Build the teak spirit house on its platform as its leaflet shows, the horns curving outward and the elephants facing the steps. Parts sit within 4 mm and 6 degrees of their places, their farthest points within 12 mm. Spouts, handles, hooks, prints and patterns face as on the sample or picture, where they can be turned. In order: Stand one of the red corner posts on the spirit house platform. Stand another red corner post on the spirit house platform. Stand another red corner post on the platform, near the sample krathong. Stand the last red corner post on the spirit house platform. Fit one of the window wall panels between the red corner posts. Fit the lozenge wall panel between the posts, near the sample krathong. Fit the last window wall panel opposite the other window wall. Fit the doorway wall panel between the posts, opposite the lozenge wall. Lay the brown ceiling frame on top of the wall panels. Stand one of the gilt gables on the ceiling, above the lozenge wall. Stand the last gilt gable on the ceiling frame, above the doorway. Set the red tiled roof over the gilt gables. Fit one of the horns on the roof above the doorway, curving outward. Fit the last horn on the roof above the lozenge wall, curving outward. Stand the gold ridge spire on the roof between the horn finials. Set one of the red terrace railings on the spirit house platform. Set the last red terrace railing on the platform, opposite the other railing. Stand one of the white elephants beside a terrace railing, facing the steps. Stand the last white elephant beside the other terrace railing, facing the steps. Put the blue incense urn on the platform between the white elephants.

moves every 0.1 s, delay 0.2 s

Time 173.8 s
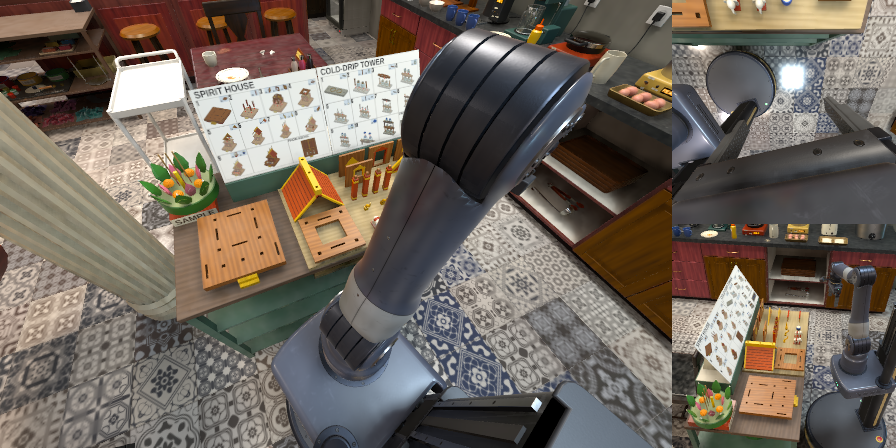C554 R589617349501600500577499564110e530529297

hold
B500498494
B500494481
R500500500 B499488463
B499484448
B499481440
B499480437
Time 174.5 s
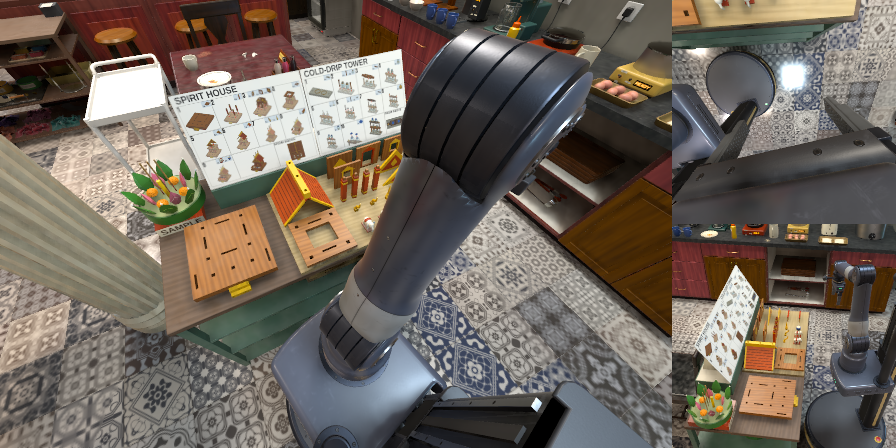C554 R589617349501600500577499564110e529529296

B498482442
B499486455
B500492472
B500497489
hold
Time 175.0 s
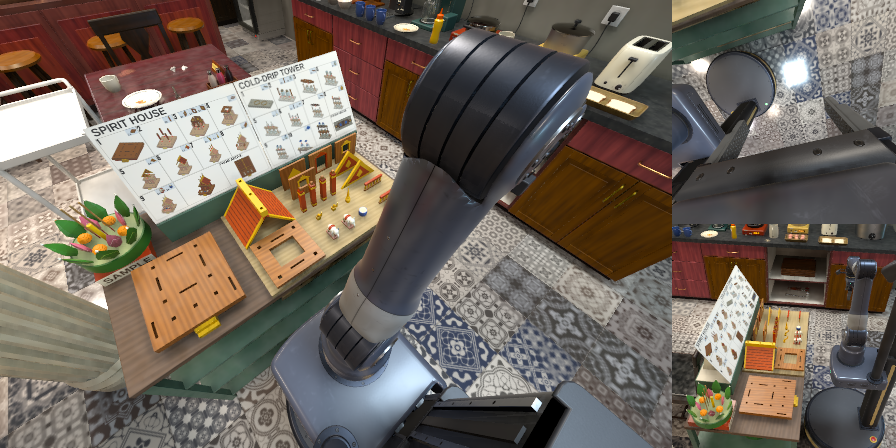C554 R589617349500600500577500564110e529529296

hold
hold
R491502507500507500500
R482504514500514500500
R475505518500517500500
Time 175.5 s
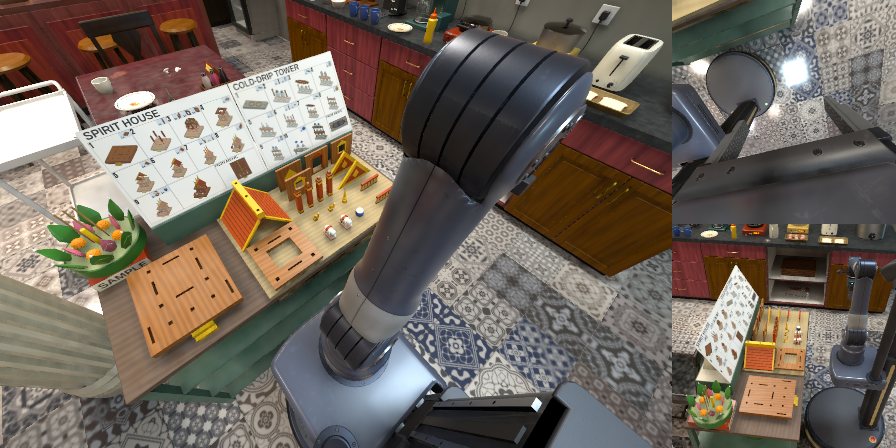C554 R589617350500600500578499563110e530529297

R473506520500517500500
R468507525500517500500
R463509529500517500500
R459509531501517500500
R458509531501516500500
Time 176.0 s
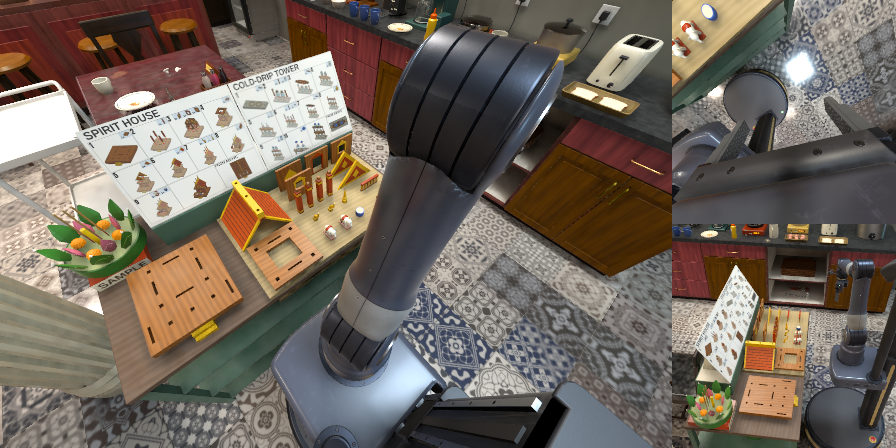C554 R574621361501600500593499536110e527529299

R458510531500516501500
R458510533500517501460
R459510533501517501460
R457509533501517500460
R458510532500517500460
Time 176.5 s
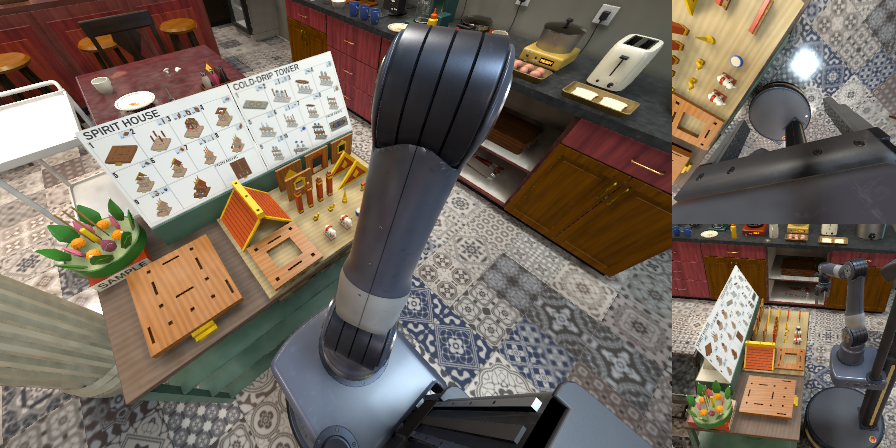C554 R552626378501600500600499506104e524530306

R458510533500517501460
R459511534501517501460
R459510534501517500463
R459511534501518500500
R459512534500518501500
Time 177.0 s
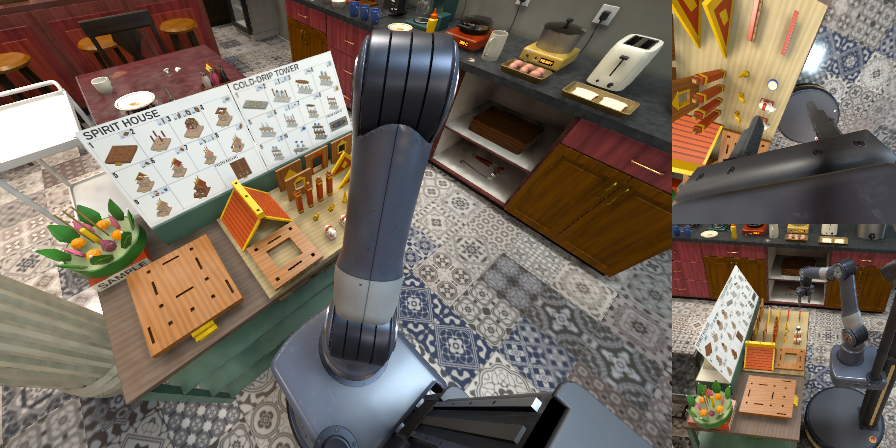C554 R529632396501600501597500475059e519534319

R460513533500517501500
R461515532501517500500
R464518529501517500500
R467520527501517501500
R473522523501517501500
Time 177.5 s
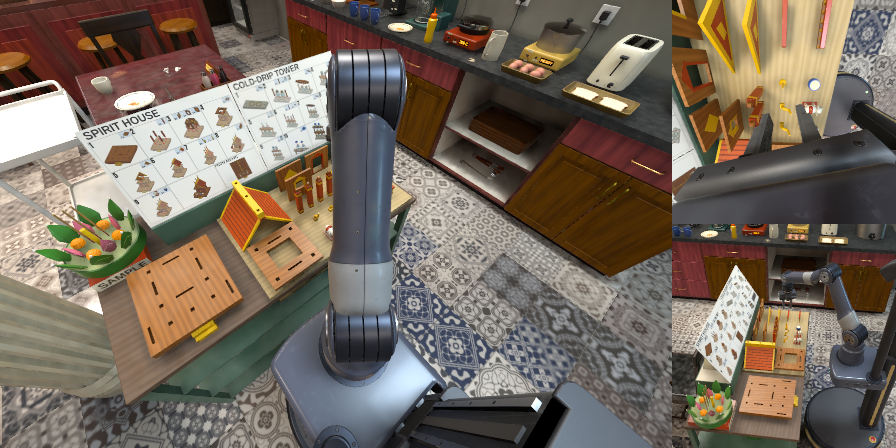C554 R507639414501600501584500445035e512543335

R480523516500516500500
R489521509500512500500
R495518505501509500500
R498510501501505501500
hold
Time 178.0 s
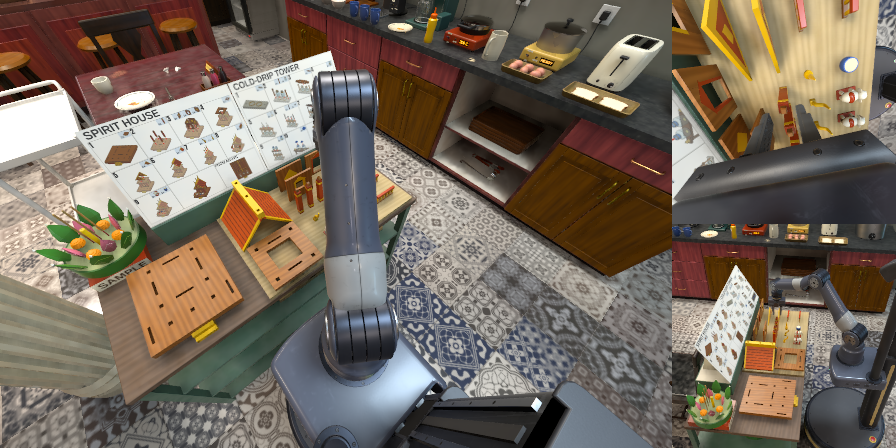C554 R496651423500600500565500424035e505554347

hold
hold
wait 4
R501498499
hold
hold
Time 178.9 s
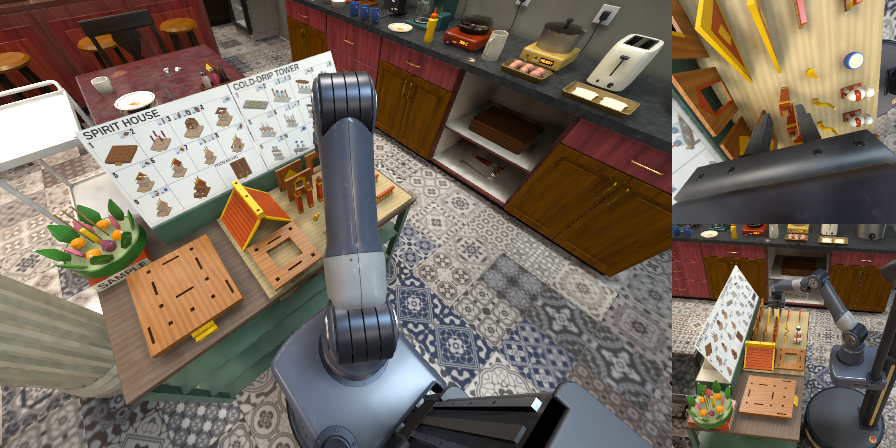C554 R496653423500600501563501423035e505555348

hold
R500510498500505500500
R499520497500509499500
R499526498500508499500
R500524499500504500500
R501519499
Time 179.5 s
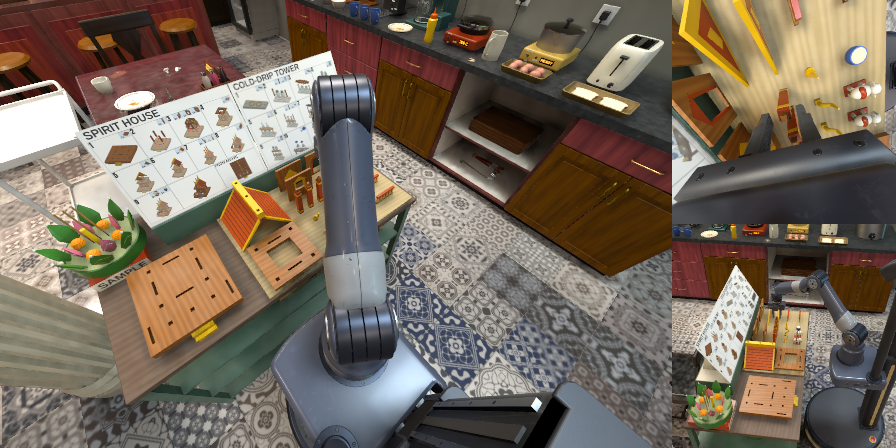C554 R495658423501600501557500418035e505557349

R501511499
R500505499
hold
hold
R500499499500500500465
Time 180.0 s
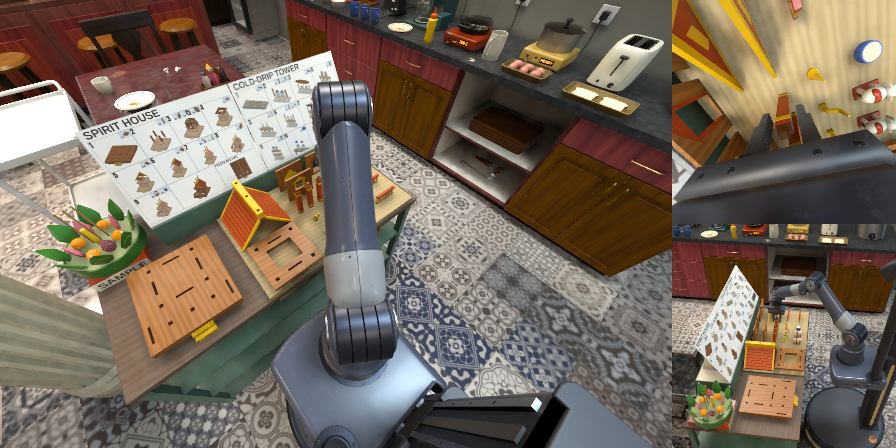C554 R496666423500600501555500416035e505560352

hold
hold
hold
hold
hold
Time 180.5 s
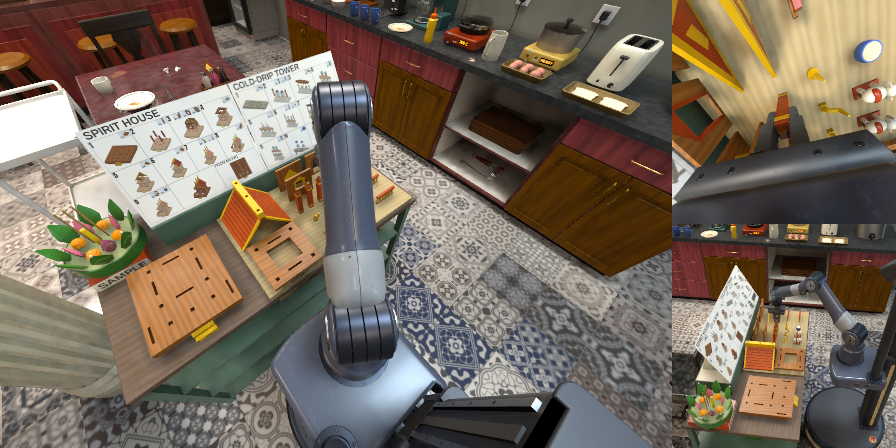C554 R495666423500600501555500416017e504560352

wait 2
R500495499
R500490499
R501483499
R501477499
R504471495
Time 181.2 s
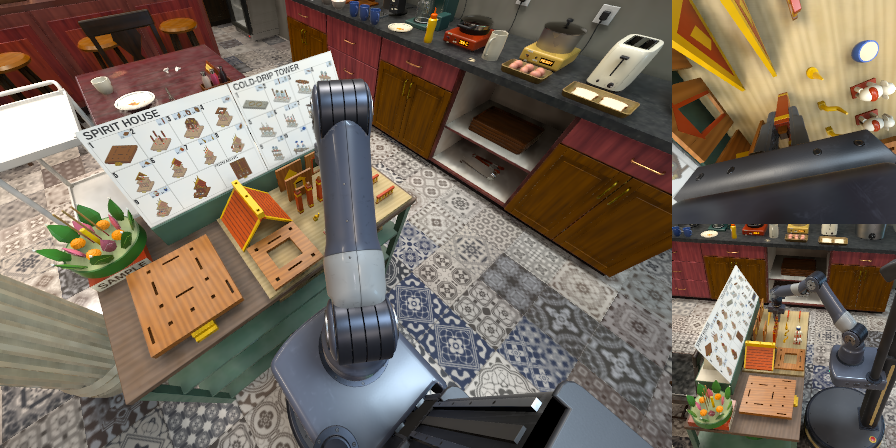C554 R495663423500600501555500417017e504559352

R507466489
R509464478
R506466467500499500500
R496469459
R484476455499499500500
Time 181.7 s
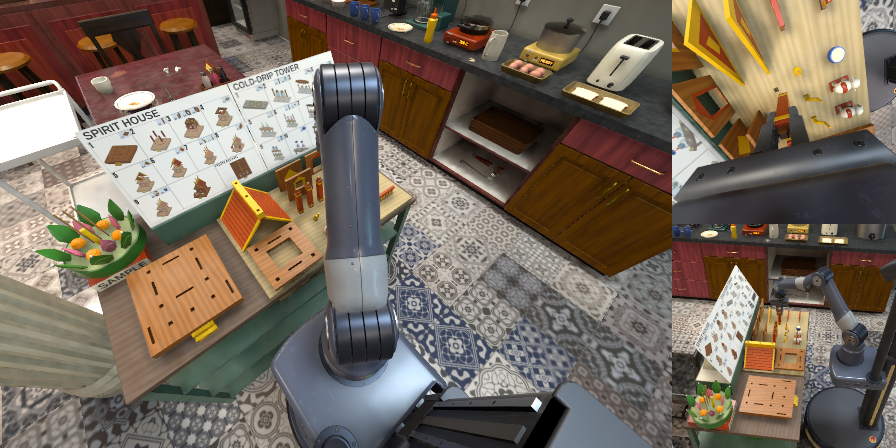C554 R498647416500600501555501417017e506550343

R473483455499499500500
R467489458
R461492460500499500500
R460495462
R459497464499499500500
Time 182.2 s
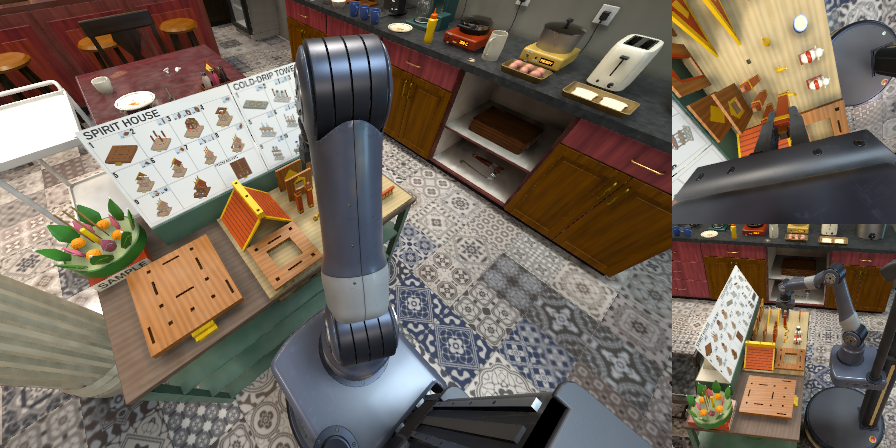C554 R486637393500600501557501418017e504536323

R458498464
R457498465500499501500
R457499467500499501500
R456500467
R456501467
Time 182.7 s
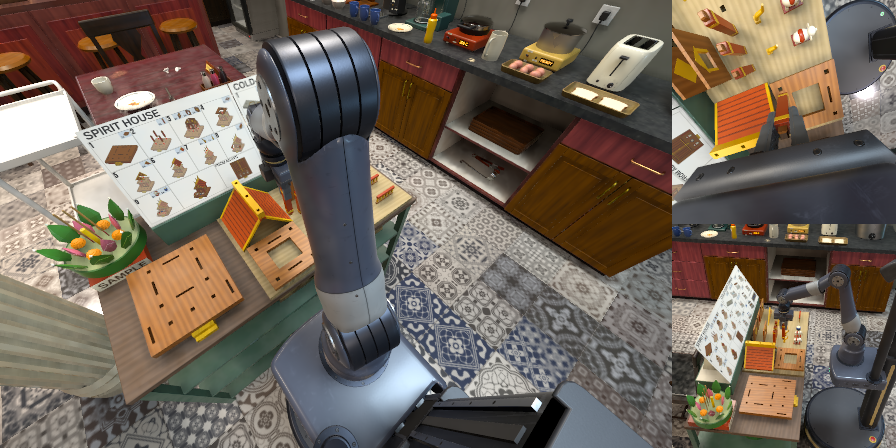C554 R463635374500600501558501419017e498532311

R456501467500499501500
R457501468
R456502468499499500500
R455503468499499500500
R456503468
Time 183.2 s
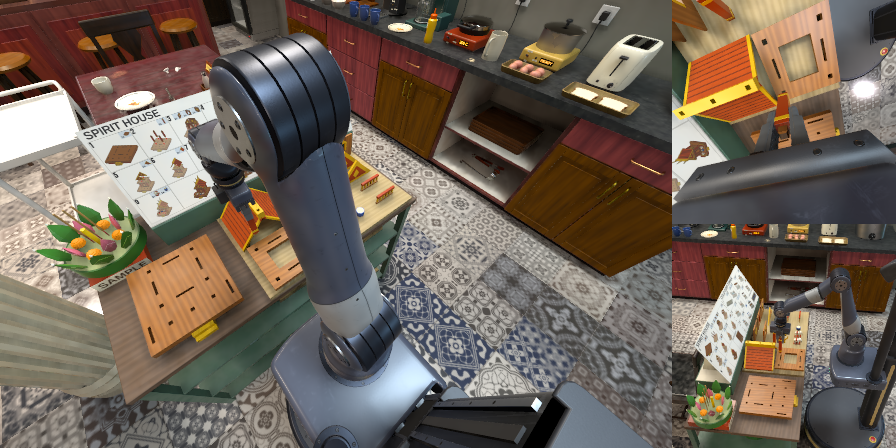C554 R439636356500600501559501419017e491532305

R456503468500499501500
R456503469
R455503468
R457504468500499501500
R458505468
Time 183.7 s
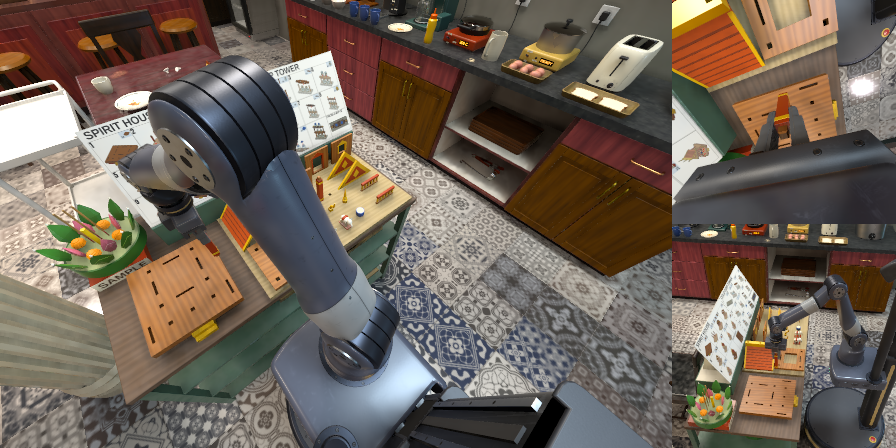C554 R415638338500600501560500420017e479535303

R458506468499499500500
R458507468
R461510469500499501500
R464513471500499501500
R470518475
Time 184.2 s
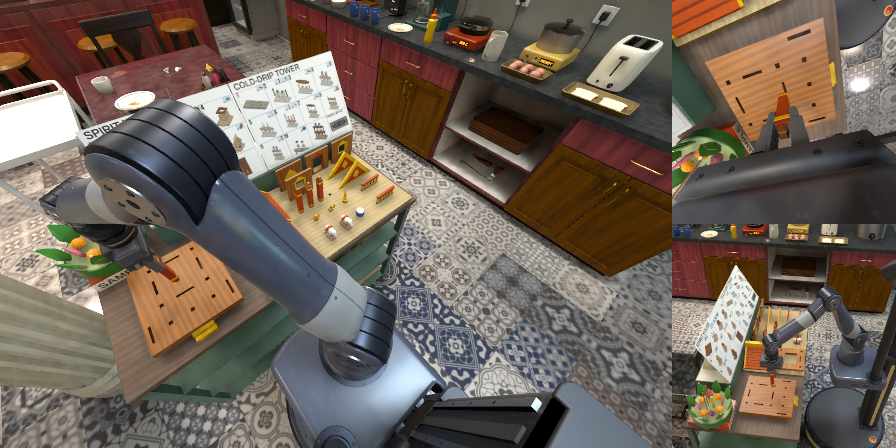C554 R391642321501600500562500421017e464542299

R478520482
R488520490
R495518495
R499510498
hold
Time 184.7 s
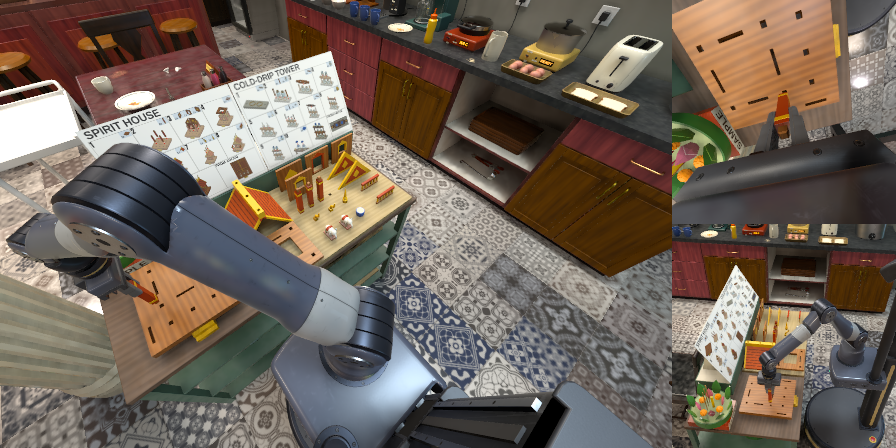C554 R379652310500600500562500422017e452551295

hold
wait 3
R502499501
hold
R502499501
hold
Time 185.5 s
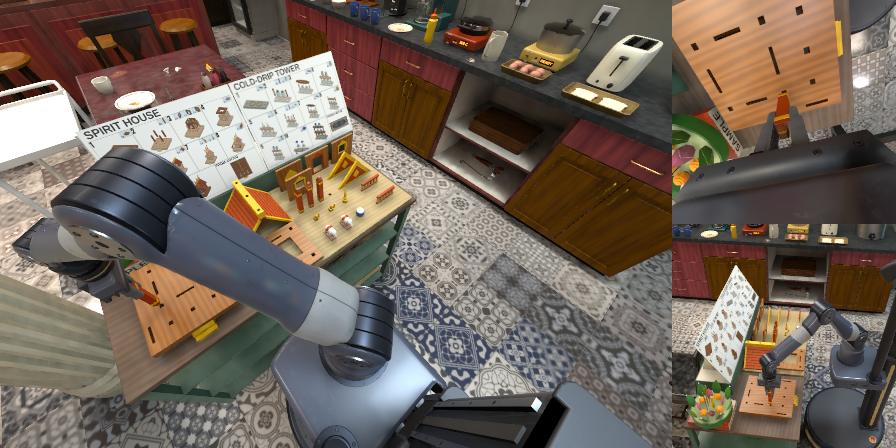C554 R379654310500600500562500422017e450552295

hold
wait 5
R502504499
R502508498
R502509499
R501508500
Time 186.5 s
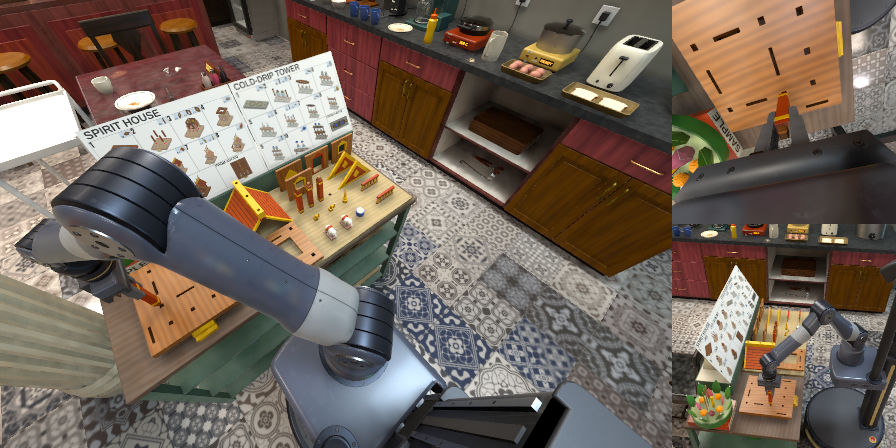C554 R379655310500600500562500422017e450552295

R501509500
R501510500
R502513500
R502514500
R502512500
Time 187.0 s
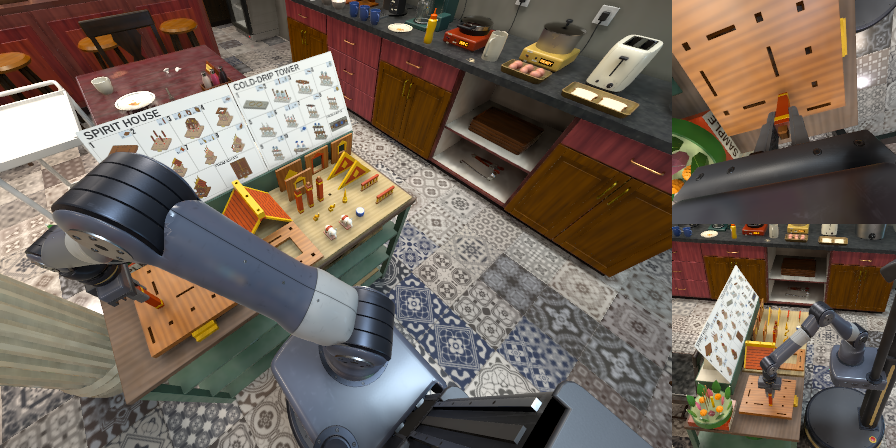C554 R378659310500600500562500422017e448554296

R501510500
R501505500
R502501500
R502500500
hold
hold
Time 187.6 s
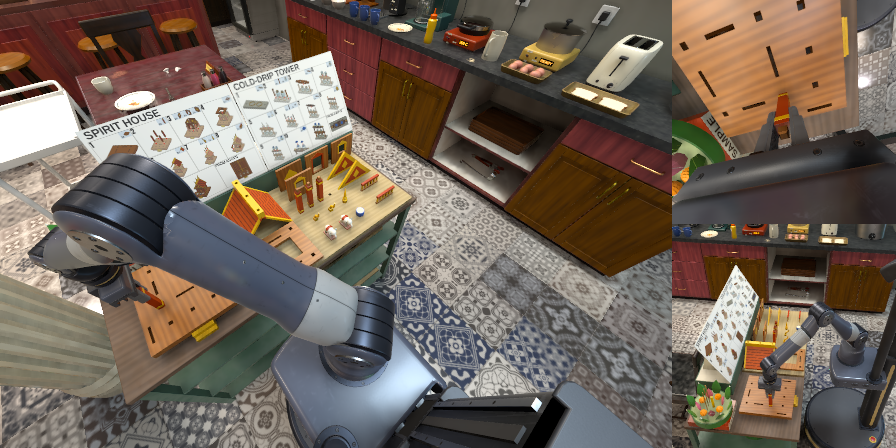C554 R379660310500600500562501422017e448554296

R502499500500500500519
hold
R501499500
hold
hold
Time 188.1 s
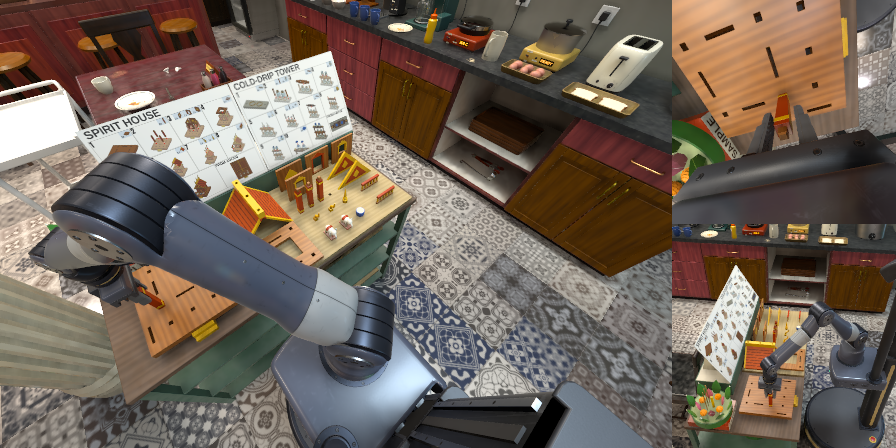C554 R379660310500600500562501422035e449554296

hold
R501495500
R501486500
R503477502
R508470507
R517468515500499500500
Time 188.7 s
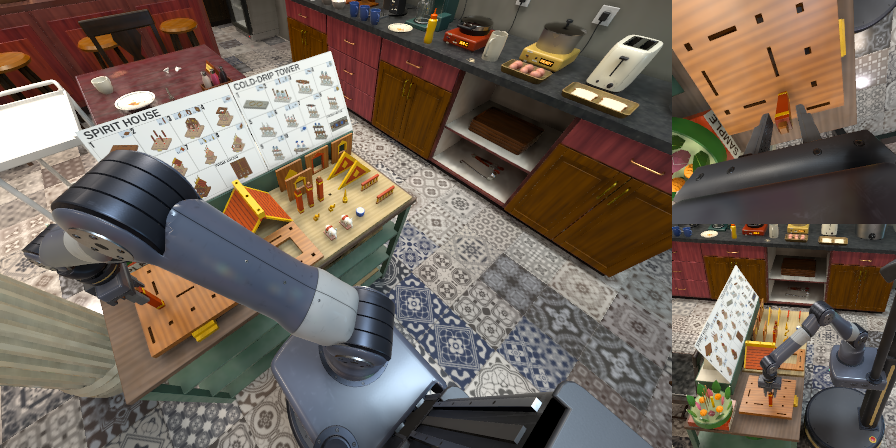C554 R379656310500600500562501422036e449553296

R528470524
R535476530
R539481534
R541486537
R542490538
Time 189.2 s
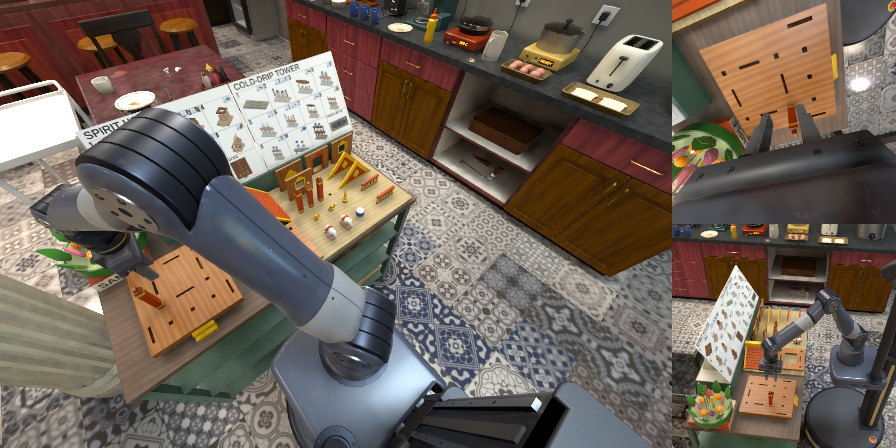C554 R391642321499600500563501422036e461544298

R542492538
R541494538
R541496538
R541496538
R540497539
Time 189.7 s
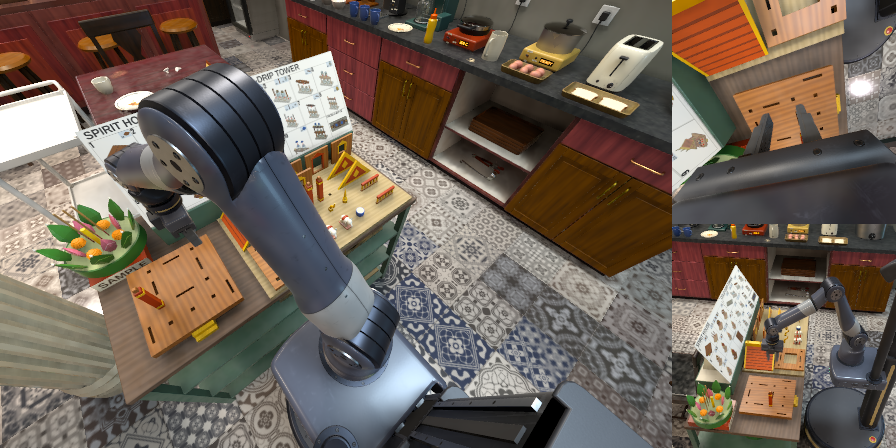C554 R413637342499600500563501422036e475537304

R540498541
R539500541500499500500
R538502541
R537503541
R538504541
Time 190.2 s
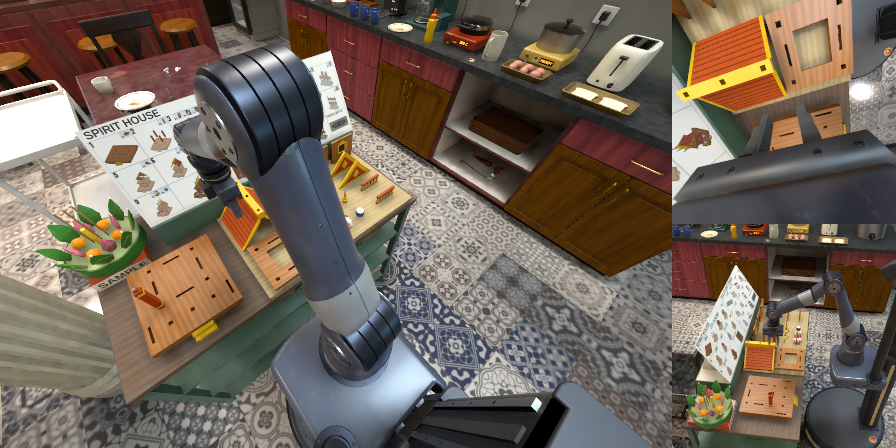C554 R434637364499600500564501423036e485535310

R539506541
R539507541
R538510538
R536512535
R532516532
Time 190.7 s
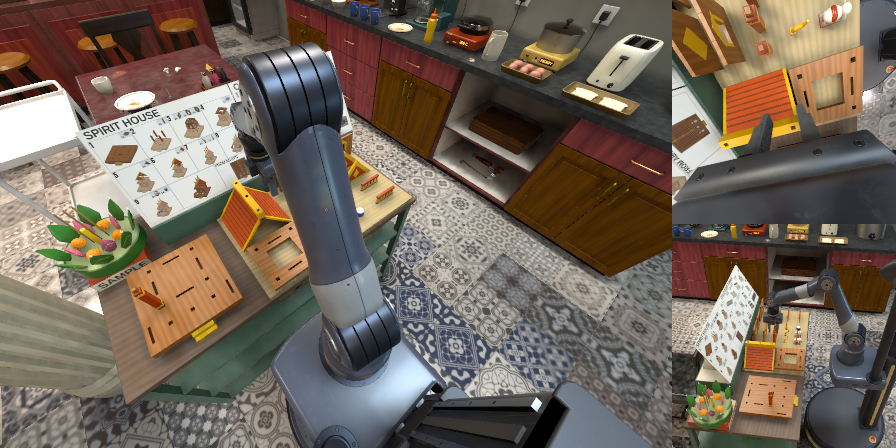C554 R455640386499600500564500423036e490538321

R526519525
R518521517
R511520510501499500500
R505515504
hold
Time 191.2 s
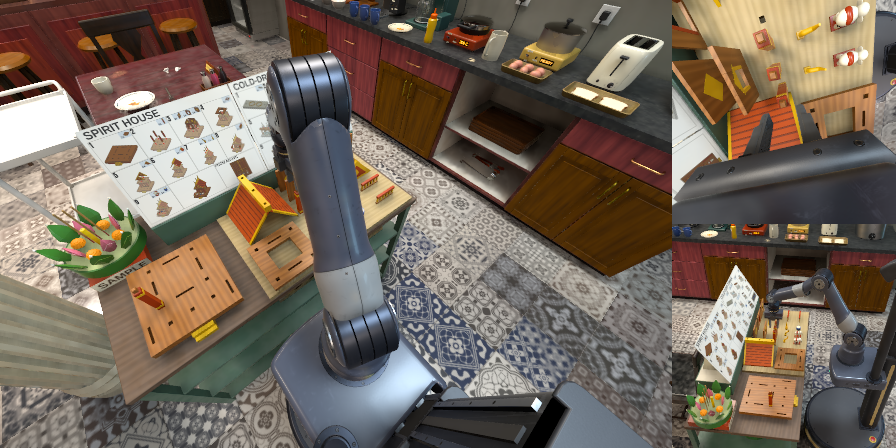C554 R468650400500600500564500423036e494544333

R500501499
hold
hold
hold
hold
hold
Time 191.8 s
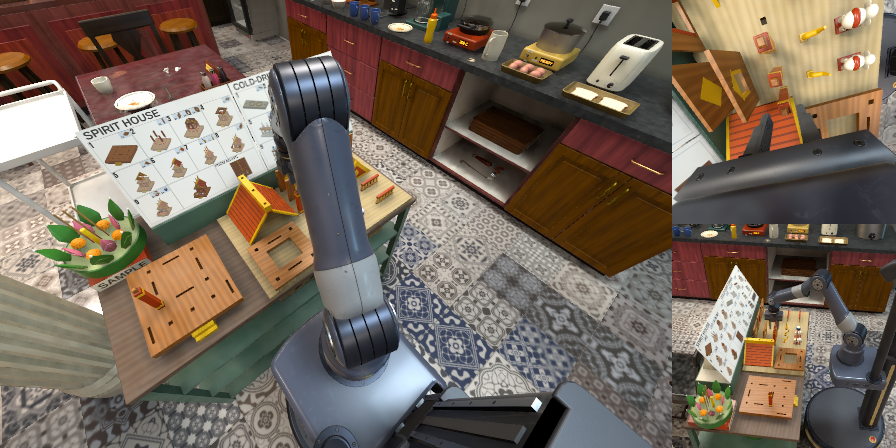C554 R469653401500600501564501423036e494546335

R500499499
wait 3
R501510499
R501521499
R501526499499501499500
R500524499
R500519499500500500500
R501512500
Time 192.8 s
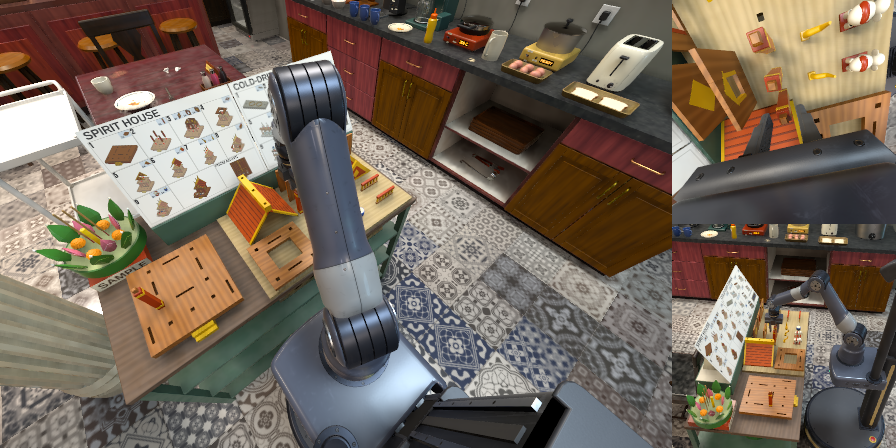C554 R469660401500600500564500423036e492549338

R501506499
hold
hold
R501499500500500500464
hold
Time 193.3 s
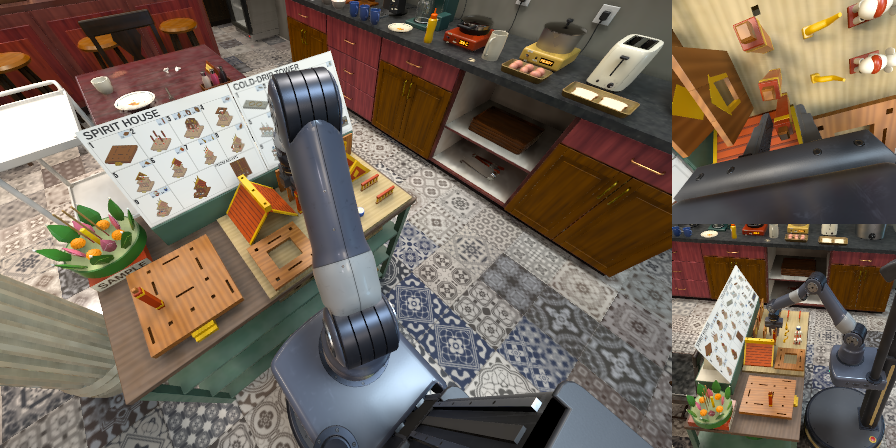C554 R469666401500600500564500423036e491552341

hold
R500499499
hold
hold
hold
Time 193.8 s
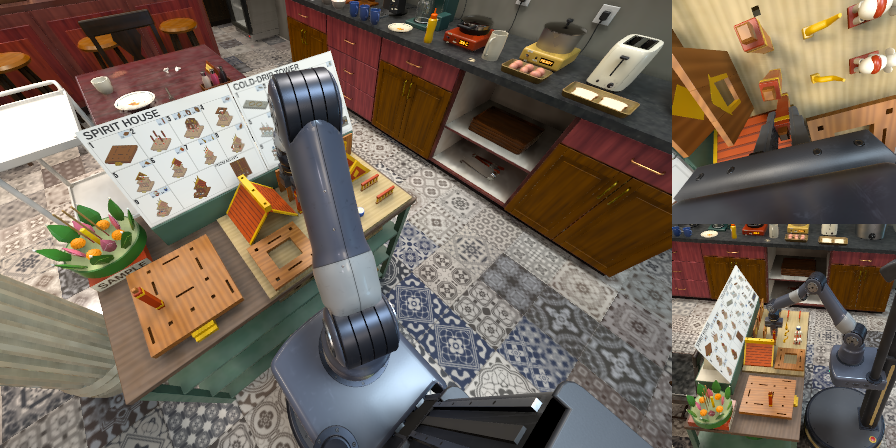C554 R469666401500600500564500423017e491552341

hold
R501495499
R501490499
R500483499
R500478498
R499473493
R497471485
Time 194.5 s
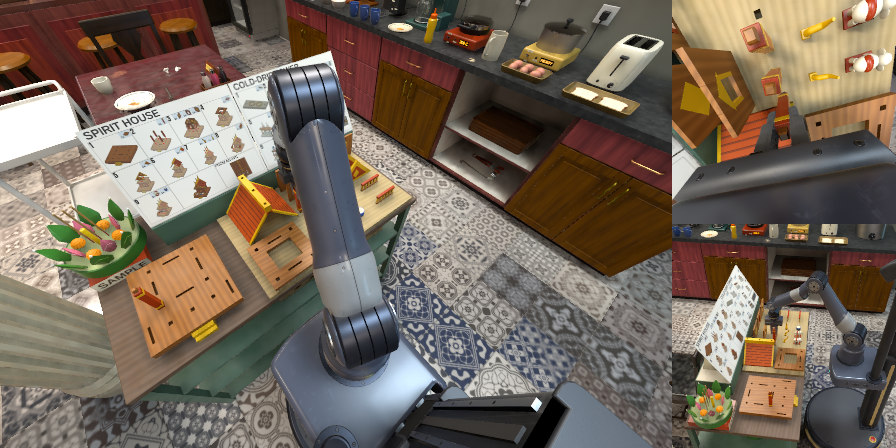C554 R469661400500600500564500423017e492550339

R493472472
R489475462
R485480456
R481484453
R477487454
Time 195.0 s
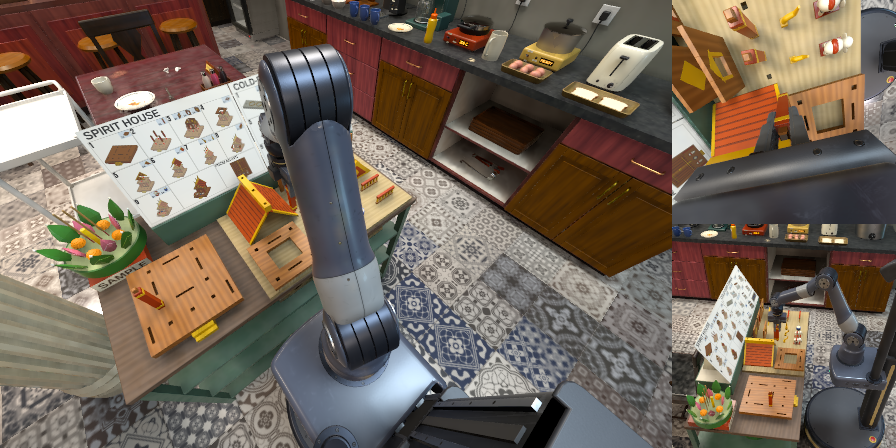C554 R465647387500600501564500423017e494540327

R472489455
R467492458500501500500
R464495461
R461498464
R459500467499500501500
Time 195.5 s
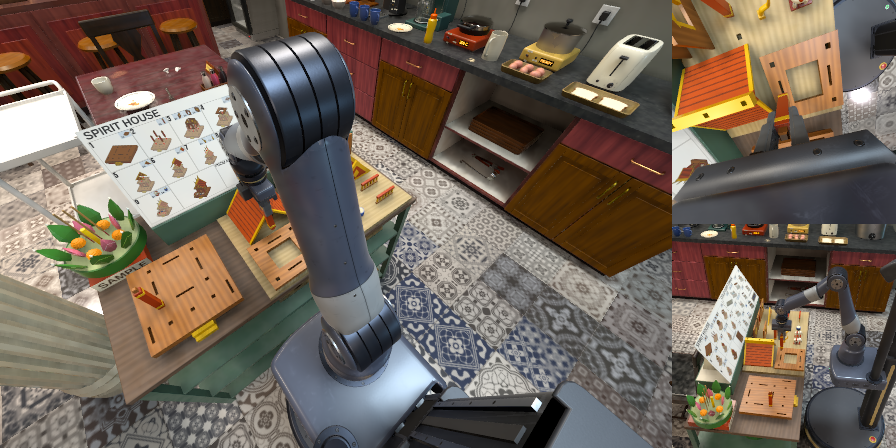C554 R450641364501600501563500422017e492533310

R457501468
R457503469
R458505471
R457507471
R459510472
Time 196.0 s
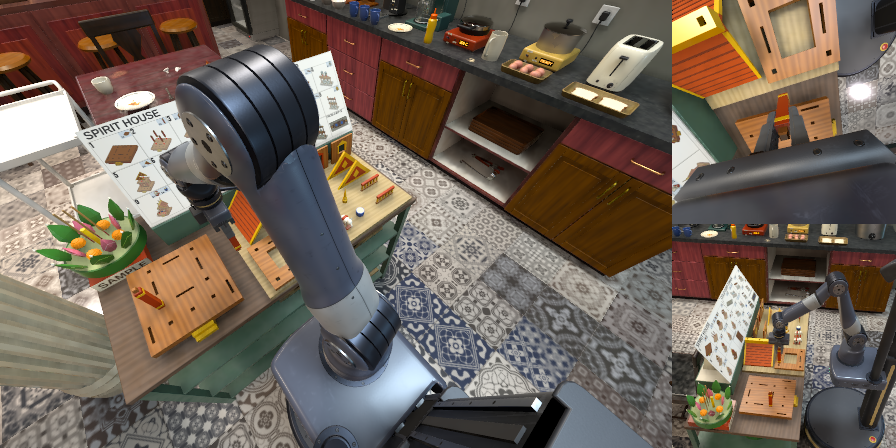C554 R427642346500600500563500422017e484534305

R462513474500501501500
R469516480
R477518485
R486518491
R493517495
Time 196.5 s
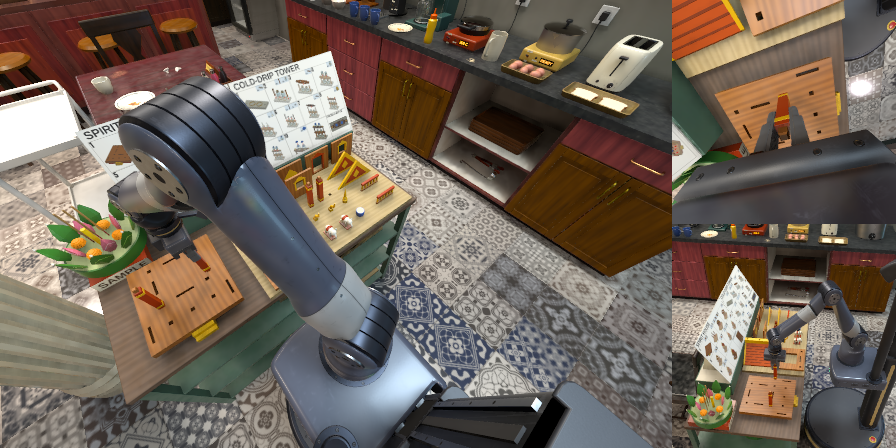C554 R407649332500600500562500422017e470539303

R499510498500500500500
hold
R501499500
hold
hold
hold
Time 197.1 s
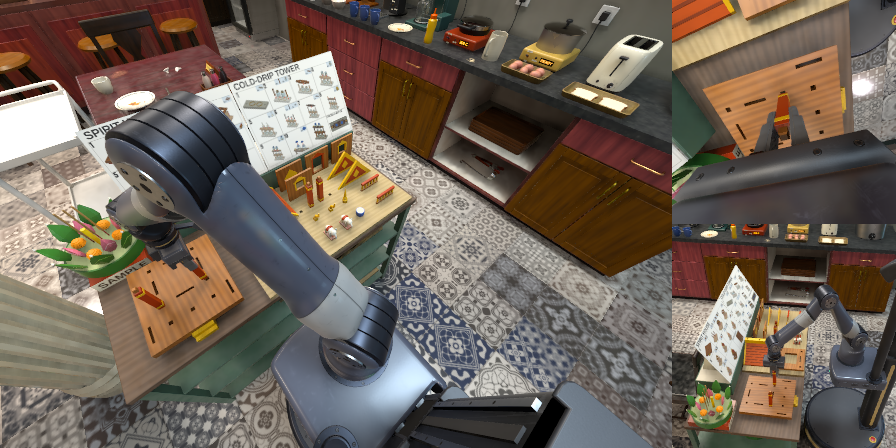C554 R404655330500600500562500422017e465543304

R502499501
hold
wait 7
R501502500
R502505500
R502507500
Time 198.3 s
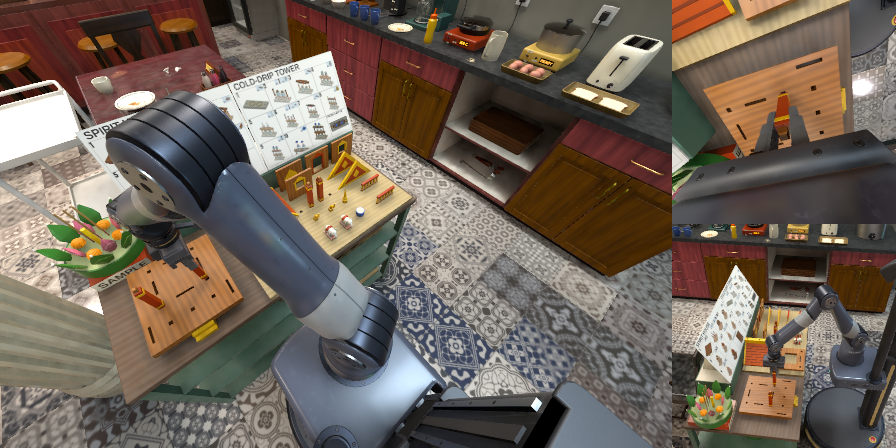C554 R405655331500600500562500422017e465543304

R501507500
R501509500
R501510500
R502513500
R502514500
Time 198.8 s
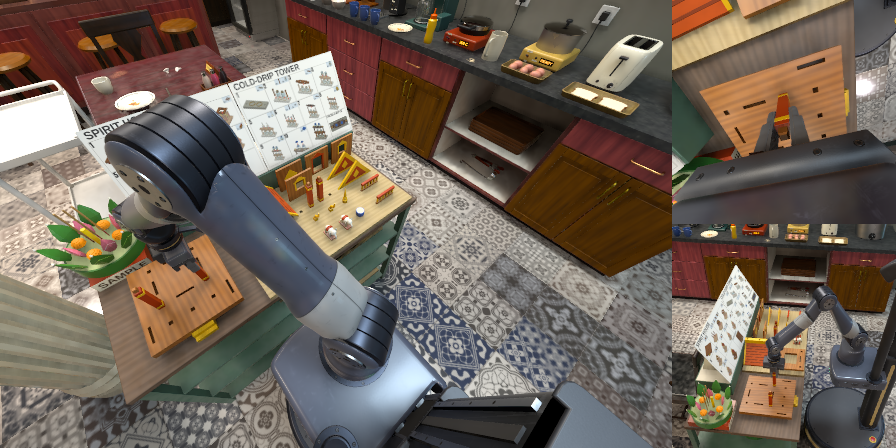C554 R404659331500600501562501422017e463544305

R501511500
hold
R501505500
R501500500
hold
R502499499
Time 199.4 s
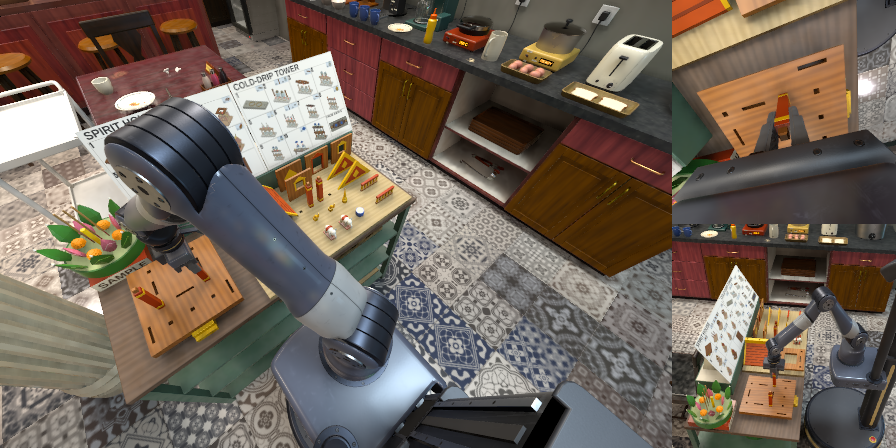C554 R404660331499600500562501422017e462545305

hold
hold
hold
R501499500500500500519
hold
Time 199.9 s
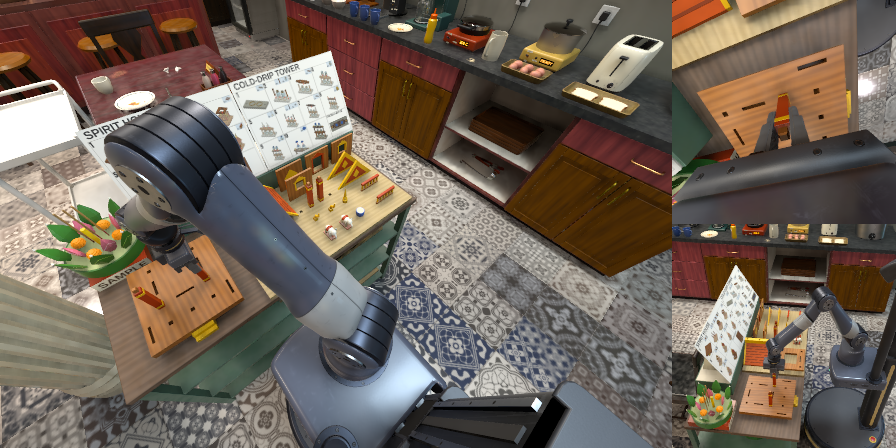C554 R405660331499600501562501422017e463545305

hold
hold
hold
hold
R501495500
R501487500
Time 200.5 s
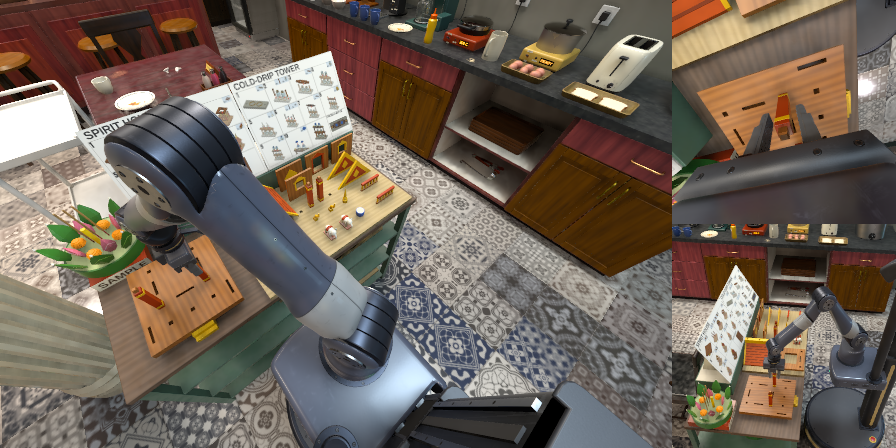C554 R405660331499600501562501422036e463545305

R504477503
R510470507
R519469515500501500500
R529471524
R536474532
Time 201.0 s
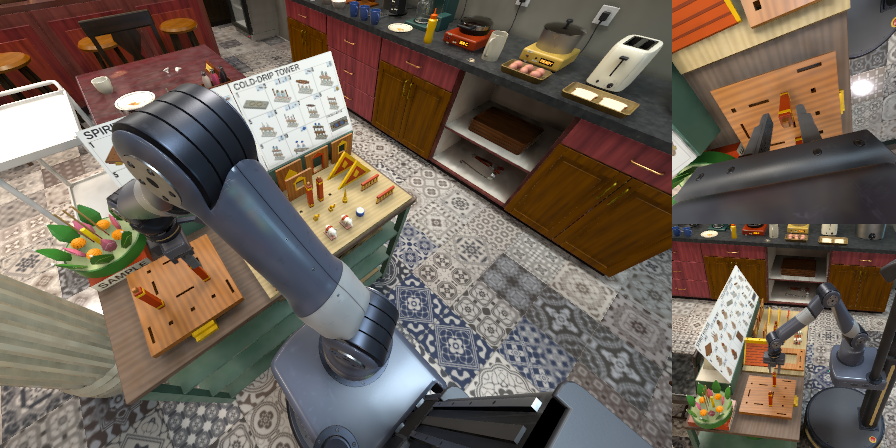C554 R407650333499600501562501422036e468541303

R539480535499501500500
R540486537
R540491539
R540495542501501499500
R539498542
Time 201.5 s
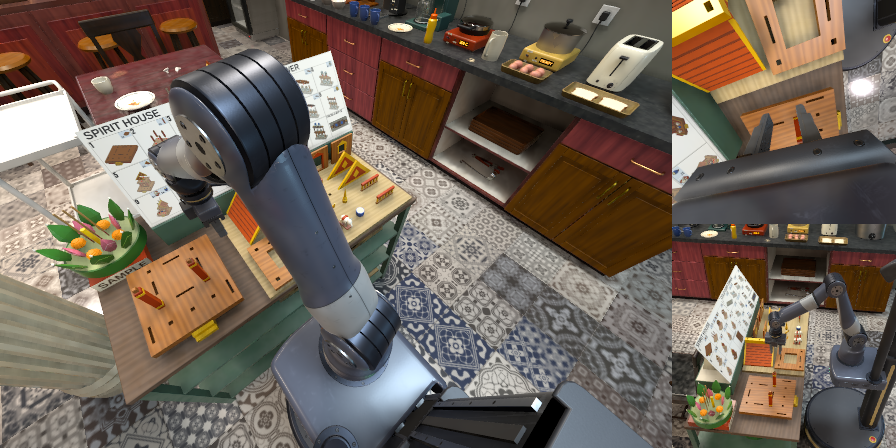C554 R426639351499600500561500421036e482535306

R538500542
R538501542500501500500
R538502541
R539503542
R538504541501501500500
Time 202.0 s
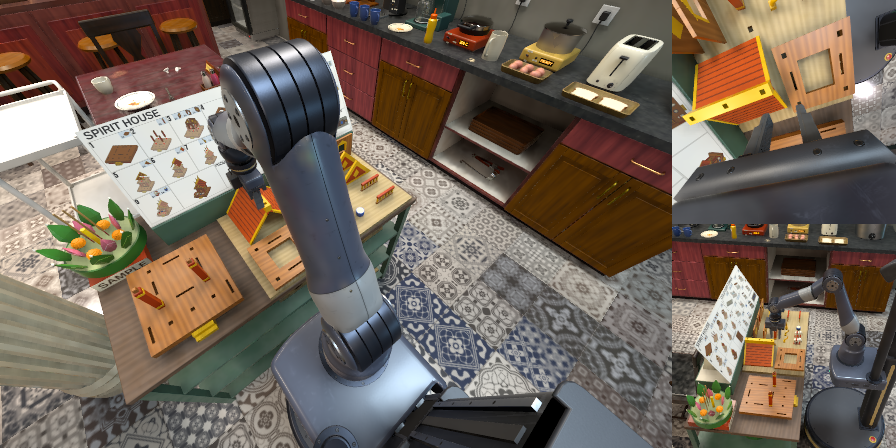C554 R447638374499600500560500420036e489535314

R538505542
R538507541
R536510539500501499500
R532514535
R526519528
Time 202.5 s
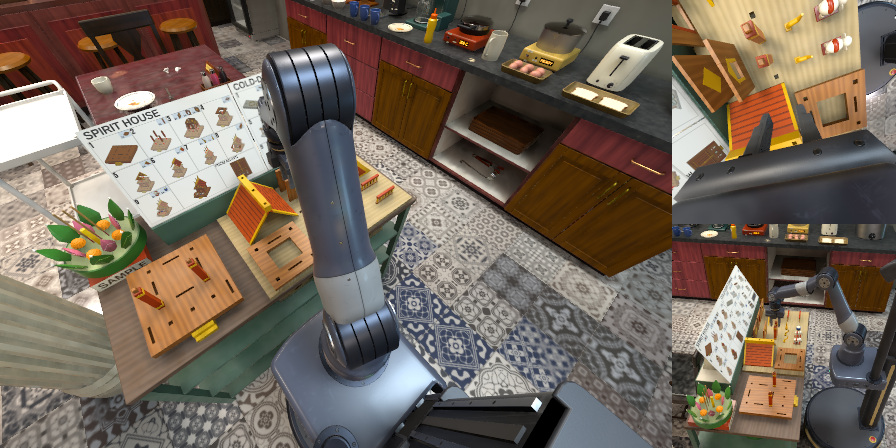C554 R467642396499600500559501419036e494540327

R518520519501501500500
R510520511
R505515504
R502507501
hold
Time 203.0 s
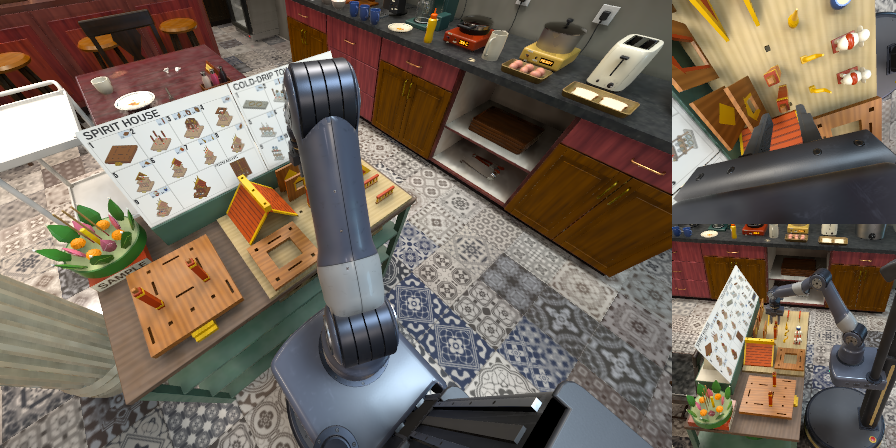C554 R478652408500600500558500418036e497548338

hold
hold
hold
R500499498
R499499498
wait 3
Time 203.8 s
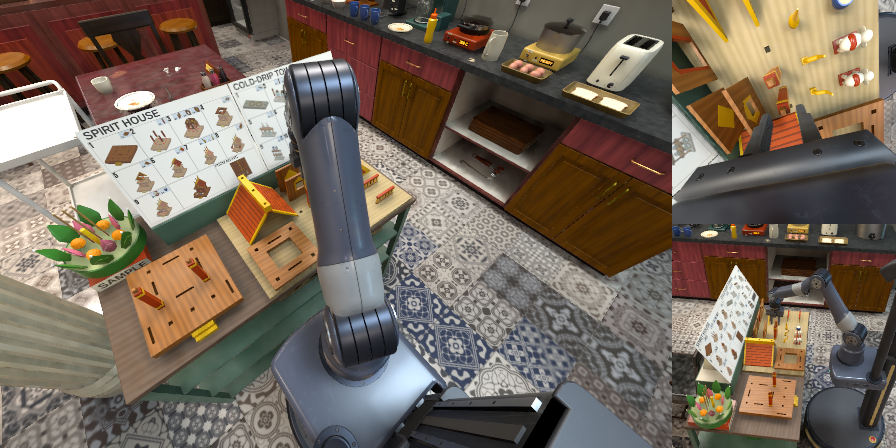C554 R478653408500600501558501418036e497548339

R501510499
R501521500500501500500
R501526500
R500524500
R500519499
R500512499
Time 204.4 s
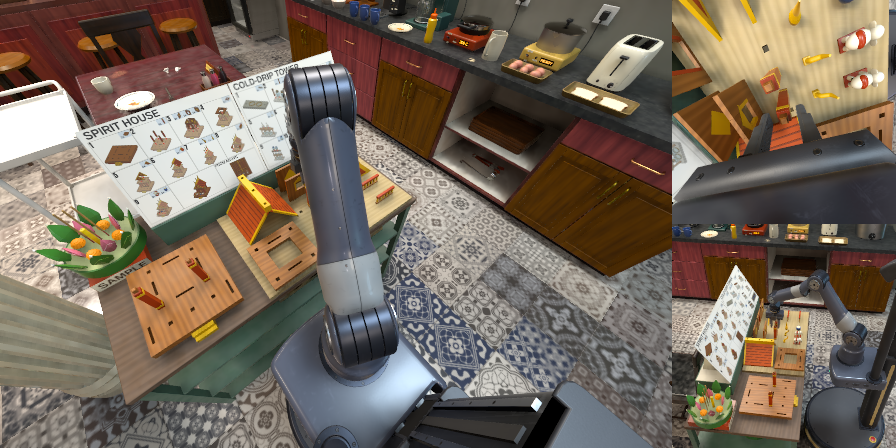C554 R478660408500600500557500418036e496551342

R501505499
hold
hold
R500499500500500500464
hold
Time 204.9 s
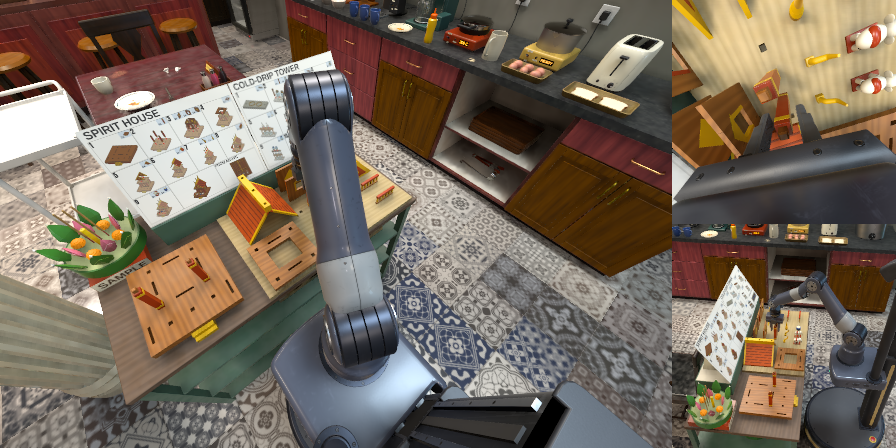C554 R478666408500600501557500418036e496554345

hold
hold
hold
hold
hold
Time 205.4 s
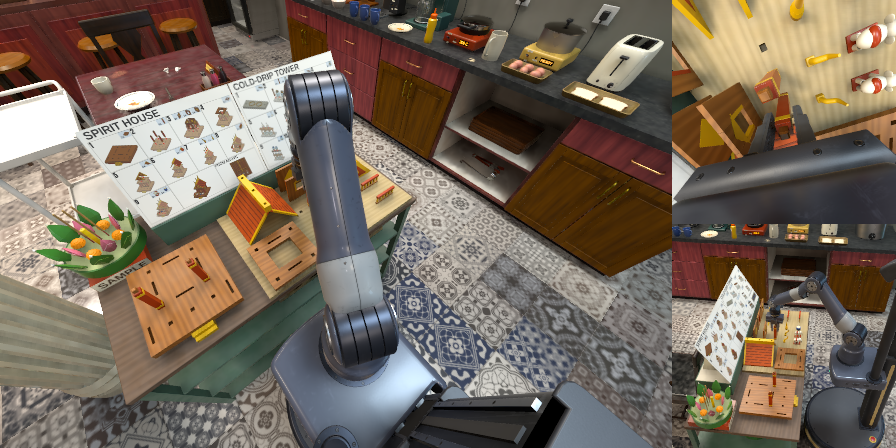C554 R478666408500600500557500418023e496554345

hold
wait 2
R501495499
R501490499
R500483499
R499478499
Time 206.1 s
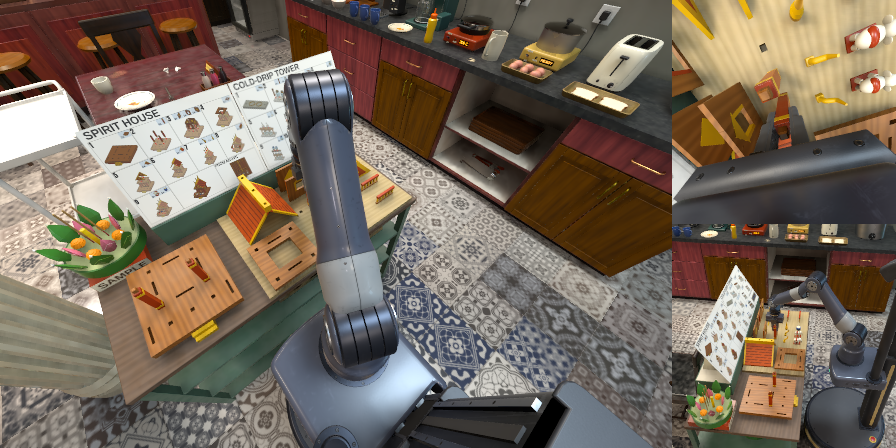C554 R478665408500600500557500418017e496553344

R495471496
R490466493
R481463488
R474461484500499500500
R467461480
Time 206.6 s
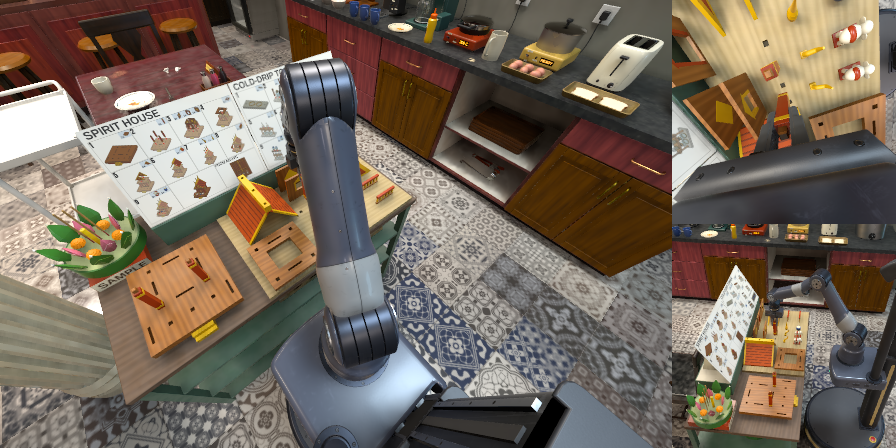C554 R474651406500600501557501418017e496548338

R464464477
R461466476
R461470476499499501500
R459473475
R458477473500499500500
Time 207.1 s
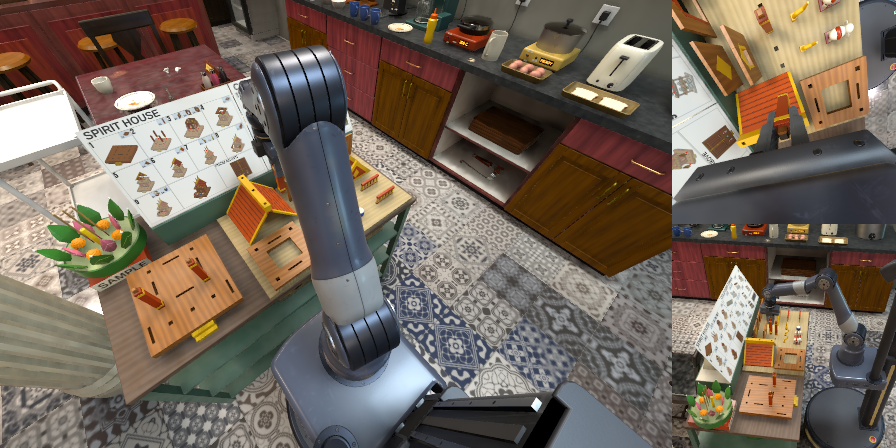C554 R455631395500600501558501418017e492540326

R456484472
R455491471
R453498470
R454504471500499501500
R454509471
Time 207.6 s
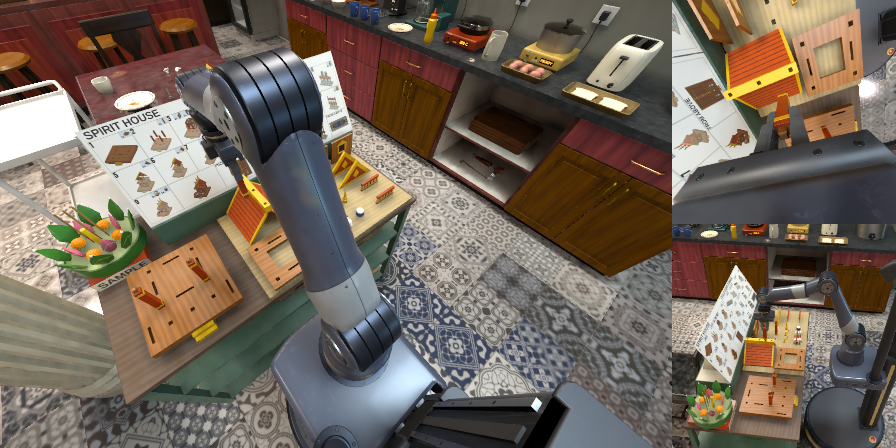C554 R431622380500600501559500419017e484538318

R454511472
R455513472499499500500
R454513472
R454512472
R455512473500499501500
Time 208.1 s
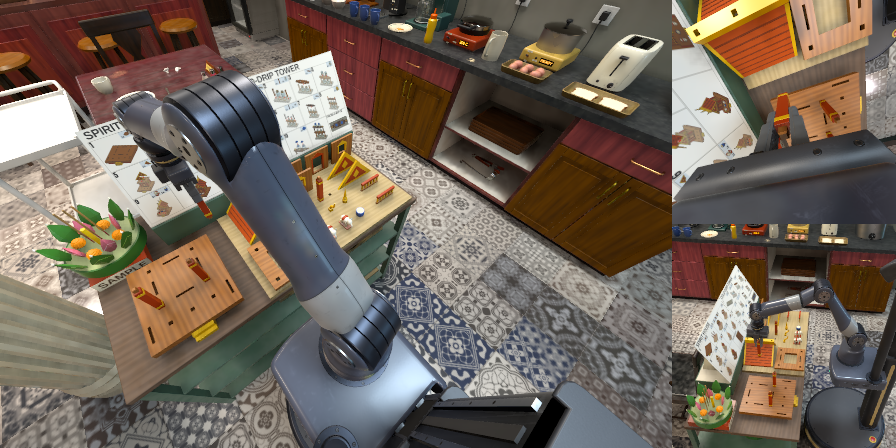C554 R406628364500600500560500420017e472543315

R454513472
R454514472
R456515473
R457517474500499501500
R458520475
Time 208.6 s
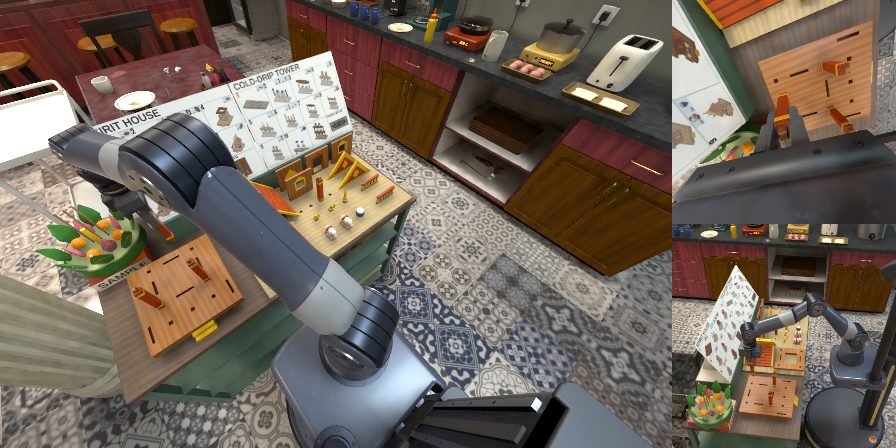C554 R381636349500600500561500421017e456553313

R463523478
R471525482500499500500
R478526486
R487523492
R495519496
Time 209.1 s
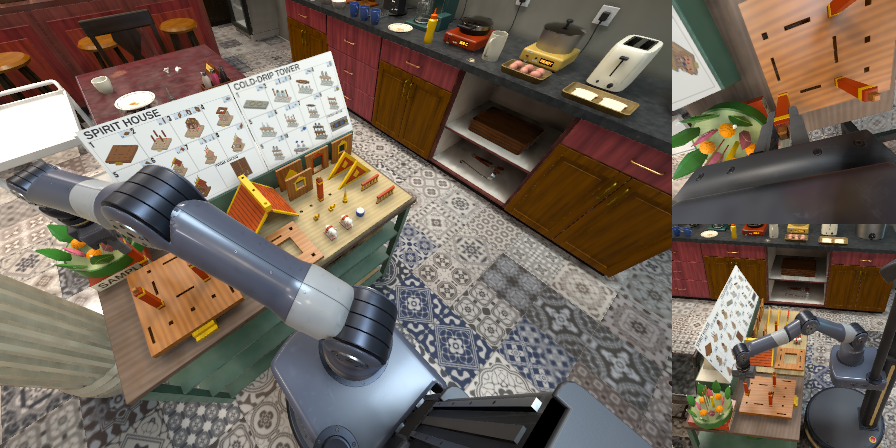C554 R361648337500600500562500422017e440570309

R499510499
R501503500
hold
hold
hold
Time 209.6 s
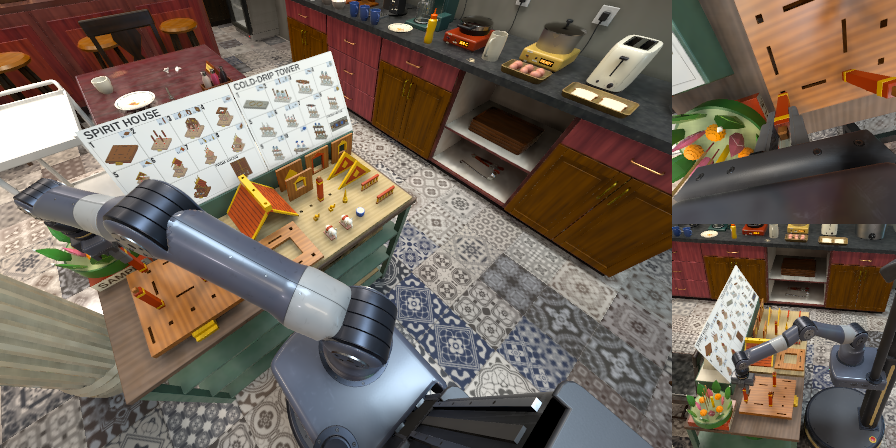C554 R358655335500600500562500422017e436577309

hold
R502498500
R502498501
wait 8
R502501499
R502504499
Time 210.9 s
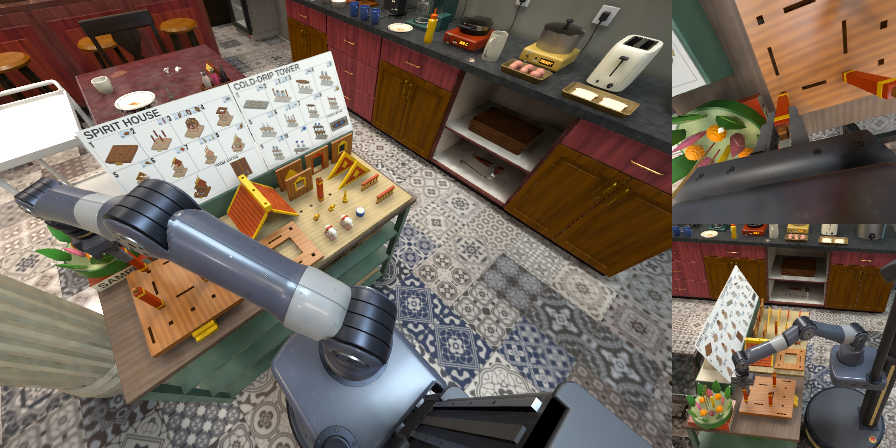C554 R358655336500600500562500422017e437576309

R501506499
R501508500
R502509500
R502510500
R502513500500500500500
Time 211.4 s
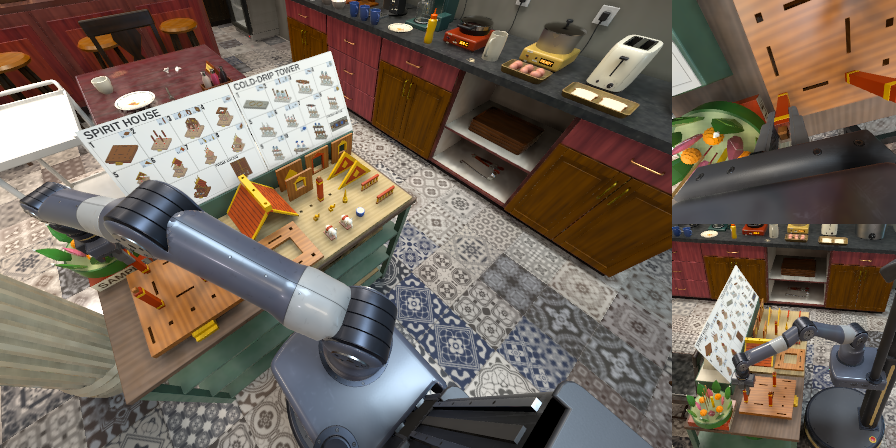C554 R358658336500600500562500422017e436577309

R502515499
R502512499
hold
R502505500
R502500500
R502499500
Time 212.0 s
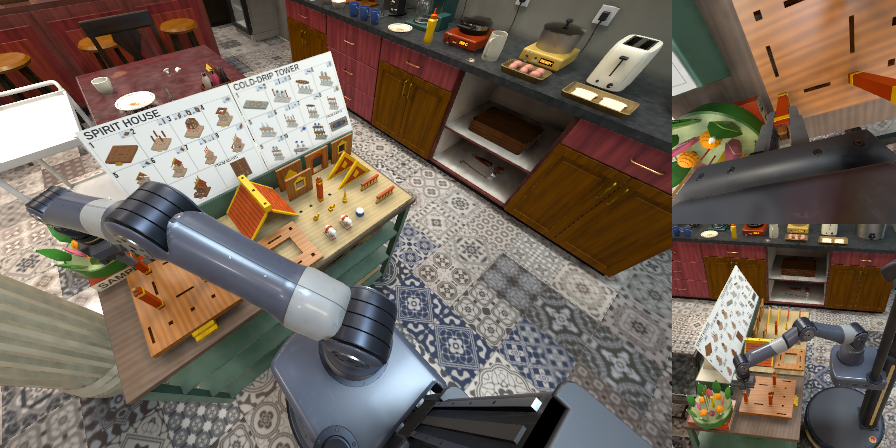C554 R358660336499600501562501422017e435578309

hold
hold
R502499499500500500519
hold
hold
hold
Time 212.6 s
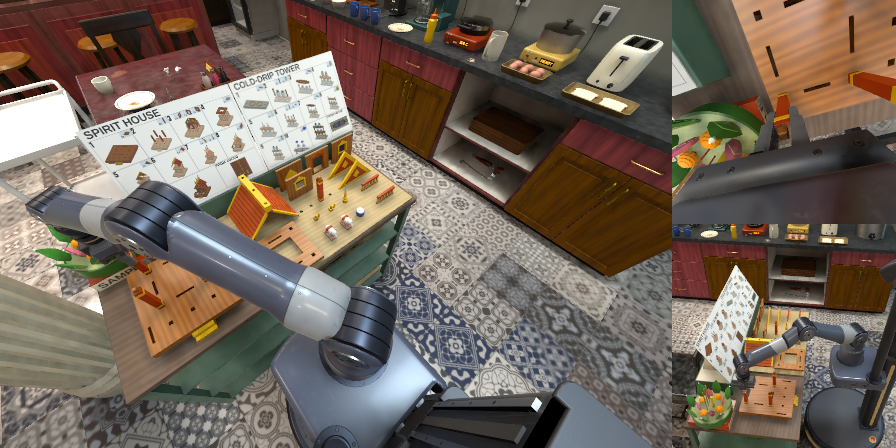C554 R359660336499600500562501422022e436577309

hold
hold
R501494500
R501486500
R504477502
R508469505
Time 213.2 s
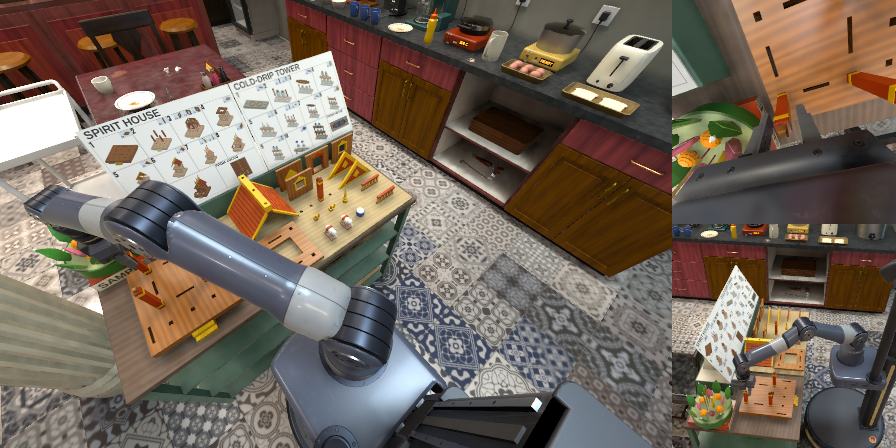C554 R359659336500600500562501422036e436577309

R518466512500499500500
R529468520
R538474526
R543481529
R546486530
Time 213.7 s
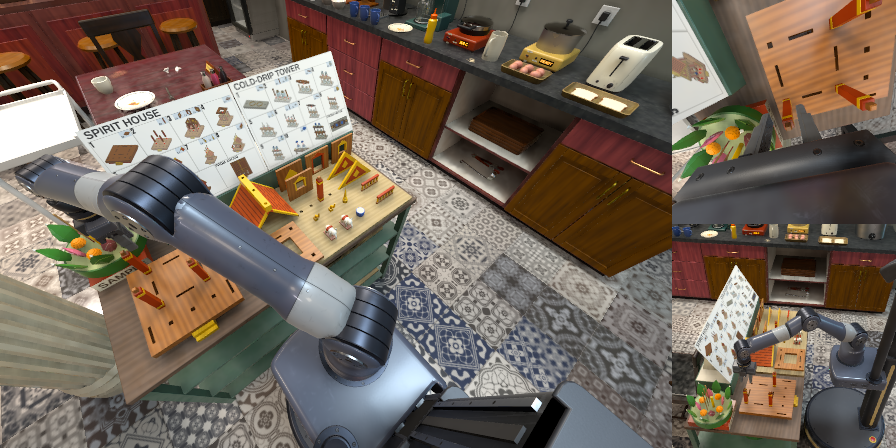C554 R368643342499600501563501422036e443567310

R546490530
R547493531
R547494531500499500500
R549495530
R549496529
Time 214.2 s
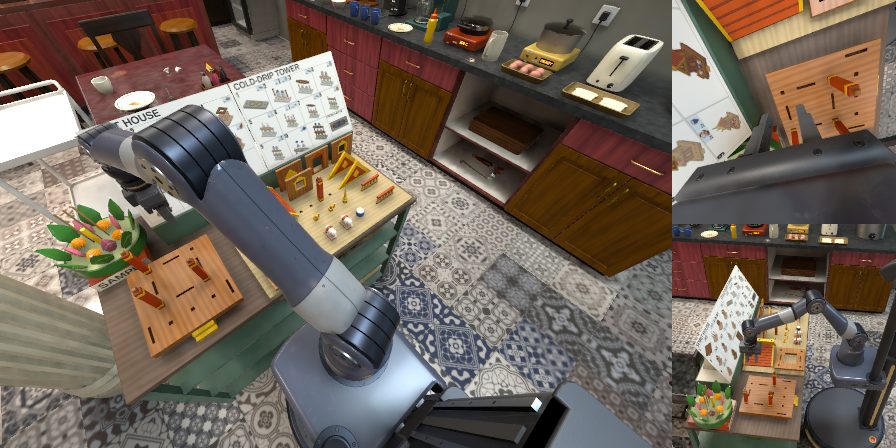C554 R392638359499600500563501422036e458553315

R549498529
R549499528
R549499527
R549499528500499499500
R549500528
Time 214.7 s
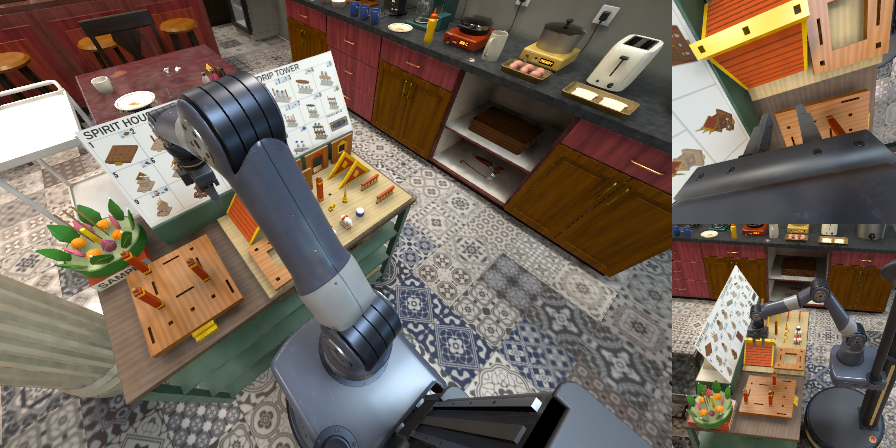C554 R417637375499600500564501423036e473545320

R549500527
R551500528
R549500528
R550501528
R549502527500499500500
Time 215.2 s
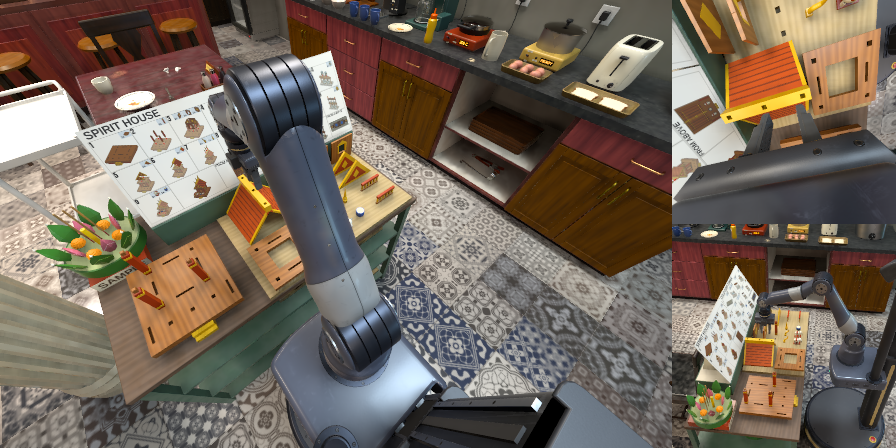C554 R444637390500600500564500423036e484542325

R549504527
R548506527
R548509527
R545512526
R538517521
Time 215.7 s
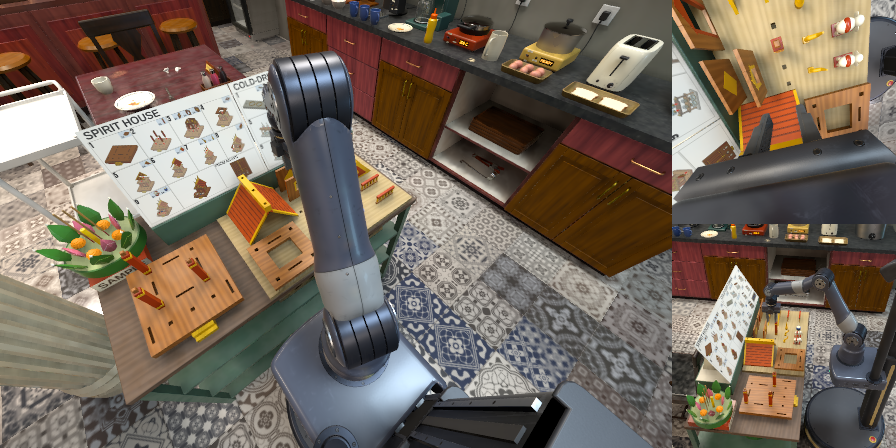C554 R470639406500600500565500424036e494544333

R531521517501499500500
R521522511
R511521505
R505515502
R502507500
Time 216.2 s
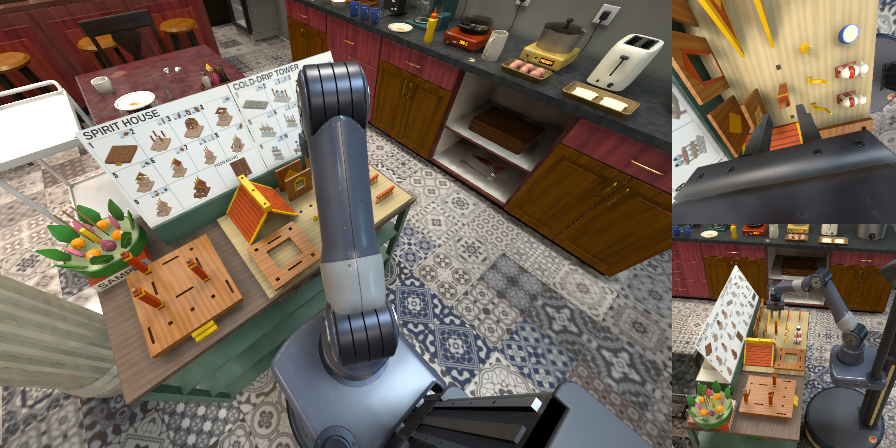C554 R486650415499600500566501425036e501550342

hold
hold
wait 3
R499500498
hold
hold
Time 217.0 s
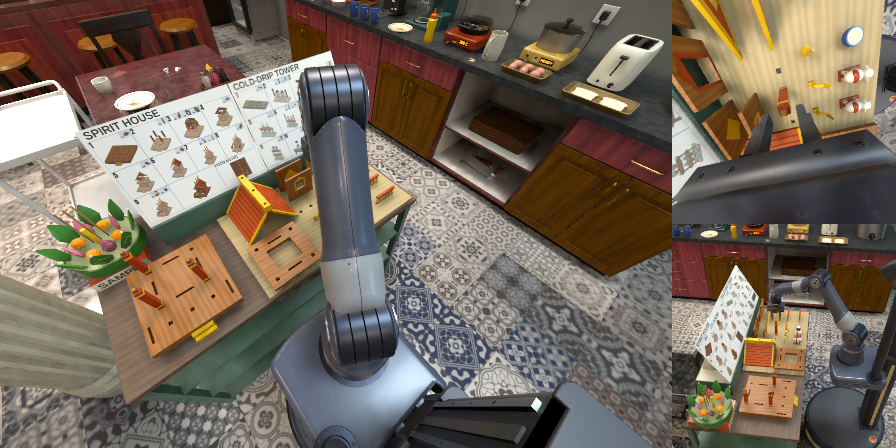C554 R487653415500600501566501425036e501551343

hold
R500510500
R500520500
R500526499
R501524499
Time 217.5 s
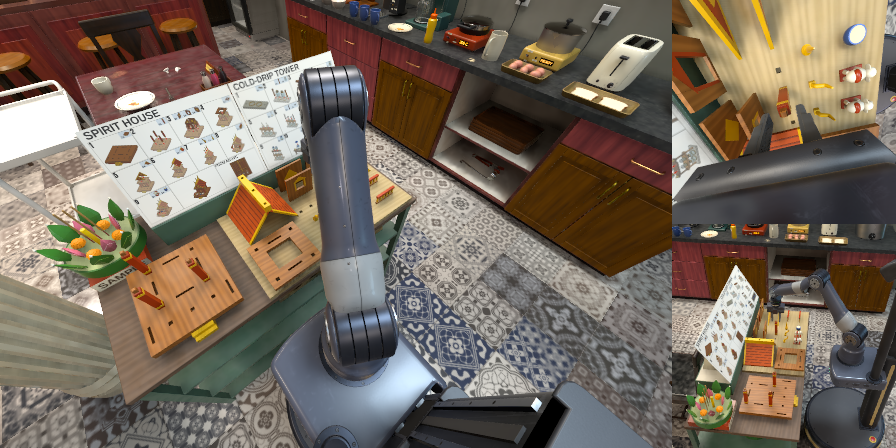C554 R486656415500600501566501425036e501552344

R501519499
R501512499
R500506499
hold
hold
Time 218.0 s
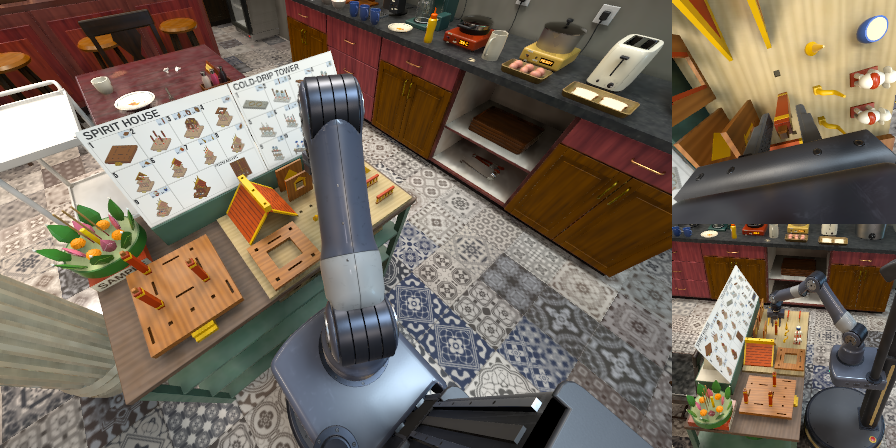C554 R487666415500600501566501425036e500556348

R500499499500500499464
hold
R501499499500500500500
R501499500
hold
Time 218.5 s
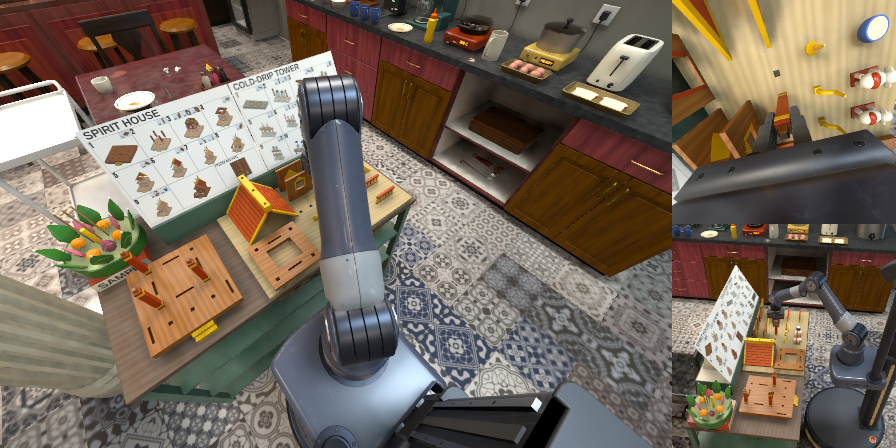C554 R486666415501600500566500425018e500557349

hold
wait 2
R501495499
R501489499
R500483499
R499478499
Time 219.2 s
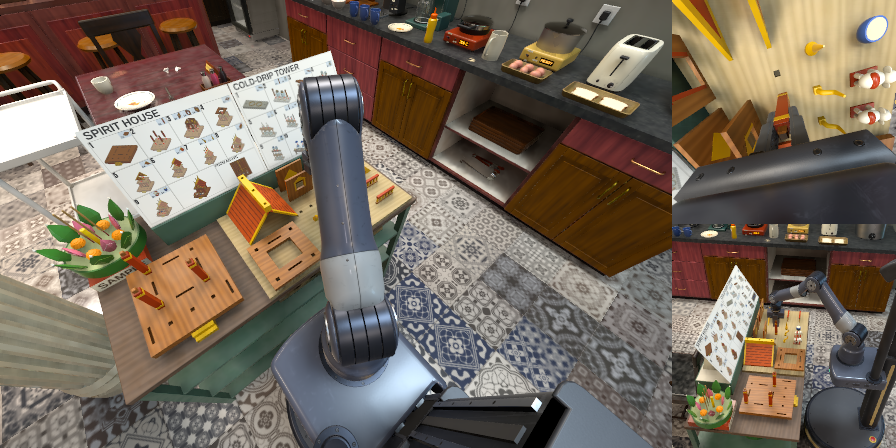C554 R487665415500600500566500425017e500557348

R494472496
R487467491
R477464486500501500500
R469464481
R463466478
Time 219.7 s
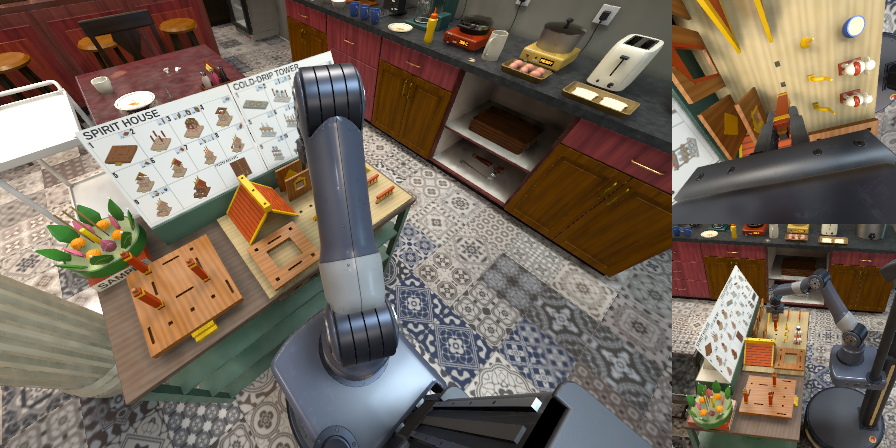C554 R482651413500600501565500424017e500550342

R461468476
R459470475
R458472475500501501500
R457475475
R456476474
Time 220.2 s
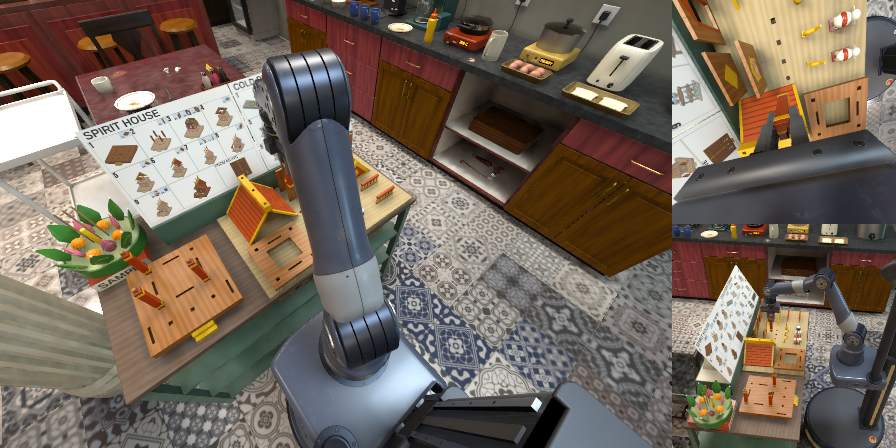C554 R462634401500600501565500424017e493542330

R454480473
R453485473499501500500
R453493472
R453500472
R454509473
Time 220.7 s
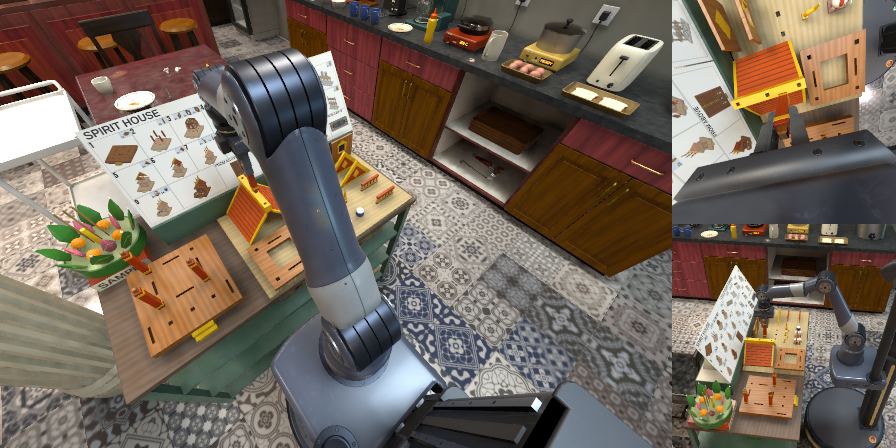C554 R436623386500600500564500423017e486540321

R454515473
R455519474500501501500
R455521475
R456524474
R457525475
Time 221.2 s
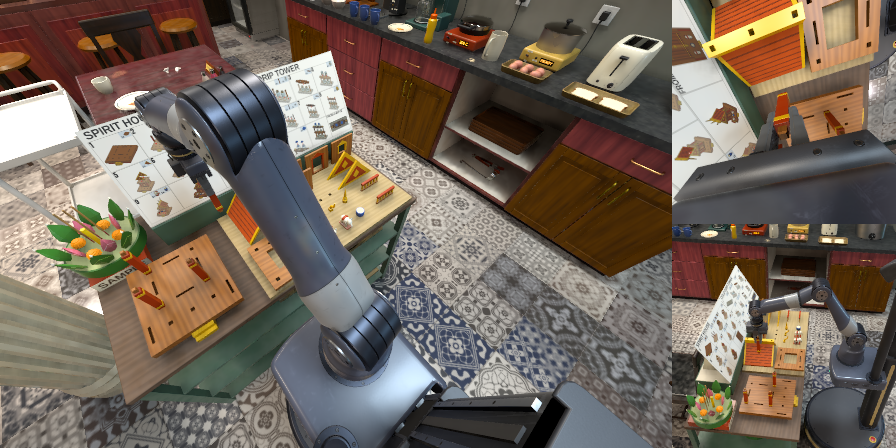C554 R411630372500600500563500422017e473544319

R460527477
R465528479500501500500
R471529483
R478527487
R487523492
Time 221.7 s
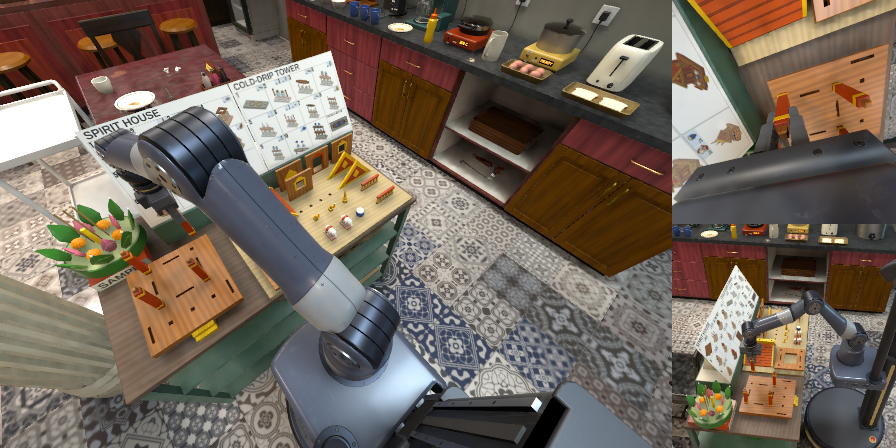C554 R389645359500600500562500422017e458554318

R493519495
R498510498
R501503500
R502499500
hold
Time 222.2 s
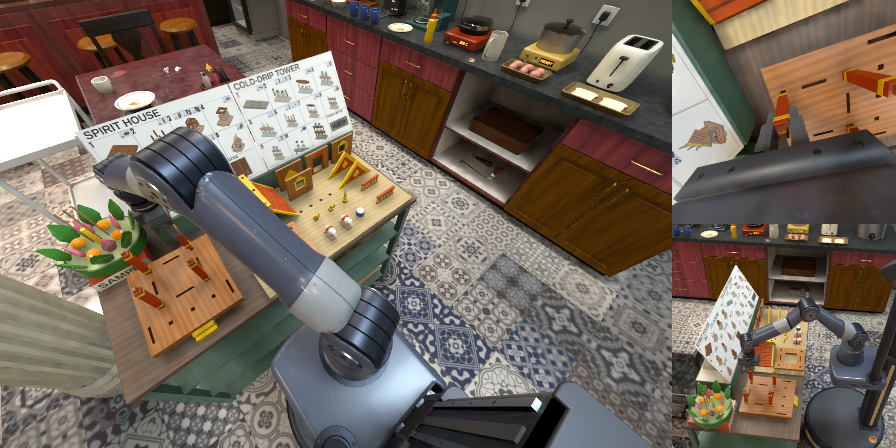C554 R384655356500600500562500422017e451561318

hold
hold
R502498501
R503498501
hold
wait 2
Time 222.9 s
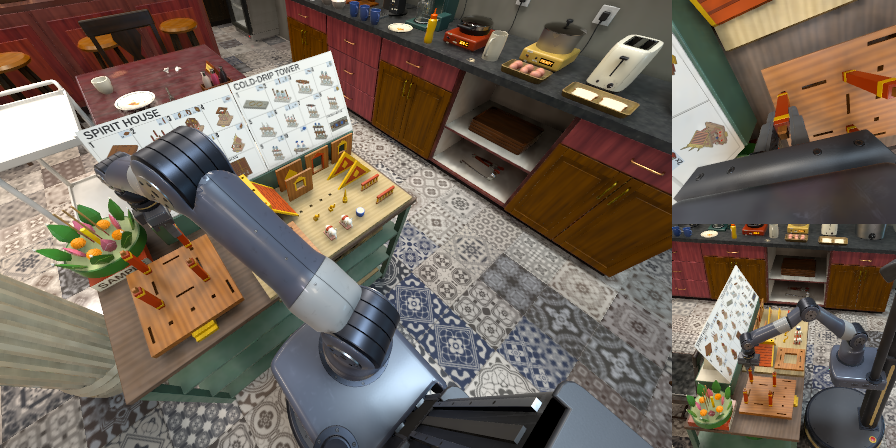C554 R384655356500600500562500422017e451561318

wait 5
R501502499
R501505499501500500500
R501507499
R501507500
R501509500
R501510500
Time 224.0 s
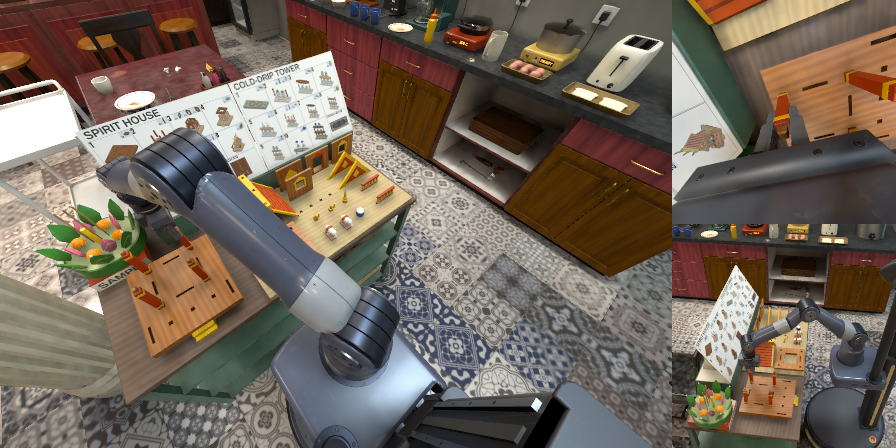C554 R384658356500600501562501422017e451562318

R502513500
R502514500
R502511500
hold
R502505500500500500500
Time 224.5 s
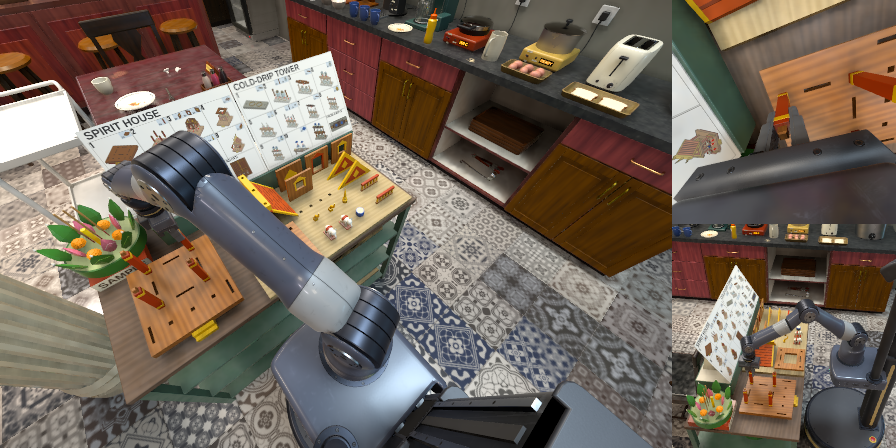C554 R383660356500600501562501422017e449563319

R502501500
R502500500
hold
hold
R501500500500500500519
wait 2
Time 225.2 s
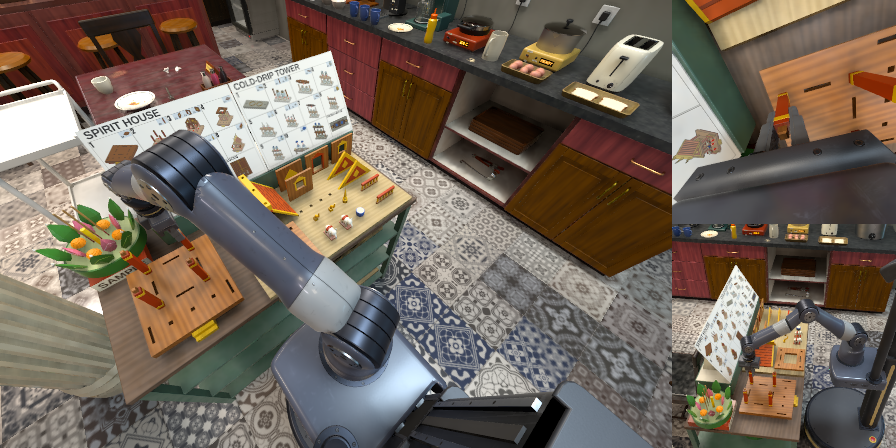C554 R384660356500600501562501422017e450563319

hold
R502498499
hold
R501494500
R501486500
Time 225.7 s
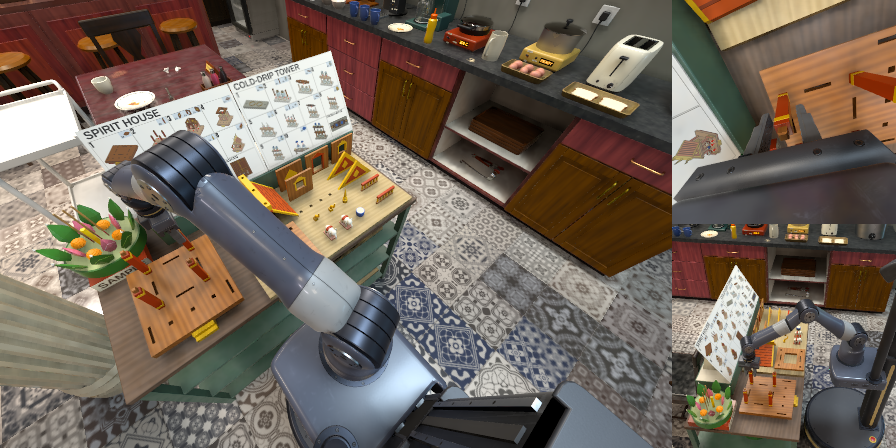C554 R384661356500600501562501422036e450563319

R507482505
R519485514
R530488524
R536488529
R540488531
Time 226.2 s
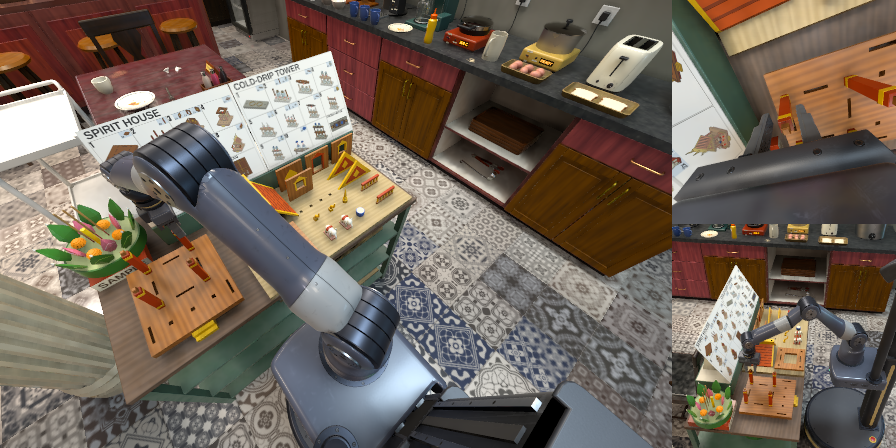C554 R388655359500600501562501422036e453559319

R542488533
R542488534500499500500
R542488534
R542488534500500500492
R543489534
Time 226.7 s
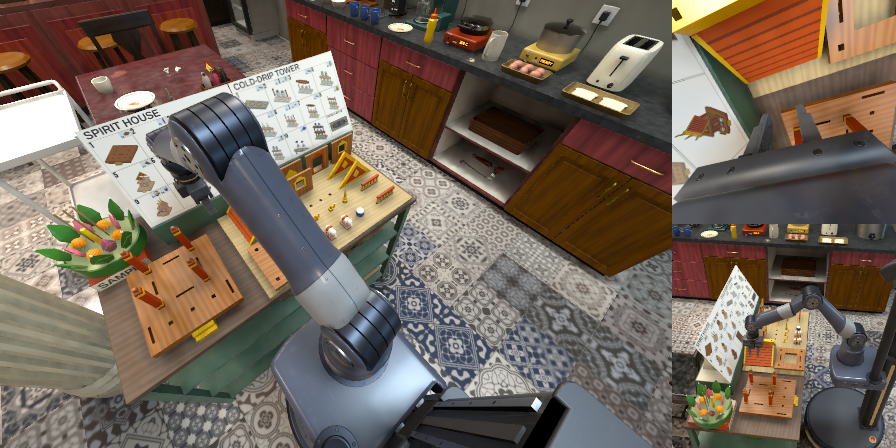C554 R408649377499600501563501422036e465553325

R543489534
R542490533
R544492535500499499500
R543495534
R544499533
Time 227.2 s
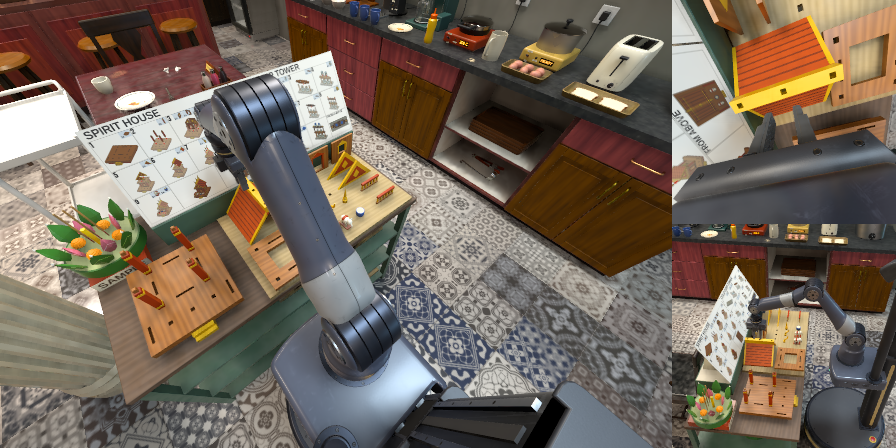C554 R431643395499600501563501422028e477550332

R545504531
R544508529
R542512528
R536515524501499500500
R529520518
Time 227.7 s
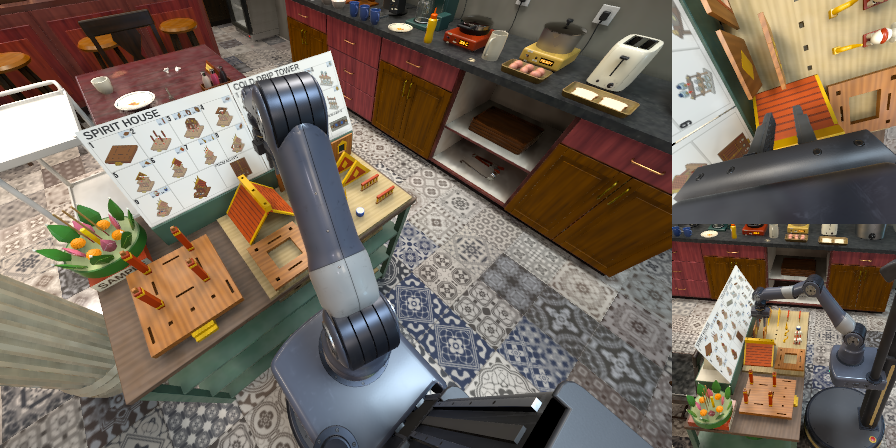C554 R454644413500600500563500423028e487554341

R518521511
R510521506500500500500
R505515502
R502507500
hold
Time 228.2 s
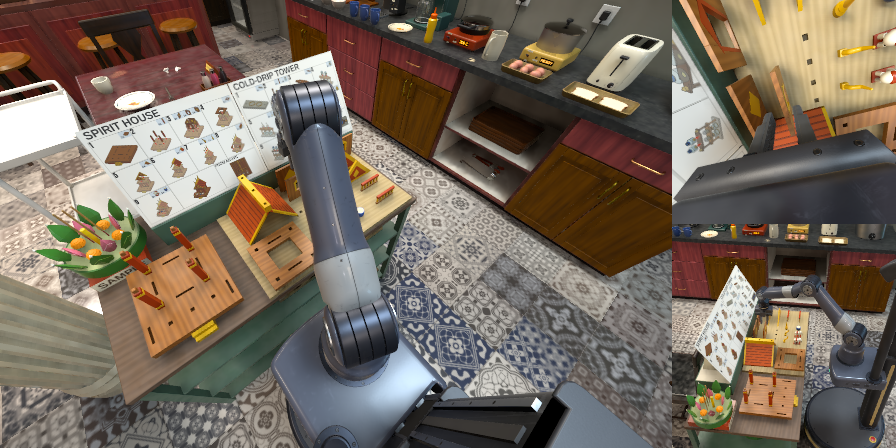C554 R467654422500600501564501423028e491560349

R500499499
hold
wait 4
R500499498
hold
R500499499
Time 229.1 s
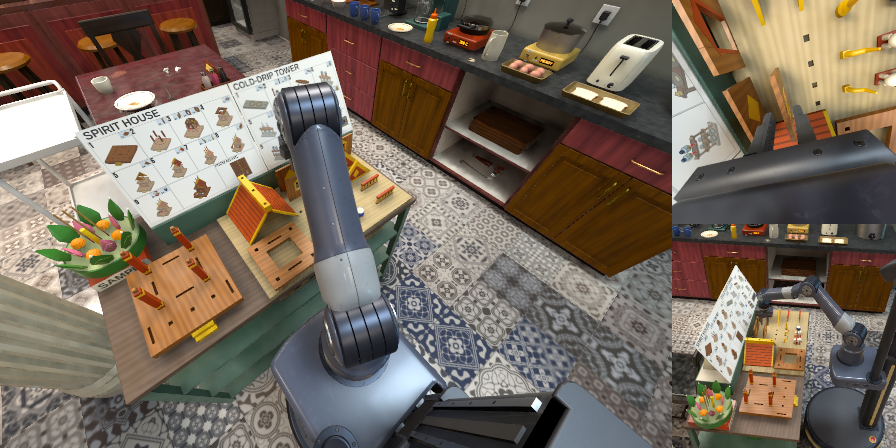C554 R468656422500600501564501423028e491560350

hold
hold
R500510499
R500519499
R500520499
R501513500
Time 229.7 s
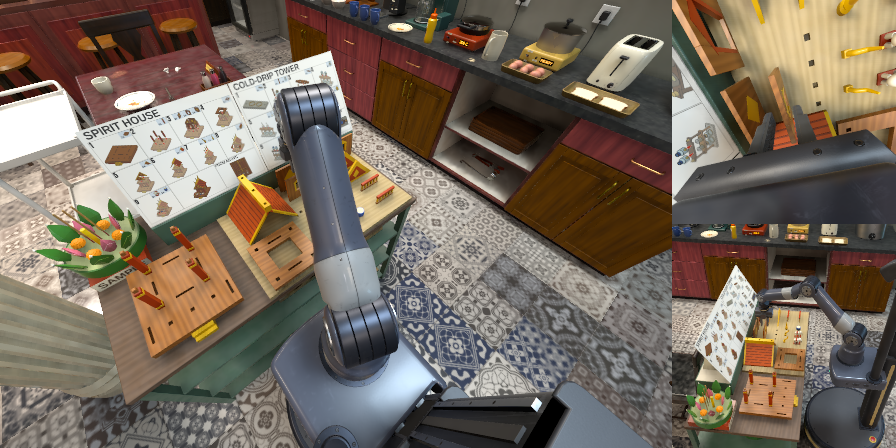C554 R467659422500600501564501423028e491561350

R501507499
hold
hold
R500499499500500500472
hold
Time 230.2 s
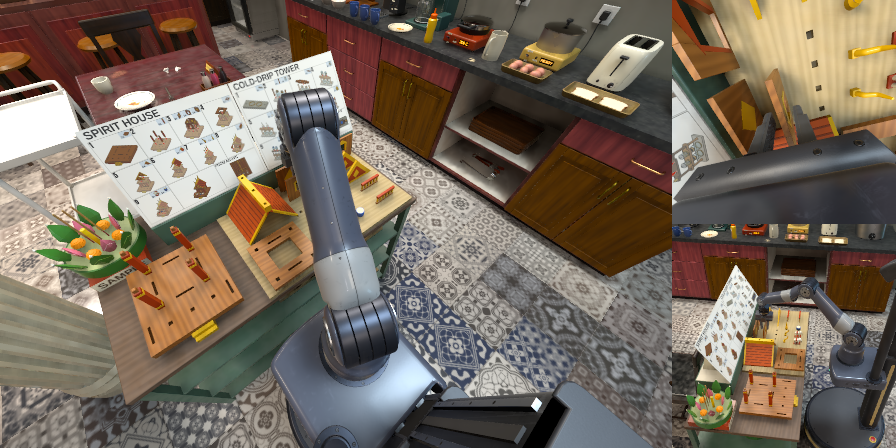C554 R467664422500600501564501423028e491564352

hold
hold
hold
hold
hold
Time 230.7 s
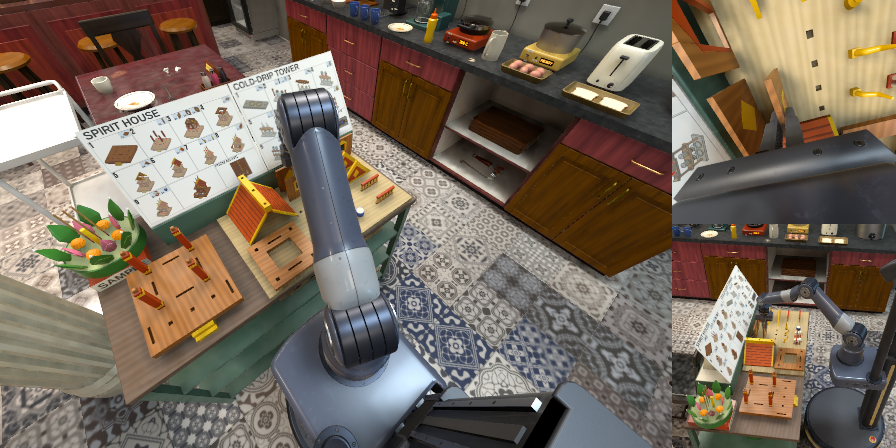C554 R467664422500600501564500423007e490564352

hold
R501495499
R501489499
R501483499
R500477499
R497470495
R493465490
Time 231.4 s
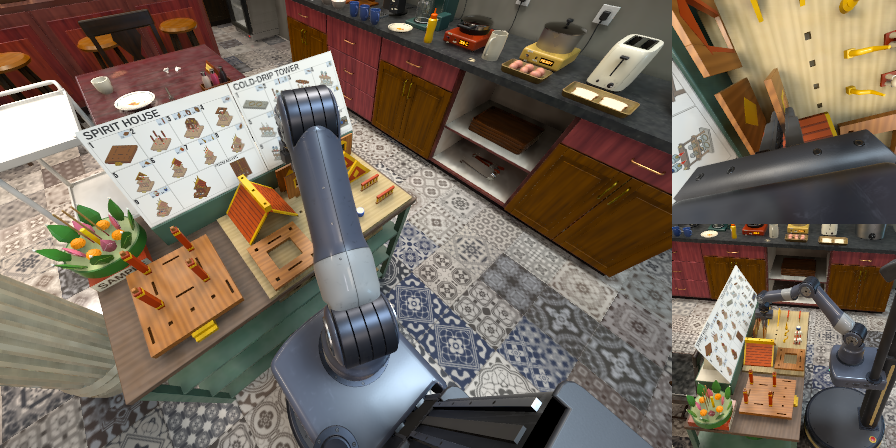C554 R467659422500600501564500423007e491562351

R487460484
R483458479
R478459474500497500500
R475462470500493500500
R471465466500490500500
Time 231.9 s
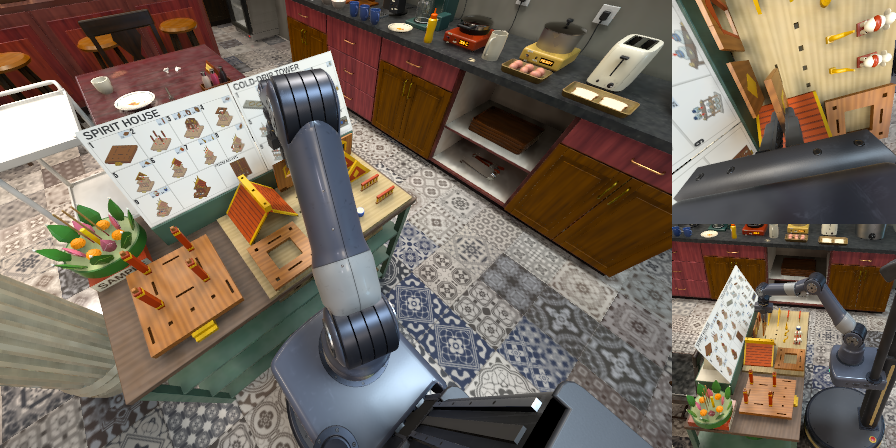C554 R461640415500600501564501424007e490552342

R469471465499488500500
R467475463499486500500
R466480462500486500500
R465483461500487501500
R464486460499486501500
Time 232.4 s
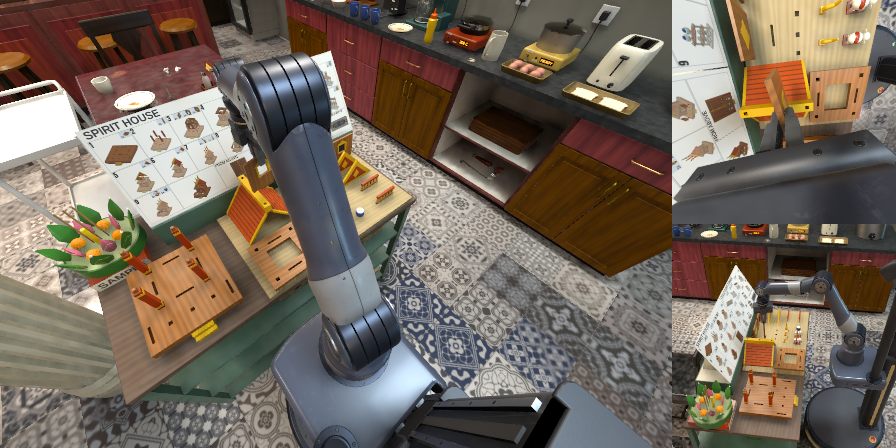C554 R444624396500600501579500439007e487543327

R464488460499486500500
R463491460500486500500
R463492459500486500500
R463494459500487501500
R463496460500487501500
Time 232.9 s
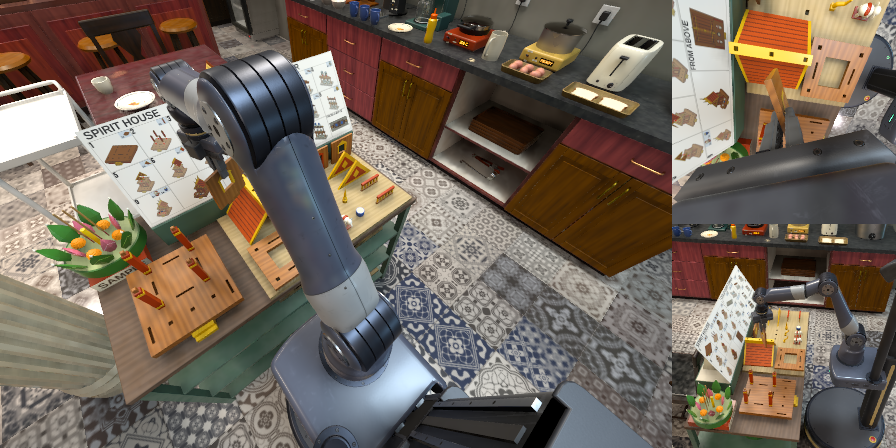C554 R424617375500600501592500461007e482538316

R463497460500486500500
R463498460499486500500
R463500460499487500500
R463501460500487501500
R463502461500486501500
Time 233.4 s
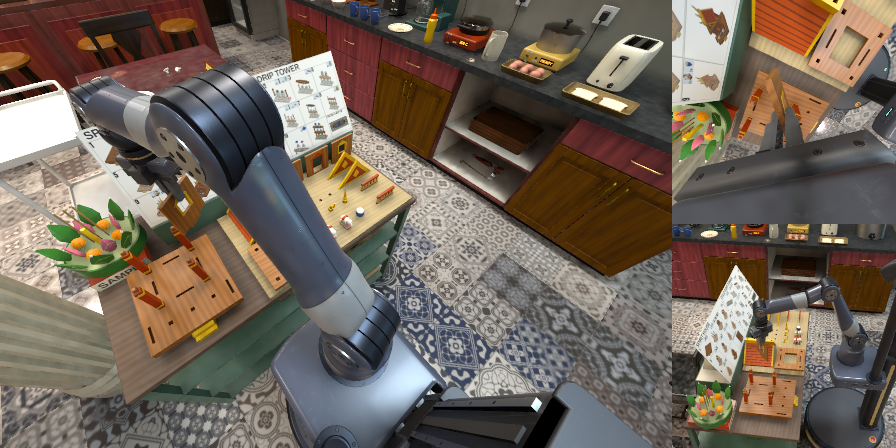C554 R404616353500600501599500486007e474539308

R463504460499486500500
R463505461500487500500
R463507462500487501500
R463510462500486501500
R463514463499486500500
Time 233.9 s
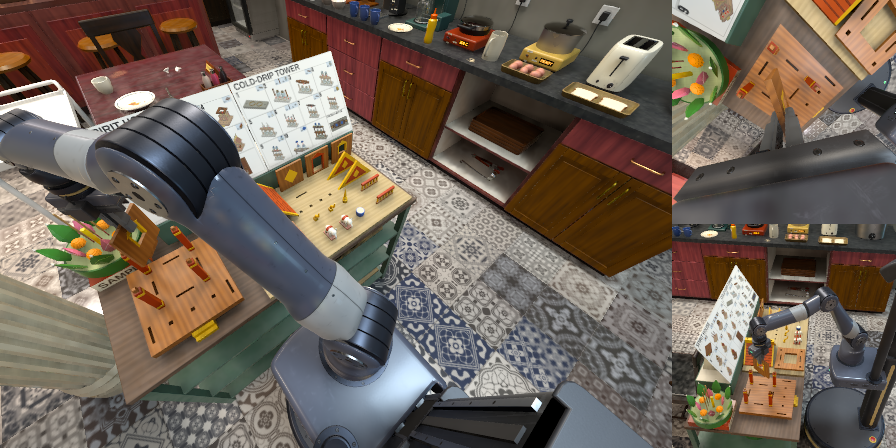C554 R383618331500600501599500511007e463544302

R465518465499487500500
R468527471500487501500
R473535479500486501500
R485541493500486501500
R496544505500487501500
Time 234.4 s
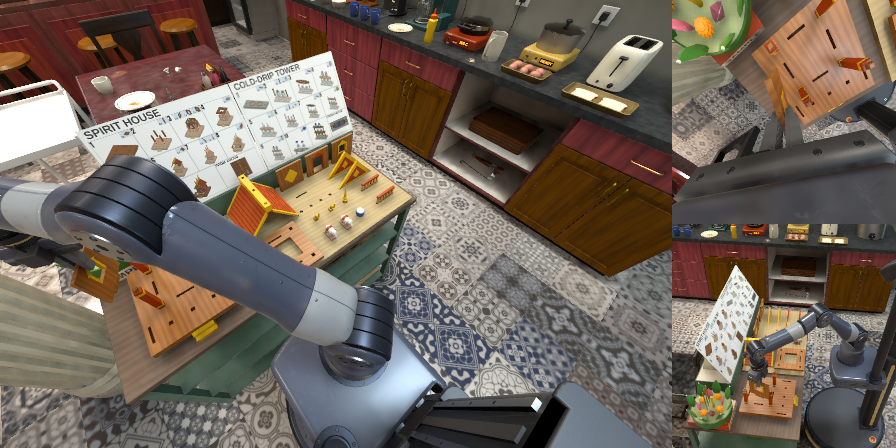C554 R364630313500600501593500536007e447556297

R506538513500487500500
R510530516500487500500
R511521516500489500500
R509515512500492500500
R506507507
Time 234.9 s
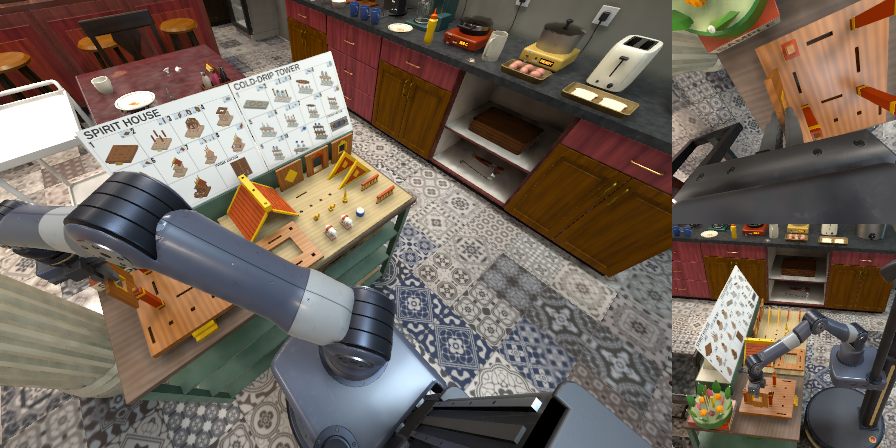C554 R363650317500600500581500558007e442563299

hold
hold
R501499499
hold
hold
hold
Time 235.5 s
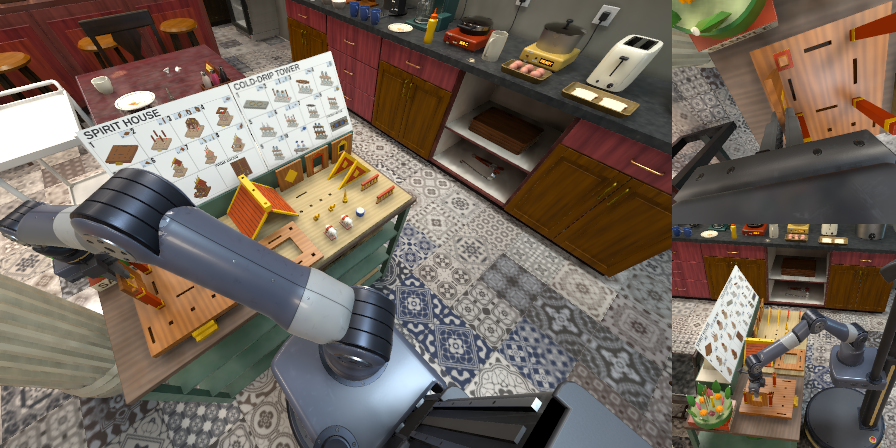C554 R365653320500600500578500562007e442564300

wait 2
R505499504
R509500507500500501500
R511500508
R510502506
R506504504
R502507501
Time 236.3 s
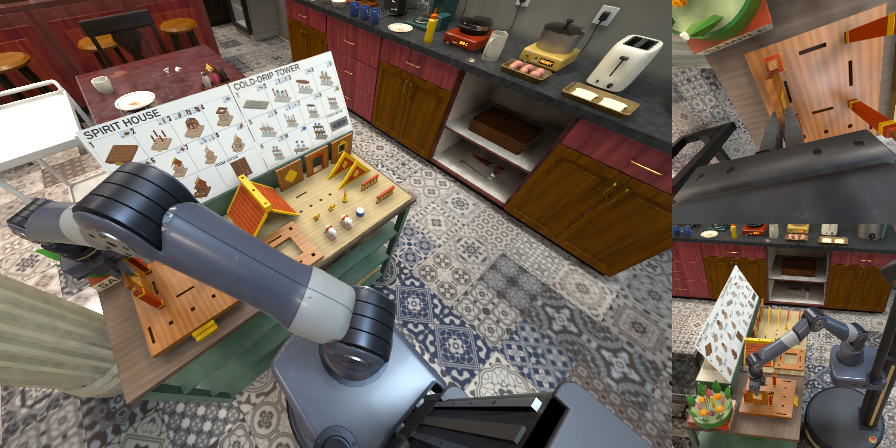C554 R367654322499600500578501562007e443562301

R501509500
R501510500
R501510500
R501509500
R501507500
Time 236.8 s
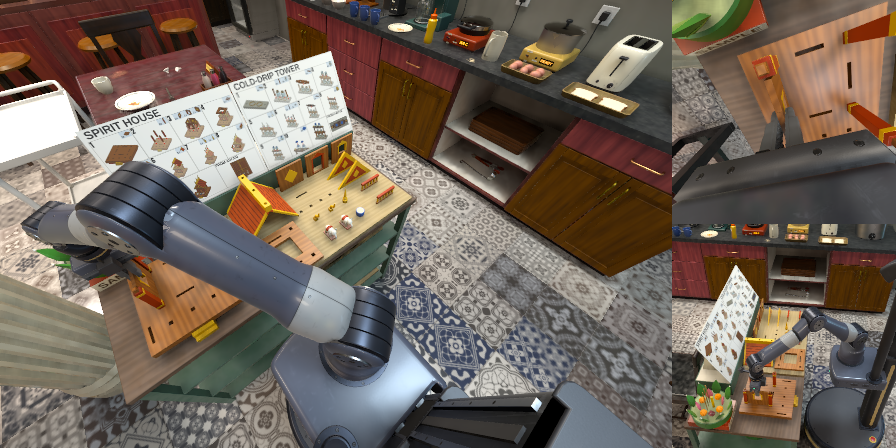C554 R369658323499600500578500562007e443563302

hold
R501503500
R501500500
R501499500
hold
hold
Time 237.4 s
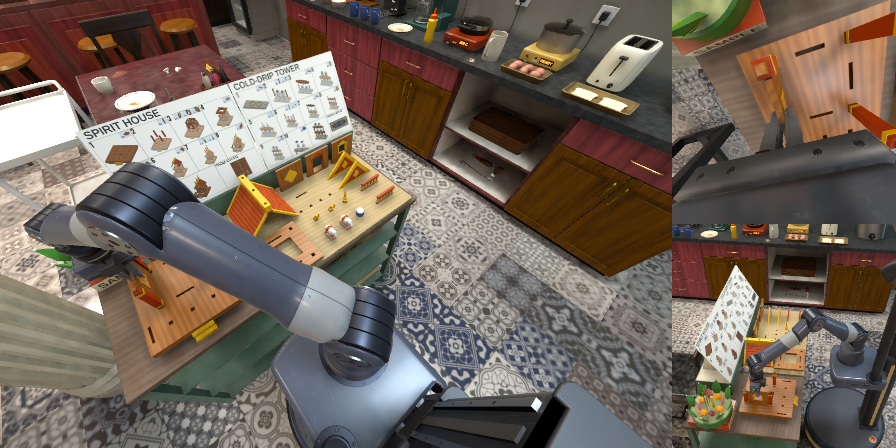C554 R369658323499600500578500562007e443563302

R501499500500500500521
hold
hold
hold
hold
hold
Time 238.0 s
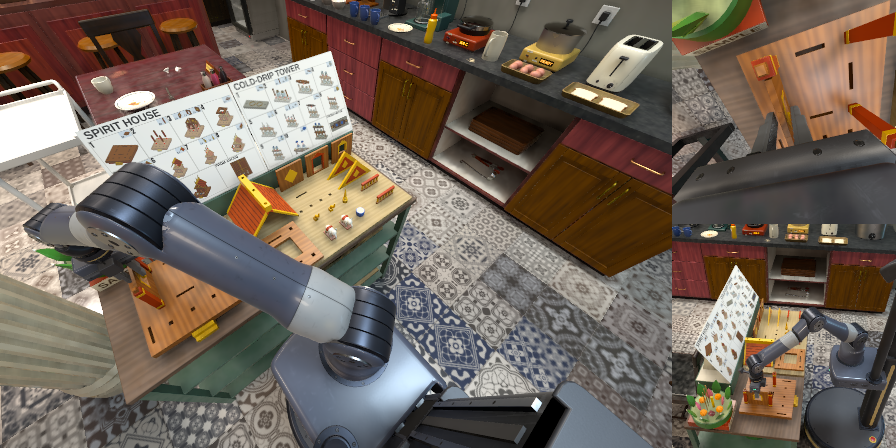C554 R369658323499600500578500562026e443563302

R501494500
R501486500
R503477501500501500500
R505468504500504500500
R511465512500509500500
R520466521500513500500
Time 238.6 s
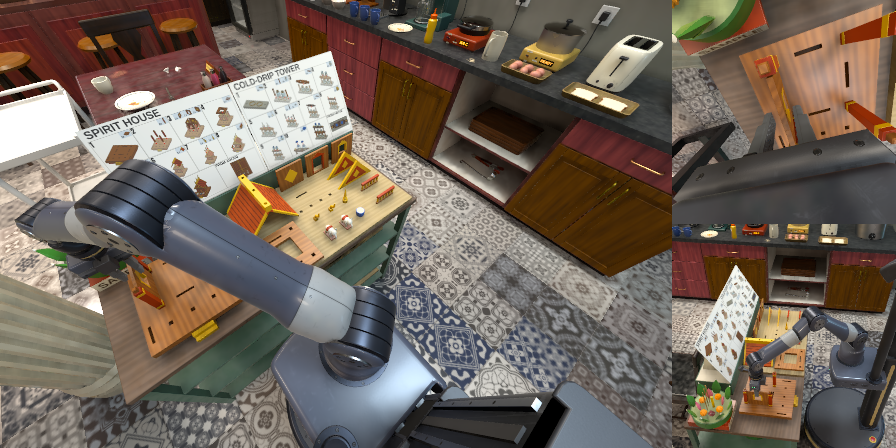C554 R369653323499600500579500562028e444561302

R527473530500514500500
R532480536500515500500
R534488539500515500500
R535493540500515500500
R536496541500515500500
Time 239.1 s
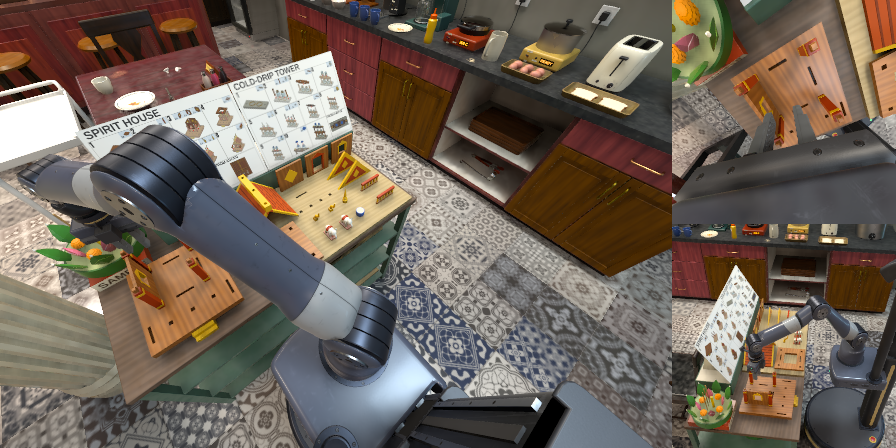C554 R379638336499600500591500543028e454552306

R535498541500515500500
R535499542500515500500
R534501541500515500500
R535501542501516500500
R536502542501516500500
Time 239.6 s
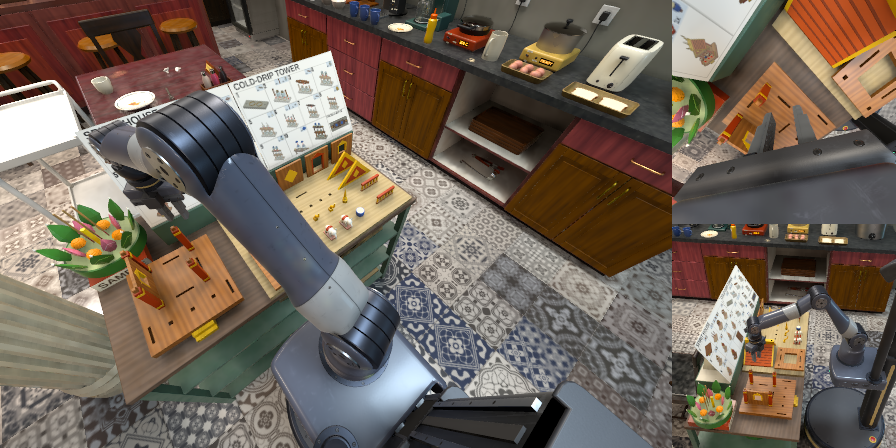C554 R398636358499600500599501516028e464547314

R534502541500515500500
R534503542500515499500
R534503542500515499500
R535503542500515500500
R534504541500515500500
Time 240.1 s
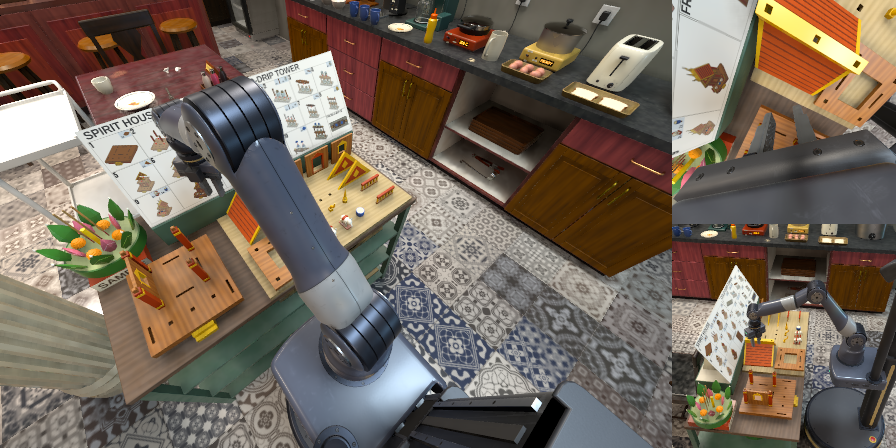C554 R416638381499600500599501486028e472548325

R534504542501515500500
R534505542501515500500
R533505541500515500500
R533506541500515500500
R534508542501515500500
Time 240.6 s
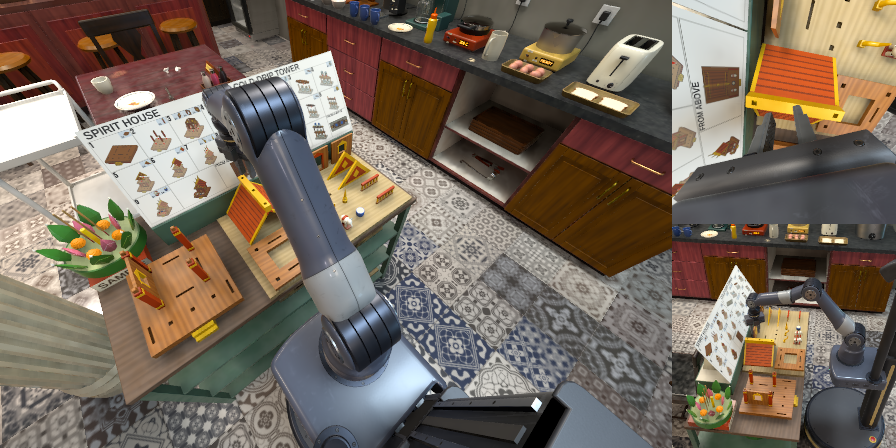C554 R434640404499600500591501459028e478554337

R532510540501515500500
R530514538500515500500
R525517532500515500500
R520520524501515500500
R514521516501512499500
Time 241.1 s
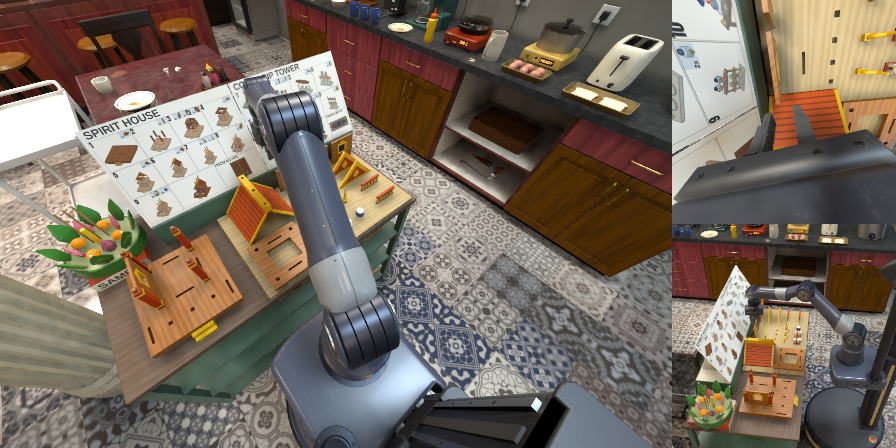C554 R451646426499600500576501435028e484566351

R508520509
R503514504
R501505500
hold
hold
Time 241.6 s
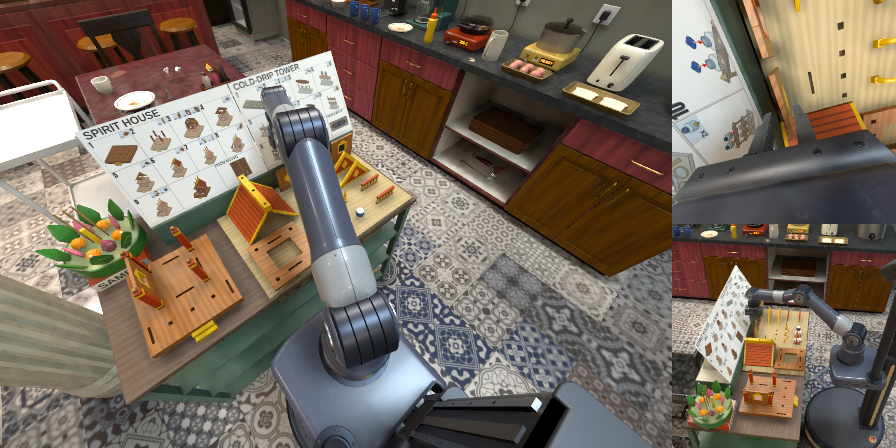C554 R457656434500600500564500424028e486575357

hold
R500510499500500501500
R501519499
R501521499
R500514500
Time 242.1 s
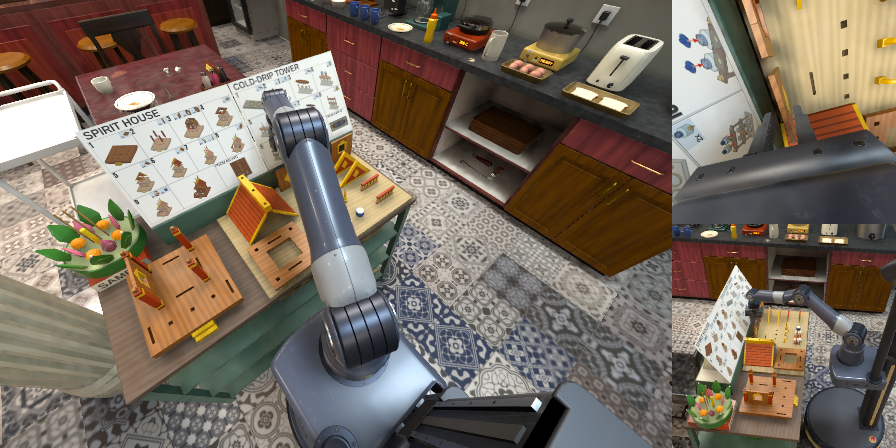C554 R457659434499600501565501424028e486575358

R500506499
hold
R501499499
R501500499500500500472
hold
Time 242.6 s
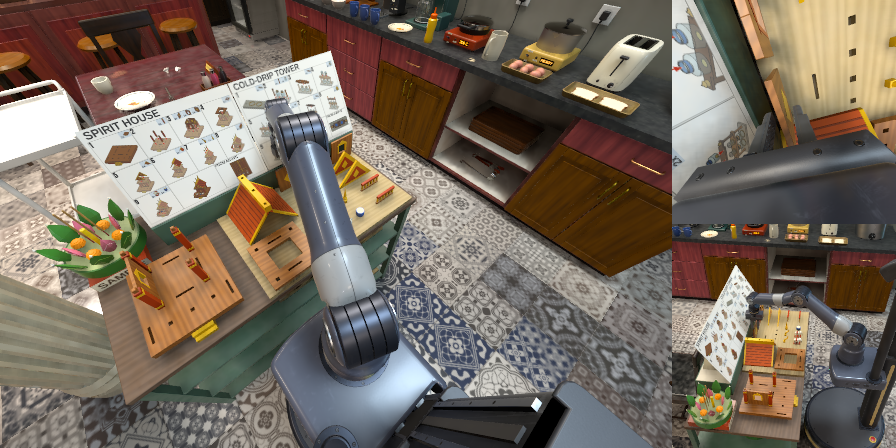C554 R457664434499600501565501424028e485578359

hold
hold
hold
hold
hold
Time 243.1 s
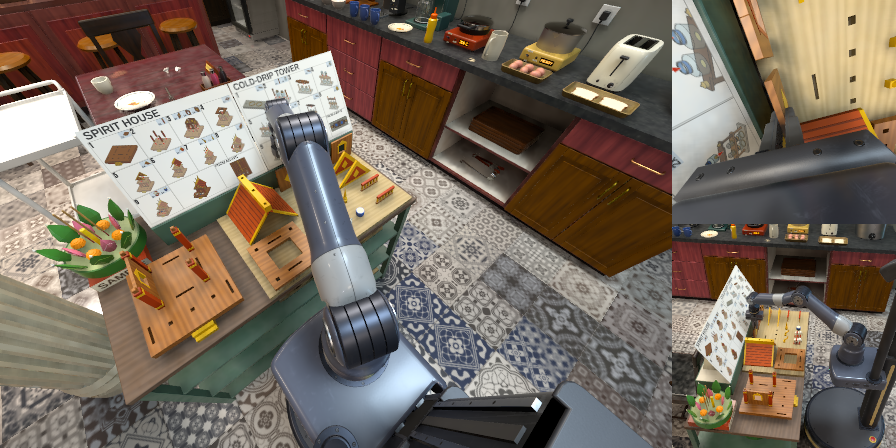C554 R457665434499600501565501424007e485578359

hold
R500494500
R500489500
R500482499
R500478498
R496471496
R490466493
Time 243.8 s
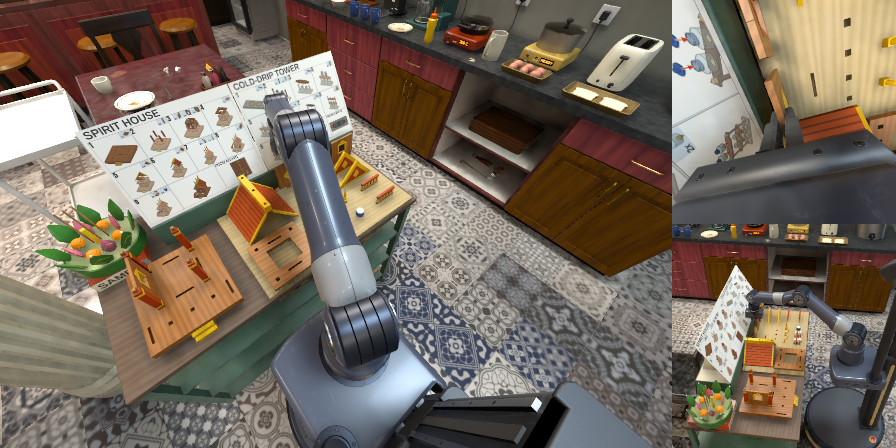C554 R457660434499600500565501424007e486577358

R482462488
R477459483
R472460479
R469461477500501500500
R466465476
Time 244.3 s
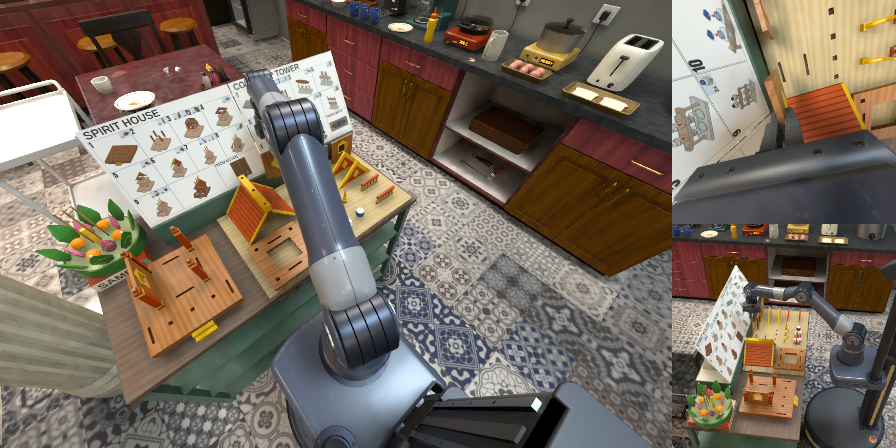C554 R448640428499600501565501424007e483569353

R464468474
R461472471
R461478470
R458484468
R458492468
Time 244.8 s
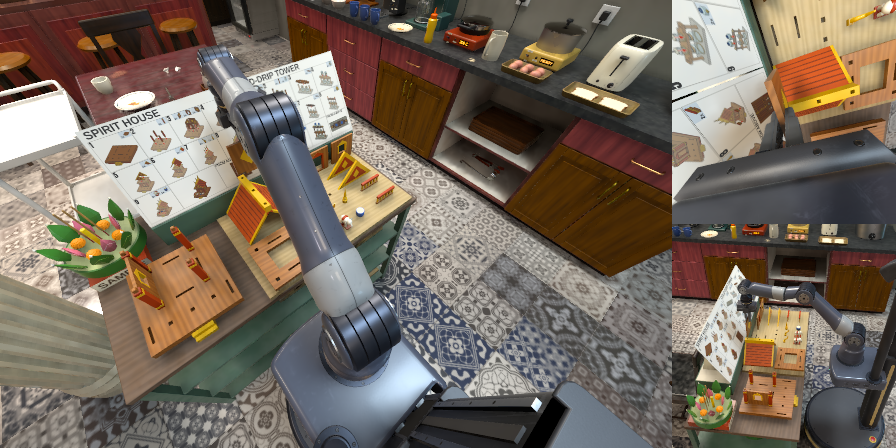C554 R429624414500600501564501423007e476562344

R458500467
R458506466
R459511466500501500500
R460515467
R461518468
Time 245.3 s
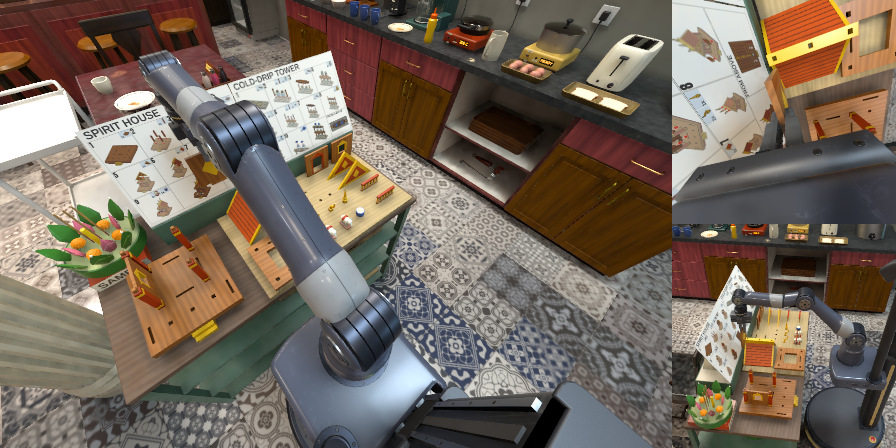C554 R406622397500600501564501423007e465561336

R462521469
R463523470
R464525469
R466526467
R470525467500501501500
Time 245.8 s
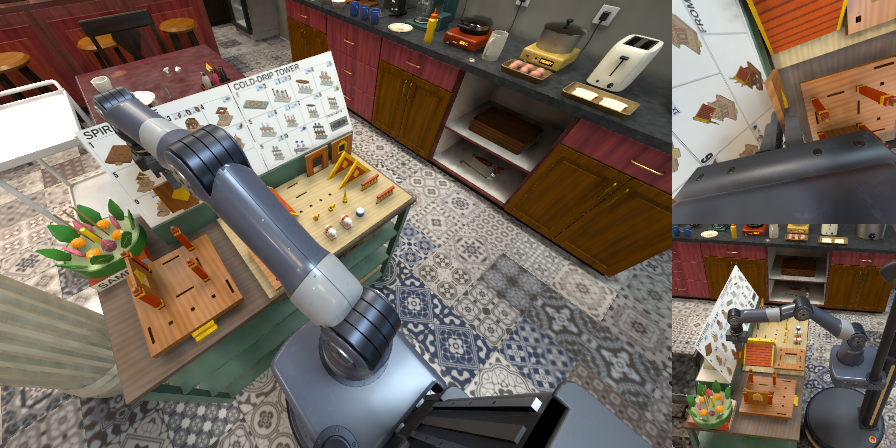C554 R384634380500600501563501422007e453568329

R477524463
R484523460
R490519463
R493516469
R495512475
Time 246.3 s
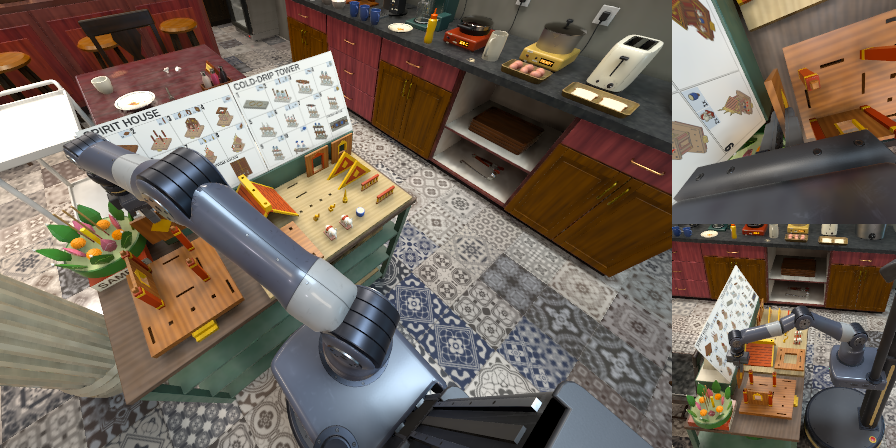C554 R371648360499600501562501422007e445572321

R497509480
R499504489
hold
hold
hold
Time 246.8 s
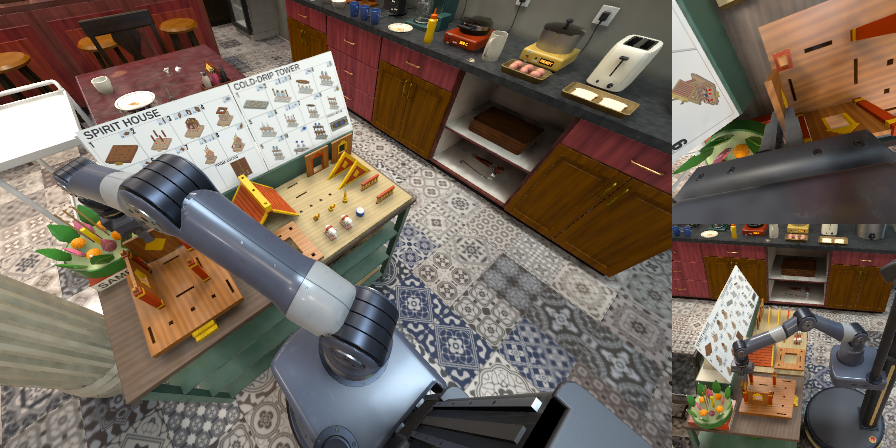C554 R368653350499600501563501422007e443570315

hold
hold
R502498501
hold
hold
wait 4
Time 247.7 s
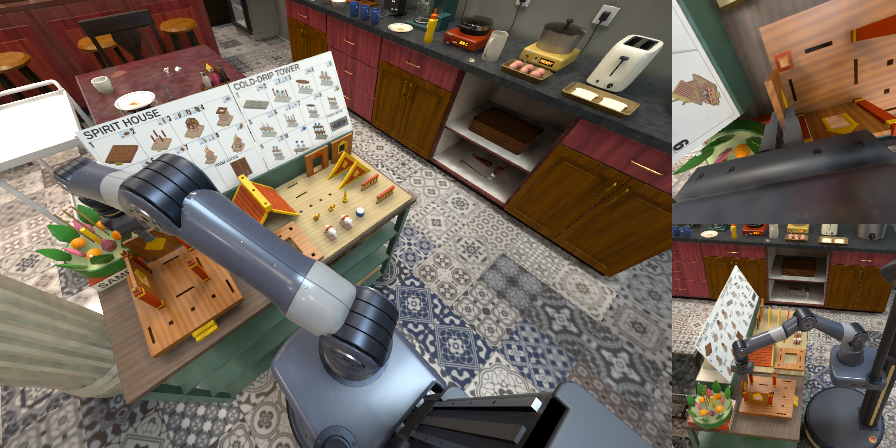C554 R368653350499600501563501422007e443570316

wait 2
R505501496
R508502491
R509501490
R507501492
R505505495499500500500
R502508498
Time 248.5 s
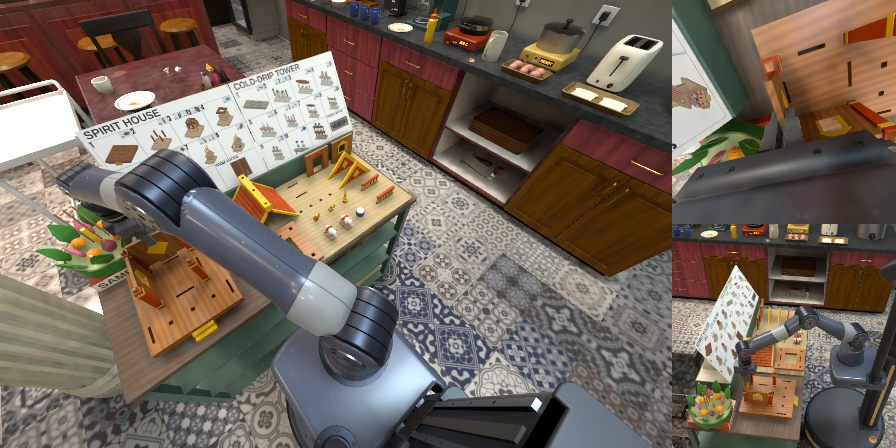C554 R371654347499600501563501422007e444567314

R502509500
R502510500
R502510500
R501509500
R501507500
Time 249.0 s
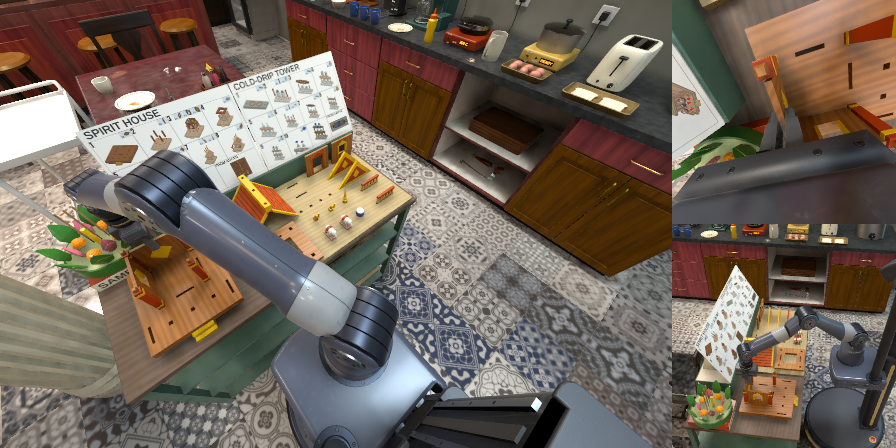C554 R371659346499600500563501422007e444568314

hold
R502504500
R502500500
hold
R502499500
hold
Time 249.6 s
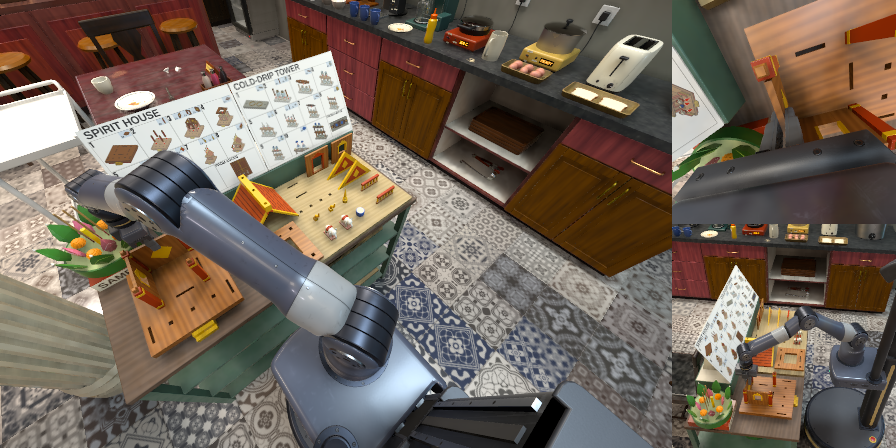C554 R371659346499600500563501422007e444568314

hold
R502499500500500500521
hold
R501499500
hold
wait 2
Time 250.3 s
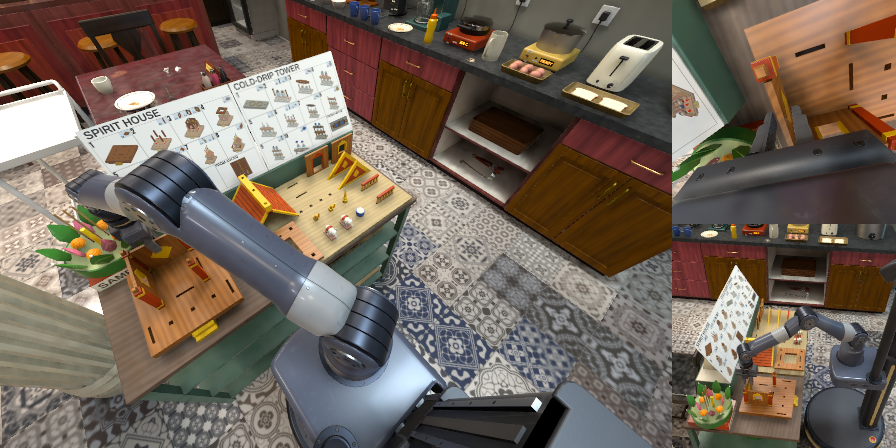C554 R372659346499600500563501422028e444568314

R501494500
R501486500
R503476501
R506467503
R511462510
R520463520
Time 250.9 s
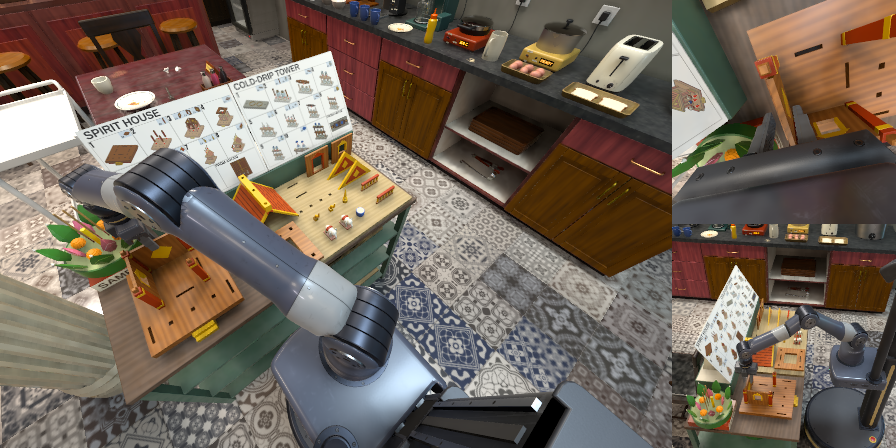C554 R372654346499600500563500422028e445566314

R529470529
R536480535
R539490539
R541496541
R540502540
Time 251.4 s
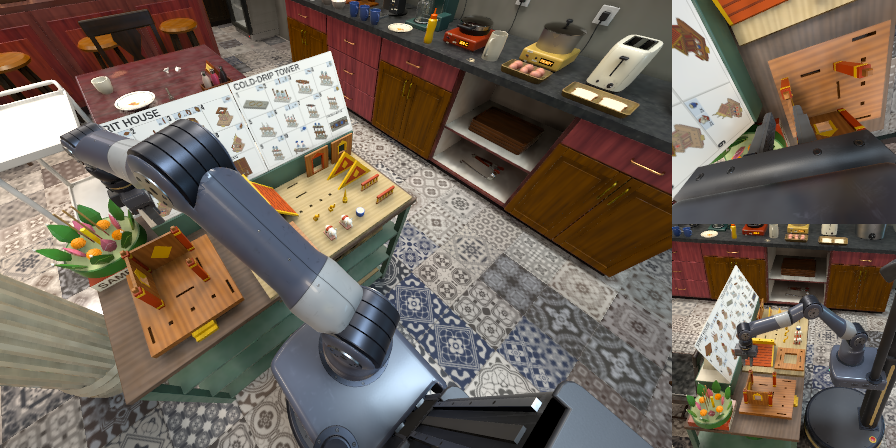C554 R383637358499600500563501422028e455557317

R540505540
R540507540
R540508540501499500500
R539508539
R540509539
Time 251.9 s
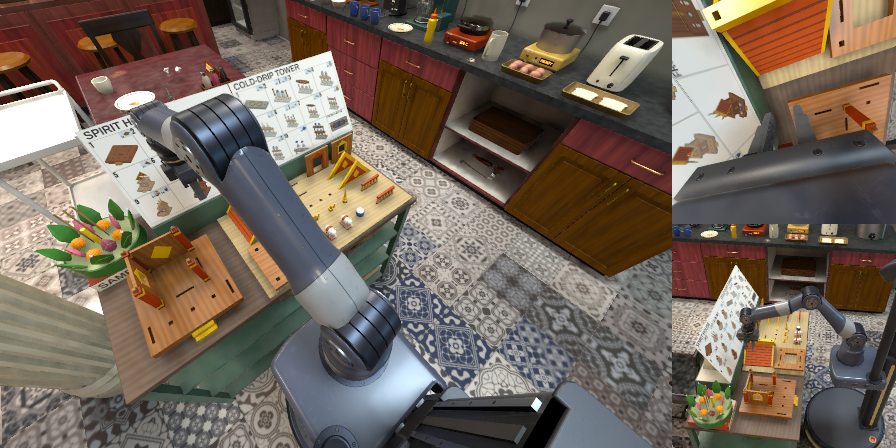C554 R404639381499600500563501422028e465554326

R539509539
R540509539
R541510539500500499500
R541510539
R540509538
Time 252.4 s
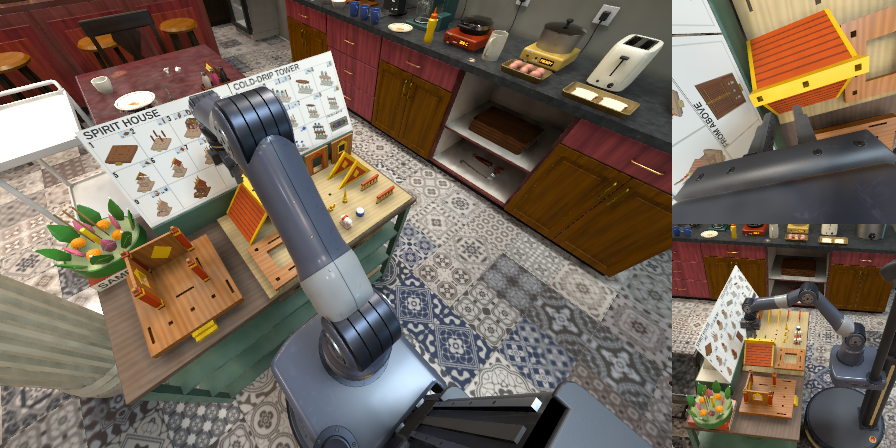C554 R425644402499600500563501423028e473557337

R541510538
R540510537
R539509536
R535508533
R530507528
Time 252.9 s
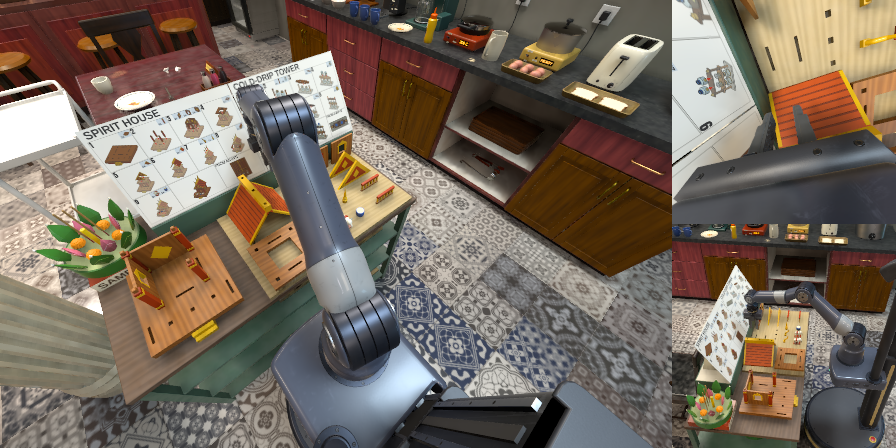C554 R447650423500600500563500423028e482566350

R526506524501499500500
R523505521
R515503514
R507501506
hold
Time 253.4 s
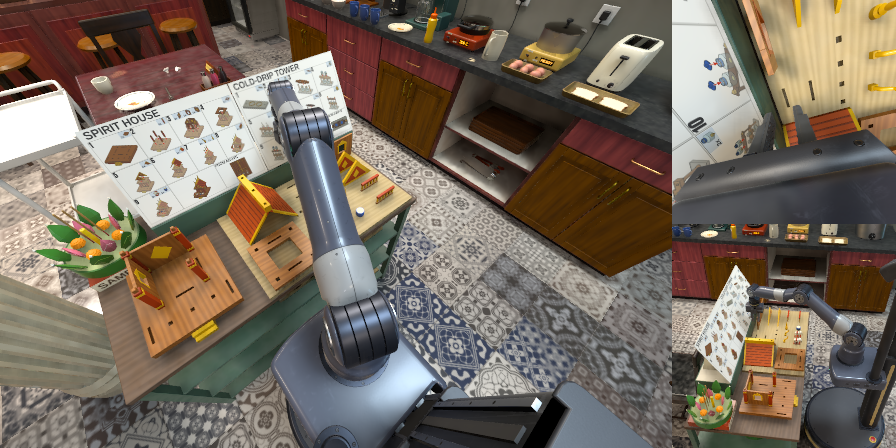C554 R462654439500600501564501423028e488577359

hold
hold
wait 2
R499499498
hold
hold
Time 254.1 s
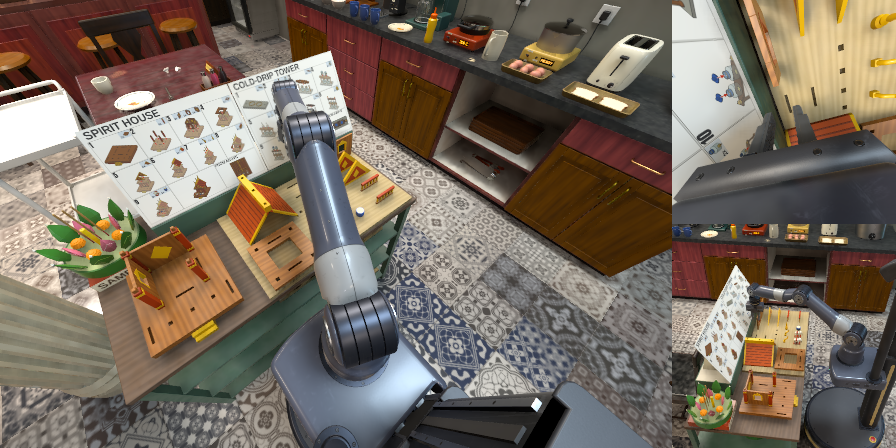C554 R464654440500600501564501423028e489579361

hold
B500497500
B500487500
B500474500
B500460500
B500450500
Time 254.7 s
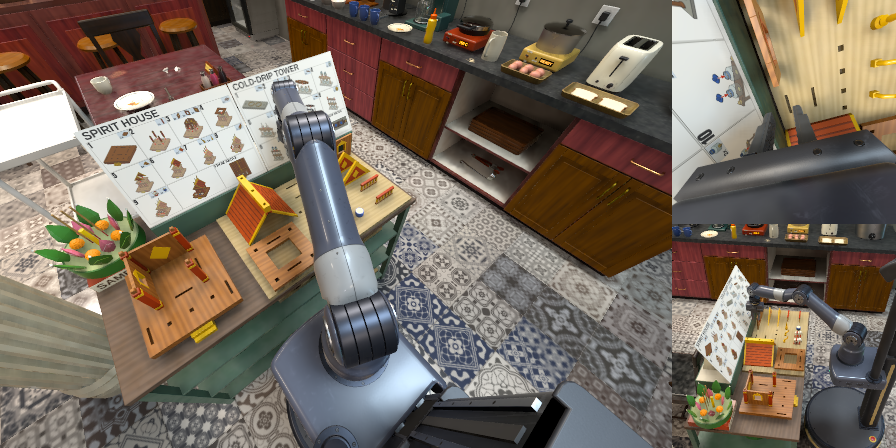C554 R464654440500600501564501423028e490578361

B500442500
B500439499
B500438499
B500442500
B500447500
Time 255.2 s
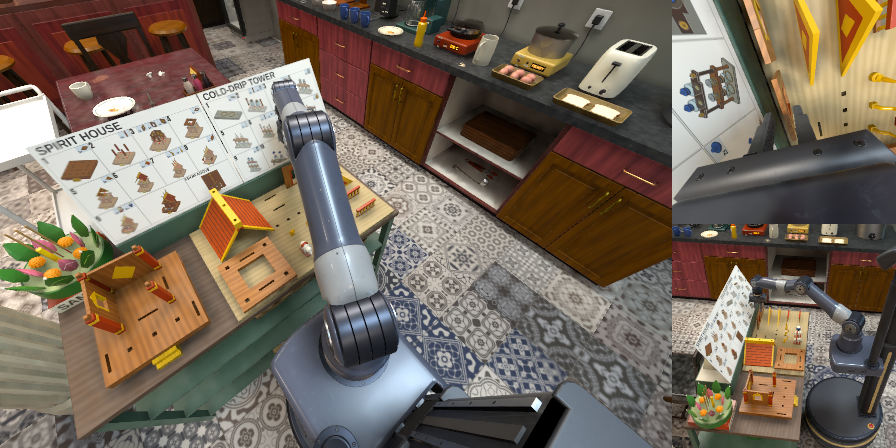C554 R464654440500600501564501423028e489578360

B500457500
B500469500
B500483500
hold
hold
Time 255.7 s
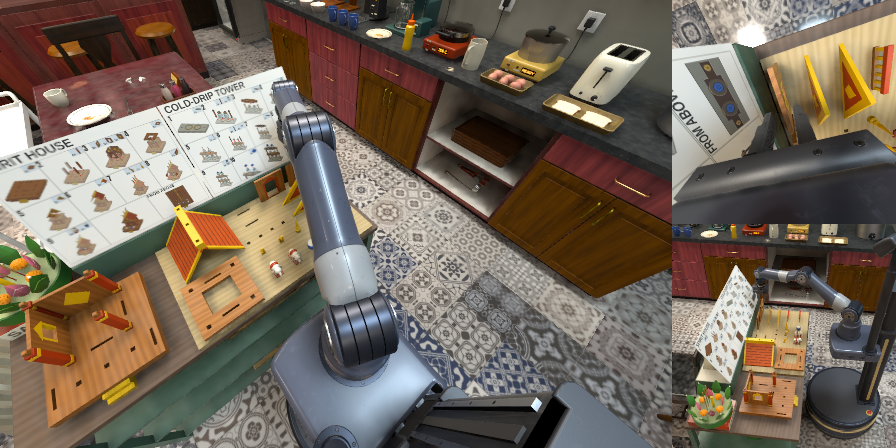C554 R463654440500600501564501423028e488578360

hold
hold
hold
hold
hold
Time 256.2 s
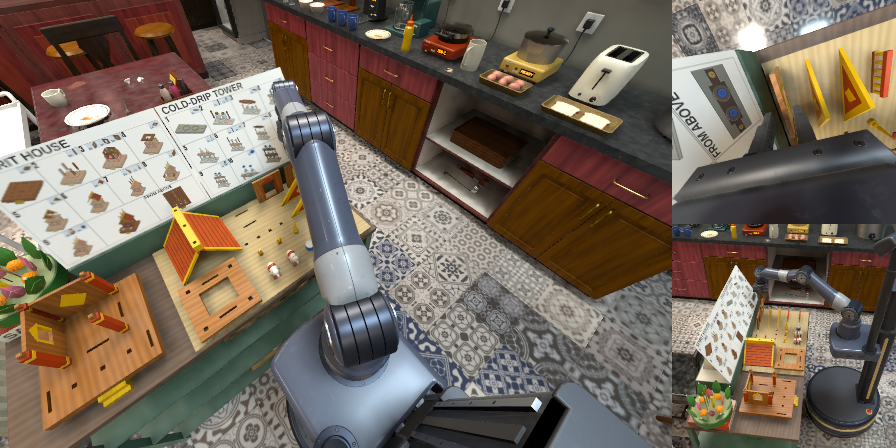C554 R464654440500600501564501423028e489578360

R501507499
R501516499
R501520499
R500518500
R500514499
R500509499
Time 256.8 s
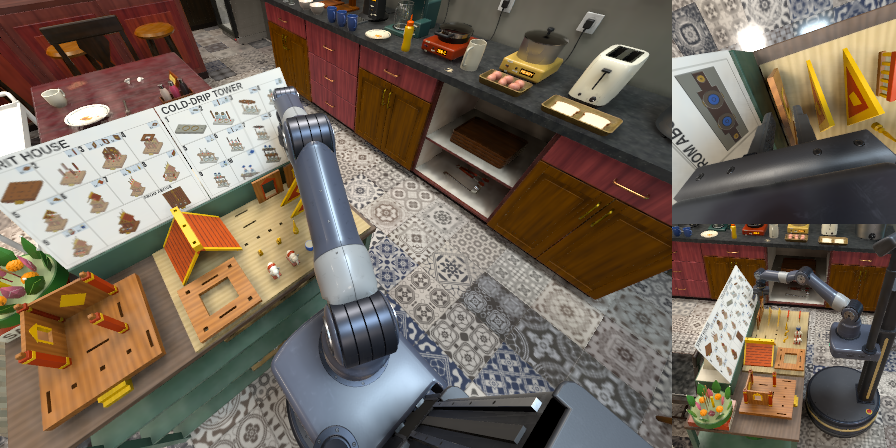C554 R464660440500600501564501423028e489580361

R501503499
R501501499
hold
R500499499500500500472
hold
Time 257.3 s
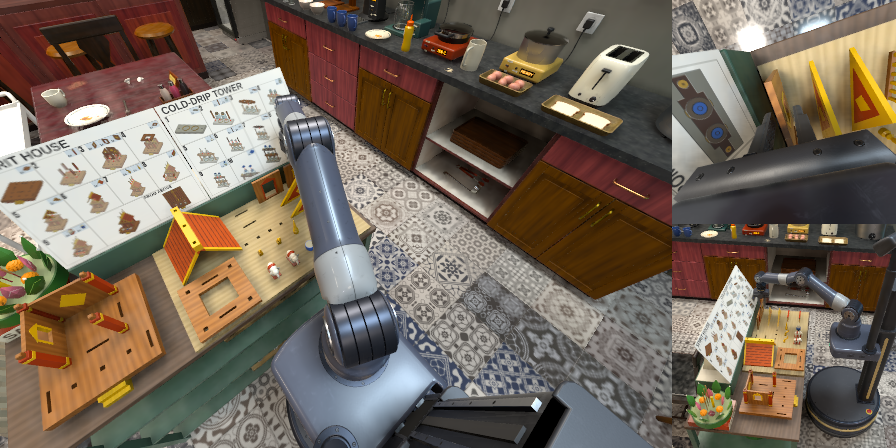C554 R464664440500600501564501423028e489582362

hold
hold
hold
hold
hold
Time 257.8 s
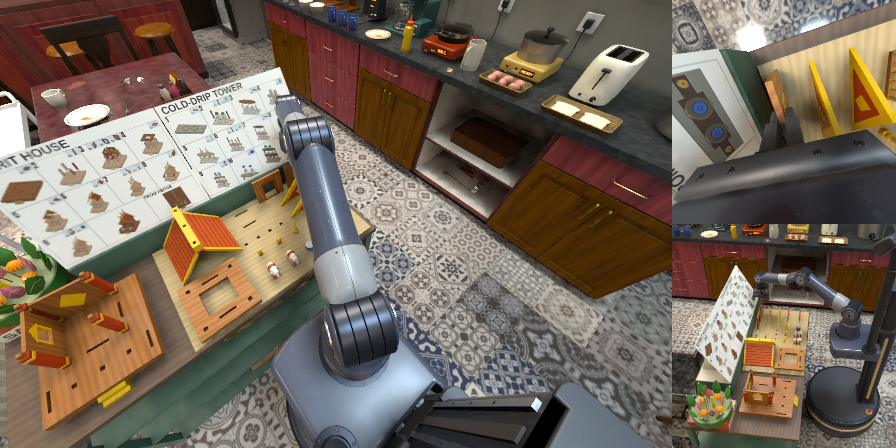C554 R464664440500600501564501423007e489582362

hold
R501495499
R501489499
R500483499
R501477499500499500500
R502470497500493500500
R504465494500487500500
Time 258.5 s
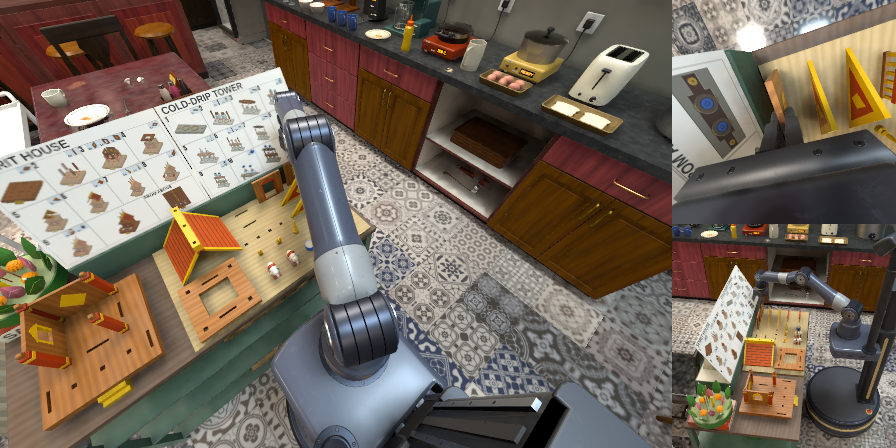C554 R464661440500600501564501423007e489580361

R502462484500484500500
R497461474500484500500
R486463465500484500500
R477470461500483500500
R471477459500483500500
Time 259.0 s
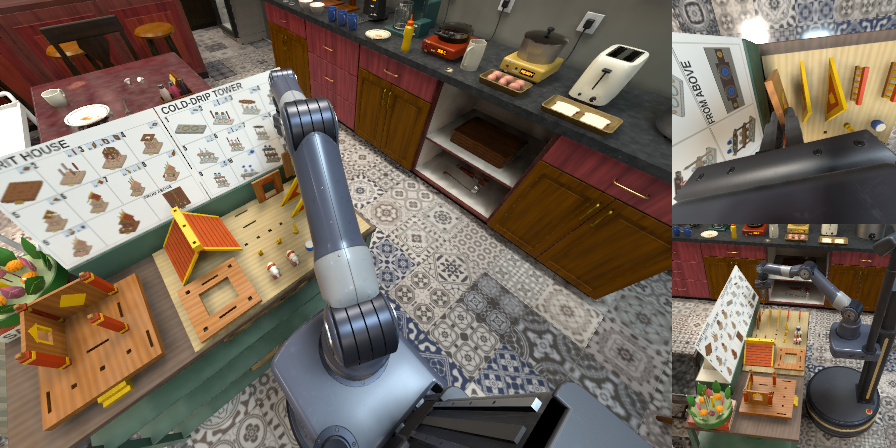C554 R464642434500600501579501439007e490567354

R468481459499484500500
R466484460499484500500
R465486461500484500500
R464487461500484500500
R464488461500484500500
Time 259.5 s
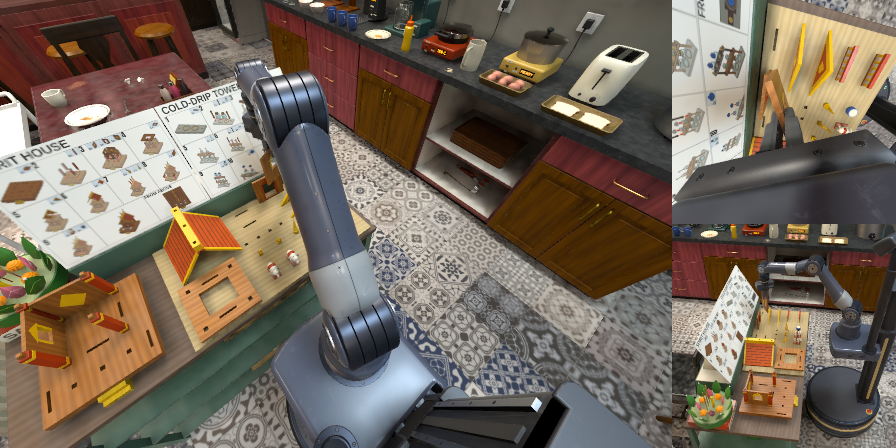C554 R449630413500600501594500466007e485552339

R464489462499484500500
R463489462499483500500
R463491462500483501500
R463492462500484501500
R462492462500484500500
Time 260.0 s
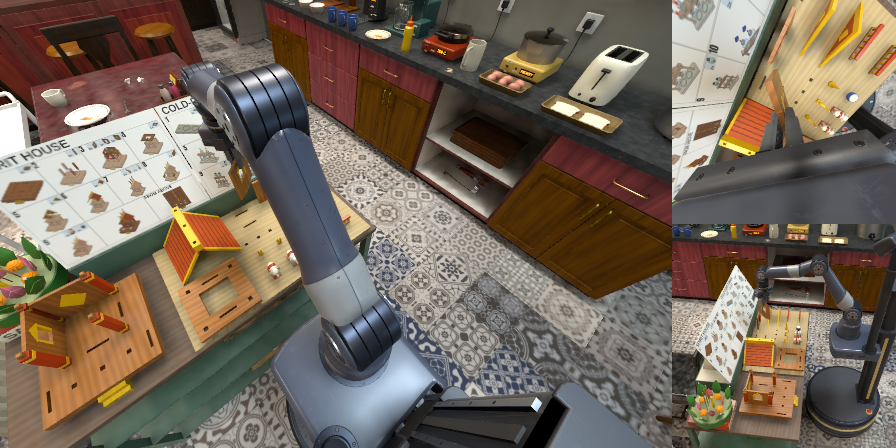C554 R429624392500600501600500497007e479546327

R462493463500484500500
R462494463500484500500
R462495462499484500500
R462496461499483501500
R463498462500484501500
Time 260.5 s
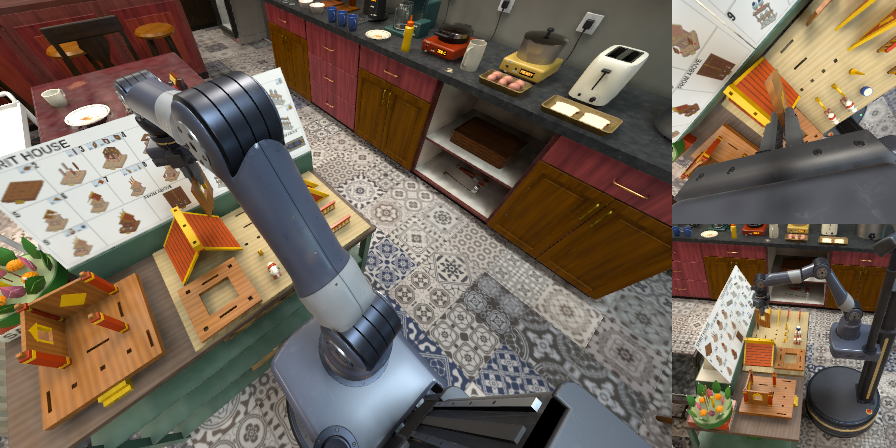C554 R408621372500600501596500527007e471545318

R463500461500484500500
R463504462500484500500
R464510462500487501500
R467515462500490501500
R470521463
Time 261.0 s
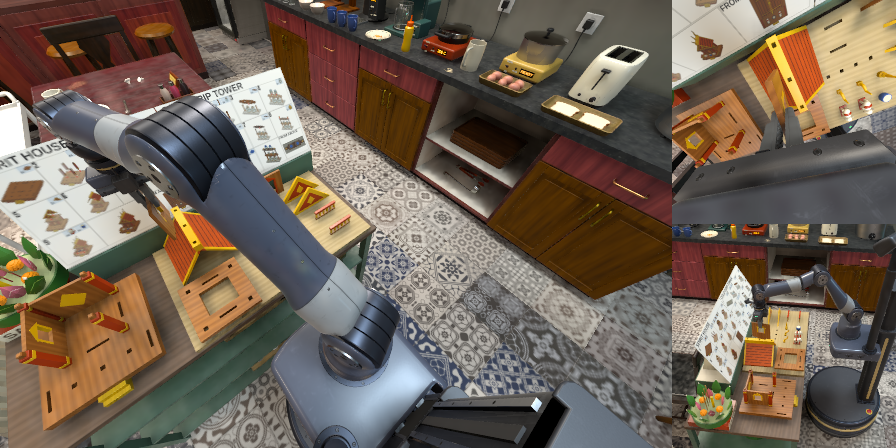C554 R387621351500600501584500555007e461548311

R472525464
R473529465499500500500
R474531465
R476531467
R477530468
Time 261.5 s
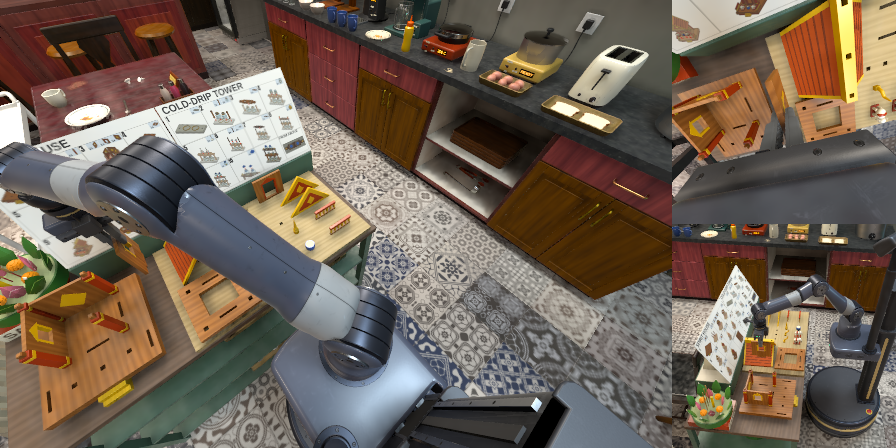C554 R370633331500600501578500562007e448557304

R480526473
R484522477
R487518481
R490514485
R495507491
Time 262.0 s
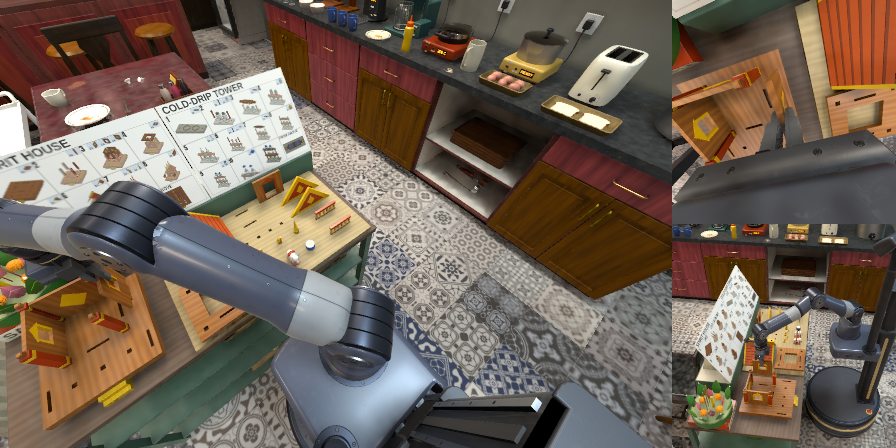C554 R358649315500600500578500562007e438568298

hold
hold
hold
hold
hold
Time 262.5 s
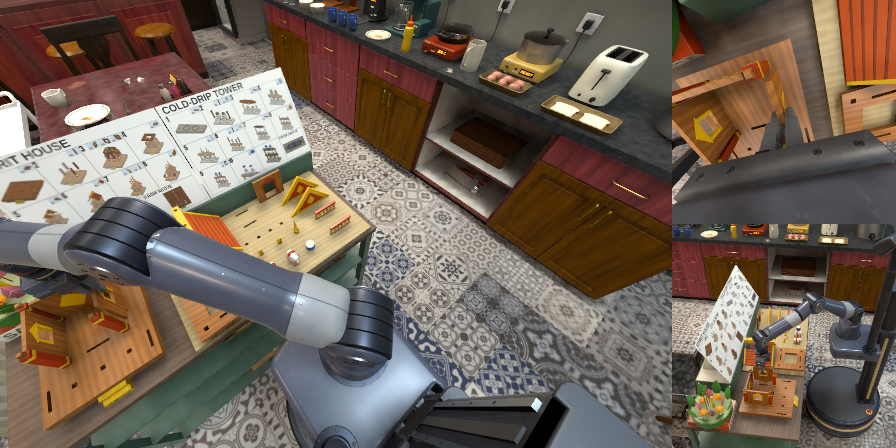C554 R355653310500600500578500562007e436572296

R502499501
hold
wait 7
R498499496
R494500493
R492501492
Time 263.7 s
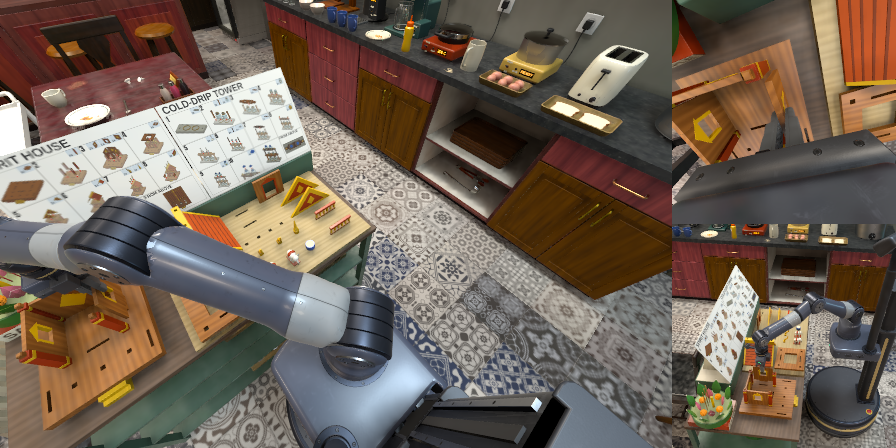C554 R355653311500600500578500562007e436572296

R494503494
R497505496
R499507499
R501509500
R502509500
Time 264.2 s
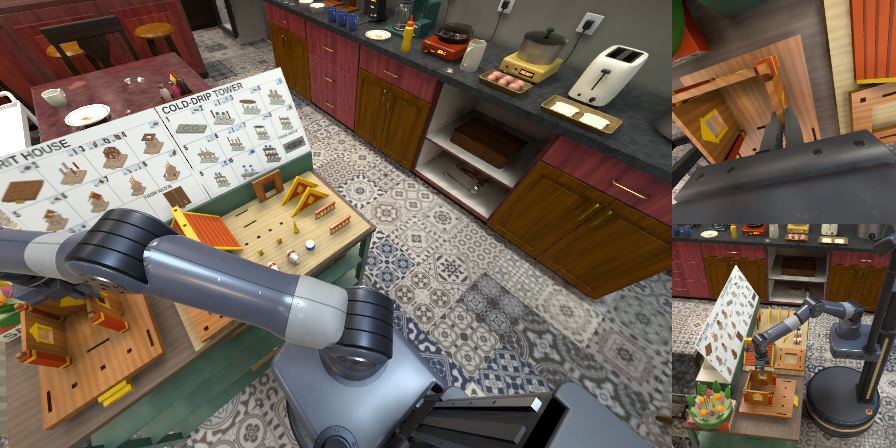C554 R351655308500600500578500562007e433576295

R502510500
R501509500
R501507500
R501506500
R502503500
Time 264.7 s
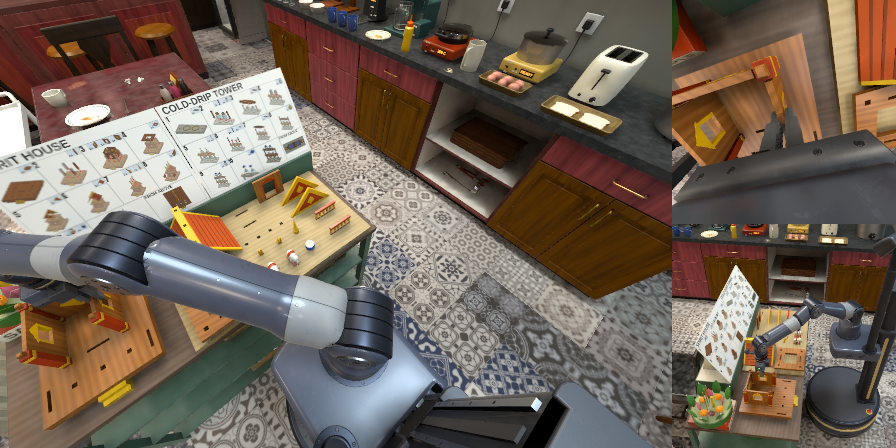C554 R351658308499600500578500562007e432578295

R502499500
hold
hold
hold
R501499500500500500521
hold
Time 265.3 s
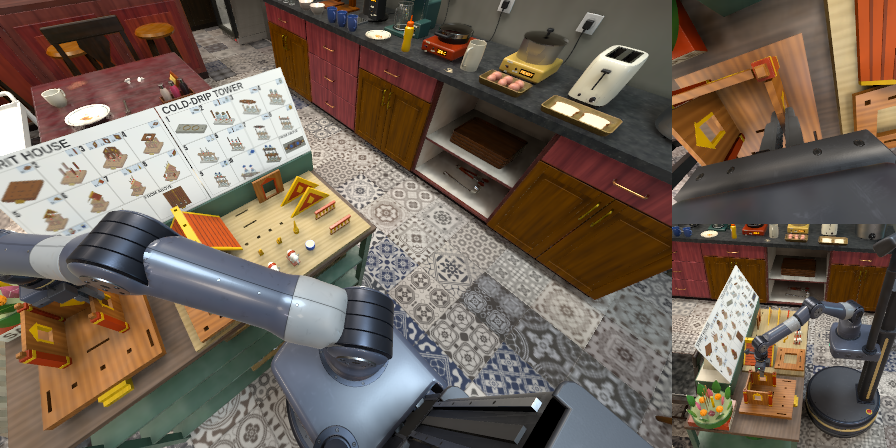C554 R351658308499600500578501562007e433577295

hold
hold
hold
hold
R502494500
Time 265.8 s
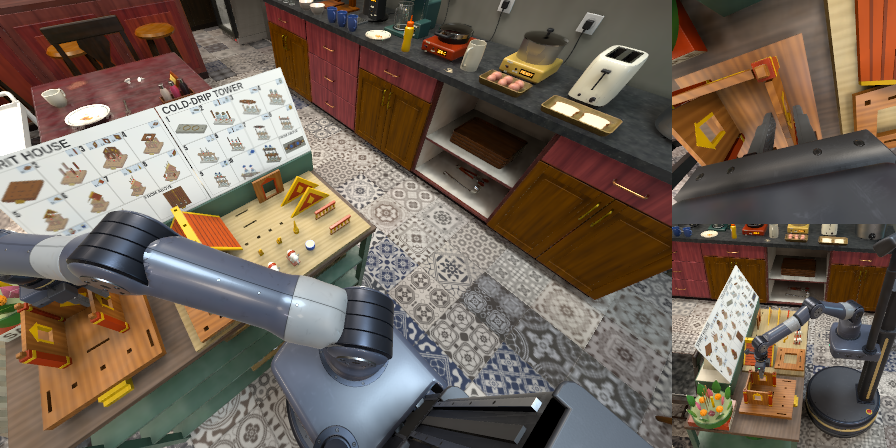C554 R351658308499600500578500562028e432577295

R502486500
R503476502500496500500
R505468504500491500500
R511466512500487500500
R518466522500485500500
R526473531500485500500
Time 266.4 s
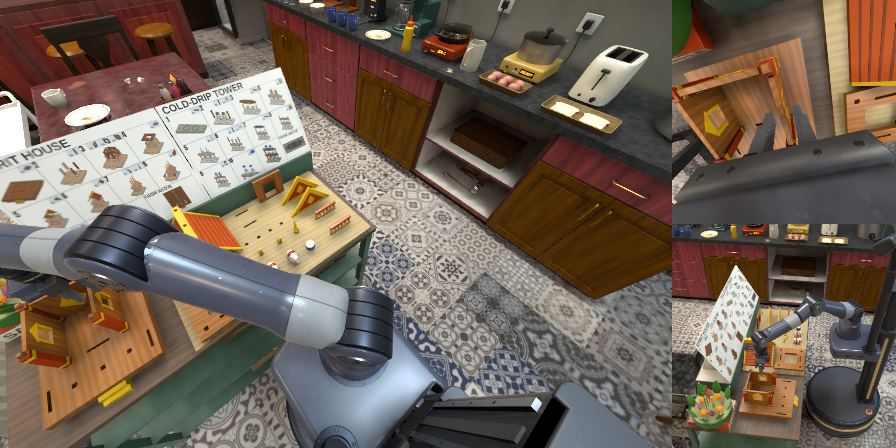C554 R352650308499600500574500567028e434574295

R531481536500486500500
R534487541500486500500
R534493541500485500500
R535496542501485500500
R535498541501486500500
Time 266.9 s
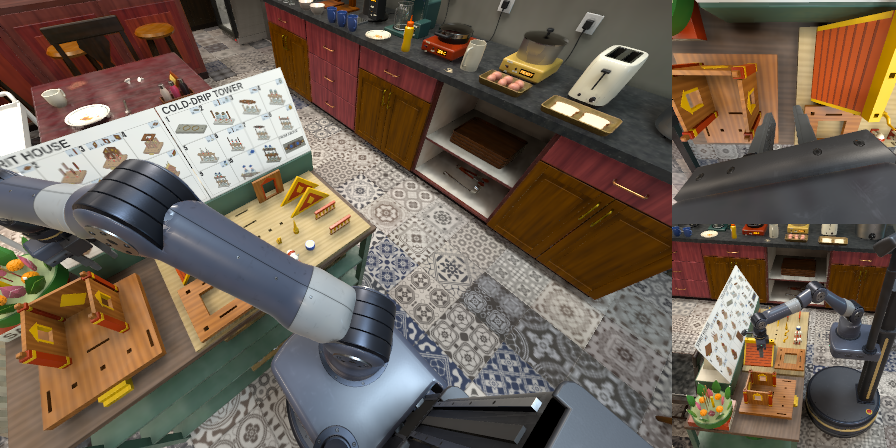C554 R365637325499600500553501585028e445560302

R535500541500486500500
R535501542500485500500
R535501542500485500500
R534501541500486499500
R534502541501486499500
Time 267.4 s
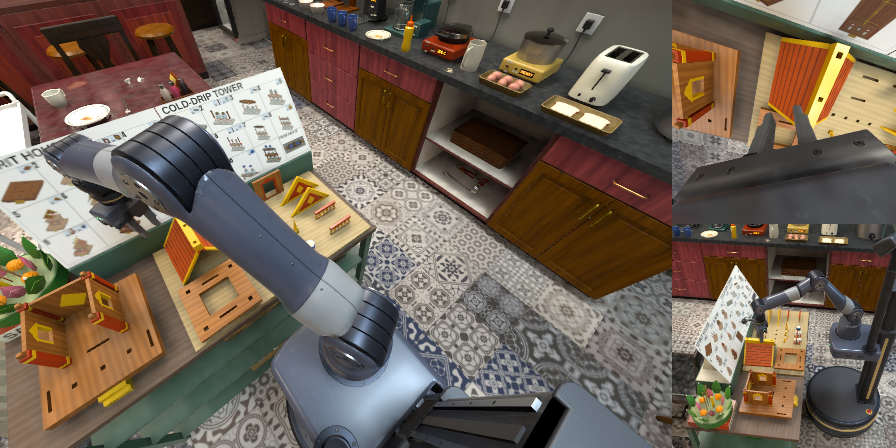C554 R383637348499600500528500596028e456553311

R535502542501485500500
R534501541500485500500
R535501542500485500500
R535502542500485500500
R534502542501486500500
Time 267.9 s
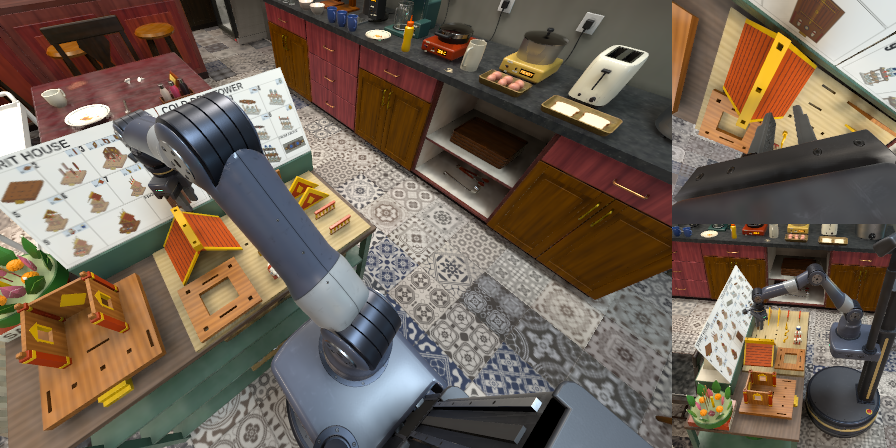C554 R401638371499600500501500600028e464551321

R534504543501486500500
R533505541500485500500
R534507541500485500500
R533508541501486500500
R533511540501485500500
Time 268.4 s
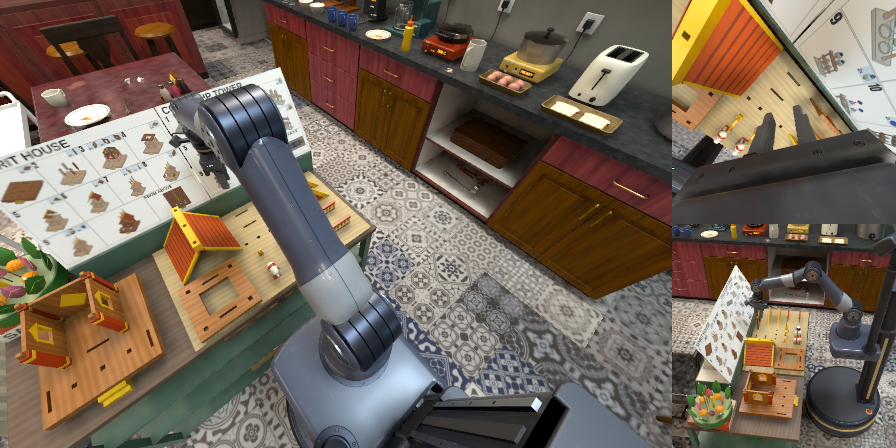C554 R419640394499600500474500596028e471554333

R531514537500485500500
R526518532500485500500
R520521525501486500500
R513521515501488500500
R508519508501490500500
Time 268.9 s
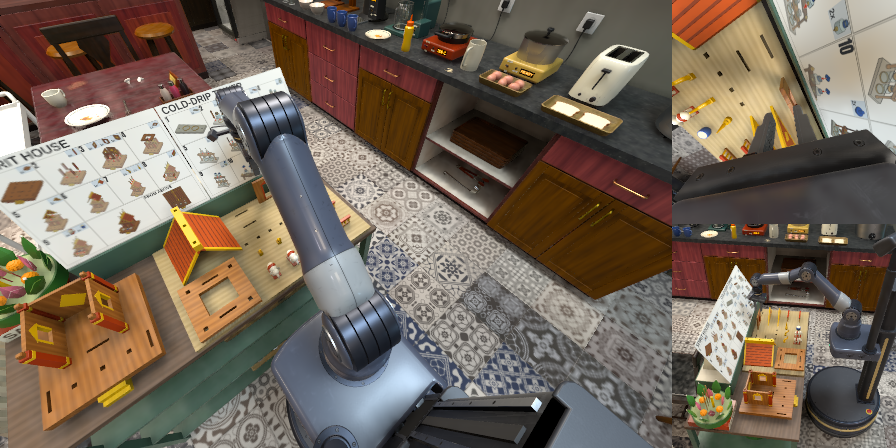C554 R435647415499600500448500586028e477563345

R503515504501493500500
R501506501
hold
hold
hold
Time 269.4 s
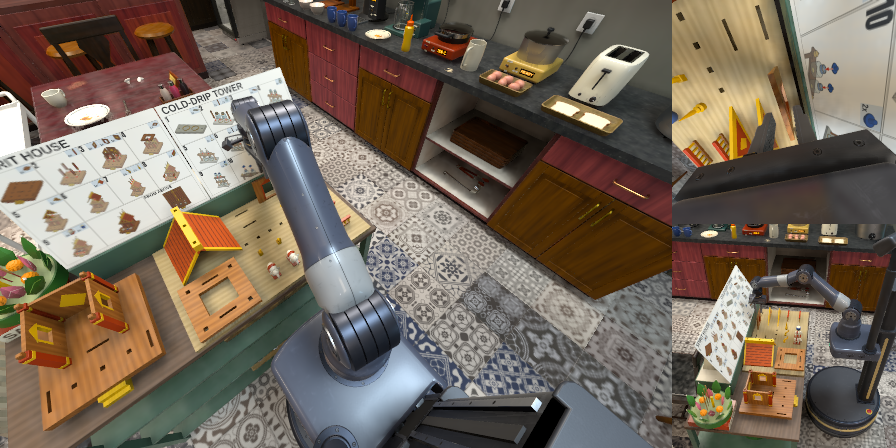C554 R439656420499600501436499576028e477568349

hold
R500499498
R500500498
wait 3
R500509499
R500519499
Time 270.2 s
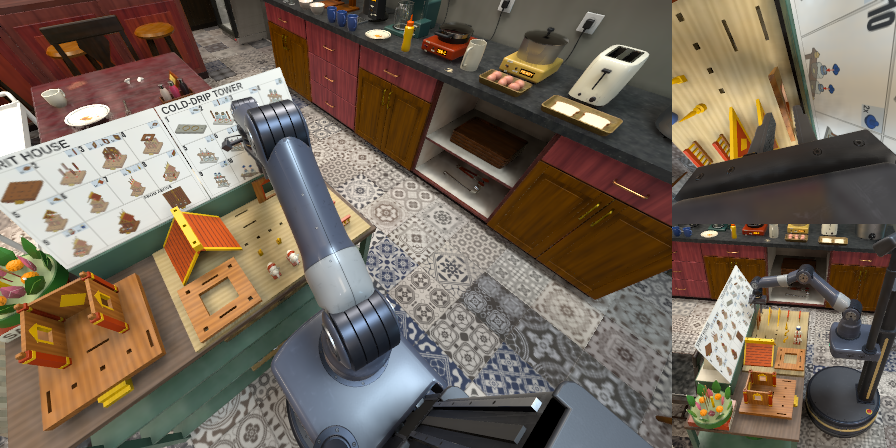C554 R439656419499600501436499577028e477568349

R501519499
R501512500500500500500
R501506500
hold
hold
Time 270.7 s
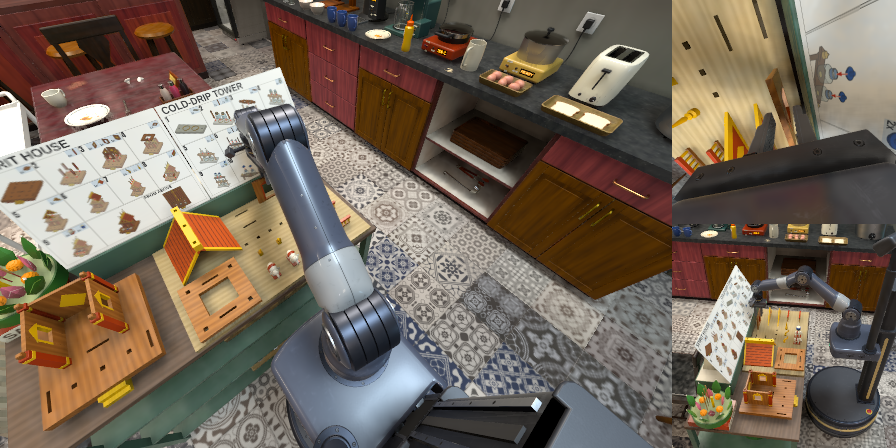C554 R439664419500600501436499577028e476571351

R501499499500500500472
hold
hold
hold
hold
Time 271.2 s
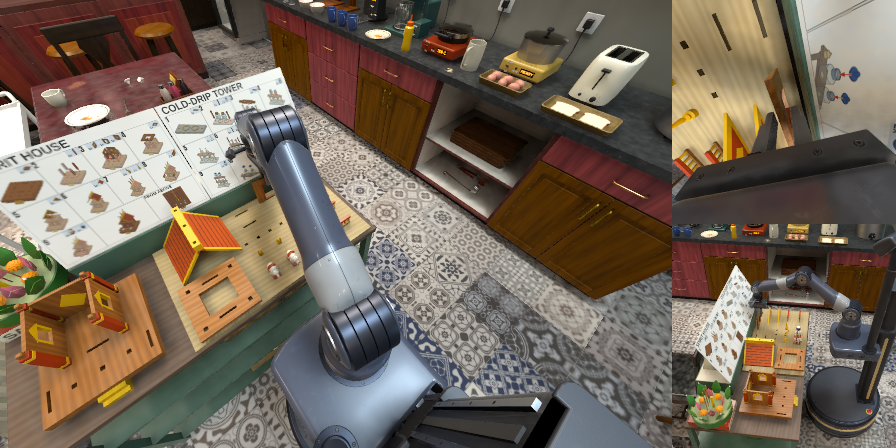C554 R439664419500600501436499577017e476571351

hold
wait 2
R500495500
R500489499
R500482499
R501478498
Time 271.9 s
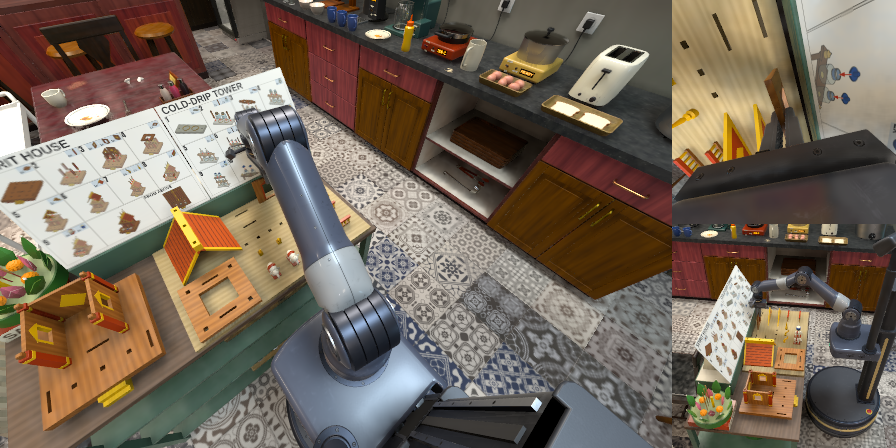C554 R439664419500600501436499577007e476571351

R501474491
R501470482
R500470469
R499474458
R497478450
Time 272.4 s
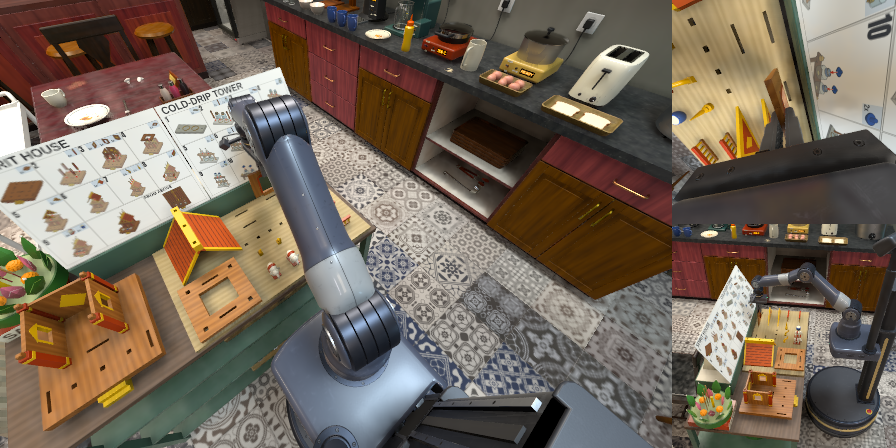C554 R439652415500600501436499577007e478563346

R495482447
R493486447
R490488446
R488490446
R486491447499501500500
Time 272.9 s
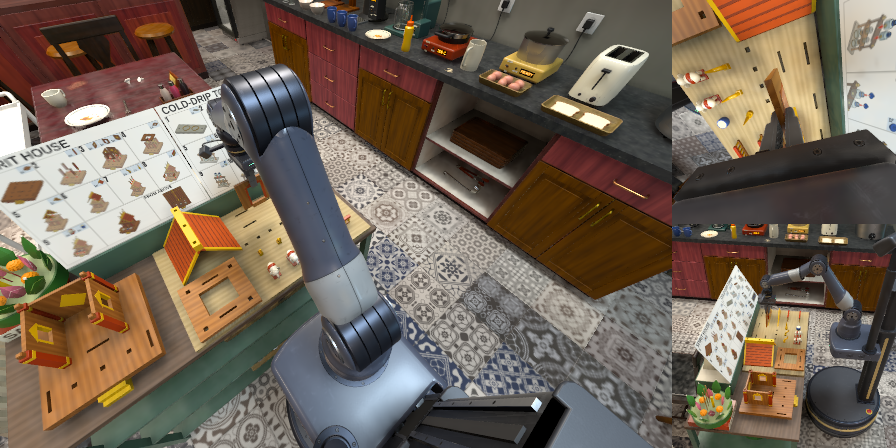C554 R436641390500600501436499577007e481545328

R484493447
R482494448
R480496450
R478497450
R476498450
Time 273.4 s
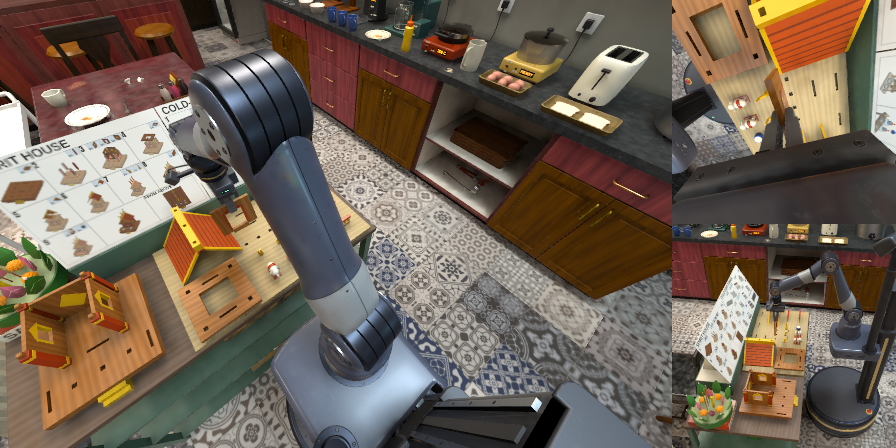C554 R428637362500600501436499577007e482536311

R475498451
R474499451
R473500453
R471501454
R470502454
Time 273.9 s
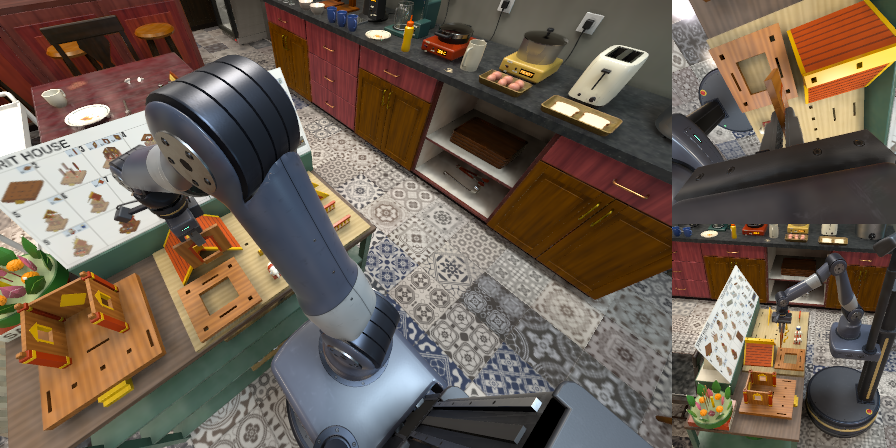C554 R414636334500600501436499577007e479534300

R469503455
R469503457
R467504458500501501500
R466505458
R465506460
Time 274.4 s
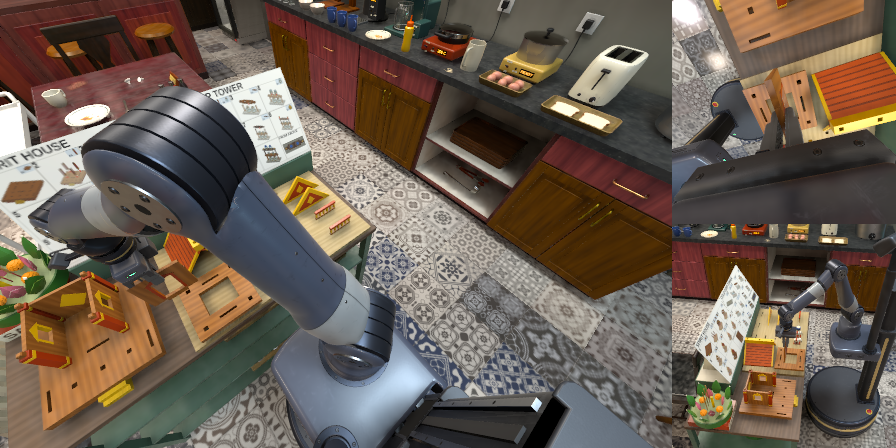C554 R398638310500600500436500577007e470537292

R463508462
R460510465
R458512468
R458513475
R458515482
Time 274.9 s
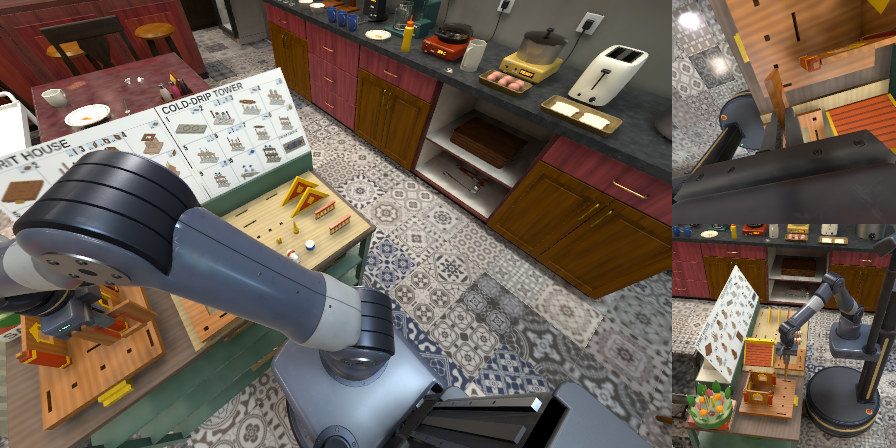C554 R378642288499600501437499578007e455547285

R462516490
R468515496
R476512502
R482509504
R491505504
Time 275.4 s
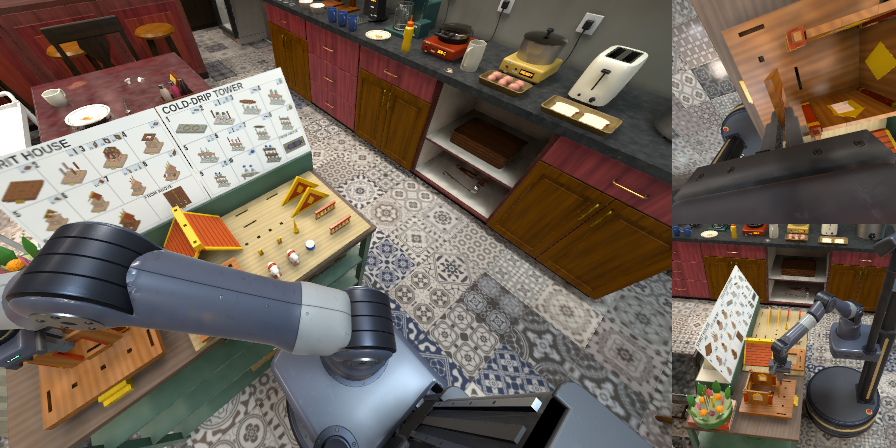C554 R357650279499600500437499578007e438566281

R498501501
hold
hold
hold
hold
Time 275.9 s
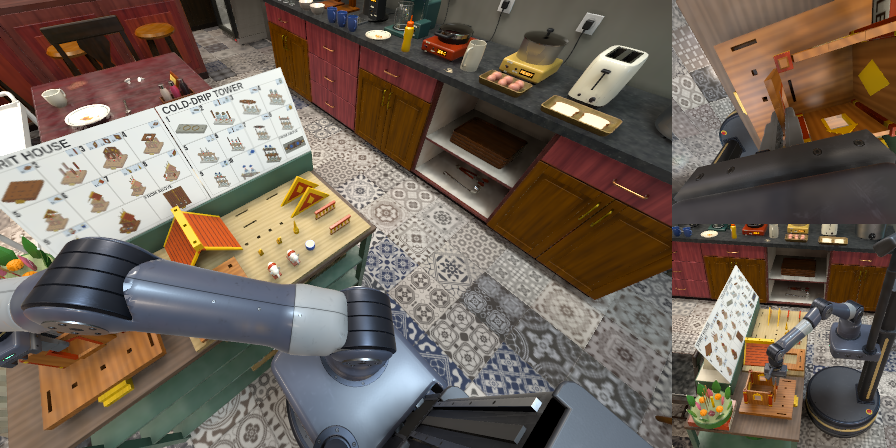C554 R351653280499600500437499578007e434572282

R502498501
hold
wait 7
R498500504
R496502508
R495503510
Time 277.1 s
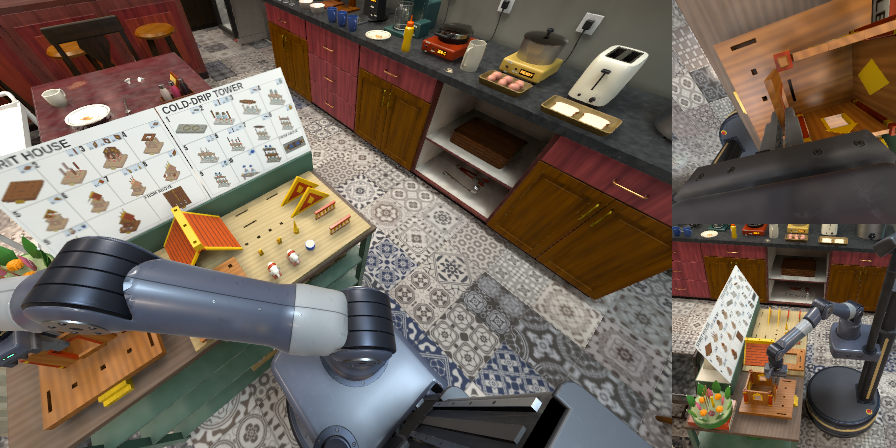C554 R351653281499600500437499578007e434572282

R495502508
R497504505
R500508502
R501509500
R501510500
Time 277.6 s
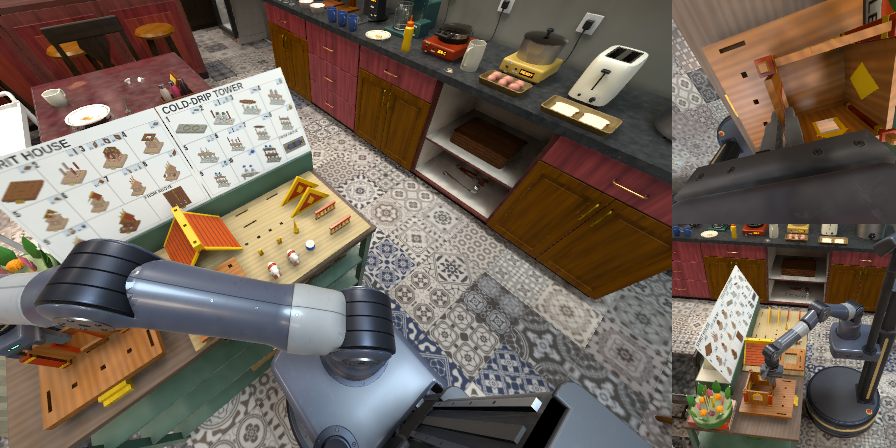C554 R349656284499600500437499578007e432576284

R501510500
R501509500
R501507500
hold
R501503500
R501500500
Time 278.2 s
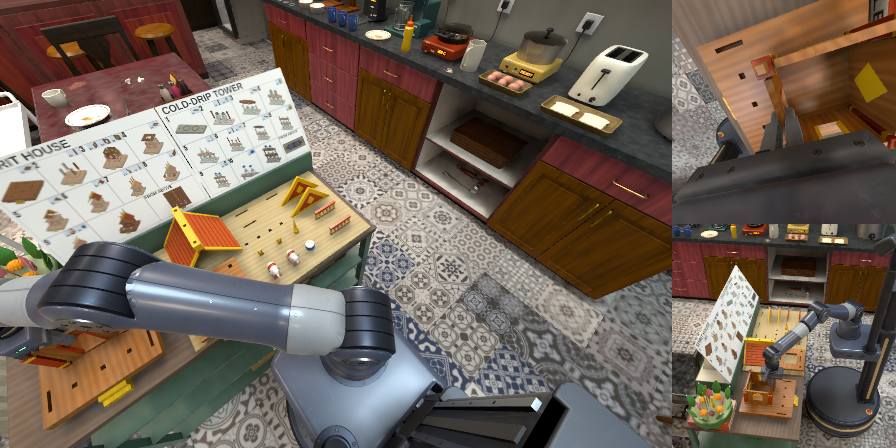C554 R348658284499600500437499578007e431578284

R501499500
hold
hold
R501499500500500500521
hold
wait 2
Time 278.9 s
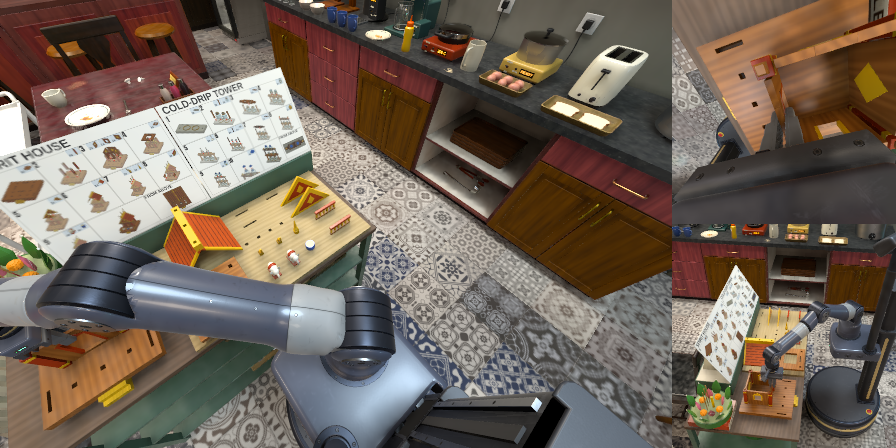C554 R349658284499600500437499578007e431578284

hold
hold
R501495500
R501486500
R503476502
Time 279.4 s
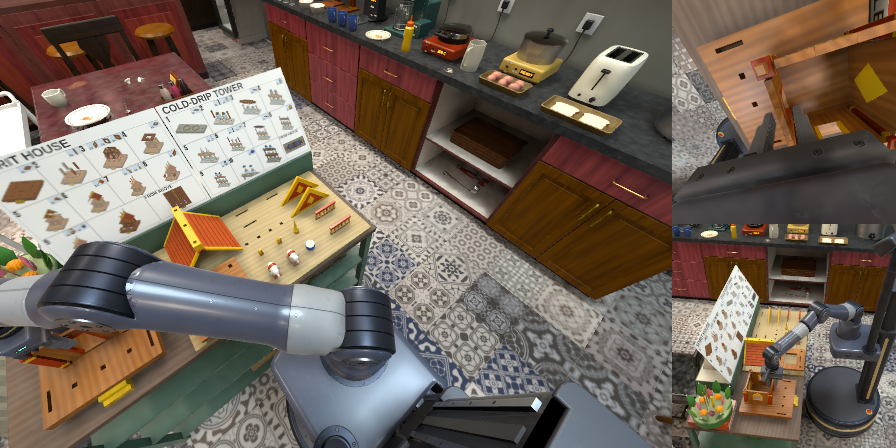C554 R349658284499600500437499578028e431578284

R507468504
R517466508
R531469513
R542479516
R550491515
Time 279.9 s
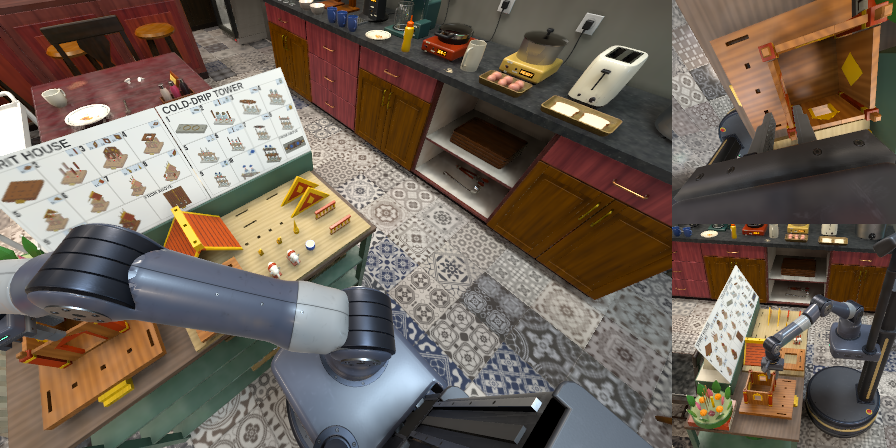C554 R353644287499600500437499578028e436570284

R553503513500500499540
R554510512500500499540
R553515512500500500540
R553518511
R552521510500499499500
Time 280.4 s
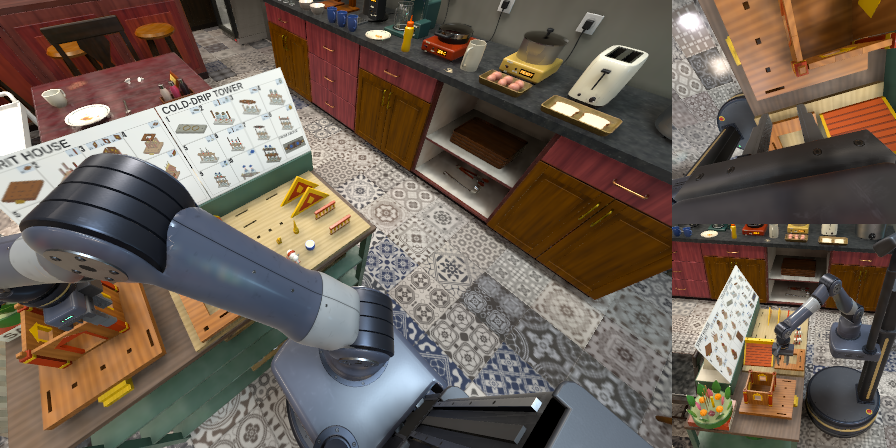C554 R380644295499600500437499578043e454548288

R550522511
R550524511
R549525512
R545527511
R543530510
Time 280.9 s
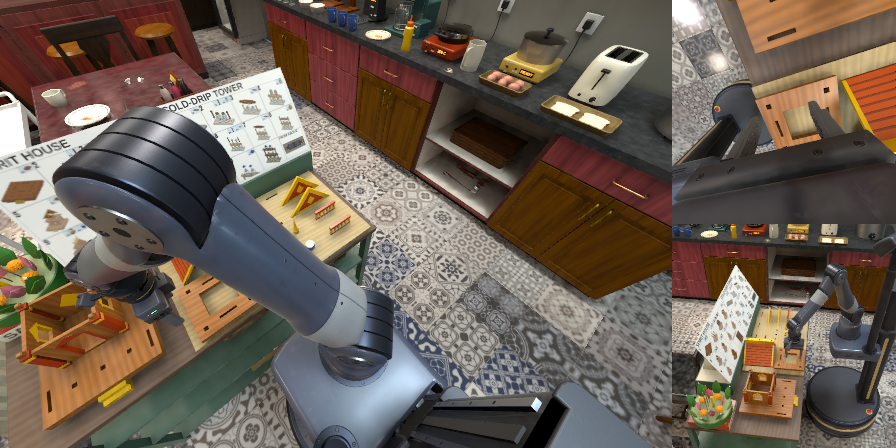C554 R406656301499600500436500577069e466539290

R537531508
R529529507500499500500
R519526505
R511523502
R505515501
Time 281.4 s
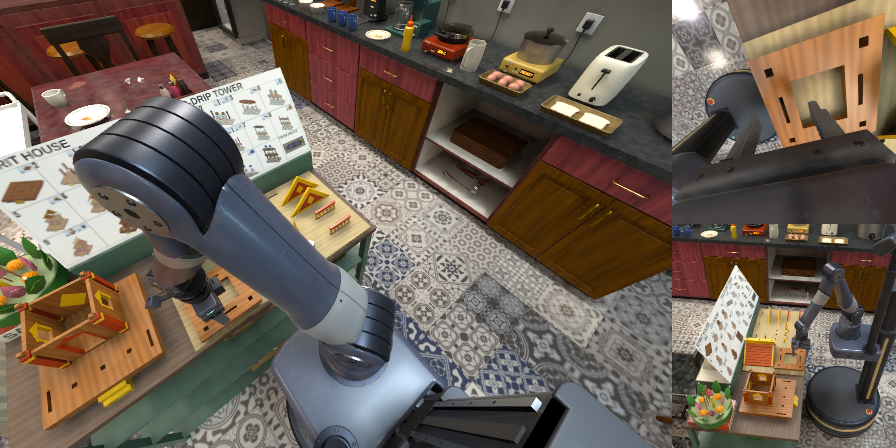C554 R425672305499600500436500577069e467539294

R502506501
hold
hold
R501508500
R502516501
R501516501
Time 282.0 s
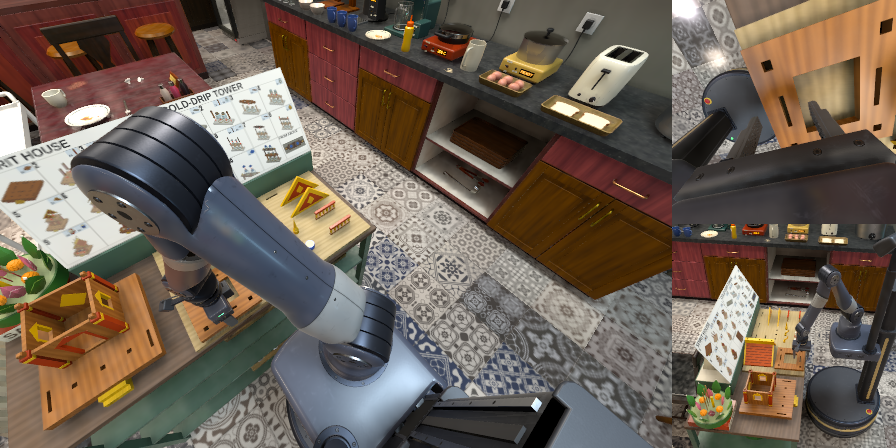C554 R427678306499600500436500577069e462543296

R501511501
R501506500
hold
hold
R501499500500500500460
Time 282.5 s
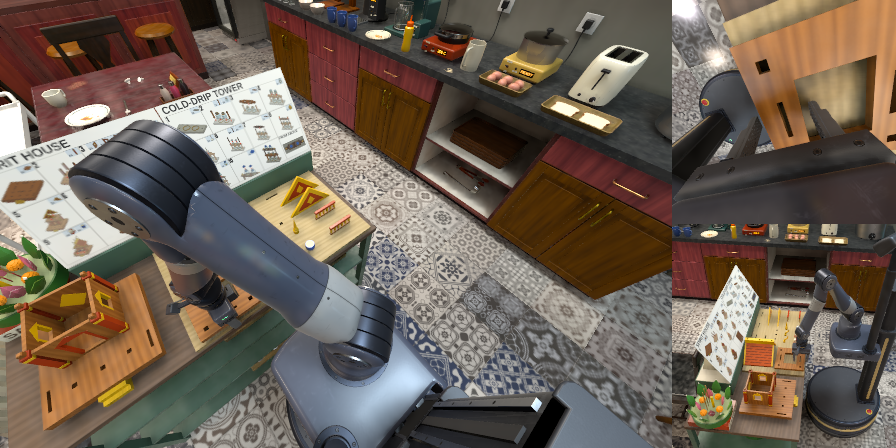C554 R427685306499600500436500577069e457547298

R501499500500500500460
R500499500500500500460
R500499500500500500460
R501499501500500500460
R501499501500500500490
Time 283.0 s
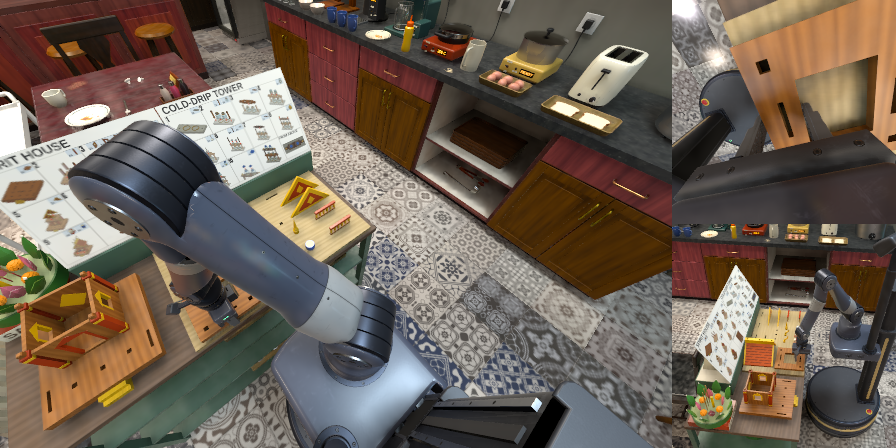C554 R427685306500600500436500577050e457547298

R501499500500500500490
R501499500500500500490
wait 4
R501495500
R501490500
R500483500
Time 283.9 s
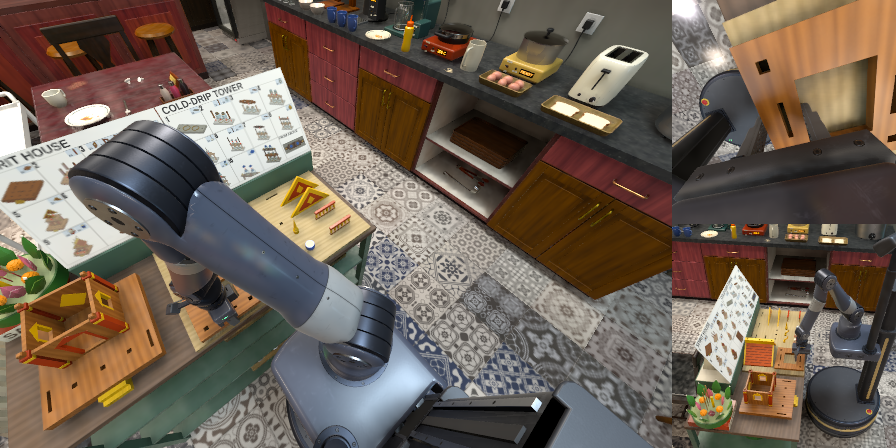C554 R427684306500600500436500577049e457547298

R500477499
R501473491
R501470481
R498466474
R493462471
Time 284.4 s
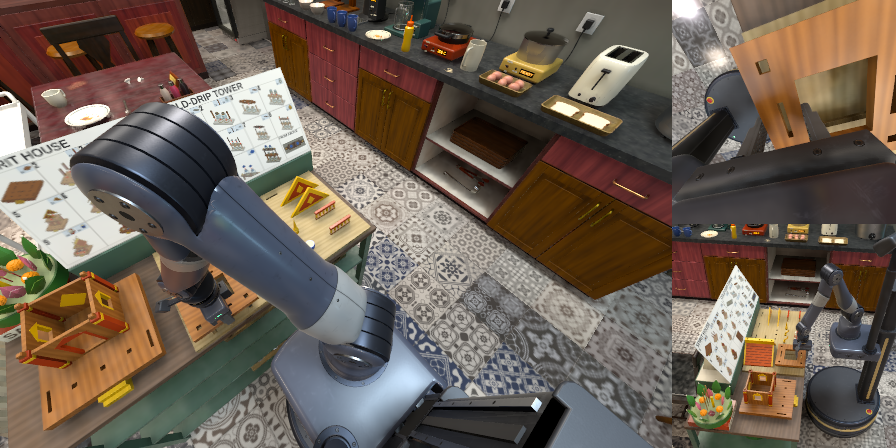C554 R427674303500600500436500577049e465541295

R484460471
R476460473
R468463479500501501500
R461468485
R455474490
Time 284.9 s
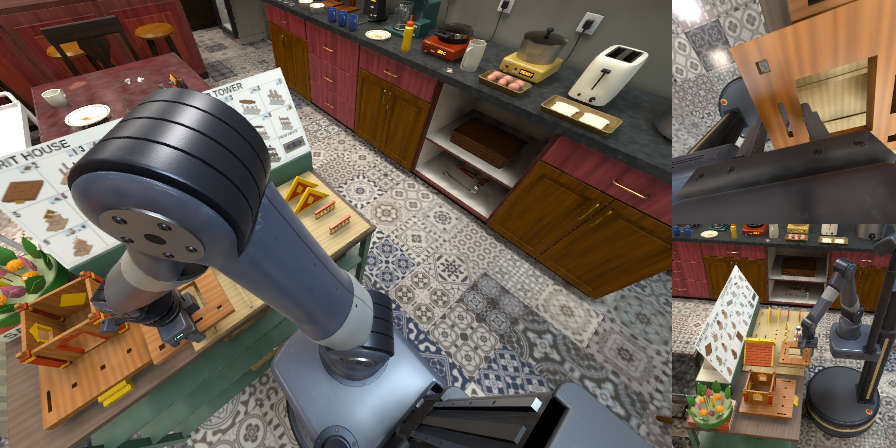C554 R419653288500600500436500577049e477533285

R451477494
R450480498
R449482500
R448486501
R448489502
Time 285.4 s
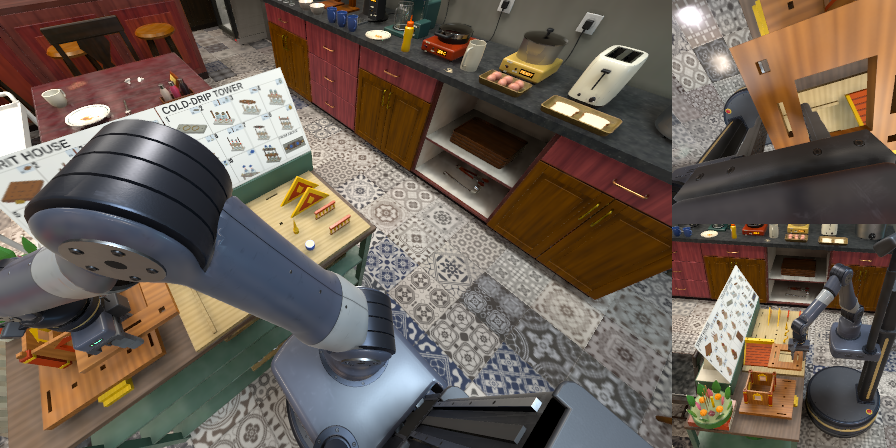C554 R394640284500600500437500577049e468538283

R446492503
R447495503501501501500
R449499502
R452504501
R461511500
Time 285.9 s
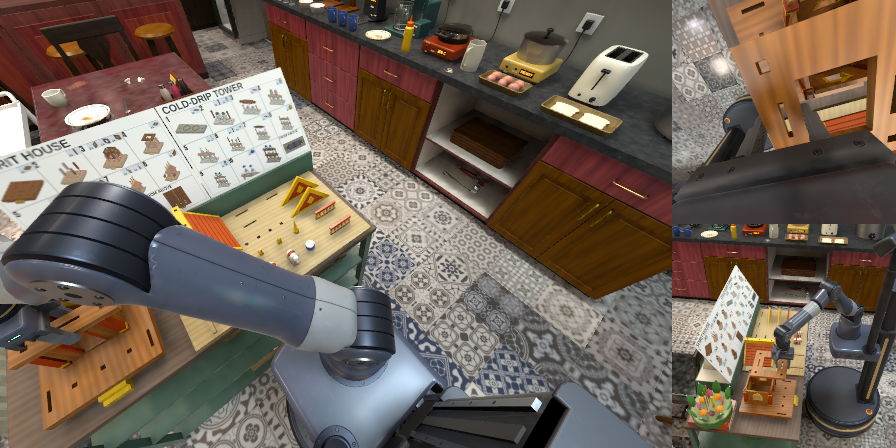C554 R365637285500600500437500578049e449553283

R471516499
R483517499
R492515500
R498509500
hold
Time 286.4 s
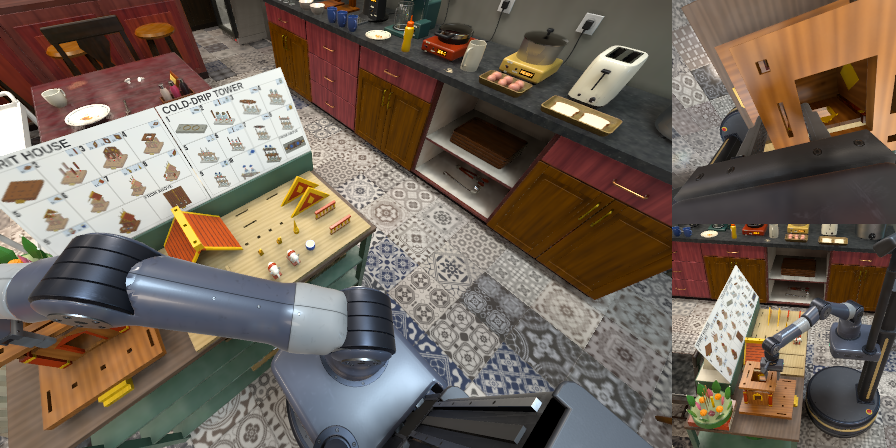C554 R349645284500600500437500578049e434573284

R501498500
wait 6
R502502500
R502506500499500500500
R502508500
R502508501
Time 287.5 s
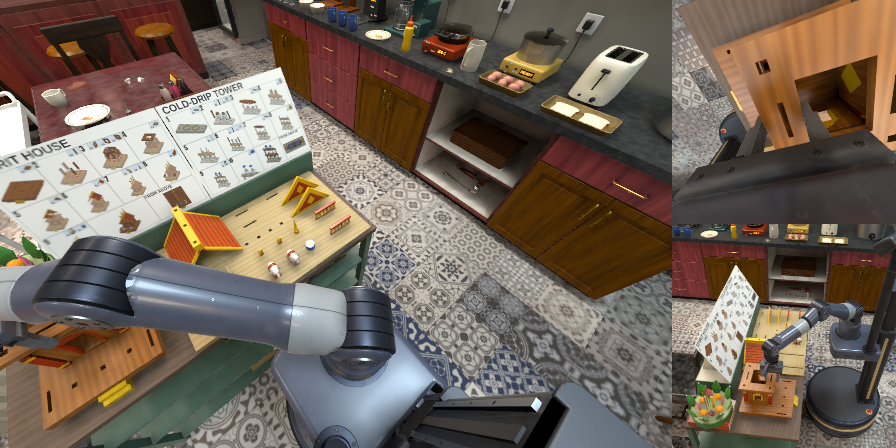C554 R349647284500600500437500578049e433575284

R501508501
R501509500
R502509499
R502509500
hold
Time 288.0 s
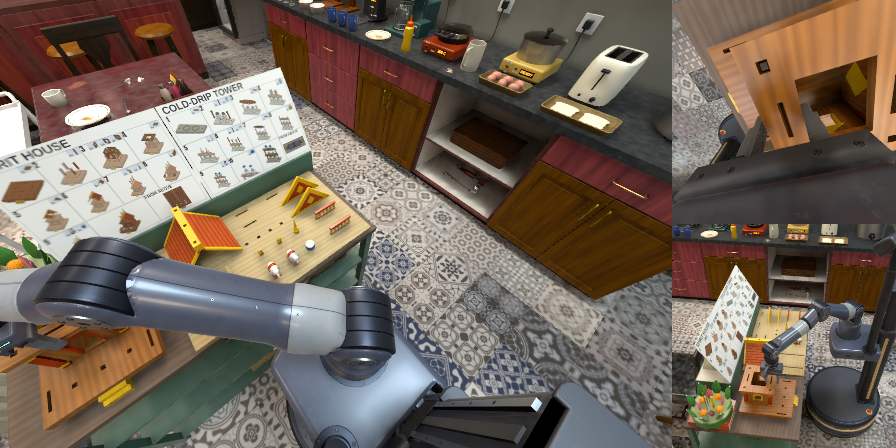C554 R349652285499600500437500578049e432576284

hold
R501501500
R501498500
R501497500
hold
R502497500
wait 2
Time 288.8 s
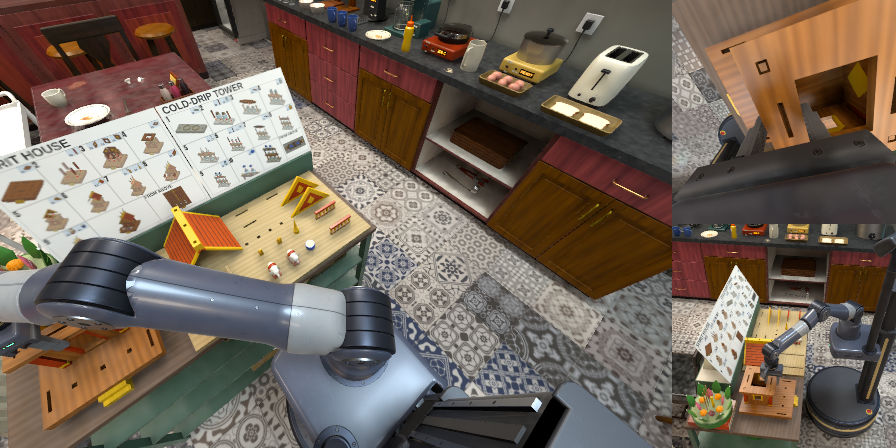C554 R349653285499600500437500578049e432576284

R502498500500500499521
hold
hold
hold
hold
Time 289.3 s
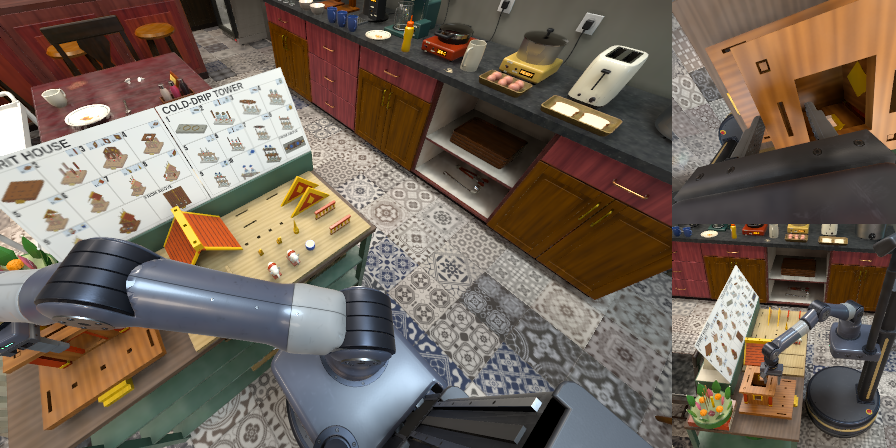C554 R349652285500600500437500578064e432576284

R501499500
R501494500
R501486500
R503477503
R507470507
R514468515
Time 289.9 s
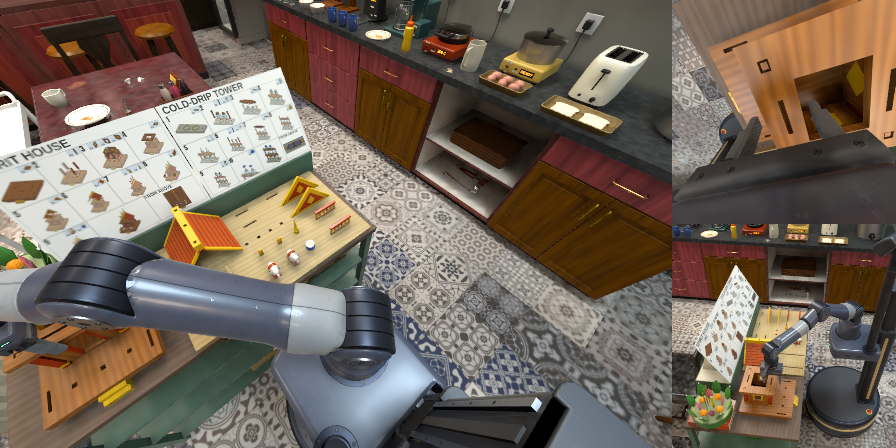C554 R349650285500600500437500578070e432576284

R523470524
R530475534
R534483539
R537489541
R538493541
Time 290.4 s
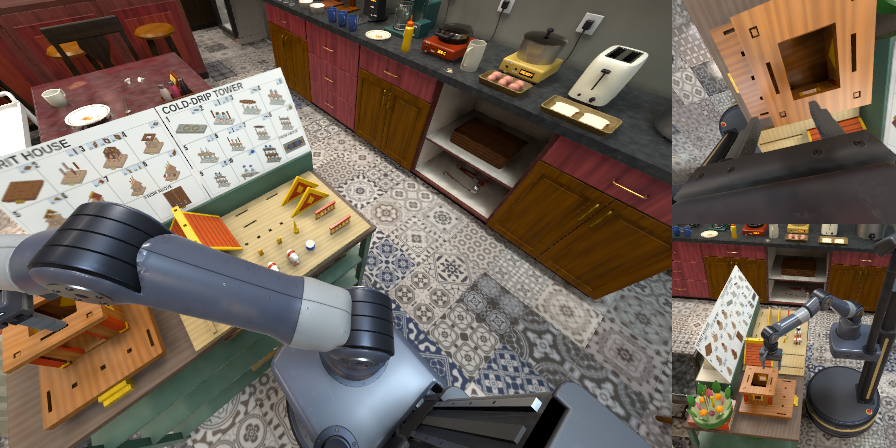C554 R357635295500600500437500578070e441562289

R537496541
R537499541500499500500
R537500541
R537501541
R537502541
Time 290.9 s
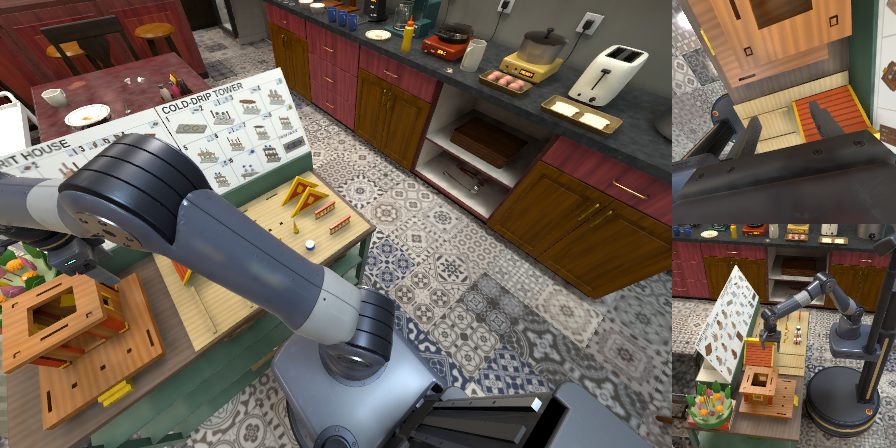C554 R377632317500600499437500578070e455549298

R537503541
R538504541501500500460
R537505540501500500460
R537505540500500500460
R538504541500500500467
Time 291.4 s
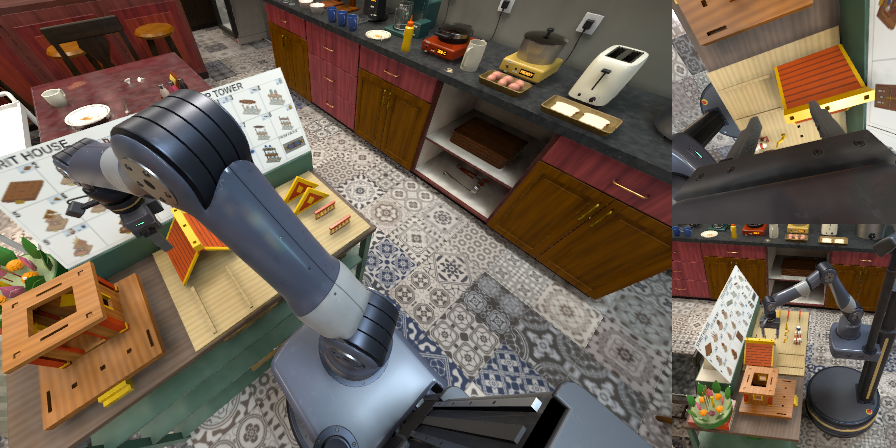C554 R396634340500600500437500577070e466542305

R537503541
R537503541
R538502541
R538501541
R537500540
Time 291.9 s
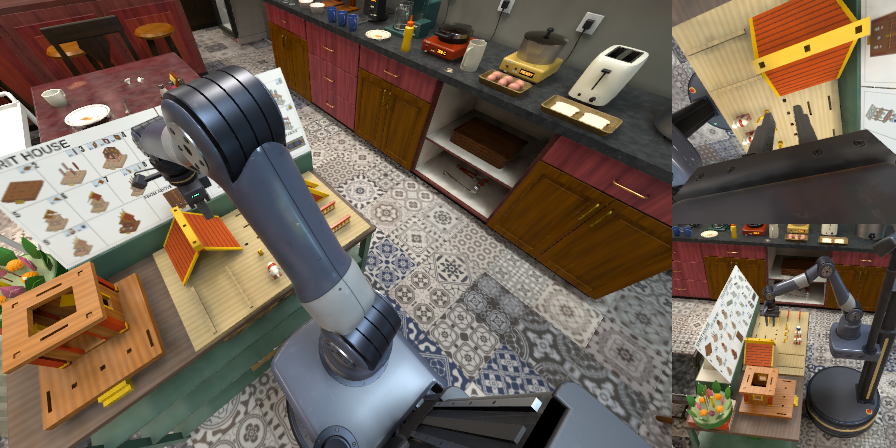C554 R415637362499600500437500577028e475541314

R537499542
R537500541
R537501541
R537502541
R536503541
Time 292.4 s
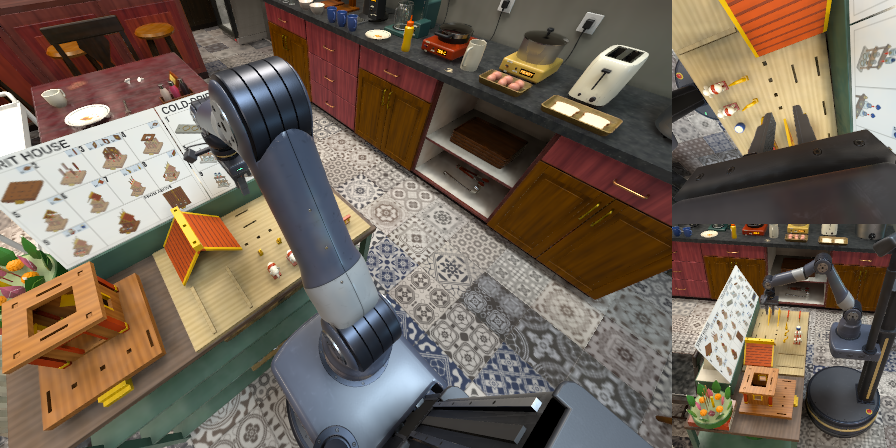C554 R435637384500600500437500577028e482542324

R536506541501499500500
R537510541
R534515538
R530521535
R525526528
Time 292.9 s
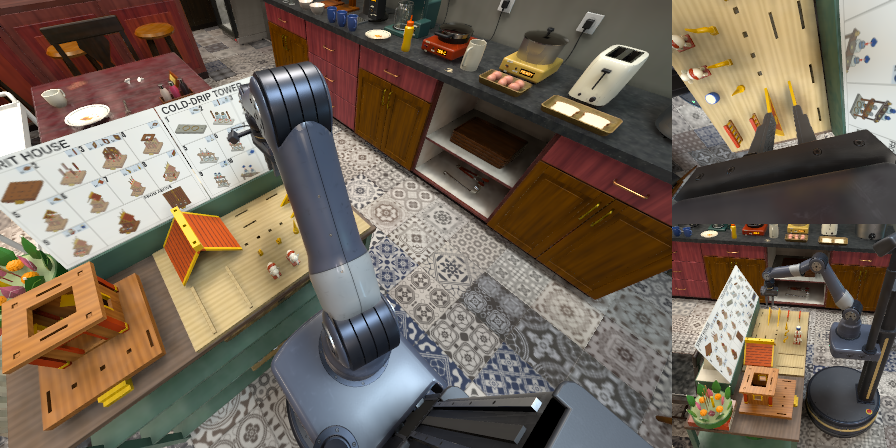C554 R455640407500600500436500577028e488549336

R517528519
R510527511
R506524505
R503516502
R501507500
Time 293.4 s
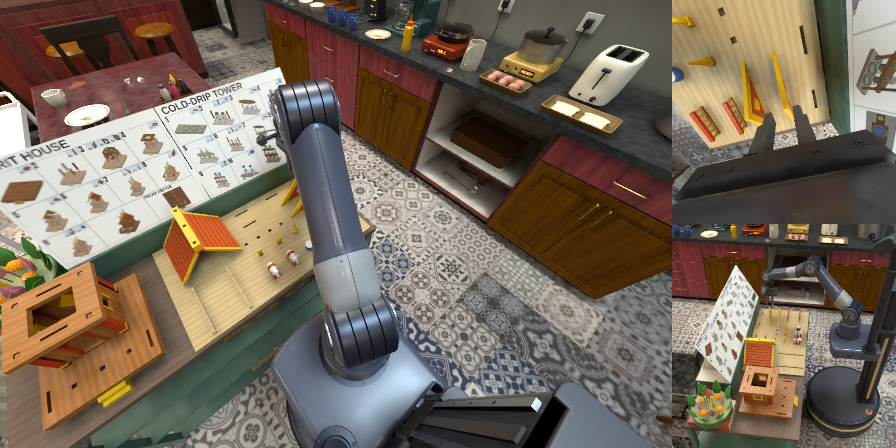C554 R466654421500600500436500577028e491559348

hold
hold
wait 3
R500499498
hold
hold
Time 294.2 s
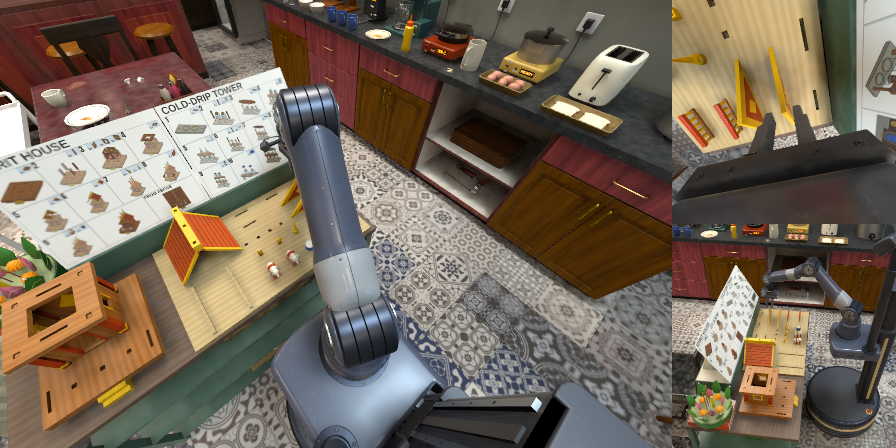C554 R467659421500600500436500577028e491561350

hold
R500507499
R500516500
R500520500
R501517500
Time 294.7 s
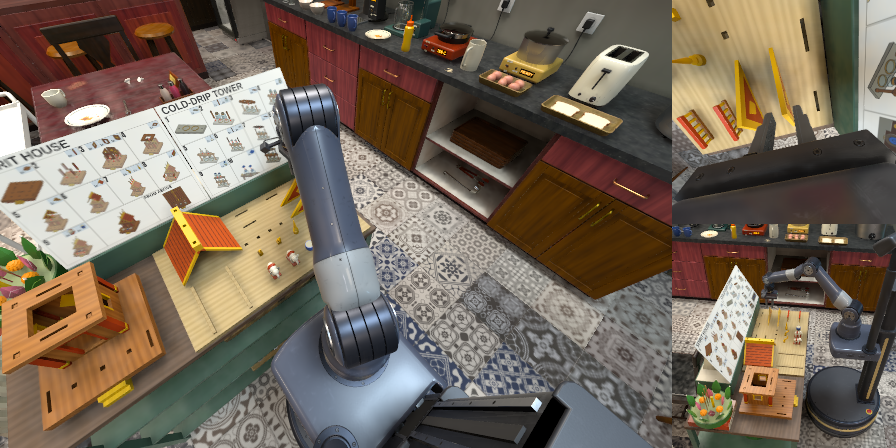C554 R466661421500600500436500577028e491561350

R501513499
R501509499
hold
hold
R500499499501500500472
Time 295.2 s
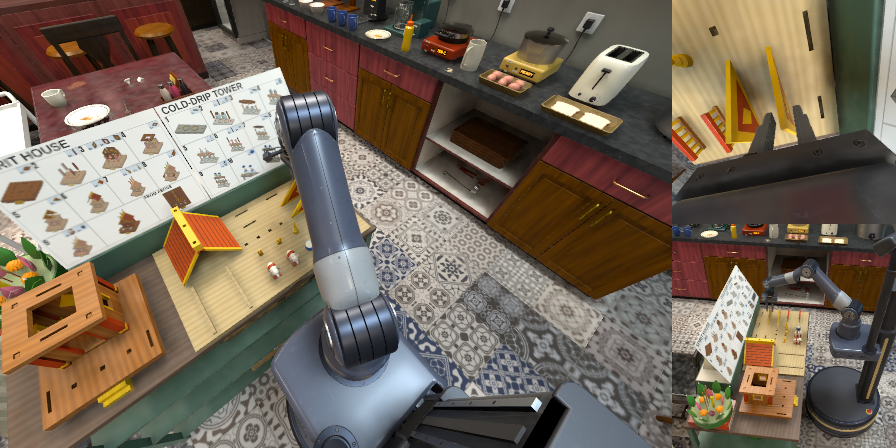C554 R466669421500600500436500577028e490565353

hold
R500499499500500500500
hold
hold
hold
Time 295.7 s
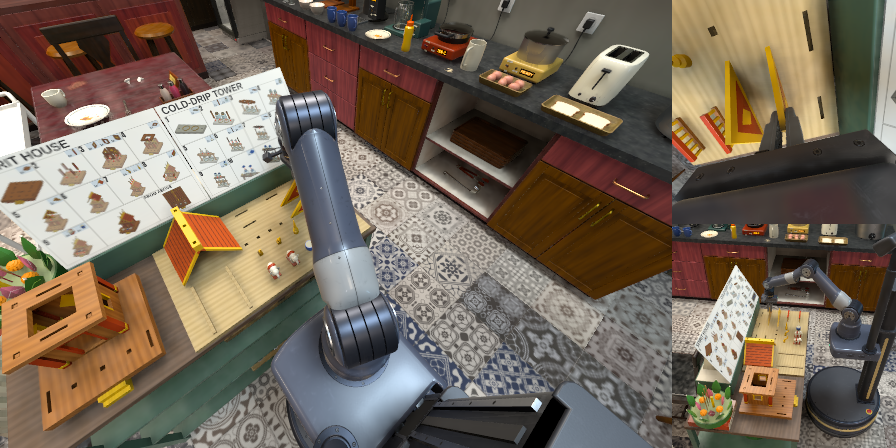C554 R466669421500600501436499577008e490565353

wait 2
R501495499
R501490499
R501483499
R500476500
R500469499
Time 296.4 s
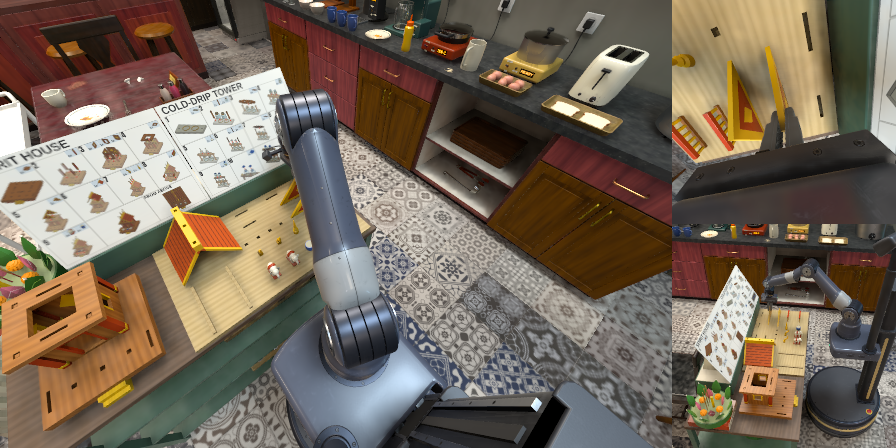C554 R466666421500600501436499577007e490564352

R500465499
R501464499
R501468499
R501481499
hold
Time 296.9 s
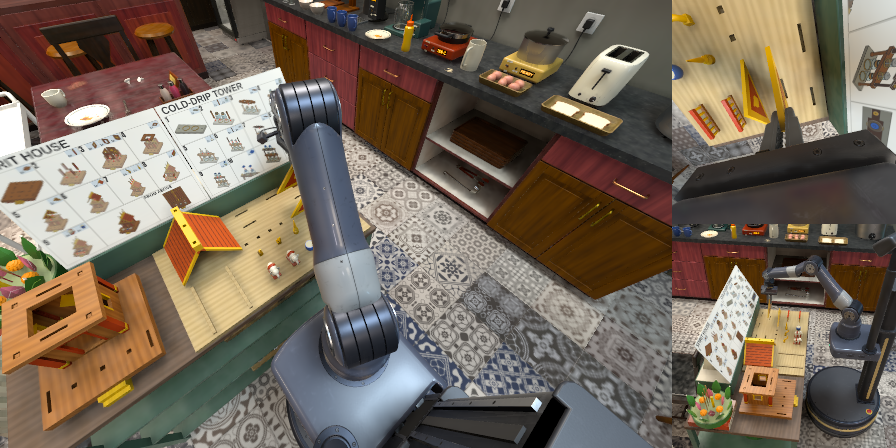C554 R466649421500600501436499577007e491558347

hold
hold
hold
B500503500
B500512500
B500525500
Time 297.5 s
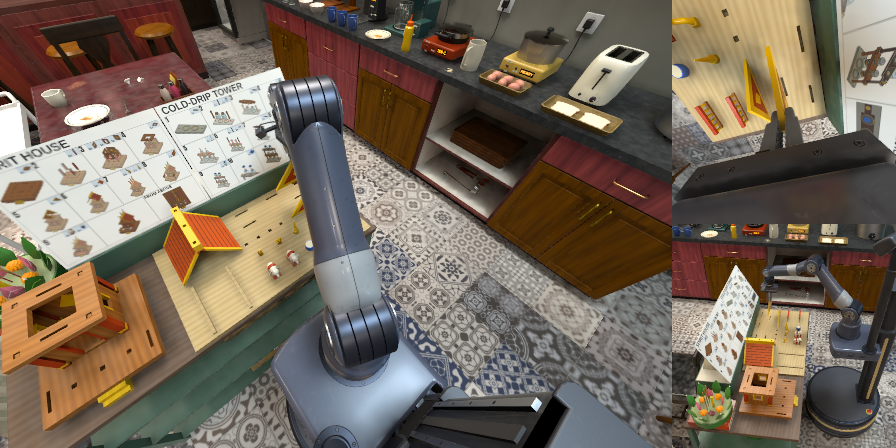C554 R466646421500600501436499577007e492556346

B500538500
B500549500
B500556500
B500561500
B500563500
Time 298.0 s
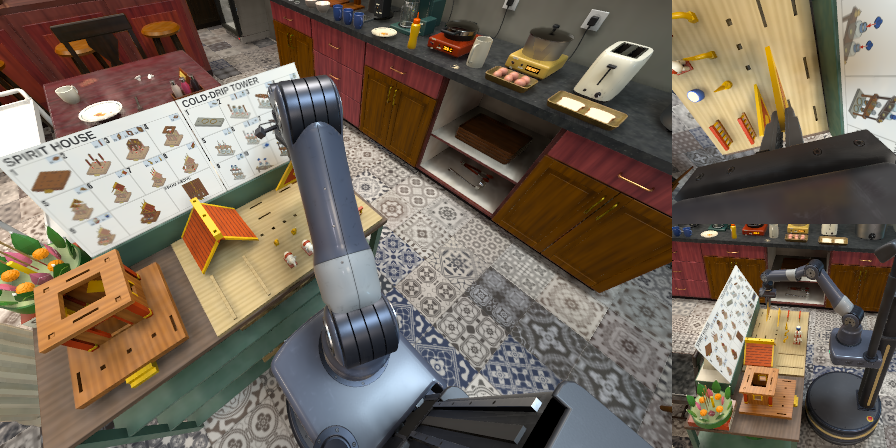C554 R466646421500600501436499577007e494556348

B500562500
B500560500
B500551500
B500542500
B500531500
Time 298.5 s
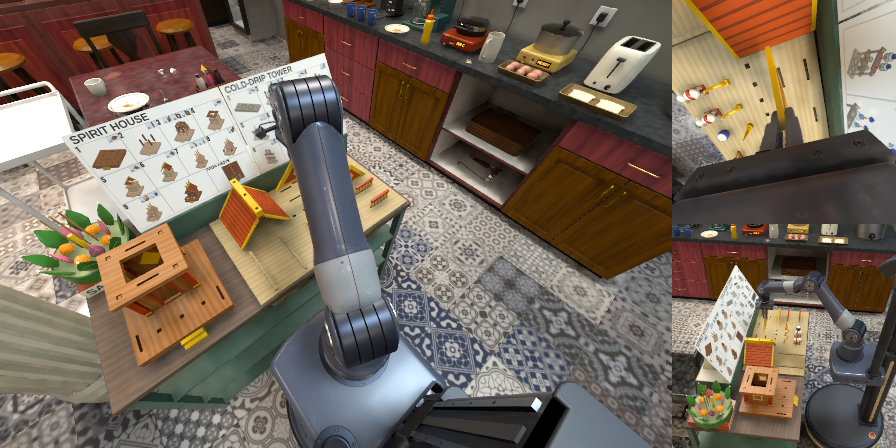C554 R466646421500600501436499577007e494556348

B500518500
hold
hold
hold
hold
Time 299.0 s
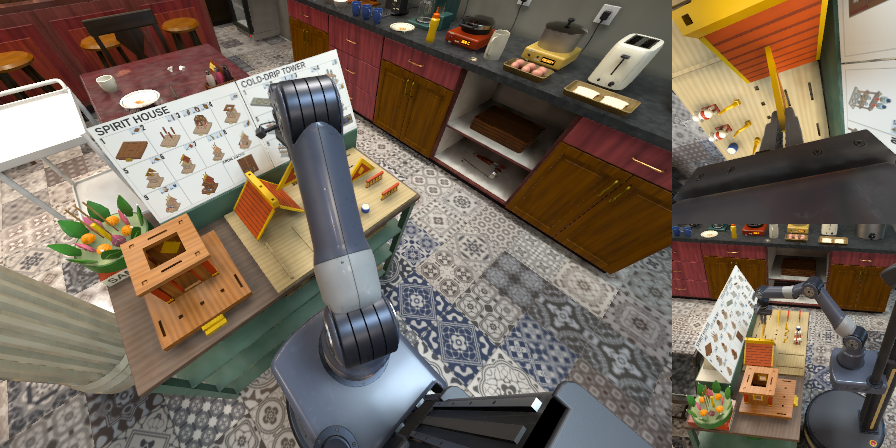C554 R467646421500600501436499577007e492556346

hold
hold
hold
R495489495
R489478490
R484469486
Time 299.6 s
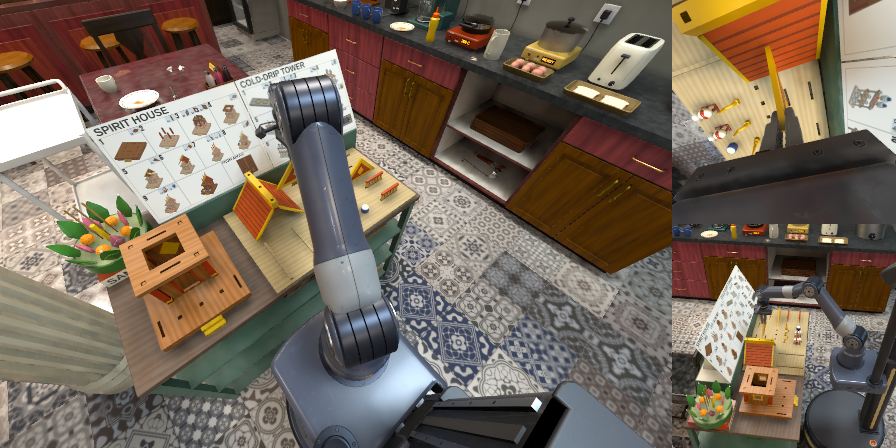C554 R466646421500600501436499577007e492556346

R481466483
R476464479
R470465475
R465471472
R463478470500501500500
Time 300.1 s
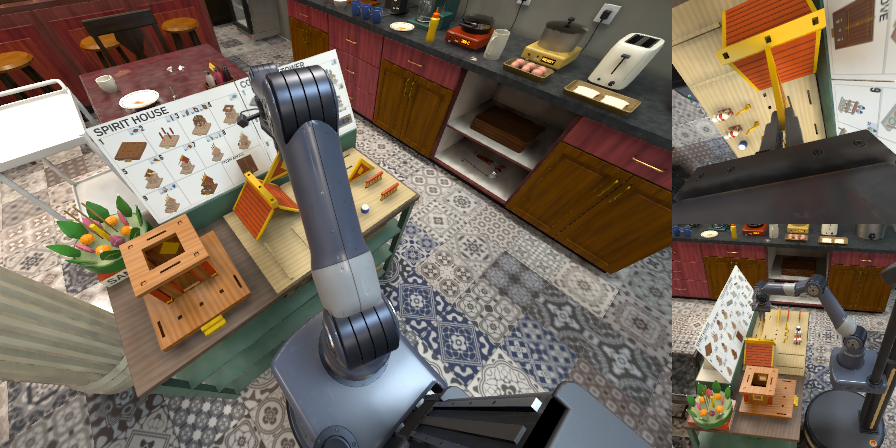C554 R457631413500600501436499577007e489550338

R461483468
R460486467
R459489466
R459491466
R460492467
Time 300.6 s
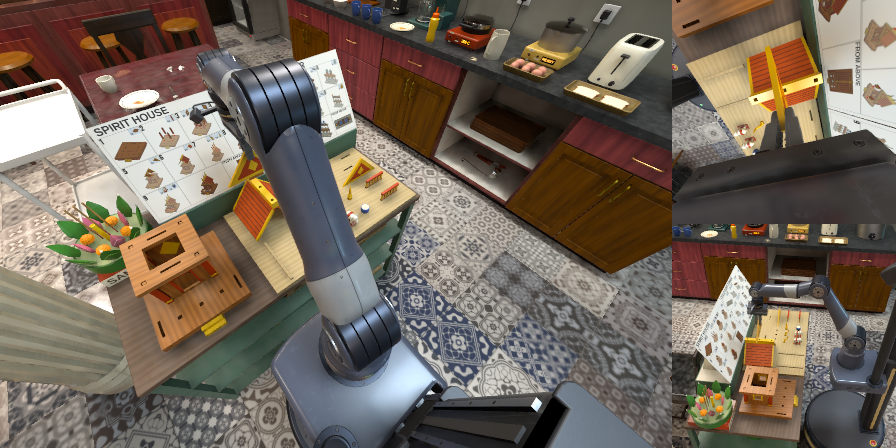C554 R437620397500600501437499577007e483544328

R460493467
R460494467
R459495466
R460496466
R459497466499501501500
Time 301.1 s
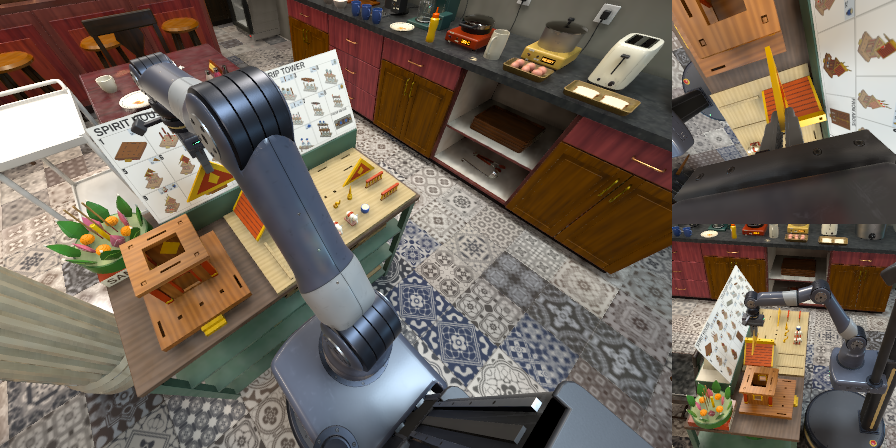C554 R414616379500600501437499577007e474544320

R459499467
R459501466
R462505468500500500500
R465509471
R471514476
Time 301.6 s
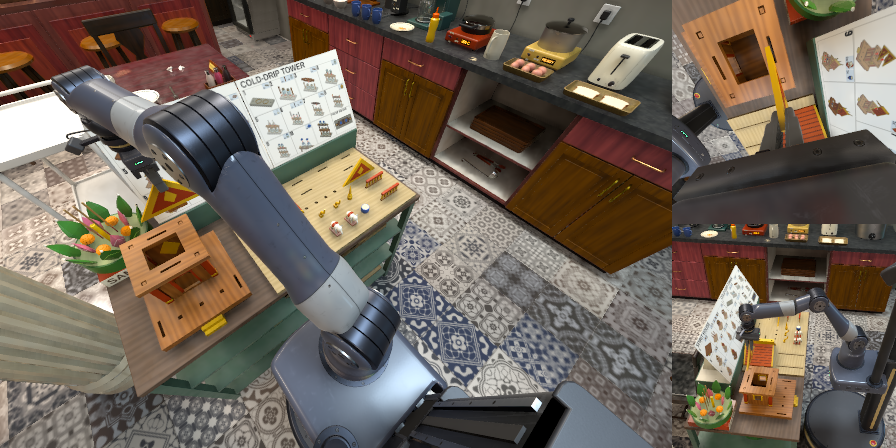C554 R392615361500600500437499578007e463549315

R479517482
R487518488
R494517494
R499510498
hold
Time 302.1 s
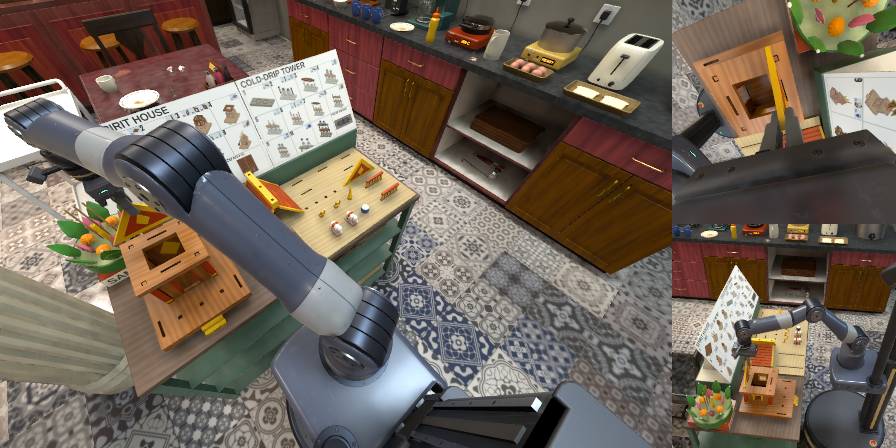C554 R377624349500600500437500578007e453556312

hold
hold
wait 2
R503498501
R504498501
R503499501
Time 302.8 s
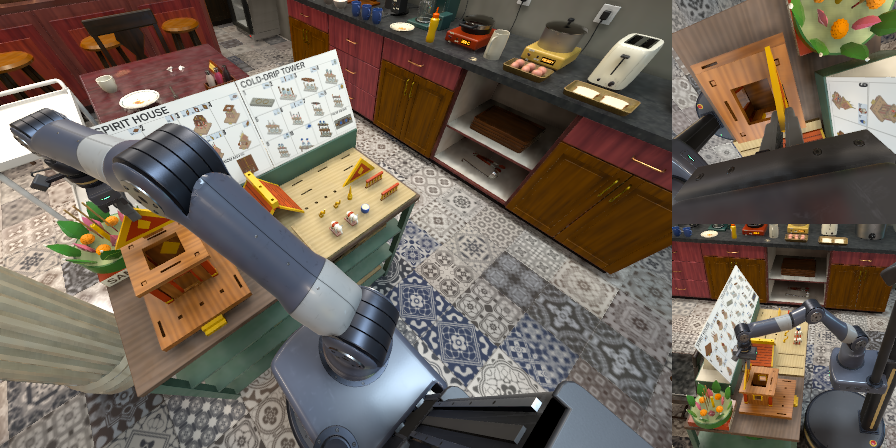C554 R376626349500600500437500578007e452556312

hold
hold
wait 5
R501501500
R501504500
R501506499
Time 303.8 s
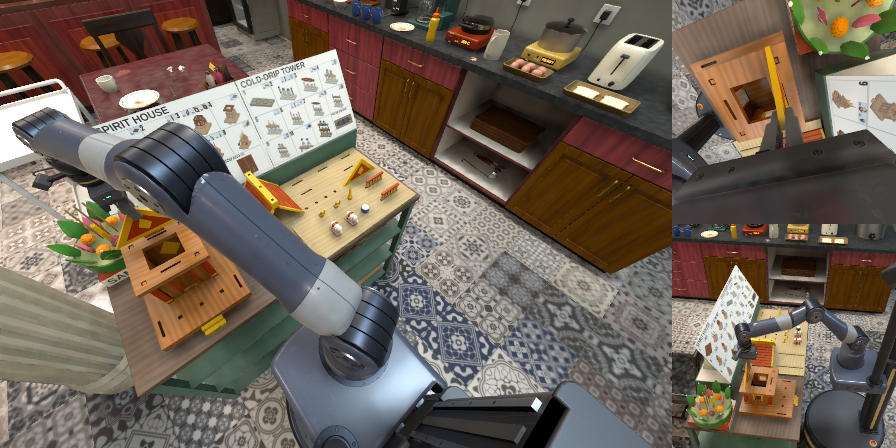C554 R377626349500600500437500578007e453556312

R501507499
R501509500
R502510500
R502510500
R501509500
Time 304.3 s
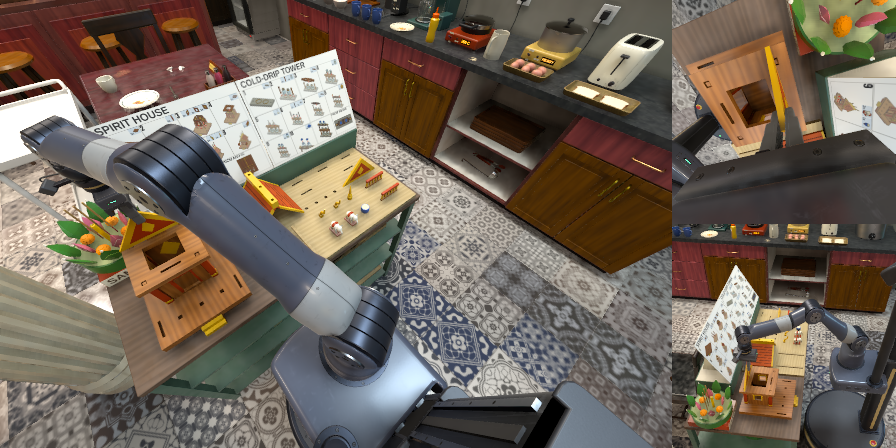C554 R377630349500600500437500578007e452557312

R501507500
hold
R501503500
R501500500
R501499500
hold
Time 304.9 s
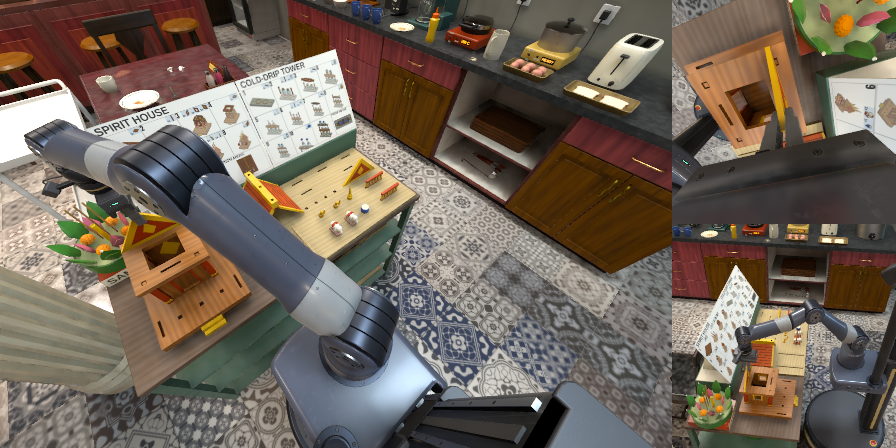C554 R376632349500600500437499578007e452557313

hold
R502499500500500500521
hold
hold
hold
hold
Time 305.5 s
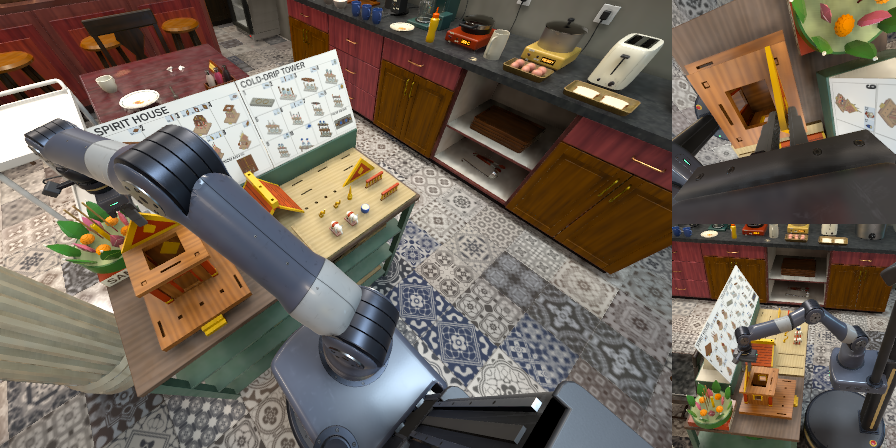C554 R377632349500600500437500578019e452557313

hold
R501494499
R501486499
R504477502
R510471507
R519470514
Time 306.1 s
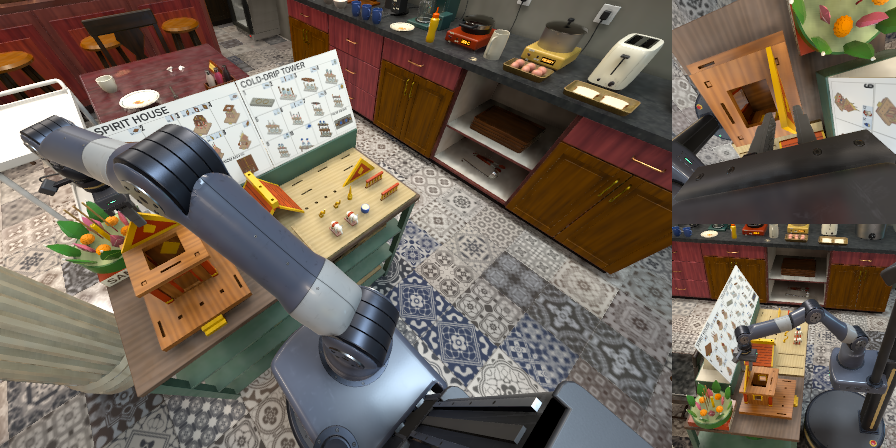C554 R377629349500600500437500578028e452557312

R530473521
R539481526
R543489529
R546497530
R547502530
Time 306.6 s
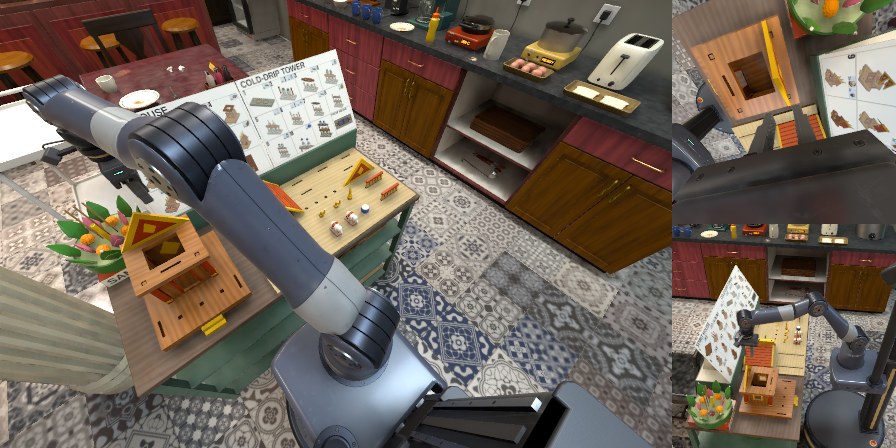C554 R388616358500600500437500578028e461550314

R546506530
R546508530
R546510529501499500500
R546511528
R546511528
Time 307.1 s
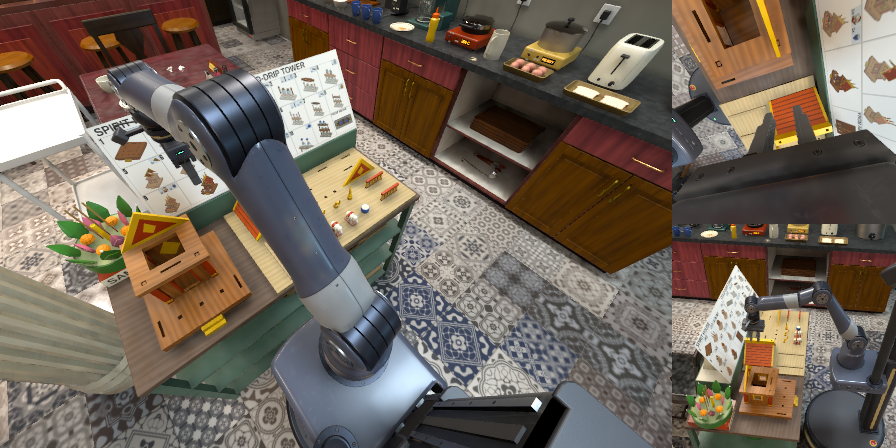C554 R412617374500600500437500578028e474543318

R546511528
R546512528
R546512528
R545512528
R546512528
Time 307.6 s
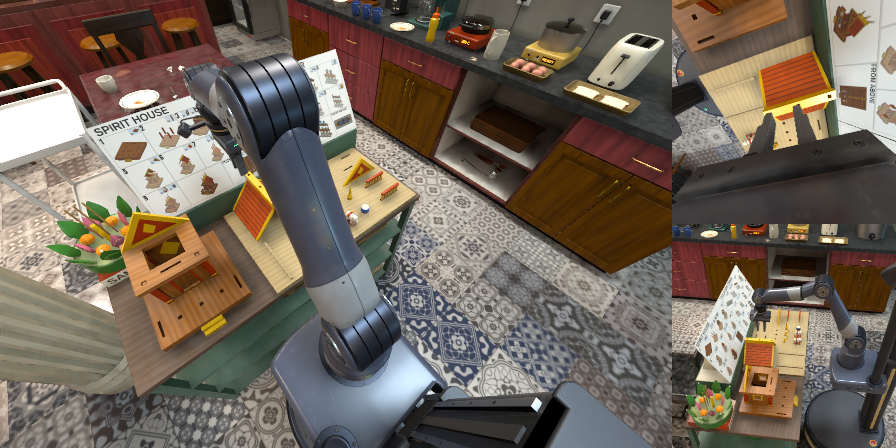C554 R437624390499600501437499577028e484541323

R545511528
R546510529
R545510528
R545509527
R545508528
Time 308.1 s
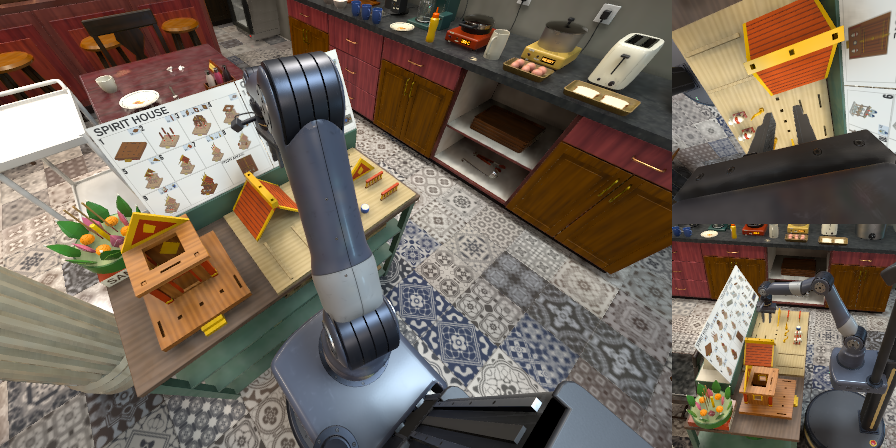C554 R461630406500600501437499577028e492544332

R546508528
R545507528
R545507529
R546508529
R545509527
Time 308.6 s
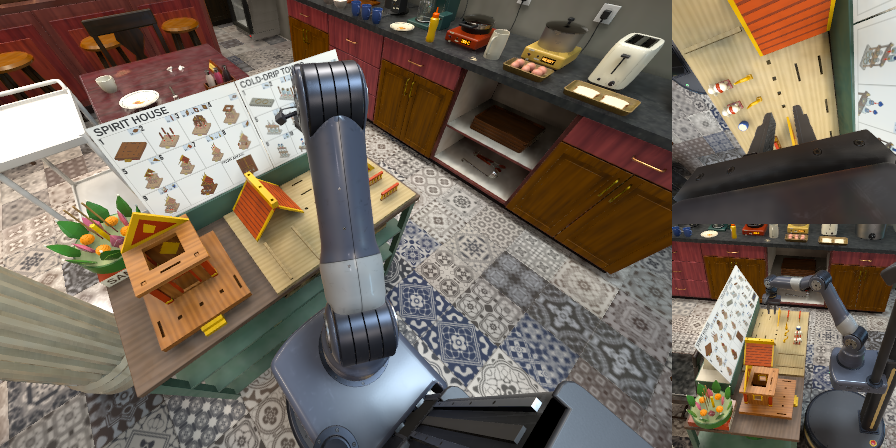C554 R485635421500600501437499577028e501550342

R545510527
R544512528500499500500
R542516527
R539520524
R534524520
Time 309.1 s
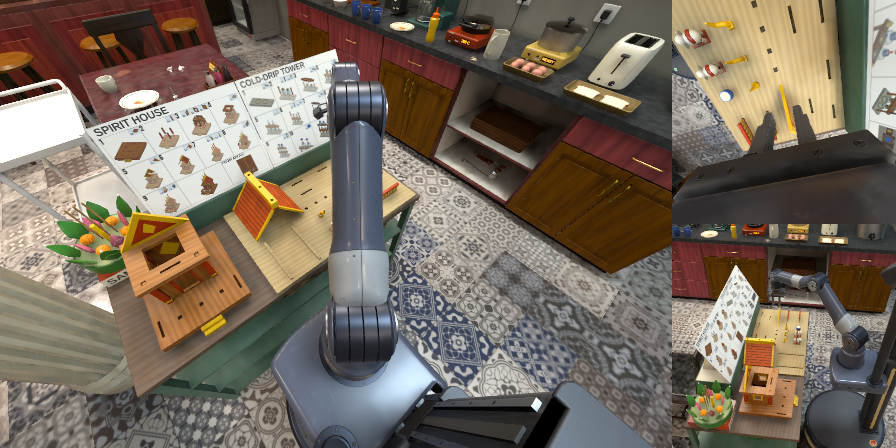C554 R510641437500600500436499577028e512563355

R524526515
R514525509
R507522504
R503515501
R501506500
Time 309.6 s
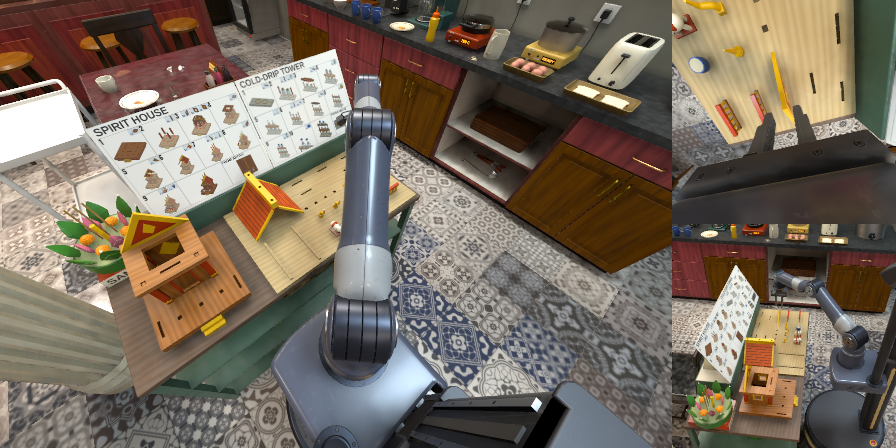C554 R525654447500600500436500577028e519579364

hold
hold
hold
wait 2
R499499498
R498499498
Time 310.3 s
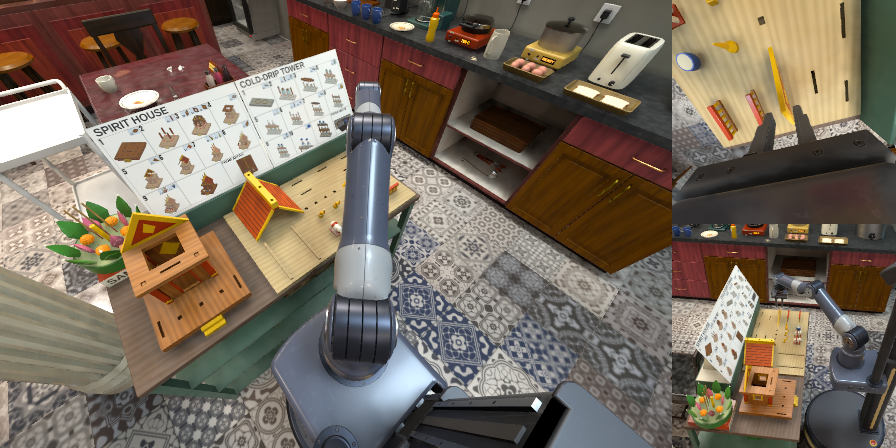C554 R526658448500600501436499577028e520581365

hold
hold
hold
R500508499
R500516499
R500520499
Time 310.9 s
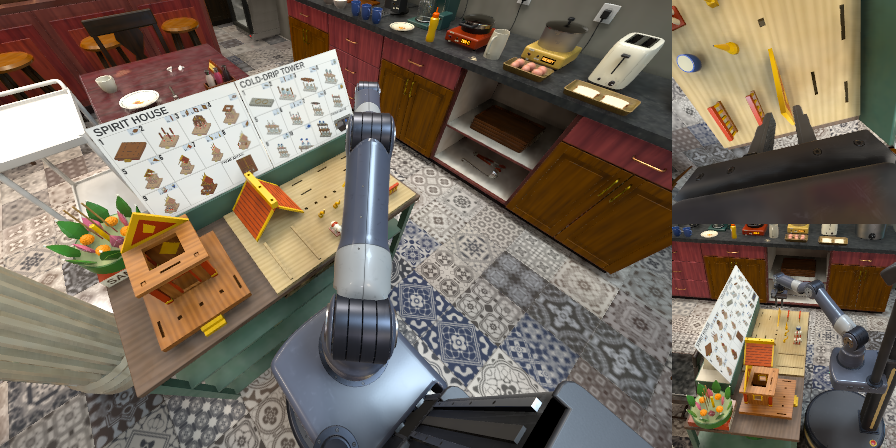C554 R525658448500600501436499577028e520581365

R501518499
R500514499
R500509499
hold
hold
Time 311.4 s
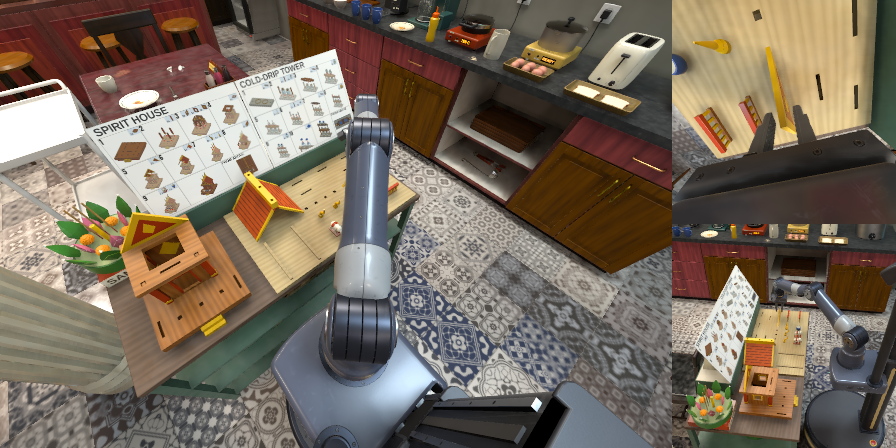C554 R525668448500600500436500577028e520585366

R500499499501500500472
R500499499
hold
hold
hold
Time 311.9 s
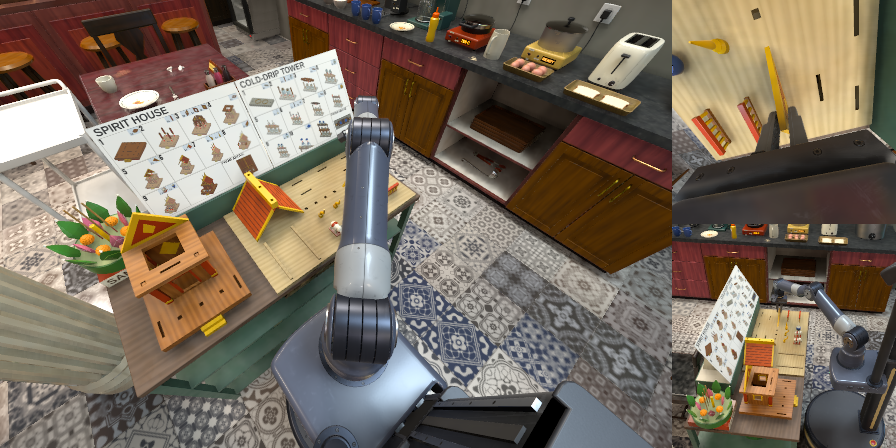C554 R525669448500600501436499577010e520584366

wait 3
R500494499
R500489499
R500483499
R499478498
R495473493
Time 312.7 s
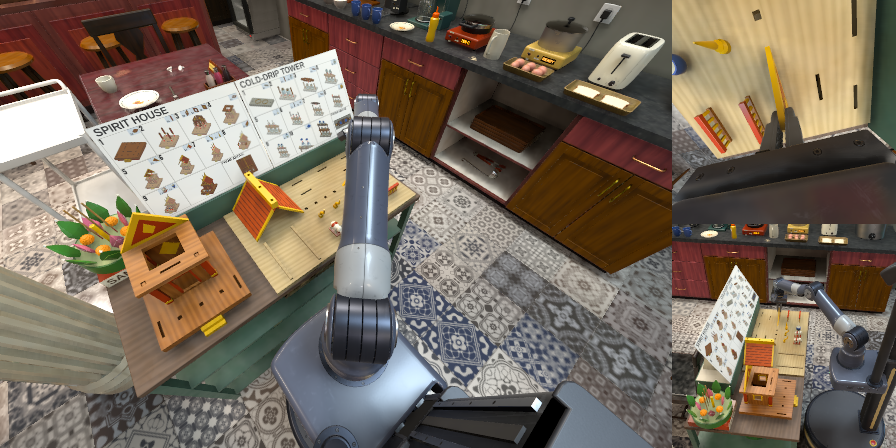C554 R526666447500600501436499577007e520584366

R488468488
R479468480
R472472473
R467475467
R464477465
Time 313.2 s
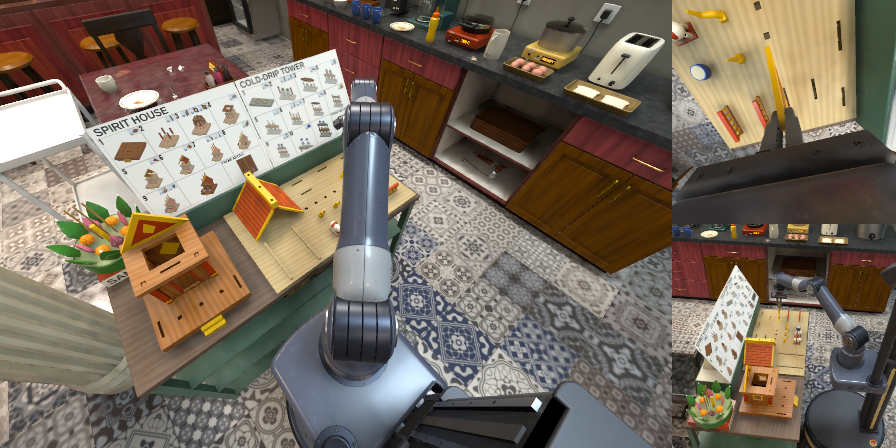C554 R520652443500600501436499577007e517572360

R464480465499500500500
R462481464
R463483464
R462484464
R462485463
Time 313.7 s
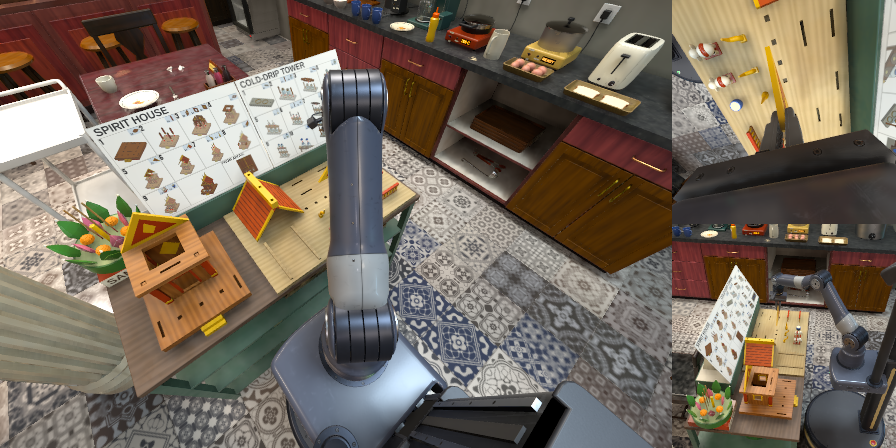C554 R502641425500600501436499577007e508552345

R462486464
R462486464
R462486464
R463487464
R463487465
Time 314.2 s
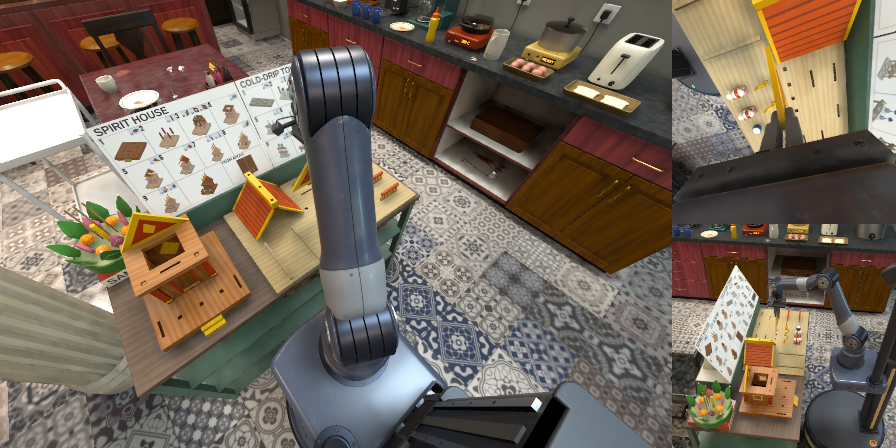C554 R481633406500600501436499577007e501541330

R462487465
R462487465
R462488464
R462489464
R462489464
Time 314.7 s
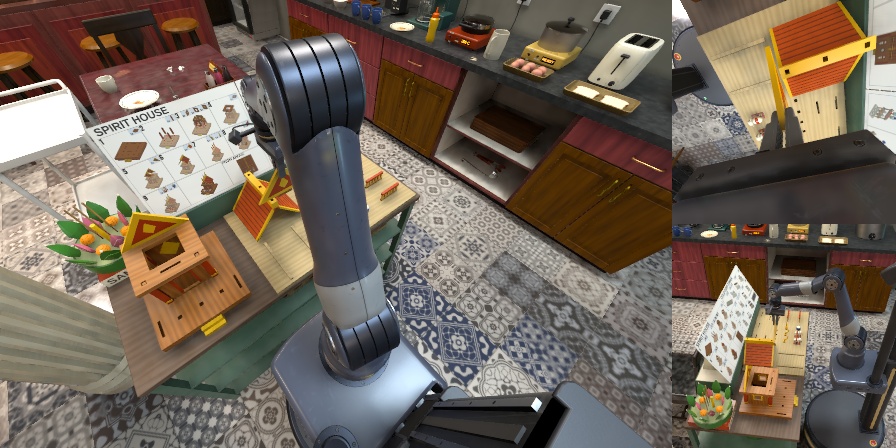C554 R460627386500600501436499577007e495535317

R462489463500501500500
R462490463
R462491464
R462491463
R462492463
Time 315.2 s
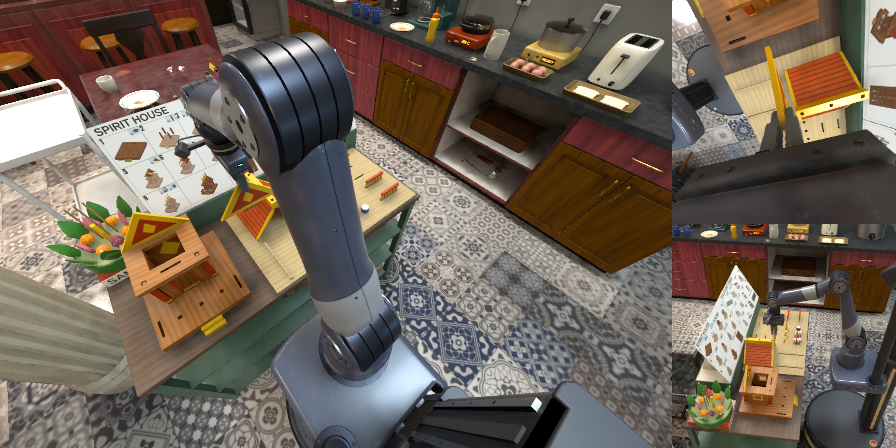C554 R439621367500600501437499577007e491532307

R462493463
R462494463
R463496464499501501500
R463498464
R464502465
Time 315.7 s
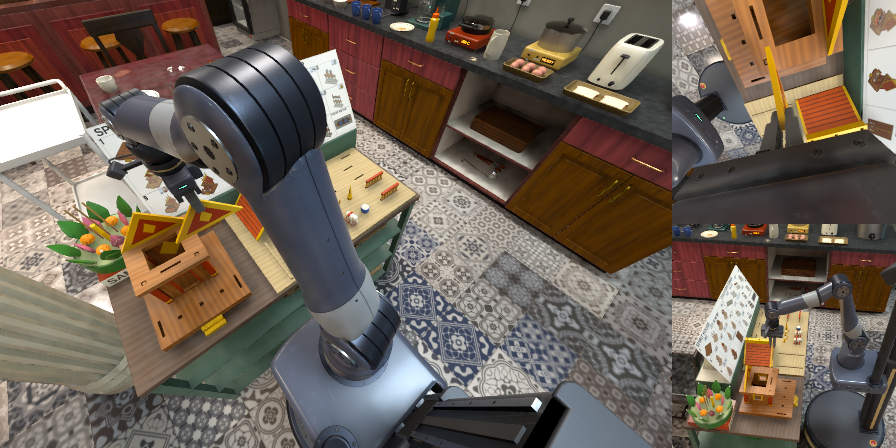C554 R418617347500600501437499577007e485532301

R467506467
R472511473
R479515479
R488517487
R494516494
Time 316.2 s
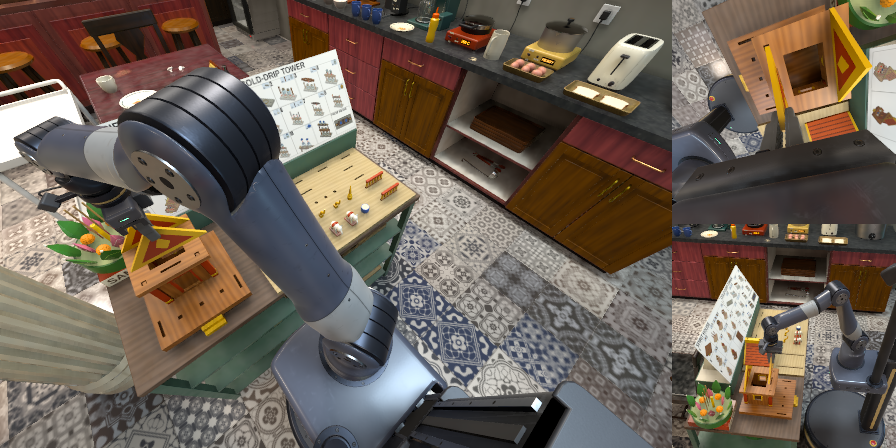C554 R399620328500600501437499578007e475536298

R499510498500500500500
R501503499
hold
hold
hold
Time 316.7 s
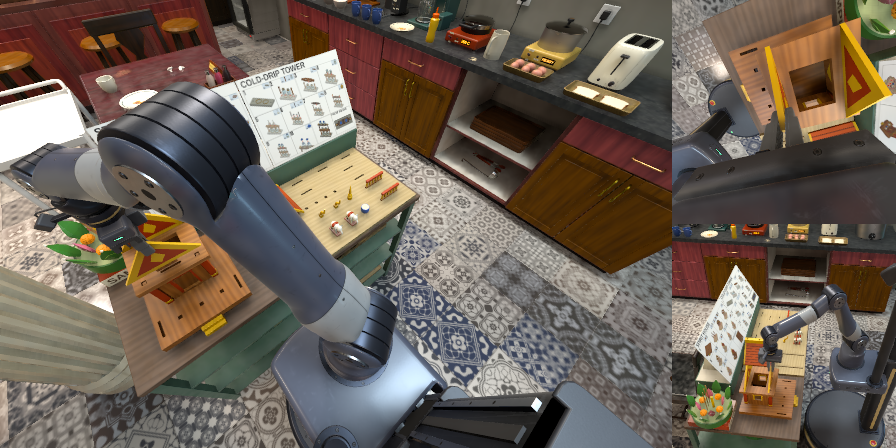C554 R395626324500600500437499578007e470538298

hold
R502499501
R503499502
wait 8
R501502500
R501505500
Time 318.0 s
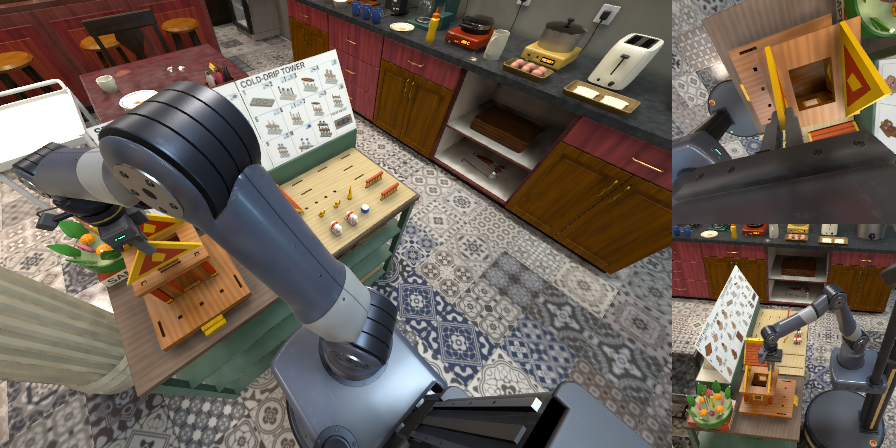C554 R396626325500600500437499578007e471538298

R501507500
R502507500
R502509500
R501510500
R501510500
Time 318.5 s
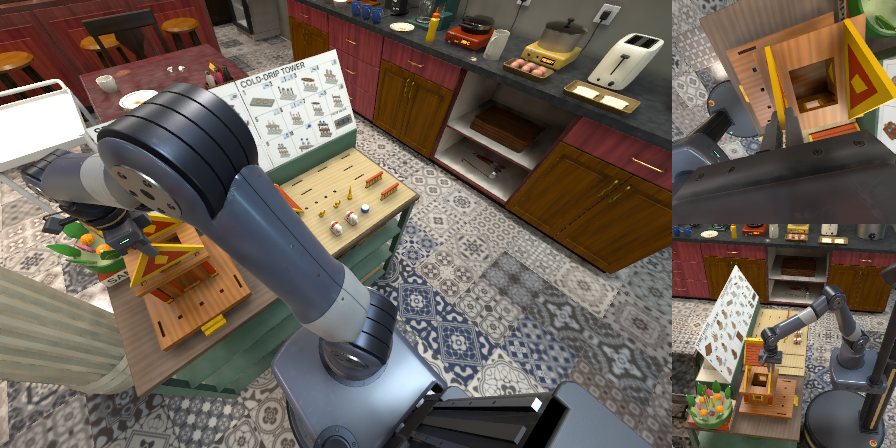C554 R396630325500600500437499578007e470539298

R501509500
R501508500
hold
R501504500
R501501500
R501500500
hold
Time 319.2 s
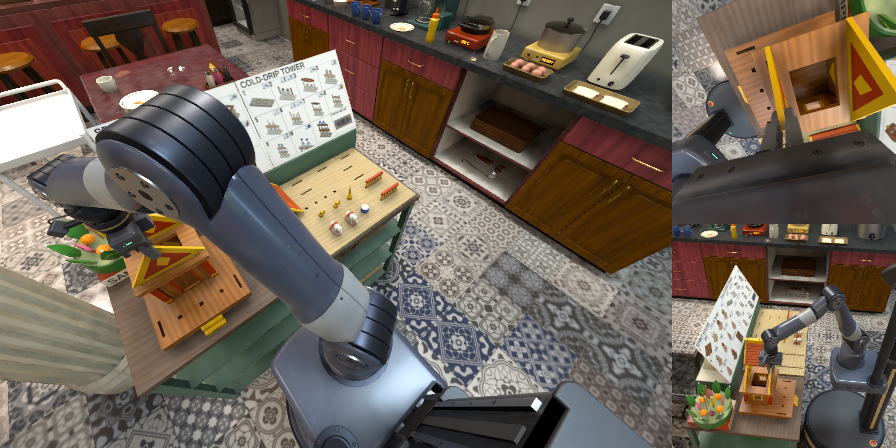C554 R395632325500600501437499578007e469539298

hold
R501500500500500500521
hold
hold
hold
hold
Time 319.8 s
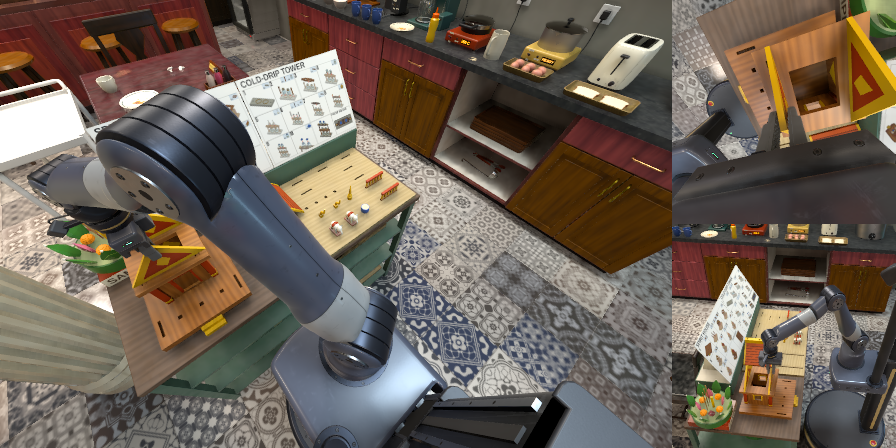C554 R396632325500600500437500578018e469539298

hold
R501495500
R501486500
R503477501500505500500
R505470503500512500500
R510466508500518500500
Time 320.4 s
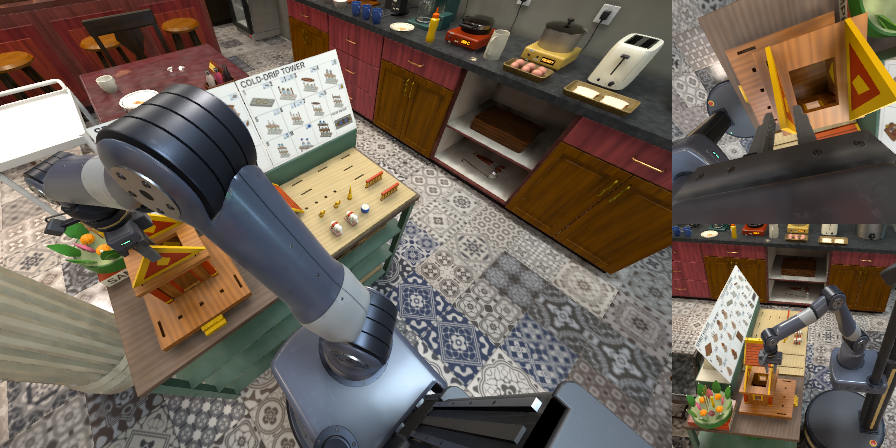C554 R396629325500600500437500578028e470539298

R517464514500520500500
R523469524500520501500
R528479533500519500500
R529491539500519500500
R527501543500520500500
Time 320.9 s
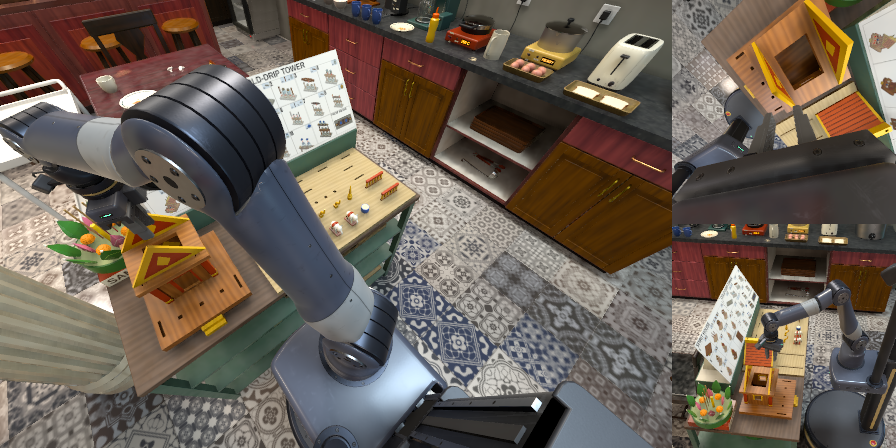C554 R402612331499600501464499593028e478534298

R526509544500520500514
R523515543500519500500
R522519543500519500500
R522521543501519499500
R521522542501519500500
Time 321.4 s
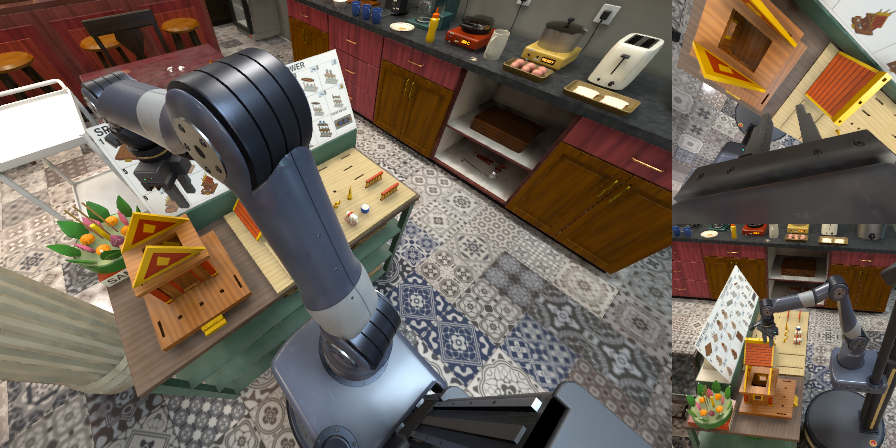C554 R416613354499600500500500600040e482534305

R520524540500520500500
R520526539500520500500
R520528538501519500500
R518529535501519500500
R515531531501519500500
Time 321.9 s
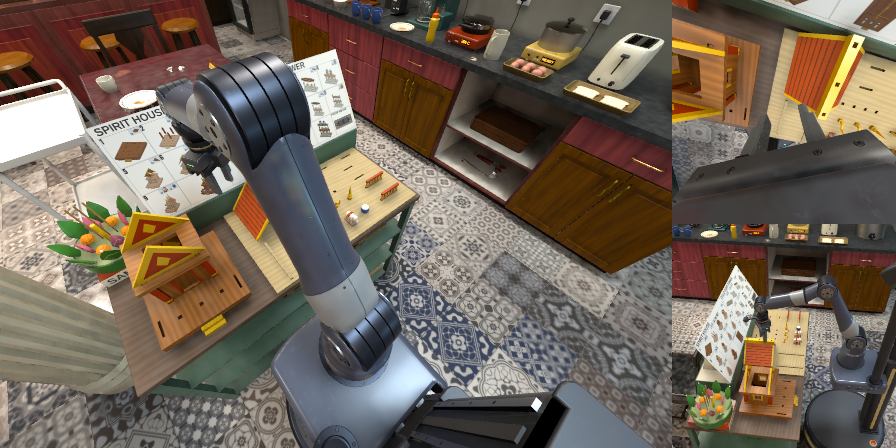C554 R427627376500600500536500593042e481540318

R513531525500520500500
R510529518500519500500
R507525512501517500500
R503520506501513500500
R502514502500509500500
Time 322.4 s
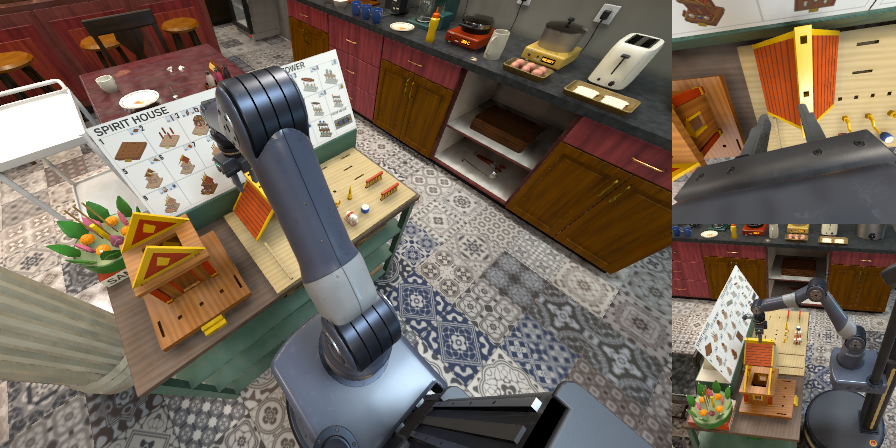C554 R434643392500600500567500574042e479548330

R501506500
hold
hold
hold
hold
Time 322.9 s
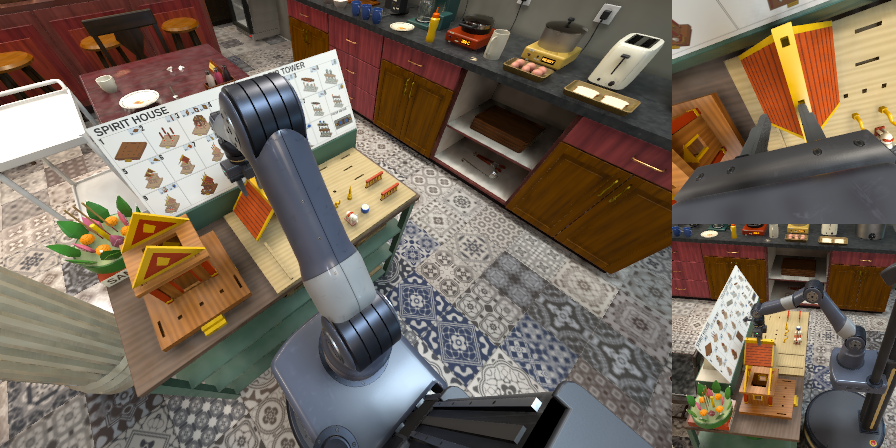C554 R435650394500600500577500564042e478551333

hold
R500499499
hold
R501499499
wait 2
R505488505
R509480511501499500500
R511494514
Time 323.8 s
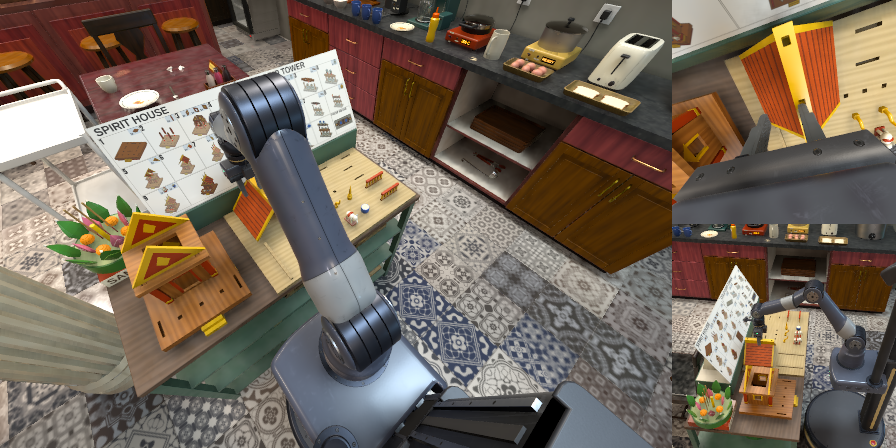C554 R435649394500600500577500564042e478550333

R510513513
R506514508
R503505503
hold
hold
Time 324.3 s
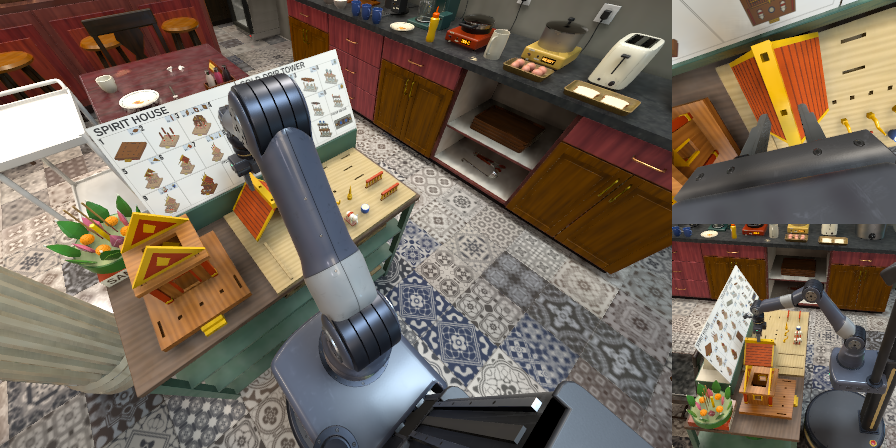C554 R439650400500600501576499565042e479552336

R501508500
R502516501
R502516501
R501511500500499501500
hold
R501501499500500500500
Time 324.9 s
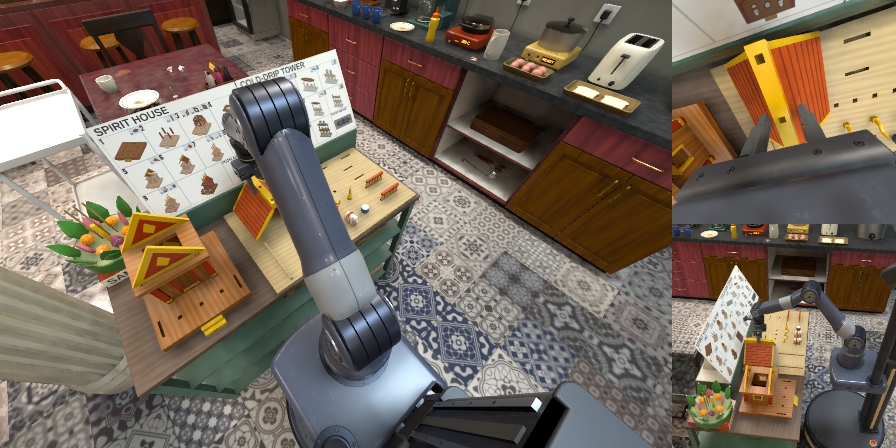C554 R439655400500600501576499565042e479554337

hold
R500500499500500500460
R500499500500500500460
R501499500500500500463
R501499499
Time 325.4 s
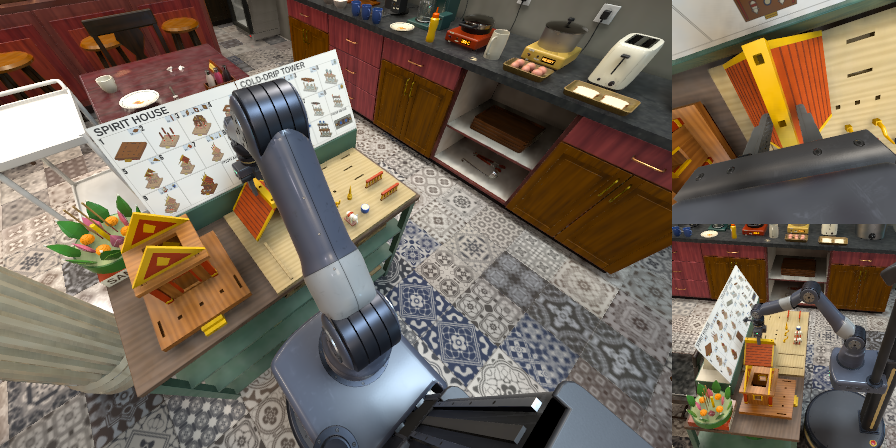C554 R439656400500600501576500565032e478555338

hold
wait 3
R501495499
R501490499
R501482500
R500477498
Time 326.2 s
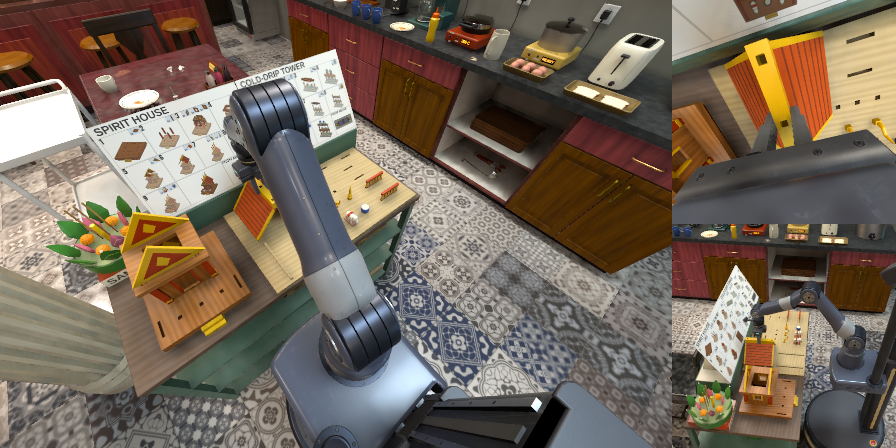C554 R439656400500600501576500565022e478554338

R498471490
R495467481
R493462473
R491457469
R490455467
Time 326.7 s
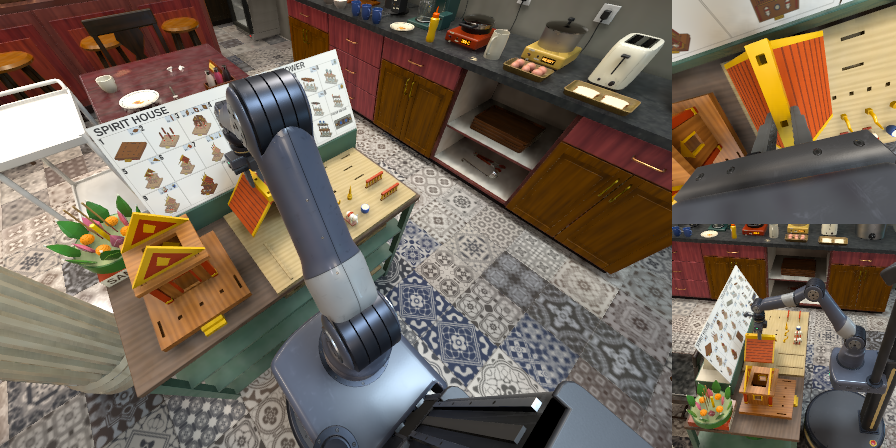C554 R438644396500600501576500565022e481548332

R489454467
R489454467500501500500
R487453468
R484454470
R481454470
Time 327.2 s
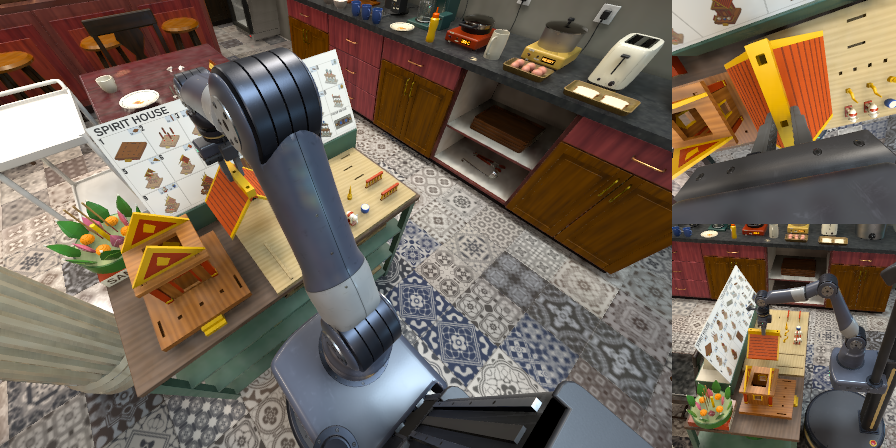C554 R432620379500600501576499565022e485537316

R477456472
R473458475499501500500
R465464476
R459472476
R456484472
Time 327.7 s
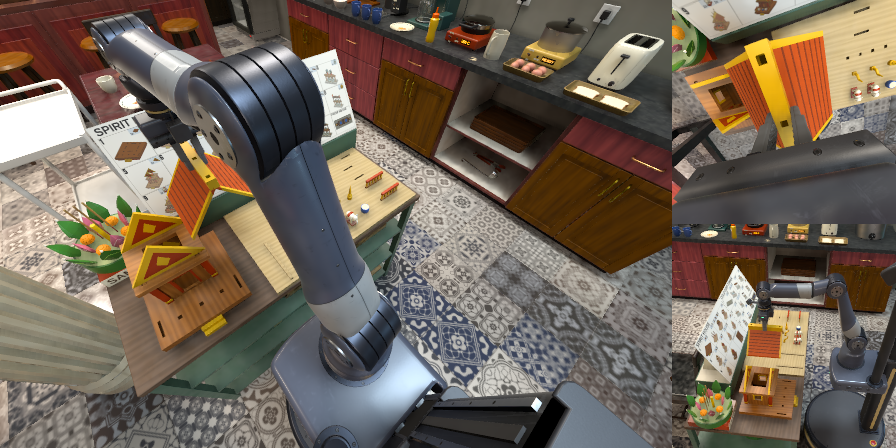C554 R421596363500600501577500564022e484534307

R456496470500501501500
R458509467
R462520466
R471531471
R480538478
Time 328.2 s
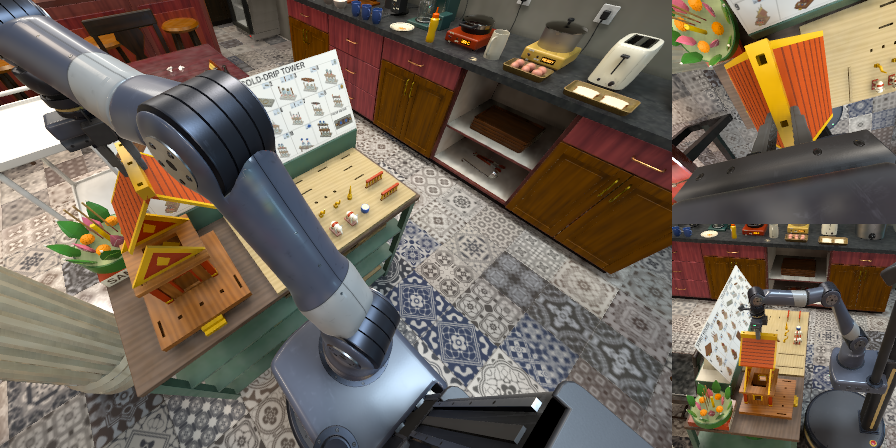C554 R398590348500600500578500563022e471540306

R488539486
R494535492500501500500
R498529497
R500522498
R502511499
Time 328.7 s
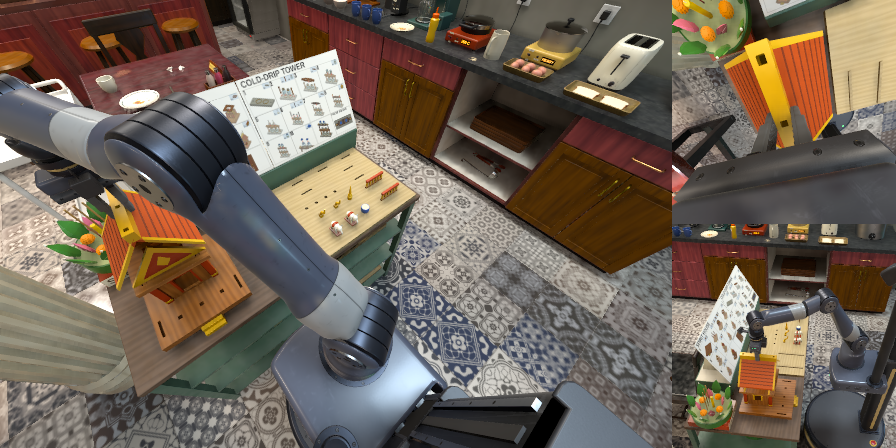C554 R387610337500600500578500563022e464543304

hold
hold
hold
hold
hold
hold
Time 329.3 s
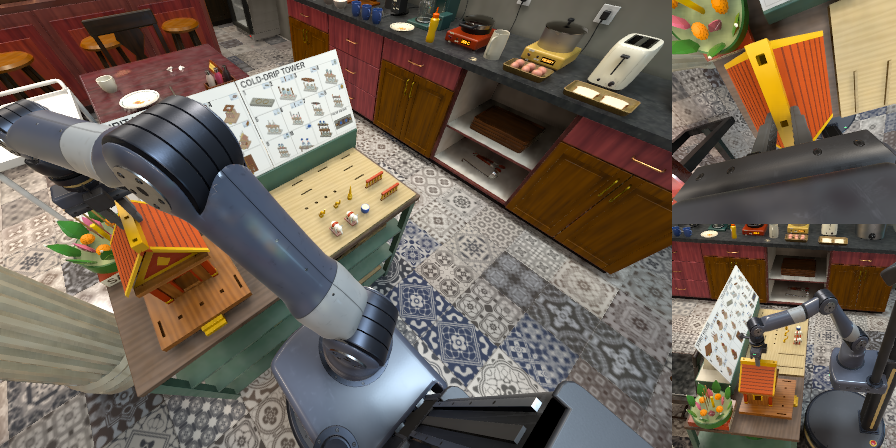C554 R386616337500600500578500562022e463544304

R502498501
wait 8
R501504500
R501509501
R501510501
R501507500
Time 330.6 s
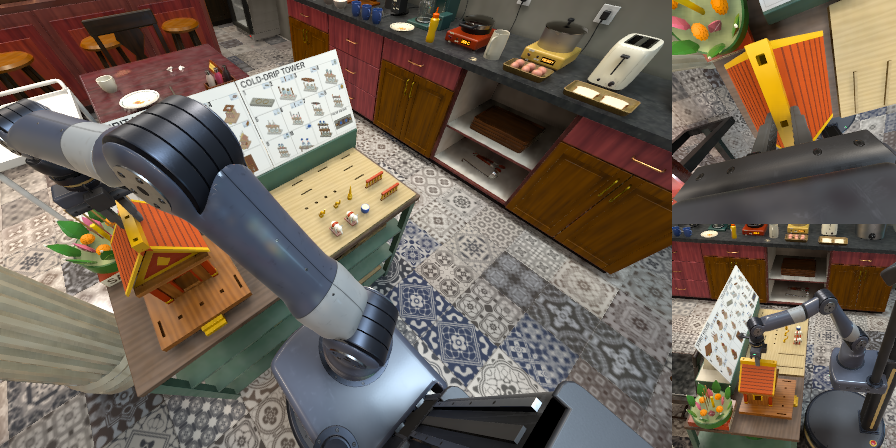C554 R386617337500600500578500562022e463544304

R502505499
R502503500
hold
R501499500
hold
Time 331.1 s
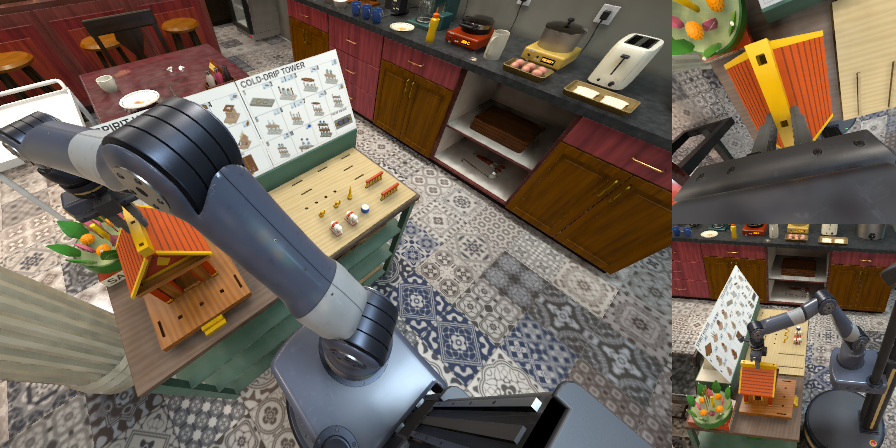C554 R386621337499600500578500562022e463545304

hold
hold
R502500500500500500520
hold
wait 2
R501499500
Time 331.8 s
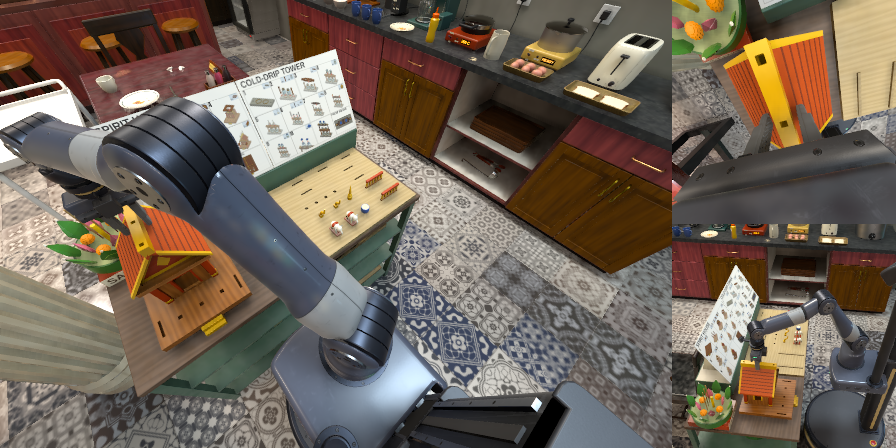C554 R386622337500600500578500562041e463545304

hold
R501494500
R501486500
R504477501
R509470503
R519470508
R531477515
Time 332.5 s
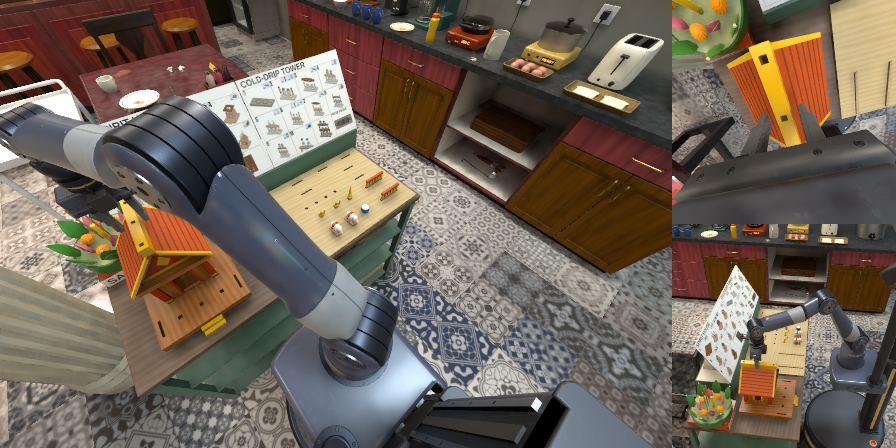C554 R387616337500600500578500562042e464544304

R541486521
R546497523500499500500
R547506524
R547513524
R545518524
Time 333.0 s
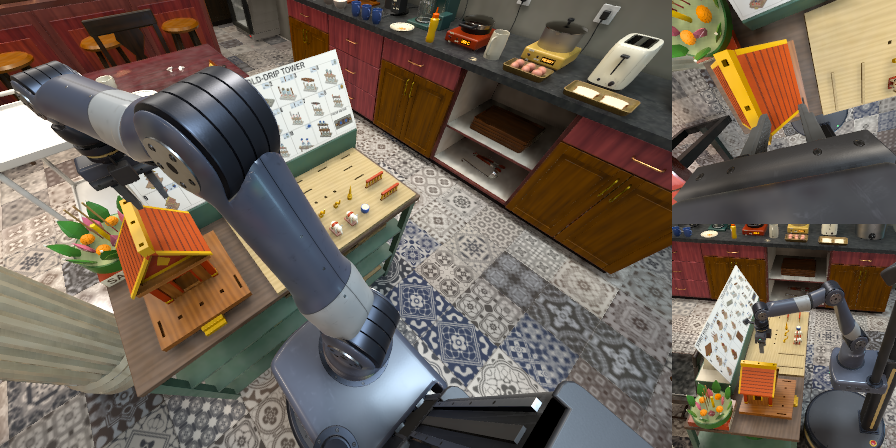C554 R403607346499600500578500563042e476537304

R543522523
R541524523500500500492
R541526523
R540526523
R540526523
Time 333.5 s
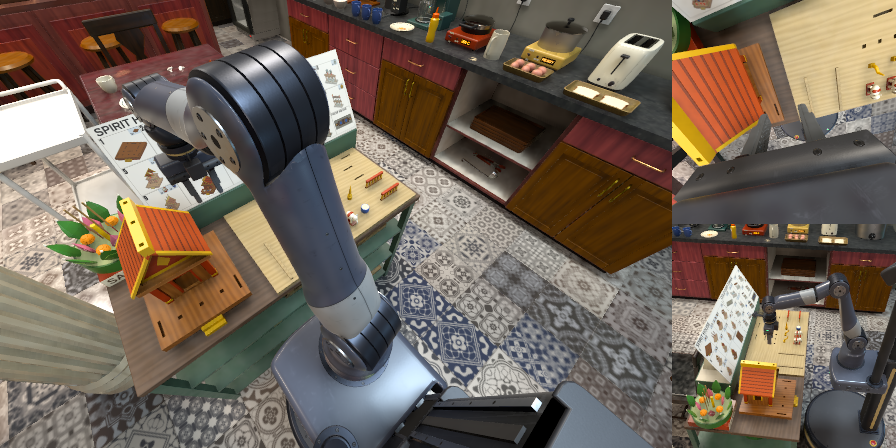C554 R426617359499600500578501563037e487533305

R540526523
R540525522
R542525523
R541524523
R541525523501499500500
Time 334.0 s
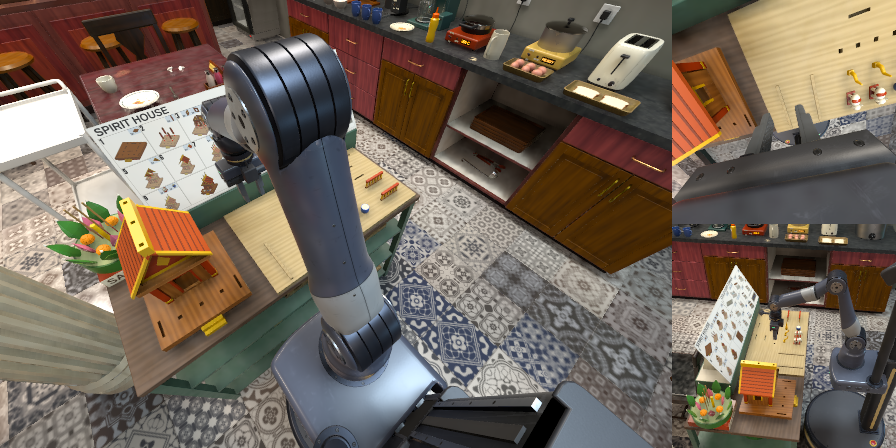C554 R448632372499600500578501563034e492533311

R540525523
R539525523
R539527522
R538529521
R535529519
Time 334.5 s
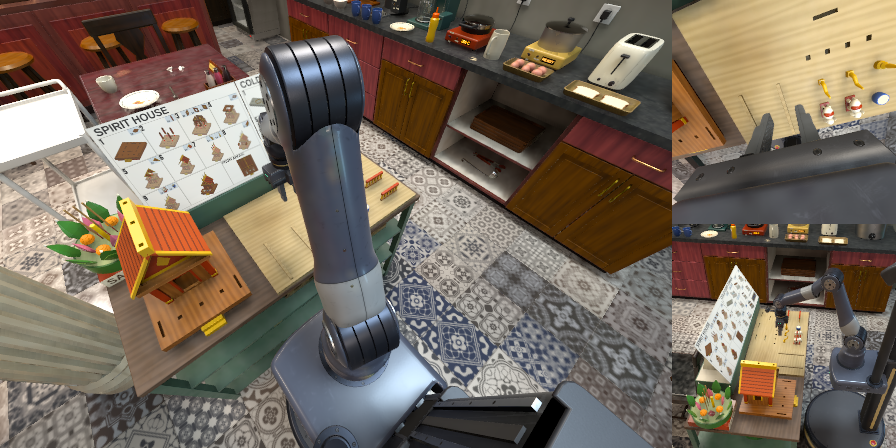C554 R469646384499600501577500564034e496537321

R529529516
R522528512
R515525509
R508520505
R504514501
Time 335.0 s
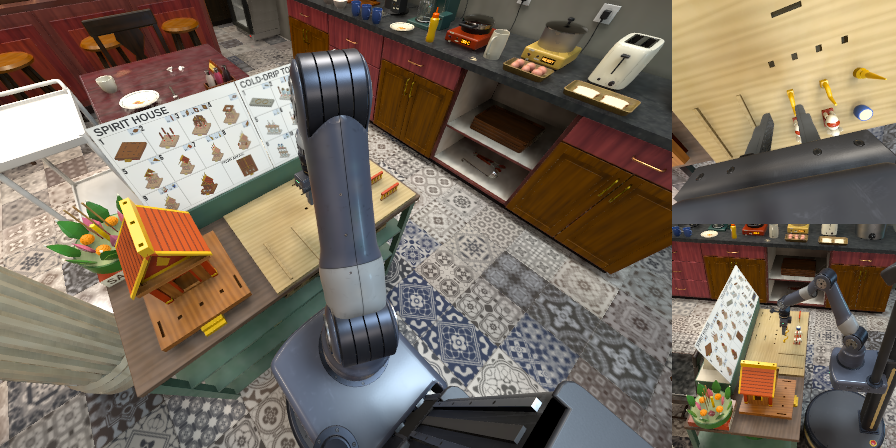C554 R486662394499600500577500564034e501544335

R502507500
hold
hold
hold
hold
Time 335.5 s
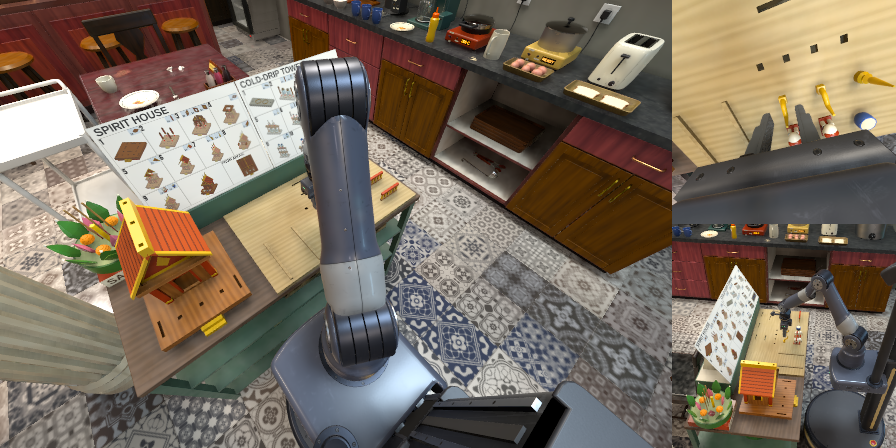C554 R488668396500600501577500564034e501547339

R499499499
hold
R499500499
hold
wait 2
R500507499
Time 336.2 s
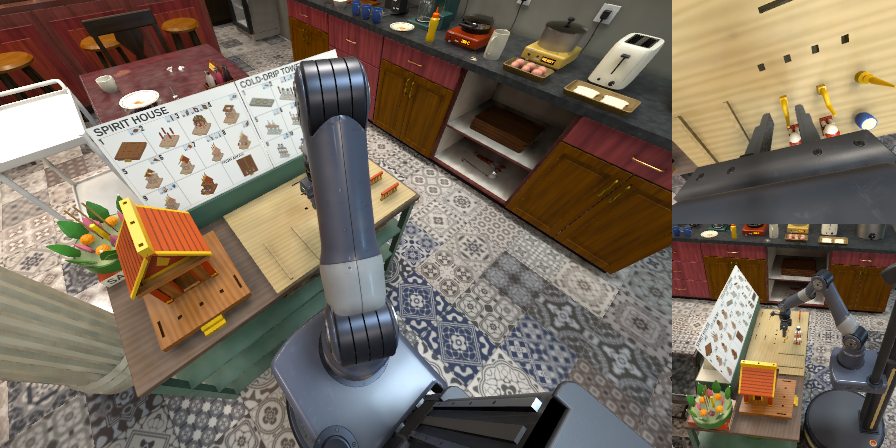C554 R488668395500600501577500564034e501547339

R500516500
R500522500
R501524500
R501522499
R500519499
R500513500
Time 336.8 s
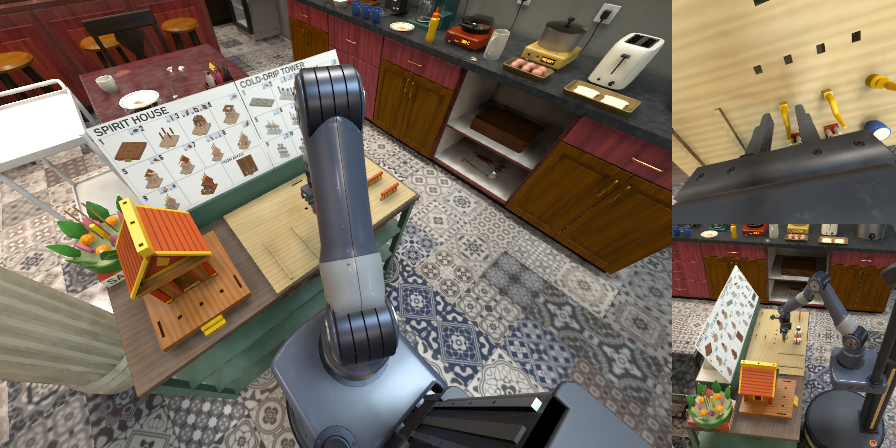C554 R488677396500600501577500564034e500552344

R500508499
R501503500
hold
hold
R500499499500500500466
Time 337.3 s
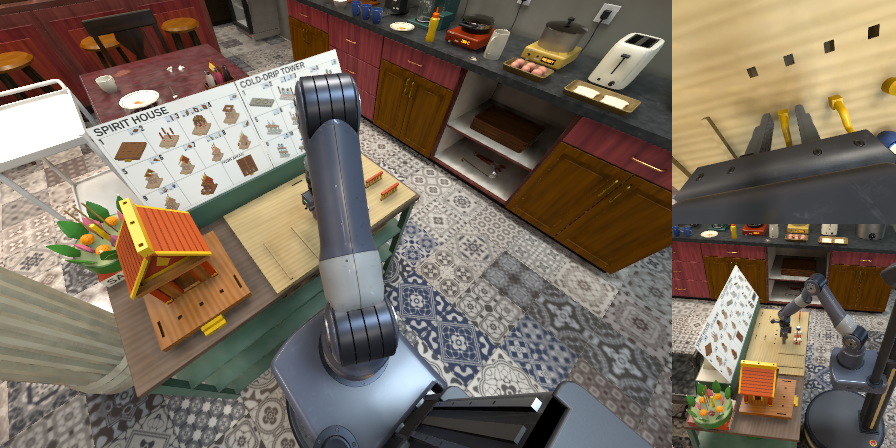C554 R488684396500600501577500564034e499556348

hold
hold
hold
hold
hold
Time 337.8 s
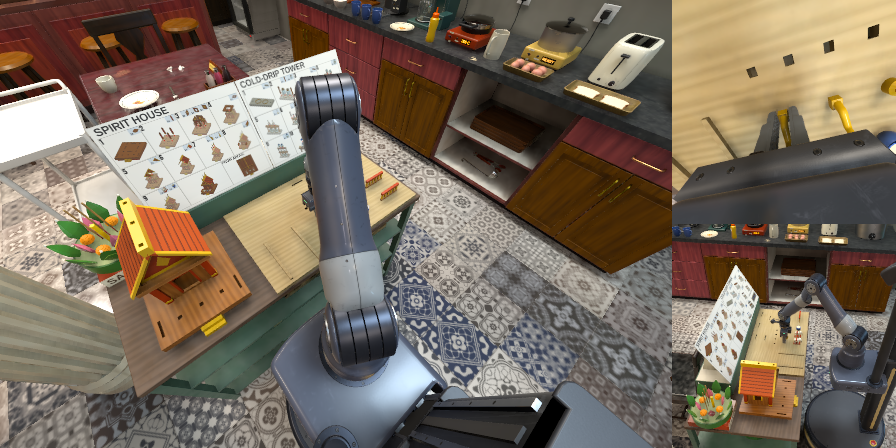C554 R488684396500600501577500564014e499556348

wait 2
R500495499
R500490499
R500484499
R500478499
R496471496
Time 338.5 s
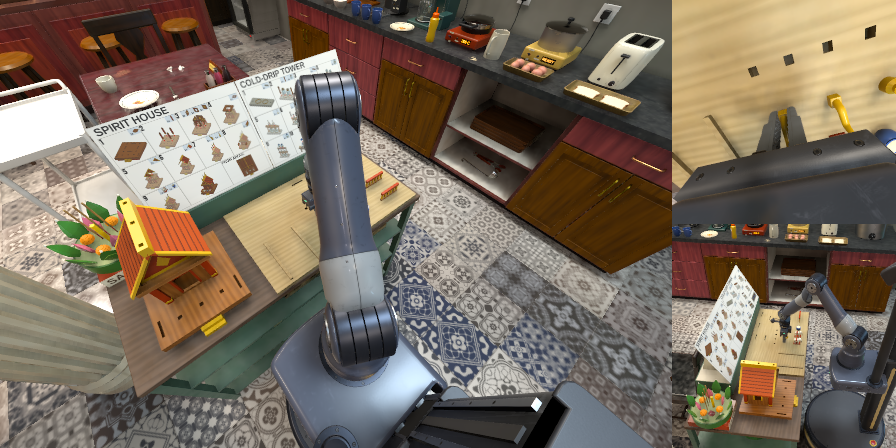C554 R488682395500600501577500564013e499555346

R491467491
R483464485
R476462480
R471462476
R470464474
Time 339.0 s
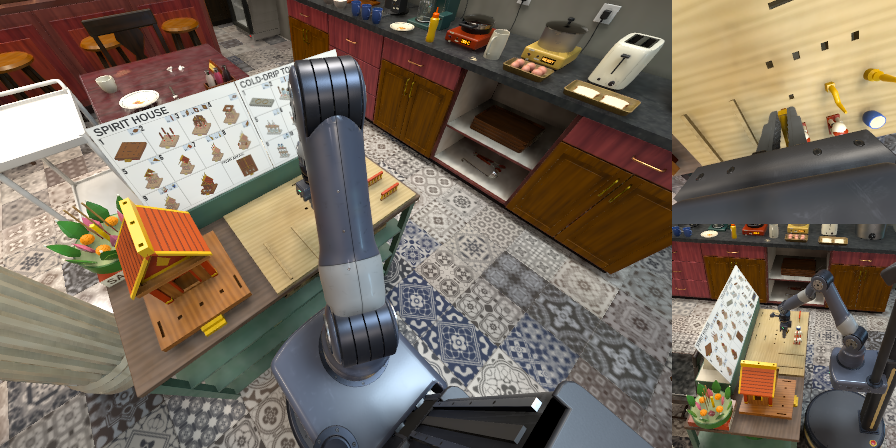C554 R484666392500600501577500564013e499545336

R468466473
R467467472
R466467472
R466467472
R466468472
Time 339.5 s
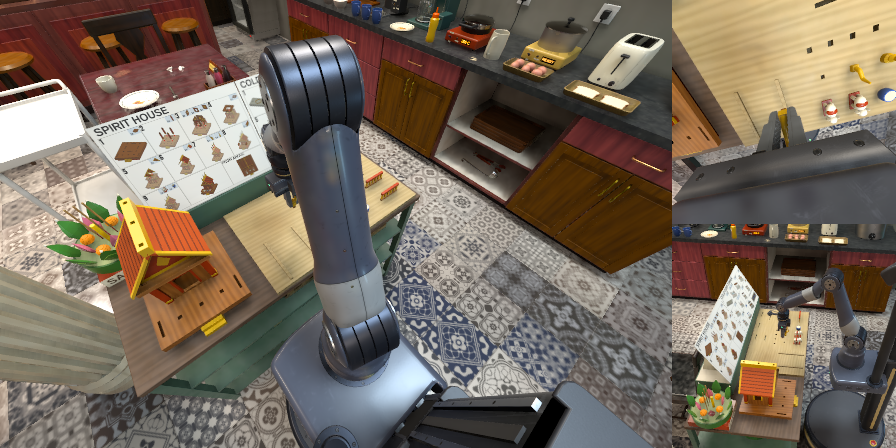C554 R467647378500600501577499564013e496535318

R466469472
R466469472499501500500
R467469473
R467468472
R466467472
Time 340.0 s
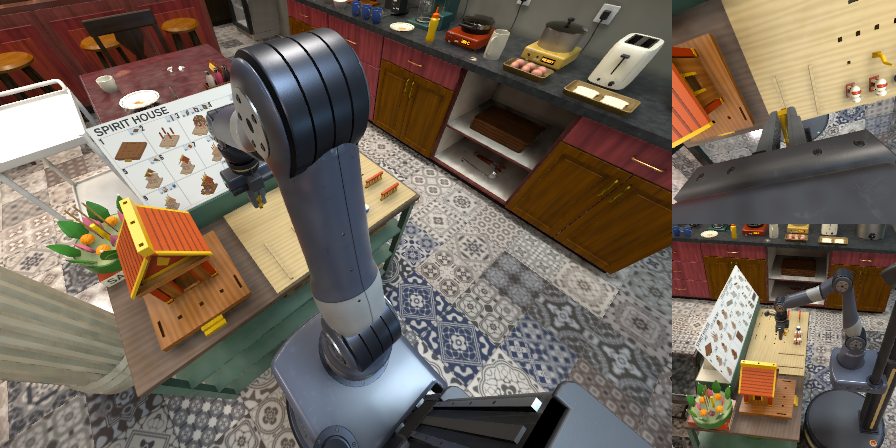C554 R448630363500600501577499563013e495531305

R466468472
R467469473
R466470472
R465472471
R462476469
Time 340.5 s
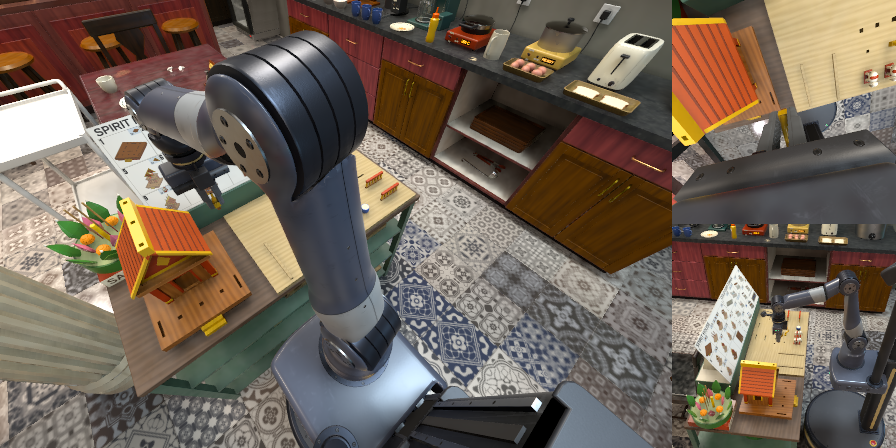C554 R430612348500600501578500563013e493529297

R461483469
R461490469
R463497471500501501500
R469506476
R476514482
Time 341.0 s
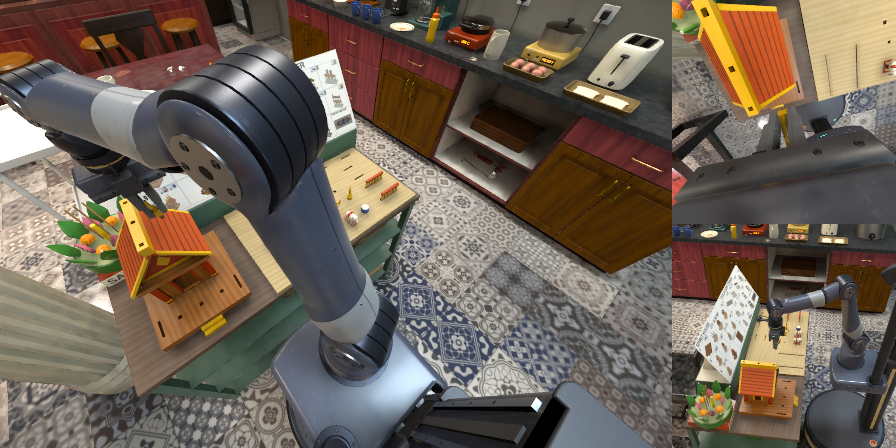C554 R409601331500600500578500563013e485531295

R487518489
R495518495
R500511499500500500500
hold
hold
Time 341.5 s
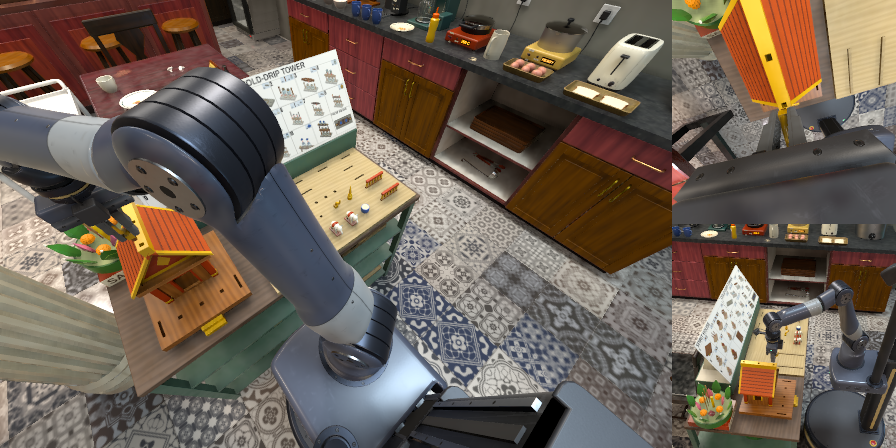C554 R398608322499600501578500562013e477534295

R501499500
hold
hold
R502499501
hold
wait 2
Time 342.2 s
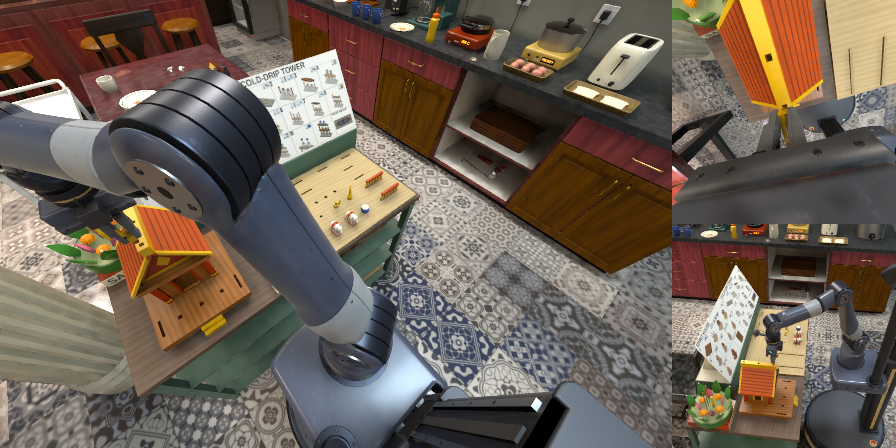C554 R398609322500600501578500562013e476535295

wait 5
R502503500
R502506500
R502508500
R501508500
R501509500
R501510500
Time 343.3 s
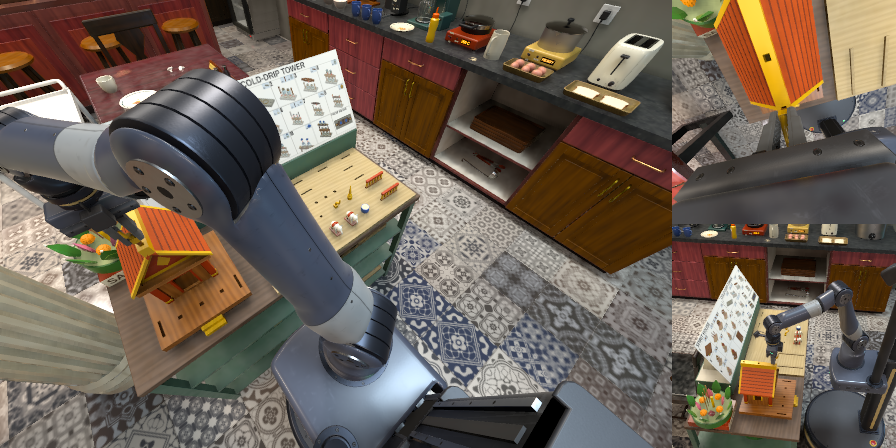C554 R398612322500600501578500562013e476535295

R501510500
R501509500
hold
hold
R501503500
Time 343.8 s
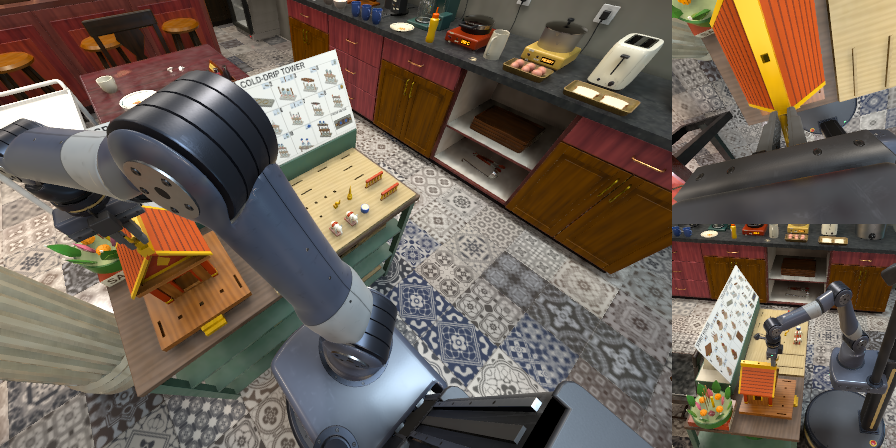C554 R398615322499600501578500562013e475535295

R501500500
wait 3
R501500500500500500521
hold
hold
R502499500
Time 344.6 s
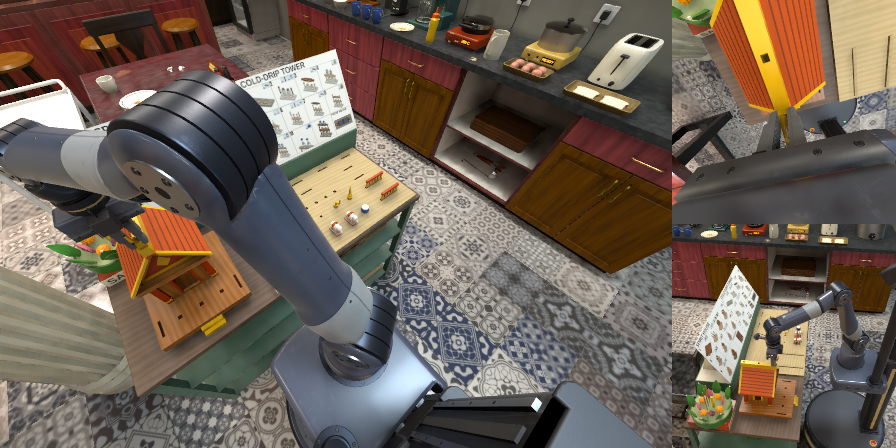C554 R398615322499600501578500562013e476535295

hold
hold
R501494500
R501486500
R501476500
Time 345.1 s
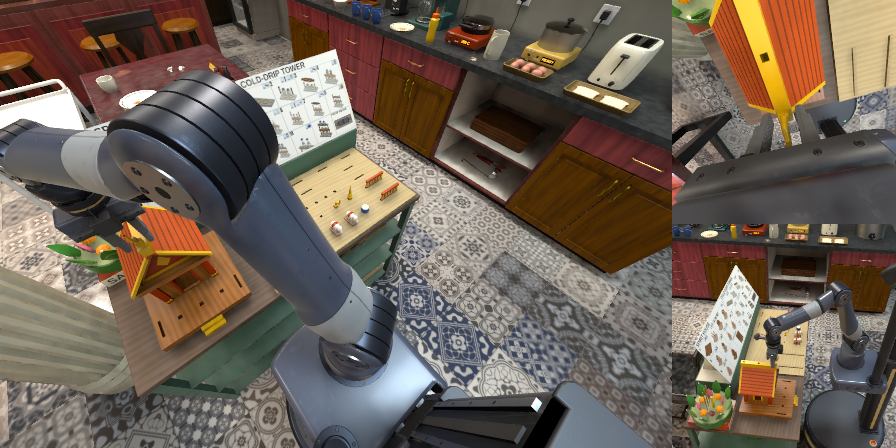C554 R398615322500600501578500562034e476535295

R502467501
R505460503
R509454507
R518458515
R531473525
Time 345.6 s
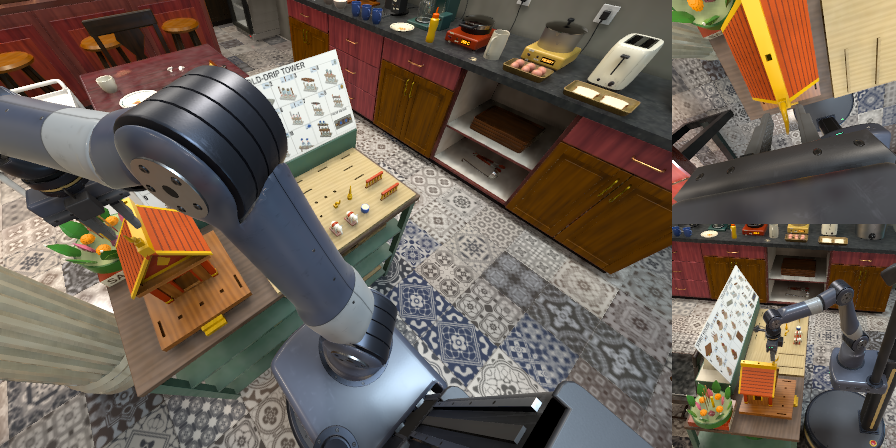C554 R399601323499600501578500562034e478534294

R539490532
R543504535
R543514535500499500500
R542519534
R541521532
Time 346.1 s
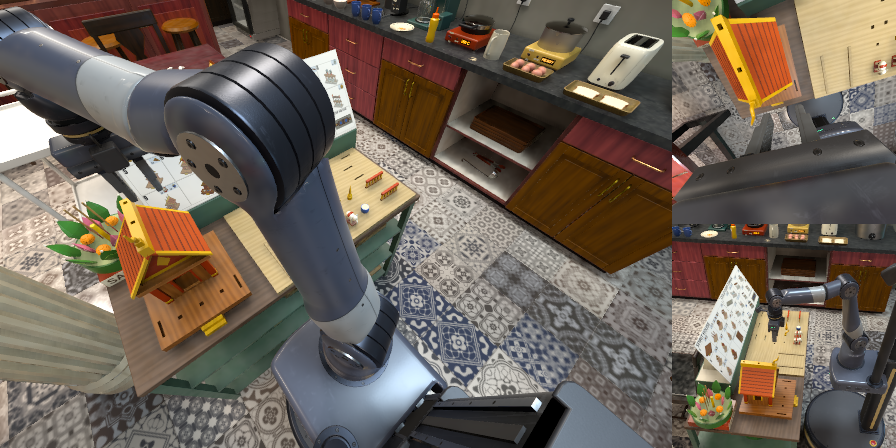C554 R414590336499600500578500562034e489530295

R540523532
R540525532
R540526532
R539526531
R539527531
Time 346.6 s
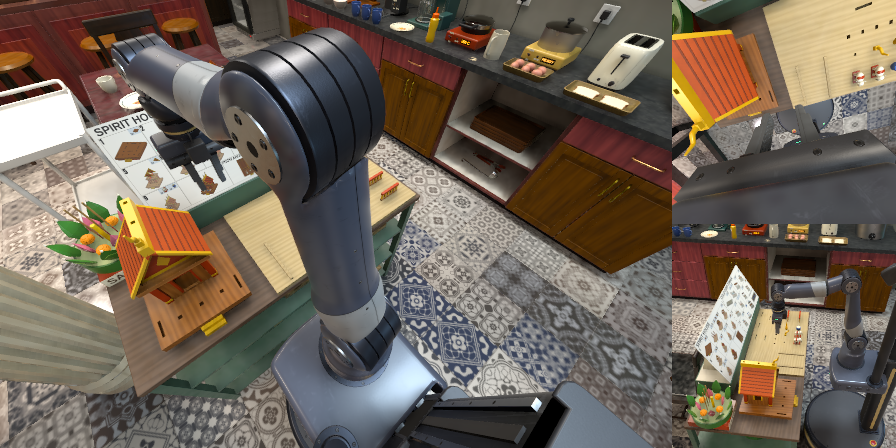C554 R436602354499600500578501563034e497528297

R539529531
R539528530
R538528529
R537529529500499499500
R538531530
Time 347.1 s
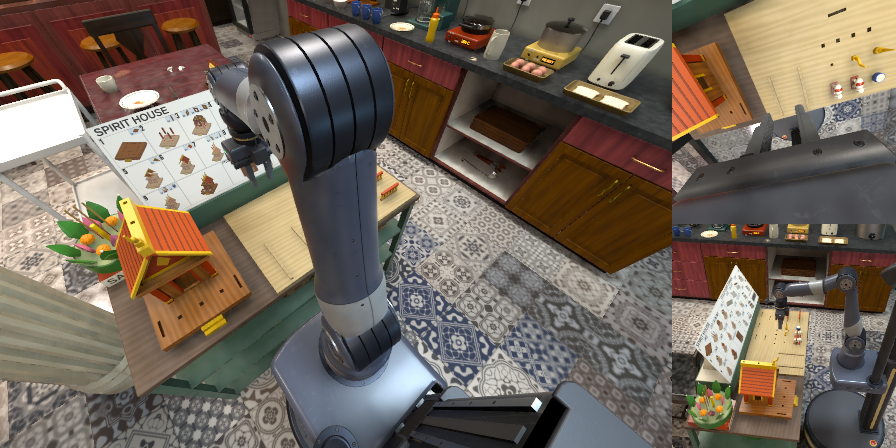C554 R457617371499600500578500563034e500530304

R538531529
R538531528501500500500
R536531528
R535532527
R535534527
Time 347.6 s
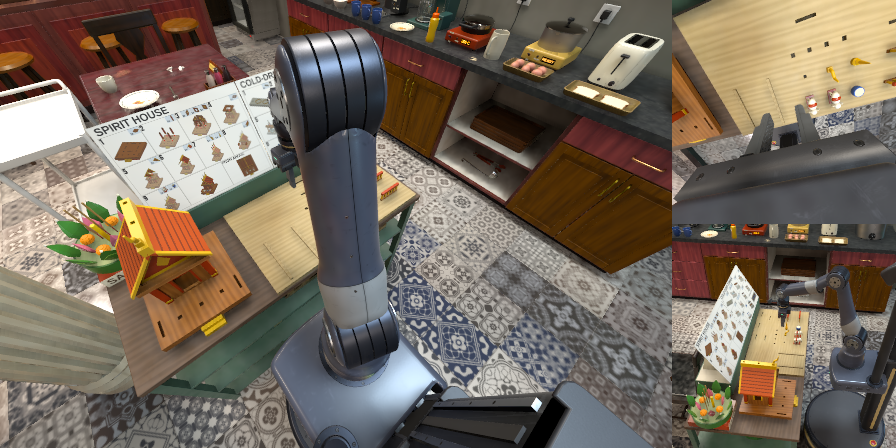C554 R477634387500600500577500564034e501534317

R534536526
R530536523
R525535519
R520533515
R513528510
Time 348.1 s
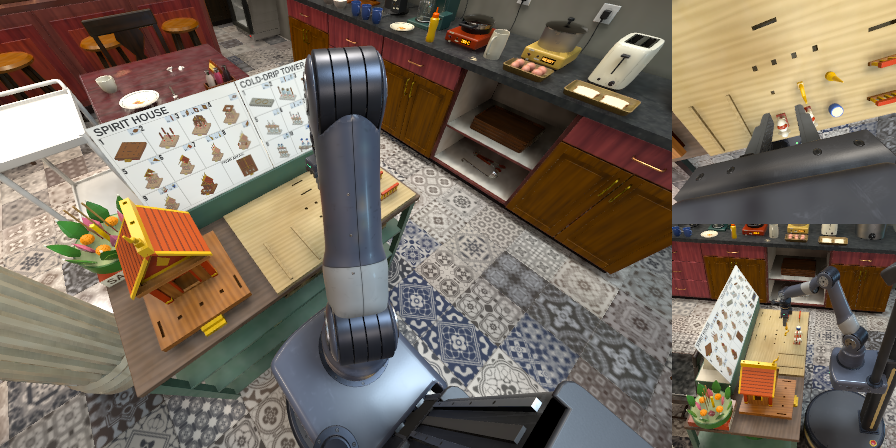C554 R495653401500600500577500564034e505543335

R508524505
R504516502
hold
R500500499
hold
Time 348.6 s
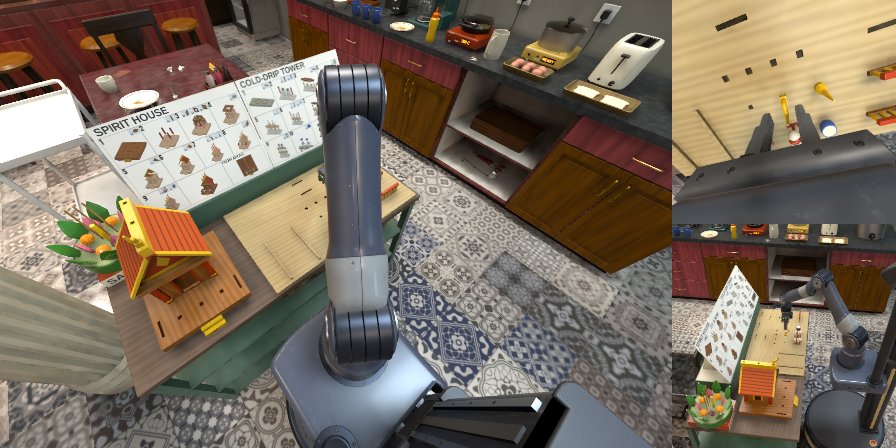C554 R502668407500600501577500564034e508551345

hold
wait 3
R499499499
hold
hold
hold
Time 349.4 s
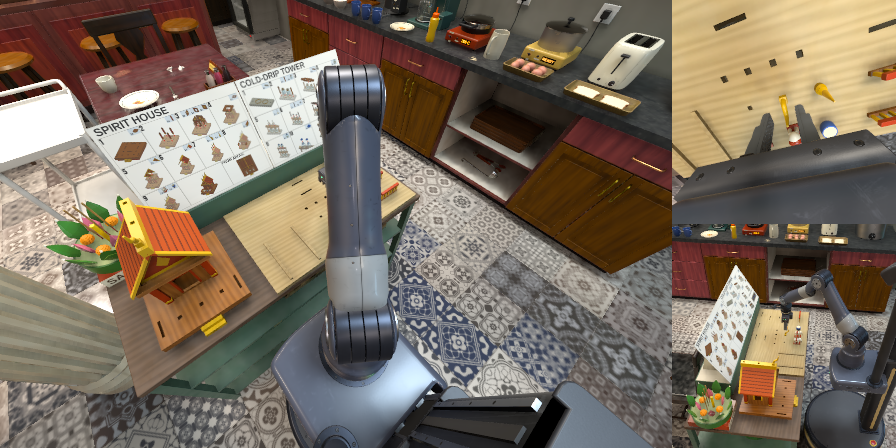C554 R502668407500600501577499564034e508551345

R500508499
R500517499
R500523500
R500524500
R500522500
R500519500
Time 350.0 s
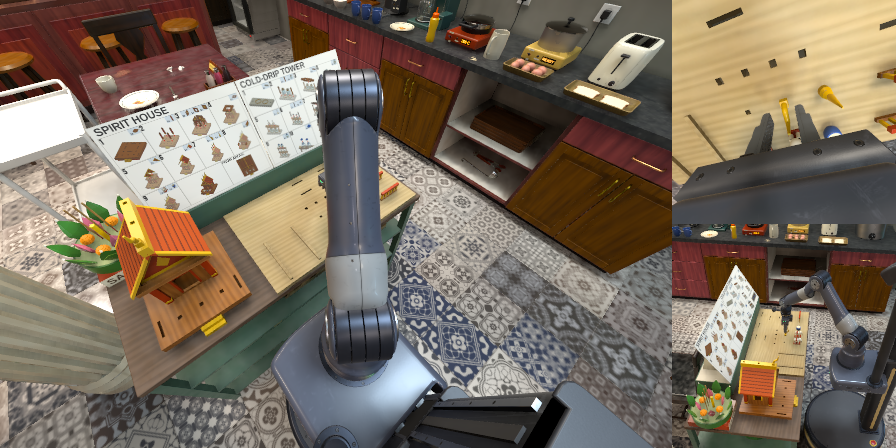C554 R501674407500600501577500564034e507555348

R500513499
R501508499
R501503499
hold
R500499499500500500466
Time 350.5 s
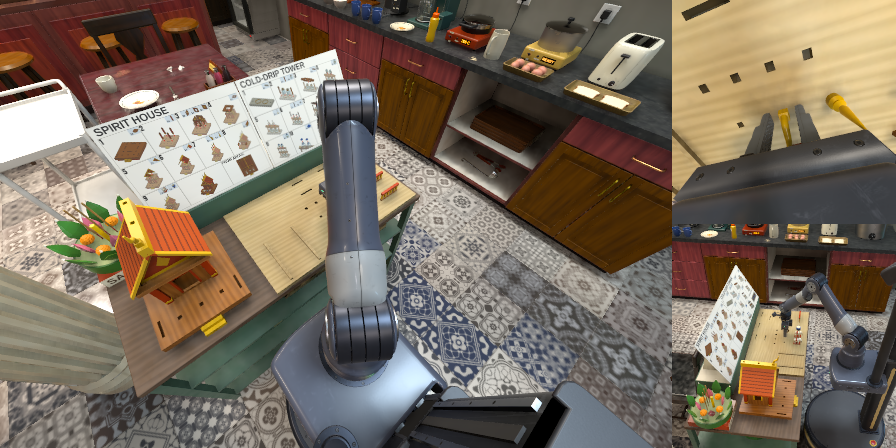C554 R501683407500600501577499564034e507560352

hold
hold
hold
hold
hold
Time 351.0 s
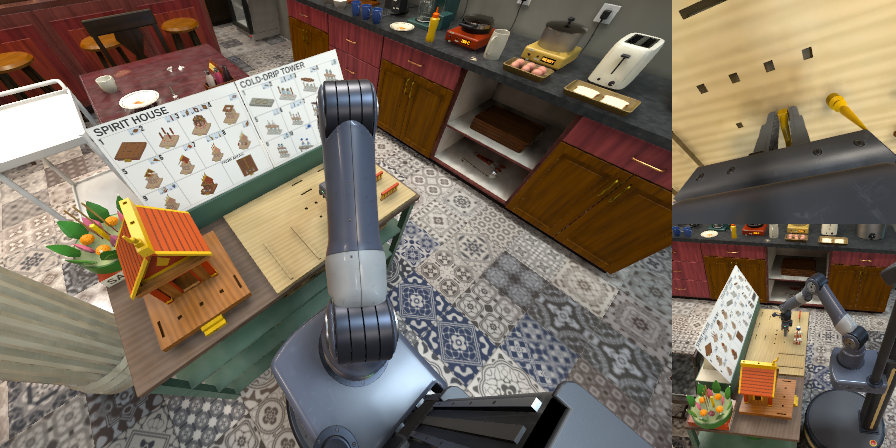C554 R501684407500600501577500564014e507560352

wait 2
R500495500
R500490500
R500483499
R500479499500498500500
R497477498500492500500
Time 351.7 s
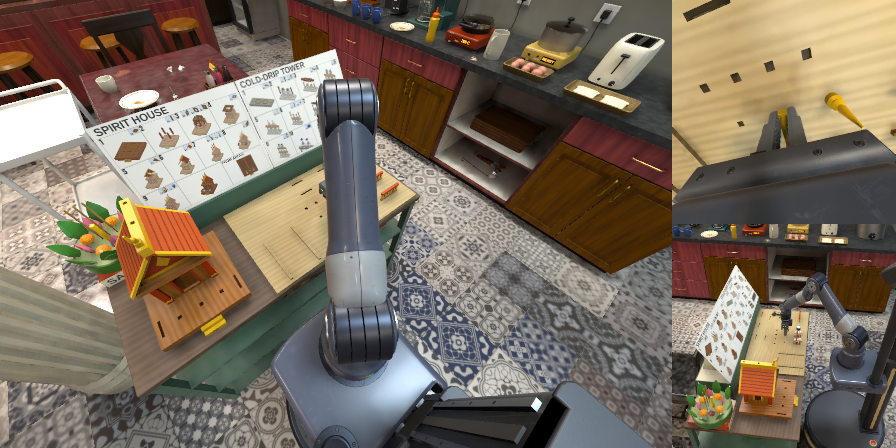C554 R501682407500600501577500564013e507559351

R494475497500485500500
R489474494500481500500
R484473492500480500500
R480474490500481500500
R476474489500481500500
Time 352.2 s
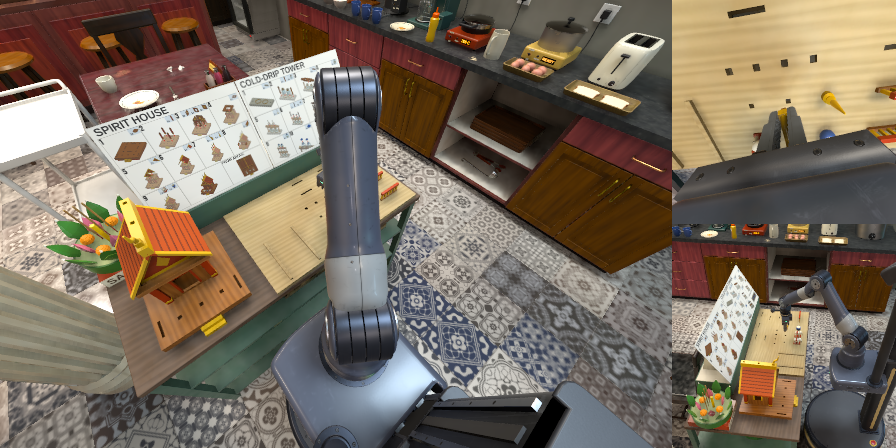C554 R499669405500600501563499578013e506551344

R474475488499481500500
R472475487499481500500
R471476487500481501500
R471477487500481501500
R471478487500480500500
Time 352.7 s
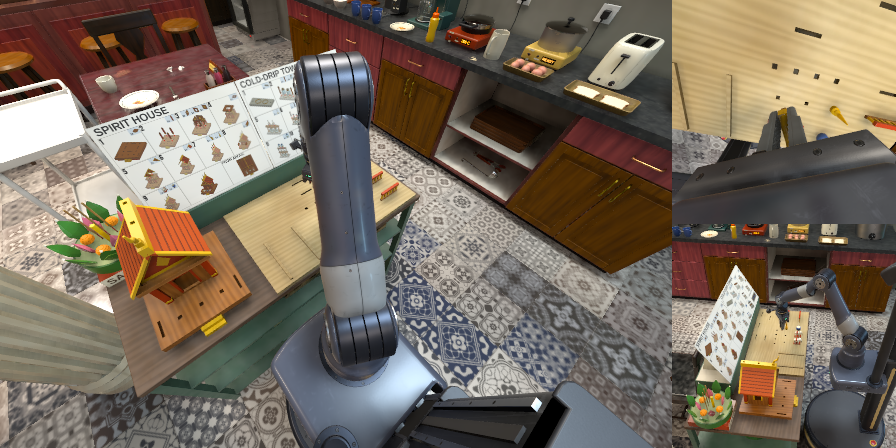C554 R486655400500600500532499595013e501544335

R471478488500481500500
R470479487500481500500
R470479486500481500500
R470480486500481500500
R470480487500481501500
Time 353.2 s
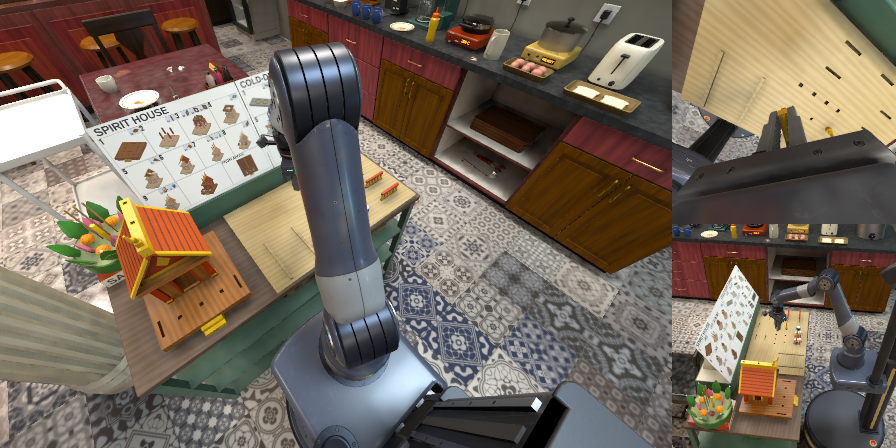C554 R469644393500600501496499600013e496539326

R470480487499481501500
R470480487499481500500
R470480486500481500500
R470481486500481500500
R470480486500481501500
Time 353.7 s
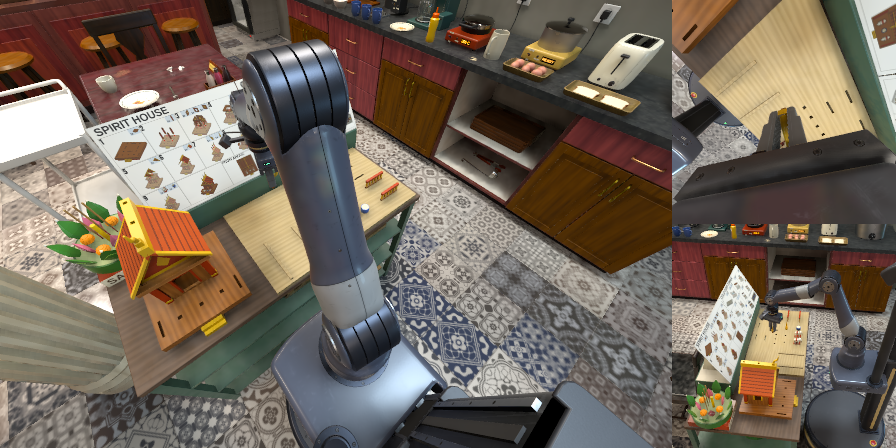C554 R453633385500600500461500592013e491537320

R470481487500481501500
R470481487500481500500
R470481487500481500500
R470481487500481500500
R469481486500481501500
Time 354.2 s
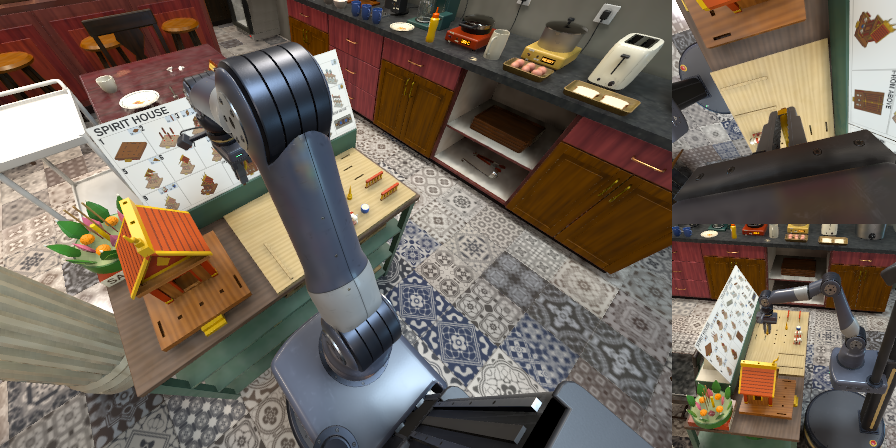C554 R436622378500600501430500572013e486537315

R469481486499481501500
R469480486499481500500
R470481486500481500500
R469482486500480500500
R469483486500481501500
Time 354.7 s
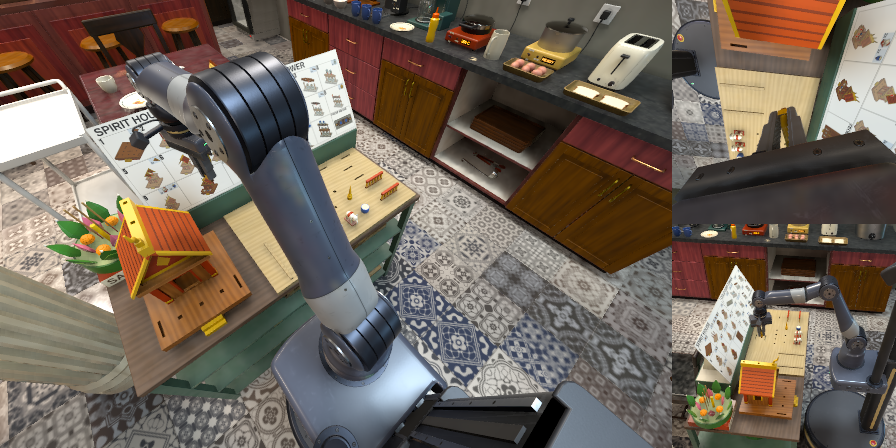C554 R419612371500600500410500543013e480538314

R469484487500481501500
R469484486500481500500
R469486486500481500500
R467488485500481500500
R466491485500481501500
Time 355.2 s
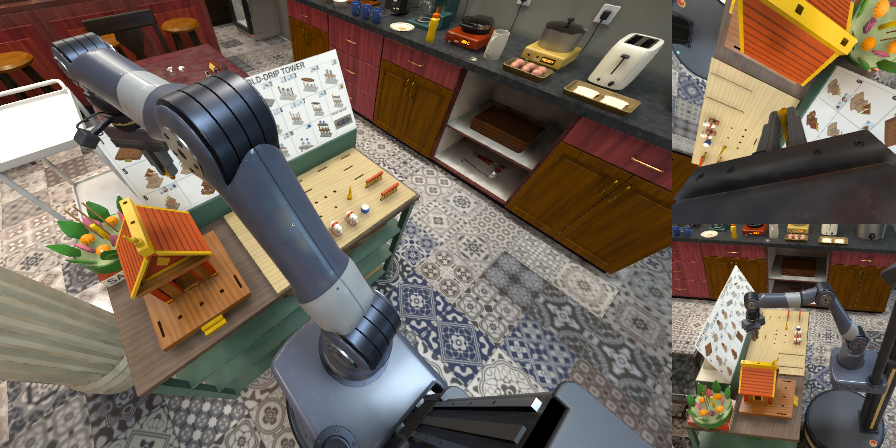C554 R402603363500600500400500508013e470543313

R467496485500481501500
R469501486500480500500
R473507488500480500500
R478511491500482501500
R484513493500481501500
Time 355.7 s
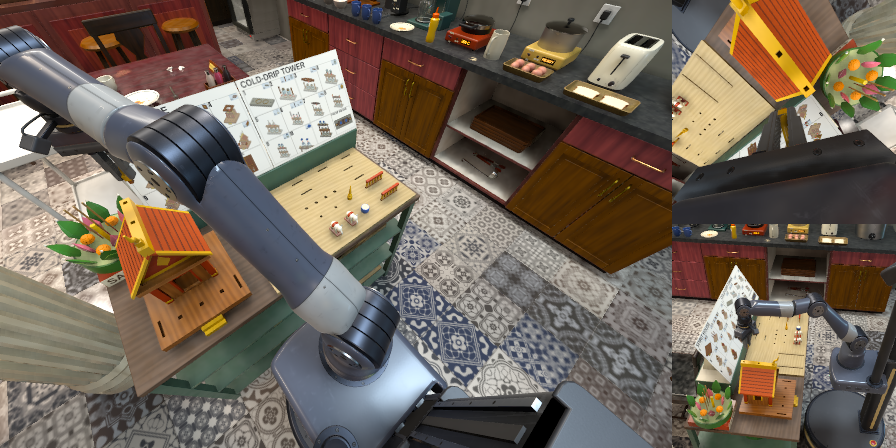C554 R384600355500600501404500471013e457553314

R489514495500481500500
R494513496500485500500
R497512498500489501500
R500506499
hold
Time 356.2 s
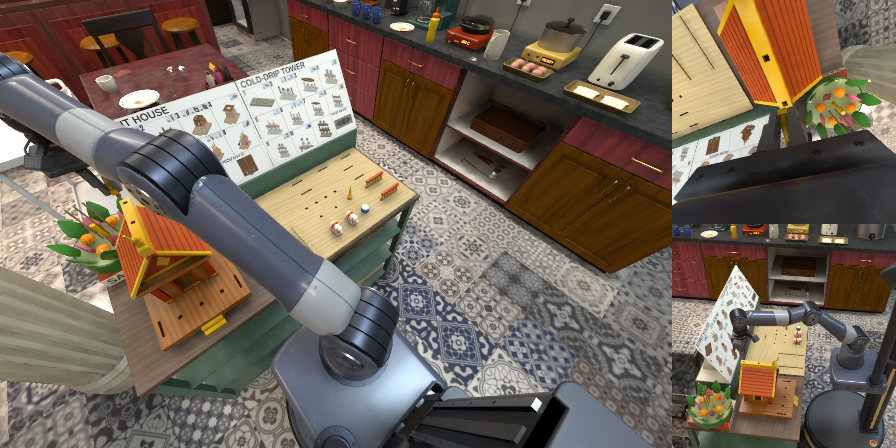C554 R375607352500600501419500442013e450560314

R502498500500500500500
R502499500
hold
hold
hold
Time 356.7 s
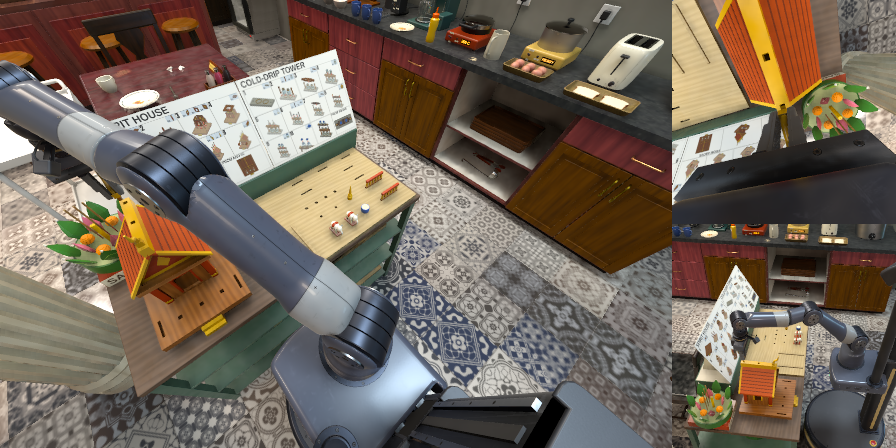C554 R374609351499600501422500437013e450559314

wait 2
R502502500
R503506500499500500500
R503507500
R502508500
R501509500
R501510500
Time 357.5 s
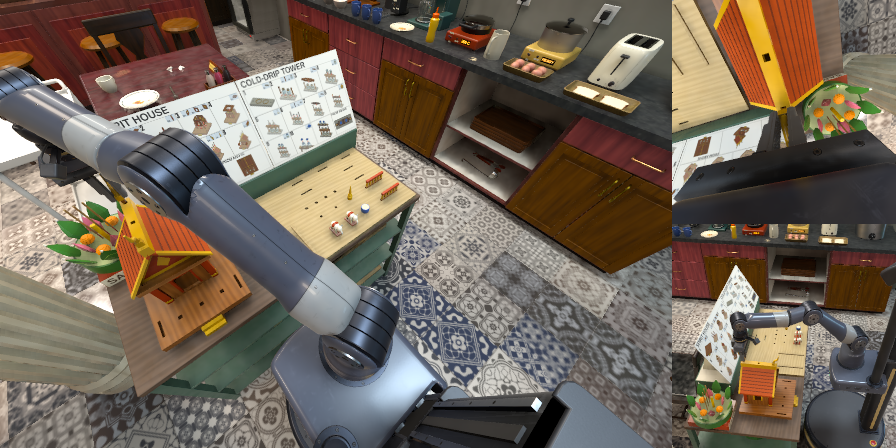C554 R375612352500600500422499438013e451559314

R501509500
R501508500
R501506499
hold
R501503500
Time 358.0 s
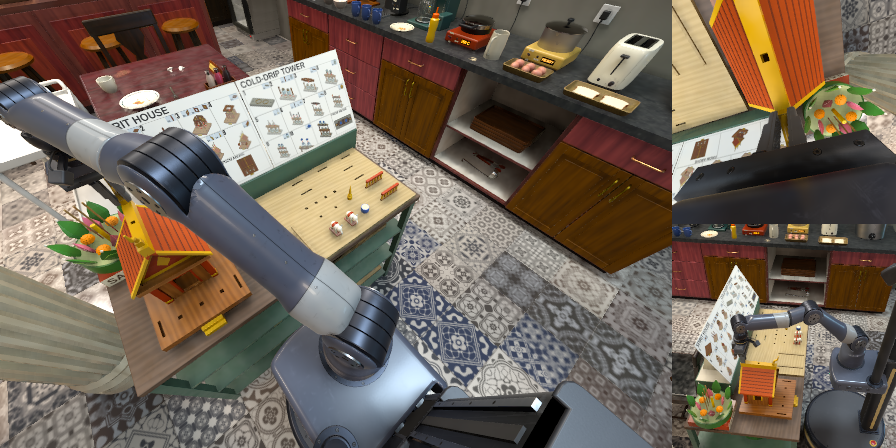C554 R375615352499600500422499438013e451559314

R501500500
R501499500
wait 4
R502499500
hold
hold
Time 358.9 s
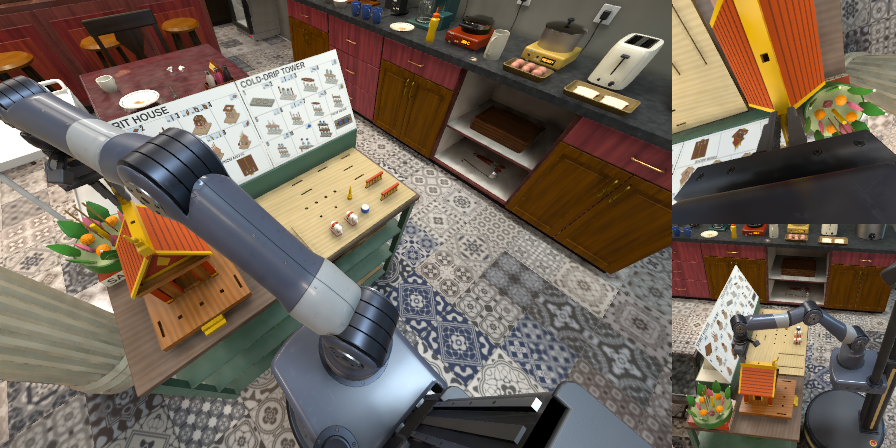C554 R375615352500600500422500438013e451559314

R502499500500500500521
hold
hold
hold
hold
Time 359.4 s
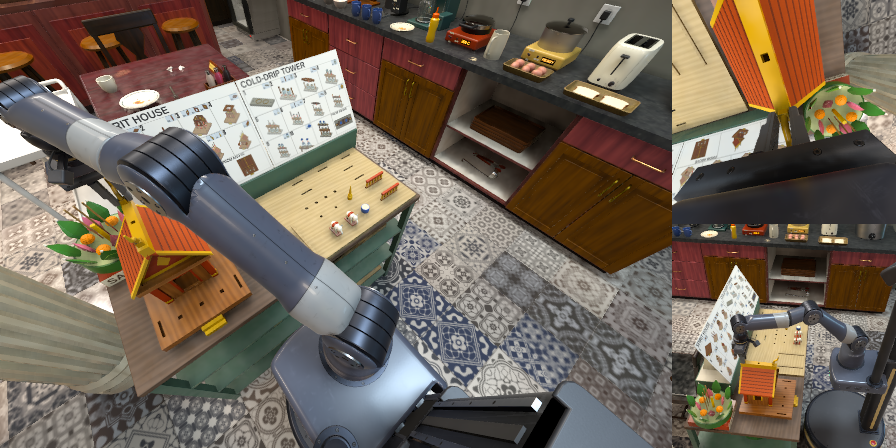C554 R375615352500600500422500438022e451559314

hold
R502494500
R502486500
R505479495
R510476485
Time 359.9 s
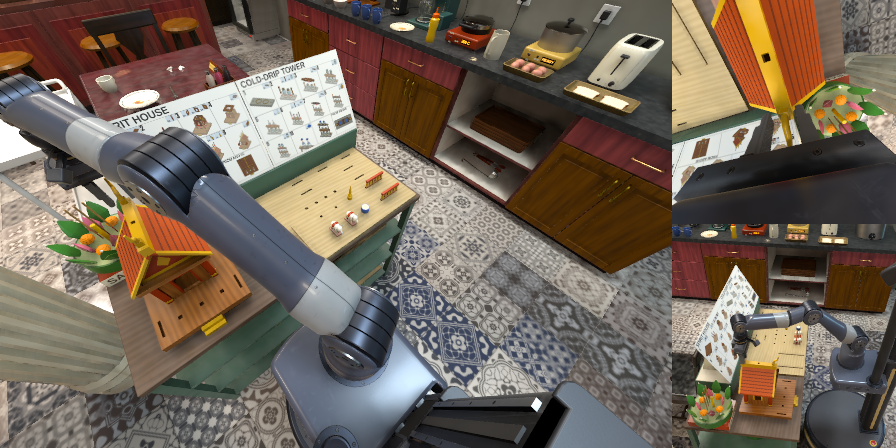C554 R375613352500600500422500438034e451559314

R521478478500501500500
R536487477500503500500
R547497485499507499500
R553504495497511498500
R553510507497513498500
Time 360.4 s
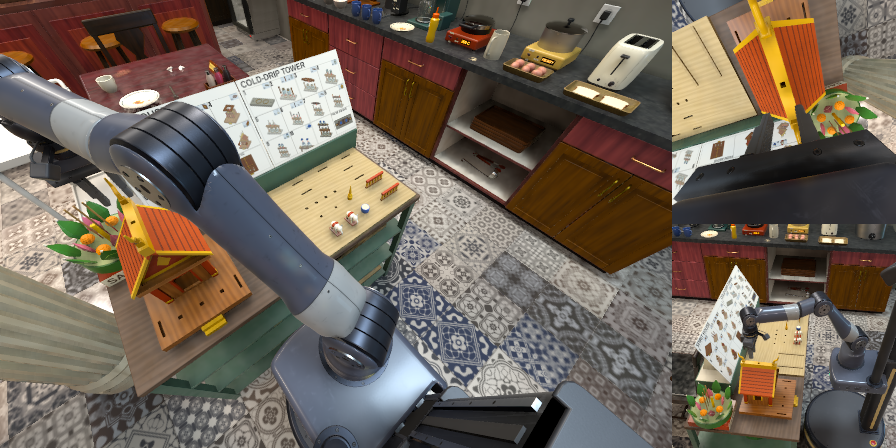C554 R386604343500600500420500440034e460548308

R552513515497513498500
R550515520497514498500
R548516523497514498500
R546515524497514499500
R546516525497514499500
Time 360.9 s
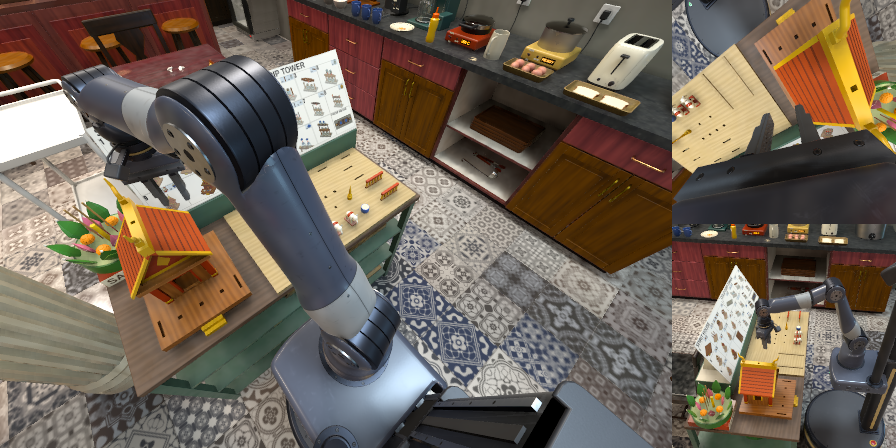C554 R413611350502600494408500462034e479536305

R546516526497514499504
R544517526497513499500
R544517527497513499500
R545518528496514499500
R542517528497514500500
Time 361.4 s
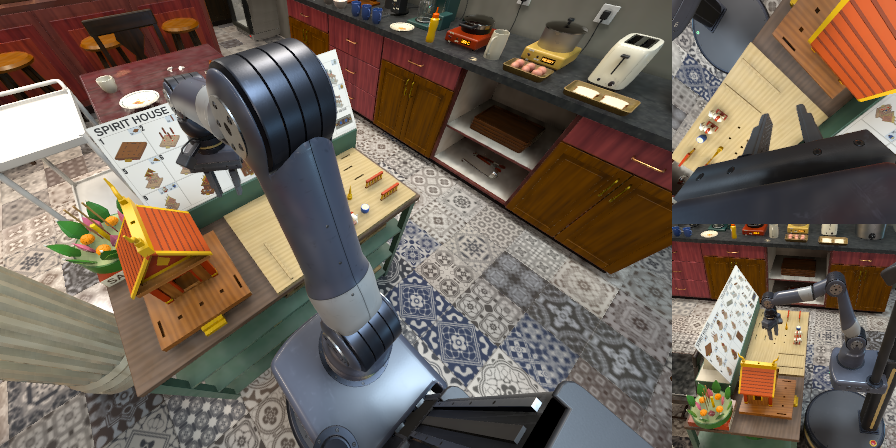C554 R437620364501599487401499487038e488534310

R543518529497514500500
R543517529497513500500
R542517529497513500500
R542517529497514500500
R542518528497514500500
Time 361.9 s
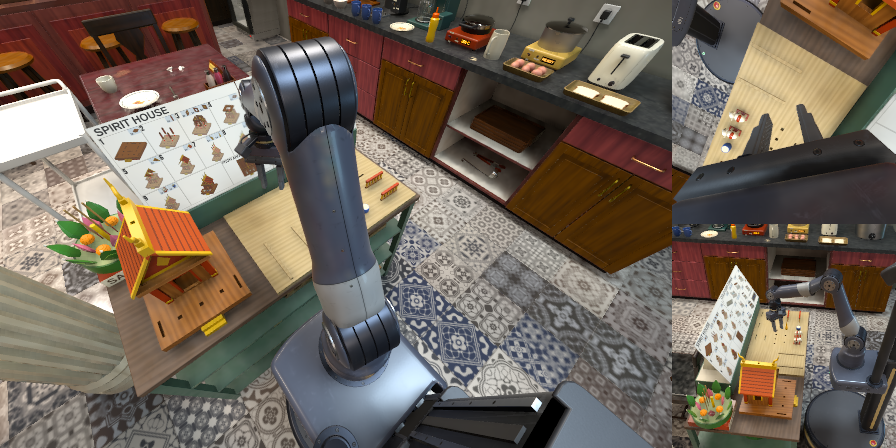C554 R460630379497598481401499512038e494536320

R543518528497514500500
R542518529497514501500
R543518529497514501500
R543519528497514501500
R540519526498513501500
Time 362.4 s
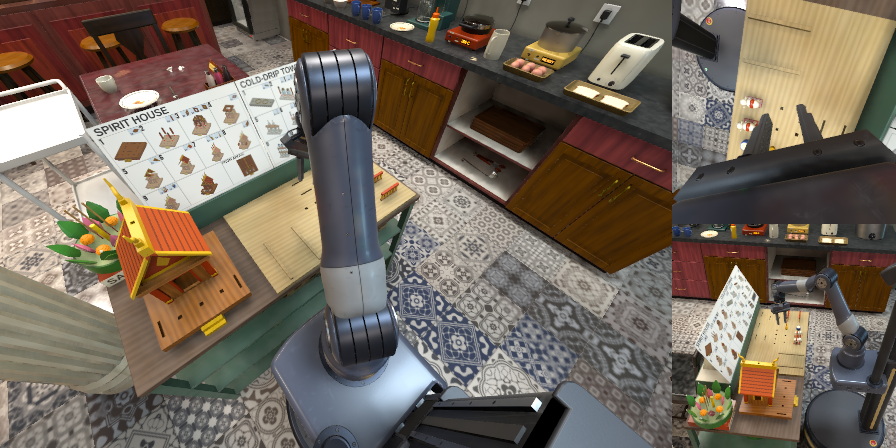C554 R483640395489596476408499538038e502543334

R540521527498513501500
R540522526498514502500
R537524524498514502500
R531524520498513502500
R524525516498514502500
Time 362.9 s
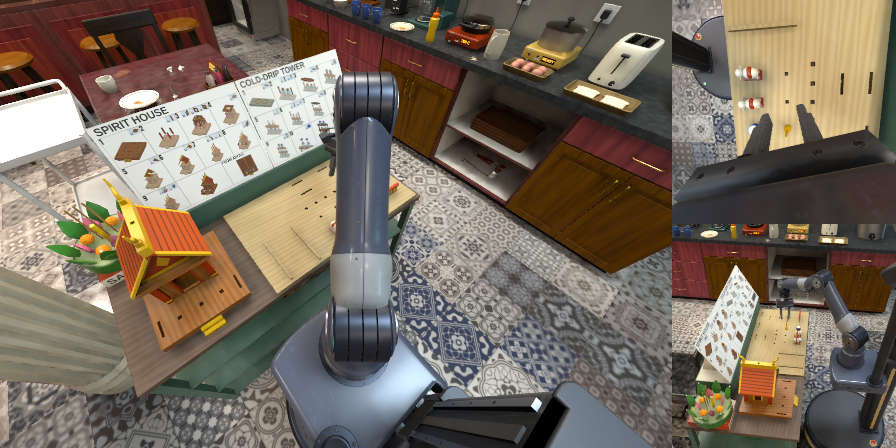C554 R505652410480595475421499561038e514555348

R517523511498512502500
R510521506499509501500
R504515503499506501500
hold
R500501499
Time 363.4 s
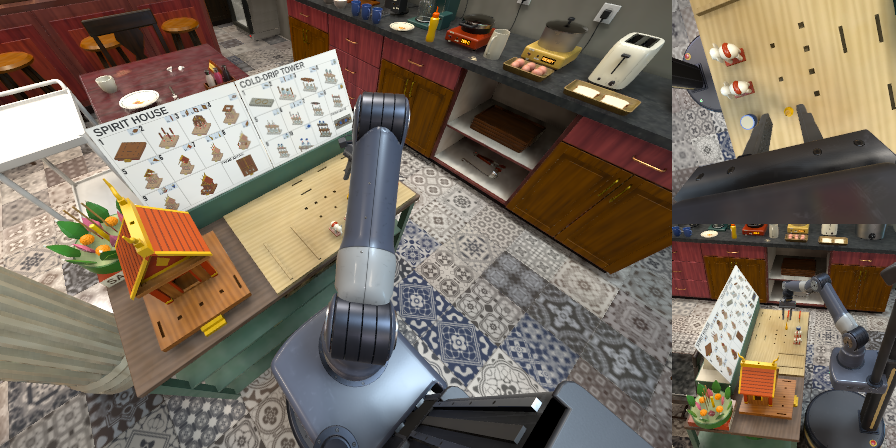C554 R515664417472593476435500576038e522568357

hold
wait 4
R499499499
hold
R499499499
hold
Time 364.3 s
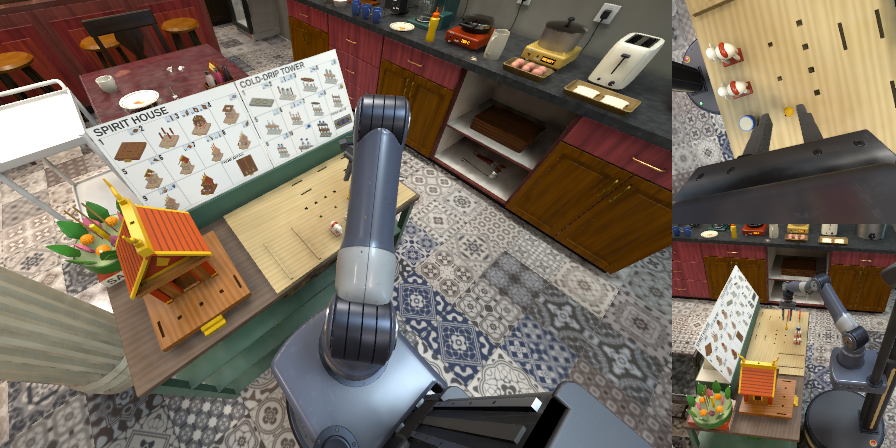C554 R515665417471593476436500577038e523569358

hold
R500509499
R500519499
R500526499
R500529499501500499500
R500527500
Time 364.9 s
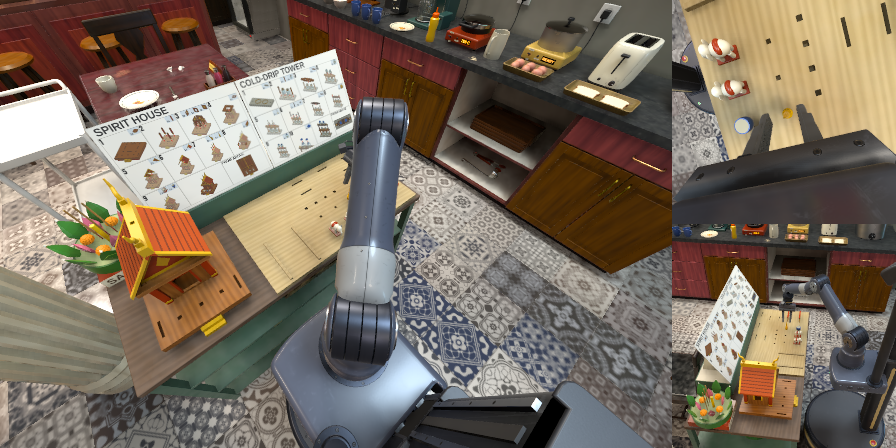C554 R514670417471593476436500577038e523571359

R500522499
R501515500
R501509499
R500504499
hold
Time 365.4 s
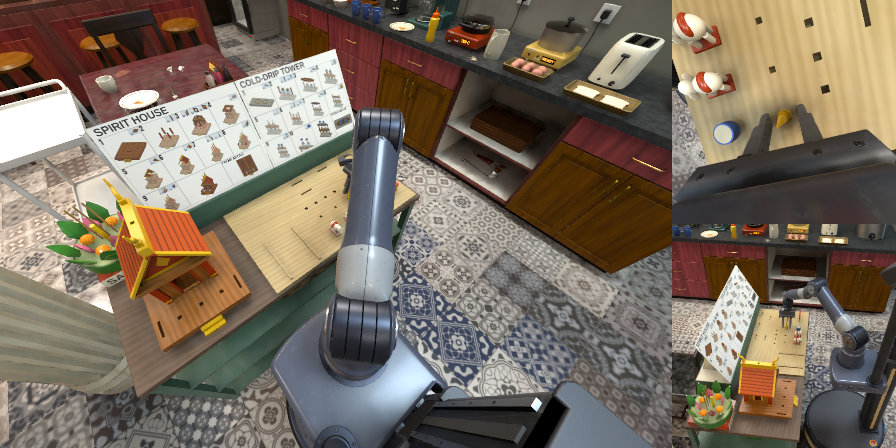C554 R514683417472593477436500577038e523578363

hold
R500499499500500500462
hold
hold
hold
hold
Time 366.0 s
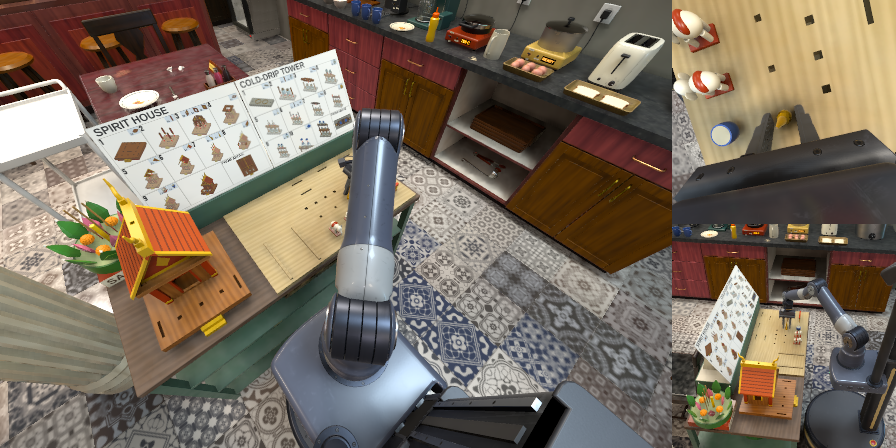C554 R514683417472593477436500577028e523578363

hold
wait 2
R500494499
R500489499
R500483499
R500479499
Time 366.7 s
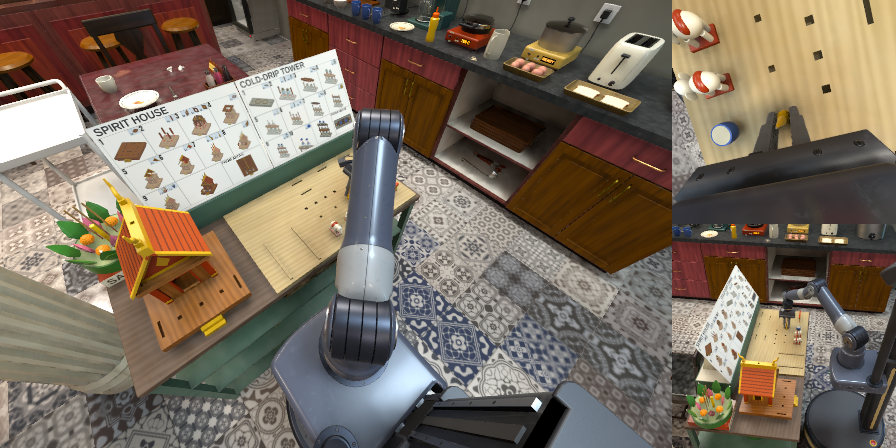C554 R514683417472593477436500577018e523578363

R500479500
R500483499
R500490499
hold
hold
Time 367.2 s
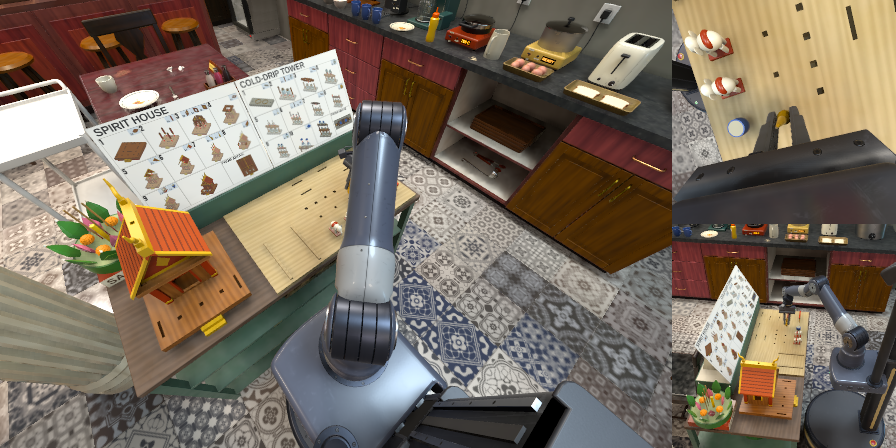C554 R514673417472593477436500577018e523572360

R498492498
R494483496
R488476492
R481474488500501500500
R474472483
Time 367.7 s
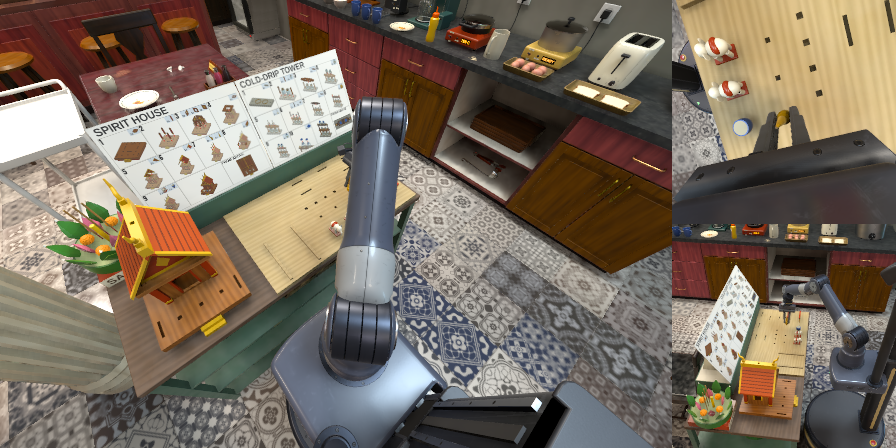C554 R513669416472593477436500577018e522570359

R467471479500501501500
R463470476
R461472476499502500500
R459473475
R458474474500501500500
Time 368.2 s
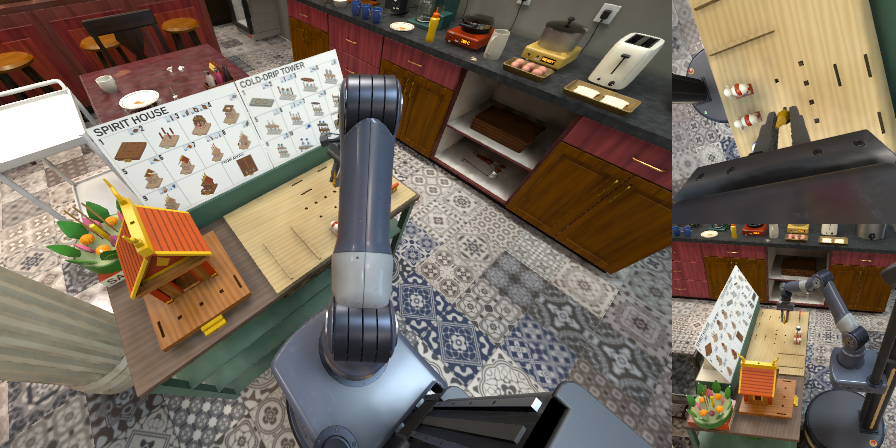C554 R498655407471593478437499578018e515555349

R459475474500501501500
R458475473500502501500
R458476474
R458476474499501500500
R458476473499501500500
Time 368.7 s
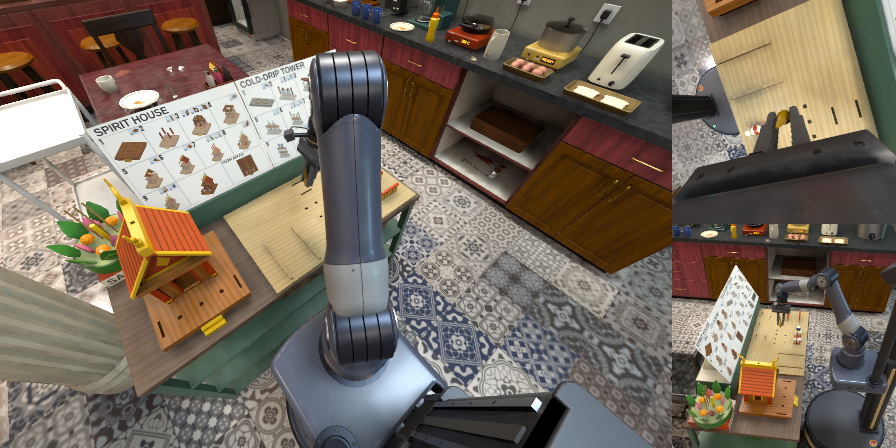C554 R476641394470593478440499580018e505543334

R458477473500502500500
R458477473
R458477474500501501500
R458477474
R459478474499502501500
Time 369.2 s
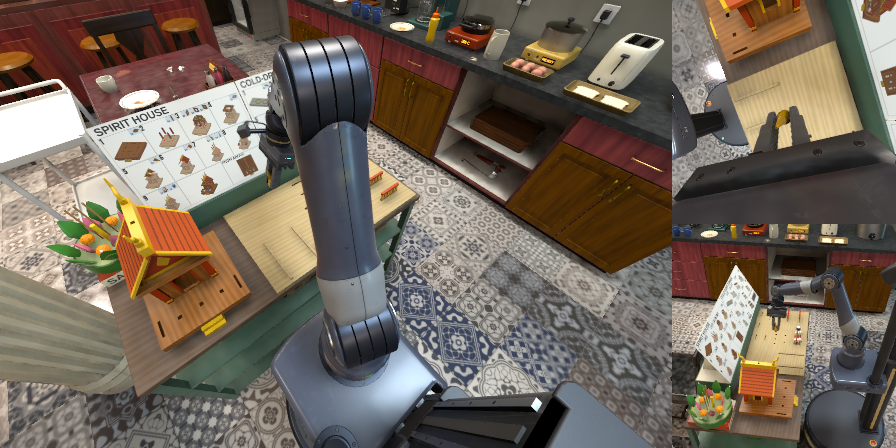C554 R453629380470593479442499581018e498536321

R459477474
R459477474500501500500
R458476473500501500500
R459477474500502500500
R458477473
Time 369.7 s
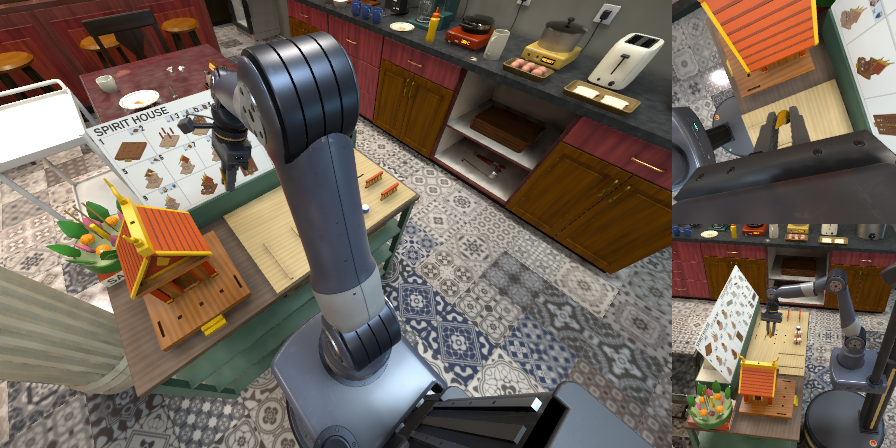C554 R430616365469593480444500583018e493533311

R459478473500501501500
R458479473500501501500
R459482473500502501500
R458487472
R461495474499501500500
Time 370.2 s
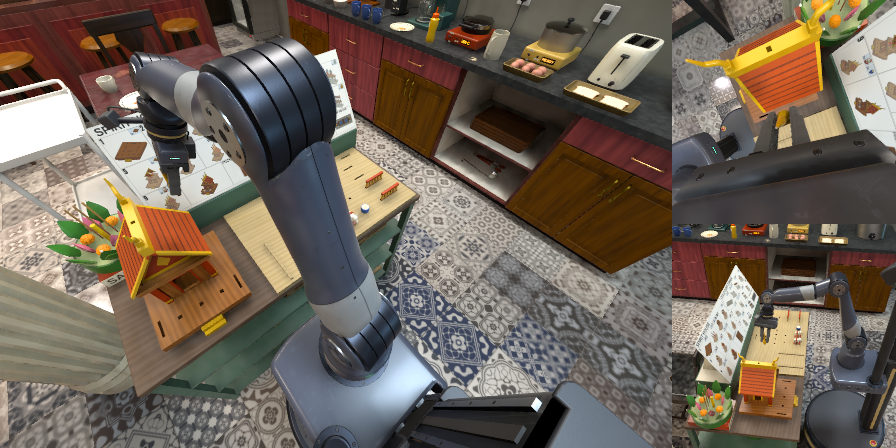C554 R407605351469593481446499584018e487533306

R467504479499501500500
R474512484500502501500
R483516489
R492516493
R498510497
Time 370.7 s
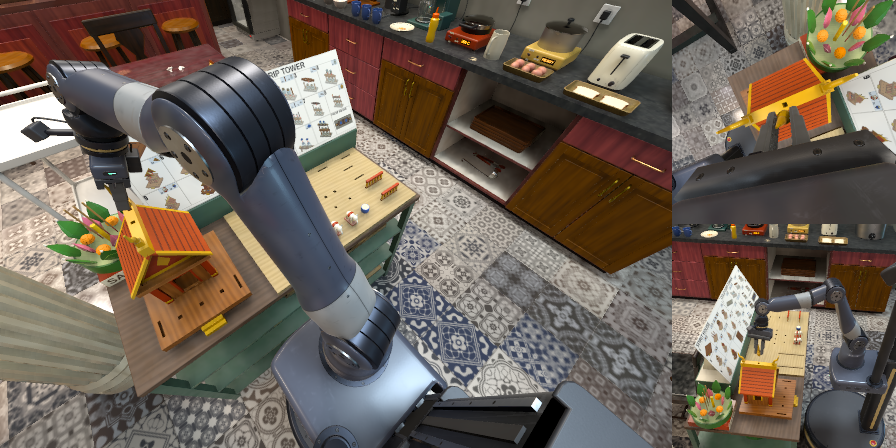C554 R388604338468593481448500586018e477536305

hold
hold
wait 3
R503499501
hold
hold
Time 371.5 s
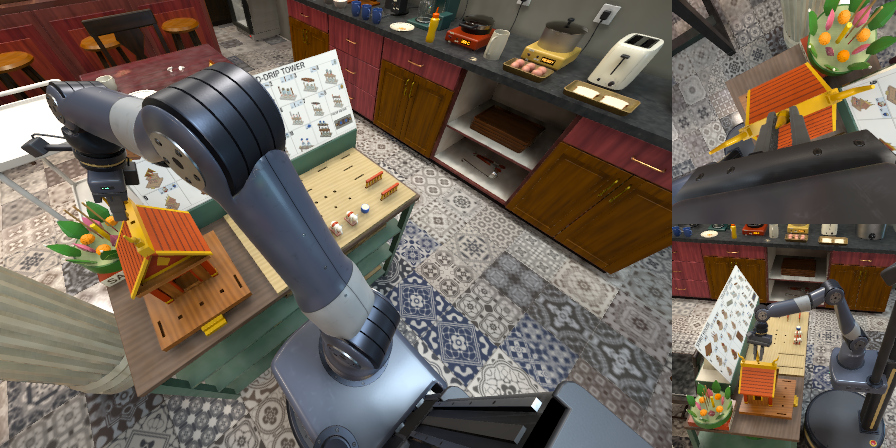C554 R385608336467593481449499586018e476537305

hold
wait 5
R502504501
R502508501500501500500
R501509501
R501508500
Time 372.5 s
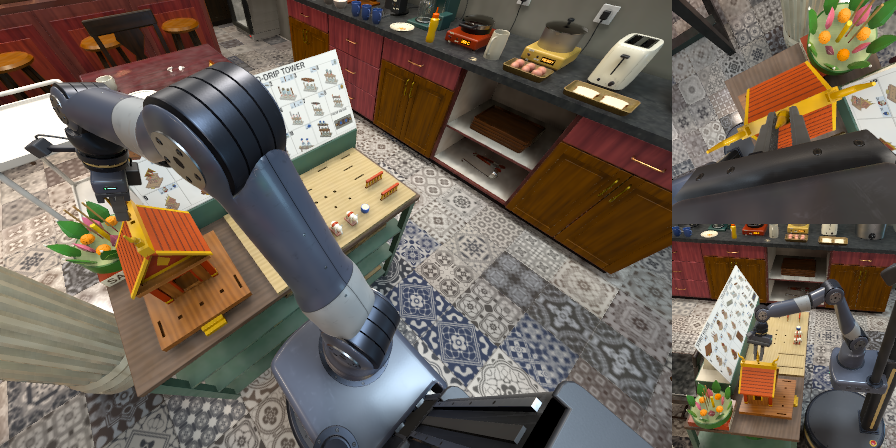C554 R386610337467593481449499586018e476537305

R501509500
R501510500
R501509500
R501508500
R501506500
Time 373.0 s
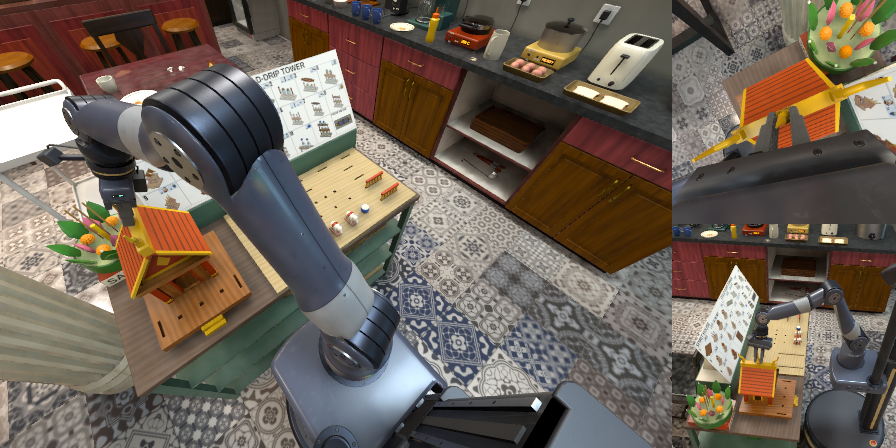C554 R386614337467593482450499586018e475538305

hold
R501503500
R501500500
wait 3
R501500500500500500519
hold
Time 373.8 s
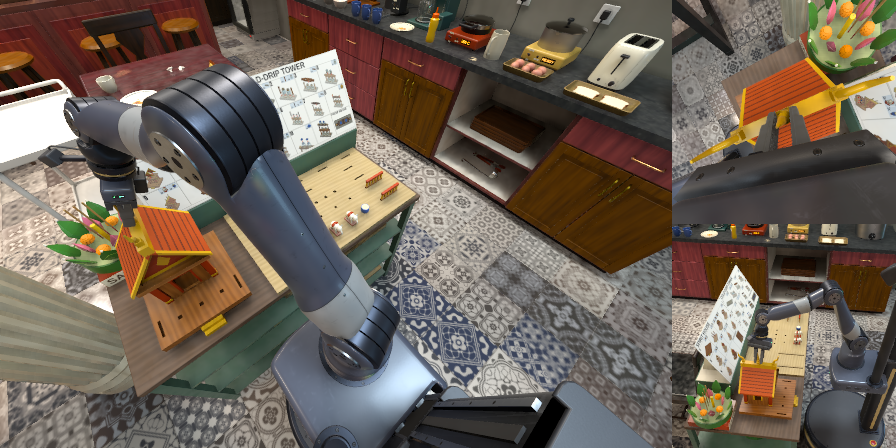C554 R386615337467593482450499586018e475538305

hold
hold
hold
hold
R503494501
R506486503
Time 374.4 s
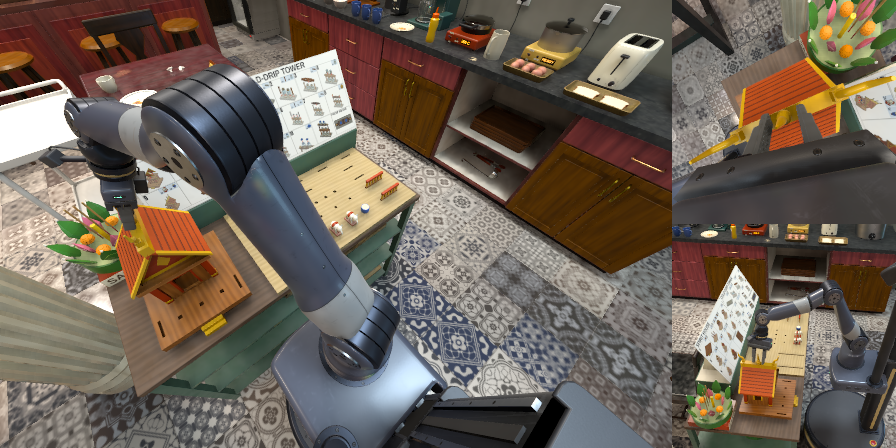C554 R386615337467593482450499586037e475538305

R512481507
R521480512
R531485517
R540492523
R545500527
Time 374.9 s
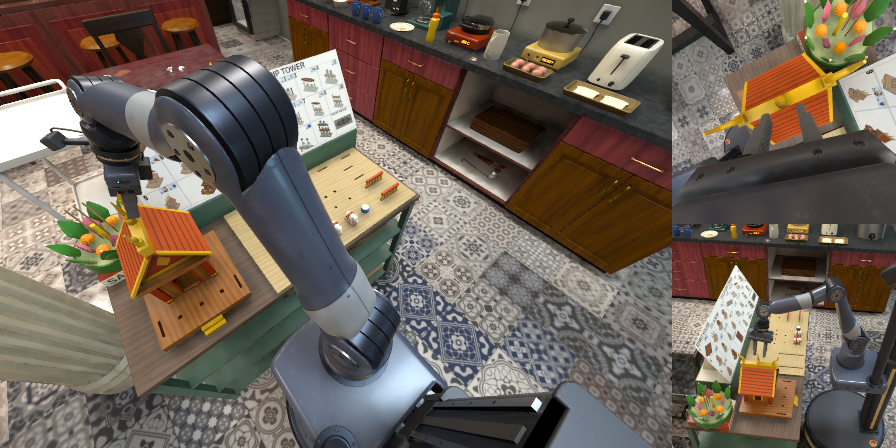C554 R392607341467593482450499586037e479536305

R548505528
R547509528
R548511529
R547513529
R546514528
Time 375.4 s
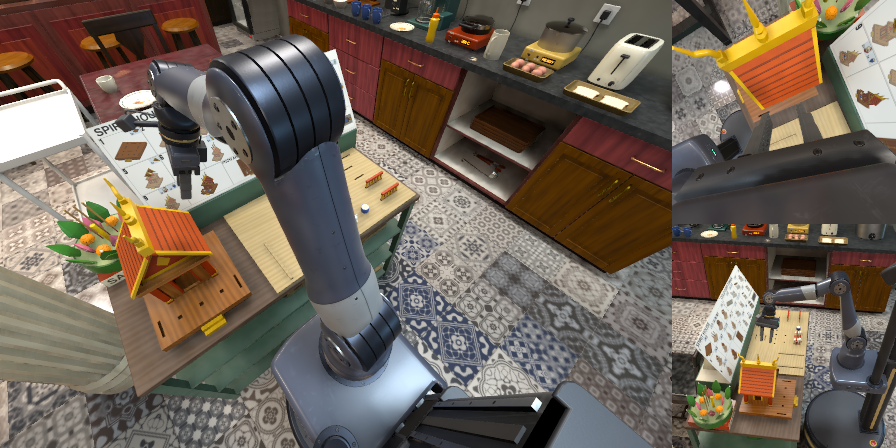C554 R416609356467592482450499586037e490532306

R547516529500499499500
R546517529501498498500
R545518529
R544519529502498498500
R543519530502498498491
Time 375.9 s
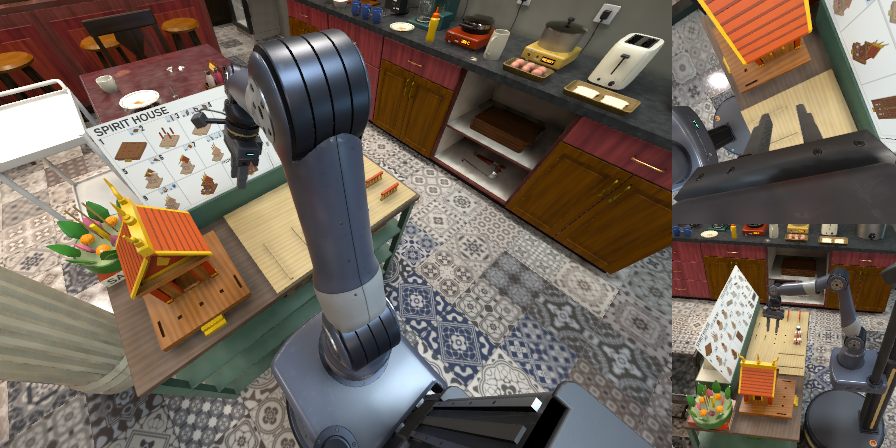C554 R441618371468593481448499585037e496533312

R543518531501498498500
R545517532501499497500
R545515530501499498500
R545514530502498498500
R546513530502498498500
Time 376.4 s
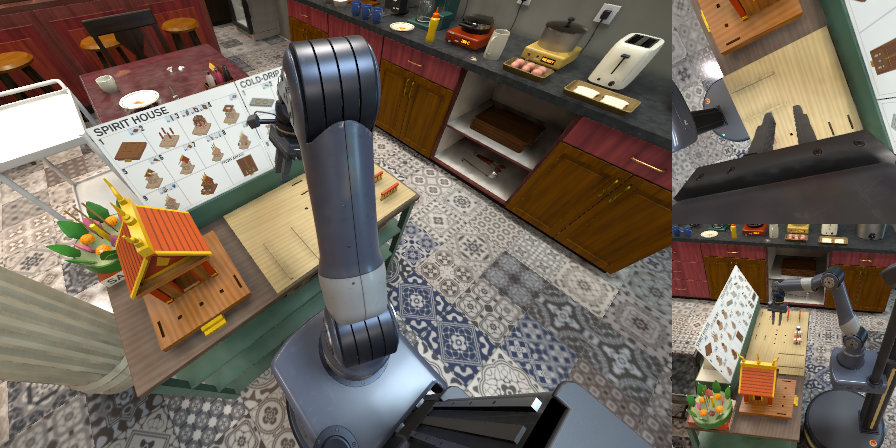C554 R464628388472594482446500584028e501537323

R545513529502498498500
R545514529501498498500
R545515529501498498500
R546515529502498498500
R545515528502499498500
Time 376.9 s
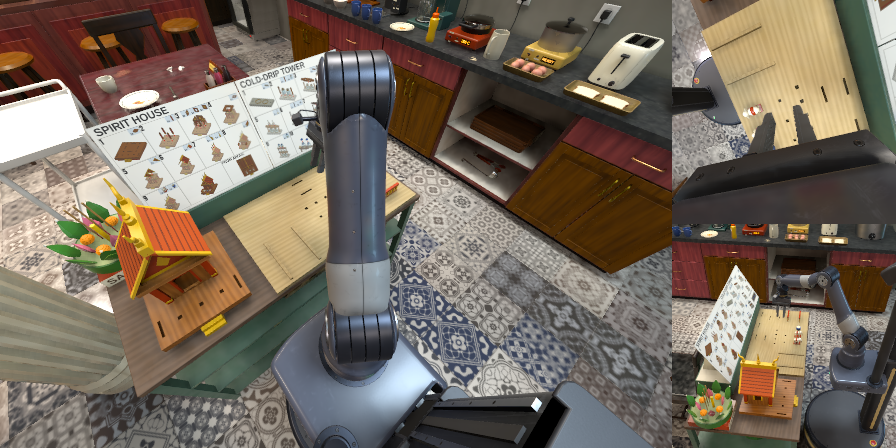C554 R489635405476596483442500582028e508544336

R545517529502499498500
R544519529502498498500
R544520528502498498500
R544522527501498498500
R542525526501498498500
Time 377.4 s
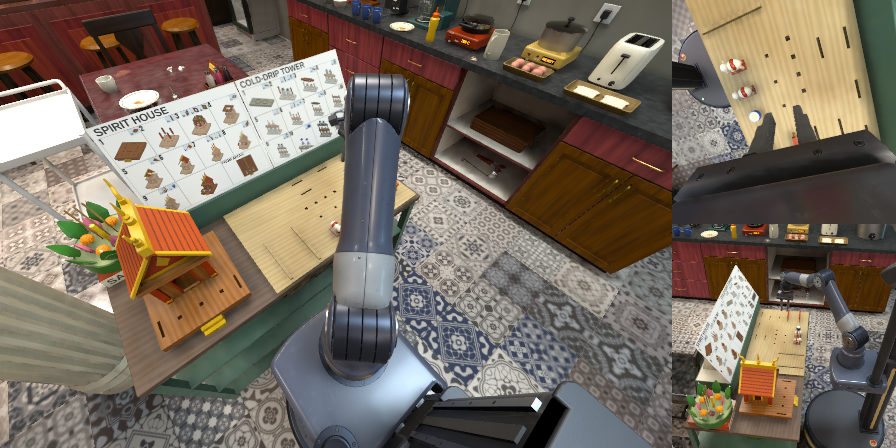C554 R513645421479597485440499580028e518556349

R540528525502498498500
R537530523502498498500
R529531518502499498500
R522532514
R514528509501499499500
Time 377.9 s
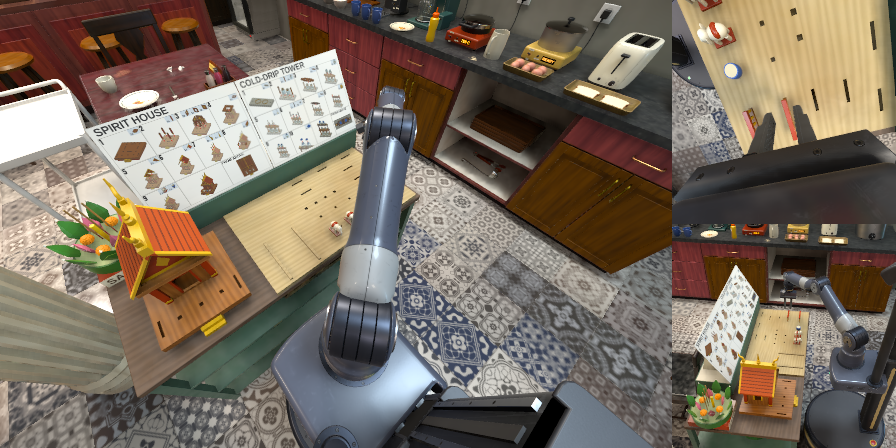C554 R535660434483598486437500577028e529577362

R508525505
R503516502
R501507500
hold
hold
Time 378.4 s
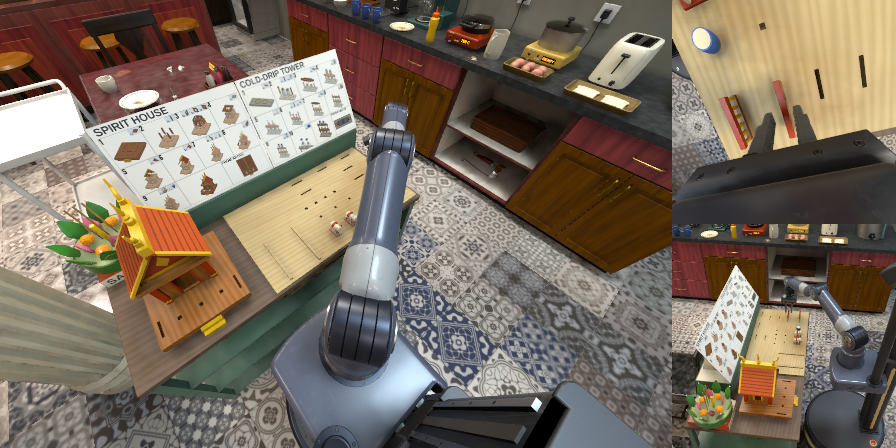C554 R541673438484598487436500577028e532591366

hold
hold
R499499498
R498499498
R498499498
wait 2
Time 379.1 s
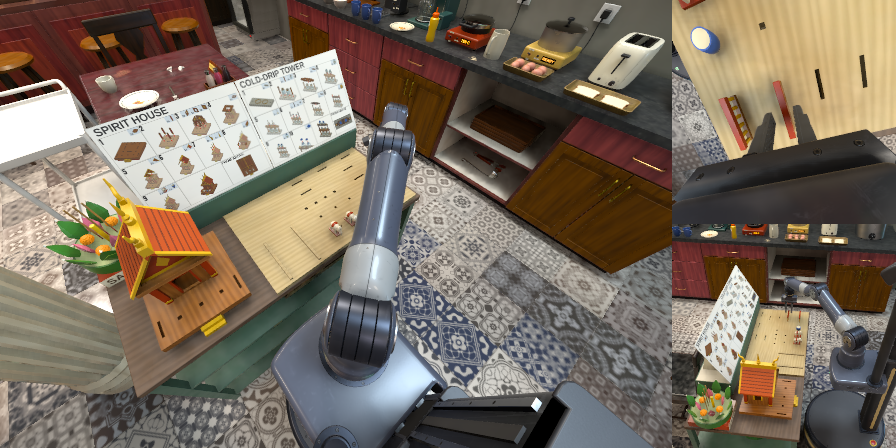C554 R540673438484598487436500577028e532591366

hold
R499506500
R499513500
R500514499
R500509499
R500504499
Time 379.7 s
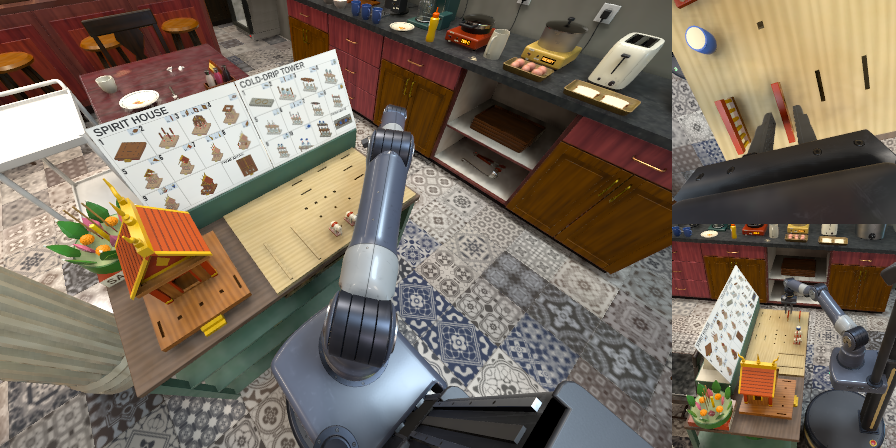C554 R540676438484598487436500577028e532592367

hold
hold
R500499499500500500472
hold
hold
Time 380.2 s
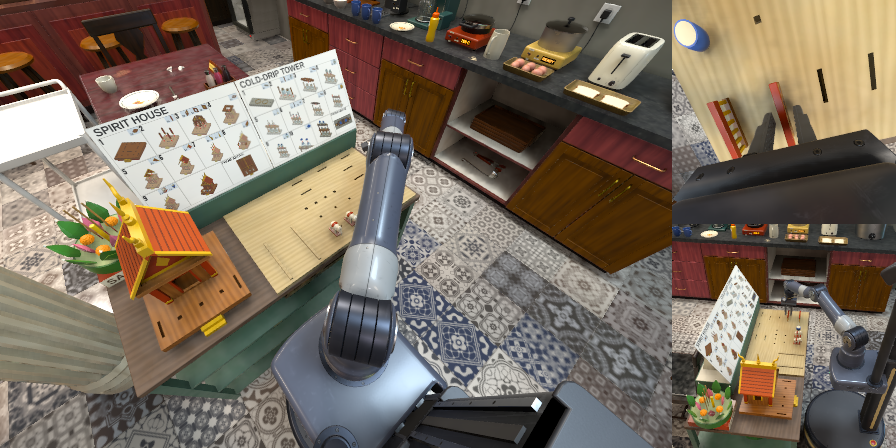C554 R540678438484598487436500577028e532594367

hold
hold
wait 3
R500495499
R500490499
R500483499
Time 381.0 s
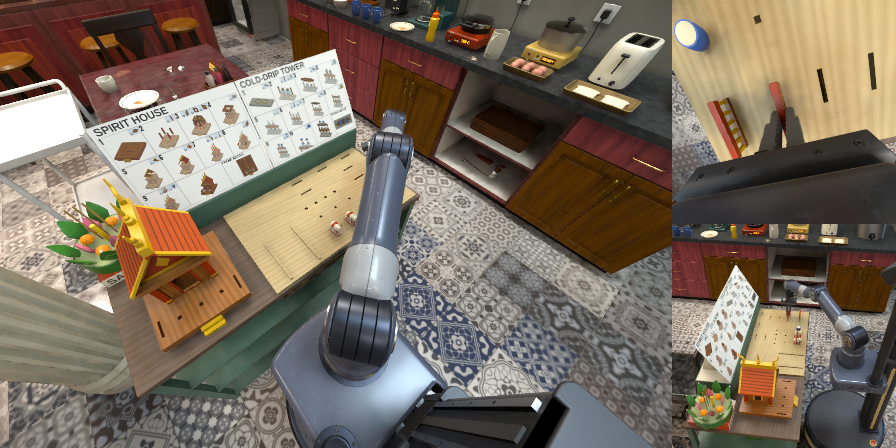C554 R540678438484598487436500577009e532594367

R498478498
R494471494501502500500
R488469487500504500500
R479469477500507500500
R470475468500510500500
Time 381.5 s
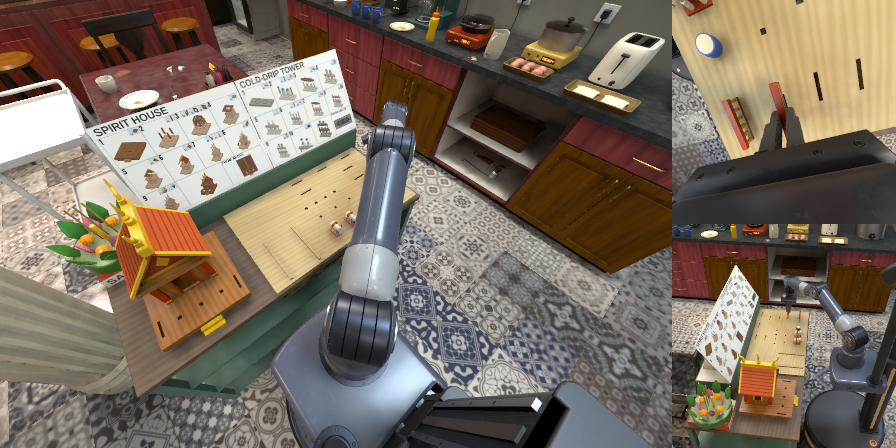C554 R539669437484598488437499578009e531587365

R465479461500512500500
R463484458500512500500
R463489458499512500500
R462491457499511500500
R462493456499511501500
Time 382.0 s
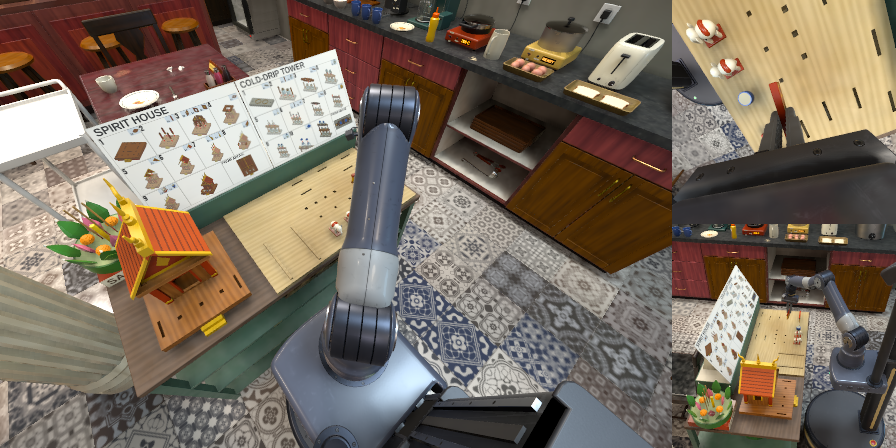C554 R524657421482598492452499588009e524560352

R462494457500512501500
R463496458500512500500
R462496457499512500500
R464497458499511500500
R463497457500511500500
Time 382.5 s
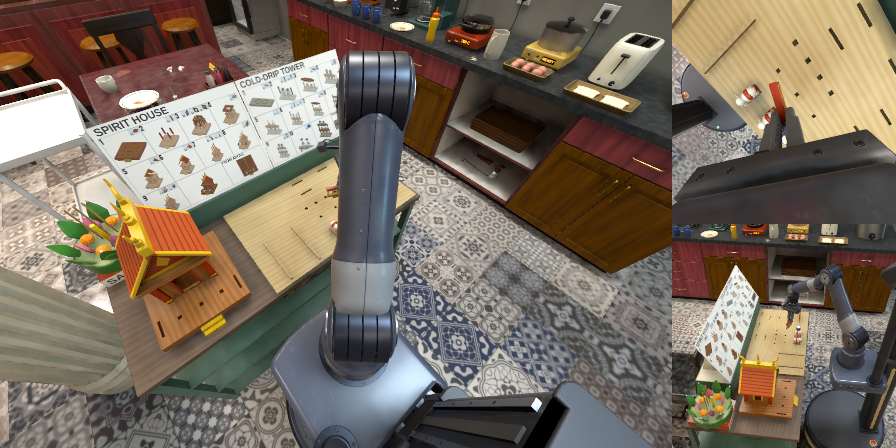C554 R503654398480598496473499596009e514543335

R463498457500511501500
R463498458500511501500
R463499458499512500500
R463499458499512500500
R463499458500512501500
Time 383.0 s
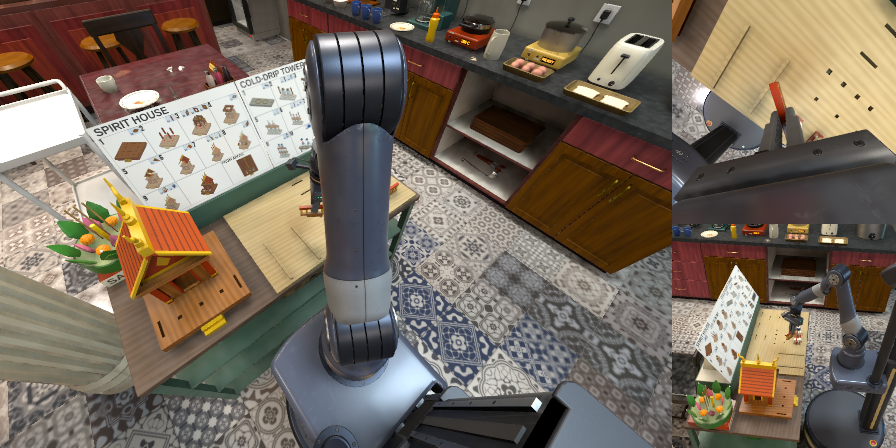C554 R483652375479598500494499600009e506534318

R463499458500511501500
R463500459499511501500
R461500459499512500500
R462500460500512500500
R462501460500511501500
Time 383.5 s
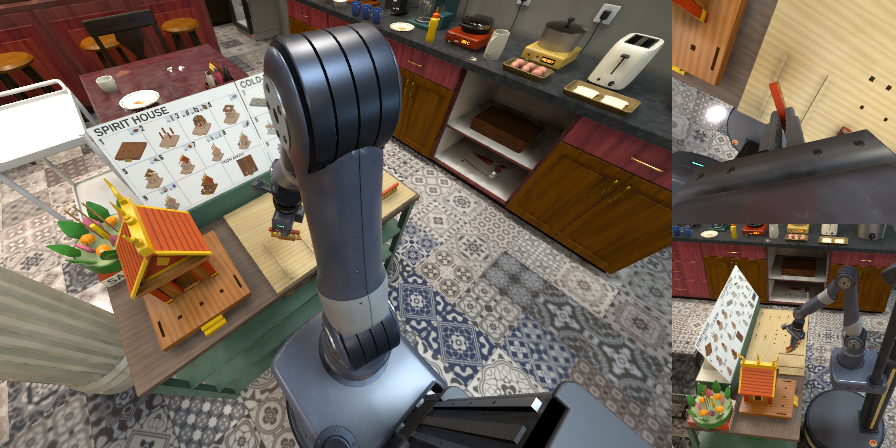C554 R463652353480598504516499599009e501529304

R461501459500511501500
R460501460499512501500
R460502461499512501500
R459502461499512500500
R459502462500511500500
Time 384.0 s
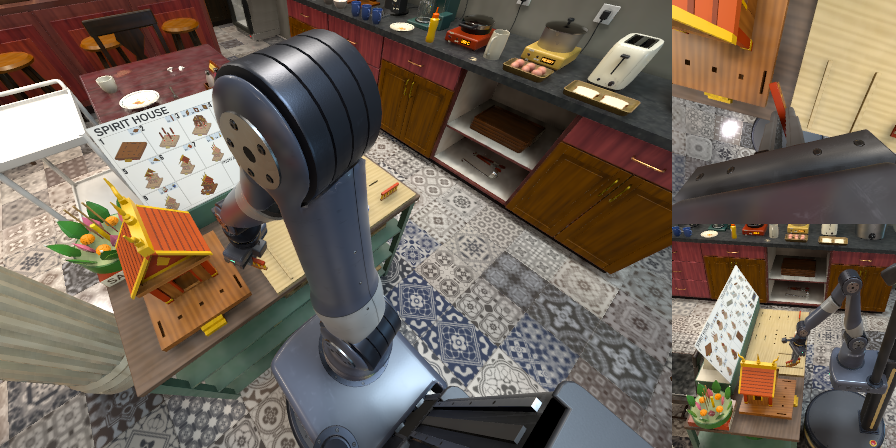C554 R442653331481598509537499593009e495529295

R459503463500511500500
R458503465499512501500
R456504466499512501500
R455505468500511500500
R454507471500511500500
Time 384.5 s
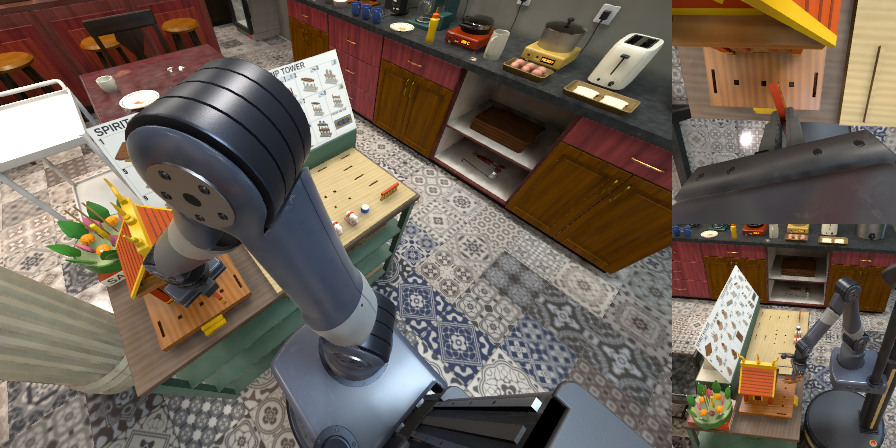C554 R420654310483598512556500583009e482532290

R454509477500512501500
R454511481500512501500
R460513489500510501500
R468515497500508500500
R480517501499505500500
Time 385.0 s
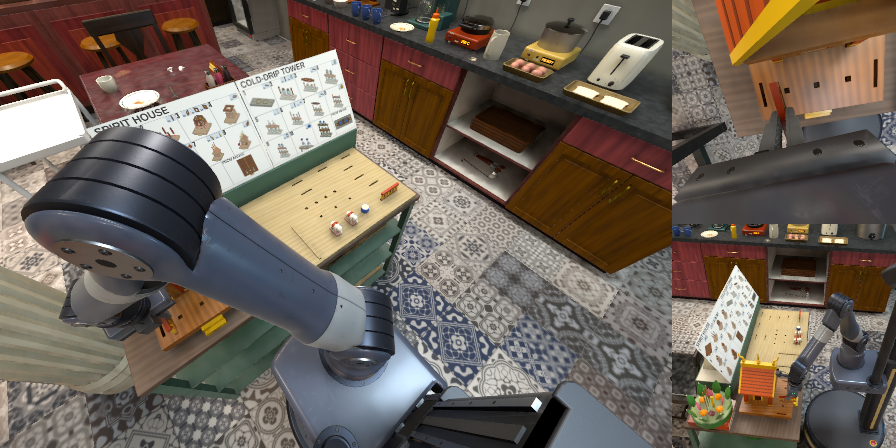C554 R395659295486598516573500568009e463541284

R489516502
R496509503500500501500
hold
R501500500
hold
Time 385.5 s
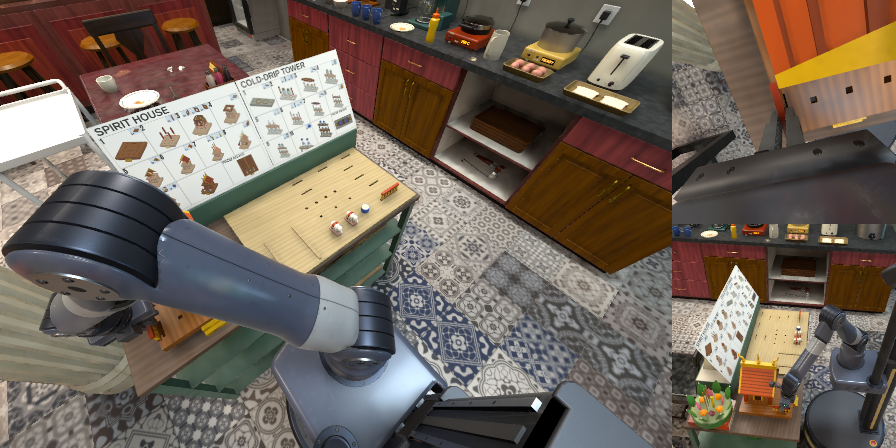C554 R384667294487598516578500562009e452550284

R501499500
hold
hold
hold
hold
R502502500
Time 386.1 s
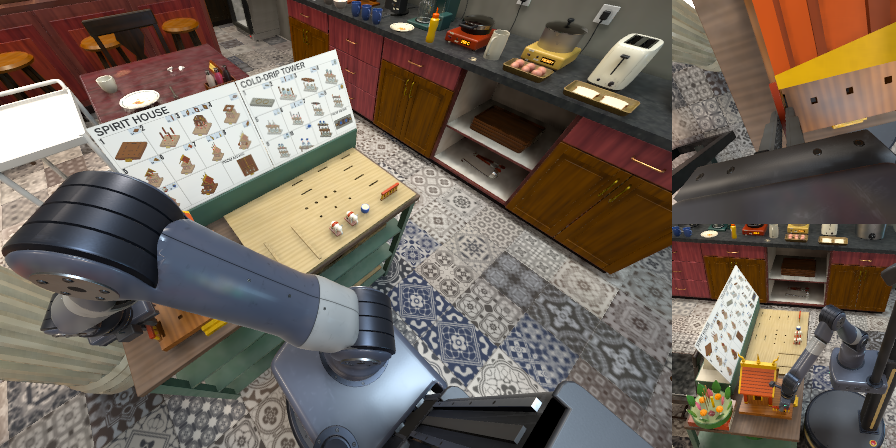C554 R384667294487598517578500562009e452550284

R503505499
R503507499
R501508500
R501509501
R501510500
R501510500
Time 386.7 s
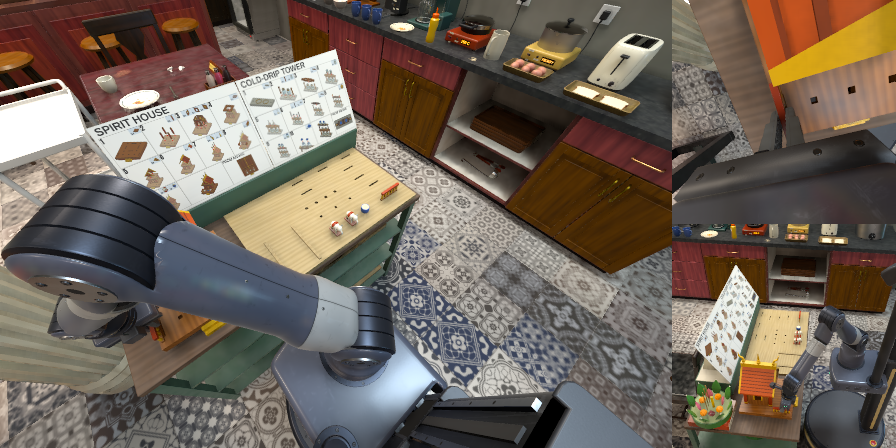C554 R385670294487598517578500563009e451551284

R501509500
hold
hold
R501504500
R501500500
hold
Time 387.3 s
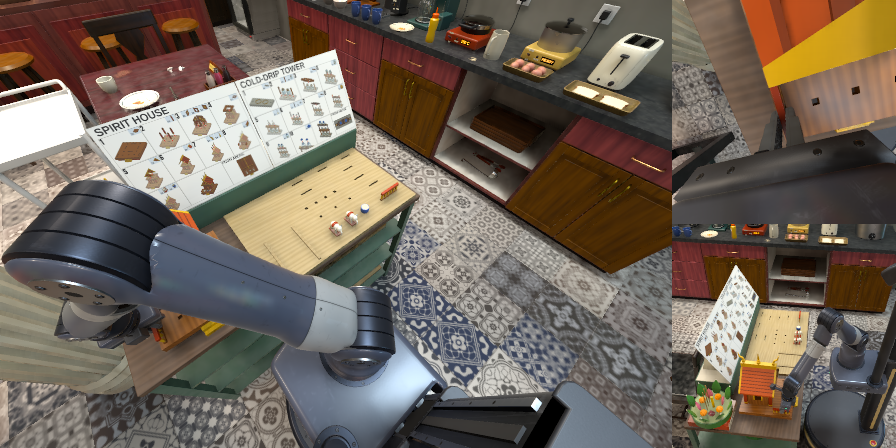C554 R385673294486598517578500562009e449552284

hold
hold
R501500500499499500519
hold
R501500500500500500500
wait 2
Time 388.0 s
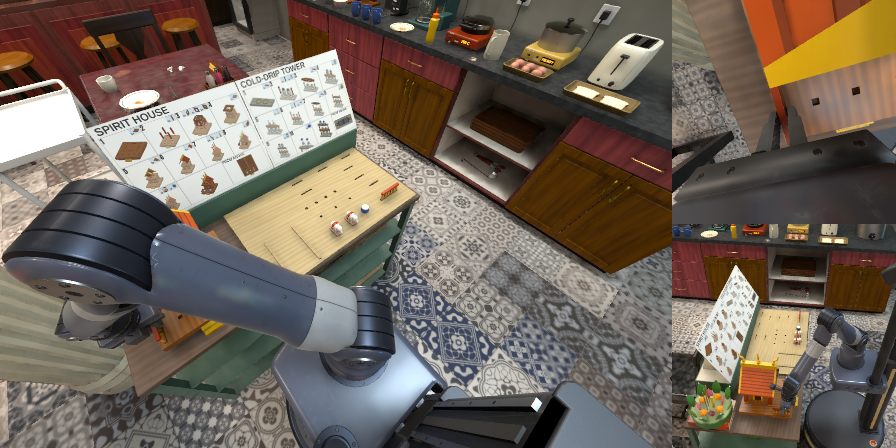C554 R385673294487598516578500563018e449552284

hold
R501494500
R502486498
R507477497
R515470498
R527470502
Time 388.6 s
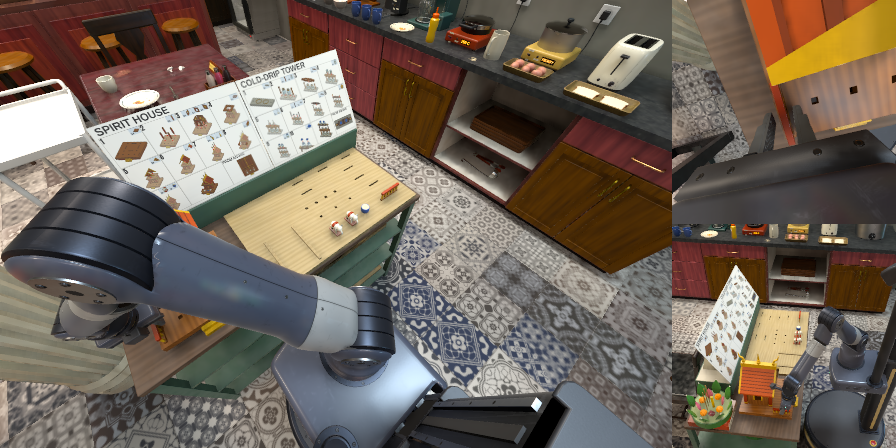C554 R385670294487598517578500563028e451550283

R542476508
R550486514
R550495517
R545501517
R538503515
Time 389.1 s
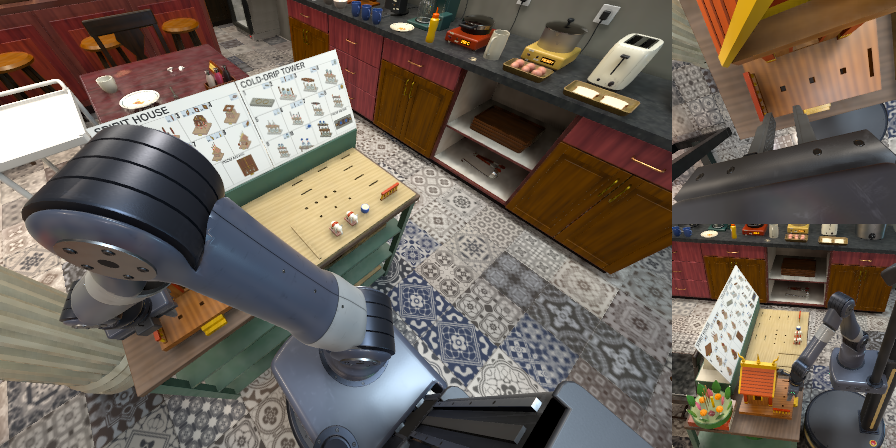C554 R402657297486598517578500563028e468538284

R525502511
R512500505
hold
hold
hold
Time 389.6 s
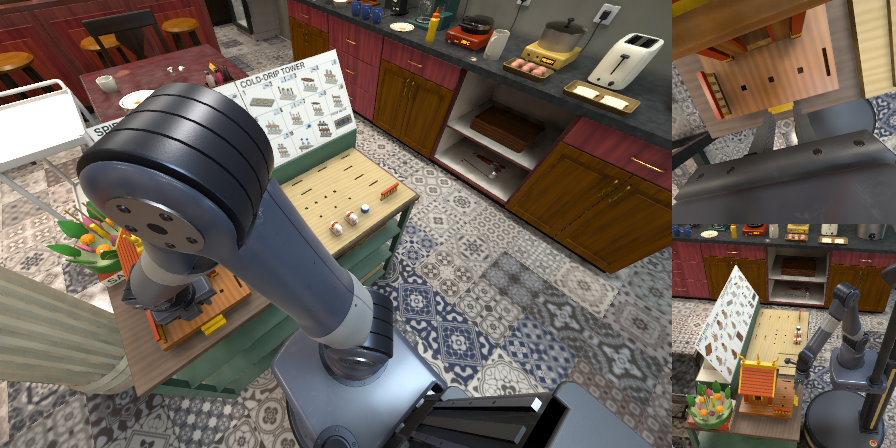C554 R418658303486598517578500563028e477533287

hold
R501500501
R502500502
hold
R501500501
hold
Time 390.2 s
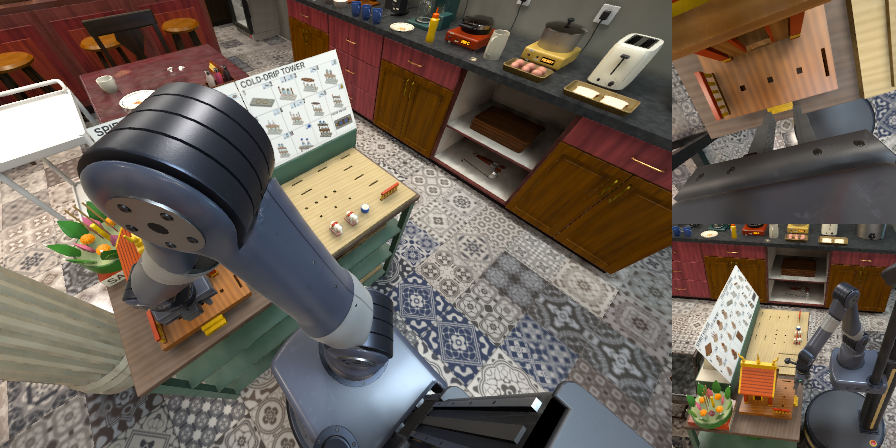C554 R418658303487598517578500563028e477533287

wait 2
R501504500e500505500
R501513500e500513500
R501521500e499520500
R501524501e498522501
R501524501e497522501
R501521500e499521500
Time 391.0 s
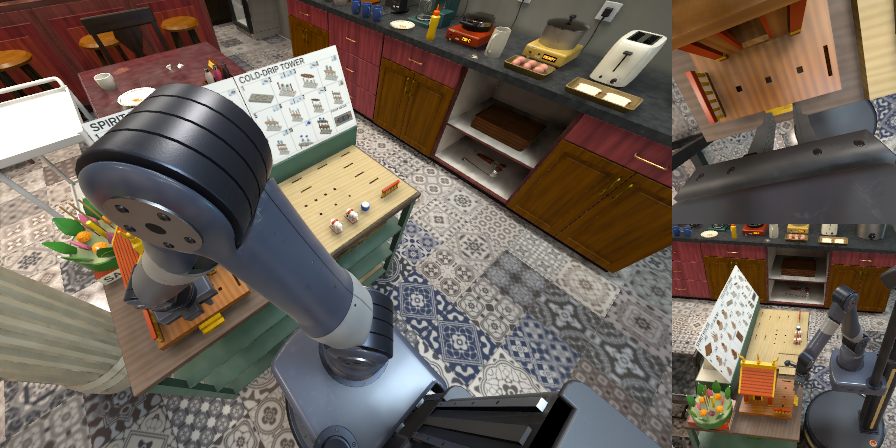C554 R418659303487598517578500563028e476534287

R501514500e505518499
R501506500e506511499
hold
hold
hold
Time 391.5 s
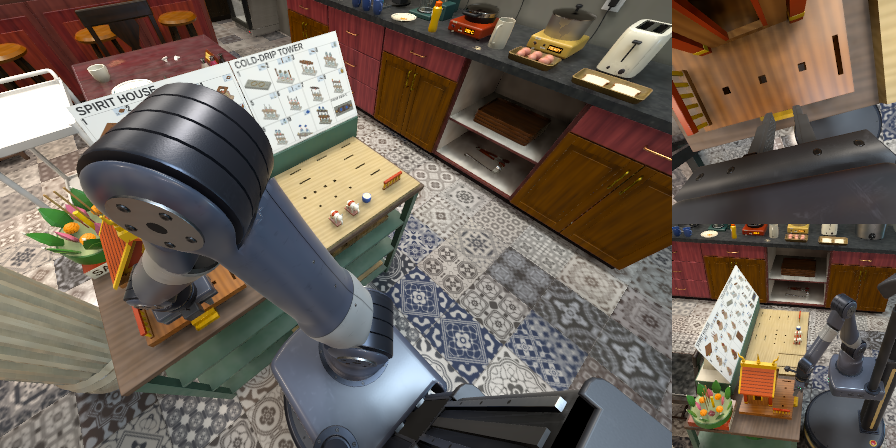C554 R419658304487598517578500563028e477533287

hold
R512499510500507500500
R524497521500514500500
R532496527500516500500
R535495530500517500500
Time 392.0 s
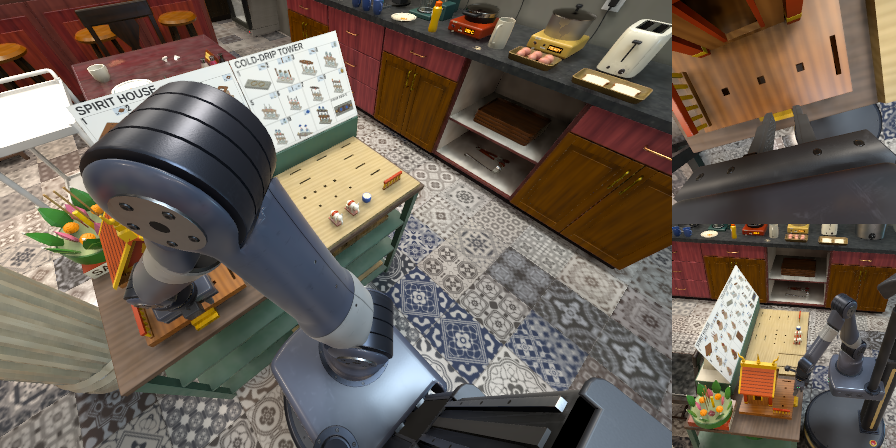C554 R420658305487598517580500560028e478533288

R539495533500517500500
R541495534500516500500
R543495536500517500500
R543495536500517500500
R543495536500516499500
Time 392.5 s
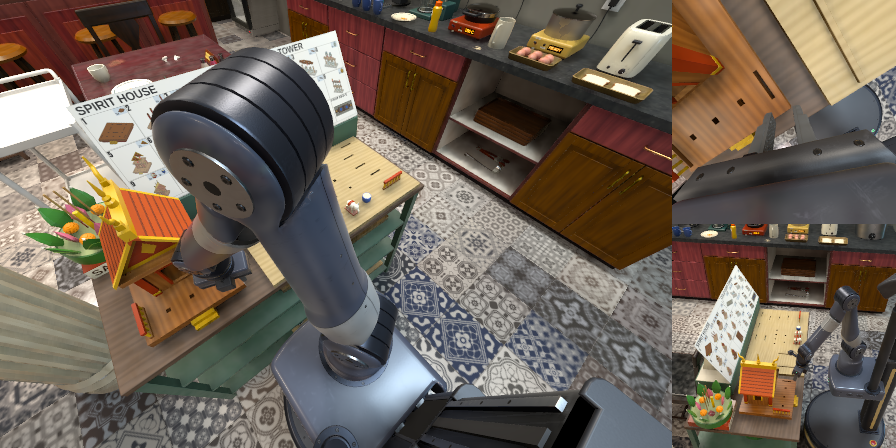C554 R439656321493598520594500533028e489530292

R544494537501517499500
R542495536501516499500
R543495536501517500500
R543494536500517500500
R543494537500517499500
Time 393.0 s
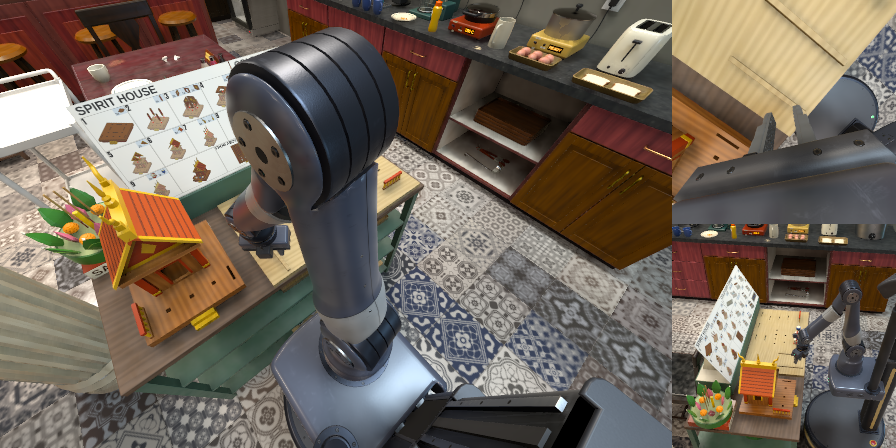C554 R462653341499598521600500502028e499528295

R543495538501516499500
R542495537501516499500
R541495537501516499500
R541496538500517499500
R542496538500517500500
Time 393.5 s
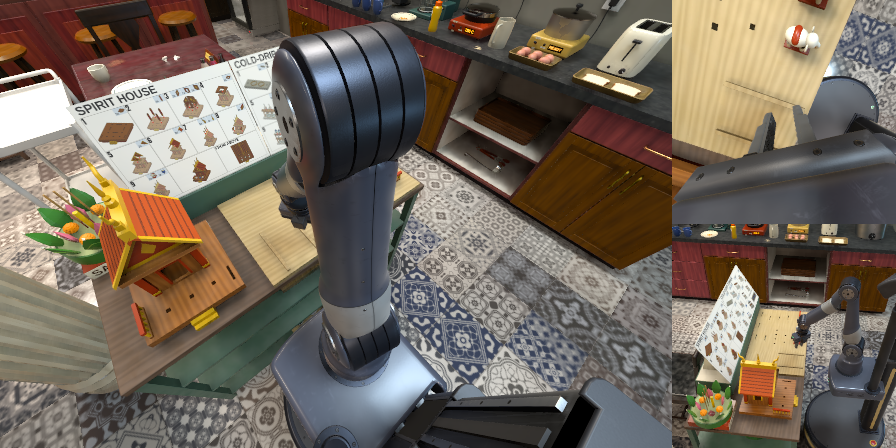C554 R485650361506598520596500472028e505528300

R542496537501516500500
R542496536501516499500
R541496537500517499500
R541496538500517499500
R542497538500516499500
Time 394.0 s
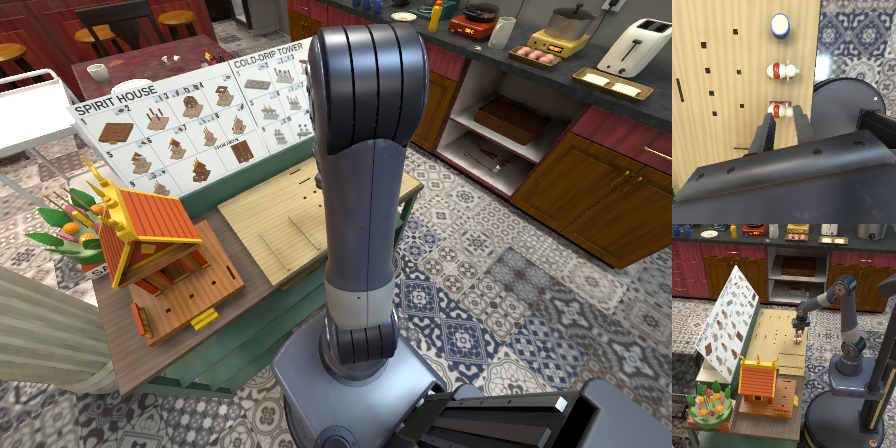C554 R507648380511598517582501443028e509531311

R541499537501512499500
R541500537501509499500
R542501537
R540503536500501500500
R538506535
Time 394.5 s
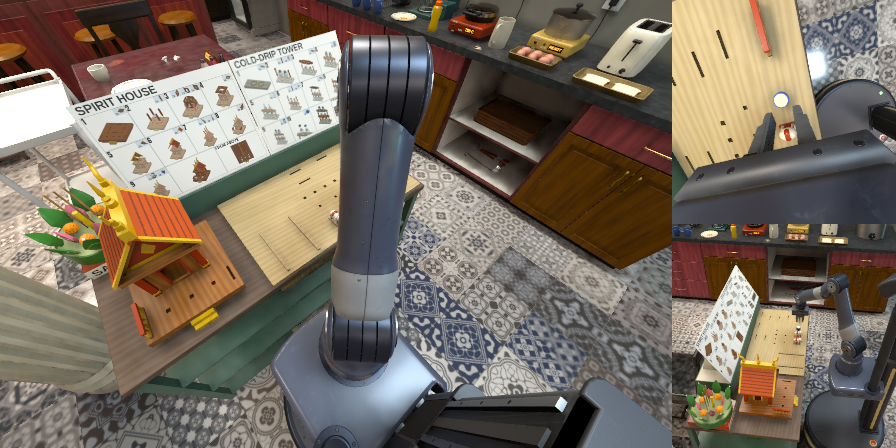C554 R529647400516598514565500424028e516538326

R536509533
R530513527
R523517521
R514518513
R508517506
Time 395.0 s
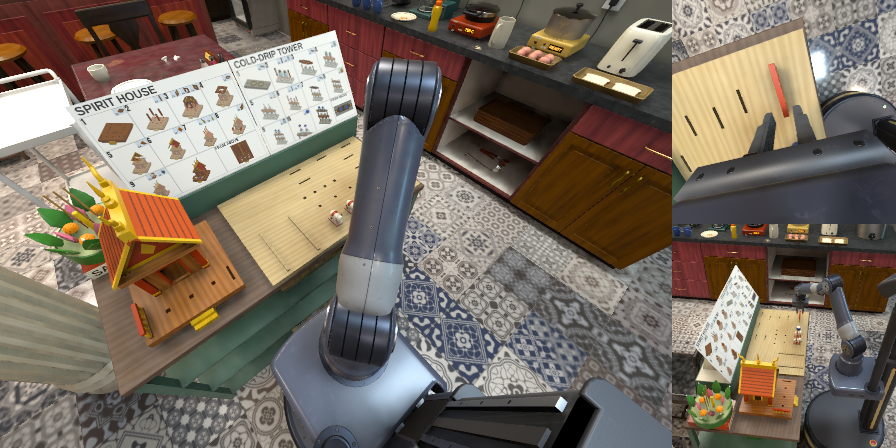C554 R549652418516598513565500424028e526549341

R503510502
hold
hold
hold
hold
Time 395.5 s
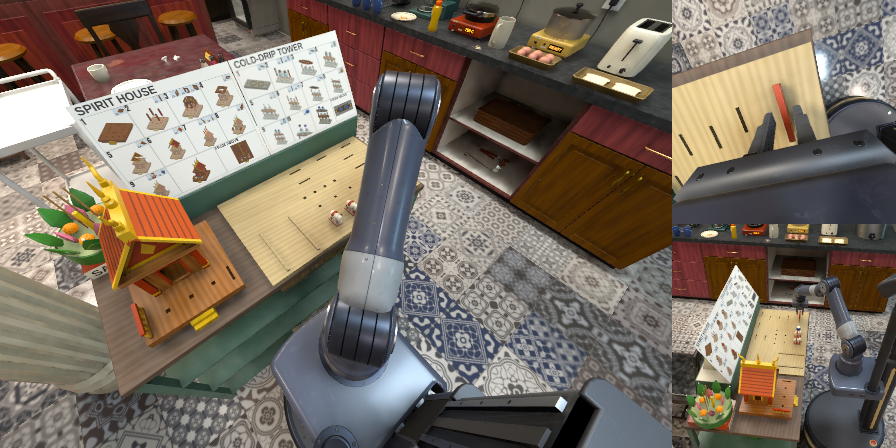C554 R554659422516598513565500424028e528554346

R499499499
R499499498
R499499498
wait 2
R500506499
R500512499501501500500
R500512499
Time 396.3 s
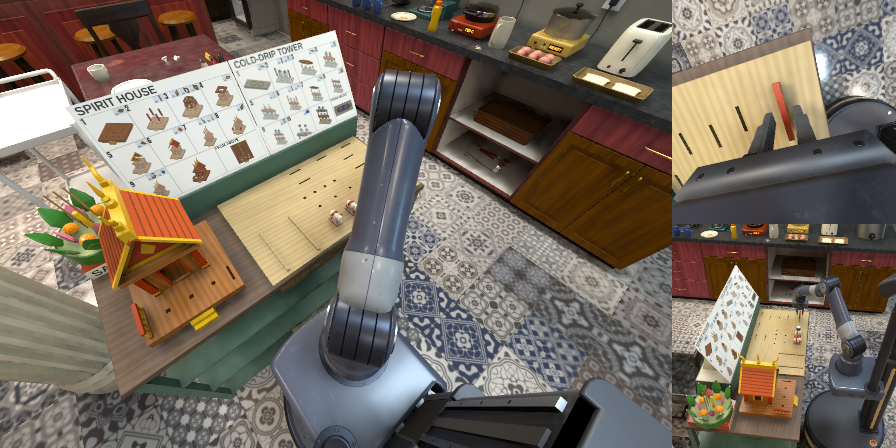C554 R553659422516598513565500424028e528554346

R500507500
R500504500
hold
hold
R499499499500500500472
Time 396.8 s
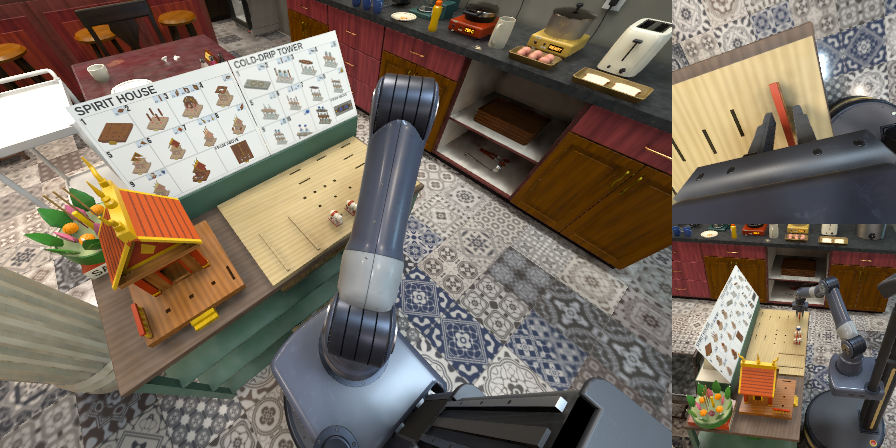C554 R553664422516598514564500423028e529556347

hold
R500499499
hold
hold
hold
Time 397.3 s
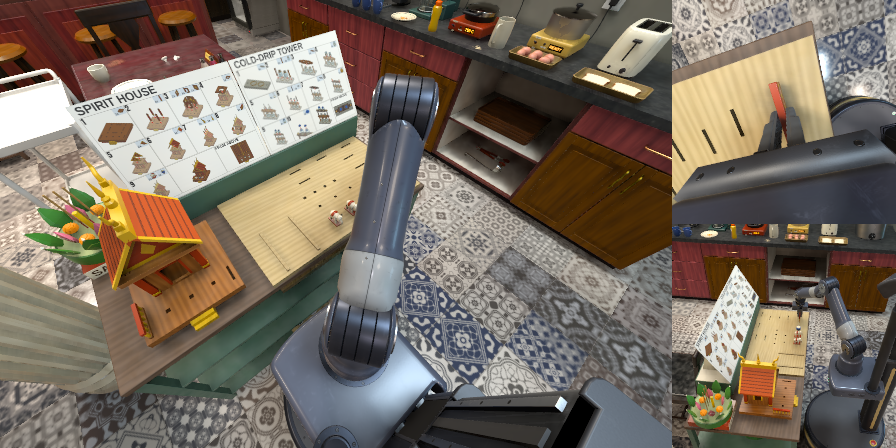C554 R553664422516598514564500423009e529556347

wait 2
R500495499
R500490499
R500483499
R499478499500499500500
R494473495500493500500
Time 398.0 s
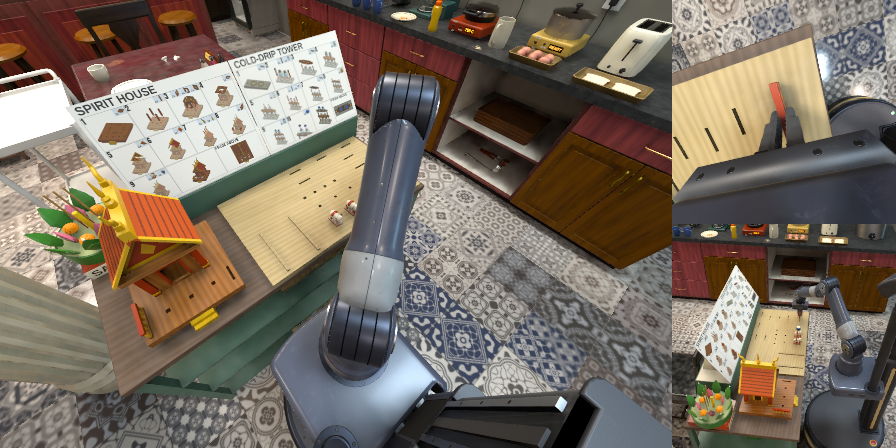C554 R553661422516598514564500423009e528555347

R488470488500487500500
R479472479500484500500
R471476472500484500500
R465481468500484500500
R462485466499484500500
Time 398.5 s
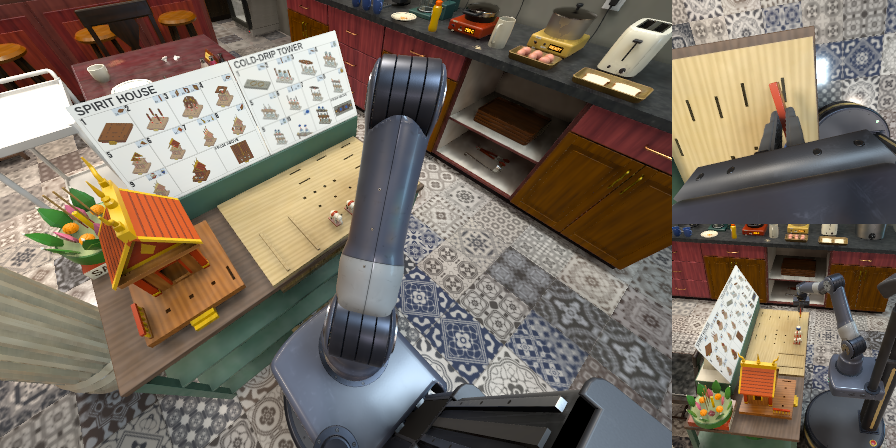C554 R547647416513598517578500437009e525546337

R460489465499484500500
R460491464500484500500
R460493465500484501500
R458493464499484501500
R458494465499484500500
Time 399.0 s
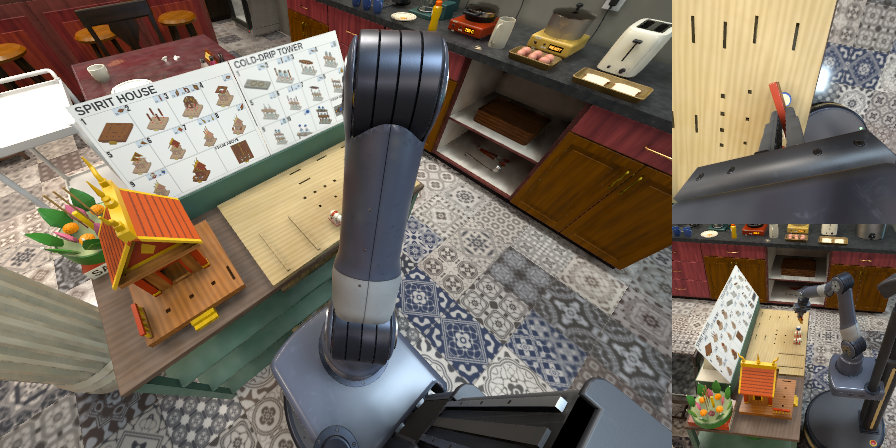C554 R526640397509597520593500463009e517534319

R458495465500483500500
R458496465500483501500
R458497465499484501500
R458498465499484500500
R458498466500484500500
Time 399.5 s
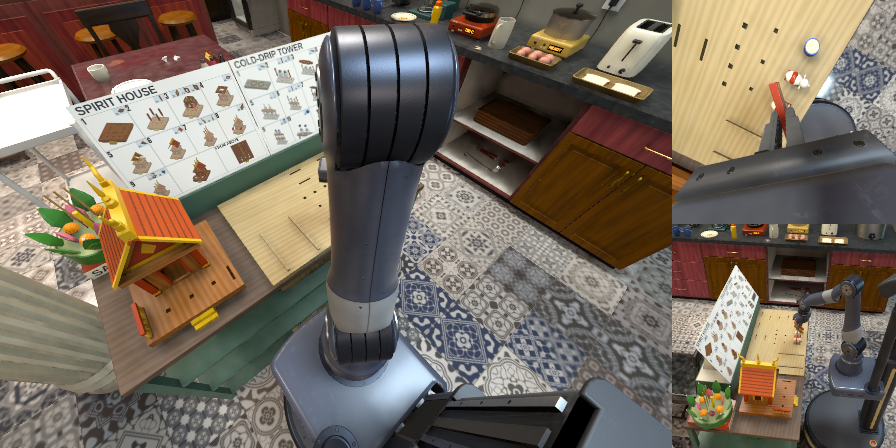C554 R504637378502598522600500492009e511528302

R457498466500484501500
R457498466499484501500
R456499466499484501500
R457500468499484501500
R457501468499484500500
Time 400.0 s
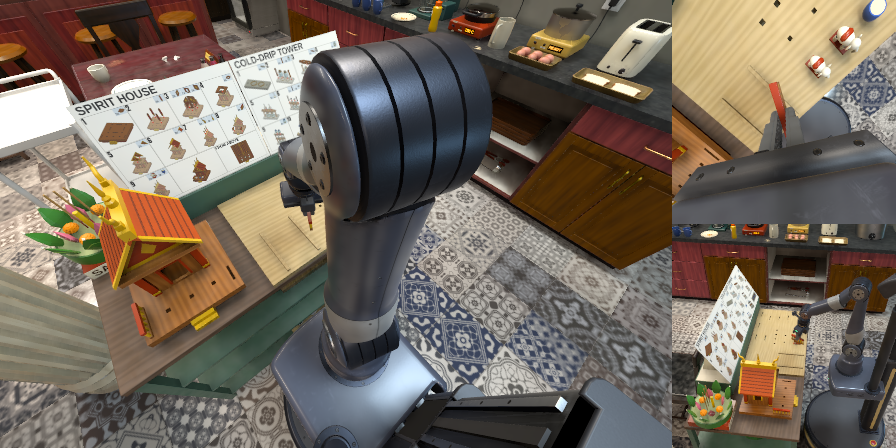C554 R481637360496598521597499522009e510526288

R456501468500483500500
R455502468500483501500
R455504469499484501500
R453506470499486501500
R453509472499488501500
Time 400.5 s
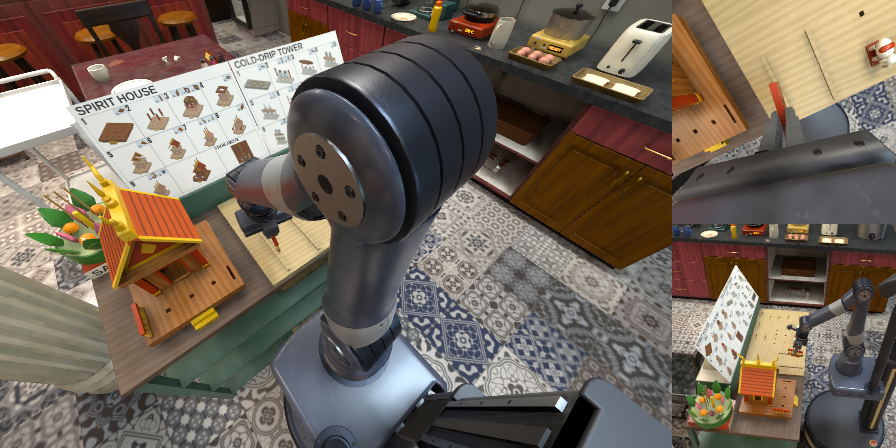C554 R457637342490598519586499551009e510526285

R455512477499493501500
R458515483
R464519489
R473521495
R483520500
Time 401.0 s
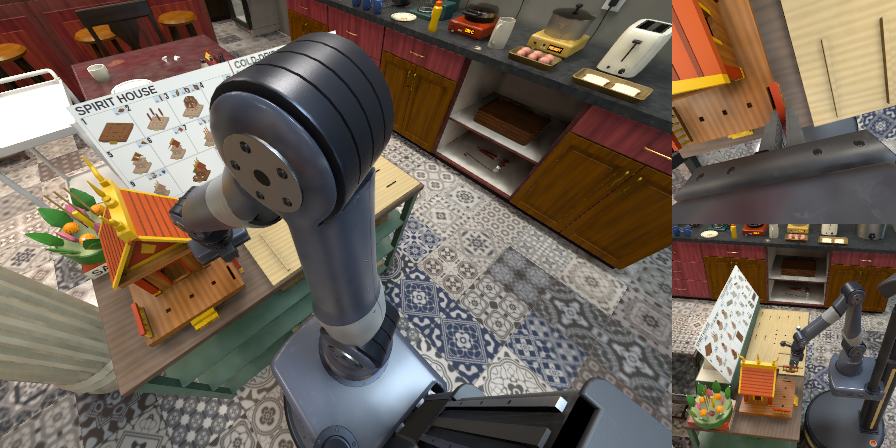C554 R434644329487598517578500563009e498528290

R491517503
R497511502
hold
hold
hold
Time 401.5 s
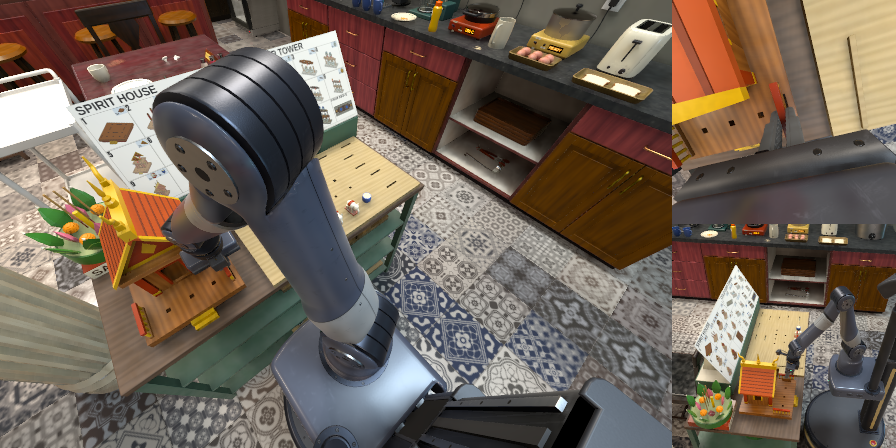C554 R427653329487598516578500562009e485531295

hold
hold
hold
R502500501
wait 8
R501501500
R501504500
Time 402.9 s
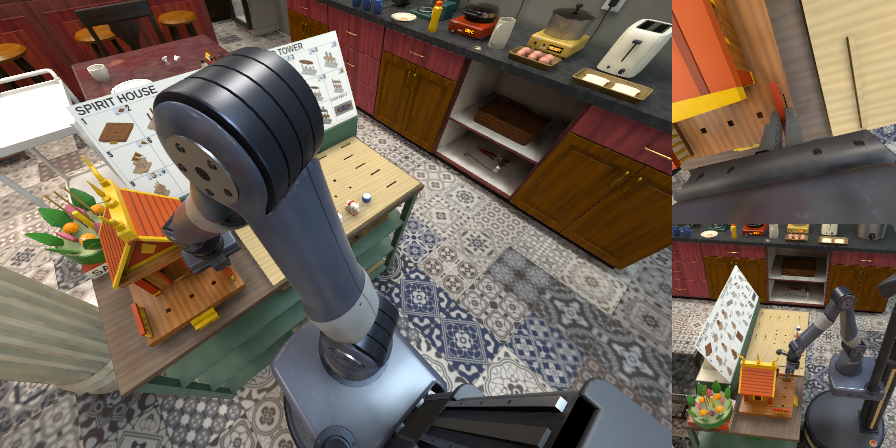C554 R428653329487598516578500562009e485531295

R501506500501500499500
R501508500
R501509500500500500500
R501511500
R501511501
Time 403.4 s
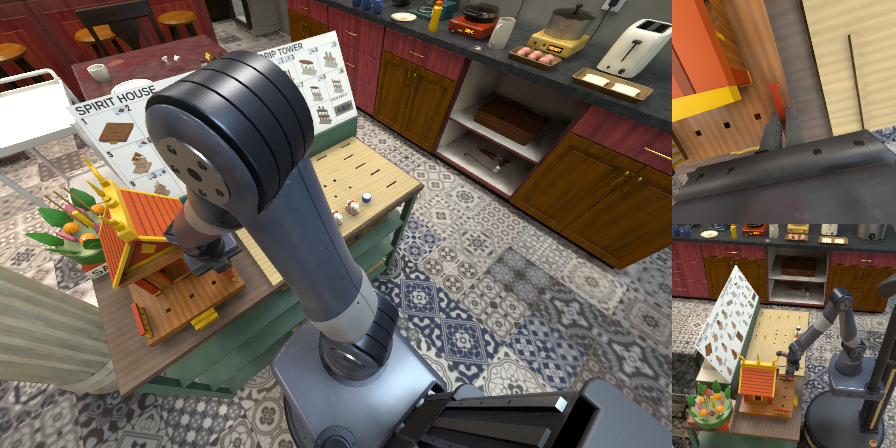C554 R428655329487598517578499562009e483532296

R501509501
R501507501
hold
R501503500
R501500500
hold
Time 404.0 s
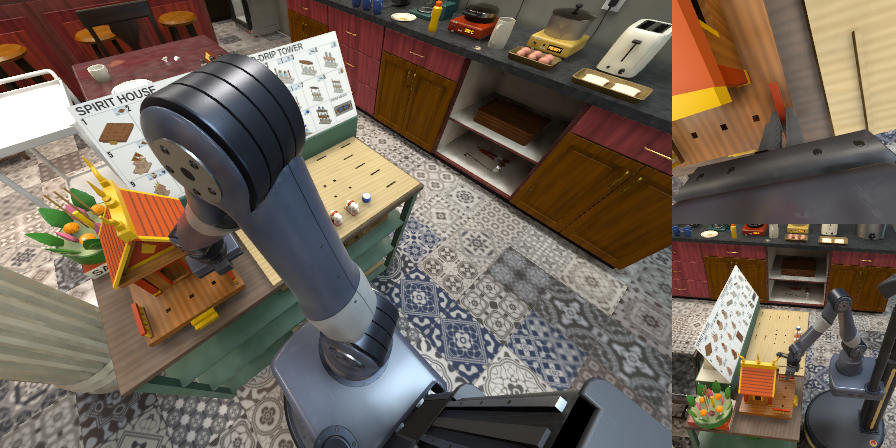C554 R428658329487598517578500562009e481533297

R501499501
hold
hold
R501499500500500500519
hold
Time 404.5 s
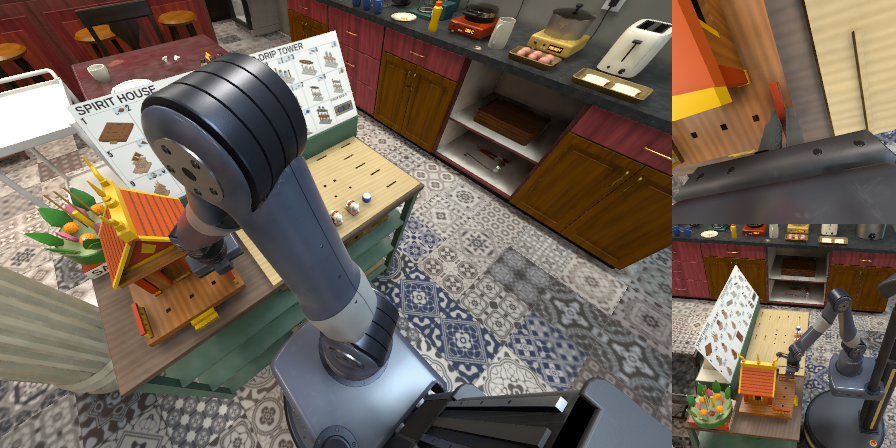C554 R428658329487598517578500562009e482533297

hold
hold
R500500500
hold
R501495500
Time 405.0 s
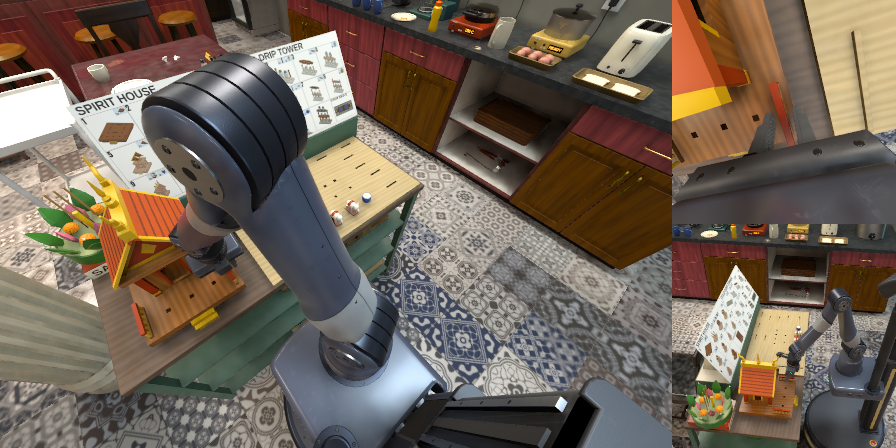C554 R428658329487598517578500562028e482533297

R502487498
R506478498
R511471500
R521470506501499501500
R532474514
R541481522
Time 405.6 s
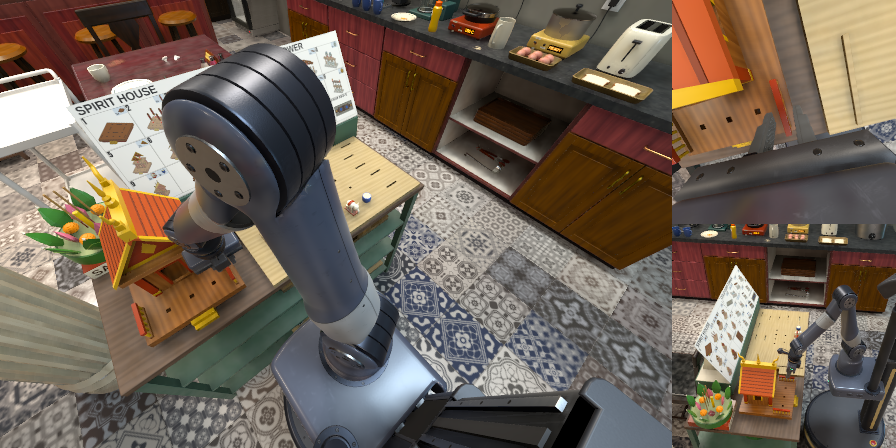C554 R430649328487598517578500562028e490530293

R544490527501500500500
R546495531501500500518
R545498533501500500500
R543500535501500500500
R542502536501500500500
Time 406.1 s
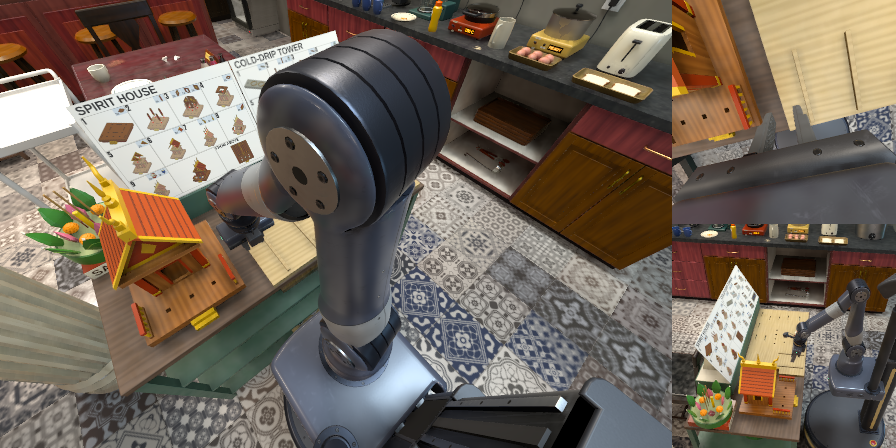C554 R451640340485597518577500563029e506526288

R542504535501500500500
R543504536501500500500
R544505536501500500500
R543507535501500500500
R541510534502499500500
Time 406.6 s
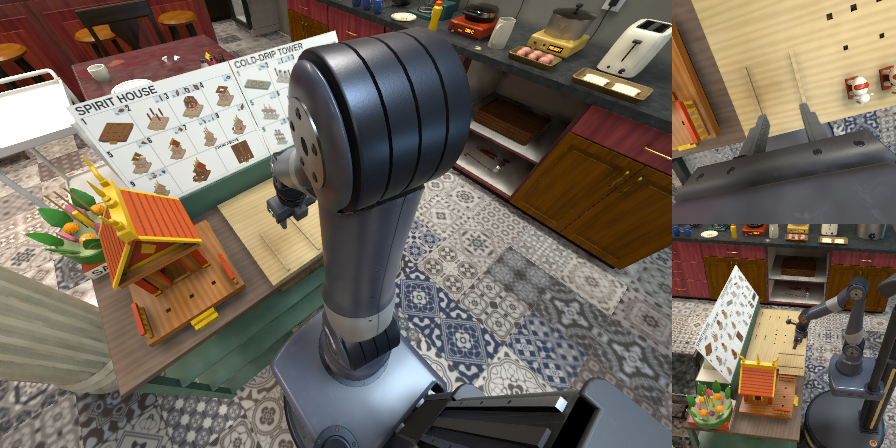C554 R474641359484597519577500564046e508526292

R539514533
R534518528501500500500
R527522522
R518522515
R511522508
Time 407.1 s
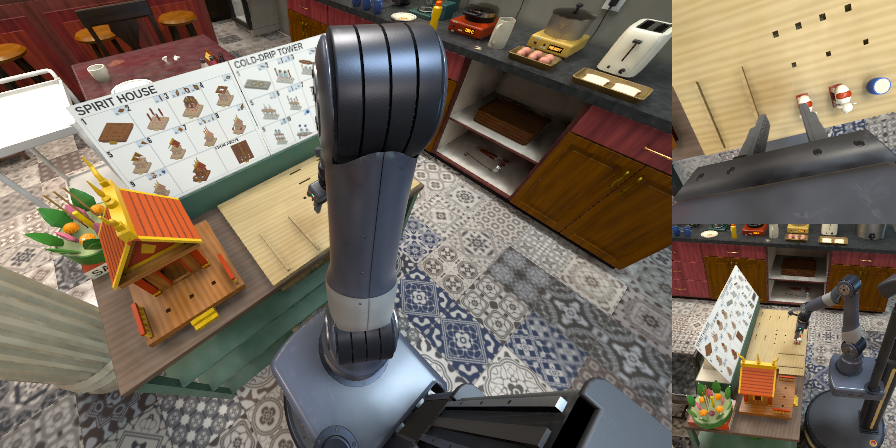C554 R495647376483596520576500564046e511529307

R505516503
hold
R500501500
hold
hold
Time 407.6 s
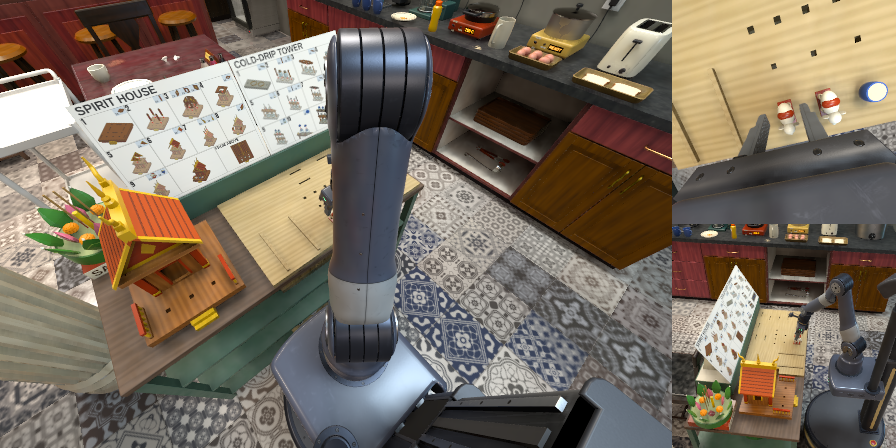C554 R500656381484596521577499564046e512533317

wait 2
R500509499
R500519500
R500523500
R501522500
R501516500
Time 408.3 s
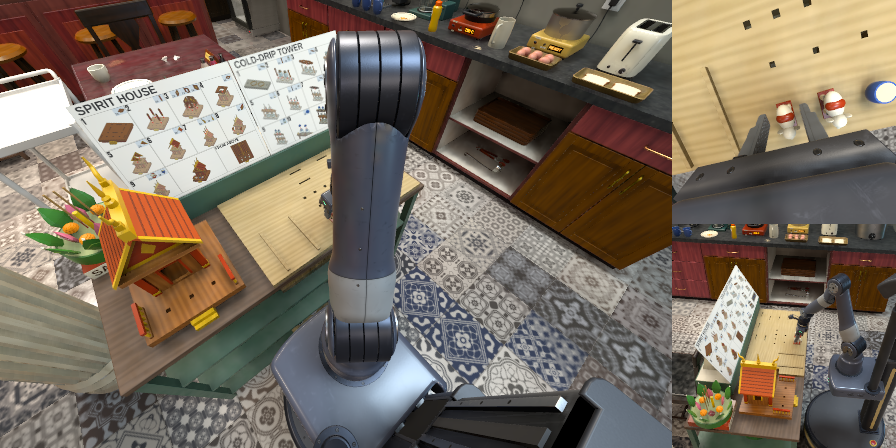C554 R500662381484596521577499564046e512534320

R500511500
R500505499
hold
hold
R500500500500500500460
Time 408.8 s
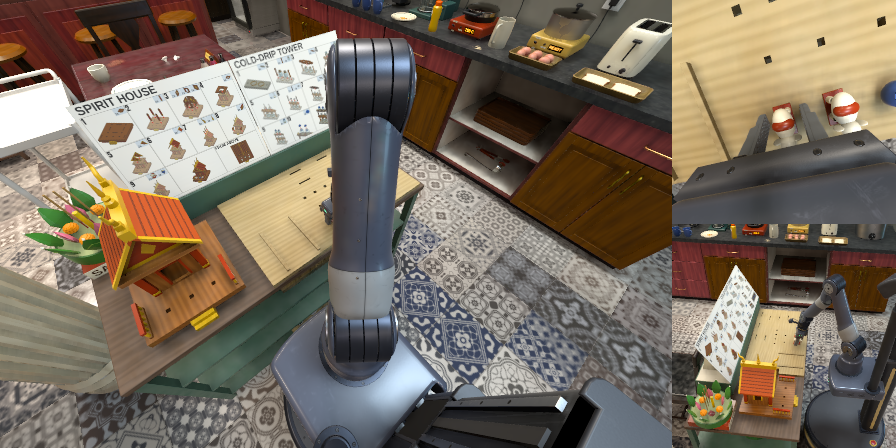C554 R500668381484596521577499564046e512538327

R500500500500500500460
R500499500500500500460
R500499500500500500463
hold
hold
hold
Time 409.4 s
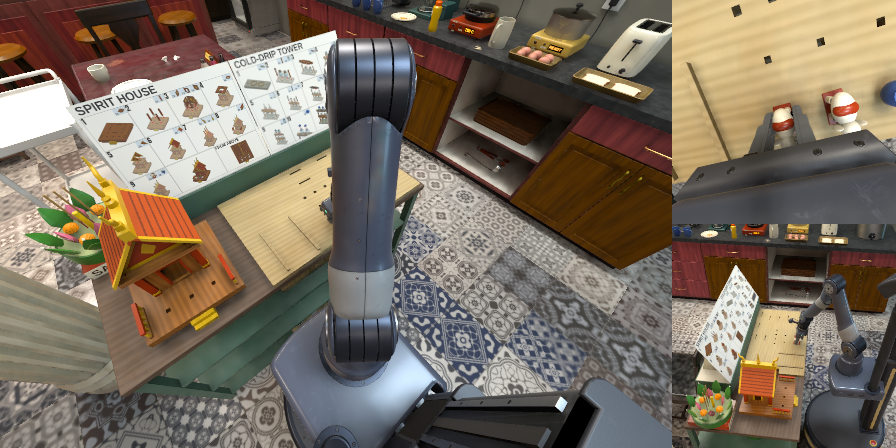C554 R500668381484596521577499564026e512538327

hold
R500495499
R500490499
R500484500
R499479499
R495473495
R488471489
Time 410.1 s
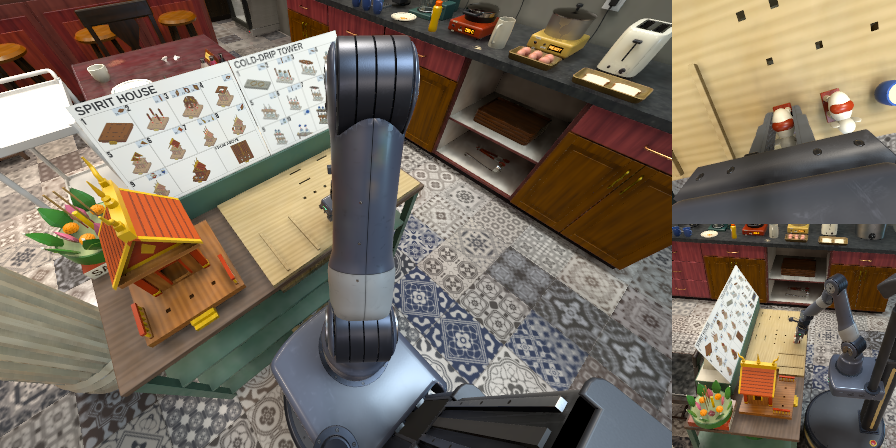C554 R500665381484596521577499564025e512536324

R478474480
R469478472
R464483467
R463486465
R463487464
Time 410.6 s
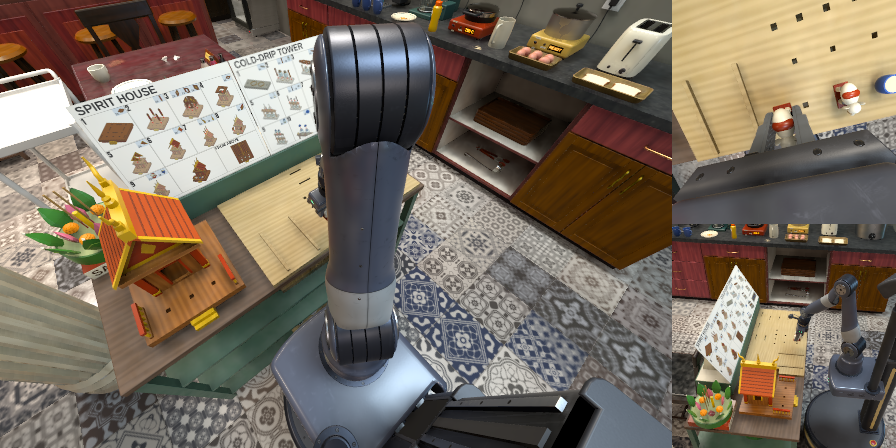C554 R491651373484596521577499564025e509529307

R463488463499501501500
R464488462
R464488462
R464488461
R464489462
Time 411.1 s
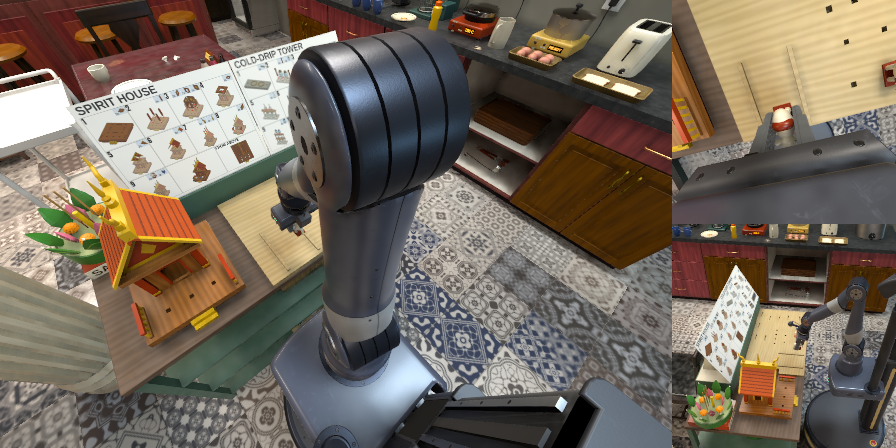C554 R471644353484596521577499563025e509526290

R463490463
R461491463
R460493464
R460496466
R457500467
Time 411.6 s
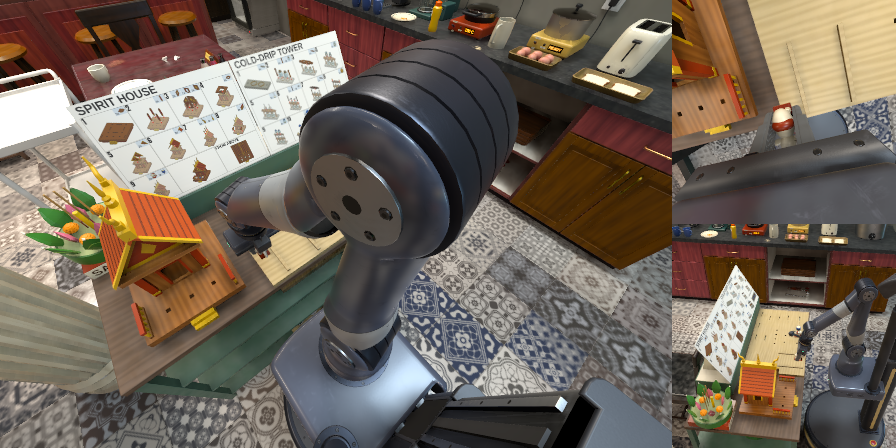C554 R451638333484596521577499563025e512526282

R456504469
R455509473
R454513476
R453517480499501500500
R453520483
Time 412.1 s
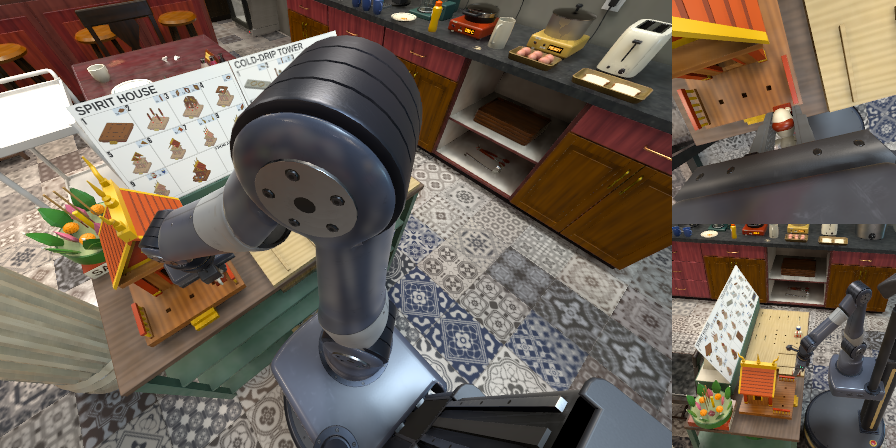C554 R429639315483596521577500563026e500527286

R455522486
R458523489
R465521493
R471519495
R478514497
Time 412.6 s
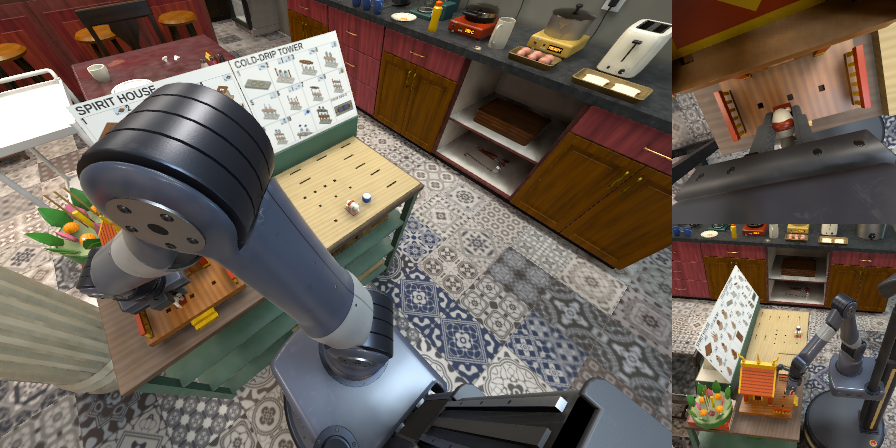C554 R404649306484597520578500563026e475534287

R484511498
R492506499
hold
hold
hold
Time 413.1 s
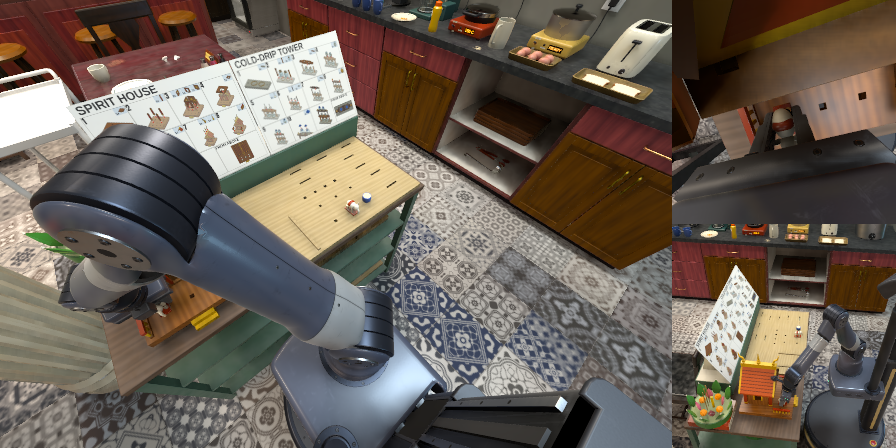C554 R393657304484597520578500563026e463541287

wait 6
R501502500
R502505499
R502507499
R501508500
R501510501
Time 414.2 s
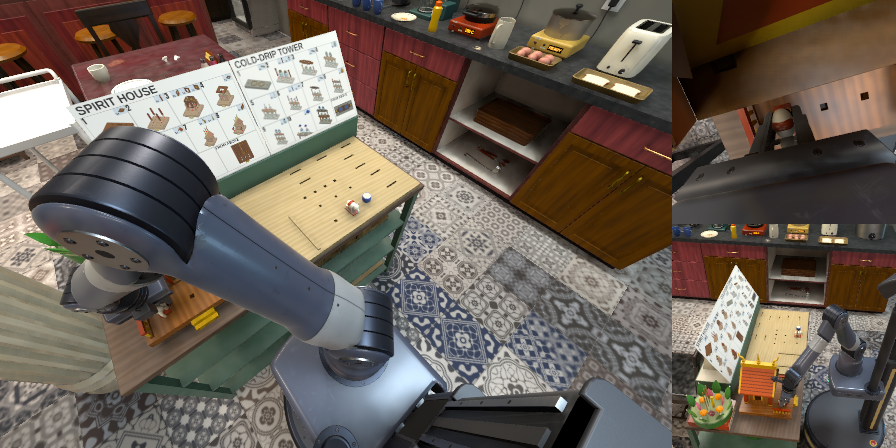C554 R393658304484597520578500563025e462541287

R501511500
R501505500
R501499500
hold
hold
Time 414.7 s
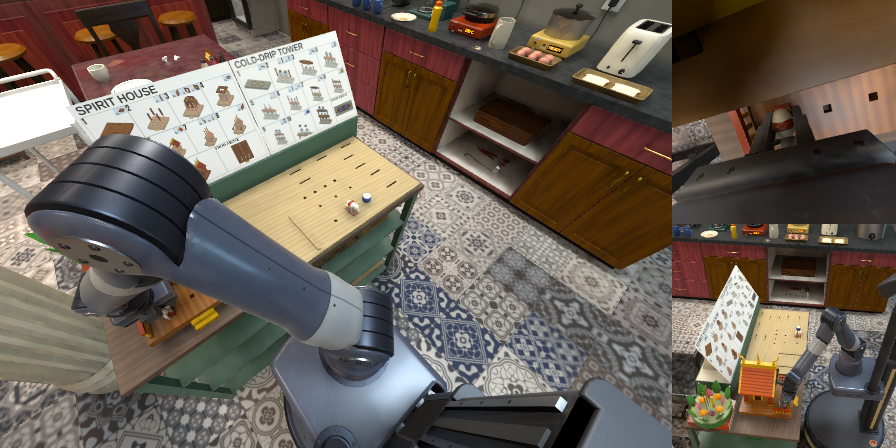C554 R393662304484597520578500563025e460543287

hold
R500499501500500500520
hold
hold
hold
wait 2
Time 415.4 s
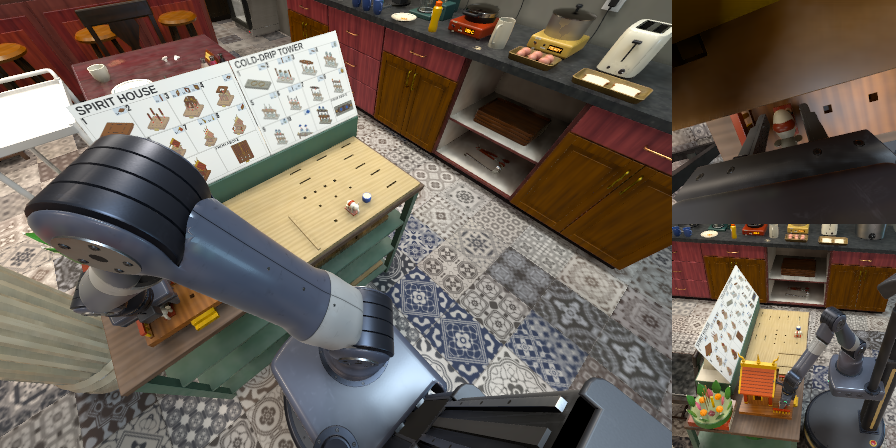C554 R393662304484597520578500563045e460543287

R502495499
R504487497
R505477495
R507468494
R511461496
R517456498500499500500
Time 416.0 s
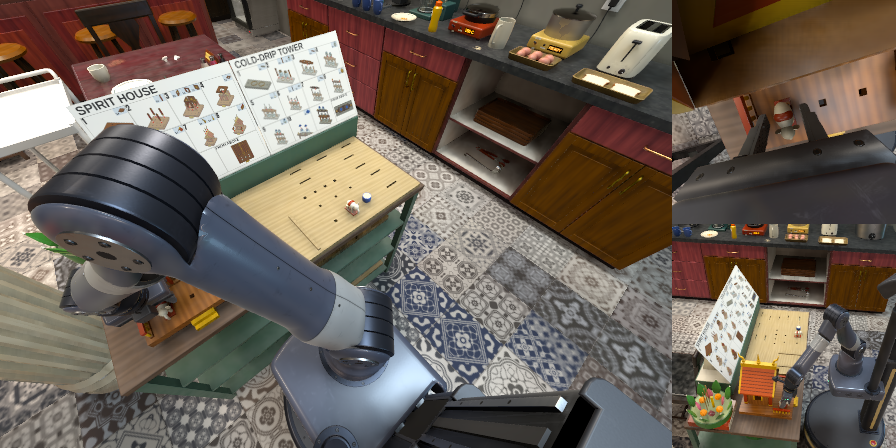C554 R394655302484597520578500563045e464541286

R526459505
R536467515
R542478525500500500500
R545488531
R544495533
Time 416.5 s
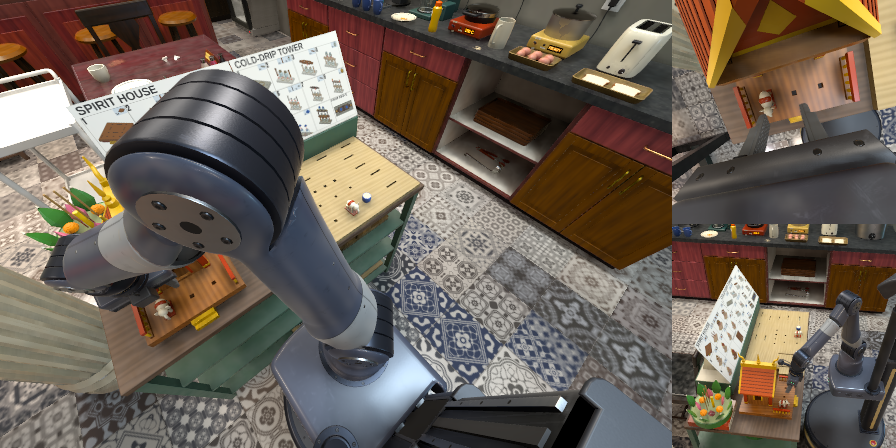C554 R408636306483597520577500564045e484531285

R545497535
R543498534
R543499534
R543499535501499500500
R543499535
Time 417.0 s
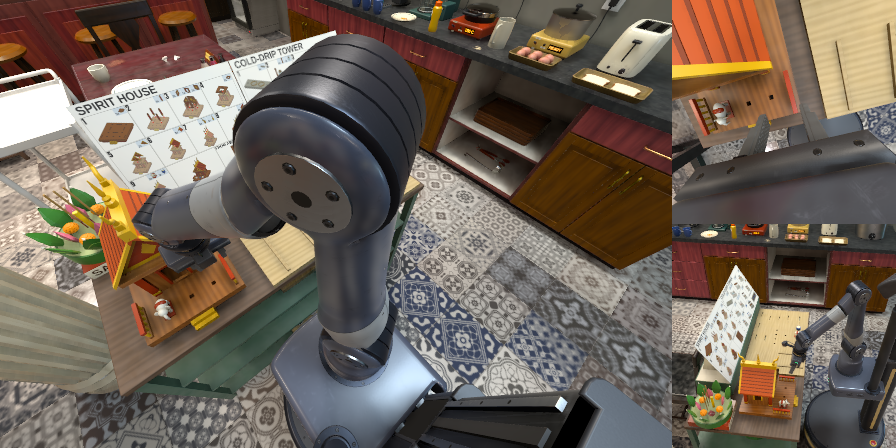C554 R431633324483596520577501564045e502526286

R543500536
R542501536500500499500
R543501536
R543501536
R543502536
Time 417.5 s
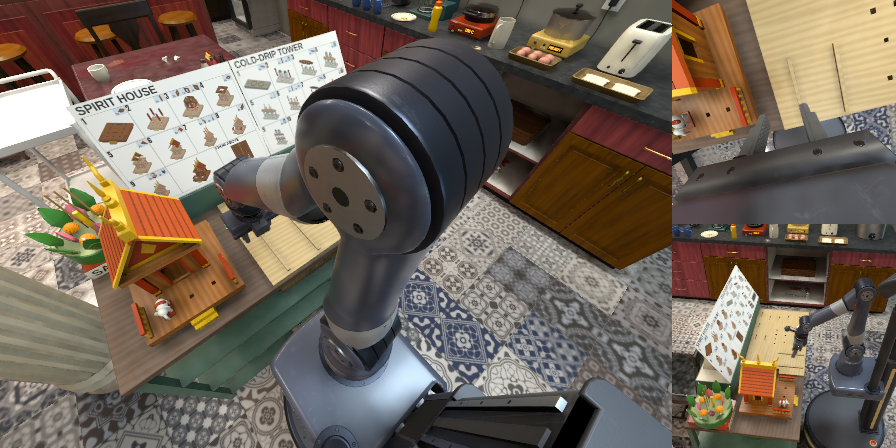C554 R454633343483596520576500565045e511526283

R543503536501499499500
R543504537
R544505537
R544506537
R543508536
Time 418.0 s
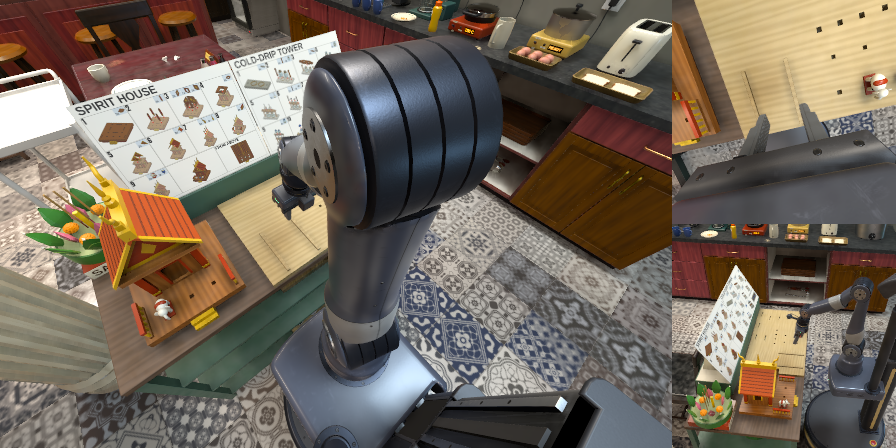C554 R477635362483596520576500565045e511526287

R543510536
R542513536
R539517533
R537522531501499500500
R531524526
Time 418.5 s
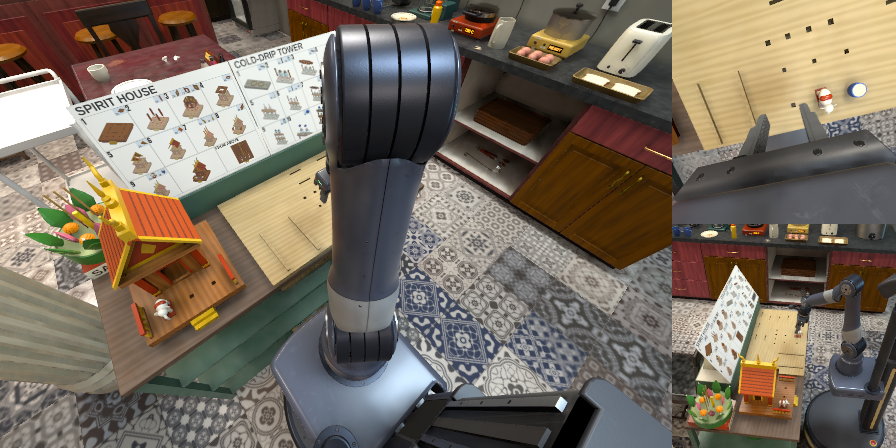C554 R500640381483596520576499565045e512528302

R525526520
R516525513
R509523507
R504516503
hold
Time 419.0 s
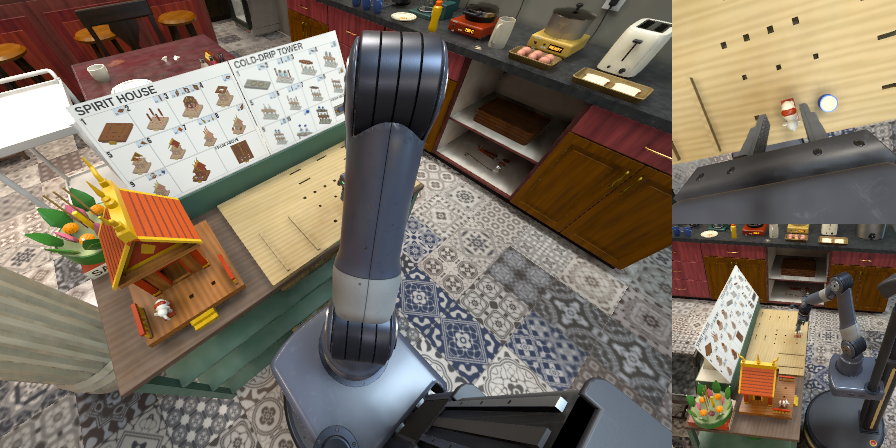C554 R513653392483596521575499566045e517535320

hold
hold
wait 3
R499500499
hold
hold
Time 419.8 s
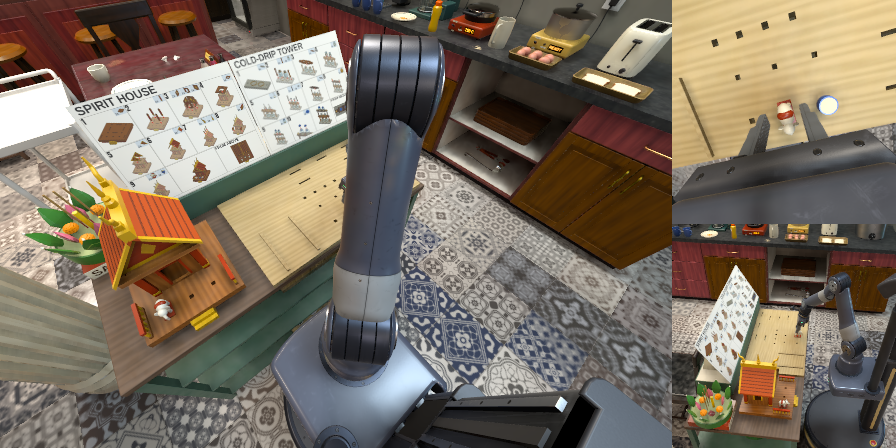C554 R514656392483596521575499566045e518536324

hold
R500509500
R500519500
R500524499
R500523499
R501518500
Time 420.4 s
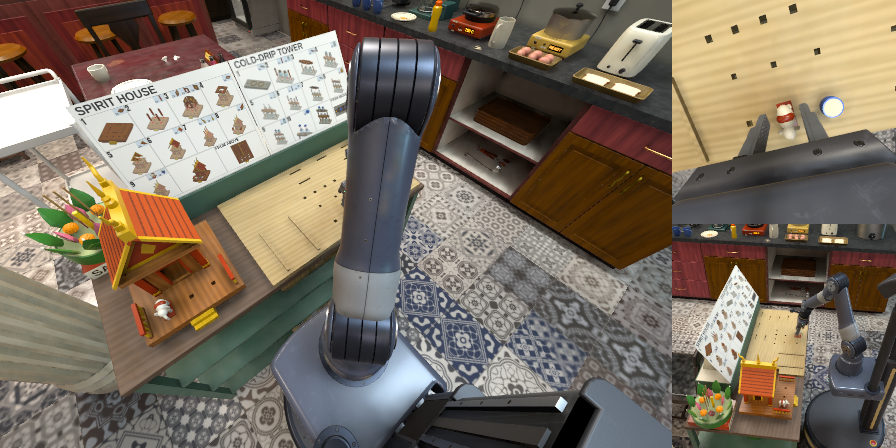C554 R514661392483596521575499566045e518538327

R501511500
R500504500
hold
hold
R500500499500500500460
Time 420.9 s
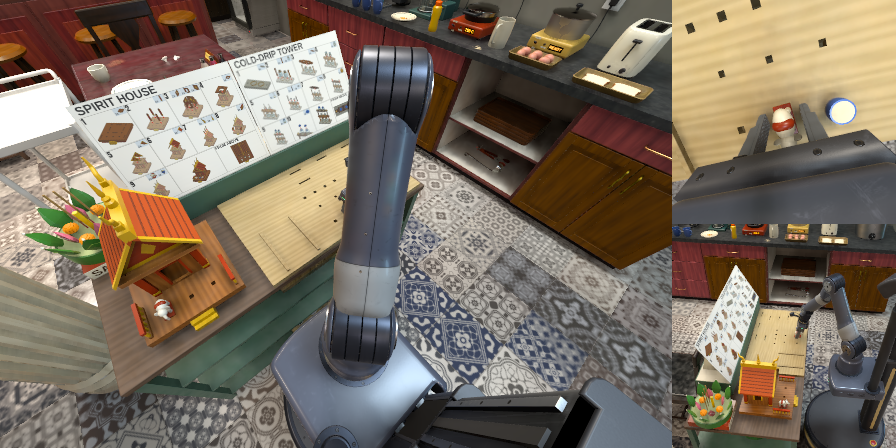C554 R514668392483596521575499566045e519542333

R500500499500500500460
R500499500500500500460
R500499500500500500466
hold
hold
hold
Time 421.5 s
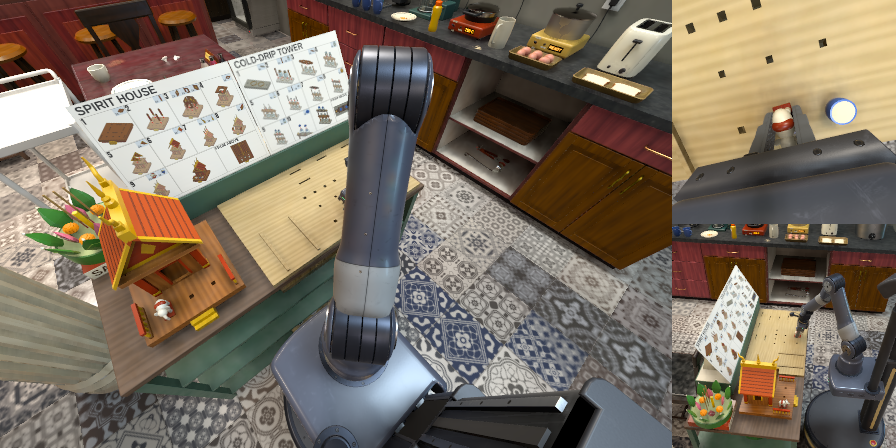C554 R514668392483596521575499566026e519542333

hold
R500495500
R500490500
R500484499
R499478498
R494472494
R487470489
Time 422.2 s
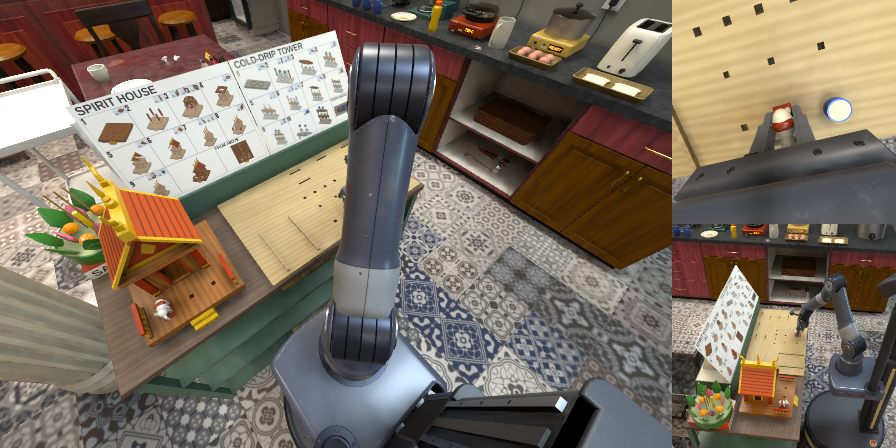C554 R514665392483596521575499566026e518540330

R477471480
R469475472
R463478467
R461482465499501500500
R459485463
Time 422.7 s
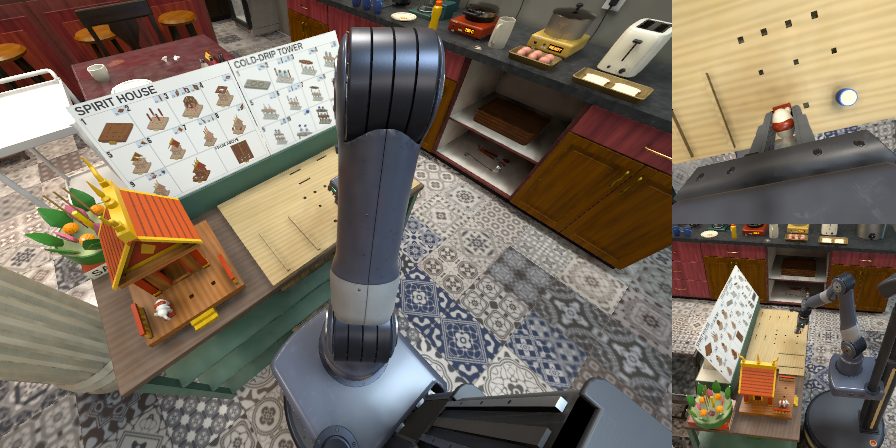C554 R504650384483596521575498566026e513532314

R459488463
R459490462500500501500
R459491463
R459492463
R458493464499501501500
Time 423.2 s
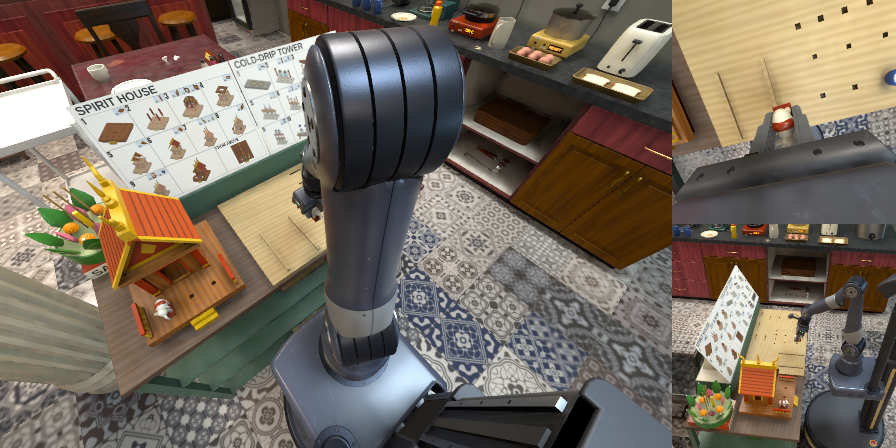C554 R483642364484596521576498565026e509527294

R458494463
R458496464
R457497464
R456498464
R455499465
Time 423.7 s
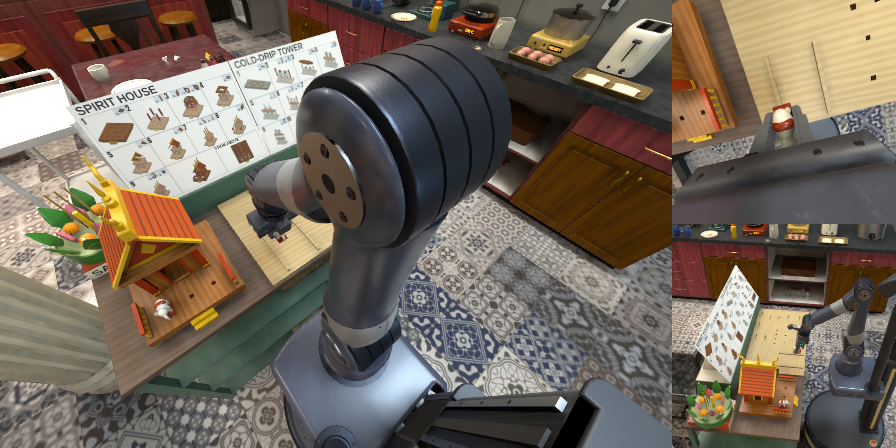C554 R460639344483596521577499564026e511526284

R455502466499501500500
R454506468
R453510471
R455518479
R460525487500500501500
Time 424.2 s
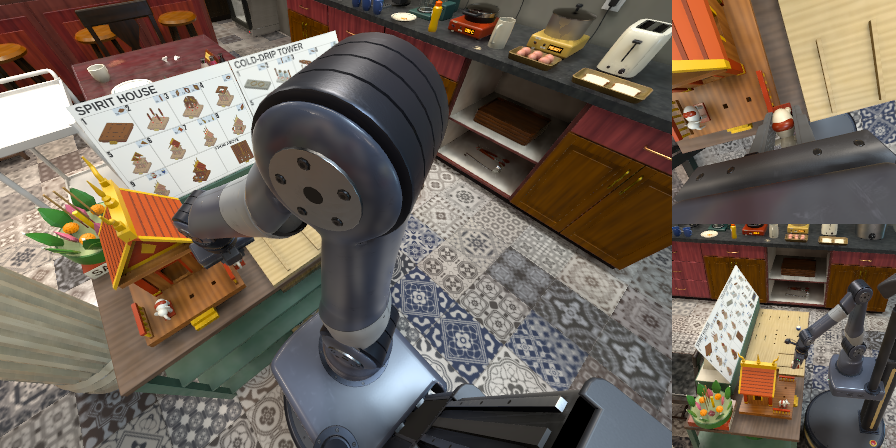C554 R437639325484596521577499563026e503526286

R469529498
R479529506
R489525510499501501500
R495519509
R498510506
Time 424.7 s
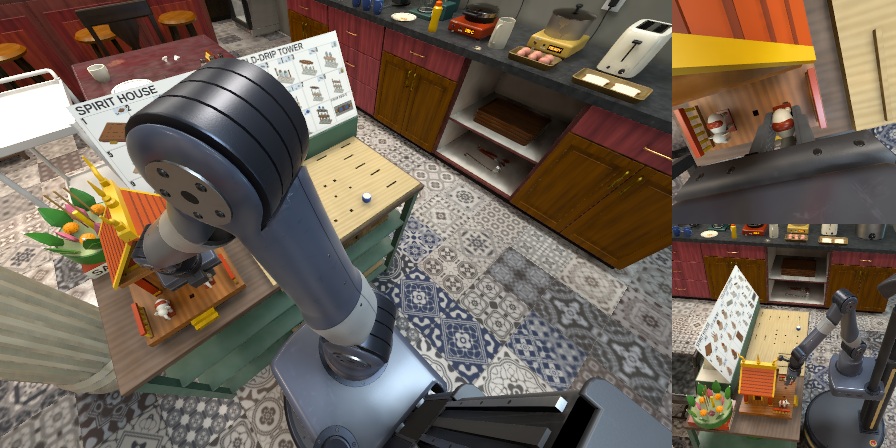C554 R418652320484596521577499563026e482532292

hold
hold
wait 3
R502499500
hold
hold
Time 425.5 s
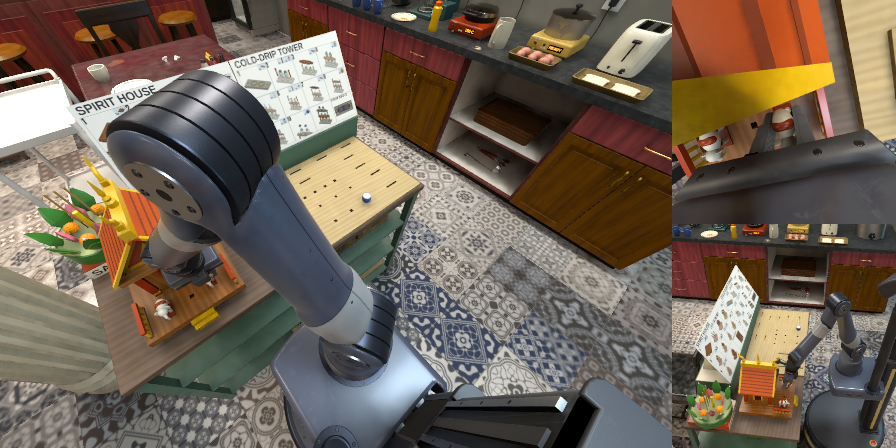C554 R416657323483596520578500563026e476534294

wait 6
R501503500
R501506500
R501507501
R501507501
R501509500
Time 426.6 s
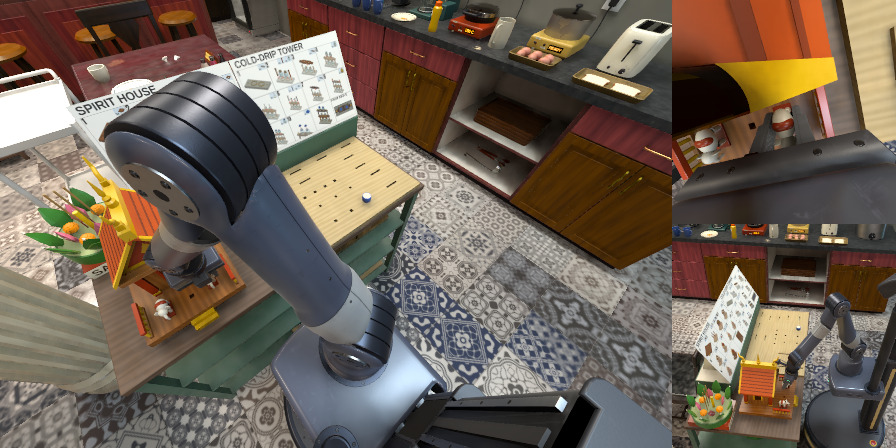C554 R417659323483596520578500563026e476535295

R501511500
hold
R501500500
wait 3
R501500500500500500520
hold
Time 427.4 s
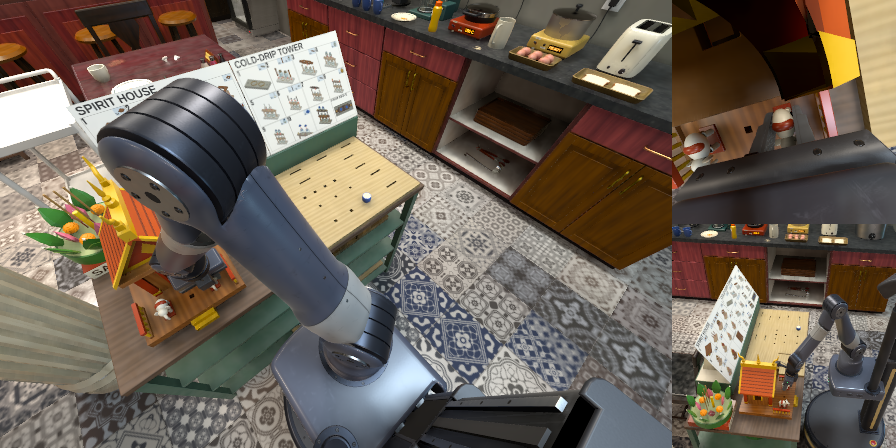C554 R417663323483596521578500563026e473536296

hold
hold
hold
hold
R501494499
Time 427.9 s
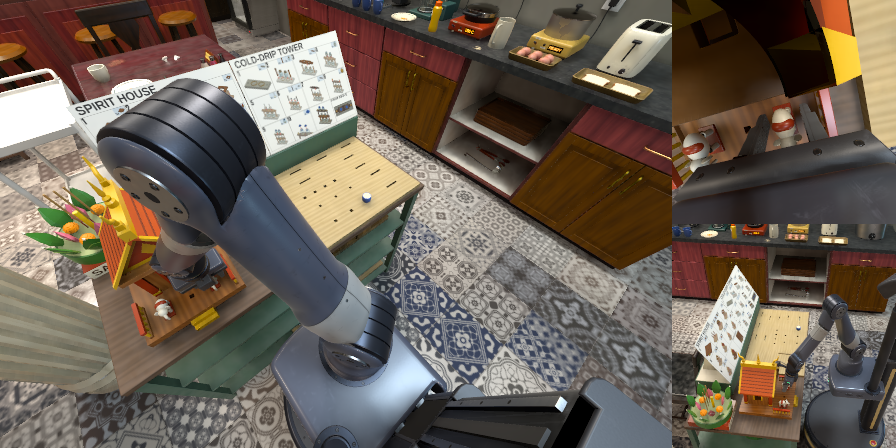C554 R417663323483596521578500563046e472537296

R503486498
R505477495
R507470493
R511463493
R518458495
R528461502
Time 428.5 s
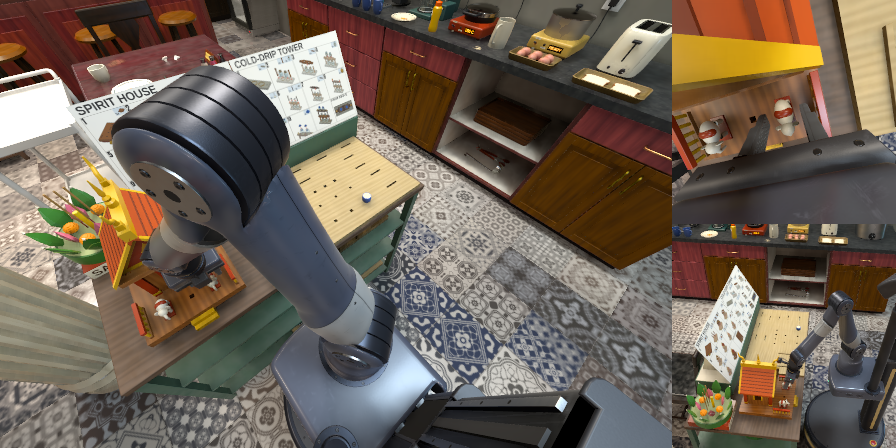C554 R418654321483596521578500563046e481532292

R538470513500499500500
R544481523
R546489529
R545495533
R545498535
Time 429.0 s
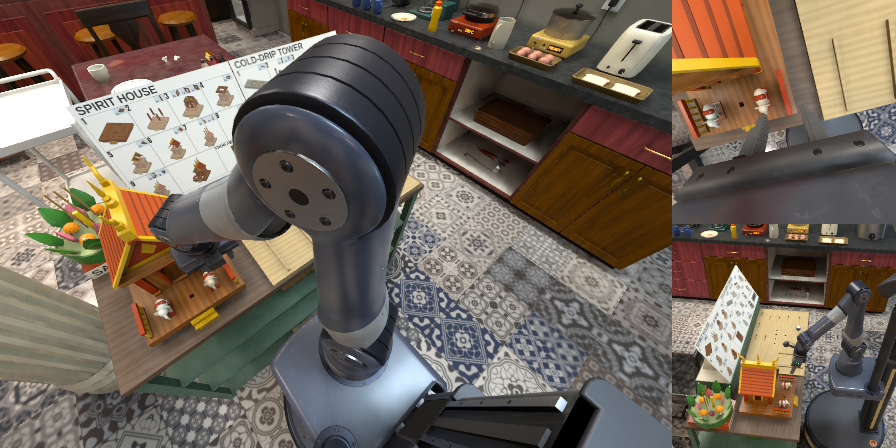C554 R434636325482596520577501563046e504526286

R545501535
R544503535
R543504536
R543505537
R543506537
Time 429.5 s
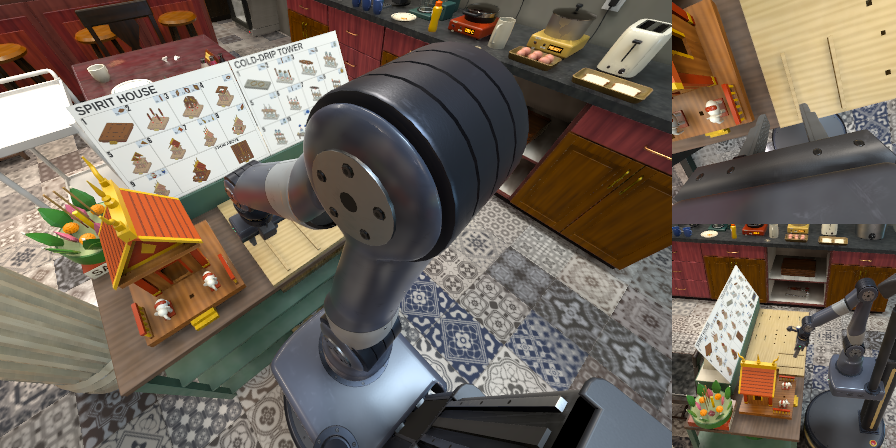C554 R458635342482596520577501563046e513526282

R543506538
R543507538
R543507537
R544508538
R543509537
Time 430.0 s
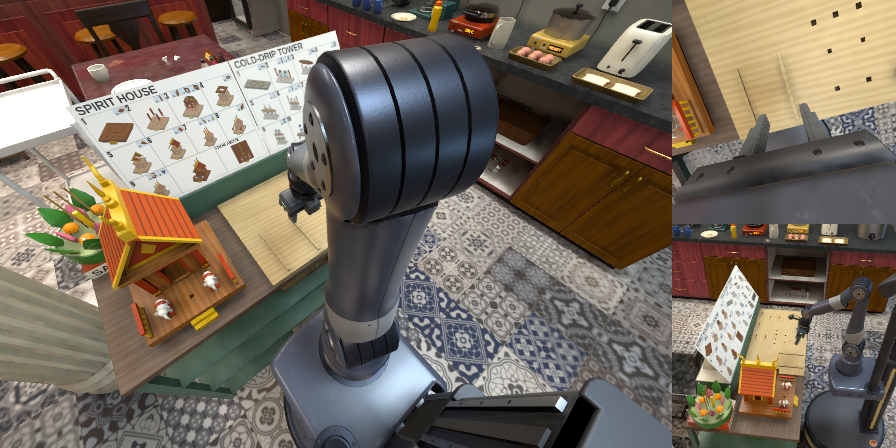C554 R480638362483596520577501563046e511526289

R543510537500499499500
R543510537
R542511536
R542512536
R540514534
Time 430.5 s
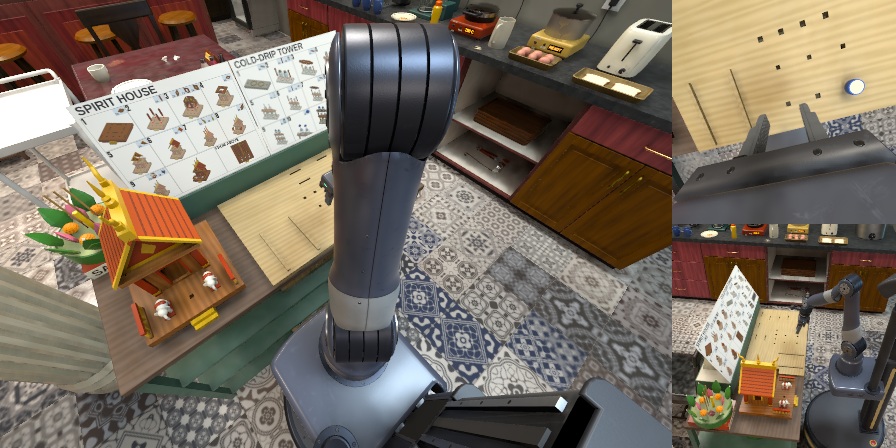C554 R503642381483596520577500564046e513529307

R538518532
R533522527
R525525520
R515525512
R507523506
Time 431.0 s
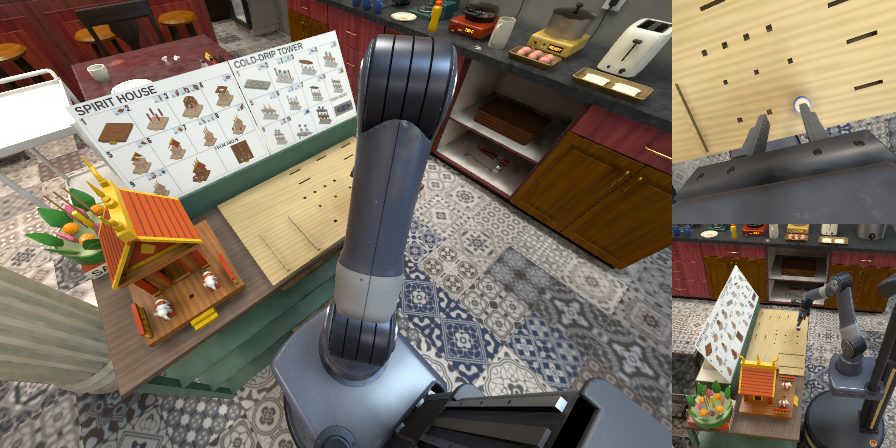C554 R524651399483597520577500564046e522538325

R502515502
R501506500
R500501499
hold
hold
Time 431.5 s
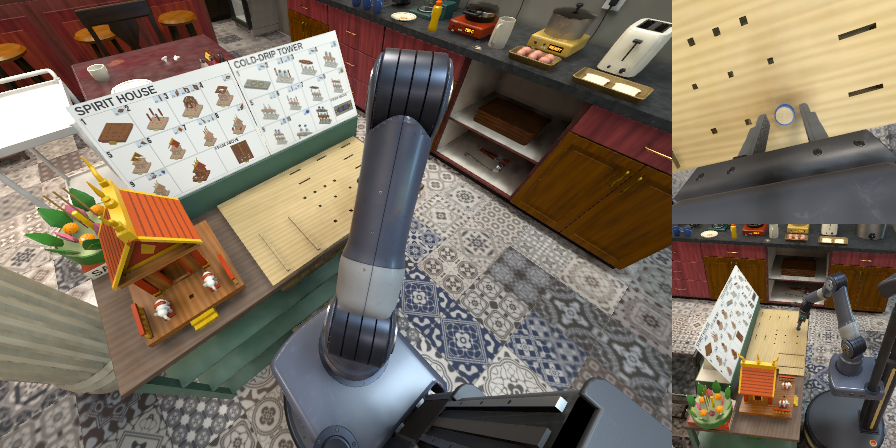C554 R528661402483597520577500564046e525543333

hold
hold
hold
R499499499
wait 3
R500510500
R500519500
R500518499
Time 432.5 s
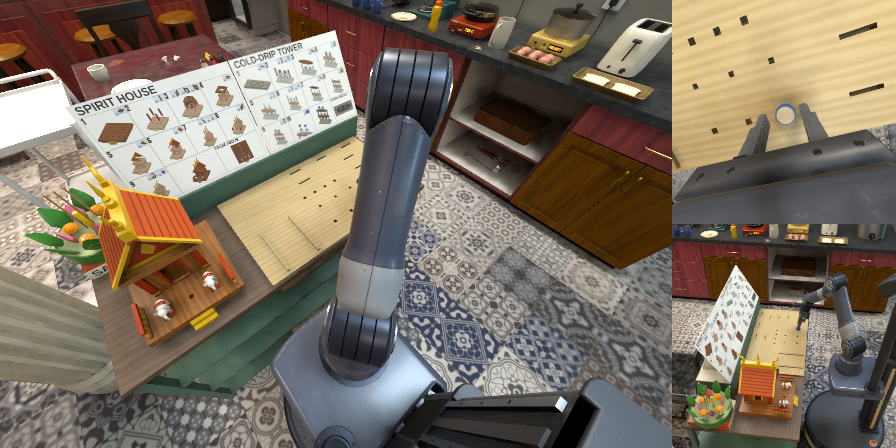C554 R528661402484597520577500564046e525543333

R500512499
R500507499
hold
hold
R500499500500500500460
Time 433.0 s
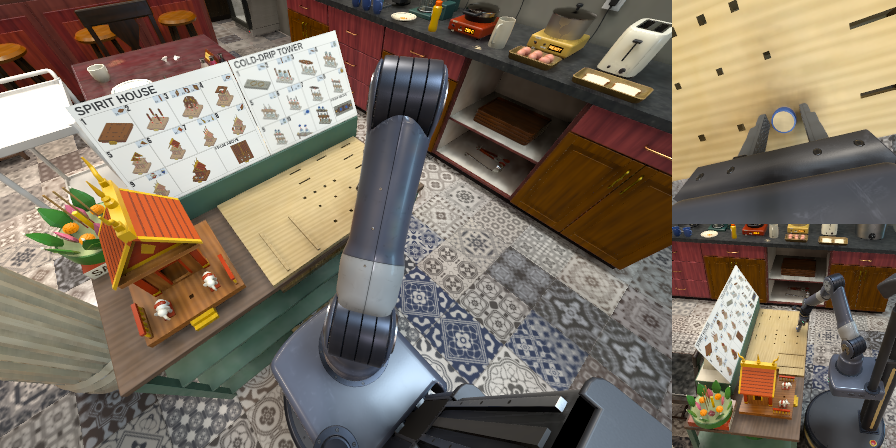C554 R528669402484597520577500564046e526546338

R500499500500500500460
R500499499500500500460
R500500499500500500466
hold
hold
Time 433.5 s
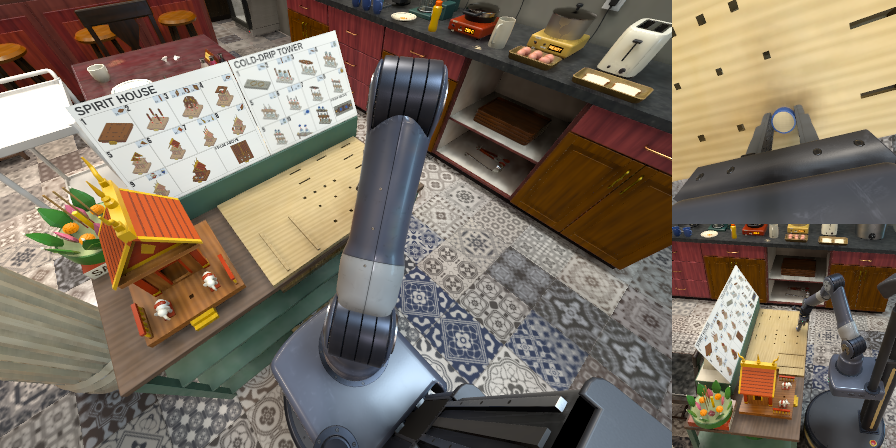C554 R528669402484597520577500564031e526546338

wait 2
R500495500
R500490499
R500483499
R500479499
R500480500
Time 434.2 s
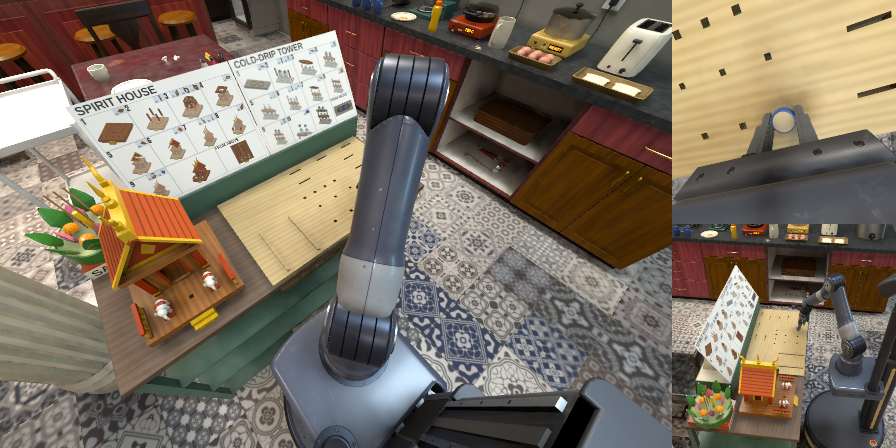C554 R528666402484597520577500564030e526546337

R500483500
R500490500
hold
hold
R498492498
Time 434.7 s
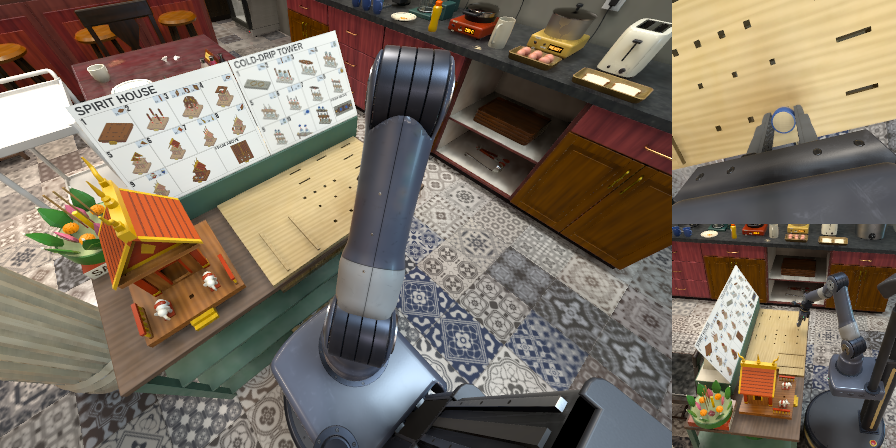C554 R528658402484597520577500564030e525542332

R495483496
R489478490
R483478484
R475479477
R469480471500499500500
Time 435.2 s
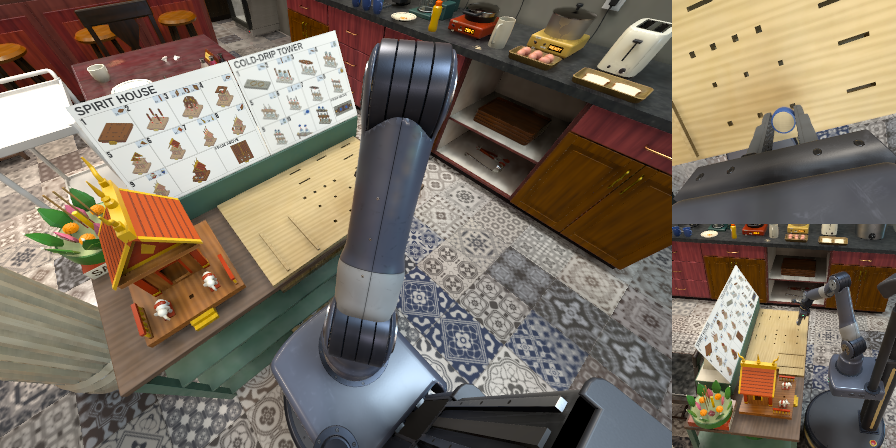C554 R525651399484597520577499564030e523539327

R464482467
R461485465500499500500
R461487464
R461488464
R461490464499499501500
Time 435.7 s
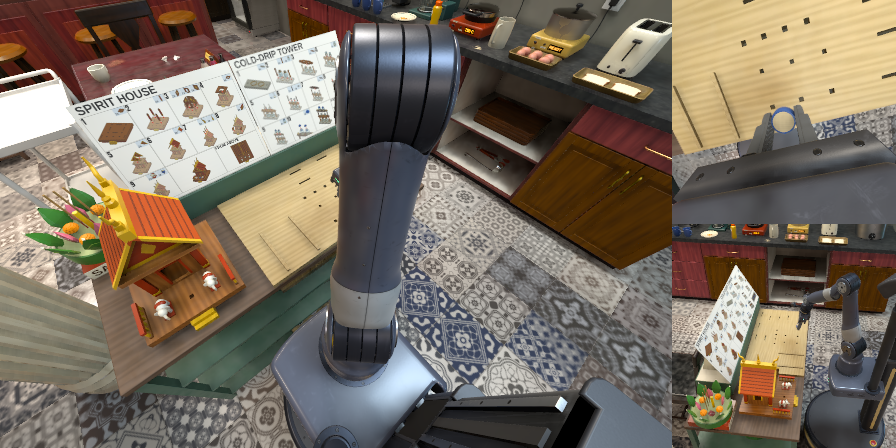C554 R506642383484597521576499565030e515530309

R459491464
R460491465500499500500
R459491464500498500500
R459492464
R459493464
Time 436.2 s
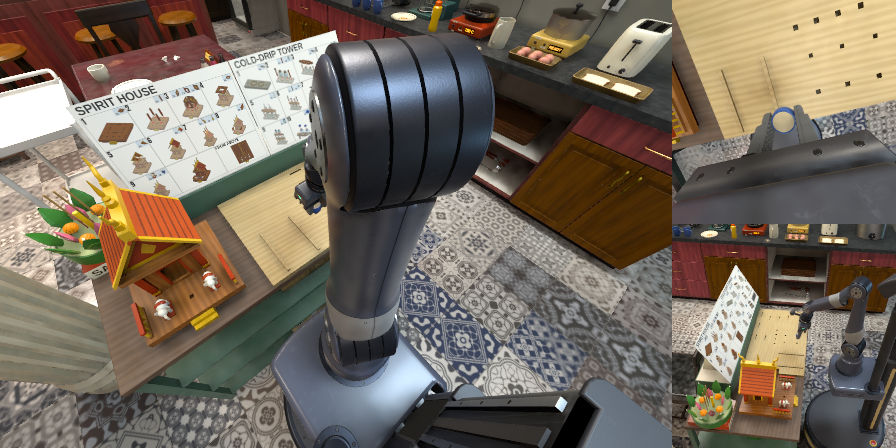C554 R485636363484597521575498566030e511526290

R459494464
R458495465499499501500
R458496465
R457496465499499501500
R457497466500499501500
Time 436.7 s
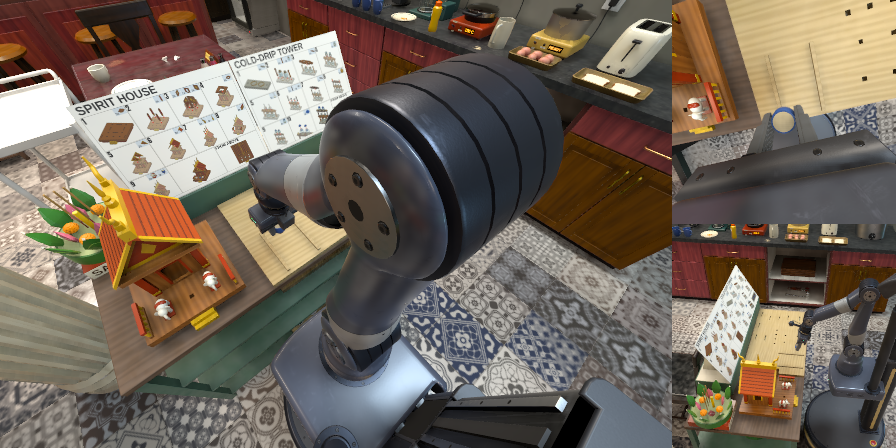C554 R463633344483596520574499567030e515526279

R457498466
R456500466499499500500
R455502467499498500500
R455505469
R455507470
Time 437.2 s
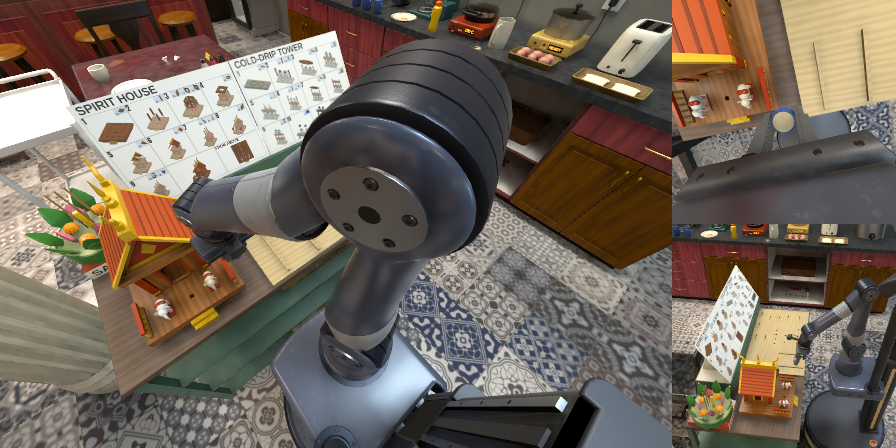C554 R440632325483596520573499568030e512526282

R455513473499499501500
R455520477
R458528485500499501500
R465533493
R475534501
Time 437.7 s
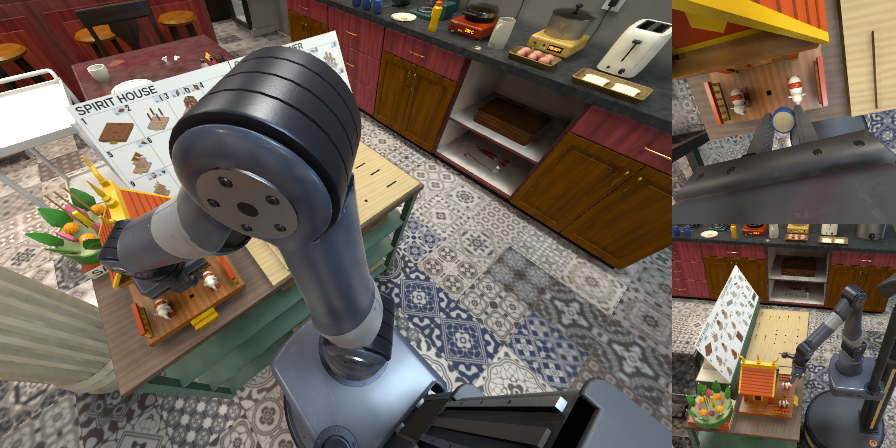C554 R416639310482597519572500569030e493528286

R484532507
R492525508
R496519508
R499510505500499500500
hold
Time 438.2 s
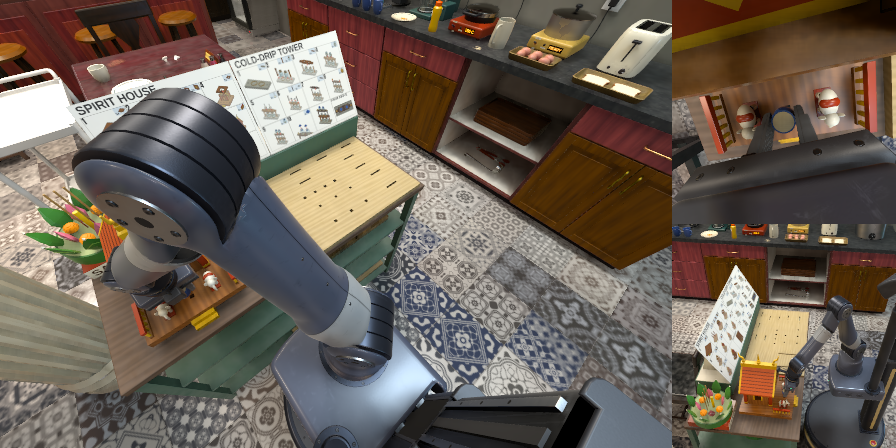C554 R406656311481596519572500570030e473535289

hold
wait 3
R502499501
hold
hold
hold
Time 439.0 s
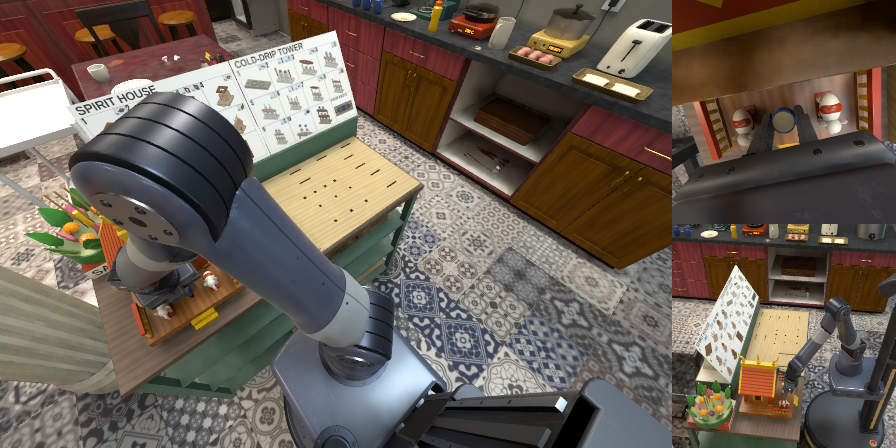C554 R406657312482596519571500570030e471537290

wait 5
R502502500
R502505500499500500500
R501507501
R500508501
R501509500
R501510500
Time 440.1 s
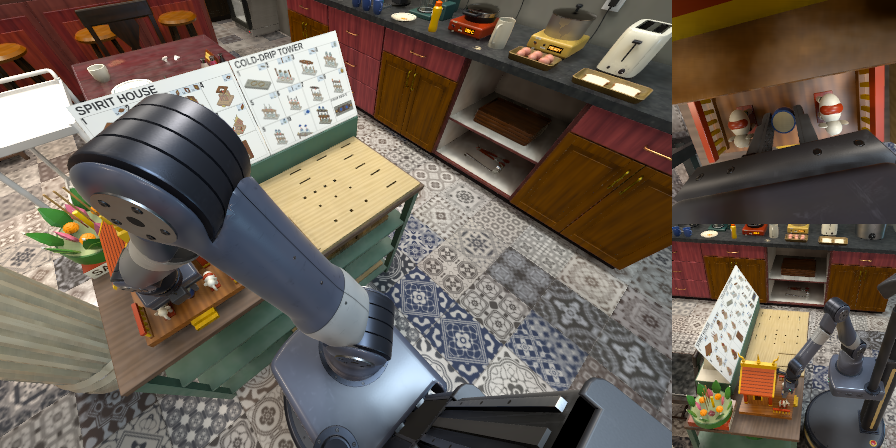C554 R406659312482597518571500570030e470537291

hold
R501500500
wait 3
R501500500500501500516
hold
R501500500500500500500
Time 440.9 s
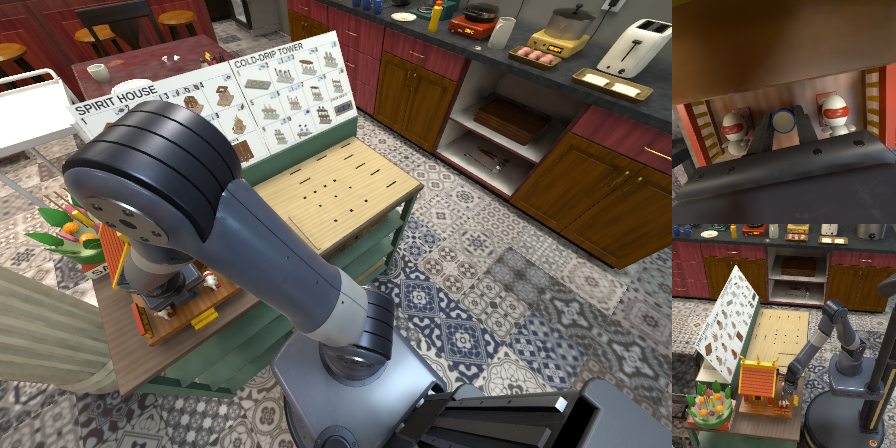C554 R406663312482597518571500570030e467539291

hold
hold
hold
R501494500
R503486498
R506477495
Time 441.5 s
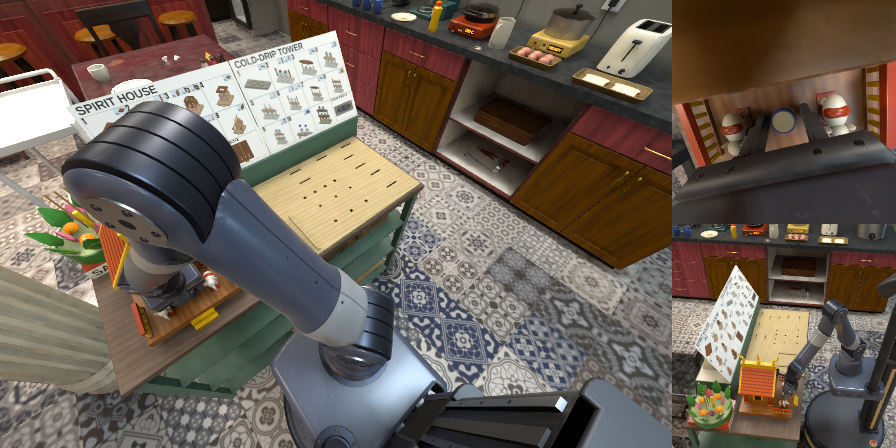C554 R406663312482597518571500570046e467539291

R509468491
R512460487500500500534
R515454482
R516455481
R515459481
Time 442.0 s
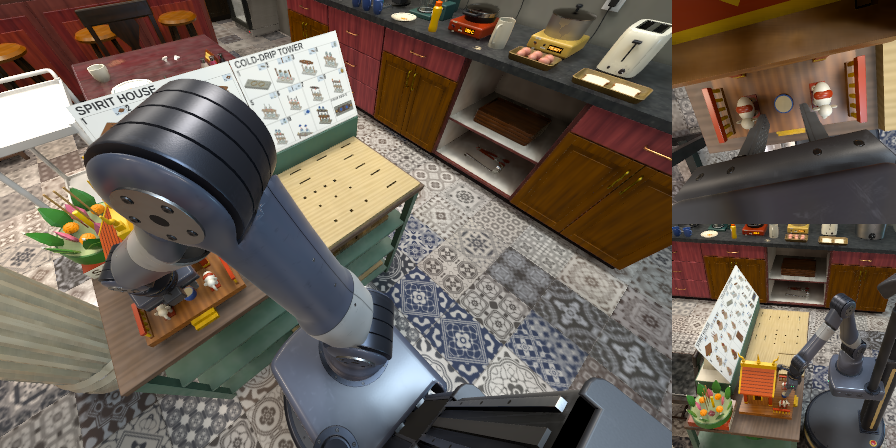C554 R409649308482597518571500570047e479533288

R513468485
R510475488
R507484492
R503493497
hold
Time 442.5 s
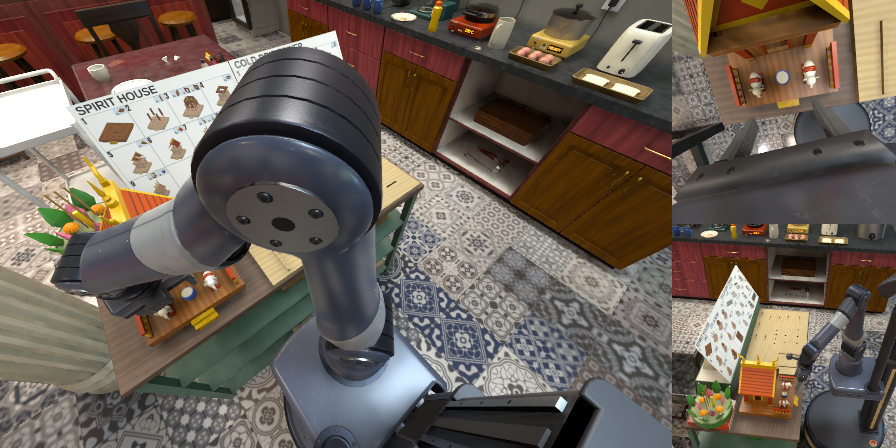C554 R416629299482597518571500570080e498527283

hold
hold
hold
hold
hold
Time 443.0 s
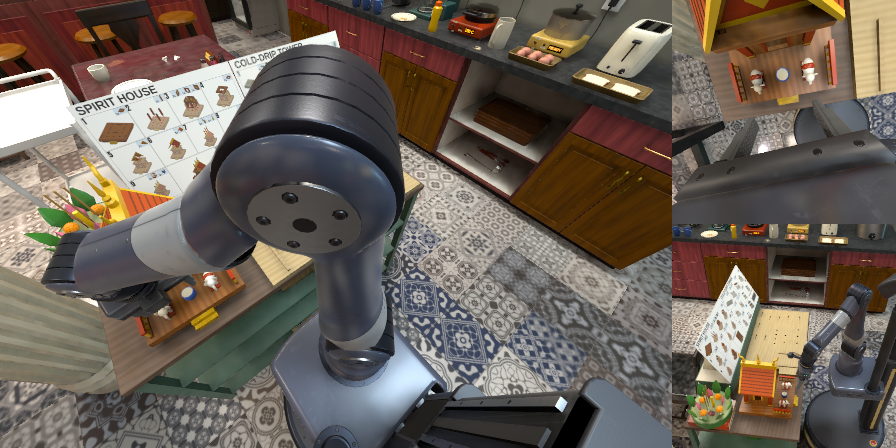C554 R417628298482597518571500570080e500527283

hold
hold
hold
hold
hold
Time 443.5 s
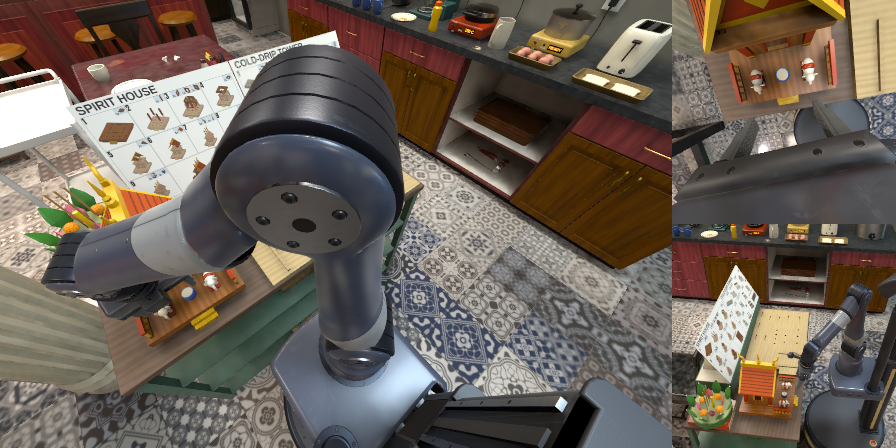C554 R417628298482597518571500570080e500527283

done
